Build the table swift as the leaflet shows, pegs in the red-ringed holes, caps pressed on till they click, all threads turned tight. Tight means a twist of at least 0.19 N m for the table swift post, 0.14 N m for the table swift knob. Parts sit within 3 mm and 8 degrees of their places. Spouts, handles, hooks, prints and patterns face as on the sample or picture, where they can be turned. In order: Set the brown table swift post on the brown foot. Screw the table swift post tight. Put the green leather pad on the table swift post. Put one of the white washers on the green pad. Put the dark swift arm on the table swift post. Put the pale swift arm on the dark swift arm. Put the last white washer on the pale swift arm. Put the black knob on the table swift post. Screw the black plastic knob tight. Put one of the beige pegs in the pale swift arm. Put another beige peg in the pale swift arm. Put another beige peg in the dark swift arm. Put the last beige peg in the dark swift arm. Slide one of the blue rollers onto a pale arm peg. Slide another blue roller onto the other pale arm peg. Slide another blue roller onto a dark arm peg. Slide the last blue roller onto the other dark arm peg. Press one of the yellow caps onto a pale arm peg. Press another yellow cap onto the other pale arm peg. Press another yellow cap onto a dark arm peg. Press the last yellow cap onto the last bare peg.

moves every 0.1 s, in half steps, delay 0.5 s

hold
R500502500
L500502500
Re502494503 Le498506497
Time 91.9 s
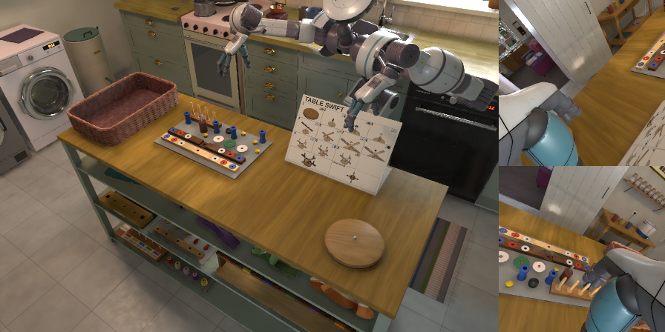C542 R471710659501600500417501444119t521486652i530630654m506630655e474700779 L592698529500600500583500556119t521513652i530370654m506370654e711699566

hold
Re503484508 Le494512495
R500506500e504484509 Le490520493
Re506478511 Le487520492
Re506480511 L500504500e488522494
R500504500e506478511 Le488520497
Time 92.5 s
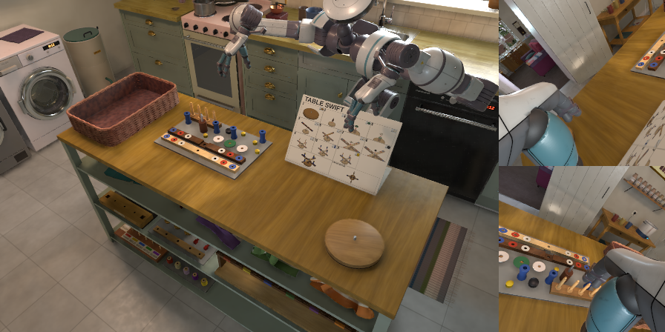C542 R471711659501600500417501444119t521486652i530630654m506630655e474700779 L592698529500600500583500556119t521513652i530370654m506370654e711700566

Re506478511 Le486520498
Re506476511 Le487514500
Re507478510 Le488510501
Re507476510 Le492506503
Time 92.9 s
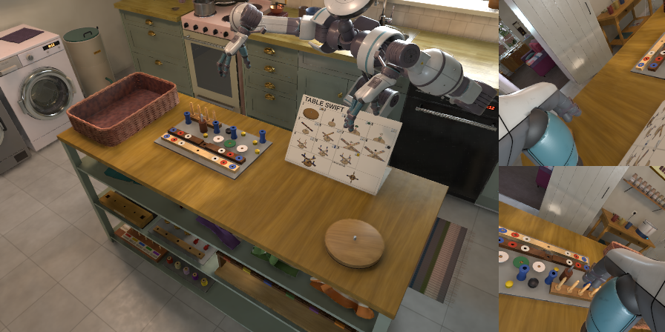C542 R471711659500600500417501444119t521486652i530630654m506630655e474696781 L592698529500600500583500556119t521513652i530370654m506370654e709703565

Re507474510 Le495502506
R500502500e507474510 Le495502506
Re509474508 L500498500e496498508
Re510472510 Le497498510
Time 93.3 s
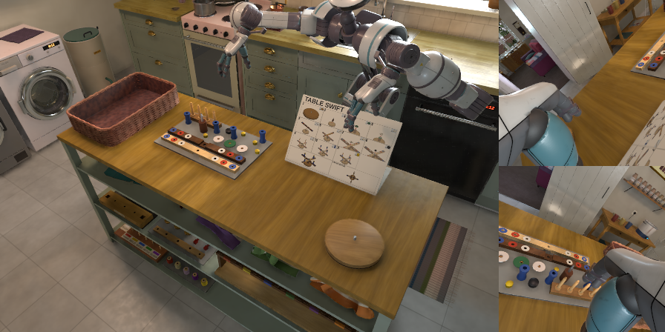C542 R471711659501600500417501444119t521486652i530630654m506630655e476691783 L592698529500600500583500556119t521513652i530370654m506370654e706708564

R500498500e510466510 Le498494511
Re510468510 L500500500e500494513
R500500500e510472507 Le501494512
R500498500e506478505 L500498500e502492509
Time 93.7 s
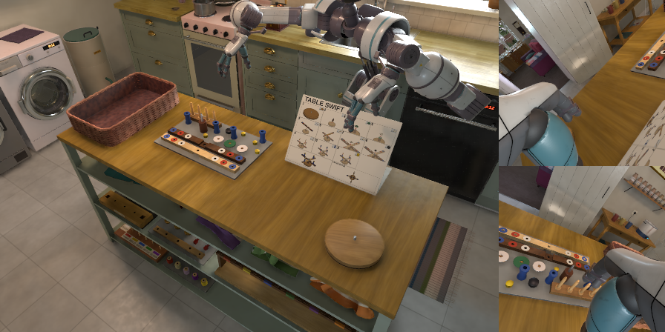C542 R471711659501600500417501444119t521486652i530630654m506630655e477686785 L592698529500600500583500556119t521513652i530370654m506370654e705709565

Re505488504 L498500501e502496506
R500498500
L500496500
hold
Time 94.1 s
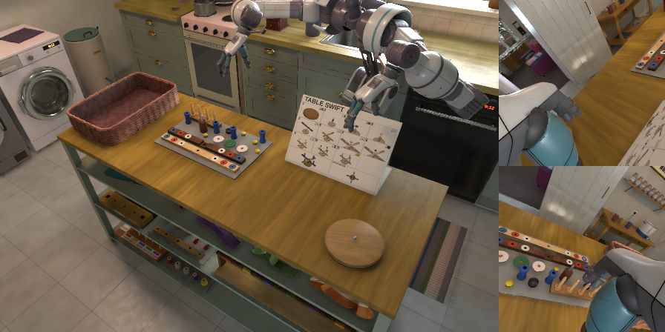C542 R471711659501600500417501444119t521486652i530630654m506630655e479680787 L592698529500600500583500555119t521513652i530370654m506370654e705708568

hold
hold
hold
hold
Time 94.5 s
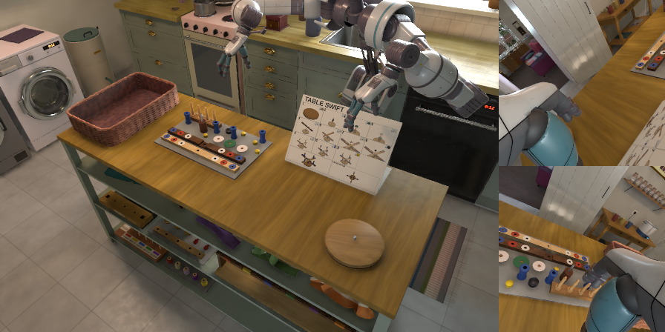C542 R471710659501600500417501444119t521486652i530630654m506630655e480677788 L592698529500600500583500555119t521513652i530370654m506370654e705707569

L500498503 B501500501
L501498504 B503500501
L500498507 B504501502
L499500508500502500500 B506501503
L498500511 B507502504
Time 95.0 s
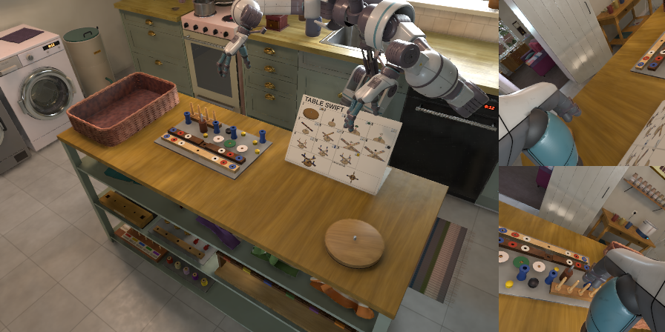C542 R471711659501600500417501444119t521486652i530630654m506630655e480677788 L592698529500600500583500555119t521513652i530370654m506370654e705707569

L499500516500502500500 B509502505
L499500518500502500500 B510502505
L500500520 B511502506
L499500521500502500500 B512502507
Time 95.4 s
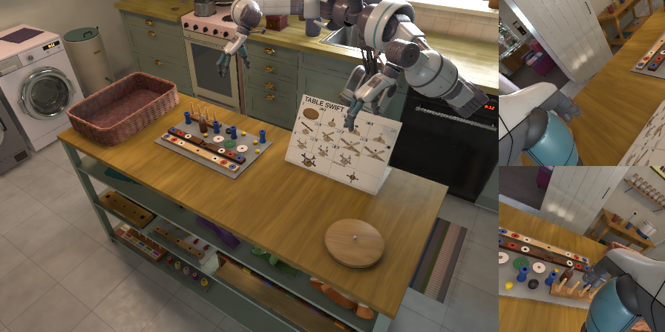C542 R471710658501600500417501444119t521486652i530630654m506630655e479677787 L592698530500600500583500556119t521513652i530370654m506370654e705708569

L500500523500504500500 B513503508
L499500526 B515503508
L499500526502504499500 B515503508
L499498526502504499500 B516503509
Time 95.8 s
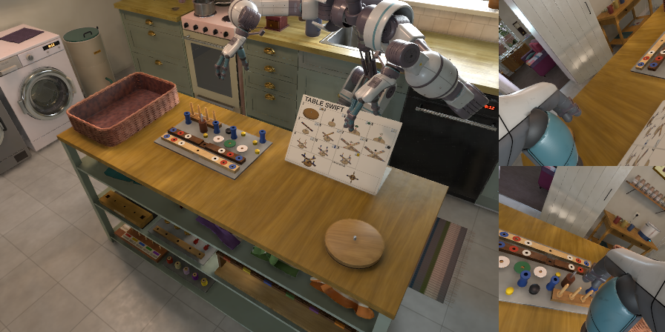C542 R469710653501600500418501443119t521486652i530630654m506630655e476677782 L592698530500600500583500556119t521513652i530370654m506370654e704709567

L499498528500504500500 B517503509
L501498532501504502500 B517503509
L499502531 B517503509
L500500530500504500500 B517504510
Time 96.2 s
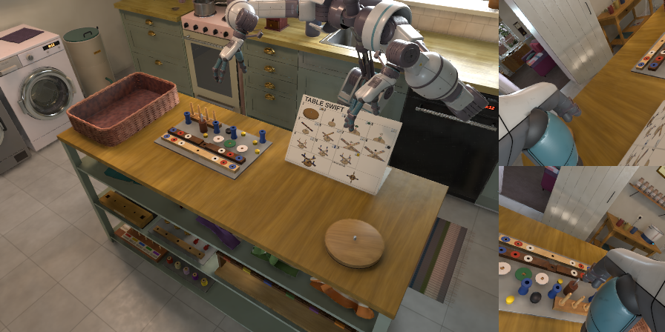C542 R467710645501600500419501441119t521486652i530630654m506630655e471677775 L592698530500600499583501556119t521513652i530370654m506370654e704710566

L500500530500504500500 B518504510
L500500530500504500500 B518504510
L500500530502504499500 B517503509
L499498531 B517503509
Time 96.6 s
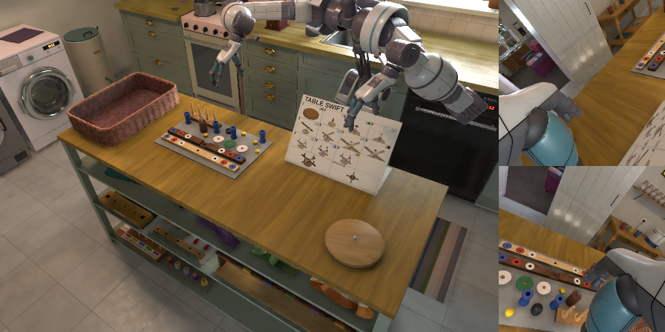C542 R464710636501600500421501439119t521486652i530630654m506630655e465677766 L592698530500600500583500555119t521514652i530370654m506370654e703712563

L500498530500504500500 B516503509
L499498528500504500500 B516503509
L501502524 B515503508
L501500524502502499500 B514503507
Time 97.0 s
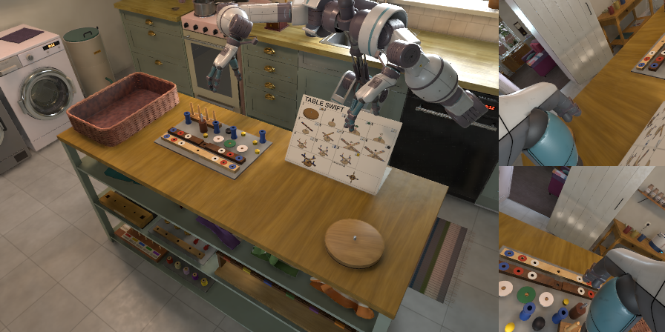C542 R461710626501600500423501437119t521486652i530630654m506630655e459677756 L592698529499600499583501556119t521513652i530370654m506370654e702714561

L500500523500504500500 B513503507
L500498520 B512502507
L500500520500502500500 B510502506
L500500517 B509502505
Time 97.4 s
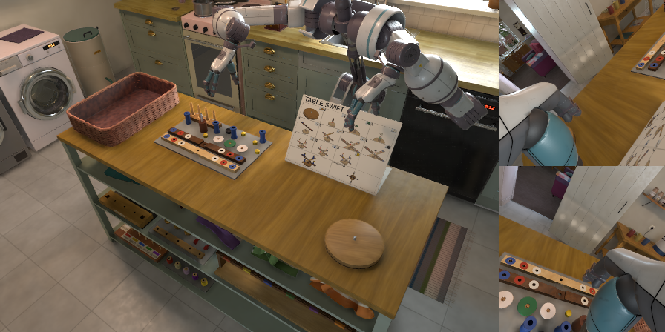C542 R459710617501600500424501435119t521486652i530630654m506630655e453677746 L592698529500600500583500556119t521513652i530370654m506370654e702715558

L501500514500502500500 B508502504
L500500510 B506501504
L499500508 B505501503
L500498507
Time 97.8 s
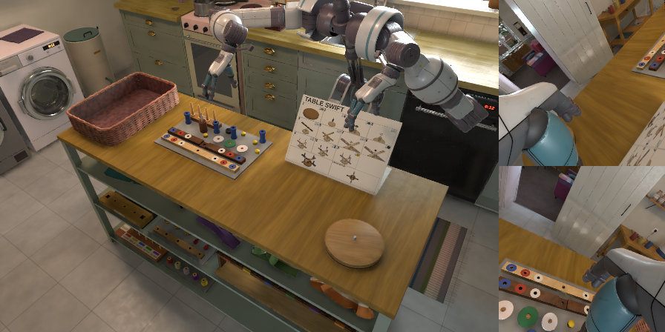C542 R457710609501600500425501433119t521486652i530630654m506630655e449677739 L592698529500600499583501556119t521513652i530370654m506370654e701716556

hold
hold
hold
hold
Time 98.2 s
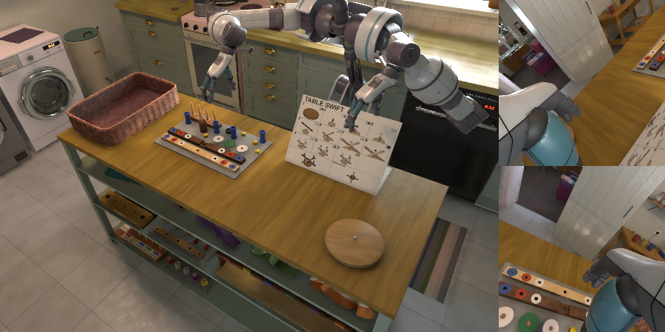C542 R457710605501600500426501433119t521486652i530630654m506630655e447677734 L592698529500600499583501556119t521513652i530370654m506370654e701717555

Li501500500m501500500
Li503500500m502500500
Lm503500500
Li503499500
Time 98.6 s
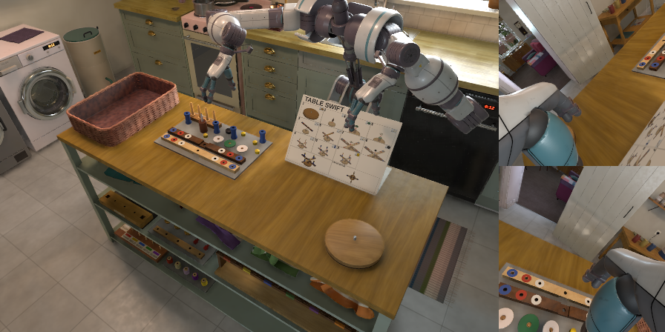C542 R457710604501600500426501432119t521486652i530630654m506630655e446677733 L592698529500600499583500556119t521513652i530370654m506370654e701716554

hold
hold
hold
R498500501 L498500501i500503501
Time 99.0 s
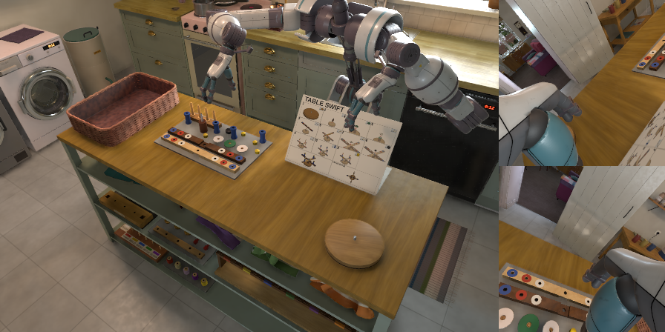C542 R457710604501600500426501432119t521486652i530630654m506630655e446677733 L592698529500600499583500556119t521514652i532371654m507370654e701716554

R492500516 L490494513500494500500t500497501i500506501m500504500
R484500535 L477488525500488500500t500493501i500509501m500507500
R470500560500502500500 L461480545500482500500t500490501i500510500m500510500
R462502576500504500500 L451474555498478501500t500489501i500510500m500511500
R466502568 L459478549498482501500t500490500i500511500m500511500
R476500548e510494553 L473486533500488500500t500489500i500511500m500511500
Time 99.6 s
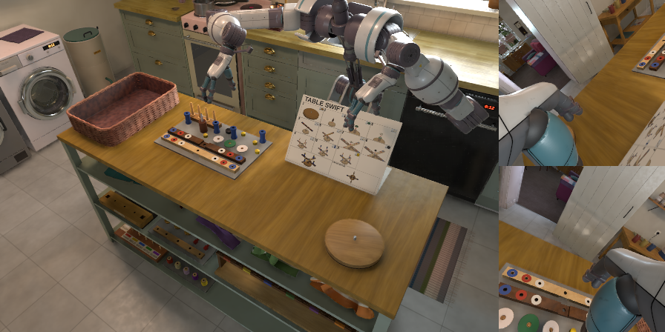C542 R457710605501600500426501432119t521486652i530630654m506630655e446677733 L592698529500600499583500556119t521514652i534370654m509370654e701716554

R484500532e509492541 L480492520501490502500t500489500i500511500m500511500
R486500528500502500500 L482492516501490502500t500489500i500511500m500511500e478480481
R485500529 L480490520501490502500t500489500i500511500m500511500
R481502534 L477492523501492502500t500490500i500511500m500512500
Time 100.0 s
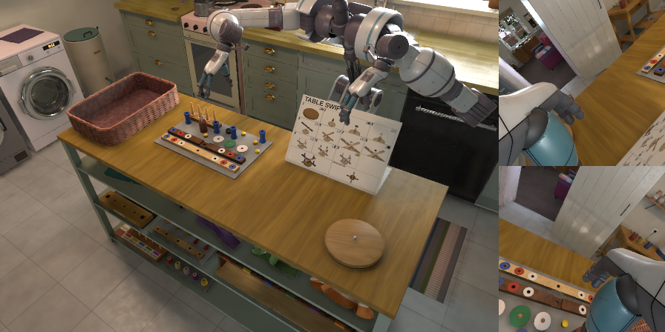C542 R453710613500600501426501433119t521486652i530630654m506630655e448678744 L587695535500600500577500564105t522505653i534381655m509378654e702702549

R477500543 L472488529500488500500t500491500i500505500m500511500
R474500555500502500500 L465488537500486500500t500492500i500504500m500505500
R472500562 L460484540500484500500t500498500i500502500m500503500
R472502562500502500500 L460486540499484498500t500497500
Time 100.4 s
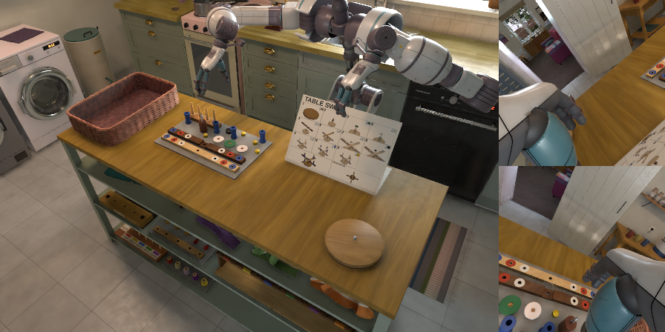C542 R448710623500600500425500434119t521486652i530630654m506630655e450677754 L581692542500600499570501572075t522491653i534396655m509394654e702688546

R473502558500502500500 L462488536499486498500i500502500m500503500e412486466
R475500554 L464490535499486498500t500492499i500505499m500505499e444450472
R477498553500502500500 L469488531500486500500t500499500i500501500m501500500e461430479
R478498554 L467490533500486500500i500499500e467424480
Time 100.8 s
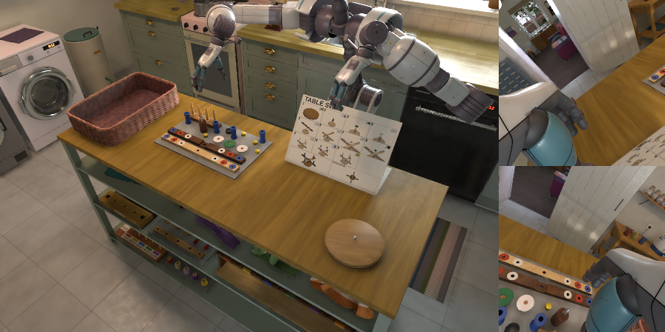C542 R443711632500600500424500435119t521486652i530630654m506630655e452677763 L575690548499600500564501577053t522479653i534406655m509407654e687695539

R478502557500502500500 L465492534500488500500e462422483
R477502555 L463492533500488500500m500499500e459422486
R475502557500502500500 L460492533501488502500e457422490
R474500562500502500500 L457494535501486502500e447418493
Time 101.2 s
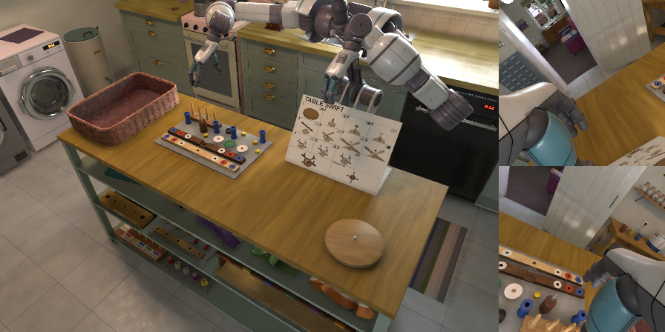C542 R438711642500600500424500435119t521486652i530630654m506630655e457677775 L568688555500600499556501583049t522477653i534408655m509408654e669693532

R473500573500504500500 L453494541500484500500e434414492
R472500582 L447494545500482500500e420408498
R467502593500502500500 L436496551500482500500e405406504
R463502603500504500500 L427498553500480500500e391406512
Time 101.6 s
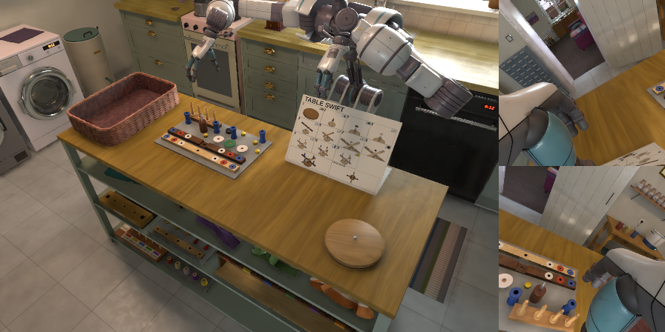C542 R433711655500600500423500436119t521486652i530630654m506630655e463675786 L561686562500600499547501588048t521476653i534408655m510408654e661678529

R463502611 L421502555500480500500
R466500611500504500500e543490543 L420504553500480500500e393400531
R468500610e572486566 L421510552500482500500e405384544
R469498614498504501500e577484565 L421508548498482501500e413372558
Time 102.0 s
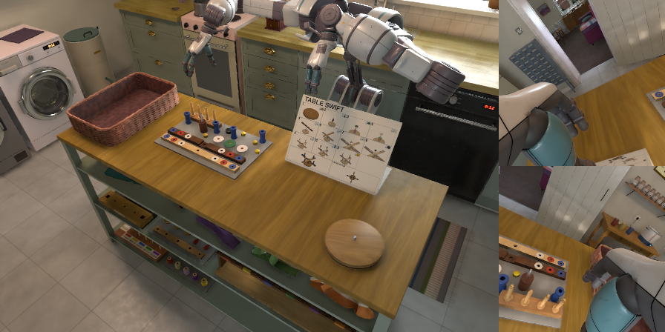C542 R428711669500600500422500438119t521486652i530630654m506630655e471674798 L551685570500600499536501593048t521476653i534408655m509408654e647660527

R470502623e580484562 L421516548501484502500e413390564
R475500612 L419516546501486502500e417390576
R472500612500504500500 L417520543501488502500e416404578
R475504612 L416524538498488501500e409440569
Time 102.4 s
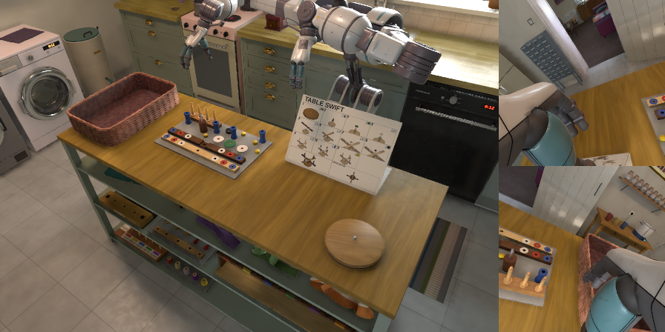C542 R422711688500600500421500439119t521486652i530630654m506630655e484671812 L538685580500600499524501597048t521476653i534408655m509408654e624642531

R475502612500504500500 L411528538498488501500e398484554
R478500610 L406534538501488502500e394512545
R478500600501504502500 L401540538501490502500e394522545
R481500587 L401542535500492503500
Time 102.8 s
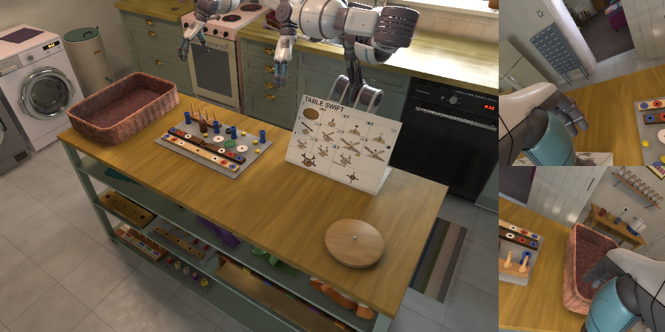C542 R416711710500600499419499441119t521486652i530630654m506630655e499668824 L521688590501600499512501599048t521476653i534408655m509408654e607618544

R487502565 L401546535498494501500
R490500543 L403546534498494501500
R496500521 L401546532500494503500e411538555
R498500507 L400548530501494502500e415542557
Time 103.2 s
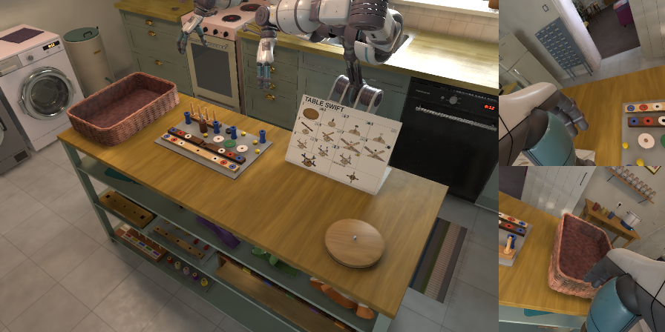C542 R410712736500600499418499443119t521486652i530630654m506630655e512667831 L501694599501600499502501600048t521476653i534408655m509408654e586612557

L401548532501494502500e416546561
L401548532500494503500e421564552
L401546532500494503500e420600540
Re500502500 L401548532500494503500e422630536
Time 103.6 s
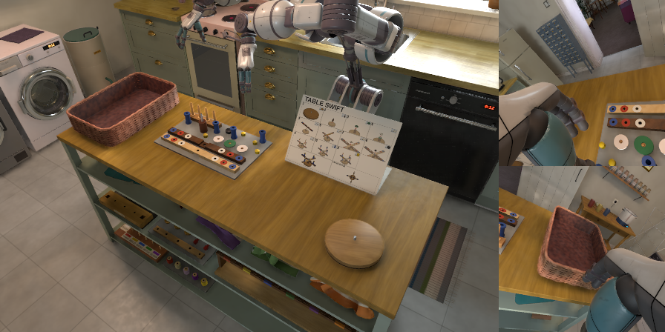C542 R407712750499600499417499444119t521486652i530630654m506630655e519666834 L481703606501600499496501600048t521476653i534408655m509408654e566618567

L403554531500492503500e427634546
L405554530500494503500e435620560
L413568528500494503500e440606570
L422574526500494503500e451586575
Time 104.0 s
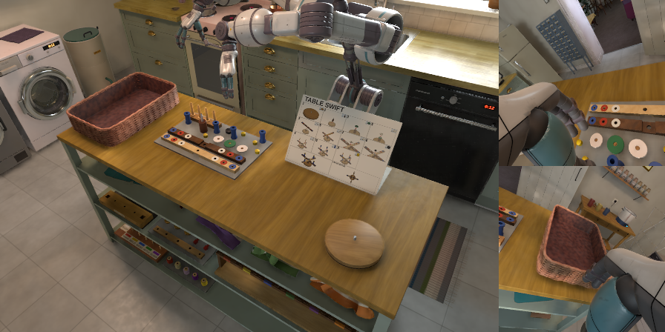C542 R406712751499600499417499444119t521486652i530630654m506630655e519666835 L461712612501600499491501600048t521476653i534408655m509408654e549628579

L440578520e463586561
L460576513e476580541
L480564503e489556518
L492542499498500504500
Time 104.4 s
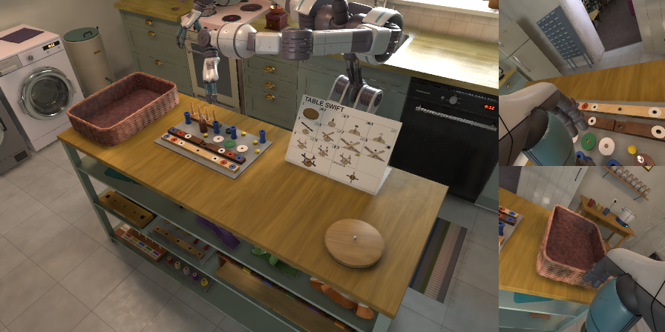C542 R406712751499600500417499444119t521486652i530630654m506630655e519667835 L441722619501600500486501599048t521476653i534408655m509408654e534653589

L500520497
hold
L502500499500500500500
hold
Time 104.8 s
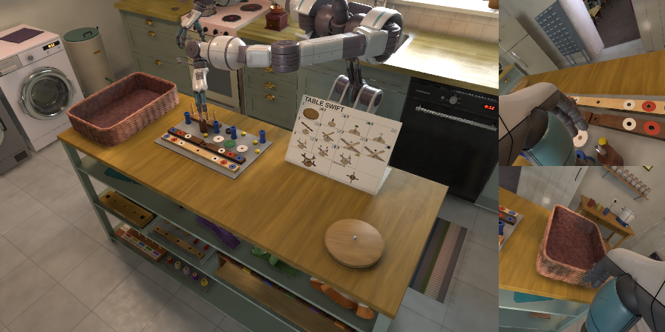C542 R406712751499600499417499444119t521486652i530630654m506630655e519667835 L428738623502600500483501599048t522476653i534408655m509408654e525671602

L499504498
L496514498
L495528496
L495538496e498534507
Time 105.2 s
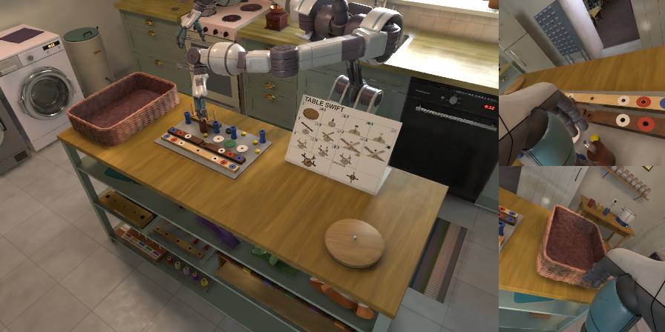C542 R407712751499600499417499444119t521486652i530630654m506630655e519667834 L427743623500600499483501599048t521476653i534408655m509408654e525674603

L496542498e499546506
L498544501
L500544500
L500538500
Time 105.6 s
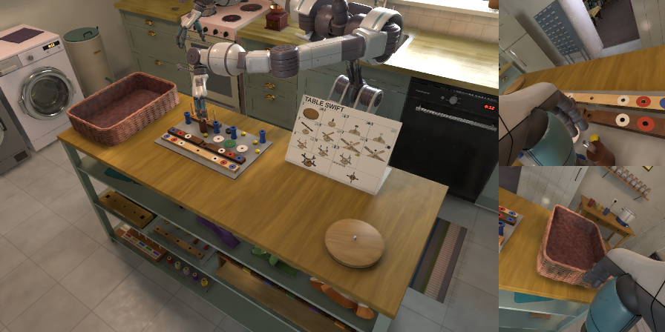C542 R406712751499600499417499444119t521486652i530630654m506630655e519667835 L427744623500600499483501599048t522476653i534408655m509408654e525675603

L500532500
L500516500
hold
hold
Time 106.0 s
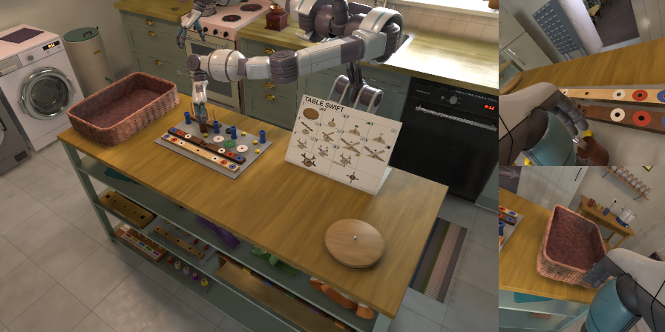C542 R406712751499600499417499444119t521486652i530630654m506630655e519667835 L426753623501600499483501599048t521476653i534408655m509408654e525683605

Lt500497500i500502500m500501500
Lt500494500i500505500m500505500
Li500505500
Lt500495500i500505500m500505500
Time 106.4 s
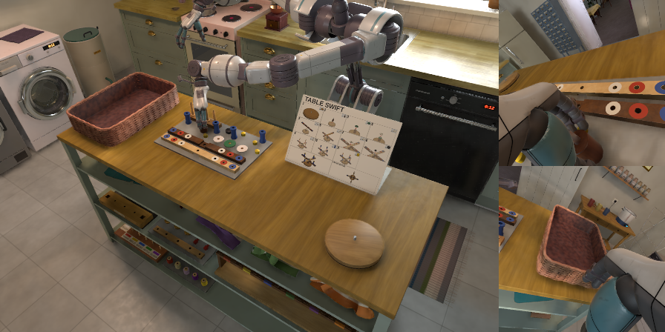C542 R406712751499600499417499444119t521486652i530630654m506630655e519667835 L426759622500600499483501599048t521476653i534408655m509408654e525687605

Lt500496500i500505500m500505500
Lt500496500i500505500m500505500
Lt500499500i500505500m500505500
Lt500493498i500503499m500503499
Lt502478494i499509497m499508496
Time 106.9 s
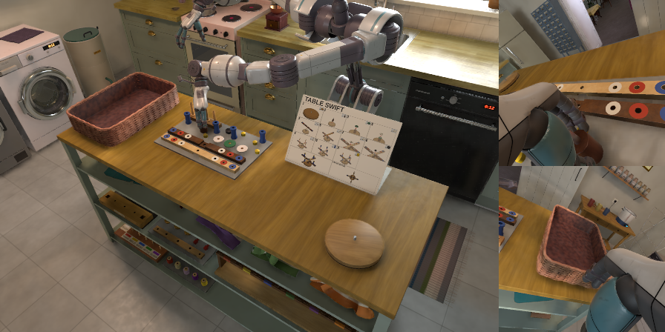C542 R406712751499600499417499444119t521486652i530630654m506630655e519667835 L426759622500600499483501599038t522471653i534413655m509412654e525687605

Lt503464488i498515495m499514494
Lt504462486i497517494m499517493
L500492500i497518494m499518493
L500482500
L500472500i498519495
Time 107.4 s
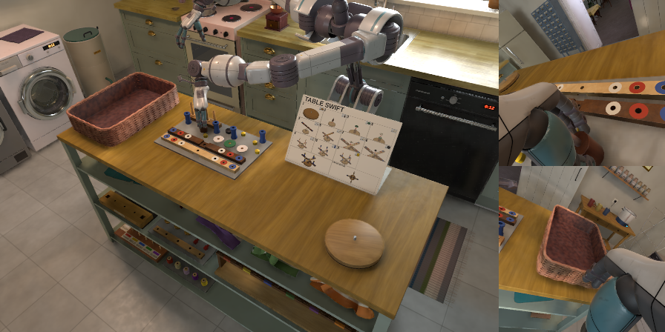C542 R406712751499600499417499444119t521486652i530630654m506630655e519667835 L426759622500600499483501599033t522470654i534417655m509416655e525687605

L500470500
L500472500
L500478500
L500488500
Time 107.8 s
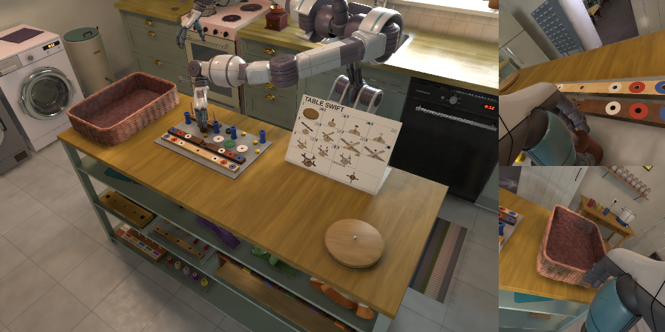C542 R406712751499600499417499444119t521486652i530630654m506630655e519667835 L426759622500600499483501599029t522466653i534417654m509416654e525686605

hold
hold
L502482499
L507462492e503474488
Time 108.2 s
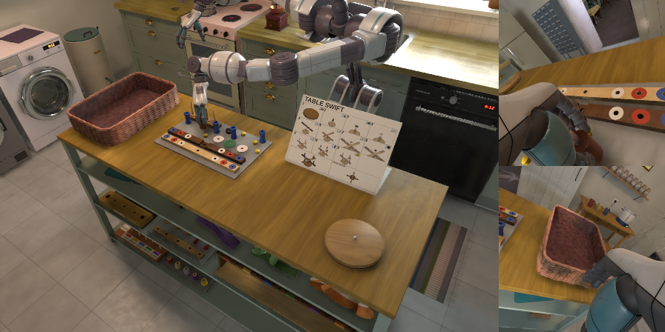C542 R406712751499600499417499444119t521486652i530630654m506630655e519667835 L426754622500600499483501599029t522466653i534417655m508416654e525684604

L522442476500498500500e514462462
L539438455e524462436
L558452434500498500500e540472410
L570466420500496500500e551478399
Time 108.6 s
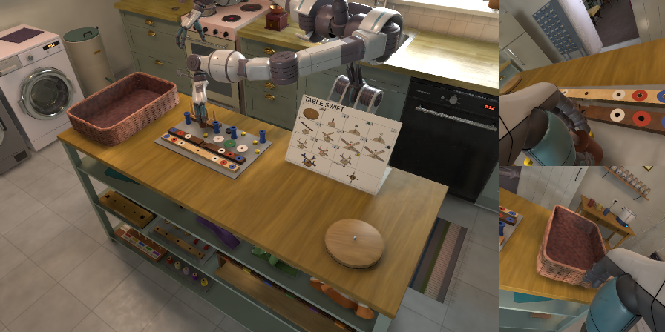C542 R406712751499600499417499444119t521486652i530630654m506630655e519667835 L426752622500600499483501599029t522466653i534417655m508416654e525683604

L576484412e560488397
L578492411500496497500e565476403
L578498411500496497500e565446413
L578502411e566416425
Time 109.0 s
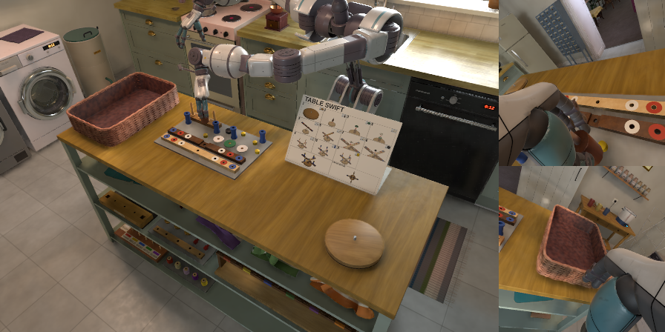C542 R406712751499600499417499444119t521486652i530630654m506630655e519666835 L432741617500600499482501598029t522466653i534417655m508416654e528677597

L580502410500496497500e568420431
L580498410500496500500e572452430
L581506411502496499500e577480429
L577502409500496500500e578466438
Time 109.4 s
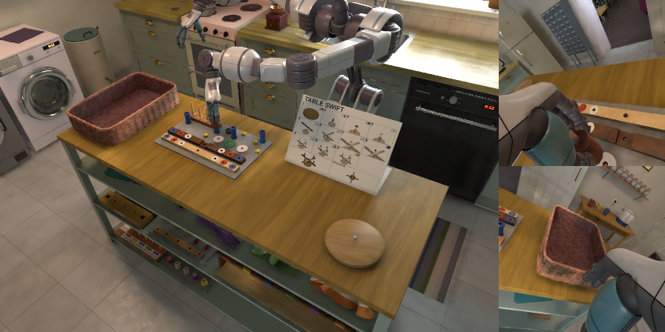C542 R406712751499600499417499444119t521486652i530630654m506630655e519667835 L447737599500600498480502598029t522466653i534417655m508416654e539673576

L575502410500496497500e574456449
L578502414500496497500e577468449
L578502414499496498500e583482447
L578500411500496500500e584494449
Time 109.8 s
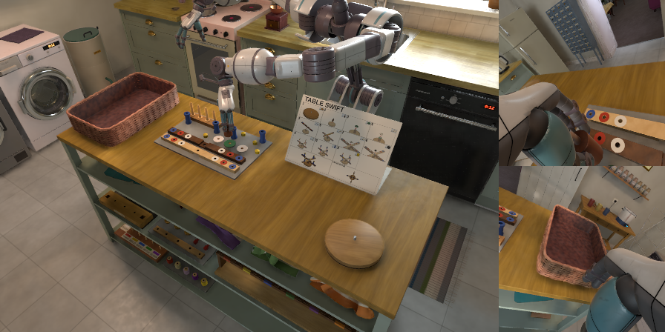C542 R406712751499600499417499444119t521486652i530630654m506630655e519667835 L463738582500600498478502597029t522466653i534417655m508416654e553659561

L578502411500496500500t503465487i497519493e587496452
L578502411500496500500e587498456
L578502414499496498500e588498461
L578500414499496498500e589496465
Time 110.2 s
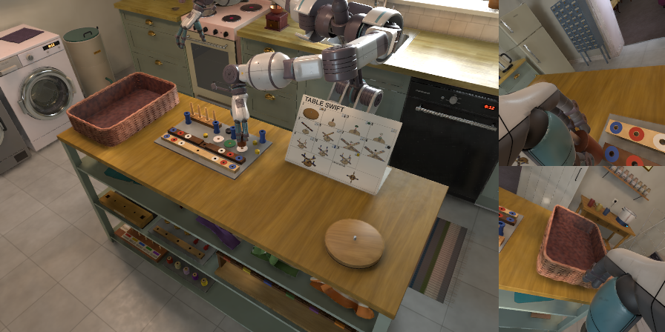C542 R406712751499600499417499444119t521486652i530630654m506630655e519666835 L478739564500600498475502597029t522466653i534417655m508416654e569653549

L578502414499496498500e591496468
L576502412500496500500e589500472
L575500410500496500500e592502476
L578502411499496498500e590502480
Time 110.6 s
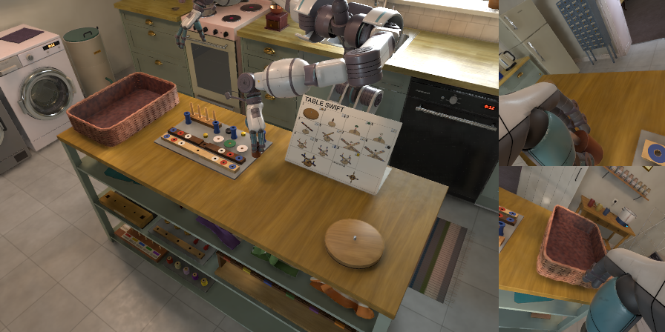C542 R406712751499600499417499444119t521486652i530630654m506630655e519667835 L494739545500600498473502596029t521466653i534418654m508416654e587652539

L578502414497496500500e591514481
L578504414498496501500e591520484
L578502414500496500500e592516488
L576502412500496500500e585510493
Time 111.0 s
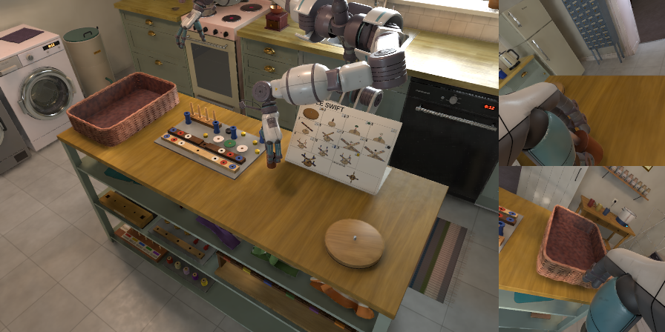C542 R406712751499600499417499444119t521486652i530630654m506630655e519667835 L510739528500600498470502595029t521466653i534418654m508416654e606651532

L576502412e580508497
L578504414497496500500e574510499
L576500412497496500500e571510501
L578502414500496500500e568508504
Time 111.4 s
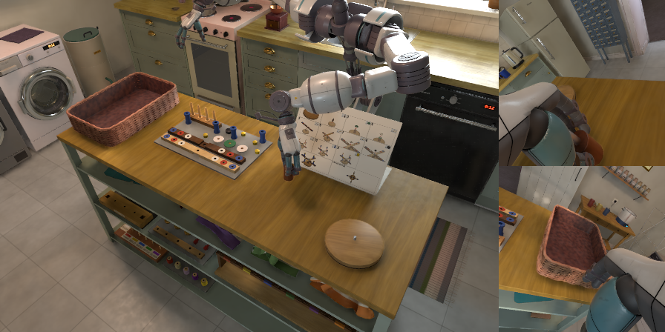C542 R406712751499600499417499444119t521486652i530630654m506630655e519667835 L526740510500600497468503595029t521466653i534418654m508416654e624654528

L578502414500496500500e566510505
L578500411498496501500e563508507
L579504412497496500500e558514507
R499496498500502500500 L576496412498496501500e554506509
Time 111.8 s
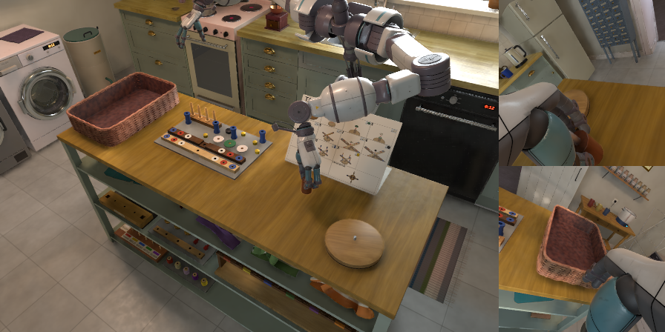C542 R406712751499600499417499444119t521486652i530630654m506630655e519667835 L542741492500600497466503594029t521466653i534418654m508416654e641656527

L579510415499496498500e546512508
R499496498 L574496412497496502500e544508509
L571506421497496500500e532514506
L560510434e526514505
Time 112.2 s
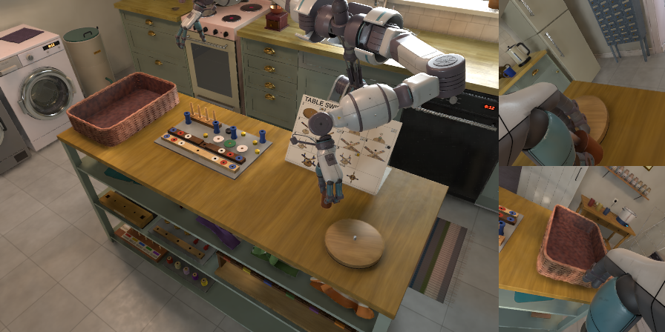C542 R407712751499600499417499444119t521486652i530630654m506630655e519667835 L556742476501600498464502593029t521466653i534418654m508416654e654658528

L541514454e515506504
L522520473
L509514488
L502506499500498500500
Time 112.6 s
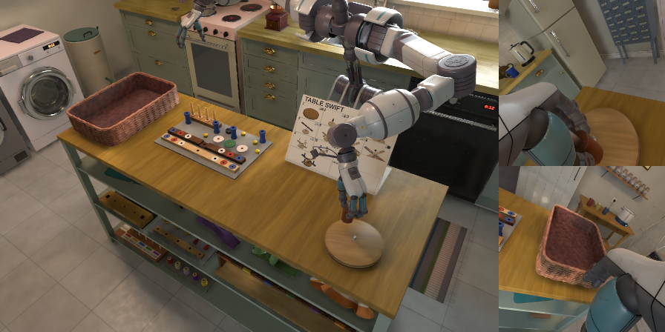C542 R406712751499600499417499445119t521486652i530630654m506630655e519666835 L573742456500600497461503592029t521466653i534418654m508416654e663660530

hold
hold
L490508497
L481516494502502499500
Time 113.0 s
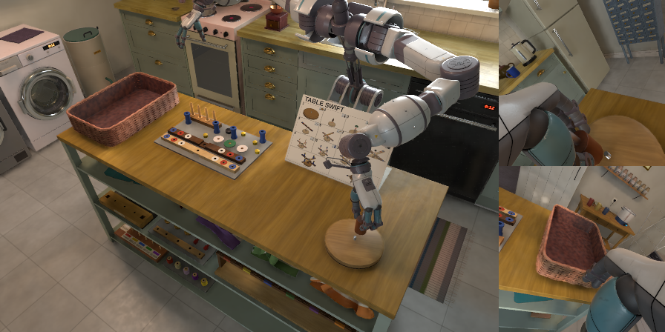C542 R407712751499600499417499445119t521486652i530630654m506630655e519667834 L581745447500600496460504592029t521466653i534418654m508416654e667662530

L475522494
L478520494i496520494
L488516497499500498500
L496510498
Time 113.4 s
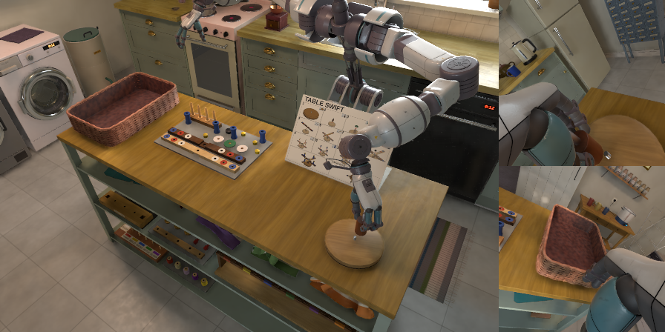C542 R406712751499600499417499445119t521486652i530630654m506630655e519666834 L581745448500600496459503591029t521466653i534418654m508416654e667662530

hold
hold
R500500500
hold
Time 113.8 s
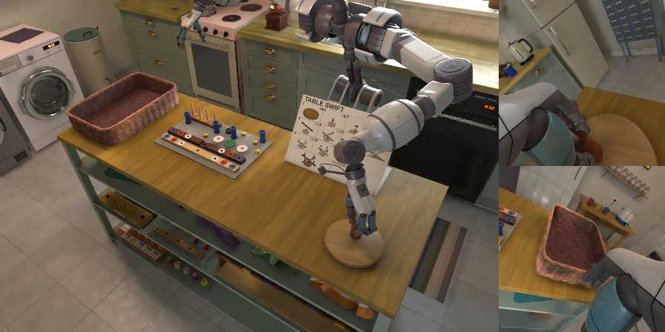C542 R406712750499600500417499445119t521486652i530630654m506630655e519667834 L576749446501600497460503592029t521466653i534417654m508416654e662663529

Lt504467488i498519494m500516494
L501504502501500502500t503473492i498515496m501513496
L501508502504500502500t502478493i498514496m501511496
L502510499t502480495i498512497m501510497
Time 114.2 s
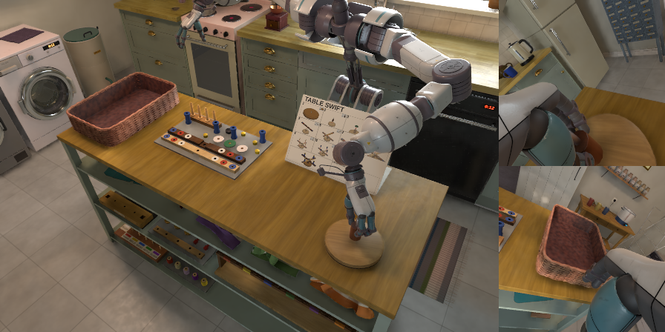C542 R407712751499600499417499445119t521486652i530630654m506630655e519666834 L577750446502600497460504592029t521466653i533417654m508416654e660664529

L500508500502504503500t501482495i498511497m500509497
L498506501501520502500t501484496m500508498
L500502503501544502500t501485496i498510497e542502509
L500502503500572500500
L500502503501592502500t502486497i498509498m500508498e580508522
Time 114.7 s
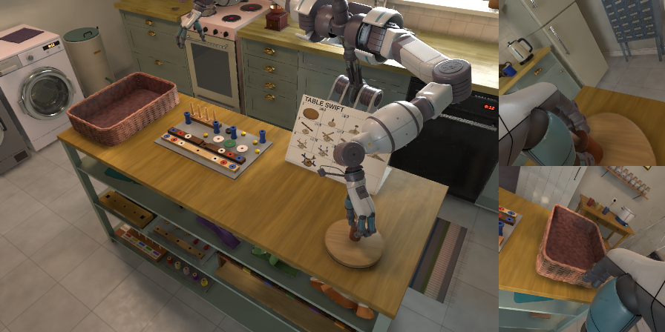C542 R406712751499600499417499445119t521486652i530630654m506630655e519666834 L577751446501600497460503592029t522466653i534417654m509416654e661664529

L501502502501592502500t502487497
L501502502501582502500
L500502503501574502500m500507498
L500502503501568502500i499508498
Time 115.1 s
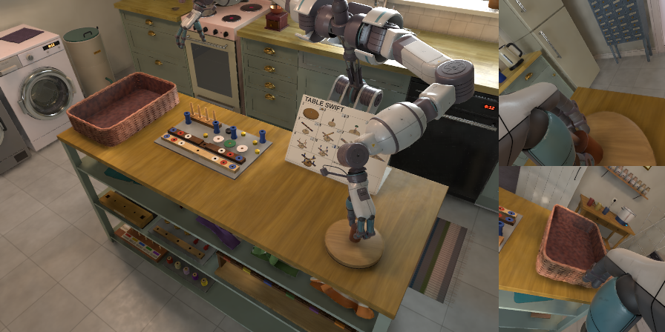C542 R406712751499600499417499445119t521486652i530630654m506630655e519667834 L577752446500600499473501596030t521467653i534417654m509415654e665665530

L498502501501562502500e510506503
L498502501501558502500
L498502501501558502500
L498502501501558502500e492526496
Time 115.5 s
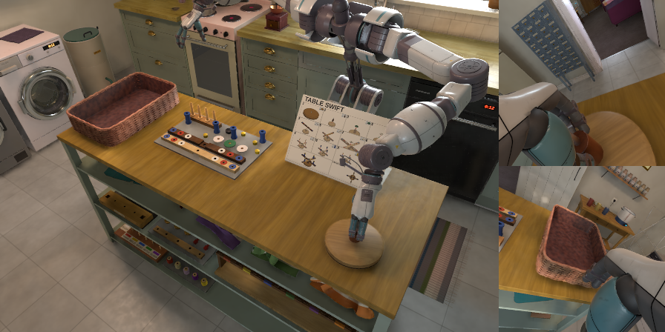C542 R407712751499600499417499445119t521486652i530630654m506630655e519666835 L577752446500600499532501595030t521467653i533417654m509416654e678667533

L497502500501558502500e485540494
L497502500501560502500e476548491
L497502500501562502500e467550490
L496502501500570500500e444554482
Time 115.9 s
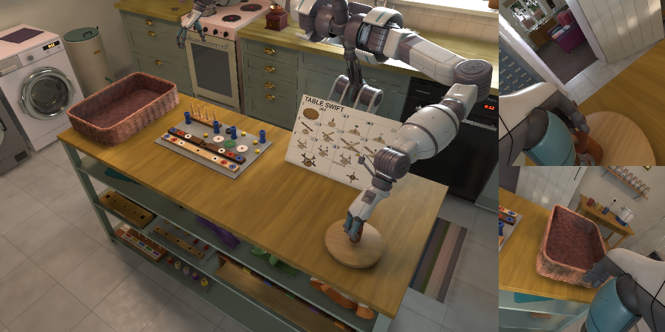C542 R407712751499600499417499445119t521486652i530630654m506630655e519666834 L577752446500600499570501572031t521467653i533417654m509416654e681668535

L496500498500580500500e419562479
L496502498501582502500
L496502501503572500500
L496500501502550499500
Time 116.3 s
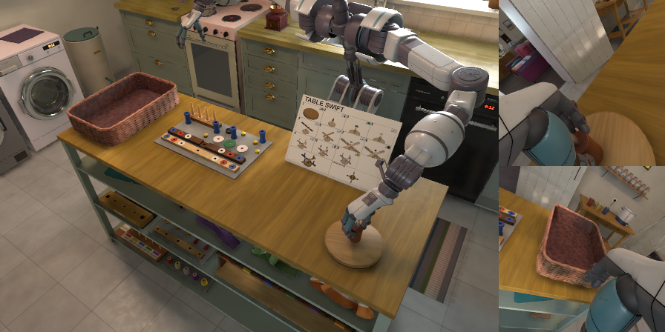C542 R407712751499600499417499445119t521486652i530630654m506630655e519666835 L578752446499600499592502539031t521468653i533418654m509416654e678675533

L496500501500526497500
Lt499485497m501504498
hold
hold
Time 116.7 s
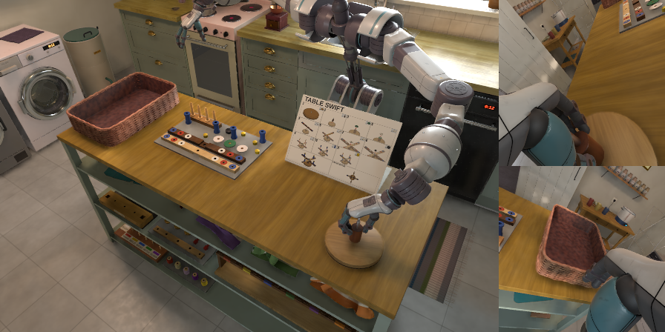C542 R407712751499600500417499445119t521486652i530630654m506630655e519666835 L578752445497600499599502487031t523469653i533418654m509417654e665686530

L500504500500496500500t500492498i499503499m500503499
L503504498500490500500t500499500i500501500m499501500
L504504499500474500500t501501500i500499500m499500500
L504504499502456499500t501501500m499500500
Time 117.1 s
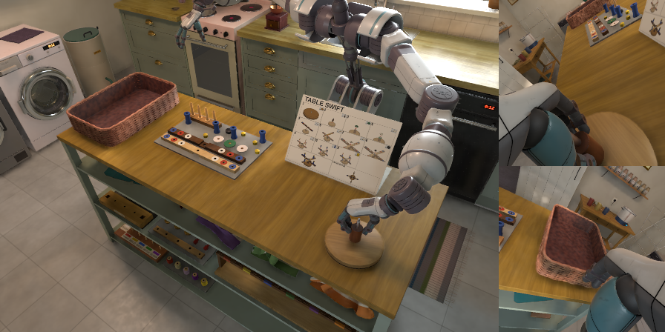C542 R406712751499600500417499445119t521486652i530630654m506630655e519666834 L578752445498600500594502465031t523469653i533418654m509417654e654687528

L503502500500438500500t501500500i500499500m500499500e589482518
L503500500500424500500t500501500i500499500m500499500
L503498500498420501500t500503500i500498500m501497500
L502500503500428503500t500502500i499498500
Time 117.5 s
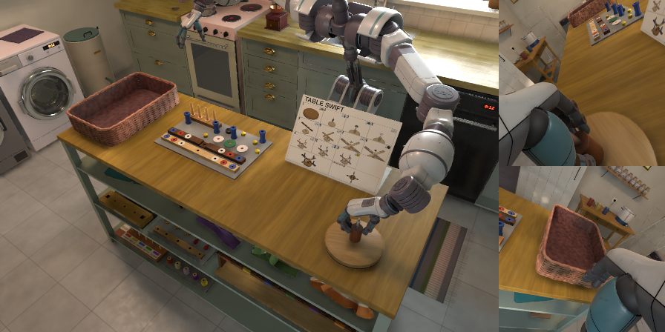C542 R406712751499600499417499445119t521486652i530630654m506630655e519666835 L578752445498600500595502468032t522469653i533418654m509416654e655687528

L500498503498434504500e552474516
L498500501498436501500
L498498501498438501500i500500499
L500500500498440501500i500501500
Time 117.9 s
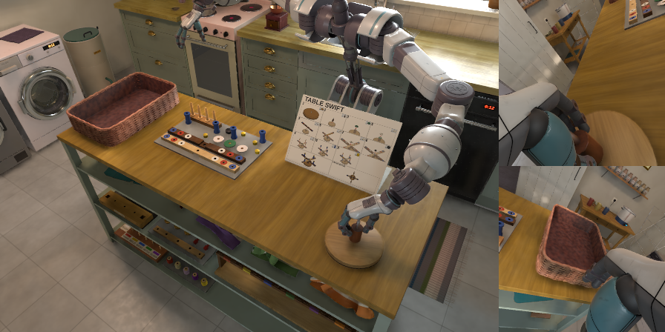C542 R406712751499600499417499445119t521486652i530630654m506630655e519666835 L578753445500600500600500506036t523471653i534415655m509414654e670684531

L500500500499440498500
L498500501499438498500i500501500e495488496
L498498501499434498500
L500498500497430500500
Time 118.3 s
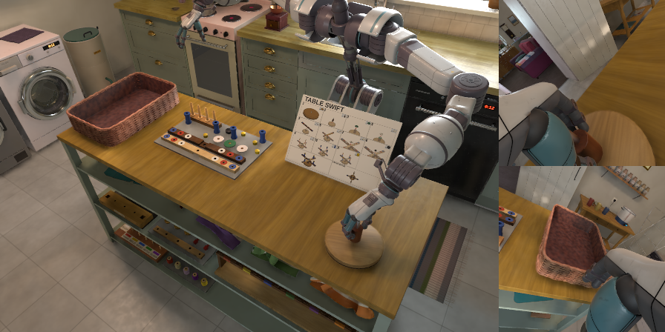C542 R406712751499600499417499445119t521486652i530630654m506630655e519666835 L578753446499600500585501552040t522473653i533413655m510412654e681680535

L499498498499422498500i500501500m499501500
L497500500499412498500i500502500e440498477
L497500500499400498500
L497500500500394497500
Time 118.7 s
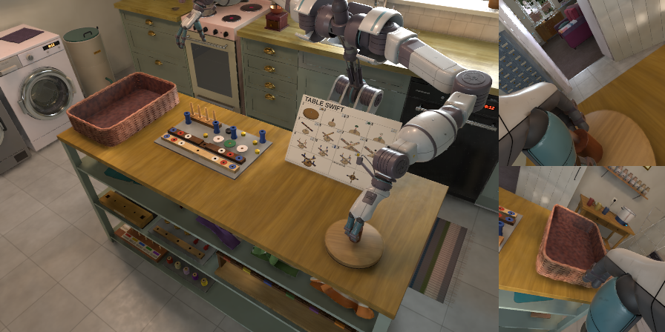C542 R407712751499600499417499445119t521486652i530630654m506630655e519666835 L578753446499600500556501583040t522473653i533413655m510412654e683678535

L497502500500392497500e388506472
L497500500501392494500
L497498500501390494500
L497500500502390496500i500499500e365516487
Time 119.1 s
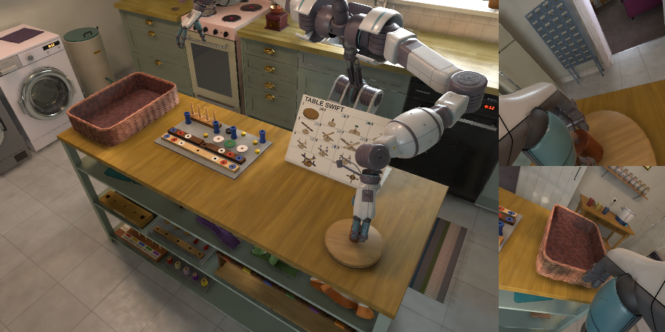C542 R407712751499600500417499445119t521486652i530630654m506630655e519667834 L578753446499600499505501600040t522473653i533413655m509413654e677678533

L497502500502396496500t499497500i500502500m500502500
L497498500502418496500t499494500i500504500m500505500
L498500504502448496500
L500500503502494499500t500499500i501500500m501500500
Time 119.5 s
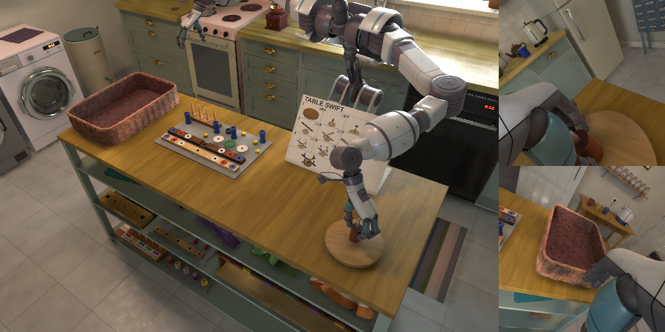C542 R406712751499600500417499445119t521486652i530630654m506630655e519667834 L578753446498600499444500583039t522473653i533414655m509413654e657679528

L501500502502536499500t501495499i500502499m500501499
L501500502500574500500t501490497i499505498m500503498e584480499
L502500503500594500500t501488497i499506499m500505498
L502500503500604500500
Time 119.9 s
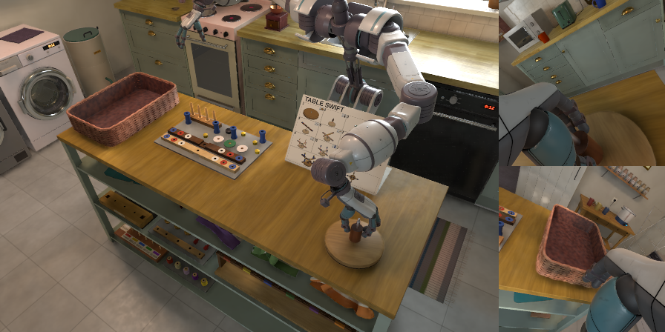C542 R406712751499600500417499445119t521486652i530630654m506630655e519666834 L577753445500600499402500518035t522471654i533416655m509415654e634683526

L502500503501606502500i499506499m500505499e625482516
L502500503501606502500t499490498
L504498502500604503500
L504500502500604503500
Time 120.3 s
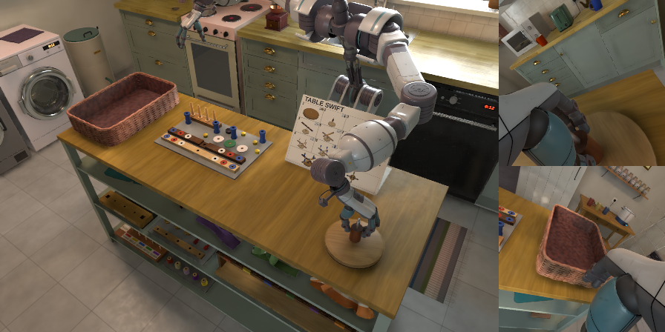C542 R406712751499600499417499445119t521486652i530630654m506630655e519666835 L577753445501600500404501526033t522469654i534416654m509415654e638682526

L504500502501602504500e591492527
L504500502502594503500
L504498502502584503500e552490519
L504500499500576503500
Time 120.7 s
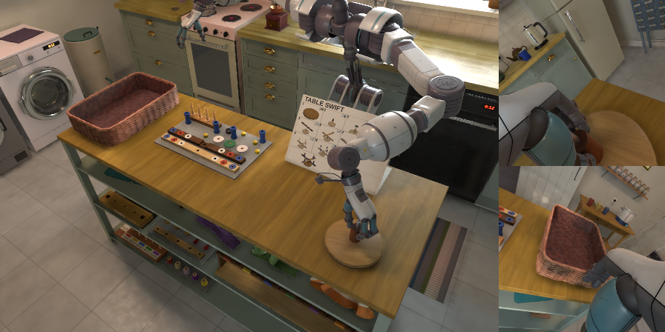C542 R406712751499600499417499445119t521486652i530630654m506630655e519666835 L577753446501600499445501583031t523468653i534417655m509416654e661678529

L504500499500568503500
L504500499501562502500
L503500498502560503500
L503500498502560503500
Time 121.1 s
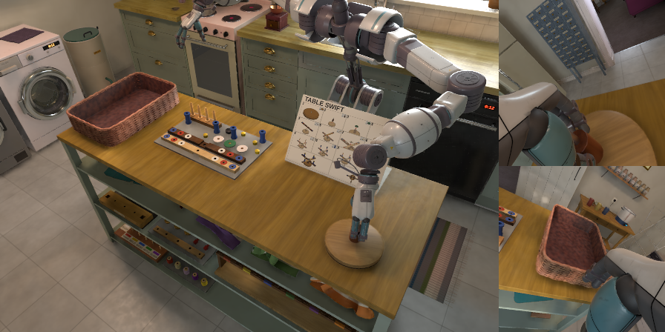C542 R407712751499600499417499445119t521486652i530630654m506630655e519666835 L577753446501600499520501598031t523467653i534416655m509415654e678677533

L502500499501560502500e482506493
L502498499500560500500
L502498499500562500500e466532488
L500498497501570502500e448556484
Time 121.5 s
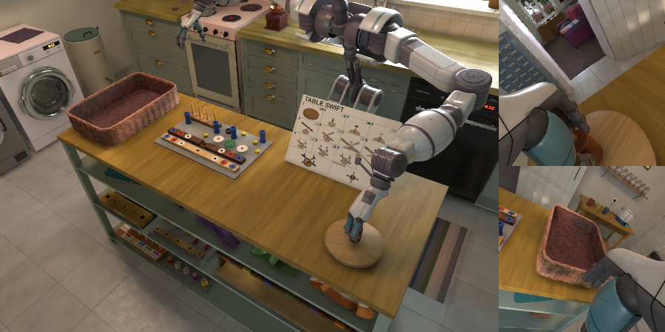C542 R406712751499600499417499445119t521486652i530630654m506630655e519667835 L578753446500600498564501577031t522467653i534416655m509415654e683677535

L500498497503574500500e430564483
L500500497503568500500e420556483
L502500499502556499500
L500500500500536500500
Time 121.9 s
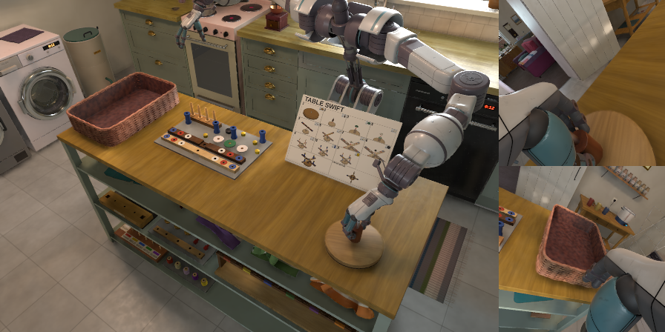C542 R406712751499600499417499445119t521486652i530630654m506630655e519666835 L578753446499600499587502549031t522467653i534416655m509415654e680679534

L500498500502516499500
L502498499502504499500
Lt499494499i500505499m500504499
hold
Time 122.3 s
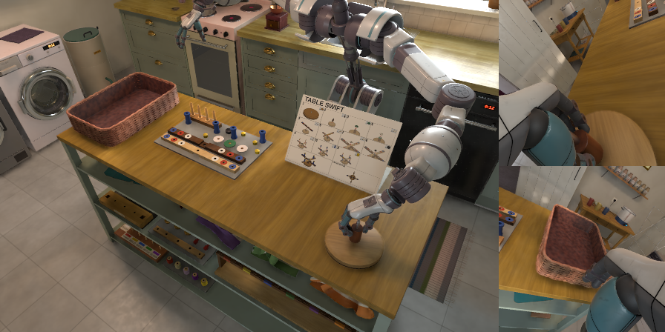C542 R407712751499600500417499445119t521486652i530630654m506630655e519666835 L578753445498600499600502497031t523467653i534416655m509416654e668690531

Li499504499
L500500500500496500500t500497499i499502499m500502499
L500500500500492500500t500499500i499500500m500500499
L502500499500480500500t501500500i500499500m500499500
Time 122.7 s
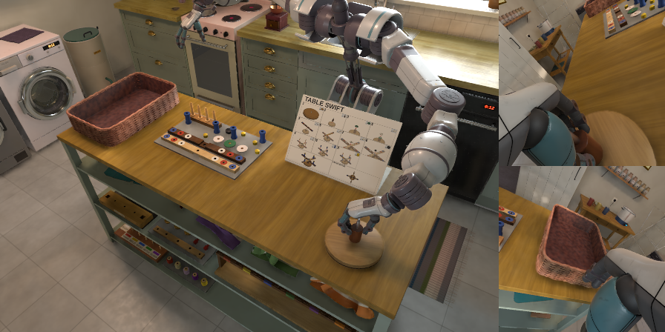C542 R406712751499600500417499445119t521486652i530630654m506630655e519666835 L578753445498600500598502481031t522468653i534417655m509416654e661692530

L500500500500464500500t500501500i500499500m500499500
L501502502500446500500i500499500m500499500
L501500502498432501500t500502500i500498500m500497500
L501500502498426501500t500502500i500498500e574472522
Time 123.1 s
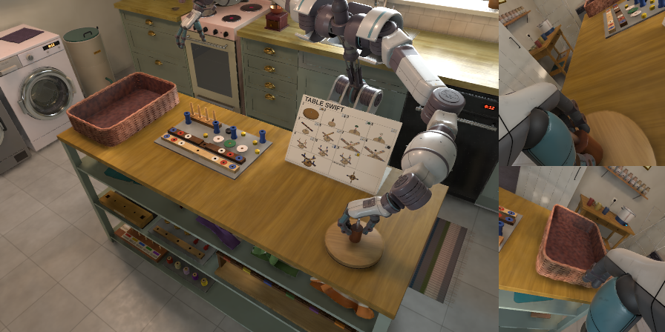C542 R406712751499600499417499445119t521486652i530630654m506630655e519666835 L578753445498600500598502481032t522468653i534417655m509416655e662692530

L500498503498428501500
L498498504498432501500
L497500502498434501500
L498500501498436501500m500501500
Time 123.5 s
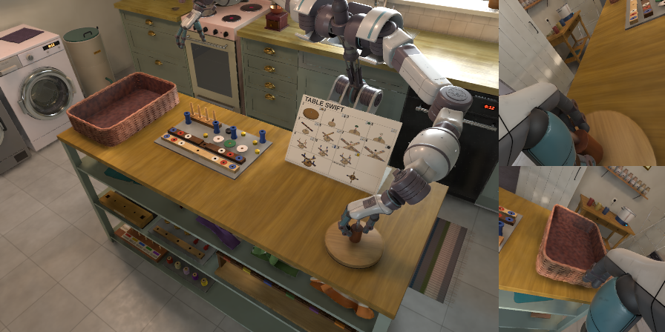C542 R406712751499600499417499445119t521486652i530630654m506630655e519666834 L578753445499600500600501505036t522470653i534414655m509414654e670691532

L498500501498436501500
L498500501500436500500
L498500501500430500500
L497500500499424498500
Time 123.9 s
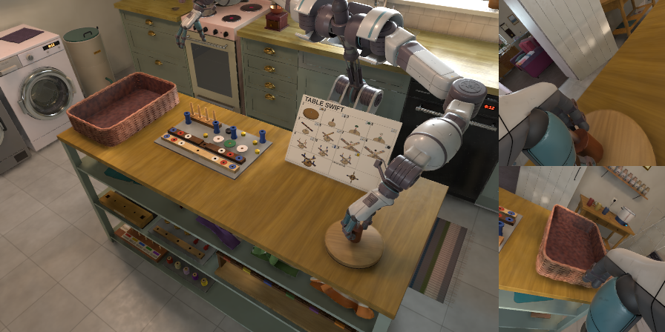C542 R407712751499600499417499445119t521486652i530630654m506630655e519666835 L578753445499600500585501553039t522472653i534412655m509411654e682686535

L496502501499416498500
L496502501499408498500
L497500500500400497500e418516474
L497500500500396497500
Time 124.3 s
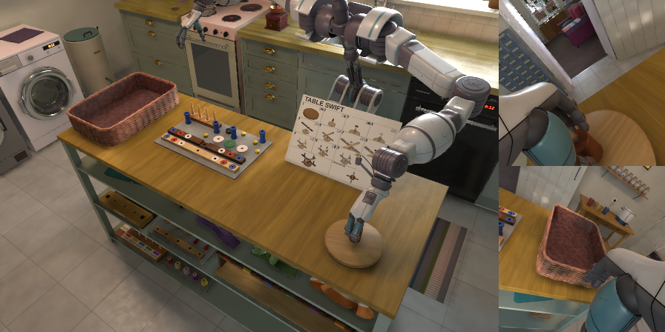C542 R407712751499600499417499445119t521486652i530630654m506630655e519666834 L578753446499600499554501584039t522472653i534412655m509412654e684685536

L496498498499396496500
L497500500501396494500e379520479
L497500500502396496500
L497500500502396496500
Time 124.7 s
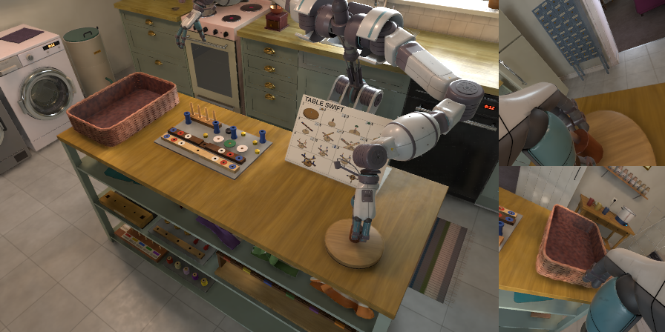C542 R407712751499600500417499445119t521486652i530630654m506630655e519666834 L578753446498600499499501600039t522472653i534412655m509412654e676687534

L497502502502402496500t500498500i500503500m500502500e374514495
L497502502502422496500t500499500i500505500m500505500
L498500501502452496500i500505500e432488499
L500500503502496499500t500499500i500501500m500501500
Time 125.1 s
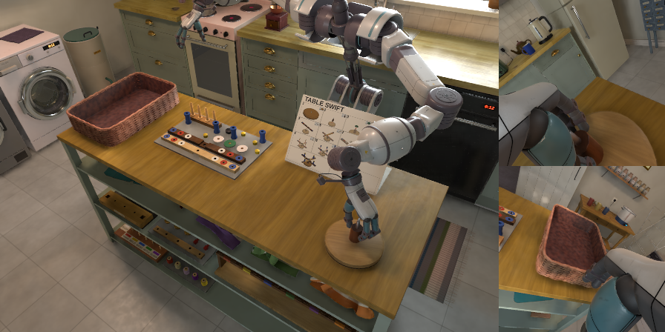C542 R406712751499600500417499445119t521486652i530630654m506630655e519666834 L578753445499600499433500574039t522472653i534412655m509412654e656691529

L500498503502536499500t500495499i499501499m500501499
L502500503500572500500t500491498i499503499m500503498e586486498
L501500502500594500500t500488497i499505498m500504498
L501498502500604500500t500490498
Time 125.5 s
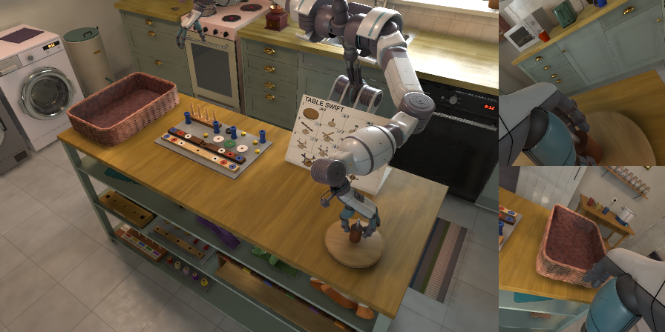C542 R406712751499600500417499445119t521486652i530630654m506630655e519667834 L577753445500600499403500523038t522471653i534413655m509413654e634694528

L501500502500606500500i500506499m500505499
L503498500500604503500e620478519
L504498502501604504500
L504500502502604503500i499505499
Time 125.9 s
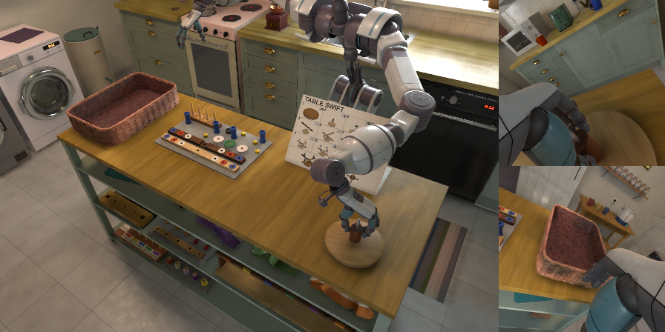C542 R406712751499600499417499445119t521486652i530630654m506630655e519667835 L577753446501600500404501526034t522469653i534415654m509415654e639691527

L503500500501602502500
L503500500500594503500e570484522
L503500500501586504500
L503500500501578504500e538484514
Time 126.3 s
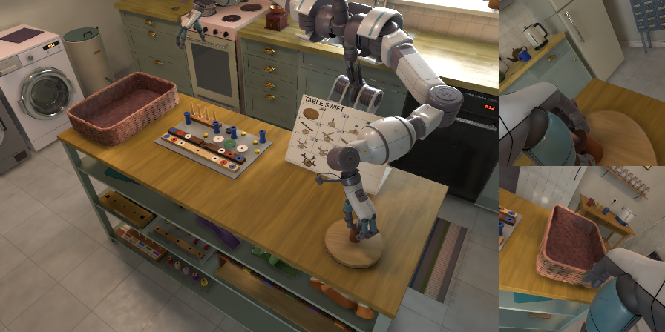C542 R406712751499600499417499445119t521486652i530630654m506630655e519666835 L577753446502600499453502588031t522468653i534416654m509416654e662688530

L502500499501570504500
L502498499502564503500
L502500499501562502500
L502500499501562502500
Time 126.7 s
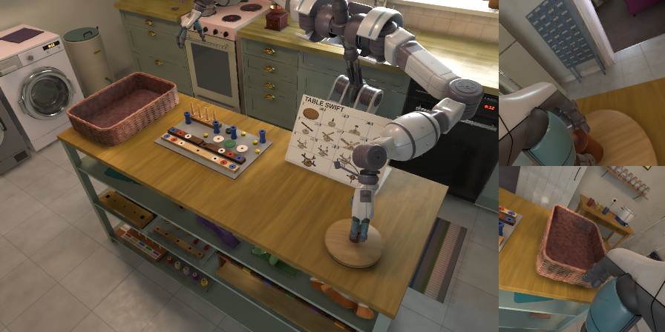C542 R407712751499600499417499445119t521486652i530630654m506630655e519666835 L578753446502600499513501599031t522468653i534416654m509416654e679685534

L502498499501564502500
L502500499503564500500
L500498497502570499500e449532486
L500498497500576500500e431548482
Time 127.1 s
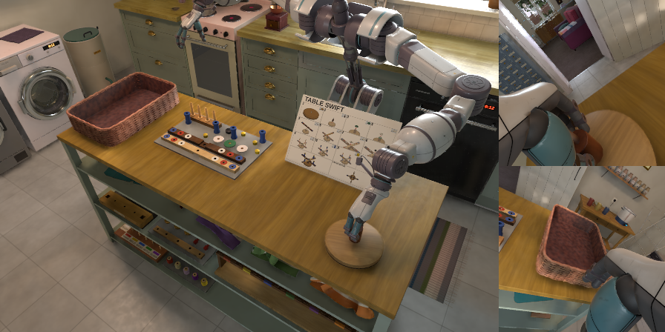C542 R406712751499600499417499445119t521486652i530630654m506630655e519667834 L578753446500600498561502579031t522467653i534416654m509415654e684683536

L500498497500574500500e417558483
L500500500502564499500
L500500500502546499500
hold
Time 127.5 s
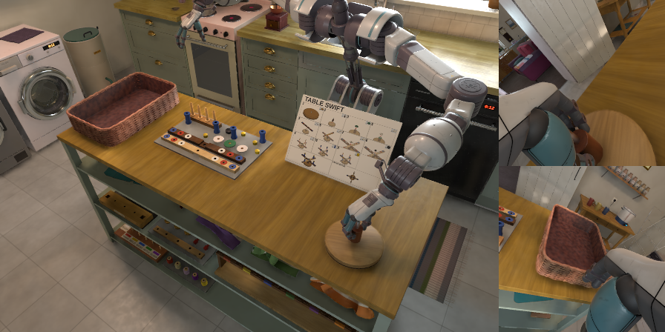C542 R406712751499600499417499445119t521486652i530630654m506630655e519667835 L578753445499600499589502545031t522467653i534416654m509415654e680686535

L500498500502506499500
Lt499495499i499504499m500503499
hold
Lt500497499i500502499m500502499
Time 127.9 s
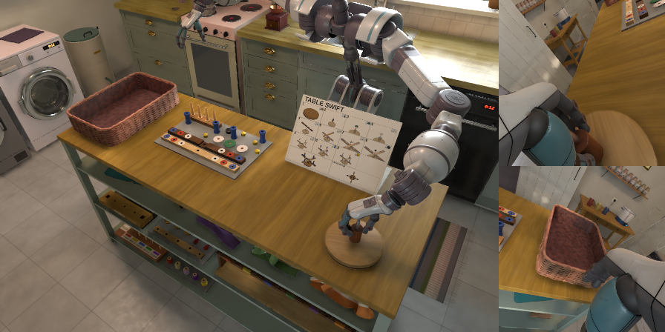C542 R406712751499600500417499445119t521486652i530630654m506630655e519666835 L578753445498600499600502491031t522468653i534416654m509416654e666695532

L501500502499496498500t500499500i500501500m500501500
L501500502500486500500t501500500i500499500m500499500
L501500502500470500500t500501500
L501500502500452500500i500498500m500499500
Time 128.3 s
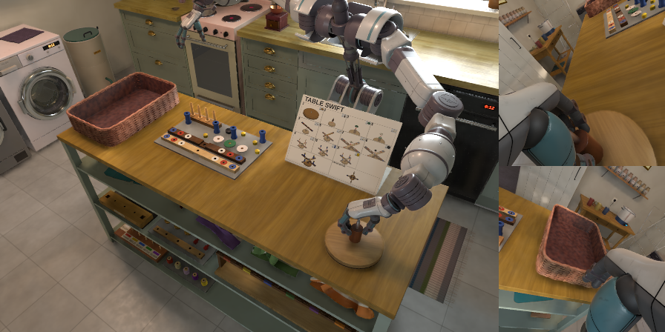C542 R406712751499600500417499445119t521486652i530630654m506630655e519666835 L578753445498600500598502481031t522468653i534416654m509416654e661696531

L501500502500436500500t500501500m500499500
L501500502498426501500t500501500i500498500m500498500
L500500503498426501500m500498500
L500500503498430501500
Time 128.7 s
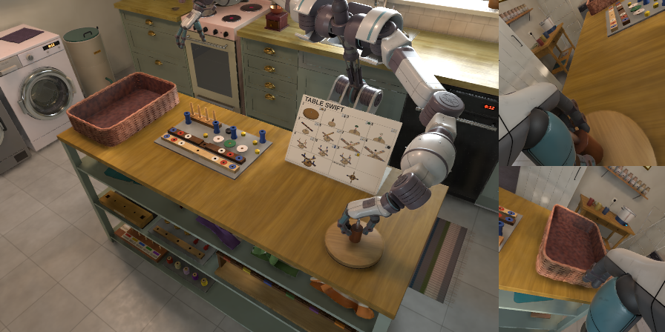C542 R406712751499600499417499445119t521486652i530630654m506630655e519666835 L578753445498600500599502483033t522469653i534416654m509415654e663696531

L498500501498432501500
L498500501498434501500
L498500501498434501500
L500498500498434501500t500501500
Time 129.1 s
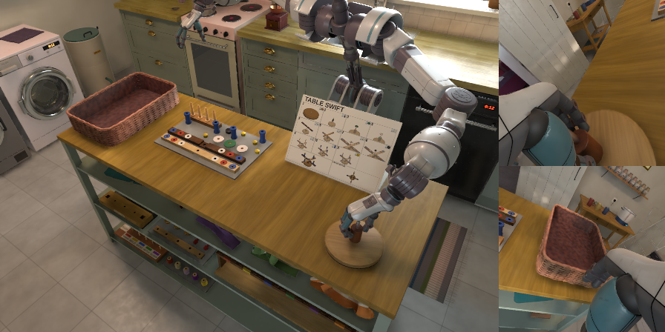C542 R407712751499600499417499445119t521486652i530630654m506630655e519666835 L578753445499600500597501526037t522470653i534413655m509413655e676694534

L498500501500430500500
L498500501499422498500
L497500500499414498500
L497500500499406498500e436518478
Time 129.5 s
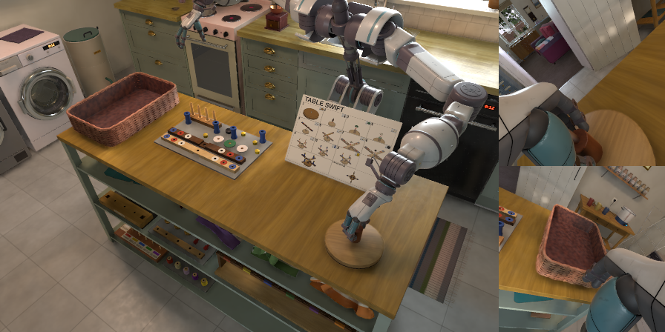C542 R406712751499600499417499445119t521486652i530630654m506630655e519666835 L578753446499600500573501568038t522471653i534412655m509412655e684690537

L497500500500400497500
L497500500500396497500
L496500498500396497500
L496500498501396494500e376522479
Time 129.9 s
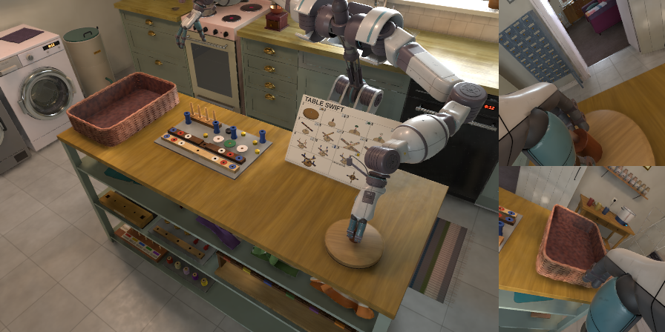C542 R407712751499600499417499445119t521486652i530630654m506630655e519666835 L578753446499600500532501595039t522471653i534412655m509412655e682691536

L496502501501396494500
L497500500502396496500
L497502502502402496500t500499500i500502500m500502500e372494494
L497500502502420496500t500496500i500505500m500505500e398458492
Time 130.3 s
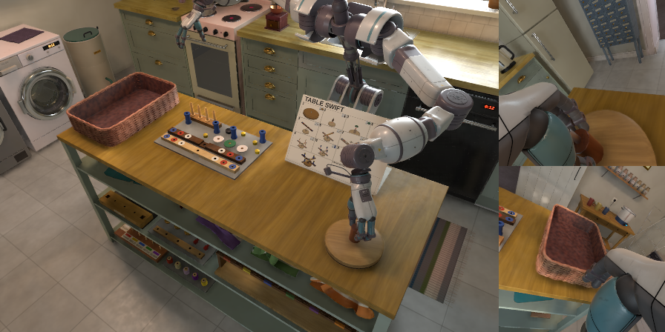C542 R407712751499600500417499445119t521486652i530630654m506630655e519666834 L578753446498600499465500594039t522471653i534412655m509412655e668696532

L498496501502446496500m500505500e431446492
L501498502502490496500t500496500i499500500m500501500e486462495
L501498502502532499500t499500500i500501500m500501499
L501498502500570500500t500496499i499504499m500503498
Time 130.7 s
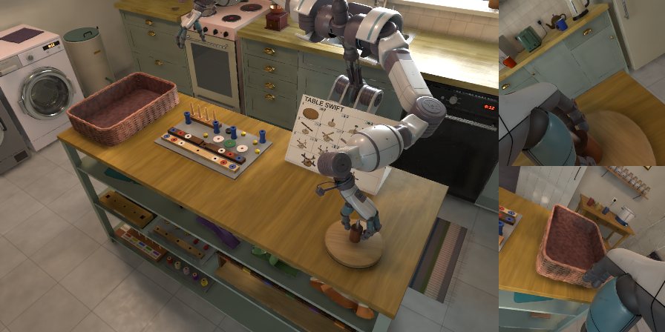C542 R406712751499600500417499445119t521486652i530630654m506630655e519667834 L577753445499600499412500547039t522472653i534412655m509412655e644700529

L503498500501592502500t500492498i499507498m500506498
L502500503501604502500t501489497m500506498e623480507
L502500503501606502500t500489498i499506499
L502498503500606503500
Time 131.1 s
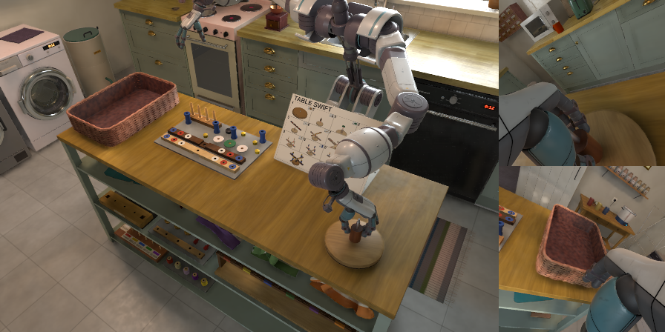C542 R406712751499600500417499445119t521486652i530630654m506630655e519666834 L577754446501600500400501509034t522469653i534415655m509415655e631693528

L502500503500604503500i500506499e615480523
L501500502500604503500
L503500500500602503500
L503500500501596504500
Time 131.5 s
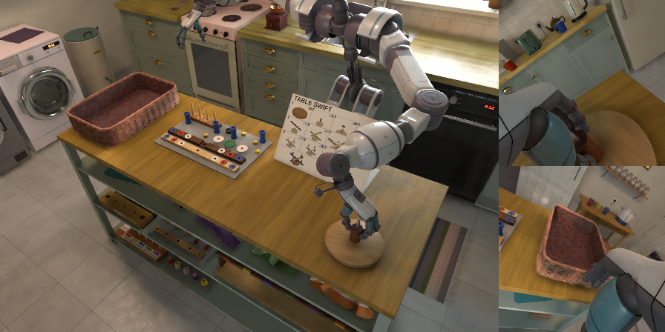C542 R406712751499600499417499445119t521486652i530630654m506630655e519666835 L577754446501600500417501556033t522469653i533416654m509416654e650690528

L503500500502586503500e550480517
L503498500502578503500
L502498499500570503500
L502500499500566503500
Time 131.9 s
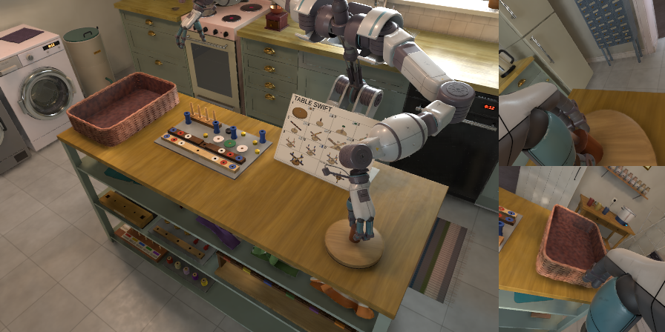C542 R406712751499600499417499445119t521486652i530630654m506630655e519667834 L577754446501600499476502597032t522468653i534416655m509415654e672686532

L502498499501564502500
L502498499501562502500
L502500499501562502500
L502498499501564502500
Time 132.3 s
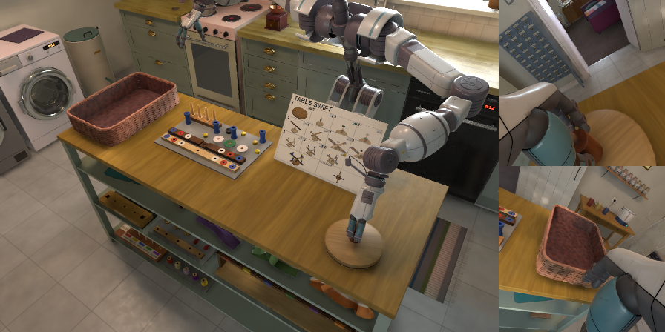C542 R407712751499600499417499445119t521486652i530630654m506630655e519667835 L578753446501600499540501592032t522467653i534416655m509415654e683683536

L500498497503570500500
L500498497503576500500e430550483
L499498498500574500500e420558483
L500502500500564500500
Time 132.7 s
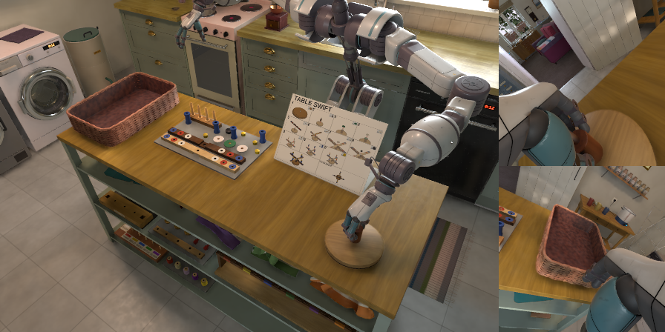C542 R406712751499600499417499445119t521486652i530630654m506630655e519667835 L578753446500600498580501560032t521467653i534416655m509415654e683684536

L500500500502548499500
L500500500502526499500
hold
hold
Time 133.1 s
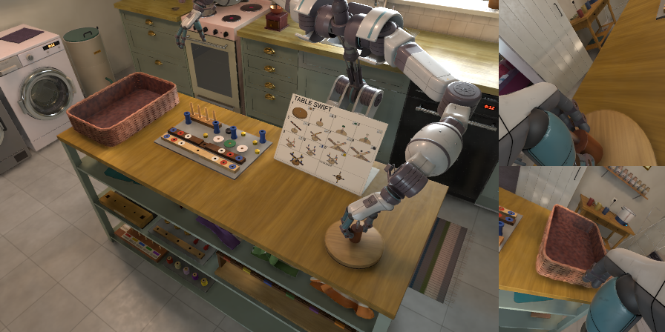C542 R406712751499600499417499445119t521486652i530630654m506630655e519667835 L578753445498600499599502516032t522468653i534416655m509415654e674690533

L501500502500496497500t501491498i499505499m500504499
L500500500502490499500t500496500i500502500m500502500
L500500500500476500500t501500500i500499500m500499500
L501500502500458500500t500501500
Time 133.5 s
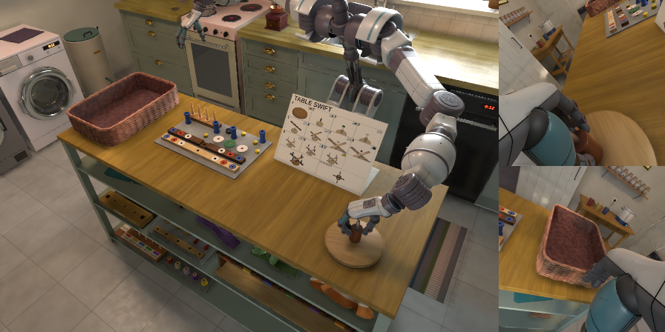C542 R406712751499600500417499445119t521486652i530630654m506630655e519666834 L578753445497600500598503482032t521468653i534416655m509415654e661695531

L503500500500442500500i500499500m500499500
L503500500498430501500t500501500i500499500m500499500
L501500502498426501500t500502500i500498500m500498500
L500500503498428501500i500498500m500498500
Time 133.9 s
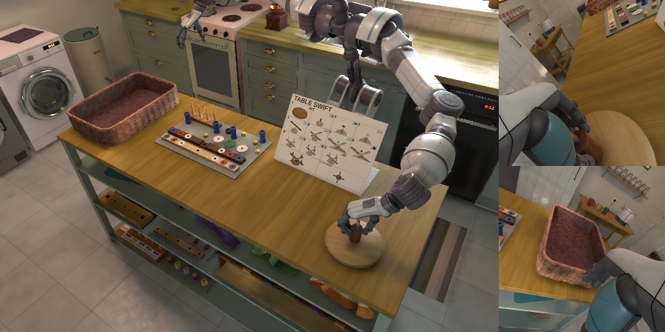C542 R406712751499600499417499445119t521486652i530630654m506630655e519666835 L578753445498600500598502482032t521468653i534416654m509415654e662695531

L498500501498432501500m500498500
L498500501498432501500m500500499
L498500501498434501500m500501500
L498500501498434501500i499500500m500501500
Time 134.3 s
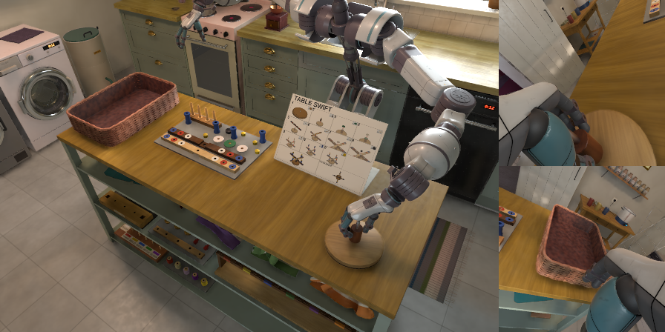C542 R407712751499600499417499445119t521486652i530630654m506630655e519667835 L578753445499600500598501520035t521470653i535414655m509414654e674694534

L498500501498432501500
L498500501499424498500
L497500500499418498500
L497500500499410498500
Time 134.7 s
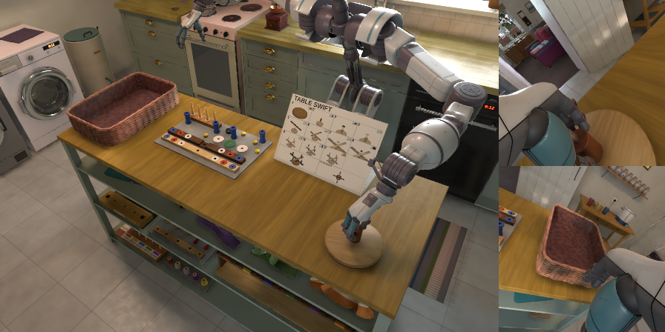C542 R406712751499600499417499445119t521486652i530630654m506630655e519667834 L578753445499600500580501560039t521471653i535412655m509411654e683690537

L497502500500402497500
R500500500 L497500500500396497500e405526474
L494500499500396497500
L494500499499396496500
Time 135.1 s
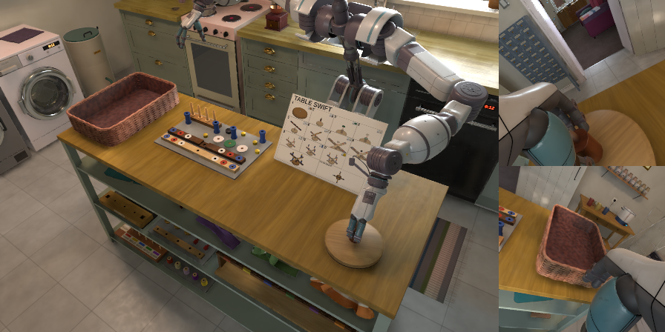C542 R407712751499600499417499445119t521486652i530630654m506630655e519667834 L578753446499600499538501593039t521471653i534412655m509412654e683690537

L497500500501396494500e372522484
L497500500502396496500
L497498500502396496500t500499500i500501500e367504493
L497504502502412496500t501496500i500505500m500504500e386476491
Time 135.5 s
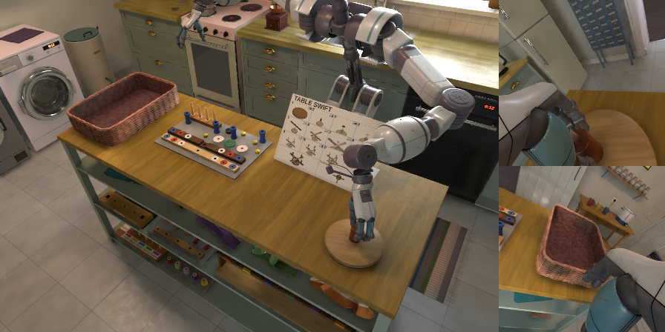C542 R407712751499600500417499445119t521486652i530630654m506630655e519667834 L578754446498600499472500596039t521471653i534412655m509412654e670695533

L497500502502434496500t501495500i500506500e417448490
L502494499500474497500i500502500m500505500
L501496502500516497500i500502499m500501499e516476495
L501498502500556500500t500493498i499504498m500502498
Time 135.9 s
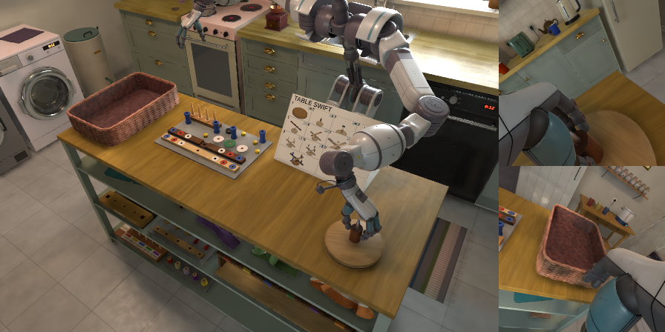C542 R406712751499600500417499445119t521486652i530630654m506630655e519666835 L577753445499600499415500553039t521471653i534412655m509412654e647700529

L501498502500584500500t500489497i499506498m500504498
L504498502500600500500e621482504
L502498503500606500500t500489497m500505499
L504498502501606502500t500489498
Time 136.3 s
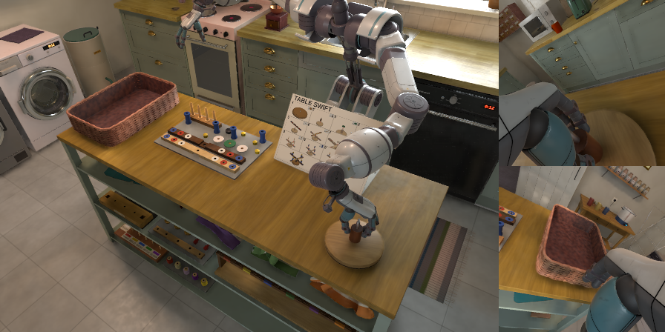C542 R406712751499600500417499445119t521486652i530630654m506630655e519667834 L577754446500600500401500510033t521469653i534415655m509415655e631694528

L503498500501606502500i499506499e618480523
L503498500501604504500
L504498502501604504500
L503498500501598504500
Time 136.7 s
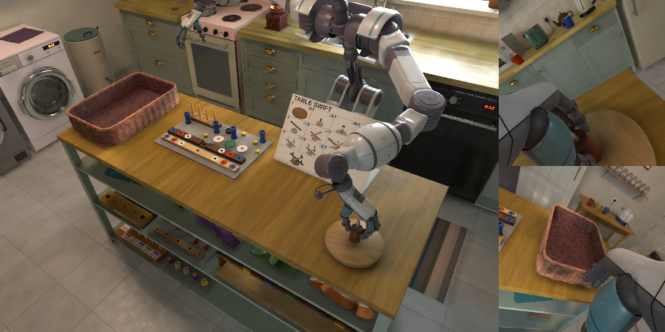C542 R406712751499600499417499445119t521486652i530630654m506630655e519667835 L577754446502600499418502558032t522468653i534416654m509415654e647691528

L503498500500590503500e560478520
L503498500500582503500
L502498499500574503500
L502498499501568504500
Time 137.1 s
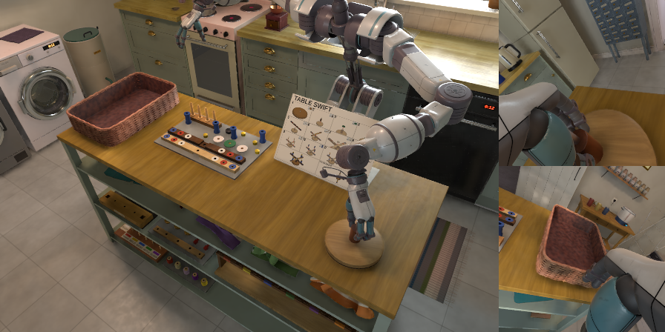C542 R406712751499600499417499445119t521486652i530630654m506630655e519666835 L577754446502600499478501598032t522467653i534416654m509415654e670687531

L503498498502564503500
L502498499501562502500
L500498497501562502500
L500498497501564502500e472508489
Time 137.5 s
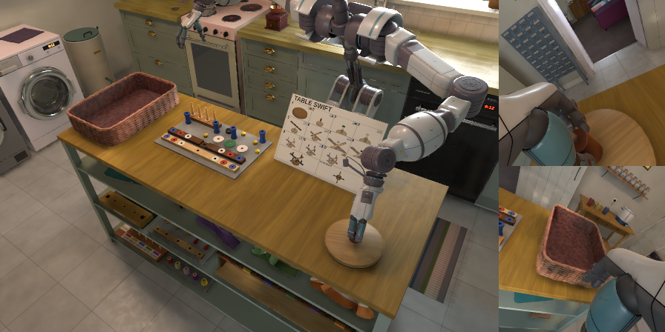C542 R407712751499600499417499445119t521486652i530630654m506630655e519666835 L578754446501600498541501591032t522467653i534415655m509415654e682683535

L500498497501568502500e460518487
L500496497500574500500e440546483
L500498497500576500500e421562482
L499498498503568500500e412556484
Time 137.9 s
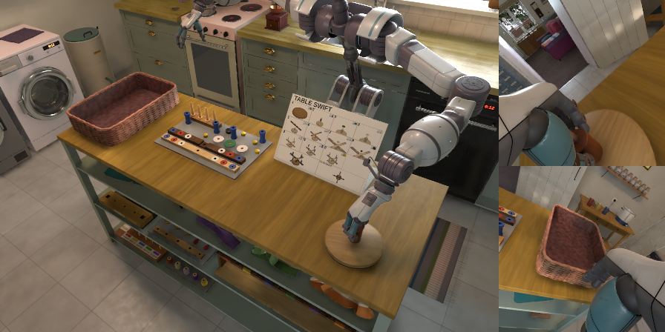C542 R407712751499600499417499445119t521486652i530630654m506630655e519667835 L578754446499600499577501564031t521467653i534415655m509415654e683684536

L500498500503556500500
L500500500502534499500
hold
Lt499490498
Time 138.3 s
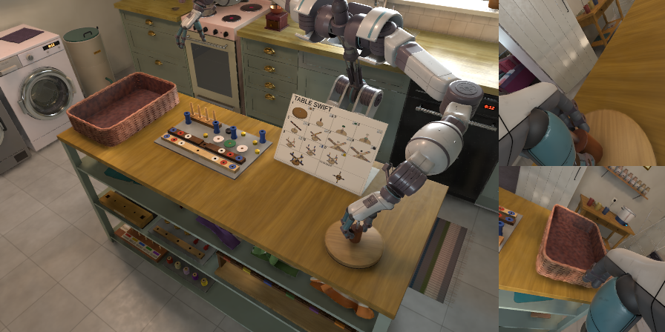C542 R407712751499600499417499445119t521486652i530630654m506630655e519667835 L578754445498600499596502528032t522467653i534415655m509415654e676689534

L500498500
Lt499492498i500505499m500504499
L500498500500498500500t500497500i500502500m500502500
L500500500500494500500t501500500i500499500m500499500
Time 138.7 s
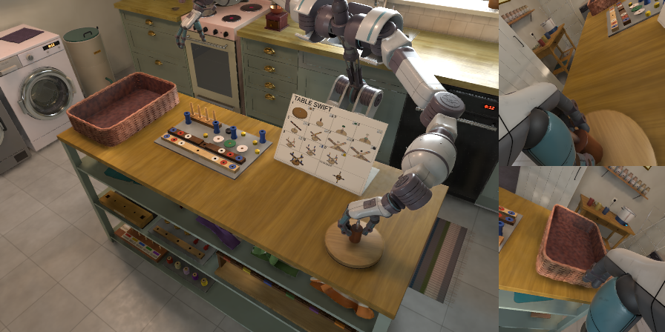C542 R406712750499600500417499445119t521486652i530630654m506630655e519666834 L578754445497600500598502482031t522467653i534416655m509415654e662696531

L501500502500478500500t501500500
L501500502500460500500t500501500i500499500m500499500
L501500502500444500500i500498500m500499500
L501500502500432500500t500502500i500497500m500497500
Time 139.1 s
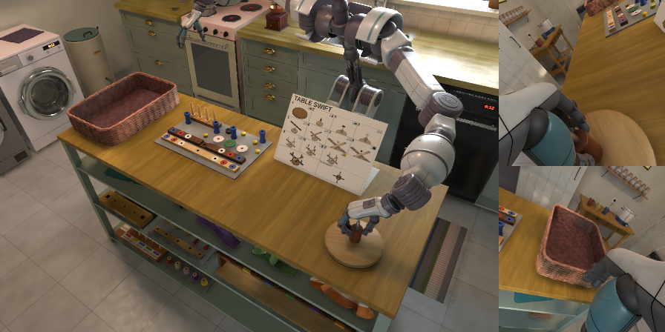C542 R407712751499600499417499445119t521486652i530630654m506630655e519666835 L578754445498600500598502482032t521467653i534416655m509415654e661696531

L500500503498426501500t500502500
L500500503500428503500i499498500e562470518
L500500503500432503500t500502500i499500500
L498500501498432501500i500501500m500501500
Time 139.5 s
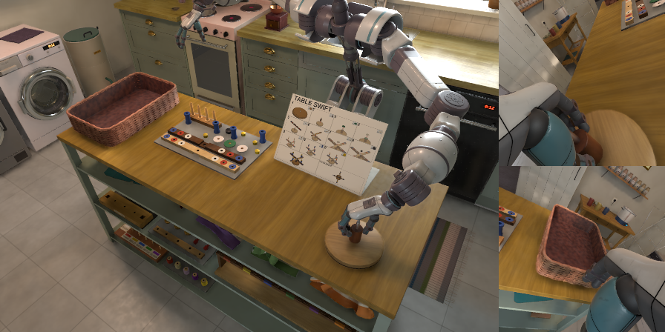C542 R406712751499600499417499445119t521486652i530630654m506630655e519666835 L578754445499600500600501501035t521469654i534414655m509414654e667696532

L497502502498432501500
L498500501498434501500
L500500500499432498500
L498502501499426498500
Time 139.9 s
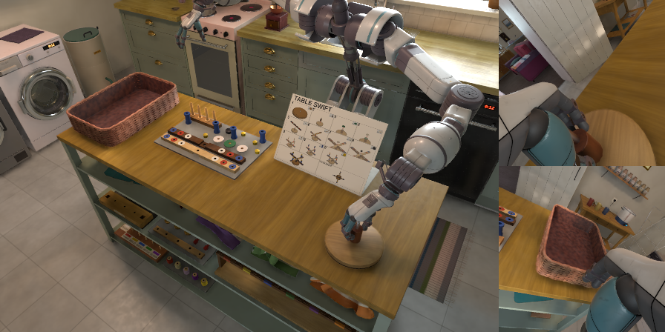C542 R407712751499600499417499445119t521486652i530630654m506630655e519666835 L578754446499600500587501549040t521471654i533411655m509411654e680692536

L497502502499418498500
L498502501499410498500
L497500500500404497500
L496500498500398497500
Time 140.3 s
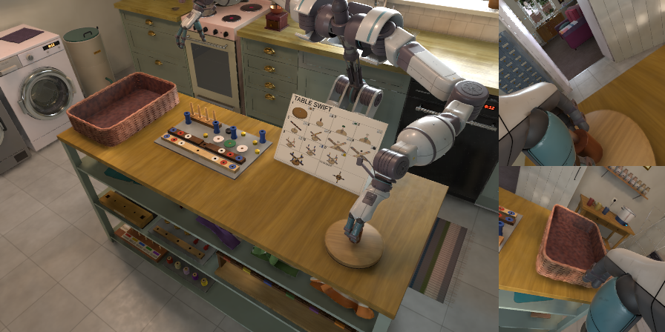C542 R406712751499600499417499445119t521486652i530630654m506630655e519666835 L578753446498600499556501583040t521472654i534412655m509412654e684689537

L496500498500396497500e392528474
L497502500502396496500
L497500500501396494500
L497498500501396494500e368518487
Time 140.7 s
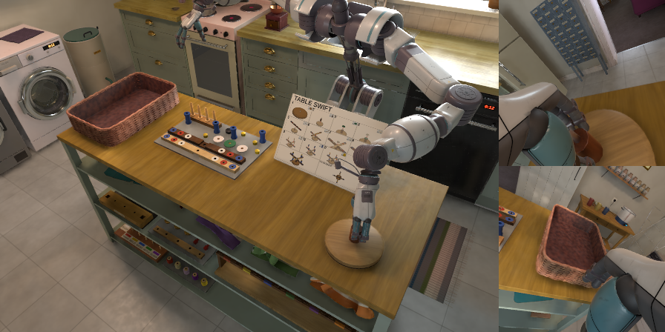C542 R407712751499600500417499445119t521486652i530630654m506630655e519666835 L578754446498600499501501600040t521472654i534412655m509412654e679692535

L498502501502396496500t500498500i500501500e366506491
L498502501502410496500t500495500i500504500m500504500e384476493
L497502502502430496500t500494500i500506500m500505500e411450492
L500496503500468497500e461452492
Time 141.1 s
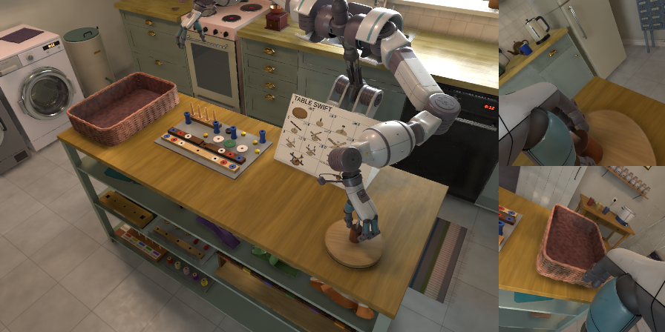C542 R406712751499600500417499445119t521486652i530630654m506630655e519667834 L578754446498600499434499575040t521472654i534412655m509412654e660698531

L501496502502512499500t501497499i500501499m500501499
L501498502502554499500t501493498i499503498m500502498
L501500502500584500500t501489497i499505498m500504498e599486498
L504500502500598500500t500489497i499506499
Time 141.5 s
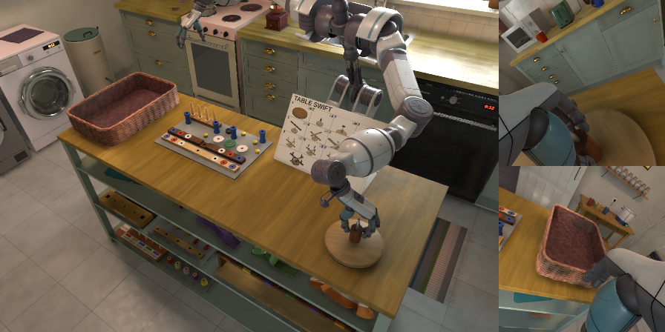C542 R406712751499600500417499445119t521486652i530630654m506630655e519666835 L577754445500600499402500519035t521470654i534414655m509414655e636699529

L504498502501604502500m500505499
L504498502501606502500e622478515
L504498502500606503500
L504498502500606503500
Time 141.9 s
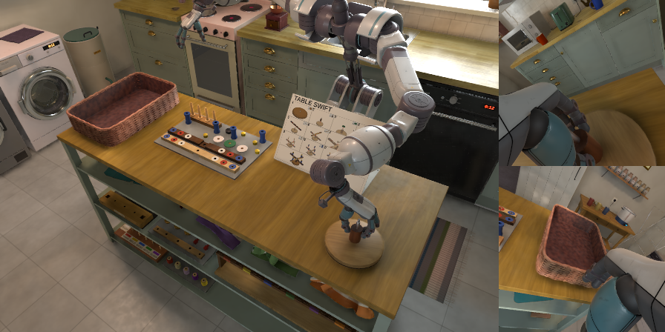C542 R406712751499600499417499445119t521486652i530630654m506630655e519666835 L577754446501600500405501533032t522468653i534415654m509415654e636693528

L504498502500604503500
L503498500501598504500e582482526
L503498500501590504500
L503498500501584504500e544480515
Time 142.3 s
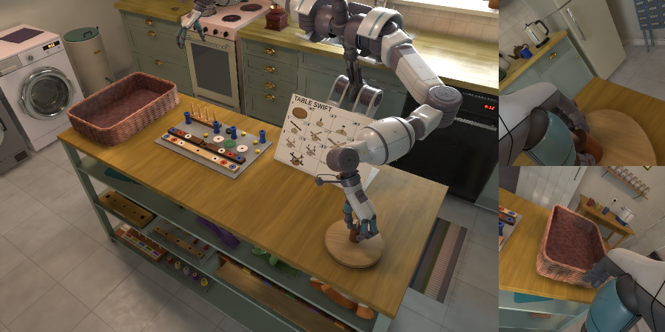C542 R406712751499600499417499445119t521486652i530630654m506630655e519667835 L577754446502600499451501587031t522467653i534416654m509415654e659689529

L502498499500574503500
L502498499501568502500
L502498499501564502500
L502498499501564502500
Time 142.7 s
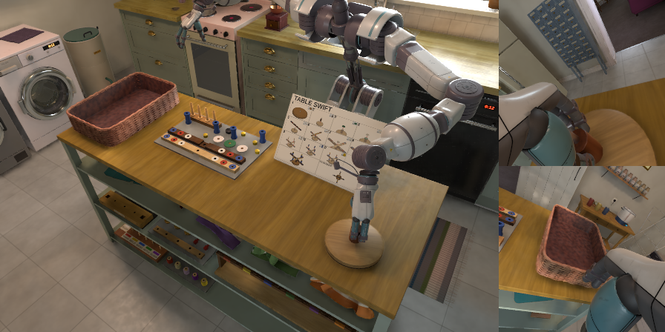C542 R407712751499600499417499445119t521486652i530630654m506630655e519667835 L578754446501600499519501598031t522467653i534415655m509415654e678686534

L502498499501562502500
L500498497501562502500
L500498497501566502500
L500498497501574502500e442540483
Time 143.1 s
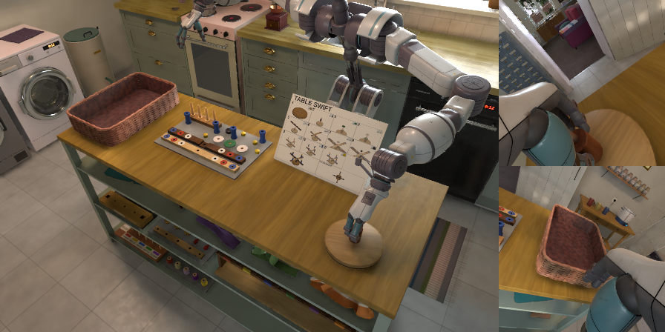C542 R407712751499600499417499445119t521486652i530630654m506630655e519666835 L578754446500600498560501580031t522467653i534415655m509415654e684683536

L499498498502578499500e421558482
L499498498502570499500e412558484
L500498500502558499500
L500498500502536499500
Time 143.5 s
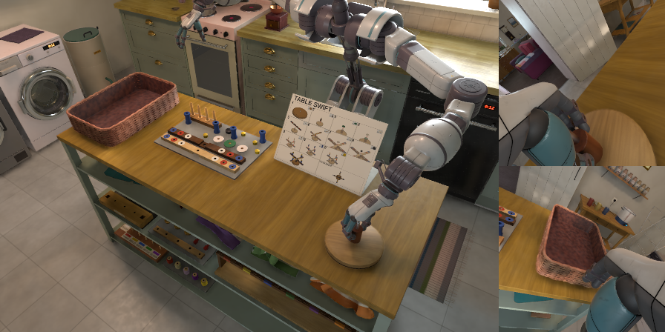C542 R407712751499600499417499445119t521486652i530630654m506630655e519666835 L578754446499600499591502541031t522467653i534415655m509415654e681685535

hold
hold
hold
hold
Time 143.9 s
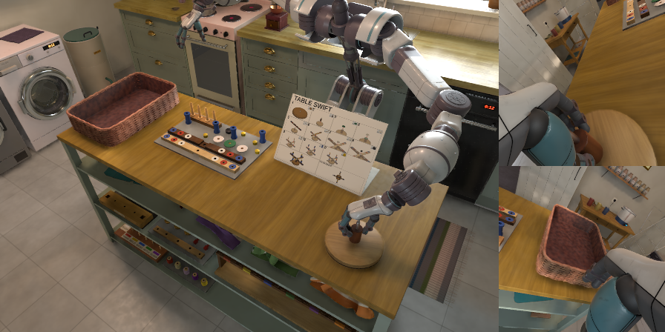C542 R407712751499600500417499445119t521486652i530630654m506630655e519667834 L578754445498600499600502497031t522467653i534416655m509415654e668695532

Lt499490498
hold
hold
L500498500500498500500t500494499i499503499m500503499
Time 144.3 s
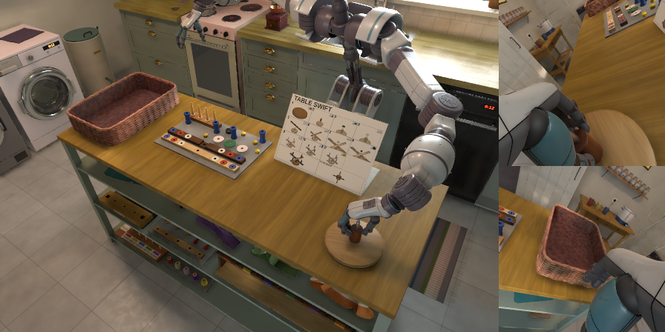C542 R406712751499600500417499445119t521486652i530630654m506630655e519666835 L578754445498600500598502481031t522467653i534416655m508415654e661697531

L500498500500492500500t500499500i500501500m500501500
L500498500500476500500t501500500i500499500m500499500
L500498500500460500500t501500500
L501500502500442500500t501500500i500498500m500498500
L501500502498430501500t500501500
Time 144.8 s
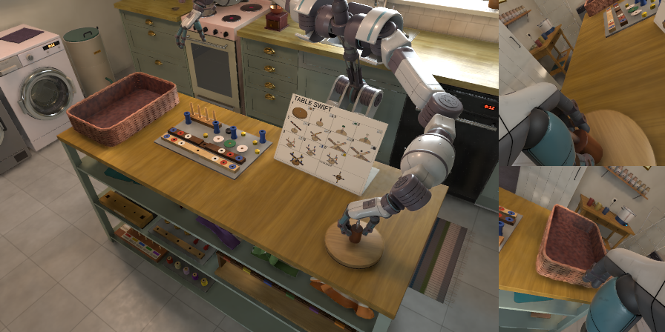C542 R406712751499600499417499445119t521486652i530630654m506630655e519666835 L578754445498600500598502482031t521467653i534416655m508415654e661697531

L501500504498426501500t500502500i500498500m500498500e576472520
L500498503498428501500
L498500501498432501500
L498500501498434501500
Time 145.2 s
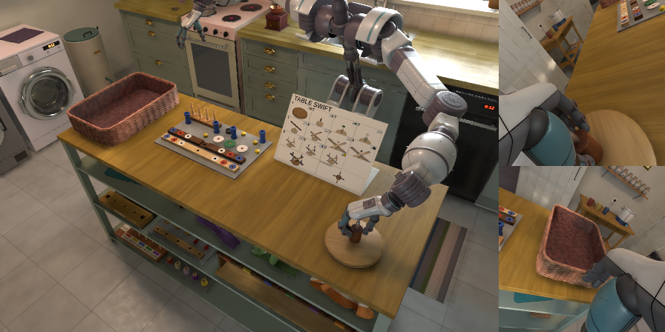C542 R406712751499600499417499445119t521486652i530630654m506630655e519666834 L578754445499600500600501493034t521469653i534415655m509415654e667696532

L498502501498434501500
L500500500498434501500t500501500
L498500501500432500500
L498500501499424498500
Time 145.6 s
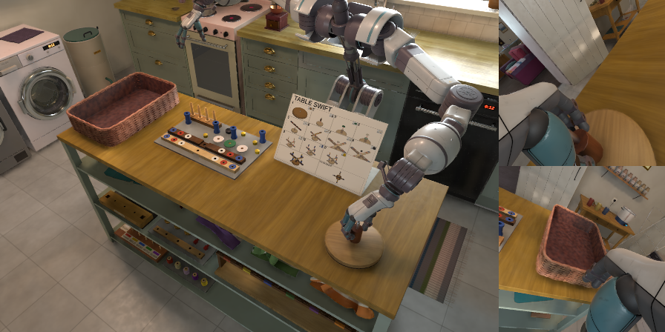C542 R407712751499600499417499445119t521486652i530630654m506630655e519667835 L578753445499600500589501545038t521470653i534412655m509412654e680692536

L498502501499418498500
L497502500499410498500
L497502500500402497500
L497500500500398497500e405526474
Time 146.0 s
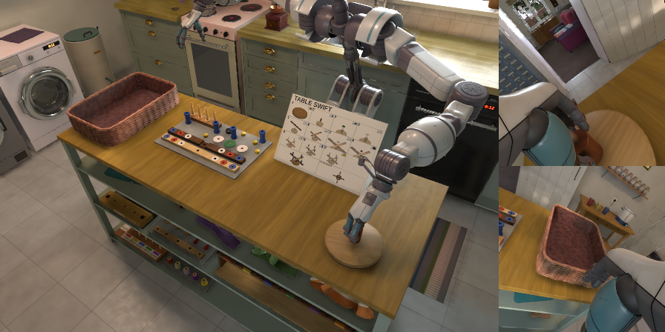C542 R406712751499600499417499445119t521486652i530630654m506630655e519667835 L578754446499600499564501577039t521471653i534412655m509412654e684690537

L499500498502396496500
L497500500501396494500
L497502500501396494500e371524482
L497502500501396494500
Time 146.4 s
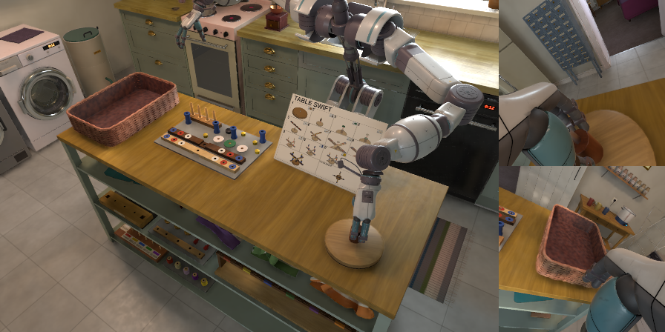C542 R407712751499600500417499445119t521486652i530630654m506630655e519667834 L578754446498600499508501600039t521472653i534412655m509412654e678693535

L497500500502396496500t501499500i500501500e366504491
L497502502502410496500t501496500i500505500m501504500e386474491
L498498501502432496500t500495500i500506500e416448491
L501496502500474497500m500501500e467452493
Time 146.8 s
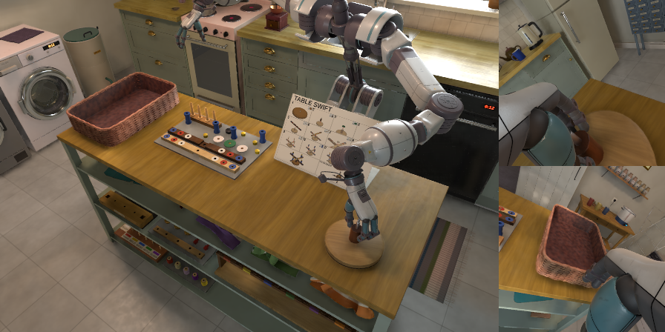C542 R407712751499600500417499445119t521486652i530630654m506630655e519666834 L578753446498600499440500580039t521472653i534412655m509412654e659698531

L501496502502516499500t500499499i499501499
L502498503502558499500t501495499i499503499m500503499
L502500503502586499500t501492498i499504498m500504498
L502500503500600500500e621484504
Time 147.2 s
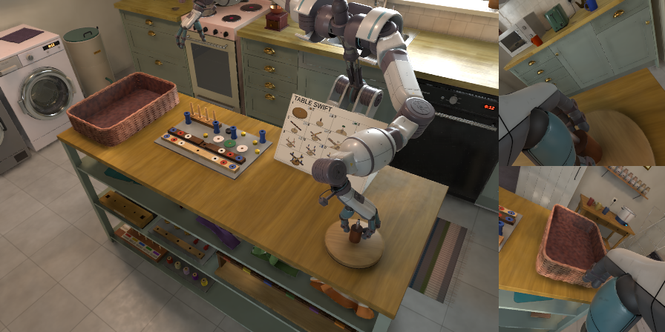C542 R406712751499600500417499445119t521486652i530630654m506630655e519667834 L577754445500600499403500523038t521471653i534413655m509413654e635699529

L503500500501604502500t500492498i499505499m500504499
L504500502500606503500t500491498
L504500502500606503500e619478521
L504500502500606503500t500490498i500506499m500505499
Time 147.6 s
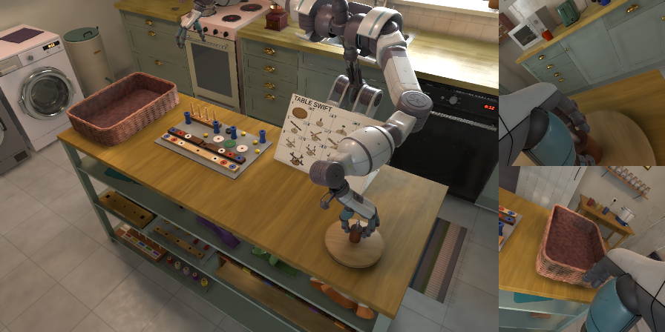C542 R406712751499600499417499445119t521486652i530630654m506630655e519666835 L577754445501600500404501527034t522468653i534415655m509413654e636692528

L503500500501604502500t499490498
L503500500500598503500
L503500500501590504500e560480520
L504500499501582504500
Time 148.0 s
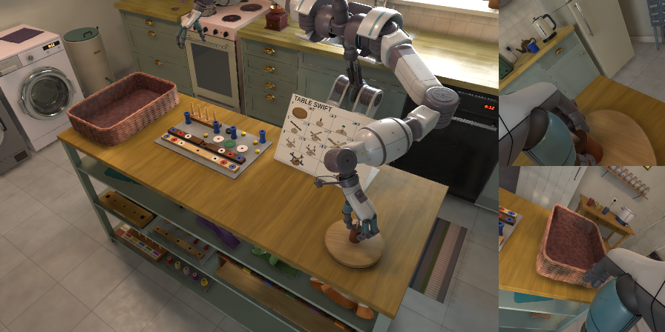C542 R406712751499600499417499445119t521486652i530630654m506630655e519666835 L577754446501600499444501583032t522468653i533416654m509415654e659689529

L503500498500574503500
L503500498500568503500
L503500498501564502500
L502500499501564502500
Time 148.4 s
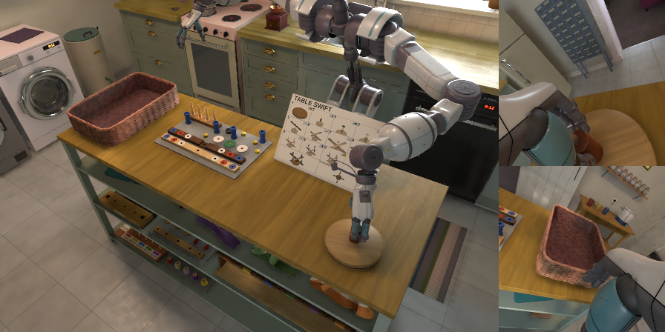C542 R407712751499600499417499445119t521486652i530630654m506630655e519667835 L577754446501600499505501600032t522467653i534416654m509415654e678686534

L500500497501564502500e482504493
L500500497501564502500
L500498497501566502500
L500498497500572500500e444548485
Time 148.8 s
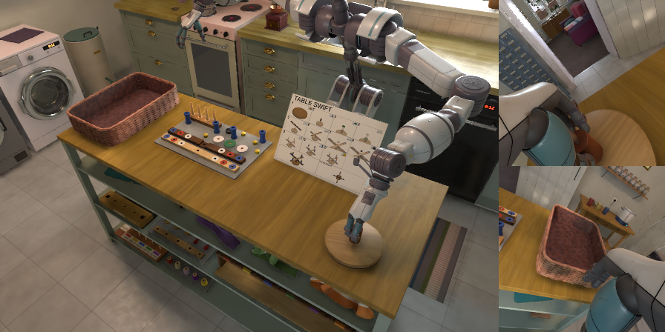C542 R406712751499600499417499445119t521486652i530630654m506630655e519667835 L578754446500600498561502579032t521467653i534416655m509414654e684684536

L499498496500578500500e420564483
L500500497503570500500e411560485
L499500498503556500500
L500500500502534499500
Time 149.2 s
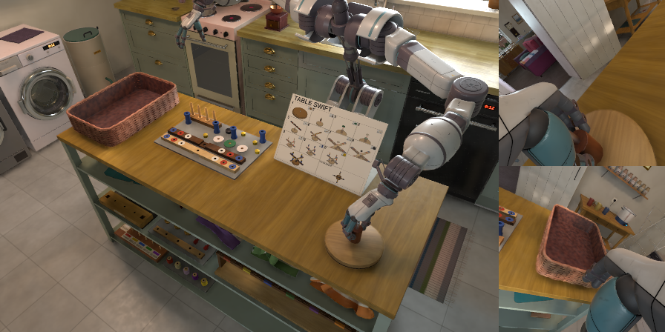C542 R407712751499600499417499445119t521486652i530630654m506630655e519667834 L578754446499600499587502550032t521467653i534416655m509414654e681685535

hold
hold
hold
hold
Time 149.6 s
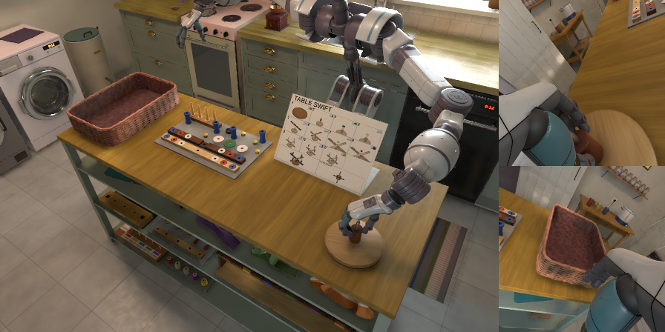C542 R407712751499600500417499445119t521486652i530630654m506630655e519666835 L578754445498600499600502496032t522468653i534416655m509415654e668695532

hold
hold
L502502499
hold
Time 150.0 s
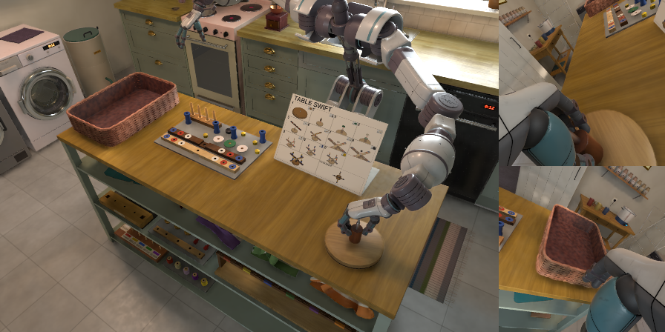C542 R406712751499600499417499445119t521486652i530630654m506630655e519666835 L578754445498600500598502481032t521468653i534416655m509415654e661697531

hold
L500502500500498500500t500495499i499503499m500502499
L500502500500492500500t500499500i500501500m500501500
L500502500500476500500t500501500i500499500m500499500
L500502500500460500500i500499500
L503500500500442500500t500501500i500499500m500499500
L501498502500430500500i500499500m500498500
L501498502498426501500t500502500i500498500e573472520
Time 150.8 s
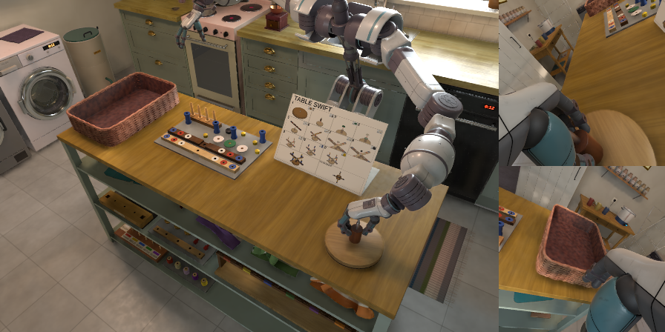C542 R406712751499600499417499445119t521486652i530630654m506630655e519666835 L578754445498600500598502482032t521468653i534416655m509415654e661697531

L500498503498428501500m500498500
L500500503500432503500m500499500
L497500502500434503500
L498500501498434501500m500501500
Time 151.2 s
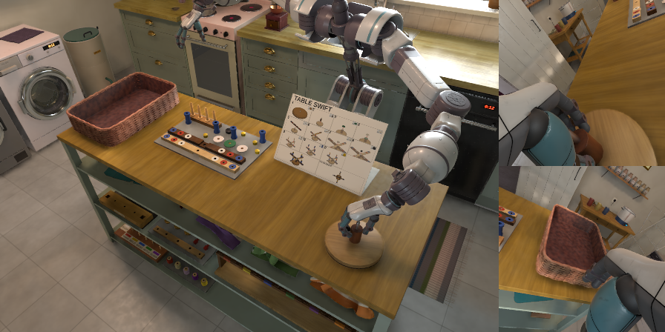C542 R406712751499600499417499445119t521486652i530630654m506630655e519667835 L578754445499600500600501508035t521469653i535414655m509414654e670696533

L497498500497434500500
L498500501499432498500i499500500
L497500500500424500500
L497500500499418498500t501501500
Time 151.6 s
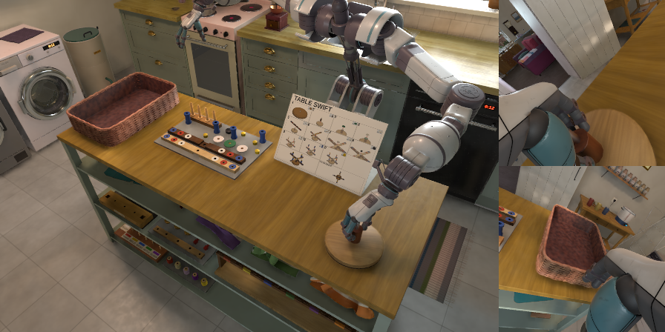C542 R407712751499600499417499445119t521486652i530630654m506630655e519666835 L578754445499600500587501550038t521471653i535412655m509412655e682691536

L497500500499410498500
L496498501499402498500
L497498500500396497500e406526476
L496498498499396496500
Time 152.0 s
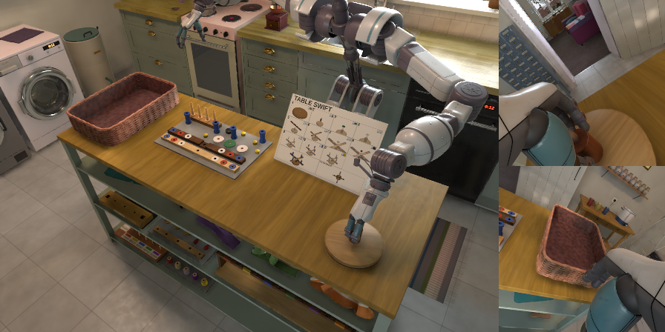C542 R407712751499600499417499445119t521486652i530630654m506630655e519666835 L578754446499600500550501587039t521471653i535412655m509412655e684690537

L496500498501396494500
L497502500502396496500e373522481
L497500500502396496500
L498498501502396496500i500501500m500501500e366506491
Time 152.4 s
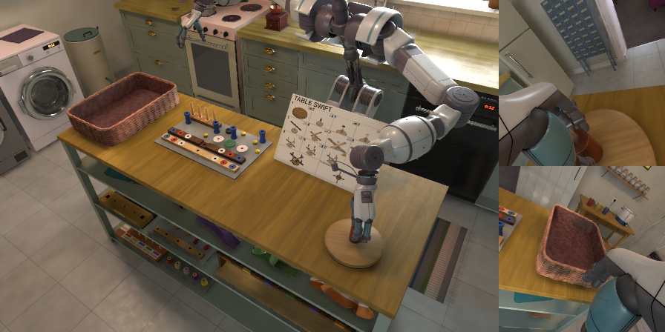C542 R407712751499600500417499445119t521486652i530630654m506630655e519666835 L578754446498600499490501600039t522472653i534412655m509412655e675695534

L497500502502412496500t500496500i500505500m500504500e384476493
L497498502502434496500i500505500m500505500e416448491
L500496500500474497500t500496500i500505500m500501500e467452493
L501496502502516499500t500500501i500501500
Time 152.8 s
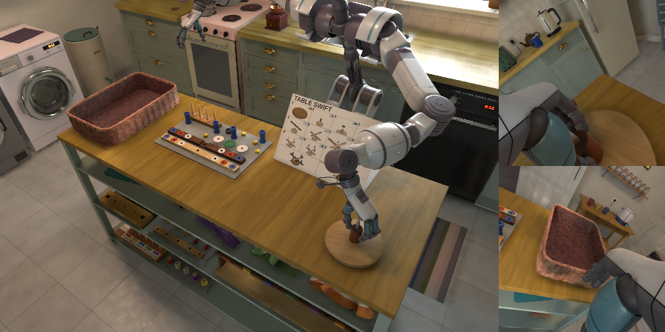C542 R406712751499600500417499445119t521486652i530630654m506630655e519666835 L577754445499600499426500568040t522472653i534412655m509412655e653700530

L501498502502556499500t500498500i499503499m500503499
L501502502500586500500t500493498i499505498m500506498
L501500502500600500500t501488497i499506498m500507498e624482504
L502500503501604502500t500489497
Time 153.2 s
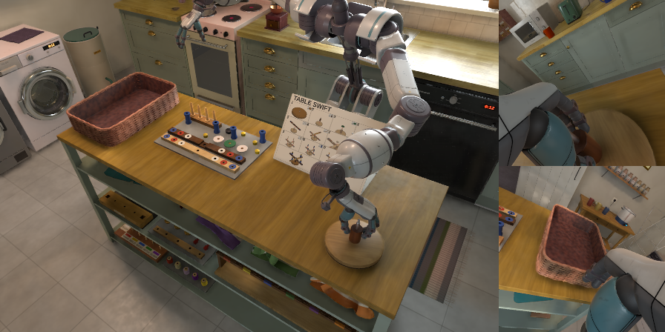C542 R406712751499600500417499445119t521486652i530630654m506630655e519666835 L577755445500600500401500513035t522470653i534416655m509414655e631696528

L502498503501606502500t500488497i499506499
L502498503500606503500e620478522
L504498502500606503500t499489498
L504498502501604504500
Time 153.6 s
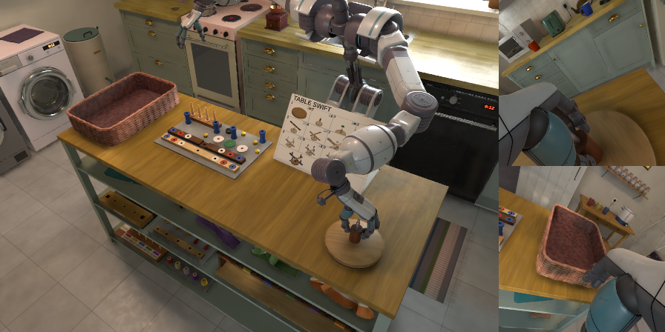C542 R406712751499600499417499445119t521486652i530630654m506630655e519666835 L577754445501600500406501534034t522470654i534416655m509415655e641693528

L504498502501598504500
L504498499501590504500e559476518
L504498499500582503500
L504498499500572503500
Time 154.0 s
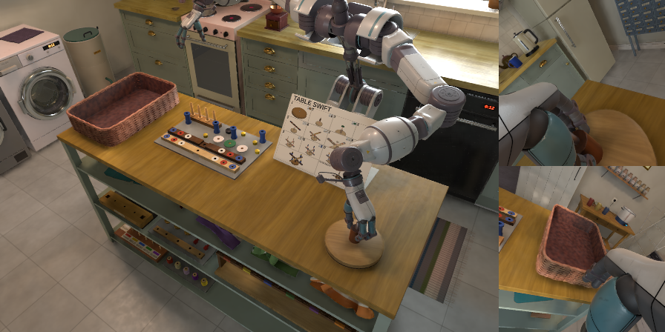C542 R406712751499600499417499445119t521486652i530630654m506630655e519667835 L577754445502600499461502592032t523469653i534417654m509416654e665689530

L503498498501566502500
L503498498501564502500t498490497
L503498498501564502500
L503498498501564502500
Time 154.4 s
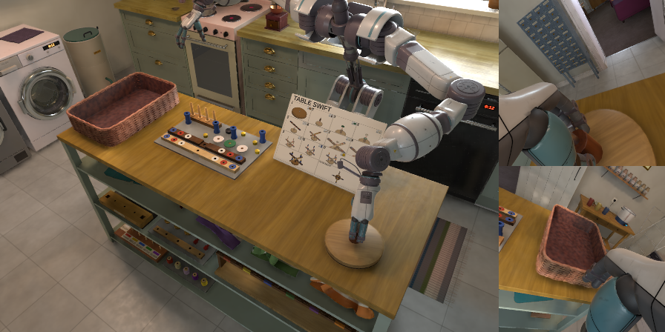C542 R407712751499600499417499445119t521486652i530630654m506630655e519666835 L577754446501600499521501598032t523468653i534416655m509416654e680685535

L503498498501564502500
L502498496501566502500
L502498496501572502500e438544482
L502498496502578499500e418558482
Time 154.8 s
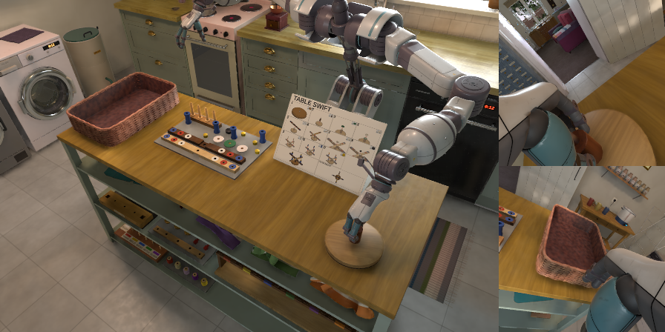C542 R406712751499600499417499445119t521486652i530630654m506630655e519667835 L578754446500600498570501572032t523468653i534416655m509416654e684684536

L500500497502570499500e412554484
L502500499503556500500
L502498499503534500500
hold
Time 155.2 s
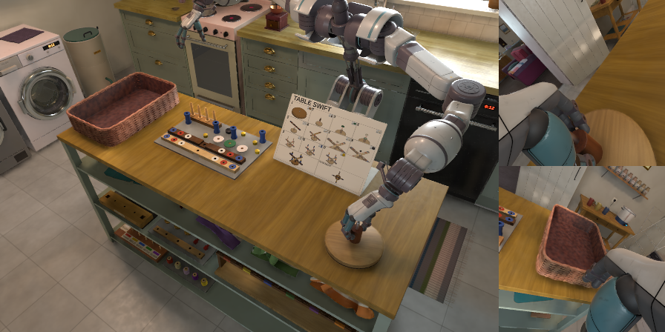C542 R406712751499600499417499445119t521486652i530630654m506630655e519667835 L578754445499600498594502534032t522468653i534416655m509416654e679687535

hold
hold
L500500500500498500500t499495499i500504499m500503499
L500500500500492500500t500499500i500501500m500501500
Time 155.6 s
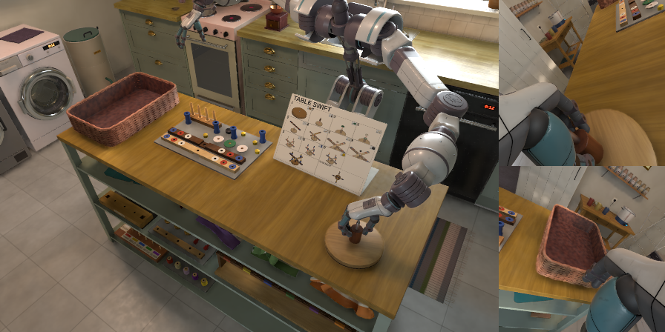C542 R406712751499600500417499445119t521486652i530630654m506630655e519667834 L578754445498600499599502488031t522468652i534416655m509416654e664697531

L501500502500476500500t500501500i500499500m500499500
L503500500500458500500
L503500500500442500500t500501500i500498500m500499500
L501500502500430500500m500499500
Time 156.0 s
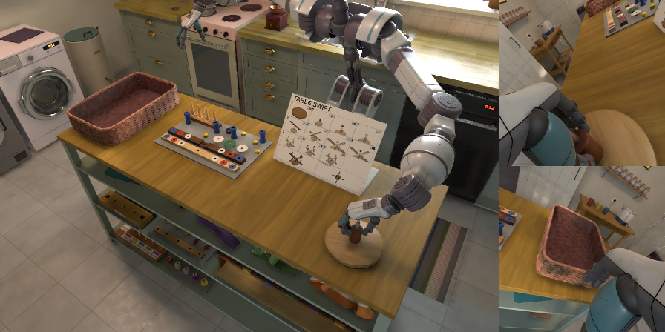C542 R406712751499600499417499445119t521486652i530630654m506630655e519667835 L578754445498600500598502481031t522468652i534416655m509416654e660697531

L501500502498426501500t501501500i499499500
L500498503498428501500
L500500503498432501500t501500500
L498500501500432503500t500499500e529480508
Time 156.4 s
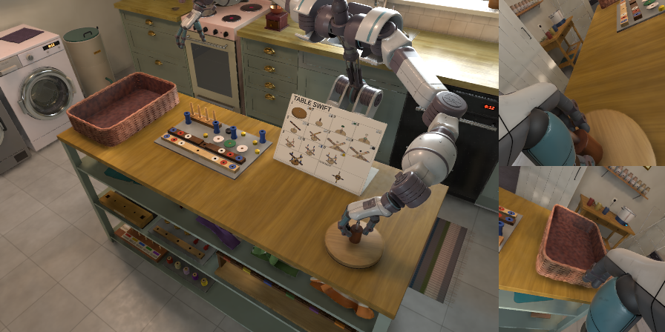C542 R406712751499600499417499445119t521486652i530630654m506630655e519667834 L578754445498600500600502492034t521469653i534415655m509415655e667697532

L498500501498432501500
L498500501498434501500
L498500501498432501500
L498500501500424500500i501500500
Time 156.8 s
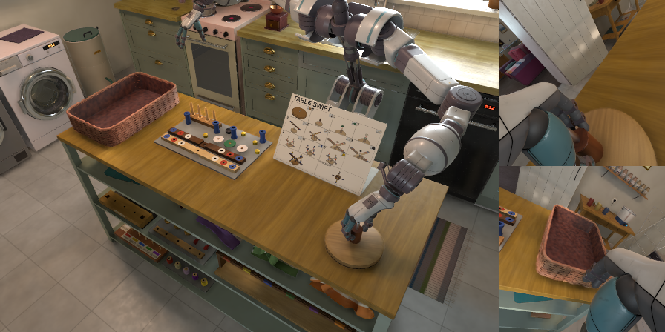C542 R407712751499600499417499445119t521486652i530630654m506630655e519667834 L578754445499600500590501544037t522470653i534412655m509413655e680693536

L497498500499418498500
L497500500499410498500
L494500499500402497500
L494500499500396497500m500499500
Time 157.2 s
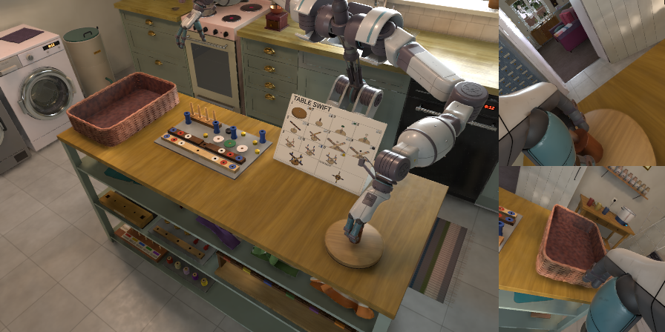C542 R407712751499600499417499445119t521486652i530630654m506630655e519666835 L578754446499600499560501580037t522469653i533412655m509413655e684690537

L494498499500396497500e391526475
L497500500499396496500
L499500498501396494500
L497500500502396496500t500499500e365518487
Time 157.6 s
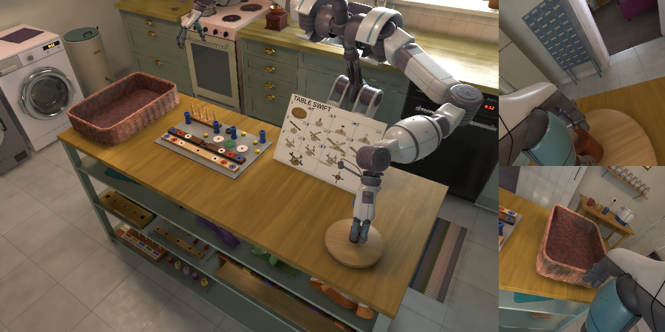C542 R407712751499600500417499445119t521486652i530630654m506630655e519666835 L578754446498600499508501600037t522469653i534412655m509413655e678693535

L497502500502396496500t500502500i500503499m500502499e366504491
L497500500502410496500i500506499m500505499e386472491
L498500501502432496500t500499500i499503499m500502499e414450490
L500494500500472497500t501494500i499503500m500502500e467450493
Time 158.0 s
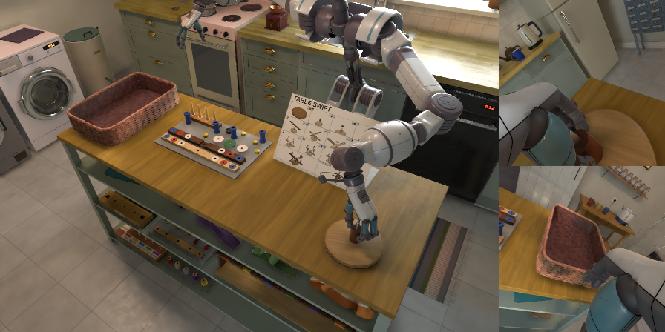C542 R406712751499600500417499445119t521486652i530630654m506630655e519666834 L578754446498600499440500580038t521470653i534412655m509412655e659699531

L501496502499516498500t501490499i499503499m500503499
L501498502500556500500t501489498i499505499m499504499
L501500502500584500500t500492498
L502500503500600500500t500492498e618484503
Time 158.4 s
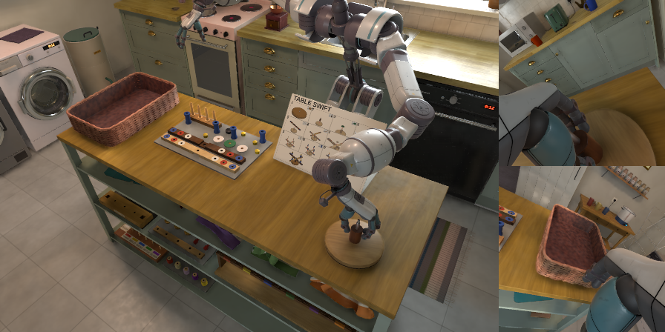C542 R406712751499600500417499445119t521486652i530630654m506630655e519667835 L577755445499600500404500530038t521471653i534414655m509413654e635700529

L504500502500604500500m500504499
L504500502501606502500t499490498i500506499m501505499
L504500502501606502500e619478521
L504500502500604503500
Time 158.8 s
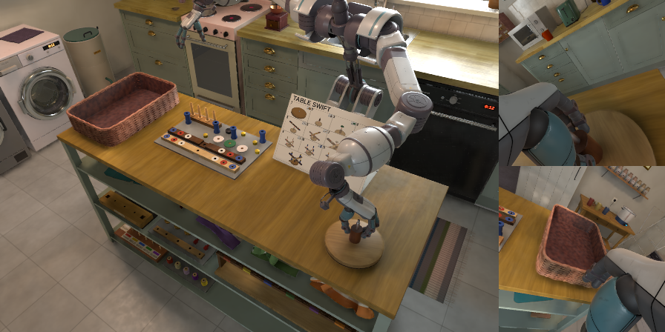C542 R406712751499600499417499445119t521486652i530630654m506630655e519667835 L577754445501600499403501526032t522468653i533416654m509415654e636693528

L504500502500604503500
L503500500501600504500
L502500499501592504500e560480520
L500500500500584503500
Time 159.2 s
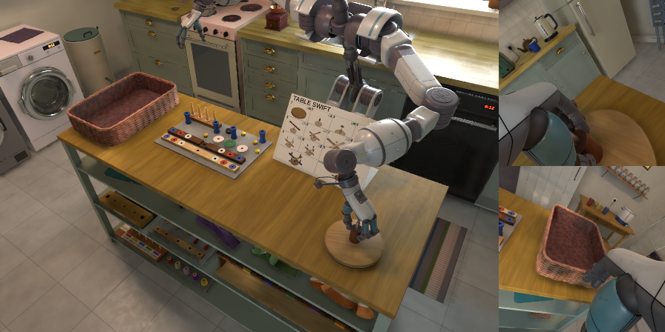C542 R406712751499600499417499445119t521486652i530630654m506630655e519666835 L577754446501600499443502582031t523468653i533417654m509416654e659690529

L498498501500576503500
L500498500500570503500
L499498498502566503500t498492498i499508498
L500498500501566502500e492500496
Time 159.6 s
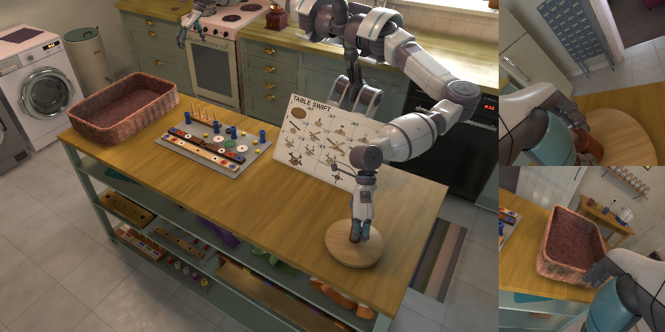C542 R407712751499600499417499445119t521486652i530630654m506630655e519667834 L578754446501600499511501599031t524468653i534415655m509417654e678687534

L500498500501566502500
L500498500500564503500
L500498500501560502500
L502498499501554502500
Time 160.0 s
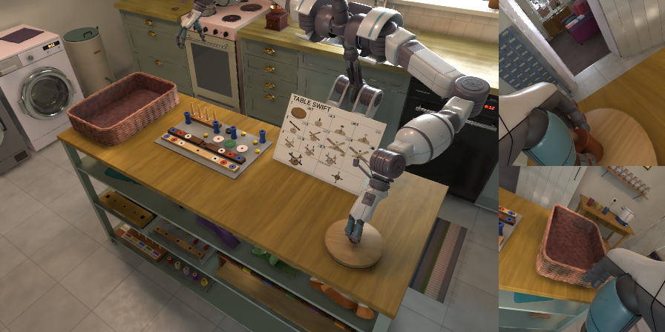C542 R406712751499600499417499445119t521486652i530630654m506630655e519666835 L578755445500600498555501583031t523467653i534415655m509416654e684684536

L500500500500538500500
Lt496490498i499506499
hold
hold
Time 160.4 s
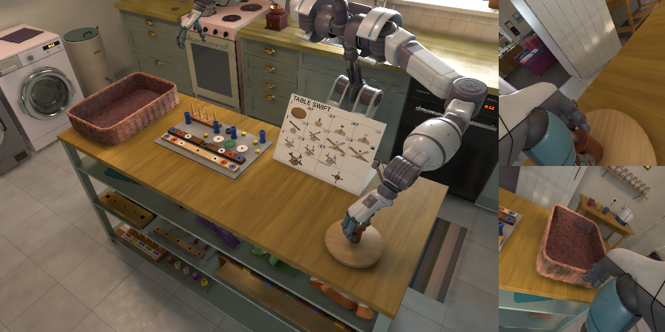C542 R406712751499600499417499445119t521486652i530630654m506630655e519667835 L578754445499600499589502546031t522468653i534416654m509416654e681686535

L502500499t498491498m500504498
Lt499494499i499505499m500503499
L502500499500504500500t500491498i499506498m500504498
L502500499500512500500t501484496i498509497m500508497
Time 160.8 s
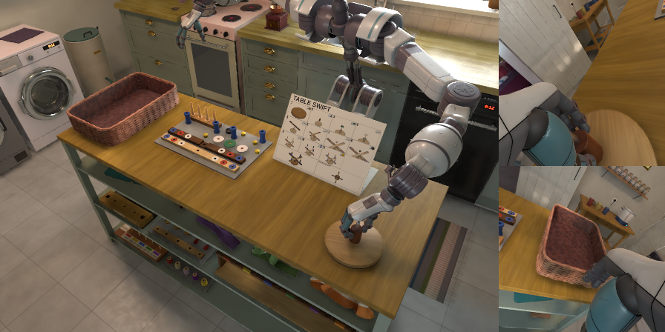C542 R406712751499600499417499445119t521486652i530630654m506630655e519667835 L578754445498600499598502521032t523468653i534416654m509416654e676688533

L502500499500520500500t502478494i498512497m499510496
L500500500500524500500t502477493i498514496m499511496
L500500500500526500500i498514497
L500500500502526499500t500478494
L500498500502524499500t498478494e466498491
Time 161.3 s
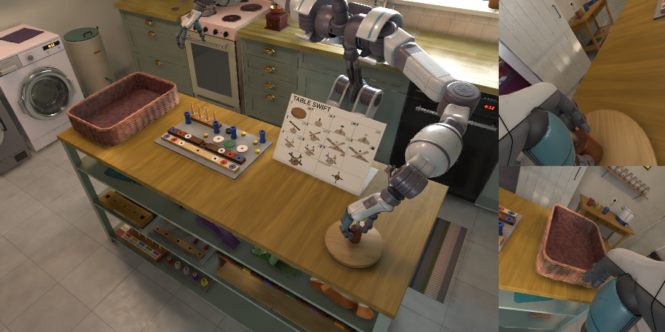C542 R406712751499600499417499445119t521486652i530630654m506630655e519667834 L578754445498600499598502520032t520468653i534416655m509416654e675688533

Lt497479494i498515496
L500500500500506500500
hold
hold
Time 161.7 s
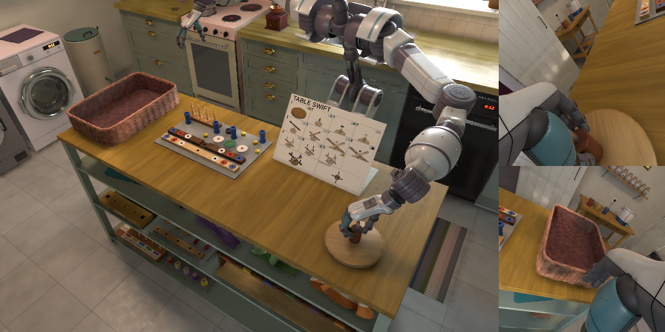C542 R406712751499600500417499445119t521486652i530630654m506630655e519667834 L578754445498600499600502505029t523466652i534416654m508417654e671690532

L500500503500516500500
L500498503500528500500t495478494m501509497
L498500501500524500500
hold
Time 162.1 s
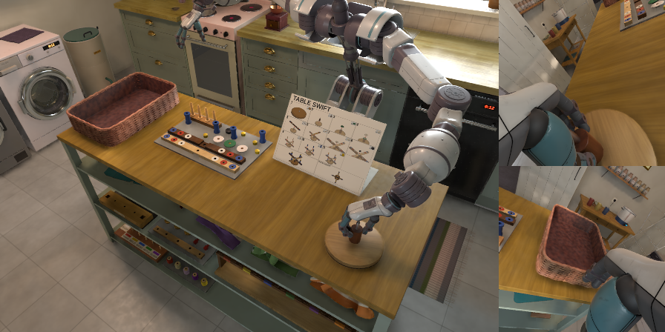C542 R406712751499600500417499445119t521486652i530630654m506630655e519666834 L578754445498600500600502495029t524466653i534416655m508417654e667690531

hold
hold
L501500502500516500500t494478493
L501500502500526500500
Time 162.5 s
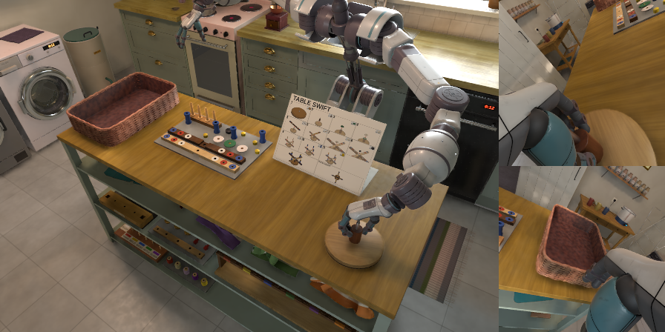C542 R407712751499600499417499445119t521486652i530630654m506630655e519666835 L578754445498600500599502489029t524466653i534416655m508417654e664691530

L500500500500522500500
hold
hold
L501498502
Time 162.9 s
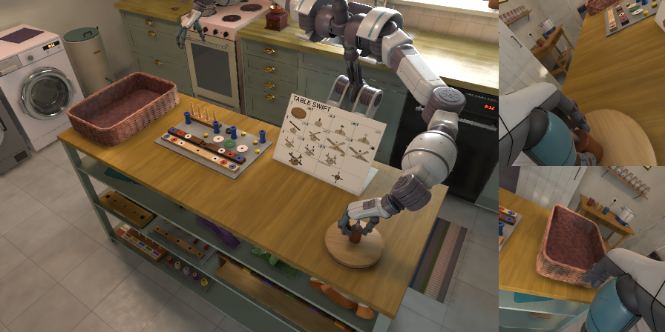C542 R407712751499600499417499445119t521486652i530630654m506630655e519666835 L578754445498600500598502482029t524467653i534417655m508417654e662691530

L501498502500504500500
L501500502500514500500t493478493i498514496
L501500502500522500500
hold
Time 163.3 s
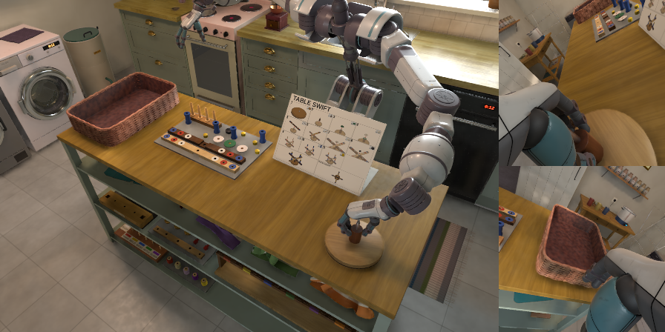C542 R406712751499600500417499445119t521486652i530630654m506630655e519666835 L578754445498600500596502471029t524467653i534416655m508417654e657691529

hold
hold
Lt491478493
Lt494483495i499511497m501506498
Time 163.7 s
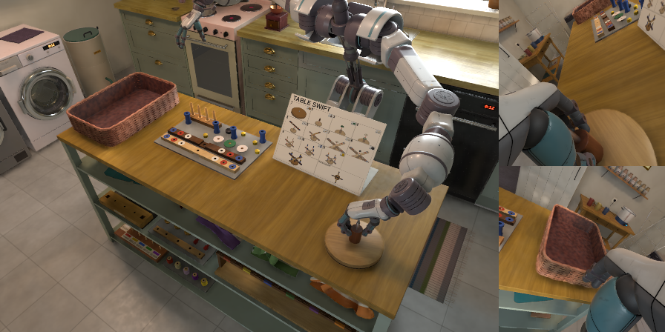C542 R407712751499600499417499445119t521486652i530630654m506630655e519666835 L578754445498600500595502469030t524467653i534416655m508417654e656691529

L501500502499506498500t497494498i500504499m500502499
Lt500501500i500499500m500499500
hold
Li500499500
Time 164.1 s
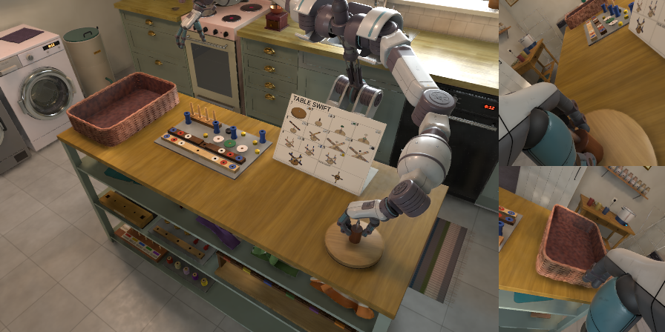C542 R406712751499600500417499445119t521486652i530630654m506630655e519666835 L578754445498600500593502464030t524467653i534416655m508417654e652692529

Lt500501500i500499500m500500499
Li500499500m500499500
Li500499500
hold
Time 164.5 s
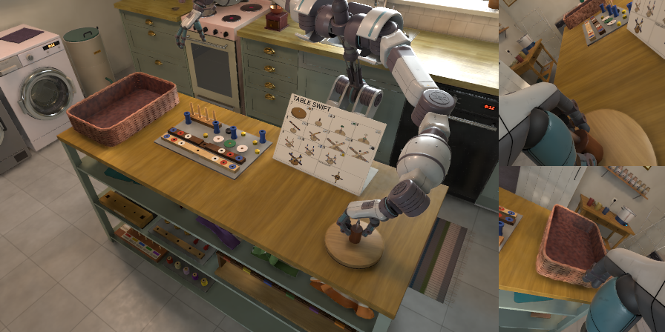C542 R406712751499600499417499445119t521486652i530630654m506630655e519666835 L578754445498600500593502463032t524468653i534415655m508416654e652692529

hold
R507492490500496500500
R515486476500492500500 Lm500501499
R528492454500486500500
R540506437500480500500
R551518419500476500500e485508494 L500500500
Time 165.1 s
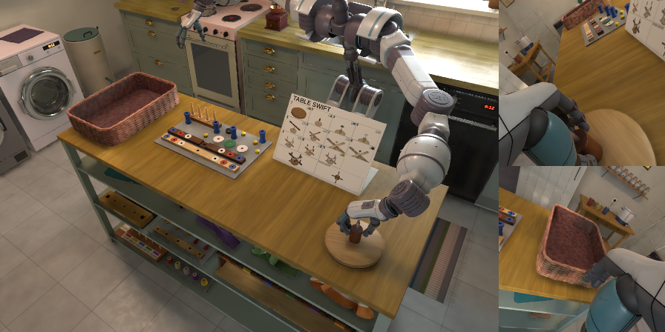C542 R406712751499600499417499445119t521486652i530630654m506630655e519666835 L578754445498600500592502462036t524470653i534413655m508414654e652691528

R556522412499474498500e481510492 Lm500501500
R558522408499472498500e477508490
R558522408499470498500e473502488 Lm500502500
R559522405500470500500e465506484
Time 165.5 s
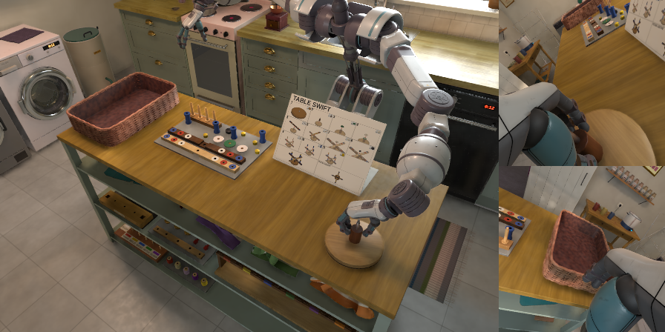C542 R410710744499600499421499439119t521486652i530630654m506630655e518666834 L578754445498600500592502461036t524470653i534413655m508414654e652691528

R559522405500472500500e459508479
R560522407499472498500
R558522408499472498500
R558522408499472498500
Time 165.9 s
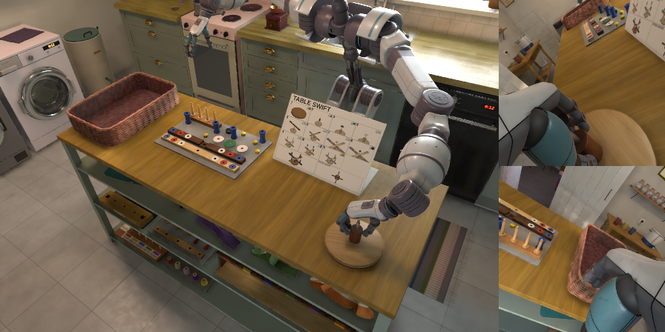C542 R422714727499600499434499425119t521486652i530630654m506630655e515667833 L578754445498600500592501461036t524470653i534413655m508414654e652692528

R559522405499472498500
R560522407499472498500
R558520408500472500500
R558522408500472500500
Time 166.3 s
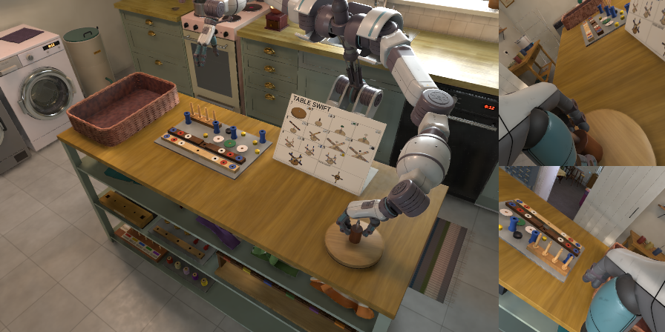C542 R434719708500600499450499413119t521486652i530630654m506630655e507669829 L578754445498600500592502461036t524470653i534413655m508414654e652692528

R560522407499472498500
R559522405499470498500
R559522405497470500500
R558522408498472501500
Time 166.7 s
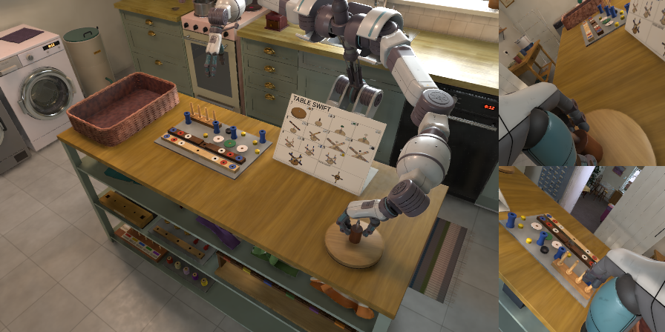C542 R445723691500600499466499406119t521486652i530630654m506630655e495669821 L578754445498600500592501461036t524470653i534413655m508414654e652691528

R558520408500472500500e432518421
R560520407499472498500
R559520405499472498500
R560524407499472498500
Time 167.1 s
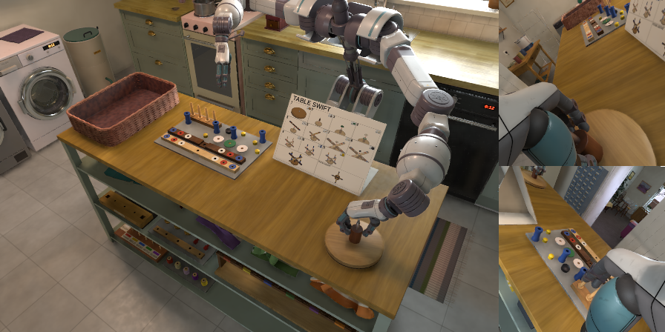C542 R458728670500600499488499401119t521486652i530630654m506630655e481672810 L578754445498600500592501461036t524470653i534413655m508414654e652691528

R558522408500472500500
R558522408498472501500e451520392
R560520407498472501500e455516388
R560520407499472498500e460516385
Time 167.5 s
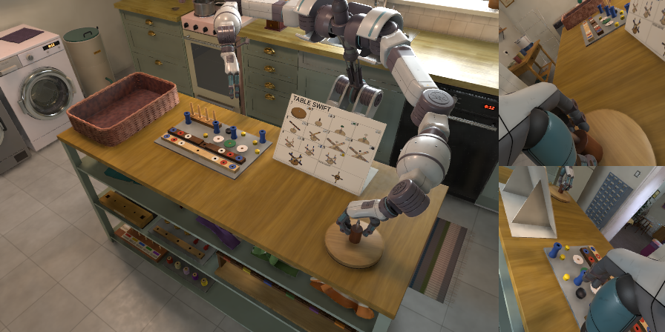C542 R470732651501600499508499400119t521486652i530630654m506630655e467676793 L578754445498600500592501461036t524470653i534413655m508414654e652692528

R560522407499472498500
R558524408500472500500
R558520408498472501500
R553520417497476500500
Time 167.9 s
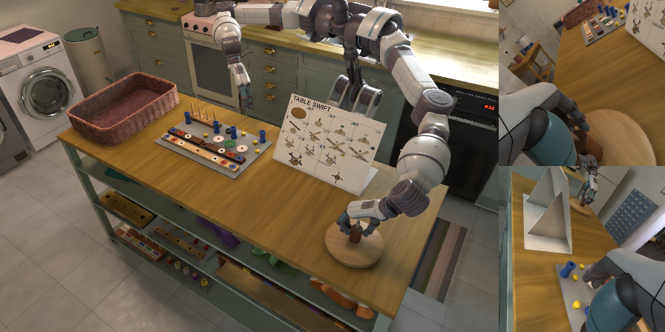C542 R482737632501600499528499404119t521486652i530630654m506630655e456682772 L578754445498600500592501461036t524470653i534413655m508414654e652692528

R544522432497480500500e495516414
R527522457500486500500
R515522476
R507516492499498498500 Lm501501499
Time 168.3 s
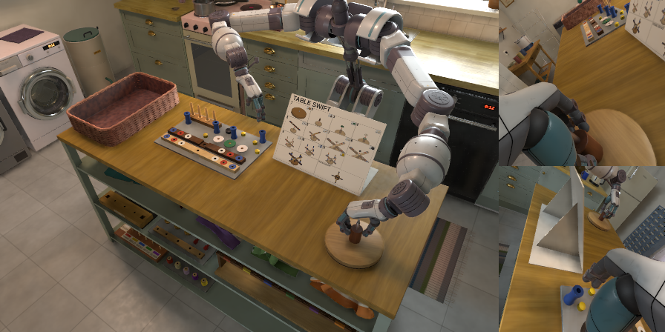C542 R494741613501600500546500411119t521486652i530630654m506630655e449686747 L578754445498600500592501461036t524470653i534413655m508414654e652692528

hold
hold
R500500500 Lm500501500
R502502499
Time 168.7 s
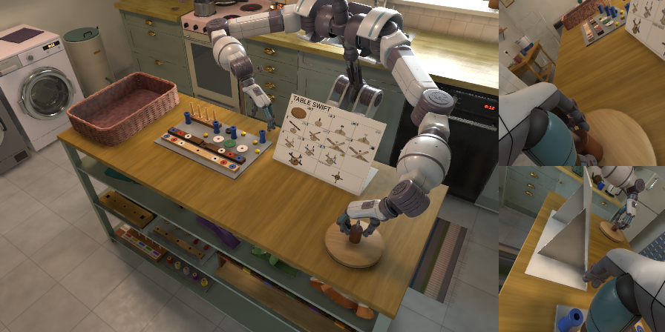C542 R502745601501600500558499418119t521486652i530630654m506630655e447689728 L578754445498600500592502461036t524470653i534413655m508414654e652691528

R510502493 Lm499501500
R520504487
R525504483
R525504483
R519500486
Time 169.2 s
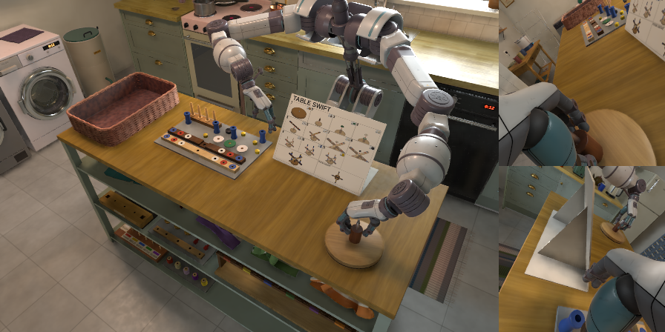C542 R502747600502600499558498418119t521486652i530630654m506630655e447691727 L578754445498600500592502461036t524470653i534413655m509414653e652692528

R518500487
R516500488
R517500490
R516500491 Lm500502500
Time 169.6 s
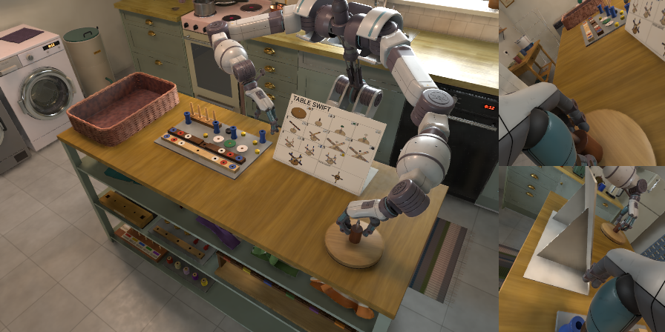C542 R505748598502600499558498418119t521486652i530630654m506630655e447692724 L578754445498600500592502461036t524470653i534413655m508414654e652692528

R517500490
R516500488
R516500488e501494482
R517500490i500502499 Lm500501500
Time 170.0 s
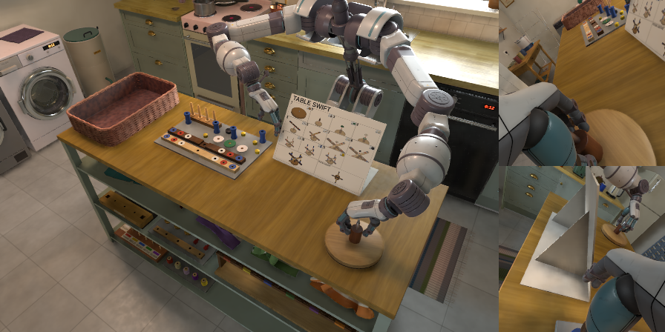C542 R509748595502600499558499418119t521486652i530629654m506630655e447692720 L578754445498600500592502461036t524470653i534413655m508414654e652692528

R517498490
R519500488
R514500489
R503498498
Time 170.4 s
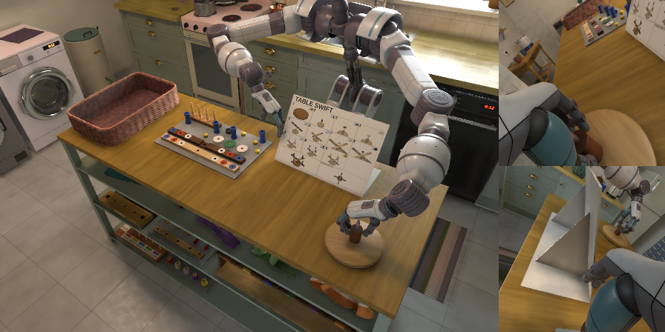C542 R512748593502600499558499418119t521486652i530629654m506630654e448693717 L578754445498600500592501461036t524470653i534413655m508415654e652692528

R490496507
R480496513 Lm500501499
R476498515
R484498512i500499501
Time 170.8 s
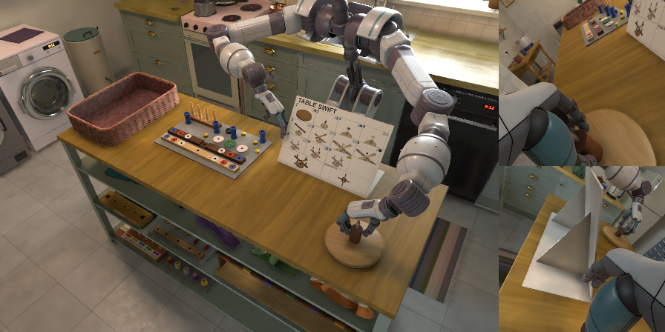C542 R516748591502600499558499418119t521486652i530629653m506630654e448692713 L578754445498600500592502461036t524470653i534413655m508414654e652691528

hold
R500500500
hold
hold
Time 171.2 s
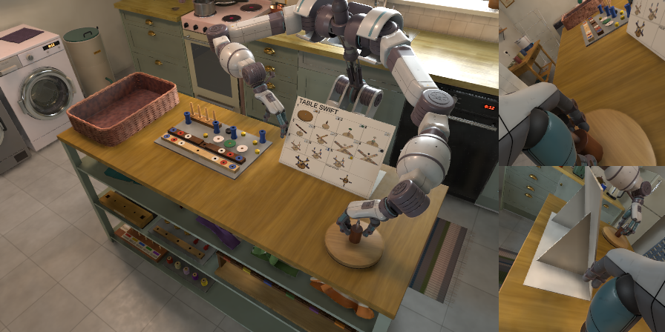C542 R515747591502600499558499418119t521486652i530631653m506630654e448692714 L578754445498600500592502461036t524470653i534413655m508414654e652691528

hold
Le500492497
Le503482498
Le502476496
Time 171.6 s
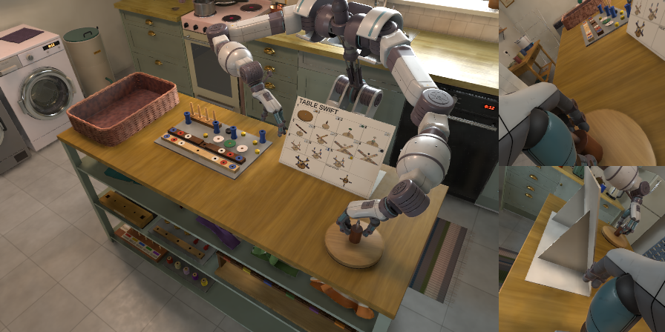C542 R513747593502600499558498418119t521486652i530630653m506630654e448692717 L578754445498600500592502461036t524470653i534413655m508414654e652691528

Le499476496
Le500476497
Lm501501500e500476497
Le498478497
Le495478496
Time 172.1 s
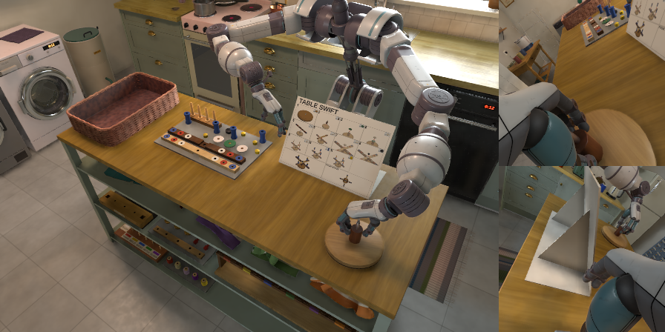C542 R513747593502600499558498418119t521486652i530630654m506630654e448692716 L578754445498600500592501461036t524470653i534413655m508414653e652690528

hold
hold
Lm499502500
hold
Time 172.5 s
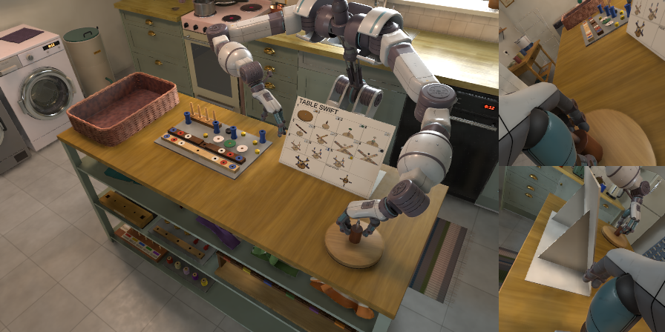C542 R512747593502600499558498418119t521486652i530630654m506630654e448692716 L578754445498600500592501461036t524470653i534413655m508414653e652685528

hold
R491492512500504500500 L500482500
R481486527500508500500 L500462500
R465474547500514500500e494478565 L498432504500498500500
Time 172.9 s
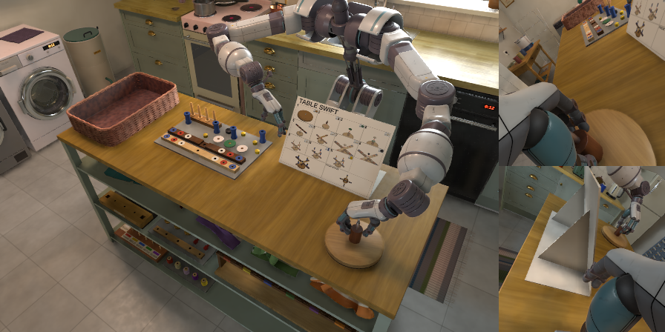C542 R513747593502600499558498418119t521486652i530630654m506630654e448692716 L578754445498600500592502461036t524470653i534413655m508414654e651682527

R457470563500518500500e496472581 L492416513502494499500e527460502
R448460574500524500500e500470600 L479402529500488500500t499501500m501500500e546452505
R443458581500526500500e505472609 L467406543500482500500t498501500m501498500e557456512
R440456583500526500500e513470613 L453424561501474502500e569466515
R438458584502526499500e517470612 L441450575501468502500t498502500i500499499m500496500e569478518
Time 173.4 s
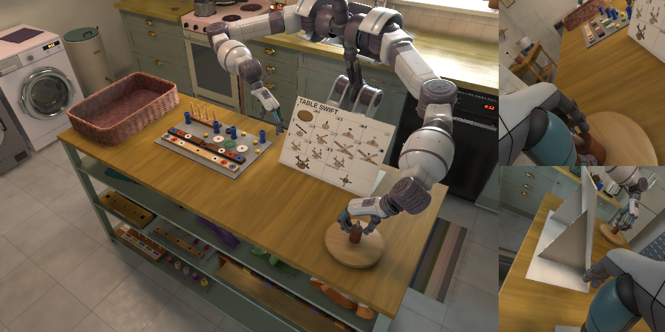C542 R511746595502600499556499417119t521486652i530630654m506630654e447691720 L578751445498600500592502461036t524470653i534413655m508415654e652681527

R438456584502526499500e523470610 L434476582501464502500t499505501i500495500m500494501e562486518
R438458584503526500500e529474608 L431496588501462502500t499509500i500492500m500491500e554490515
R440460583501526502500e535476606 L431510588501462502500t499511500i500490500m500489500e540492513
R438464584501528502500e541476607 L429516589500462503500i500492500m500492500
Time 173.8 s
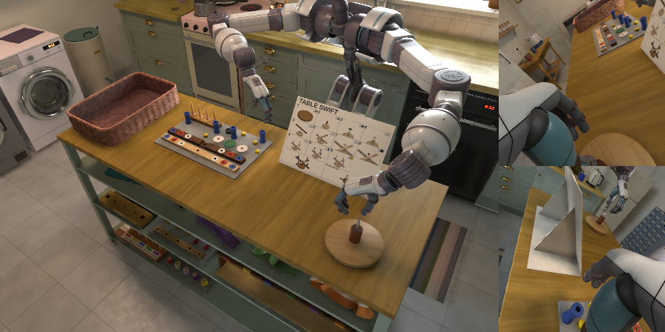C542 R499737611501600498540498408119t521486652i530630654m506630654e447686739 L573731451499600500596501471036t523470653i534413655m509415654e661672528

R438466587500528500500 L431520588500462503500t500505500
R438468587502526499500 L429520589501462502500
R439470589502526499500 L429520589500462500500
R439474589503526500500 L428520587500462500500e474486492
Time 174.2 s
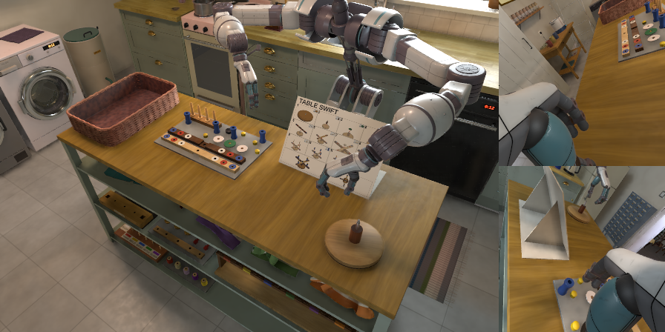C542 R487729629501600499522498403119t521486652i530630654m506630654e452680762 L560727468499600500600501496049t522477653i534407655m509407654e673668532

R438476590501526502500 L429520589501462502500e464486489
R438478590501526502500 L431518588501462502500e456484488
R439480591500528500500 L431520588500462500500e441490485
R439478591500528500500 L428516587498460501500e430492483
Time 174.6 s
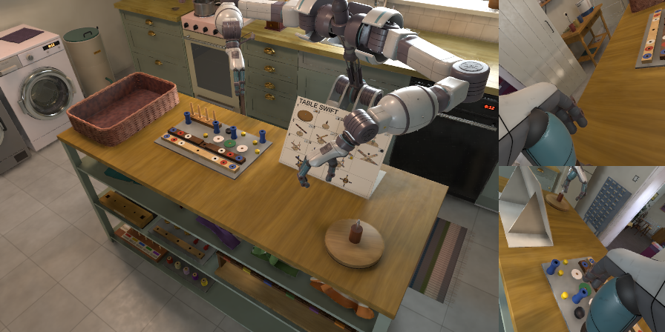C542 R475722646501600498503498400119t521486652i530630654m506630654e462676784 L546730486499600500597501523062t521483653i534401655m509401654e676667533

R440488593502526499500 L429524589500460500500e414496482
R436484591501526502500 L428516587500460500500e408492484
R437490593501526502500 L430516586500462500500e393492488
R438494594500526500500e562500548 L431522588500462500500e383498491
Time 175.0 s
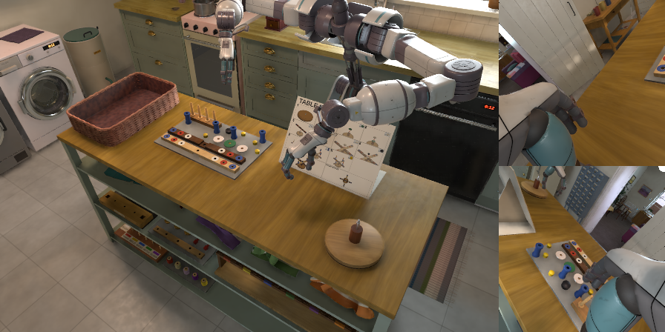C542 R462717665501600498485498401119t521486652i530630654m506630654e474673802 L531734504499600500588501548062t521483653i534401655m509401654e669664531

R441494595500526500500 L429520589500462500500e370498498
R440496593501526502500 L429520589499462498500e367502503
R440498593503526500500 L428518587499462498500e363502511
R438498594502526499500 L430518586500462500500e360506521
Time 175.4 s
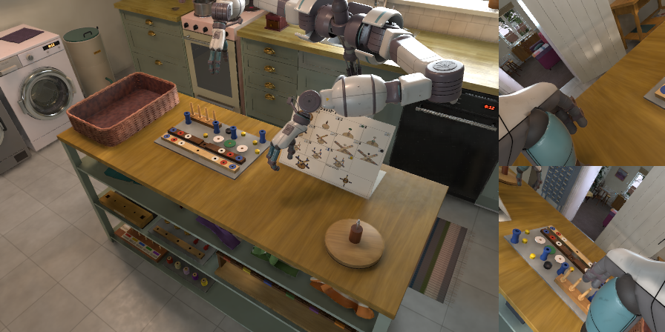C542 R449713683500600498466498406119t521486652i530630654m506630654e489671816 L517738521499600500571501570062t521483653i534401655m509401654e653663528

R440498596500526500500 L430520586500460500500e355510530
R441498595501524502500 L431520588499460498500e358514537
R441498595501524502500 L429520589499462498500e359518546
R438496594501526502500 L429516589500462500500e365520554
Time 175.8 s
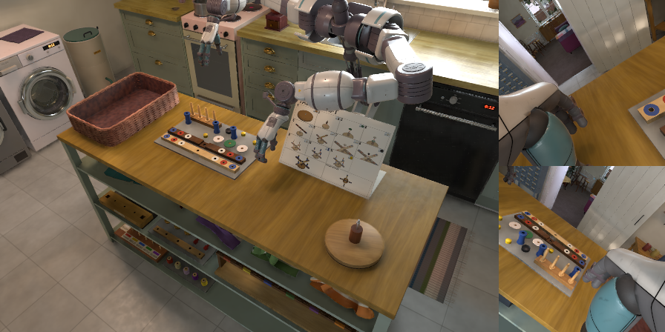C542 R437712702500600498450498414119t521486652i530630654m506630654e501671825 L503742539499600499550502586062t521483653i534401655m509401654e628663527

R440500593500526500500 L429520589502462499500e369526562
R442498592501526502500 L430518586499462498500e376530569
R447496583501524502500 L430518586499462498500e376510579
R456498571501520502500 L432520586500464500500e382498587
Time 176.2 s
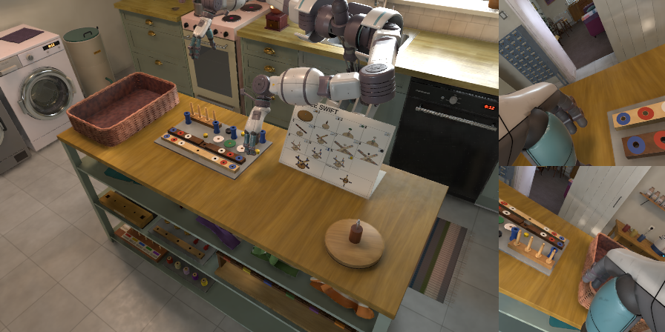C542 R425712722501600498435499424119t521486652i530630654m506630654e511670831 L489746557499600499524501597062t521483653i534401655m509401654e600665532

R467500553501514502500 L438520577500468500500e400506580
R478498534501510502500 L448516564500472500500e423518571
R491500514 L467524543500480500500
R497496502 L481522522500490500500
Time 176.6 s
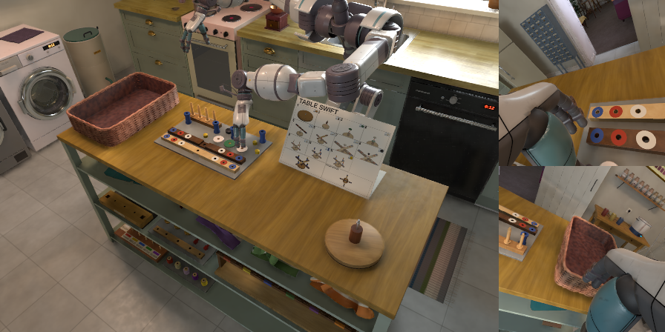C542 R414712738500600498424499435119t521486652i530630654m506630654e516670834 L476749572499600499501501600062t521483653i534401655m509401654e573670545

L495518506500496500500
hold
hold
hold
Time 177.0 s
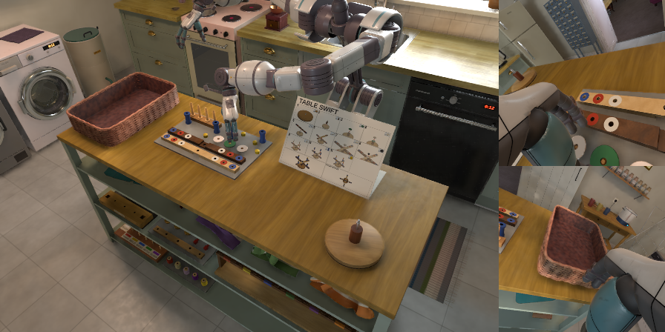C542 R406712751500600499417499445119t521486652i530630654m506630654e518669834 L463754590500600499475501597062t521483653i534401655m509401654e553672561

L497514502
L495530504
L497542502
L498542501
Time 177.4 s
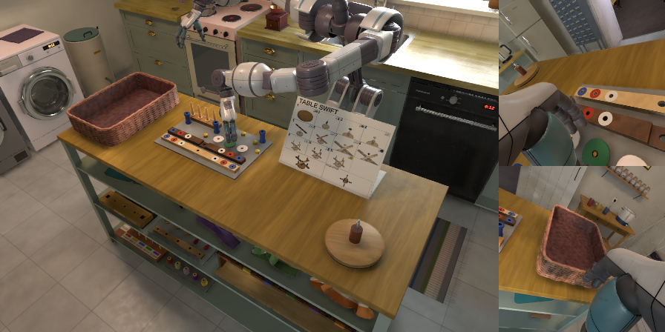C542 R406711750500600499417499445119t521486652i530630654m506630654e518669834 L461756591500600499472501596062t521483653i534401655m509401654e549675565

L501538502e497516502
L501530502t500498500i500502500m500501500
L502516499
L499504496
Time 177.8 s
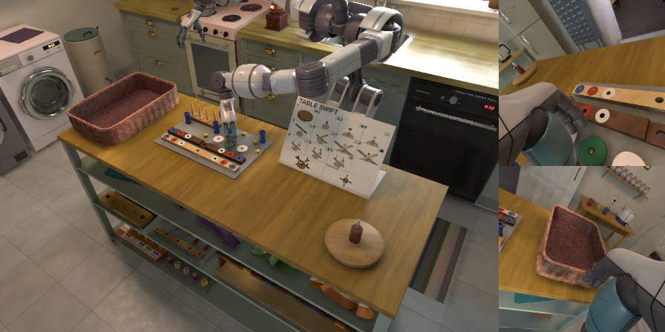C542 R406711751500600499417499445119t521486652i530630654m506630654e518669834 L461760592500600499472501596062t521483653i534401655m509401654e548676565

Lm500501500
hold
Lt500499500i500502500m500502500
Lt500495500i500505500m500505500
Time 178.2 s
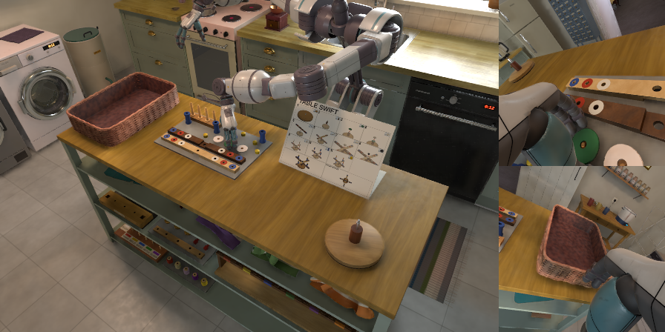C542 R406712751500600499417499445119t521486652i530630654m506630654e518670834 L461767592500600499472501596062t521483653i534401655m509401654e548680566

Li500505500
Li500505500m500505500
Lt500496500i500505500m500505500
Lt500501500i500501500m500499500
Lt500498500m500500499
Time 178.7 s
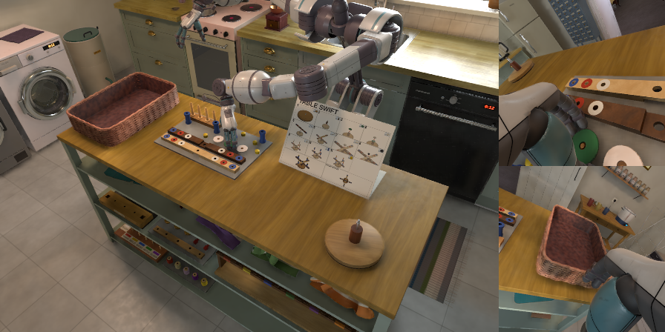C542 R406711751500600499417499445119t521486652i530630654m506630654e518670834 L461767591500600499472501596058t521481653i534403655m509403654e548681566

hold
Lt500496500i499501500m500502500
hold
hold
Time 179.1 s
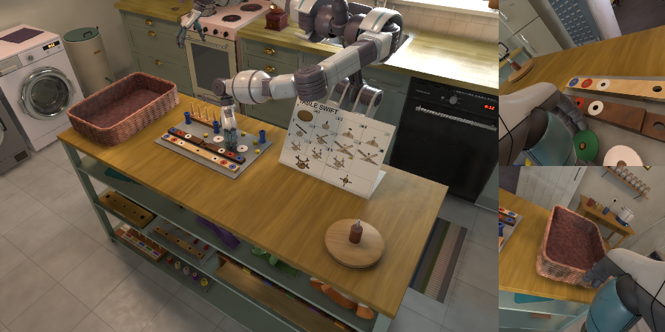C542 R406711751500600499417499445119t521486652i530630654m506630654e518670834 L461767591500600499472501596050t521478653i534408655m509408655e548681566

Li500502500
hold
L500494500
L500486500
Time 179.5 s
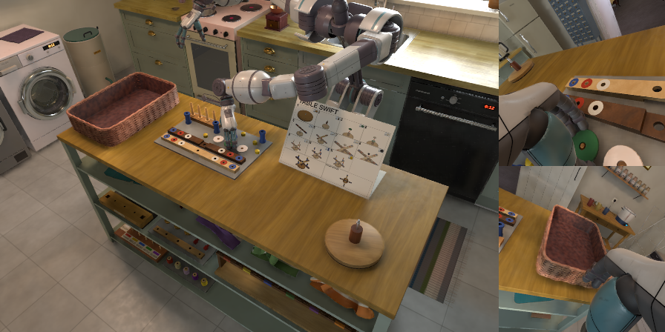C542 R406711751500600499417499445119t521486652i530630654m506630654e518670834 L461767591500600499472501596050t521478654i534408655m509407654e548681566

L500478500
L500476500
L500472500
L500472500
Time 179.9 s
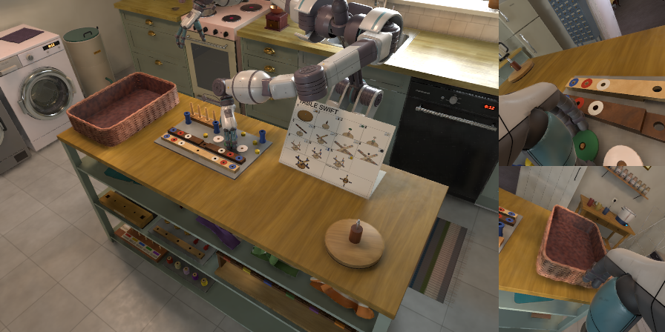C542 R406711751500600499417499445119t521486652i530630654m506630654e518670834 L461767591500600499472501596049t521478654i534408655m509407655e548681566

L500482500
hold
hold
L500500500
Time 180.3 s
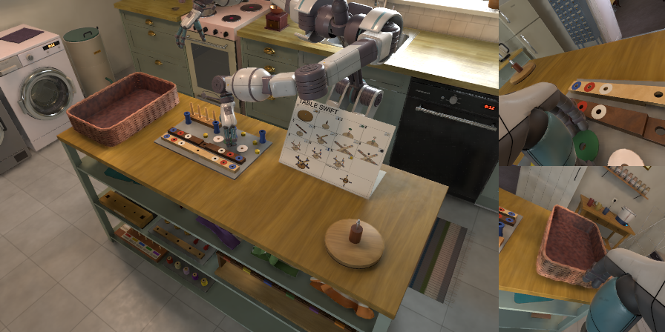C542 R406711751500600499417499445119t521486652i530630654m506630654e518670834 L461763591500600499472501596049t521478654i534408655m509407655e548679565

hold
L504492495
L512482486e513482488
L526474468e530474470
L543476445e549474453
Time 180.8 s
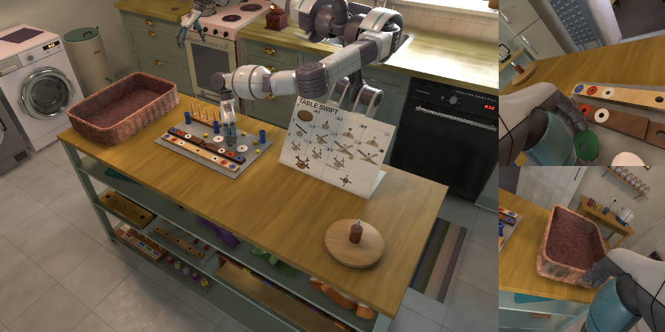C542 R406711751500600499417499445119t521486652i530630654m506630654e518670834 L461760591500600499472501596049t521478654i534408655m509407655e549677565

L559482425e567476439
R502498499 L568480414e574448439
L572480410503498500500e578444441
L572480410e585458440
L572480410e588478444
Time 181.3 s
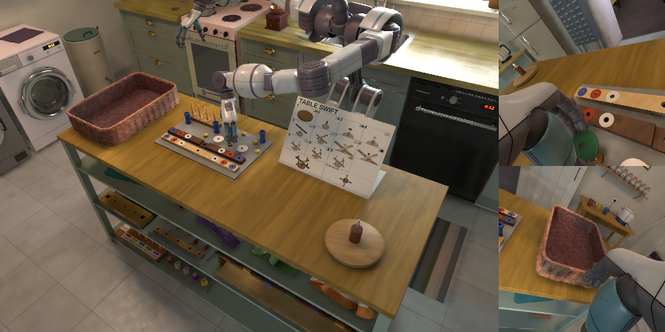C542 R406711751500600499417499445119t521486652i530630654m506630654e518669834 L462757590500600499472501596049t521478654i534408655m509407655e551674562

L571482408e593478447
L571482408502500499500e592480453
L571482408e593482457
L572482410502498499500e594486462
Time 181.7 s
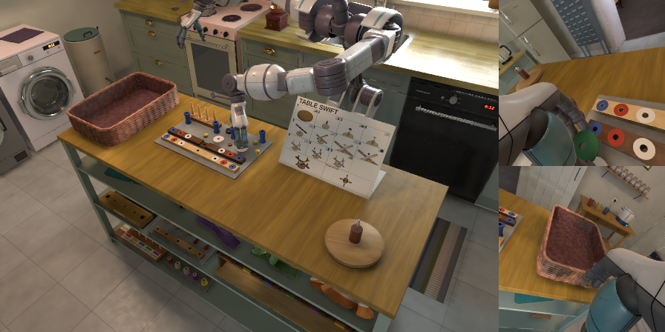C542 R406711750500600499417499445119t521486652i530630654m506630654e518669834 L474753574500600499472501596049t521478654i534408655m509407655e565666550

L572480410e595486466
L572480410e595486470
L572482410e592490476
L571480408500498500500e594492479
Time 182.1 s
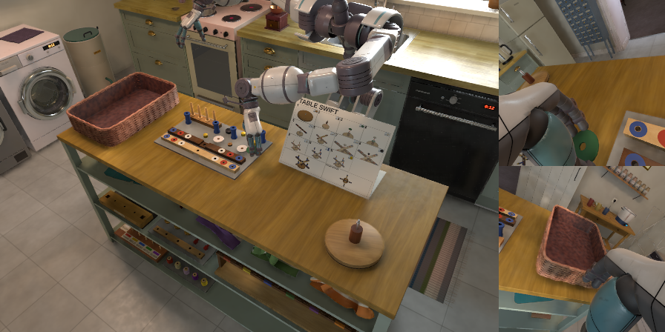C542 R406711751500600499417499445119t521486652i530630654m506630654e518669834 L491749554499600500472499596049t521478654i534408655m509407655e584661539

L572480410e592494483
L572482410e590494487
L570480410500500500500e588494491
L571482408e590506492
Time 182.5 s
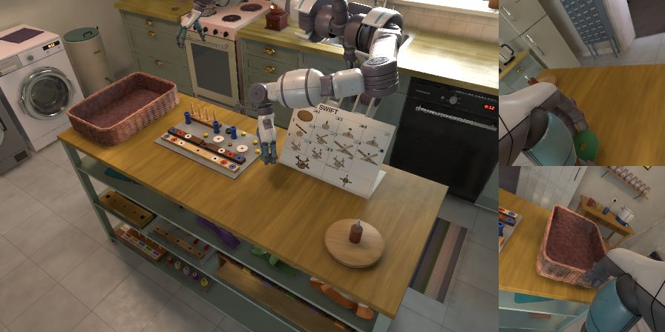C542 R406711751500600499417499445119t521486652i530630654m506630654e518669834 L504745538500600501471499596049t521478654i534408655m509407655e603659532

L572482410501500502500
L572480410501498502500
L571480408e574504502
L572482410e566496505
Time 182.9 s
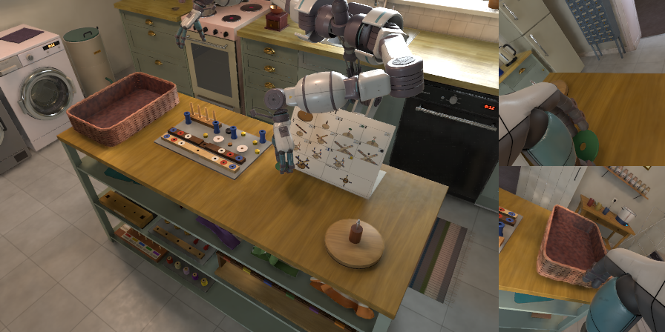C542 R406712751500600499417499445119t521486652i530630654m506630654e518669834 L518742519500600502470498596049t521478654i534408655m509407655e622657528

L572482410500500500500
L571478408
L572484410502498499500
L572482410e552502509
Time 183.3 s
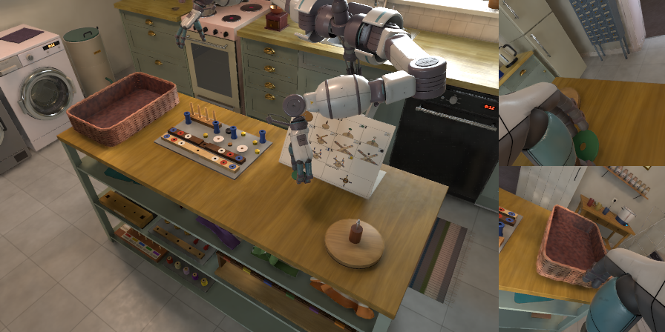C542 R406711751500600499417499445119t521486652i530630654m506630654e518669834 L535737499499600503470497595049t521478654i534408655m509407655e640659527

L572480410e547498509
L571482408e542502509
L572484410e536504508
L566498415e528504507
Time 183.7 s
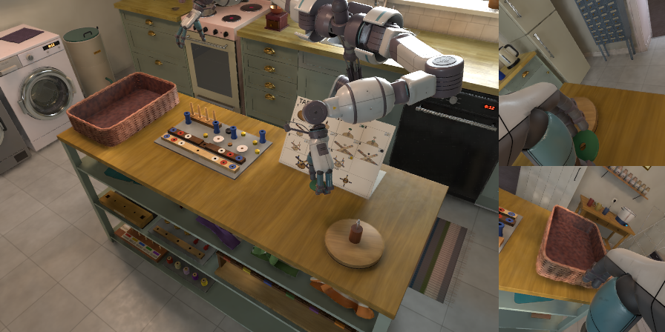C542 R406711751500600499417499445119t521486652i530630654m506630654e518669835 L549733480499600504470496595049t521478654i534408655m509407655e653659528

L559512425501498502500
L543528445
L523534470
L507528490
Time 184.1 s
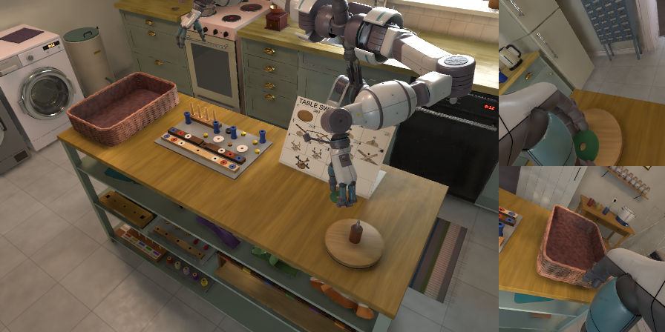C542 R406711751500600499417499445119t521486652i530630654m506630654e518669834 L564730462499600505469495595049t521478654i534408655m509407655e662660530

hold
hold
hold
hold
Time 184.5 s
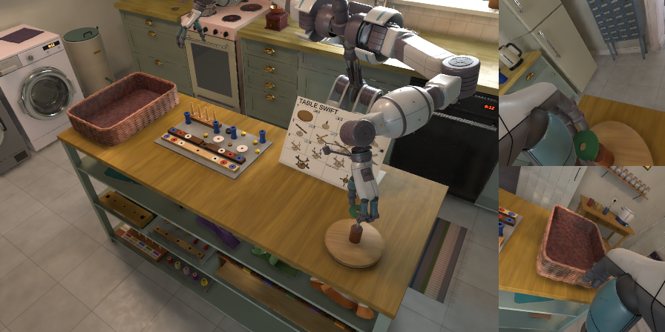C542 R407711751500600499417499445119t521486652i530630654m506630654e518669835 L577731447498600506468494595049t521478654i534408655m509407655e666661530

L500508500
L500516500
L500522500
L499522498498500501500
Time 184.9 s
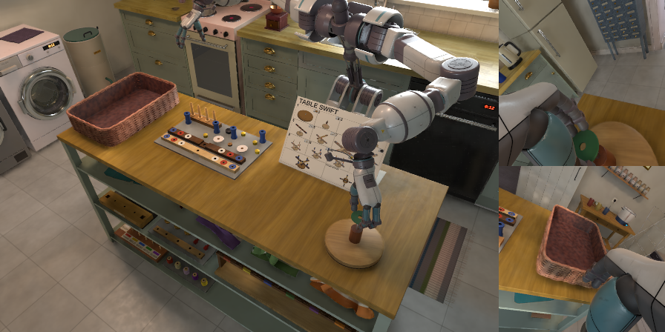C542 R406711751500600499417499445119t521486652i530630654m506630654e518669835 L577735445498600505468494595049t521478654i534408655m509407655e666663530

L499520498
L500518500
L501512502
L501508502
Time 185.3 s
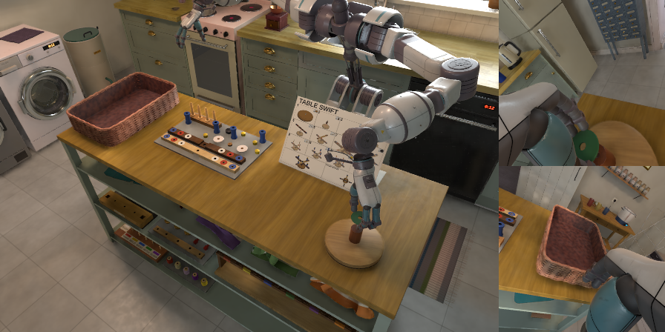C542 R406711751500600499417499445119t521486652i530630654m506630654e518669835 L578736445498600505468494595049t521478654i534408655m509407655e666663530

hold
L498502501
L498502501
L497502500
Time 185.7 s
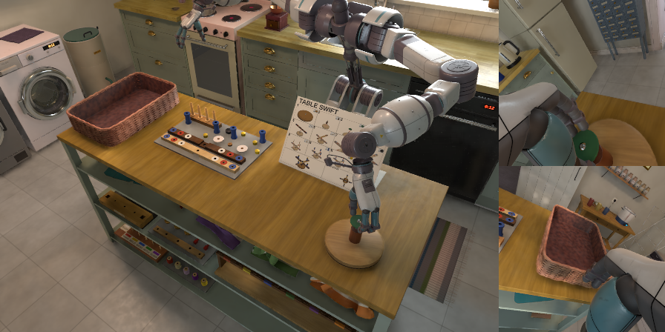C542 R406711751500600499417499445119t521486652i530630654m506630654e518669835 L577740445498600505468495595049t521478654i534408655m509407655e666665530

L499502498
L499502498
L502502499
L502502499
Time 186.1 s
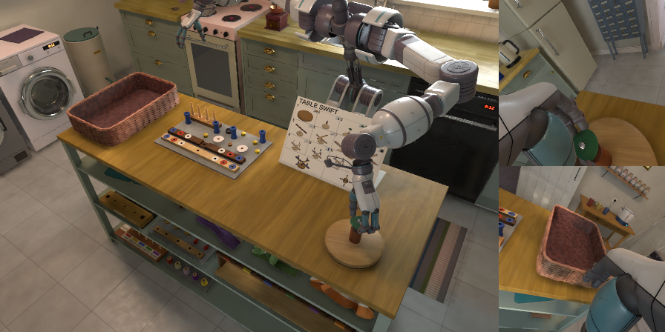C542 R406711751500600499417499445119t521486652i530630654m506630654e518669835 L577742445498600505468495595049t521477654i534409655m509407655e666665530

hold
L500504500
L501510502497502500500e499498498
L500518503494502499500e499500498
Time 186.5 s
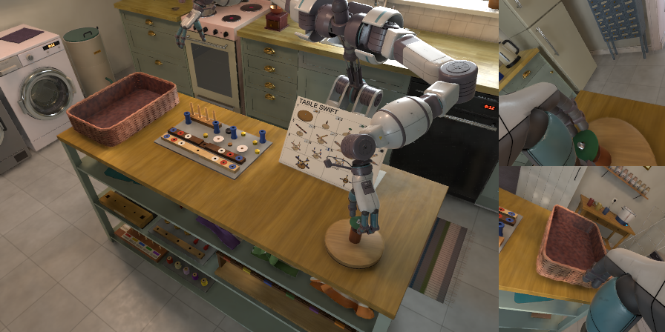C542 R406711751500600499417499445119t521486652i530630654m506630654e518669835 L577742445498600505468495595049t521477654i534409655m509408655e666665530

L500520503493500498500e500502500
L498520501493500498500
L500520503493500498500
L500520503493500498500
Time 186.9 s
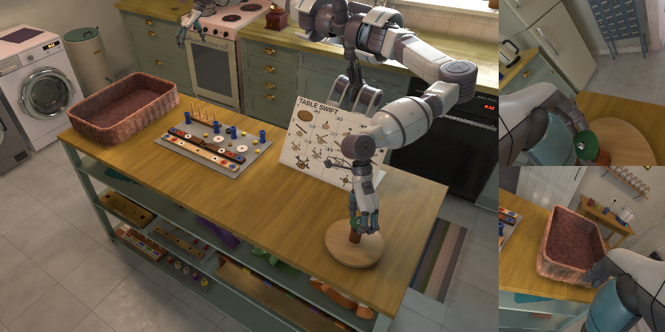C542 R406711751500600499417499445119t521486652i530630654m506630654e518669835 L577742445498600505468495595049t521477654i534409655m509408655e666666530

L500510500494500499500
L500504500
L500500500
hold
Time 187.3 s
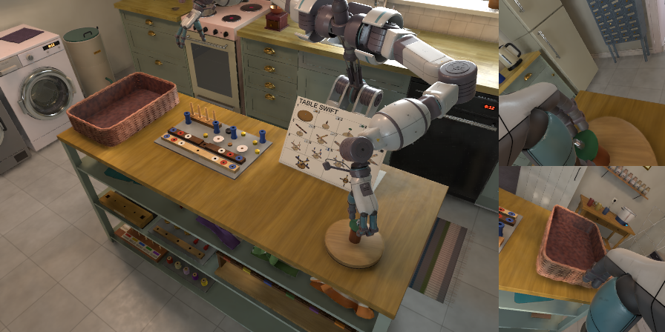C542 R406711751500600499417499445119t521486652i530630654m506630654e518669834 L577745445499600501469499595049t521477654i534409655m509408655e666666530

Lt500498500
Lt500499500
Lt500501500i500499500m500499500
hold
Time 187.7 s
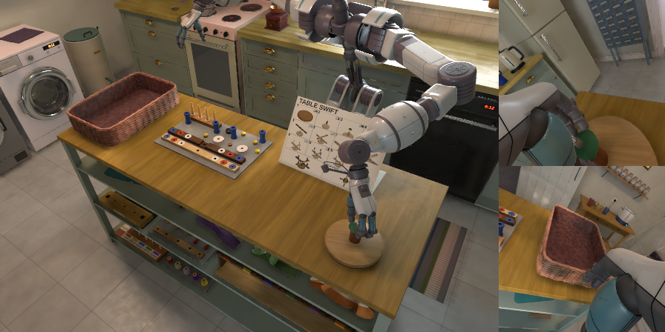C542 R406711751500600499417499445119t521486652i530630654m506630654e518669834 L577748445500600497469503595049t521477654i534409655m509408655e666667530

Lt500501500i500498500m500498500
Lt500501500
Lt500503500i500497500m500497500
Lt500505500i500493500m500495500
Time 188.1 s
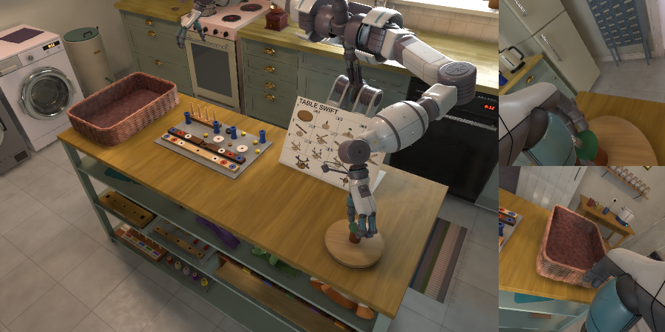C542 R406711751500600499417499445119t521486652i530630654m506630654e518669834 L577748445500600497469503595049t521478654i534409655m509408655e666667530

Lt500504500i500494500
Li500497500
Lt500500499
hold
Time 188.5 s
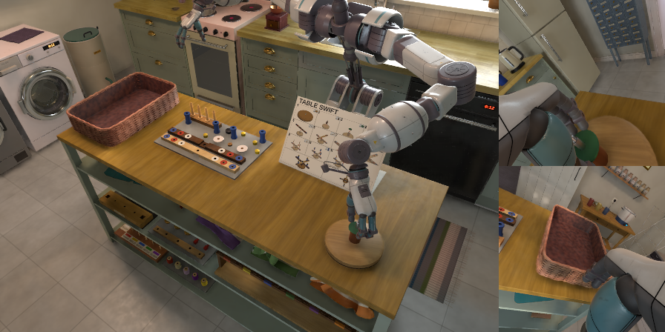C542 R406711751500600499417499445119t521486652i530630654m506630654e518669834 L577748445500600497469503595052t521479654i534407655m509406655e666667530

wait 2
L498484501t500499500i500501499m500501499
L496466505t501494500i500504499m500503499
L486444521t500498500i500502500m500501500
L473436538500498500500t500496500i500502500m500502500e498474501
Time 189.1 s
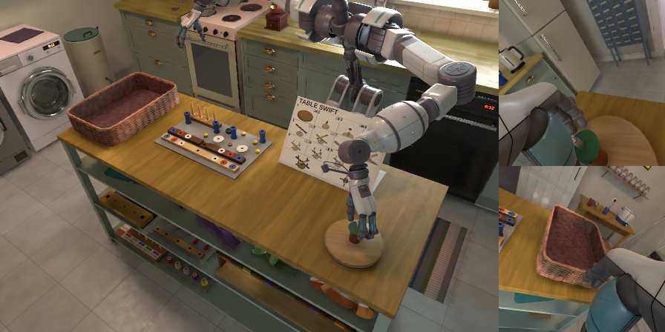C542 R406711751500600499417499445119t521486652i530630654m506630654e518669834 L577748445500600497469503595061t521483653i534402655m509401655e666667530

L458436557t500501500i500499500e486472498
L444448572502498499500m500501500e478474497
L436460581502498499500i500499500e472478496
L432472586502496499500e462484493
L434480588e457486493
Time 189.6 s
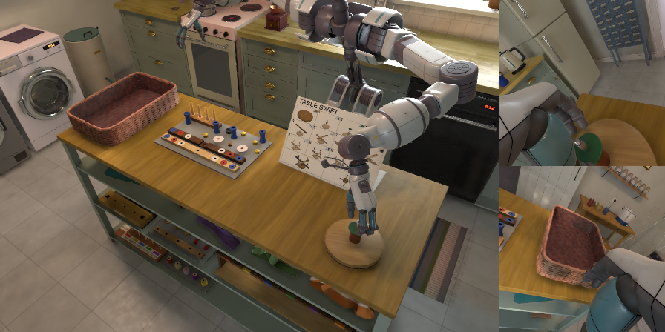C542 R406711750500600499417499445119t521486652i530630654m506630654e518669834 L576743447500600497469503595055t522479653i534404654m509403654e667665530

L433484591502496499500e454488492
Re503496500 L432480589e449482496
L433486591502498499500e445486494
L432486589503498500500e439480496
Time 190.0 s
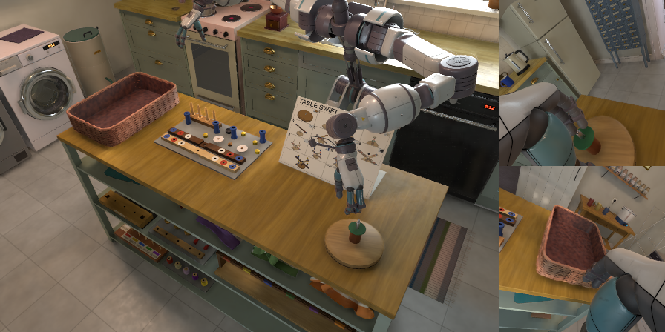C542 R406711751500600499417499445119t521486652i530630654m506630654e518669834 L566731460500600497468503595056t521480653i534403654m509404654e664660530

L433496591503496500500e432484496
L432498589
L432500589502498499500
L432504589502498499500e420494500
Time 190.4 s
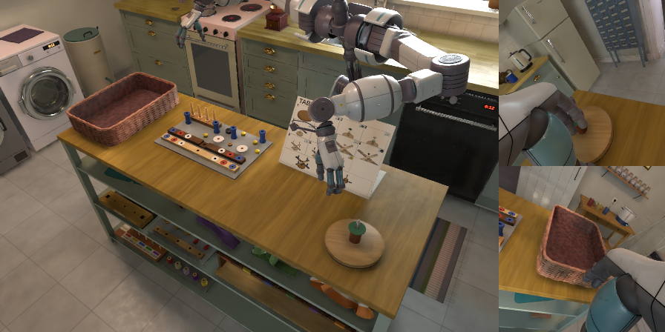C542 R407712751500600499417499445119t521486652i530630654m506630654e518669834 L553728478500600497465503594056t521480653i534403654m509404654e655658528

L432508589502496499500e417494503
L434510588e416496506
L434514588503498500500e416500508
L434518588501498502500e411502512
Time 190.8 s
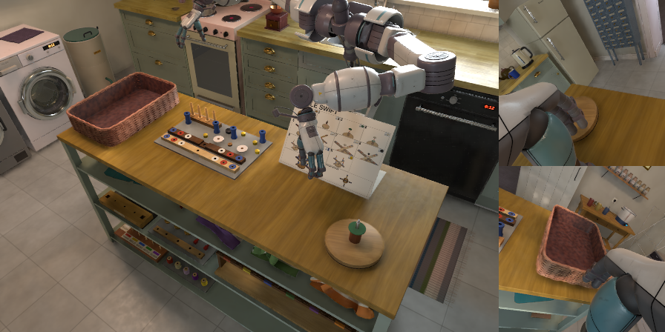C542 R406711751500600499417499445119t521486652i530630654m506630654e518668835 L539725497500600497463503593056t521480653i534403654m509404654e642654528

L434524588501496502500e406490518
L435528587502496499500e405480524
L435528587e405490527
L437532586502498499500e406504528
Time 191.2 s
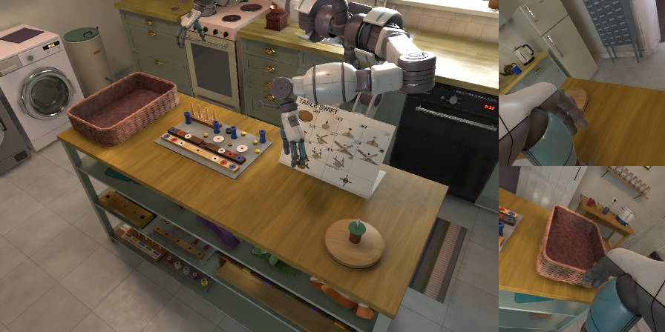C542 R406711751500600499417499445119t521486652i530630654m506630654e518669834 L525727515500600497461503592056t521480653i534403654m509404654e626654528

L437536586e407488536
L437538583501498502500e407488540
L439538581500496500500e410504540
L438540584500496500500e410528540
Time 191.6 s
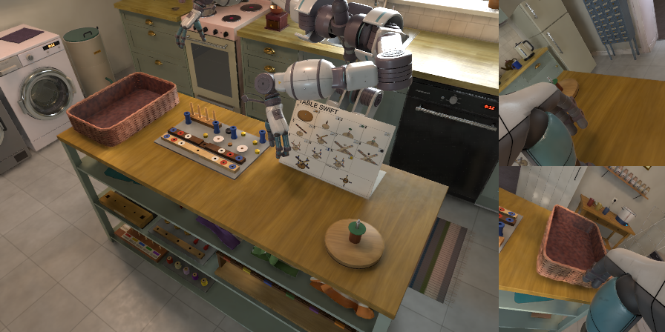C542 R407711751500600499417499445119t521486652i530630654m506630654e518669834 L513731530500600498459502591056t521480653i534403654m509404654e608652532

L438542584e414532542
L437540583501498502500e415534547
L438538580501498502500e422530549
L446538574501498502500e428534547
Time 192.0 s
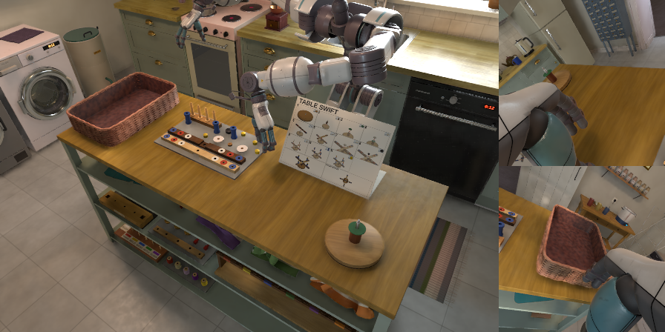C542 R406711751500600499417499445119t521486652i530630654m506630654e518669834 L499738550500600498458502591056t521480653i534403654m509404654e588650539

L454536562501498502500e441530542
L470534540
L483526520
L496518508
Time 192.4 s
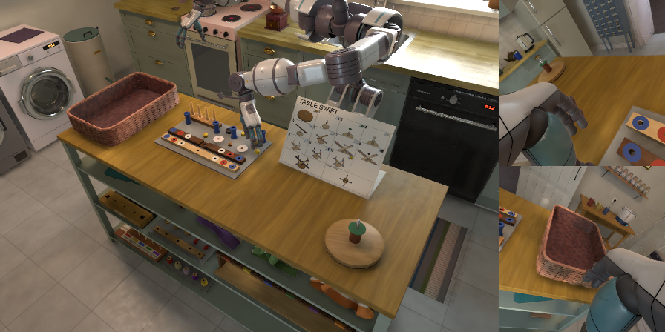C542 R406711751500600499417499445119t521486652i530630654m506630654e518669834 L486747567501600498456502590056t521480653i534403654m509404654e570656548

hold
hold
hold
L500516500
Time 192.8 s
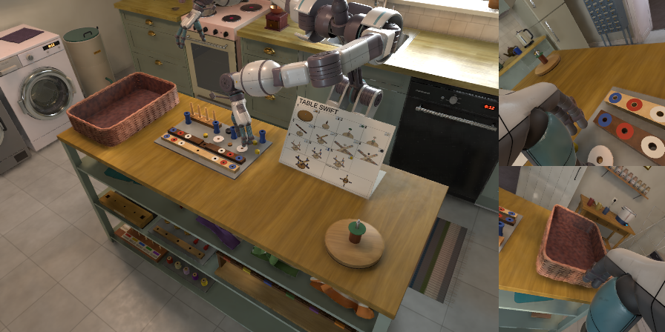C542 R406711751500600499417499445119t521486652i530630654m506630654e518669834 L476754580500600499454501589056t521480653i534403654m509404654e558662557

L500530500
L500542500
L497540500
L499538498e492518506
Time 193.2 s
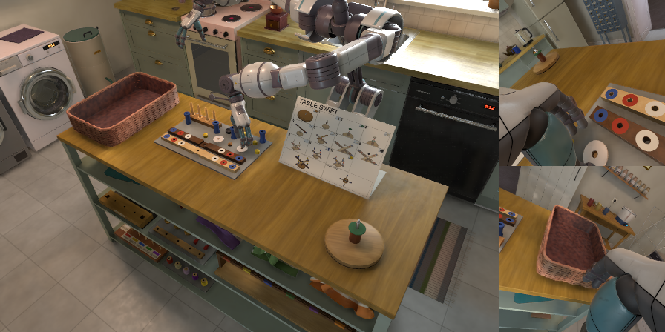C542 R406711751500600499417499445119t521486652i530630654m506630654e518669834 L476756581500600499454501589056t521480653i534403654m509404654e557664557

L500530500
L500516500
L501508502500498500500
hold
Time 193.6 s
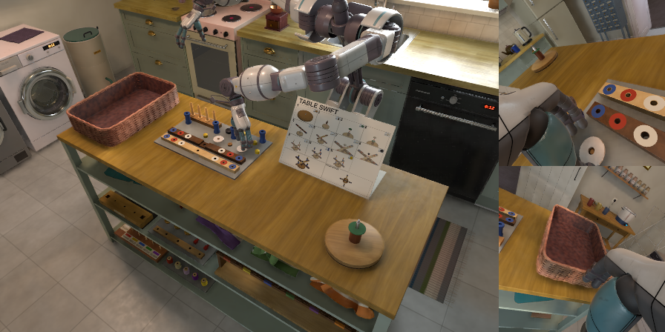C542 R406711751500600499417499445119t521486652i530630654m506630654e518669834 L476760581500600499454501589056t521480653i534403654m509404654e556667557

Lt500498500i500501500m500501500
Lt500495500i500505500m500504500
hold
Li500505500m500504500
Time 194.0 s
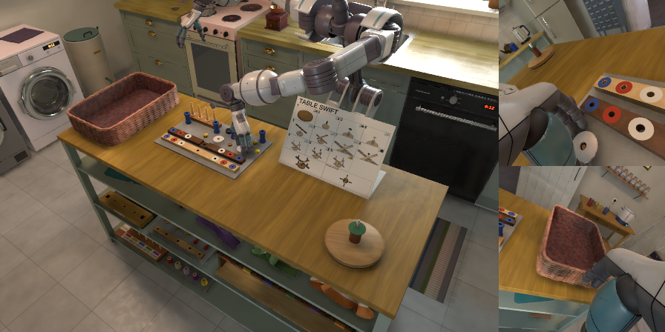C542 R406711751500600499417499445119t521486652i530630654m506630654e518668834 L476767581500600499454501589056t521480653i534403654m509404654e555670558

Lt500496500i500504500m500504500
Li500504500m500504500
Lt500501500i500501500m500504500
Li500499500m500504500
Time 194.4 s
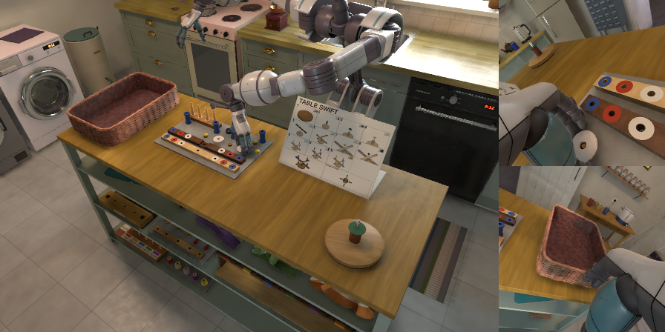C542 R406711751500600499417499445119t521486652i530630654m506630654e518668834 L476767581500600499454501589052t521478653i534406654m509406654e555670558

Lt500498500i500501500m501500500
Lm500499500
hold
Lt500497500
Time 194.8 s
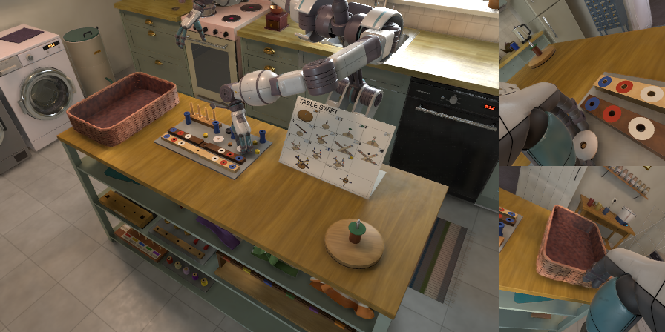C542 R406711751500600499417499445119t521486652i530630654m506630654e518668834 L476767581500600499454501589046t521476653i534410655m509411654e555670558

Lm500501500
hold
L500500500t500497500i500502500
L500494500
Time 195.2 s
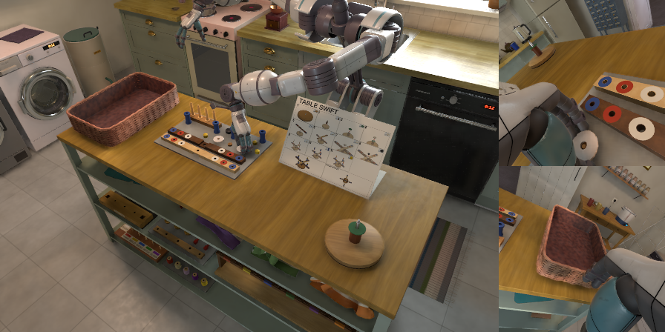C542 R406711751500600499417499445119t521486652i530630654m506630654e518668834 L476767581500600499454501589046t521477653i534410655m509411654e555670558

L500486500
L500478500
L500476500
L500472500
L500472500
L500480500
hold
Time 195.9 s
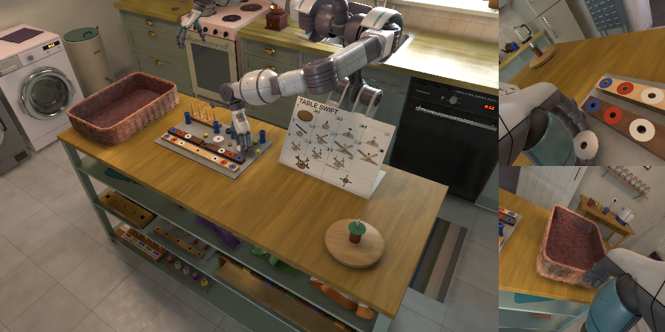C542 R406711751500600499417499445119t521486652i530630654m506630654e518669834 L476766581500600499454501589045t521476654i534410655m509411655e555670558

hold
hold
hold
L504486492
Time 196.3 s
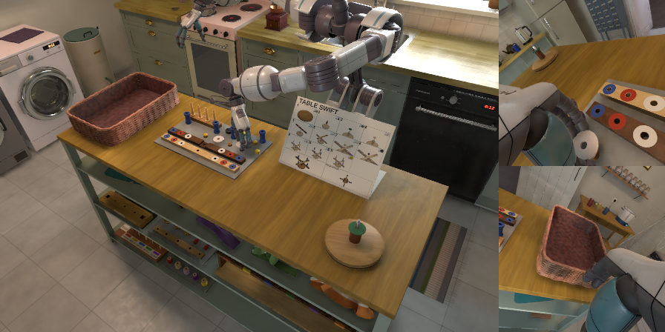C542 R406711751500600499417499445119t521486652i530630654m506630654e518669834 L476760581500600499454501589045t521476654i534410655m509411655e556667558

L514472482e518474487
L530462460e538464471
L545460441e554468459
L556458425e574468449
L563456417503500500500e583466447
L565456413e587468449
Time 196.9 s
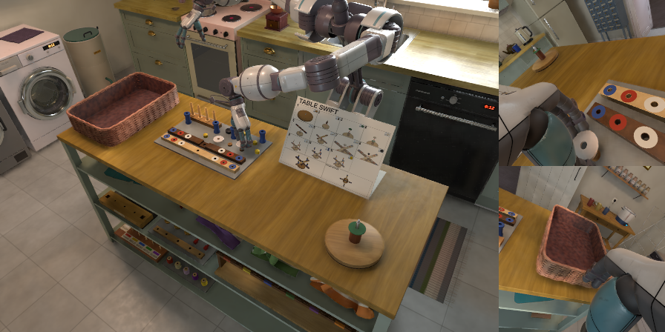C542 R406711751500600499417499445119t521486652i530630654m506630654e518669834 L476760581500600499454501589045t521476654i534410655m509411655e557666557

L563458414e586472455
L562456416500498500500e590468460
L563454414e591468464
L566460415502498499500e590476467
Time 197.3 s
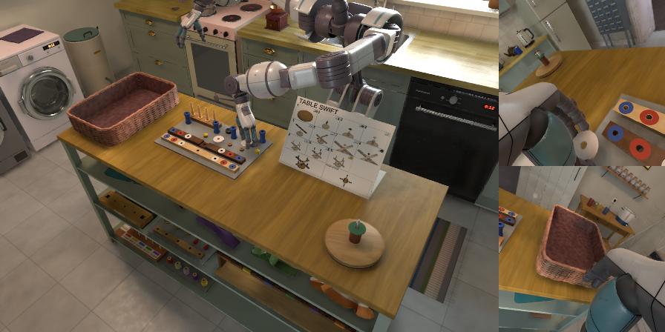C542 R406711751500600499417499445119t521486652i530630654m506630654e518669834 L484751570500600499454501589045t521476654i534410655m509411655e567659550

L565460413e591476471
L565462413e591484474
L566466412500500500500e593486477
L566472412501498502500e593490480
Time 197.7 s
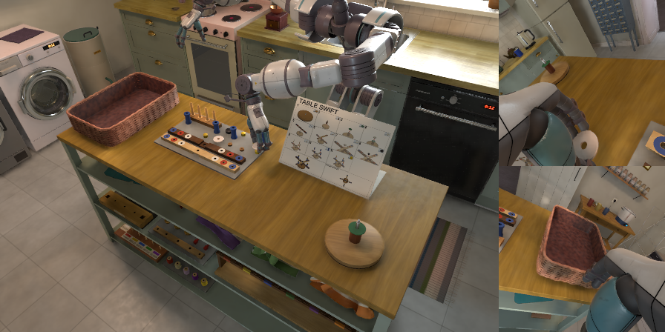C542 R406711751499600499417499445119t521486652i530630654m506630654e519668835 L497742552499600500453499589045t521476654i534410655m509411655e585652540

L565472410e589488485
L568480411e583498487
L567476409500500500500e581498491
L570488410e580504492
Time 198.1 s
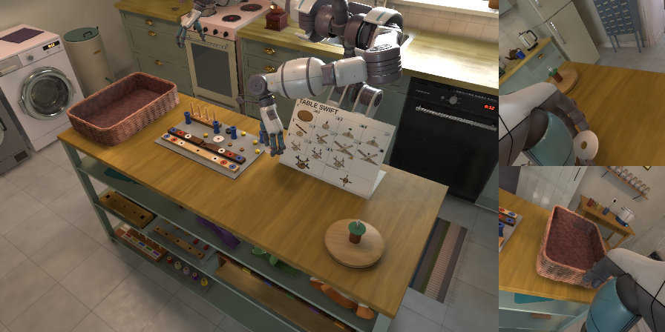C542 R406711751500600499417499445119t521486652i530630654m506630654e518668835 L510734535499600501453499588045t521476654i534410655m509411655e604648534

L568488408e576506495
L568494408500498500500e573510497
L568498408501498502500e569512498
L568500408e566512500
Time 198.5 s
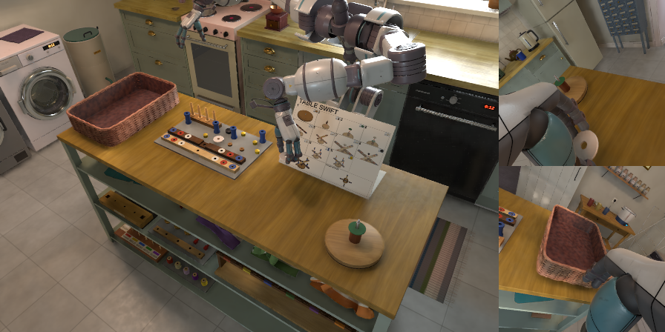C542 R407711751500600499417499445119t521486652i530630654m506630654e518669834 L522729519498600502452497588045t521476654i534410655m509411655e622646530

L568506408e561514501
L570510410500498500500e554516502
L568510408e550516503
L568514408e545516503
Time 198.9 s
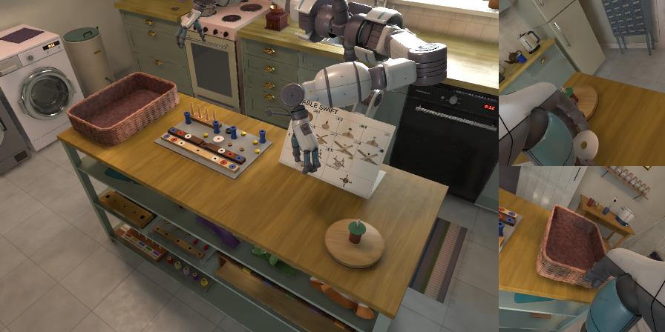C542 R406711751500600499417499445119t521486652i530630654m506630654e518669834 L536726501498600503452497588045t521476654i534410655m509411655e638648529

L567514409500500500500e538516504
L567512409e535516503
L566512412500500503500e530516503
L562518420e524514502
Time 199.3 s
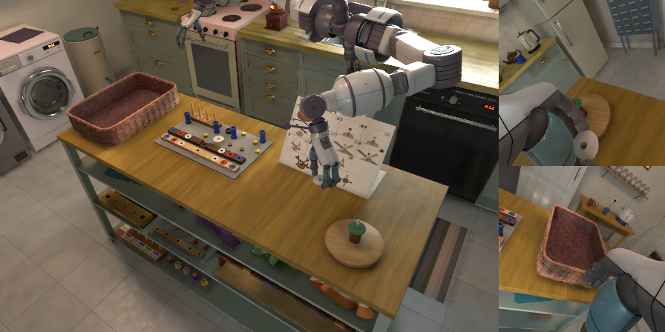C542 R406711751500600499417499445119t521486652i530630654m506630654e518669834 L552727480497600504451495587045t521476654i534410655m509411655e650651529

L552514430498498501500
L535522453
L518522474
L506516491
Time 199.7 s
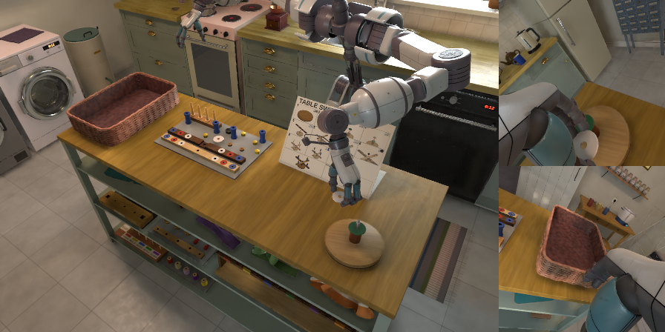C542 R406711751500600499417499445119t521486652i530630654m506630654e518669834 L566729461497600505451494587045t521476654i534410655m509411655e657654530

hold
hold
L500500500
L500502500
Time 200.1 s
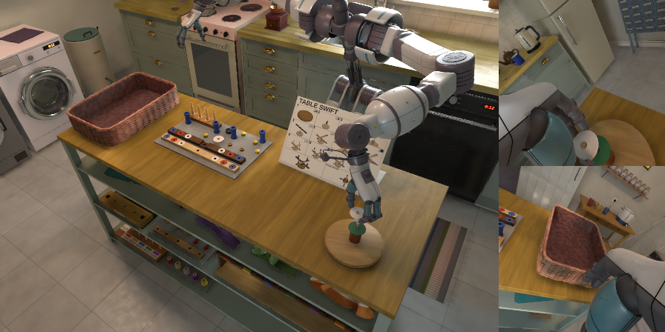C542 R407711751500600499417499445119t521486652i530630654m506630654e518669834 L577733447497600505451494587045t521476654i534410655m509411655e661657530

L500512500
L498522501
L500528500
L500526500
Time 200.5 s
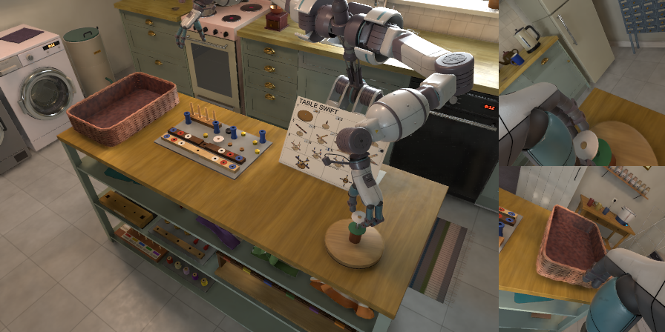C542 R406711751500600499417499445119t521486652i530630654m506630654e518669834 L578735446497600505451494587045t521476654i534410655m509411655e661658530

L500518500
L500510500
L500502500
L500502503
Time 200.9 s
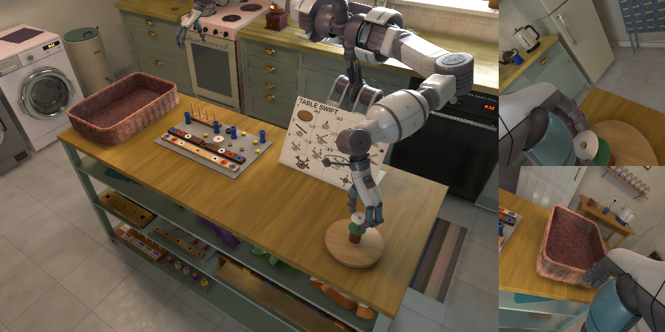C542 R406711751500600499417499445119t521486652i530630654m506630654e518669834 L578737446497600505451494587045t521476654i534410655m509411655e661658529

L498502501
hold
L499502498
L500502497
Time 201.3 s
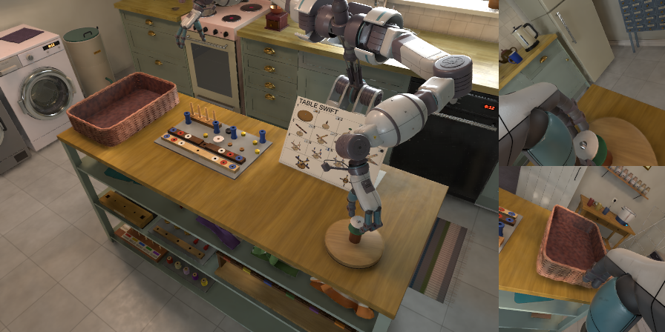C542 R406711751500600499417499445119t521486652i530630654m506630654e518669834 L578741446497600505450494587045t521476654i534410655m509411655e660660529

hold
L502502499
L500502500
L500504500
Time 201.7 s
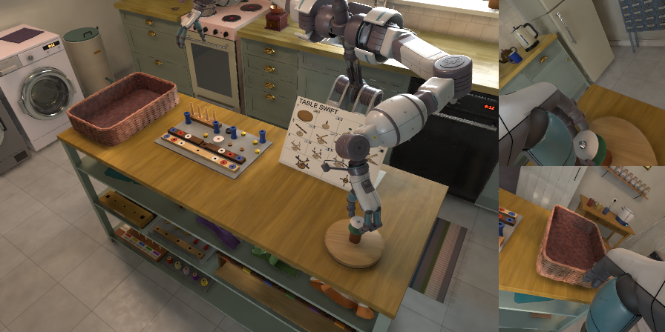C542 R406711751500600499417499445119t521486652i530630654m506630654e518669834 L578742446497600505450494587045t521476654i534410655m509411655e660660529

L498508501499502498500
L500514503496502498500e493496498
L500518503493500498500e497498500
L500518503492498496500
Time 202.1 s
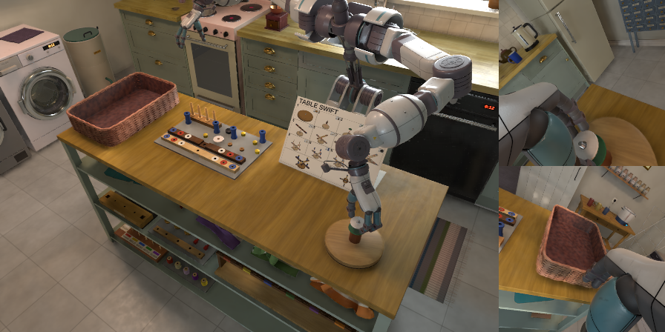C542 R406711751500600499417499445119t521486652i530630654m506630654e518669834 L578742445497600505451494587045t521476654i534411655m509411655e660660529

L500518503494500495500
L498516501494500495500
L498510501
hold
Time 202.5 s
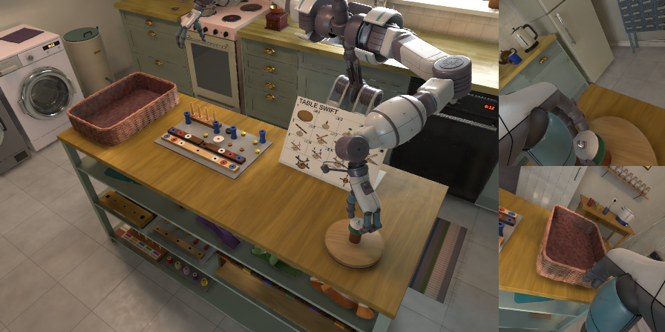C542 R406711751500600499417499445119t521486652i530630654m506630654e518669834 L578743445497600504451495587045t521476654i534410655m509411655e660660529

hold
hold
hold
hold
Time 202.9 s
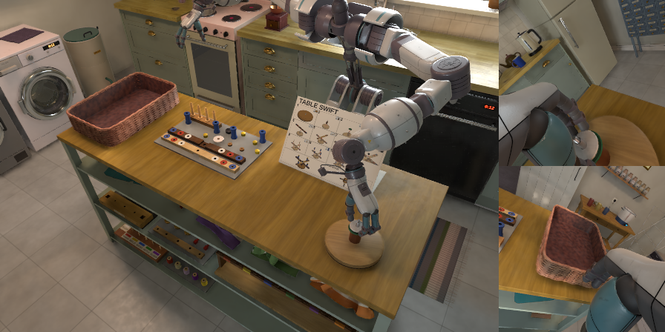C542 R406711751500600499417499445119t521486652i530630654m506630654e518669834 L578747446500600499451501587045t521476654i534410655m509411655e658661529

L498502501
hold
hold
hold
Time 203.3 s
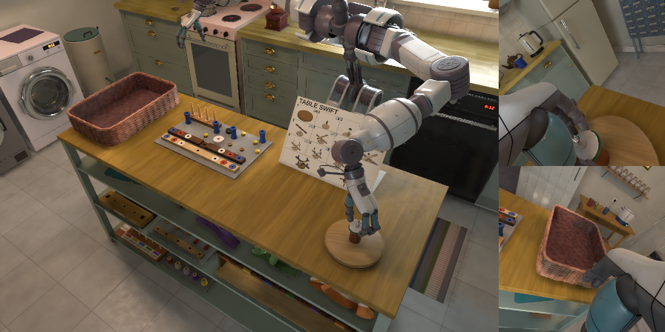C542 R406711751500600499417499445119t521486652i530630654m506630654e518669834 L577747446501600498451502587045t521476654i534410655m509411655e658661529

Lt501499500i500501500m500501500
Lt500501500i500501500m500501500
Li500499500m500499500
Lt500501500i500499500
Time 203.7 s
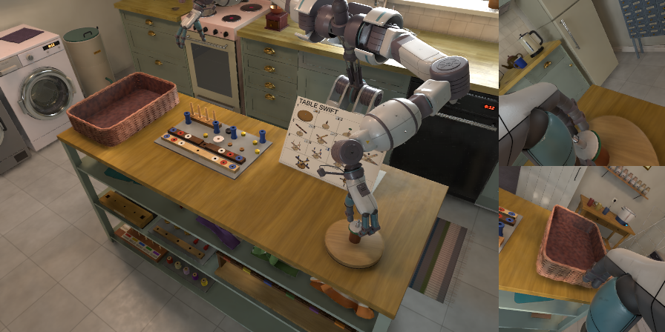C542 R406711751500600499417499445119t521486652i530630654m506630654e518669834 L577747446501600498451502587045t521476654i534410655m509410655e658661529

Lt500501500i500498500m500498500
Lt500502500i500498500m500498500
Lt500504500i500496500m500495500
Lt500503500m500495500
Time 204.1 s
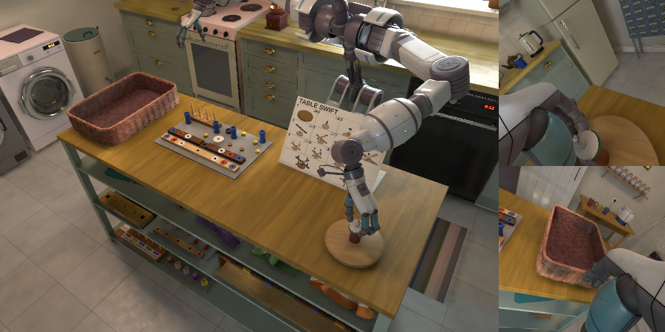C542 R406711751500600499417499445119t521486652i530630654m506630654e518669834 L577747446501600498451502587046t521477654i534410655m509410655e658661529

Lm500497500
hold
hold
Lt500499500
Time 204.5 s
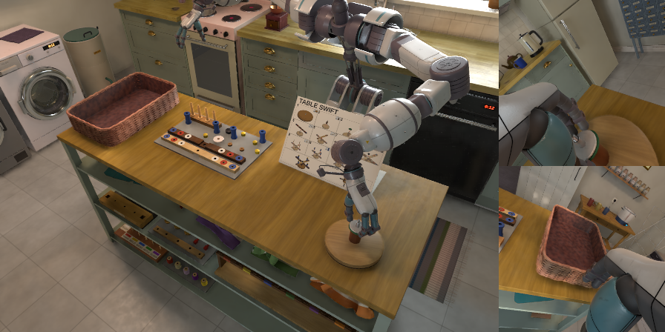C542 R406711751500600499417499445119t521486652i530630654m506630654e518669834 L577748446501600498451502587050t521478654i534408655m509408655e658661529

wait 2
L498482501t500495500i499505500m500504500
L495464504500502500500t500494500m500505500
L482444519500504500500m500505500
L467436535500508500500t500492499i500504499m500504499e504470505
L445438554500512500500t500499500i500501500m500501500
L432448566500516500500
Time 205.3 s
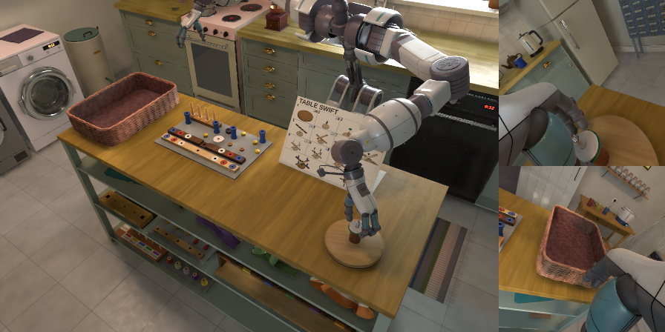C542 R406711751500600499417499445119t521486652i530630654m506630654e518669834 L577748446501600498451502587055t521480654i534405655m509404655e658661529

L422466576502518499500t500503500i500499500e476480498
L421474578502518499500e472478499
L422482579502518499500e466482498
L420484580501518502500e465484497
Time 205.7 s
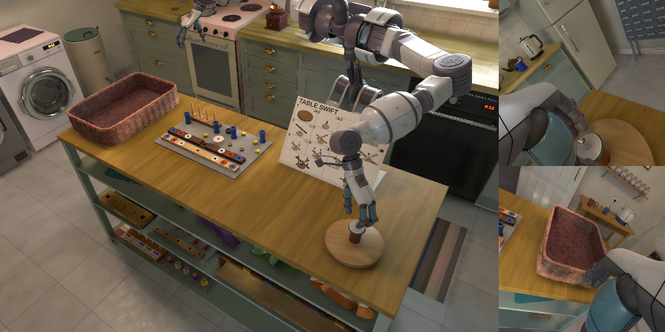C542 R407711751500600499417499445119t521486652i530630654m506630654e518669834 L575740448501600498452502588044t521474654i533410655m509409655e659658529

L420486580501518502500e460484497
L420488580501518502500e456484498
L420486580502518499500e452484499
L420490580502518499500e447486500
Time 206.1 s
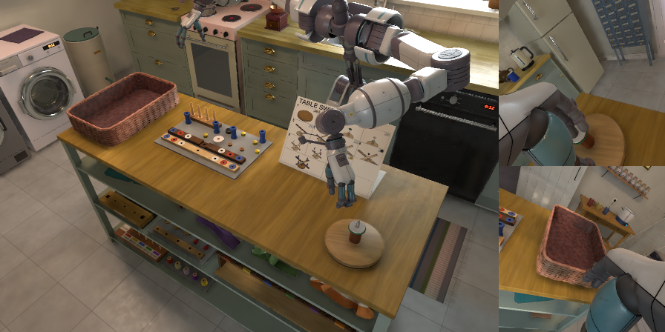C542 R406711751500600499417499445119t521486652i530630654m506630654e518669834 L559730464501600498464503593043t521474653i533411655m509410655e655653529

L420494580503518500500e443486501
L420496580501518502500e443490501
L419496579501518502500e440488503
L419502582500518500500e435490504
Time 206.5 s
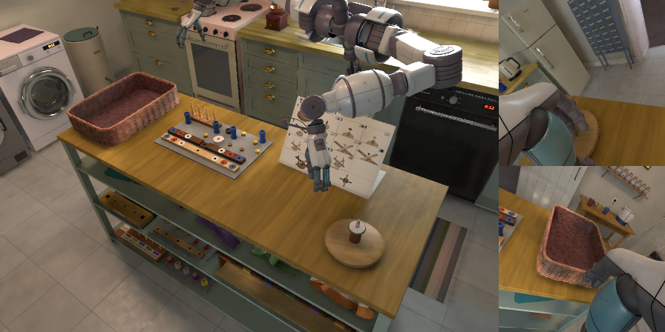C542 R407711751500600499417499445119t521486652i530630654m506630654e518668834 L545727478500600497474502597044t521474653i533410655m509410655e648650529

L419506582500518500500e432492506
L419510582500520500500e429494509
L419510579503520500500e430496510
L420512580501518502500e428502512
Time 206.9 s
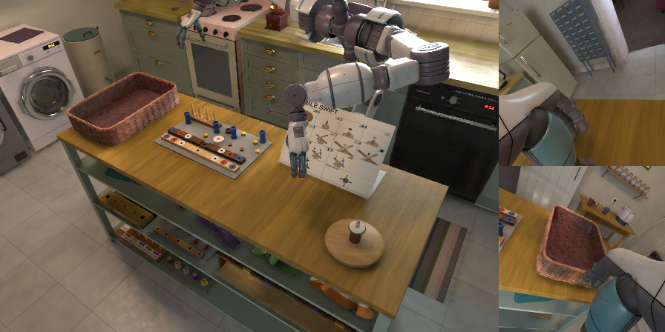C542 R406711751500600499417499445119t521486652i530630654m506630654e518669834 L527725497500600498488502599044t521474653i533410655m509410655e636647529

L422516579501518502500e425504514
L422520579501518502500e425504517
L422524579501518502500e426506518
L422524579501518502500e421510522
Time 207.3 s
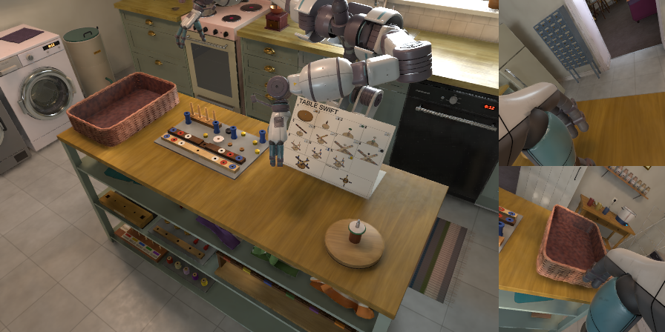C542 R406711751500600499417499445119t521486652i530630654m506630654e518669834 L510726513500600498502502600044t521474653i533410655m509410655e622645530

L422530579500520500500e424516522
L422530576500520500500e424518525
L422530576501518502500e426516528
L425536577501518502500e423524531
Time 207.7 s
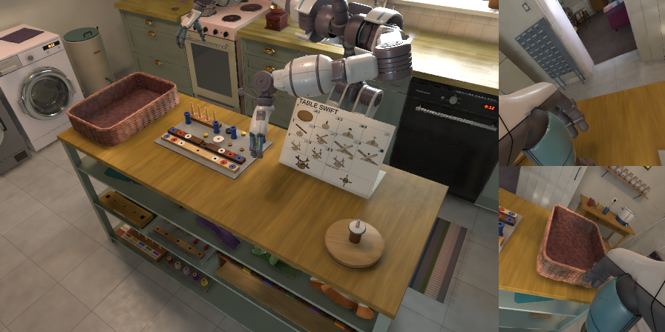C542 R407711751500600499417499445119t521486652i530630654m506630654e518669834 L494729530500600498515502599044t521474653i533410655m509410655e607645533

L424534578501518502500e425522534
L426540578500518500500e425526537
L422534576500518503500e427524540
L424536575500518503500e427530543
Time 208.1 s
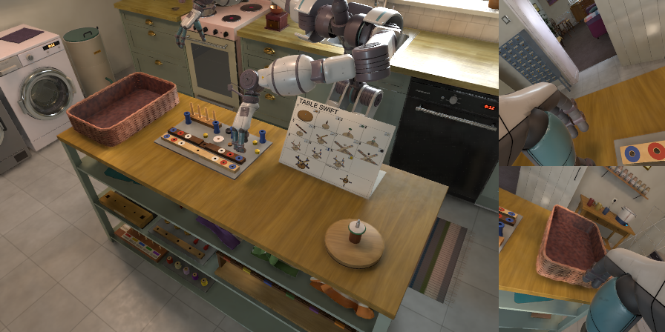C542 R406711751500600499417499445119t521486652i530630654m506630654e518669834 L478734545499600498528502596044t521474653i533410655m509410655e591648538

L425536577501518502500e431530545
L427534576500518500500e433528548
L432534569500516500500e438530547
L443534558501514502500e449532539
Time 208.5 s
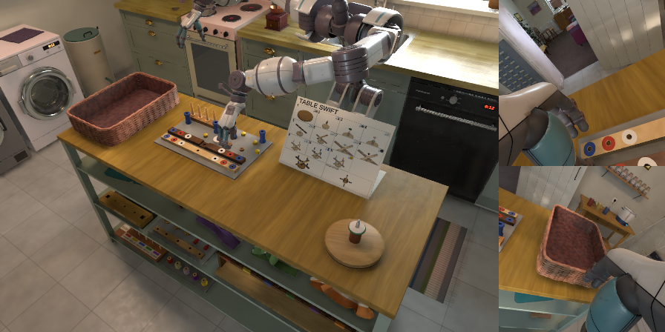C542 R406711751500600499417499445119t521486652i530630654m506630654e518669834 L462742561500600499539501592044t521474653i533410655m509410655e575652545

L461532537500510503500e469524526
L480526520500506503500
L494516505
L501508502
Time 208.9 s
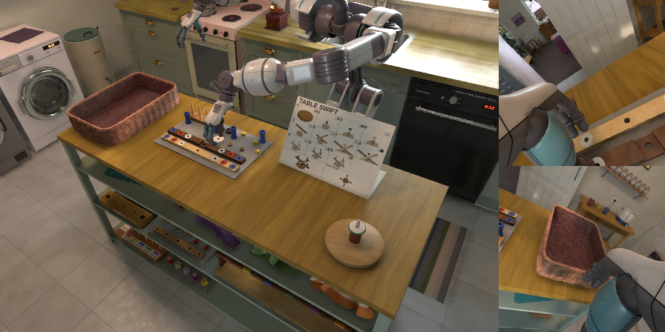C542 R406711751500600499417499445119t521486652i530630654m506630654e518668834 L447749577500600499551501586044t521474653i533410655m509410655e561658555

hold
hold
hold
hold
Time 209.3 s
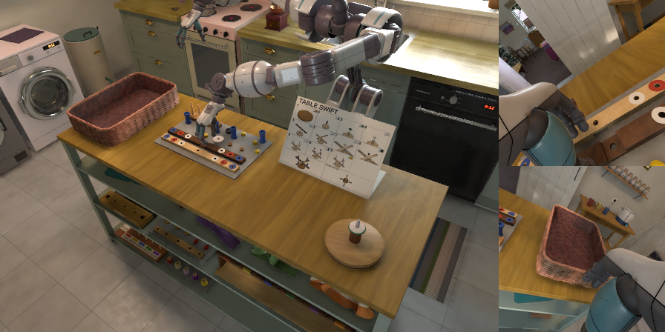C542 R406711751500600499417499445119t521486652i530630654m506630654e518669834 L438755585499600499557501582044t521474653i533410655m509410655e553663561

L500516500
L501532502
L502546503
L500542500e494520505
L500538500
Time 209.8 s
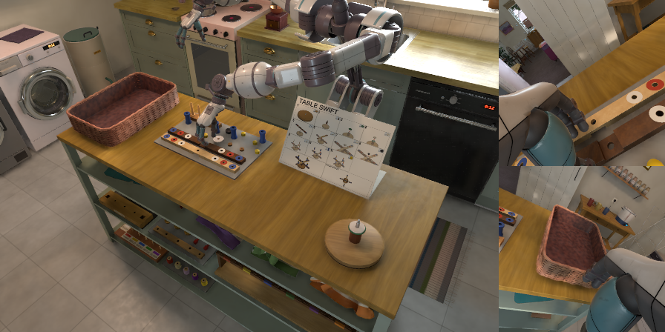C542 R406711751500600499417499445119t521486652i530630654m506630654e518669834 L438756586499600499557501582044t521474653i533410655m509410655e553664561

L500526500
L500516500
hold
hold
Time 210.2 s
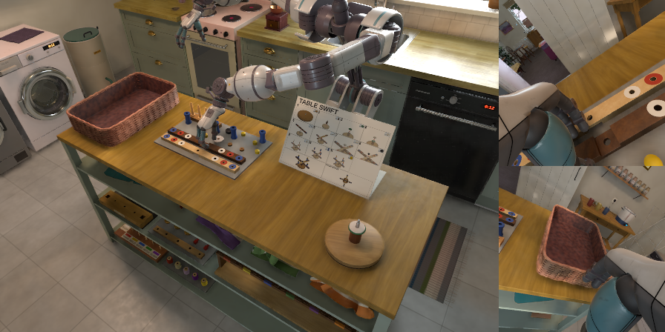C542 R406711751500600499417499445119t521486652i530630654m506630654e518669834 L438761586499600499557501582044t521474653i533410655m509410655e552667562

Lm500496501
Lm500495502
L503504500
L504498502m501494502
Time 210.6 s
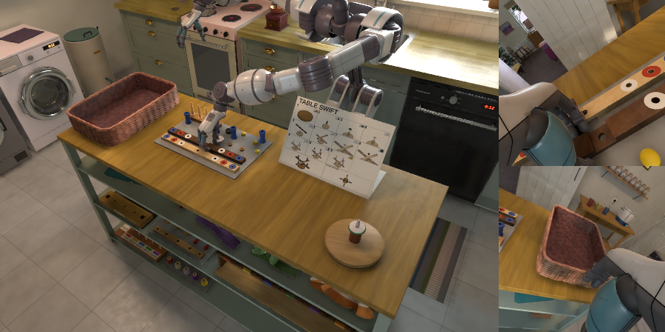C542 R407711751499600499417499445119t521486652i530630654m506630654e518668834 L438766586498600498557502582042t521474653i533410655m509412654e551670562

L504496505m501495502
L505496506
L506494508m500497501
L506492508m499500500
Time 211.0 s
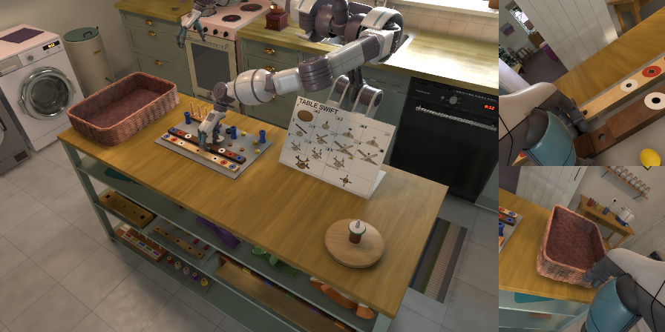C542 R407711751500600499417499445119t521486652i530630654m506630654e518668834 L438766586498600498557503582042t521474653i533410655m509413653e551670563

L504486505m499502499
L500482500m500503499
Le500488500
hold
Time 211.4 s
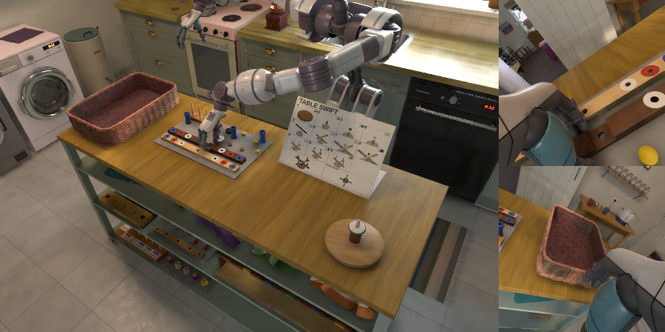C542 R406711751500600499417499445119t521486652i530630654m506630654e518669834 L439765587498600499557502582045t521474653i533410655m510408656e552669562

hold
L499498498
L499500498
L498506497500498500500
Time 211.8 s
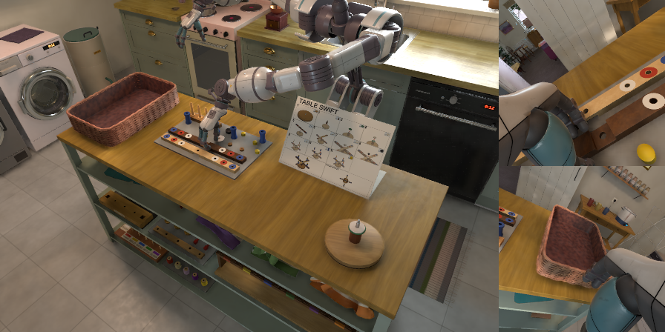C542 R406711751500600499417499445119t521486652i530630654m506630654e518669834 L440763588499600499557502582044t521474653i533410655m509409655e552668561

L496514495
L496518495
L498518497
L500518500
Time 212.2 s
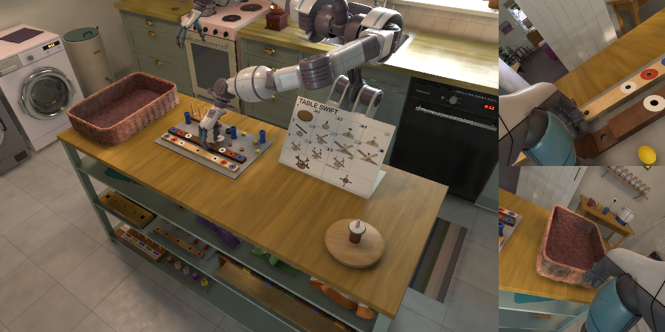C542 R406711751500600499417499445119t521486652i530630654m506630654e518669834 L439762588499600499557501582044t521474653i533410655m509410655e552667562

L500514500
L500510500
hold
L500508500
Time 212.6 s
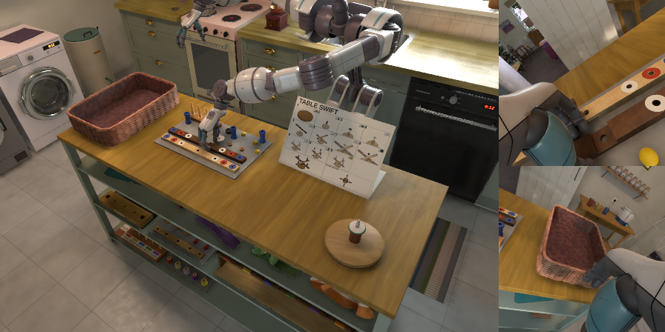C542 R406711751500600499417499445119t521486652i530630654m506630654e518669834 L439764587499600499556501583044t521474653i533410655m509410655e551669562

hold
Lm500498500
L501502502m500497501
L502496503
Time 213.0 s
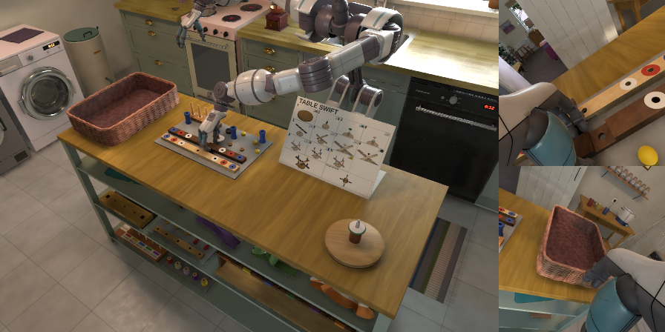C542 R407711751500600499417499445119t521486652i530630654m506630654e518669834 L439766587498600499556502583043t521474653i533410655m509411654e551670562

L504492505m499497501
L506494508e501486502
L507494510m500501500e501488502
L507494510
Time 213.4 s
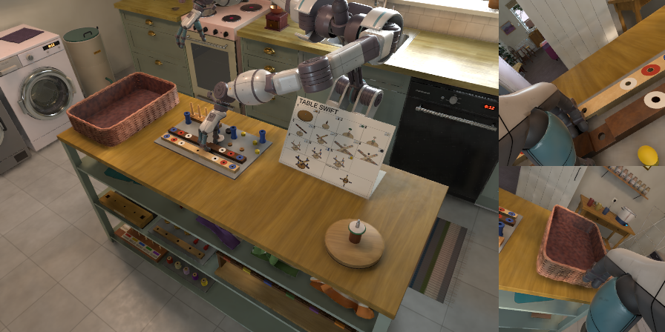C542 R407711751500600499417499445119t521486652i530630654m506630654e518669834 L439766587498600498556503583042t521474653i533410655m509412654e551670562

L505492506
L500484500
L498484497m500501499
hold
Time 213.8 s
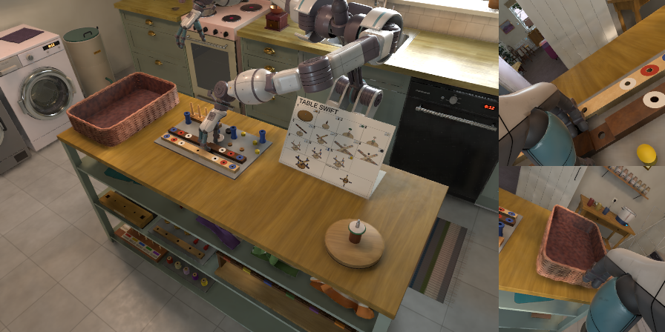C542 R406711750500600499417499445119t521486652i530630654m506630654e518669834 L439766588499600499556502583044t521473653i534410655m509408655e551669562

L500498500
L500500500
hold
L499506498500498500500
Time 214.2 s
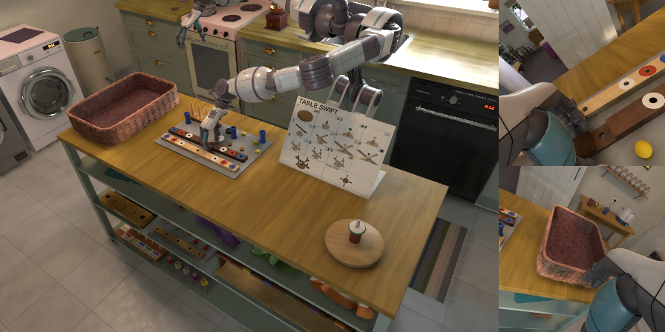C542 R406711751500600499417499445119t521486652i530630654m506630654e518668835 L440763589499600499556502583044t521474653i533410655m509410655e552667562

L498512497
L498518497500498500500
L498518497
L499516498
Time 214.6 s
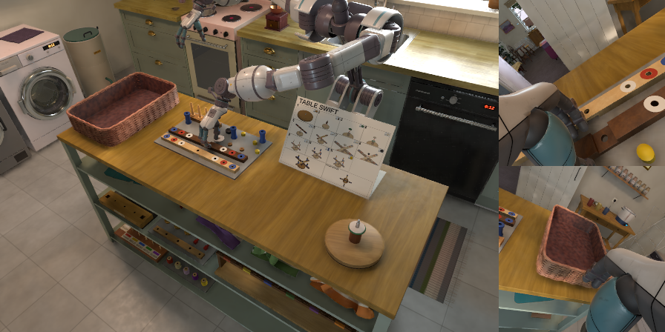C542 R406711751500600499417499445119t521486652i530630654m506630654e518668835 L440762589499600499556501583043t521474653i533410655m509410654e552667562

L500514500
L501510502
hold
hold
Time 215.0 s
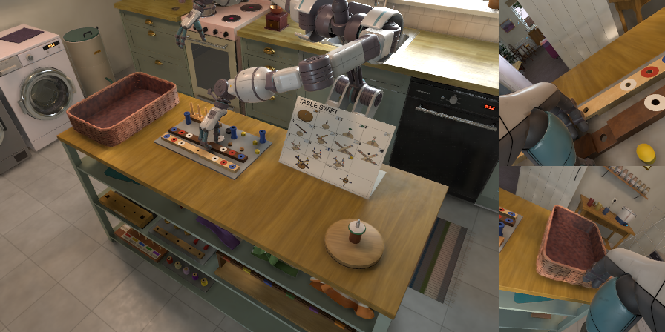C542 R406711751500600499417499445119t521486652i530630654m506630654e518668835 L440764588499600499555501583043t521474653i533410655m509410654e552669562

L500504500m500500501
hold
Lt500499500i500501500
L499504498502500499500m500501500
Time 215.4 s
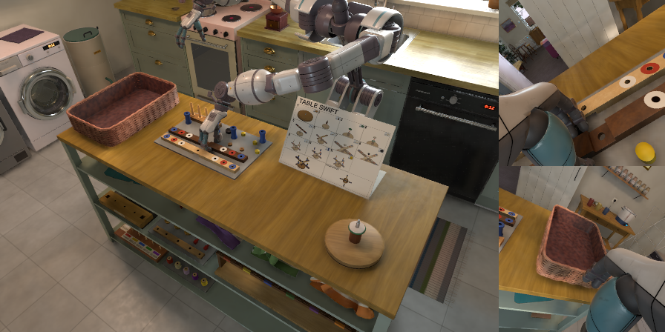C542 R406711751500600499417499445119t521486652i530630654m506630654e518668835 L440767588499600499555502583043t521474653i533410655m509410654e551670562

L498504497t500493499i500504500m500504499e497496502
Lt501484497i499507499m500507498
Lt502475494i499512498m499511497
Lt502474492i499513497m499512496
Lt503474493i499513497m499513496
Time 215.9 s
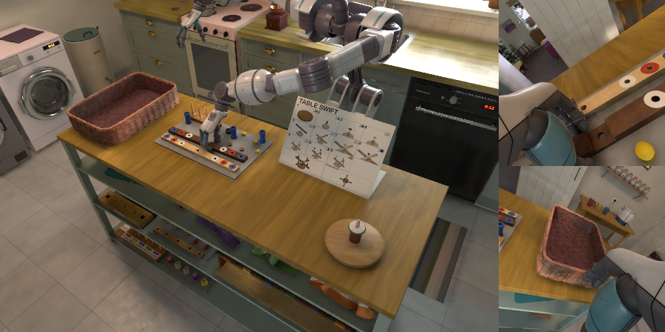C542 R407711751500600499417499445119t521486652i530630654m506630654e518668835 L440767588498600499555502583042t521473653i533411655m509411655e551670562

Lm500513496
hold
L500492500t502474492
L500480500
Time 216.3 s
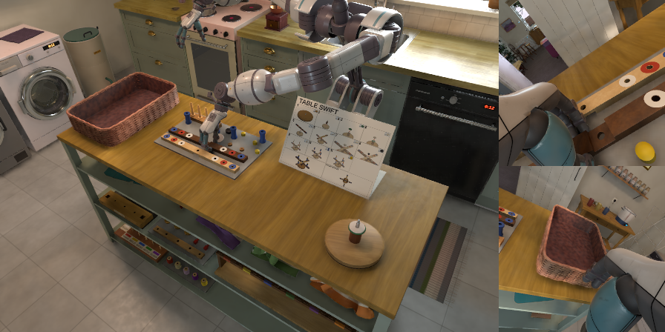C542 R407711751500600499417499445119t521486652i530630654m506630654e518669834 L440767588499600499555501583031t521467652i533415654m509415654e551670563

L500464500
L500454500
L500452500e505472496
L500460500e504472499
L500476500
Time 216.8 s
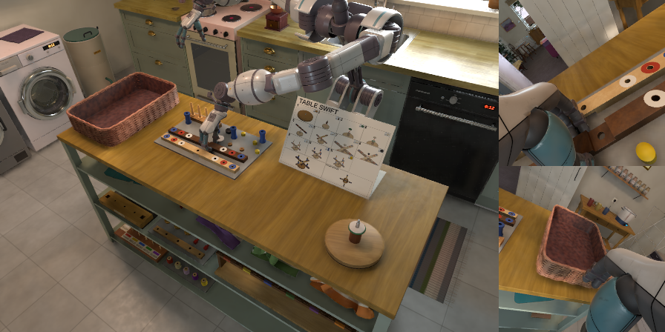C542 R407711751500600499417499445119t521486652i530630654m506630654e518669834 L440767588499600499555501583030t522466653i533416654m509416654e551670563

hold
hold
hold
hold
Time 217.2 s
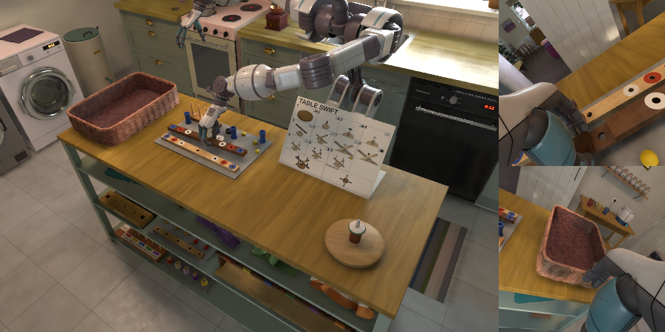C542 R406711751500600499417499445119t521486652i530630654m506630654e518669834 L440759588499600499555501583030t522466653i533415654m509416654e552665562

hold
hold
L500498500
hold
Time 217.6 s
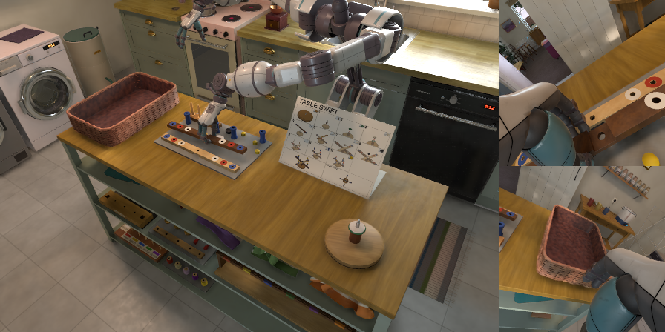C542 R406712751500600499417499445119t521486652i530630654m506630654e518668835 L440756588499600499555501583030t522466653i533415654m509415654e552663562

hold
L510486493
L521476481500498500500
L538474461501496502500
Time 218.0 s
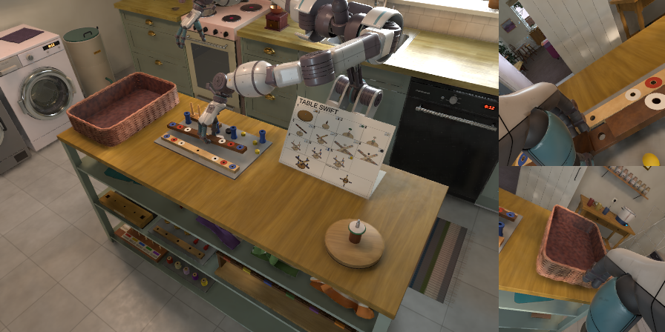C542 R406711751500600499417499445119t521486652i530630654m506630654e518668835 L439756588499600499555501583030t522466653i533415654m509416654e552663562

L556482445501496502500e553480455
L571484428500496500500e567476446
L578484424500494500500e576476445
L579486422502494499500e582482446
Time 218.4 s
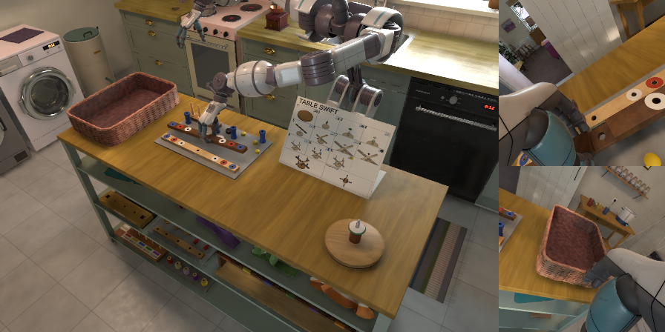C542 R406712751500600499417499445119t521486652i530630654m506630654e518668835 L440755587499600499555501583030t522466653i533415654m509415654e553663561

L579486422502494499500e584484449
L581486421500494500500e587484452
L581488421500494500500e589486455
L578484421500494500500e590488460
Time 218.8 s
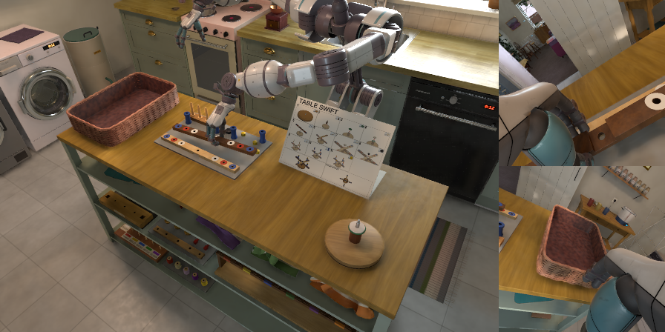C542 R406711751500600499417499445119t521486652i530630654m506630654e518669834 L452751575499600499553502585030t522466653i533415654m509416654e563659553

L578484421502494499500e591488464
L581488421502494499500e593490467
L581486421500494500500e595492470
L579484422500494500500e592494476
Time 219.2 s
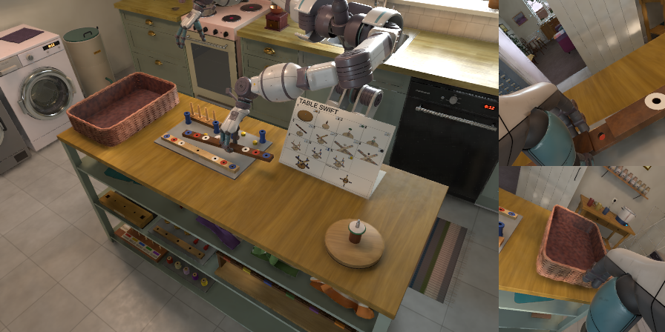C542 R406712751500600499417499445119t521486652i530630654m506630654e518669835 L469748559498600499549502587030t522466653i533416654m509416654e580655542

L579486422500494500500e594496479
L579486422500494500500e591494484
L578484421500494500500e595500486
L579488422502494499500e590504490
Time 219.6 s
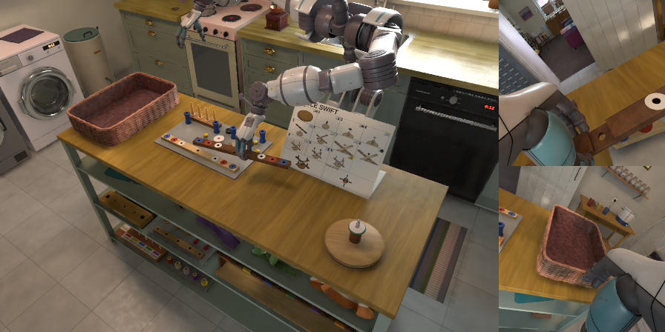C542 R406711751500600499417499445119t521486652i530630654m506630654e518669834 L485746543498600500545501589030t522466653i533416654m509416654e599653534

L581486421500494500500e591500494
L581484421500494500500e589498498
L579484422500494500500e586502500
L579486422500494500500e587510502
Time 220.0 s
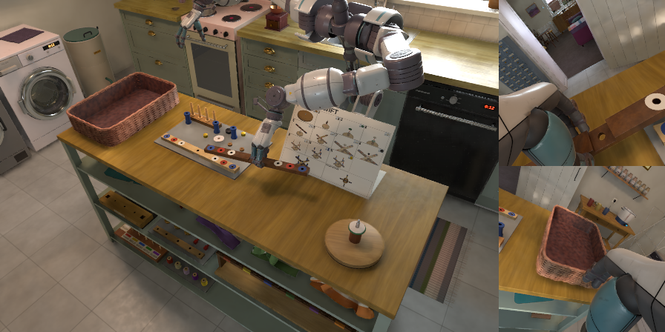C542 R406711751500600499417499445119t521486652i530630654m506630654e518669835 L501743527498600499542501591030t522466653i533416654m509416654e618652530

L578486421500494500500e584514504
L580486420500494500500e583510507
L578484421500494500500e576506510
L580488424500494500500e571510511
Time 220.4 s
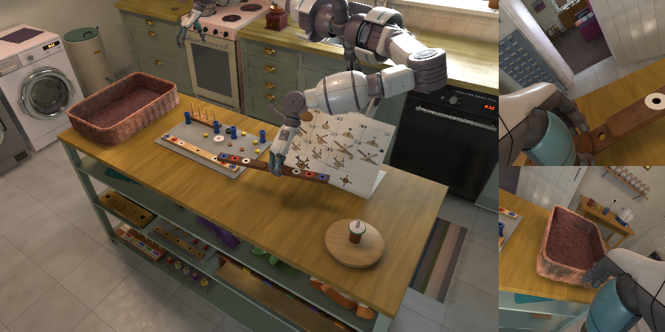C542 R406711751500600499417499445119t521486652i530630654m506630654e518668835 L515740513498600500538501592030t522466653i533416654m509416654e637652528

L576480422498494501500e568510514
L579488422498494501500e562510513
L579486422498494501500
L581486421500494500500
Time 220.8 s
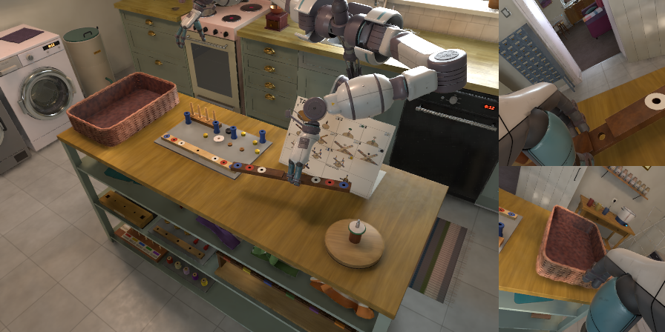C542 R406711751500600499417499445119t521486652i530630654m506630654e518669834 L533738495498600500534501594030t522466653i533416654m509416654e654654529

L581486421500494500500
L579486422500494500500e548510514
L579486422500494500500e541506514
L578484421498494501500e534508512
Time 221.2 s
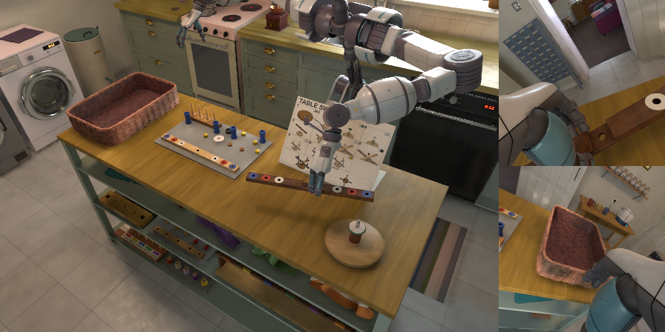C542 R406711751500600499417499445119t521486652i530630654m506630654e518668835 L549735479498600499530501595030t522466653i533416654m509416654e668656531

L579486422498494501500e531510511
L571490431498494501500
L561492441
L541504459500496500500
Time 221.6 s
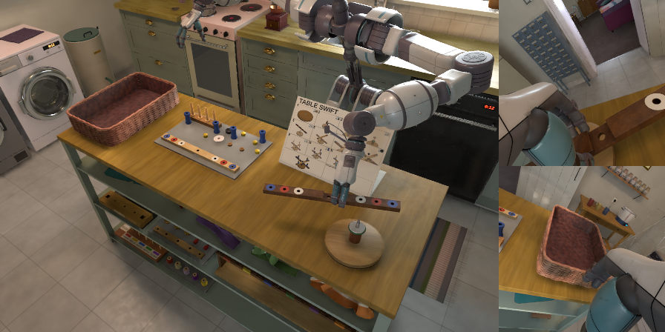C542 R406711751500600499417499445119t521486652i530630654m506630654e518669834 L564733465498600500527501596030t522466653i533416654m509416654e678659534

L523512475
L508512491
L503504498
hold
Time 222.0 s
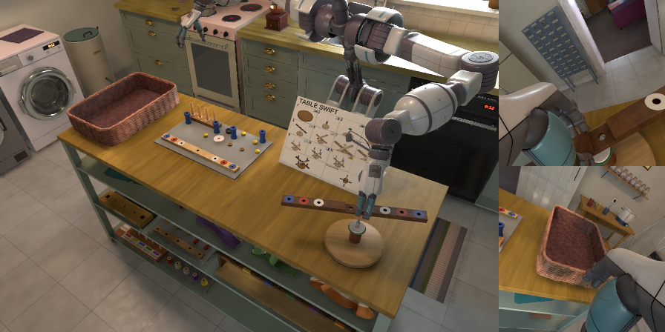C542 R407711751500600499417499445119t521486652i530630654m506630654e518668834 L581730449497600499523501597030t522466653i533416654m509416654e685661537

hold
L501506502t503468489i498516495m499517494
L501516502500500503500t504467488i498517495
L500522500t504465487i498519495m499519493
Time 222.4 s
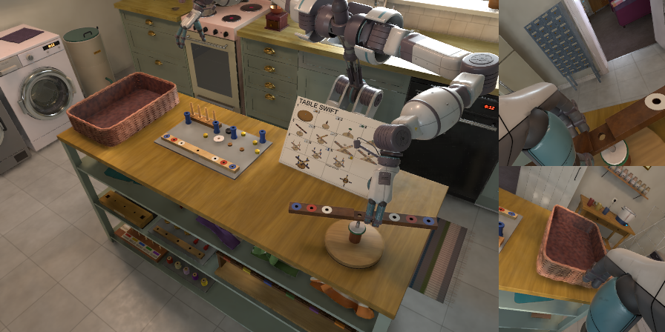C542 R406711751500600499417499445119t521486652i530630654m506630654e518668835 L586732444497600500521501598030t522466653i533416654m509416654e686663537

L500522500t504464487
L500518500
L500516500
L500512500
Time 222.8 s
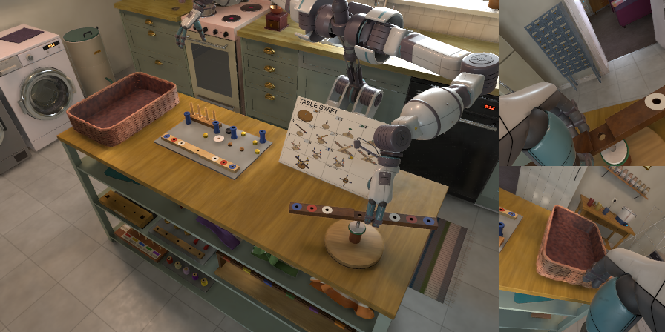C542 R406711751500600499417499445119t521486652i530630654m506630654e518668835 L586732444497600499521501598030t522466653i533416654m509416654e686663537

L500506500
L501502502
L501500502
L500502503
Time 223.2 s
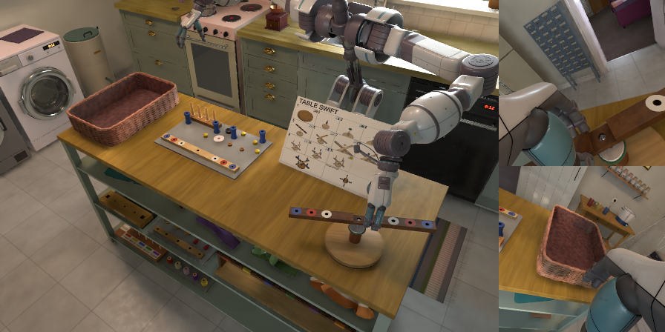C542 R406711751500600499417499445119t521486652i530630654m506630654e518668834 L586737444496600499521502598030t522466653i533416655m510416654e686664537

hold
L498502501
L497500500
L499500498e496492498
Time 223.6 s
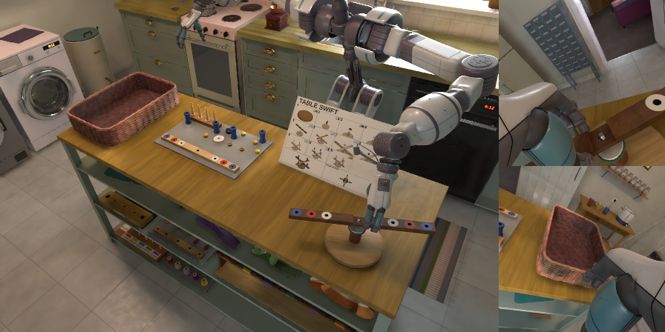C542 R406711751500600499417499445119t521486652i530630654m506630654e518668834 L586739444496600499521502598030t522466653i533416655m510416654e686664537

L500500500
L501500502
L501502502
hold
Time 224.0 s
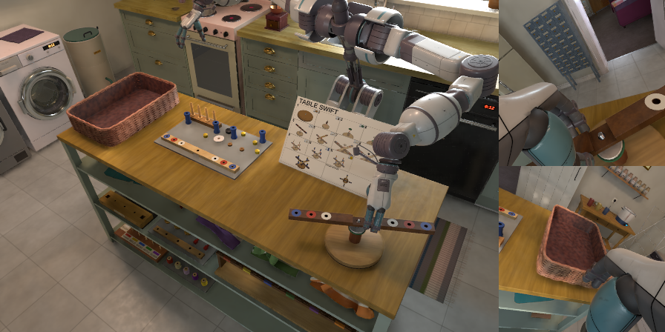C542 R406711751500600499417499445119t521486652i530630654m506630654e518668834 L586740444496600499521502598030t522466653i533416655m510416654e686665537

hold
hold
L500508500
L500516500501500504500
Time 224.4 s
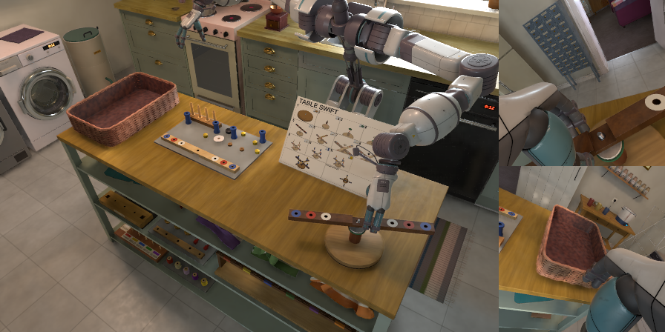C542 R406711751500600499417499445119t521486652i530630654m506630654e518668834 L586740444496600499521502598030t522466653i533416655m510416654e686664537

L503522500
L503520500501500504500
hold
hold
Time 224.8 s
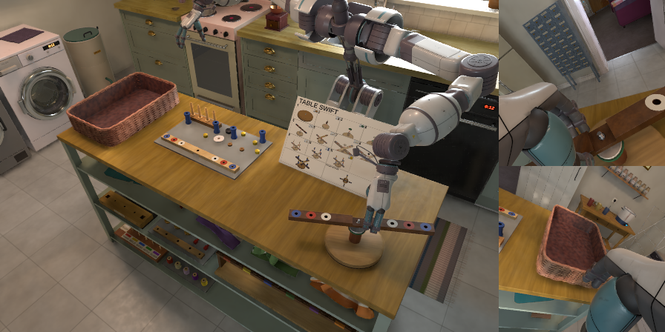C542 R406711751500600499417499445119t521486652i530630654m506630654e518668834 L586740444496600499521502598030t522466653i533416655m510416654e686664537

L498498501
hold
hold
hold
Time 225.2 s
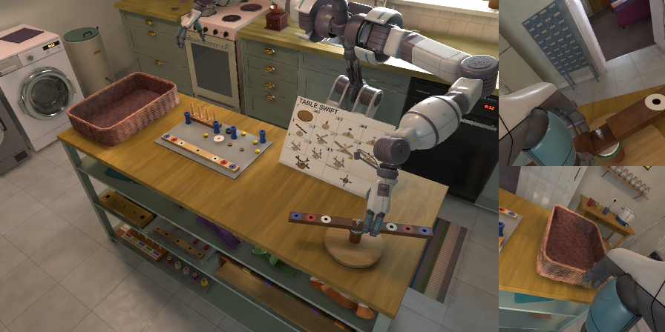C542 R406711751500600499417499445119t521486652i530630654m506630654e518668834 L586745444494600500521502598030t522466653i533416655m510416654e686665537

L500500500t501481495i499509498m499509497
Lt501500500i500500501m500501500
Lt500501500i500499500m500499500
hold
Lt500500499i500499499m500499499
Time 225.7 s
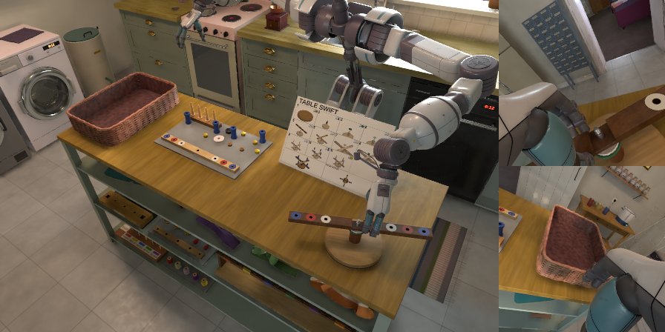C542 R406711751500600499417499445119t521486652i530630654m506630654e518668834 L586745444494600500521502598030t522466653i533416655m510416654e686665537

Lm500499500
Lt500504500i500495500m500495500
Lt499506500m500494500
Li500497500m500496501
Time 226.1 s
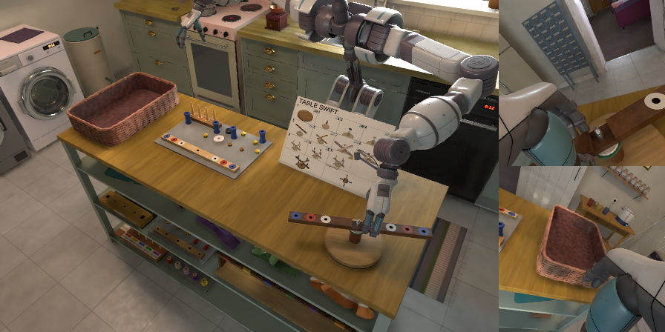C542 R406711751500600499417499445119t521486652i530630654m506630654e518668834 L586745444494600500521502598033t522469653i534415656m510415654e686665537

Lt499502501m499499501
Lm499501501
Lt500499500
hold
hold
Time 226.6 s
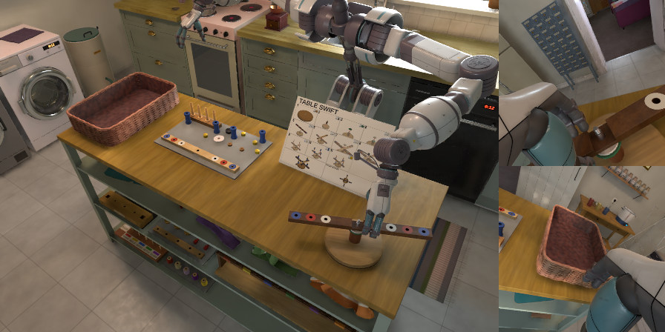C542 R406711751500600499417499445119t521486652i530630654m506630654e518668834 L586745444494600500521502598043t522473653i534410655m510410654e686665537

L498482501
L492462506
L474446522500502500500
L453446541500504500500t500501500i500499500m500499499e493480498
L429458559500506500500e480478493
L416476568499506498500m500499500e469480489
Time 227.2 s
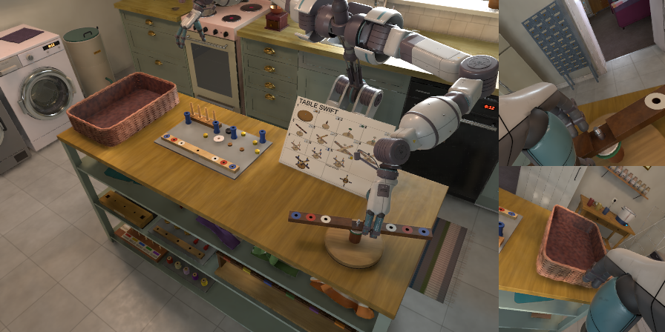C542 R406711751500600499417499445119t521486652i530630654m506630654e518668834 L586745444494600500521502598043t522474653i534410655m509410655e686665537

L411496575500508497500e458484484
L408504574502508499500e452484483
L410512573502508499500e447484483
L410514576500506500500e444484482
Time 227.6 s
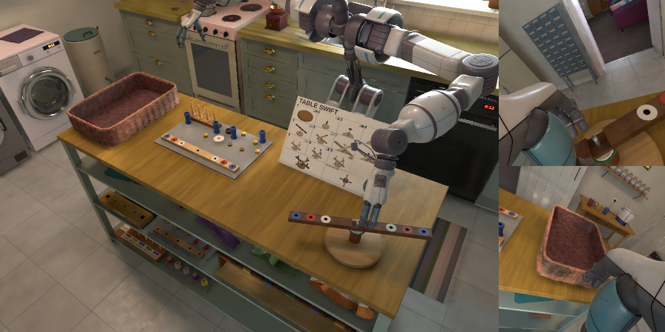C542 R407711751500600499417499445119t521486652i530630654m506630654e518668834 L581736448493600500522502597043t521474653i534410655m509410655e686663537

L410514576500506500500
L410514576502506499500
L410514576502508499500e431486485
L408514574500508500500e425482487
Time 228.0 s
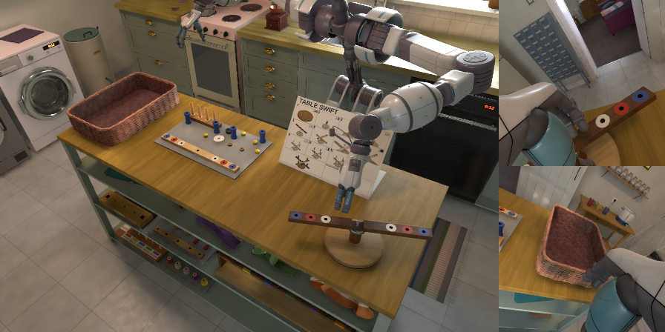C542 R406711751500600499417499445119t521486652i530630654m506630654e518669834 L564733463494600500527502596045t521474653i534409655m509409655e679660534

L411514575500508500500e423488488
L411514575500506500500e417490490
L411512575500506500500e417490493
L408510574500508500500e409488496
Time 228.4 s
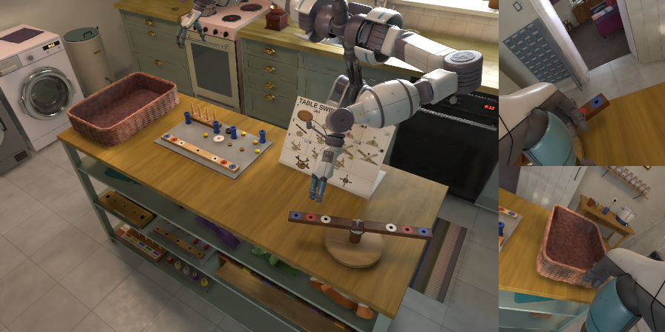C542 R406711751500600499417499445119t521486652i530630654m506630654e518669834 L545736478495600500531502595045t521474653i534409655m509409655e666657531

L412520576500508497500
L408514574499508498500
L410514576500506500500e408498504
L410512573500506500500e406498508
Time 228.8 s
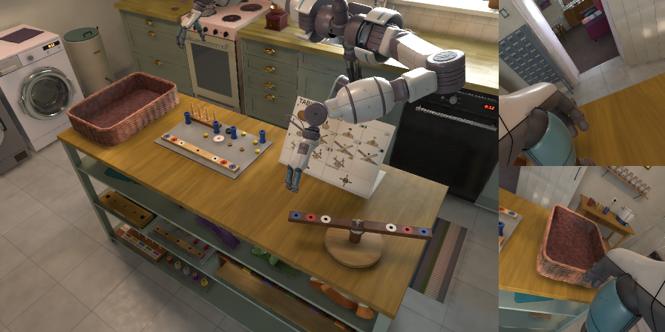C542 R406712751500600499417499445119t521486652i530630654m506630654e518669834 L527739493496600500536501593045t521474653i534409655m509409655e651654528

L411512575500508500500e402496514
L410512576500508500500e406504516
L410514576500506500500e403504521
L411514575500506500500e401508525
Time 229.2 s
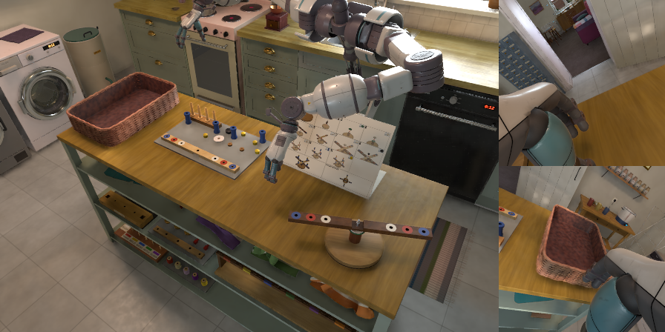C542 R406711751500600499417499445119t521486652i530630654m506630654e518668834 L509742508497600500541502591045t521474653i534409655m509409655e632653528

L410514576500508500500e402508529
L411516575500508500500e404512532
L410510573498508501500e405510537
L411512575498506501500e407516540
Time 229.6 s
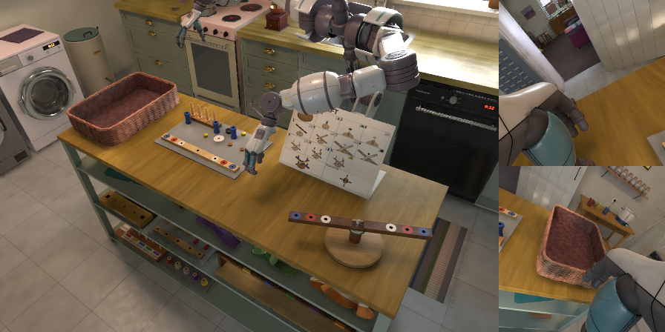C542 R406711751500600499417499445119t521486652i530630654m506630654e518668834 L490744524497600500545501589045t521474653i534409655m509409655e612653530

L411514578500506500500e407518546
L410512576500508500500e412514549
L411514575499508498500e413516554
L413516574499506498500e415522557
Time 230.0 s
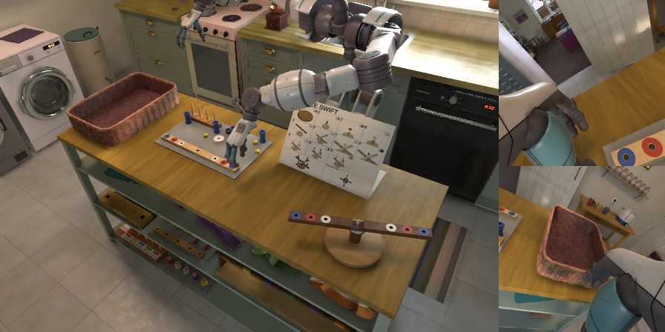C542 R406711751500600499417499445119t521486652i530630654m506630654e518668834 L472747539498600500549501587045t521474653i534409655m509409655e592655536

L416512568498506501500e424522555
L429514559498506501500e437520550
L453524541e455524537
L474522522e476518521
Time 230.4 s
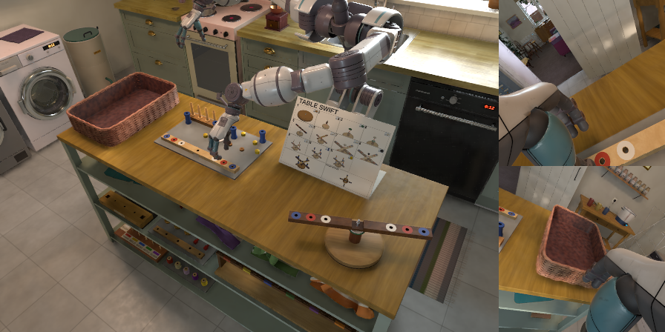C542 R406711751500600499417499445119t521486652i530630654m506630654e518668834 L453749554498600500554501584045t521474653i534409655m509409655e574657546

L490514507e492508509
hold
hold
hold
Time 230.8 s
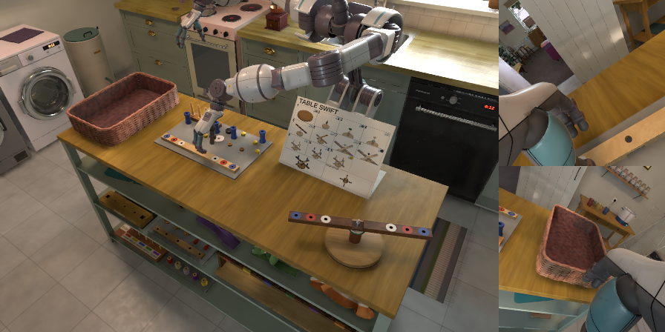C542 R406711751500600499417499445119t521486652i530630654m506630654e518669834 L438752567499600499557501582045t521474653i534409655m509409655e557662557

hold
hold
L499500498
hold
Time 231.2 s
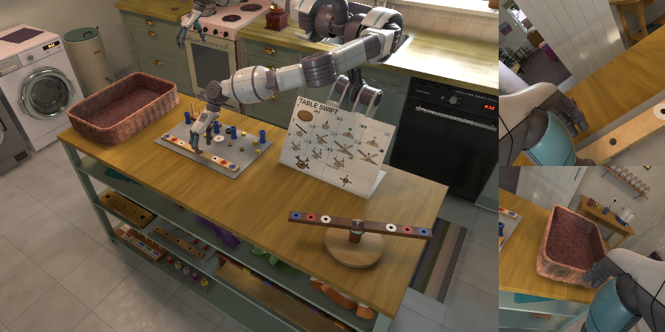C542 R406711751500600499417499445119t521486652i530630654m506630654e518668834 L433755571499600499558501582045t521474653i534409655m509409655e554664560

hold
hold
L500516500
L500530500500502500500
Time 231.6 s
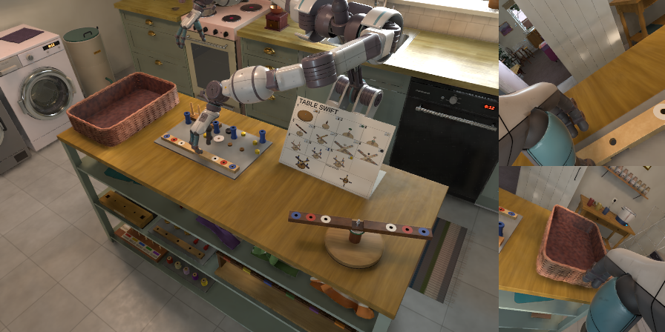C542 R406711751500600499417499445119t521486652i530630654m506630654e518668835 L433756571499600499558501582045t521474653i534409655m509409655e554664560

L500544500
L500542500
L501540502
L500530500e495512504
L500516500
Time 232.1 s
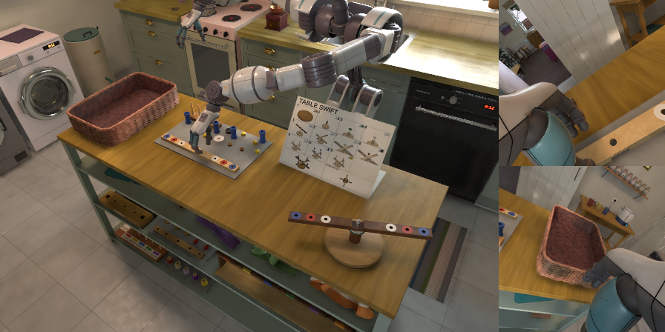C542 R406711751500600499417499445119t521486652i530630654m506630654e518668834 L433756571499600499558501582045t521474653i534409655m509409655e554665560

L500506500
hold
Lt500499500i500502500m500502500
Lt500496500i500505500m500505500
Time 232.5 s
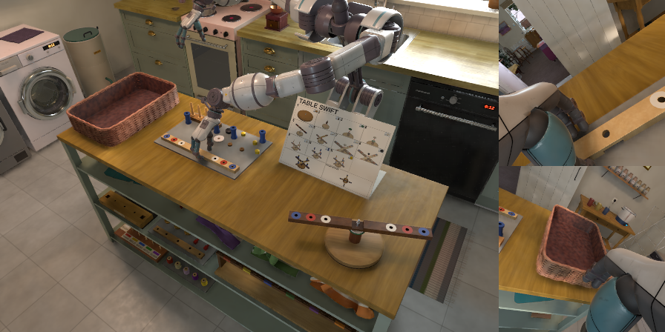C542 R406711751500600499417499445119t521486652i530630654m506630654e518668834 L433765571499600499558501581045t521474653i534409655m509409655e553670560

Li500505500m500505500
Lt500496500i500505500m500505500
Lt500497500i500505500m500505500
Lt500497500i500505500m500505500
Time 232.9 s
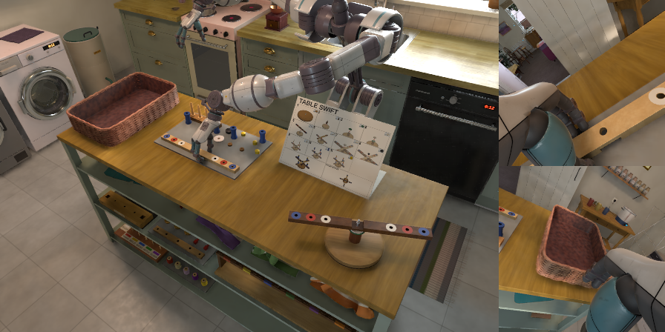C542 R406711751500600499417499445119t521486652i530630654m506630654e518669834 L433767571499600499558501581045t521474653i534409655m509409655e552671561

Lt500501501i500501500m500500499
Lt501491498i499505499m500504498
Lt502479494i499509497m500509496
Lt503470491i498514496m500513496
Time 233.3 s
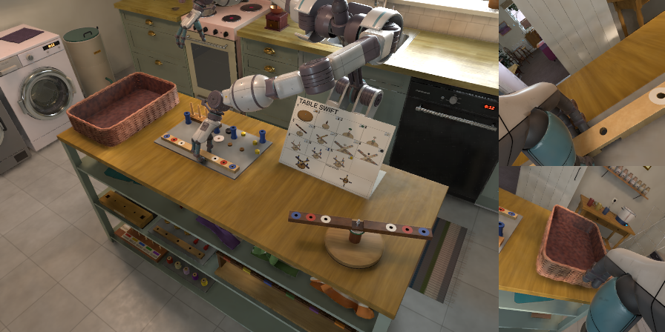C542 R406711751500600499417499445119t521486652i530630654m506630654e518669834 L433767571499600499558501581035t522470653i534415655m509415655e553671561

Lt502473492
Lt502472492i498515496m499514496
L500498500m499514495
L500488500
L500476500
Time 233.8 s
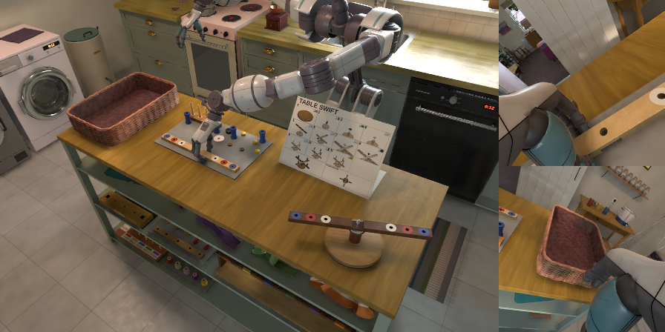C542 R406711751500600499417499445119t521486652i530630654m506630654e518669834 L433767571499600499558501581031t522469653i533417655m509417654e553671561

L500460500
L500452500
L498454501e506472498
L501464502e506474498
L501480502
hold
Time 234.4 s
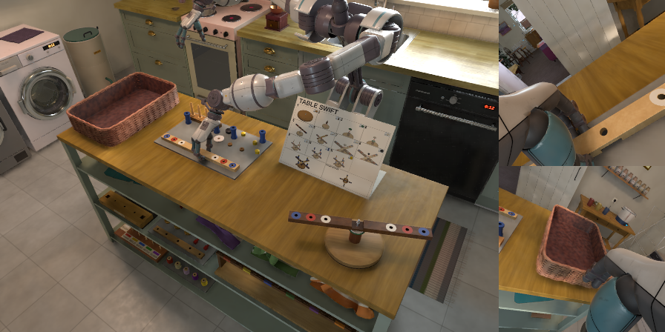C542 R406711751500600499417499445119t521486652i530630654m506630654e518669834 L433766571499600499558501581030t522468653i533418655m509418654e553670561

hold
L499498498501500502500
hold
L502496499
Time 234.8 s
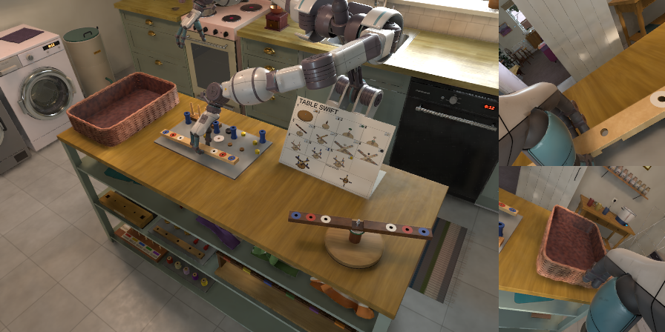C542 R406711751500600499417499445119t521486652i530630654m506630654e518668835 L433757571499600499558501581030t522468653i533418655m509418654e554665560

L508486494500496500500
L519476486500492500500
L541470469501484502500
L562472453501476502500e542474466
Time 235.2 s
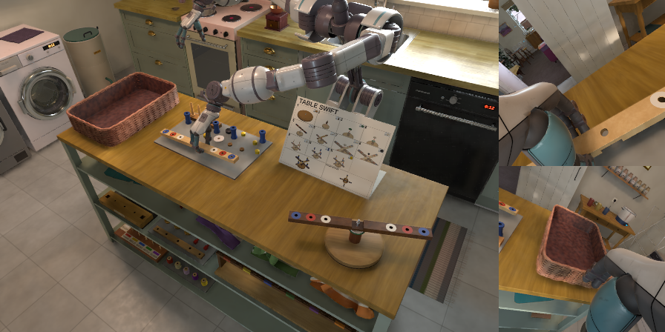C542 R406711751500600499417499445119t521486652i530630654m506630654e518669834 L433756571499600499558501581030t522468653i533418655m509418654e554664560

L578472438501470502500e551468461
L584472432500466500500e554472462
L590474430500464500500e560476460
L590474430500464500500e559478463
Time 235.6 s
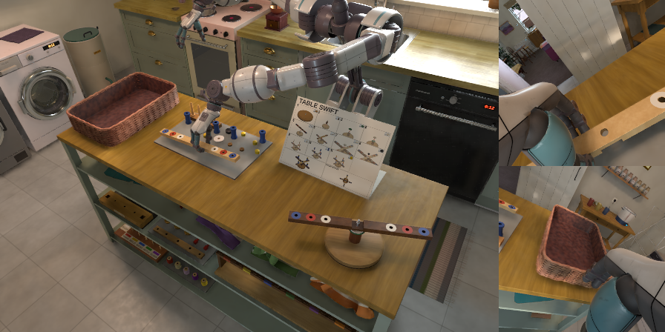C542 R406711751500600499417499445119t521486652i530630654m506630654e518669834 L435753570499600499556501583030t522468653i533418655m509418654e555663559

L590472430500464500500e559478465
L590472430502464499500e559480468
L590474430502466499500e560482470
L588474428500466500500e561484471
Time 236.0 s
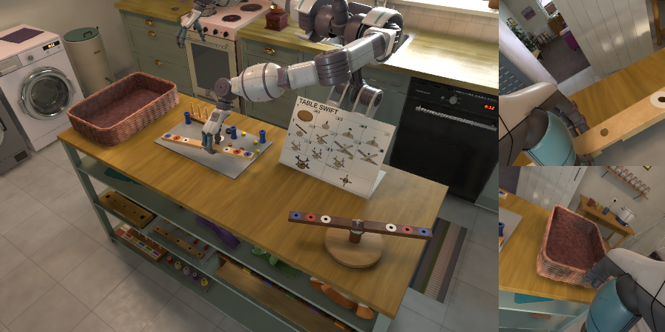C542 R406711751500600499417499445119t521486652i530630654m506630654e518669834 L449748558498600499539502592030t522468653i533418655m509418654e566658551

L590474430500464500500e562486473
L590478430499464498500e563490474
L591478428499464498500e563488477
L591478428500464500500i499514496m499512496e564488479
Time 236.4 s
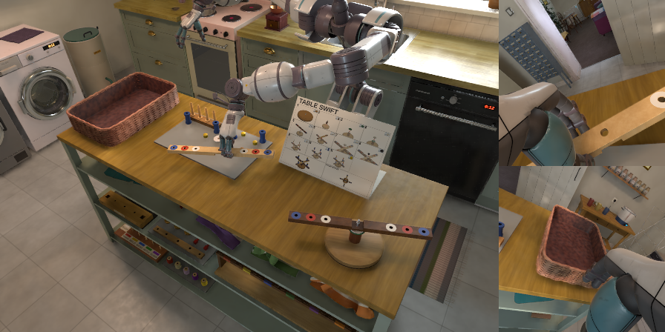C542 R406711751500600499417499445119t521486652i530630654m506630654e518669834 L467743544497600499515502599030t521468653i533418655m509418654e579653543

L591482428500464500500e563494480
L591484428500464500500e561500481
L590484427500464500500e561498484
L590486427500464500500e559502485
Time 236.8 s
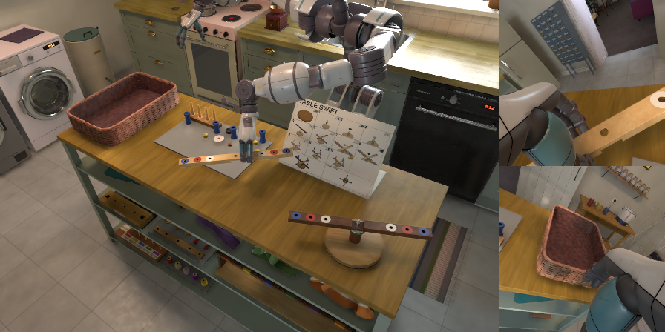C542 R406711751500600499417499445119t521486652i530630654m506630654e518669834 L483739532497600499493501600030t521468653i533418655m509418654e592651537

L590486430499464498500e559498488
L591490431499464498500e557502489
L590490430499466498500e556504491
L590490427500466500500e557502492
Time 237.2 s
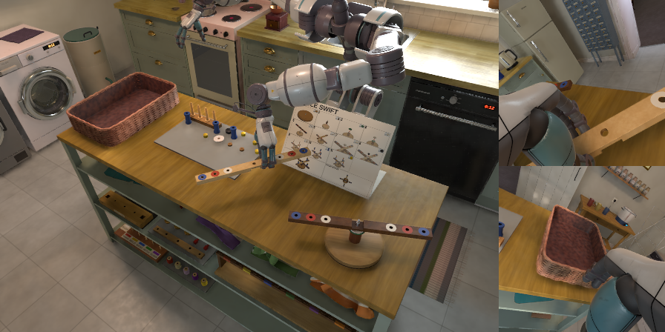C542 R406711751500600499417499445119t521486652i530630654m506630654e518669835 L504735516497600498466501594030t521468653i534418655m509418654e606649533

L591498428500464500500e552508493
L591496428500464500500e551508494
L590494430497464500500e546510495
L591496428497466500500e545510496
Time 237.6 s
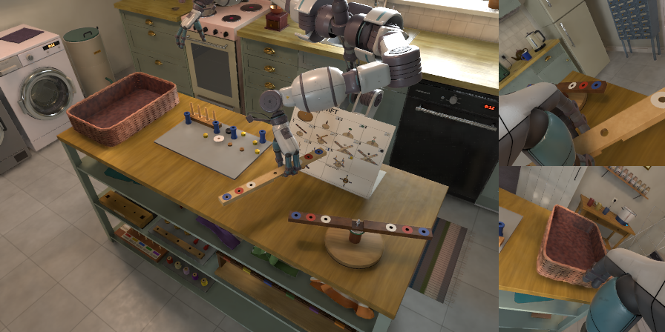C542 R406712751500600499417499445119t521486652i530630654m506630654e518669834 L522732501498600497443501582030t521468653i534418655m509418654e618649530

L590498430499466498500e540512497
L588492428498466501500e539508498
L592502430499464498500e532512499
L590496430497464500500t504471491e530508500
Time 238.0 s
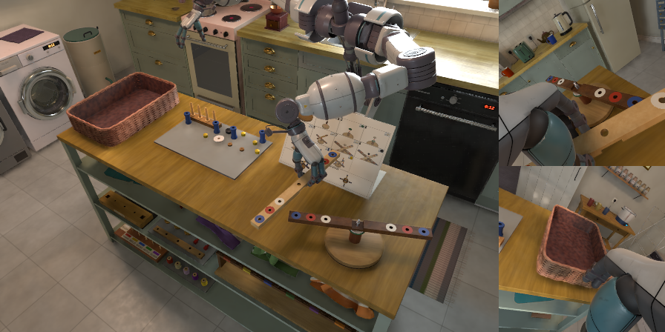C542 R406711751500600499417499445119t521486652i530630654m506630654e518668835 L541731486498600497425501566030t521468653i534418655m509418654e629651529

L580498437497468500500e519510498
L569508448499474498500e517514500
L545508463497484500500e506506498
L524516479497490500500e502508499
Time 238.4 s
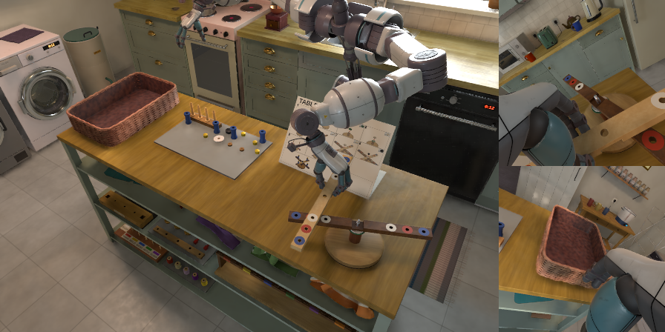C542 R407712751500600499417499445119t521486652i530630654m506630654e518669834 L559731472499600497411501546030t521468653i534418655m509418654e638653528

L508510491
hold
hold
L500498503
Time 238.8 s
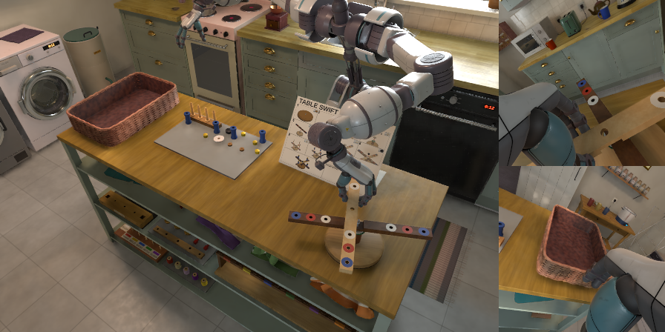C542 R406711751500600499417499445119t521486652i530630654m506630654e518668835 L576731459500600496403501524030t522468653i534418655m509418654e643655528

L500500503t503467489i498517495m499514495
L500508503499500498500t504464487i498518494m499516494
L500516503496502498500t504463487i497519494
L500524503
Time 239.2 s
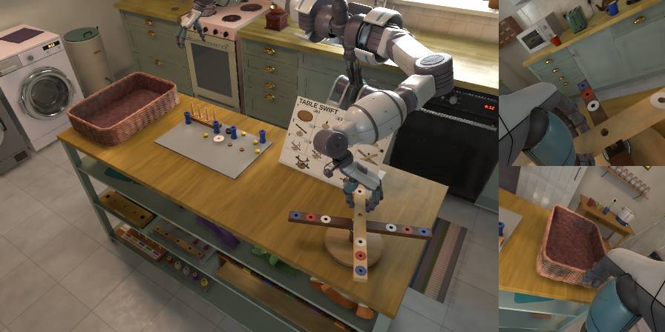C542 R406711751500600499417499445119t521486652i530630654m506630654e518669834 L580734456500600495402501520030t522468653i534418655m509418654e643657527

L501526502
L500524500
L500520500
L498512501
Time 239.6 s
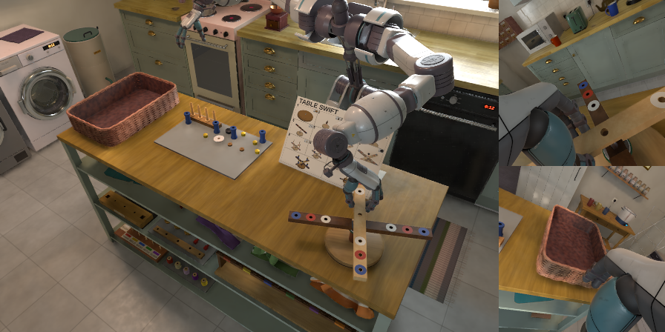C542 R406711751500600499417499445119t521486652i530630654m506630654e518669834 L580734456501600495402502520030t522468653i534418655m509418654e643657527

L500508503
hold
L498502501
L499500498
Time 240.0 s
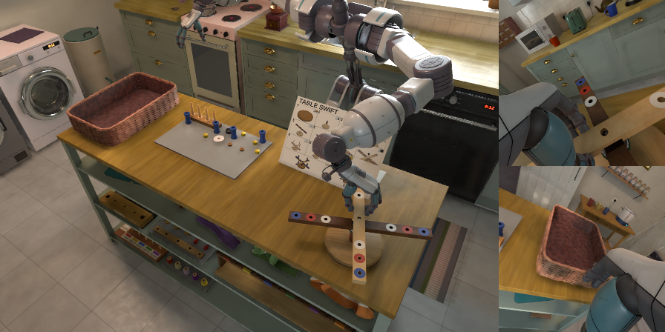C542 R406711751500600499417499445119t521486652i530630654m506630654e518669834 L580739456502600494402503521030t522468653i533418655m509418654e643659527

hold
L500500497
L502502499
hold
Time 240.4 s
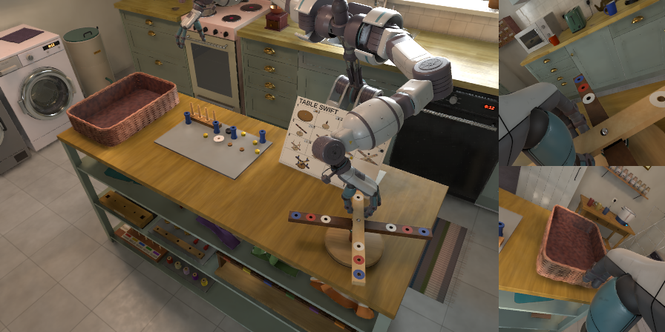C542 R406711751500600499417499445119t521486652i530630654m506630654e518669834 L580741457501600494402503521030t522468653i533418655m509418654e643660527

L501500502
hold
hold
hold
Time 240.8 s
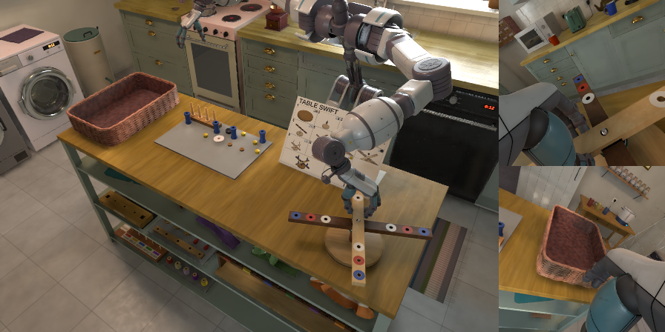C542 R406711751500600499417499445119t521486652i530630654m506630654e518669834 L579742456501600494402503521030t522468653i533418655m509418654e643660527

L500500503
L500502503
hold
L498500501
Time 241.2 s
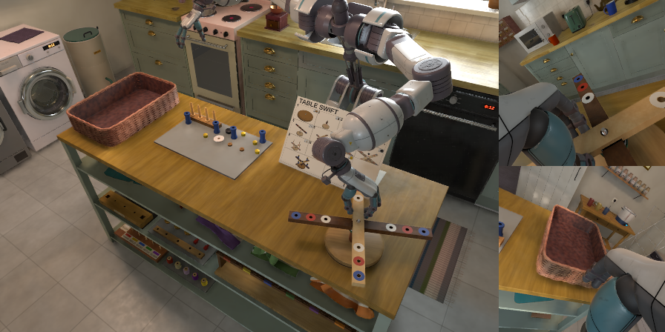C542 R406711751500600499417499445119t521486652i530630654m506630654e518669834 L580742456501600494402503521030t522468653i533418655m509418654e643660527

L498500501
Lt503463486
L500500500
hold
L503500500
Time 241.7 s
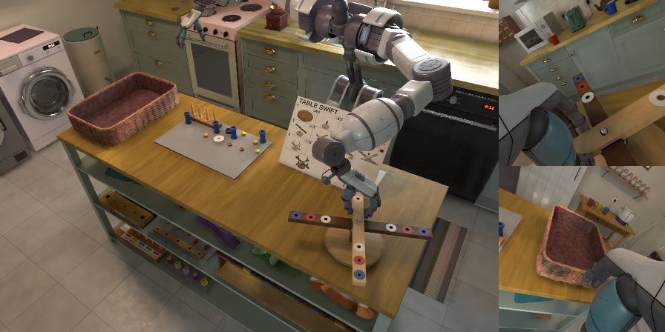C542 R406711751500600499417499445119t521486652i530630654m506630654e518669834 L580743456501600494402503521030t522468653i533418655m509418654e643660527

hold
L501500502
L498500501
L498502501
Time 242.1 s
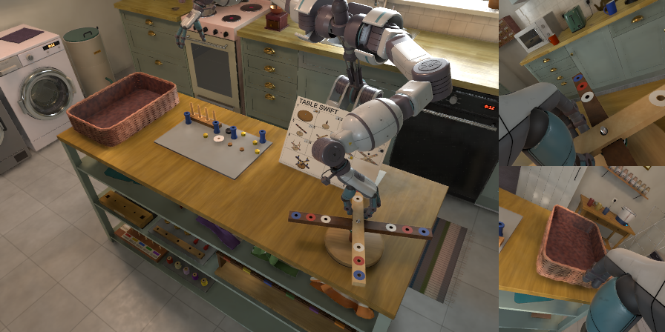C542 R406711751500600499417499445119t521486652i530630654m506630654e518669834 L579743456501600494402503521030t522467653i533417655m509418654e642661527

L498506501
L501506502
L501506502
hold
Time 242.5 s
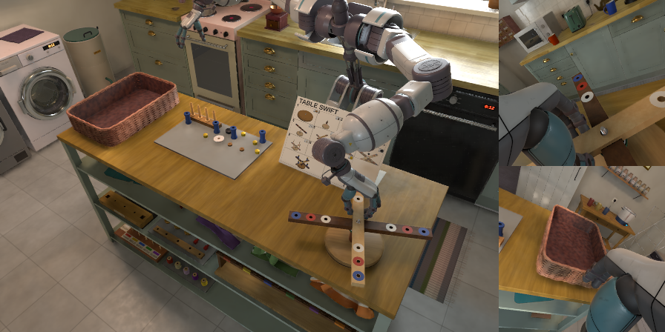C542 R406711751500600499417499445119t521486652i530630654m506630654e518669834 L580743456501600494402503521030t522467653i533417655m509418654e643661527

hold
hold
L500500500t502472491i499515496m499512496
Lt500490498i500505499m500504499
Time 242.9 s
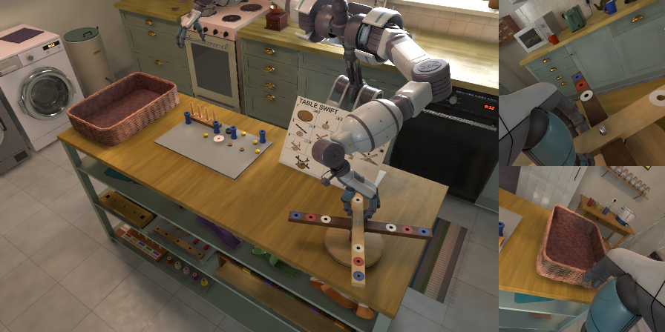C542 R406711751500600499417499445119t521486652i530630654m506630654e518669834 L579744456501600494402503521029t522467653i533417655m509417654e642661527

Lt500501500i500499500m501500500
Lm500499500
Li499499500
Lt500500499m499499500
Lt500502500i500497500m500497500
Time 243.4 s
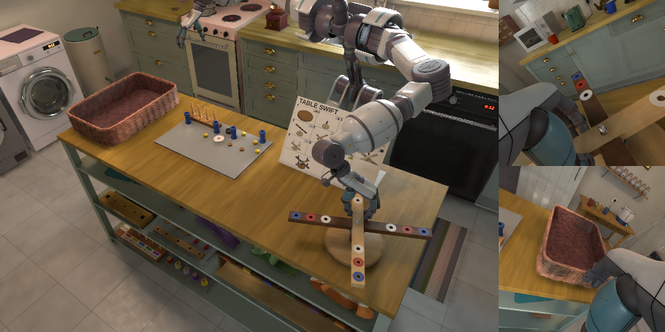C542 R406711751500600499417499445119t521486652i530630654m506630654e518669834 L579745456501600494402503521030t522467653i533417655m509417654e642662527

Lt500505500i500494500m500494500
Li500494499
Lt500503500i500497499m500497499
hold
Lt500499500i500501500m500501500
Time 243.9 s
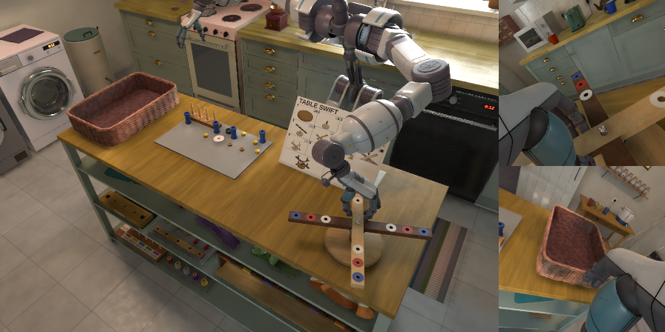C542 R406711751500600499417499445119t521486652i530630654m506630654e518669834 L579745456501600494402503521034t522470653i533415655m509415655e642662527

hold
hold
L500488500e498488501
L500474500
L498458501
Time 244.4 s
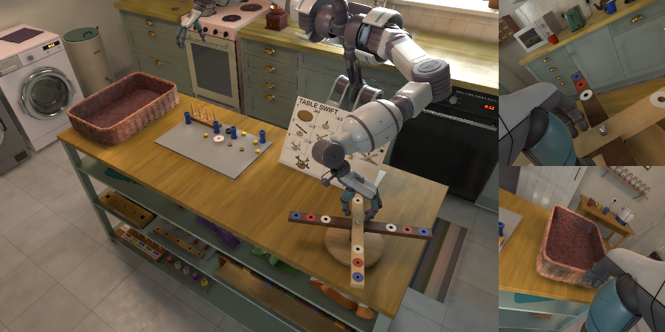C542 R406711751500600499417499445119t521486652i530630654m506630654e518669834 L580745456501600493402503521044t522474653i533410654m509410654e642662527

L501456502
L501458502
L500470500
L500486500
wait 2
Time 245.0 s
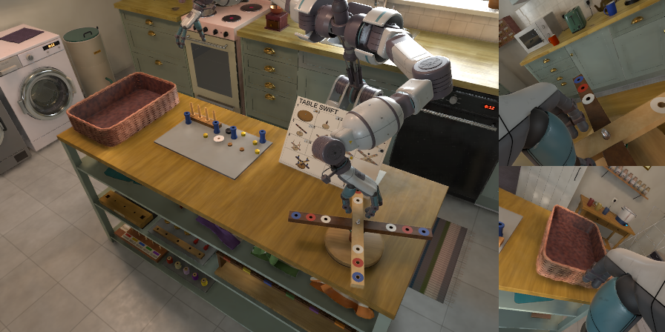C542 R406711751500600499417499445119t521486652i530630654m506630654e518669834 L579741456501600493402502521043t522473653i533410654m509411655e643659527

hold
hold
hold
hold
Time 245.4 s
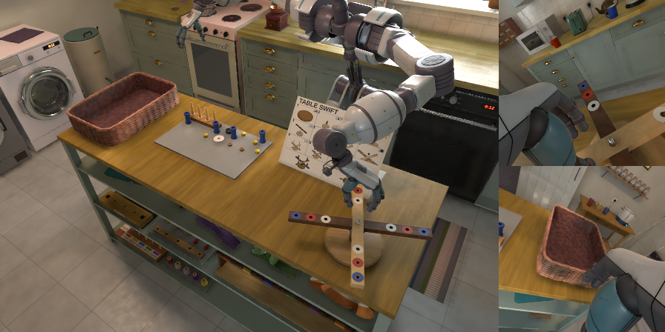C542 R407711751500600499417499445119t521486652i530630654m506630654e518669834 L580734457501600493402502521043t522473653i533410654m509411655e644657527

hold
Lt499501501i500498501m500501499
Lt499510502i498488503m499511493
Lt499524502i495475502m498530472
L501500502t501530500i491468498m499531454
Lt501531497i492474496m501520453
Li493484496m501507470
Lm501503487
Lm501502492
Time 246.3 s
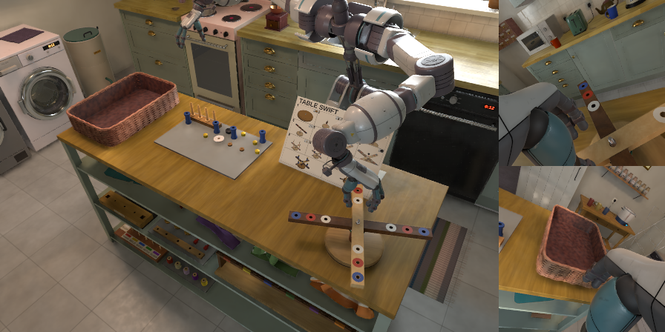C542 R406711751500600499417499445119t521486652i530630654m506630654e518669834 L580734456501600494402503521048t521479654i532403657m508417650e644657527

hold
hold
hold
hold
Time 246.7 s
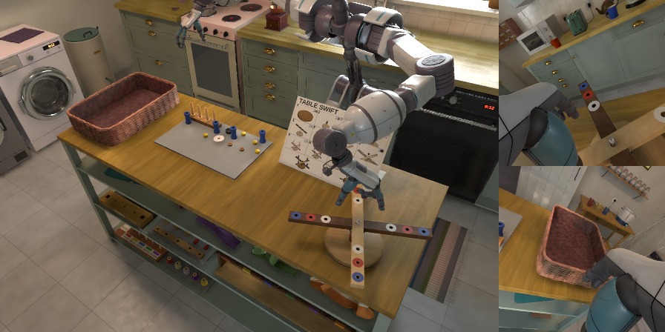C542 R406711751500600499417499445119t521486652i530630654m506630654e518669834 L580734457501600493402503521083t522512652i523372653m508445599e644657527

hold
L492492509500504500500i500505501
L480484520500508500500t500496501i500511502
L461486542500514500500t500493501i500513501e493486500
L446498561502520499500t500490501i500512501e488486501
L431506575502524499500t500490500i500511500e483490500
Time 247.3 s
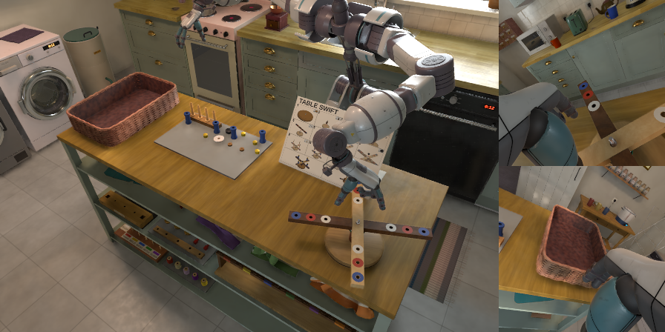C542 R406711751500600499417499445119t521486652i530630654m506630654e518669834 L580734457501600494402503521085t522514652i522371653m509446593e644657527

L426512581503528500500t500489500i500511500e480492500
L424512585503528500500t500489500i500511495e474496499
L423508584503528500500t500489500i501511489e470494500
L424514585502528499500t500490498i502510484e466494501
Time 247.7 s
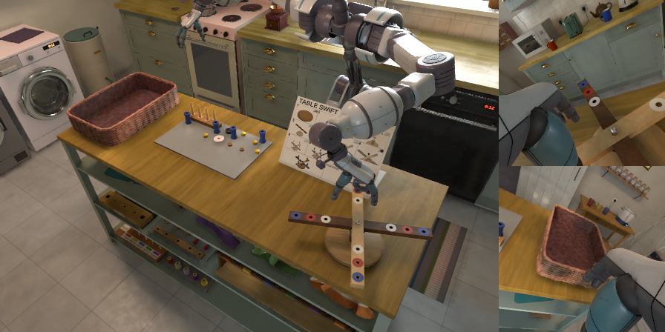C542 R407711751500600499417499445119t521486652i530630654m506630654e518668834 L574732462501600493404503528073t522508653i522383654m509446593e644656528

L424512585503528500500t500490492i501506489e461492502
L421506585501528502500t501489484i501503492e457492503
L424514585503528500500t502490482i501502495e450496503
L424512585503528500500t501495490i501502497e448496504
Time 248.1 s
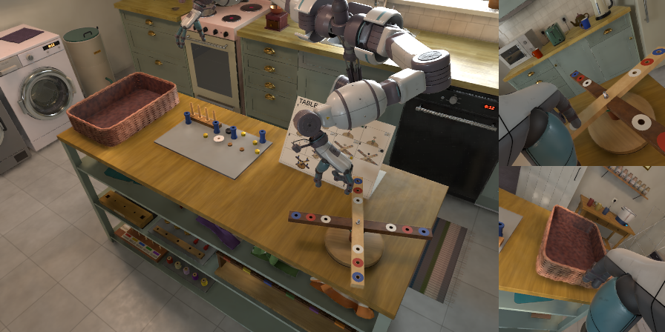C542 R406711751500600499417499445119t521486652i530630654m506630654e518668834 L559733479500600494411503546053t522495653i522398652m509446593e640653528

L423510584503528500500t500498497i500501500e442496506
L423512584502528499500t500497501i501504499m500500498e440496507
L423510584500528500500t500500499i500500499m500499500e437496510
L424510585503528500500t500499500i500500499e434498512
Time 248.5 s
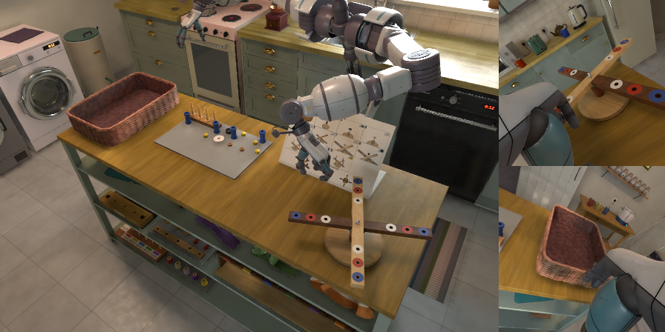C542 R406712751500600499417499445119t521486652i530630654m506630654e518668834 L544736496499600494422503562034t523481643i524407637m509446593e632652528

L423508584503528500500t500500497e435498514
L424514585503528500500e434502515
L422512586500528500500e429502519
L421508585500528500500e427500523
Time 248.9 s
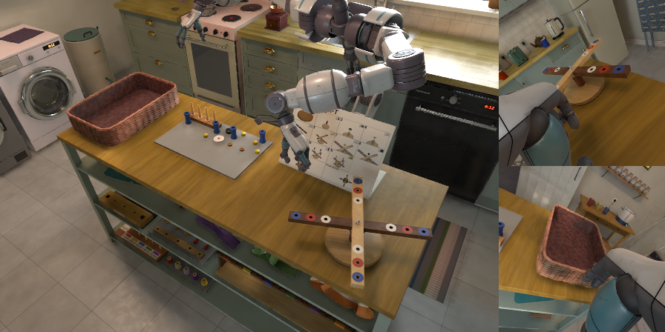C542 R407711751500600499417499445119t521486652i530630654m506630654e518668834 L528738513499600495436503577028t524476636i525410635m509446592e620651529

L423510584500528500500i500499500e427500526
L424510585503530500500e432500526
L424514585503530500500e432502529
L423510584501528502500e427506533
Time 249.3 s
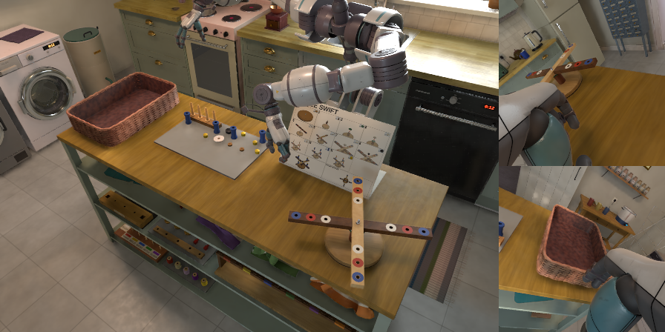C542 R406711751500600499417499445119t521486652i530630654m506630654e518669834 L512741531499600497452502588029t524476633i525409635m509445593e606651532

L423512584500528500500e428510534
L424514585502528499500e428512537
L421504585501528502500e433502541
L424512585501528502500e433504544
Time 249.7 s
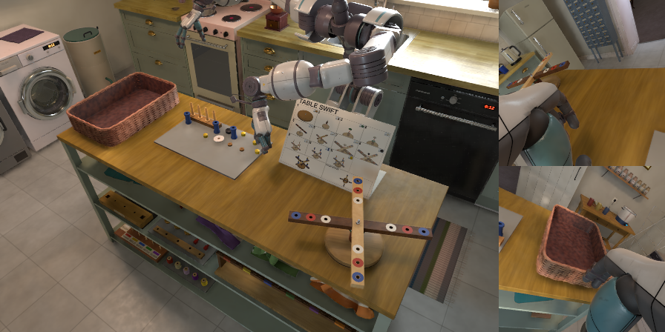C542 R406711751500600499417499445119t521486652i530630654m506630654e518669834 L496743548499600497471502596029t524476633i525408635m509445593e591651537

L426510584500528500500
L426514584502528499500
L424514585501528502500e438516547
L423516584501528502500e439510551
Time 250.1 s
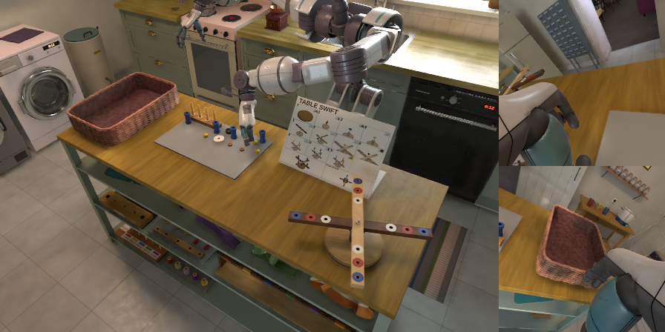C542 R406711751500600499417499445119t521486652i530630654m506630654e518669834 L480745565499600498490502600029t524476633i525408635m509445593e576652545

L426520581500528500500e441516552
L436530571500524500500e451526545
L449540556501520502500e461528537
L470544533501512502500e475526524
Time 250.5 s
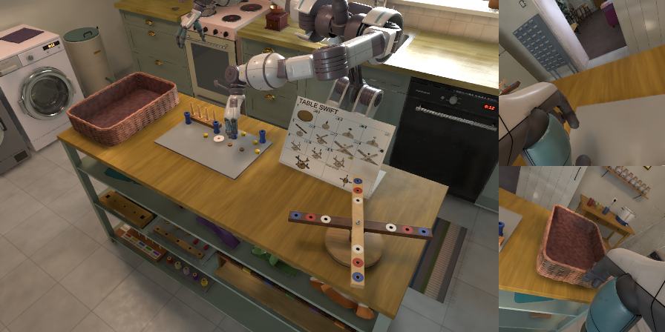C542 R406711751500600499417499445119t521486652i530630654m506630654e518669834 L465747583500600498510502599029t524476633i525408635m509445593e562655554

L487536512e488520511
L498522501
hold
hold
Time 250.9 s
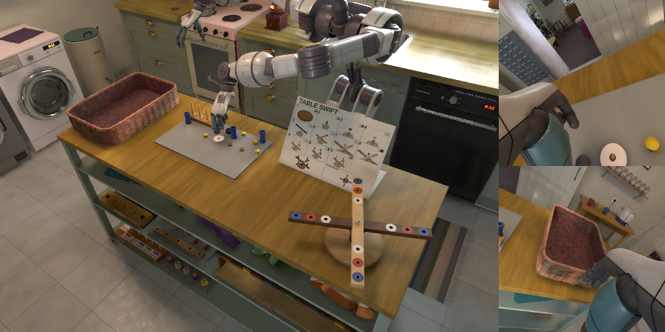C542 R406711751500600499417499445119t521486652i530630654m506630654e518669834 L451752598500600498528501596029t524476633i525408635m509445593e550658565

hold
L500518500
L500536497
L500548497
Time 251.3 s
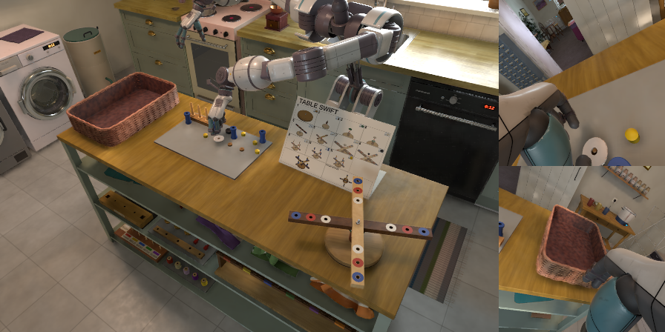C542 R406711751500600499417499445119t521486652i530630654m506630654e518668834 L448758601500600499531501595029t524476633i525408635m509445593e546662569

L500546497
L500542500e495520504
L501534502
L498516501
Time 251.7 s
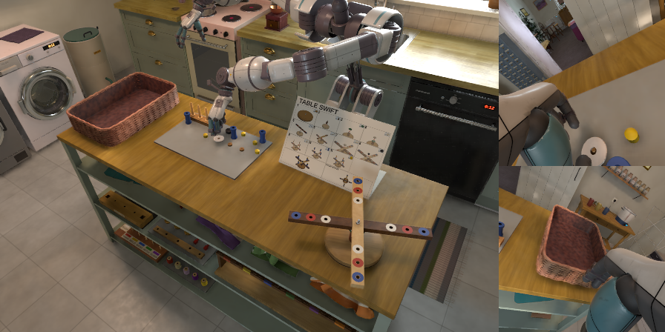C542 R407711751500600499417499445119t521486652i530630654m506630654e518668835 L448760601499600499531501595029t524476633i525408635m509445593e546663569

L500506500
hold
Lt500499500i500501500
Lt500496500i500505500
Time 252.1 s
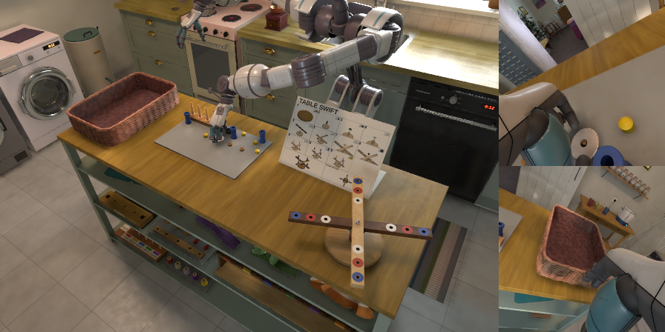C542 R406711751500600499417499445119t521486652i530630654m506630654e518668834 L448768601500600499531501595029t524476633i525408635m509445593e545669569

hold
Lt500495500i500505500
Lt500499500i500501500
Lt500497499i500502499m500501497
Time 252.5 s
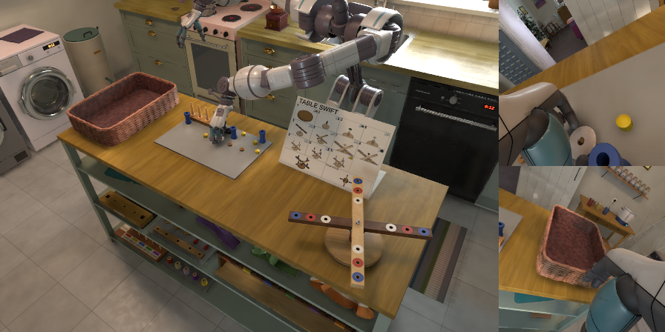C542 R407711751500600499417499445119t521486652i530630654m506630654e518669834 L448770601499600499531501595029t524476633i525408635m509445593e545670570

Lm500501496
Li501503499
L500500497m500500496
L500494497
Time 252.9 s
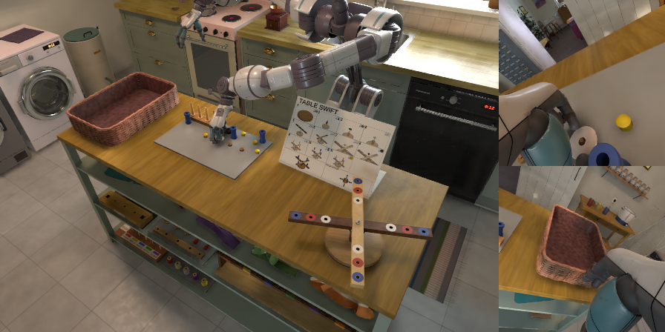C542 R406711751500600499417499445119t521486652i530630654m506630654e518669834 L448770601499600499531501595026t524474633i525411635m509445593e545670570

L502484499i500504499m500500496
L500474500
L500470500m500500497
L500474500
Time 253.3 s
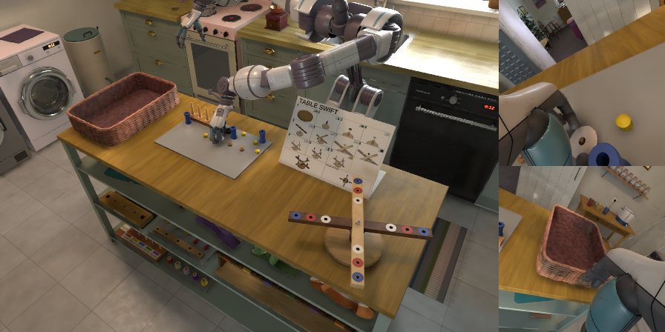C542 R406711751500600499417499445119t521486652i530630654m506630654e518669834 L448770601499600499531501595025t525474633i525410635m509446589e545670570

L501480502e503480500
L498488501e501486502
hold
L500502500
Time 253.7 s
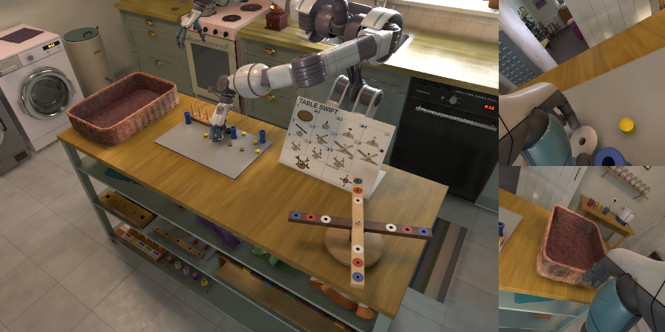C542 R406711751500600499417499445119t521486652i530630654m506630654e518669834 L448767601499600499531501595025t525474633i525410635m509446585e545669569

hold
hold
hold
L506488491
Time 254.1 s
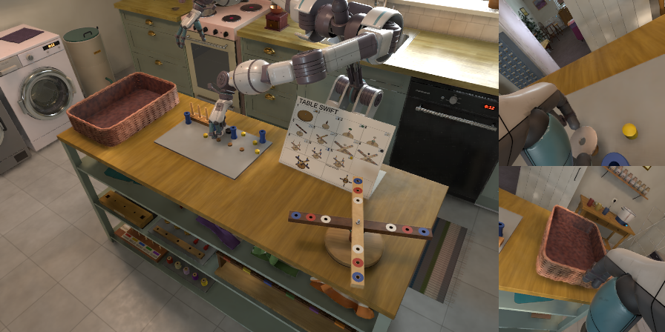C542 R406711751500600499417499445119t521486652i530630654m506630654e518668835 L448763601499600499531501595025t525474633i525410635m509446584e546665569

L511476479
L526470455
L542474436e551474449
L553476417e565468440
L556476408e571472438
L556474405e577474439
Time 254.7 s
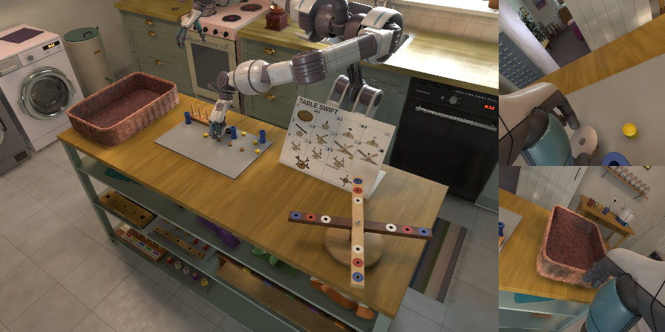C542 R406711751500600499417499445119t521486652i530630654m506630654e518668834 L448763601499600499531501595025t525474633i525410635m509446584e546665568

L560480407e579478442
L557472407e581472448
L559474405e584476452
L559478405e583484454
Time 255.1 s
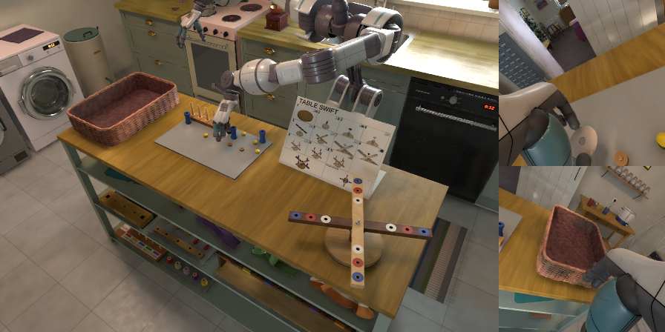C542 R406712751500600499417499445119t521486652i530630654m506630654e518669834 L456757589499600499532502595025t525474633i525410635m509446584e555660559

L559478405500498500500e581488458
L557478407e582486463
L560476407e585486466
L561478409e587486469
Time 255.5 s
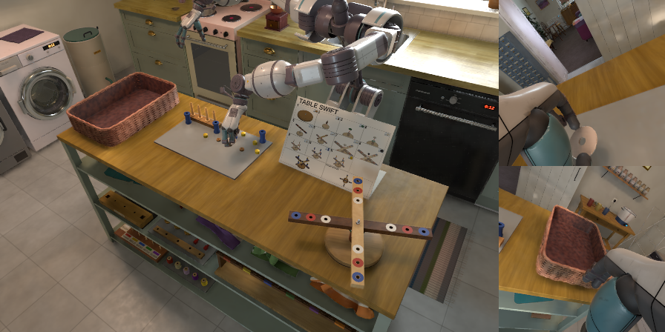C542 R406711751500600499417499445119t521486652i530630654m506630654e518669834 L467752570499600499532501595025t525474633i525410635m509446584e572655547

L565482410e587492472
L564478409499498498500e585494476
L568482411e584498479
L568484411e587496482
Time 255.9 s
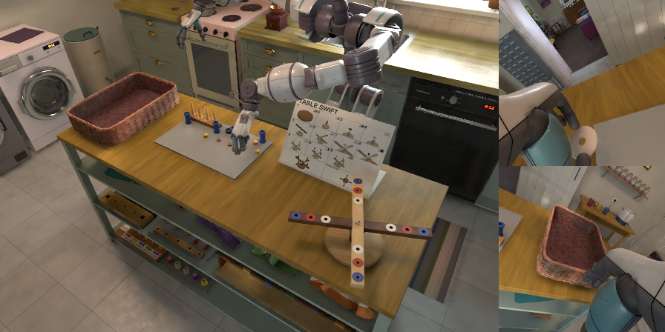C542 R406712751500600499417499445119t521486652i530630654m506630654e518669834 L479747550499600499531501595025t525474633i525410635m509446584e589652538

L569486412e589496485
L570484414e584498489
L572486416e584500492
L576492418e585506493
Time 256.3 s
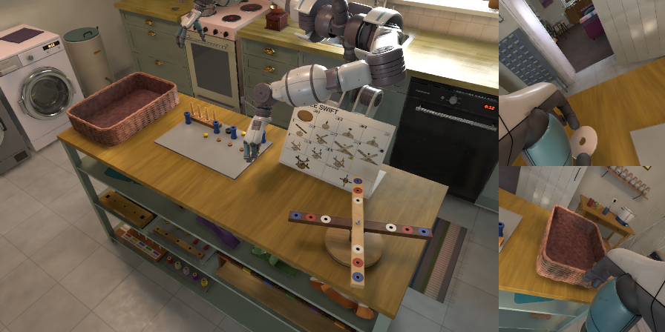C542 R406711751500600499417499445119t521486652i530630654m506630654e518669834 L490743534499600499531502595025t525474633i525410635m509446584e606649533

L574486416e588506496
L578490418e584510499
L580492420500498500500e581512501
L581494421e578510504
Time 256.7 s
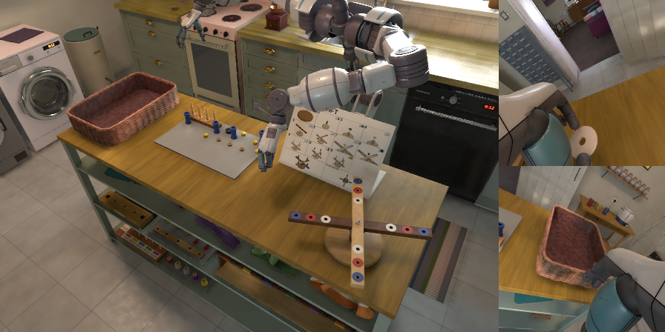C542 R406711751499600499417499445119t521486652i530630654m506630654e518668835 L506739514499600499530502595025t525474633i525410635m509446584e624649529

L581496421e575510506
L582496423e572514508
L583496424
L584498426e570534510
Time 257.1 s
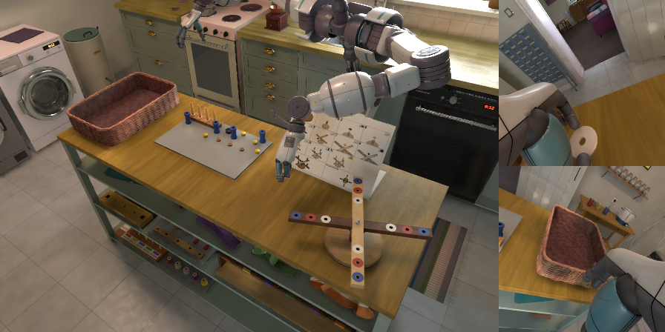C542 R406711751500600499417499445119t521486652i530630654m506630654e518669834 L520738499499600499530501595025t525474633i525410635m509446584e641650528

L584498426e567534512
L583496424
L582490423498498501500
L584502426499498498500
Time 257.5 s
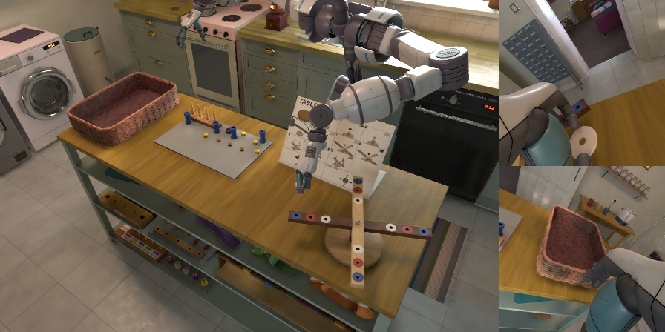C542 R406711751500600499417499445119t521486652i530630654m506630654e518669834 L536737483499600499530501596025t525474633i525410635m509446584e657653530

L583498427
L575500433e537508512
L565506443e523506507
L543510460e514504505
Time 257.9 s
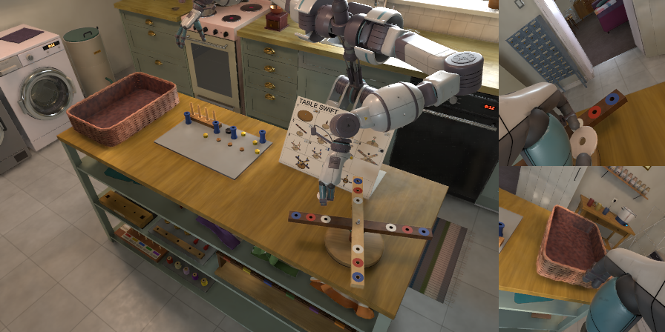C542 R406711751500600499417499445119t521486652i530630654m506630654e519668835 L554736468500600499529501596025t525474633i525410635m509446584e670658532

L525514476
L508514491
L503508498
hold
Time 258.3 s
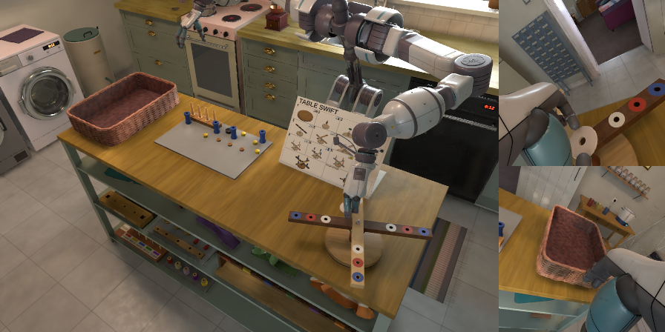C542 R406711751500600499417499445119t521486652i530630654m506630654e518668835 L572736451500600499529501596025t525474633i525410635m509446584e679662534

hold
L500510500
L500522500
L500530500502500499500
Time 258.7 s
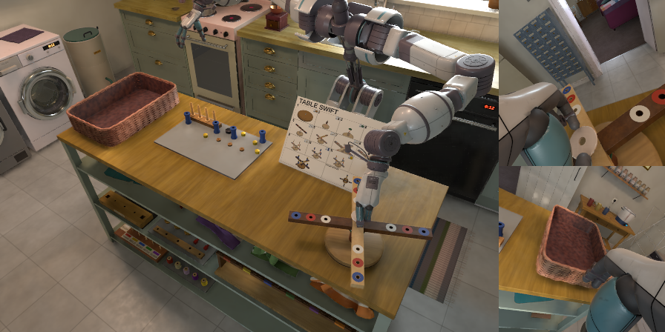C542 R406711751500600499417499445119t521486652i530630654m506630654e518669834 L579738445500600498529502596025t525474633i525410635m509446584e681663535

L500526500
L500518500
L500508500
L500504500
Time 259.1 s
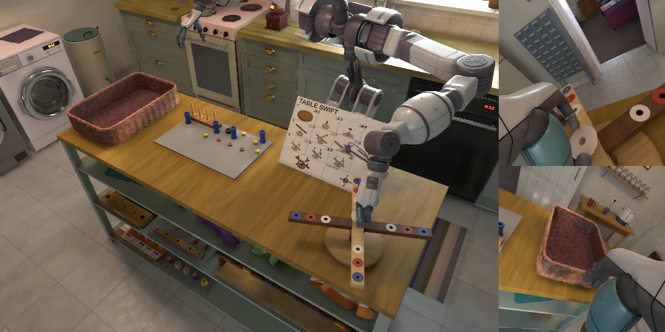C542 R406711751500600499417499445119t521486652i530630654m506630654e518669834 L579739445500600498529502596025t525474633i525410635m509446584e681663535

L501502502
L500502503
L498502501
L497502500
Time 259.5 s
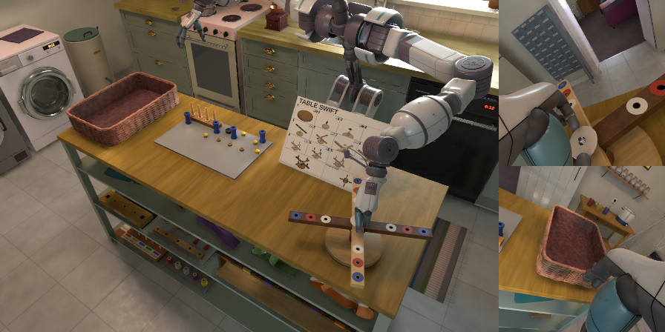C542 R406711751500600499417499445119t521486652i530630654m506630654e518669834 L579744445500600499529501596025t525474633i525410635m509446584e680664534

hold
L499504498
L500504497
Lt498497499i501504499m500499499
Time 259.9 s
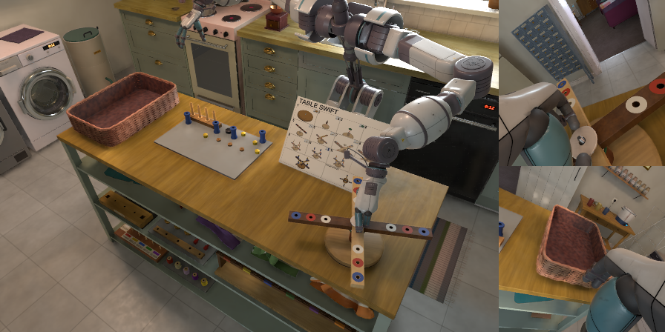C542 R406711751500600499417499445119t521486652i530630654m506630654e518669834 L579744446500600499529501596025t525474633i525410635m509446584e680665534

L503504500
L501504502497498502500
L501506502492500503500
L501506502494500502500
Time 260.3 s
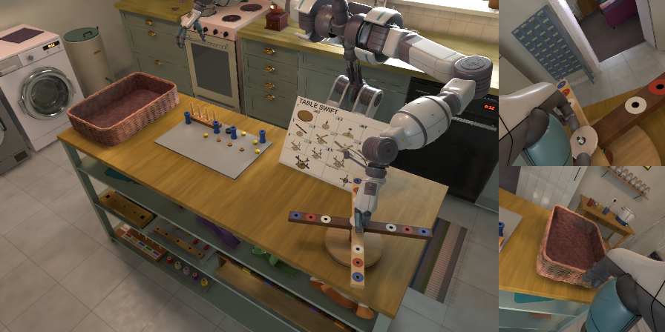C542 R406711751500600499417499445119t521486652i530630654m506630654e518669834 L579745445500600499529501596025t524473633i525411635m509446584e680665534

hold
hold
hold
Lt500499500i500502500
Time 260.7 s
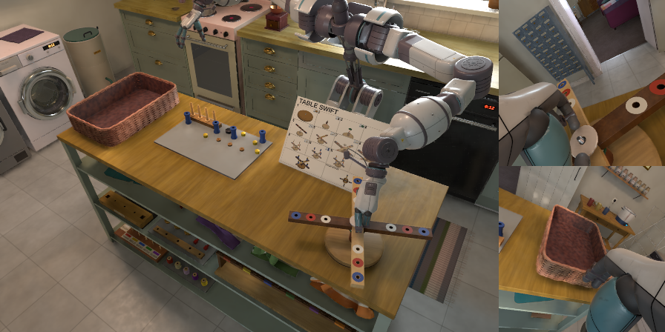C542 R406711751500600499417499445119t521486652i530630654m506630654e518669834 L579745445500600498528502596025t523473633i525411635m509445583e680665534

Lt501500500i500501500
Lt500501500i500499500
hold
Lt500502500i500498500
Lt500502500
hold
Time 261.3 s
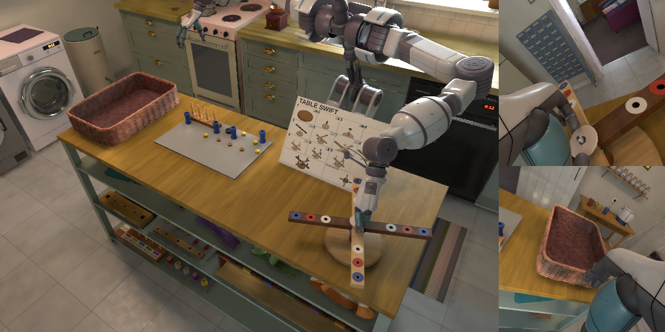C542 R406711751500600499417499445119t521486652i530630654m506630654e518669834 L579745445499600495528505596025t523473633i525410635m509445583e681665535

Lm500500503
Lt501501500m500501506
Lm500500507
Lm500500505
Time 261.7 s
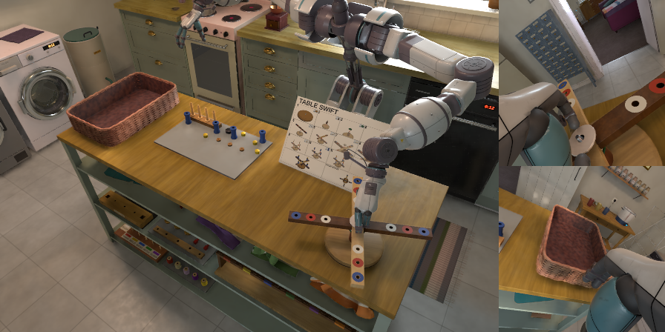C542 R406711751500600499417499445119t521486652i530630654m506630654e518669834 L579745445499600495528505596026t523474633i525409635m509445583e681666535

L497498500503500500500
L494496499506500501500m500500502
L494496499507500500500t501497500i500503500m500500503
Lt500495500i500505500
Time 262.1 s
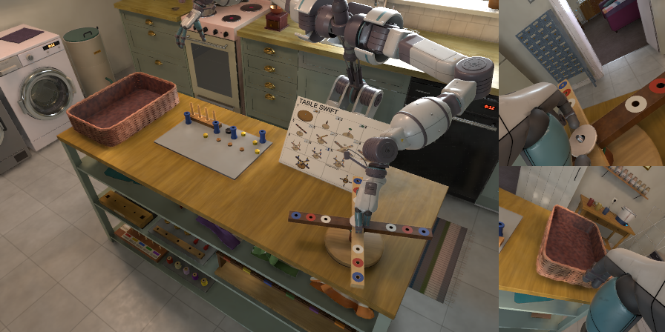C542 R406711751500600499417499445119t521486652i530630654m506630654e518669834 L579745445499600495528505596028t523476633i525408635m509446587e681666535

hold
Lt500501500i500501500
Lt500498499i500502499m500500498
Lm500501496
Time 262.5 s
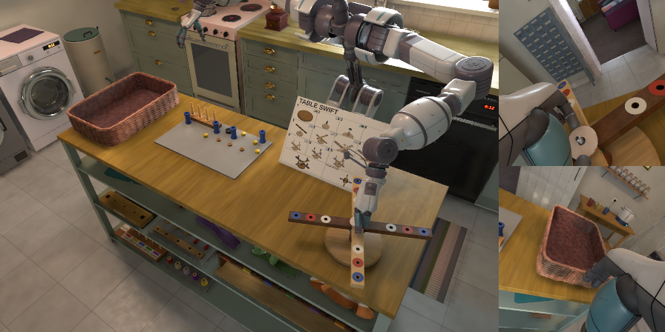C542 R406711751500600499417499445119t521486652i530630654m506630654e518669834 L578745445498600498528503596029t524476633i525408635m509445591e681665535

Li500503499
Lt500498500m500500496
Lm500500496
Lm500500496
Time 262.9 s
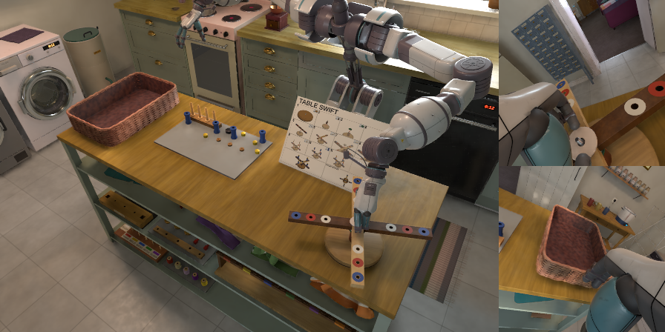C542 R406711751500600499417499445119t521486652i530630654m506630654e518669834 L578745446499600499528501596025t524474633i525411635m509445593e680665534

Lm500500496
hold
hold
L502500499
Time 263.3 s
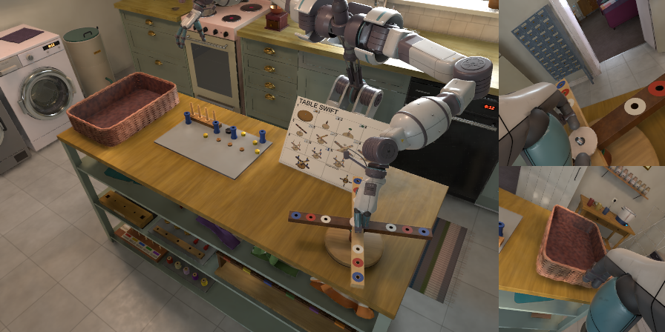C542 R406711751500600499417499445119t521486652i530630654m506630654e518669834 L578745446499600499528501596024t524473633i525411635m509446588e680665534

L503498500
L504500499
hold
hold
L500502500
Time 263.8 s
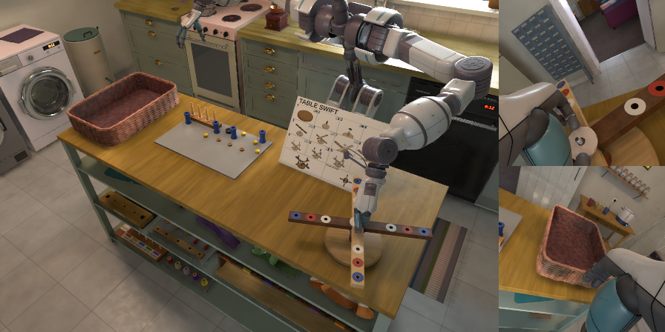C542 R406711751500600499417499445119t521486652i530630654m506630654e518669834 L578745446499600499528501596024t524473633i525411635m509446584e680665534

L498502501
L498504501
hold
L500504500
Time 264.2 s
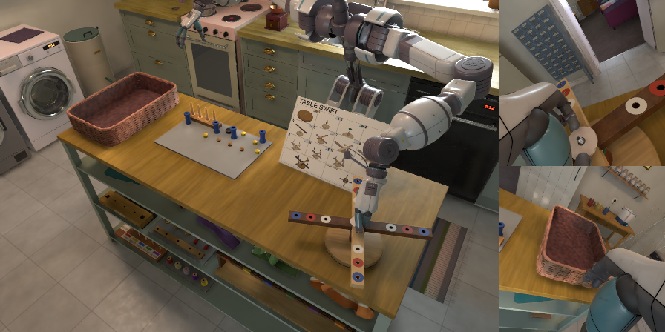C542 R406711751500600499417499445119t521486652i530630654m506630654e518669834 L579745445499600499528501596024t524473633i525411635m509446584e680665534

hold
L500506500
hold
hold
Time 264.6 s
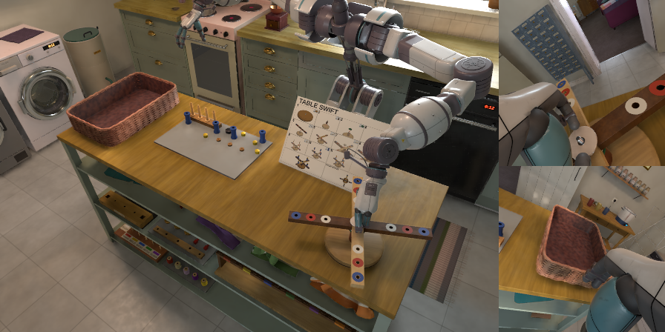C542 R406711751500600499417499445119t521486652i530630654m506630654e518669834 L578745445499600499528501596024t524473633i525411635m509446584e680665534

hold
L500502500496500501500
L501498502491500502500e511496504
hold
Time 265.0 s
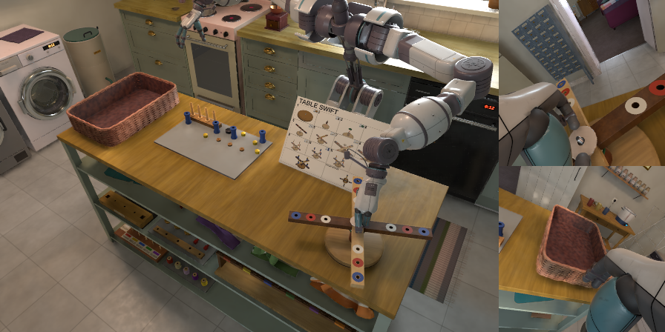C542 R406711751500600499417499445119t521486652i530630654m506630654e518669834 L578745445499600499528501596024t524473633i525411635m509446584e680665534

L500500500
hold
L499502498
hold
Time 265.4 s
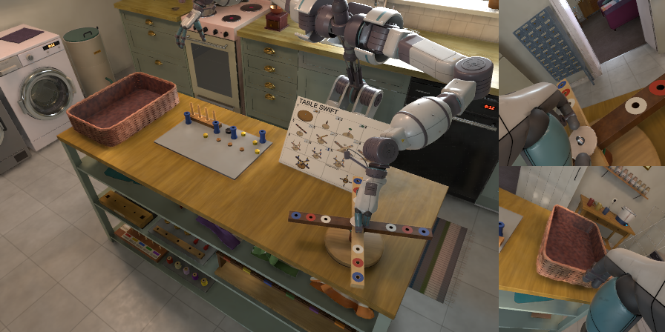C542 R406711751500600499417499445119t521486652i530630654m506630654e518669834 L578745445498600498528503596024t524473633i525411635m509446584e680665535

hold
L502504499504500499500
L500504500508500497500
L500504500506500498500
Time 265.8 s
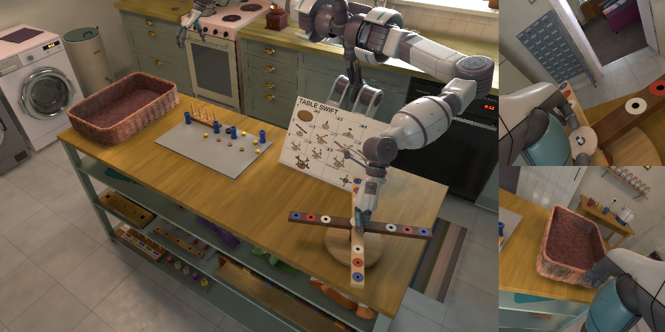C542 R406711751500600499417499445119t521486652i530630654m506630654e518669834 L578745445498600495528505596024t524473633i525411635m509446584e681665535

hold
hold
hold
Li500501500
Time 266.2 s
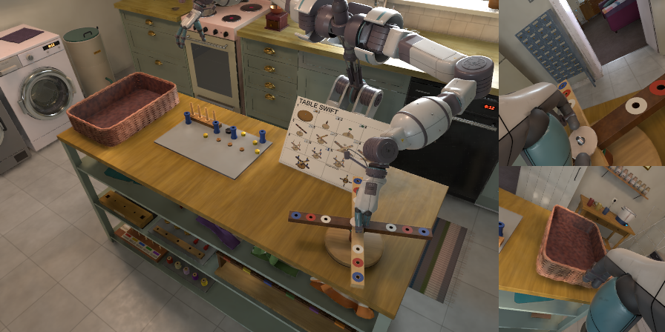C542 R406711751500600499417499445119t521486652i530630654m506630654e518669834 L578745445498600496528505596024t524473633i525411635m509446584e681665535

Lt500501500i500501500
Li500499500
hold
Lt500502500i500498500m500500501
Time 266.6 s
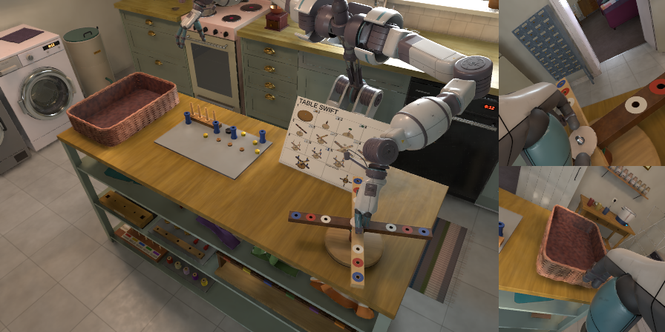C542 R406711751500600499417499445119t521486652i530630654m506630654e518669834 L578745445499600499528502596024t524473633i525411635m509446584e680664534

Lt500503500i500498500m500500504
Lm500500506
Lm500500506
Lm500500505
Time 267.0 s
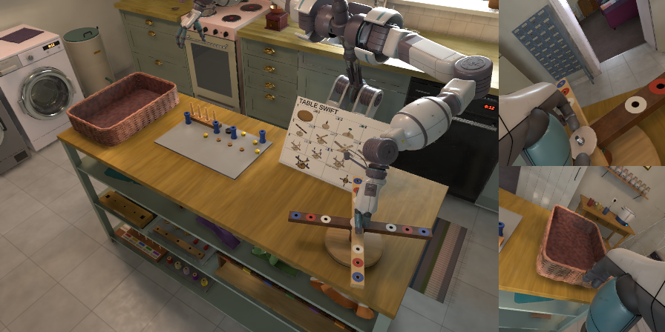C542 R406711751500600499417499445119t521486652i530630654m506630654e518669834 L578746445499600499528502596025t524473633i525410635m509446584e680664534

hold
hold
L500488500m500500501
L500472500
L500454500
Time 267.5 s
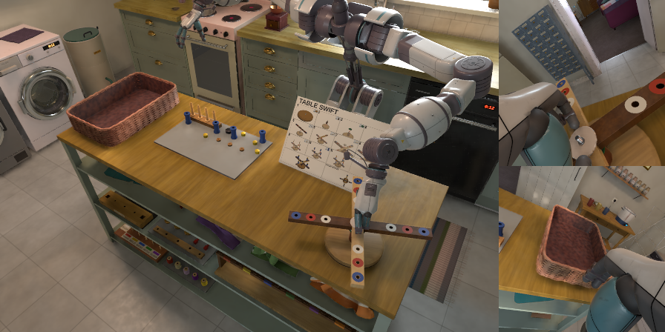C542 R406711751500600499417499445119t521486652i530630654m506630654e518669834 L578745445499600498528502596029t524476633i525408635m509446589e680665534

L500450500
L500456500
L500470500
L500484500
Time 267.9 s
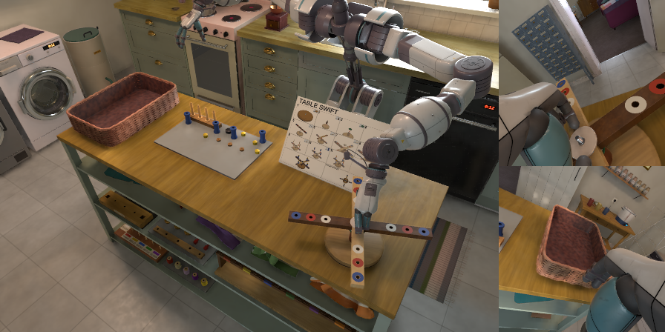C542 R406711751500600499417499445119t521486652i530630654m506630654e518669834 L578745445499600498528502596029t524476633i525408635m509446592e680664534

hold
hold
hold
Lt501502504i500495506m499500505
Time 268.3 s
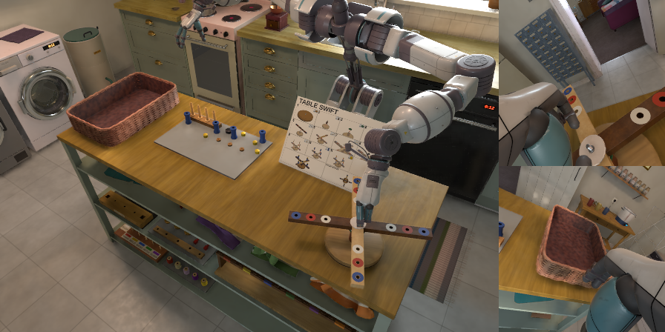C542 R406711751500600499417499445119t521486652i530630654m506630654e518669834 L578736445499600498528502596029t524476633i525408635m509446592e681663535

L500500500t501511515i501484516m498498525
Lt502526519i504471518m498472550
Lt498531515i507471512m501433555
Lt499526505i507480503m502435536
Lt497514500i506492500m502450512
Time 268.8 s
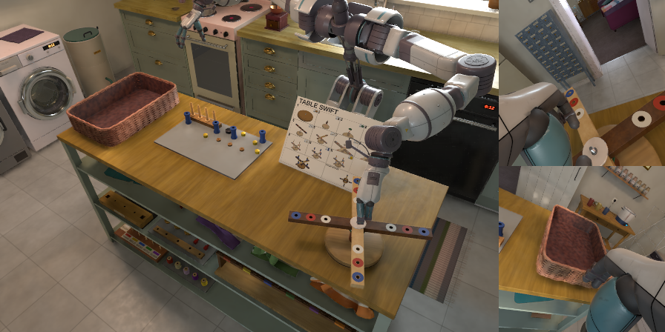C542 R406711751500600499417499445119t521486652i530630654m506630654e518669834 L578734445499600499528502596029t524476633i525408635m509446592e682663535

Li503498499m501478500
Lt498502499
L498498501t499497501i500502501m500503500
L492490509t499494501i500506501m500509500
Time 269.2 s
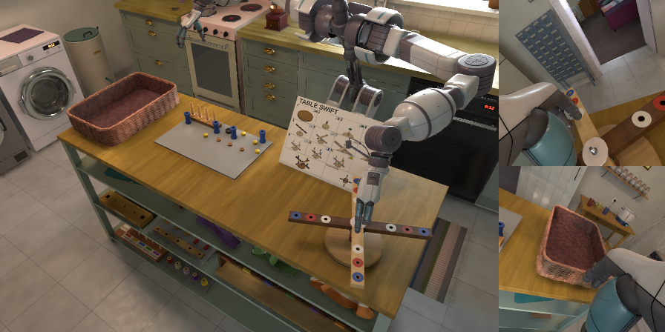C542 R406711751500600499417499445119t521486652i530630654m506630654e518669834 L578734445499600499528502596094t524504653i529375655m507405651e682663535

L480482520500502500500t500490501i500510501m500512500e497488500
L461482542t500489501i500511500m500511500e490484497
L443490561500504500500t500489500i500510500m500511500e484486495
L430498576502504499500t500489500i500510500m500511500e477490493
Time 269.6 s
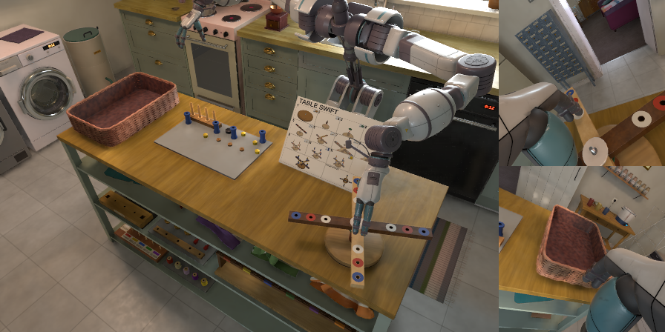C542 R406711751500600499417499445119t521486652i530630654m506630654e518669834 L578734445499600499528502596119t522513652i534371654m509371654e682663535

L423502581502506499500t500489500i500511500m500511500e470490490
L420502583t500489500i500511500m500511500e464488489
L421502585500506500500t500489500i500511500m500511500e458484487
L421500585500506500500t500490500i500511500m500512500e457484490
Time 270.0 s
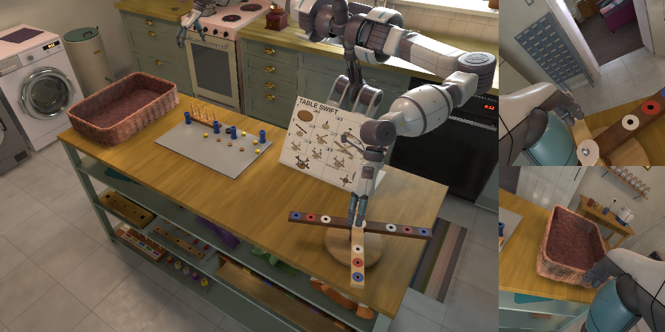C542 R407711751500600499417499445119t521486652i530630654m506630654e518668834 L573731451499600498529502596098t522502653i533383655m509384655e681661535

L421502585501506502500t500491500i500511500m500511500e450486487
L421502585503504500500t500491500i500506500m500505500e443488488
L421502585502506499500t500492500i500505500m500504500e440484487
L421502585500506500500t500499499m500503499e437484490
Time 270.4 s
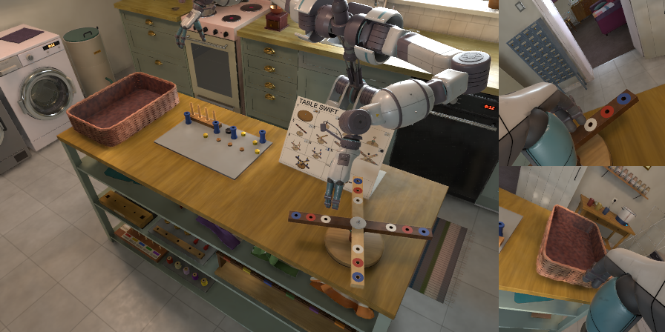C542 R406711751500600499417499445119t521486652i530630654m506630654e518669834 L560731465499600499532502595075t522491653i533394655m509396655e675659533

L422504586500506500500t501488498i500510499m500509498e437484490
L425504590t500499500i500502500m501500500e431488492
L429508589502504499500t500495500i500503500m500501500e430488493
L428506590500506500500t499503501i500497500m500496501e426488496
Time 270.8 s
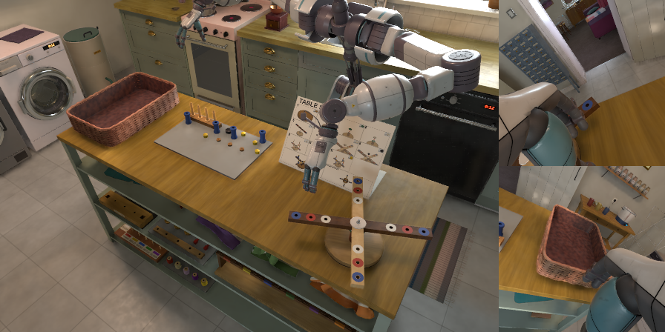C542 R407711751500600499417499445119t521486652i530630654m506630654e518669834 L542731485499600499536501593049t522478653i533407655m509409655e665656531

L429510589500506500500e423486498
L432512592501506502500e424490500
L433508594501506502500e424490502
L435514597e418494504
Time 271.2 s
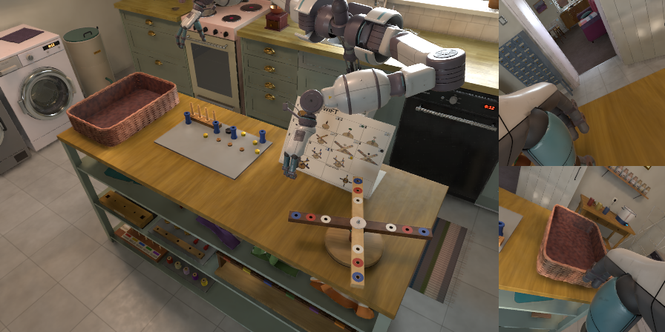C542 R407712751500600499417499445119t521486652i530629654m506630654e518669834 L528732500499600499539502592035t522470652i533414654m509415653e652653529

L437514596502504499500e413496508
L437514596500506500500e413498511
L440516596500506500500e412502514
L441520597500506500500e410500518
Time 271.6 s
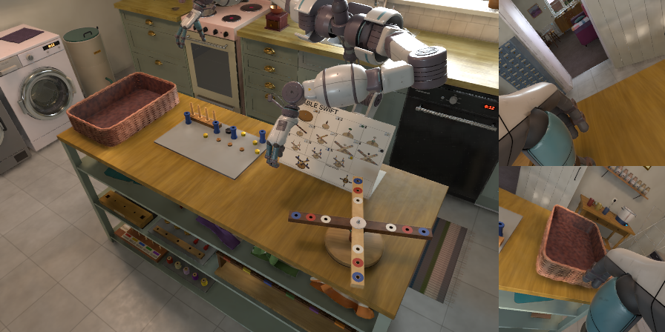C542 R406711751500600499417499445119t521486652i530630654m506630654e518669834 L512734521498600499543502590041t521473653i533411654m509411654e637650528

L442516596500506500500e409504522
L445518599500506500500e413504524
L446522601e412508526
L446518601501504502500e410506533
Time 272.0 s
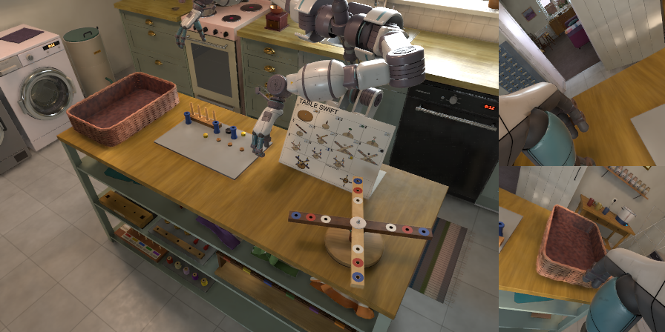C542 R406711751500600499417499445119t521486652i530630654m506630654e518669834 L500736538499600499545501589041t521473653i533411654m509411654e619649530

L449526601502506499500e411512535
L448522600500506500500e412512539
L450524600500506500500e413520541
L449522601e414520545
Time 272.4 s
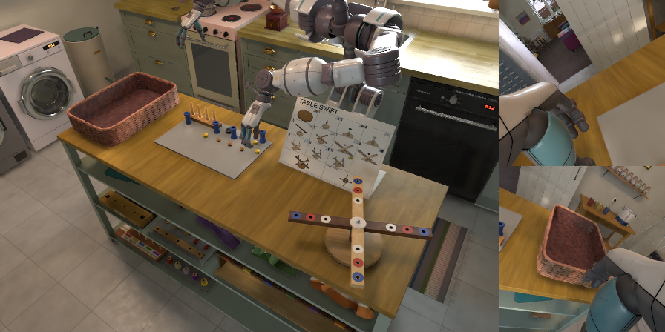C542 R406711751500600499417499445119t521486652i530630654m506630654e518669834 L487740561499600499549502587041t521473653i533411654m509411654e601650534

L450522600500504500500e414516552
L449520601500506500500e417518556
L450524600500506500500e421520558
L456528591500504500500e430528553
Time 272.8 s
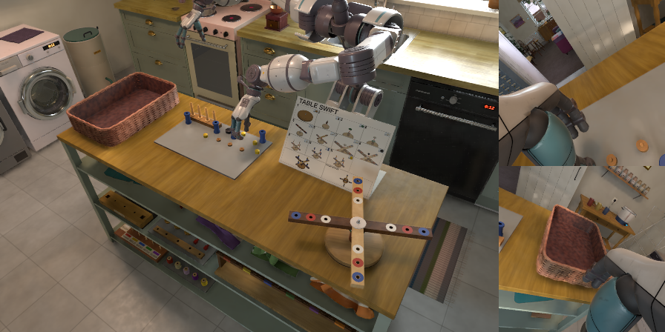C542 R406711751500600499417499445119t521486652i530630654m506630654e518668834 L478744579499600499552501586041t521473653i533411654m509411654e582652541

L460520576500504503500e443520548
L474524552e461518535
L487524530501502502500
L496514511
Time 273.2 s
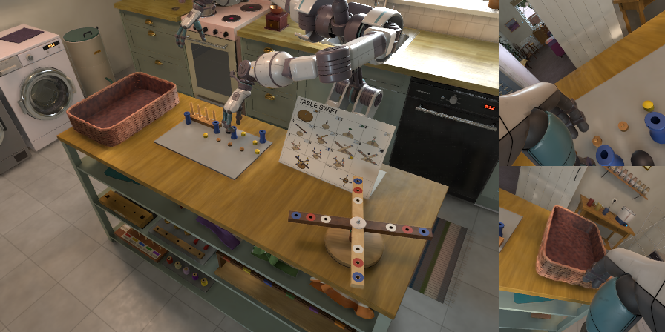C542 R406711751500600499417499445119t521486652i530630654m506630654e518669834 L466749602499600499555501584041t521473653i533411654m509411654e565655552

hold
L499500498
hold
L500504500
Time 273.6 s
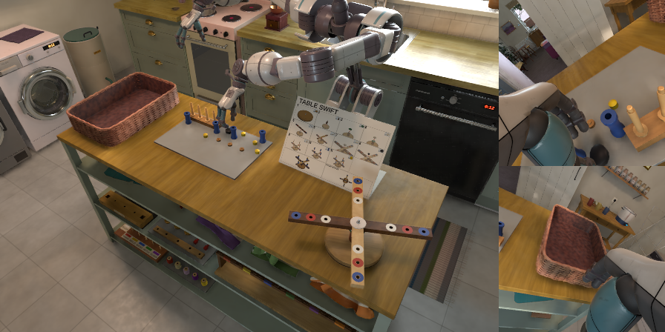C542 R406712751500600499417499445119t521486652i530630654m506630654e518669834 L459754616499600499557502582041t521473653i533411654m509411654e552660562

L500514500
L500530500
L500540500
L500544500e492522506
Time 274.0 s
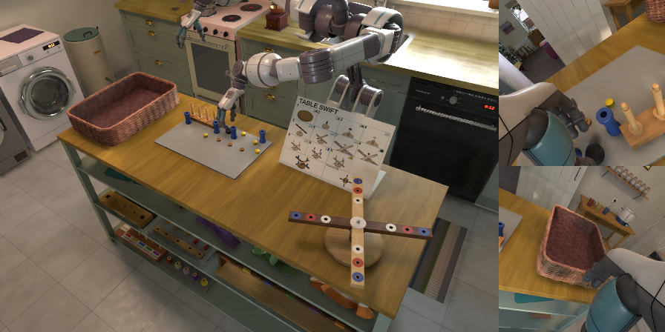C542 R406711751500600499417499445119t521486652i530630654m506630654e518669834 L459756616499600499557501582041t521473653i533411654m509411654e551661563

L500538500
L498530501
L500518500
hold
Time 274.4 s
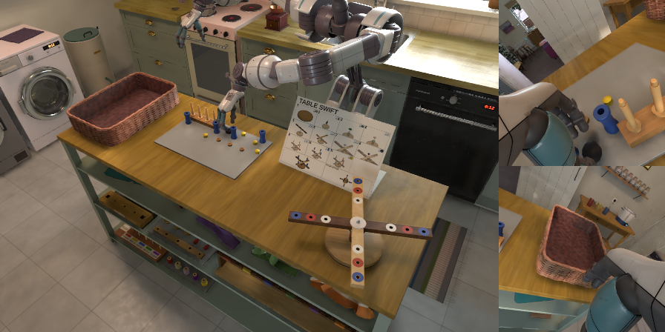C542 R407711751500600499417499445119t521486652i530630654m506630654e518669834 L459760616499600499557501582041t521473653i533411654m509411654e551664563

hold
Lt500497500i500501500m500501500
L500500500t500494500i500504500m500505500
Lt500494500
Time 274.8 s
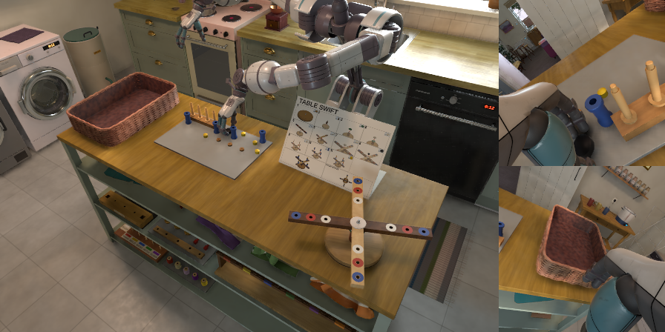C542 R406711751500600499417499445119t521486652i530630654m506630654e518669834 L459767617499600499557501582041t521473653i533411654m509411654e550668564

Lt500495500i500504500m500505500
Lt500496500i500504500m500505500
Lt500501500i500504500m500499500
Lt500501500i500504500m500499500
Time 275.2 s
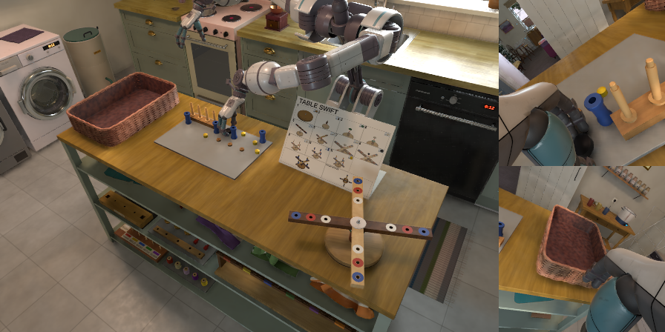C542 R406711751500600499417499445119t521486652i530630654m506630654e518669834 L459767616499600499557501582041t521473653i533411654m509411654e550669564

Lt500497499i501500500m500502499
Lt501491498i500501499m500505499
hold
L500498500t500493499
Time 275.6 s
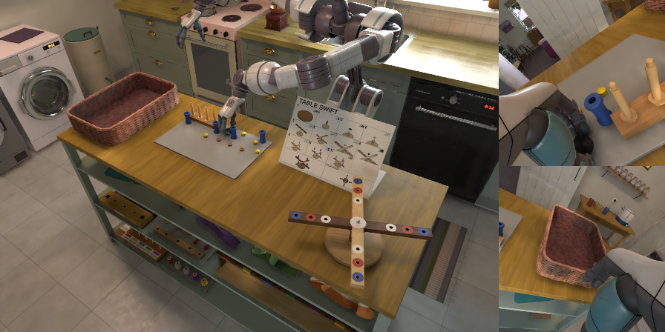C542 R406711751500600499417499445119t521486652i530630654m506630654e518669834 L459767616499600499557501582031t522467654i533416654m509416655e550669564

L500492500t500493499i499503500
L500482500t500492499m500505499
L500474500
L500472500t501491498i500504499
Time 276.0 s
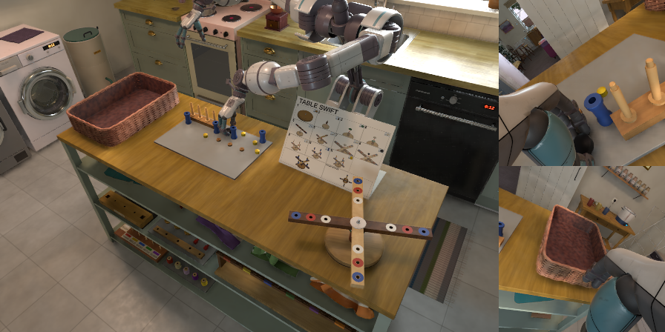C542 R406711751500600499417499445119t521486652i530630654m506630654e518669834 L459767616499600499557501582030t522467653i534417654m509417654e550669564

L501474502e500476503
L501478502m500506498e500478503
L500486500i499504499e502490499
L500496500t501491498
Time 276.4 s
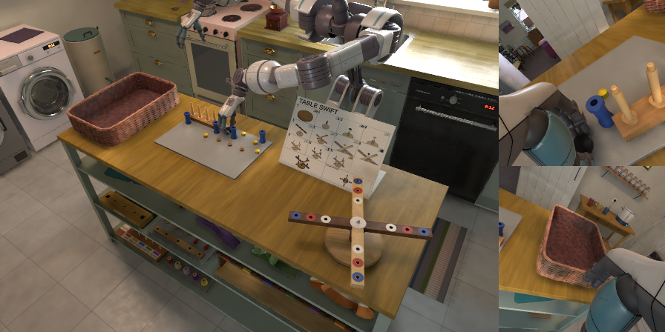C542 R406711751500600499417499445119t521486652i530630654m506630654e518669834 L459766616499600499557501582028t522466653i533417655m509417655e550668564

Lt501490498
hold
L500496500
L500482500
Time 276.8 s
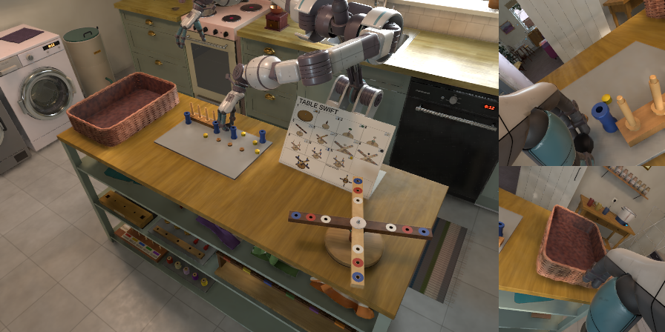C542 R406711751500600499417499445119t521486652i530630654m506630654e518668834 L459760616498600499557502582028t522466653i534418654m509417655e551664564

L503462498t501489497i499505499m499506498
L510438487500496500500e516460491
L518420474500490500500e527450482
L533416450500482500500m500507498e543448470
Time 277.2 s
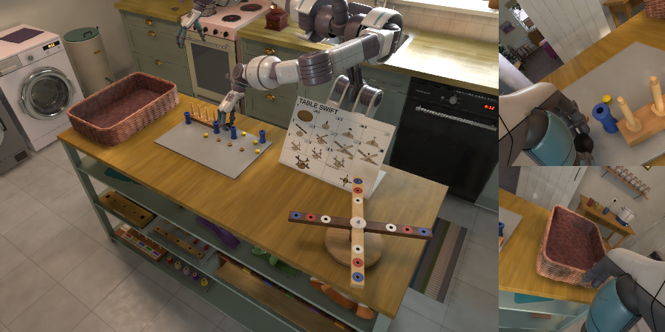C542 R406711751500600499417499445119t521486652i530630654m506630654e518669834 L459760616499600499557501582028t522466653i533418654m509417655e551664563

L548430434500476497500e552454463
L559450415500472497500e560466457
L564468409499470498500e563478454
L566484405499466498500e565490453
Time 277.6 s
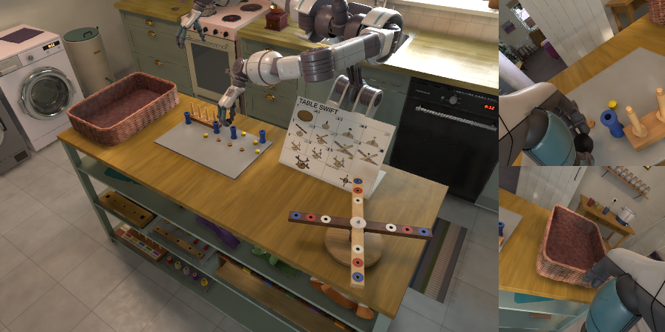C542 R406711751500600499417499445119t521486652i530630654m506630654e518669834 L460751615498600499555502583027t522465653i533418654m509417655e552660562

L568490404499466498500e565496456
L568494404499466498500e566498458
L569496402499466498500e568494461
L568496404500466500500e568500464
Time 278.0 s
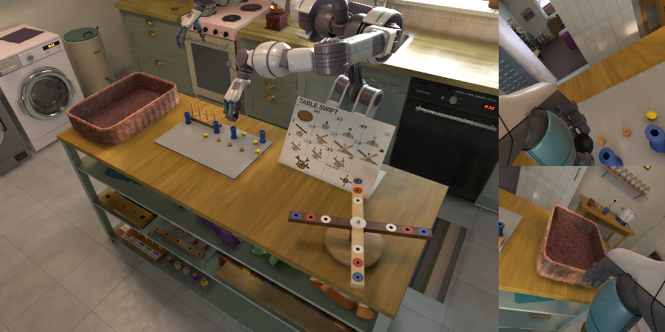C542 R407711751500600499417499445119t521486652i530629654m506630654e518668834 L470738601499600499541501591027t522465653i533418654m509418655e562650555

L568494404500466500500e570496467
L568500404500466497500e569500468
L566496402499466498500e567500472
L568498404499466498500e565508473
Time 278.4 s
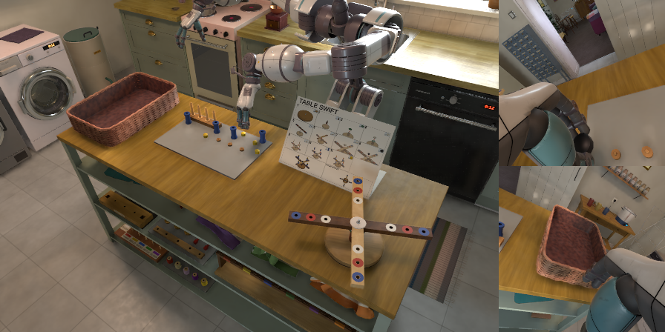C542 R406711751500600499417499445119t521486652i530630654m506630654e518669834 L482735584499600499521501598027t522466653i533418654m509418655e576649546

L566492405499466498500e569504475
L568494404499466498500e569504478
L569496405499466498500e568502481
L569498405499466498500e565504483
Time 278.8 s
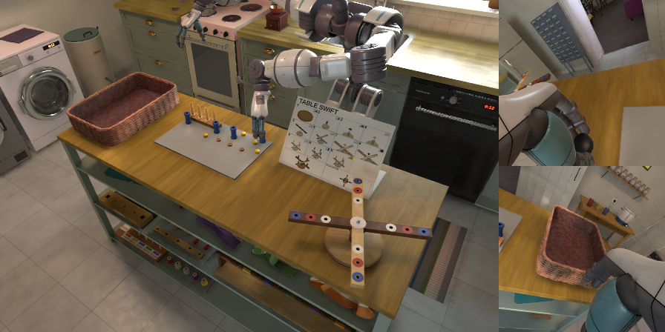C542 R407711751500600499417499445119t521486652i530630654m506630654e518668835 L497734562499600499494501600027t522466653i533418654m509418655e591649538

L566496405499468498500e562506486
L566494405500468500500e559508488
L566496405500466500500e557508489
L568494404499466498500e550506493
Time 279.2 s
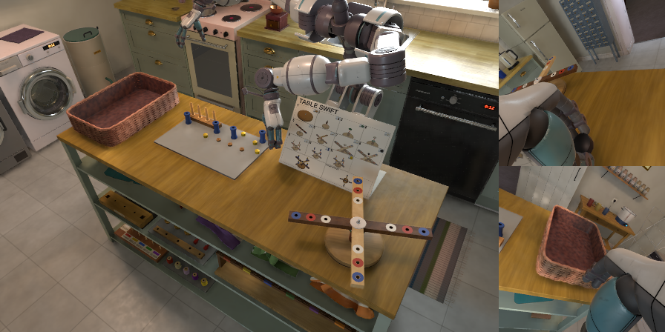C542 R406711751499600499417499445119t521486652i530630654m506630654e518669835 L509733545499600499474501596027t522466653i533418654m509418655e605650533

L568494404499466498500e548506494
L566494405497466500500e546508495
L567498406499468498500e542510496
L566496405499468498500e536504498
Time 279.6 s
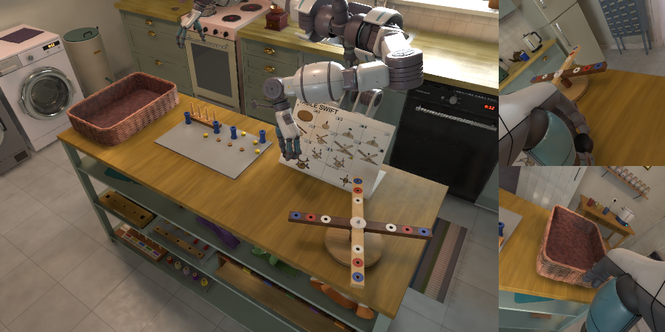C542 R406711751500600499417499445119t521486652i530630654m506630654e518669834 L523733526500600499452501588027t522466653i533418654m509418655e619651530

L568496404500466500500e533508497
L566494405498466501500e529508498
L569494405497468500500e524506499
L569494405497468500500e513508498
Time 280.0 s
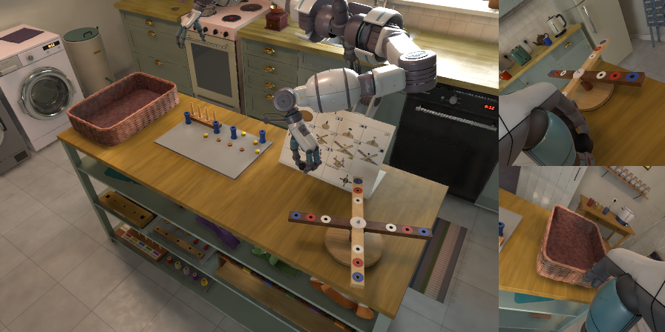C542 R406711751500600499417499445119t521486652i530629654m506630654e518669834 L537732506500600499432501574027t522466653i533418654m509418655e629653528

L569498405499466498500e509512498
L566498405499466498500e502512499
L564492406497468500500e497506500
L559500415499472498500e490510500
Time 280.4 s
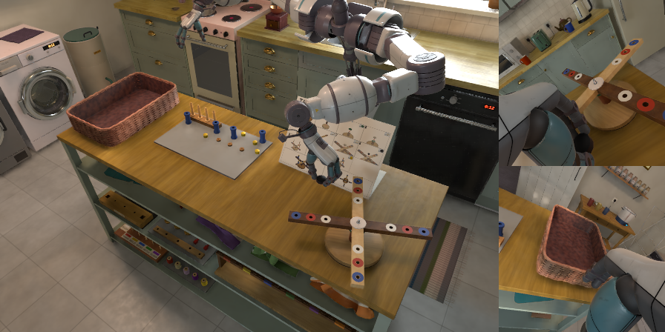C542 R406711751500600499417499445119t521486652i530630654m506630654e518669834 L553731484500600500415500553027t522466653i533418654m509418655e636655528

L551502429499474498500e484512499
L534510449497482500500e484508499
L518518471497490500500e489510498
L506512488
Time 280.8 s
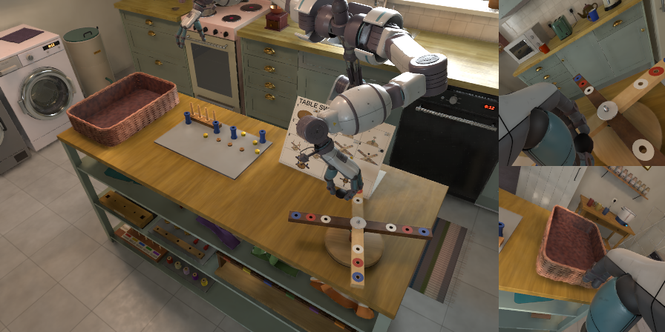C542 R406711751499600499417499445119t521486652i530630654m506630654e518669834 L567730465501600500405501532027t522466653i533418654m509418655e638656527

hold
hold
hold
L500506490
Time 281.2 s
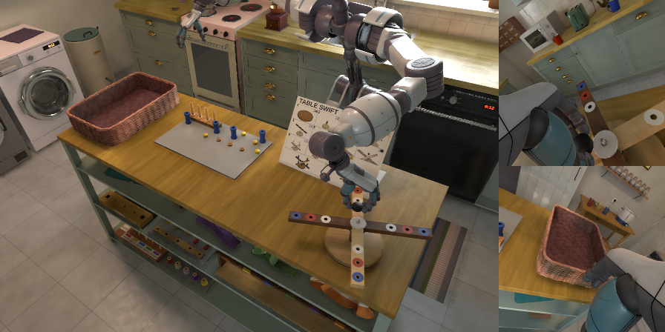C542 R406711751500600499417499445119t521486652i530630654m506630654e518669834 L576731452501600500401501516027t522466653i533418654m509418655e636659527

L499514478
L498518474
L499518478
L500514487
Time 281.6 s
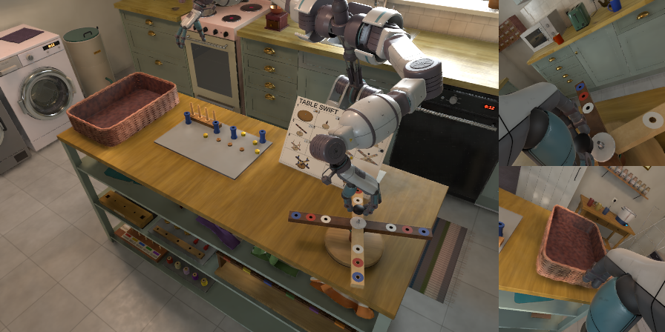C542 R406711751500600499417499445119t521486652i530630654m506630654e518669834 L577732451501600499401501516027t522466653i533418654m509418655e635659527

L501510494
hold
L500506500499500498500
hold
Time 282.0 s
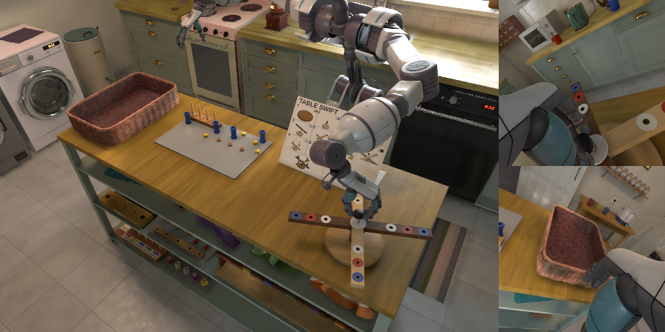C542 R406711751500600499417499445119t521486652i530630654m506630654e518669834 L577735447501600500401501516027t522466653i533418654m509418655e632661527

hold
L502500499i500504499m500507497
L502496499501500502500
L502500499
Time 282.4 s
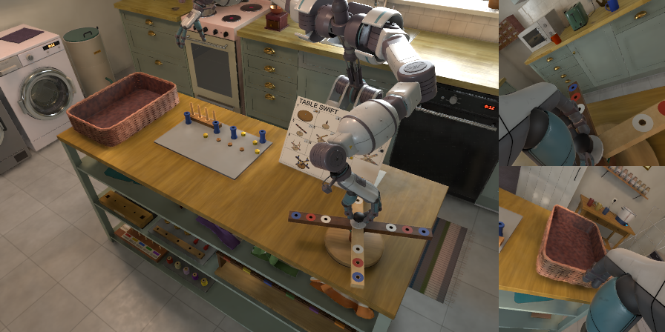C542 R407711751500600499417499445119t521486652i530630654m506630654e518669834 L577736446501600499401501516027t522466653i533418654m509418655e631662527

L500506500
hold
hold
L500500500
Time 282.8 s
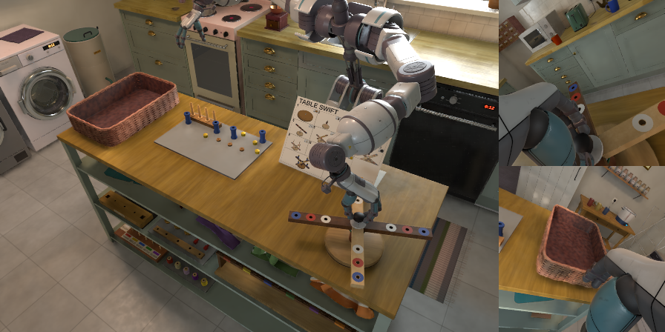C542 R406711751500600499417499445119t521486652i530630654m506630654e518669834 L577736446502600499401502516027t522466653i533418654m509418654e630662527

hold
Lt501488497
L500506500t501487497i499505498m499508497
L500510500500504500500
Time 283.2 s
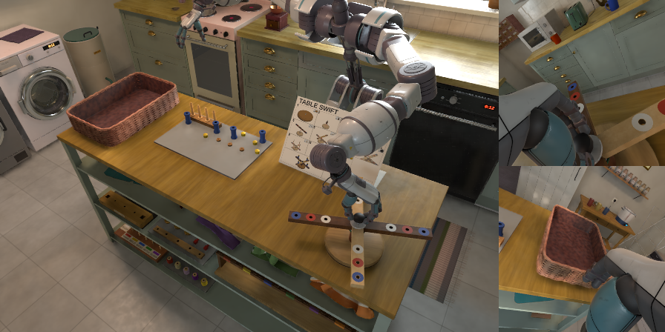C542 R406711751500600499417499445119t521486652i530630654m506630654e518669834 L577737446501600499401501516027t522466653i534418654m509418654e631663527

L501510502500518500500i499505499
L501504502500540500500
L501502502500566500500e575478503
L501502502500588500500
L501502502501600502500
L501502502501604502500e622500515
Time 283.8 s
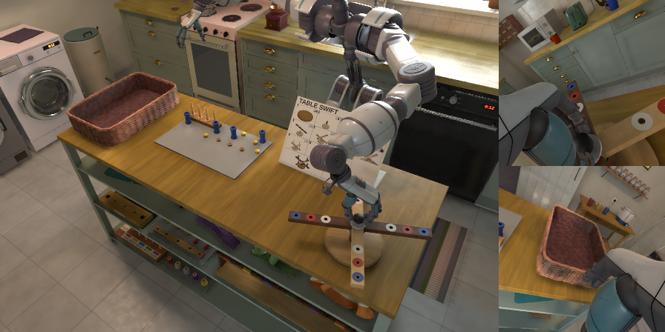C542 R406711751500600499417499445119t521486652i530630654m506630654e518669834 L577738446501600499401501517027t522465653i533419654m509418654e631663527

L501502502500604503500
L501502502500602503500e614512524
L501502502500602503500
L501502502500602503500t499488497e595516529
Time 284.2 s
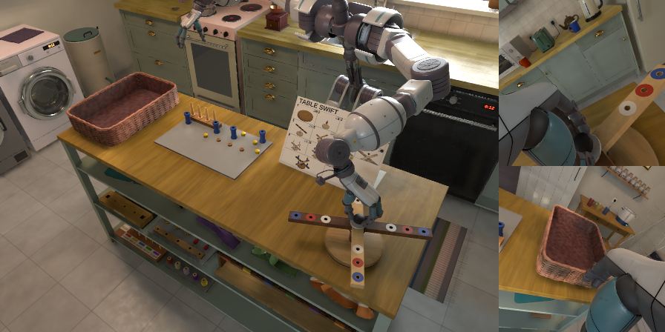C542 R406711751500600499417499445119t521486652i530630654m506630654e518669834 L577738446501600499416502555026t523465653i533418654m508418654e644660527

L503502500500594503500
L503500500500582503500
L500502500500574503500
L500500500501570504500
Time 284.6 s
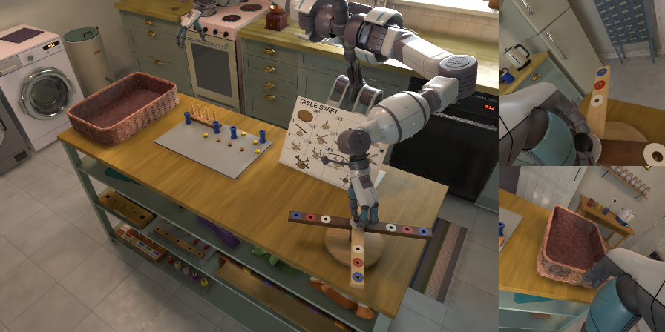C542 R407711751500600499417499445119t521486652i530630654m506630654e518669834 L577738446501600499473501596026t523465653i533418654m508418654e667661531

L502500499501566504500e510506503
L502500499501562502500
L499500498501560502500
L499502498501562502500e481526492
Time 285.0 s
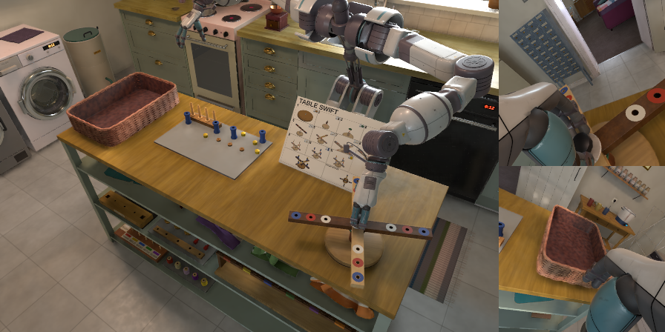C542 R407711751500600499417499445119t521486652i530630654m506630654e518668835 L577738446501600499531501595026t522465653i533418654m508418654e681664535

L499502498501562502500
L500502500501558502500
L499500498500552500500
L497500500500536500500
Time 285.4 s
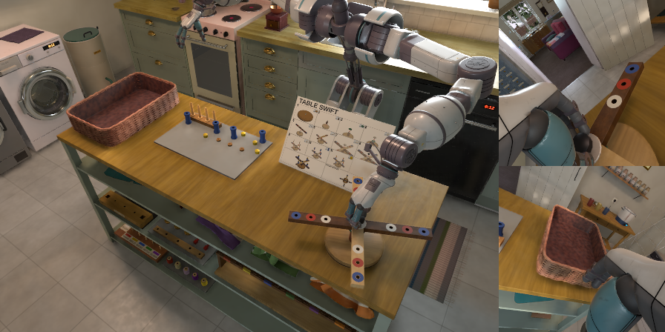C542 R407711751500600499417499445119t521486652i530630654m506630654e518669834 L578738446499600499575501566026t521465653i533419654m508418654e683666536

hold
L500500500500504500500
hold
hold
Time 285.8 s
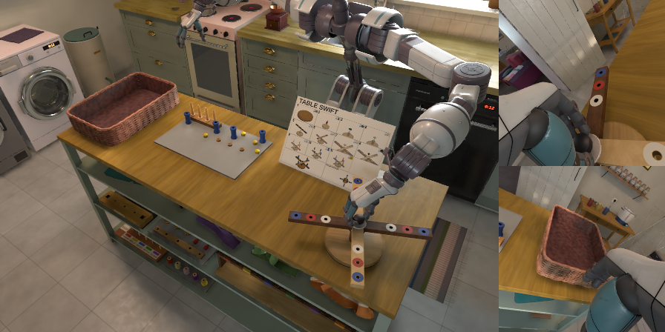C542 R407711751500600499417499445119t521486652i530630654m506630654e518668834 L578738446498600499594502534026t521465653i533419654m508418654e678670533

L500498500500496500500t500488498m500506498
L500496500500490500500t500495499i500502499m500503499
L500496500500476500500t500500499i500499500m499500500
L500496500500460500500t500501500m500499500
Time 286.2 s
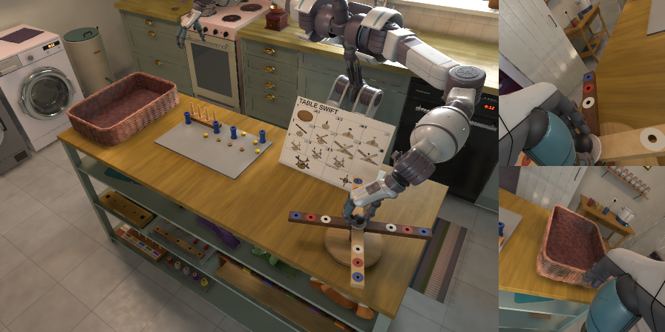C542 R406711751500600499417499445119t521486652i530630654m506630654e518668834 L578738446498600499599502514026t521466653i533419654m508419654e674672532

L501498502500446500500i500499500e539482515
L501498502500440500500t501500500i500499500m500499500
L500500503498438501500t501501500i500498500m500498500
L500498500498438501500t501502500i500498500
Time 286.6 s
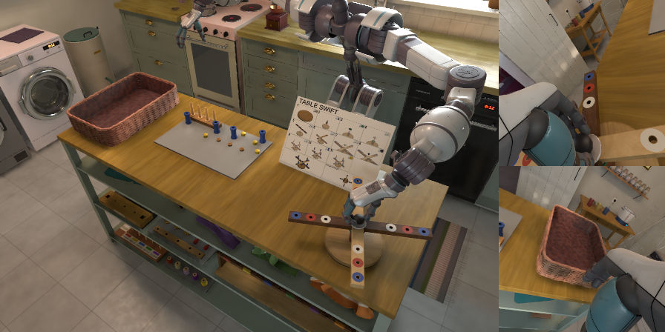C542 R406711751500600499417499445119t521486652i530630654m506630654e518668835 L578738446498600499599502517027t521466653i533419654m508418654e675671532

L500500500500438500500i499498500m500499499
L500500500500438500500t500501500i500499500
L498502501500434500500m501500500
L498502501499428498500m501499501
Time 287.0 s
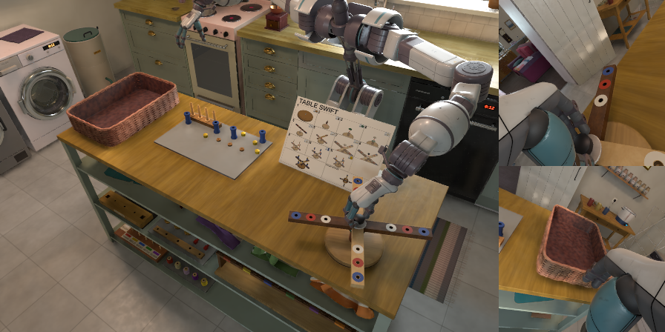C542 R406711751500600499417499445119t521486652i530630654m506630654e518669834 L578738446499600500590501544030t521468653i534418654m508417654e681669535

L498500501499424498500
L497500500499416498500e444486479
L497502500500404497500i500499500
L497502500500396497500e400480470
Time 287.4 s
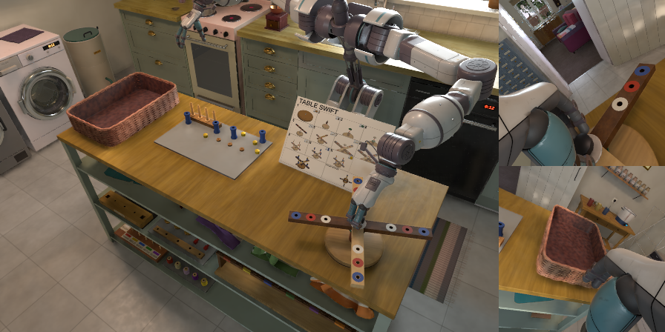C542 R407711751500600499417499445119t521486652i530630654m506630654e518669834 L578738446498600500559501581034t522469653i533415654m508415654e684667536

L497504500500392497500
L497500500500390497500e375486474
L498504501502390496500
L497500500502390496500
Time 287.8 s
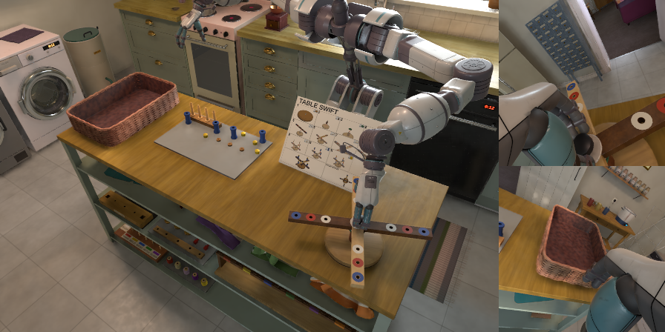C542 R407711751500600499417499445119t521486652i530630654m506630654e518669834 L578738446498600499509501600035t522469653i534415654m509414654e678666534

L497500500502392496500e364518490
L498502501503402498500t500497500i500503500m500503500
L498500501503422498500t500495500i500505500m500505500
L500502503503458498500m500505500
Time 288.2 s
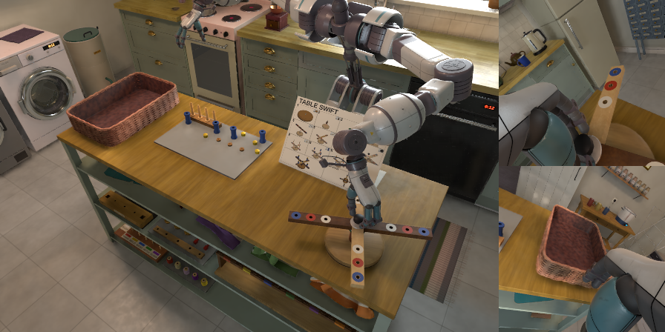C542 R406711751500600499417499445119t521486652i530630654m506630654e518668834 L577738446498600498448500585035t522469653i534414654m509414654e658663528

L500502503503502498500t500499500i500499500m500501500
L500500503502544499500t501496499i500501500m500503499e544482499
L502500503500576500500t501491498i499503499m500504498
L502500503500596500500t501490498i499506499m500505498e611472504
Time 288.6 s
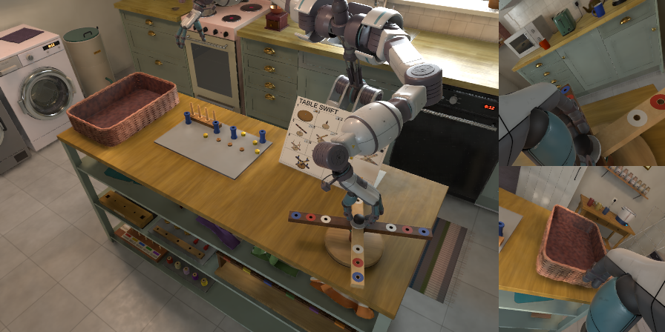C542 R406711751500600499417499445119t521486652i530630654m506630654e518669834 L577738445499600498403500526035t522469653i534414654m509414654e634665526

L502500503500602500500t500489498i499507499m500506498
L501500502500604500500
L503500500500604503500i499507498e622498518
L503500500500604503500
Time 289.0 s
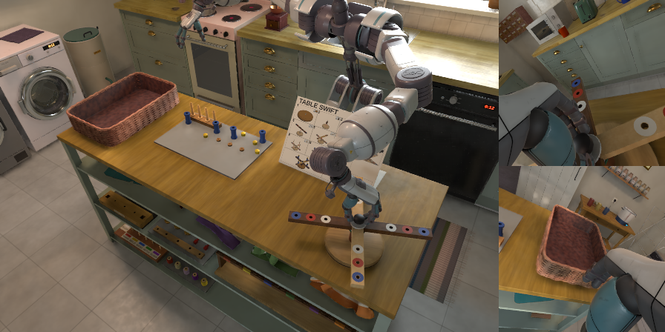C542 R406711751500600499417499445119t521486652i530630654m506630654e518669834 L577738445500600500401500513030t522466653i534416655m509417655e631666526

L503500500500604503500
L503500500501600502500
L503500500501596502500e579514525
L503500500500590503500
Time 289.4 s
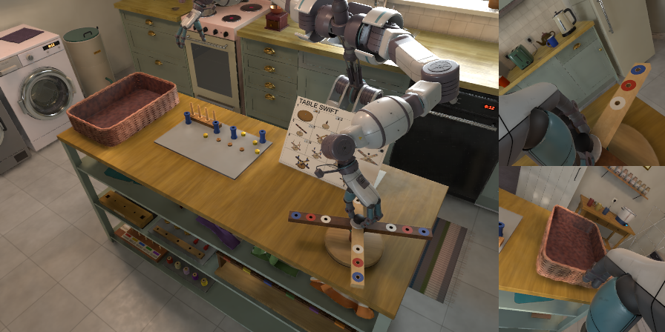C542 R406711751500600499417499445119t521486652i530630654m506630654e518669834 L577738446501600499432501573027t522465653i533417655m509418654e653663528

L502498499501580504500
L502500499501572504500
L502500499501568504500
L502500499500564503500e507504502
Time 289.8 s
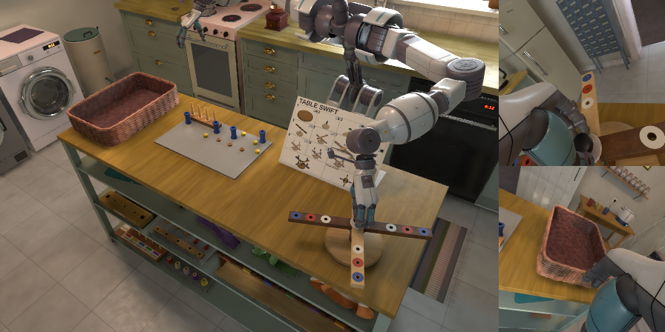C542 R407711751500600499417499445119t521486652i530630654m506630654e518669834 L577738446501600499497501600027t522465653i533417654m509418654e674665532

L502498499501562502500
L500498497501562502500t501491498i500505499
L499500498501560502500t500496499i500502499m500502499
L499500498500552500500t499500500i500499500m500499500
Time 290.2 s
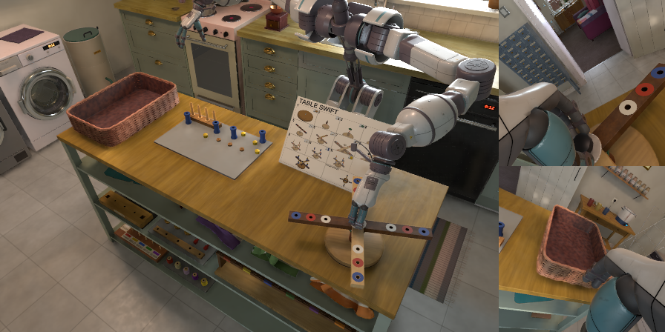C542 R407711751500600499417499445119t521486652i530630654m506630654e518669834 L578738446500600499552501585027t522465653i533417654m509418654e683667536

L500498500500522500500t499500500
L500498500500484500500t500501500i500499500m500499500
L501500502500456500500i500499500m500499500
L500500503500444500500t500501500i500498500m500498500
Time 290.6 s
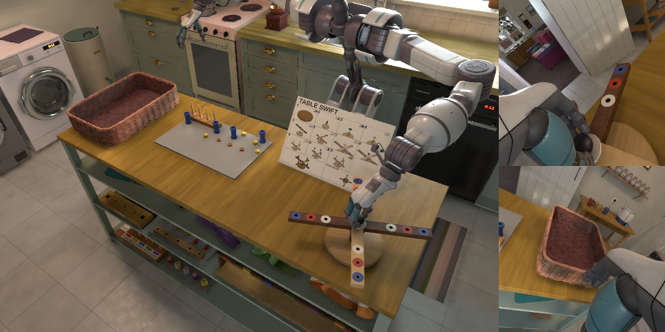C542 R406711751500600499417499445119t521486652i530630654m506630654e518669834 L578738446499600499584502555027t522465653i533417654m509418654e683669535

L498500501500438500500t500502500i500497500m500497500
L498500501500436500500
L498500501500436500500i500499500
L500500500499434498500t500501500i500501500
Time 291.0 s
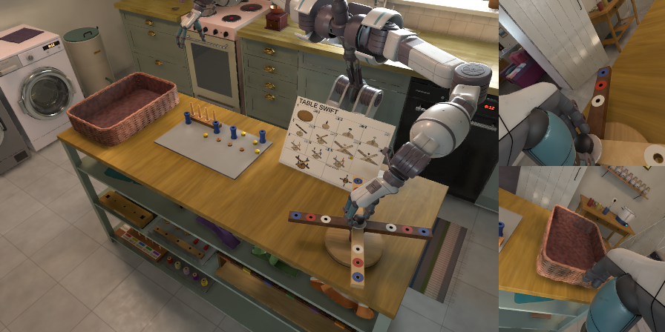C542 R406711751500600499417499445119t521486652i530630654m506630654e518669834 L578738445498600499593502537030t522467654i534416654m509417655e681670534

L499500498499430498500m500501500
L497500500499422498500
L497500500499412498500e448488481
L497498500499404498500
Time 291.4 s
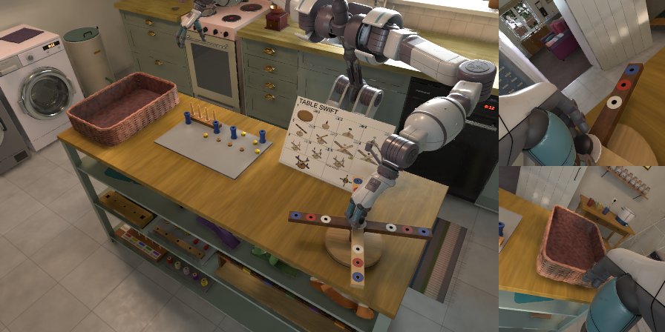C542 R407711751500600499417499445119t521486652i530630654m506630654e518669834 L578738446498600500572502570034t521468654i534414654m509414655e684669536

L496498498498400497500e405484471
L497502500499398496500
L497500500500396497500e382488474
L497502500502394496500
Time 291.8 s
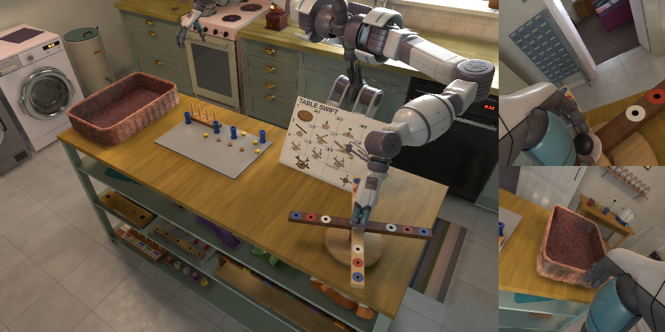C542 R407711751500600499417499445119t521486652i530630654m506630654e518669834 L578738446498600500525501597035t521469654i534414654m509414655e681668535

L497498500502396496500
L497500500502396496500e373510491
L499500498502400496500t500497500i500501500m500502500
L497498500502418496500t500495500i500504500m500505500
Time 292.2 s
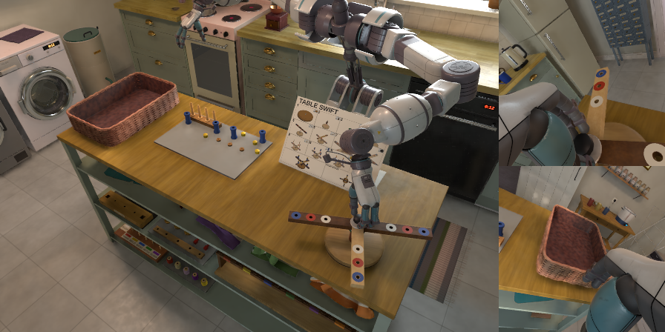C542 R407711751500600499417499445119t521486652i530630654m506630654e518669834 L577738446498600499466501594035t521470654i534414654m509414655e665665530

L500502503502444496500m500505500
L501500502500486497500i500504501m500500499
L501500502499528498500t501497499i499500500m500502499
L501500502500566500500t501492498i499502499m500504498e574478499
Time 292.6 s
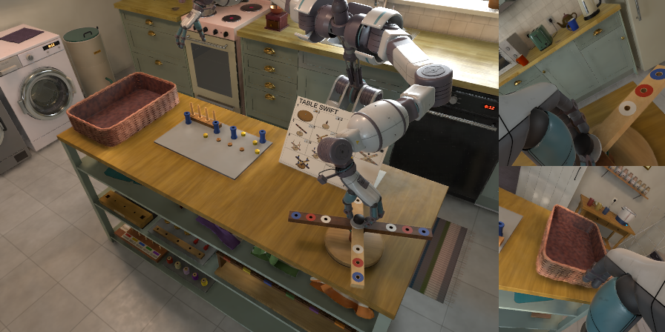C542 R406711751500600499417499445119t521486652i530630654m506630654e518669834 L577738446499600499412499548035t521470654i534414654m509414655e642666526

L502500503500590500500t501488497i499504498m500507498
L502500503500600500500
L504500502500604500500i500505499e621488511
L503500500501604502500t499489497
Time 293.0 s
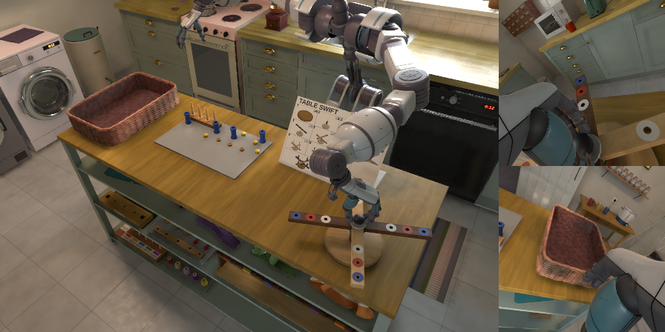C542 R406712750500600499417499445119t521486652i530630654m506630654e518669834 L577738445500600500400500501029t521466654i534417655m509417655e628669527

L503498500500604503500e620498522
L503498500500604503500
L503498500500602503500
L503500500500598503500
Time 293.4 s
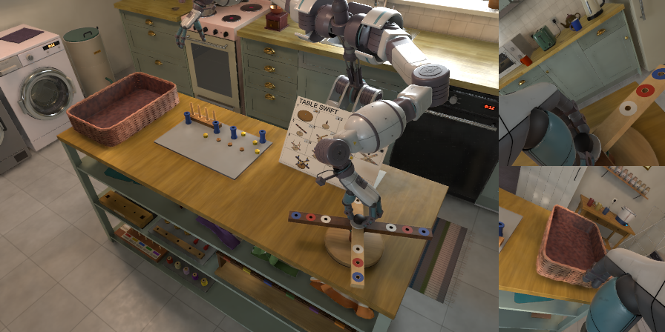C542 R406711751500600499417499445119t521486652i530629654m506630654e518669835 L577738446501600499416501554027t523465653i533417654m509417654e645666527

L503500500500594503500e572508526
L502498499500584503500
L500498497501574504500
L502500499501568504500
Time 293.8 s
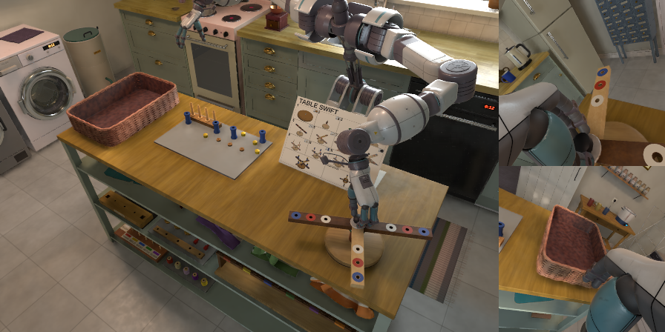C542 R406711751500600499417499445119t521486652i530630654m506630654e518669834 L577738446501600499472501596027t522465653i534418654m509417654e668665530

L500498497500566503500
L500498497501564502500
L500498497501564502500
L500498497501560502500
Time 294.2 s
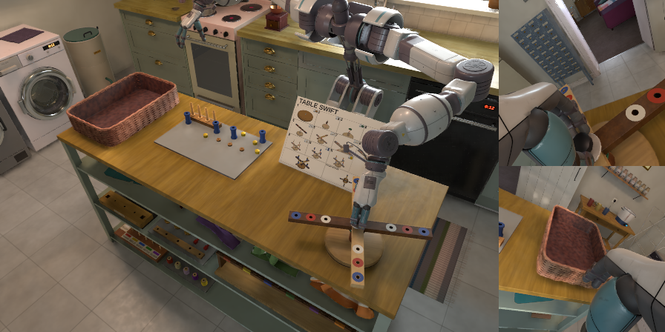C542 R407711751500600499417499445119t521486652i530630654m506630654e518668835 L578738446501600499530501595027t522464653i534417654m509417654e682667535

L499498498501556502500
L499498498501544502500
L497498500501524502500
L497498500500508500500
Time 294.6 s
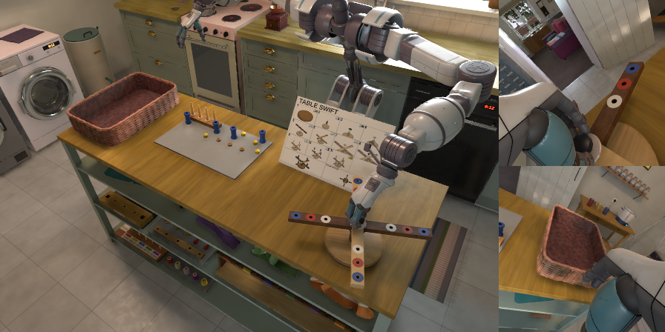C542 R407711751500600499417499445119t521486652i530630654m506630654e518668835 L578738446499600499575501567027t521465653i534418654m509417654e684669536

hold
hold
L497498500500496500500t500493498i500502499m500503499
L497498500500490500500t500499500i500501500m500501500
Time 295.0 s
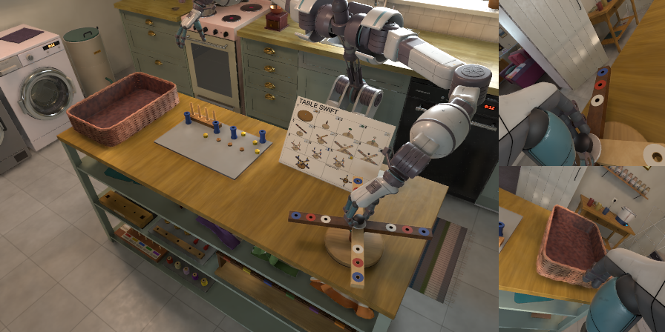C542 R406711751500600499417499445119t521486652i530630654m506630654e518668835 L578738446498600499594502534027t522465653i534418654m509417654e680672534

L497498500500476500500t500501500i500499500m500499500
L498498501502460499500
L500500500500448500500t501500500i500498500m500498500
L500500500500440500500i500498500
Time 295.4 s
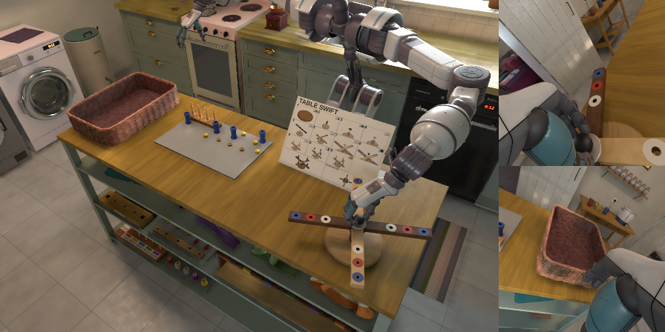C542 R407711751500600499417499445119t521486652i530630654m506630654e518668835 L578738446498600499595502530027t522465653i534418654m509417654e679672534

L498500501500436500500t501501500i500497500m500498500
L498500501500434500500i500498500
L498502501499434498500i500499500
L500500500499432498500
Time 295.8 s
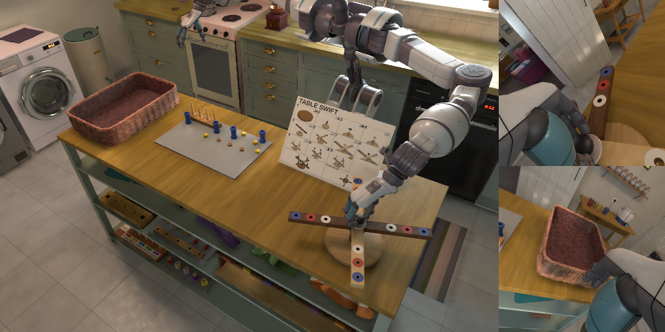C542 R406711751500600499417499445119t521486652i530630654m506630654e518668835 L578738446498600499589502545031t521468653i534417654m509417654e681672535

L498500501499424498500t500501500
L498500501499414498500
L497502500499406498500e435488477
L499500498500400497500
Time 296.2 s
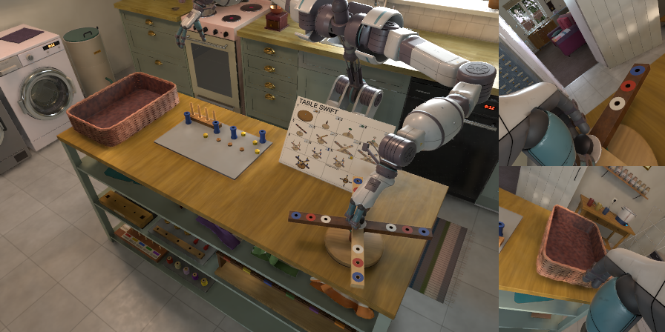C542 R407711751500600499417499445119t521486652i530630654m506630654e518668835 L577738446498600500562501578034t522469653i534414654m509414655e684670536

L499500498500398497500
L497500500499396496500e387492473
L497502500499396496500
L497498500502396496500
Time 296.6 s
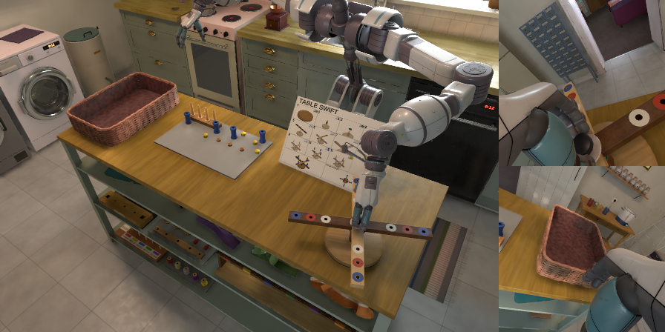C542 R407711751500600499417499445119t521486652i530630654m506630654e518668835 L577738446498600500522501597035t522469653i534414654m509414655e679670534

L497500500502396496500e372514487
L499500498502398496500t500499500m500501500
L498502501502410496500t500496500i500503500m500504500e386514499
L501502502502430496500t500495500i500504500m500505500
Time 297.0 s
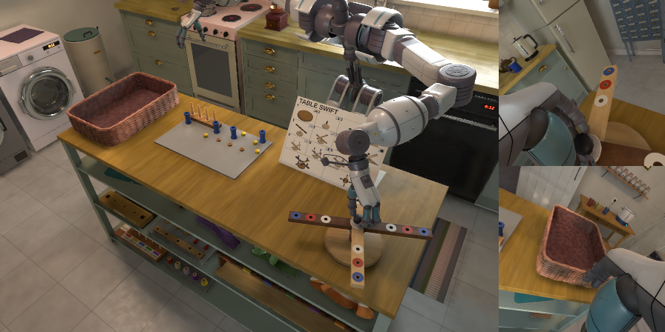C542 R406711751500600499417499445119t521486652i530630654m506630654e518668834 L577738446498600499447500585035t522470653i534414654m509414655e662668529

L501500502502470496500i500504500m500501500
L500500503502512499500t500498499i499500500m500502499
L501498502500552500500t500494498i499502499m499503498
L501500502500582500500t500493498i499503499m499505498
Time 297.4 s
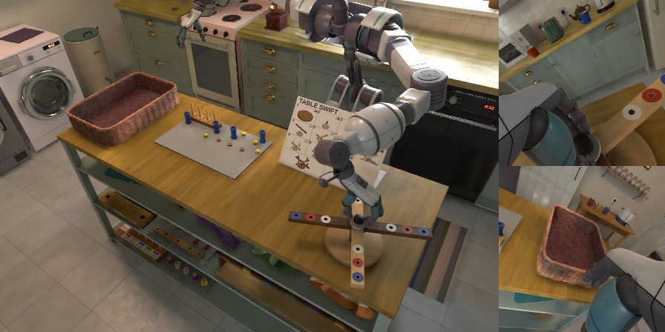C542 R406711751500600499417499445119t521486652i530630654m506630654e518669834 L577738445499600499404499529035t522470653i534414654m509414655e638670526

L502500503500598500500t500492498i500504499e612482503
L502498503500602500500t500491498i500504499m500505499
L501498502500604500500t500490498i499505499e619488515
L503498500500604503500
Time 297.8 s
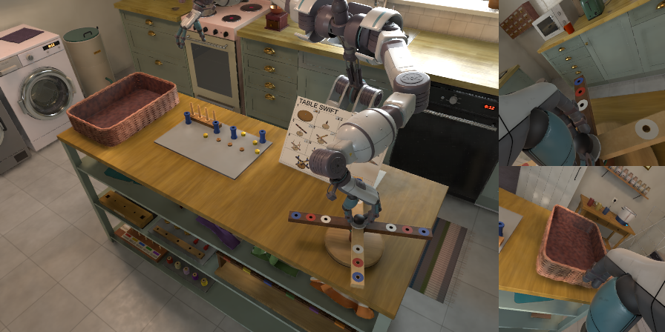C542 R406712751500600499417499445119t521486652i530630654m506630654e518669834 L577738445501600500400501505030t522466653i534416655m509416655e629672526

L503498500500604503500m500506498e618502526
L503498500500604503500
L503500500500600503500
L504500499501594504500e578506526
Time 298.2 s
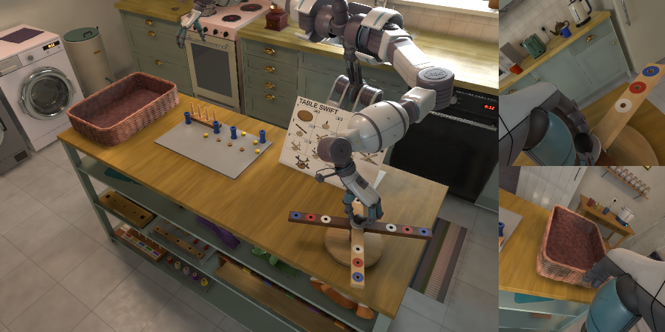C542 R406711751500600499417499445119t521486652i530630654m506630654e518669834 L577739446501600499422501562028t522465653i534417654m508417654e649669527

L502498499502588503500
L502498499500580503500
L500498497500572503500
L500498497501568504500
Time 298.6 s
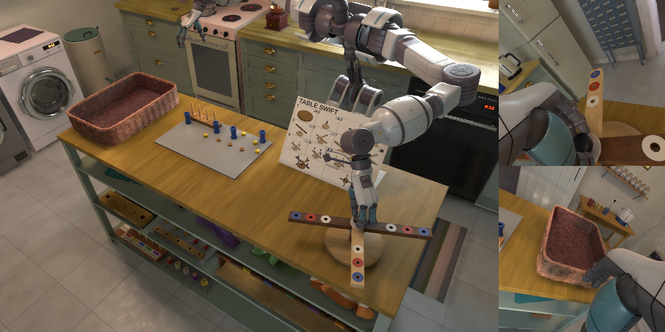C542 R407711751500600499417499445119t521486652i530630654m506630654e518669835 L577738446501600499483501599027t522465653i533417654m508417654e671669531

L500498497502566503500
L500498497501564502500
L499500498500562500500e477504490
L499500498501558502500
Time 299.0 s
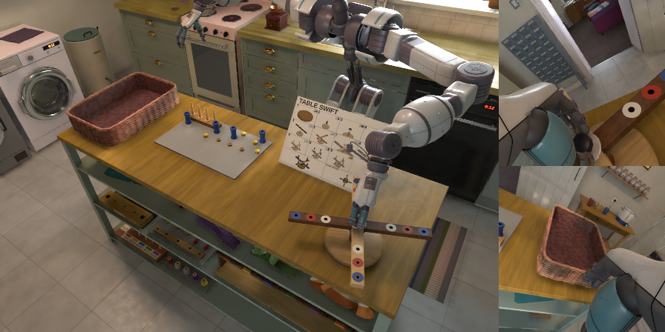C542 R407711751500600499417499445119t521486652i530630654m506630654e518669834 L578738446500600499544501590027t522465653i533417654m508417654e683670535

L499498498501548502500
L499498498501530502500t499490497m501504498
hold
hold
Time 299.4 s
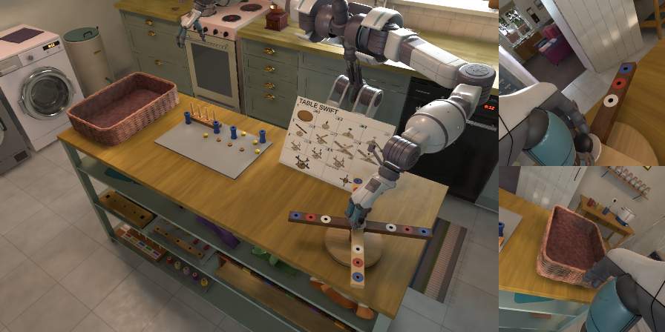C542 R407711751500600499417499445119t521486652i530630654m506630654e518669834 L578738446499600499580502560027t522465653i533418654m508418654e684672536

L498498501
L498498501502498499500t499493498i500503499m500503499
L498498501502496499500t500498500i500501500m500501500
L498498501500490500500t500501500i500499500m500499500
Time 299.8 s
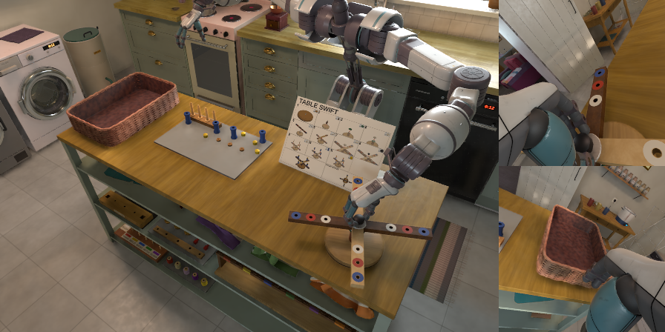C542 R406711751500600499417499445119t521486652i530630654m506630654e518669834 L578738445498600499595502531027t522466653i533418654m508418654e679673534

L498498501500474500500
L498498501500458500500t501500500i500498500m500499500
L500498500500446500500t501500500m500499500
L501500502500440500500m500499500e523482510
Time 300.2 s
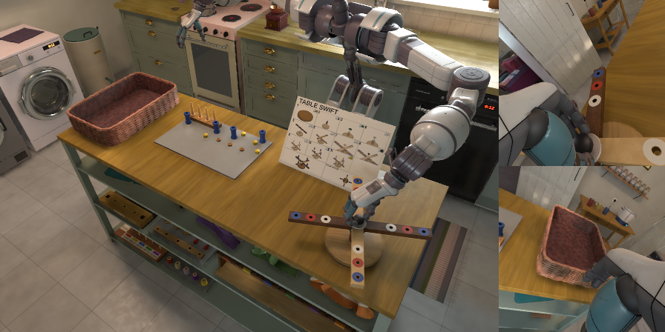C542 R407711751500600499417499445119t521486652i530630654m506630654e518669834 L578738445498600499595502530028t522466653i533418654m509417654e679674534

L498502501500436500500
L498500501499434498500
L498502501499434498500
L500500500499432498500
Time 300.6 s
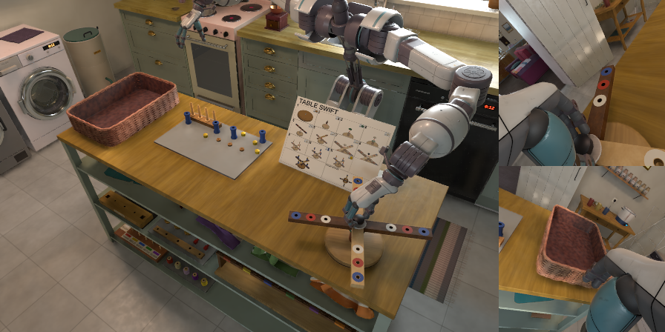C542 R406711751500600499417499445119t521486652i530630654m506630654e518669834 L578738446498600500589502546032t522468653i534417654m509416654e681673535

L500502500499422498500
L500500500499414498500
L497500500499406498500
L497502500500400497500e414492472
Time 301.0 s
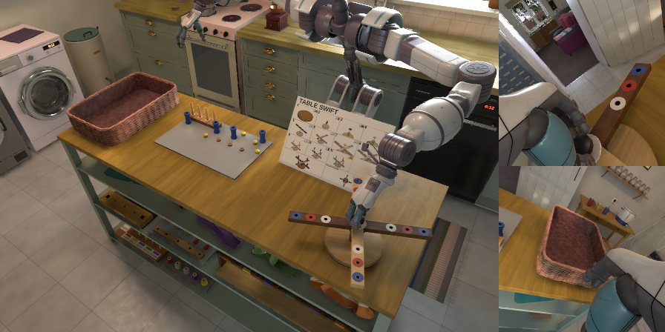C542 R407711751500600499417499445119t521486652i530630654m506630654e518668834 L577738446498600500566501575032t522468653i534416654m509415654e684670536

L497502500500398497500t500501500
L497500500500396497500e387492473
L497500500502396496500
L497500500502398496500t499501500i500499500m500499500
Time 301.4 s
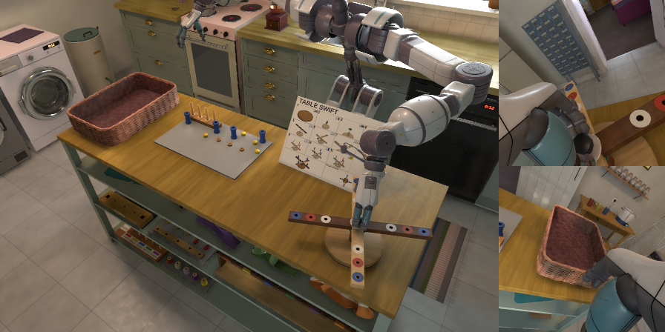C542 R407711751500600499417499445119t521486652i530630654m506630654e518668834 L577738446498600499513501599033t522468653i534415654m509415654e679670534

L500504500502398496500e375510487
L500502500502398496500t499500500m500501500
L498500501502412496500t500496500i500504500m500505500
L498502501502434496500
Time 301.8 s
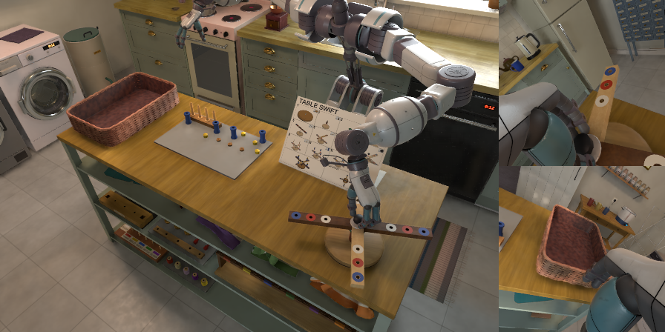C542 R406711751500600499417499445119t521486652i530630654m506630654e518669834 L577738446498600499453500589033t522468653i534415654m509415654e662669529

L500502503503474498500t500496500m499500500
L500502503502516499500t500498500i500499500m500502499
L502500503502556499500t500495498i499501499m500504498e560484497
L502500503502584499500t500491498i499504499m500507498
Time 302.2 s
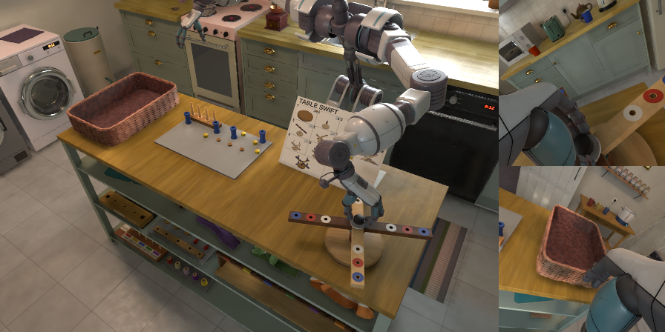C542 R406711751500600499417499445119t521486652i530630654m506630654e518669834 L577738445499600499407499536035t522469653i534415654m509414654e638670526

L502498503500598500500t500490498i499505499e614478504
L502500503500604500500
L502498503501604502500i499505499
L502500503501604502500m500506498e623494523
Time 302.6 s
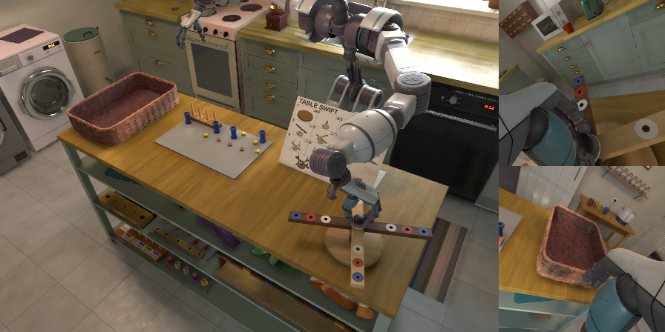C542 R406711750500600499417499445119t521486652i530630654m506630654e518669834 L577738445500600499400500505030t522466653i534417655m509415655e630673526

L504500502500604503500
L504500502500604503500
L503500500500600503500
L503500500500596503500e575506526
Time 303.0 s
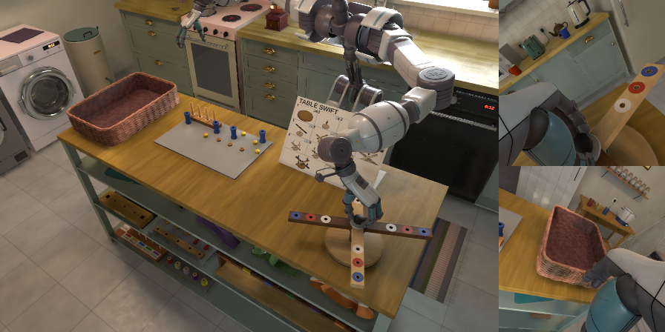C542 R406711751500600499417499445119t521486652i530630654m506630654e518668835 L577738446501600499417501556028t522466653i533417654m509417655e650669527

L503500500500588503500
L502498499500578503500
L503500498501572502500t498491498i500505499
L502498499502570503500
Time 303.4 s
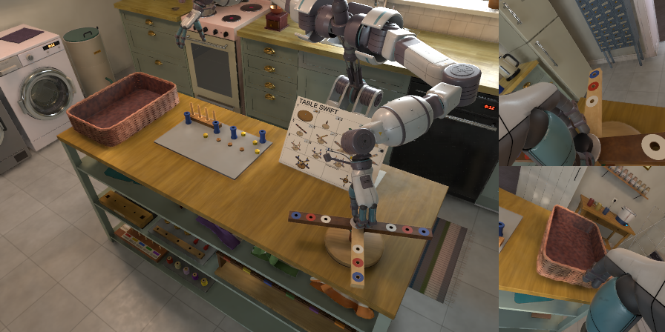C542 R406711751500600499417499445119t521486652i530630654m506630654e518669834 L577739446501600499485501599028t523465653i533417654m509417655e672669531

L502498499501566504500
L502498499500564503500
L500500497501562502500
L500498497501558502500e470504487
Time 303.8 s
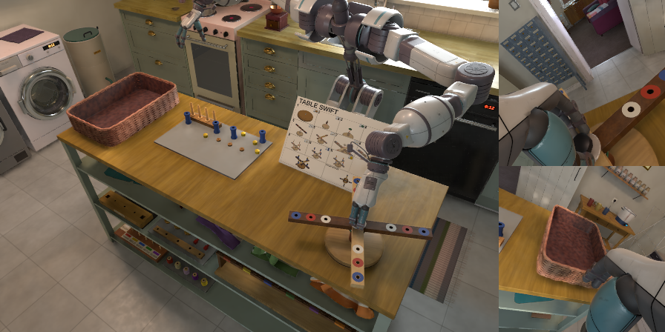C542 R407711751500600499417499445119t521486652i530630654m506630654e518668834 L577739446500600498539501592028t522465653i533417654m509417655e683670535

L500498497501546502500
L499498498500526500500
L499498498500510500500
Lt500489497i499503499
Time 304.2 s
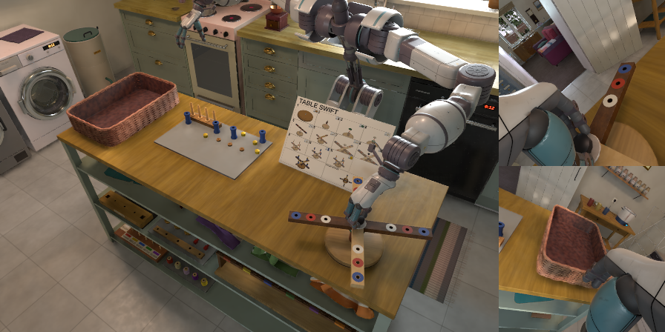C542 R406711751500600499417499445119t521486652i530630654m506630654e518668834 L578739446499600499580502559028t521465653i534418654m509417655e684672536

hold
L499500498501498502500t500493499i500502500m500504499
L499500498501494502500t500499500i500501500m500501500
L499498498500488500500t500501500i501500500m500499500
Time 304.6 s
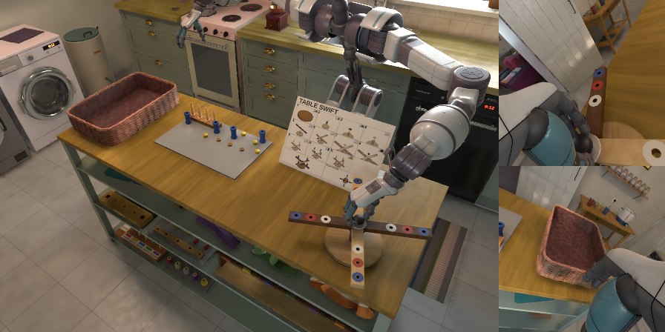C542 R406711751500600499417499445119t521486652i530630654m506630654e518668834 L578738446498600499595502531028t521466653i534418654m509417655e679673534

L500500500502472499500i500499500
L500500500500458500500t500501500m500499500
L500500500500446500500i500498500m500498500
L498498501500440500500t500502500i500497500m500497500
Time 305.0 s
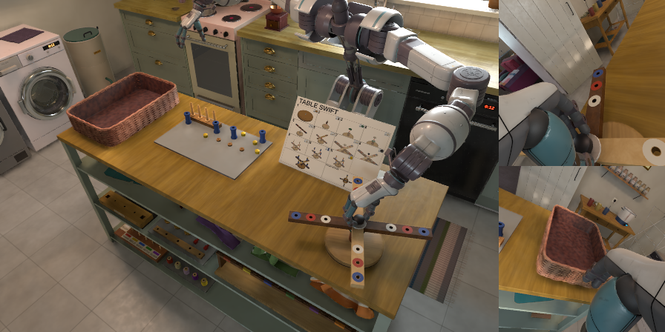C542 R406711751500600499417499445119t521486652i530630654m506630654e518668834 L578738446498600499595502531028t521466653i534418654m509417655e679674534

L498500501500436500500m500498500
L498500501499434498500i500499500
L498502501499432498500
L498500501499430498500
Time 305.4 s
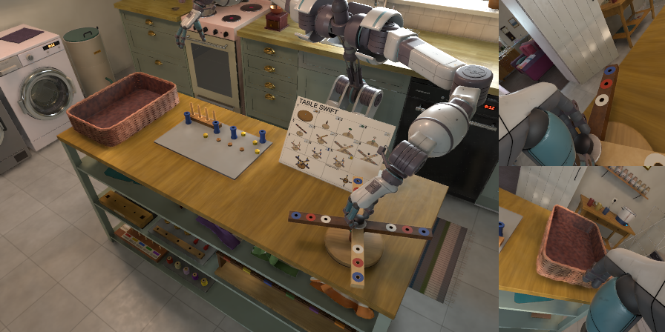C542 R406711751500600499417499445119t521486652i530630654m506630654e518668834 L578738445498600499586502550031t521468653i534417654m509416655e682673535

L500500500499422498500i499500500e468488487
L499500498499414498500
L497498500499406498500
L497502500500400497500i500499500
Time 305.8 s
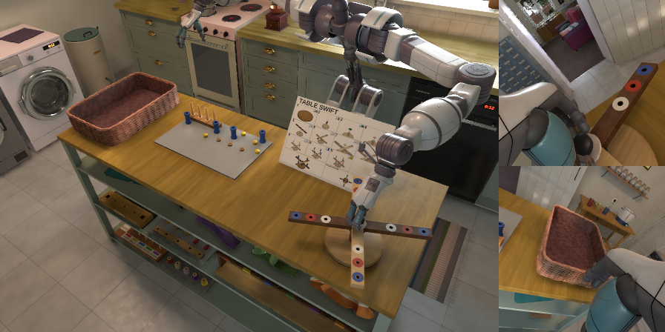C542 R406711751500600499417499445119t521486652i530630654m506630654e518668834 L578738446499600500556501583035t521470653i534415654m509414655e684671536

L497500500500396497500e394494470
L497502500500396497500
L497500500502398496500e380496478
L498500501502398496500
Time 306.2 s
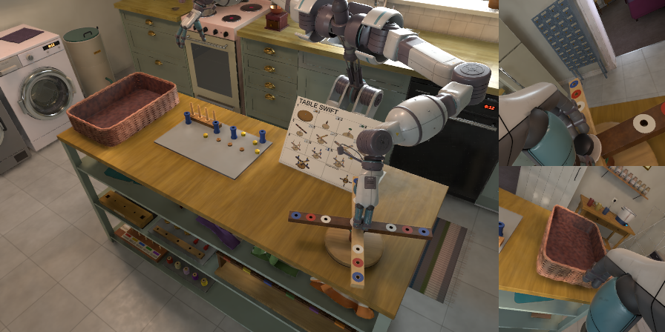C542 R407711751500600499417499445119t521486652i530630654m506630654e518668834 L577738446498600499503501600035t521470653i533415654m509414655e679670534

L497498500502398496500
L498502501502398496500t500499500m500502500e372516494
L498502501502414496500t500495500i500504500m500505500
L498502501502436496500m500506500
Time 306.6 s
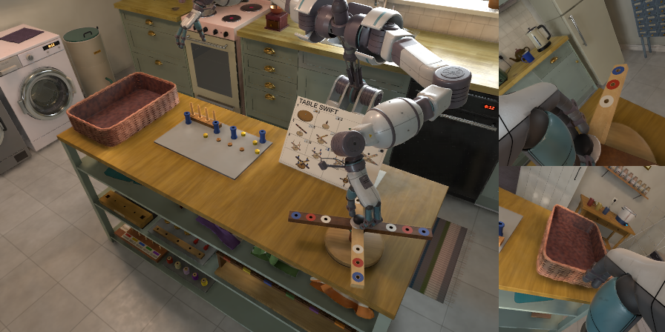C542 R406711751500600499417499445119t521486652i530630654m506630654e518669834 L577739446498600499437500577036t521470653i533414654m509414655e661669529

L500502503503478498500i500504500m500501500
L500500503502520499500t500499499i500499500m500501499
L501500502502560499500t501495499i500502499m500504498e567482499
L502500503500586500500t501491498i499504499m500506498
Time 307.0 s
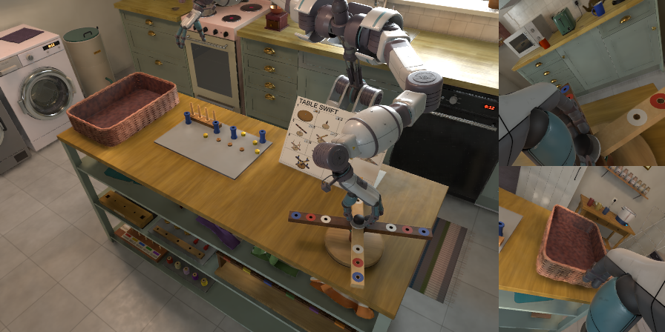C542 R406711751500600499417499445119t521486652i530630654m506630654e518669834 L577738445499600499402500518035t521469653i533414654m509414655e638671526

L502498503500600500500t501489498i499505499m500506498
L502500503501604502500m500506498e620486509
L501500502501604502500t500489497i499505499m500506498
L501498502500604503500
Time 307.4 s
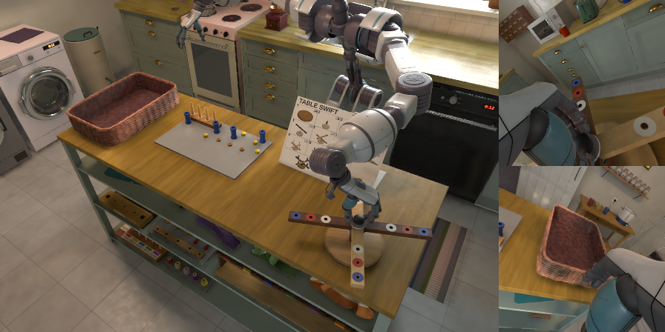C542 R406711751500600499417499445119t521486652i530630654m506630654e518669834 L577739445501600499401501511030t521466653i534416655m509416655e630673526

L503498500500604503500e615504526
L503498500500604503500
L503498500500598503500
L503498500501594504500e572504526
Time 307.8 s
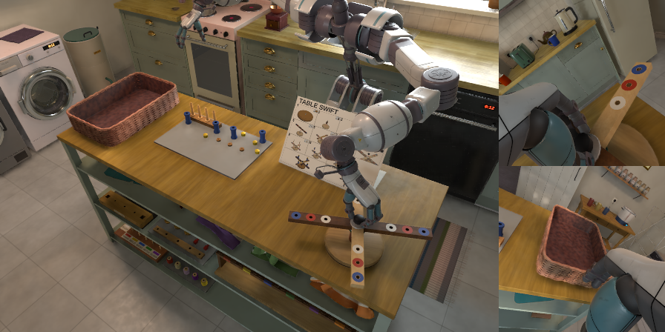C542 R406711751500600499417499445119t521486652i530630654m506630654e518669835 L577739446501600499430501572027t522465653i533417654m509417654e650669527

L502498499502586503500
L502498499501578504500
L502500499500572503500
L500498497500568503500t499490498i500505499
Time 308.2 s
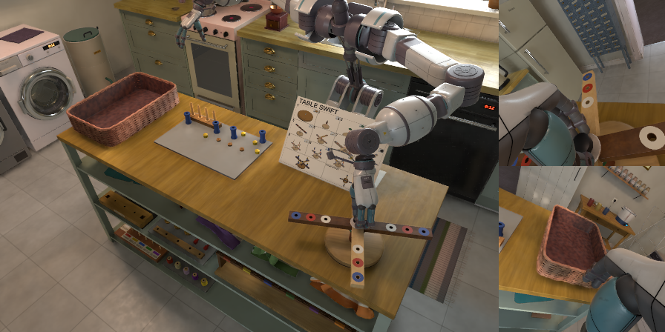C542 R407711751500600499417499445119t521486652i530630654m506630654e518669834 L577739446501600499496502600027t522465653i533417654m509417654e672670531

L500498497501566502500
L500498497501564502500
L499498498501562502500
L499500498501556502500e469504486
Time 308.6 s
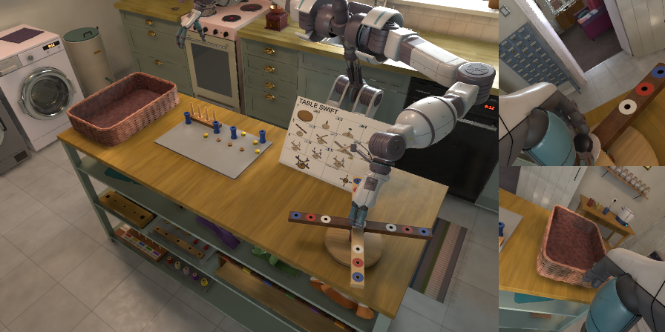C542 R407711751500600499417499445119t521486652i530629654m506630654e518668835 L578739446500600499546501589027t522465653i533417654m509417655e683671535

L499498498501544502500
L499498498503524500500
hold
Lt500490497i499503499
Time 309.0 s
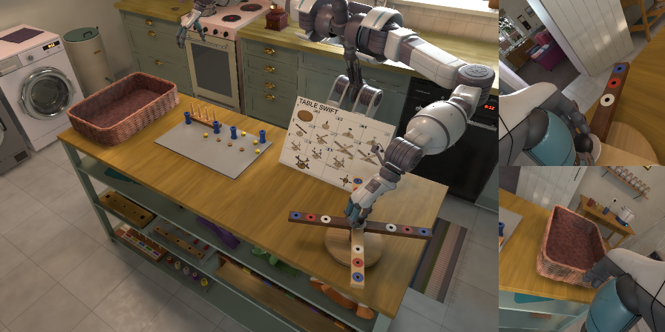C542 R407711751500600499417499445119t521486652i530630654m506630654e518668835 L578739446499600498584502554027t521465653i534418654m509418654e684673536

L498498501500500500500t500489497i499504499
hold
Lt500492499i499502500m500504499
L500498500500498500500t500495499i500501500m500502499
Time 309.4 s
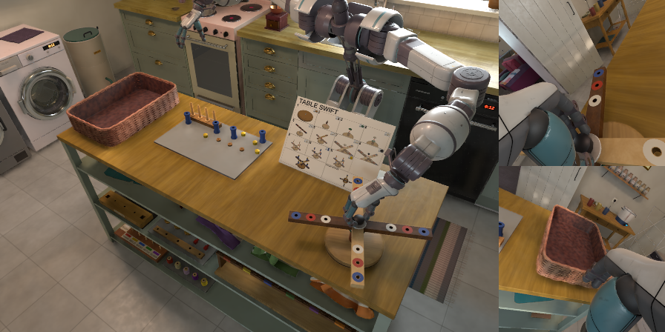C542 R406711751500600499417499445119t521486652i530630654m506630654e518669834 L578739445498600499595502531027t521466653i534418654m509418654e679674534

L500498500500496500500t500499500i500501500m500501500
L500500500500488500500t500500499i500500499m500499500
L500500500500472500500t500501500i500499500
L500500500500456500500m500499500
L501498502500444500500t500501500i500498500m500498500
L500500503500438500500t501501500i500498500
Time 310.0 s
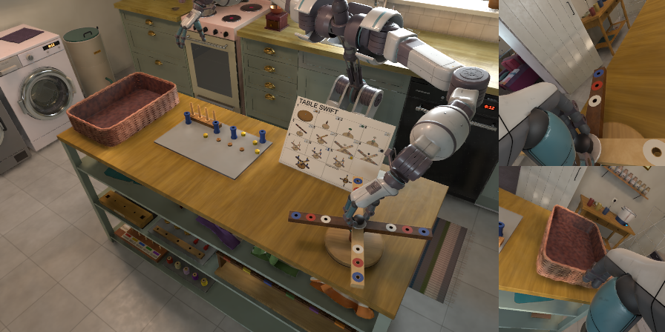C542 R406711751500600499417499445119t521486652i530630654m506630654e518669834 L578739446498600500595502531028t521466653i534418655m509418655e679674534

L498498501499436498500
L498500501499434498500
L498500501499434498500
L498502501500430500500
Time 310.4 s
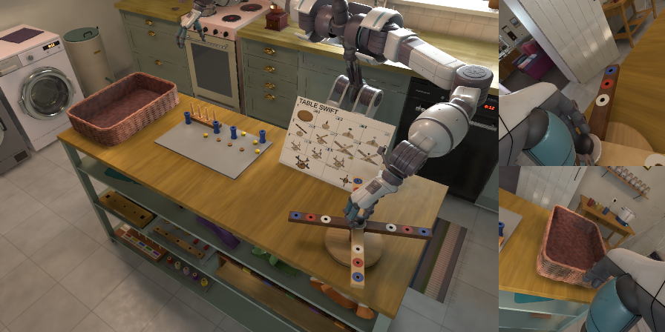C542 R406711751500600499417499445119t521486652i530630654m506630654e518669834 L578739445498600500586502552031t521468653i534417655m509417655e682673535

L498502501499422498500
L499500498499412498500e447490480
L497500500499404498500m500499500
L497500500500400497500t500501500
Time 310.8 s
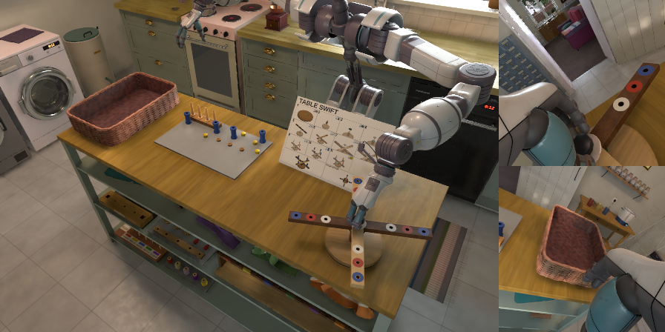C542 R406711751500600499417499445119t521486652i530630654m506630654e518669834 L578738446499600500559501580034t522469653i534415654m509415655e684672536

L496504501502398496500e395496471
L496500498502398496500
L499500498501396494500e379496479
L500500500502396496500i500499500
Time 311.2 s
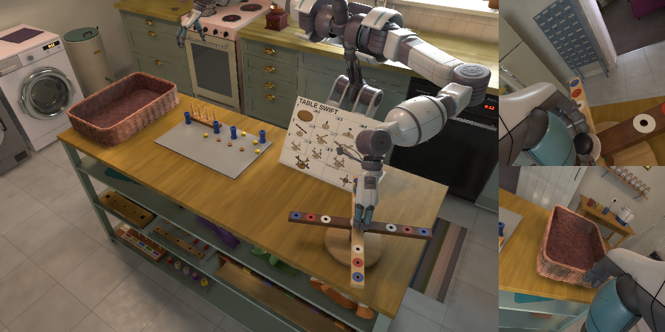C542 R407711751500600499417499445119t521486652i530630654m506630654e518669834 L577738446498600499501501600034t522469653i534415654m509415655e679671534

L498500501502398496500
L498504501502400496500t500499500i500501500m500502500e376516496
L497504502502416496500t500495500i500505500m500506500
L498500501502440496500
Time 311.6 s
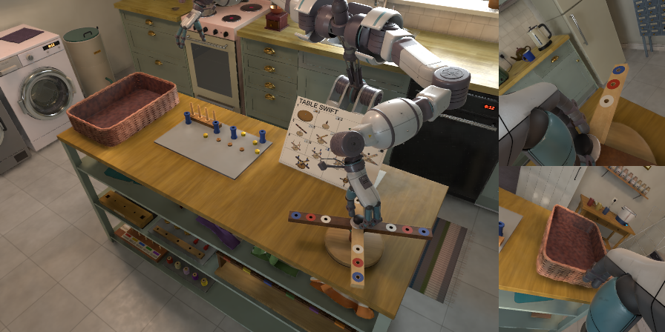C542 R406711751500600499417499445119t521486652i530630654m506630654e518669834 L577739446498600499443500582035t522470653i534415654m509414655e660670528

L500500503502482499500t499500500i500499500m500501499
L500500503502524499500t500498499i499500499m500502498
L502500503502564499500t501493498i499502499m500504498e572482498
L502500503500588500500t501489497i499505499m500506498
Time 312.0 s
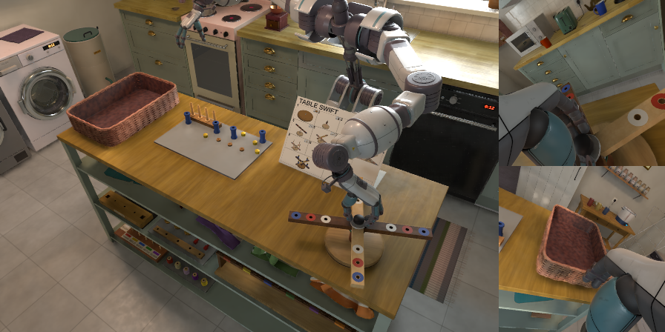C542 R406711751500600499417499445119t521486652i530630654m506630654e518669834 L577739445500600499401500516034t522469653i534415654m509415655e637672526

L502498503500600500500
L501500502500604500500i500505499e622486513
L503500500501604502500m500506498
L503498500501604502500
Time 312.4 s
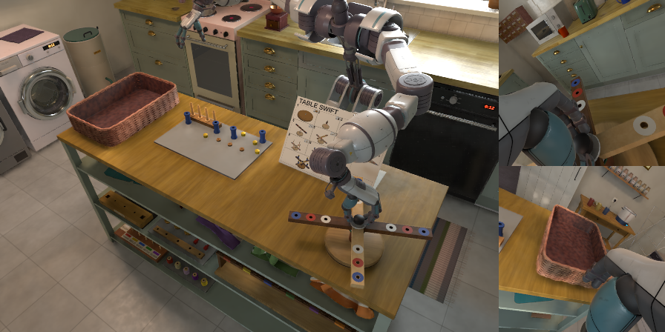C542 R406711750500600499417499445119t521486652i530630654m506630654e518669834 L577739445500600499400501507031t521467653i534416654m509416655e630673526

L503498500500604503500e612504525
L503500500500604503500
L503498500501598504500
L502498499501594504500
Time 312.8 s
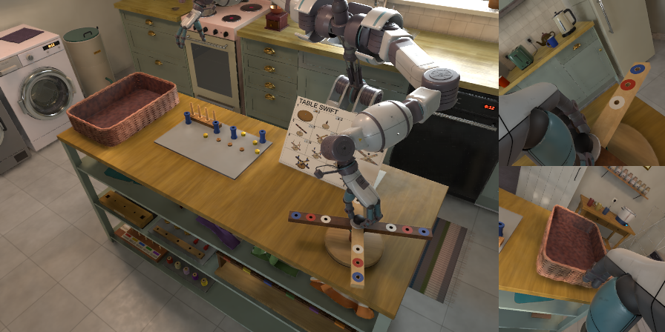C542 R406711751500600499417499445119t521486652i530629654m506630654e518669835 L577739446502600499425502567028t522465652i534417654m509417654e651670527

L502498499501586504500e553502520
L500498500500578503500
L500498500500570503500
L500498497501568502500
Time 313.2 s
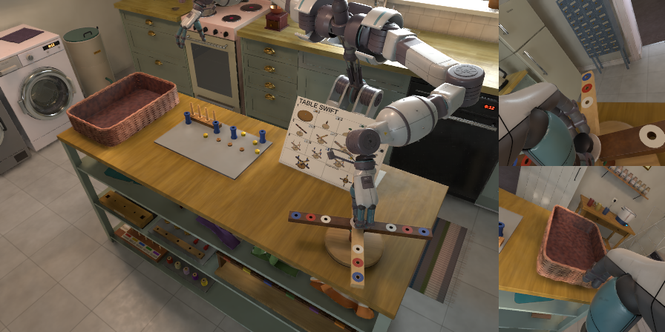C542 R407711751500600499417499445119t521486652i530630654m506630654e518669834 L577739446501600499497501600027t522466652i534418654m509418654e673670532

L502498499501566502500
L500498500501564502500
L499500498501562502500
L499498498501556502500
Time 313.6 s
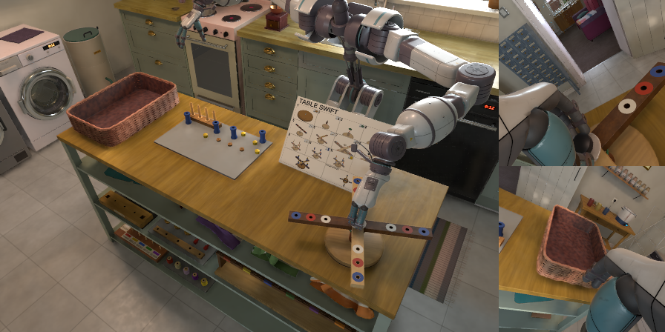C542 R407711751500600499417499445119t521486652i530630654m506630654e518669834 L578739446500600498553501585027t522465652i534418654m509418654e683671535

L498498501501544502500e472502489
L498498501
L498498501500508500500t499490498
hold
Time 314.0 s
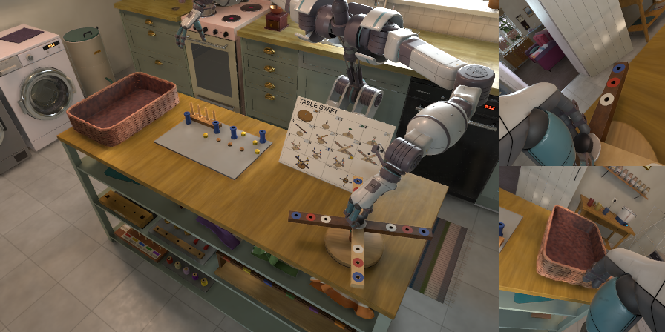C542 R407711751500600499417499445119t521486652i530630654m506630654e518669834 L578739446499600499585501553028t522466652i534418654m509418654e683673535

L498498501
hold
L500498500500498500500t500494499i500502500m500503499
L500498500500494500500t500499500i499500500m500501500
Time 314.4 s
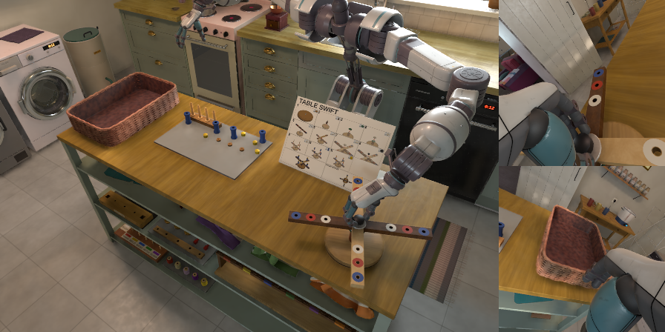C542 R406711750500600499417499445119t521486652i530630654m506630654e518668835 L578739445498600500595502531028t522466653i534418654m509418654e679674534

L498498501500486500500t500501500i500499500m500499500
L498500501500470500500i500499500
L501500502500454500500t501500500i500499500m500499500
L501500502500444500500t501500500i500498500m500499500
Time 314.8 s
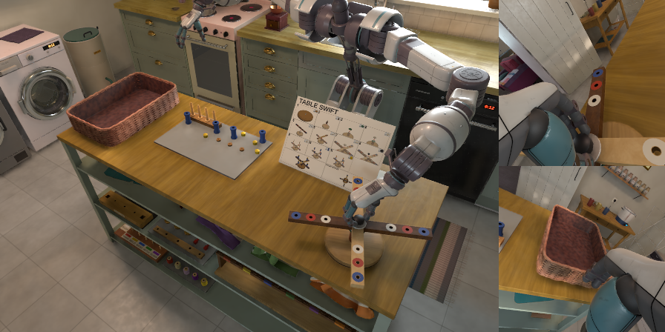C542 R406711751500600499417499445119t521486652i530630654m506630654e518668835 L578739446498600500595502530028t521466653i534419654m509418654e679674534

L501500502500438500500i500499500m500499500
L500500500497436500500
L500502500497434500500
L498500501499434498500
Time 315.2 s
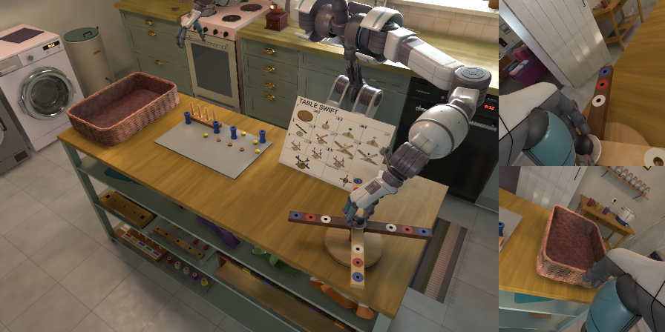C542 R406711751500600499417499445119t521486652i530630654m506630654e518668835 L577739446498600500590502544031t521469653i534418654m509417654e680673534

L498500501500430500500m500499500
L498500501500420500500
L500502500499410498500e447488480
L497500500500404497500
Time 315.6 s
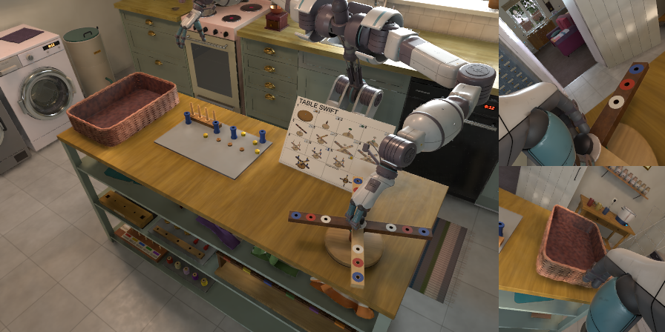C542 R406711751500600499417499445119t521486652i530630654m506630654e518668835 L578739446499600500567501574032t521468653i534416654m509415655e684672536

L497500500500400497500
L497502500502398496500
L499502498501396494500t500501500i500499500e382496474
L497502500502396496500
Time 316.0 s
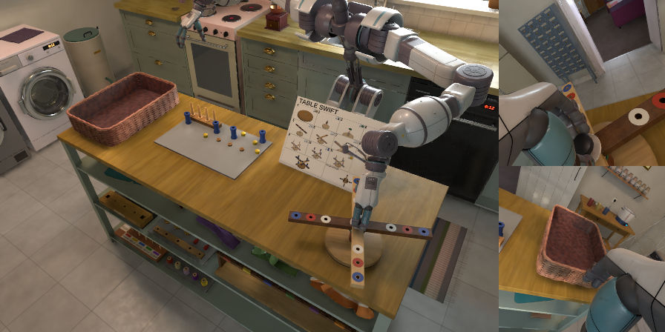C542 R407711751500600499417499445119t521486652i530630654m506630654e518668834 L577739446498600499516501599033t521468653i534416654m509414655e681672535

L498500501502396496500
L498502501502398496500e374512490
L498502501502402496500t500499500m500502500
L498502501503418498500t500496500i500504500m500505500
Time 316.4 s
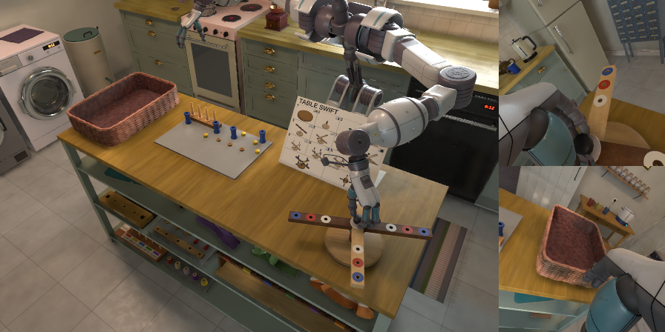C542 R406711751500600499417499445119t521486652i530630654m506630654e518669834 L577739446498600499449500586033t521469653i534416654m509414655e665671530

L500502503503444498500
L500500503503486498500t500496500m500500499
L500500503502528499500t501498500i499499500m500502499e526488498
L501500502500566500500t501494498i499502499m499504498
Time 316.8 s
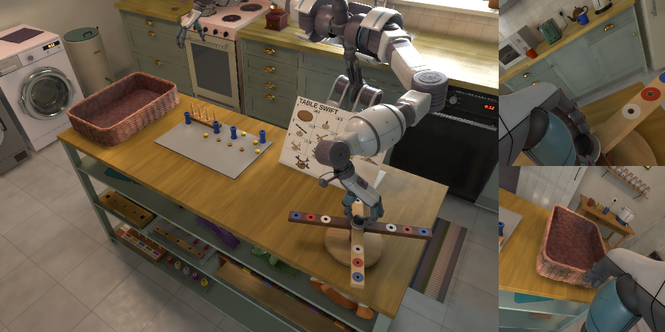C542 R406711751500600499417499445119t521486652i530630654m506630654e518669834 L577739445499600499408500539034t521469653i534415654m509414655e642672526

L502500503500590500500m499506498
L502500503500602500500t500493498i499504499e616486505
L502500503500604500500t499492498
L502500503501604502500t499491498i499504499m500505499e618492516
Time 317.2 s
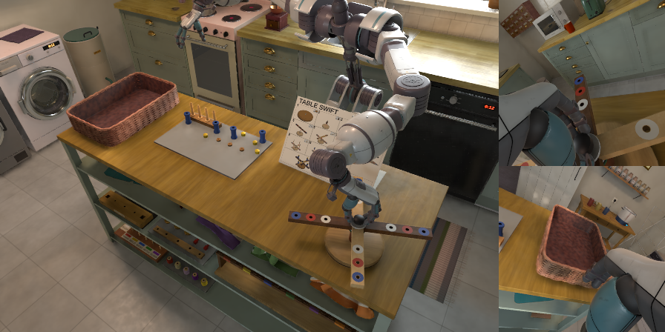C542 R406711750500600499417499445119t521486652i530629654m506630654e518669834 L577739445500600500400500501030t521467653i534417655m509416655e628674526

L501500502501604502500i500504499
L503500500500604503500e611498527
L503500500500602503500
L503500500501598504500
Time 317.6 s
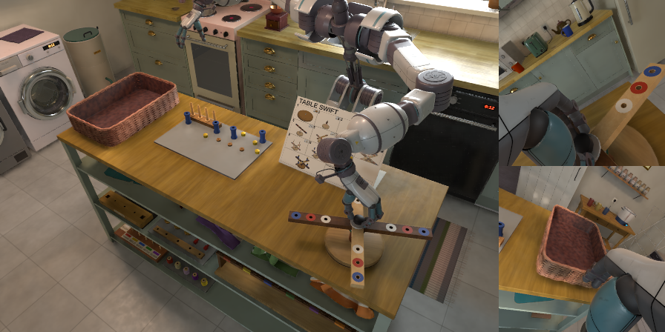C542 R406711751500600499417499445119t521486652i530630654m506630654e518669834 L577739446501600499421501561028t523466652i533417654m508417654e646671526

L503500500502592503500
L503500500501584504500
L502500499501576504500
L502500499500570503500e518498507
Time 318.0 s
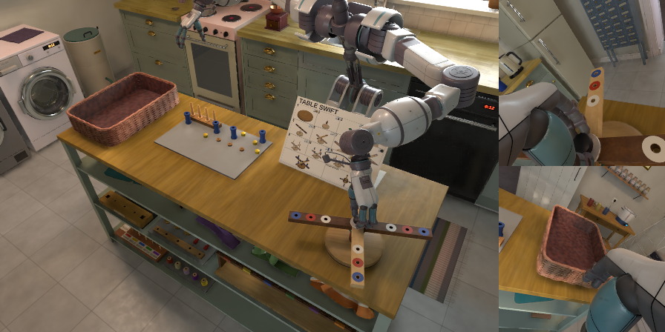C542 R406711751500600499417499445119t521486652i530630654m506630654e518669834 L577739446501600499482502598028t522465652i534418654m508417654e668670530

L500500497501568502500
L500498497501566502500
L500500497502564503500
L500500497501560502500
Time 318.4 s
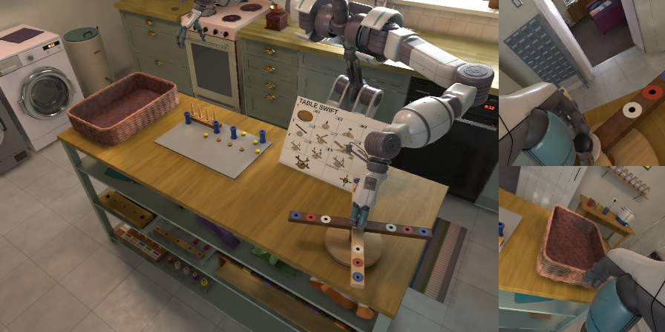C542 R407711751500600499417499445119t521486652i530630654m506630654e518668835 L577739446500600499537501593027t522465652i534418654m508417655e682672535

L499500498501556502500
L497500500500542500500t499491498i499504499m501506498
hold
L500500500502506499500
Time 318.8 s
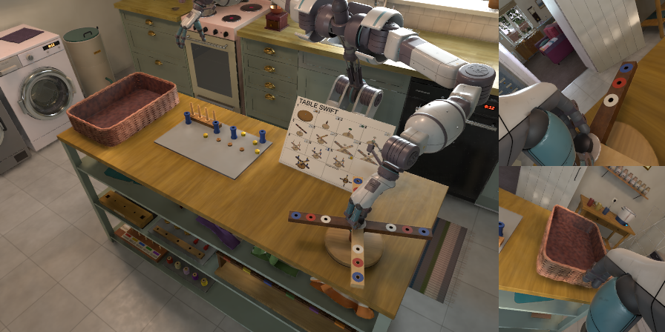C542 R406711751500600499417499445119t521486652i530630654m506630654e518668835 L578739446499600498579502561028t522465652i534418654m508417655e684672536

hold
hold
hold
L498500501500496500500t499495499i500502500m500503499
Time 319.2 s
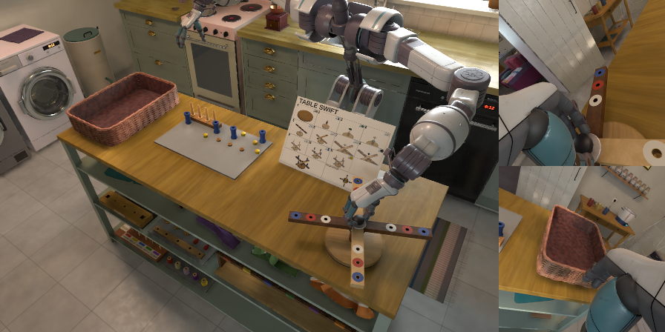C542 R407711751500600499417499445119t521486652i530630654m506630654e518668834 L578739446498600499594502533028t522466653i534418654m509418654e680675534

L500500500500490500500t500501500i500501500m500501500
L500500500500476500500i500499500m500499500
L501500502500460500500m500499500
L501500502500448500500t501500500i500498500m500499500
L501500502500440500500t501500500i500498500m500499500e522484509
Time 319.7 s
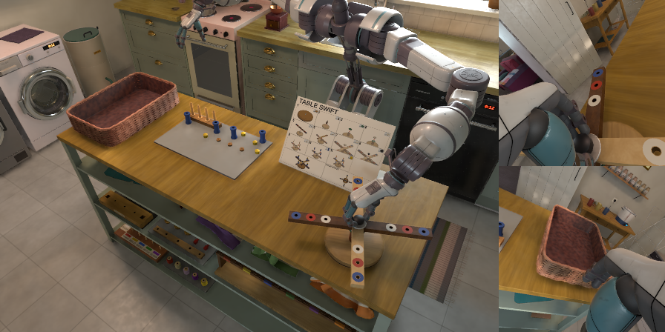C542 R406711751500600499417499445119t521486652i530630654m506630654e518668834 L578739446498600500595502530028t521466653i533418654m509418654e679675534

L498500501500438500500
L498498501498434501500
L498500501499432498500i500501500
L500500500499432498500
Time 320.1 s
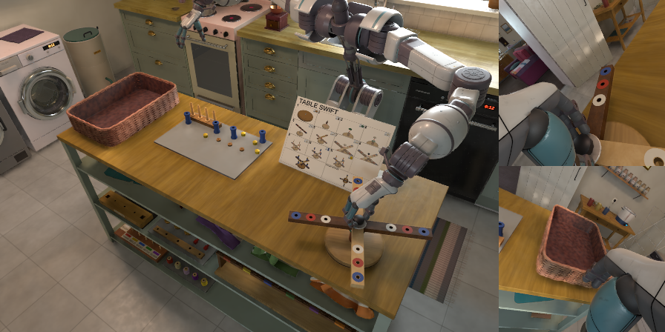C542 R406711751500600499417499445119t521486652i530630654m506630654e518668835 L578739446498600500589502545031t521468653i534417654m509416655e681674535

L497500500499424498500
L500500500499414498500
L497500500499406498500
L497502500500402497500e417492473
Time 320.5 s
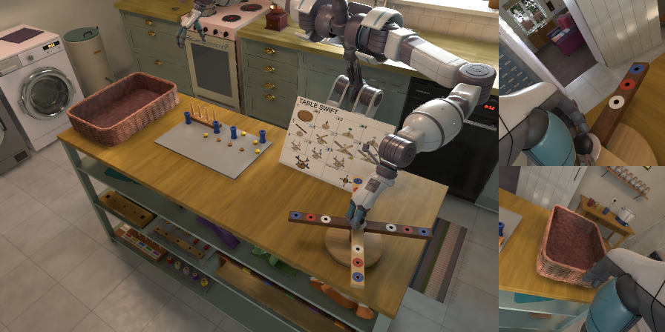C542 R406711751500600499417499445119t521486652i530630654m506630654e518668834 L578739446498600500562501578032t521468653i534416654m509415655e685672536

L497502500500398497500
L497500500500398497500
L498500501502396496500e383496478
L498502501502396496500
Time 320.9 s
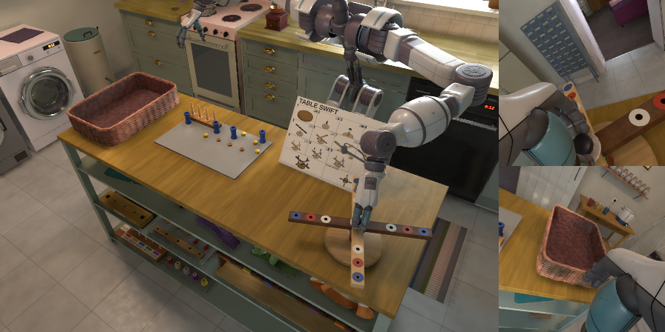C542 R407711751500600499417499445119t521486652i530630654m506630654e518668834 L577739446498600499514501599032t521468653i534416654m509415655e679671534

L497498500502398496500
L497502500503398498500t500501501i500499501m500501500
L498502501503410498500i500502501m500504500e385514497
L500502503503430498500t500498500i499500500m500502499
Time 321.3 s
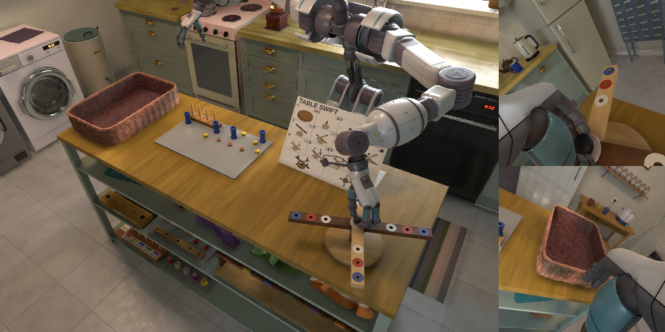C542 R406711751500600499417499445119t521486652i530630654m506630654e518669834 L577739446498600498447500585032t521468653i534416654m509415655e662671529

L500500503502470496500t501492499i499503499m500504499
L500500503502512499500t501488497i499504498m499505498
L500500503502552499500t501489497i500505499m499506498
L502500503500582500500t500490498i500507499m499507498
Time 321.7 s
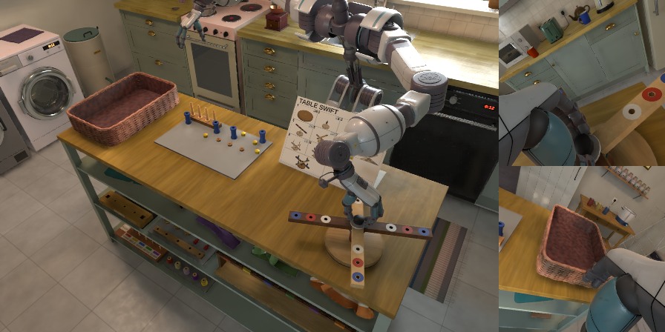C542 R406711751500600499417499445119t521486652i530630654m506630654e518668834 L577739446499600499407500538032t521468653i534416654m509415655e639673526

L502500503500598500500e616480505
L502498503500604500500
L502500503500604500500
L502500503501604502500t499490497e619496521
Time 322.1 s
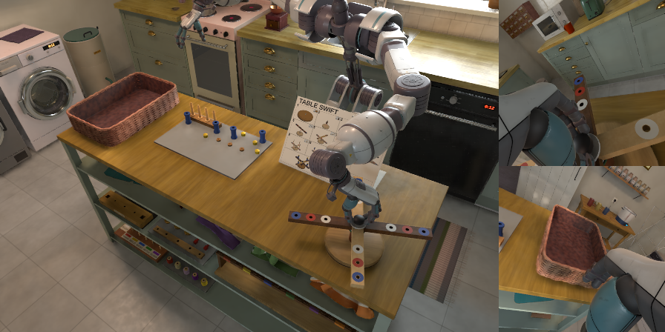C542 R406711750500600499417499445119t521486652i530630654m506630654e518669834 L577739445501600500400501501030t522467653i533417654m509416654e630674526

L504500502501604502500
L503500500501604502500
L504500502500602503500e595506529
L503500500501596504500
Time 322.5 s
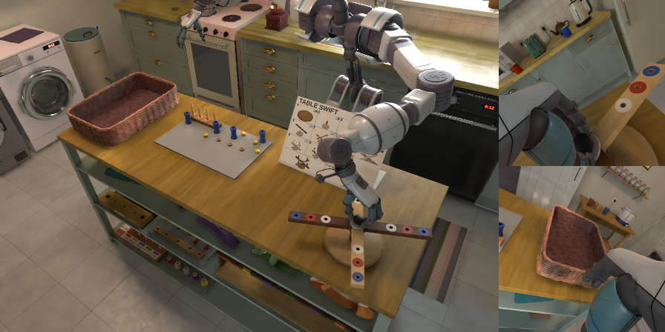C542 R406711751500600499417499445119t521486652i530630654m506630654e518669834 L577739446501600499422502562028t522466653i534418655m508418654e650671527

L503498500501590504500
L503498500500580503500
L502498499500572503500
L502498499501568502500
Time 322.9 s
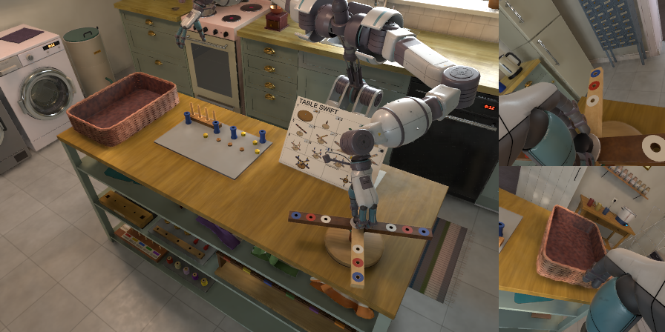C542 R406711751500600499417499445119t521486652i530630654m506630654e518668835 L577739446501600499483501598028t522466653i534418655m508418654e671671531

L502498499502568503500e500498500
L502498499501566502500
L502498499501564502500
L502498499501558502500
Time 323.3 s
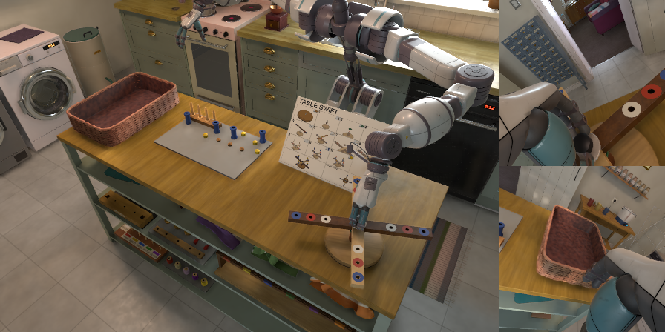C542 R407711751500600499417499445119t521486652i530630654m506630654e518668834 L578739446500600498544501590027t522466653i534418655m508418654e683672535

L499498498501548502500
L499498498501528502500
hold
L500498500
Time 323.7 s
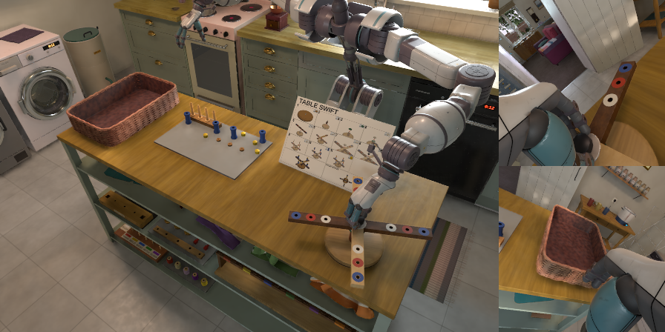C542 R406711751500600499417499445119t521486652i530630654m506630654e518668834 L578739446499600499576501564027t522466653i534418655m508418654e684673536

L500498500500500500500
Lt498490498m501505498
hold
hold
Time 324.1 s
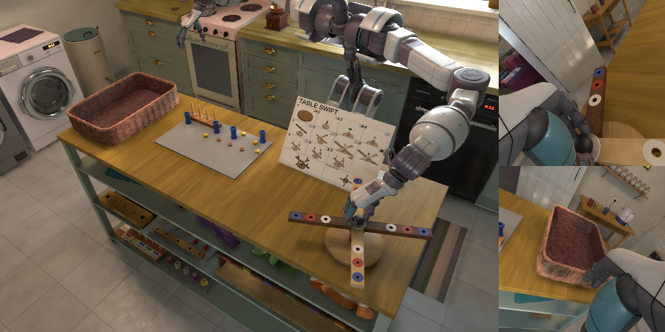C542 R406711751500600499417499445119t521486652i530630654m506630654e518668834 L578739446498600499595502531027t522466653i534419655m508418654e679675534

hold
hold
hold
L500498500500496500500t500493499i499503499m500504499
L500498500500490500500t500498500i500501500m500501500
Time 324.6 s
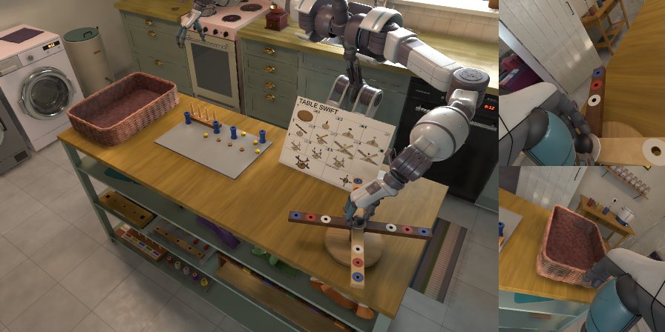C542 R406711751500600499417499445119t521486652i530630654m506630654e518668834 L578739446498600500595502530028t521466653i534419655m509418654e679675534

L500498500500476500500t500501500i500499500m500499500
L500498500500462500500
L500498500500448500500i500499500m500499500
L501500502500438500500t500501500i500499500m500499500
L500500503498434501500t500502500i500497500m500498500e518488507
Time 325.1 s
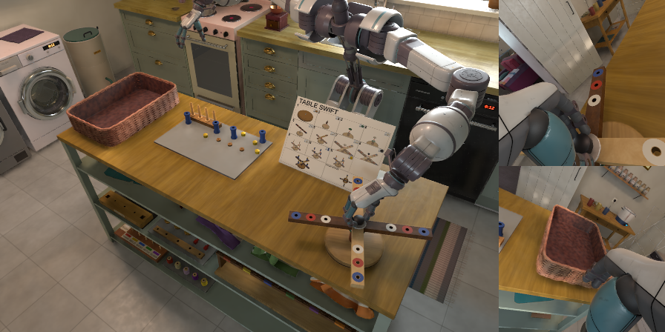C542 R406711751500600499417499445119t521486652i530630654m506630654e518668834 L578739446498600500595502531028t521466653i534419655m509418654e679675534

L498500501497432500500
L498500501499432498500
L498500501500428500500
L500500500500420500500
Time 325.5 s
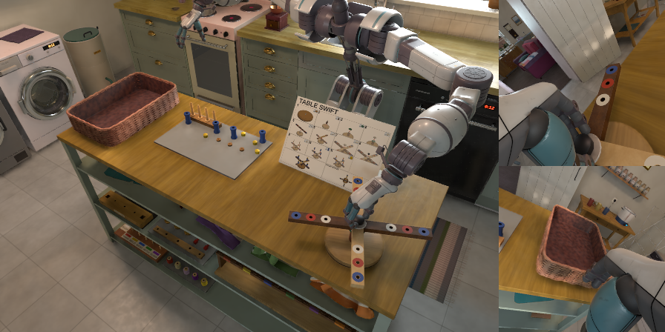C542 R406711751500600499417499445119t521486652i530630654m506630654e518668834 L578739445499600500585501553031t521468653i534417655m509416655e683674535

L499500498499412498500t501500500
L496500501500406497500
L496502501500400497500e411490472
L497502500500398497500
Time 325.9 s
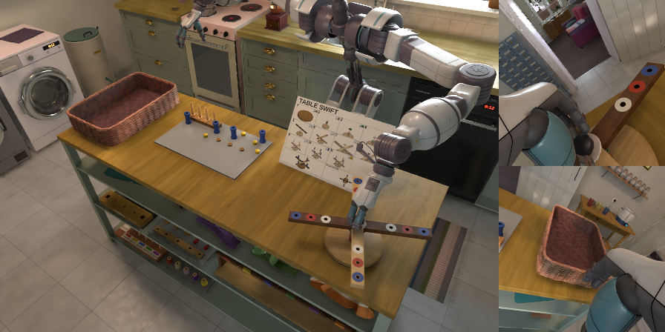C542 R407711751500600499417499445119t521486652i530630654m506630654e518669834 L578739446499600499551501586035t520470653i534415655m510414655e684672536

L497500500499398496500
L498506501504398495500e380502478
L497502500502398496500
L497500500502396496500
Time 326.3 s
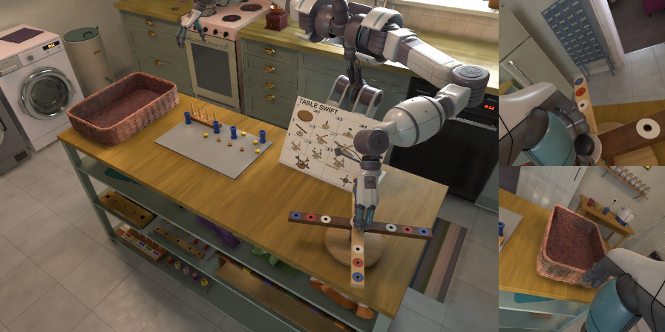C542 R407711751500600499417499445119t521486652i530630654m506630654e518669834 L578739446498600499494501600035t521470653i534414655m510414655e676672533

L498502501502398496500t500499500i499502500m500502500e372516494
L497502502503414498500t500496500i499505500m500505500
L500502503503438498500t500495500i500505500
L501502504503478498500m500501500
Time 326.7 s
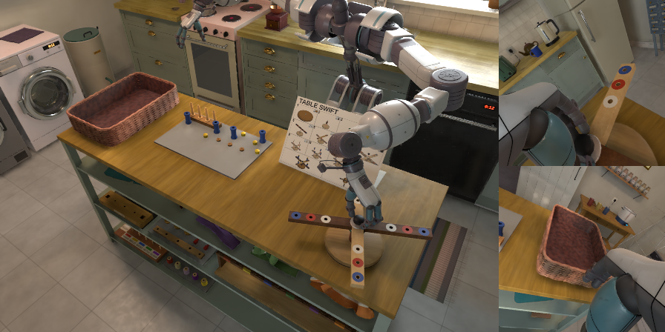C542 R406712751500600499417499445119t521486652i530630654m506630654e518668834 L577739446498600499430500572035t521470653i534414655m510414655e655671528

L498500504502520499500t500497499i500501499m499503498
L500500503502558499500t501493498i499503499m499505498
L501500502500584500500t501490497i499505498m499507497e598480501
L502500503500598500500m500506498
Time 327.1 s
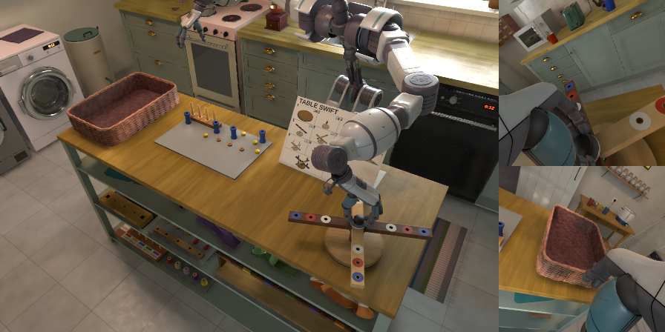C542 R406712751500600499417499445119t521486652i530630654m506630654e518669834 L577739445500600499401500512033t521469653i533416655m510415655e633674526

L502500503500602500500i499507499m500507498
L502500503500604500500t497490498i499506499e616490515
L502500503501604502500m500505499
L502500503500604503500t495491498
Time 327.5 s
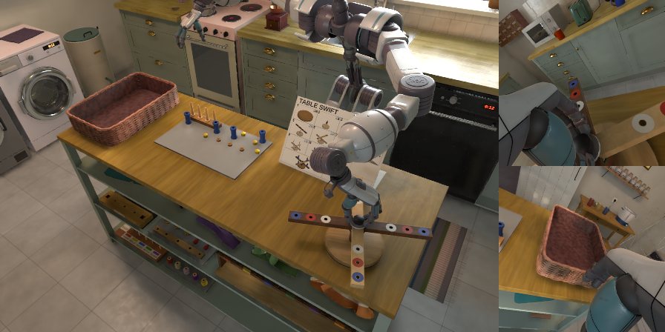C542 R406711751500600499417499445119t521486652i530630654m506630654e518669834 L577739445501600500402501518029t522466653i534417655m509416655e634674526

L503500500500602503500
L503500500501600502500t492491497e593500530
L503500500502596503500
L501498502501590504500
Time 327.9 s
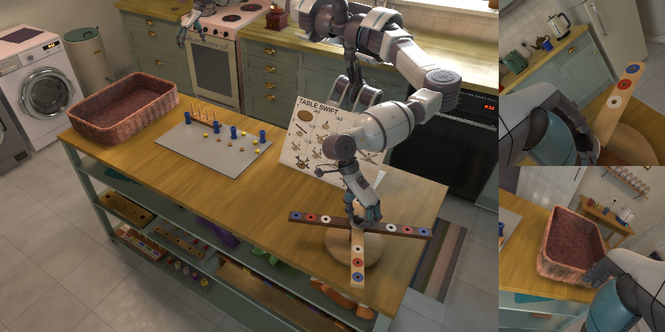C542 R406711751500600499417499445119t521486652i530630654m506630654e518669835 L577739446502600499436502577027t526465653i534419655m509418654e656671528

L500498500501580504500
L500496500501574504500
L500496500501566504500
L502496499500556503500
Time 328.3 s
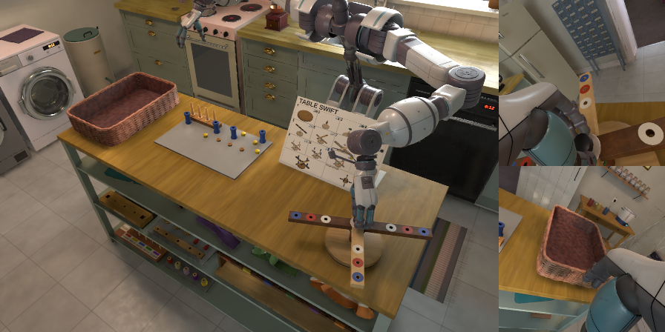C542 R407711751500600499417499445119t521486652i530630654m506630654e518668835 L577739446501600499501501600027t524466653i534418655m508419654e676672533

L499496498501538502500
L496496501501518502500
L497496502
hold
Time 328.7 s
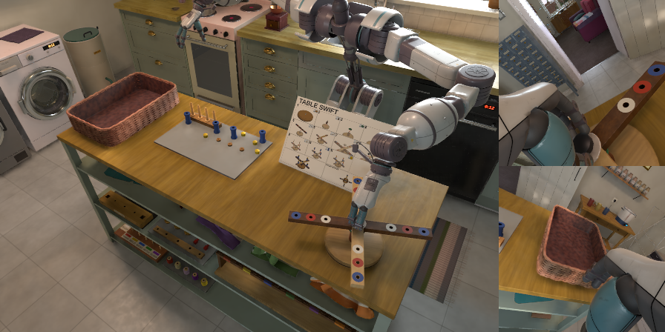C542 R407711750500600499417499445119t521486652i530630654m506630654e518668835 L578739446500600499555501583027t521465652i534418655m508419655e684673536

Lt498490498i499508498m501502499
L497498502500508500500t499482496i499512497m501506498
L497498502500518500500t500477494i498515496m501508497
L497498502500526500500t499477493e493498498
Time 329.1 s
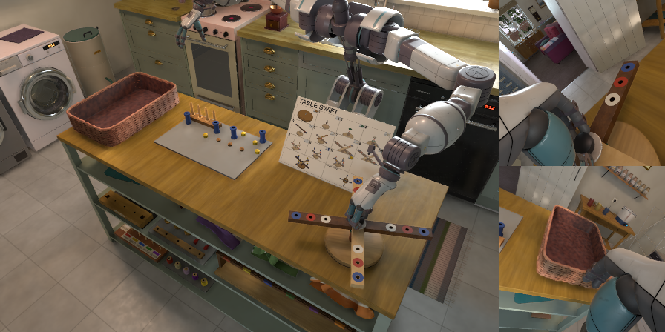C542 R407711750500600499417499445119t521486652i530630654m506630654e518668834 L578739445499600499575501566027t521465652i534417655m508420654e684674536

L495498504500528500500
L495498504500528500500i498516495
L496498505501526502500
L497498502501520502500
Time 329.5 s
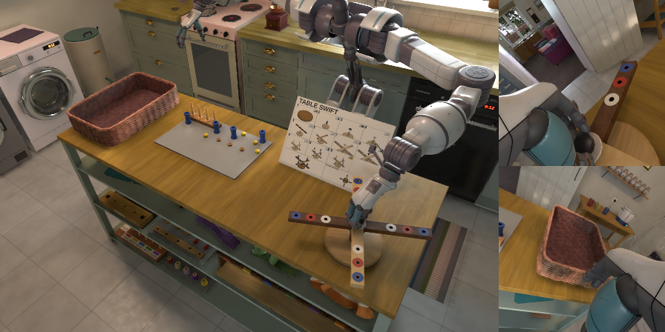C542 R407711750500600499417499445119t521486652i530630654m506630654e518668834 L578739445499600499578502563026t522465653i534417655m508420654e684674536

hold
hold
L498498504500510500500t495477493i499514496
L497498502500518500500
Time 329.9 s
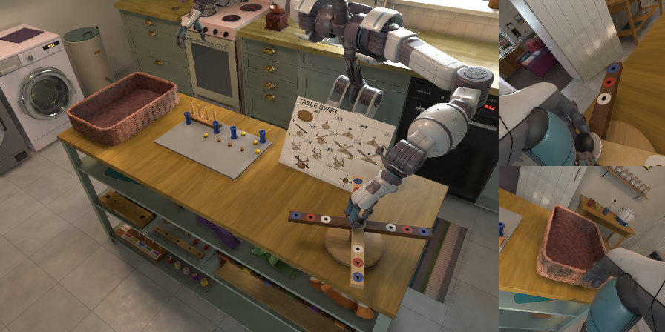C542 R407711751500600499417499445119t521486652i530630654m506630654e518669834 L578739445499600499587502548026t524465653i533418655m509420654e683674535

L497498502500522500500
L496496505500520500500
L496496505500514500500
Lt494477492m500506497
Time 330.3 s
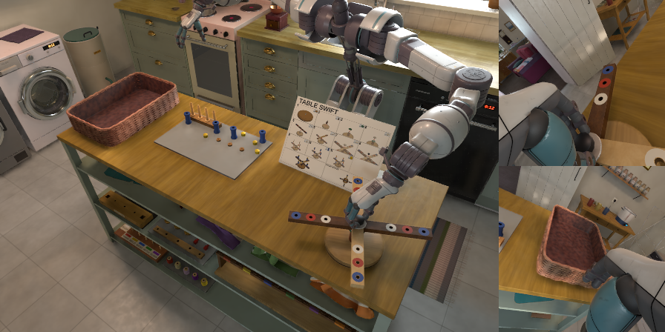C542 R407711751500600499417499445119t521486652i530630654m506630654e518669834 L578739445498600499590502543026t524465653i533418655m509420654e681675535

hold
hold
L496496505502514499500
L496496505502524499500t492477493m501506498
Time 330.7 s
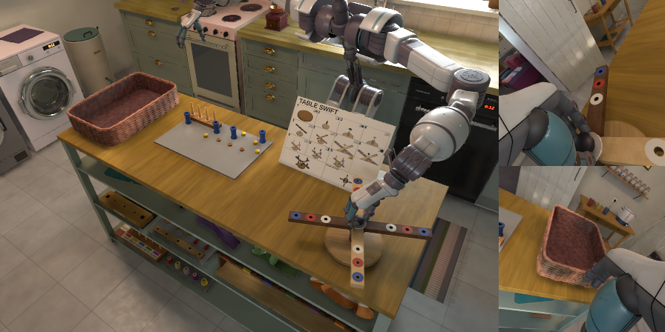C542 R407711750500600499417499445119t521486652i530630654m506630654e518669834 L578739445498600499594502533025t524465653i534418655m509421654e679675534

L496496505501522502500
hold
Lt499479493i498516495m500504498
hold
Lt500484496i498512497m500503499
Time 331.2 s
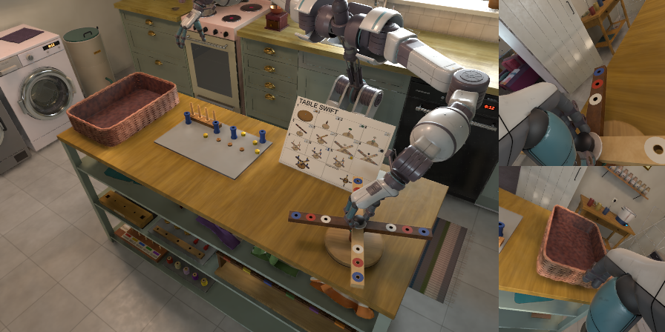C542 R407711750500600499417499445119t521486652i530630654m506630654e518669834 L578739445498600499595502531025t524465653i534418655m508421654e678676534

Lt500495499i500504499m500501500
Lt500501500i500499500m501500500
Lm500499500
Li500499500
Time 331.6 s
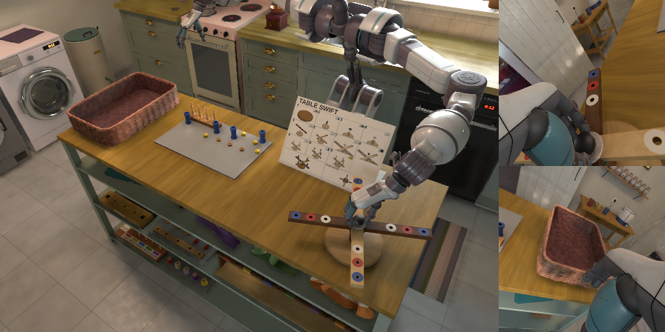C542 R406711750500600499417499445119t521486652i530630654m506630654e518669834 L578739444497600499598503521024t518464652i534417655m509422654e677677533

Lt500500499i500499500m500499500
Lt501502500i500497500m501498499
Lt501503500i500497500m501497499
Li500498500
Lm500498499
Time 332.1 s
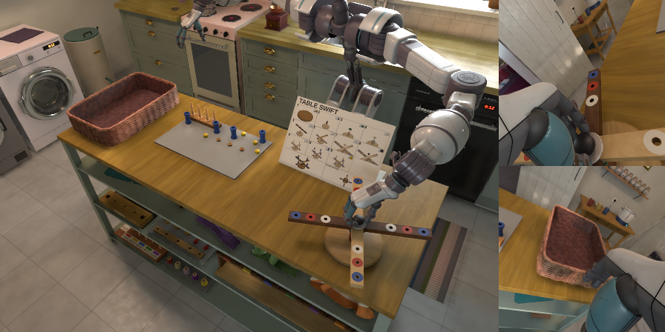C542 R406711750500600499417499445119t521486652i530630654m506630654e518669834 L578739445497600499598503520027t518466653i534416655m509421654e676677533

L502502499500496497500t500499500
L502502499500480497500t500499500m500500499e515488506
L501500502500460500500m500501501
L502498503500446500500m500500501
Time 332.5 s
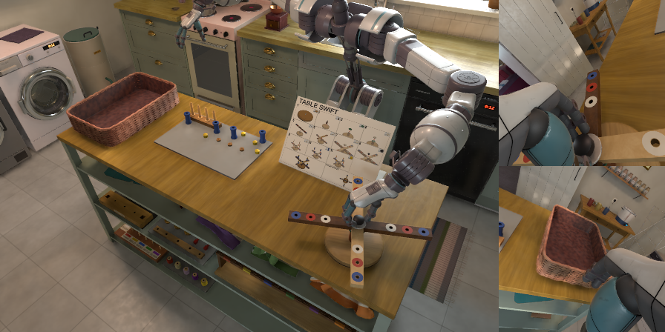C542 R406711751500600499417499445119t521486652i530630654m506630654e518669835 L577739445497600499598503520033t518468652i534413655m509417654e676676533

L501498504500438500500t501501500i500501500m500499501
L498500501498434501500t503501501i500502500m500499501
L497500500498438501500t503497501i500506500
L498502501498444501500i500506499e507486502
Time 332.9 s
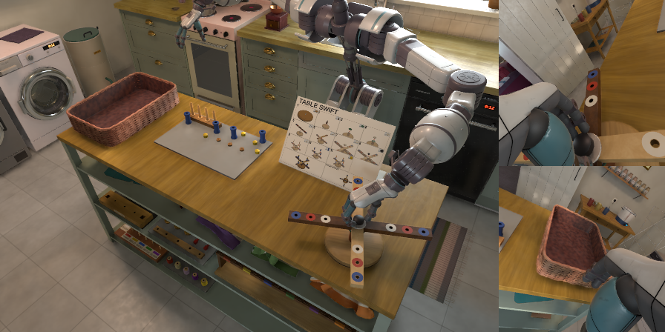C542 R406711751500600499417499445119t521486652i530630654m506630654e518669834 L578739445499600500598502522035t518469653i534413655m509416653e677676533

L498498501500462500500t501499500i500502500m500501500
Lt501497499i499502499m500503499
L500500500499496498500t501493498i499503499m500505498
Lt501490497i499505498m499506498
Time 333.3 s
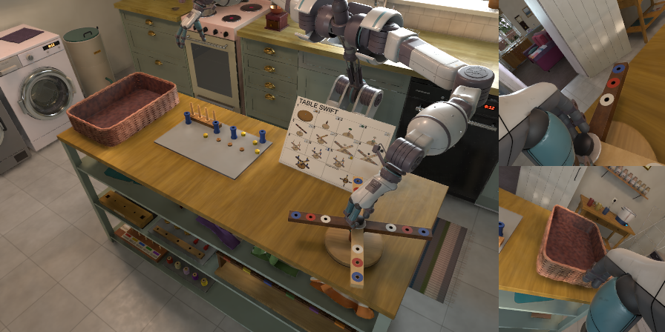C542 R407711751500600499417499445119t521486652i530630654m506630654e518669834 L578739446499600500579501562035t519469653i534413655m509415654e684673536

L502500499t501494499i500503499m500503499
Lt501494499i500504499m500504499
hold
L502500499500504500500t500490498i499506499m500505499
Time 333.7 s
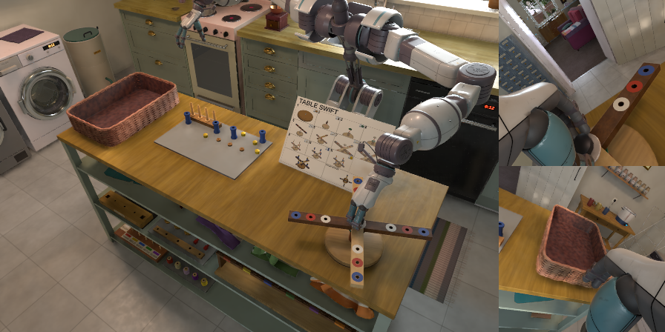C542 R406711751500600499417499445119t521486652i530630654m506630654e518668834 L577739446498600499559501581031t521467653i534417655m509415655e685672536

L502500499500512500500t501484496i498508498m499508498
L502500499500520500500
L500500500500524500500t501481495i498510498m499509497
L500500500500526500500t500479494i499512497m500509497
L500500500500526500500t499476492i499513496m500510496
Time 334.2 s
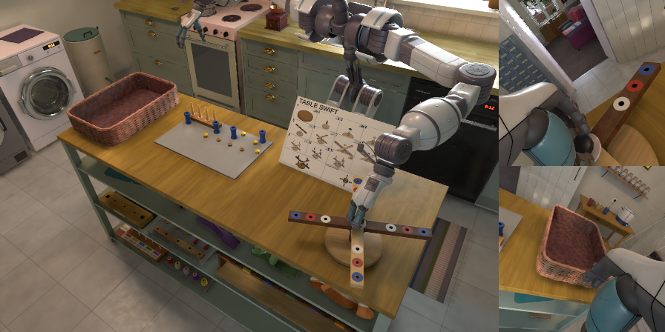C542 R406711751500600499417499445119t521486652i530630654m506630654e518668834 L577739446499600499559502581028t522466653i534418654m509417654e684672536

L500500500501524502500i499514496
L500500500501516502500t496477492
hold
hold
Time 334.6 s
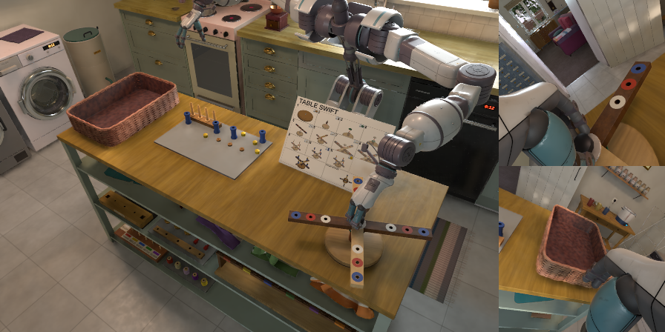C542 R406711751500600499417499445119t521486652i530630654m506630654e518669834 L578739446499600499568502574027t524465653i533418654m508418654e685672536

Lt494477493
hold
Lt493477493
L498500501
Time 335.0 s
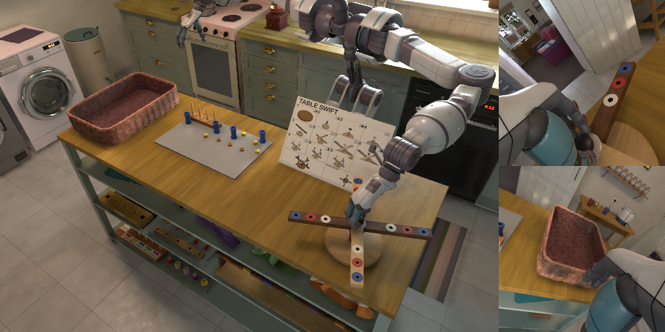C542 R406711751500600499417499445119t521486652i530630654m506630654e518669834 L578739446498600499578502563025t526464653i534418654m508419654e684673536

hold
Lt492477492
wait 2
L500500500500514500500t491477492i498512496
L499500498500524500500
L500500497500520500500
hold
L500500497
Lt490477492i498510497m501510496
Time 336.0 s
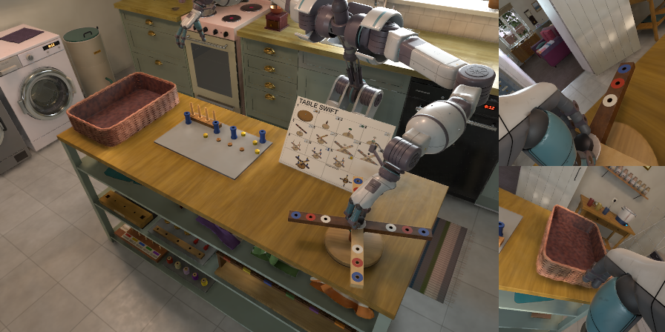C542 R406711751500600499417499445119t521486652i530630654m506630654e518668834 L578739446498600499578502563025t525464653i534419654m508418654e684673536

Lt494483495i499508498m501508497
Lt497494498i500503499m500503499
Lt500501500i501500500m499500500
Li500499500m500499500
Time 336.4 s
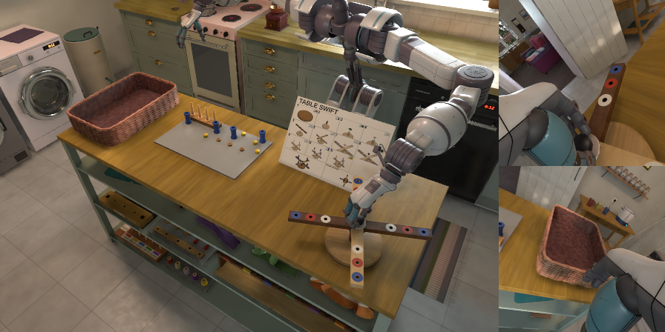C542 R406711751500600499417499445119t521486652i530630654m506630654e518668835 L577739446498600500584501554025t525464653i534420654m508418654e683673535

Lt499500500m500499500
Lt499500500i499499500m500499500
Li499499500m500499500
Lt498500500m500499500
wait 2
Lt499500499m500501499
Lm500501500
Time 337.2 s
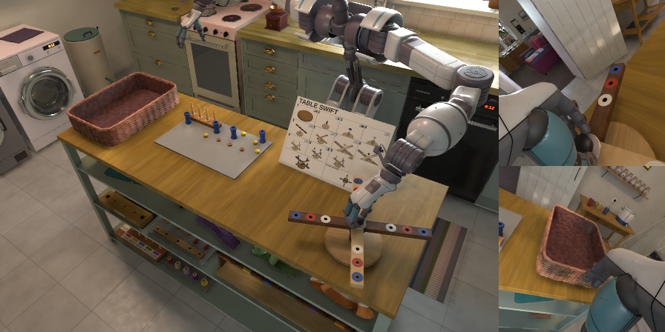C542 R406711751500600499417499445119t521486652i530630654m506630654e518668834 L578739446498600499584502554030t526467653i534418654m508416654e683673535

Lt499499499i501500499e500492500
Le496480498
Lt500499500
Le497478500
Le497480500
Li499500501e497478500
Lt501499500e493476498
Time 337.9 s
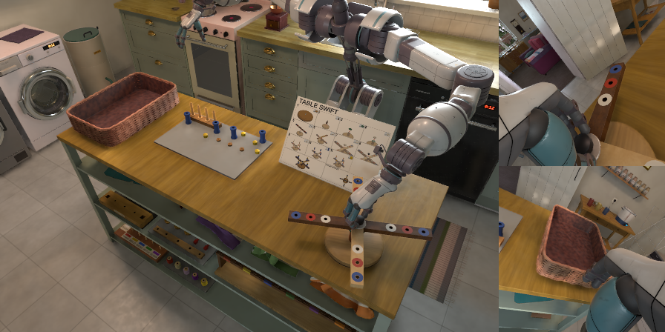C542 R406711751500600499417499445119t521486652i530630654m506630654e518669834 L578739446498600499584502554031t524468652i534417654m508416654e683673535

hold
Li500501500
hold
hold
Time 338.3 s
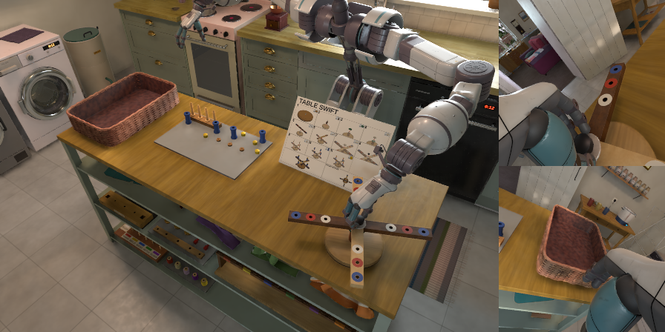C542 R406711751500600499417499445119t521486652i530630654m506630654e518669834 L578739446498600499584502554030t524468652i535417653m508416654e682669535

L498484504t497502500m501501500
L491468512i500504500m501504500
L475460534m501500500
L458464557e508482504
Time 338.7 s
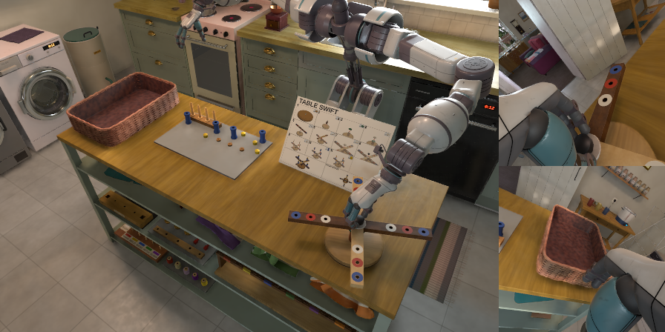C542 R406711751500600499417499445119t521486652i530630654m506630654e518668834 L577739446498600499584502553031t525468653i534417654m508416654e681666535

L444476578t500487498i499504499m500505498e505482504
L435488587t500500501i499500500m500501500e501486502
L432500592t500498501i500500501m500504501e497490500
L432504592t500500501i500499501m500501501e489490496
L433504591500502500500t501488497i499505498m500505498e484490495
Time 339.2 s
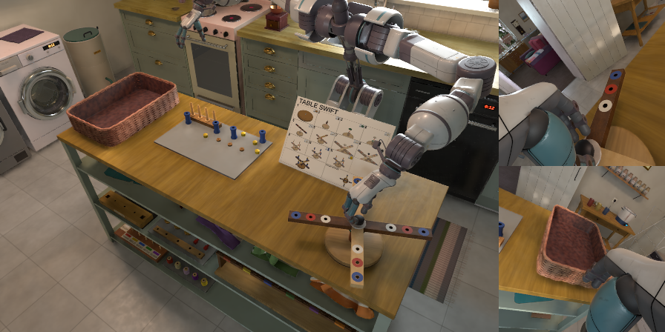C542 R406711750500600499417499445119t521486652i530630654m506630654e518668834 L575734448498600499584502554029t522469653i534420654m509419654e683665536

L434504592t500499500i500501500m500501500e480490493
L433502591t500498500i500501500m500501500e473488491
L432504592t500491498i500504499m500505499e466486488
L432504592t499502500i500499500m500499500e460484487
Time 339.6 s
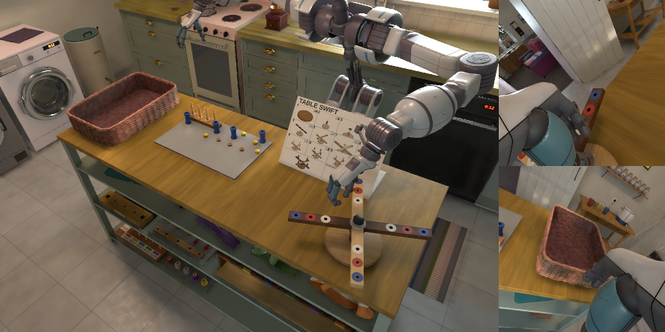C542 R406711751500600499417499445119t521486652i530630654m506630654e518669834 L563731465498600499584502554025t522466653i533422654m509420654e683662536

L432504592t499503501e455484487
L433504591e449484486
L433504591e445484487
L432504592e439484486
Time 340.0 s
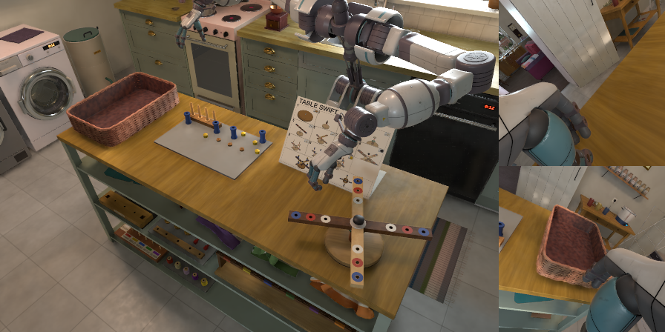C542 R406711751500600499417499445119t521486652i530630654m506630654e518669834 L551732482498600499585502553016t522460652i533424654m509423654e679659535

L433506594e435484487
L432504592e428482487
L433504591e424484490
L433504591e421484492
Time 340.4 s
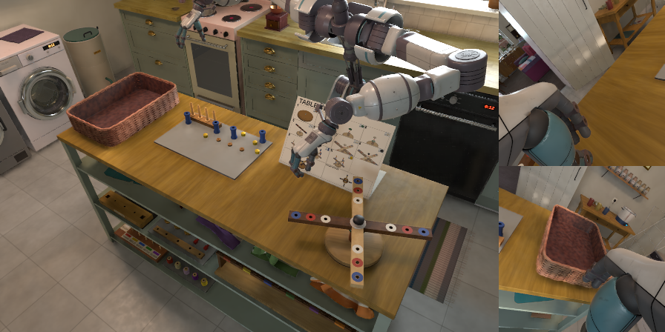C542 R406711751500600499417499445119t521486652i530630654m506630654e518669834 L535733502499600499585502553019t521462653i533423654m509422654e670656532

L433504591
L432502592500500500500
L433504591e406488501
L433504591e404488505
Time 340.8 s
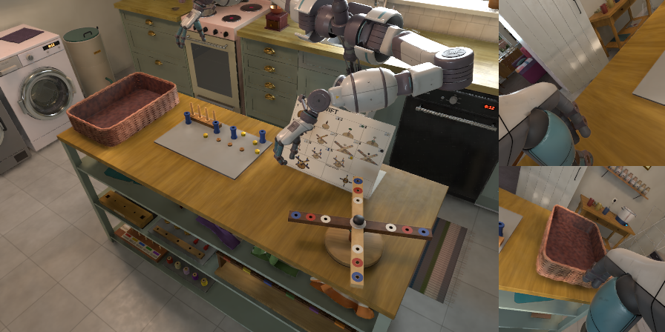C542 R406711751500600499417499445119t521486652i530630654m506630654e518669834 L522733521499600499585502553020t521463653i533422654m509422654e657652530

L432502592e402488509
L434506592e401494512
L433504591e402492516
L433504591e397494523
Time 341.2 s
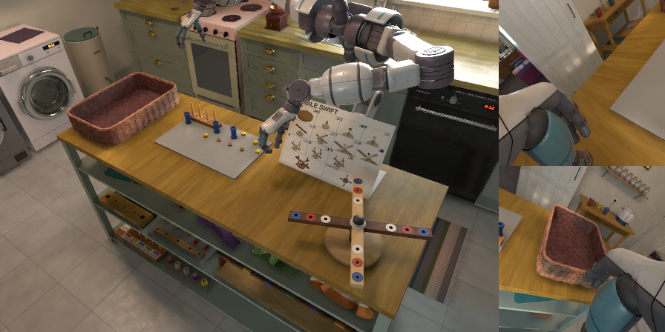C542 R406711751500600499417499445119t521486652i530630654m506630654e518669834 L510734537499600499585502553020t521463653i533422654m509422654e640650528

L432502592e399492526
L433508594e396500531
L432500592e399498536
L434504592e400502540
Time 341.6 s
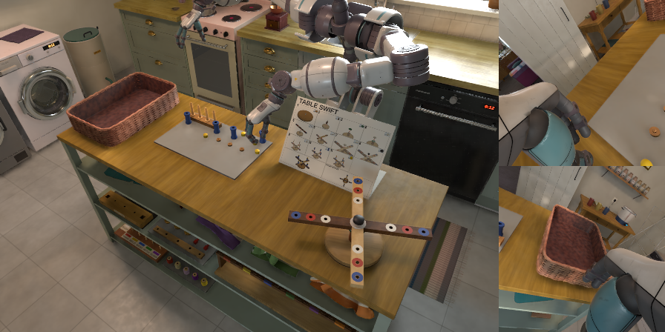C542 R406711751500600499417499445119t521486652i530630654m506630654e518669834 L496735556499600499585501553020t521463653i533422654m509422654e620648530

L433504591e403504544
L433504591e403502551
L433504591e407506553
L432498592e411502558
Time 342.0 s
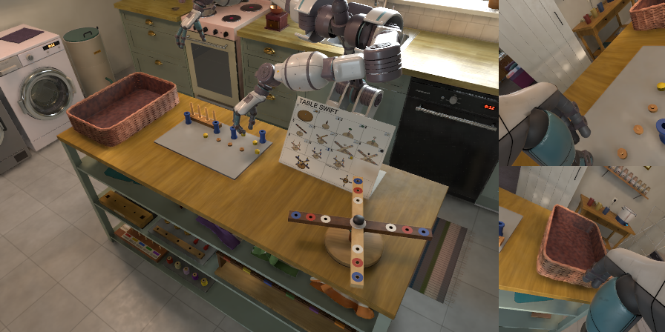C542 R406711751500600499417499445119t521486652i530630654m506630654e518669834 L480736577499600499585501553020t521463653i533422654m509422654e599647536

L434510592e410514560
L433504591e414512565
L435504590e419508569
L442506582e430512563
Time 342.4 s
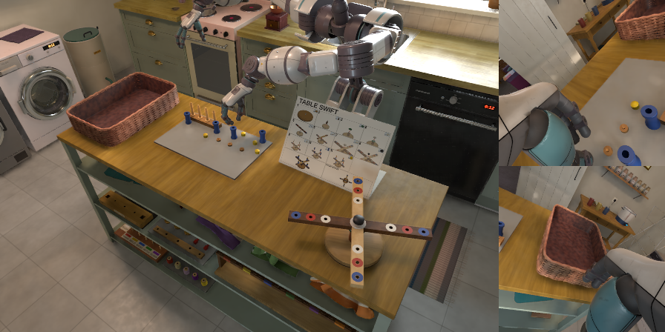C542 R407712751500600499417499445119t521486652i530629654m506630654e518669834 L467737596500600499585501553020t521463653i533422654m509422654e578647545

L448506570e441512557
L465516547
L479518526
L493514508
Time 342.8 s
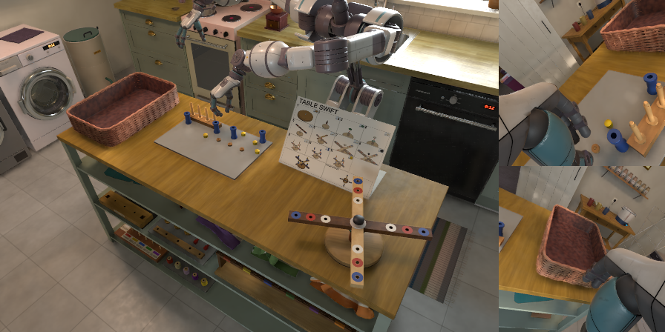C542 R406711751500600499417499445119t521486652i530630654m506630654e518669834 L455737612499600499585501553020t521463653i533422654m509422654e560648557

hold
hold
hold
L500516503
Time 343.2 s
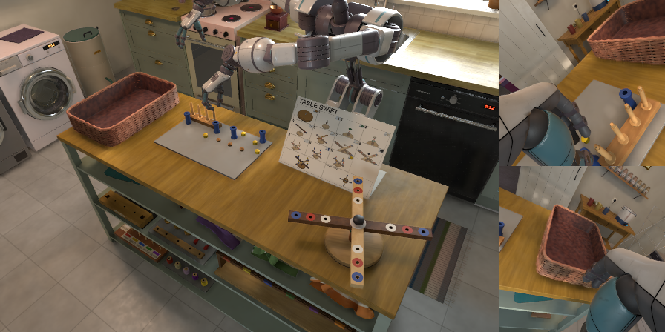C542 R406712751500600499417499445119t521486652i530630654m506630654e518669834 L442739629500600499585501553020t521463653i533422654m509422654e548651569

L500530503
L500544500
L499542498e496520501
L500538500e494516505
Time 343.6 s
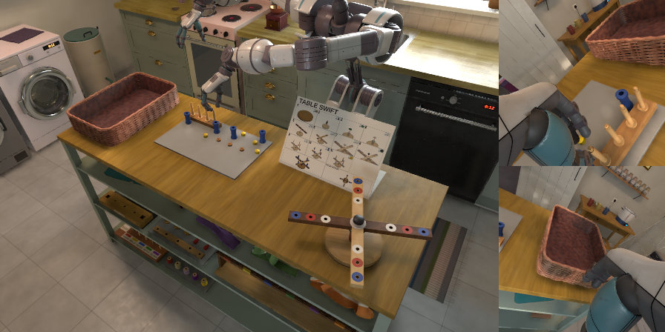C542 R406711750500600499417499445119t521486652i530630654m506630654e518669834 L441741630499600499585501553020t521463653i533422654m509422654e547652570

L500528500
L500516500
hold
L500500500
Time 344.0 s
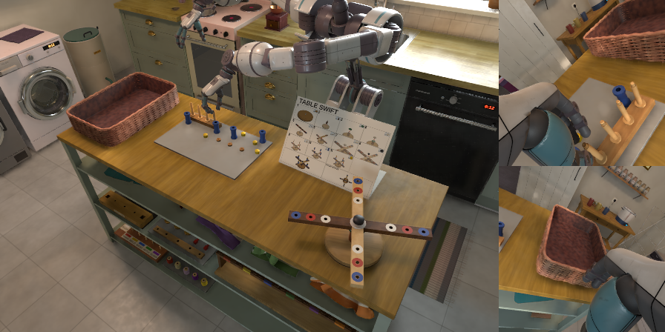C542 R406711751500600499417499445119t521486652i530629654m506630654e518669834 L441745630499600499585501553020t521463653i533422654m509422654e546656570

Lt501497500i500501500m500501500
Lt501494500i500504500m500504500
hold
Lt500495500i500504500m500504500
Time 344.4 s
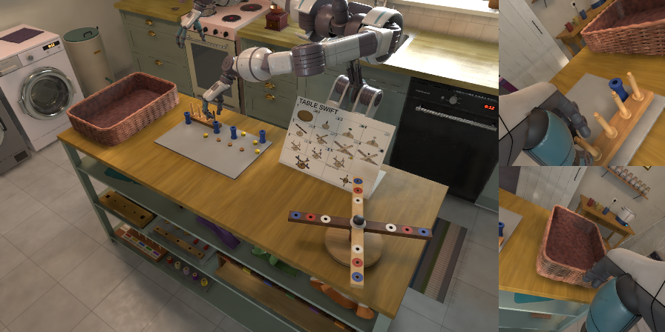C542 R406711751500600499417499445119t521486652i530629654m506630654e518668834 L441752630499600499585501553020t521463653i533422654m509422654e545659571

Lt500495500i500504500m500504500
Li500504500m500504500
Lt500495500i500504500m500504500
Lt500495500i500505500m500504500
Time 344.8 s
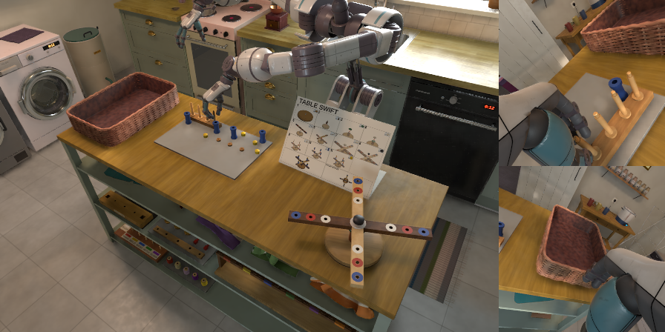C542 R406711751500600499417499445119t521486652i530629654m506630654e518668834 L441752630499600499585501553017t521460653i533423654m509423654e545659571

Lt499500500i500505500m500499500
Li500505500m500499500
Lt500496498i500501499m500502499
Lt501494498i500499499
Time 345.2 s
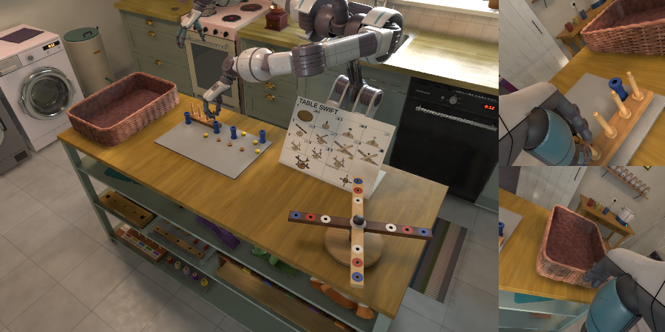C542 R406711751500600499417499445119t521486652i530630654m506630654e518668834 L441752630499600499585501553006t522454653i533428654m509428654e545659571

hold
hold
Li499501500
L500494500
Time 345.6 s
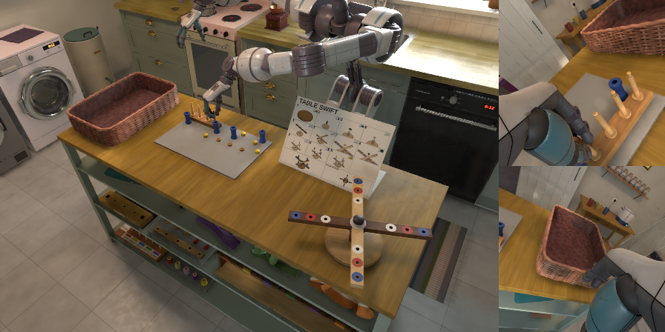C542 R406711751500600499417499445119t521486652i530630654m506630654e518668834 L441752630499600499585501553003t521454654i534433655m509429654e545659571

L500488500
L500484500
L500484500
L500478500
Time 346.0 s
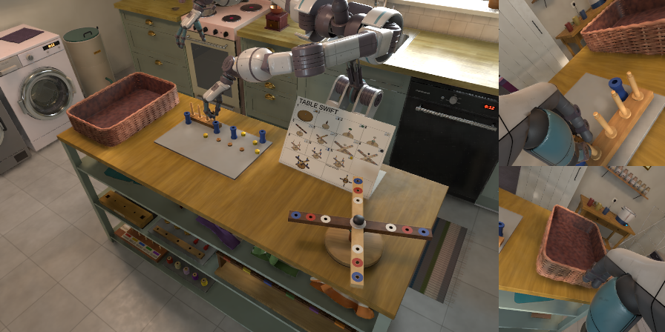C542 R406711751500600499417499445119t521486652i530630654m506630654e518668834 L441752630499600499585501553001t522451653i534431654m509429654e545659571

L500472500
L500470500e504478499
L500476500e503482500
L500486500e501488502
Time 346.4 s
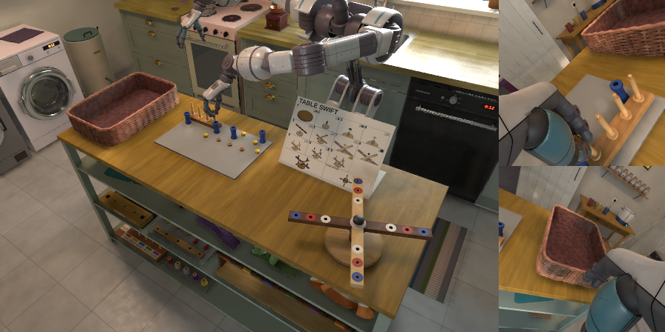C542 R406711751500600499417499445119t521486652i530630654m506630654e518668834 L441750630499600499585501553001t522451653i533431655m509430654e545658570

hold
hold
hold
L502482499
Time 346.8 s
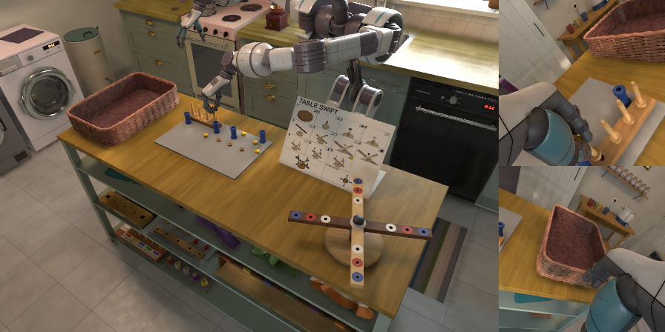C542 R406711751500600499417499445119t521486652i530629654m506630654e518669834 L441744630499600499585501553001t522451653i533431655m509430654e546655570

L506462495
L520442480
L539440463500502500500e547456462
L558444438e568458444
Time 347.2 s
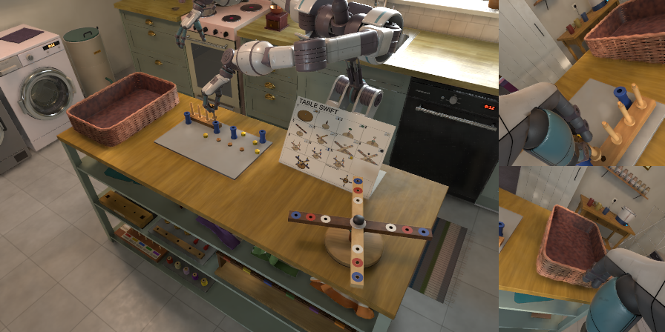C542 R406711751500600499417499445119t521486652i530629654m506630654e518668834 L441743630499600499585501553001t522451653i533431655m509430654e546654570

L572458426500502500500e584466432
L580474417500502500500e590480430
L581486418e594486432
L581492418500504497500e599486435
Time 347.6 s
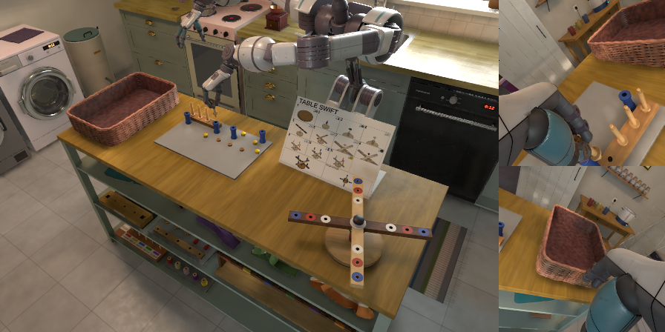C542 R406712751500600499417499445119t521486652i530629654m506630654e518668834 L444735628499600499585502553001t522451653i533431655m509430654e549650568

L581496418e603494437
L583496417500502500500e608498441
L583498417500502500500e607498449
L582494416e609500455
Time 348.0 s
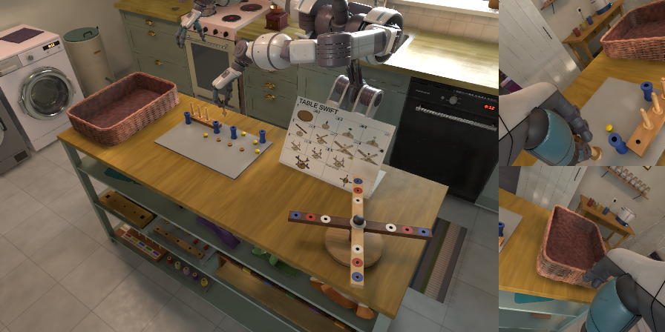C542 R407711751500600499417499445119t521486652i530629654m506630654e518669834 L456728615498600499586503552001t522451653i533431655m509430654e564643555

L582494416499504498500e613504460
L581496418e617504462
L581496418500504500500e620506469
L581498418e621514474
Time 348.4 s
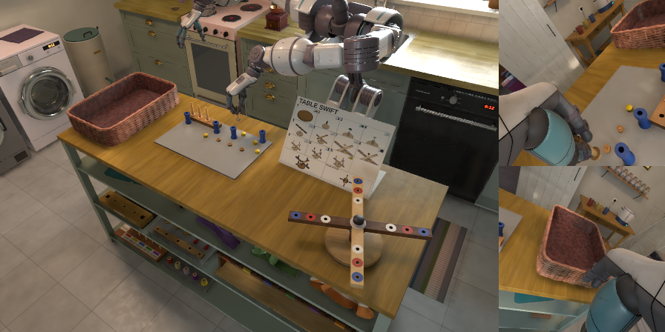C542 R406711751500600499417499445119t521486652i530629654m506630654e518669835 L475727596497600499587503550001t522451653i533431655m509430654e585642543

L582494416e623514480
Re500498500 L583494417500502497500e622514488
L583496417499504498500e624518494
L581498418e623518500
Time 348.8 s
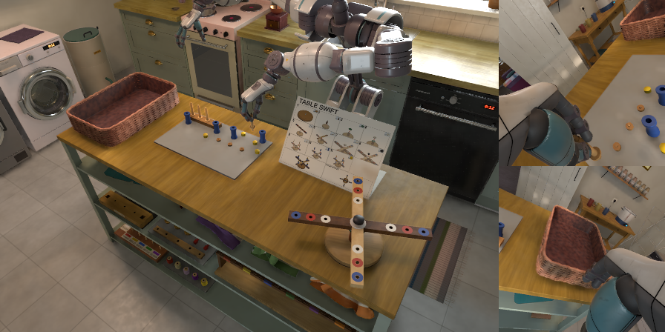C542 R406711751500600499417499445119t521486652i530630654m506630654e518669834 L492725579497600498588503548001t522451653i533431655m509430654e609642534

L580494417500502500500e620518507
L581494418500502500500e617526512
L581496418500504500500e613528517
L581498418e609530521
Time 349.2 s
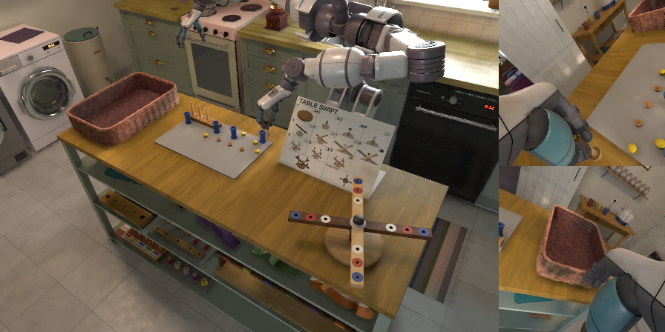C542 R406711751500600499417499445119t521486652i530629654m506630654e518668835 L509725562498600498589503546001t522451653i533431655m509430654e634645530

L580494417500502500500e604534524
L581494418e597532529
L583496417499502498500
L583496417499502498500
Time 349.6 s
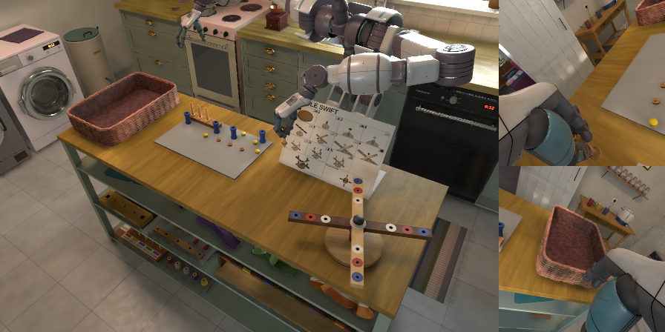C542 R406711751500600499417499445119t521486652i530630654m506630654e519668835 L523724548497600498590504544001t522451653i533431655m509430654e659650530

L580494417500504500500
L580496417
L580496417500502500500
L583496417499502498500
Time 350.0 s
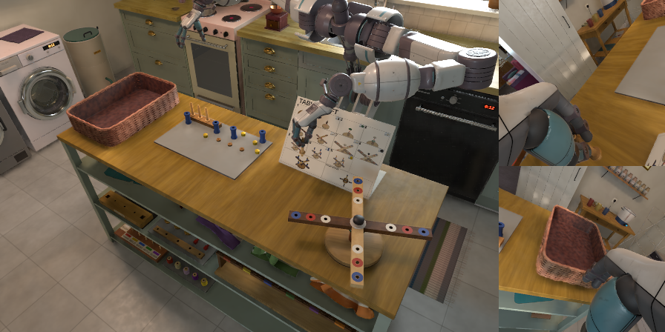C542 R406711751500600499417499445119t521486652i530630654m506630654e518668835 L542723529496600498590504542001t522451653i533431655m509430654e680657535

L583496417499504498500
L581496418
L580496420500502500500
L573498424500502500500
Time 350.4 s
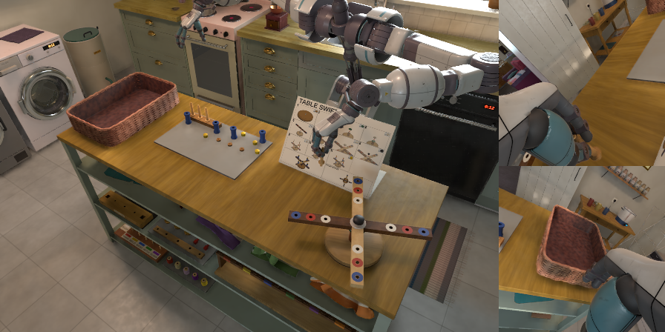C542 R406711751500600499417499445119t521486652i530629654m506630654e518668834 L557722514496600498591504540001t522451653i533431655m509430654e696665542

L563502434
L542510456
L526516475
L510512490
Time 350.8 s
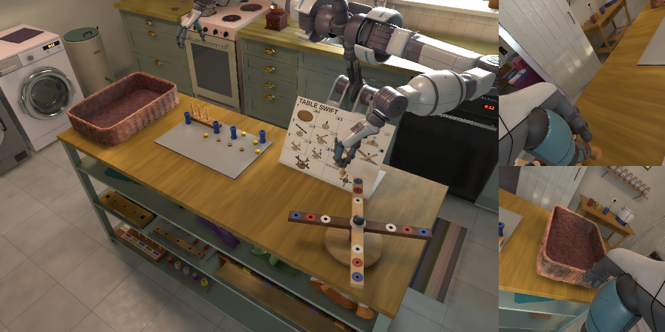C542 R406711751500600499417499445119t521486652i530630654m506630654e518668835 L574721497496600498592504538001t522451653i533431655m509430654e706670548

L503506498
hold
hold
L494506505498502501500
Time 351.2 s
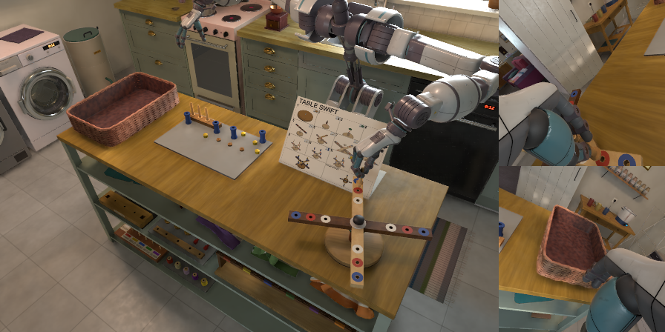C542 R407711751500600499417499445119t521486652i530630654m506630654e518668834 L587722484496600498593504537001t522451653i533431655m509430654e710673551

L489514508497502502500
L492516509
L496514505
L501512504496500501500
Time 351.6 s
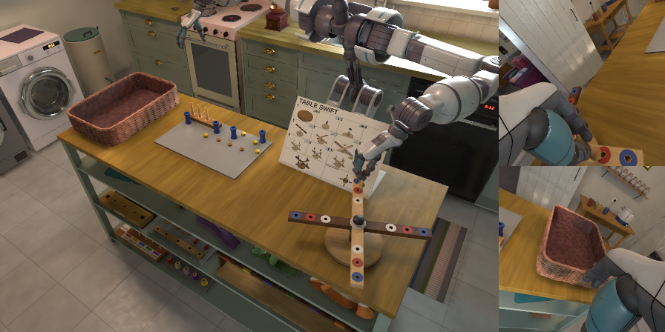C542 R406711751500600499417499445119t521486652i530630654m506630654e518668834 L588724483496600498593504538001t522451653i533431655m509430654e710673551

L501514504494500502500
L501518504494500502500
L500522503494500502500
L500530500
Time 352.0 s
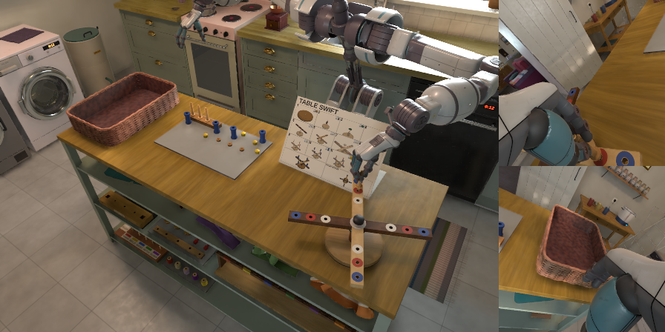C542 R406711751500600499417499445119t521486652i530630654m506630654e518668834 L586726484495600497593506537001t522451653i533431655m509430654e711673551

L500538497
L499542496
L498540497
L499532498
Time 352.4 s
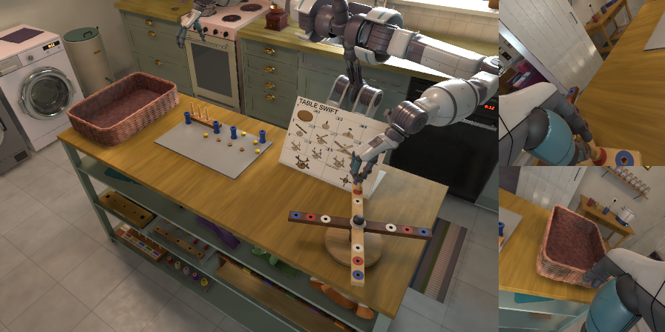C542 R407711751500600499417499445119t521486652i530630654m506630654e518668834 L586729485494600493593508537000t522451653i533431655m509430654e712674552

L499522498
L500520497
L502524499
hold
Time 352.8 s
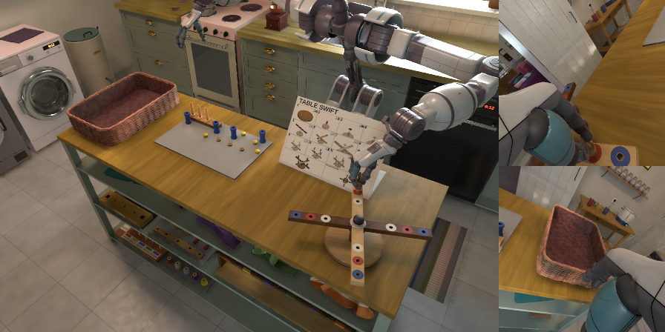C542 R406711751500600499417499445119t521486652i530629654m506630654e518668834 L586736485494599492593509536000t522451653i534431655m509430654e712675553

hold
hold
L500504500
L500506500
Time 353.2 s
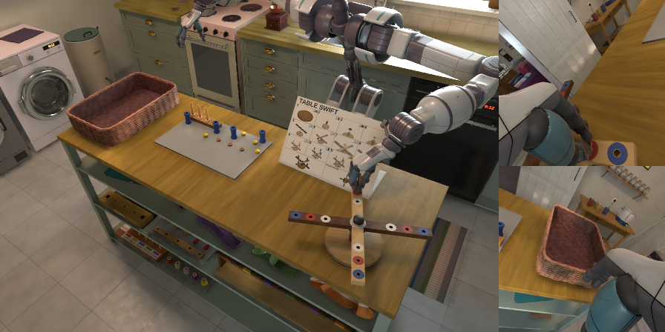C542 R407711751500600499417499445119t521486652i530629654m506630654e518668834 L586740484494599491593509536000t522451653i534430655m509431654e711675552

L500510500
L500516497
L500522497
L502522499i500503499m500500501
L502518499
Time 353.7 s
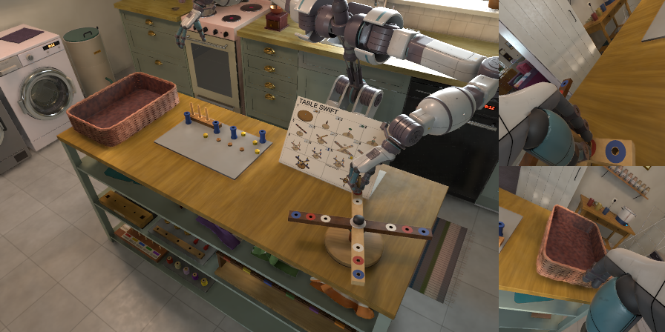C542 R406711751500600499417499445119t521486652i530630654m506630654e518668834 L586741484494599492593509536000t522451653i534430655m509431654e711675552

L502516499t500497500i500502500
L502510499t500499500i499500500m500500501
L502500499503500498500t500500499m500499500
L500492497506500498500t500501500i500499500
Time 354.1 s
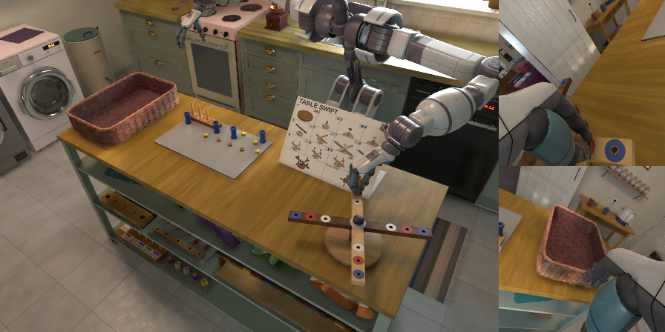C542 R406711751500600499417499445119t521486652i530629654m506630654e518668834 L586742484493599491593509536000t522451653i534430655m509431653e711675552

L500482497508500497500t500501500i500498500m500498500
L499476496509500498500t500501500
L499476498509500498500t500503500i500496500m500496500
L499486498t500507500i500493500m500492500
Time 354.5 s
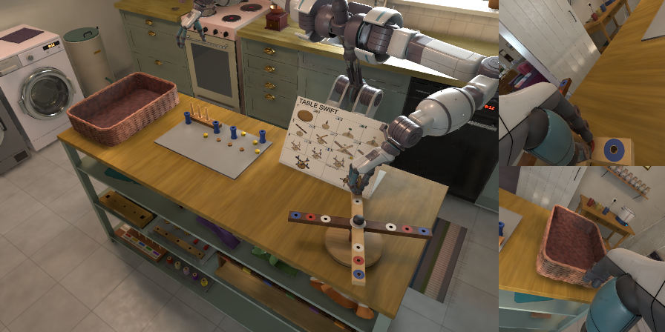C542 R407712751500600499417499445119t521486652i530630654m506630654e518668834 L586742484493599491593510536000t522452653i534431655m509431653e711675552

Lt500507500i500494500
Lm500495501
L500500500i500499500m500499501
L498498501m500501501
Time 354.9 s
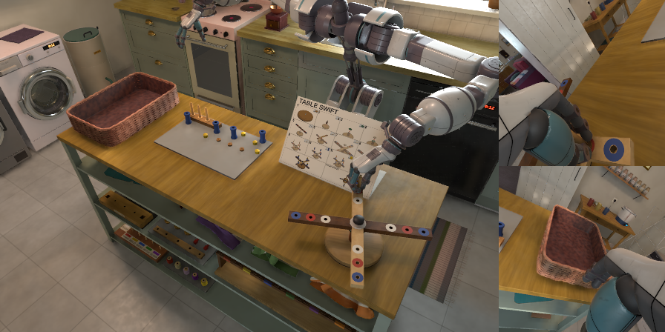C542 R406711750500600499417499445119t521486652i530630654m506630654e518668834 L586740484495600495593507537004t522453653i534429655m509429653e710674551

L490488507
L479480516t500502500m501500500
L457480533
L436486548
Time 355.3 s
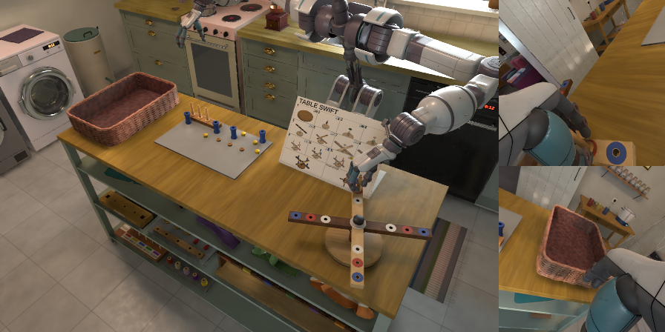C542 R406711751500600499417499445119t521486652i530630654m506630654e518668834 L586738484495600498593505537017t522460653i534423655m509422654e710674551

L419490562
L411492565e455476467
L408492567
L411490568500500500500
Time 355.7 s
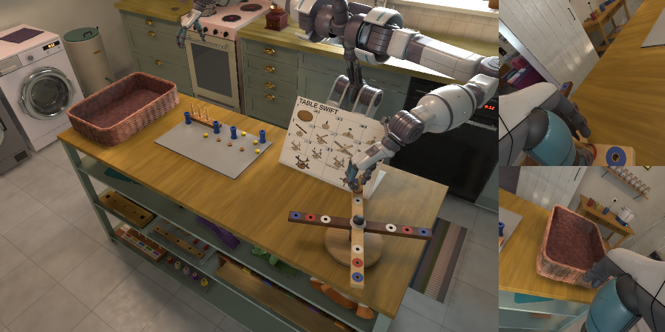C542 R407711751500600499417499445119t521486652i530629654m506630654e518668834 L584735485495600498593505537018t522461653i534422655m509422655e709674550

L410494570
L409492569e428474464
L409490569e425470467
L411492568e419472469
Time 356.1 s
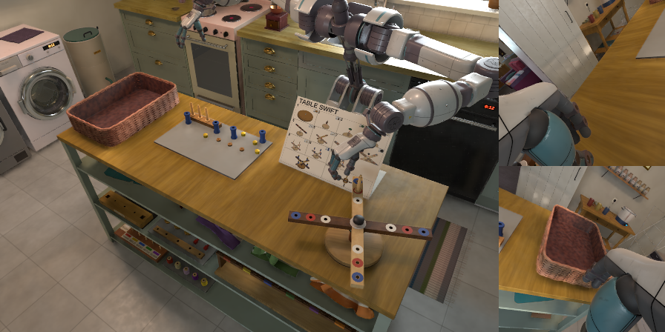C542 R406711751500600499417499445119t521486652i530629654m506630654e518668834 L569733496495600498593505537020t522463653i534422655m510422654e702671545

L411490568500500500500e420474470
L410494570e411474472
L412496572e411478475
L412494572e406480478
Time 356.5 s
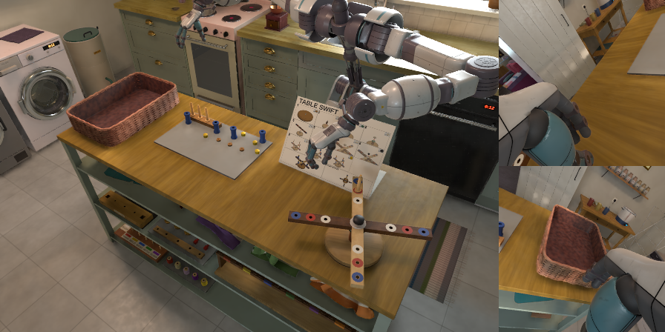C542 R407711751500600499417499445119t521486652i530630654m506630654e518668834 L551731510496600498593505537020t522463653i534422655m510422654e689666538

L416496574e404482482
L415498577500502500500e399482486
L417498576e396478491
L416500578502500499500
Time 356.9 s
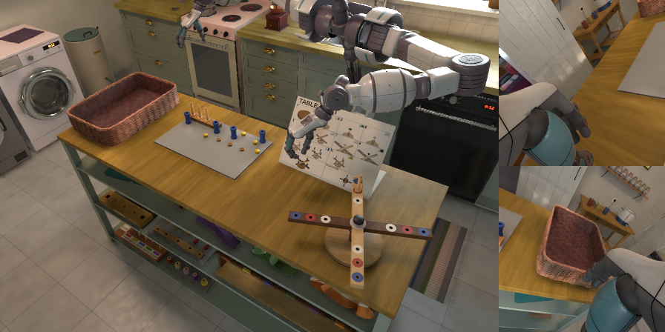C542 R406711751500600499417499445119t521486652i530629654m506630654e518668834 L535730522496600498593504537020t522463653i534422655m510422654e672660532

L419502579
L420504580500500500500e394494503
L420502580e393490508
L422502582e392488514
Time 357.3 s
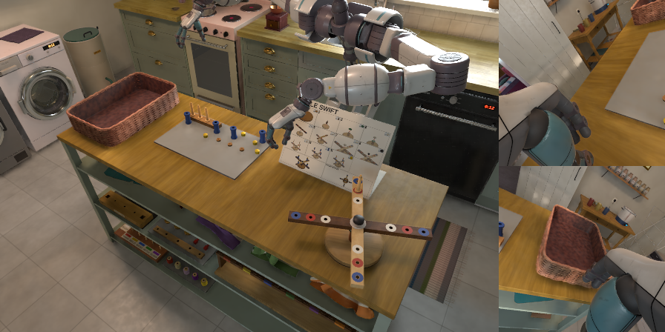C542 R406711751500600499417499445119t521486652i530630654m506630654e518668834 L515729539497600498593504537020t522463653i534422655m510422654e653656528

L423504584e393492518
L423504584e394494523
L427510586e395498527
L427508586500500500500e397504530
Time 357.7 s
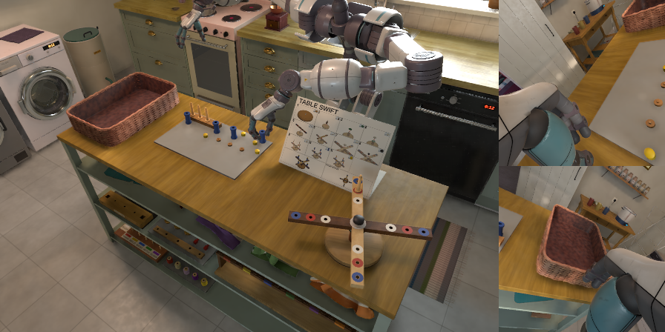C542 R406711751500600499417499445119t521486652i530630654m506630654e518668834 L500729553498600499593503537020t522463653i534422655m510422654e631653528

L428506587e401500535
L432512589e402504539
L430510590e399506546
L430514590e403510548
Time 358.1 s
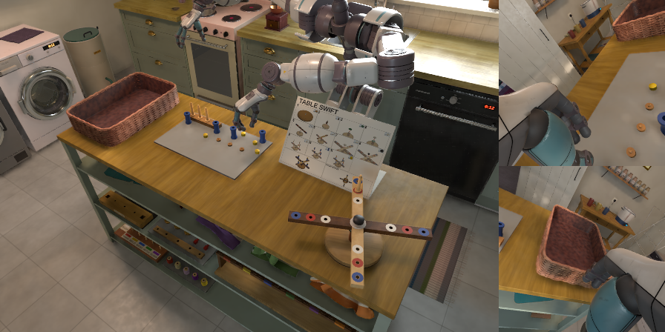C542 R406711751500600499417499445119t521486652i530630654m506630654e518668834 L482730572498600499593503537020t522463653i534422655m510422654e609651532

L432514589e405508554
L432508589500500500500e411506558
L432512589e410510563
L432514589e414514565
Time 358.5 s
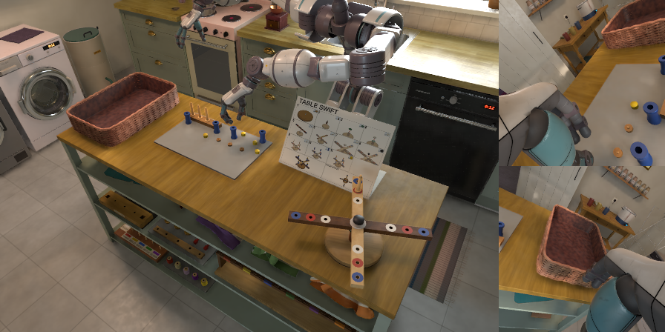C542 R406711751500600499417499445119t521486652i530629654m506630654e518668834 L469731587498600499593502537020t522463653i534422655m510422654e588651539

L430512590e420518566
L432510589e423516571
L440512580e432514569
L449514569e446516558
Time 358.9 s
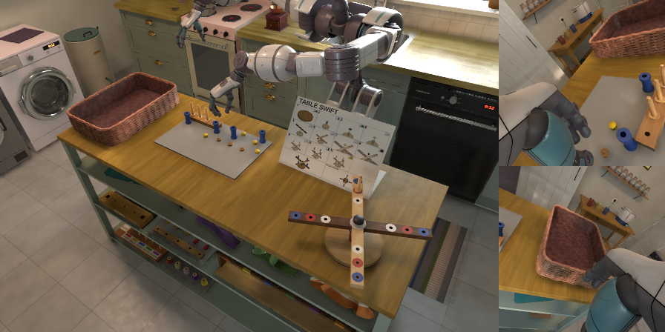C542 R406711751500600499417499445119t521486652i530630654m506630654e518668834 L455733606498600499593502537020t522463653i534422655m510422654e568653550

L465520547e463518541
L481524524
L493512508
L498506501
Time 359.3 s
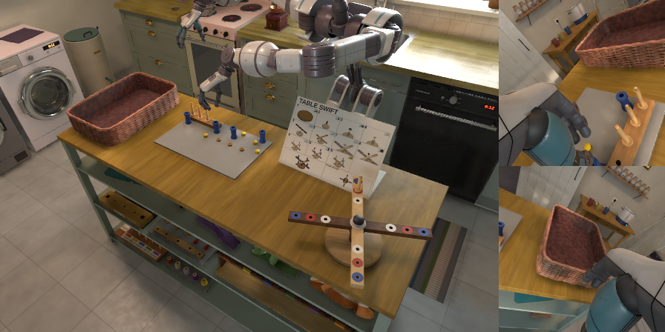C542 R406711751500600499417499445119t521486652i530629654m506630654e518669834 L439737626499600499593501537020t522463653i534422655m510422654e551656564

hold
hold
L500516500
L500530500
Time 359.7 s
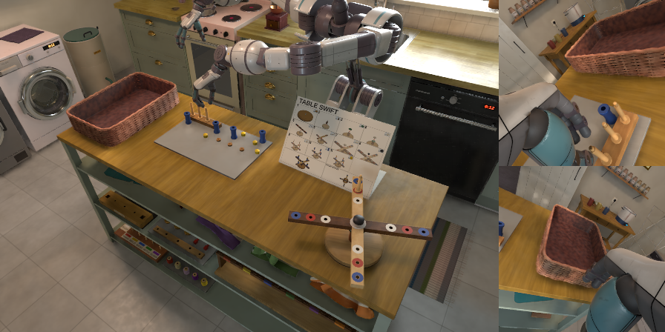C542 R406712751500600499417499445119t521486652i530630654m506630654e518669834 L431740637499600499593501537020t522463653i534422655m510422654e542659574

L502542499502500499500
L499540498e497520502
L500540500
L501530502
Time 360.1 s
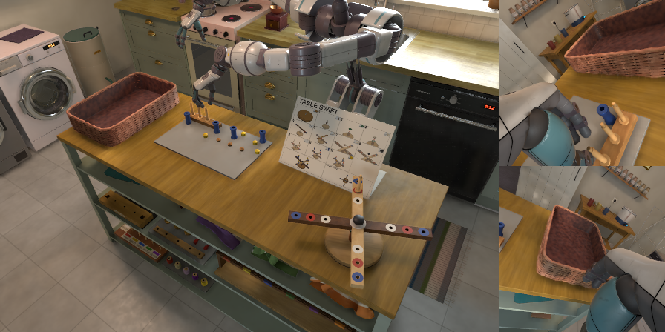C542 R407711751500600499417499445119t521486652i530630654m506630654e518669834 L431741637499600499593502537020t522463653i534422655m510422654e542660574

L501520502
L500506500
hold
Lt500498500i500503500m500502500
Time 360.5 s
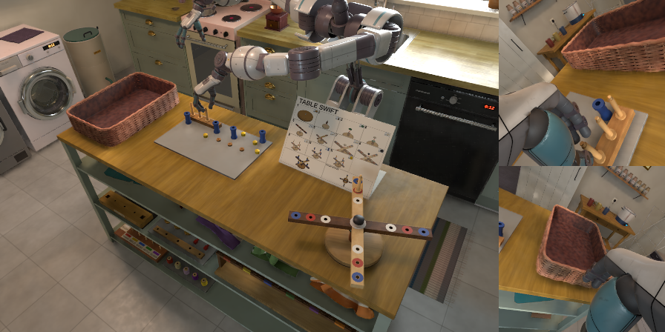C542 R406711751500600499417499445119t521486652i530630654m506630654e518668834 L431748637499600500593501537020t522463653i534422655m510422654e541664574

Lt500495500i500506500m500505500
Li500506500
Lt500496500i500507499m500505500
Lt500496500i500507499m500505500
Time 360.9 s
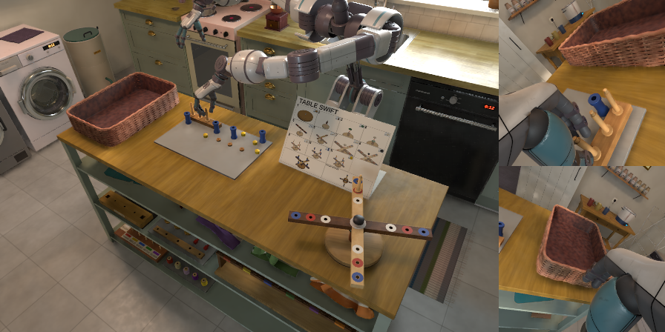C542 R406711751500600499417499445119t521486652i530630654m506630654e518668834 L431752637499600499593501537020t522463653i534422655m510422654e541667574

Lt500496500i500506500m500505500
Lt499496500i500505500m499506500
Lt499500500m499503500
Lt500498499i500501499m499501499
Lt500497499m500500499
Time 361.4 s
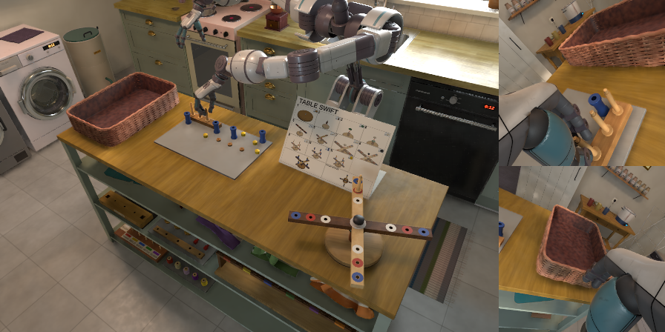C542 R406711751500600499417499445119t521486652i530630654m506630654e518668834 L431752637499600499593501537010t522458653i534429655m510427655e541666574

Lt500495499i500501500m500502499
hold
hold
L500494500i499502499
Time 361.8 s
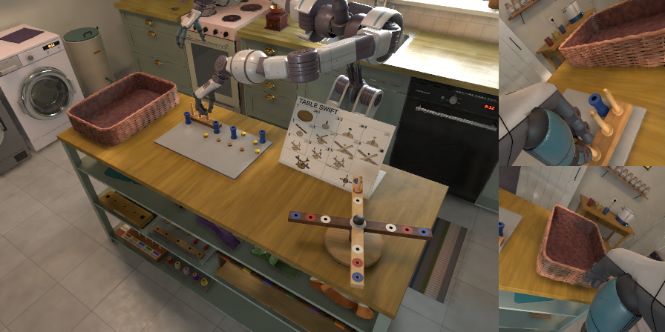C542 R406711751500600499417499445119t521486652i530630654m506630654e518668834 L431752637499600499593501537002t521456654i534435655m509432655e541666574

L500488500
L500484500
L500484500
L500478500
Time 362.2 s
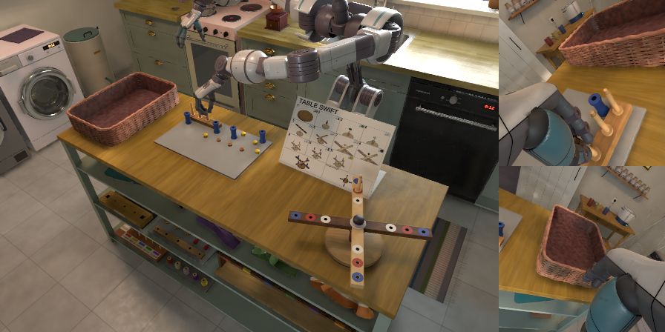C542 R406711751500600499417499445119t521486652i530630654m506630654e518668834 L431752637499600499593501537001t522454653i534435655m509431655e541666574

L500472500e503480498
L500470500e501474502
L500476500e501480502
L500484500e503492498
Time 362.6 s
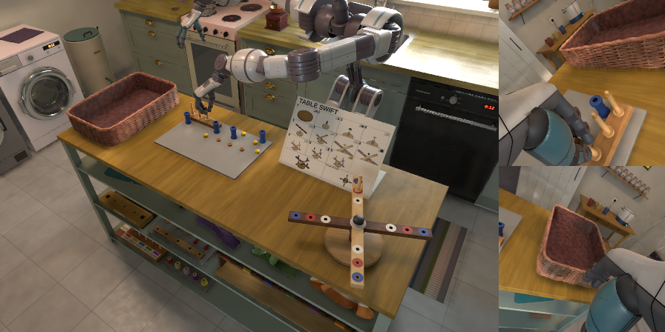C542 R406711751500600499417499445119t521486652i530629654m506630654e518668834 L431750637499600500593501537001t522454653i534435655m509431655e541666574

Le500498500
hold
hold
L504484495
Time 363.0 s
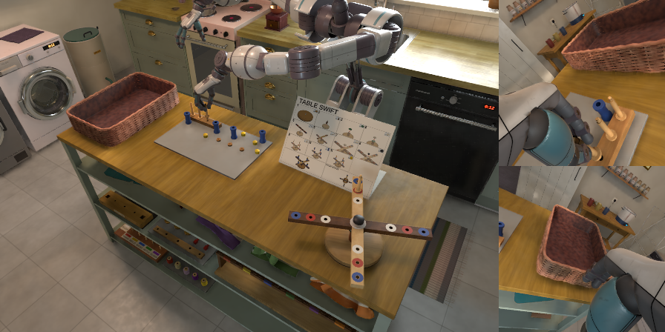C542 R406711751500600499417499445119t521486652i530630654m506630654e518669834 L431746637499600500593501537001t521454653i534435655m509431655e542662574

L508466487
L521452464500498500500
L537456442500494500500e543468455
L550464420500492500500e560470440
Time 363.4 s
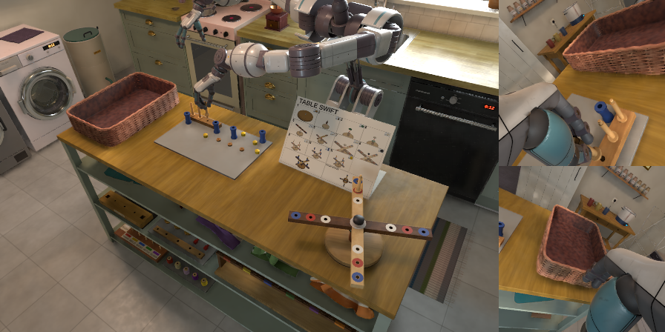C542 R406711751500600499417499445119t521486652i530630654m506630654e518668834 L431743637499600499593501537001t521454653i534435655m509431655e542661574

L556472408500492500500e567472436
L558480401500492497500e573482434
L560484400500492497500e576484438
L561486401499490498500e578486441
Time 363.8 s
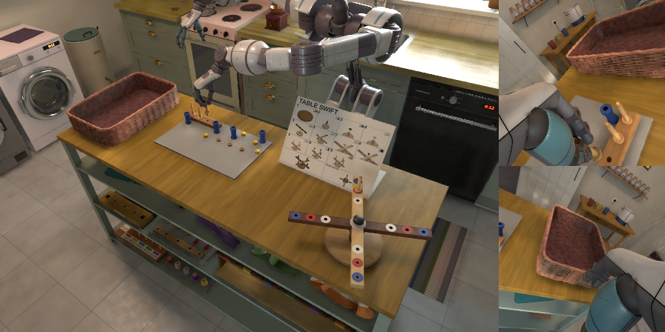C542 R406711751500600499417499445119t521486652i530630654m506630654e518668834 L432739635499600499593501537001t521454653i534435655m509431655e545658571

L559484403500490500500e581486444
L559486403499492498500e580494447
L561486401500492497500e583494450
L561486401500492497500e582492456
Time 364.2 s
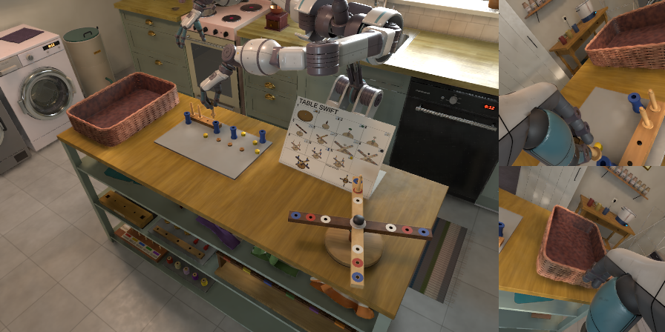C542 R406711751500600499417499445119t521486652i530630654m506630654e518668834 L442732619498600499591502542001t521454653i534435655m509431655e558652558

L558482401500490500500e587486459
L559486403500490500500e585494463
L558482401499492498500e587492466
L559490403500492497500e583502470
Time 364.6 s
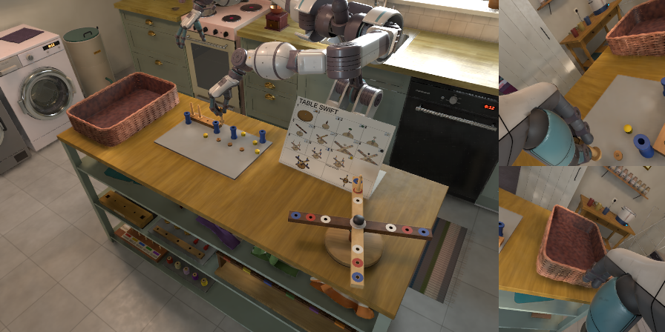C542 R406712751500600499417499445119t521486652i530629654m506630654e518668835 L456728597499600499588502548001t521454653i534435655m509431655e574650547

L559488403499492498500e585500473
L559488403500490500500e581498478
L561490401499490498500e583502480
L561490401499490498500e582504483
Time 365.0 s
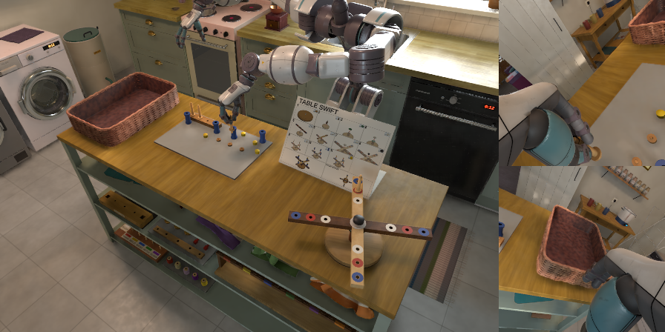C542 R406711751499600499417499445119t521486652i530630654m506630654e519669834 L468725576498600499584502554001t521454653i534435655m509431655e592649538

L560488400499492498500e576502488
L558490401500492500500e577506489
L558492401500492500500e574508492
L559492403500490500500e571508494
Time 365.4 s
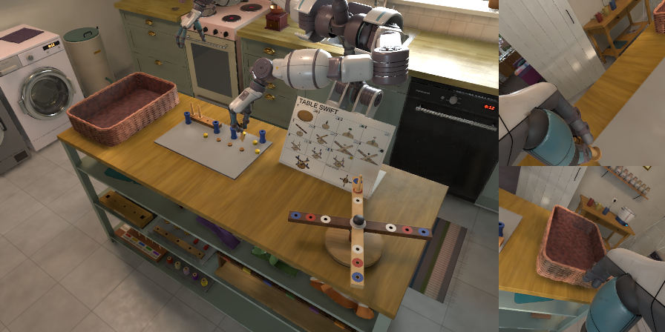C542 R406711751500600499417499445119t521486652i530630654m506630654e518668834 L480723556499600499581501558001t521454653i534435655m509431655e609649532

L561494401499490498500e568508496
L561496401499490498500e563514497
L560492400499492498500e560510500
L561500401500492500500e556512501
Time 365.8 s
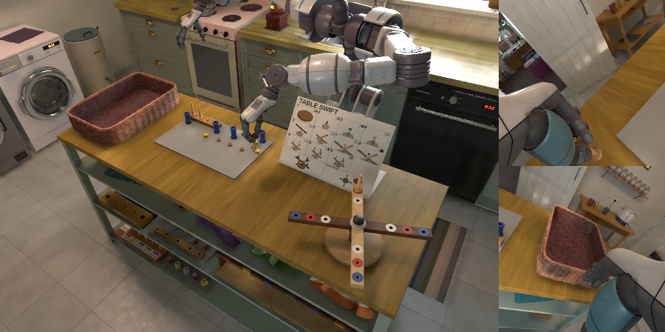C542 R406711751500600499417499445119t521486652i530629654m506630654e518669834 L491721539500600499578501563001t521454653i534435655m509431655e625650529

L558494401500492500500e552506503
L561496401499490498500e547512502
L559496403499490498500e542512503
L561506401499490498500e538510504
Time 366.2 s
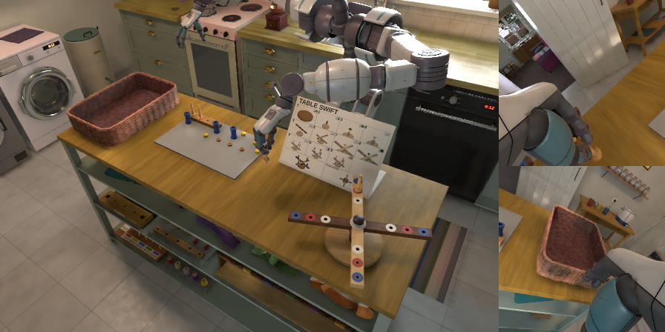C542 R406711751499600499417499445119t521486652i530630654m506630654e519668835 L505719516500600498573501568001t521454653i534435655m509431655e639652528

L557494399498492501500
L561500401498492501500
L562510403500492500500
L560502400500490500500e520506503
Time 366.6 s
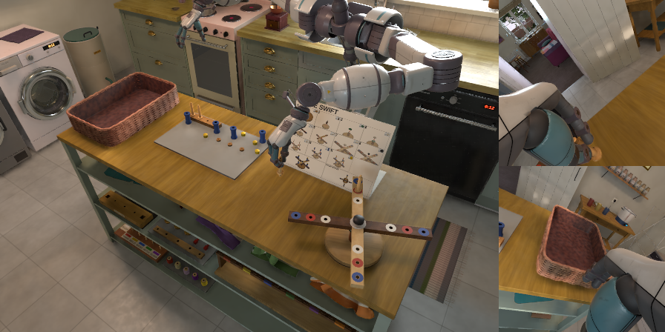C542 R406711751499600499417499445119t521486652i530630654m506630654e519668835 L517718496500600499569501572001t521454653i534435655m509431655e650654528

L558500401499490498500e511504502
L559502403499490498500e508506501
L559500403497492500500e504510499
L561500401498492501500e499504498
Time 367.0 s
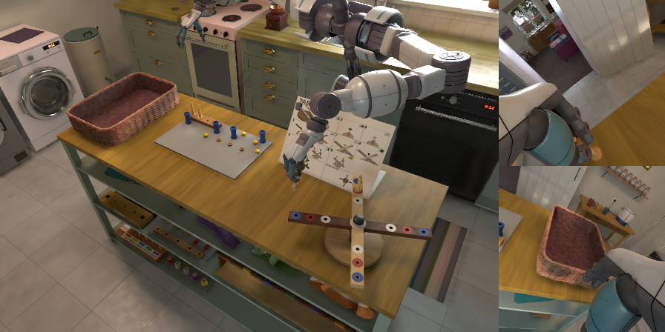C542 R407712751500600499417499445119t521486652i530629654m506630654e518668835 L530719476501600499565501576001t521454653i534435655m509431655e657656529

L561506401499490498500e492504499
L560504400499490498500e486508498
L558502401497492500500e478508494
L559504403497492500500
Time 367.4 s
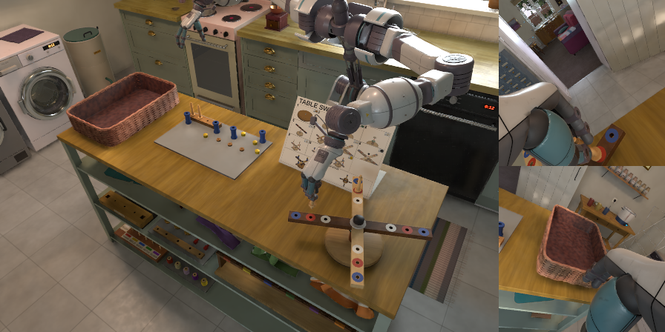C542 R406712751500600499417499445119t521486652i530629654m506630654e518669834 L542719456501600499559500580001t521454653i534435655m509431655e659658529

L558500404498490501500
L554506412500492500500
L545508423497494500500
L532514446497494500500
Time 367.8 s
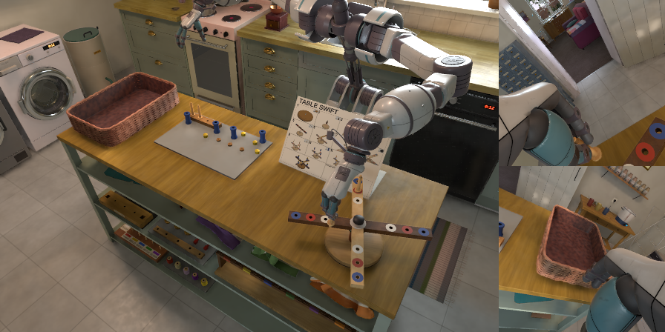C542 R407711751499600499417499445119t521486652i530629654m506630654e518668834 L554719435501600499554500584001t521454653i534435655m509431655e658659529

L517518470
L506514488
hold
hold
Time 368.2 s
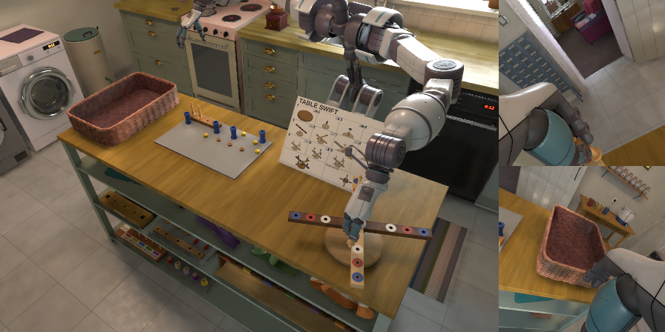C542 R406711751500600499417499445119t521486652i530629654m506630654e518668835 L565720418501600499550500587001t521454653i534435655m509431655e651662527

L500498500499500498500
L497500500
L492506499
L487514500e486498498
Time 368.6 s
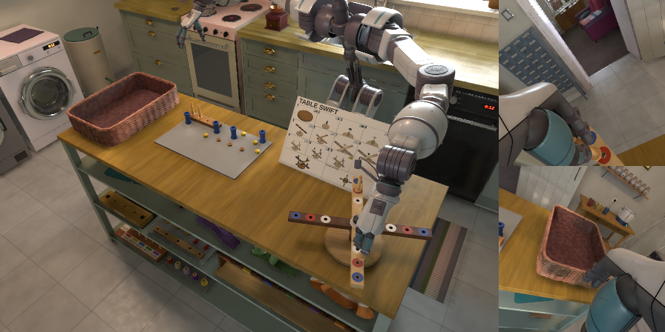C542 R406711751500600499417499445119t521486652i530629654m506630654e518668834 L571723408501600499547501588001t521454653i534435655m509431655e646665527

L490516500
L494512499502500499500
L500512497504500499500
L499514496507500500500
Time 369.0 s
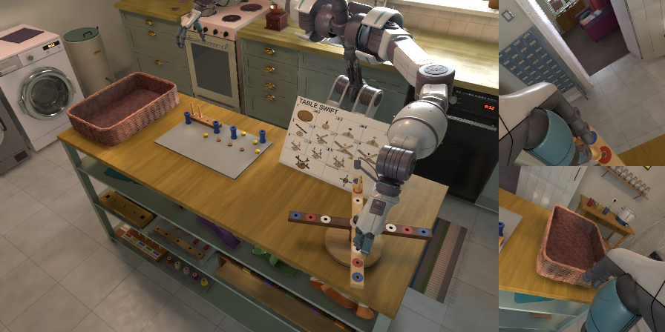C542 R406711751500600499417499445119t521486652i530629654m506630654e518668834 L571723408502600498547501588001t521454653i534435654m509431655e645665527

L498518494
L498524497504500499500
L504532499501500502500
L504536502500500503500
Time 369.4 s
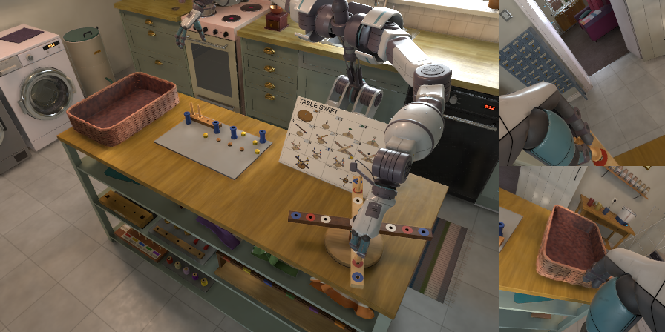C542 R406711751500600499417499445119t521486652i530629654m506630654e518668834 L569726408502600499547500588001t521454653i534435654m509431655e643665527

L506540501498500504500
L503538500499500506500
L503532500
L501526502
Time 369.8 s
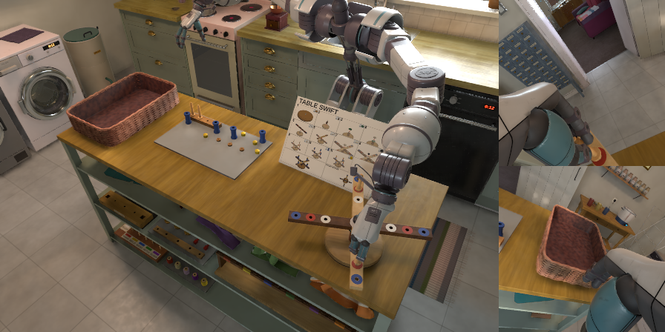C542 R406711751500600499417499445119t521486652i530629654m506630654e518668834 L569729407502600502547497588000t521454653i534435654m509432655e638668526

L500520500
L501520502
L500518500
hold
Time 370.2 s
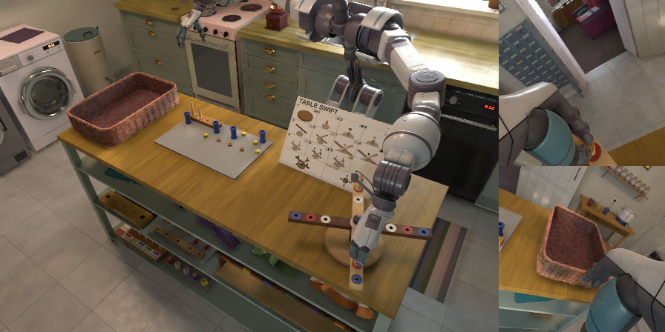C542 R407711751500600499417499445119t521486652i530629654m506630654e518668835 L569736408500600502547499588000t521454653i534435654m509432655e641671526

L502510499
hold
hold
L500514500
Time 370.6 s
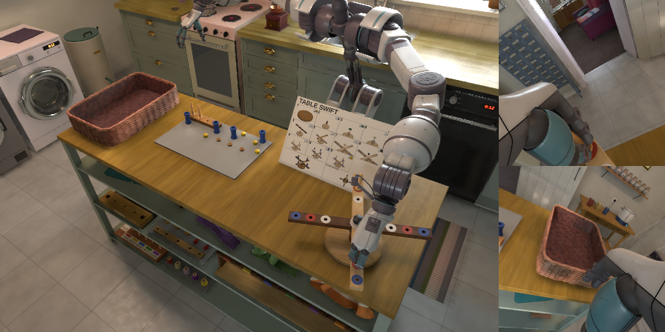C542 R406711751500600499417499445119t521486652i530629654m506630654e518668835 L569739408499600502547499588000t521454653i534436654m509432654e641673526

L500520500
L501524502
L501522502
L501518502
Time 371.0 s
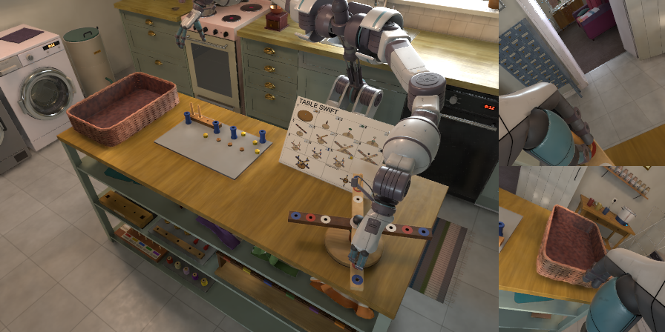C542 R406711751500600499417499445119t521486652i530629654m506630654e518668834 L569740408499600502547499588000t521454653i533436654m509432654e641674526

hold
L500510500t500499500m500501500
L501502502499500498500t500501500i500499500m500499500e509486498
L501492502497500500500e518486501
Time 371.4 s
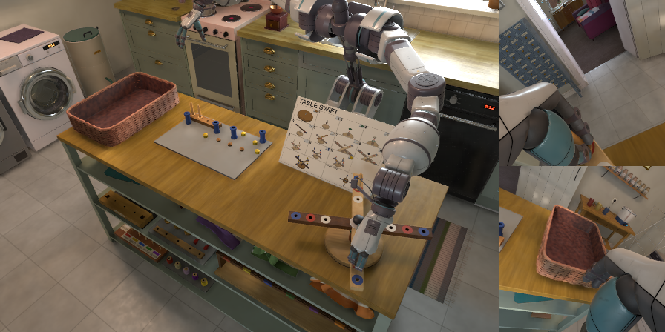C542 R406711751500600499417499445119t521486652i530629654m506630654e518668834 L569742408499600501547499588000t521454653i533436654m509432654e641674526

L502484503496500501500t500501500i500498500e524486502
L502478503494500502500t500501500i500498500m500499500e523484500
L502476503491500502500t500503500i500496500m500497500e526484501
L500484503t500507500i501490500m500492500
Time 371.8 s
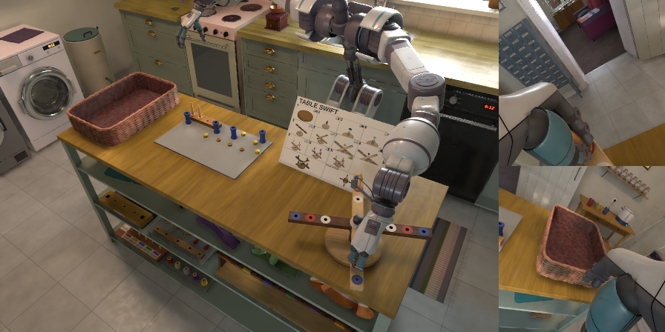C542 R407712751500600499417499445119t521486652i530629654m506630654e518668835 L569742408498600501547500588000t521454653i533436654m509432654e641675526

Lt501508499i500489500m500492500
Lt501504500m500495500
Lt501500500i500497501
Lt500498500
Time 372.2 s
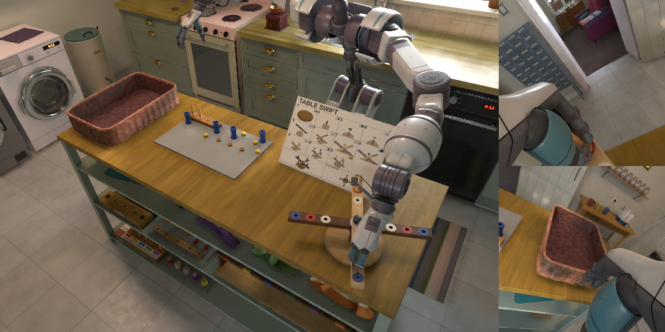C542 R406711751500600499417499445119t521486652i530629654m506630654e518669834 L570739408498600498547503588003t521456653i533434654m509431654e645671526

hold
L503500500
hold
hold
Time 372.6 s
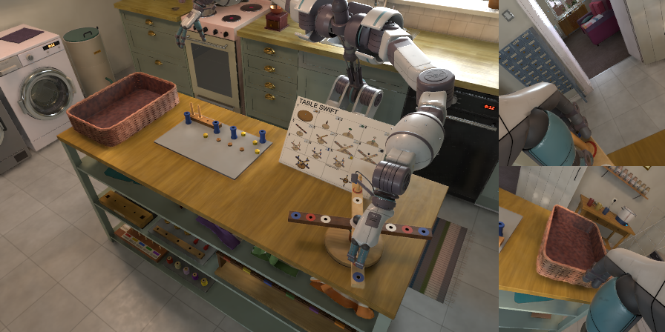C542 R406711751500600499417499445119t521486652i530629654m506630654e518668835 L570737408498600495547505588020t521463653i534423654m509423654e648670527

hold
L500482500
L500462500
L500434500
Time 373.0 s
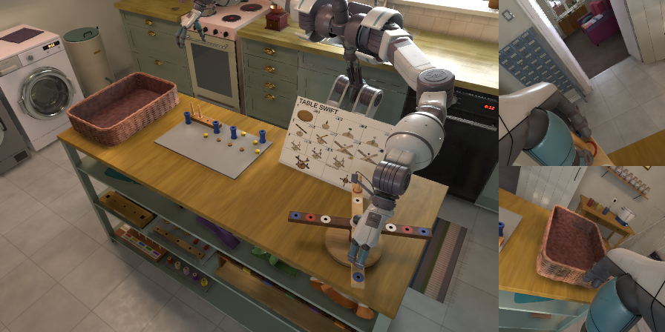C542 R406711751500600499417499445119t521486652i530629654m506630654e518668835 L570737408498600496547505588018t521461653i534423655m509423654e648670527

L501418502
L498396504e501454502
L493392510
L484392525
L476402541
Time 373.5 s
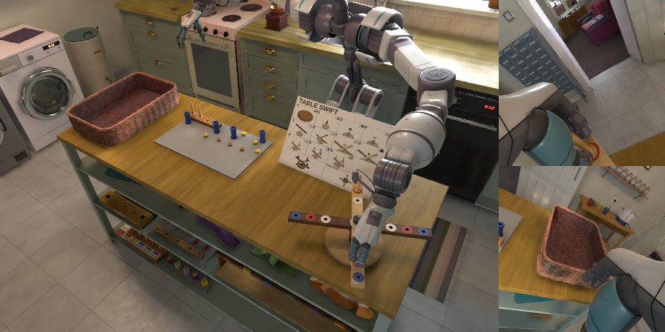C542 R406711750500600499417499445119t521486652i530629654m506630654e518668834 L570734408497600495547505588018t521461653i534423655m509423654e648669527

L463420561502502499500
L451442577502504499500t500501500i500499500m500499500e526466508
L444472588e529476508
L440492593e528486507
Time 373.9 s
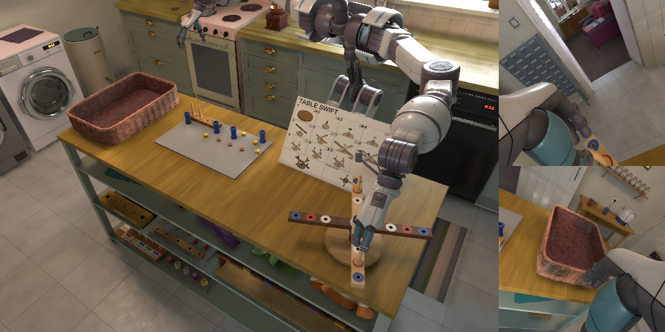C542 R406711751500600499417499445119t521486652i530629654m506630654e518668835 L569714409497600495547505588018t521461653i534423655m509423654e649661527

L440508596503504500500e519496506
L440518596e516498505
L441524595502504499500e507496502
L438520594e501496502
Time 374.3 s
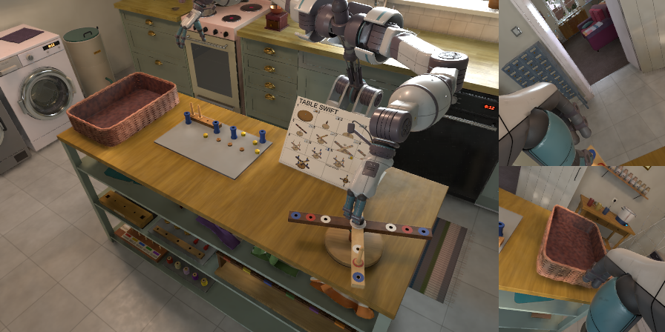C542 R407711751500600499417499445119t521486652i530629654m506630654e518668834 L562698421498600496548505587018t521461653i534423655m509423654e654654529

L438516594e496494501
L440520596503504500500e489496498
L440520596e483494498
L441520595503504500500e478494497
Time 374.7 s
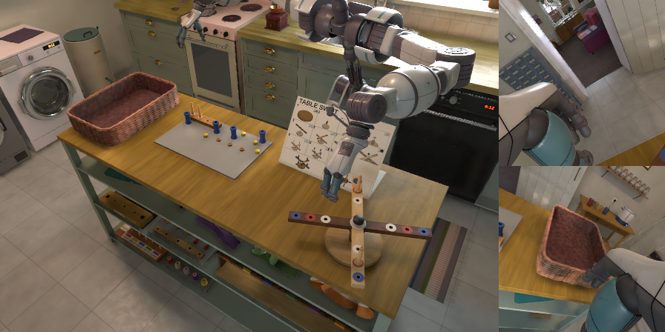C542 R406711751500600499417499445119t521486652i530629654m506630654e518668834 L550698440498600496550505587020t521462653i534422655m509422654e659652530

L440518593e476490498
L441522595502504499500
L440518596
L440518596e458490497
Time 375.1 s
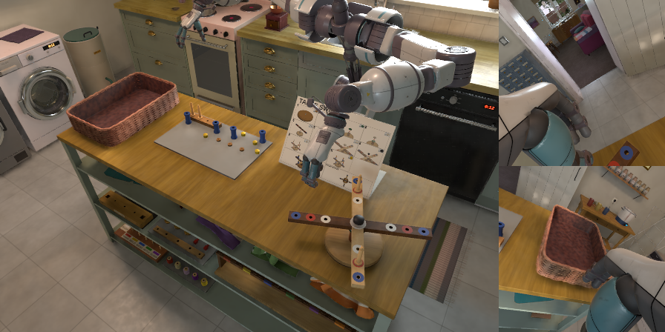C542 R406711751500600499417499445119t521486652i530629654m506630654e518668834 L538702459498600496551505586020t521462653i534422655m509422654e658651530

L438518594502504499500e453488498
L438516594e452486499
L441522595e443494498
L440514596501502502500e440490500
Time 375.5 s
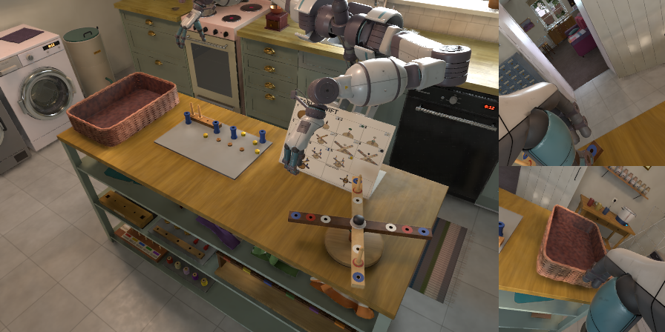C542 R406711751500600499417499445119t521486652i530629654m506630654e518668834 L526706478498600497553504585020t521462653i534422655m509422654e653650530

L440518593501504502500e440494500
L441520595e434494502
L441520595502504499500e429492506
L440518596e428488507
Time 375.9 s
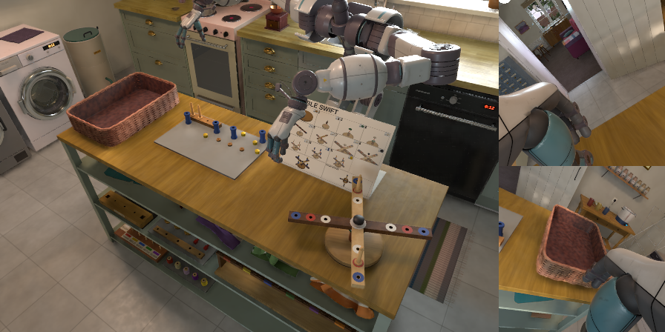C542 R406712751500600499417499445119t521486652i530629654m506630654e518669834 L513710498499600497555503583020t521462653i534422655m509422654e644648529

L438518594e423492511
L440518596500504500500e418494514
L441520595e419496516
L441518595500504500500e419498519
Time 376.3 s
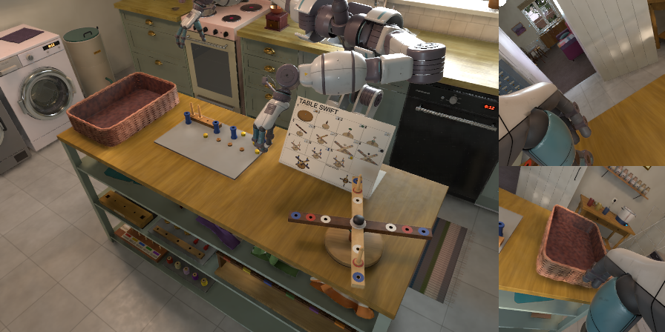C542 R406711751500600499417499445119t521486652i530629654m506630654e518668834 L501713517498600497556504583020t521462653i534422655m509422654e632646529

L440520596e413500524
L438518594500502500500e414504525
L438518594501504502500e415502530
L441522595502504499500e413506534
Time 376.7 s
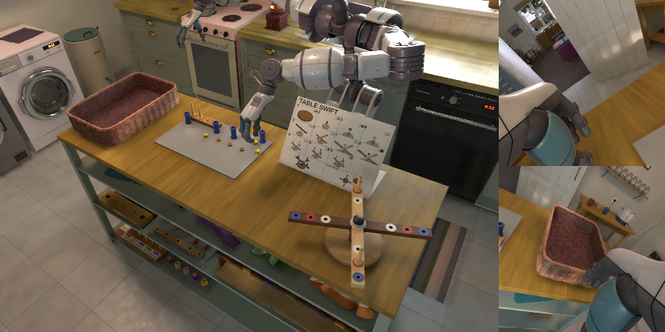C542 R406711751500600499417499445119t521486652i530629654m506630654e518669834 L490716534498600498558503582020t521462653i534422655m509422654e616645532

L441514595e412502539
L440518596500502500500e411508542
L440520596500504500500e414510545
L440518596e415510550
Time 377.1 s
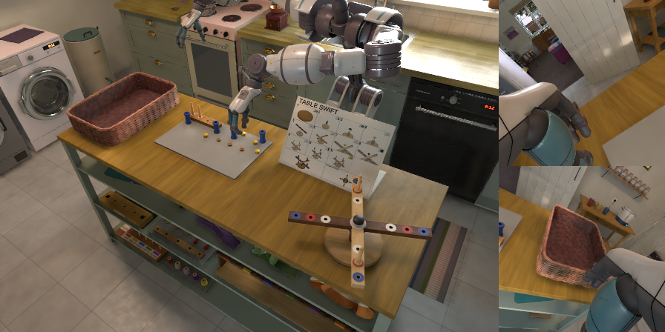C542 R407711751500600499417499445119t521486652i530629654m506630654e518668834 L478720553499600497559503580020t521462653i534422655m509422654e599644536

L441516595501504502500e420506553
L441520595e419514556
L441514595e422514559
L442524596500502500500e421518565
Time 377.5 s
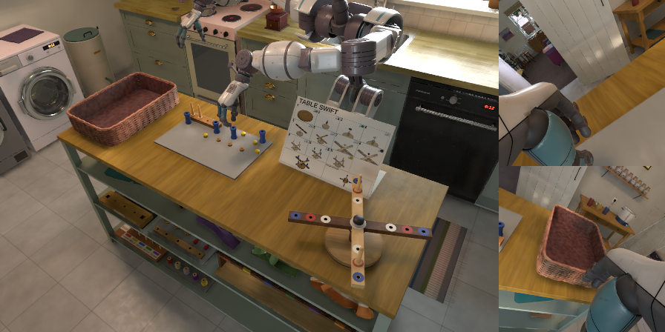C542 R406711751500600499417499445119t521486652i530629654m506630654e518669834 L466724573499600498561502579020t521462653i534422655m509422654e581645544

L440518596500504500500e425518567
L438516594e429516572
L441522595500504500500e430528573
L438512594e436552568
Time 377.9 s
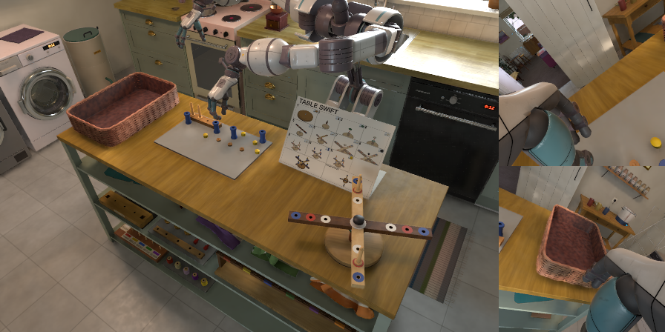C542 R406711751499600499417499445119t521486652i530630654m506630654e518668835 L452727594499600498563502578020t521462653i534422655m509422654e564647555

L442520596501504502500e439598561
L443520593e444616562
L446518584e452606566
L454522572e461576565
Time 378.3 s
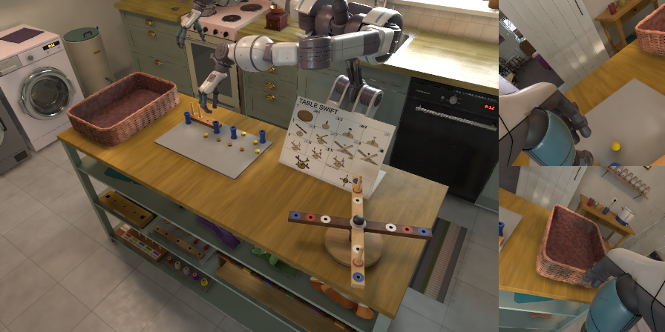C542 R407712751500600499417499445119t521486652i530629654m506630654e518669834 L440733614500600499564501577020t521462653i534422655m509422654e548651569

L469524549498502501500
L483522528
L494516509
hold
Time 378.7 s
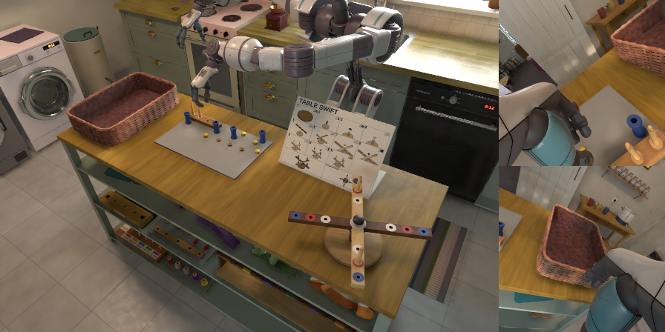C542 R406711751500600499417499445119t521486652i530629654m506630654e518668834 L428735633500600499566501575020t521462653i534422655m509422654e536667582

hold
hold
hold
hold
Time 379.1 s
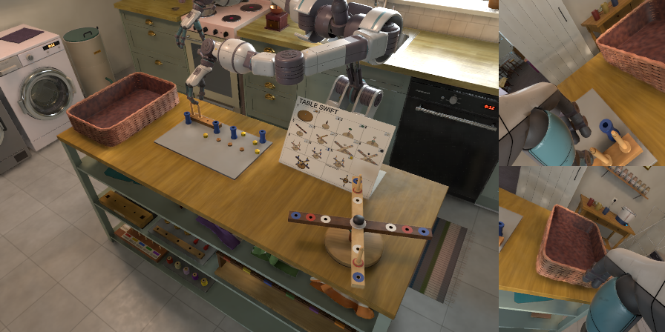C542 R406711751500600499417499445119t521486652i530629654m506630654e518669834 L421739644500600499566501575020t521462653i534422655m509422654e529677593

L500514500e505526496
L500530500e506550498
L502544499
L500542500
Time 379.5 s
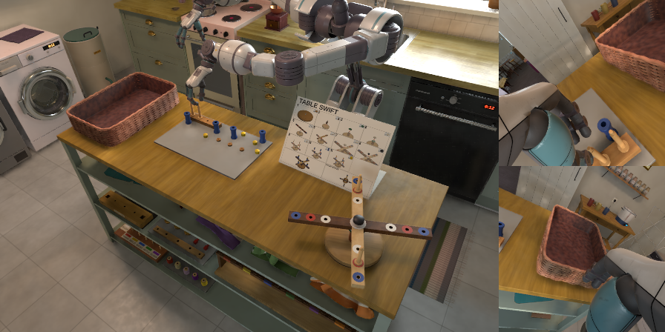C542 R406711751500600499417499445119t521486652i530629654m506630654e518669834 L421741644499600499567501575020t521462653i534422655m509422654e529678593

L500538500
L501532502
L500518500
hold
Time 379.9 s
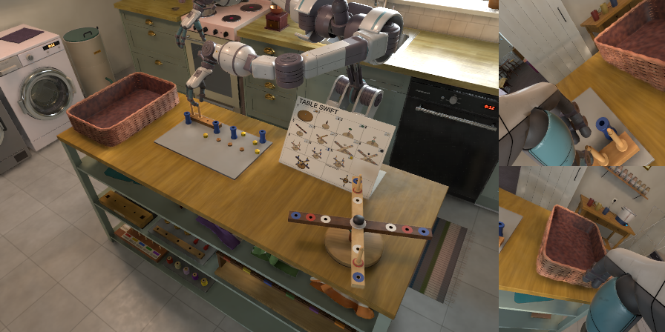C542 R407711751500600499417499445119t521486652i530629654m506630654e518669834 L421743645499600499567501574020t521462653i534422655m509422654e529683593

L500500500
Lt500499500i500503500m500502500
Lt500496500i500506500m500505500
Li500506500
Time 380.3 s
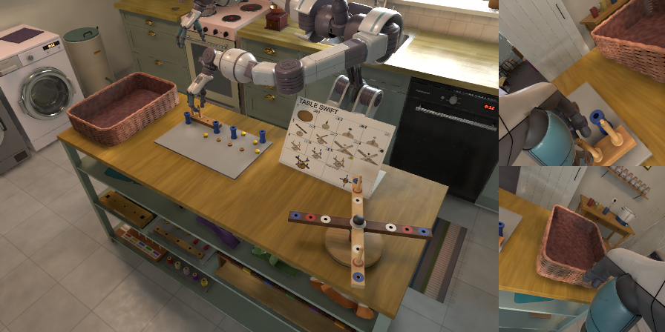C542 R406711751500600499417499445119t521486652i530629654m506630654e518669834 L421751645500600499567501575020t521462653i534422655m509422654e530688594

Lt500496500i500507499m500505500
Lt500496500i500507499m500505500
Lt500496500i500506500m500505500
Lt500496500i500505500m500505500
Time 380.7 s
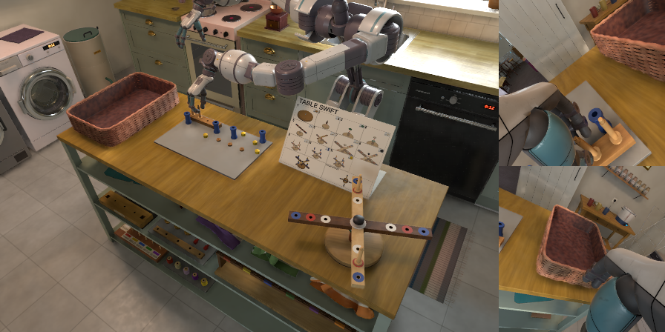C542 R406711751500600499417499445119t521486652i530629654m506630654e518669834 L421752645499600499567501575018t521462653i534424655m509423654e530689594

Lt500496500m500505500
Lt500499499i499501499m500501499
Lt500498499i499501499
hold
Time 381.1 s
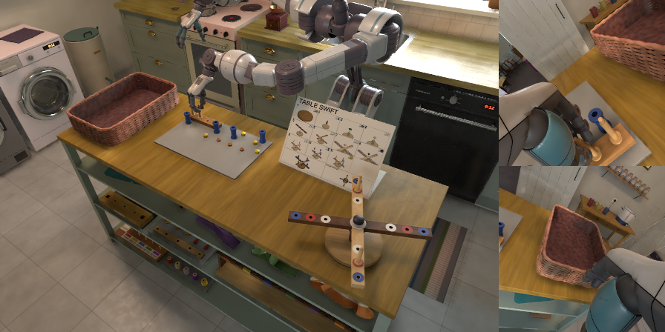C542 R406711751500600499417499445119t521486652i530629654m506630654e518669834 L421752645499600499567501575006t522457653i534432654m509429655e530689594

Lt500497500i499503500m500502500
hold
L500494500
L500488500m500502499
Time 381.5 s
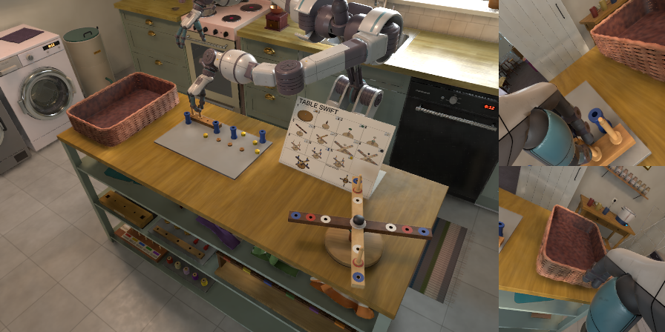C542 R406711751500600499417499445119t521486652i530629654m506630654e518669834 L421752645499600499567501575001t522455653i534435655m509433655e530689594

L500484500i500502499
L500484500
L500478500
L500472500
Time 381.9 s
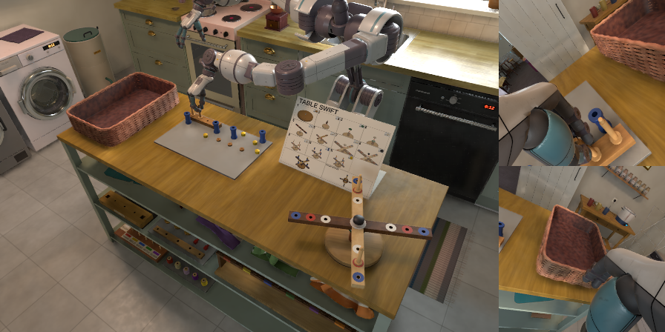C542 R406711751500600499417499445119t521486652i530629654m506630654e518669834 L421752645499600499567501575001t521455653i533435655m509432655e530689594

L500472500
L500476500e500482497
L500486500
hold
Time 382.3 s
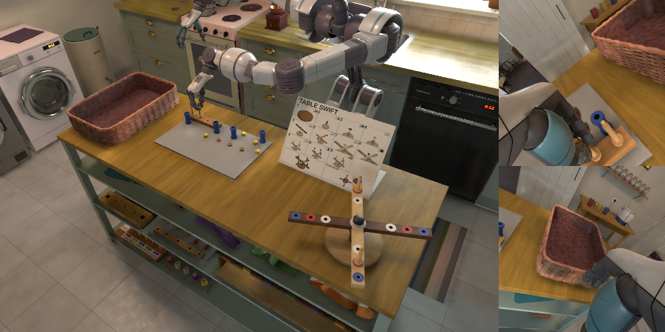C542 R406711751500600499417499445119t521486652i530629654m506630654e518669834 L421749645499600499567502574001t521455654i534435655m509433655e530687594

hold
hold
hold
hold
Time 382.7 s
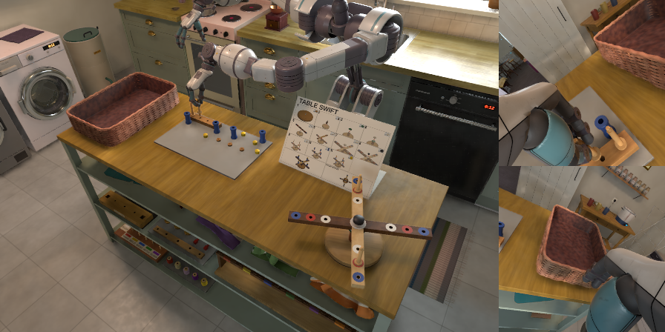C542 R406711751500600499417499445119t521486652i530629654m506630654e518669834 L421744645499600499567501575001t521455654i534435655m509433655e530685593

Le498486501
Le499460498
Le495438504
Le496430505
L500498500e497428510
Le497432512
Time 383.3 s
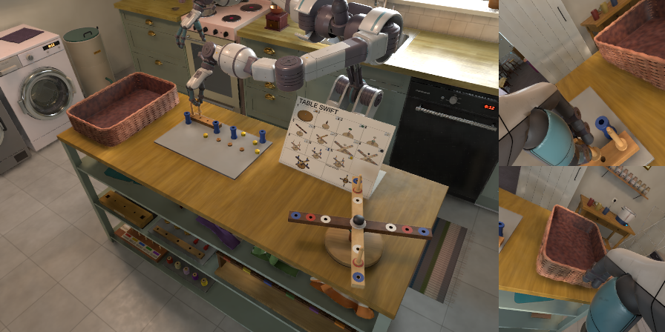C542 R406711751500600499417499445119t521486652i530629654m506630654e518669834 L421743645499600499567501575001t521455654i534435655m509433655e530684593

L500500500e498432517
Le499430521
Le499440521
hold
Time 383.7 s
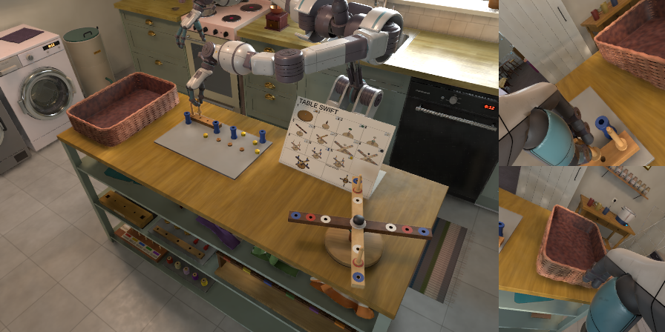C542 R406711751500600499417499445119t521486652i530629654m506630654e518668834 L421743645499600498567502575001t521455654i534435655m509433655e529673594

hold
hold
hold
hold
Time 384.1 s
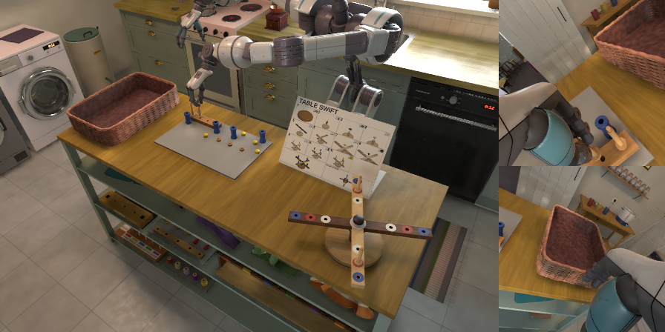C542 R406711751500600499417499445119t521486652i530629654m506630654e518668834 L421743645499600499567502575001t521455654i534435655m509433655e528660598

L505484496e506500488
L509466488e513510470
L523454467e525528441
L540458447502500499500e539552413
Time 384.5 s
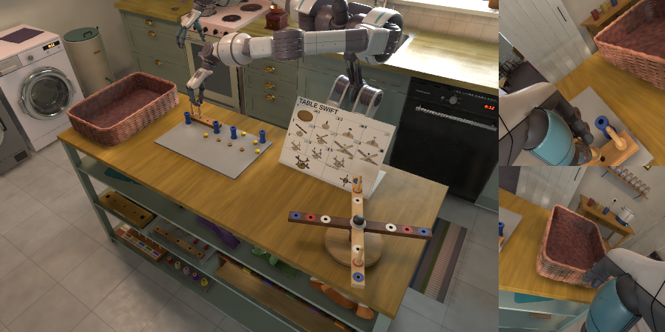C542 R406711751500600499417499445119t521486652i530629654m506630654e518669834 L421743645499600499567502575001t521455654i534435655m509433655e528656599

L554464426e553564397
L565474413e562572393
L568478408e568544401
L571486408e571518408
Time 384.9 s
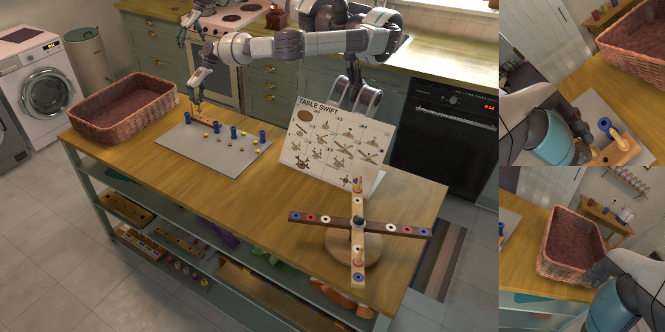C542 R406711751500600499417499445119t521486652i530629654m506630654e518668834 L421740644499600499567502575001t521455654i534435655m509433655e529656597

L570484410e574492416
L570490410e578492421
L568488408e579490425
L568486408502498499500e582490430
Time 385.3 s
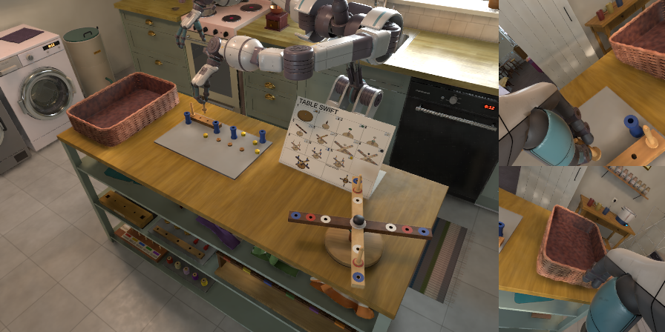C542 R406711751500600499417499445119t521486652i530630654m506630654e518668834 L431732631499600499567501575001t521455654i534435655m509433655e539667578

L570490410e585494433
L568484411e588490438
L570488410500500497500e589494442
L570484410500500497500e593492447
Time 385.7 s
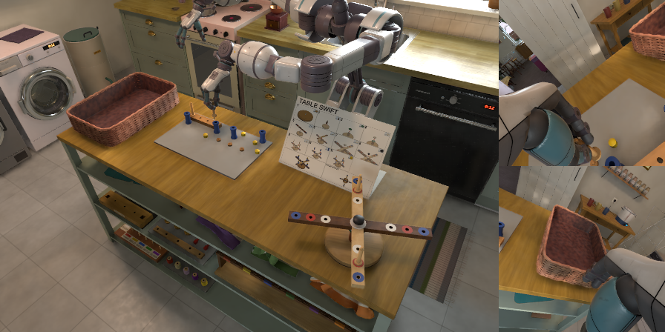C542 R406711751500600499417499445119t521486652i530629654m506630654e518668834 L446730613499600499567501575001t521455654i534435655m509433655e554669560

L570486410e597492452
L568486411e597492456
L568488411e598494461
L571490411e601498464
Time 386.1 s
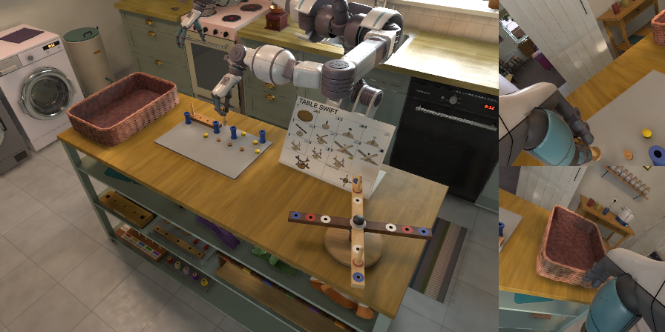C542 R406711751500600499417499445119t521486652i530629654m506630654e518669834 L460727594499600500566501575001t521455654i534435655m509433655e571667546

L571488411502498499500e600498470
L572490413e601498474
L572488413
L573490414
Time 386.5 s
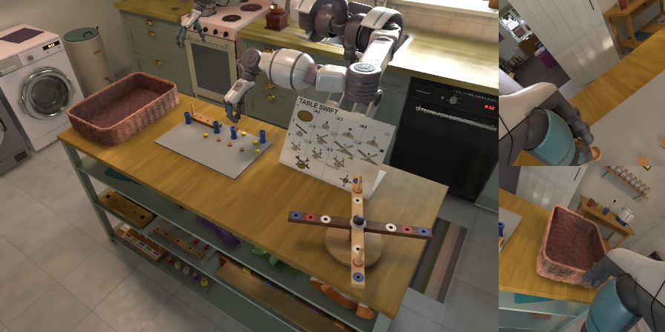C542 R406711751500600499417499445119t521486652i530629654m506630654e518668835 L472724578499600500566500575001t521455654i534435655m509433655e591666536

L576494415e602500488
L576494415
L577494416500498497500
L577494416
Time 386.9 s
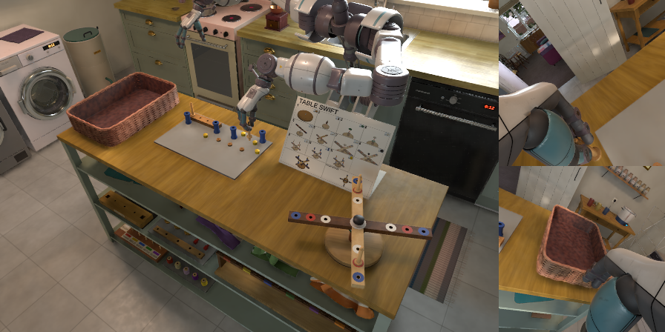C542 R406711751500600499417499445119t521486652i530629654m506630654e518668834 L488722558500600501566500576001t521455654i534435655m509433655e611666529

L578494418e594502504
L578496418e599500508
L580496420e594500512
L581496421
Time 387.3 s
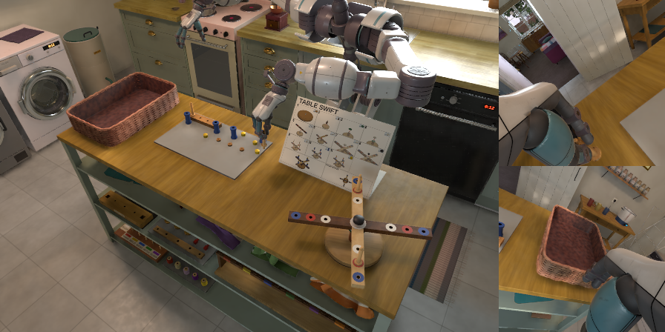C542 R406711751500600499417499445119t521486652i530629654m506630654e518668834 L503720540500600501566499576001t521455654i534435655m509433655e632666526

L582498420
L582498420
L584500422
L583500424e570502522
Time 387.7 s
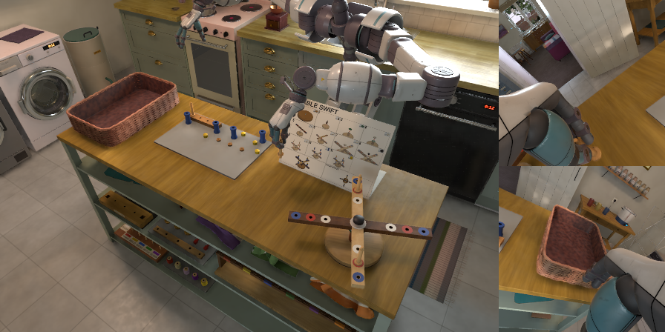C542 R406711751500600499417499445119t521486652i530629654m506630654e518668834 L517719526501600501565499576001t521455654i534435655m509433655e651667527

L583500424502498499500e568500524
L584500426e564502524
L586502425e562506526
L586504425e557506525
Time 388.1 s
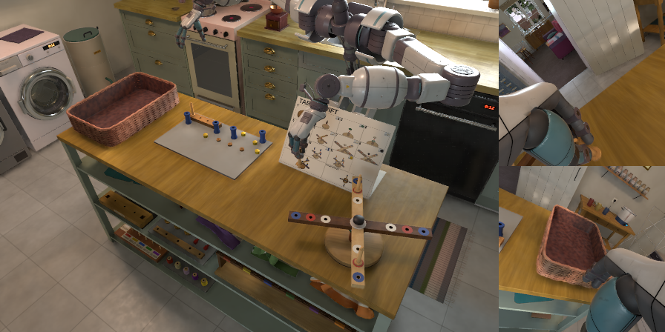C542 R406711751500600499417499445119t521486652i530629654m506630654e518668834 L536719507501600501565499576001t521455654i534435655m509433655e669669530

L586504425
L587502426
L587500426
L586502428
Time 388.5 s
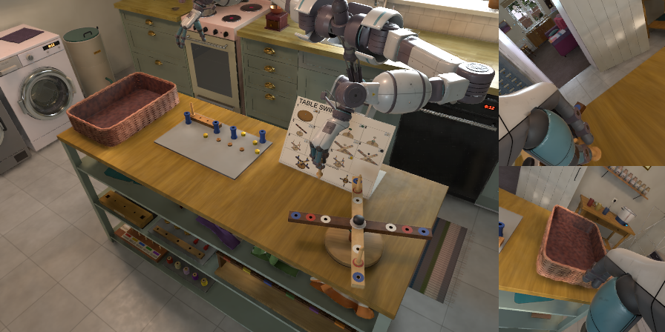C542 R406711751500600499417499445119t521486652i530629654m506630654e518669834 L553718492501600502565498576001t521455654i534435655m509433655e682670535

L584504426
L586502425500498500500
L586504425
L586502425
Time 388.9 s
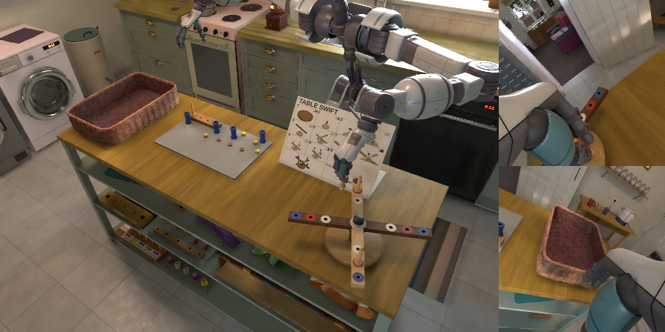C542 R406711751500600499417499445119t521486652i530629654m506630654e518669834 L569719479501600502565498576001t521455654i534435655m509433655e693671540

L587502426e512496506
L584502429e508494504
L576504435
L565510443
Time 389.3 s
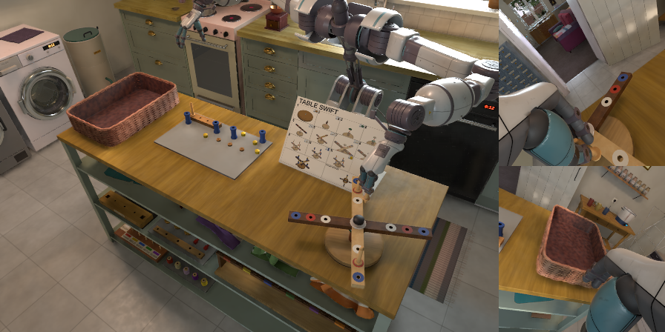C542 R406711751500600499417499445119t521486652i530629654m506630654e518669834 L589720462501600502564498577001t521455654i534435655m509433655e700672544

L545514461
L525518476
L508514491
L502504499
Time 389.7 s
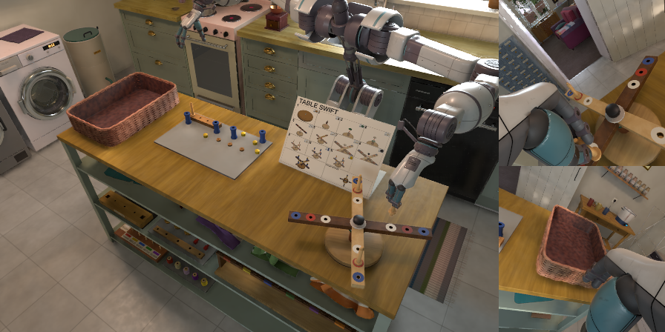C542 R406711751500600499417499445119t521486652i530629654m506630654e518668834 L604720449501600502564497577001t521455654i534435655m509433655e703672546

L500500503500500497500
hold
hold
L499500498
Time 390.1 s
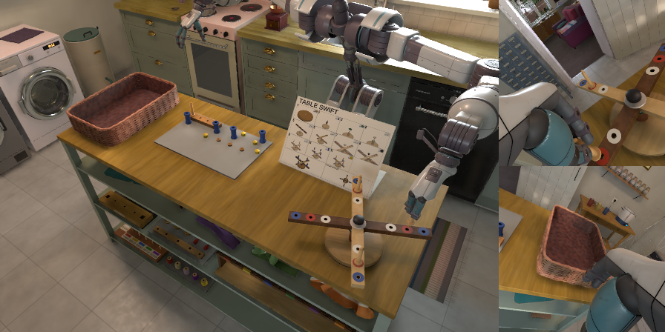C542 R407711751500600499417499445119t521486652i530629654m506630654e518668834 L617723438501600502564498577001t521455654i534435655m509433655e702673545

hold
L497502500
L491510502501500502500
L488514501
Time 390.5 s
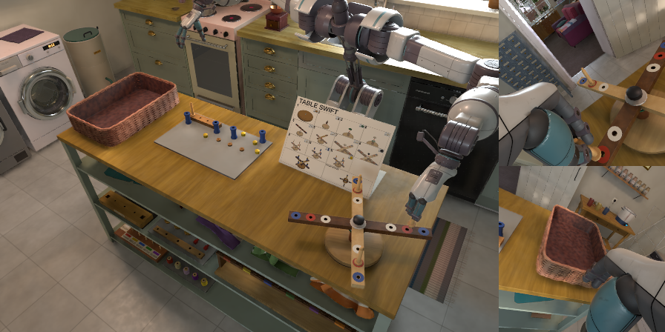C542 R406711751500600499417499445119t521486652i530629654m506630654e518668834 L617723438502600502564497577001t521455654i534435655m509433655e702673545

L493514500
L500514500500498503500
L507514500500498507500
L509516498502500509500
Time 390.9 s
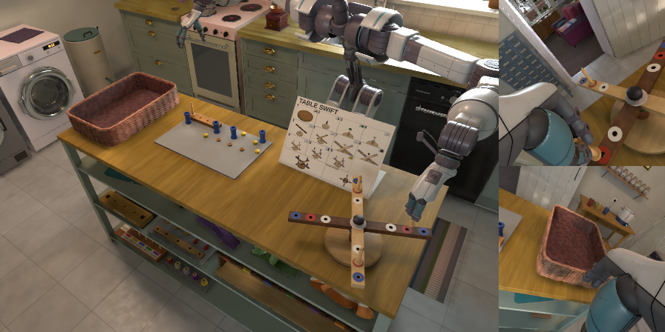C542 R406711751500600499417499445119t521486652i530629654m506630654e518668834 L617724438502600502564497577001t521455654i534435655m509433655e702673545

L507518500500500507500
L504528502498500507500
L502536503495500506500
L502540503493500508500
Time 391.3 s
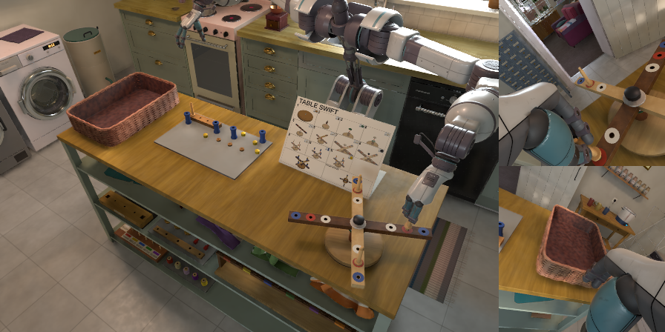C542 R406711751500600499417499445119t521486652i530629654m506630654e518668834 L615726438501600503564497577001t521455654i534435655m509433655e701673545

L503540500493500508500
L503536500495500506500
L501528502
L500522500
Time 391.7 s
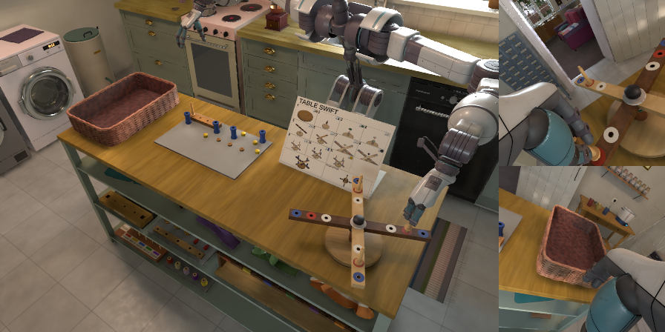C542 R407711751500600499417499445119t521486652i530629654m506630654e518668834 L616730438496600503563501577000t521455654i534436655m509433654e703674546

L500520500
L500520500
hold
hold
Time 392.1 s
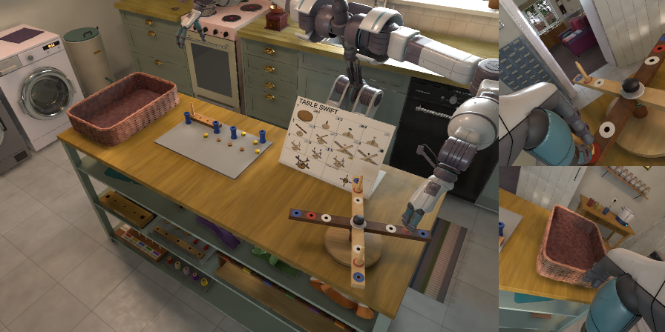C542 R407711751500600499417499445119t521486652i530629654m506630654e518668834 L616737438491600498563507577000t521455654i534436655m509433654e706675548

hold
hold
L502512499
L502520499
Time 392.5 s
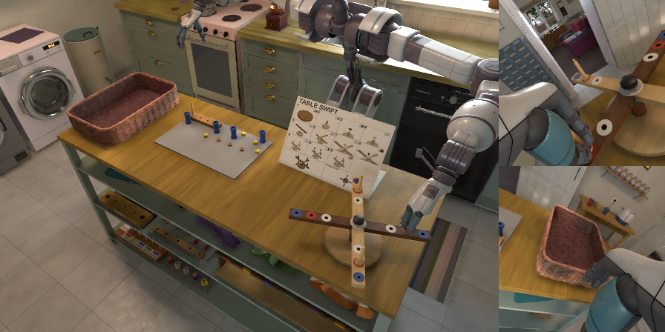C542 R406712751500600499417499445119t521486652i530629654m506630654e518668834 L616740438490600498563508577000t521455654i534436654m509433654e706675548

L500524500
L500522500500498500500
L502520499
L502518499
L502512499502500496500t500499500
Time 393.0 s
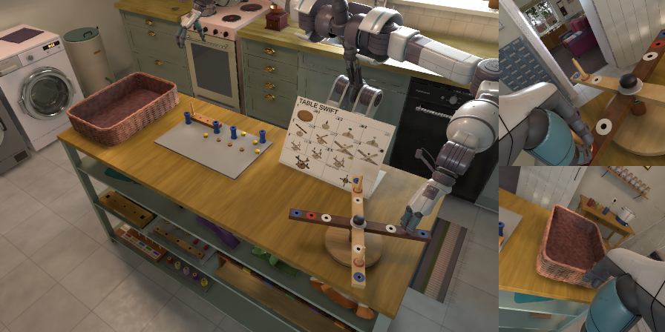C542 R406711751500600499417499445119t521486652i530629654m506630654e518668834 L616740438490600498563508577000t521455654i534436654m509433654e706675548

L502502499t500501500i500499500m500499500
L500494497501500494500
L499484498500500493500t500501500i500498500m500498500
L497478500498500491500t500501500
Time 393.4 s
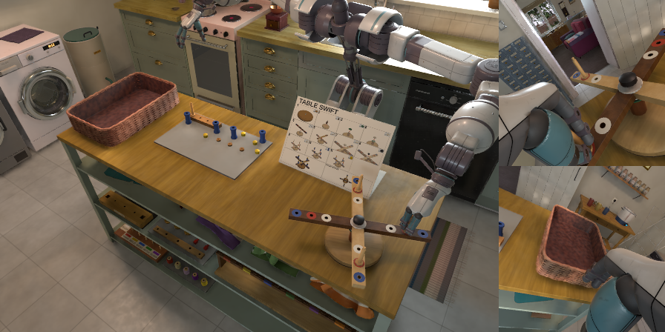C542 R406712751500600499417499445119t521486652i530629654m506630654e518668834 L616742438489599497562509578000t521455654i534437654m509434654e706675548

L498476501498500491500t500503500i500497500m500497500
L500484500t500506500i501490500m500492500
Li500485500m500492500
Li500489500
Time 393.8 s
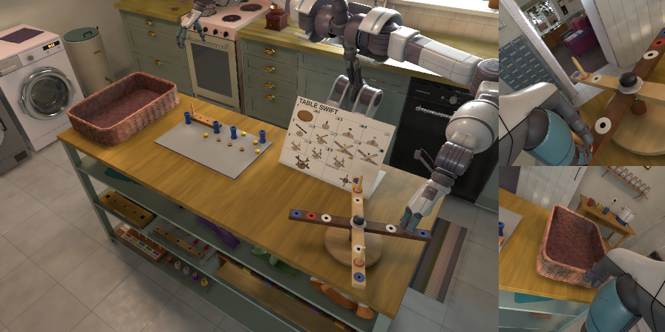C542 R406712751500600499417499445119t521486652i530629654m506630654e518669834 L616741438491600497563508578001t521456654i534436654m509433654e706675548

Lt500500499i499496500
hold
Li500502500
L498500501
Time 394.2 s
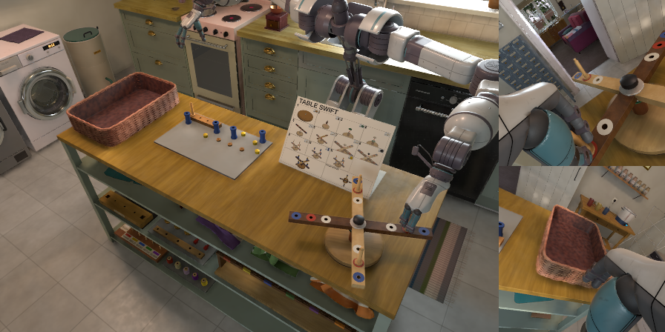C542 R406711751500600499417499445119t521486652i530629654m506630654e518668834 L616737438496600496563505578008t521459654i534432654m509429654e706675548

L497502502
hold
hold
hold
L500482500
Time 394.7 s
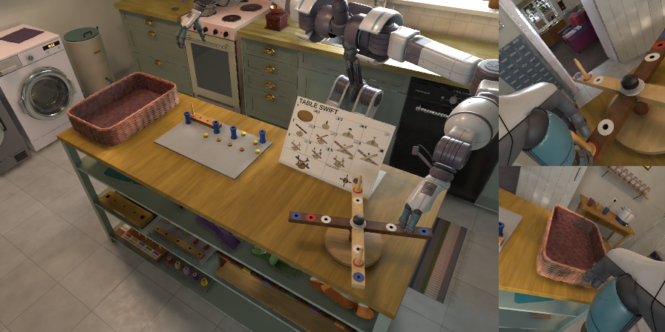C542 R406711751500600499417499445119t521486652i530629654m506630654e518668834 L616737438497600497563505578018t521461653i534422654m509423654e706675548

L500462500
L495434504
L490418507
L478404517
L466404528
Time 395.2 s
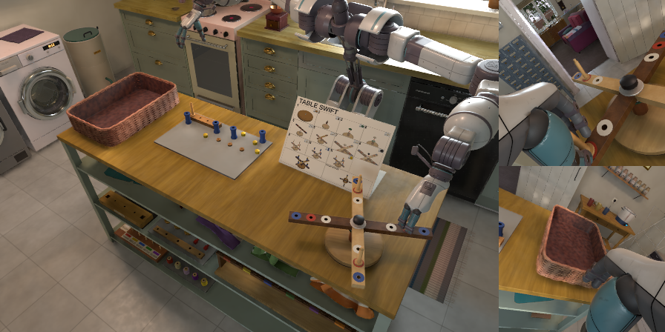C542 R406711751500600499417499445119t521486652i530629654m506630654e518668834 L616737438497600497563505578017t521461653i534423654m509423654e705675548

L450412543
L437426556t500501500i500499500m500499500
L426446564e487488490
L418464567502500499500e483488488
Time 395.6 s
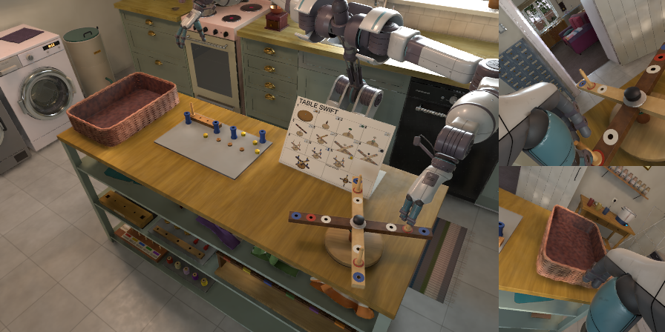C542 R406711751500600499417499445119t521486652i530629654m506630654e518668834 L615726439496600497563505578018t521461653i534423654m509423654e706674548

L415482570e481490484
L414492572e476494485
L413492574500498500500e474492482
L413492574
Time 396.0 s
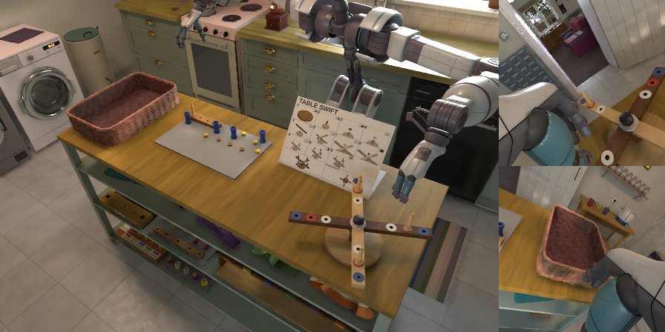C542 R406711751500600499417499445119t521486652i530629654m506630654e518668834 L606708447496600496563505578018t521461653i534423654m509423654e705672547

L413496574
L413492574
L413494574503500500500
L413494574
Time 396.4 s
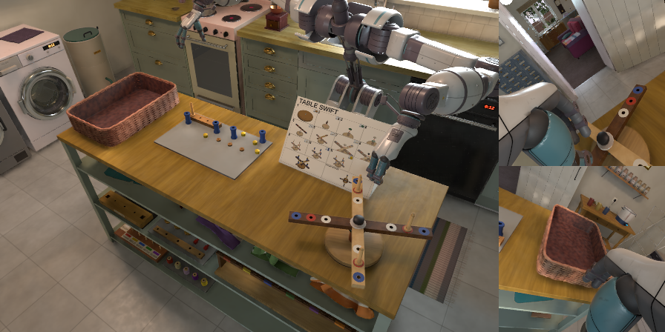C542 R406712751500600499417499445119t521486652i530629654m506630654e518668834 L591704459497600497563504578019t521462653i534422654m509422654e701670545

L413494574e442486473
L414494575e438482474
L414492575500498500500
L414494575
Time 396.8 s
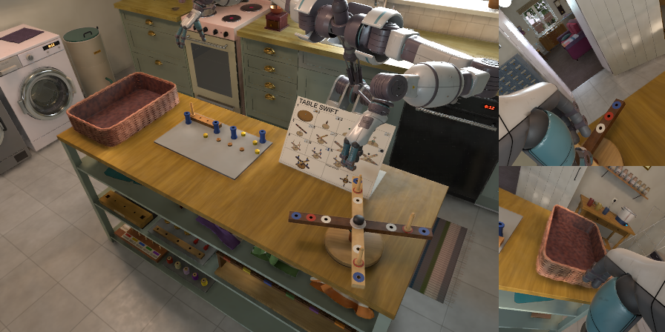C542 R406711751500600499417499445119t521486652i530629654m506630654e518668834 L571702476497600496562505578019t521462653i534422654m509422654e694669541

L413498574
L414498575502500499500e420484478
L415498577e417482480
L418498577e412482484
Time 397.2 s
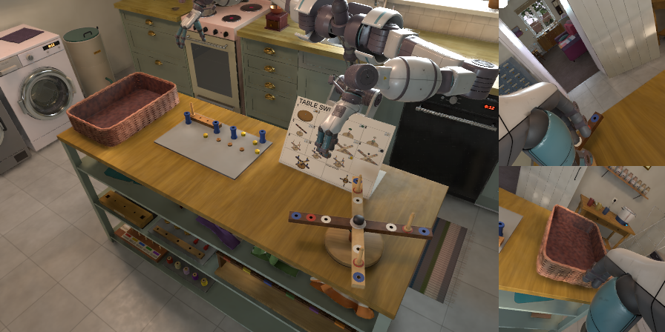C542 R406711751500600499417499445119t521486652i530629654m506630654e518669834 L553700491497600497562504579019t521462653i534422654m509422654e683666535

L416502578e414488485
L416504578500498500500e409484489
L419508579e404486492
L420504580e405484497
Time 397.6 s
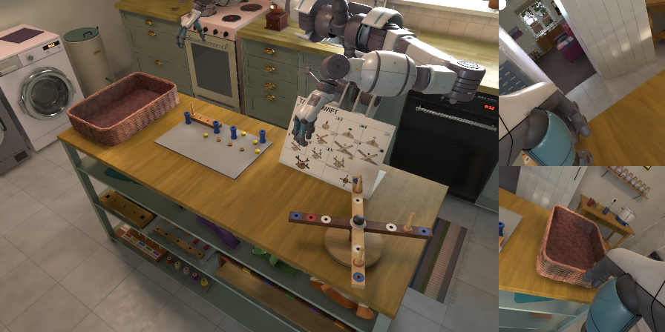C542 R406711751500600499417499445119t521486652i530629654m506630654e518668834 L538699505497600498561504579019t521462653i534422654m509422654e667664530

L422510582e406494498
L422510582e398492504
L422512582e400492508
L422512582e397494513
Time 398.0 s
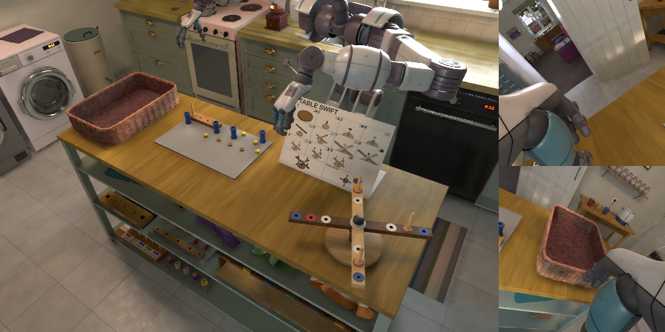C542 R407712751500600499417499445119t521486652i530629654m506630654e518668834 L519700523498600498561503580019t521462653i534422654m509422654e649661527

L423516584500498500500e399494516
L424516585e400496520
L427516586e399498526
L427520586e403502528
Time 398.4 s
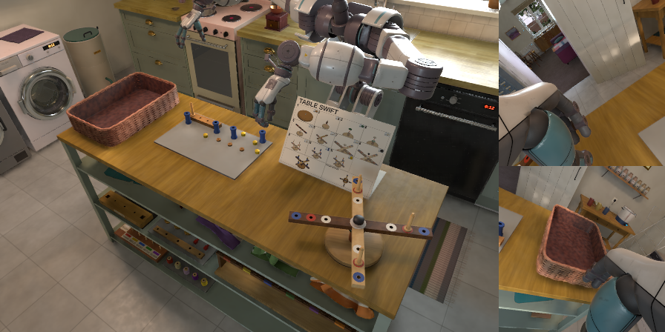C542 R406711751500600499417499445119t521486652i530629654m506630654e518668834 L502701539498600498560503580019t521462653i534422654m509422654e630659527

L428522584e403502534
L430522586500498500500e405504537
L430522586e404508542
L431528588e405510547
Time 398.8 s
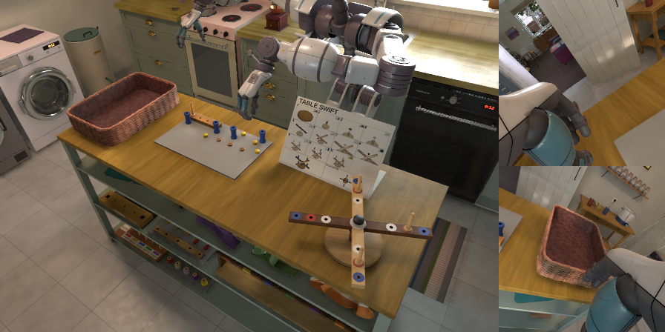C542 R406711751500600499417499445119t521486652i530629654m506630654e518668834 L489704554498600498559502580019t521462653i534422654m509422654e609657531

L431526588501500502500e410508550
L431526588e411510555
L432524586e413514558
L434528588500500500500e416514564
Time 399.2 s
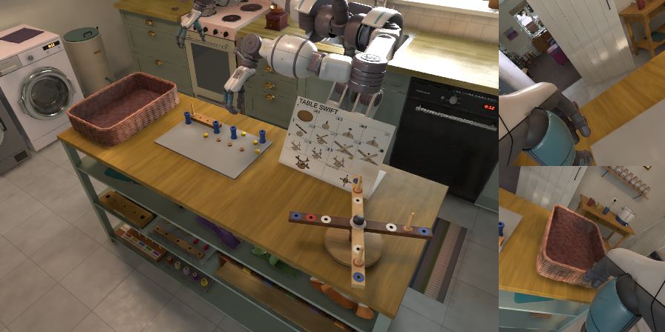C542 R406711751500600499417499445119t521486652i530629654m506630654e518668834 L472708573499600498559502581019t521462653i534422654m509422654e588657538

L432526586e416516568
L431526588500498500500e420514573
L434534588e422520576
L431522588e429514579
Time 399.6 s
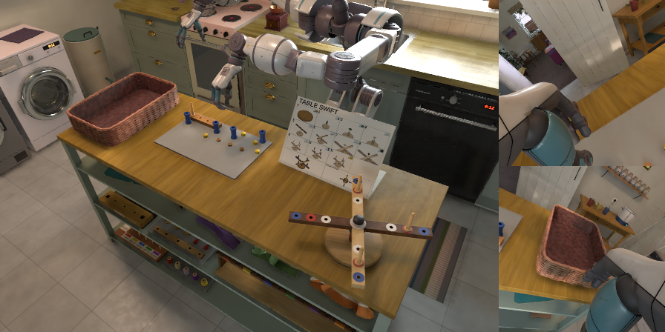C542 R406711751500600499417499445119t521486652i530629654m506630654e518668834 L458713591499600499558502581019t521462653i534422654m509422654e569659548

L434528588e433518581
L434528588501500502500e435518587
L431526588e439516591
L431526588e441518597
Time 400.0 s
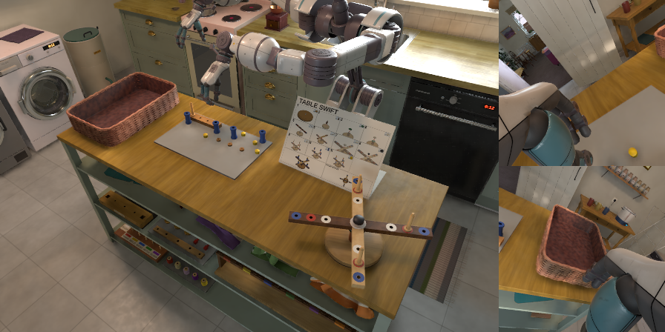C542 R407712751500600499417499445119t521486652i530629654m506630654e518669834 L444720609500600499558501582019t521462653i534422654m509422654e552663562

L434534585e445524599
L436536581500498503500e450526603
L445546569e460540593
L457552555e473558573
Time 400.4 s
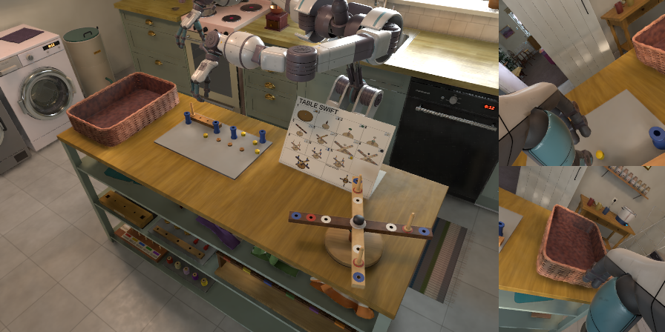C542 R406711751500600499417499445119t521486652i530629654m506630654e518669834 L430725627500600499557501582019t521462653i534422654m509422654e538666579

L476548531e486554541
L488538511
L496520498
hold
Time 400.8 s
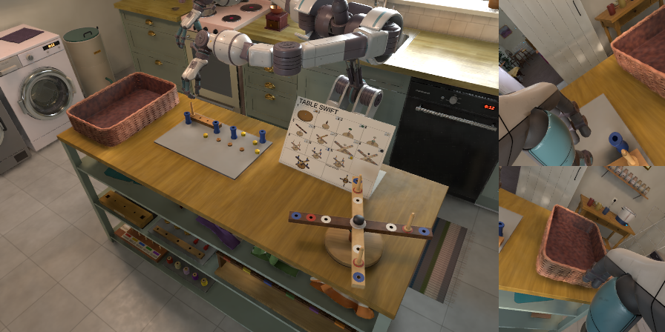C542 R406711751500600499417499445119t521486652i530629654m506630654e518668834 L416731644500600499557500582019t521462653i534422654m509422654e526670600

hold
hold
L501516502
L503530500
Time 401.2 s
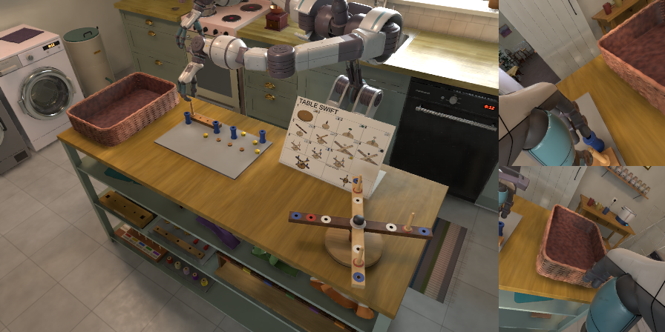C542 R406712751500600499417499445119t521486652i530629654m506630654e518669834 L410739652500600499557501583019t521462653i534422654m509422654e522679611

L502542499
L500540497
L500538500e504538505
L501530502e504538505
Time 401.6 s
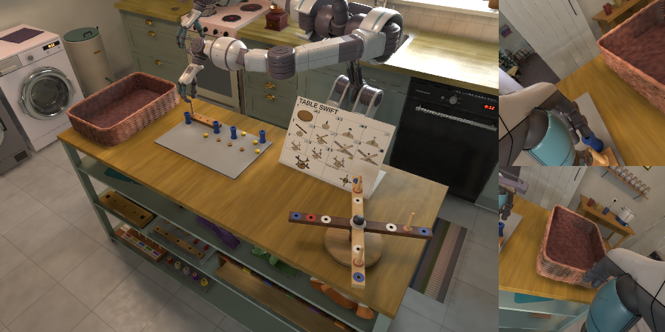C542 R407711751500600499417499445119t521486652i530629654m506630654e518669834 L410741652499600499557501582019t521462653i534422654m509422654e522680611

L501518502e502526503
hold
L500500500
Li500501500m500501500
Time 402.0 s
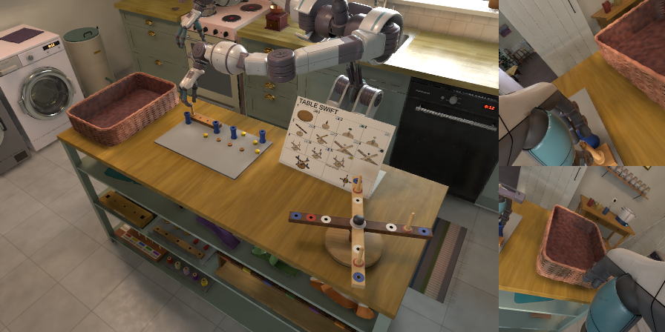C542 R406711751500600499417499445119t521486652i530629654m506630654e518669834 L410747652499600499557501582019t521462653i534422654m509422654e523684611

Lt500496500i500504500m500504500
hold
Li500504500m500504500
Lt500497500i500504500m500504500
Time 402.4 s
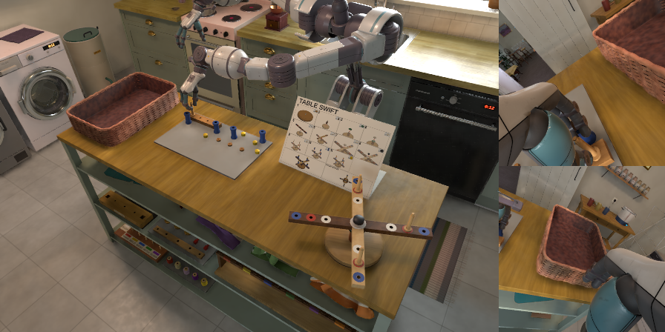C542 R406711751500600499417499445119t521486652i530629654m506630654e518668834 L410752652499600499556501583019t521462653i534422654m509422654e523690612

Lt500497500i500504500m500504500
Li500505500m500504500
Lt500497500i500505500m500504500
Lt500497500i500505500m500504500
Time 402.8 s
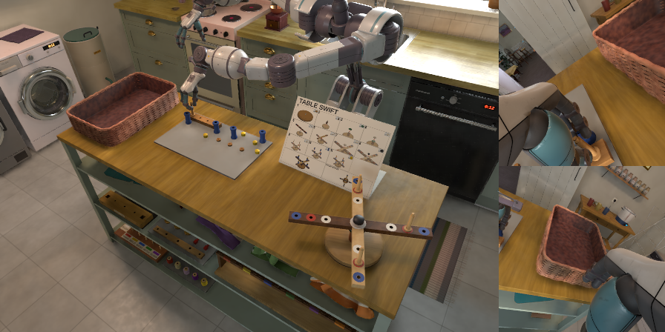C542 R406711751500600499417499445119t521486652i530629654m506630654e518668834 L411752652499600499557501582013t521459653i534425654m509426654e523690612

Li500505500m500504500
Lt501500500i499501500m501500500
Lt501498499m500500499
Lt500496499i499502499m500501499
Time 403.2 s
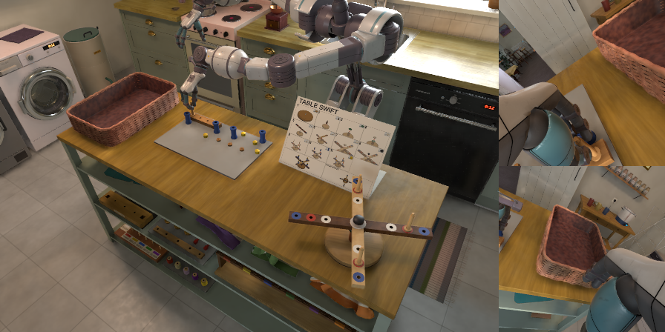C542 R406711751500600499417499445119t521486652i530629654m506630654e518668834 L411752652499600499557501582006t521456653i534429655m509430654e523690612

hold
Lt500497500m500502500
L500494500
L500488500
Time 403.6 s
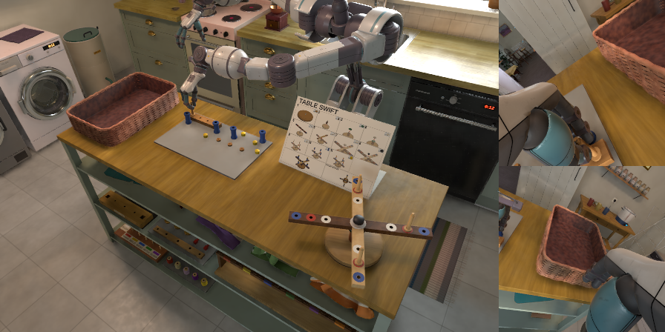C542 R406711751500600499417499445119t521486652i530629654m506630654e518668834 L411752652499600499557501582002t521455653i534433655m509433655e523690612

L500484500
L500484500
L500478500
L500472500
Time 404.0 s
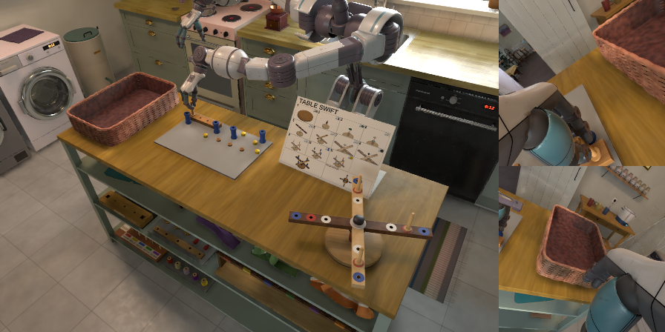C542 R406711751500600499417499445119t521486652i530629654m506630654e518668834 L411752652499600499557501582001t521454653i534433655m509433654e523690612

L500472500
L499476498
L499486498
hold
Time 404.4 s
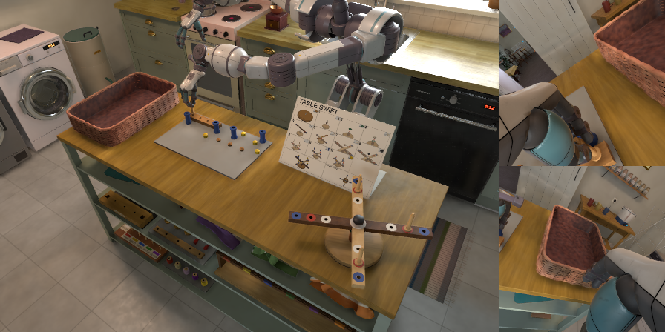C542 R406711751500600499417499445119t521486652i530629654m506630654e518668834 L411749652499600499557501582001t521454653i534433655m509433655e523688611

L500500500
hold
hold
hold
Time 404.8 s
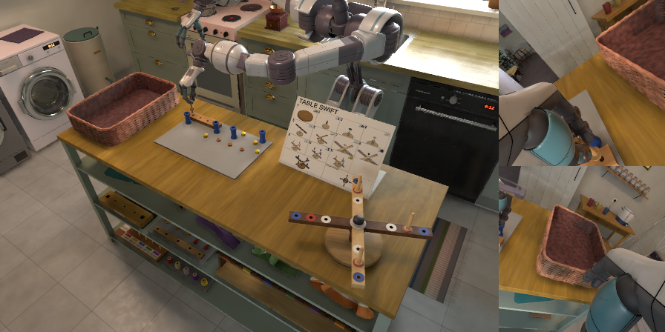C542 R406711751500600499417499445119t521486652i530629654m506630654e518668834 L410744652499600499557501582001t521454653i534433655m509433655e523686611

L502500499
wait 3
L500482500
L503462498e498474494
L509436488e503460480
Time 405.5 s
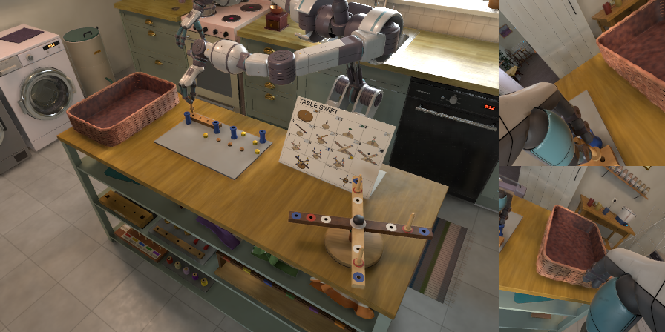C542 R406711751500600499417499445119t521486652i530629654m506630654e518668834 L411743652499600499557501582001t521454653i534433655m509433655e523686611

L516420478e507456470
L527412457e516450448
L538418441e527432429
L549434423500502497500e539436413
L554444416e547454407
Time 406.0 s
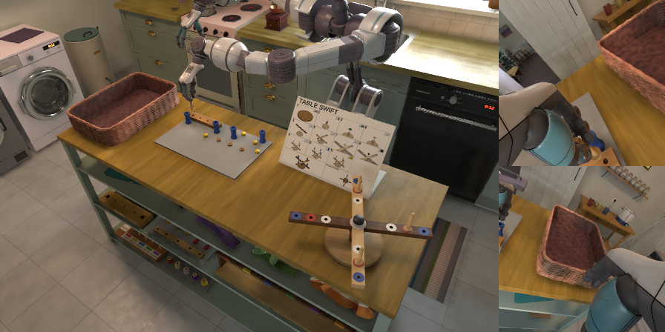C542 R406711751500600499417499445119t521486652i530629654m506630654e518668834 L411740652499600499557501582001t521454653i534433655m509433655e523683610

L560460410e552476406
L562470406e557486407
L560472404502500499500e564488406
L562476403e567492409
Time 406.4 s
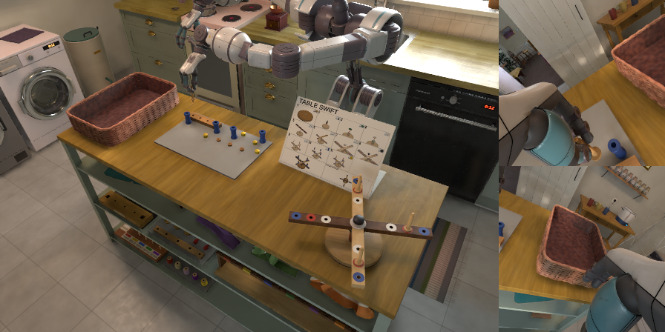C542 R406711751500600499417499445119t521486652i530629654m506630654e518668834 L417722642498600499557502582001t521454653i534433655m509433655e526673600

L563478404500502497500e569494415
L563476404500502497500e574486422
L562476406e574490426
L562478406e577492429
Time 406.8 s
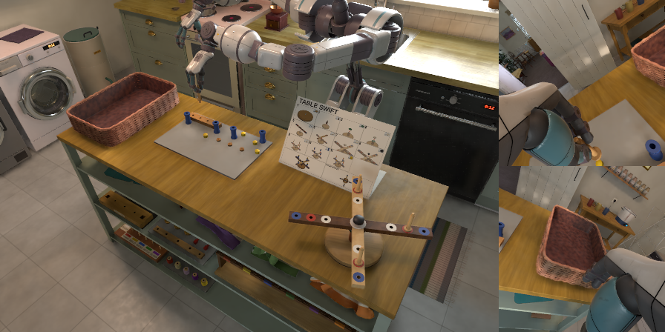C542 R406711751500600499417499445119t521486652i530629654m506630654e518668834 L429713624499600499557501582001t521454653i534433655m509433655e537666581

L562482406e578496434
L560476404502502499500e583492437
L563482404e584496442
L563486404e586500445
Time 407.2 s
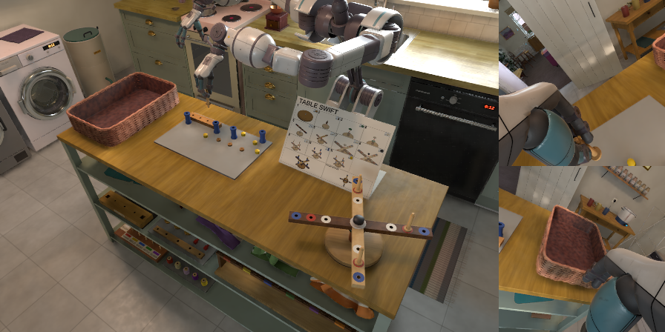C542 R406711751500600499417499445119t521486652i530629654m506630654e518669834 L442709605499600500558501581001t521454653i534433655m509433655e551664563

L563488404e585500450
L562488406e588500454
L562490403500502500500e589502458
L563492404e591504461
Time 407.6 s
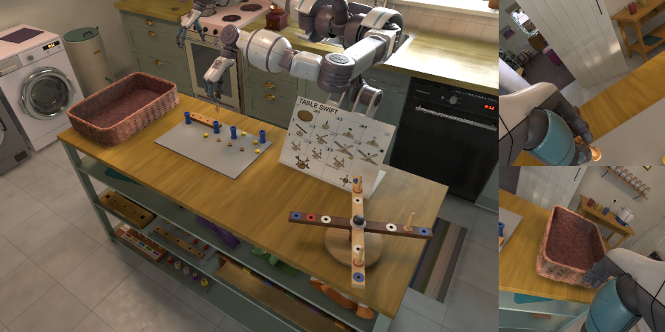C542 R406711751500600499417499445119t521486652i530629654m506630654e518668834 L454704586499600500559500581001t521454653i534433655m509433655e567663549

L562492403e585518466
L563500404502500499500
L563502404
L562498403
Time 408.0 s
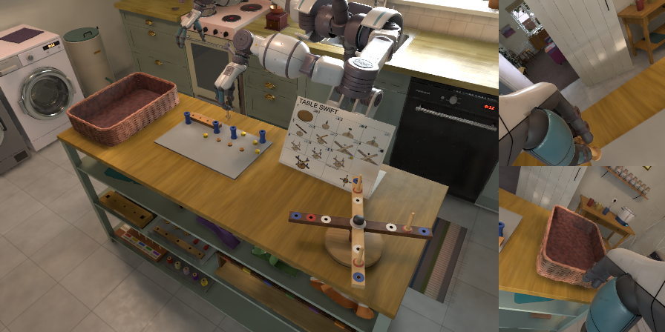C542 R406711751500600499417499445119t521486652i530629654m506630654e518668834 L467702566499600501559500580001t521454653i534433655m509433655e584663539

L563502404499502498500e582508483
L563506404e582506486
L563506404500502500500e582506488
L563512404e578512491
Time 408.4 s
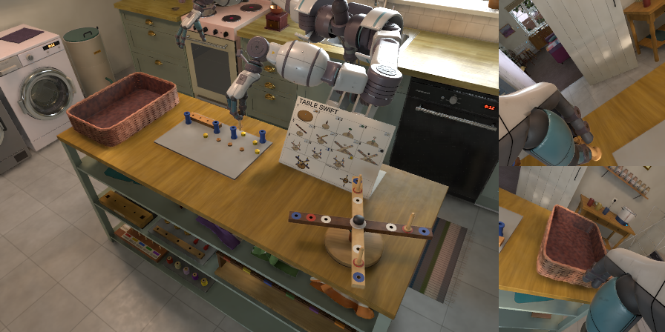C542 R407712751500600499417499445119t521486652i530629654m506630654e518669834 L478701549499600501560500580001t521454653i534433655m509433655e602666531

L562510403e578510494
L562514403e570510497
L563516404500502500500e564512499
L562516406e566512500
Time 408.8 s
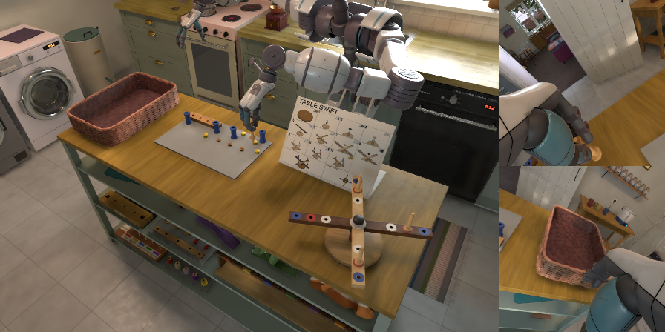C542 R406711751500600499417499445119t521486652i530629654m506630654e519668835 L493701527500600501561499579001t521454653i534433655m509433655e619668528

L563520404e557512502
L562520406e552510503
L562516406500500500500e548508504
L562522406e544510505
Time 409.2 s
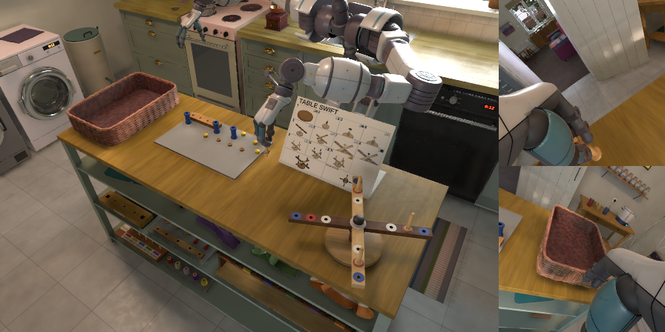C542 R406711751500600499417499445119t521486652i530629654m506630654e518669834 L506704507500600501561499579001t521454653i534433655m509433655e634670526

L563518404500502500500e542508506
L562518406e534506505
L562524406e528510504
L560528410e522512503
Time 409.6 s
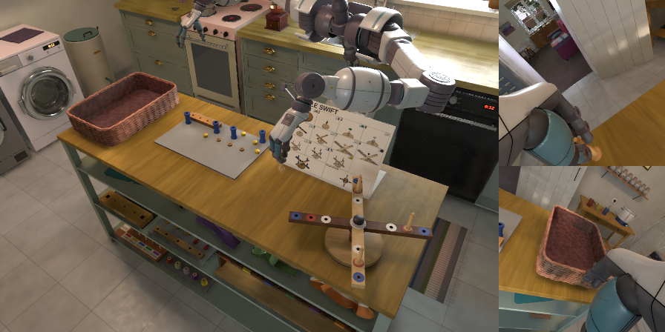C542 R406711751500600499417499445119t521486652i530629654m506630654e519668835 L518707488500600501562499578001t521454653i534433655m509433655e646672527

L552536420e517512502
L541546439500500500500
L522546463
L510536483
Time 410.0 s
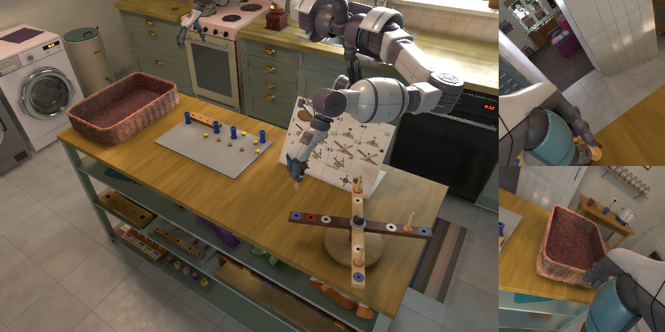C542 R407711751500600499417499445119t521486652i530629654m506630654e518668834 L531712469500600502563498578001t521454653i534433655m509433655e654674527

L502522496
hold
hold
hold
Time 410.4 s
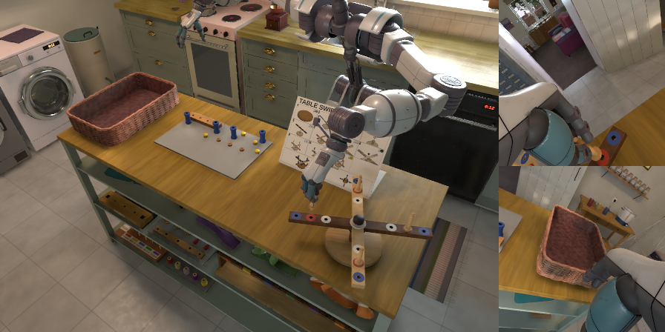C542 R407711751500600499417499445119t521486652i530629654m506630654e518668834 L541719454500600502563498577001t521454653i534433655m509433655e657676528

L494506502
L488514504500502500500
L488516504499502498500
L493514500
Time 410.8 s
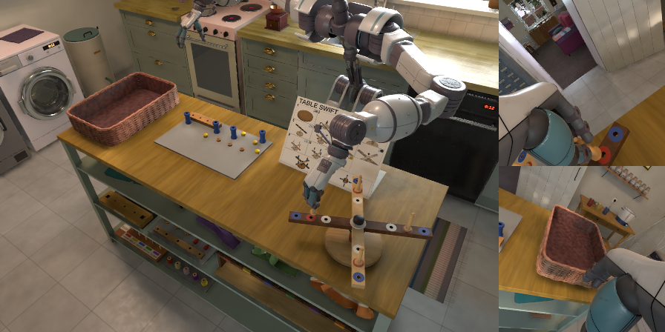C542 R406711751500600499417499445119t521486652i530629654m506630654e518668834 L542723453500600502563498578001t521454653i534433655m509433655e658678528

L496512501499500496500
L496514501500500493500
L494518502498500494500
L496522501496500495500
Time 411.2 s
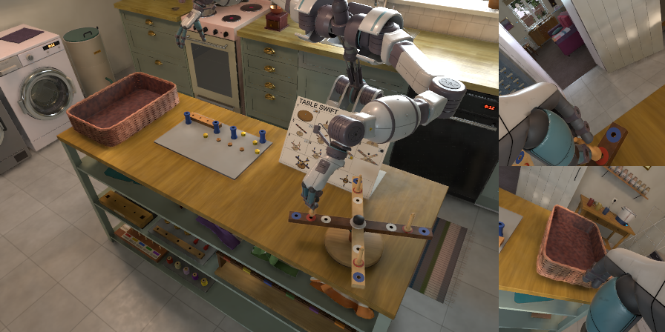C542 R406711751500600499417499445119t521486652i530629654m506630654e518668834 L540725453500600502564499577001t521454653i534433655m509433655e657679528

L500532503494500499500
L502536503494500502500
L506542501495500504500e518508504
L504538499495500504500
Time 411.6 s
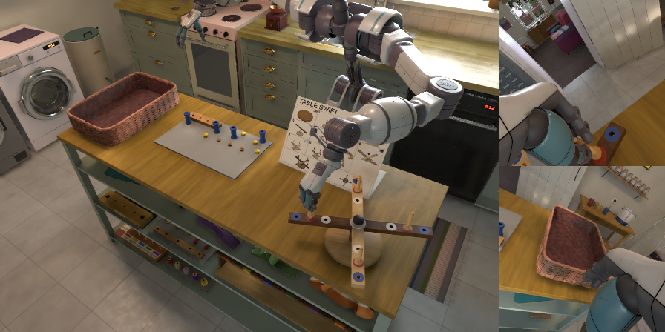C542 R407711751500600499417499445119t521486652i530629654m506630654e518668834 L539727454504600501564497577001t521454653i534433655m509433655e655679528

L503532500
L501526502
L502520499
L502522499499500498500
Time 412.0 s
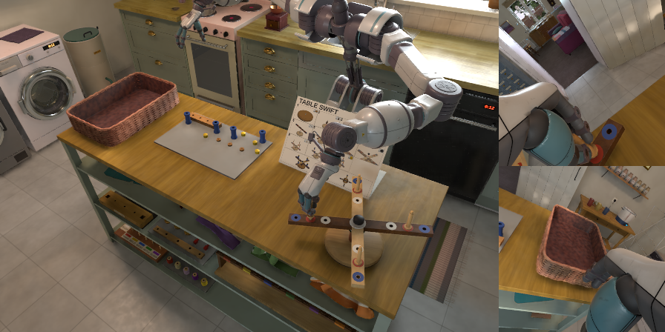C542 R406711751500600499417499445119t521486652i530629654m506630654e518668834 L539733454504600497564499577001t521454653i534433655m509433654e655681528

L502518499
hold
L503510498
hold
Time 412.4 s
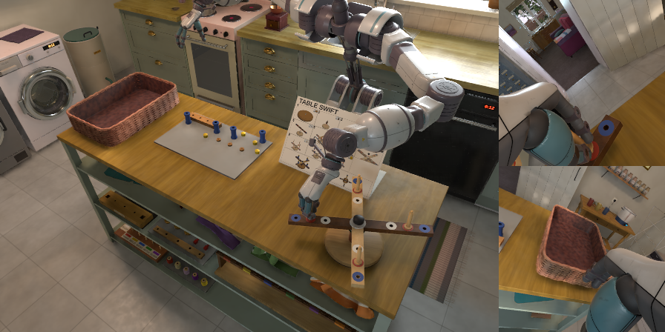C542 R406711751500600499417499445119t521486652i530629654m506630654e518668834 L539738454502600496564502577000t521454653i534434655m509433654e657683528

L503510498
L503516498
L504522499
L504526499
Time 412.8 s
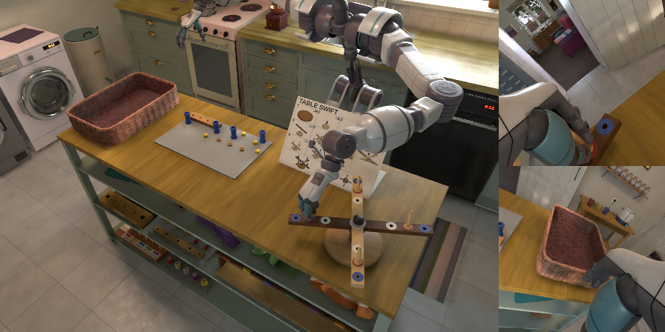C542 R406711751500600499417499445119t521486652i530629654m506630654e518668834 L539740454503600495564502577000t521454653i534434655m509433654e657683528

L503526498
hold
Li500500501
L503512498502500499500t500499500i500499500
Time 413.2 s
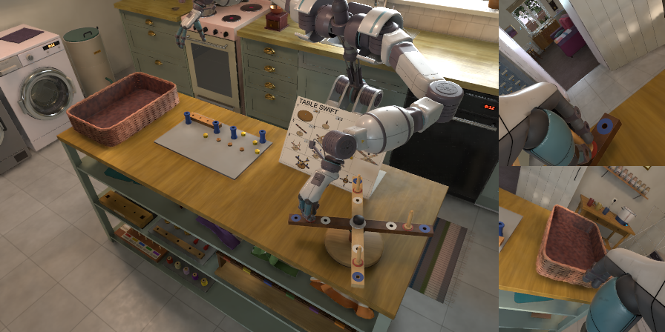C542 R406711751500600499417499445119t521486652i530629654m506630654e518668834 L539741454503600495564502577000t521454653i534434655m509433654e657683528

L503504498503500500500t500501500m500499500
L505494496504500502500
L505484496502500503500t500501500i500498500m500498500
L505478496502500506500t500501500
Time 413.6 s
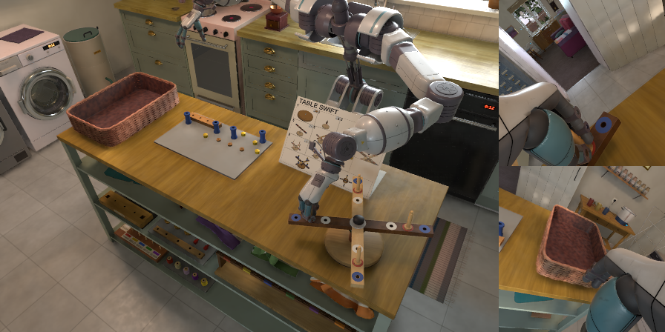C542 R407712751500600499417499445119t521486652i530629654m506630654e518668834 L539742454502600494564503577000t521455653i534435654m509434654e657684528

L504476499500500507500t500503500i500497500m500496500
L503484500t500506500i500491500m500491500
L501494502500500503500i500489500m500491500
Li499489499m500494500
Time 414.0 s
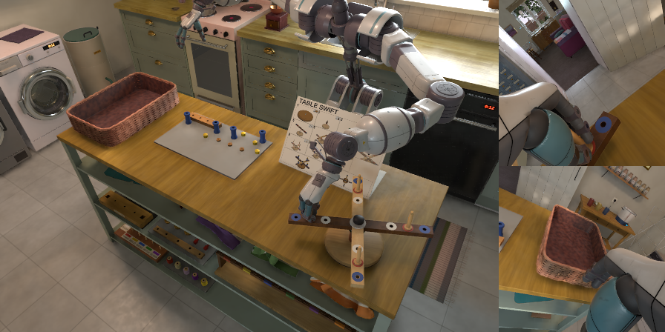C542 R406711751500600499417499445119t521486652i530629654m506630654e518668834 L540741454501600496564502577002t521456654i534433654m509433654e658684528

Li500496500
Li500501500
L500500500
L500490500
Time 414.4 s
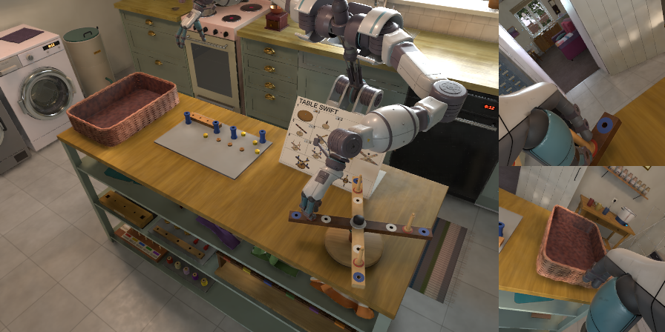C542 R407711751500600499417499445119t521486652i530629654m506630654e518668834 L540737454497600496564505577012t521459654i534427654m509426654e660683529

L500474500
L497450502e499478498
L495428506
L488410517
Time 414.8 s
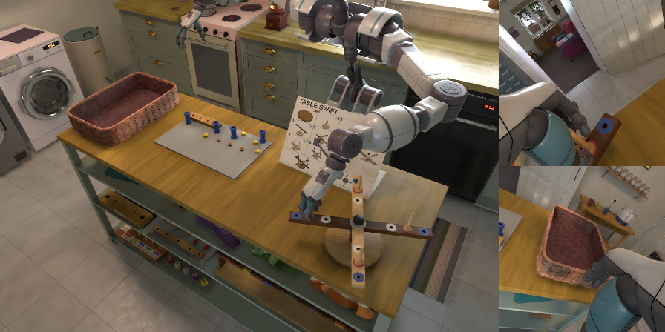C542 R406711751500600499417499445119t521486652i530629654m506630654e518668834 L540737454497600496564505577020t521462654i534421654m509423654e661684529

L480404530502500499500
L467408545502498499500
L454422562e476470495
L444446575t500503499i500497500m500497500e471474495
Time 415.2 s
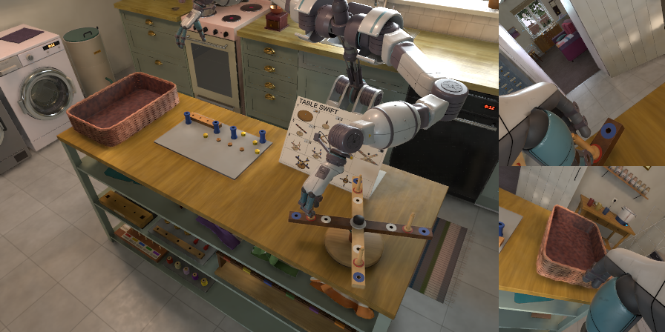C542 R406711751500600499417499445119t521486652i530629654m506630654e518668834 L540732454497600496564505577019t521462654i534423654m509423654e661682529

L438464584t500507499i500493500m500493500e465482494
L435482590502498499500t500510500i500490501m500490501e461492495
L433492591m500492500e455496494
L432496592500498500500i500496500e451496495
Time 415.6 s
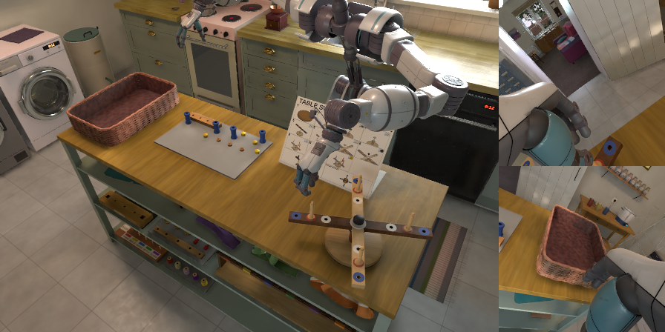C542 R407711751500600499417499445119t521486652i530629654m506630654e518668834 L536714459497600497563505577019t521462654i534423654m509423654e659676528

L434504592502498499500e449498496
L434498592e448494497
L434502592502498499500e436496498
L433502591e434498500
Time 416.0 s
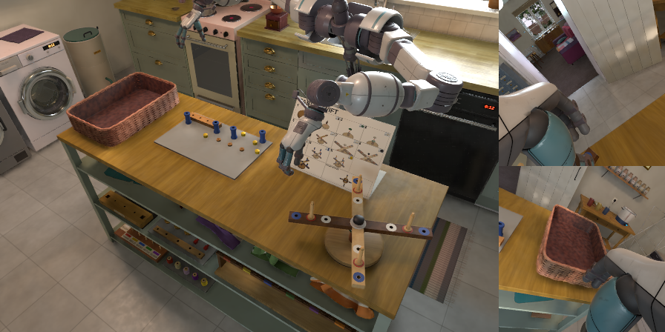C542 R406711751500600499417499445119t521486652i530629654m506630654e518669834 L523705478497600497562504578034t521469653i534415655m509415655e652673527

L432500592500498500500e428496502
L434506592e430496503
L433504591500498500500e426496506
L433502591502498499500e422496509
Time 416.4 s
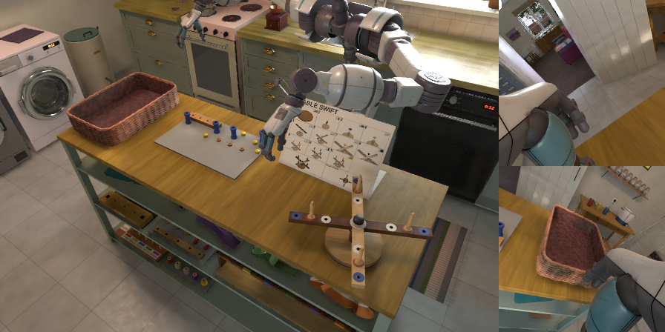C542 R406711751500600499417499445119t521486652i530629654m506630654e518668834 L511705495497600497561504579039t521472653i534413654m509412654e642672526

L433506594502498499500e418498512
L434508592e416498516
L434510592500498500500e416498518
L433508591e414498522
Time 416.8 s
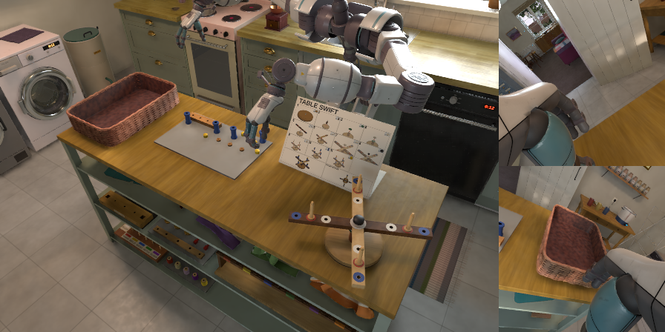C542 R406711751500600499417499445119t521486652i530629654m506630654e518668834 L495706516498600497560504580039t521472653i534413654m509412654e628671526

L433510591500498500500e412500526
L433508591500498500500e410500530
L434510592502498499500e411500535
L434514592502498499500e413502538
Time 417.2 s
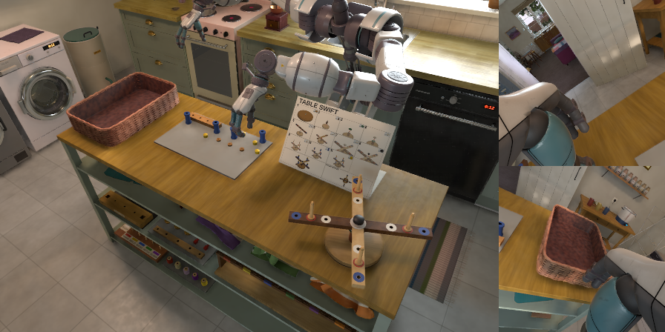C542 R406711751500600499417499445119t521486652i530629654m506630654e518668834 L484707532498600498559503581039t521472653i534413654m509412654e612670529

L434512592500498500500e414500542
L434516592500498500500e412502546
L434516592e413504551
L433516591500498500500e417504556
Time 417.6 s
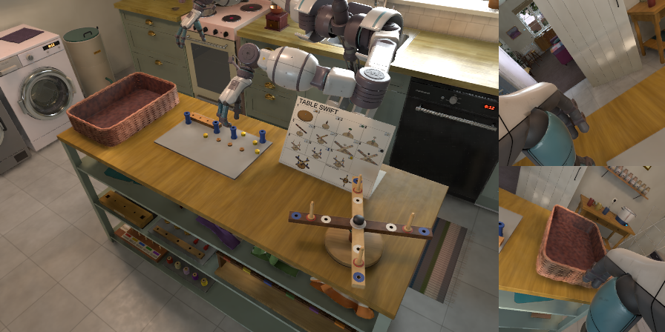C542 R406711751500600499417499445119t521486652i530629654m506630654e518668834 L468708553498600498558503582039t521472653i534413654m509412654e594670534

L433516591e417504560
L435518590500498500500e420506563
L436520591501498502500e422508566
L436516591500498503500e426506571
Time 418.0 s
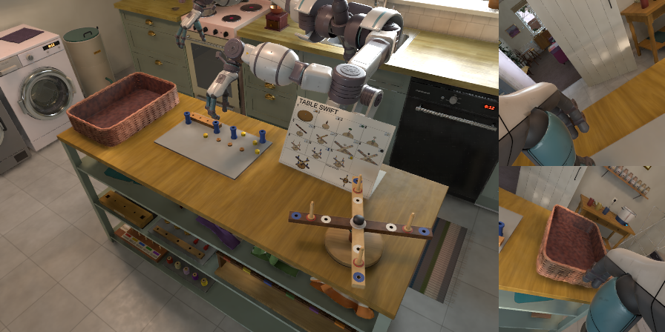C542 R406711751500600499417499445119t521486652i530629654m506630654e518668834 L455711572499600498556502583039t521472653i534413654m509412654e576670543

L436518591e427506576
L436522591500498500500e429508582
L435520590e431488585
L435518590500498500500e436474588
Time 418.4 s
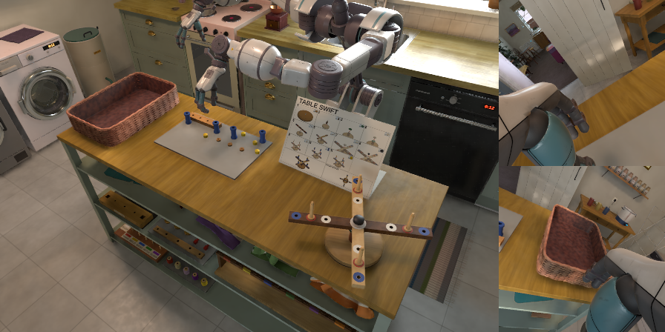C542 R406712751500600499417499445119t521486652i530629654m506630654e518669834 L443715588500600499555501583039t521472653i534413654m509412654e559671555

L435522590e440486593
L438530590500498503500e442506596
L440540586500498503500e448520597
L444556578501498502500e456536594
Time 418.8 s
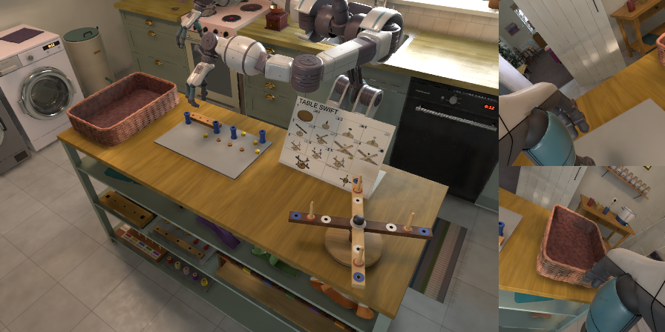C542 R406711751500600499417499445119t521486652i530629654m506630654e518668834 L428719609500600499554501584039t521472653i534413654m509412654e544673571

L451570567e462552589
L461582552
L475586534
L488572514
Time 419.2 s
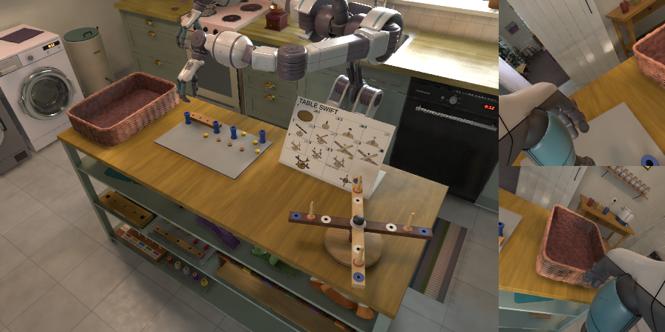C542 R406711751500600499417499445119t521486652i530629654m506630654e518668834 L415724627500600499553501585039t521472653i534413654m509412654e531670590

L495554504500498503500
L500532500
L500516500
hold
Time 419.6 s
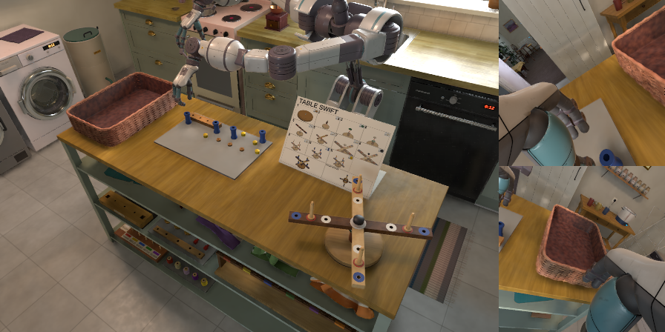C542 R406711751500600499417499445119t521486652i530629654m506630654e518669834 L407736639500600500552500585039t521472653i534413654m509412654e523679608

hold
hold
L500516500
L500534500e501512504
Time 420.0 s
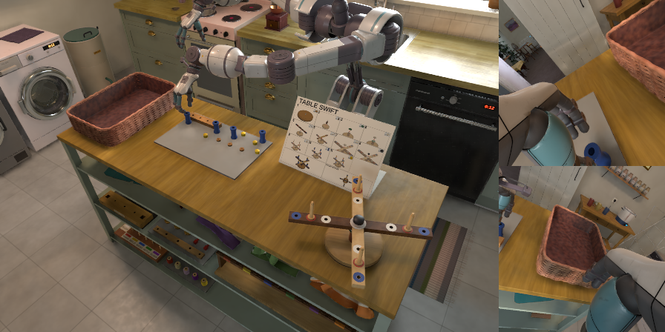C542 R406711751500600499417499445119t521486652i530629654m506630654e518669834 L405748641499600499551501586039t521472653i534413654m509412654e522686613

L501542502
L500534500
L501522502
hold
hold
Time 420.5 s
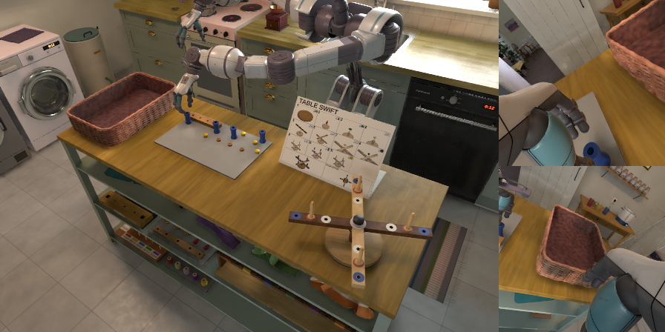C542 R406711751500600499417499445119t521486652i530629654m506630654e518669834 L405749641499600499551501586039t521472653i534413654m509412654e522687613

Lt501496500i500501500m500501500
Lt501493500i500504500m500504500
hold
Lt500495500i500504500m500504500
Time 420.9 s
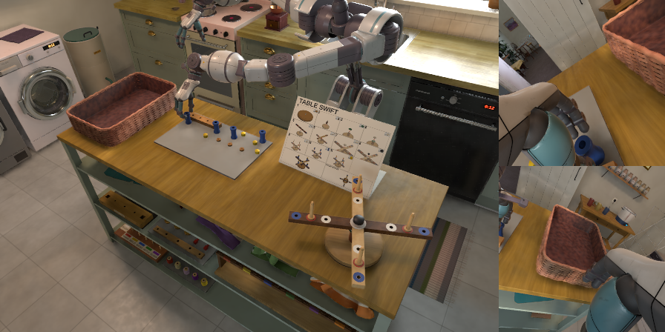C542 R406712751500600499417499445119t521486652i530629654m506630654e518668834 L405757641499600499551501586039t521472653i534413654m509412654e523690614

Lt500496500i500504500m500504500
Lt500496500i500504500m500504500
Lt500496500i500504500m500504500
Lt500501500i500499500m500501500
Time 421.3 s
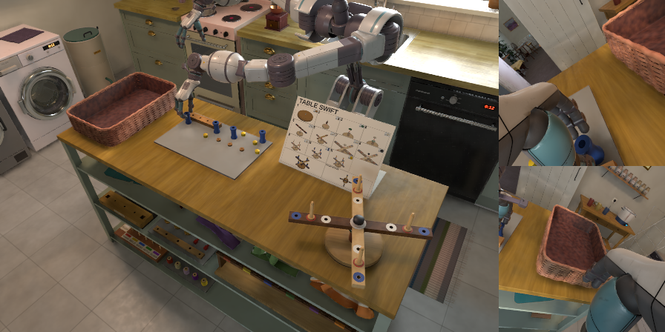C542 R406711751500600499417499445119t521486652i530629654m506630654e518668834 L405756641499600499551501586033t522468653i534415654m509414654e523690614

Lt500496499i500501500
Lt500494498i499502499m500501499
hold
Lt500496499
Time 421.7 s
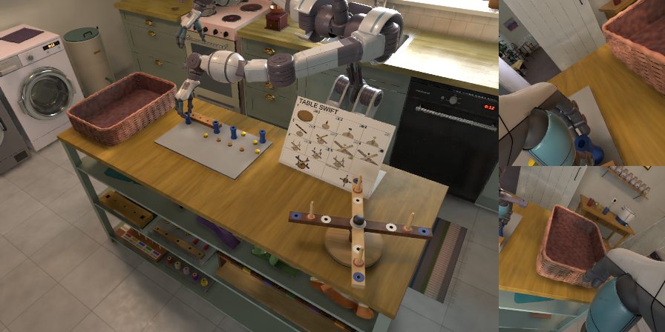C542 R406711751500600499417499445119t521486652i530629654m506630654e518668834 L405756641499600499551501586025t522464654i534418655m509418654e523690614

Lm500502500
L500492500
L500482500
L500472500
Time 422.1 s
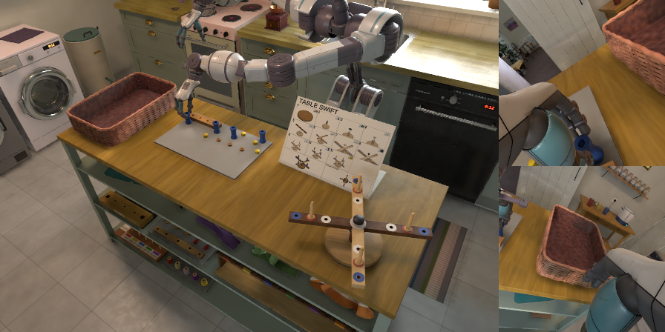C542 R406711751500600499417499445119t521486652i530629654m506630654e518668834 L405756641499600499551501586024t522463653i534419655m509418654e523690614

L500472500
L500474500
L500478500m500502499
L500486500
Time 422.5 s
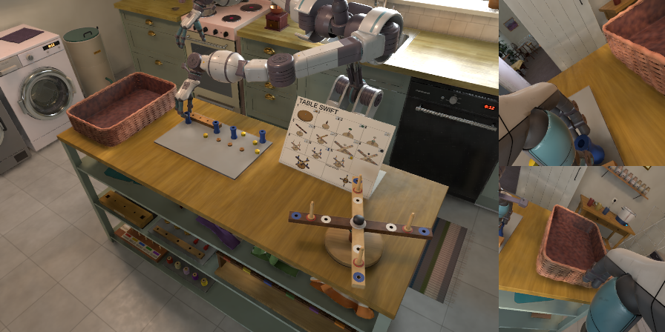C542 R406711751500600499417499445119t521486652i530629654m506630654e518668834 L405756641499600499551501586024t522463653i533419654m509418655e523690614

hold
Lt500496499
Lm500502499
L500498500
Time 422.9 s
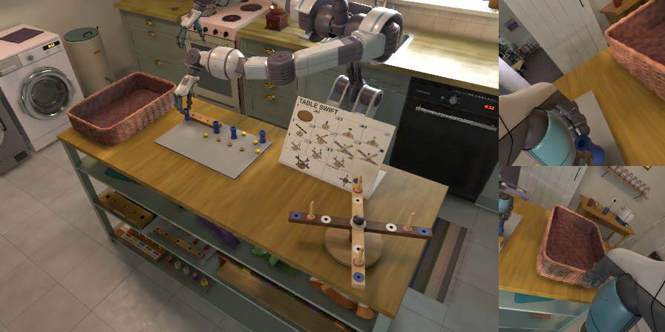C542 R406711751500600499417499445119t521486652i530629654m506630654e518668834 L405750641499600499551501586024t522463653i533419654m509419655e523687613

L500482500
L502462499t500495499e500474493
L507438490e503460480
L517422477e508454464
L530416457e518456438
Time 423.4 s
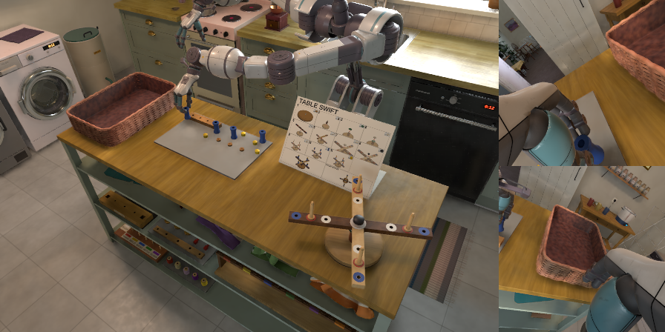C542 R406711751500600499417499445119t521486652i530629654m506630654e518668834 L405749641499600499551501586024t522463653i533419654m509419654e523687613

L544424439e528460418
L554440422e539470405
L560450414e546476402
L564468409500500497500e554486402
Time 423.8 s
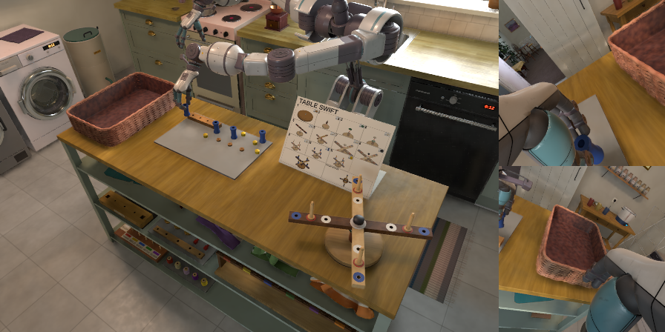C542 R406711751500600499417499445119t521486652i530629654m506630654e518668834 L405742641499600499551501586024t521463653i533419654m509419654e523682611

L566476408e558490404
L566482408e561492409
L567484406e566492412
L567484406e570492417
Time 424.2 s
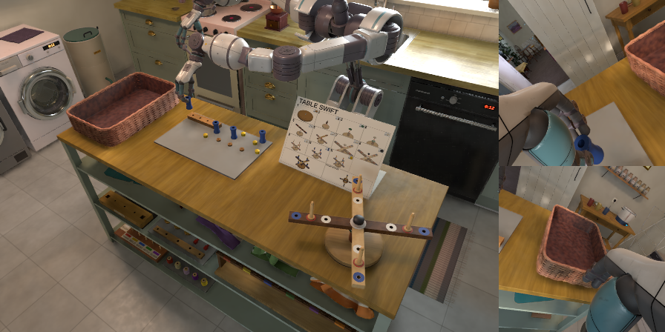C542 R406711751500600499417499445119t521486652i530629654m506630654e518669834 L413727630498600499551502586023t521463653i533419654m509419654e528674595

L567486406500498497500e571494421
L567486406e572496426
L567484406e575494430
L566480408e580492434
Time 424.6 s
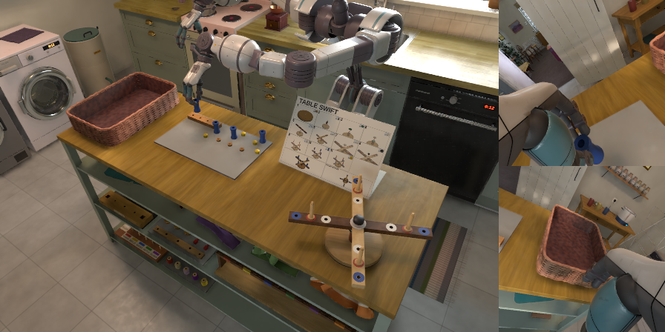C542 R406712751500600499417499445119t521486652i530629654m506630654e518669834 L426721612499600499551502586023t521463653i533419654m509419654e540672576

L566482408e580492440
L567488409e579496442
L566484408500498500500e580494447
L566484408e585494450
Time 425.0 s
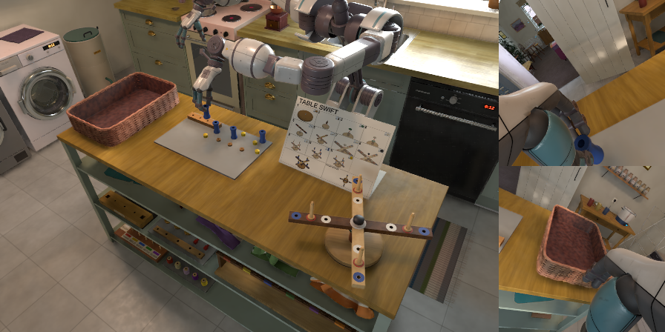C542 R407712751500600499417499445119t521486652i530629654m506630654e518669834 L440718593499600499551501586023t521463653i533419654m509419654e554671559

L566482408e585494456
L568486408e587496459
L567488409e585500463
L566486408e583498467
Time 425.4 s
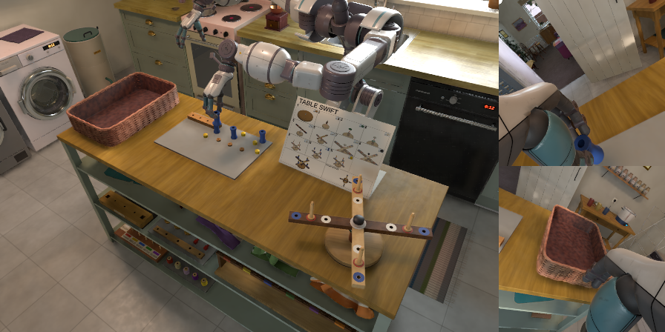C542 R407711751500600499417499445119t521486652i530629654m506630654e518668834 L452715576499600499551501586023t521463653i533419654m509419654e571669546

L566488408499498498500e585498470
L567490406e583498474
L566488408e584498479
L567492409e584502482
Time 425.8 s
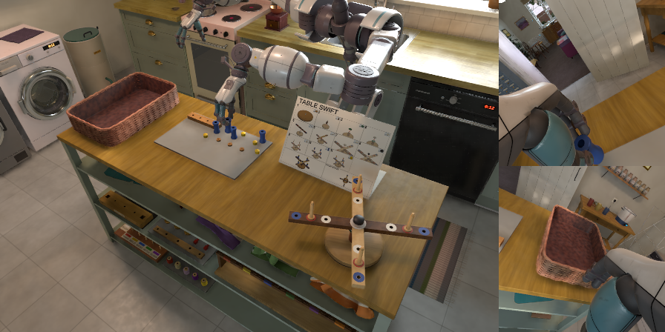C542 R406711751500600499417499445119t521486652i530629654m506630654e518668835 L467711555499600499550502587023t521463653i533419654m509419654e588668537

L567490409e579502485
L568494408e579502488
L567492406e576502490
L567492406e575502493
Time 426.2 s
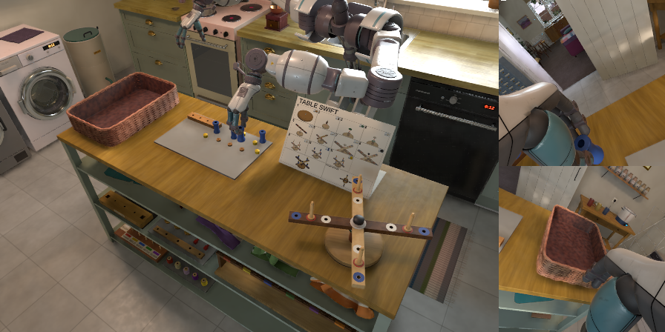C542 R406711751500600499417499445119t521486652i530629654m506630654e518669834 L481709536500600498549502587023t521463653i533419654m509419654e605668530

L567496406500498500500e565504496
L566492408e564500499
L567496409e560502500
L567498406e558504501
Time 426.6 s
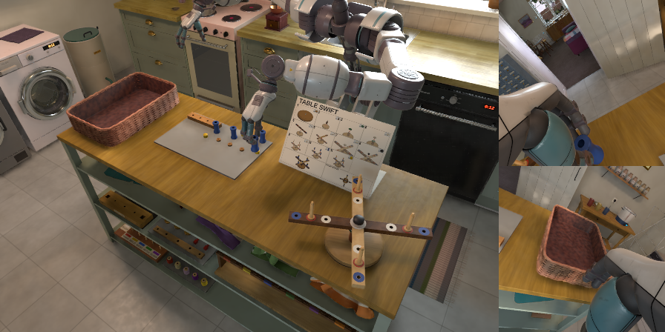C542 R406711751500600499417499445119t521486652i530629654m506630654e518668835 L495707518500600498549502587023t521463653i533419654m509419654e622668527

L566496408e554504502
L567496406e551502504
L568498408e542504503
L566496408498498501500e538502504
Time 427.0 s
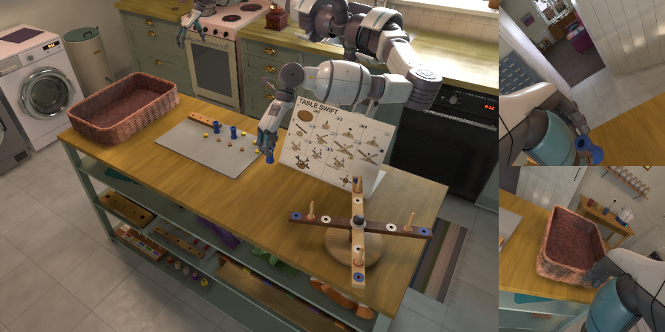C542 R406711751500600499417499445119t521486652i530629654m506630654e518668835 L508705499500600498549502587023t521463653i533419654m509419654e636669526

L567502409e532504503
L567496406e531500504
L567500406e525502503
L568502408e522502503
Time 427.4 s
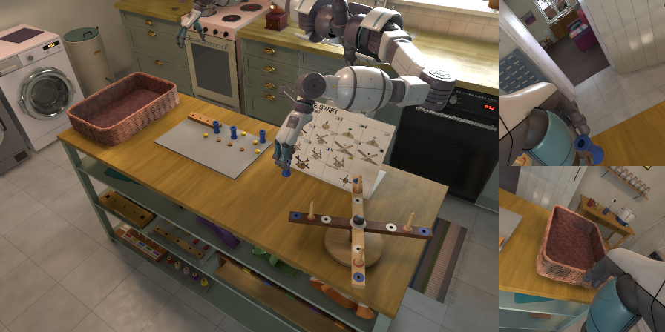C542 R406711751500600499417499445119t521486652i530629654m506630654e518669834 L522705480500600499549501587023t521463653i533419654m509419654e647669527

L568500408e513502500
L566498408e508500501
L566498408497498500500e499500498
L566500408e497500500
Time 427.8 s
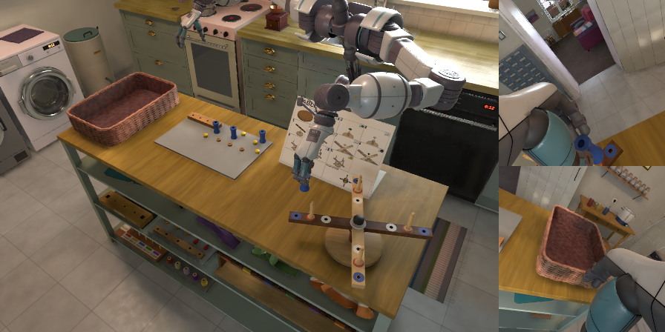C542 R406711751500600499417499445119t521486652i530629654m506630654e518668834 L536704461499600498548502588023t521463653i533419654m509419654e654670527

L567498409e490498497
L567498409e482500496
L565498410e474496495
L560502417
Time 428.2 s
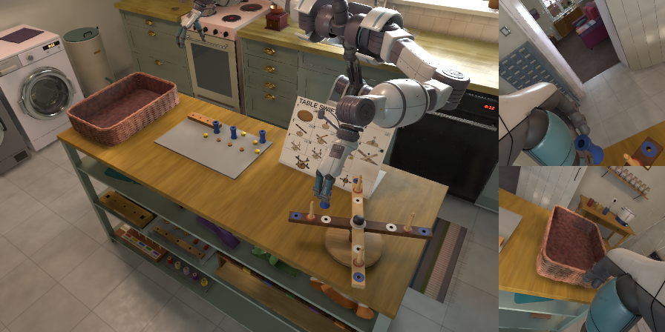C542 R406711751500600499417499445119t521486652i530629654m506630654e518668834 L548704444499600498548502588023t521463653i533419654m509419654e657670528

L551506429
L533512450
L518518471
L506514488
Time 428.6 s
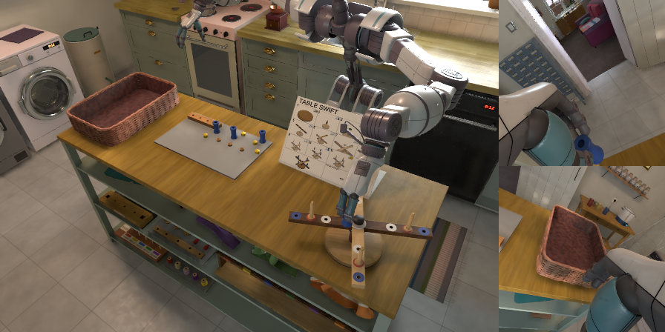C542 R406711751500600499417499445119t521486652i530629654m506630654e518668834 L563704423499600498547502588023t521463653i533419654m509419654e655670528

hold
hold
L501500502
L498502501
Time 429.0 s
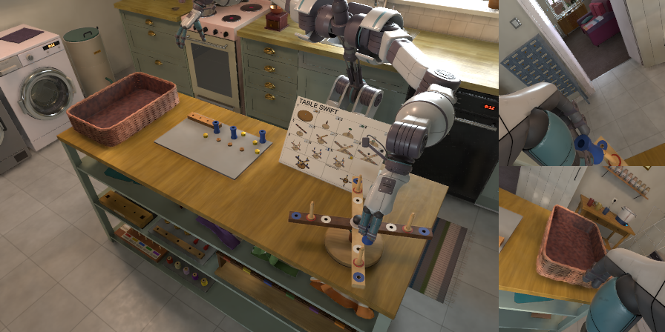C542 R406711751500600499417499445119t521486652i530629654m506630654e518668834 L574705409499600498547502588023t521463653i533419654m509419654e648670527

L488504504
L478508507
L476512508
L481516504
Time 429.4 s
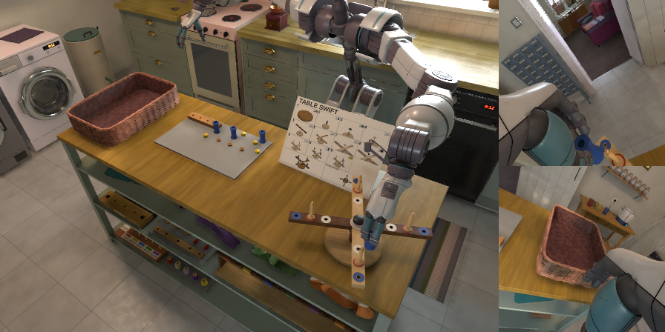C542 R406711751500600499417499445119t521486652i530629654m506630654e518668834 L575707407499600497547503588023t521463653i533419654m509419654e647670527

L490518503501498502500
L497520500
L502520499
L502520499
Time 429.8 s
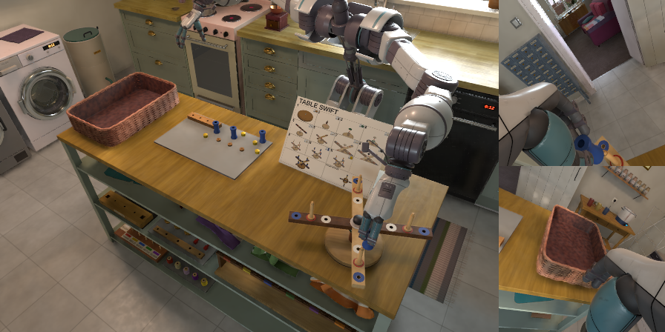C542 R407711751500600499417499445119t521486652i530629654m506630654e518668834 L573708408499600497547503588023t521463653i533419654m509419654e647671527

L500520500
L498520501
L500524500
L500528500e502506499
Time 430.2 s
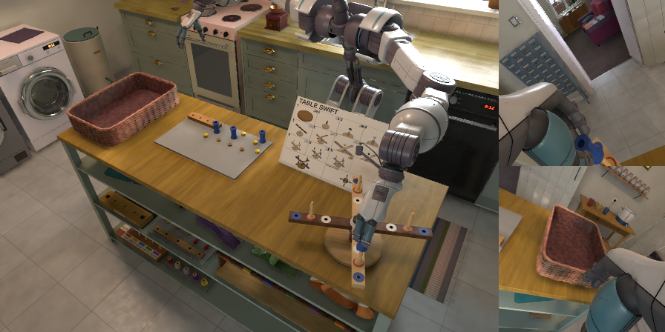C542 R406711751500600499417499445119t521486652i530629654m506630654e518668834 L570711409499600498546503589023t521463653i533419654m509419654e646672526

L502540499e506508501
L502546499
L502548499
L500534500t500497500i500502500
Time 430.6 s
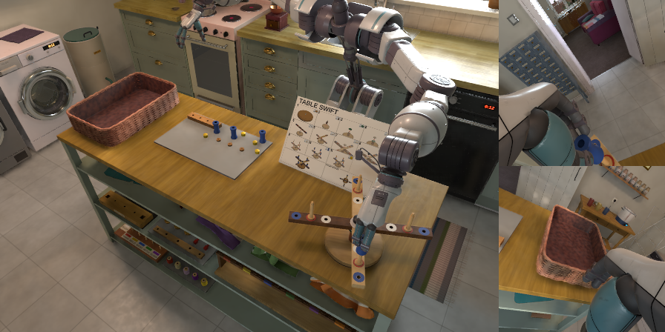C542 R406711751500600499417499445119t521486652i530629654m506630654e518668834 L570716409499600498547502588023t521463653i533419654m509419654e646674526

L500518500t500499500i500501500m500501500
Lt500501500i500499500m500499500
hold
Li500498500m500499500
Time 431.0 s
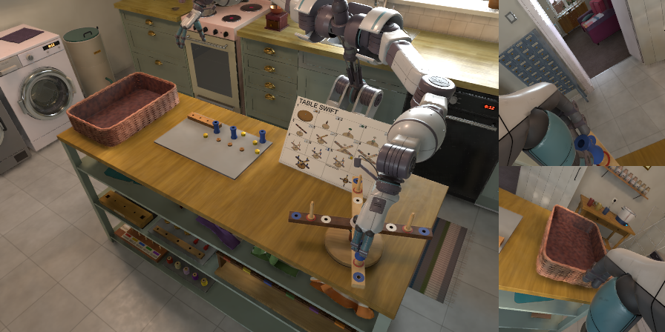C542 R406712751500600499417499445119t521486652i530629654m506630654e518669834 L570723409499600498546502589023t521463653i533419654m509419654e647676527

Lt500501500m500498500
L500502500t500503500i500497500m500496500
Lt500504500i500497500
Lt500505500m500498500
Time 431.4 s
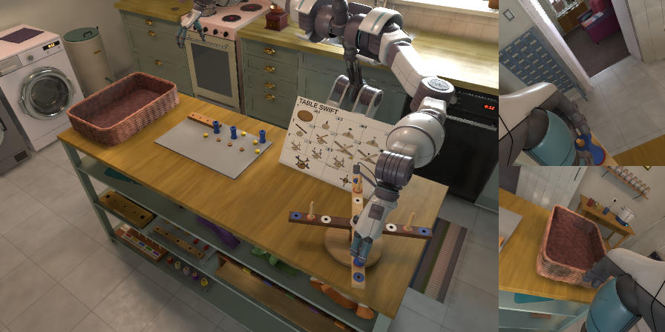C542 R406711751500600499417499445119t521486652i530629654m506630654e518669834 L570728408499600498546503589025t521464654i534419655m509418654e647678527

Li500499500
hold
hold
hold
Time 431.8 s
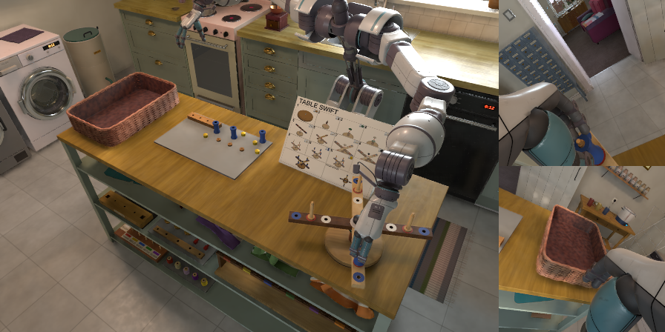C542 R406711751500600499417499445119t521486652i530629654m506630654e518669834 L570728408499600498546503589027t521464653i534417655m509417654e647678527

hold
Le503480500
Le503468500
Le499466498
Le500470500
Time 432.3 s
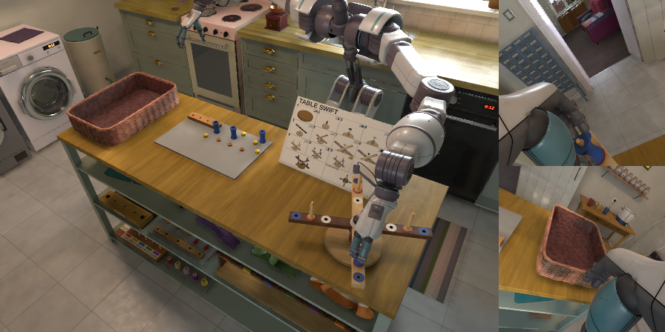C542 R406711751500600499417499445119t521486652i530629654m506630654e518669834 L570728408499600498546503589035t521470653i534414655m509414654e647678527

Le496468498
Le497470500
L500496500500502500500e494468499
Le496472501
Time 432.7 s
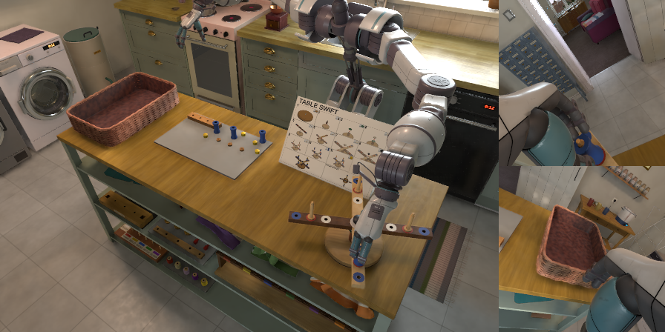C542 R406711751500600499417499445119t521486652i530629654m506630654e518669834 L570728408499600497546503589035t521470653i534414655m509414654e648675527

L500498500500500500500e493472500
Le490470500
Le491470502
Le491474502
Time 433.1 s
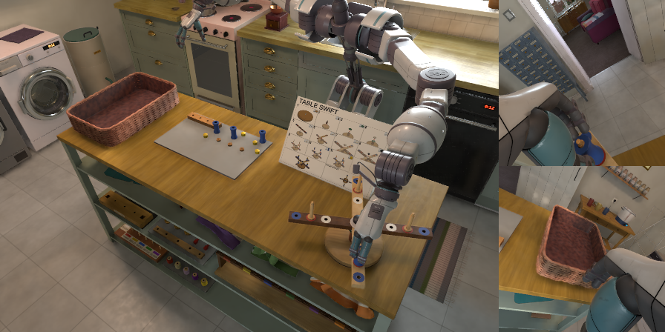C542 R406711751500600499417499445119t521486652i530629654m506630654e518668835 L570728408499600497546503589035t521470653i534414655m509414654e647669527

Le488472501
hold
hold
hold
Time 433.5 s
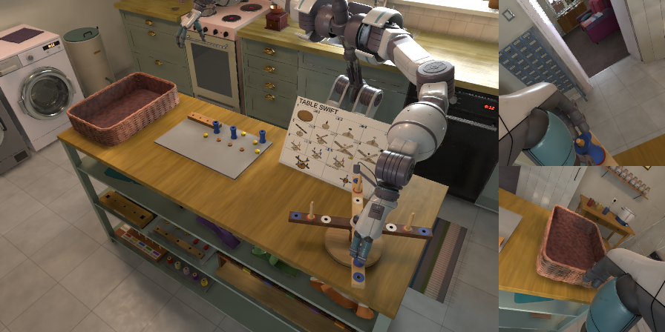C542 R406711751500600499417499445119t521486652i530629654m506630654e518668835 L570728408499600498547502588035t521470653i534414655m509414654e646663527

hold
L499484506
L495468514e518494501
L486454538500498500500e541490504
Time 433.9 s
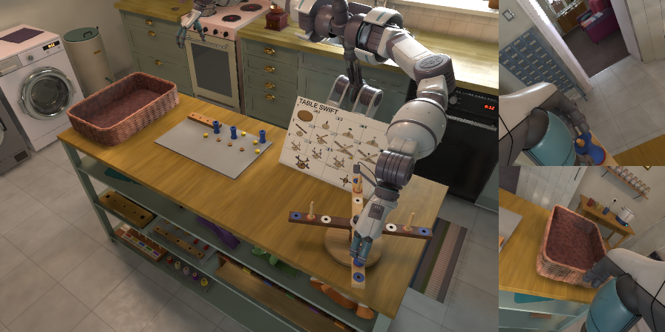C542 R406711751500600499417499445119t521486652i530629654m506630654e518668834 L570728408499600498547503588035t521470653i534414655m509414654e644658527

L477456563500494500500t500502500i500499500m500499500e553480507
L470462586500494500500i500498500m500498500e561472511
L463476601500494500500e561484511
L460484606502492499500e551492511
L460490606503492500500e540494510
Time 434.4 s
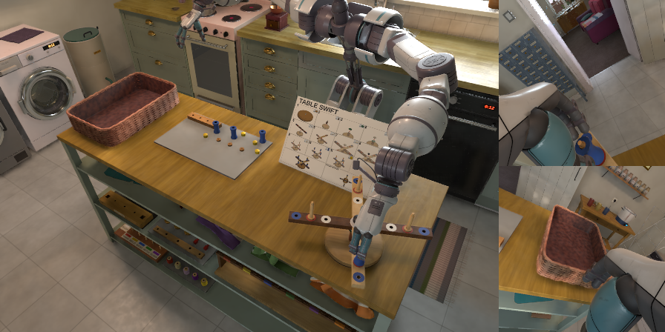C542 R406711750500600499417499445119t521486652i530629654m506630654e518668834 L570725410499600498547502588035t521470653i534414655m509414654e646657528

L459488604503492500500e530486510
L460492606503494500500e520486507
L458488607502494499500e516484508
L461494607502492499500e506484505
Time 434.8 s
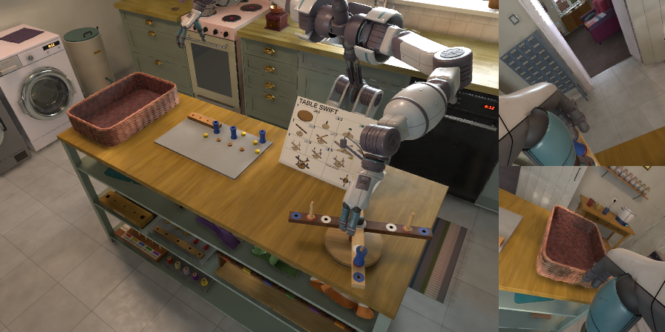C542 R407711751500600499417499445119t521486652i530629654m506630654e518668834 L563717428499600497543503590039t521471653i534412655m509412654e658653530

L461494607503492500500
L458494607503492500500
L460500606503494498500e484486499
L460502606503494498500e477478500
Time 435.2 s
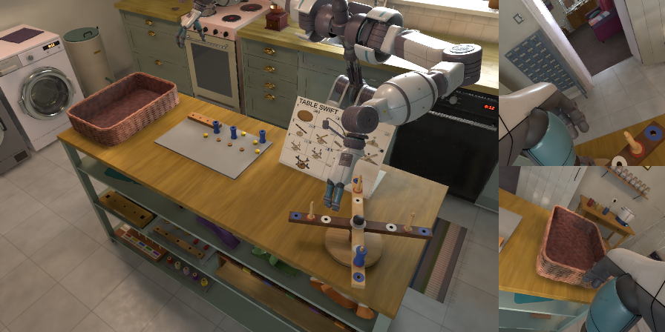C542 R406711751500600499417499445119t521486652i530629654m506630654e518668835 L555715449499600497538503593039t521471653i534412655m509412654e665651532

L458504607502492499500
L459508609502492499500
L460510606502492499500e462482496
L460512606503492500500e455478497
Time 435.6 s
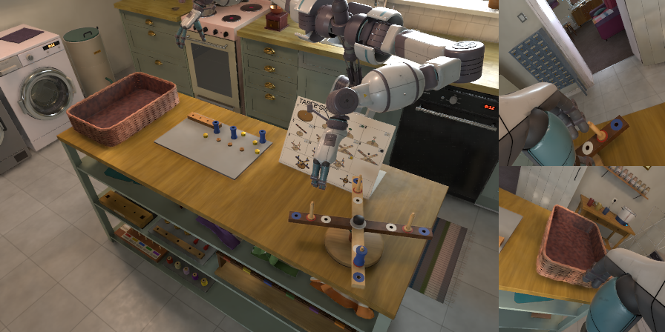C542 R406711751500600499417499445119t521486652i530629654m506630654e518668834 L547714471499600497532503595039t521471653i534412655m509412654e666649532

L460516606503492500500e449482496
L460518606502494499500e442482496
L461522605502494499500e430484498
L460522603502492499500e424480500
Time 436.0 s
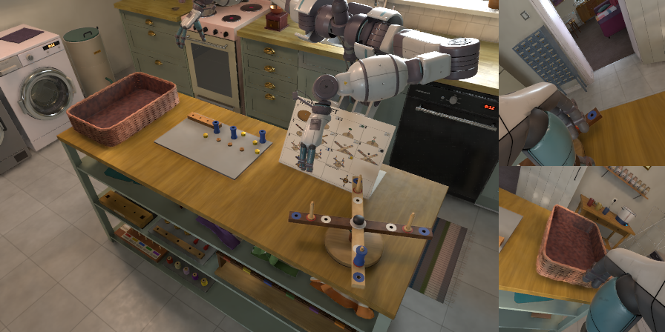C542 R406711751500600499417499445119t521486652i530629654m506630654e518669834 L539714493499600497527503596039t521471653i534412655m509412654e662645532

L460528603502492499500e423488498
L460530603502492499500e416488501
L462532602502494499500e412492504
L462532602502494499500e408492507
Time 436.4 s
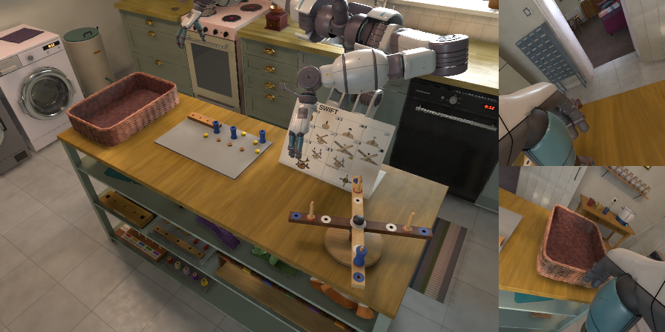C542 R407711751500600499417499445119t521486652i530629654m506630654e518669834 L530718514499600498522502598039t521471653i534412655m509412654e652642531

L462534602502492499500e404496510
L462538602502492499500e397506513
L463542601502492499500e395512517
L460534600500492500500e396508521
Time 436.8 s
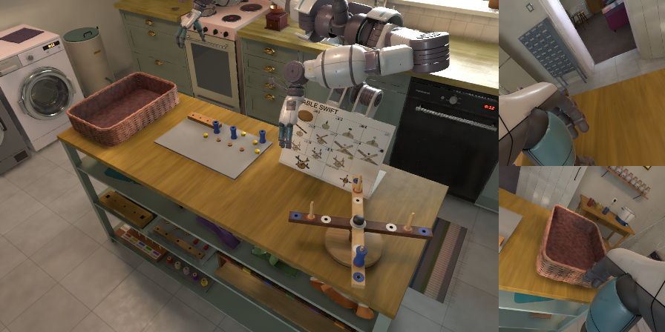C542 R406711751500600499417499445119t521486652i530629654m506630654e518668834 L522723535499600498516502599039t521471653i534412655m509412654e636639531

L463540601500492500500e392512527
L462538599500494500500e394512533
L462540599502494499500e390500543
L462536599503494500500e393504548
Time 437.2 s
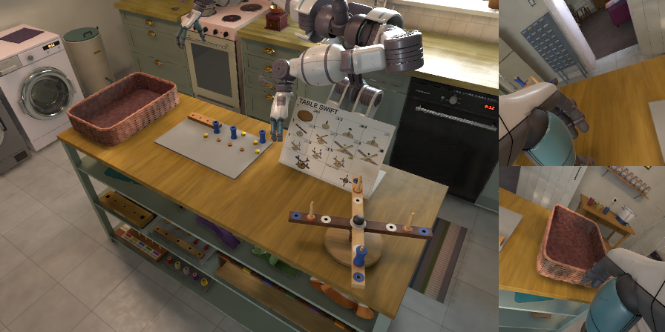C542 R406711751500600499417499445119t521486652i530629654m506630654e518669834 L515731556500600499511501599039t521471653i534412655m509412654e616638533

Re501498502 L466536591501494502500e405516544
L472534576500494500500e422528536
L481528547e445520529
L493534528502498499500
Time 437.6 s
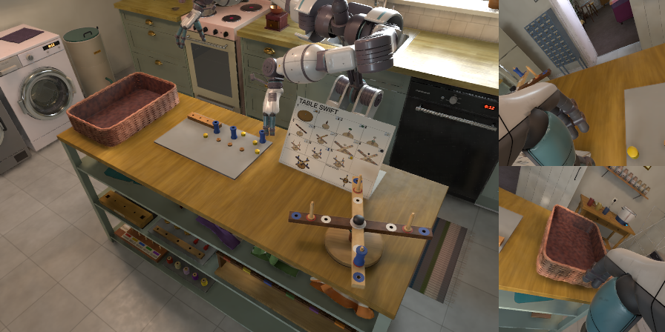C542 R406711751500600499417499445119t521486652i530629654m506630654e518668834 L507738576500600498506502600039t521471653i534412655m509412654e594641539

L496516508
hold
hold
hold
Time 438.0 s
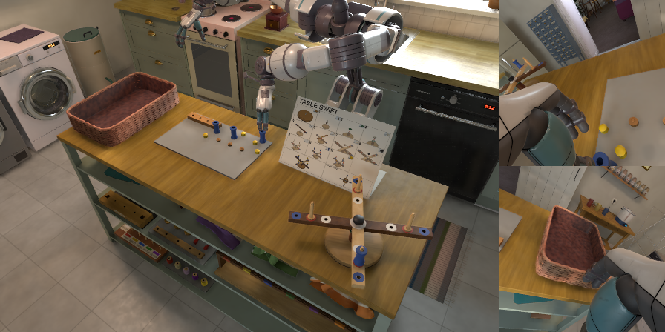C542 R406711751499600499417499445119t521486652i530630654m506630654e518668835 L501744592499600498502502600039t521471653i534412655m509412654e575643548

L500518500
L500534500
L500544500
L500534500
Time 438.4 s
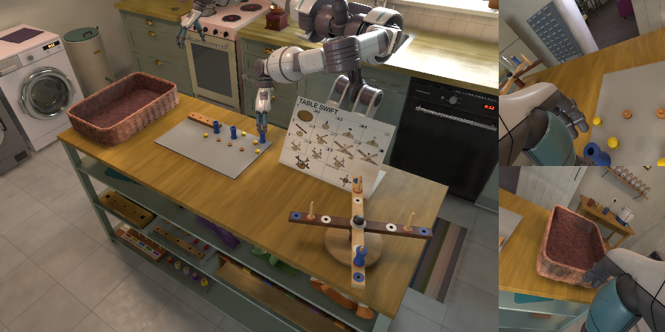C542 R406711751500600499417499445119t521486652i530629654m506630654e518669834 L500748596500600499501501600039t521471653i534412655m509412654e570646550

L500522500
hold
hold
Lt500497500i500502500m500501500
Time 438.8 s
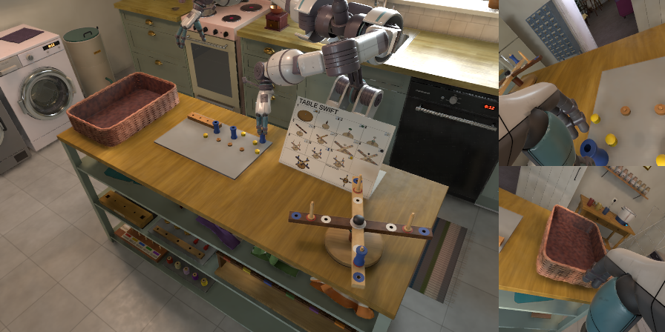C542 R406711751500600499417499445119t521486652i530629654m506630654e518669834 L500753596500600499501501600039t521471653i534412655m509412654e570648550

Lt500494500i500505500m500505500
hold
Lt500495500i500505500m500505500
Lt500496500i500505500m500505500
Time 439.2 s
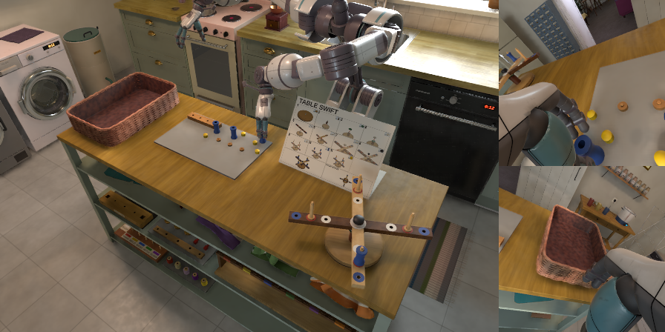C542 R406711751500600499417499445119t521486652i530629654m506630654e518669834 L500757596500600499501501600039t521471653i534412655m509412654e568652550

Lt500496500i500505500m500505500
Lt500501500i500501500m500505500
Lt500498500i500501500m500501500
Lt501494498i499502499m500501499
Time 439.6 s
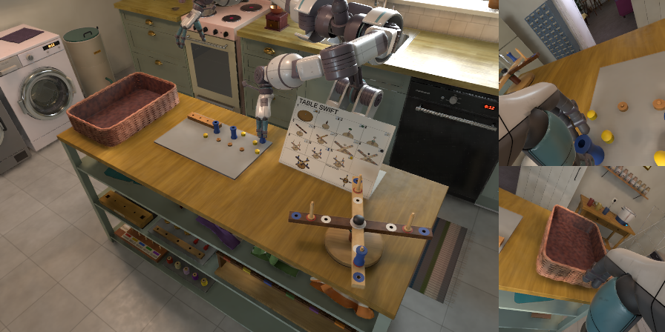C542 R406711751500600499417499445119t521486652i530629654m506630654e518669834 L500757596500600499501501600029t521466653i534417655m509416654e569652550

Lt501494498
Li500503499m500502499
Lt500496499
L500498500t500496500
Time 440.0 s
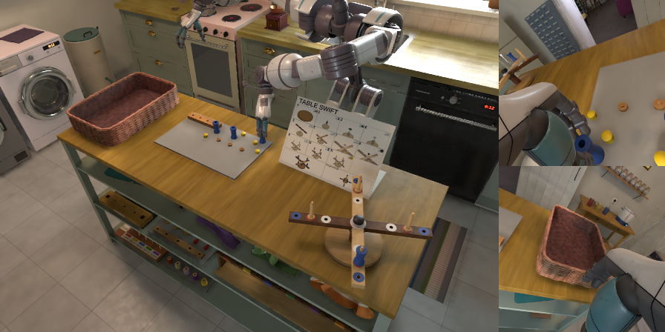C542 R406711751500600499417499445119t521486652i530629654m506630654e518669834 L500756596500600499501501600025t521466654i534419655m509421655e569652550

L500490500
L500482500e502482503
L500474500
L501472502
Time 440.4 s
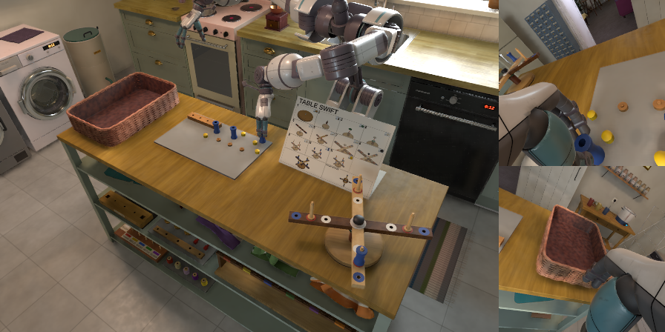C542 R406711751500600499417499445119t521486652i530629654m506630654e518669834 L500757596500600499501501600024t521464653i534419655m509421654e569652550

L501474502
L500478500
hold
L500496500
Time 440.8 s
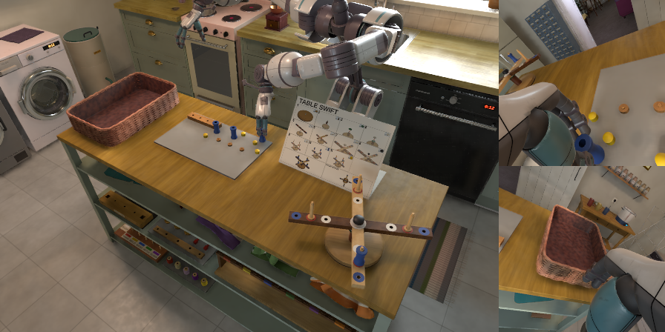C542 R406711751500600499417499445119t521486652i530629654m506630654e518669834 L500754596500600499501501600024t521464654i534419655m509421654e569650550

hold
hold
L504486492500502500500
L510472480500504500500
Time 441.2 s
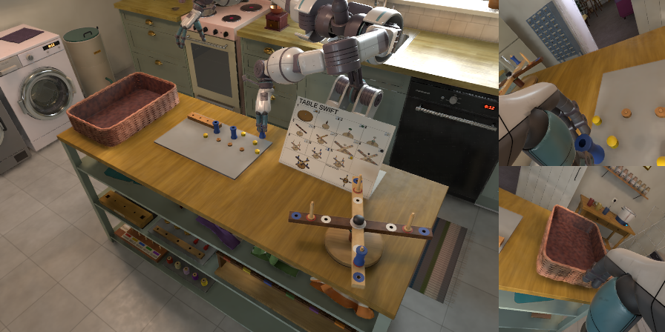C542 R406711751500600499417499445119t521486652i530629654m506630654e518668834 L500749596500600499501501600023t521464654i534419655m509421654e570647550

L521462454500510500500e558464474
L534460432500518500500
L542456413500522500500
L546456405501524502500t501495499i499504500m500501500e630474449
L548456401501524502500t501494499e636476457
L546454402500526500500i499504499e642478463
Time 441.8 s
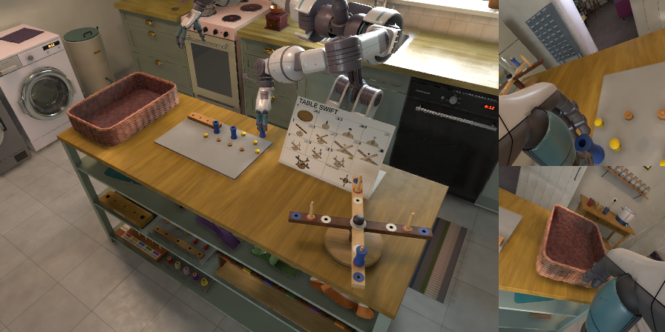C542 R406712751500600499417499445119t521486652i530629654m506630654e518668834 L501746594500600499502501600023t521464654i534419655m509421654e573645549

L548460404500526500500e644490468
L548454404500526500500e646492477
L550454404500524500500e644500484
L555458403500524500500e643512490
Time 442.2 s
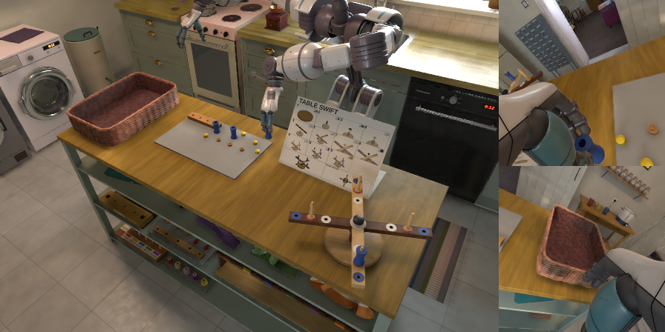C542 R406711751500600499417499445119t521486652i530629654m506630654e518668835 L508738578500600499516501599023t521464654i534419655m509421654e594638540

L556460405500526503500e643522497
L558462408500526503500e643542500
L564468409500526500500e635562503
L567466409500526500500e627558512
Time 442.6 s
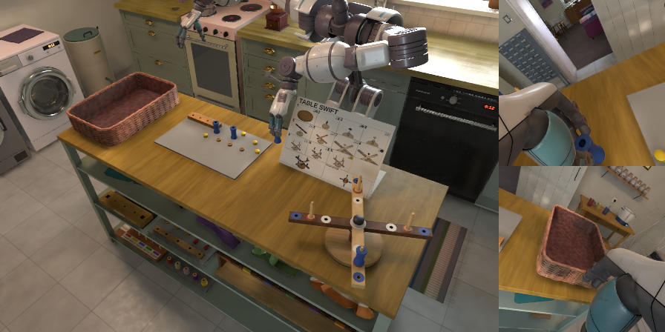C542 R406711751500600499417499445119t521486652i530629654m506630654e518669834 L518729559499600499534501594023t521464654i534420655m509421654e623635533

L570468410500526500500e620548519
L572470413500526500500e612542525
L576474415500526500500e605544529
L578478418500524500500
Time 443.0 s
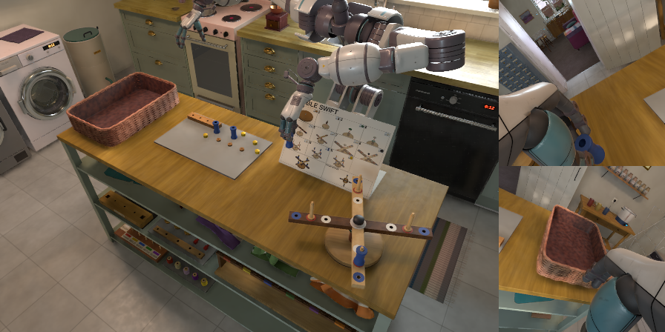C542 R406712751500600499417499445119t521486652i530629654m506630654e518669834 L529721539499600500551501586023t521464654i534420655m509421654e652640532

L580478420498524501500
L584482422500526500500
L586484422500526500500
L586482422500526500500
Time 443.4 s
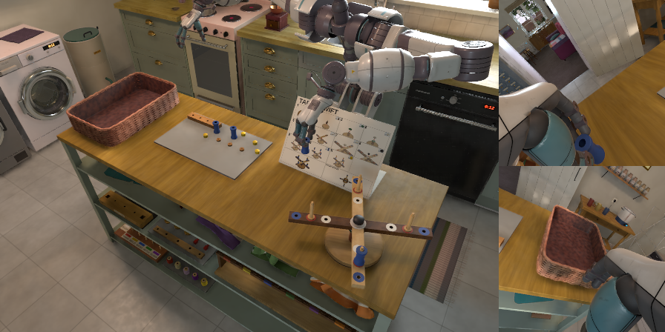C542 R406711751499600499417499445119t521486652i530629654m506630654e519668835 L543714521499600500566501575023t521464654i534420655m509421654e677650535

L586484425500526500500
L584484426500524500500
L576488432500522500500
L565492440500520500500
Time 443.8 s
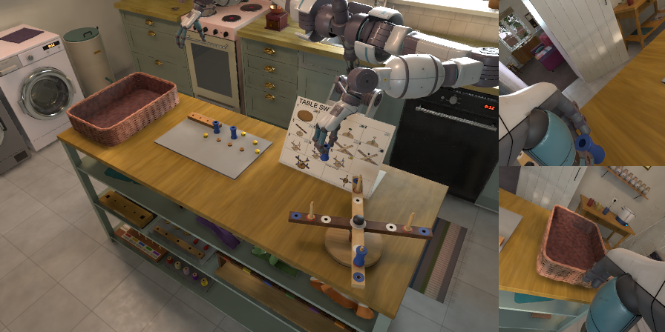C542 R406711751500600499417499445119t521486652i530629654m506630654e518668835 L559710505498600500578501563023t521464654i534420655m509421654e694660541

L546504458499514498500
L526512475499508498500
L510512490
hold
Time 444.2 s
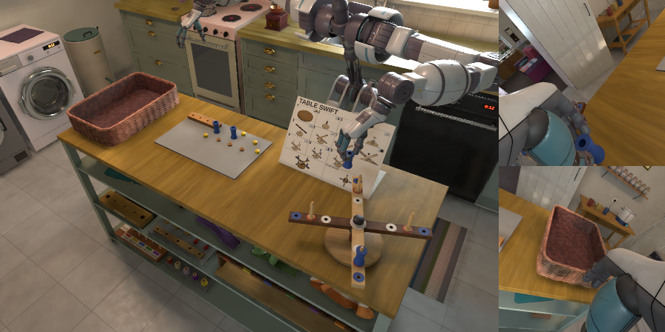C542 R407711751500600499417499445119t521486652i530629654m506630654e518668835 L575707491498600500587502549023t521464654i534420655m509421654e704667547

hold
hold
hold
L493504510500500497500
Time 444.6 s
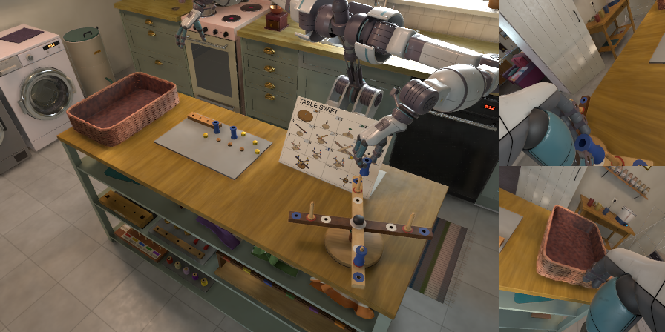C542 R407711751500600499417499445119t521486652i530629654m506630654e518668835 L588707480498600500592502538023t521464654i534420655m509421654e707669549

L486510518
L484514519
L490516513
L494518509
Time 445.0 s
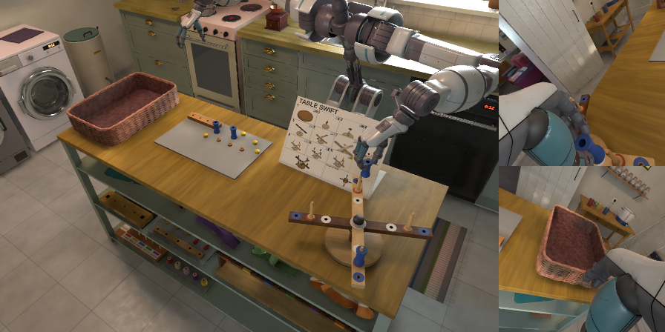C542 R406711751500600499417499445119t521486652i530629654m506630654e518668835 L588707480498600500593502538023t521464654i534420655m509421654e707669549

L500520503
L500520500
L502520499
L500520500
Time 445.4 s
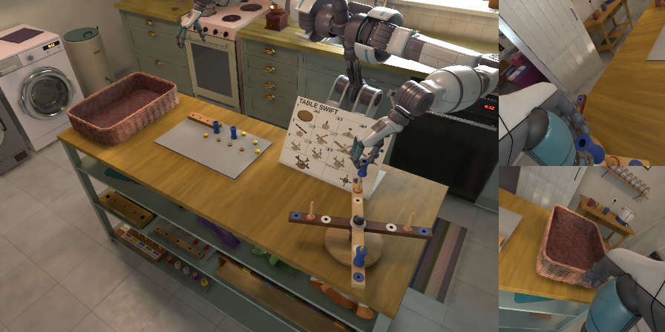C542 R406711751500600499417499445119t521486652i530629654m506630654e518668835 L586709483499600500593501538023t521464654i534420655m509421654e706669548

L500522500
L500524500
L502530499
L502538499
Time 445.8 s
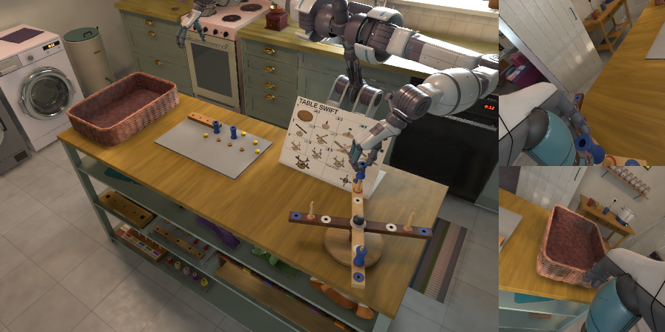C542 R407711751500600499417499445119t521486652i530629654m506630654e518668835 L585713483499600500593501538023t521464654i534420655m509421654e707669549

L500546500
L500544500
L500534500t500496499i500503499m500501500
L500518500t500499500i500501500
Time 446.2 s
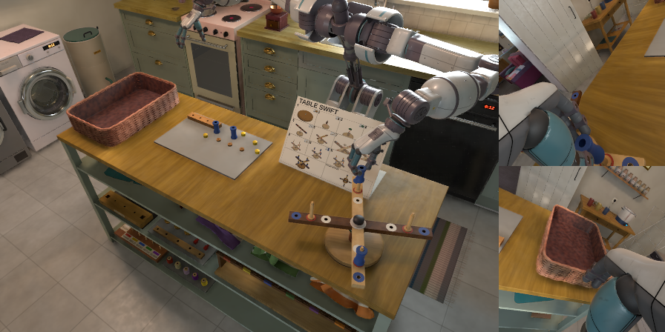C542 R406711751500600499417499445119t521486652i530629654m506630654e518668835 L585718483499600500593501538023t521464654i534420655m509421654e707670549

Lt500501500i500499500m500499500
hold
Lt500501500i500499500m500498500
Lt500501500i500499500
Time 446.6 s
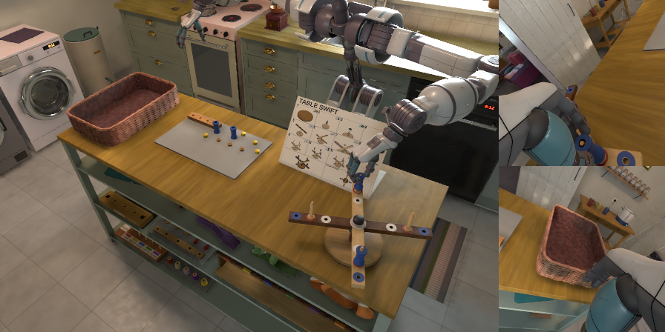C542 R406711751500600499417499445119t521486652i530629654m506630654e518668835 L585727483499600500593501538023t521464654i534420655m509421654e707671549

Lt500503500i500497500m500497500
Lt500505500i500495500m500495500
Li500496500
Li500499500
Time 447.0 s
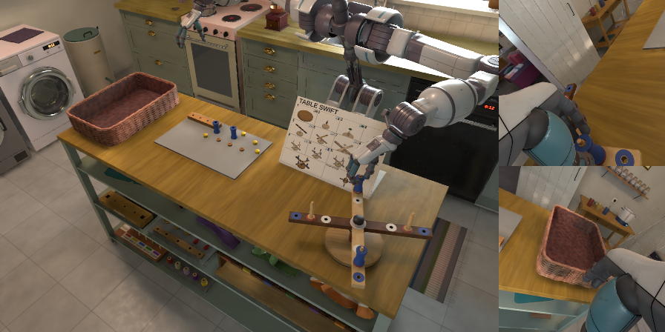C542 R406711751500600499417499445119t521486652i530629654m506630654e518668835 L585728483499600500593501538026t521465654i534418655m509420655e707671549

hold
hold
Lt501500500
hold
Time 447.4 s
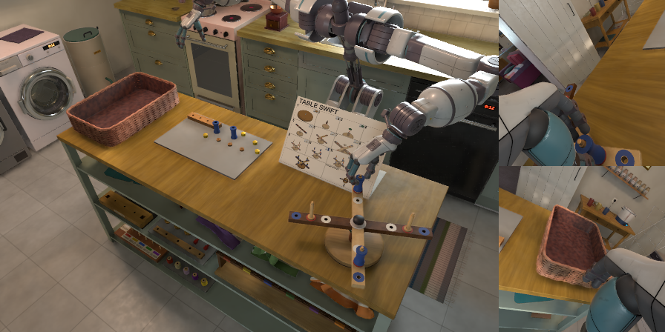C542 R406711751500600499417499445119t521486652i530629654m506630654e518668835 L585728483499600500593501538033t521469654i534414655m509416655e707671549

hold
L492488509
L480478520i500499500
L459474539t500502500i500498500m500498500
L441482557
Re499500498 L426486571e470478480
L420486576e465474477
L418484577e458470474
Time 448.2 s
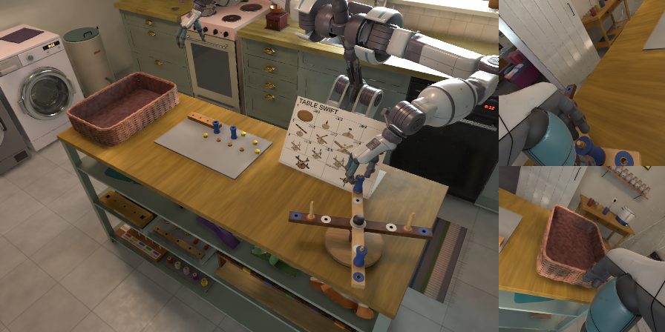C542 R407711751500600499417499445119t521486652i530629654m506630654e518668835 L584727484499600500593501538035t521470654i534414655m509414655e707671549

L418486580e452470476
L416486578e444464472
L418488580
L415484580
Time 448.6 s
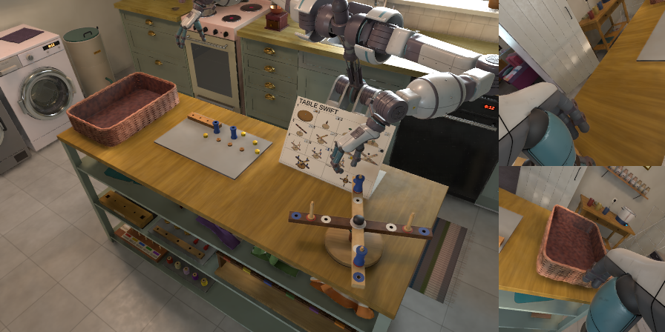C542 R406711751500600499417499445119t521486652i530629654m506630654e518668834 L572723496499600500593501538039t521472654i534413655m509412655e703669546

L416488581
L416490578e422462474
L418494580e419460476
L415496580e410460478
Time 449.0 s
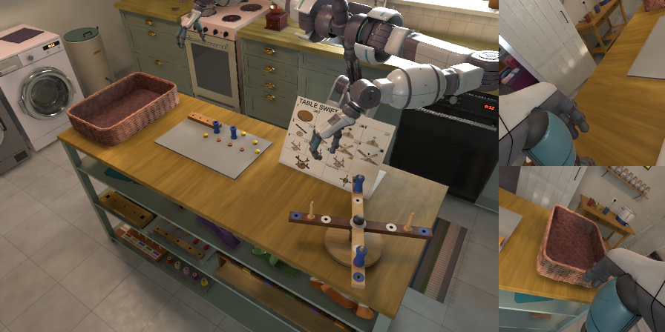C542 R407711751500600499417499445119t521486652i530629654m506630654e518668834 L555720512500600500593500538039t521472654i534412655m509412655e694662541

L416502581e407464480
L416502578e402468484
L416504578e400466488
L418512580e393474491
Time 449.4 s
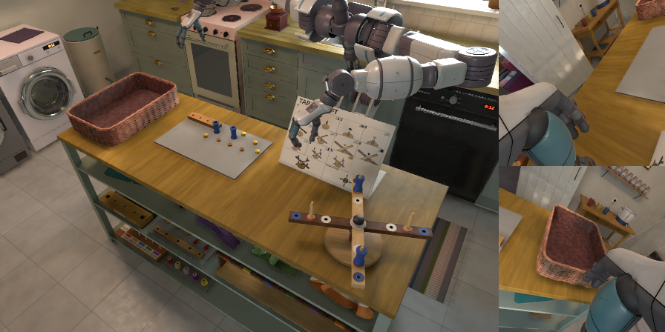C542 R406711751500600499417499445119t521486652i530629654m506630654e518668834 L538718528500600500593500538039t521472654i534412655m509412655e679655535

L418512580e391480495
L418518580e390486498
L416516578e390486503
L418520577e384490510
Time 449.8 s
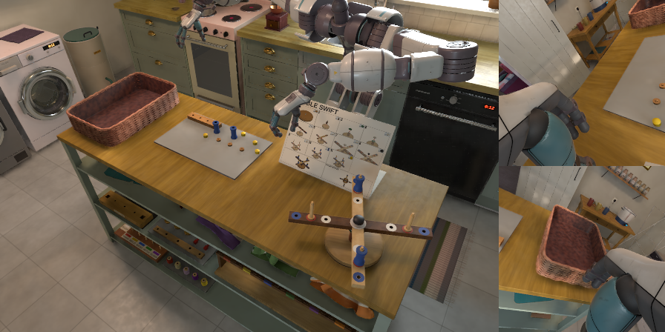C542 R406711751500600499417499445119t521486652i530629654m506630654e518668834 L521718545500600500593500538039t521472654i534412655m509412655e660647531

L419526579e388496512
L419526579e386502516
L420530576e389504522
Re500500500 L420534576e388512527
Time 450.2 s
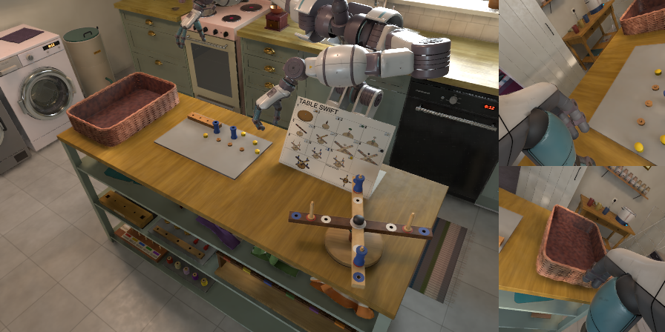C542 R406711751500600499417499445119t521486652i530629654m506630654e518668834 L504720561500600500593500538039t521472654i534412655m509412655e637643530

L420536576e392518529
L420534576e394518535
L422538576e394518543
L422536576e398526544
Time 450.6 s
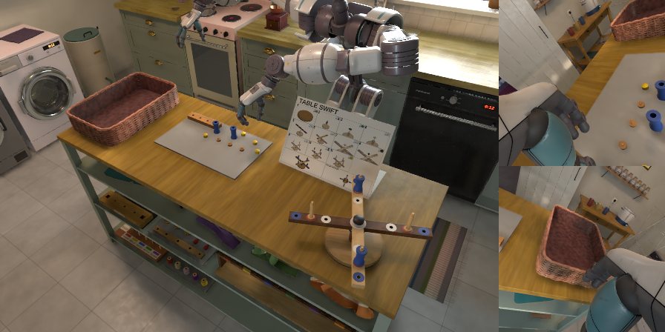C542 R406711751500600499417499445119t521486652i530629654m506630654e518669834 L489725575500600500593500538039t521472654i534412655m509412655e614641533

L422536576e402526549
L421540575498500501500e403530554
L422532572e409528556
L431538568e420534553
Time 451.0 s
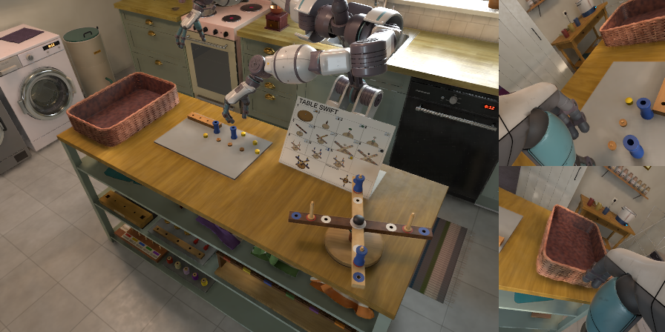C542 R406711751500600499417499445119t521486652i530629654m506630654e518669834 L471733592500600500593500538039t521472654i534412655m509412655e591644539

L441532557e437530546
L459530539500502503500e457526533
L480532520e474520519
L492514506500500503500e492508506
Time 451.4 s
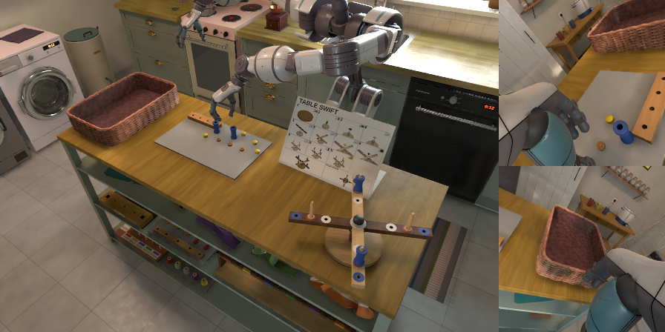C542 R406711751500600499417499445119t521486652i530629654m506630654e518668835 L455740607500600500593500538039t521472654i534412655m509412655e570649550

hold
hold
hold
L500518500
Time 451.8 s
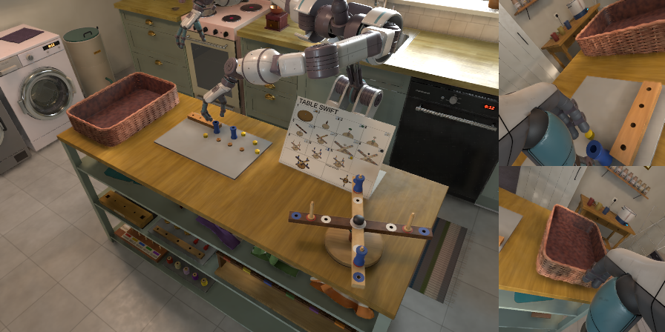C542 R406712751500600499417499445119t521486652i530629654m506630654e518669834 L444747618500600500593500537039t521472654i534412655m509412655e556655560

L499536498
L499542498
L499532498e497518500
L502522499e498508501
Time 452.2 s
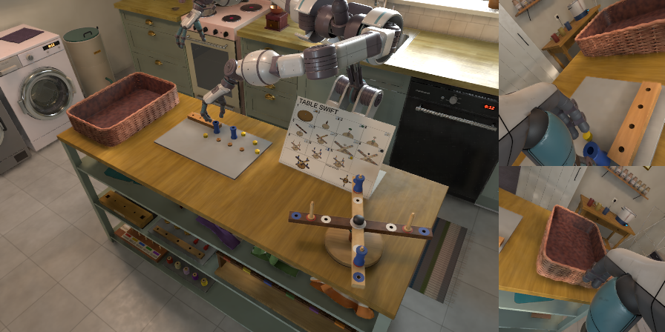C542 R406711751500600499417499445119t521486652i530629654m506630654e518669834 L443748618499600499593501538039t521472654i534412655m509412655e555656561

hold
hold
Lt500496500i500503500m500502500
Lt500493500i500506500m500505500
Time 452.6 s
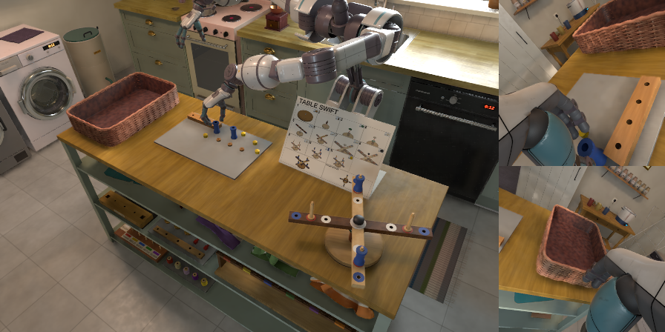C542 R406711751500600499417499445119t521486652i530629654m506630654e518669834 L443754618499600500593501538039t521472654i534412655m509412655e554660561

Lt500493500i500506500m500505500
Lt500494500i500506500m500505500
Lt500494500i500506500m500506500
Lt500499500i499502500
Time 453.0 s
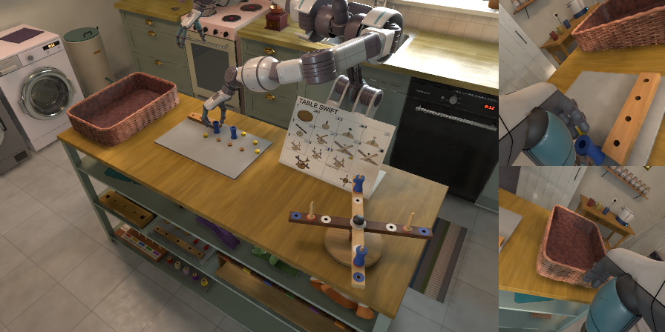C542 R407711751500600499417499445119t521486652i530629654m506630654e518668834 L443756618499600499593501538039t521472654i534412655m509412655e554661561

Lt500500499m500506500
Lt500495499i499504499m500501500
Lt501490498i500506499m500501499
Lt501491498i500505499
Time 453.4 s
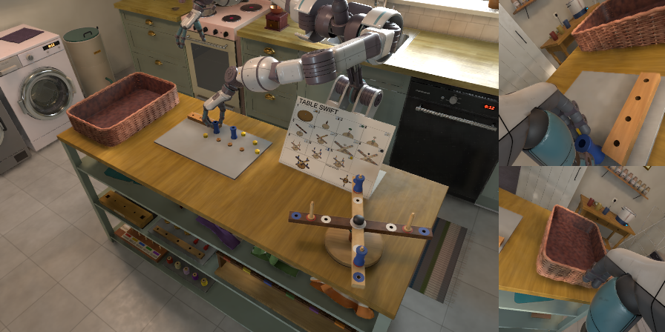C542 R406711751500600499417499445119t521486652i530629654m506630654e518668834 L443756618499600499593501538026t521465654i534419655m509418655e554661561

Lt501493499
hold
L498498501
L500490500
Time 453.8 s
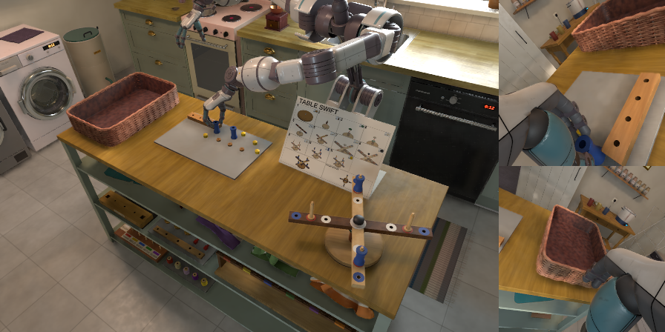C542 R406711751500600499417499445119t521486652i530629654m506630654e518668834 L443756618499600499593501538024t521465654i534420655m509422655e554661561

L500482500
L500474500
L501472502
L500474500
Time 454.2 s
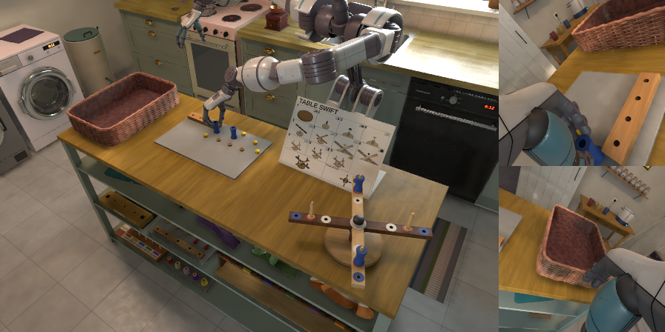C542 R406711751500600499417499445119t521486652i530629654m506630654e518668834 L443756618499600499593501538023t521464654i534420655m509421655e554661561

L500480500e503484500
L500488500t501493498e503486500
L500494500
hold
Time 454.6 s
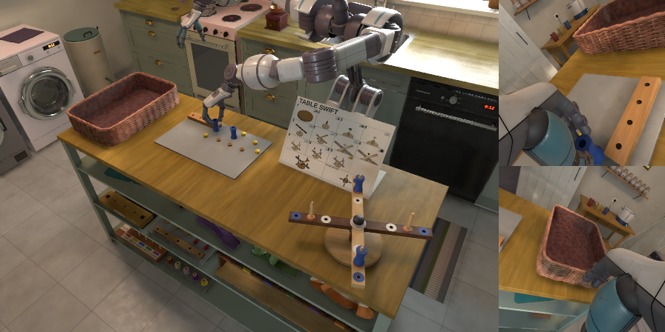C542 R406711751500600499417499445119t521486652i530629654m506630654e518668834 L443752618499600499593501538023t521464654i534420655m509421655e554660561

Lm500502499
L500498500
L502482496
L510466490
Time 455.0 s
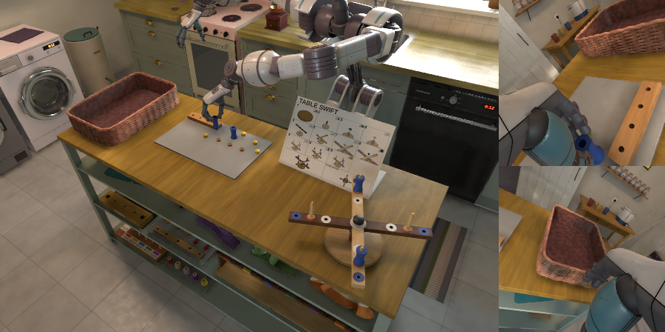C542 R406711751500600499417499445119t521486652i530629654m506630654e518668834 L443749618499600499593501537023t521464654i534420655m509421655e555657561

L527452472e536464475
L547450452e557462459
L562452433e577462446
L574462422e590474440
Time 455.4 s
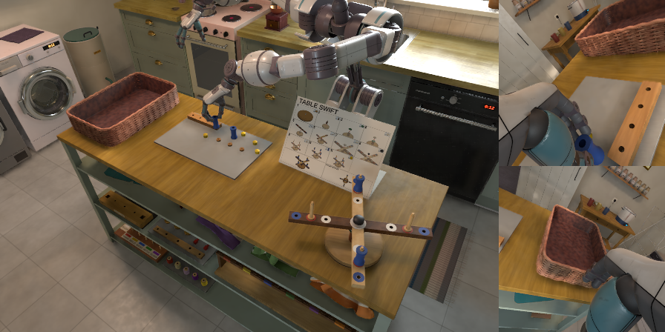C542 R406711751500600499417499445119t521486652i530629654m506630654e518668834 L443748618499600499593501537023t521464654i534420655m509421654e555657561

L578470418e598476441
L578476418502500499500e601482444
L576472418e601480451
L578482418e607488452
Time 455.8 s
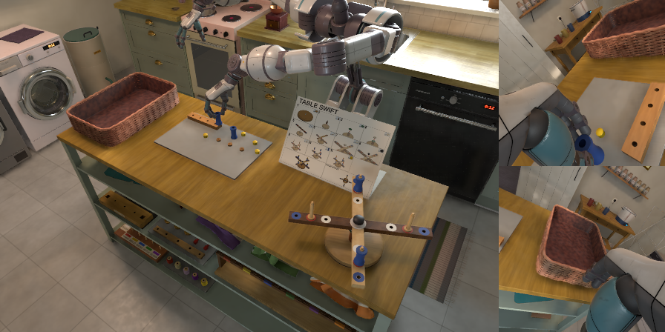C542 R406712751500600499417499445119t521486652i530629654m506630654e518668834 L448740613499600499593502538023t521464654i534420655m509421654e561651556

L577470416500500500500e610482459
L580474417e611488464
R502502499500500500500 L581480418e607498469
L576472418e609496472
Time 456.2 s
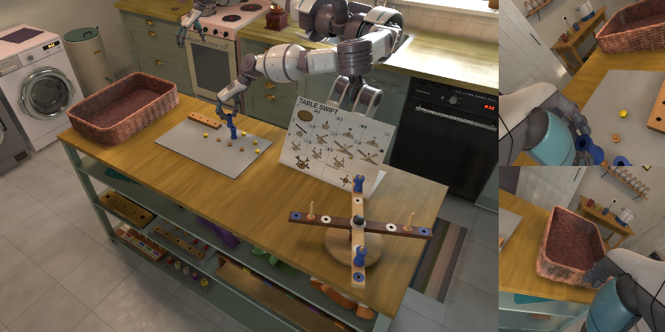C542 R406711750499600499417499445119t521486652i530630654m506630654e519668835 L463733597498600499593502537023t521464654i534420655m509421654e580645544

L576474418e610496479
Re500498500 L578476418e612500485
L577476416e614502489
L580482417e612510493
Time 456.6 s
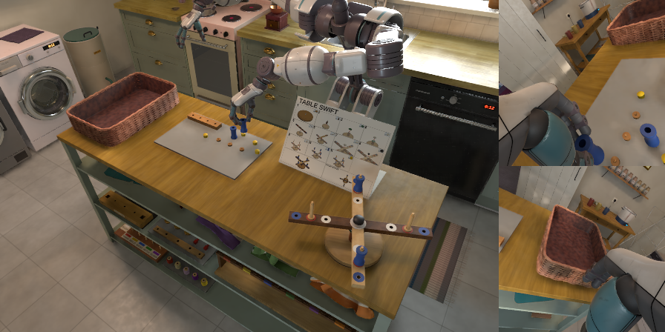C542 R407712751500600499417499445119t521486652i530629654m506630654e518668835 L482728578498600500593502537023t521464654i534420655m509421654e602644535

L577474416500500500500e607510499
L578478418e605512503
L577480416e600516507
L578484418e596518510
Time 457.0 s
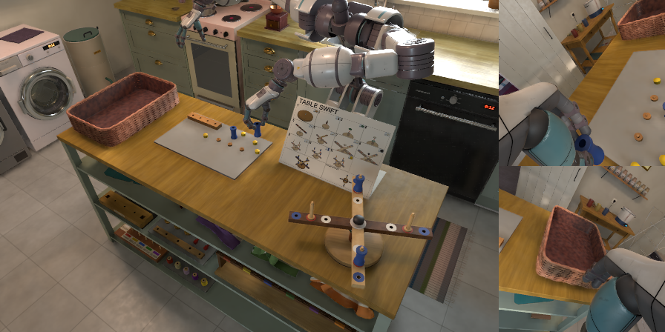C542 R406711751499600499417499445119t521486652i530629654m506630654e519668835 L497723561498600500593502537023t521464654i534420655m509421654e625643531

L578484418t502493499i499506499e595522513
L577478416e590520517
L579484415
L579484415
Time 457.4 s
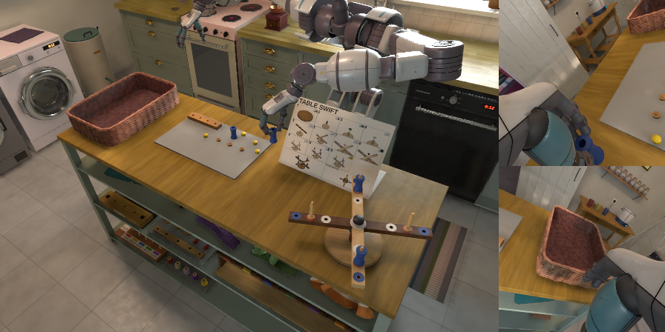C542 R406711750499600499417499445119t521486652i530629654m506630654e519668835 L511719547497600500593502537023t521464654i534420655m509421654e648645530

L580486417
L578486418e567524522
L578486418500500500500e560520523
L577486416
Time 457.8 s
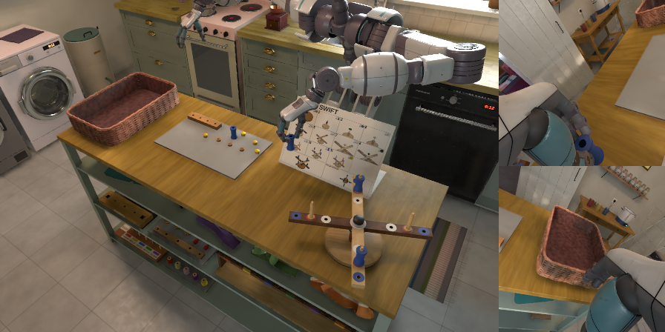C542 R406711751499600499417499445119t521486652i530629654m506630654e519668835 L529715528497600500593502537023t521464654i534420656m509422654e667650532

L579488415
L579490415
L580490417
L580490417
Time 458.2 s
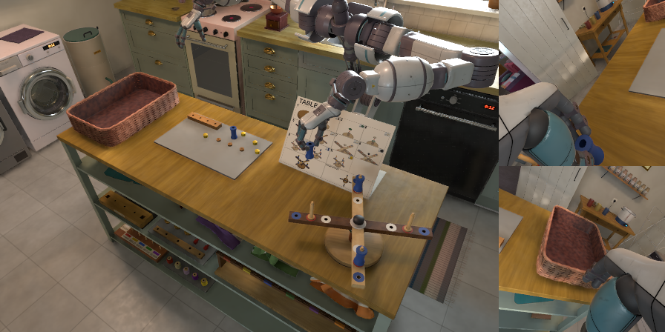C542 R407711750499600499417499445119t521486652i530629654m506630654e519668835 L544712513497600500593502537023t521464654i534420656m509422654e683656537

L580492417e525512516
L579492415e520508513
L579492415500500500500e513504510
L579494415
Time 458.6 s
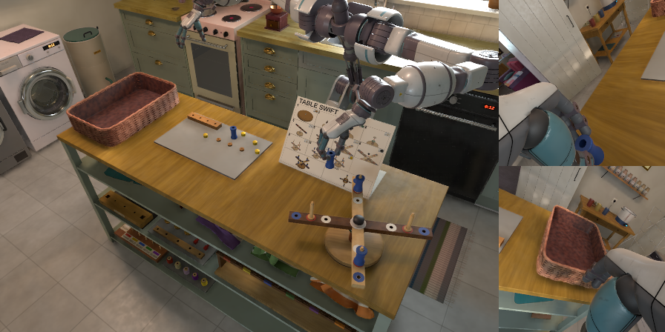C542 R407711751499600499417499445119t521486652i530629654m506630654e519668835 L562710494497600500593503537023t521464654i534420656m509422654e693661541

L579492415
L578492418
L580494417
L579492415
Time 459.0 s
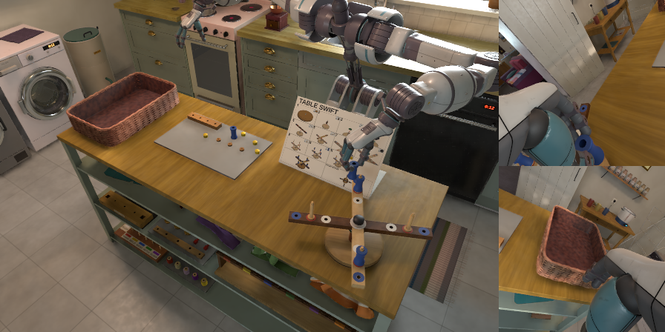C542 R407711751499600499417499445119t521486652i530629654m506630654e519668835 L578708477497600500593503537023t521464654i534420656m509422654e699664544

L579494415e481488492
L576494418e477486490
L570494424e474484489
L562500436e474490485
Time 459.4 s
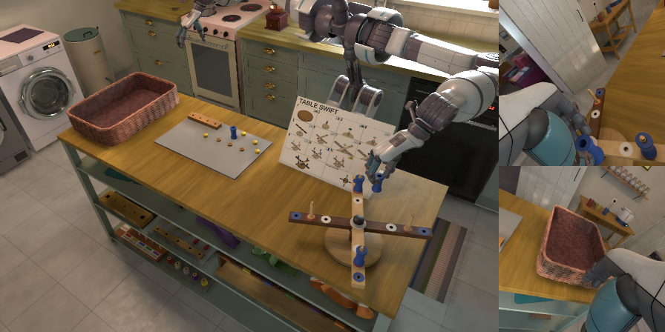C542 R407711751499600499417499445119t521486652i530629654m506630654e519668835 L595706460496600501593503537023t521464654i534420656m509422654e700666545

L542506456e480492490
L525518473
L509514488
L502504496
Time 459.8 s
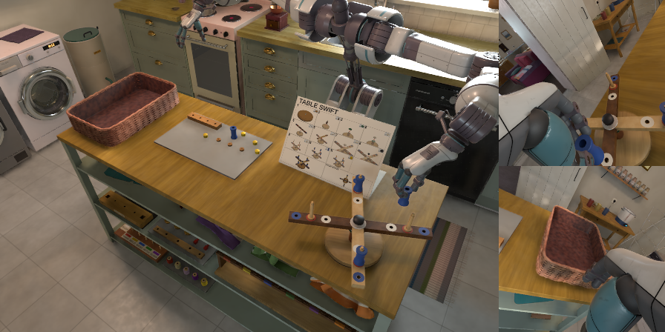C542 R406711751499600499417499445119t521486652i530629654m506630654e519668835 L609705444496600501593503537023t521464654i534420656m509422654e697664543

hold
hold
L493504510503500500500
L486508518504498502500
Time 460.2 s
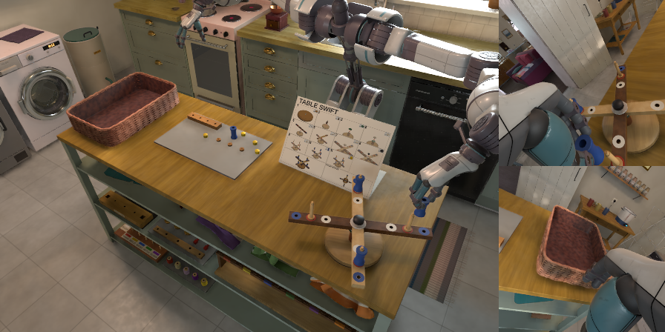C542 R406711750499600499417499445119t521486652i530629654m506630654e519668834 L618707435496600501593503537023t521464654i534420656m509422654e693662541

L486514518504498502500
L491516514504500502500
L494518509
L497520502
L500520500
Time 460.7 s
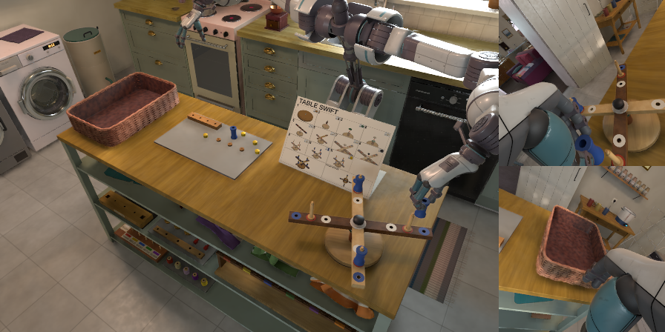C542 R406711751499600499417499445119t521486652i530629654m506630654e519668834 L618707435497600501593503537023t521464654i534420656m509422654e693663541

L500522500
L500520500
L500520500
L500522500
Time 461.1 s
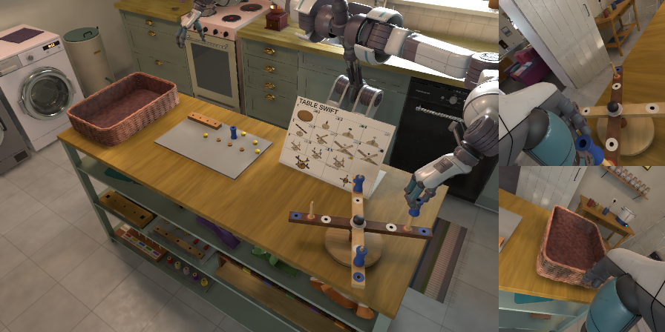C542 R406711751499600499417499445119t521486652i530629654m506630654e519668834 L616711438496600503593503538023t521464654i534420656m509422654e695664541

L500530500
L500540500
L502546499
L502544499
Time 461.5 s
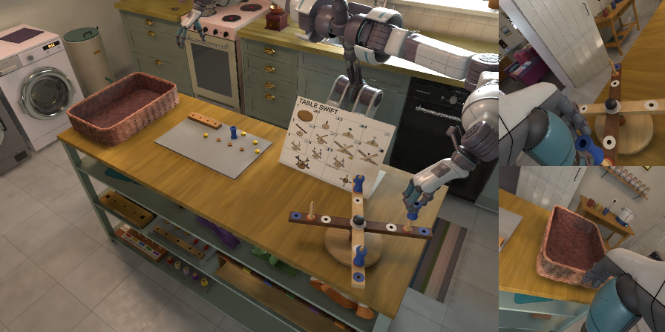C542 R406711751499600499417499445119t521486652i530629654m506630654e519668834 L616715438496600503593503538023t521464654i534420656m509422654e695665541

L500534500t501495499i499504499m500501500
L498520501t500498500i500501500m500501500
Lt500501500i500499500m500499500
hold
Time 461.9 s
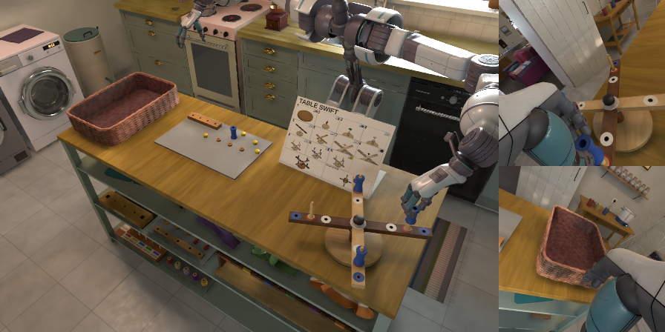C542 R406711751499600499417499445119t521486652i530629654m506630654e519668834 L616721438496600503593503538023t521464654i534420656m509422654e695666541

Lt500501500i500499500m500499500
Lt500501500i500499500m500498500
Lt500503500i500497500m500497500
Lt501506499i500493499m500493500
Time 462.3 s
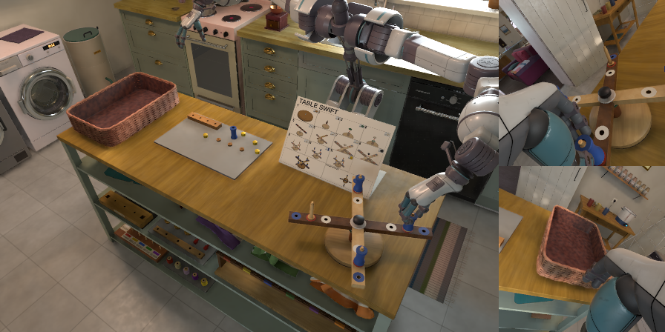C542 R406711750499600499417499445119t521486652i530629654m506630654e519668834 L616728438496600504593503538023t521464654i534420656m509421654e695668541

Lt501504499i499495499
Lm500497500
Li499500500
Lt500499500i500501500
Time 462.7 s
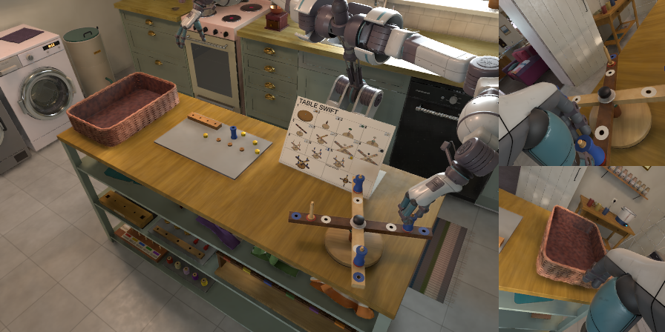C542 R406711751499600499417499445119t521486652i530629654m506630654e519668834 L616728438496600503593503538026t521466654i534419656m509421654e695668541

hold
hold
L494488509
L487478522500498500500t500502500i500499500m500498500
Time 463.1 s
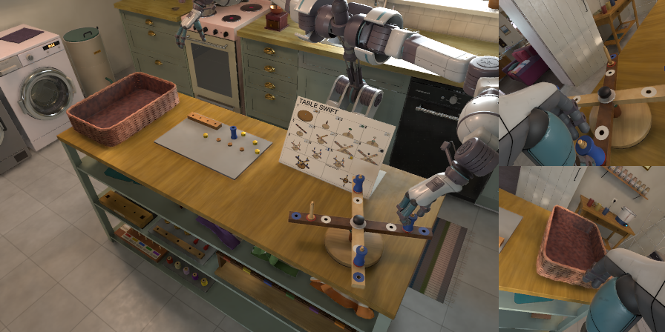C542 R406711751499600499417499445119t521486652i530629654m506630654e519668834 L616728438496600503593503538037t521471653i534413655m509414654e695668541

L469476546500494500500
L457482565499492498500
L444484582499492498500
L438486590500492500500
L436488594501490502500
L436488594501490502500
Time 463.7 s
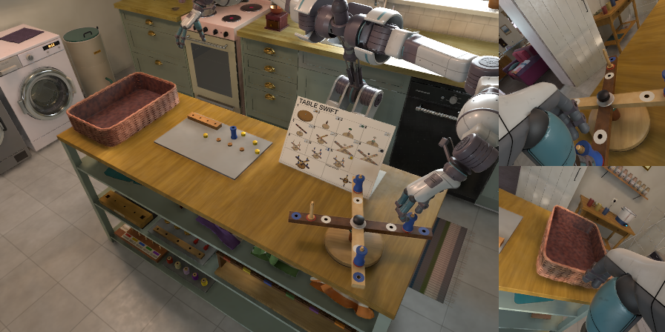C542 R406711750499600499417499445119t521486652i530629654m506630654e519668834 L615726440496600503592503538036t522470653i534414655m509414654e696668542

L437488593500490500500
L437488593500490500500
L436488594500490500500
L436488594501492502500
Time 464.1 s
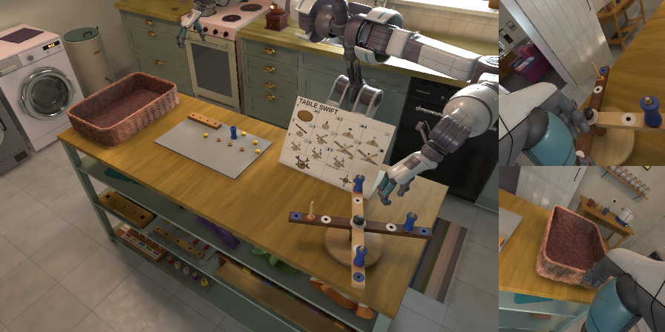C542 R407711751499600499417499445119t521486652i530629654m506630654e519668834 L603722457496600503590502544039t521472653i534413655m509412654e704670547

L436490594501492502500
L436492591500490500500e487488490
L434492592502490499500e479480486
Re499502498 L432494592502490499500e473478481
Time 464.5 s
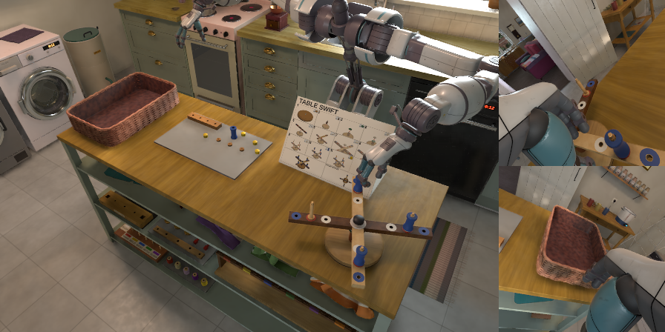C542 R407711751499600499417499445119t521486652i530629654m506630654e519668834 L590720476496600502586502551039t521472653i534413655m509412654e708672550

L430500590500490500500e463478475
L428500590500490500500e455474471
L428496590500490500500e445466471
L428506587500490500500e436464468
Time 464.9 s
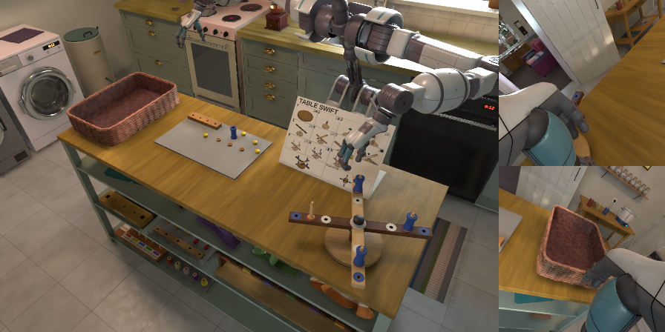C542 R407711751499600499417499445119t521486652i530629654m506630654e518668834 L577718495496600501582502557039t521472653i534413655m509412654e708671549

L427506586500490500500e429460466
L424508585500490500500
L424510585500490500500
L423514584502490499500
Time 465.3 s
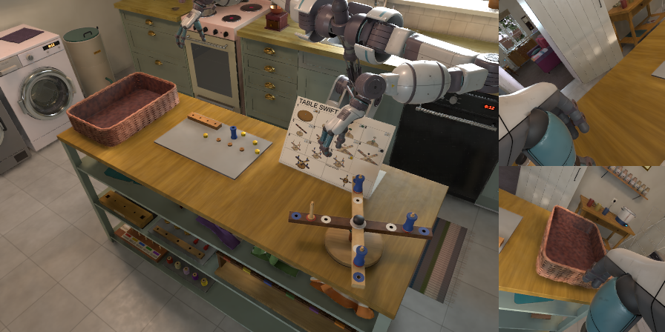C542 R406711751499600499417499445119t521486652i530629654m506630654e518668835 L562717513497600501578502563039t521472653i534413655m509412654e700666545

L423516581500490500500e387458470
L420516580500490500500
L420518580500490500500
L419522579500490500500e365474484
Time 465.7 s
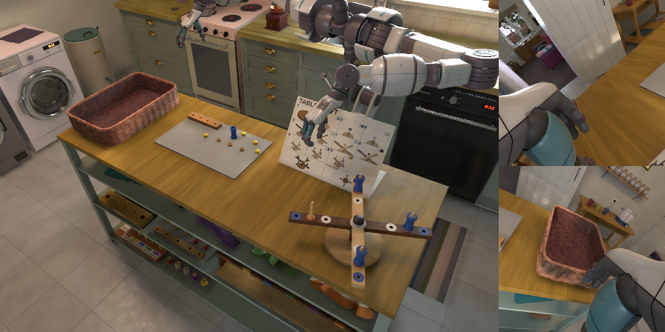C542 R407711751499600499417499445119t521486652i530629654m506630654e518669834 L547718531497600500573502568039t521472653i534413655m509412654e686659538

L420524576500490500500e361476492
L418526574500490500500e359480499
L418530574500490500500e358488505
L417528573500490500500e360498513
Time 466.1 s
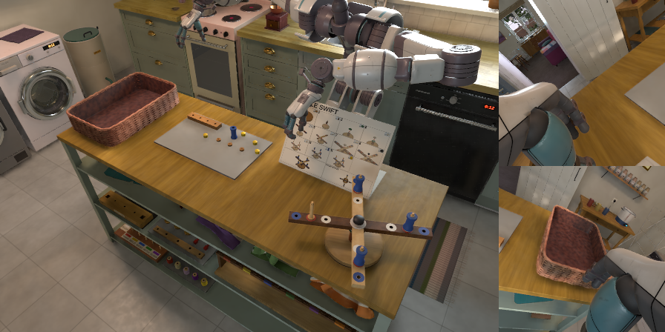C542 R407711750499600499417499445119t521486652i530629654m506630654e518668834 L531721547497600500568502573039t521472653i534413655m509412654e663651531

L419530572499492498500e360504521
L419528572500492500500e366504529
L419532572500490500500e368508535
L416528571498490501500e371510542
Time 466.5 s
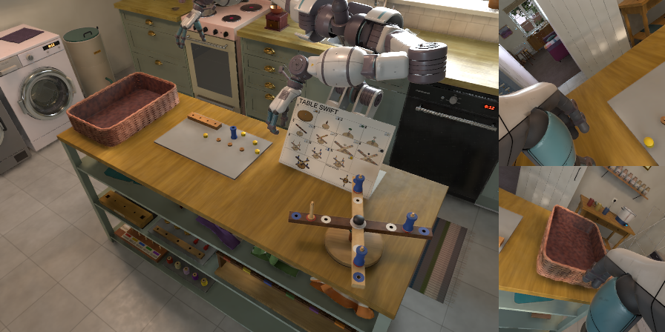C542 R406711751500600499417499445119t521486652i530629654m506630654e518668834 L515727563498600500562501578039t521472653i534413655m509412654e635646529

L419540572499490498500e372522547
L415528570498490501500e381518552
L419534572500490500500e387526556
L418528570500490500500e395524560
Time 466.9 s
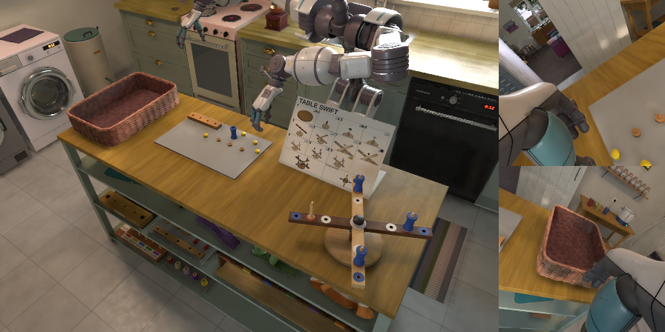C542 R406711750499600499417499445119t521486652i530629654m506630654e518669834 L498733578499600500557501582039t521472653i534413655m509412654e607646533

L427528563500492500500
L440530553498494501500
R500500500 L459528536500496503500
L477526520
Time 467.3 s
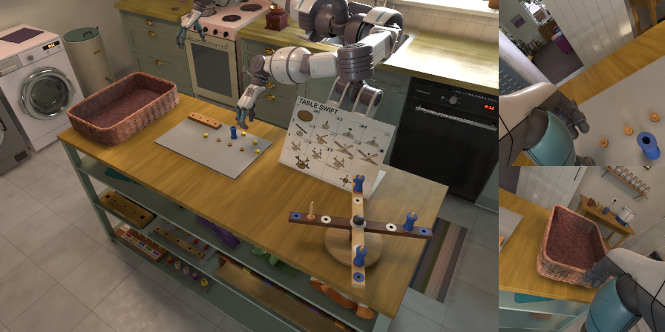C542 R406712751500600499417499445119t521486652i530629654m506630654e518668834 L481740592499600499550501586039t521472653i534413655m509412654e581649543

L492516506
hold
L502500499
hold
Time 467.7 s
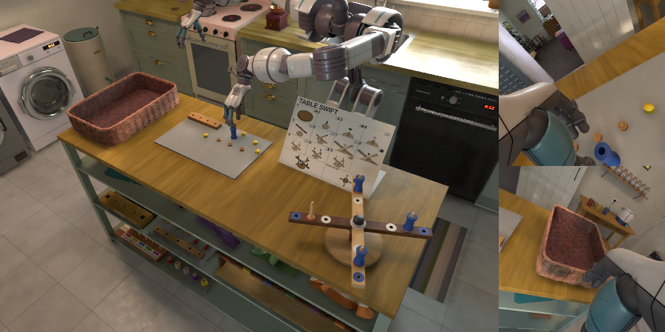C542 R406711751500600499417499445119t521486652i530629654m506630654e518668835 L467745604500600499546501589039t521472653i534413655m509412654e562655554

L500504500
L500518500e495504504
L502534499499498498500e492514503
L502540499e491520504
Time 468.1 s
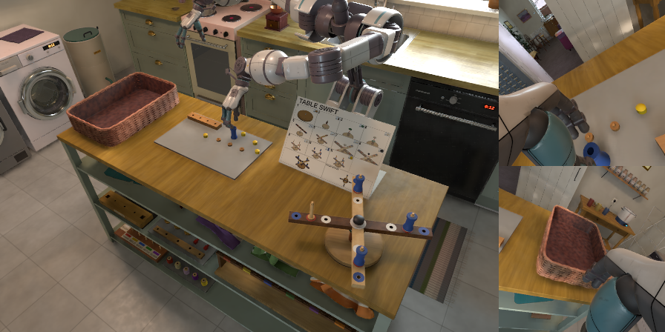C542 R406711750499600499417499445119t521486652i530629654m506630654e518668835 L465748606499600499545501589039t521472653i534413655m509412654e559658557

L499536498e494520502
L499520498
hold
hold
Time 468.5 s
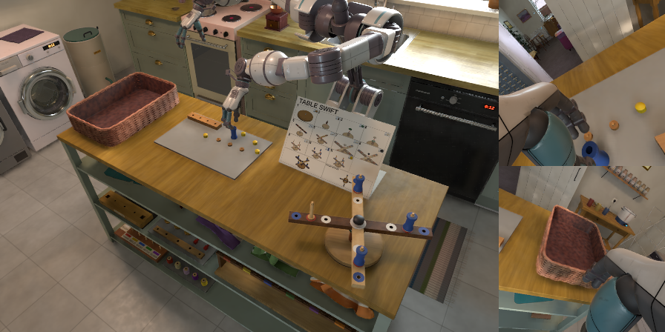C542 R406711751499600499417499445119t521486652i530629654m506630654e518668835 L465750606499600499545501589039t521472653i534413655m509412654e558659557

Lt500498500i500503500m500502500
Lt500494500i500507500m500505500
hold
Lt500495500i500507499m500505500
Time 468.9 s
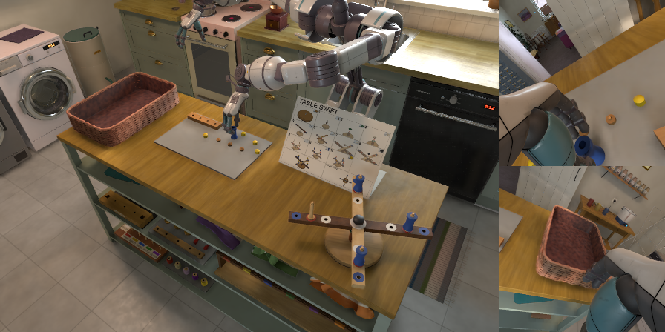C542 R406711751499600499417499445119t521486652i530629654m506630654e519669835 L465756605500600499544501590039t521472653i534413655m509412654e557662558

Lt500496500i500507499m500505500
Lt500501500i500502500m500505500
Lm500505500
Lm500505500
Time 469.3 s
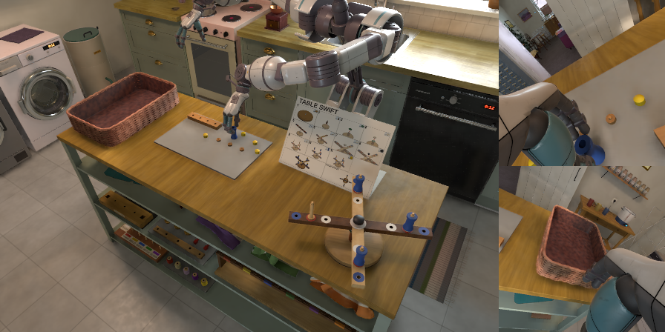C542 R406711751499600499417499445119t521486652i530629654m506630654e519669835 L466756605500600499545501590032t522469653i534417655m509415654e557662558

Lm500505500
Lt500496499i500503499m500500499
Lt500494499
Lt500494499i500504499m500499500
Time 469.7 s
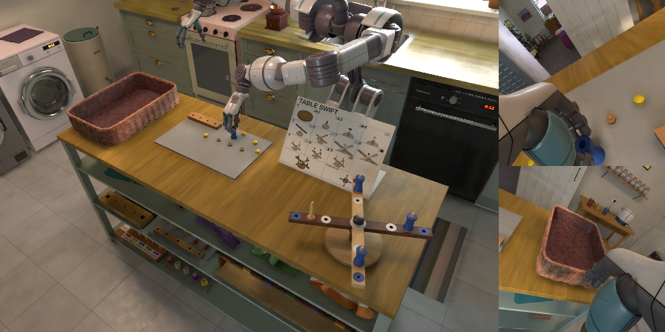C542 R406711751499600499417499445119t521486652i530629654m506630654e518669834 L466756605500600499545501590026t521467654i534421655m509421654e557662557

L500498500m500501500
L500490500
L500482500
L500474500t501496499
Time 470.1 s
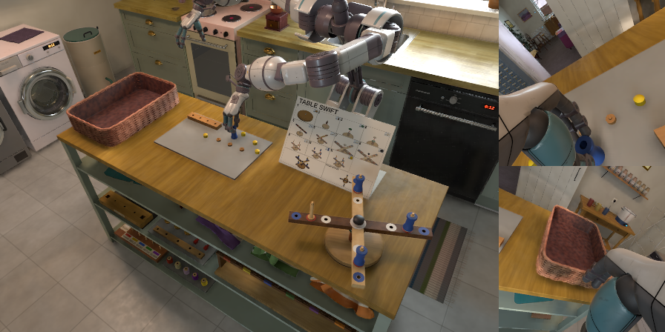C542 R406711751499600499417499445119t521486652i530629654m506630654e518669834 L466756605500600499545501590024t521468653i534421655m509425655e557662557

L500472500
L499472498
L499478498e504482499
L500488500
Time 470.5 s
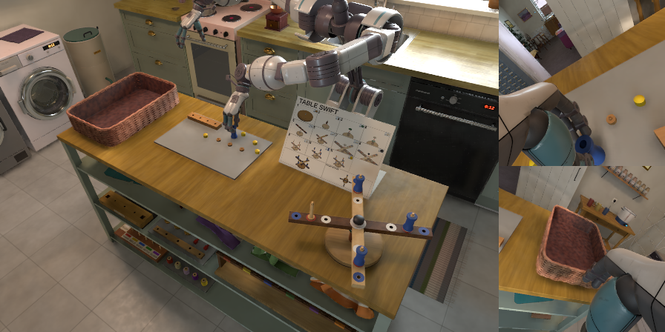C542 R406711751499600499417499445119t521486652i530629654m506630654e518669834 L466755605500600499545501590023t521466653i535422655m509424654e557662557

hold
hold
hold
L504486489
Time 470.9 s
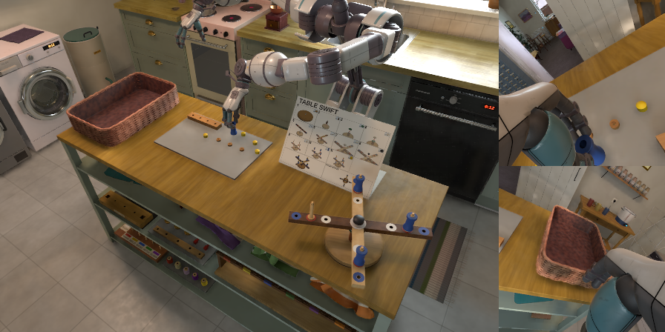C542 R406711751499600499417499445119t521486652i530629654m506630654e519669835 L465750605499600499545501590023t521466653i535422655m509424654e558659557

L512474476
L524468452t502496500
L538472431e563478454
L547474409501500502500e582474446
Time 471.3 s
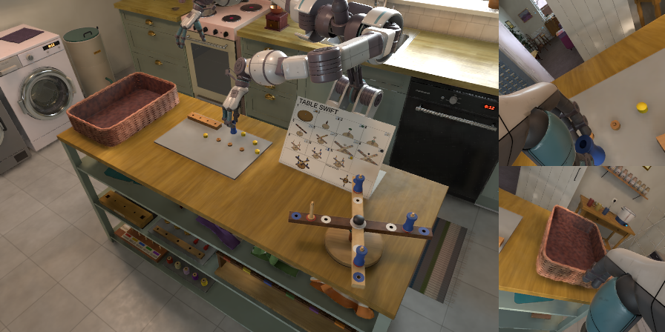C542 R406711751499600499417499445119t521486652i530629654m506630654e518668835 L466749605500600499545501590023t521466653i535422655m509424654e558658557

L551472401e592474446
L551472399e596478448
L552472400e597484452
L554478402t501495499i499504499e595492456
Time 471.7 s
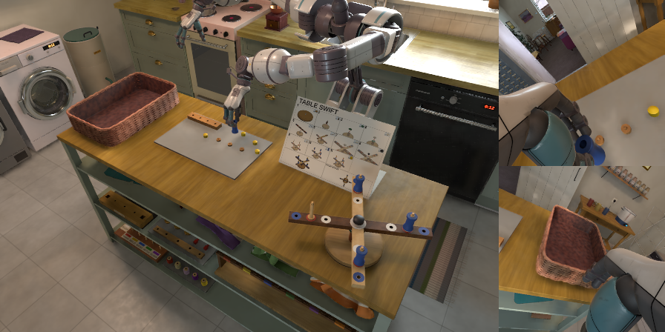C542 R406712751500600499417499445119t521486652i530629654m506630654e518668835 L469744599500600498545502590023t521466653i535422655m509424654e562656554

L550468400500502500500t501494499e597488462
L550472400e597488466
L551472399e597488472
L552472400e593490477
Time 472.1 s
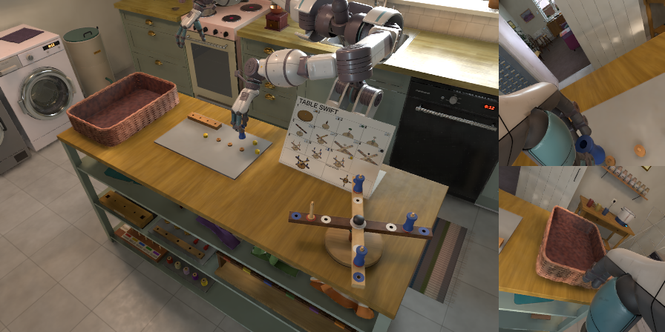C542 R406711750499600499417499445119t521486652i530629654m506630654e519668835 L479739579498600499545502589023t522466654i535422655m509424654e580650543

L552476400e594498479
L551472401e592498483
L550470400e588502486
L552474400e587504489
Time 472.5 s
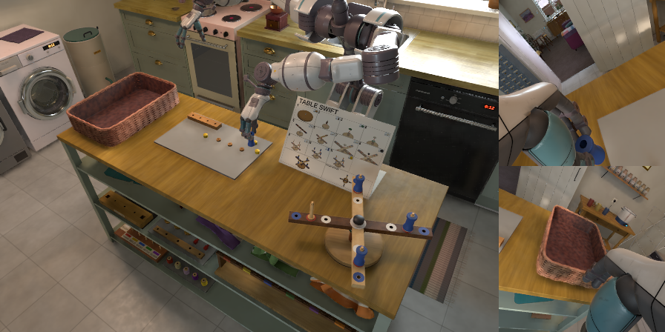C542 R406711751499600499417499445119t521486652i530629654m506630654e518669834 L489733559499600499546501589023t522466653i534422655m509424654e600649535

L551472399e582502493
L551468399500500503500t501496499e580496497
L552476400t501495499
L551472401t501496499
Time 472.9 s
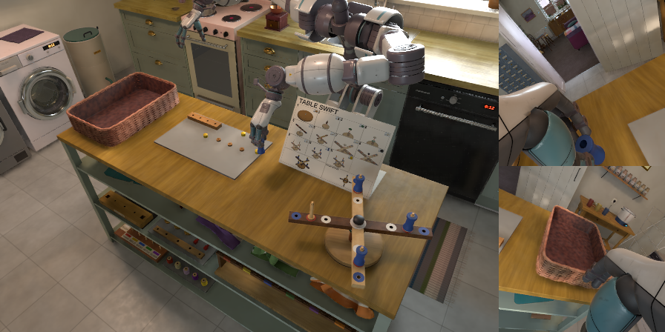C542 R406711751499600499417499445119t521486652i530629654m506630654e519668835 L500727539499600499546501589023t522466653i534422655m509424654e619647530

L551474401t501495499e558510501
L550474400e554506505
L551472399e552500506
L552474400e546504505
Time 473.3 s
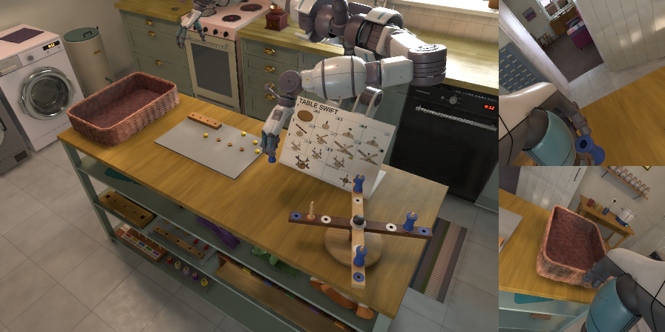C542 R406711751499600499417499445119t521486652i530629654m506630654e519669834 L511722518498600500546501589023t522466653i534422655m509424654e635648529

L552470400498500501500e541508504
L552472400e536506505
L552474400e531506504
L550470400e524502505
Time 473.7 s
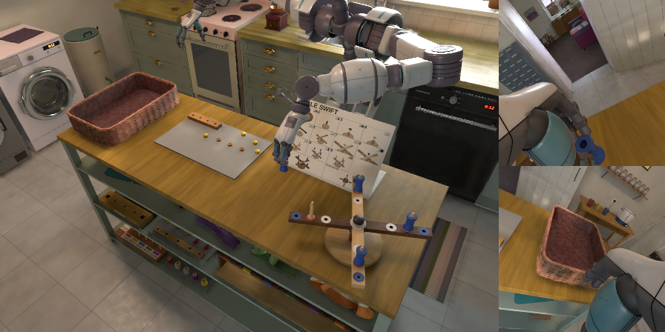C542 R406711751499600499417499445119t521486652i530629654m506630654e519668835 L521716498498600500546501589023t522466653i534422655m509424654e648649529

L551474401500502500500e517504502
L547478409e511506502
L538480421498500501500e506502501
L526500445
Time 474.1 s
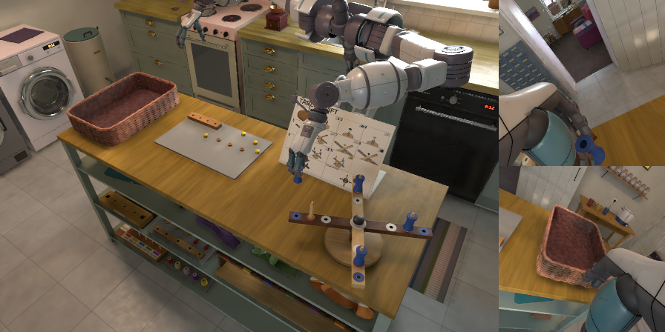C542 R406711751499600499417499445119t521486652i530629654m506630654e518669834 L532711477497600500546501589023t522466653i534422655m509424654e657651530

L516508468
L508514487
Lt501496499
hold
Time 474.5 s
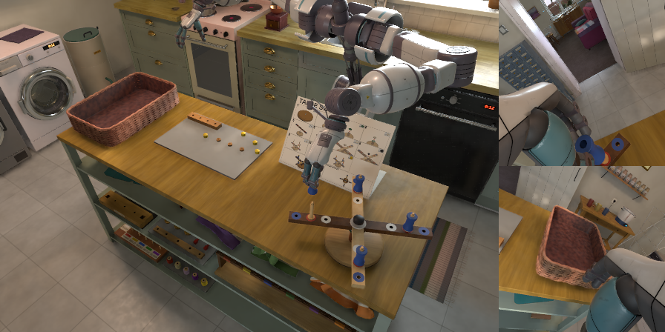C542 R406711751499600499417499445119t521486652i530629654m506630654e519669835 L542706458497600500547501588023t522466653i534422655m509424654e660651530

hold
L488502504
L476508505503500500500
L474514505
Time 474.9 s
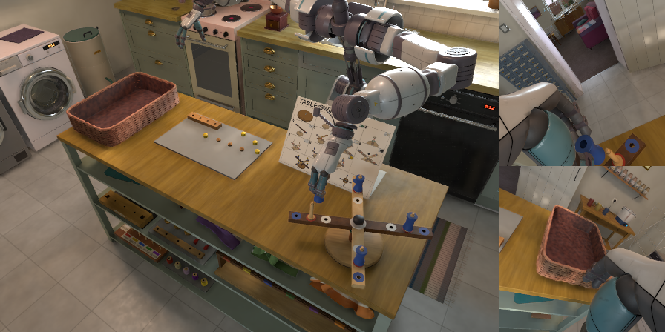C542 R406711751499600499417499445119t521486652i530629654m506630654e518668835 L545707452497600500547502588023t522466653i534422655m509424654e660653530

L481518502
L490518500
L497518500
L501518502
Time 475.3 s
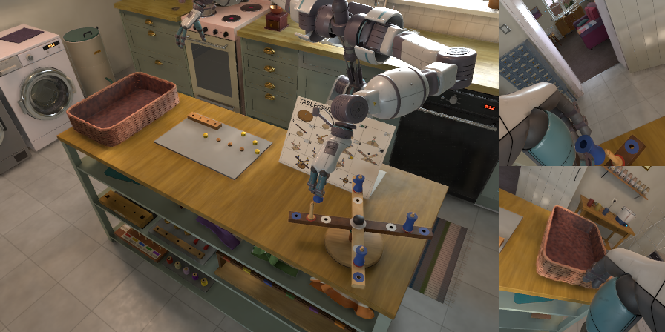C542 R407711751499600499417499445119t521486652i530629654m506630654e518668835 L543707452497600500547502589023t522466653i534422655m509424654e660653530

L501520502
L500522500
L499522498e496502498
L500526500502500499500e497502500
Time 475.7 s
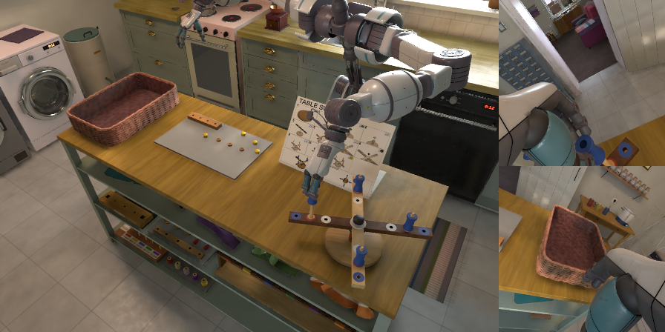C542 R406711751500600499417499445119t521486652i530629654m506630654e518668835 L540711453497600501546501589023t522466653i534422655m509424654e656653529

L500528500e497502500
L500536500
L500548500
L500546500
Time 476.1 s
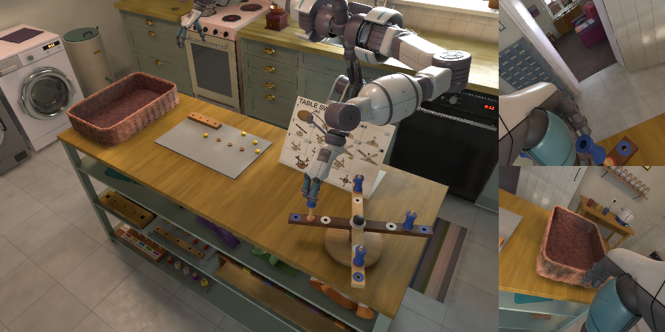C542 R406711751499600499417499445119t521486652i530629654m506630654e519668835 L540715453497600501547501588023t522466653i534422655m509424654e656655529

L500534500t501497500i499503500
L500520500t500499500i500501500
Lt500501500i500499500m500499500
hold
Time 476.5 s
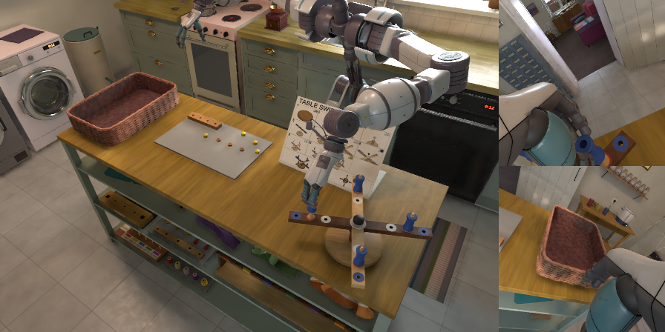C542 R406711751499600499417499445119t521486652i530629654m506630654e519668835 L540721453497600501547500589023t522466653i534422655m509424654e655656529

Lt500501500i500499500m500498500
Lt500501500i500499500m500498500
Lt500503500i500497500m500496500
Lt500505499i500493499m500493500
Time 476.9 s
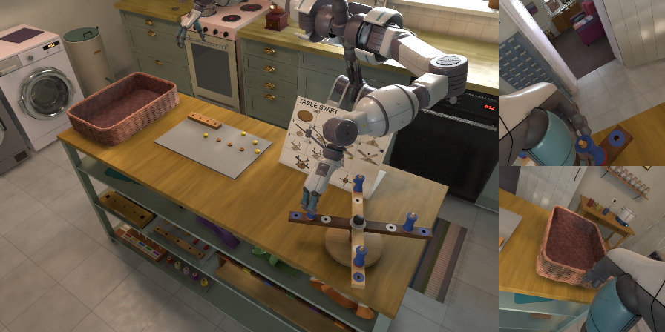C542 R406711750499600499417499445119t521486652i530629654m506630654e518669835 L540728453497600501547500588024t522467654i534421655m509424654e655658528

Lt500503499i500495499m500493500
Lt500501500
Lt500498500i499499500
hold
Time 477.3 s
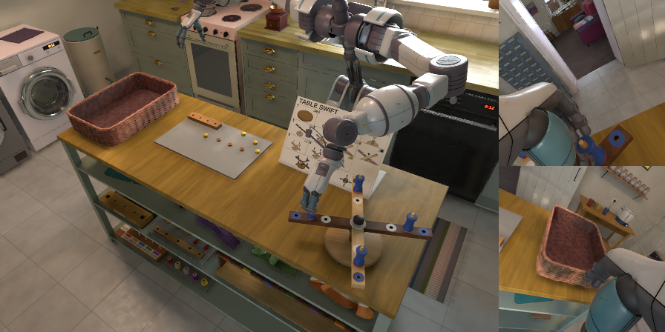C542 R406711751499600499417499445119t521486652i530629654m506630654e519669835 L540728453497600501547500589027t521468653i534420655m509422654e655659528

hold
L498484504t500497500i500503500m500503500
L494468515i500501500m499501500
L483460543500496500500t501486497i499506499m499506498e502478503
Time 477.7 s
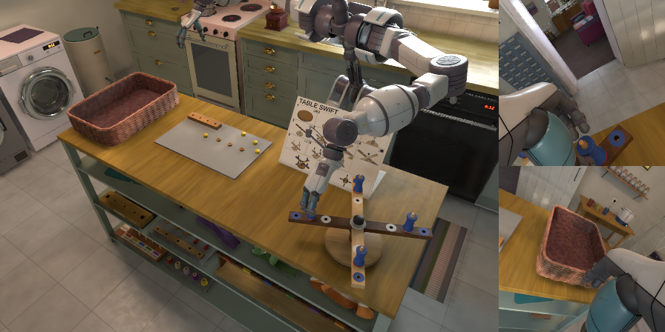C542 R406711751499600499417499445119t521486652i530629654m506630654e519669835 L540728453497600501547500589036t521472653i534415654m509415654e655659528

L473468571500492500500t500499500i500501500m500502500e500478503
L463482593500490500500t500497500i500502500m500502500e497480502
L457498603500488500500t500495499i500504499m500503499e487486500
L455508607499488498500t501491498i500505499m500505499e477484500
L455510607500488497500t500503501i500499501m500499501
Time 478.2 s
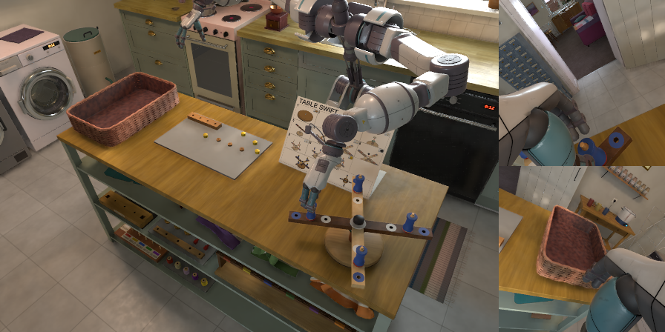C542 R406711750499600499417499445119t521486652i530629654m506630654e518669834 L539724455497600501546500589031t521468653i533416654m509416654e656658529

L457508605502488499500i501497501
L458516607502488499500e458488497
L455510607500488500500e449482499
L455510607502488499500e442484499
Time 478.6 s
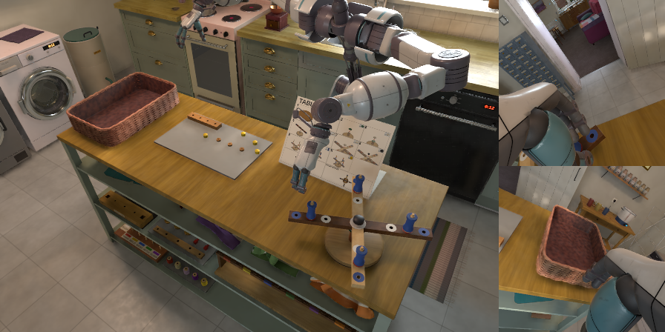C542 R406711751499600499417499445119t521486652i530629654m506630654e518669834 L533721471497600501540501591023t522462652i533419654m509419654e655654529

L458516607502488499500t500501500e434490500
L458518607500488497500e428488502
L457520605500488497500e422488504
L457518605502488499500e419490506
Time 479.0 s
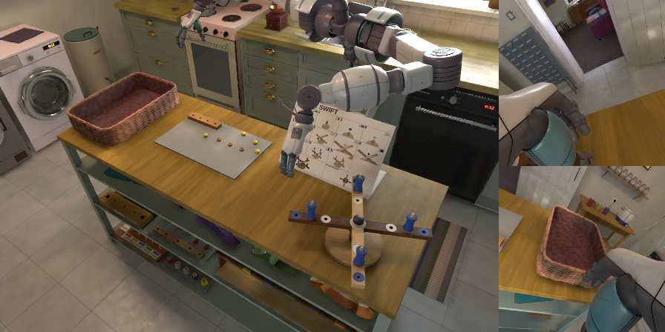C542 R406711750499600499417499445119t521486652i530629654m506630654e518668834 L523723495497600500531501595026t522465653i534418654m509418654e649652529

L457522605502488499500e418496507
L457526605500488497500e412502509
L457526605499490498500e404504515
L456524604499488498500e402504519
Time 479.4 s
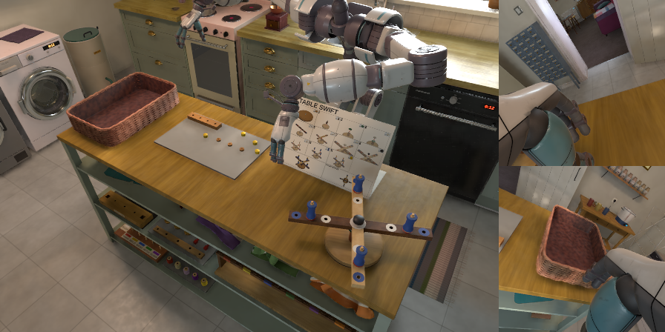C542 R406711751499600499417499445119t521486652i530629654m506630654e518669834 L515726514497600500524501597027t521465653i534418654m509418654e636649529

L459528604502488499500e403504524
L459534604502488499500e401508528
L457530603500488500500e401510532
L459536604499488498500e397524536
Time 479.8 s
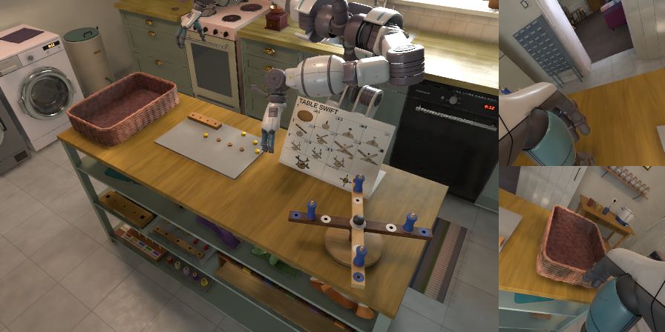C542 R406711751499600499417499445119t521486652i530629654m506630654e518669834 L506731538498600500514501599027t521466653i534418654m509418654e619648530

L459534601499488498500e399524542
L459538601502488499500e401530545
L456532601502488499500e403522554
L460540603502488499500
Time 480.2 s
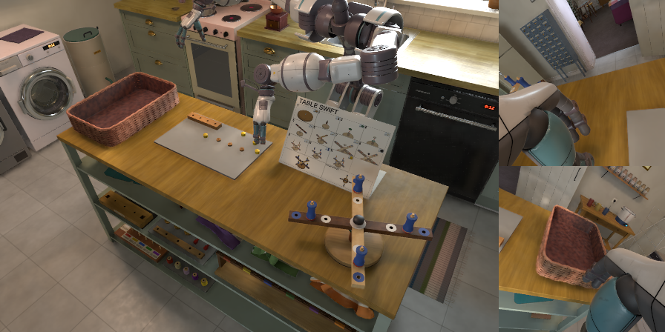C542 R406711751499600499417499445119t521486652i530629654m506630654e518668835 L497736559498600499506501600027t521466653i534418654m509418654e599649535

L459532601500488500500
L462540599499488498500e413540561
L463534591500490500500e422532562
L468532577500492500500e437530556
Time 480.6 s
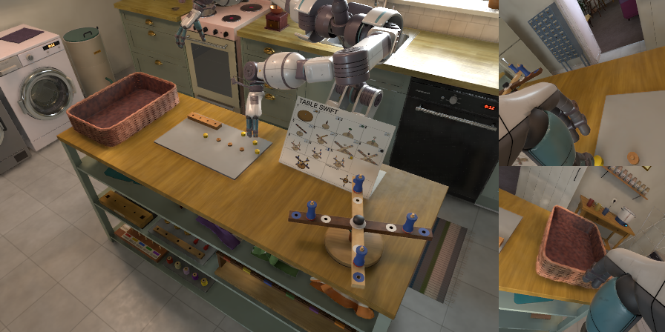C542 R406711751499600499417499445119t521486652i530629654m506630654e518669834 L489742578499600499498501600027t521466653i534418654m509418654e578653543

L479528551500494500500e459526539
L489530528e475524524
L497518510
hold
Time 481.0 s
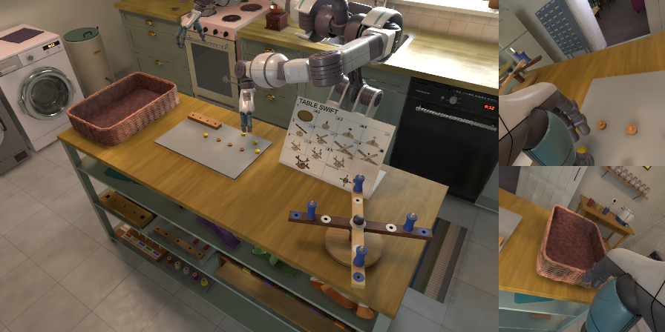C542 R406712751500600499417499445119t521486652i530629654m506630654e518668834 L480751601500600499488501599027t521466653i534418654m509418654e559661556

hold
L500500500
L498502501
L498512501
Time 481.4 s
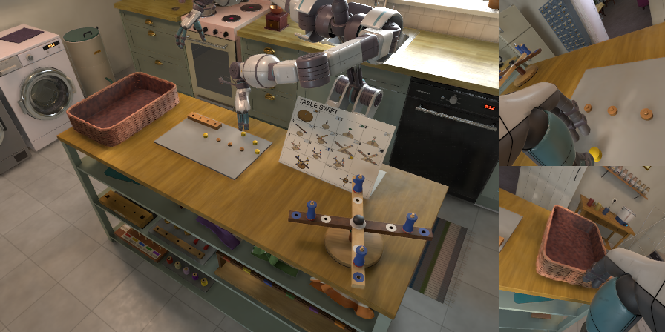C542 R406712751500600499417499445119t521486652i530629654m506630654e518669834 L477757610501600499485502599027t521466653i534418654m509418654e549667565

L500526500
L502536499
L502538499
L500534500
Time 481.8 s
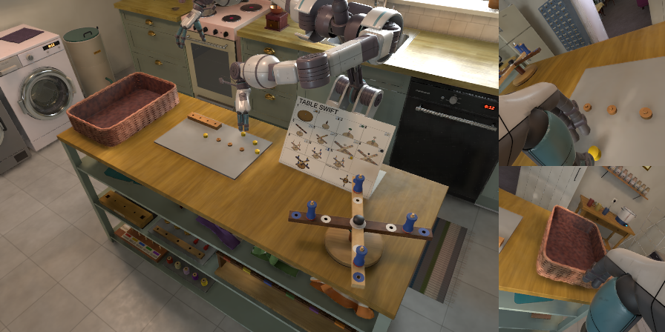C542 R406711751499600499417499445119t521486652i530629654m506630654e518669834 L477757610500600499485501599027t521466653i534418654m509418654e549667565

L500528500e495512504
hold
L500504500
Lt500499500i500501500m500502500
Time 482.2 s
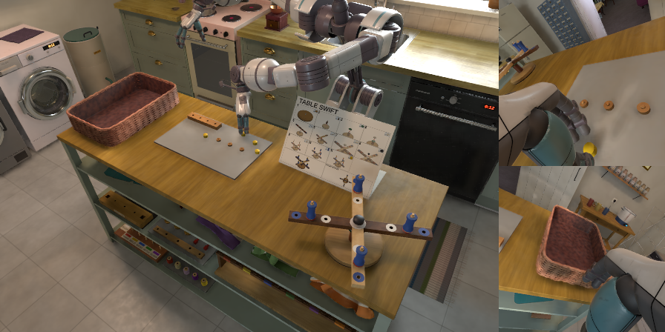C542 R406711751499600499417499445119t521486652i530629654m506630654e518669835 L476762610500600499485501599027t521466653i534418654m509418654e549670565

Lt500496500i500504500m500505500
hold
Lt500496500i500504500m500505500
Lt500496500i500504500m500505500
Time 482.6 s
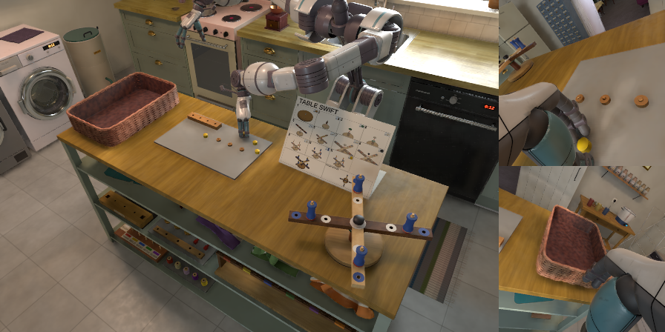C542 R406711751499600499417499445119t521486652i530629654m506630654e518669834 L477767610500600499485501599027t521466653i534418654m509418654e548673566

Li500504500m500505500
Lt500496500i500505500m500505500
Lt500501500i500502500m500500499
Lt500497499m500502499
Lt500493498i499502499m500503498
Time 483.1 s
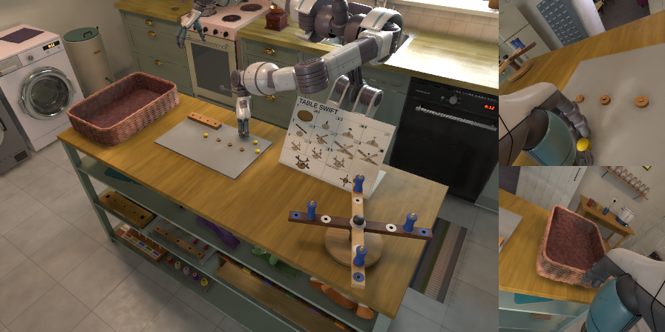C542 R406711751499600499417499445119t521486652i530629654m506630654e518669834 L477767610500600499485501599019t522462653i534422654m509423654e548673565

Lt501491498
L500492500t500493498
L500482500i499503499
L500474500
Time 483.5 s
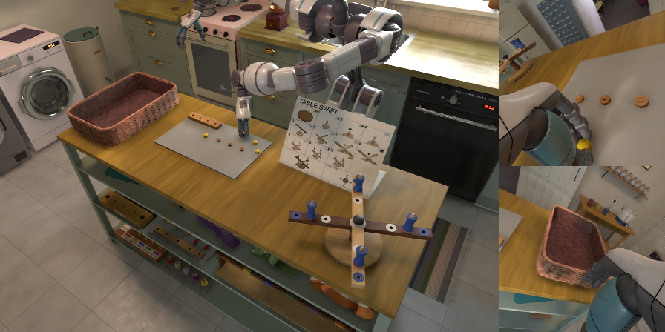C542 R406711751499600499417499445119t521486652i530629654m506630654e518669834 L477767610500600499485501599014t522460653i534425655m509427655e548673566

L500472500
L500474500
L500478500
L500488500t501493499m500504499
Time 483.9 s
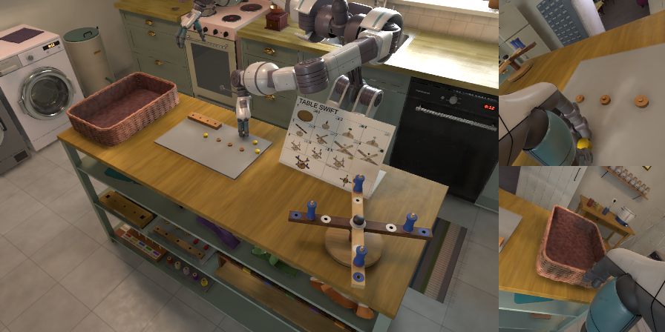C542 R406711751499600499417499445119t521486652i530629654m506630654e518669834 L477767610500600499485501599013t522459653i534425655m509427654e548673565

hold
Lt501493498
hold
L502498499t500492498i499504499
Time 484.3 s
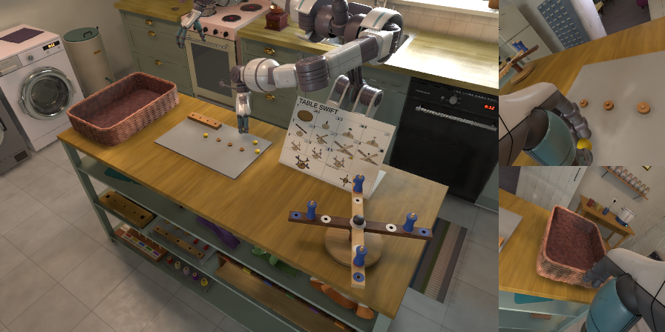C542 R406711751499600499417499445119t521486652i530629654m506630654e518669834 L476761610500600499485501599013t522459653i534425655m509427654e549670565

L506486491
L510474477e518476484
L523468450e537468467
L534470429e555468451
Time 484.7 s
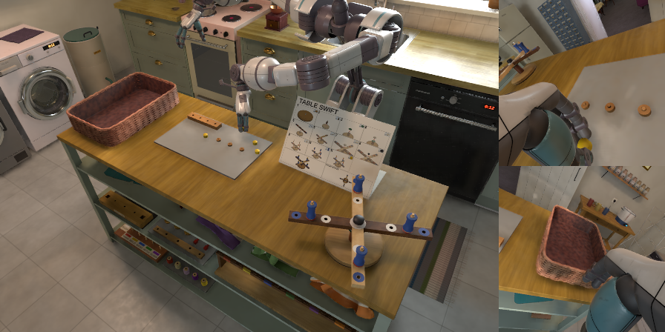C542 R406711751499600499417499445119t521486652i530629654m506630654e518669834 L476760610500600499485501599013t522459653i534425655m509427655e549669565

L544472409t501491498e571470438
L548470401m499505498e580470437
L550468397e587470439
L550468400e589468445
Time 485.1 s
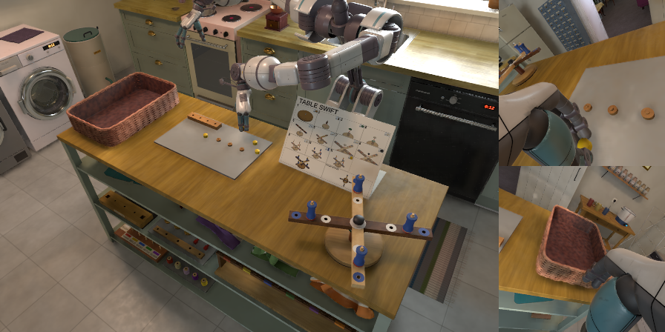C542 R406711751500600499417499445119t521486652i530629654m506630654e518669834 L477757608500600499485501599013t522459653i533425655m509427655e551667563

L550470400e590470450
L550470400
L550470400500502500500
L548468398t500492497i500505498m500502499e594476462
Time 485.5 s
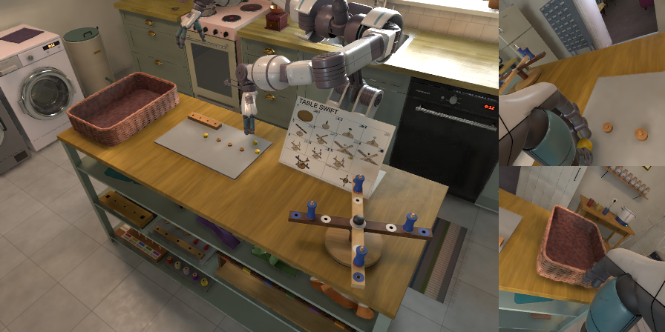C542 R406711750499600499417499445119t521486652i530629654m506630654e518669834 L485751592500600499485501599013t522459653i533425655m509427655e564661552

L548468398e593476467
L550470400e589480472
L548470398e587486476
L548472398e587490479
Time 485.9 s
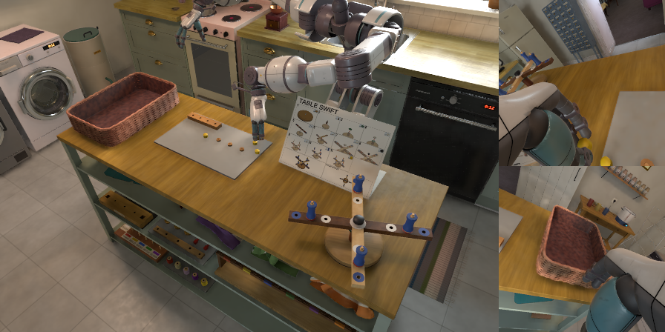C542 R406712751500600499417499445119t521486652i530629654m506630654e519668835 L496745571500600499485501599012t522459653i533425655m508429654e582655541

L548470398497500500500e587494482
L551476399e582498486
L550474397e580494490
L550476397500502500500e580496492
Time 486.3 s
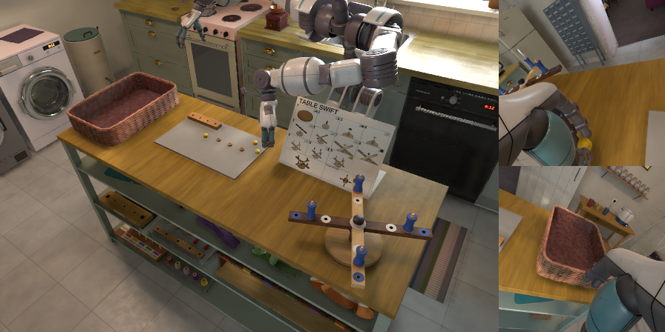C542 R406711751499600499417499445119t521486652i530629654m506630654e519668835 L506738550500600499486501599011t521458653i534425654m508428654e601651534

L548476398e572496496
L550480397e570500497
L550482397e566506498
L550478397e560506500
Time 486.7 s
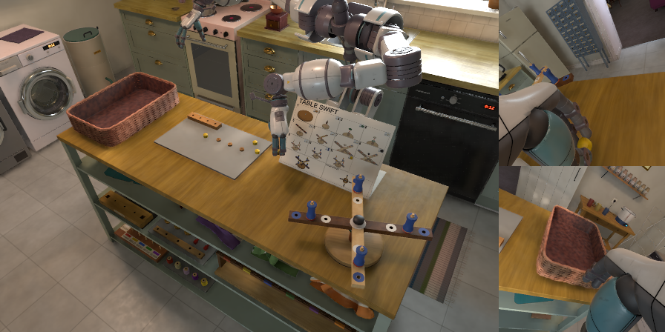C542 R406711751499600499417499445119t521486652i530629654m506630654e519669835 L516733530500600499486501599011t521458652i534425654m508428654e619649530

L550480397e556508501
L550480397e551504501
L550486397e544508502
L549482395e540506503
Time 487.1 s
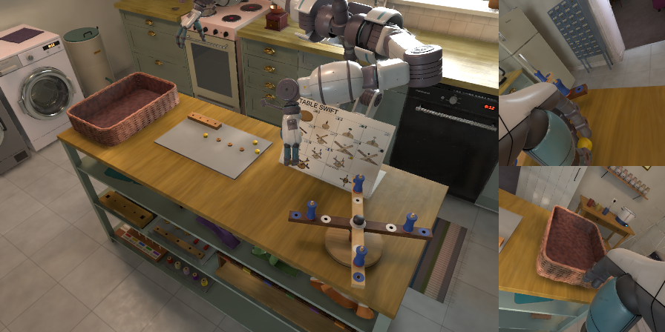C542 R406711751499600499417499445119t521486652i530629654m506630654e519669835 L526728509500600499487501599011t521458652i534425654m508428654e634649529

L551486396497502500500e534508502
L550486397e527504502
L550490397
L550488397t502493499i498505499
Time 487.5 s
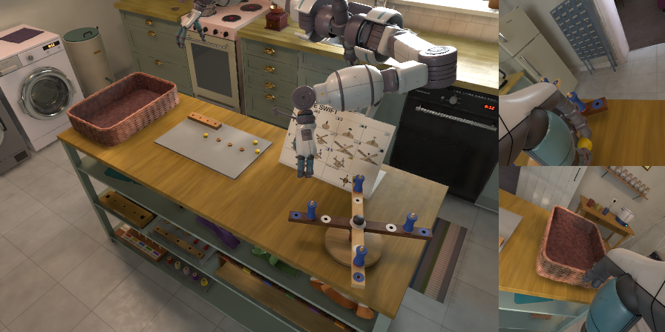C542 R406711751499600499417499445119t521486652i530629654m506630654e519669835 L536725488500600499487501599011t521458652i534425654m508428654e646650529

L550490397e510508500
L550490397e506504501
L549488395e497506500
L550490394e492508499
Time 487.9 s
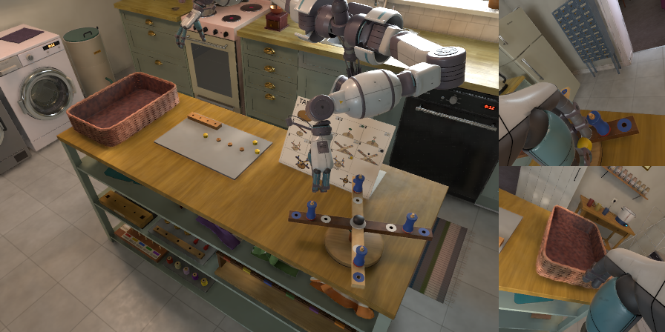C542 R406711751499600499417499445119t521486652i530629654m506630654e519669835 L546721466500600499488501599011t521458652i534425654m508428654e652651529

L550490394e483508498
L548490398e475506497
L543492407
L537496419497502500500
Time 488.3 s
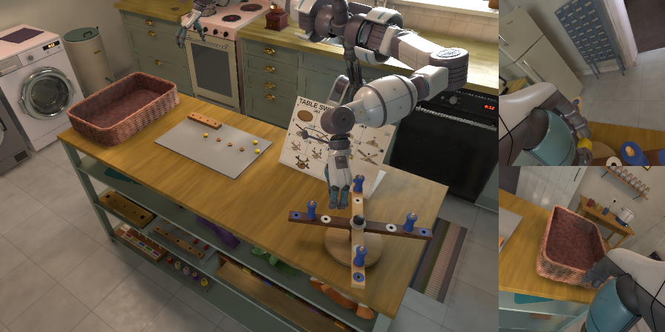C542 R406711751499600499417499445119t521486652i530629654m506630654e519669835 L557719445500600499488501599012t521458653i534425655m508428654e654653529

L527506442
L515516466
L505514486
Lt501495498i499505498m501501499
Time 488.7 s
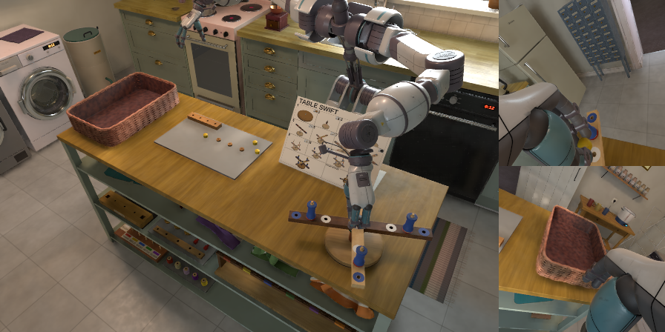C542 R406711751499600499417499445119t521486652i530629654m506630654e519668835 L567717424500600499488501599012t521458653i534425655m508428654e650654528

hold
Lm501501500
L497500500m500501500
L491504494
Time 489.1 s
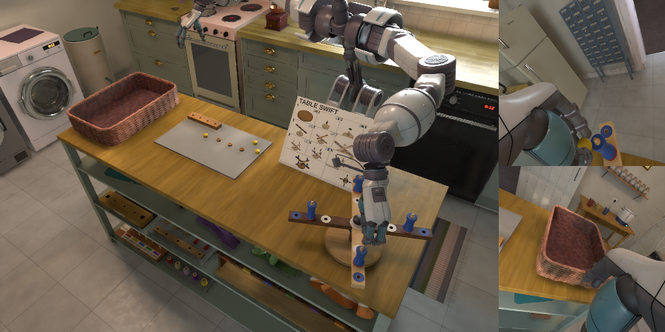C542 R406711750499600499417499445119t521486652i530629654m506630654e518669835 L573718411500600498489502599012t522458653i534425655m508428654e645657527

L483508488
L480510487
L483510490
L491510494
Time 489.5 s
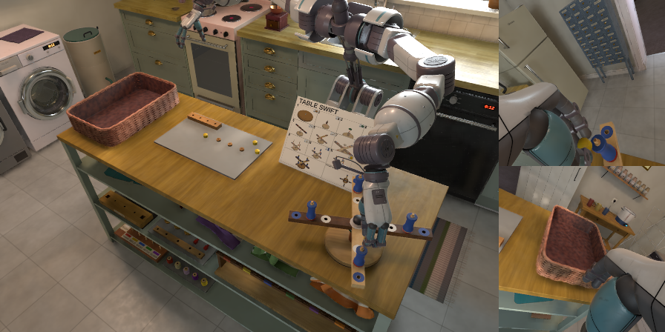C542 R406711751499600499417499445119t521486652i530629654m506630654e518669835 L574718411500600498489502599012t521459653i534425654m509428654e645658527

L498510497
L502512499
L502514499
L499514498503500500500
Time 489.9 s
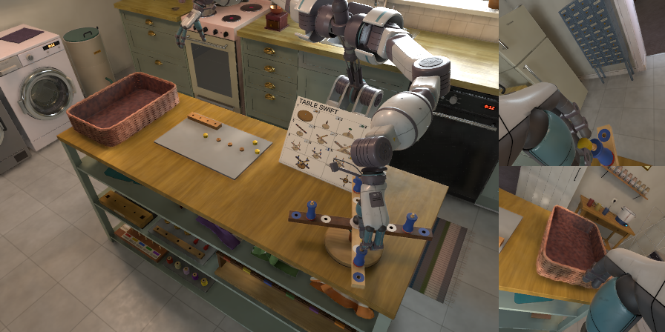C542 R406711751499600499417499445119t521486652i530629654m506630654e519669835 L571719409500600498489502599012t521459653i534425654m509428654e640659527

L496514495506500498500
hold
L499506498t501494499
Lt501492499m500502500
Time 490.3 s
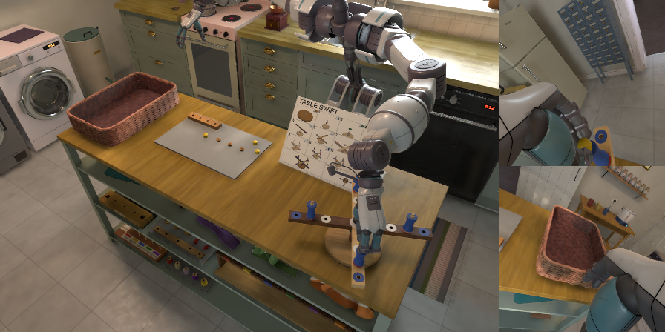C542 R406711751499600499417499445119t521486652i530629654m506630654e518668835 L570721408500600498489502599012t521459653i534425654m509428654e638660527

Lt501491498i499505499m500502499
hold
L500498500
L501490502498500501500i499506498e507484500
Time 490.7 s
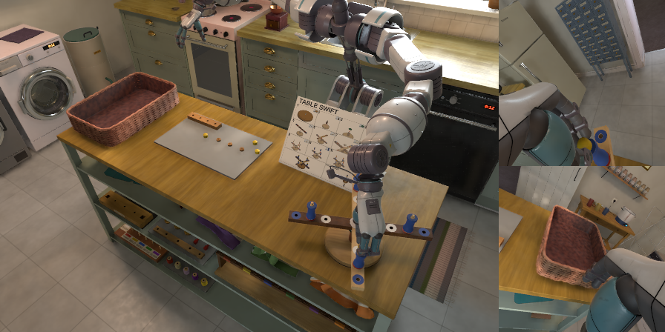C542 R407711751499600499417499445119t521486652i530629654m506630654e519668835 L570723408501600500489500599012t521459653i534425654m509428654e635661527

L502484503496500501500e514484499
L504480505t501495499i499505499m500502500e516486501
L506482508
L510488510
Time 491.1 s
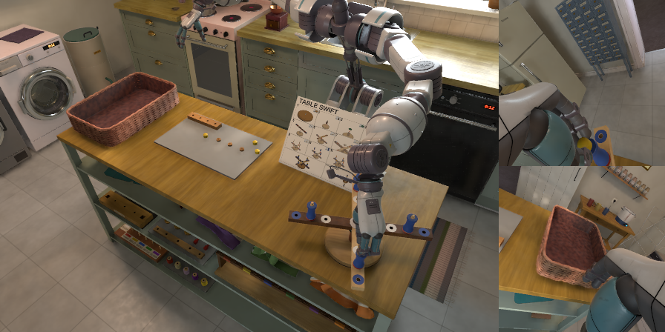C542 R407711751499600499417499445119t521486652i530629654m506630654e518668835 L570723408501600500489500599012t521459653i534425654m509428654e635661527

L514492512
L514494512
L510496507
hold
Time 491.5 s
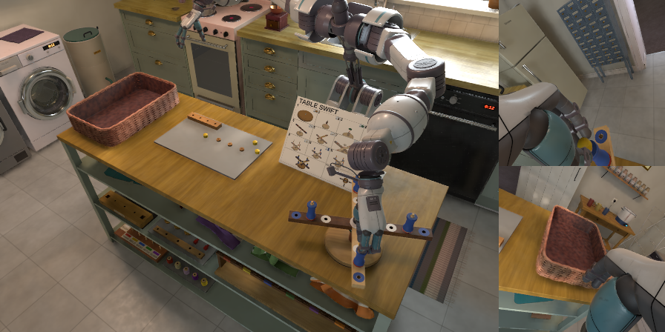C542 R406711751499600499417499445119t521486652i530629654m506630654e518669835 L570721408501600498489502599012t521459653i534425655m509428654e638659527

hold
hold
hold
hold
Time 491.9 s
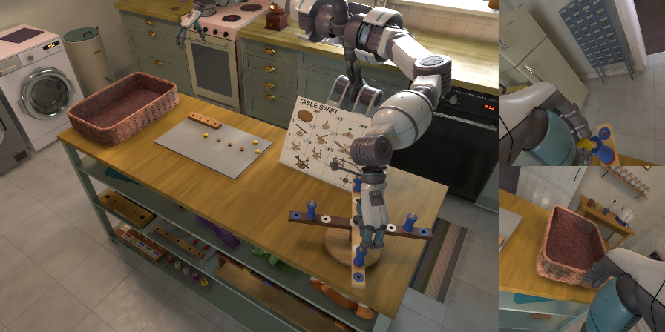C542 R406711751499600499417499445119t521486652i530629654m506630654e518669834 L572719410501600498489502599012t521459653i534425655m509428655e643658527

L494504492
L485508484
L482512483
L489514488
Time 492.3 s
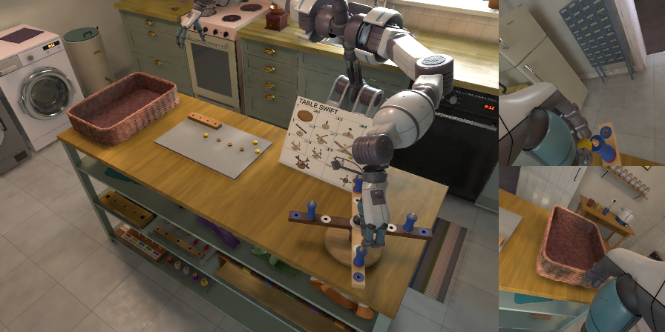C542 R406711751499600499417499445119t521486652i530629654m506630654e519669835 L573718411501600498489502599012t521459653i534425655m509428655e643657527

L495516496
L502514499
L502514499503500500500
L500516497504500499500
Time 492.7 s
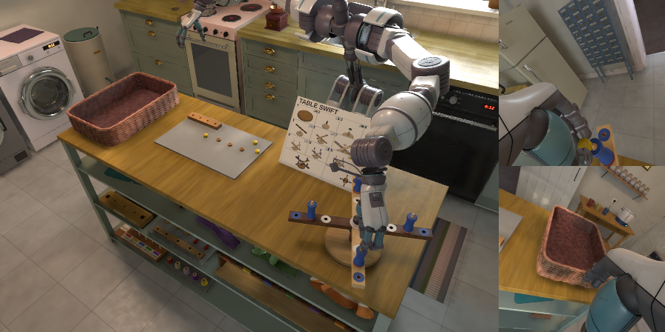C542 R407711751499600499417499445119t521486652i530629654m506630654e518669834 L572719409500600498489502599012t521459653i534425655m509428655e640658527

L498512497504500499500
hold
hold
hold
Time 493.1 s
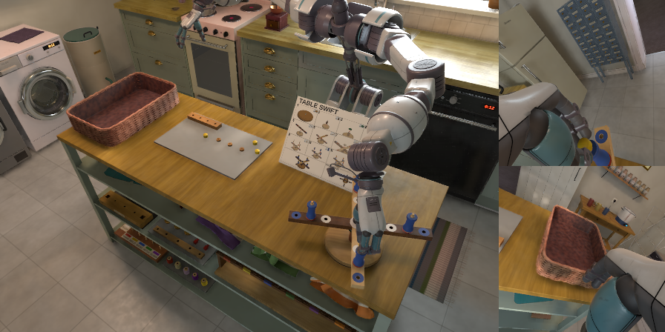C542 R406711751499600499417499445119t521486652i530629654m506630654e518669834 L570722408501600498489502599012t521459653i534425655m509428655e637660527

hold
hold
L499506496503500500500t502492498i499505498m500502499
L500512493506500498500t503483495i498509496m500506497
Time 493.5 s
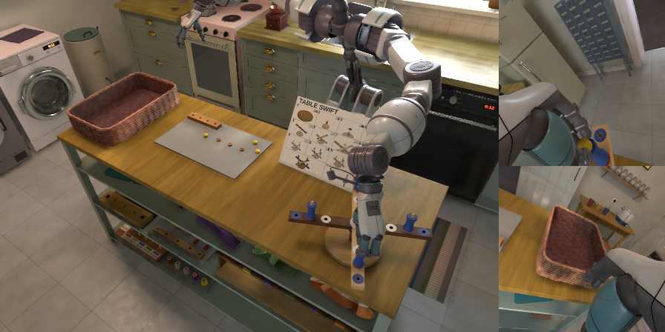C542 R406712750500600499417499445119t521486652i530629654m506630654e518669834 L570724408501600501489499599012t521459653i534425655m509428655e635661527

L498516494t504474491i498514495m499511495
L499518496503500498500t504474490i498514495
L502518499t504472488i497516494m499512494
L502522499t505469487i496518493m499512494
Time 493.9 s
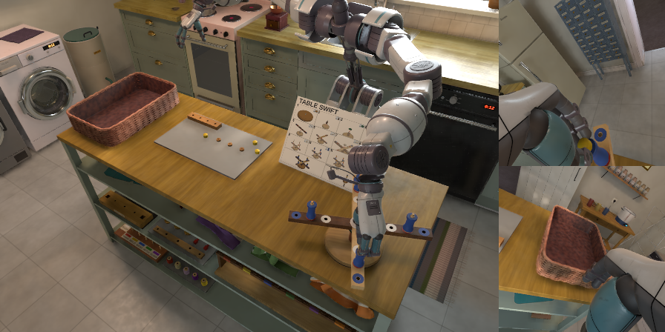C542 R406711751499600499417499445119t521486652i530629654m506630654e519669835 L570724408501600501489499599012t521459653i534425655m509428655e635661527

L502524499502500499500t505467485i496520492m499514493
L500526497i496521492
L500526497m500513494
Lt504467486i496519493m500515492
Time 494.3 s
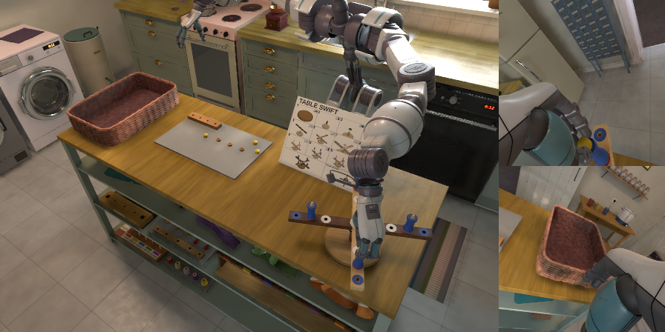C542 R406711751499600499417499445119t521486652i530629654m506630654e518669834 L570726407502600504489496599009t522457653i534425654m508429654e630663527

L503524498
hold
hold
L502512499
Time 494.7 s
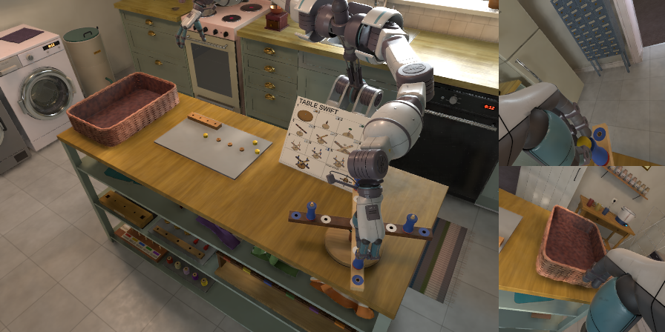C542 R407711751499600499417499445119t521486652i530629654m506630654e518669834 L570726407502600504489496599008t522456652i534425655m508430653e629664527

L502500499500498500500
L504492502496498501500e526482501
L505486506491500502500
L504482509487500502500
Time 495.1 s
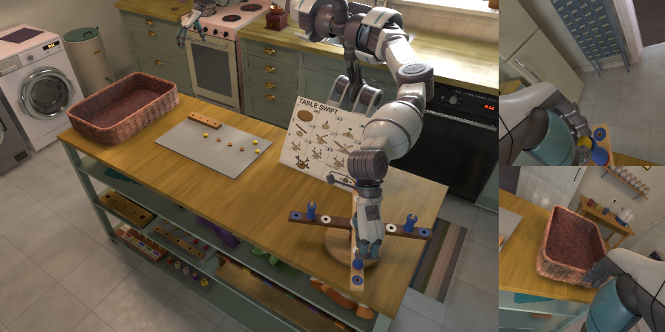C542 R407712751499600499417499445119t521486652i530629654m506630654e518669834 L570727407502600504489496599008t522456652i534424655m509430653e629664527

L504482512487500502500
L502488509
hold
L497502500500500500500
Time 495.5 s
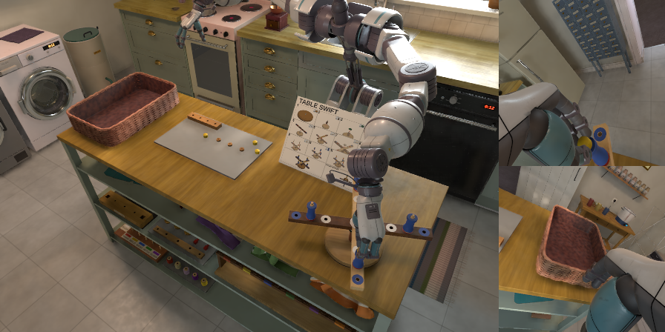C542 R406712751500600499417499445119t521486652i530629654m506630654e519669835 L570725407501600502488498599008t522456652i534424655m509430654e631663527

hold
hold
hold
L502502499503500500500
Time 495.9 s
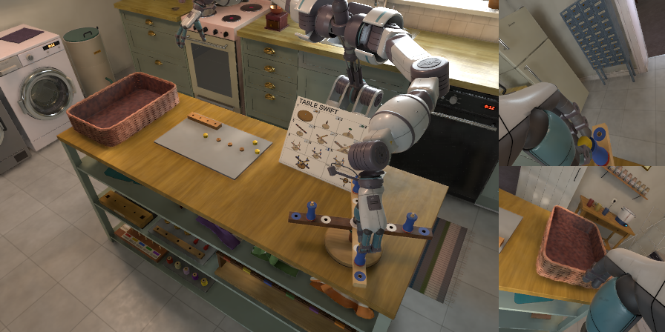C542 R407711751499600499417499445119t521486652i530629654m506630654e519669834 L571722409500600496488504599008t522456652i534424655m509430654e640659527

L502508496
L501512494504500499500
L499510496504500499500t502475490i497515495m499511494
L499506498t501491497i499505498m500504498
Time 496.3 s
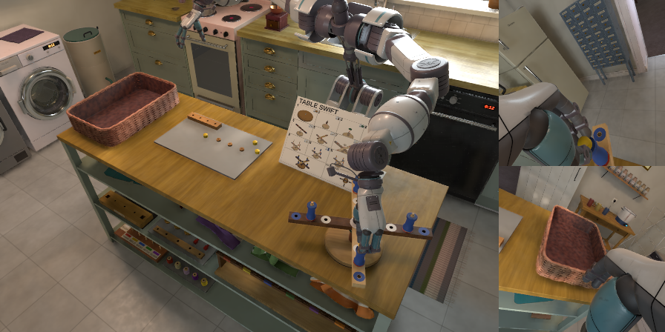C542 R406711750499600499417499445119t521486652i530629654m506630654e518669834 L570723409500600496489504599008t522456652i534424655m509430654e640659527

Lt500501500i500499500m500499500
L502502499
Lt500501500
Li499500500m500499500
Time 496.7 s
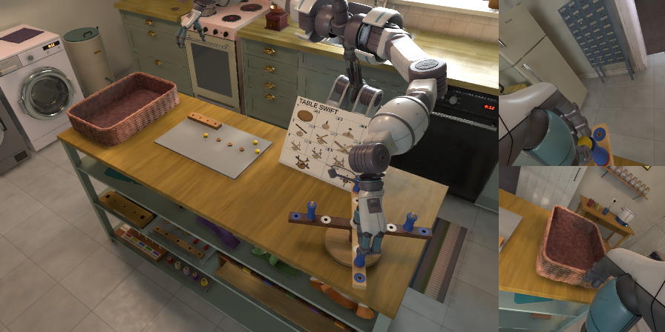C542 R406711751499600499417499445119t521486652i530629654m506630654e519669835 L571724408500600498489502599008t522456652i534424655m509430654e639660527

Lt500502500i500498500m500497500
Lt499506500i499494499m500491500
Lt499508500m500489500
Lt499506501i499498500m500493501
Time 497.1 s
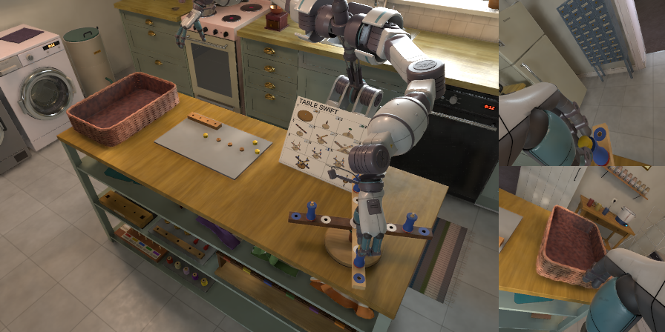C542 R406711751499600499417499445119t521486652i530629654m506630654e518669834 L571724408500600499489501599012t522458652i535422655m509429654e638661527

Lt500502501i500502500m500498501
hold
hold
Lt500499500
hold
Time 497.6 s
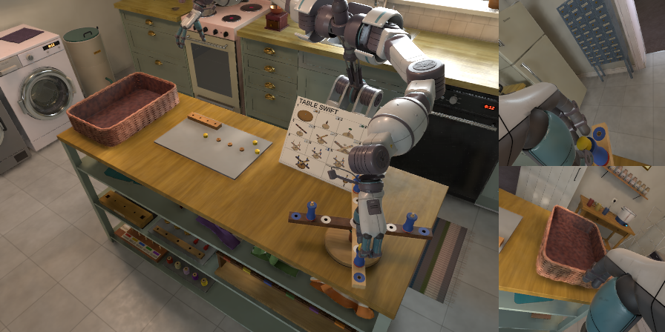C542 R406711751499600499417499445119t521486652i530629654m506630654e518669834 L570724408500600499489501599024t522463652i534417654m509421654e637661527

L498498501
L496484505
L491468512500502500500
L475458529500506500500
L456460551500510500500t500501500i500499500m500499500e518468504
L436470571500514500500
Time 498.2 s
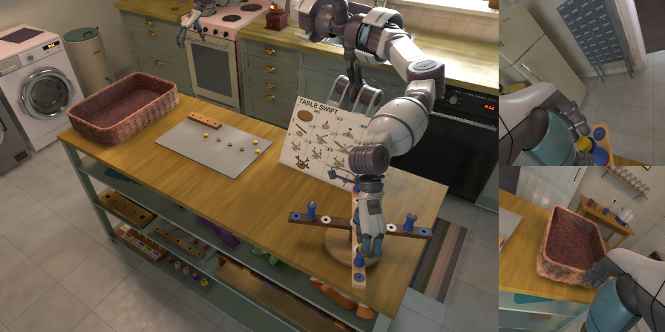C542 R406711751499600499417499445119t521486652i530629654m506630654e518669834 L571724408500600499489501599026t521465653i534419655m509419655e637661527

L428482580502514499500
L424494585502514499500
L426498584502516499500e504486502
L424498585501516502500e502484503
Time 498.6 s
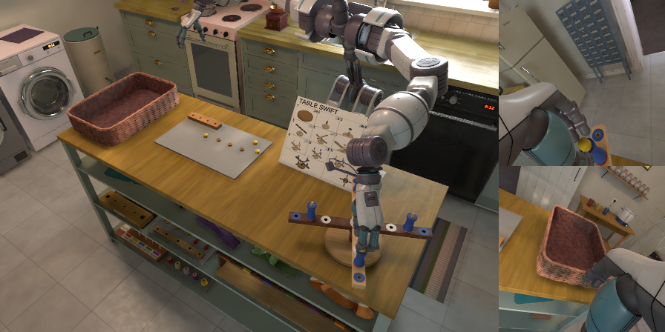C542 R406711750499600499417499445119t521486652i530629654m506630654e518669834 L567718412500600499491501600025t521465653i534419655m509419655e639658527

L424496585501516502500e494486502
L424496585503516500500e490488503
L424500585503516500500e480490500
L424502585502516499500e478490501
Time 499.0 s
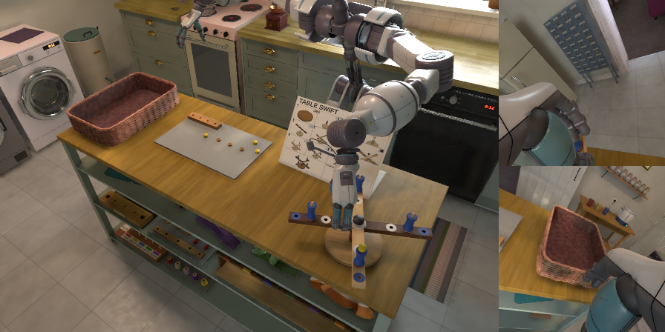C542 R406711751500600499417499445119t521486652i530629654m506630654e519669835 L552715428500600498501502600027t521466653i534418655m509418655e643654528

L424498585500516500500e476490501
L424496585501516502500e474488502
L427500586503516500500e471494502
L428502587503516500500e466494501
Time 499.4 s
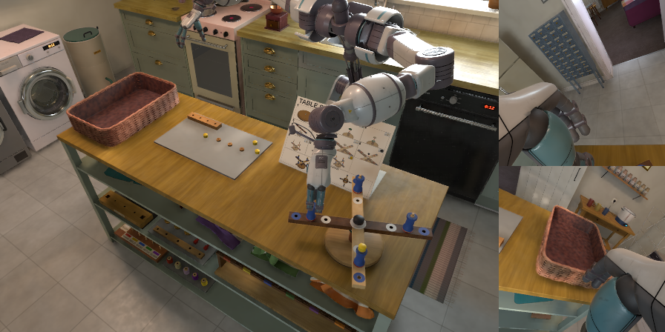C542 R407711751499600499417499445119t521486652i530629654m506630654e518668835 L537714445500600498512502599027t521466653i534418655m509418655e642651528

L429506589500514500500e464494502
L429506589500514500500e461488505
L428506590501516502500e455492504
L430508590501516502500e458496504
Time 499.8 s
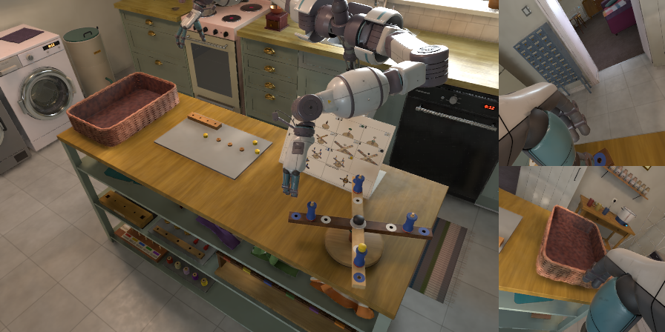C542 R406711751499600499417499445119t521486652i530629654m506630654e518669834 L522714463500600498523502597027t521466653i534418655m509418655e637649529

L435516590502516499500e455502504
L433512591500516500500e455496507
L434518592501516502500e450496507
L436518594501516502500e449498509
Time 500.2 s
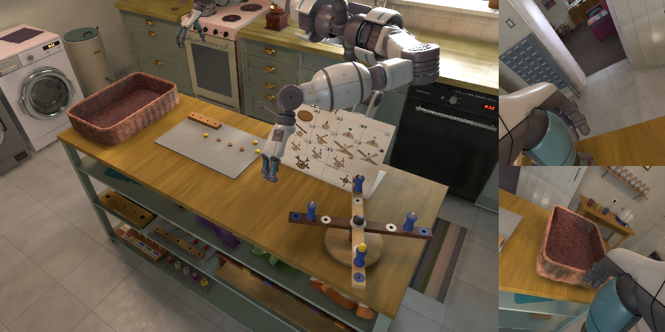C542 R406711751499600499417499445119t521486652i530629654m506630654e518669834 L507715481500600498533502594027t521466653i534418655m509418655e630647529

L440522593502516499500e449504509
L439518591500516500500e446502511
L440524593501516502500e444504512
L441528595501516502500e442506513
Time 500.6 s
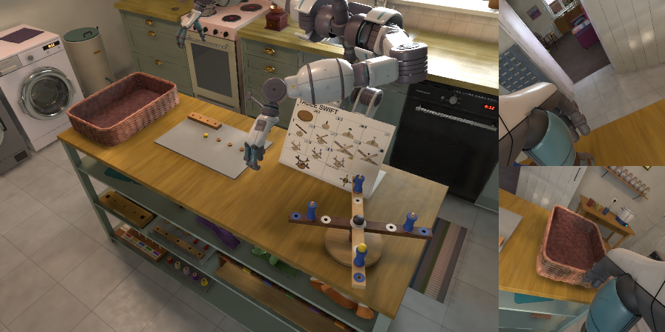C542 R406711751499600499417499445119t521486652i530629654m506630654e518669834 L493717499500600498544502590027t521466653i534418655m509418655e621646530

L441528595501516502500e444506515
L444530595500516500500e442510516
L446528594500516500500e439512519
L448534594500516500500e442514519
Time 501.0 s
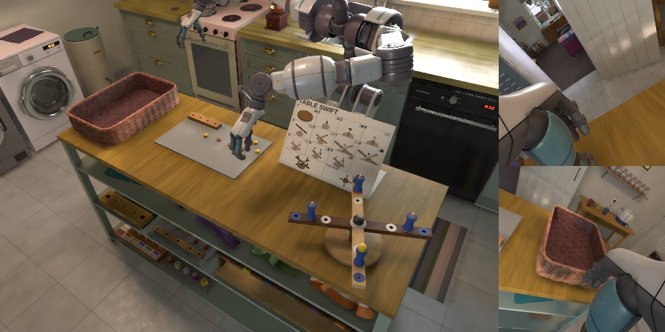C542 R406711751499600499417499445119t521486652i530629654m506630654e518668835 L481721518500600498554502584027t521466653i534418655m509418655e610646532

L448536594501516502500e437514523
L448534597501516502500e437514526
L450536596500516500500e439518526
L450534596500516500500e439518529
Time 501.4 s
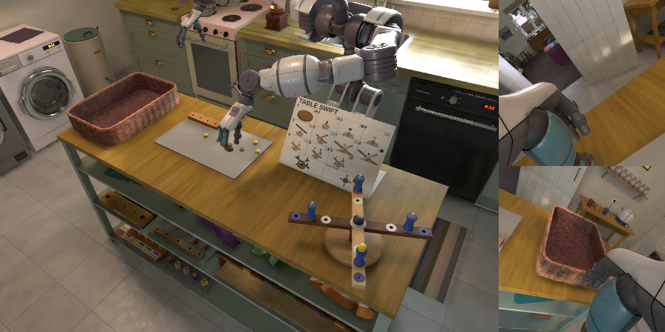C542 R406711751499600499417499445119t521486652i530629654m506630654e518668835 L469727538499600499563502578027t521466653i534418655m509418655e598647536

L451538595500516500500e434524532
L450536596501516502500e435526534
L450536596501514502500e439522536
L450536593501514502500e436524541
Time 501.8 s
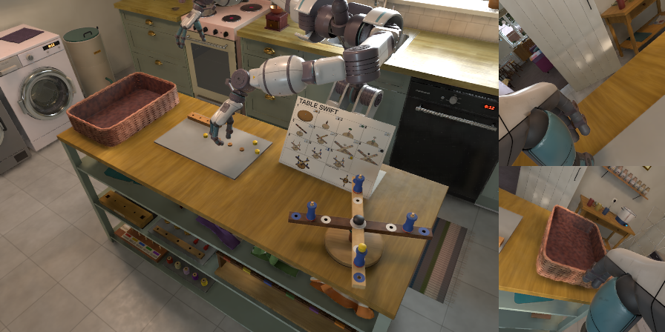C542 R406711751499600499417499445119t521486652i530629654m506630654e518669834 L458734557499600499571501570027t521466653i534418655m509418655e586650540

L451536595500516500500e434526545
L450538596500516500500e435530547
L451536595501516502500e439526549
L456534584501514502500
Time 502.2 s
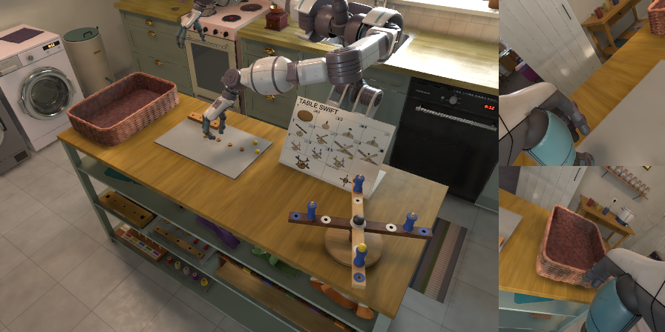C542 R406711751499600499417499445119t521486652i530629654m506630654e518669834 L448742576499600499578501562027t521466653i534418655m509418655e572655547

L463532571500512503500
L476534548
L487528525501504502500
L495514506
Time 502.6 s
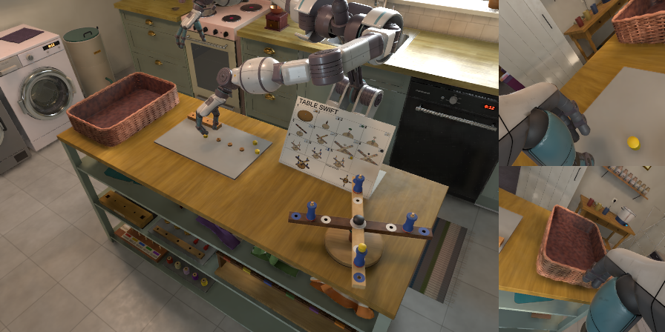C542 R406712751499600499417499445119t521486652i530629654m506630654e518669834 L438749596499600499585501553027t521466653i534418655m509418655e559660556

L500508500
hold
hold
L500512500e495500504
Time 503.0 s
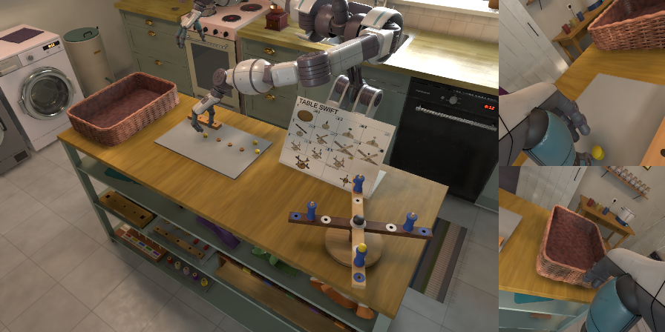C542 R406712751500600499417499445119t521486652i530629654m506630654e518668835 L431755608499600499588501547027t521466653i534418655m509418655e550665564

L500526500499500498500
L501536502
L500538500
L500534500
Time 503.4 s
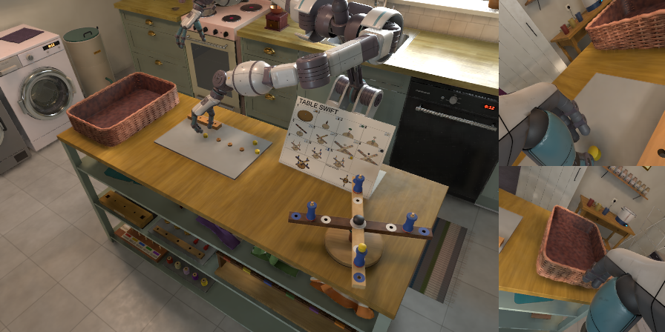C542 R406711750499600499417499445119t521486652i530629654m506630654e518668835 L431757609498600500588502547027t521466653i534418655m509418655e549667565

L500526500
L500514500
L500506500
hold
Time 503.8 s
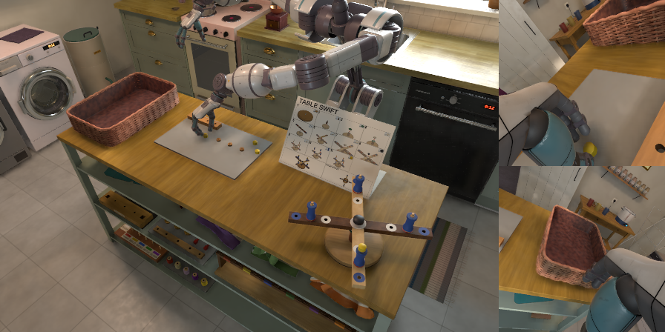C542 R406711751499600499417499445119t521486652i530629654m506630654e519669835 L431763609499600499588501547027t521466653i534418655m509418655e548669565

Lt500498500i500501500m500502500
Lt500494500i500505500m500505500
Lm500505500
Lt500494500i500505500m500506500
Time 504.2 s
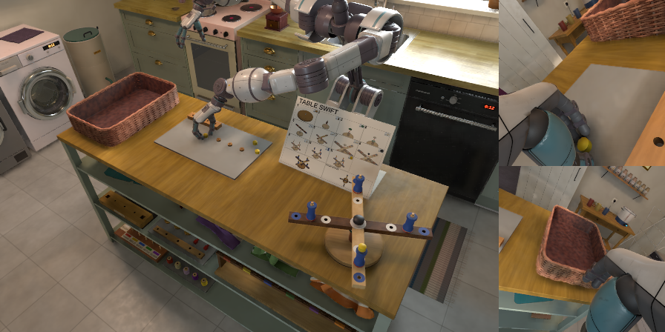C542 R406711751499600499417499445119t521486652i530629654m506630654e518669834 L431767609499600499588501547027t521466653i534418655m509418655e548673566

Lt500495500i500505500m500506500
Lt500495500i500505500m500506500
Lt500499500i500505500m500503500
L500502500t500495499i500501500m500501499
Lt501492497i499502499m500502498
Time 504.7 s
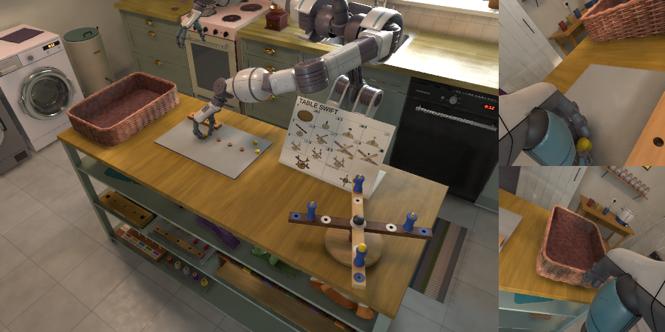C542 R406711751499600499417499445119t521486652i530629654m506630654e518669834 L431767609499600499588501547019t521462654i534422655m509423655e548673566

Lt501488496i499503498m500504497
L500500500i499504498
L500492500i499506498m500505498e500488500
L500482500t501491498
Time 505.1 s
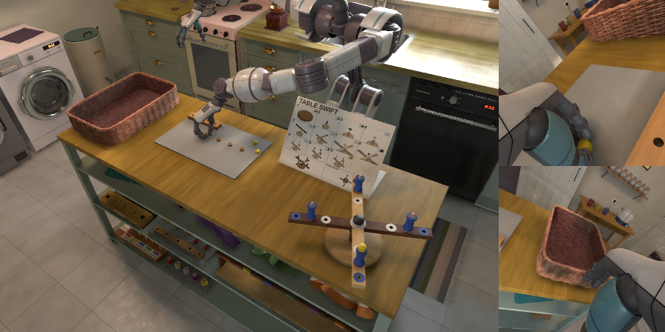C542 R406711751499600499417499445119t521486652i530629654m506630654e518669834 L431767609499600499588501547014t521461654i534426655m509427655e548673566

L498474501
L500472500
L500472500
L499478498
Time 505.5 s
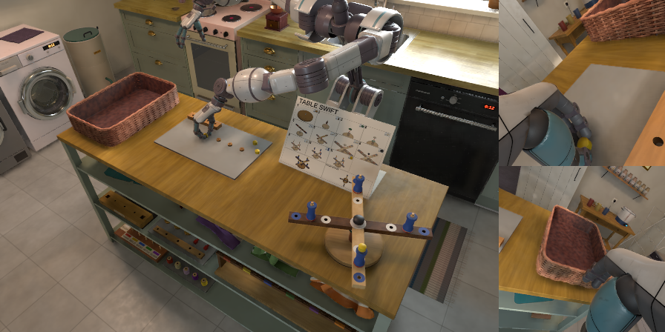C542 R406711751499600499417499445119t521486652i530629654m506630654e518669834 L431767609499600499588501547012t521458653i534425655m509427654e548673566

L500488500
L500496500
hold
hold
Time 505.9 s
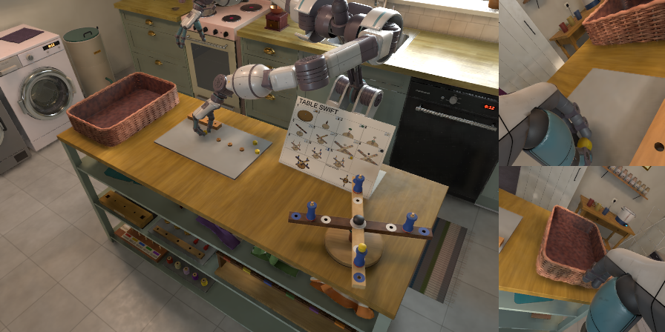C542 R406711751499600499417499445119t521486652i530629654m506630654e518669834 L431763609499600499588501547012t521458653i534425655m509428654e548670565

L508486494e508484494
L518474484e520474483
L539466465e539470463
L561472451500502500500e557474447
L574466439e574470436
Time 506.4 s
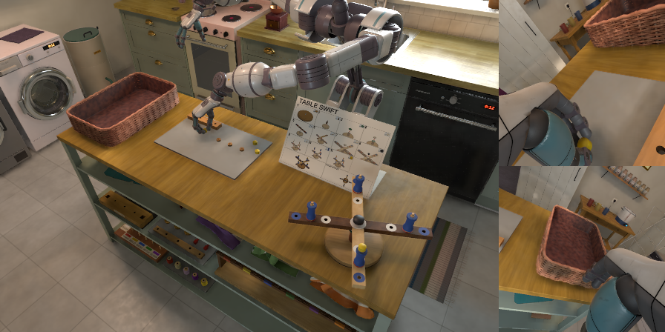C542 R406711751499600499417499445119t521486652i530629654m506630654e518669834 L431760609499600499588501547012t521458653i534425655m509428654e549668565

L582466433e584466436
L585468430502502499500e588470438
L585468430e594468442
L585470430e595474446
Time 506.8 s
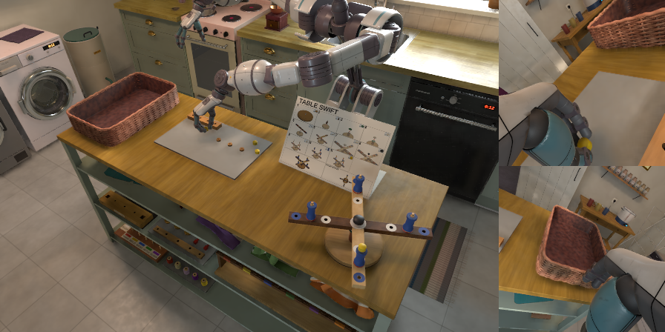C542 R406712751500600499417499445119t521486652i530629654m506630654e518669835 L434756606499600499588501547012t521458653i534425655m509428654e552664562

L584466432e598472451
L585468430500502500500e602474456
L585466430e607474459
L584466429500502497500e606478465
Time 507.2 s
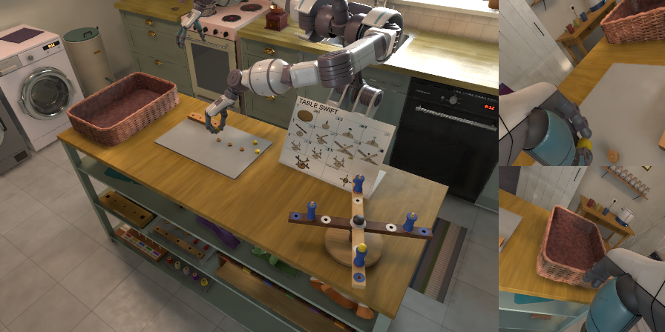C542 R406711750499600499417499445119t521486652i530629654m506630654e519669835 L450749593498600499589502546012t521458653i534425655m509428654e569658549

L585472430500502497500e607484469
L584470429m500503499e611484474
L585472430e610486479
L585470430502502499500e609494485
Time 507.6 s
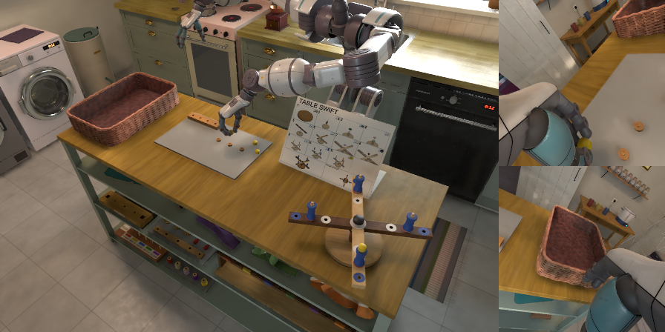C542 R406712751500600499417499445119t521486652i530629654m506630654e519669834 L465743581498600499589502545012t521458653i534425655m509428654e589653538

L585472430e610496489
L586476428e612500493
L585476430499502498500e610504497
L587476429e610508502
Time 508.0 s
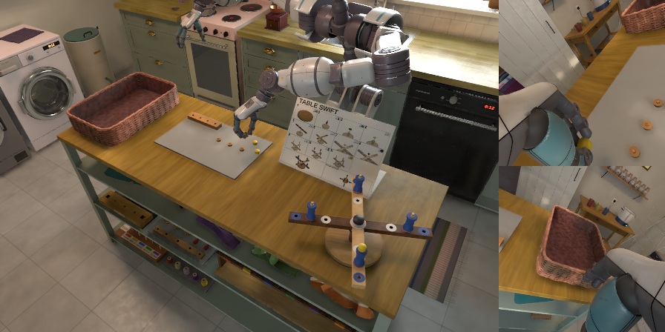C542 R406712751500600499417499445119t521486652i530629654m506630654e519669834 L485736565498600499590503543012t521458653i534425655m509428654e611649531

Re500494500 L585478430e609508508
L586480428500502500500e605510513
L587482429e605520516
L586478428e603520520
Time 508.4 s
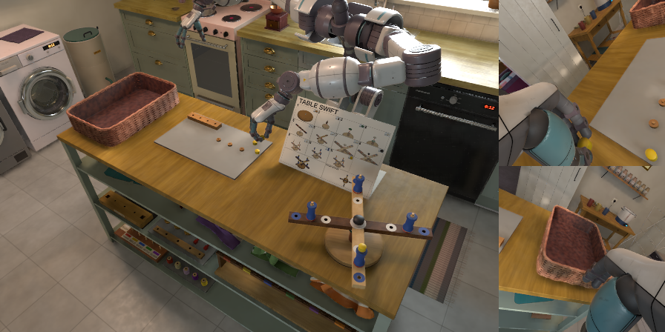C542 R406711751499600499417499445119t521486652i530629654m506630654e519669834 L500731553498600499590502543012t521458653i534425655m509427654e634648529

L587484429e593522523
L587484429502502499500
L587486429
L586484428
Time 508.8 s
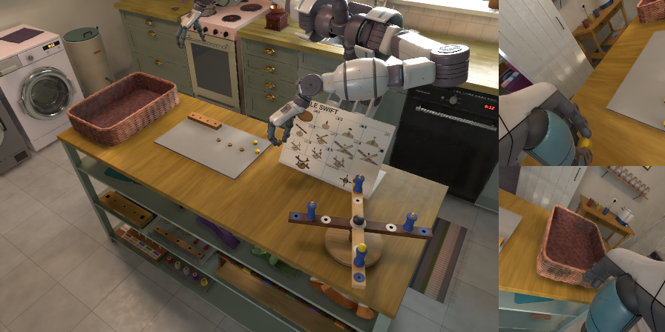C542 R406711751500600499417499445119t521486652i530629654m506630654e519668835 L518727539498600499591503542012t521458653i534425655m509427654e657650530

L588488428
L587488429499502498500e567528532
L587488429e561524531
L587488429500502500500e556524531
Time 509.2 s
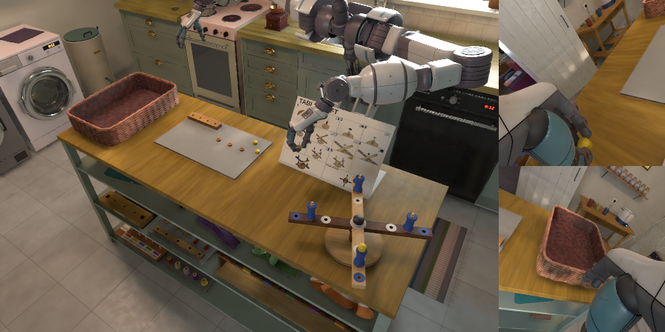C542 R406712751500600499417499445119t521486652i530629654m506630654e519668834 L538723522497600499591503540012t521458653i534425655m509427654e677655535

L588490428
L587490426
L584490429499502498500
L577492436
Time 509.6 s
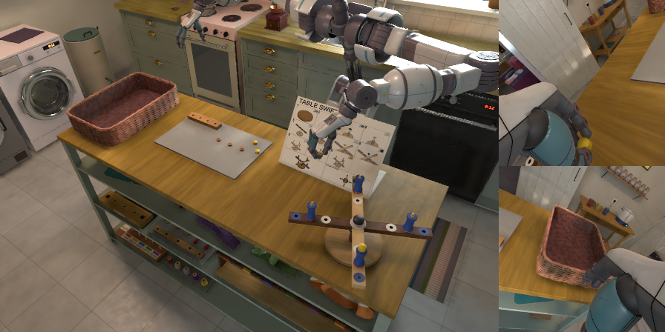C542 R406711751499600499417499445119t521486652i530629654m506630654e519668834 L556720508497600499592503539012t521458653i534425655m509427654e693663541

L566494445
L547506462
L526514478
L511514492
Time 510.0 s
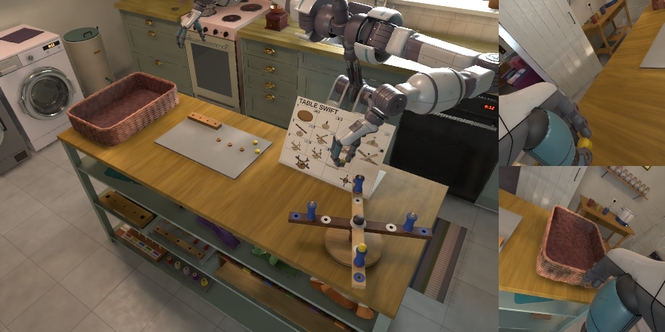C542 R406711751499600499417499445119t521486652i530629654m506630654e519668835 L574718493497600499592503538012t521458653i534425655m509427654e704668547

hold
L500500500500500500500
hold
hold
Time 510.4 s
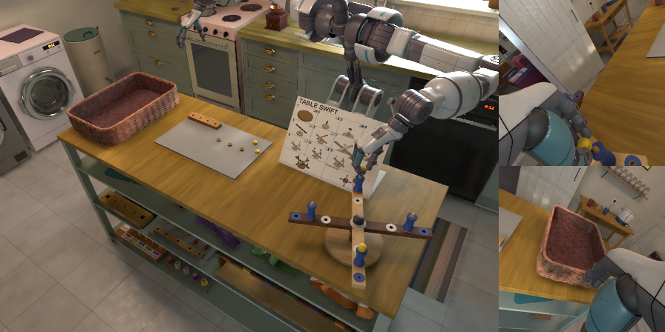C542 R407711751499600499417499445119t521486652i530629654m506630654e519668835 L587717482497600499593503538012t521458653i534425655m509427654e709671550

L492504506
L484508512i498507498m500503500
L481510514
L484510512
L490510507
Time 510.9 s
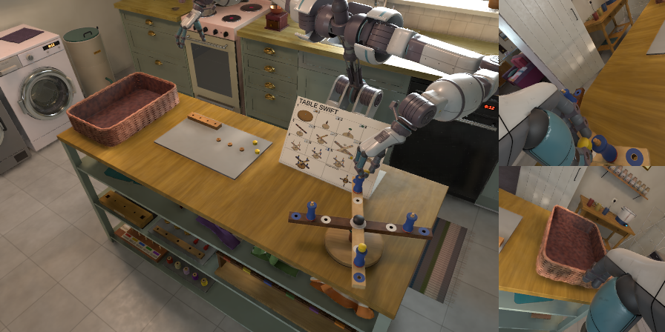C542 R406711751499600499417499445119t521486652i530629654m506630654e519668835 L589718481497600499593503538012t521458653i534425655m509427654e709672550

L497510502
L500512500
L500514500
L500514503496500501500
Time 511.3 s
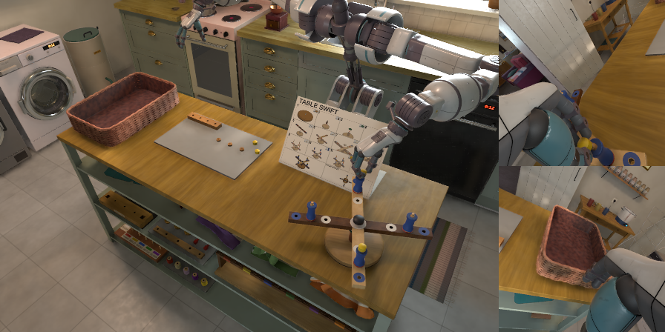C542 R406711751499600499417499445119t521486652i530629654m506630654e519668835 L586720483497600499593503538012t521458653i534425655m509427655e709671550

L501512504494500502500
hold
L501502502
hold
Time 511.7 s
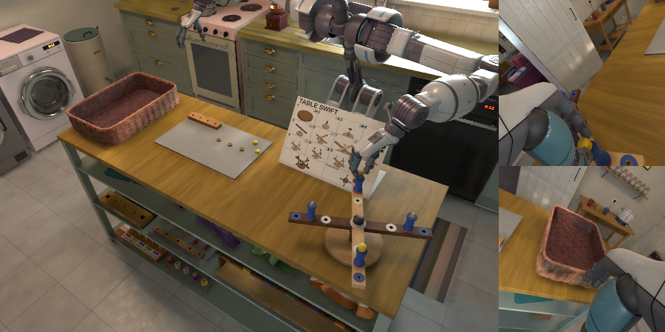C542 R406711751499600499417499445119t521486652i530629654m506630654e519668835 L585722483497600499593503538012t521458653i534425655m509427655e708671550

hold
hold
L501508502497500500500t503487496i499509497m499505497
L502512506493500500500t504475491i498514495m499510495
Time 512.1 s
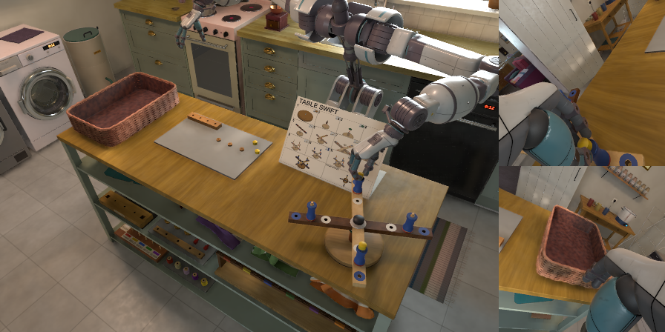C542 R406711751499600499417499445119t521486652i530629654m506630654e519668835 L585724484497600496593504538012t521458653i534425655m509427655e709672550

L502516506t506463484i497520492m499516492
L501516502i496521492
L499518498m499515493
L499522498500500500500
L502524499497500500500i495521491
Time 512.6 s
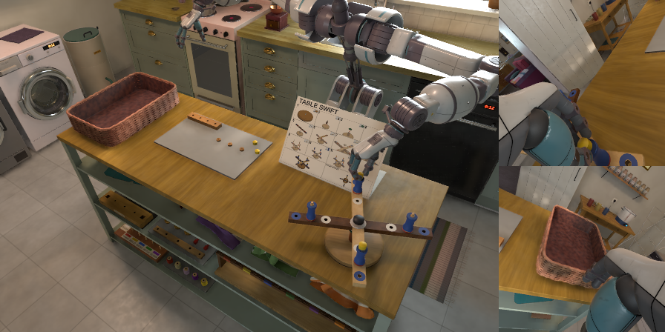C542 R406711751499600499417499445119t521486652i530629654m506630654e519668835 L585724484496600496593505538012t521458653i534425655m509428655e710672551

L503526498
L500524497
Lt504464484i496519493m498516492
hold
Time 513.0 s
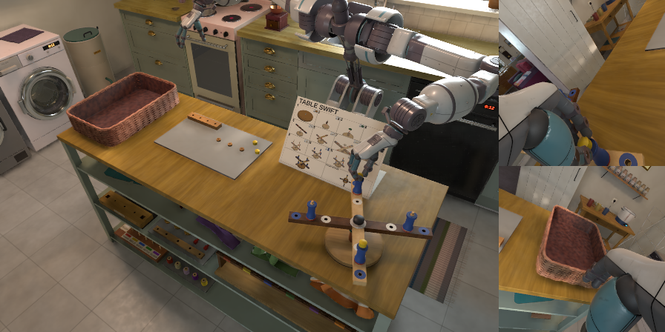C542 R407711751499600499417499445119t521486652i530629654m506630654e519668835 L585726485496600493593507537009t522457653i535426655m510429654e711673551

L502522496
hold
L502508496503500498500
L501496494m500509495
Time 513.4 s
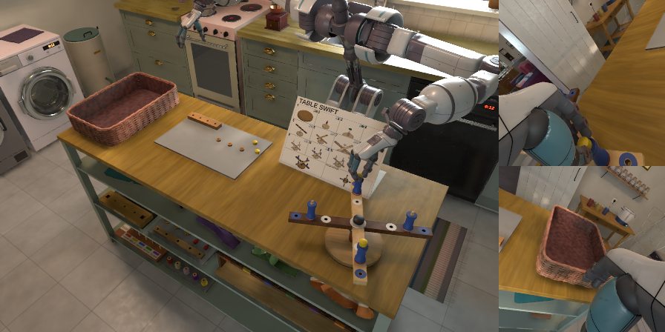C542 R407712751499600499417499445119t521486652i530629654m506630654e519668835 L585727485495599491593508537009t522457653i534426654m509429654e711674552

L500488490508500497500
L499482488510500497500t506472487i495527489m501501500
L499480488512500496500t506474488
L497480490510500497500t505477490i494525490m501499501
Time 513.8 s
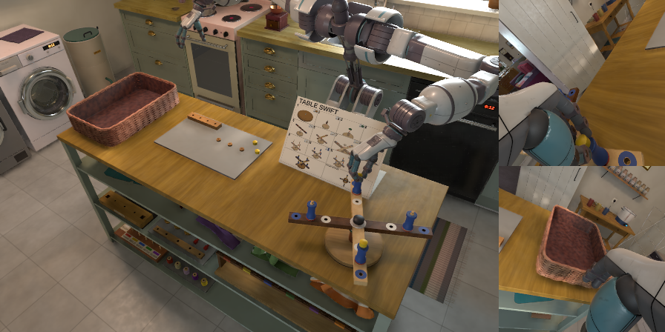C542 R406712751499600499417499445119t521486652i530629654m506630654e519668834 L585728485495599491593508537004t521454652i535424655m507434651e711674552

L497486492508500497500t505483493i493520492m500497502
hold
Lt504482493i494522492m501496503
hold
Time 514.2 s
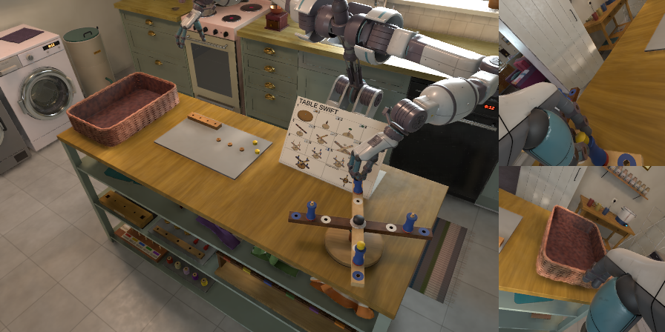C542 R406711750499600499417499445119t521486652i530629654m506630654e519668835 L585726484496600496593505537000t520449651i536422656m507440648e710673551

hold
L501504502498500501500
L502510506494500502500t504483493m500495503
L502510506494500502500t502492497i497511497m500498501
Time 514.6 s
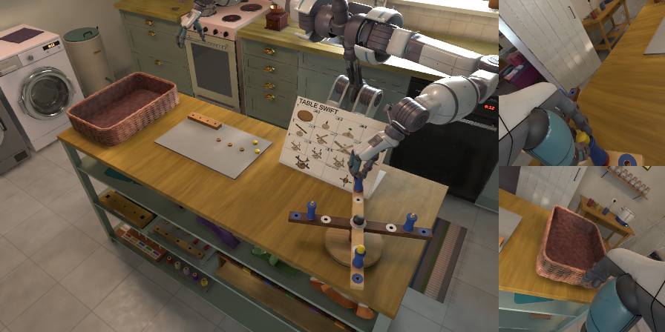C542 R406711751499600499417499445119t521486652i530629654m506630654e519668835 L585723482498600502593501537000t521450651i537422656m508440649e707671549

L502506503496500501500t499500500i500500501m500499500
Lt500501500i500499500
hold
Lt500501500i499500499m500498501
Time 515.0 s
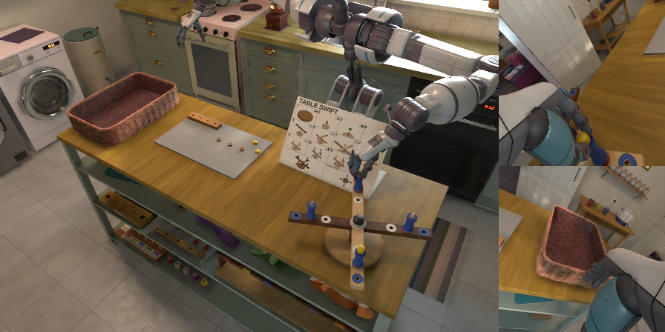C542 R406711751499600499417499445119t521486652i530629654m506630654e519668835 L585723483498600501593502537000t522450651i537421656m508440649e707671549

L500500500t499502500i499500499m500497501
Lt499505500i499497499m501491502
Lt499511501i498496499m501481504
Lt500511501i498498498m501478504
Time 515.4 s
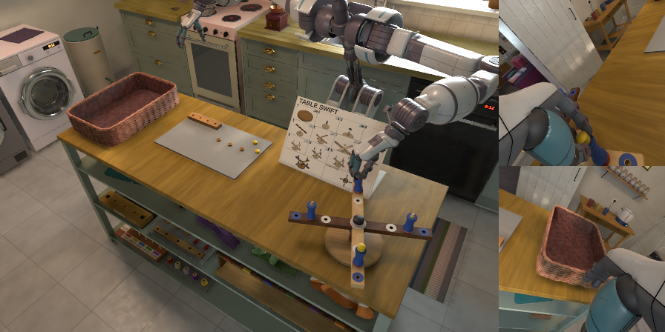C542 R407711751499600499417499445119t521486652i530629654m506630654e519668835 L586724483497600498593504537002t522451651i537419657m508440649e709672550

Li497501499m501487503
Lt500503501i498503500m500497502
Lt500501501i499504501
Li500503500
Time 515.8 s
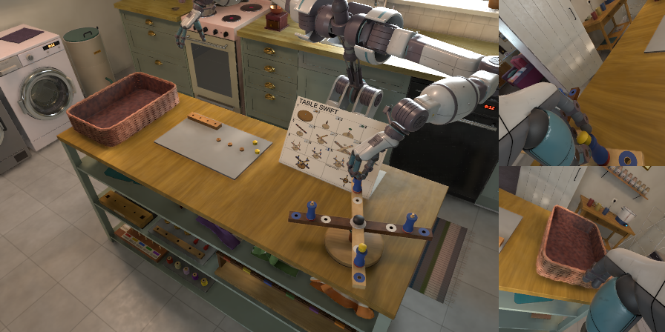C542 R406711751499600499417499445119t521486652i530629654m506630654e519668835 L586724483497600498593503537005t522453652i537417656m508438649e709672550

hold
hold
L497498502502500499500
L495496504503500498500t500498500i500501500m500502500
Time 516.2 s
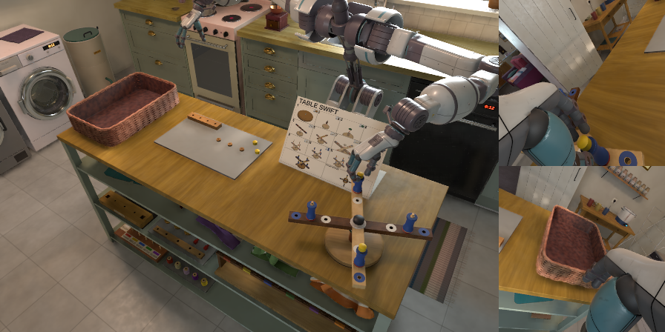C542 R406711751499600499417499445119t521486652i530629654m506630654e519668835 L586724483497600498593503537027t521464652i534416654m509417654e709672550

Lt500495500i500504500m500505500
Lt500495500m500505500
L500500500t500495500i500504500m500505500
Lt500495500i500505500m500505500
Lt500500499m500501500
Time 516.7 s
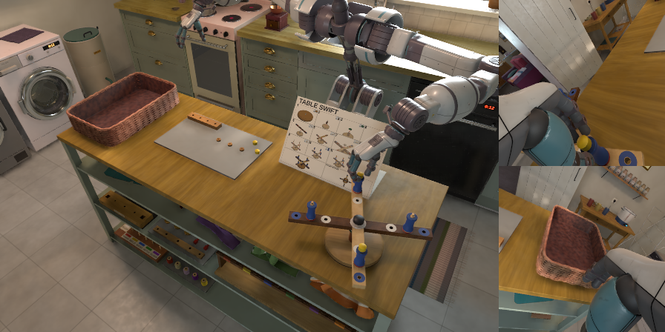C542 R406711751499600499417499445119t521486652i530629654m506630654e519668835 L585724483497600498593503537025t521465653i534419654m509419655e708672550

Lt500499499i499500500m500501499
Lt500494498i499500499m500502498
Lt501490498i499502499m500504498
Lt501492498
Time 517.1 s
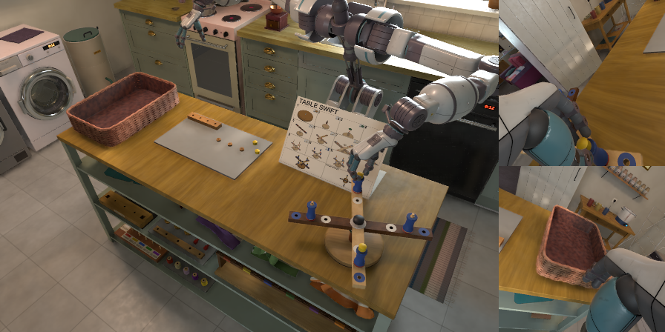C542 R406711751499600499417499445119t521486652i530629654m506630654e519668835 L585724484498600499593502537016t522460653i534423654m509424655e708671549

hold
hold
L498496501
L498490501
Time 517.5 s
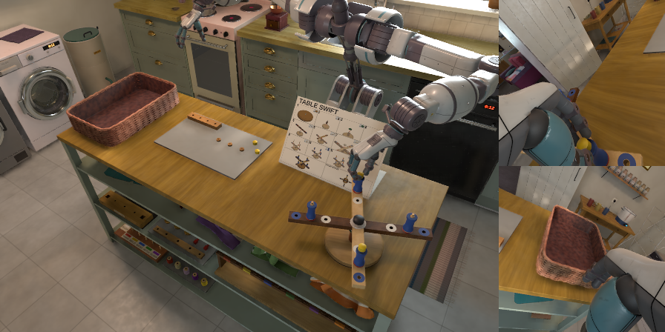C542 R406711751499600499417499445119t521486652i530629654m506630654e519668835 L585724484498600499593502537015t521460653i533424655m509426654e708671549

hold
Lt500493499i500504499
hold
Lt500492498
Lm500504499
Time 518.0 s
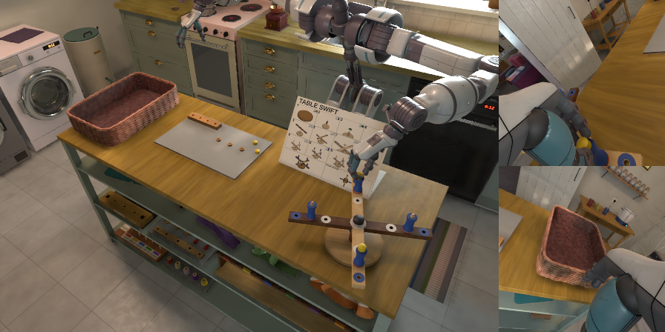C542 R406711751499600499417499445119t521486652i530629654m506630654e519668835 L585724484498600499593502537013t522458653i533424655m509426654e708671549

hold
L500506500
L500512500t500495499i499503499m500503499
Lt500498500i500501500m500501500
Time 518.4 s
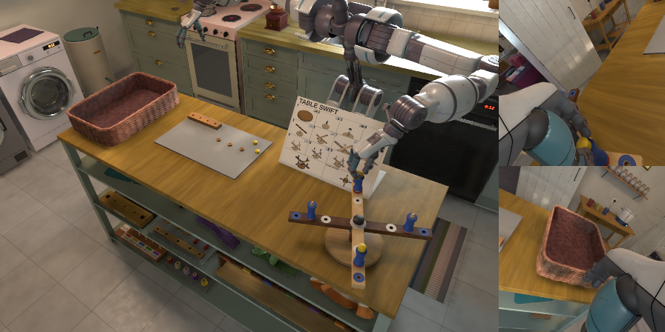C542 R406711751499600499417499445119t521486652i530629654m506630654e519668835 L585722484498600499593502537013t522459653i534424655m509426654e708671549

Lt500501500i500499500m500499500
hold
Lt500501500i500499500m500499500
Li500499500m500499500
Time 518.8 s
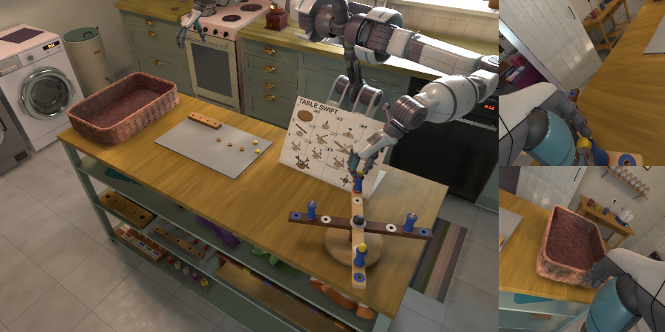C542 R406711751499600499417499445119t521486652i530629654m506630654e519668835 L585723484498600499593502537013t522458653i534424655m509426655e708671549

Lt500503500i500496500m500496500
Lt500505500i500495500m500494500
Li500497500m500496500
hold
Lt500501500
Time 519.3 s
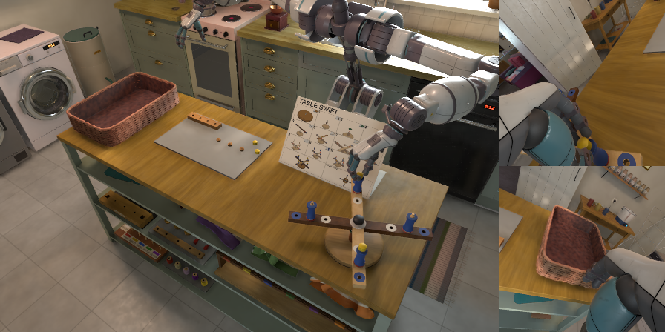C542 R406711751499600499417499445119t521486652i530629654m506630654e519668835 L585724484498600499593502537016t521460653i534423655m509424655e708671549

hold
hold
hold
hold
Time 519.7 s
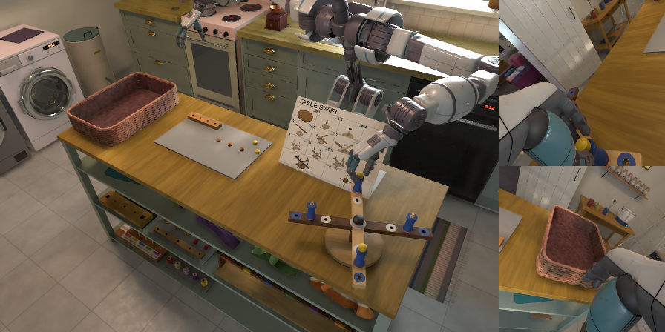C542 R406711751499600499417499445119t521486652i530629654m506630654e519668835 L585724484498600499593502537025t521464654i534419655m509419655e708671549

hold
L500494500
L499486498
L499482498
L499482498
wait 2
L500500500
Lt500495500i500504500m500505500
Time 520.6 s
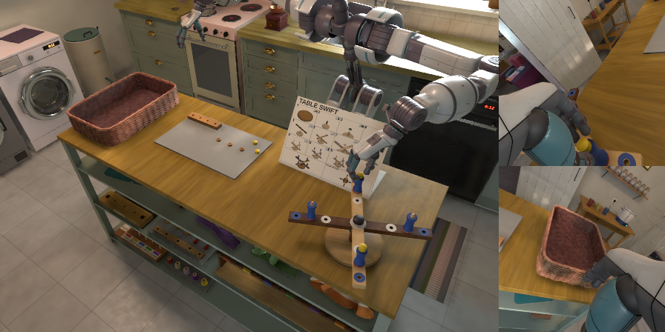C542 R406711751499600499417499445119t521486652i530629654m506630654e519668835 L585723484498600499593502537026t521465653i534419655m509419655e708671549

Lt500494500i500505500m500506500
Lt500494500i500506500m500506500
Lt500495500i499506500m500506500
Lt500495500i499506500m500505500
Lt500496499i499502499m500503499
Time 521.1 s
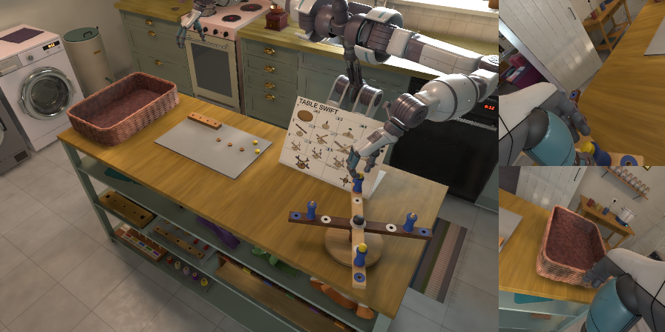C542 R406711751499600499417499445119t521486652i530629654m506630654e519668835 L585721484498600499593502537026t521465653i534419655m509419655e707671549

Lt501486496i499507498m499507497
Lt500499500i500501500m500501500
L500504503497500500500t500497499i500502500m500503499
L502512509493500500500t500500499i500501500
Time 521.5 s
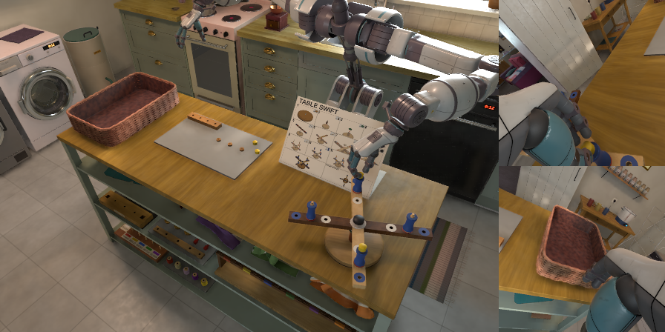C542 R406711751499600499417499445119t521486652i530629654m506630654e519668835 L585720484498600499593502537014t521459654i534424655m509425655e707671549

L503518510491500502500t500496499i500503499m500502499
L503518508492500503500t500504502i501499501m500498501
L501518504496500501500t499506503m500496502
L501520502497500500500t499507503
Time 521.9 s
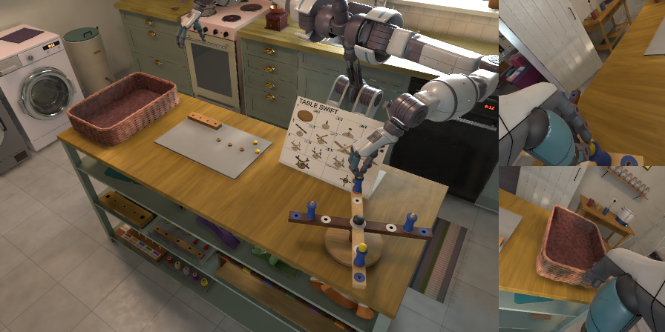C542 R406711751499600499417499445119t521486652i530629654m506630654e519668835 L585720484498600499593502537000t522449651i533431654m509432653e707671549

L500524500t500505501i500499500m500496502
L500524497m500498501
L500524497500500500500
Lt501498500
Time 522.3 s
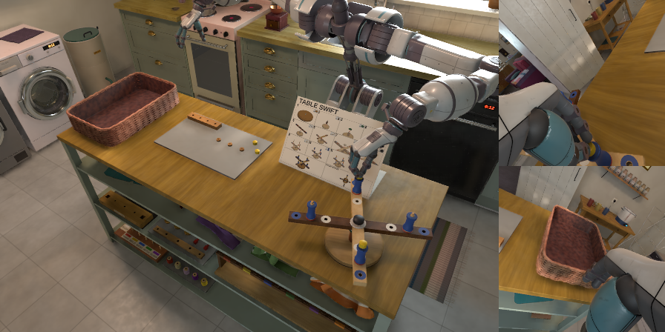C542 R406711751499600499417499445119t521486652i530629654m506630654e519668835 L585723485497600494593505537000t522450652i533432654m509433653e710672551

Lt501496499
Lt501493498
Lt501492498i499502499
Lt501492498i499503499m500502499
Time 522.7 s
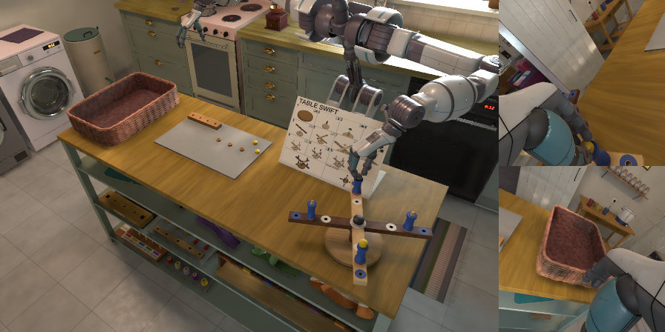C542 R406712751499600499417499445119t521486652i530629654m506630654e519668835 L585724485497600492593506537008t520458654i534430655m509429655e710673551

L500500500500500500500t501491498m500503499
Lt501490498i499504499
Lt501489498m500504499
Lt501488497i499505498
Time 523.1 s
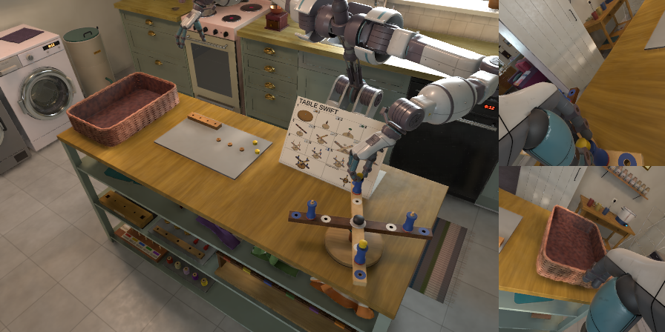C542 R406711750499600499417499445119t521486652i530629654m506630654e519668835 L585727485497600492593506537013t521460655i534428655m509427655e710673551

Li499506498m500506498
Lt501487496
L500498497506500498500t502486496i499507498m500507498
L500494493510500497500
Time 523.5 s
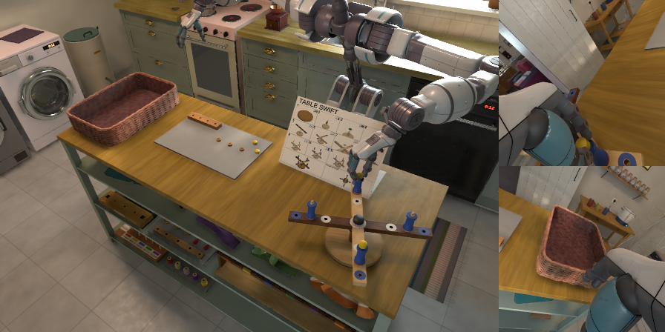C542 R406711751499600499417499445119t521486652i530629654m506630654e519668835 L585726485497600492593506537012t521459654i534427655m509427655e710673551

L498490491510500497500t501485496m500508498
L498490494509500498500t501486495i498506498m500506497
L498492497t501490495i498502498m499502497
Lt501494495i498497498m499497497
Lt501497496i499493498m499494498
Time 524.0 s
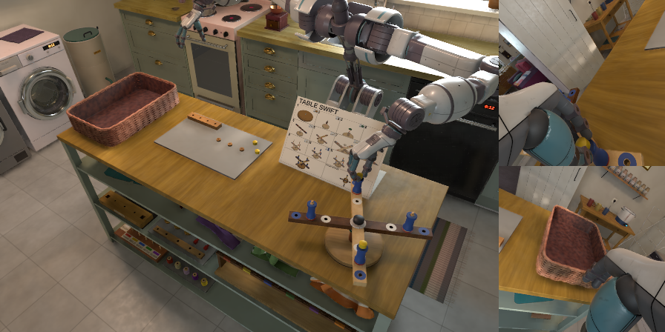C542 R406711751499600499417499445119t521486652i530629654m506630654e519668835 L585726485497600493593505537011t521458654i534427655m509427655e710673551

Lt501500497i499493498m500493498
Lt500502499i499495499m500494500
Lt500504500i499496500m500496500
Lt499505502i501495501m500497501
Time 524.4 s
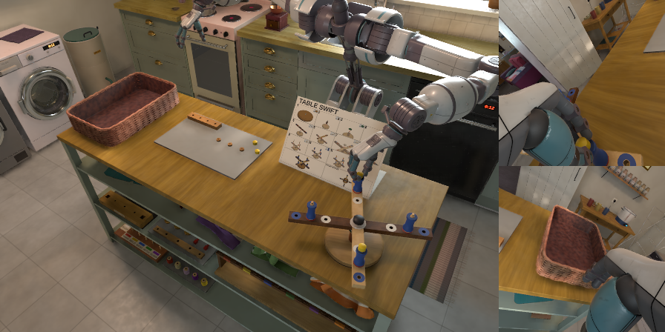C542 R406711750499600499417499445119t521486652i530629654m506630654e519668835 L584724484498600499593502537011t522459654i534427655m510427655e708672549

Lt500498501i501500501m500502500
Lt499506503i501496502m500498502
Li501501501m500501501
L500498500t500501501
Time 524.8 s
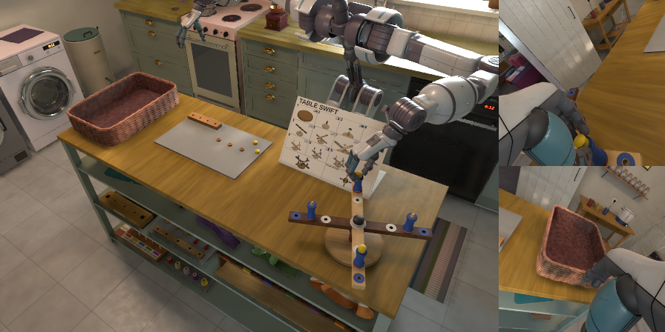C542 R406711751499600499417499445119t521486652i530629654m506630654e519668835 L584724484498600499593502537017t522457650i533420653m509420652e707672549

L497488502t500502500i500501500m500500501
L493474508500496500500t500501500i500502500m500501500
L475468527500488500500
L455470544500478500500i500502500m500501500
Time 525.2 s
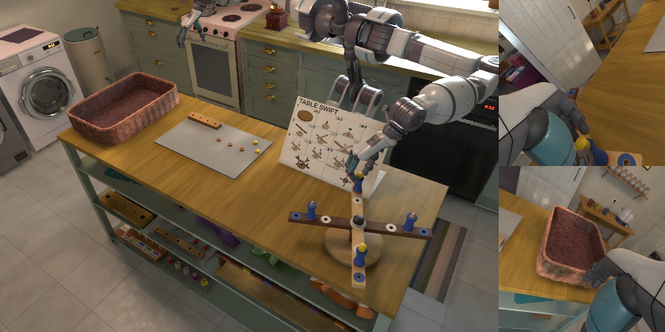C542 R406711751499600499417499445119t521486652i530629654m506630654e519668835 L584724484498600499593502537022t522460652i533416654m509418653e707672549

L439484561500470500500
L430498570500464500500
L426508574500464500500
L426514574500464500500e449474466
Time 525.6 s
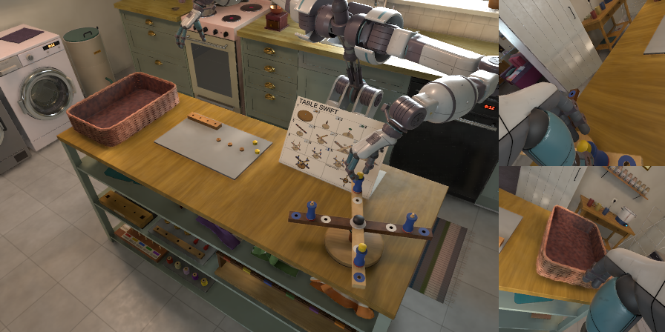C542 R406711751499600499417499445119t521486652i530629654m506630654e519668835 L584722484498600499592502538027t521464653i534416655m509417655e707671549

L426516574500464500500
L426516574500462500500
L426520574500462500500
L426522574500462500500e397468457
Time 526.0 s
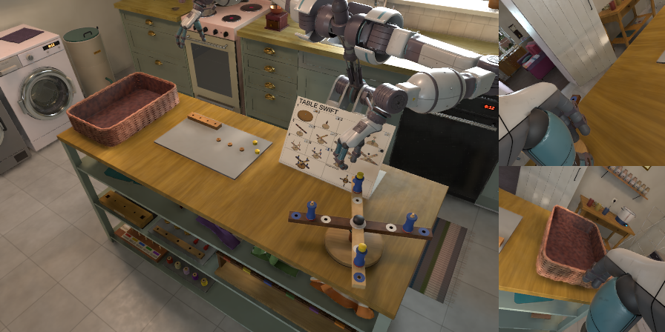C542 R406711751499600499417499445119t521486652i530629654m506630654e519668835 L573718496498600499583502555027t521465653i534418655m509418655e704670547

L427524573500464500500e390466461
L427524573500464500500e379470463
L429528572500464500500e366474469
L429530572500462500500
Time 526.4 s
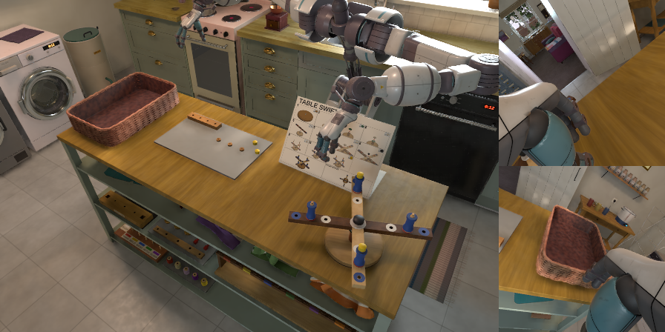C542 R406711751499600499417499445119t521486652i530629654m506630654e519668835 L558721510499600499566501575027t521465653i534418655m509418655e691664540

L429534569502462499500
L428536570502464499500e350496488
L429538569500464500500e352498497
L432538569499464498500e349506506
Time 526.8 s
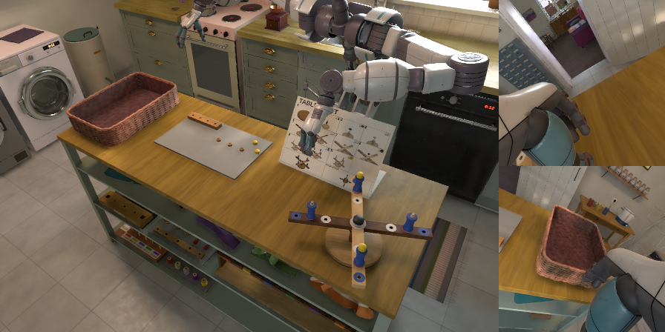C542 R406711751499600499417499445119t521486652i530629654m506630654e518668834 L543726525499600499545501589027t521465653i534418655m509418655e670658532

L432536569500464500500e355514514
L432544569500464500500e356524522
L431544568500462500500e359532529
L432544569500462500500e363518538
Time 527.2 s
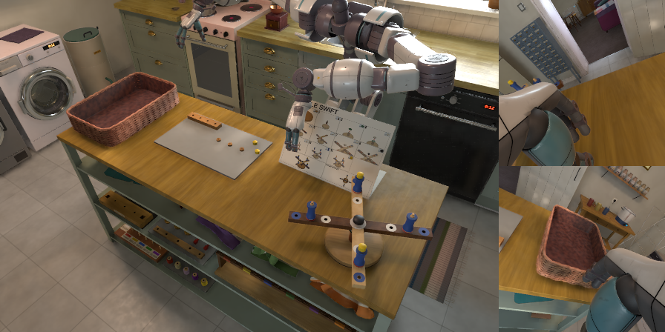C542 R406711751499600499417499445119t521486652i530629654m506630654e519668835 L529733540499600500520501598027t521465653i534418655m509418655e641656527

L432544569500464500500e365500550
L434542568500466500500e367482560
L440542560502468499500e388494557
L449536549500472500500e415512547
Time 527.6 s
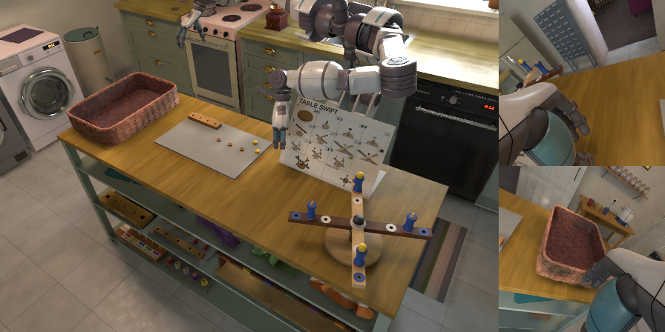C542 R406711751499600499417499445119t521486652i530629654m506630654e519668835 L515741554500600499494501600027t521465653i534418655m509418655e611659530

L469534531500482500500
L485532516500490500500
L494516505
hold
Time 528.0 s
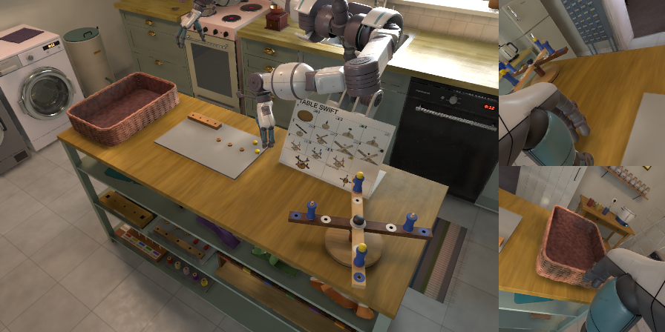C542 R406711750500600499417499445119t521486652i530629654m506630654e518668834 L501750568500600499468501595027t521465653i534418655m509418655e584660539

hold
hold
L500512500
L499526498
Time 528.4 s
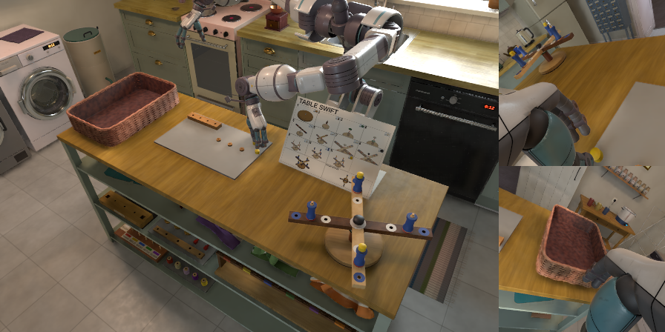C542 R406712751500600499417499445119t521486652i530629654m506630654e518668835 L494756575501600499456501590027t521465653i534418655m509418655e571663546

L500538500
L500538500
L500534500
L500526500
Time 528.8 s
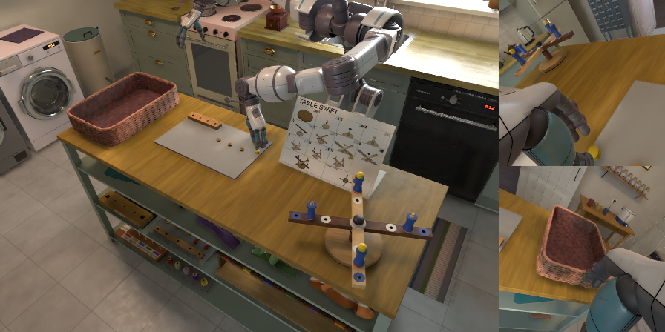C542 R406711751499600499417499445119t521486652i530629654m506630654e519668835 L493758575500600499455501589027t521465653i534418655m509418655e571664547

L500514500e497502502
hold
hold
Lt500499500i500502500m500502500
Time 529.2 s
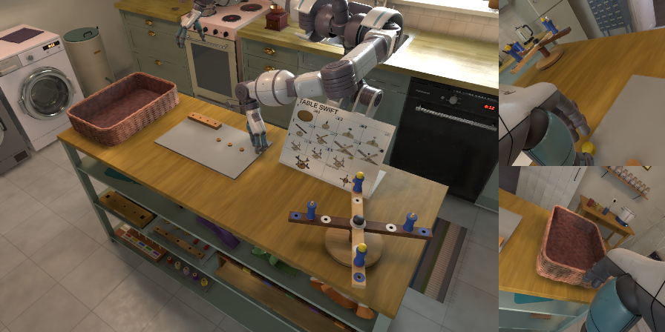C542 R406711751499600499417499445119t521486652i530629654m506630654e519668835 L493764575500600499455501589027t521465653i534418655m509418655e570668547

Lt500496500i500505500m500505500
Li500505500m500505500
Lt500496500i500505500m500505500
Lt500495500i500505500m500505500
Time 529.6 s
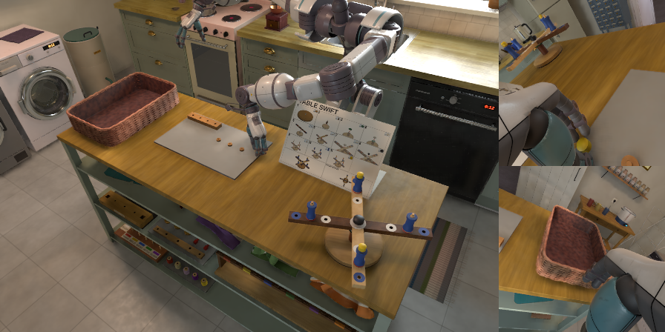C542 R406711751499600499417499445119t521486652i530629654m506630654e519668835 L493767575500600499455501589027t521465653i534418655m509418655e569670547

Li500505500m500505500
Lt500495500i500506500m500506500
Lt500498499i500501499m500501499
Lt501494498i499502499m500502498
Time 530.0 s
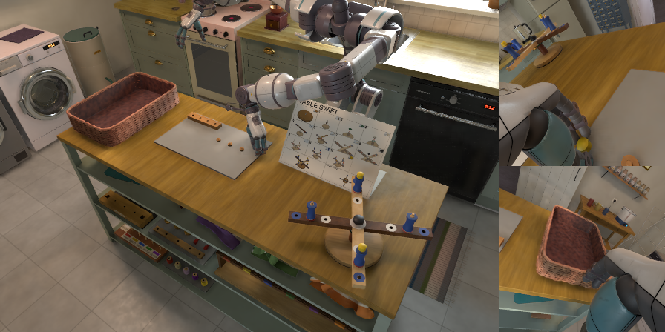C542 R406711751499600499417499445119t521486652i530629654m506630654e519668835 L493767575500600499455501589021t521464653i534422655m509422655e569670547

Lt501490497i499502499m500503498
L500500500t501488497i499504499m500504498
L500492500
L500482500t501491498i499505498m500505498
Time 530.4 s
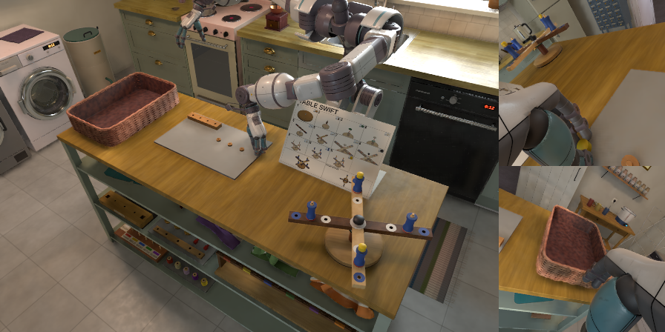C542 R406711751499600499417499445119t521486652i530629654m506630654e519668835 L493767575500600499455501589015t521462654i534427655m509427655e569670547

L500474500
L500470500
L500472500
L499478498
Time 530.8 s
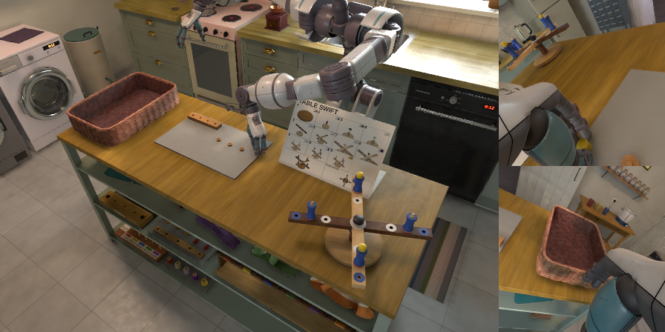C542 R406711751499600499417499445119t521486652i530629654m506630654e519668835 L493767575500600499455501589013t521461653i534427655m509427654e569670547

L500490500
L498496501
hold
hold
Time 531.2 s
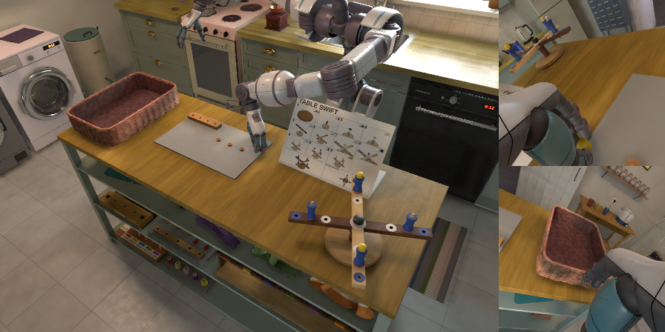C542 R406711751499600499417499445119t521486652i530629654m506630654e519668835 L493764575500600499455501589013t522460653i534427654m509427654e570667547

L506486491
L514474479e520478487
L529464455e540470477
L544466436e565468466
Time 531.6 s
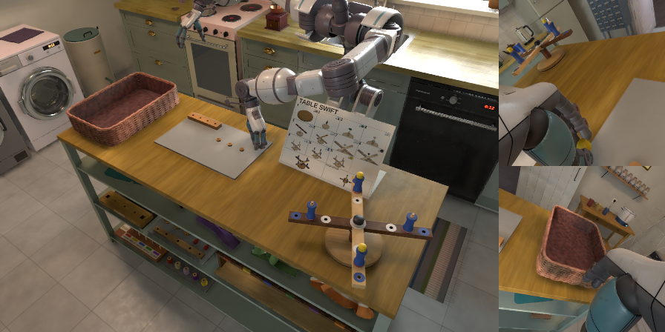C542 R406711751499600499417499445119t521486652i530629654m506630654e519668835 L493760575500600499455501589013t522460653i534427654m509427654e570666547

L554462416e583466460
L560466410e590470460
L561466409e588478464
L560462410499498498500e589474468
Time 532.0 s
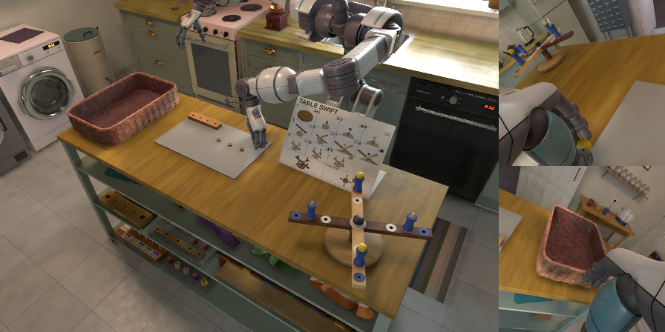C542 R406711751499600499417499445119t521486652i530629654m506630654e519668835 L494757574500600499455501589013t522460653i534427654m509427654e572664546

L561464409e589478472
L561464409e592480476
L561462409e594482479
L562466410e592484483
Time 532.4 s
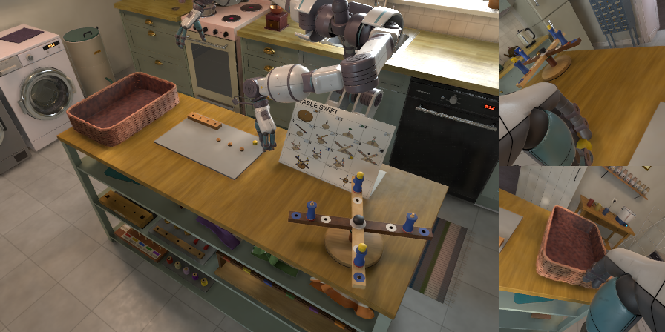C542 R407712751500600499417499445119t521486652i530629654m506630654e519668835 L504750558500600499455501589013t522460653i534427654m509427654e587658538

L564464409500498500500e589482488
L565466410e588486491
L568470414e585494493
L569468412t500490497e588494496
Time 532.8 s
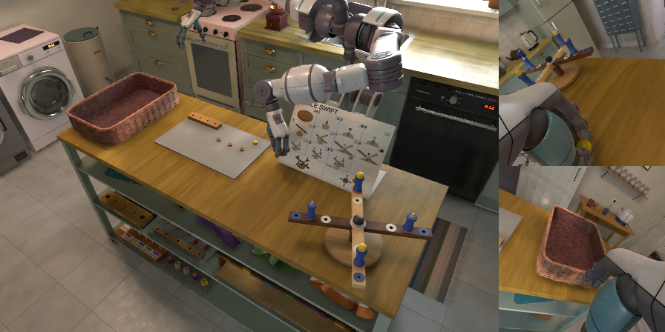C542 R406711751499600499417499445119t521486652i530629654m506630654e519668835 L515744542501600499454501589013t522460653i534427654m509427654e606653532

L572470413e587498499
L574474416e584500502
L574472416e581504504
L578476418499498498500e580506507
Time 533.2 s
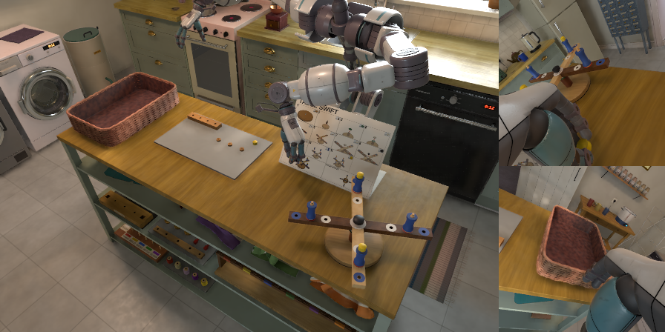C542 R406712751500600499417499445119t521486652i530629654m506630654e519668834 L530736522501600500453500588013t522460653i534427654m509427654e625650529

L580478420e579510508
L581478421e576510510
L582480423e575510513
L585482423e574514514
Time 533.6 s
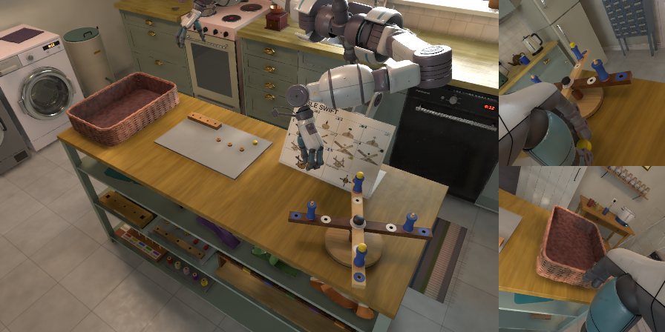C542 R406711751499600499417499445119t521486652i530629654m506630654e519668835 L544730504500600500453500588012t521460653i534427654m509427654e643650529

L587484426e573512517
L588484428
L590484430498498501500
L590488430
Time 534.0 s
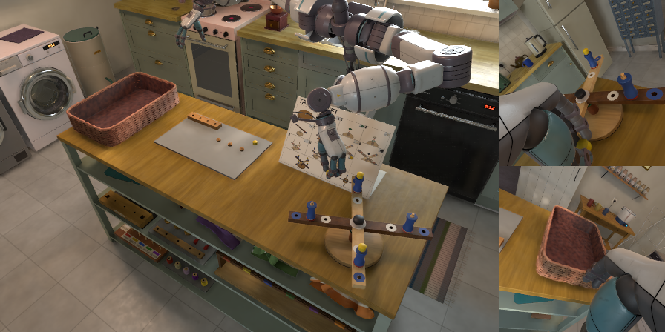C542 R406711751499600499417499445119t521486652i530629654m506630654e519668835 L560725487501600500453501588012t521460653i534427654m509427654e659651530

L590486430e556516521
L591486428e550510520
L590488430
L591486431499498498500
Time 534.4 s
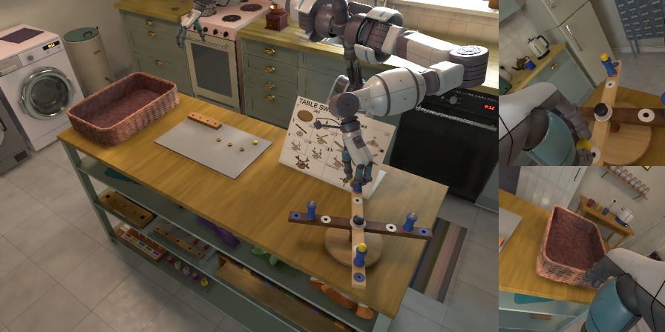C542 R406711751499600499417499445119t521486652i530629654m506630654e519668835 L578721472501600500453501588012t521460653i534427654m509427654e673654533

L583490437
L571496444
L548506461
L529514478497500500500
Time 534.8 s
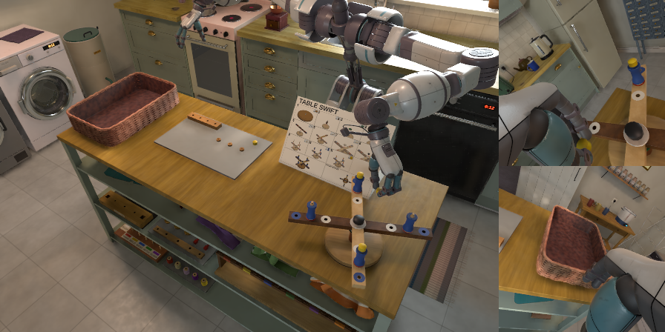C542 R406711751500600499417499445119t521486652i530629654m506630654e519668835 L597719458500600500452500588012t521460653i534427654m509427654e685657537

L511512492
hold
hold
hold
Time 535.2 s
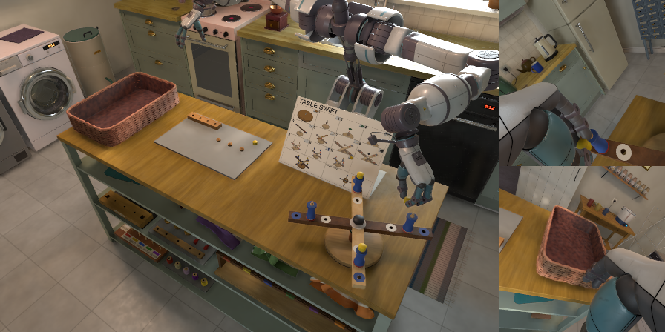C542 R407711751499600499417499445119t521486652i530629654m506630654e519668835 L614717445501600500451500587012t521460653i534427654m509427654e691661540

L494504492
L490508483
L488510481e478486494
L489510486
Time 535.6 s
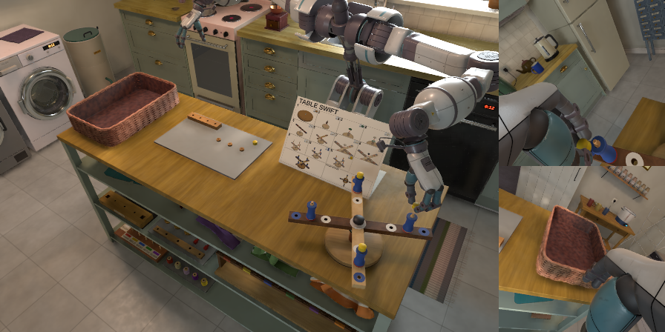C542 R406711751499600499417499445119t521486652i530629654m506630654e519668835 L617719442501600499452501587012t521460653i534427654m509427654e693662540

L493508490
L498510497
L500510500
L500512500
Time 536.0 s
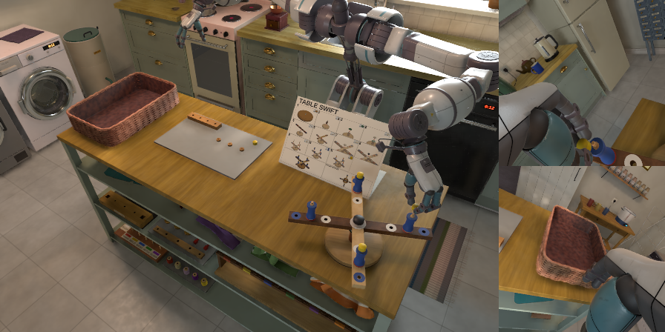C542 R407711751499600499417499445119t521486652i530629654m506630654e519668835 L617720440501600499451501587012t521460653i534427654m509427654e691662540

L502514499501500504500
L504514499502500506500
L506508498
hold
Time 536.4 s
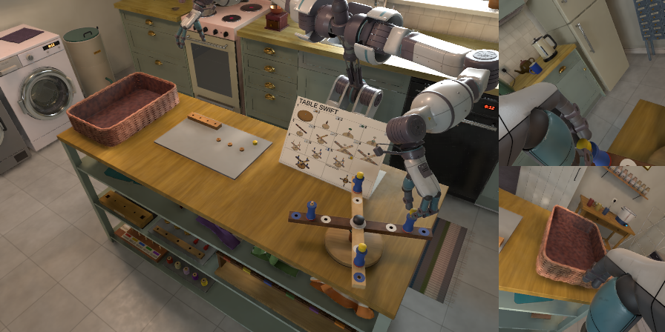C542 R406711751500600499417499445119t521486652i530629654m506630654e519668835 L615721438501600499451501587012t521460653i534427654m509427654e688660538

L500500500
hold
L500502500t501487497i499505499m499506498
L504506499501500504500t502476492i498511496m499512495
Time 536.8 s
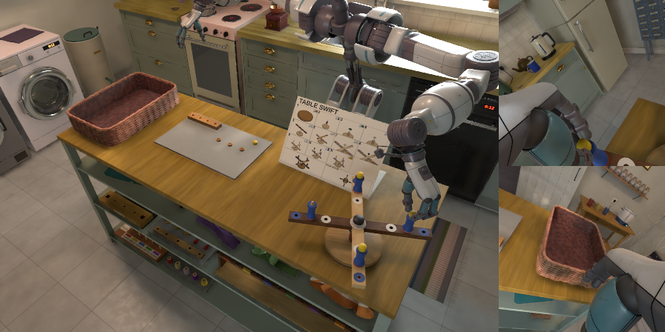C542 R406711751500600499417499445119t521486652i530629654m506630654e519668835 L615724438499600499451500587012t521460653i534427654m509427654e689661539

L506512498500500507500t504464485i497517493m498518491
L504516499t504464485i497518493
L502516499i497518493m499518491
L500516500501500502500
L500520500
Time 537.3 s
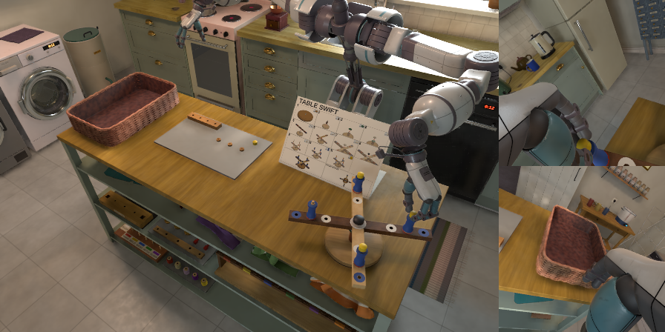C542 R406711751499600499417499445119t521486652i530629654m506630654e519668835 L616725438498600500451500587012t521460653i534427654m509427654e689662539

L500524500501500502500
L500526497
L500524497
hold
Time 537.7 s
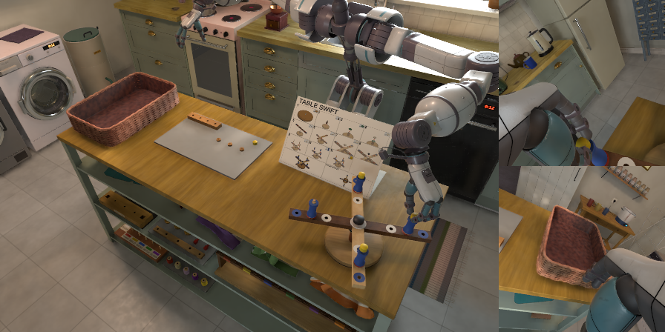C542 R407711751499600499417499445119t521486652i530629654m506630654e519668835 L616726438495600500451498587009t521457652i535428654m507428654e691663539

Lt504465485
Lm499513495
hold
L497508500
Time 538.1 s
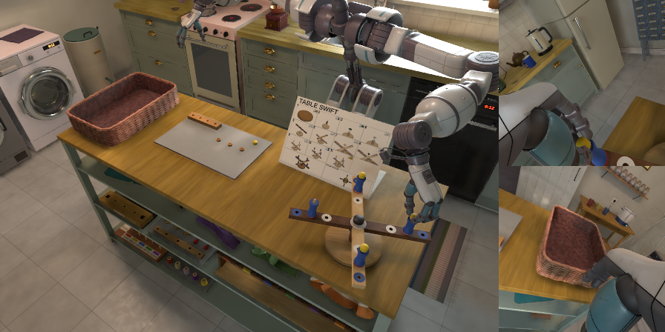C542 R407712751499600499417499445119t521486652i530629654m506630654e519668834 L616727438494600500451497587009t522457652i535428654m509428654e691663540

L497496500500500497500
L493490500500500493500
L488484501499500488500
L487482502499500488500
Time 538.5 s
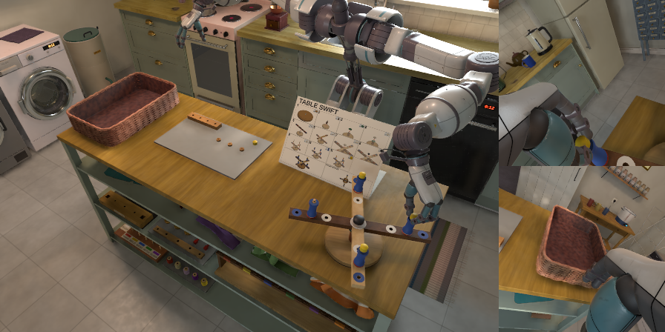C542 R407711751499600499417499445119t521486652i530629654m506630654e519668834 L617728438494600500451497587007t522457653i535428654m509431652e691663540

L487482502497500490500
L494490502
L496496501
hold
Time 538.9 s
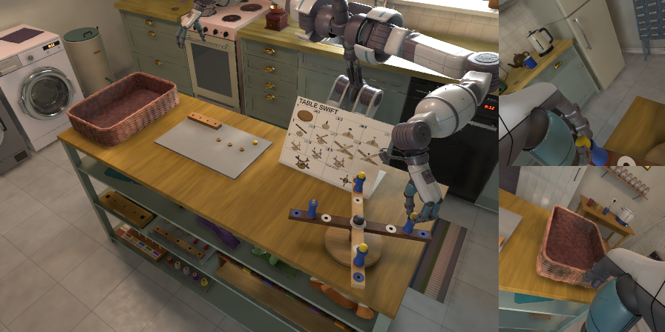C542 R407711751499600499417499445119t521486652i530629654m506630654e519668835 L616727438496600500451498587007t522457653i536428654m509430653e691663539

hold
L501506502
L503510500502500503500
L504514499502500506500
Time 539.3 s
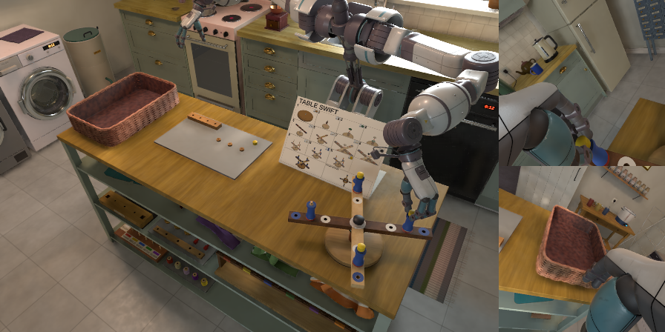C542 R406711751499600499417499445119t521486652i530629654m506630654e519668835 L614724438503600498451503587007t522457653i536428654m509430653e687661538

L504512499t502473489i496514494m499509496
Lt501490497i498505498m500503499
Lt500501500i500499500m500499500
hold
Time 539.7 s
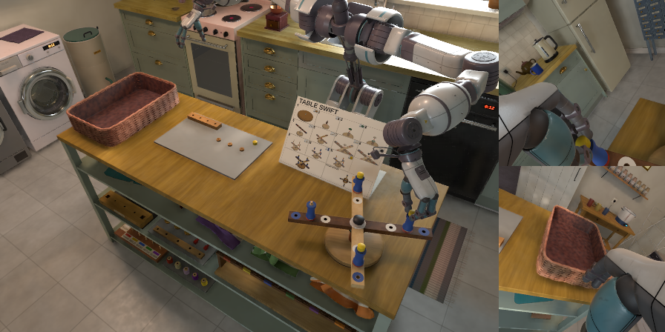C542 R407711750499600499417499445119t521486652i530629654m506630654e519668835 L614724438503600498451503587007t522457653i536428654m509430653e687661538

Lm500499500
L500502500t500500499i500499500m500499500
Lt500502499i500498499m500497500
Lt499506500i500493500m500491501
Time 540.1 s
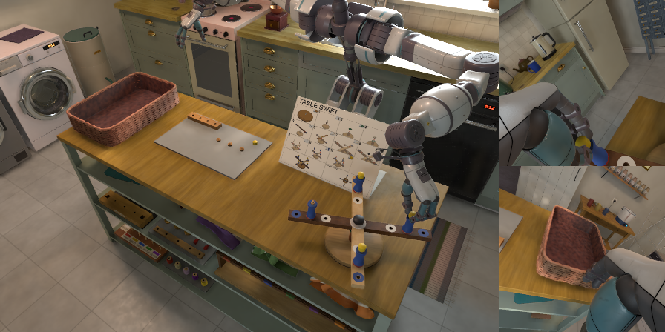C542 R407711751499600499417499445119t521486652i530629654m506630654e519668835 L615726438501600499451501587008t522457653i536428654m509430653e689662538

Lt499507500i499492499m500489501
Lt499504501i498494500m500489502
Li498499500m500492502
Lt500499501m500495502
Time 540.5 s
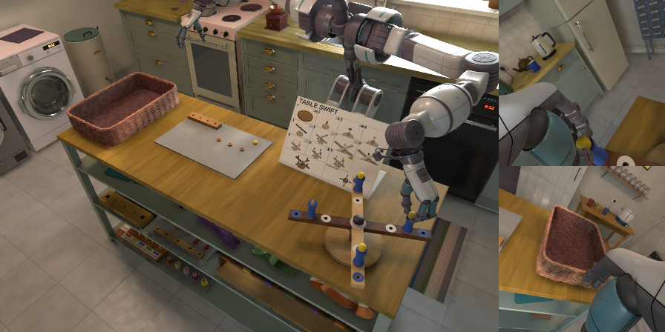C542 R406711751499600499417499445119t521486652i530629654m506630654e519668835 L615726438501600499451501587013t522460653i536425655m509429653e689662538

Lt500499500
Lm500502500
Li500501500m500504499
Lm500504499
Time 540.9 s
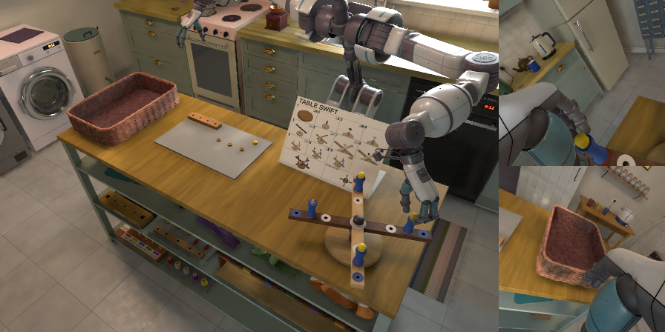C542 R406711751499600499417499445119t521486652i530629654m506630654e519668835 L615726438501600499451501587028t521466653i535417654m509418654e689662538

hold
hold
L498488501m500501500
L497470502e500490503
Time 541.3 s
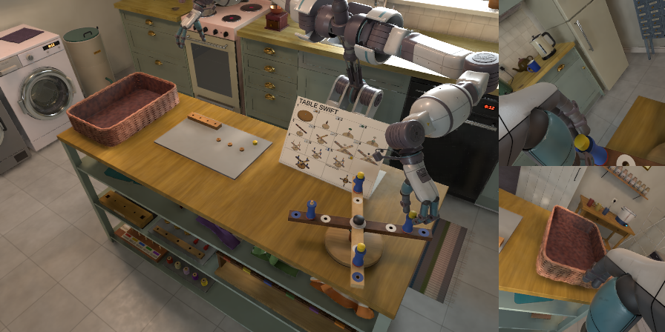C542 R406711751499600499417499445119t521486652i530629654m506630654e519668835 L615726438501600499451501587028t521465653i534419654m509415655e689662538

L482452516e497484502
L463444533t500501500i500499500m500499500e496482501
L443456553e488484497
L425468567e480482493
L417488576e473482491
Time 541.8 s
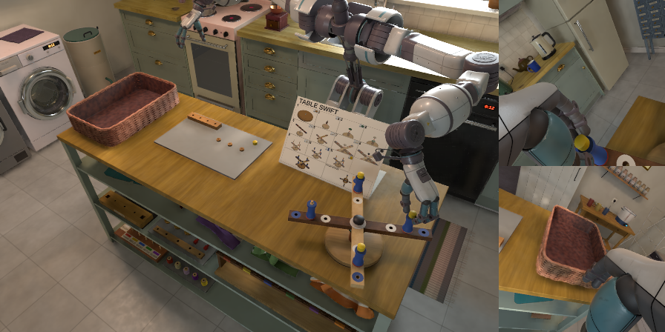C542 R406711751499600499417499445119t521486652i530629654m506630654e519668835 L615726438501600499451501587026t521465653i534419654m509418654e689662538

L415500577e466480488
L415510577503502500500e463480488
L415512577
L415516577
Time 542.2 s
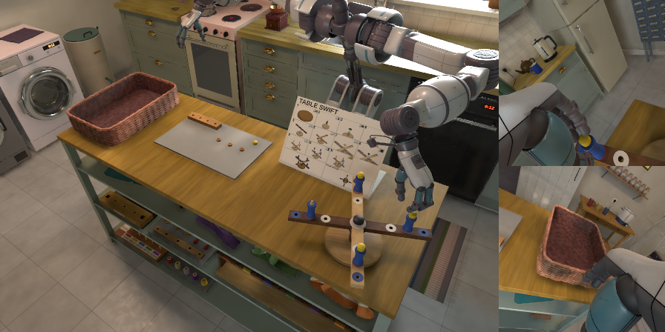C542 R407711751499600499417499445119t521486652i530629654m506630654e519668835 L609716444500600499451501587027t521465653i534419654m509418654e688659538

L415514577e448484484
L415514577e444480485
L416514578e439478486
L419518582e436486486
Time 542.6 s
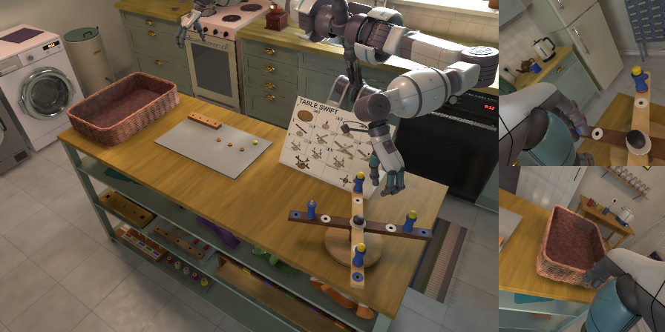C542 R406711751499600499417499445119t521486652i530629654m506630654e519668835 L592715460500600498452501587027t521466653i534419654m509418654e682655536

L420516580500502500500e435488487
L423520581e432486489
L424520582e427488490
L426522584e426492491
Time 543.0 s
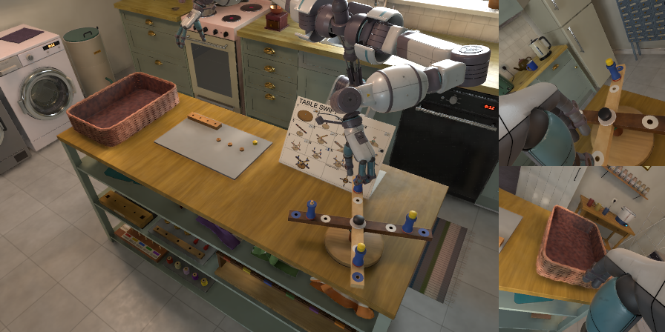C542 R406711751499600499417499445119t521486652i530629654m506630654e519668835 L577717473500600499452501588027t521466653i534419654m509418654e671652533

L427520586e422490494
L430524586e421496495
L431524588e418496497
L432530589e413498501
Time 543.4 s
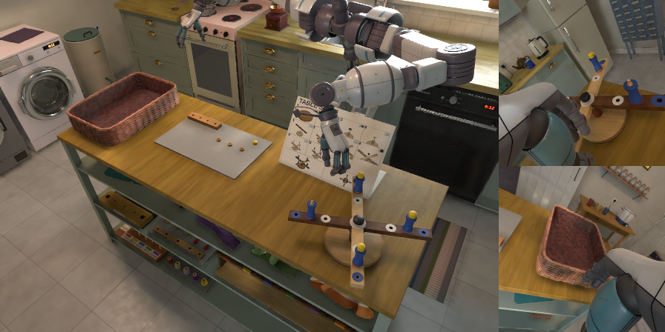C542 R406711751499600499417499445119t521486652i530629654m506630654e519668835 L560721490500600498453501588027t521466653i534418654m509418654e658649530

L432524589503502500500e415498504
L435528590e412504506
L438530590e413510508
L440534593e408514512
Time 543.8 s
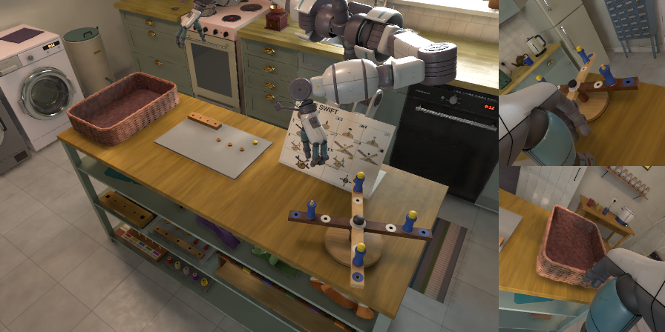C542 R406711751499600499417499445119t521486652i530629654m506630654e519668835 L545725507500600498453502588027t521466653i534418654m509418654e642647529

L440528593e408508517
L443534593500502500500
L443532593
L446536594e403512531
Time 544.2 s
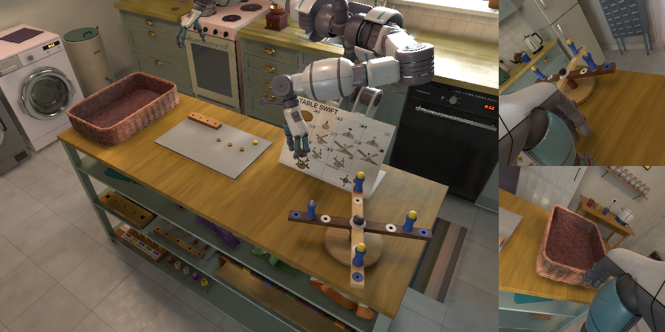C542 R406711751499600499417499445119t521486652i530629654m506630654e519668835 L530731527500600499453501588027t521466653i534418654m509418654e624647530

L446536594e397488543
L446534594e402486546
L446532594e408506544
L444532595e411522545
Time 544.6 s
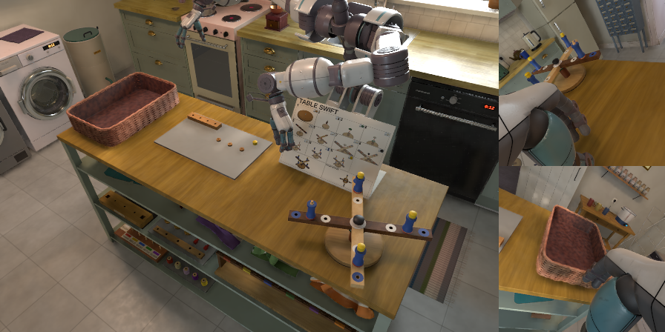C542 R406711751499600499417499445119t521486652i530629654m506630654e519668834 L517737546500600499454501589027t521466653i534418654m509418654e605650533

L446540594e412534546
L447532585500502500500e421530548
L455530577e433528544
L469532556e453528531
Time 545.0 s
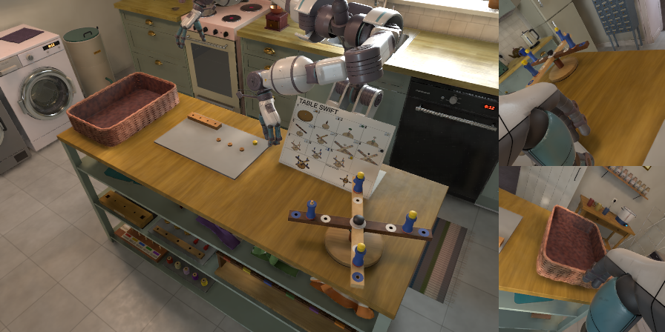C542 R406711750500600499417499445119t521486652i530629654m506630654e518668834 L506745565501600499454501589027t521466653i534418654m509418654e585650541

L483530533e472522519
L493520510501500502500
L498508501
hold
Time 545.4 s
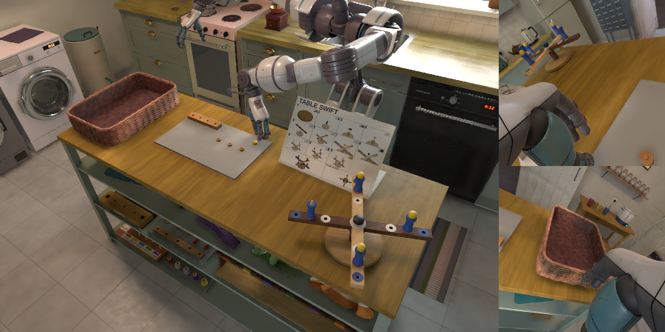C542 R406711751499600499417499445119t521486652i530629654m506630654e519668835 L495752584501600499454501589027t521466653i534418654m509418654e567655551

hold
L501512502
L501526502
L500538500
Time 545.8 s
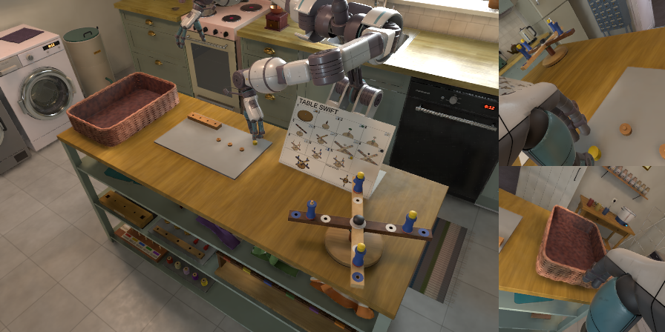C542 R406711751499600499417499445119t521486652i530629654m506630654e519668835 L490757592501600499455501589027t521466653i534418654m509418654e559660556

L499538498
L499534498
L500526500
L500514500
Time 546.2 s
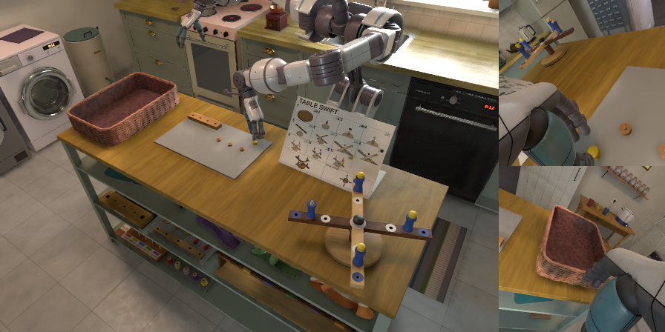C542 R406711751499600499417499445119t521486652i530629654m506630654e519668835 L490758592500600499455501589027t521466653i534418654m509418654e560660555

Le498496501
hold
Lt500499500i500501500m500502500
Lt500495500i500505500m500505500
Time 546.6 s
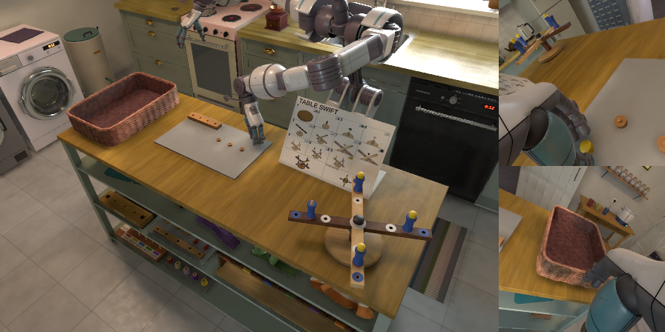C542 R406711750499600499417499445119t521486652i530629654m506630654e519668835 L491766592501600499455501589027t521466653i534418654m509418654e558665556

hold
Lt500495500i500505500m500505500
Lt500495500i500505500m500505500
Lt500495500i500505500m500505500
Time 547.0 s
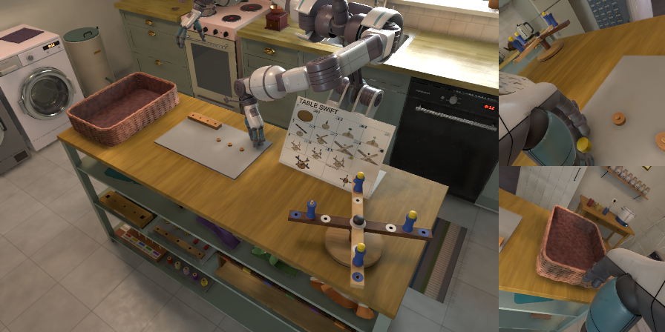C542 R406711751499600499417499445119t521486652i530629654m506630654e519668834 L491767592500600499455501589027t521466653i534418654m509418654e558666556

Lt500495500i500505500m500505500
Lt500497499i499501499m500501499
Lt500494498i499502499m500502499
Lt500490497i499503499m499503498
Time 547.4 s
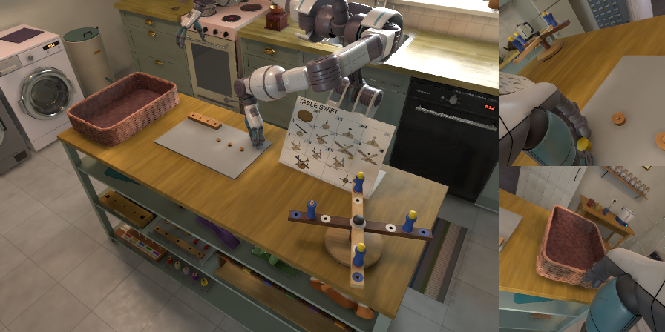C542 R406711751499600499417499445119t521486652i530629654m506630654e519668835 L490767592500600499455501589019t522462653i534423655m509423654e558666556

L500500500i499504499
L500492500t501490497i499506498m500505498
L500482500
L500474500
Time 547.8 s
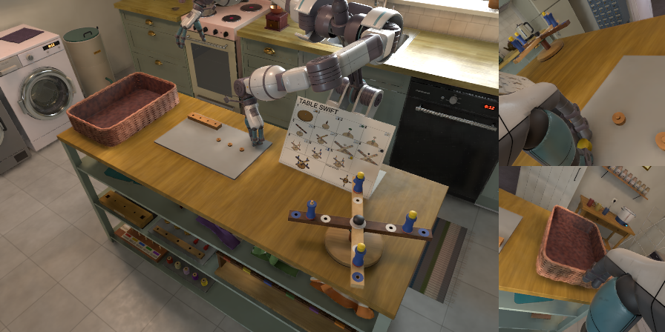C542 R406711751499600499417499445119t521486652i530629654m506630654e519668834 L491767592500600499455501589014t522461654i534427655m509427655e558666556

L500472500
L500474500
L500478500
L500488500
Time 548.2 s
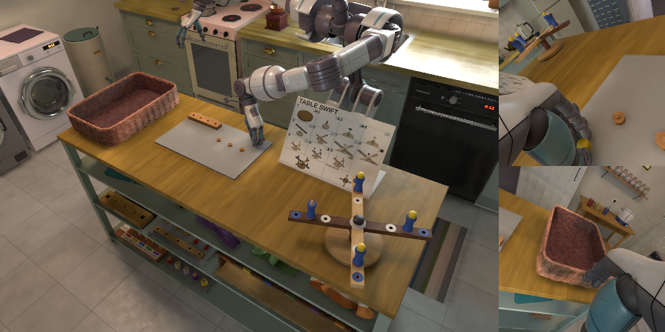C542 R406711751499600499417499445119t521486652i530629654m506630654e519668834 L491767592500600499455501589012t521459653i534426655m509427654e558666556

hold
hold
L504488492
L509474478
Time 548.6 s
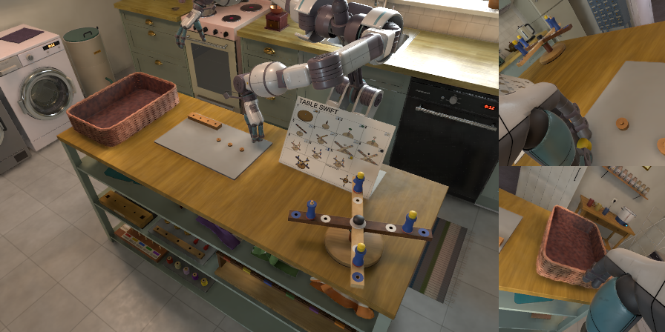C542 R406711751499600499417499445119t521486652i530629654m506630654e519668835 L491762592500600499455501589012t521459653i534426654m509427654e559663555

L517466452e538470474
L527470429e552468466
L535470411e566472458
L538468404500498500500e575472456
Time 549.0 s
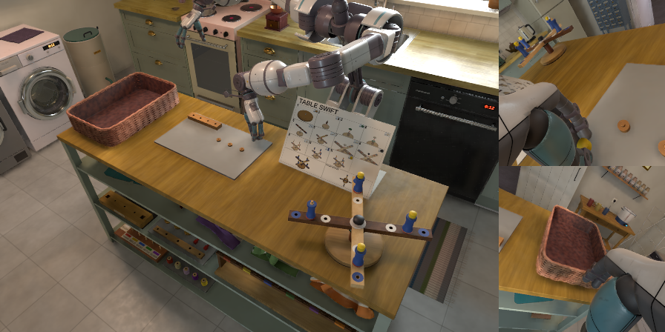C542 R406711751499600499417499445119t521486652i530629654m506630654e519668835 L491760592500600499455501589012t521459653i534426654m509427654e559662555

L540470400e574476459
L538468398e577474462
L540472400e576480465
L537466399e579476468
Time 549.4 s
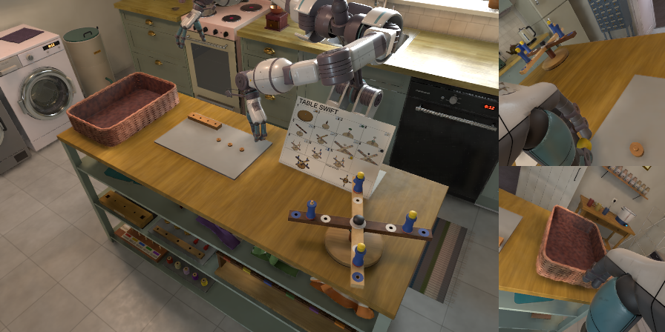C542 R406711751499600499417499445119t521486652i530629654m506630654e519668834 L495754582500600499455501589012t521459653i534426654m509427654e566657551

L538468398e571482474
L538470398499498498500e573486474
L538466398e570482480
L540470400e567486482
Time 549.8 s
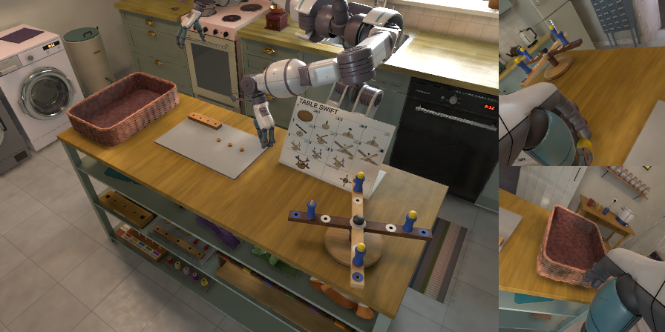C542 R406712751500600499417499445119t521486652i530629654m506630654e519668834 L503748561501600499454501589012t521459653i534426654m509427654e582652542

L538468401e566484485
L538468401e565490486
L538466398498498501500e560488490
L540472400
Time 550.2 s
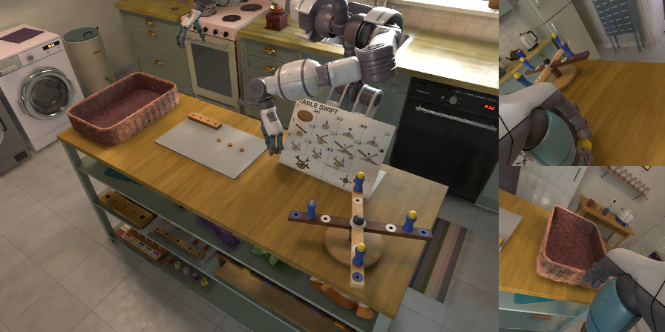C542 R406711751499600499417499445119t521486652i530629654m506630654e519668835 L510741540501600499453501588012t521459653i534426654m509427654e597648536

L537470399
L537468399e547498492
L538468398e542494496
L538468398497498500500e539492498
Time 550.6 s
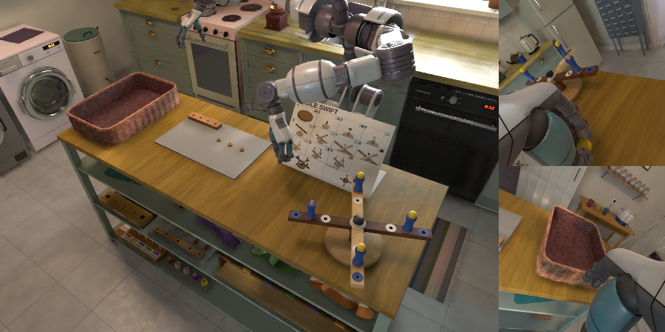C542 R406711751499600499417499445119t521486652i530629654m506630654e519668835 L518734520501600499453501588012t521459653i534426654m509427654e611645533

L540468400e533498497
L538468401e530502497
L538468401e526500498
L538470401e522500499
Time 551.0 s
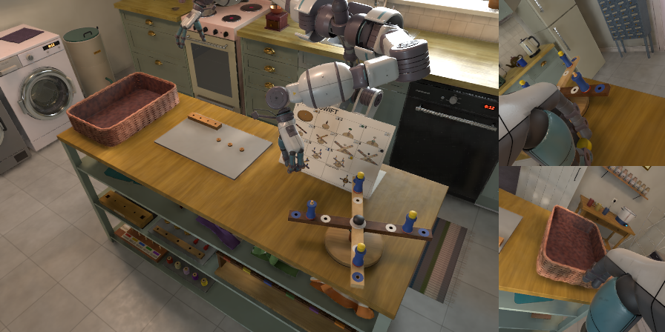C542 R406711751499600499417499445119t521486652i530629654m506630654e519668835 L526728499501600500453501588012t521459653i534426654m509427654e622645531

L534474409e516496501
L529484423
L519494446
L511508469
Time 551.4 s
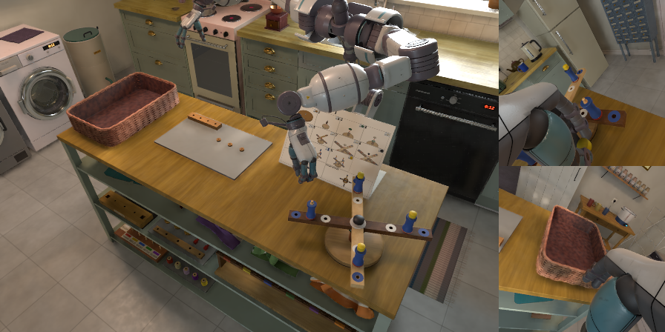C542 R406711751499600499417499445119t521486652i530629654m506630654e519668834 L533722481501600499452501588012t521459653i534426654m509427654e629644530

L505512486
hold
hold
hold
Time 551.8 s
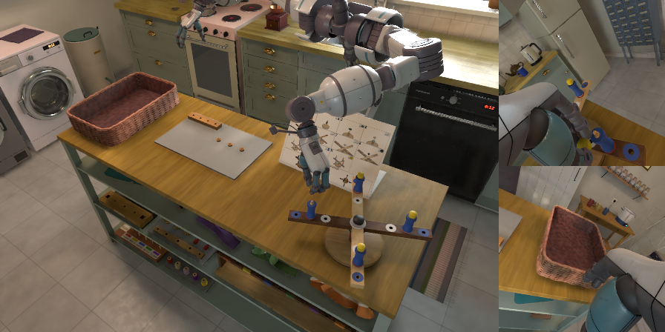C542 R407711751499600499417499445119t521486652i530629654m506630654e519668835 L540717463501600499452501588012t521459653i534426654m509427654e632644530

L498500501500498500500
hold
L494504492
L491508484
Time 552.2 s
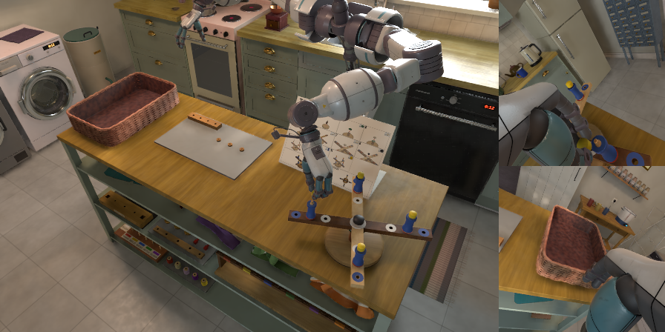C542 R406711751499600499417499445119t521486652i530629654m506630654e519668835 L542718458501600499452502588012t521459653i534426654m509427654e632645530

L487512482
L488512484
L493512490
L499510496
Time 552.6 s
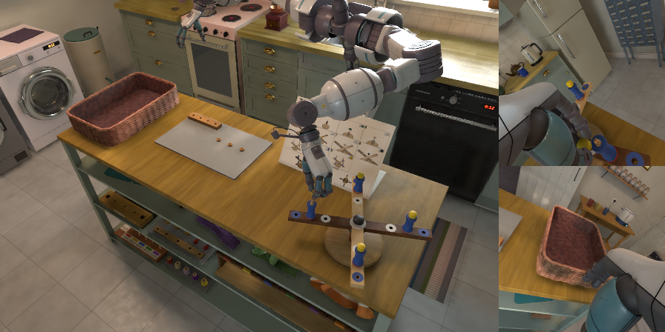C542 R406711751499600499417499445119t521486652i530629654m506630654e519668835 L542718459501600499451502587012t521459653i534426654m509427654e632645530

L502510499
L502512499
L497514500500500497500
L494512502499500496500
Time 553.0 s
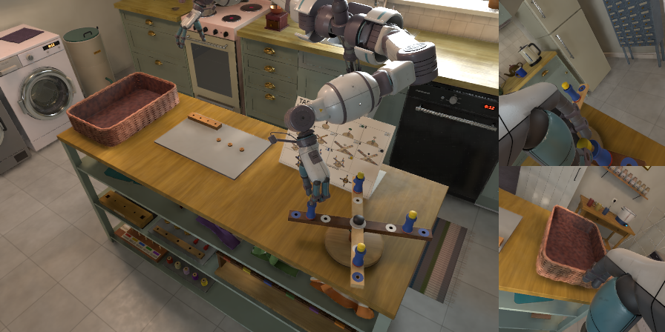C542 R406711751499600499417499445119t521486652i530629654m506630654e519668835 L539721455501600499451501587012t521459653i534426654m509427654e628647529

L494508502499500496500
hold
hold
hold
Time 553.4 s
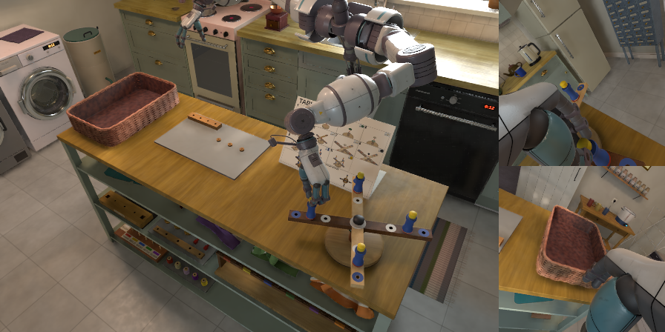C542 R407711751499600499417499445119t521486652i530629654m506630654e519668835 L539723455501600499451502587012t521459653i534427654m509427654e628648529

L498508501500500497500t503482495i498510497m499508497e486496501
L496514501498500494500t505470489i497516494m498514494
L493516500498500494500t506463485i496519493m498517492
L497516500t505464484i496520492
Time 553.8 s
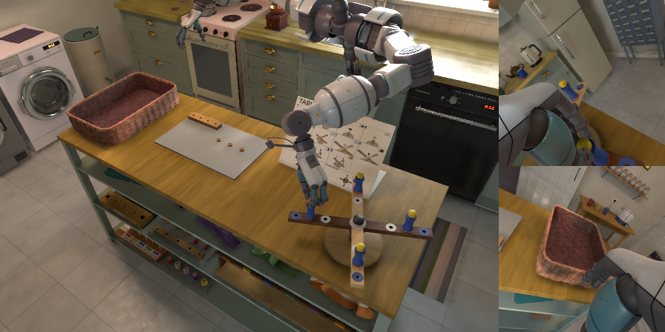C542 R406711751500600499417499445119t521486652i530629654m506630654e519668835 L538724455503600498451503587012t521459653i534427654m509427654e625649529

L500520500m500514493
L502522499500500497500i497521491
L502526499
L500528497
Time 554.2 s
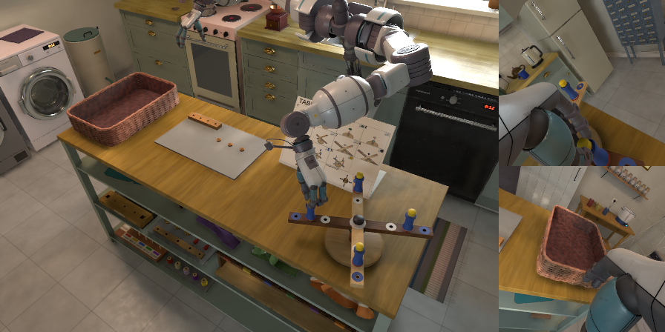C542 R407711751499600499417499445119t521486652i530629654m506630654e519668834 L538725455505600498451504587010t522458653i534427654m509428654e624648530

L502524496
Lt503465485i495519493m499515493
hold
hold
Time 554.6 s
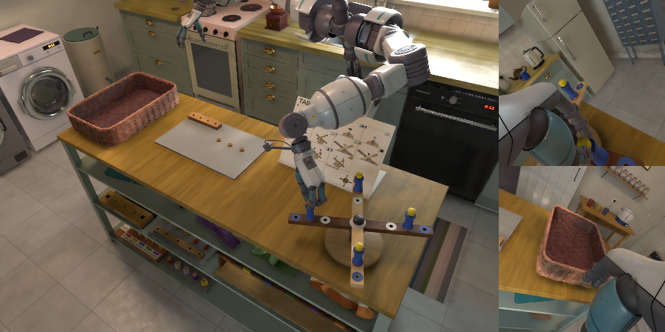C542 R407711751499600499417499445119t521486652i530629654m506630654e519668834 L538727456507600497451506587008t522457653i534426655m508430654e622649530

L504510495
L506500495501500502500
L509492496502500506500
L512486496503500510500
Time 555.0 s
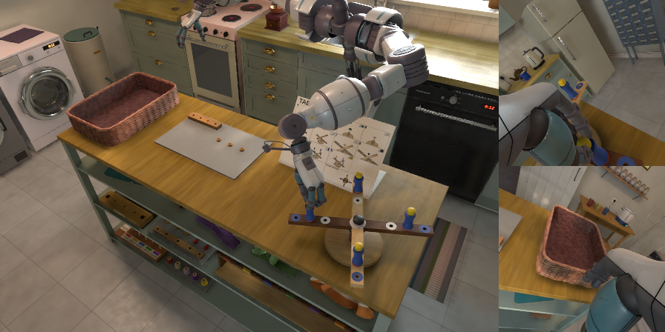C542 R407712751499600499417499445119t521486652i530629654m506630654e519668834 L537727456507600497451506587008t522456652i534426655m508430653e621649530

L515482496504500512500
L515482496504500512500
Le518490501
L502496499
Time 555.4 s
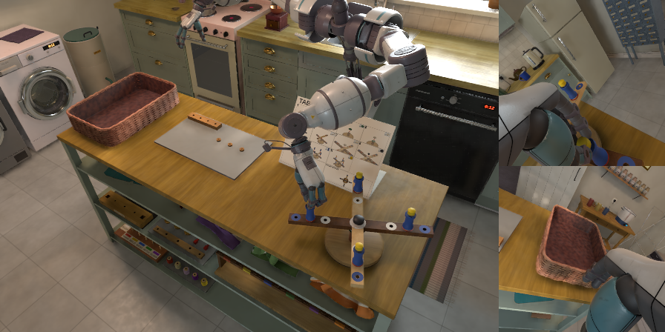C542 R406712751500600499417499445119t521486652i530629654m506630654e519668835 L537727455507600497451506587008t522456652i534425655m507429654e622649530

L497498500500500500500i497522491m500516491
hold
hold
L500506500499500498500
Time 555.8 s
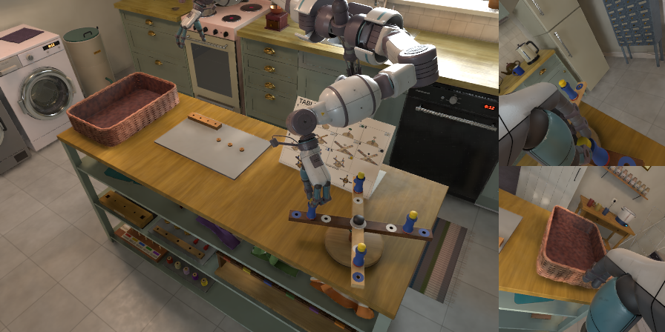C542 R406711750499600499417499445119t521486652i530629654m506630654e519668834 L540723455499600499451500587008t522456652i534425655m507429654e629649529

L498510501499500496500m501509496
L495512504499500496500t506469486i492528489m501500502
L494510502499500496500t505476490i494521493
Lt501492498i498508498m500499501
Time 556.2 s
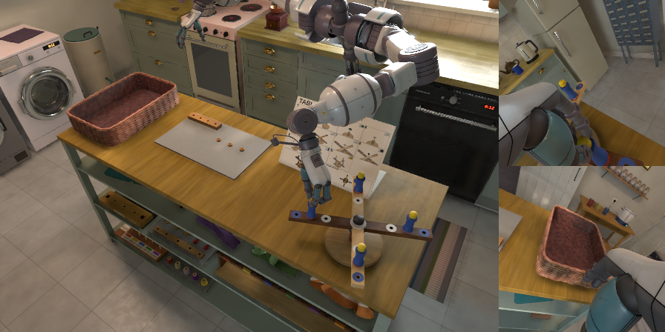C542 R406711751500600499417499445119t521486652i530629654m506630654e519668835 L540723455498600500451499587006t522455652i536425655m507431653e629647529

Lt499501500i501502499m500499500
Lt499501500i501501499m500498500
Lt499501500m500498500
Lt499501499i500501499m500497500
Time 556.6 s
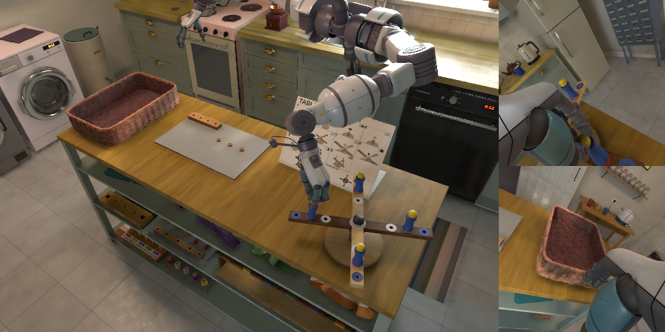C542 R406711751499600499417499445119t521486652i530629654m506630654e519668834 L539724455500600499451501587000t521450651i535421656m508443647e628648529

L500502500t499503500i500498500m499495501
Lt499508500i499495499m500486504
Lt500510501i497496499m500478507
Lt500509501i496498498m501475508
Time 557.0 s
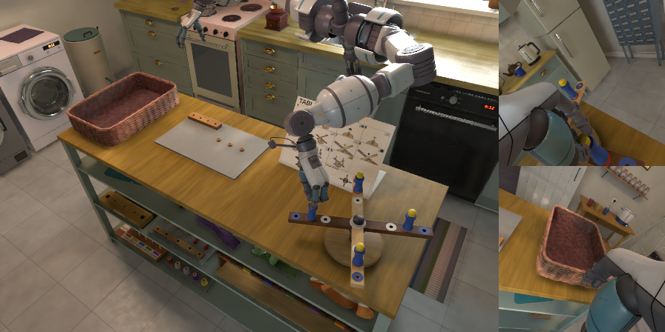C542 R406711751499600499417499445119t521486652i530629654m506630654e519668835 L539725455501600499451502587000t521452652i537420656m508442647e627648529

Li496504498m501475508
Lt500503501i495509498m502476508
Li495514498m502477508
Li494517497m503477507
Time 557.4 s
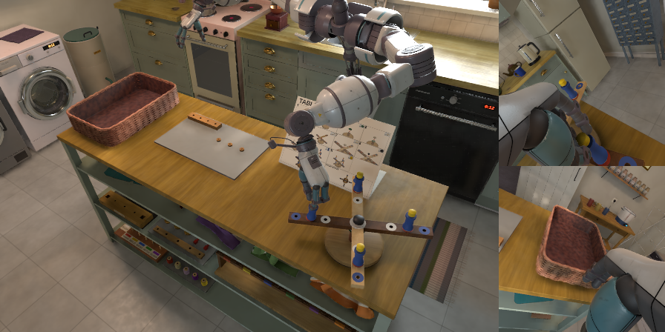C542 R406711751499600499417499445119t521486652i530629654m506630654e519668834 L539725455501600499451502587007t521455651i537418656m507438647e627648529

Li494520496m503477506
Li493523495m503477506
Li493526495m504477506
Li493528494m504476506
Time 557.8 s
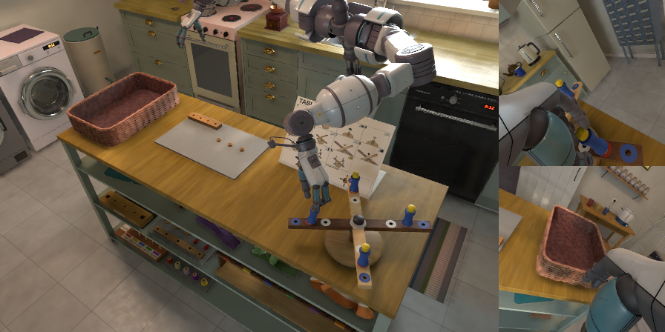C542 R406711751499600499417499445119t521486652i530629654m506630654e519668835 L539724455501600499451502587029t521464653i537406656m507424651e627648529

Li492530493m505475506
Li492532492m505475507
Li492534491m506474507
L500504497i492536490m506473507
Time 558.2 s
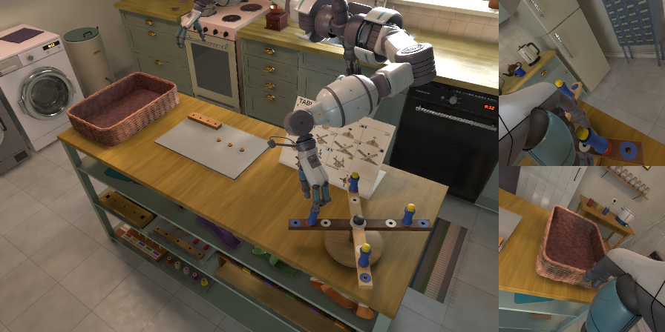C542 R406711751499600499417499445119t521486652i530629654m506630654e519668834 L539724455501600499451502587031t521465653i537406656m507422652e627648529

L498504497i492538489m507472507
L493504498i492539488m508471506
L490502497i492541487m508470506
L490502497i492542486m509469506
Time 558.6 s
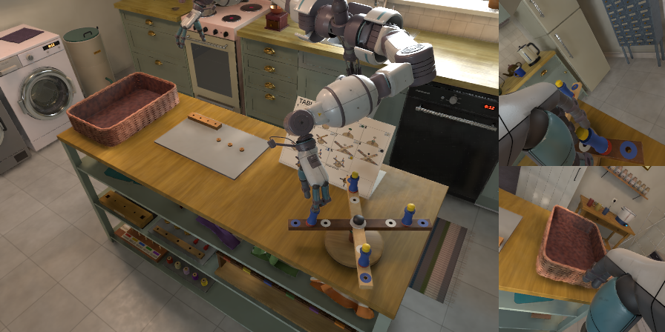C542 R406711751499600499417499445119t521486652i530629654m506630654e519668834 L539724455501600499451502587030t521465653i537407656m507423653e627648529

L490502497m509468506
Li491541485m510467506
hold
Li493529486m511481503
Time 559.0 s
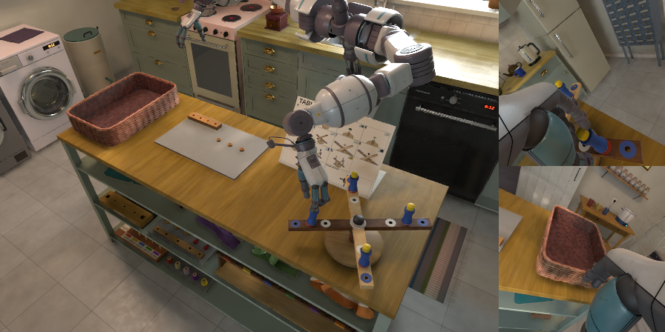C542 R406711751499600499417499445119t521486652i530629654m506630654e519668834 L538724455501600499451502587028t521465653i537409656m507424653e626648529

L499502498i501485507m497516497
Li502475511m493525495
Li504473511m493524495
Li504484505m497513497
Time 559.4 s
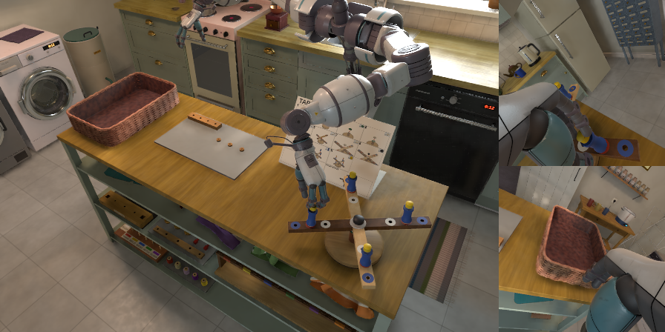C542 R406711751499600499417499445119t521486652i530629654m506630654e519668834 L537723455502600499451502587026t521465653i529438649m511399659e624648530

Li504493502
L500500500
Li501499500
hold
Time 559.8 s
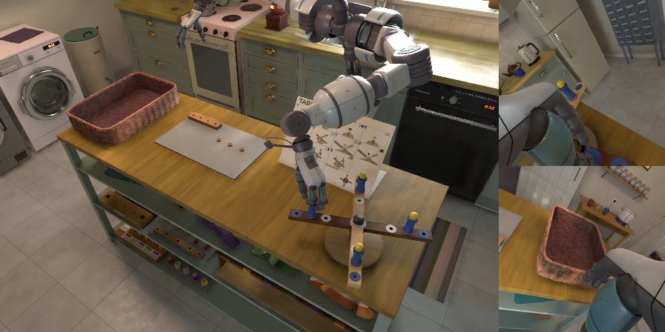C542 R406711750499600499417499445119t521486652i530629654m506630654e519668834 L536724455501600499451502587024t521465653i529430651m511411656e624648529

hold
L503496498t501503500i500497500m500497500
L504494495t501507500i500494500m500493500
Lt500510500i500491500m500490500
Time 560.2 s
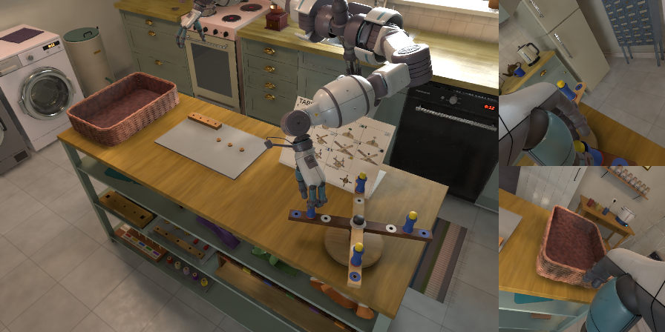C542 R406711751499600499417499445119t521486652i530629654m506630654e519668835 L536724455501600499451502587025t521465653i534420654m509419654e624648529

L500500497t500508500i500492500
hold
hold
hold
hold
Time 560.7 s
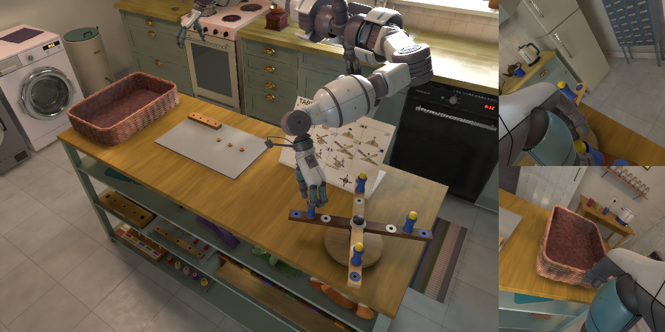C542 R406711751499600499417499445119t521486652i530629654m506630654e519668834 L537724455501600499451502587028t521466653i533418654m509418654e625648529

hold
L502502499
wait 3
L500486503
L499470506t500502500i500499500m500499500
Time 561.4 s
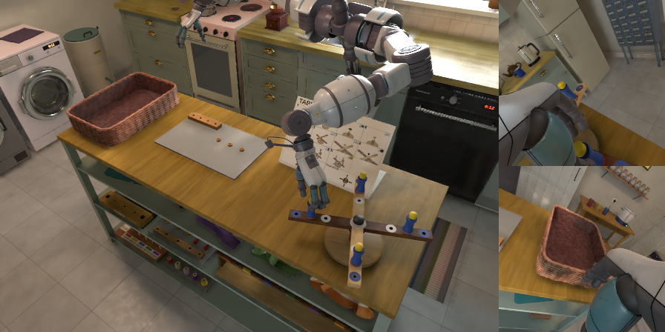C542 R406711751499600499417499445119t521486652i530629654m506630654e519668834 L537723454501600499451502587046t521475653i534409654m509409654e624648529

L497450512t500505500i500495500m500495500
L496436521t500507500i500493500m500493500e505468506
L494422532e510460510
L493414538e511456512
L495416539e511462512
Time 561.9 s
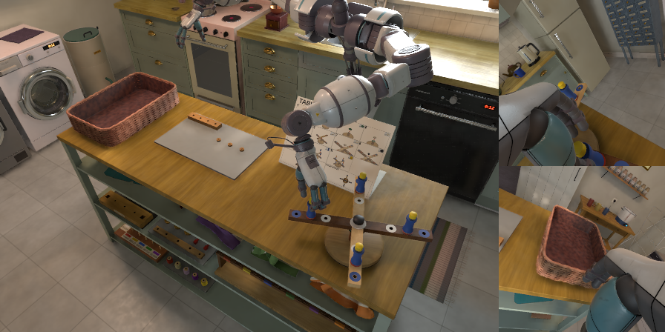C542 R406711751499600499417499445119t521486652i530629654m506630654e519668834 L537723454501600499451502587046t521475653i534409654m509409654e625648529

L492412536501500502500e508462511
L494420532e506464511
L496440528e502472509
L496462521
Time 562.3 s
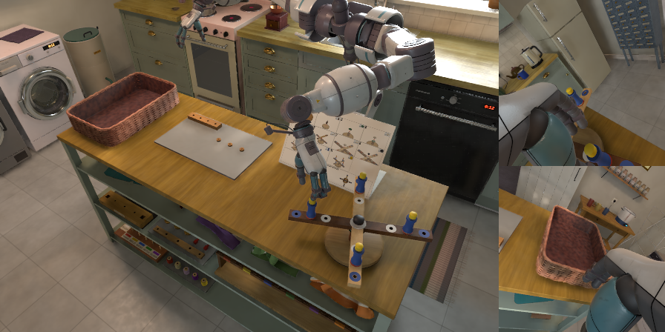C542 R406711750499600499417499445119t521486652i530629654m506630654e519667835 L536710458501600499451502587058t521481653i534403654m509403654e626642531

L497486512
L499498506
hold
hold
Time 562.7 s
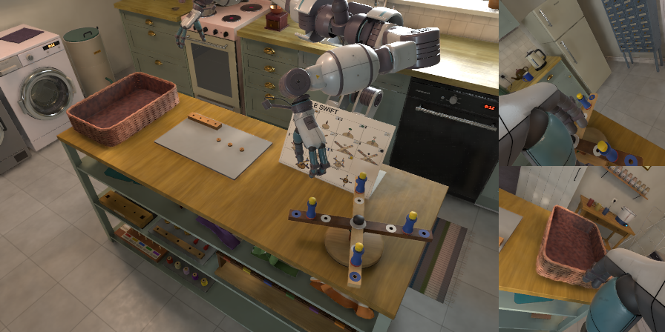C542 R406711751499600499417499445119t521486652i530629654m506630654e519668835 L535695465500600499451501587060t521482653i534402654m509402654e629635533

L500500500
hold
hold
hold
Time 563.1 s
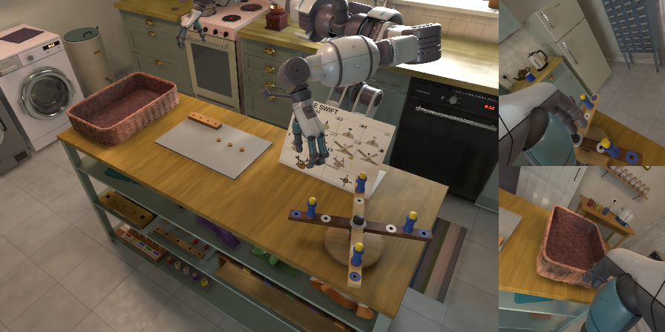C542 R406712751500600499417499445119t521486652i530629654m506630654e519668835 L534688469500600499451501587060t521482653i534402654m509402654e629632534

hold
hold
hold
hold
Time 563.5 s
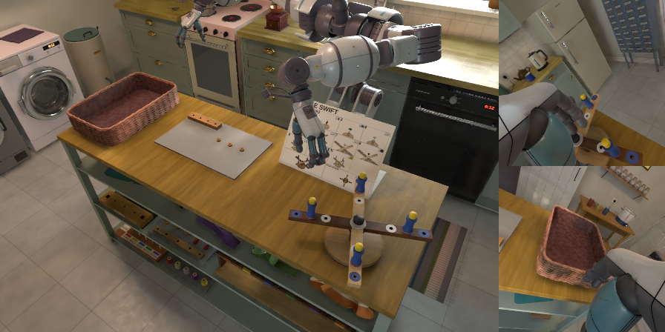C542 R406711751499600499417499445119t521486652i530629654m506630654e519668835 L534688469500600499451501587060t521482653i534402654m509402654e629632534

hold
hold
hold
hold
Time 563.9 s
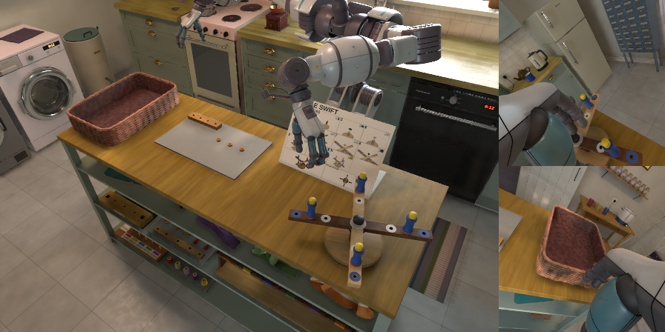C542 R406711751499600499417499445119t521486652i530629654m506630654e519668835 L534689469500600499451501587060t521482653i534402654m509402654e629632534

done
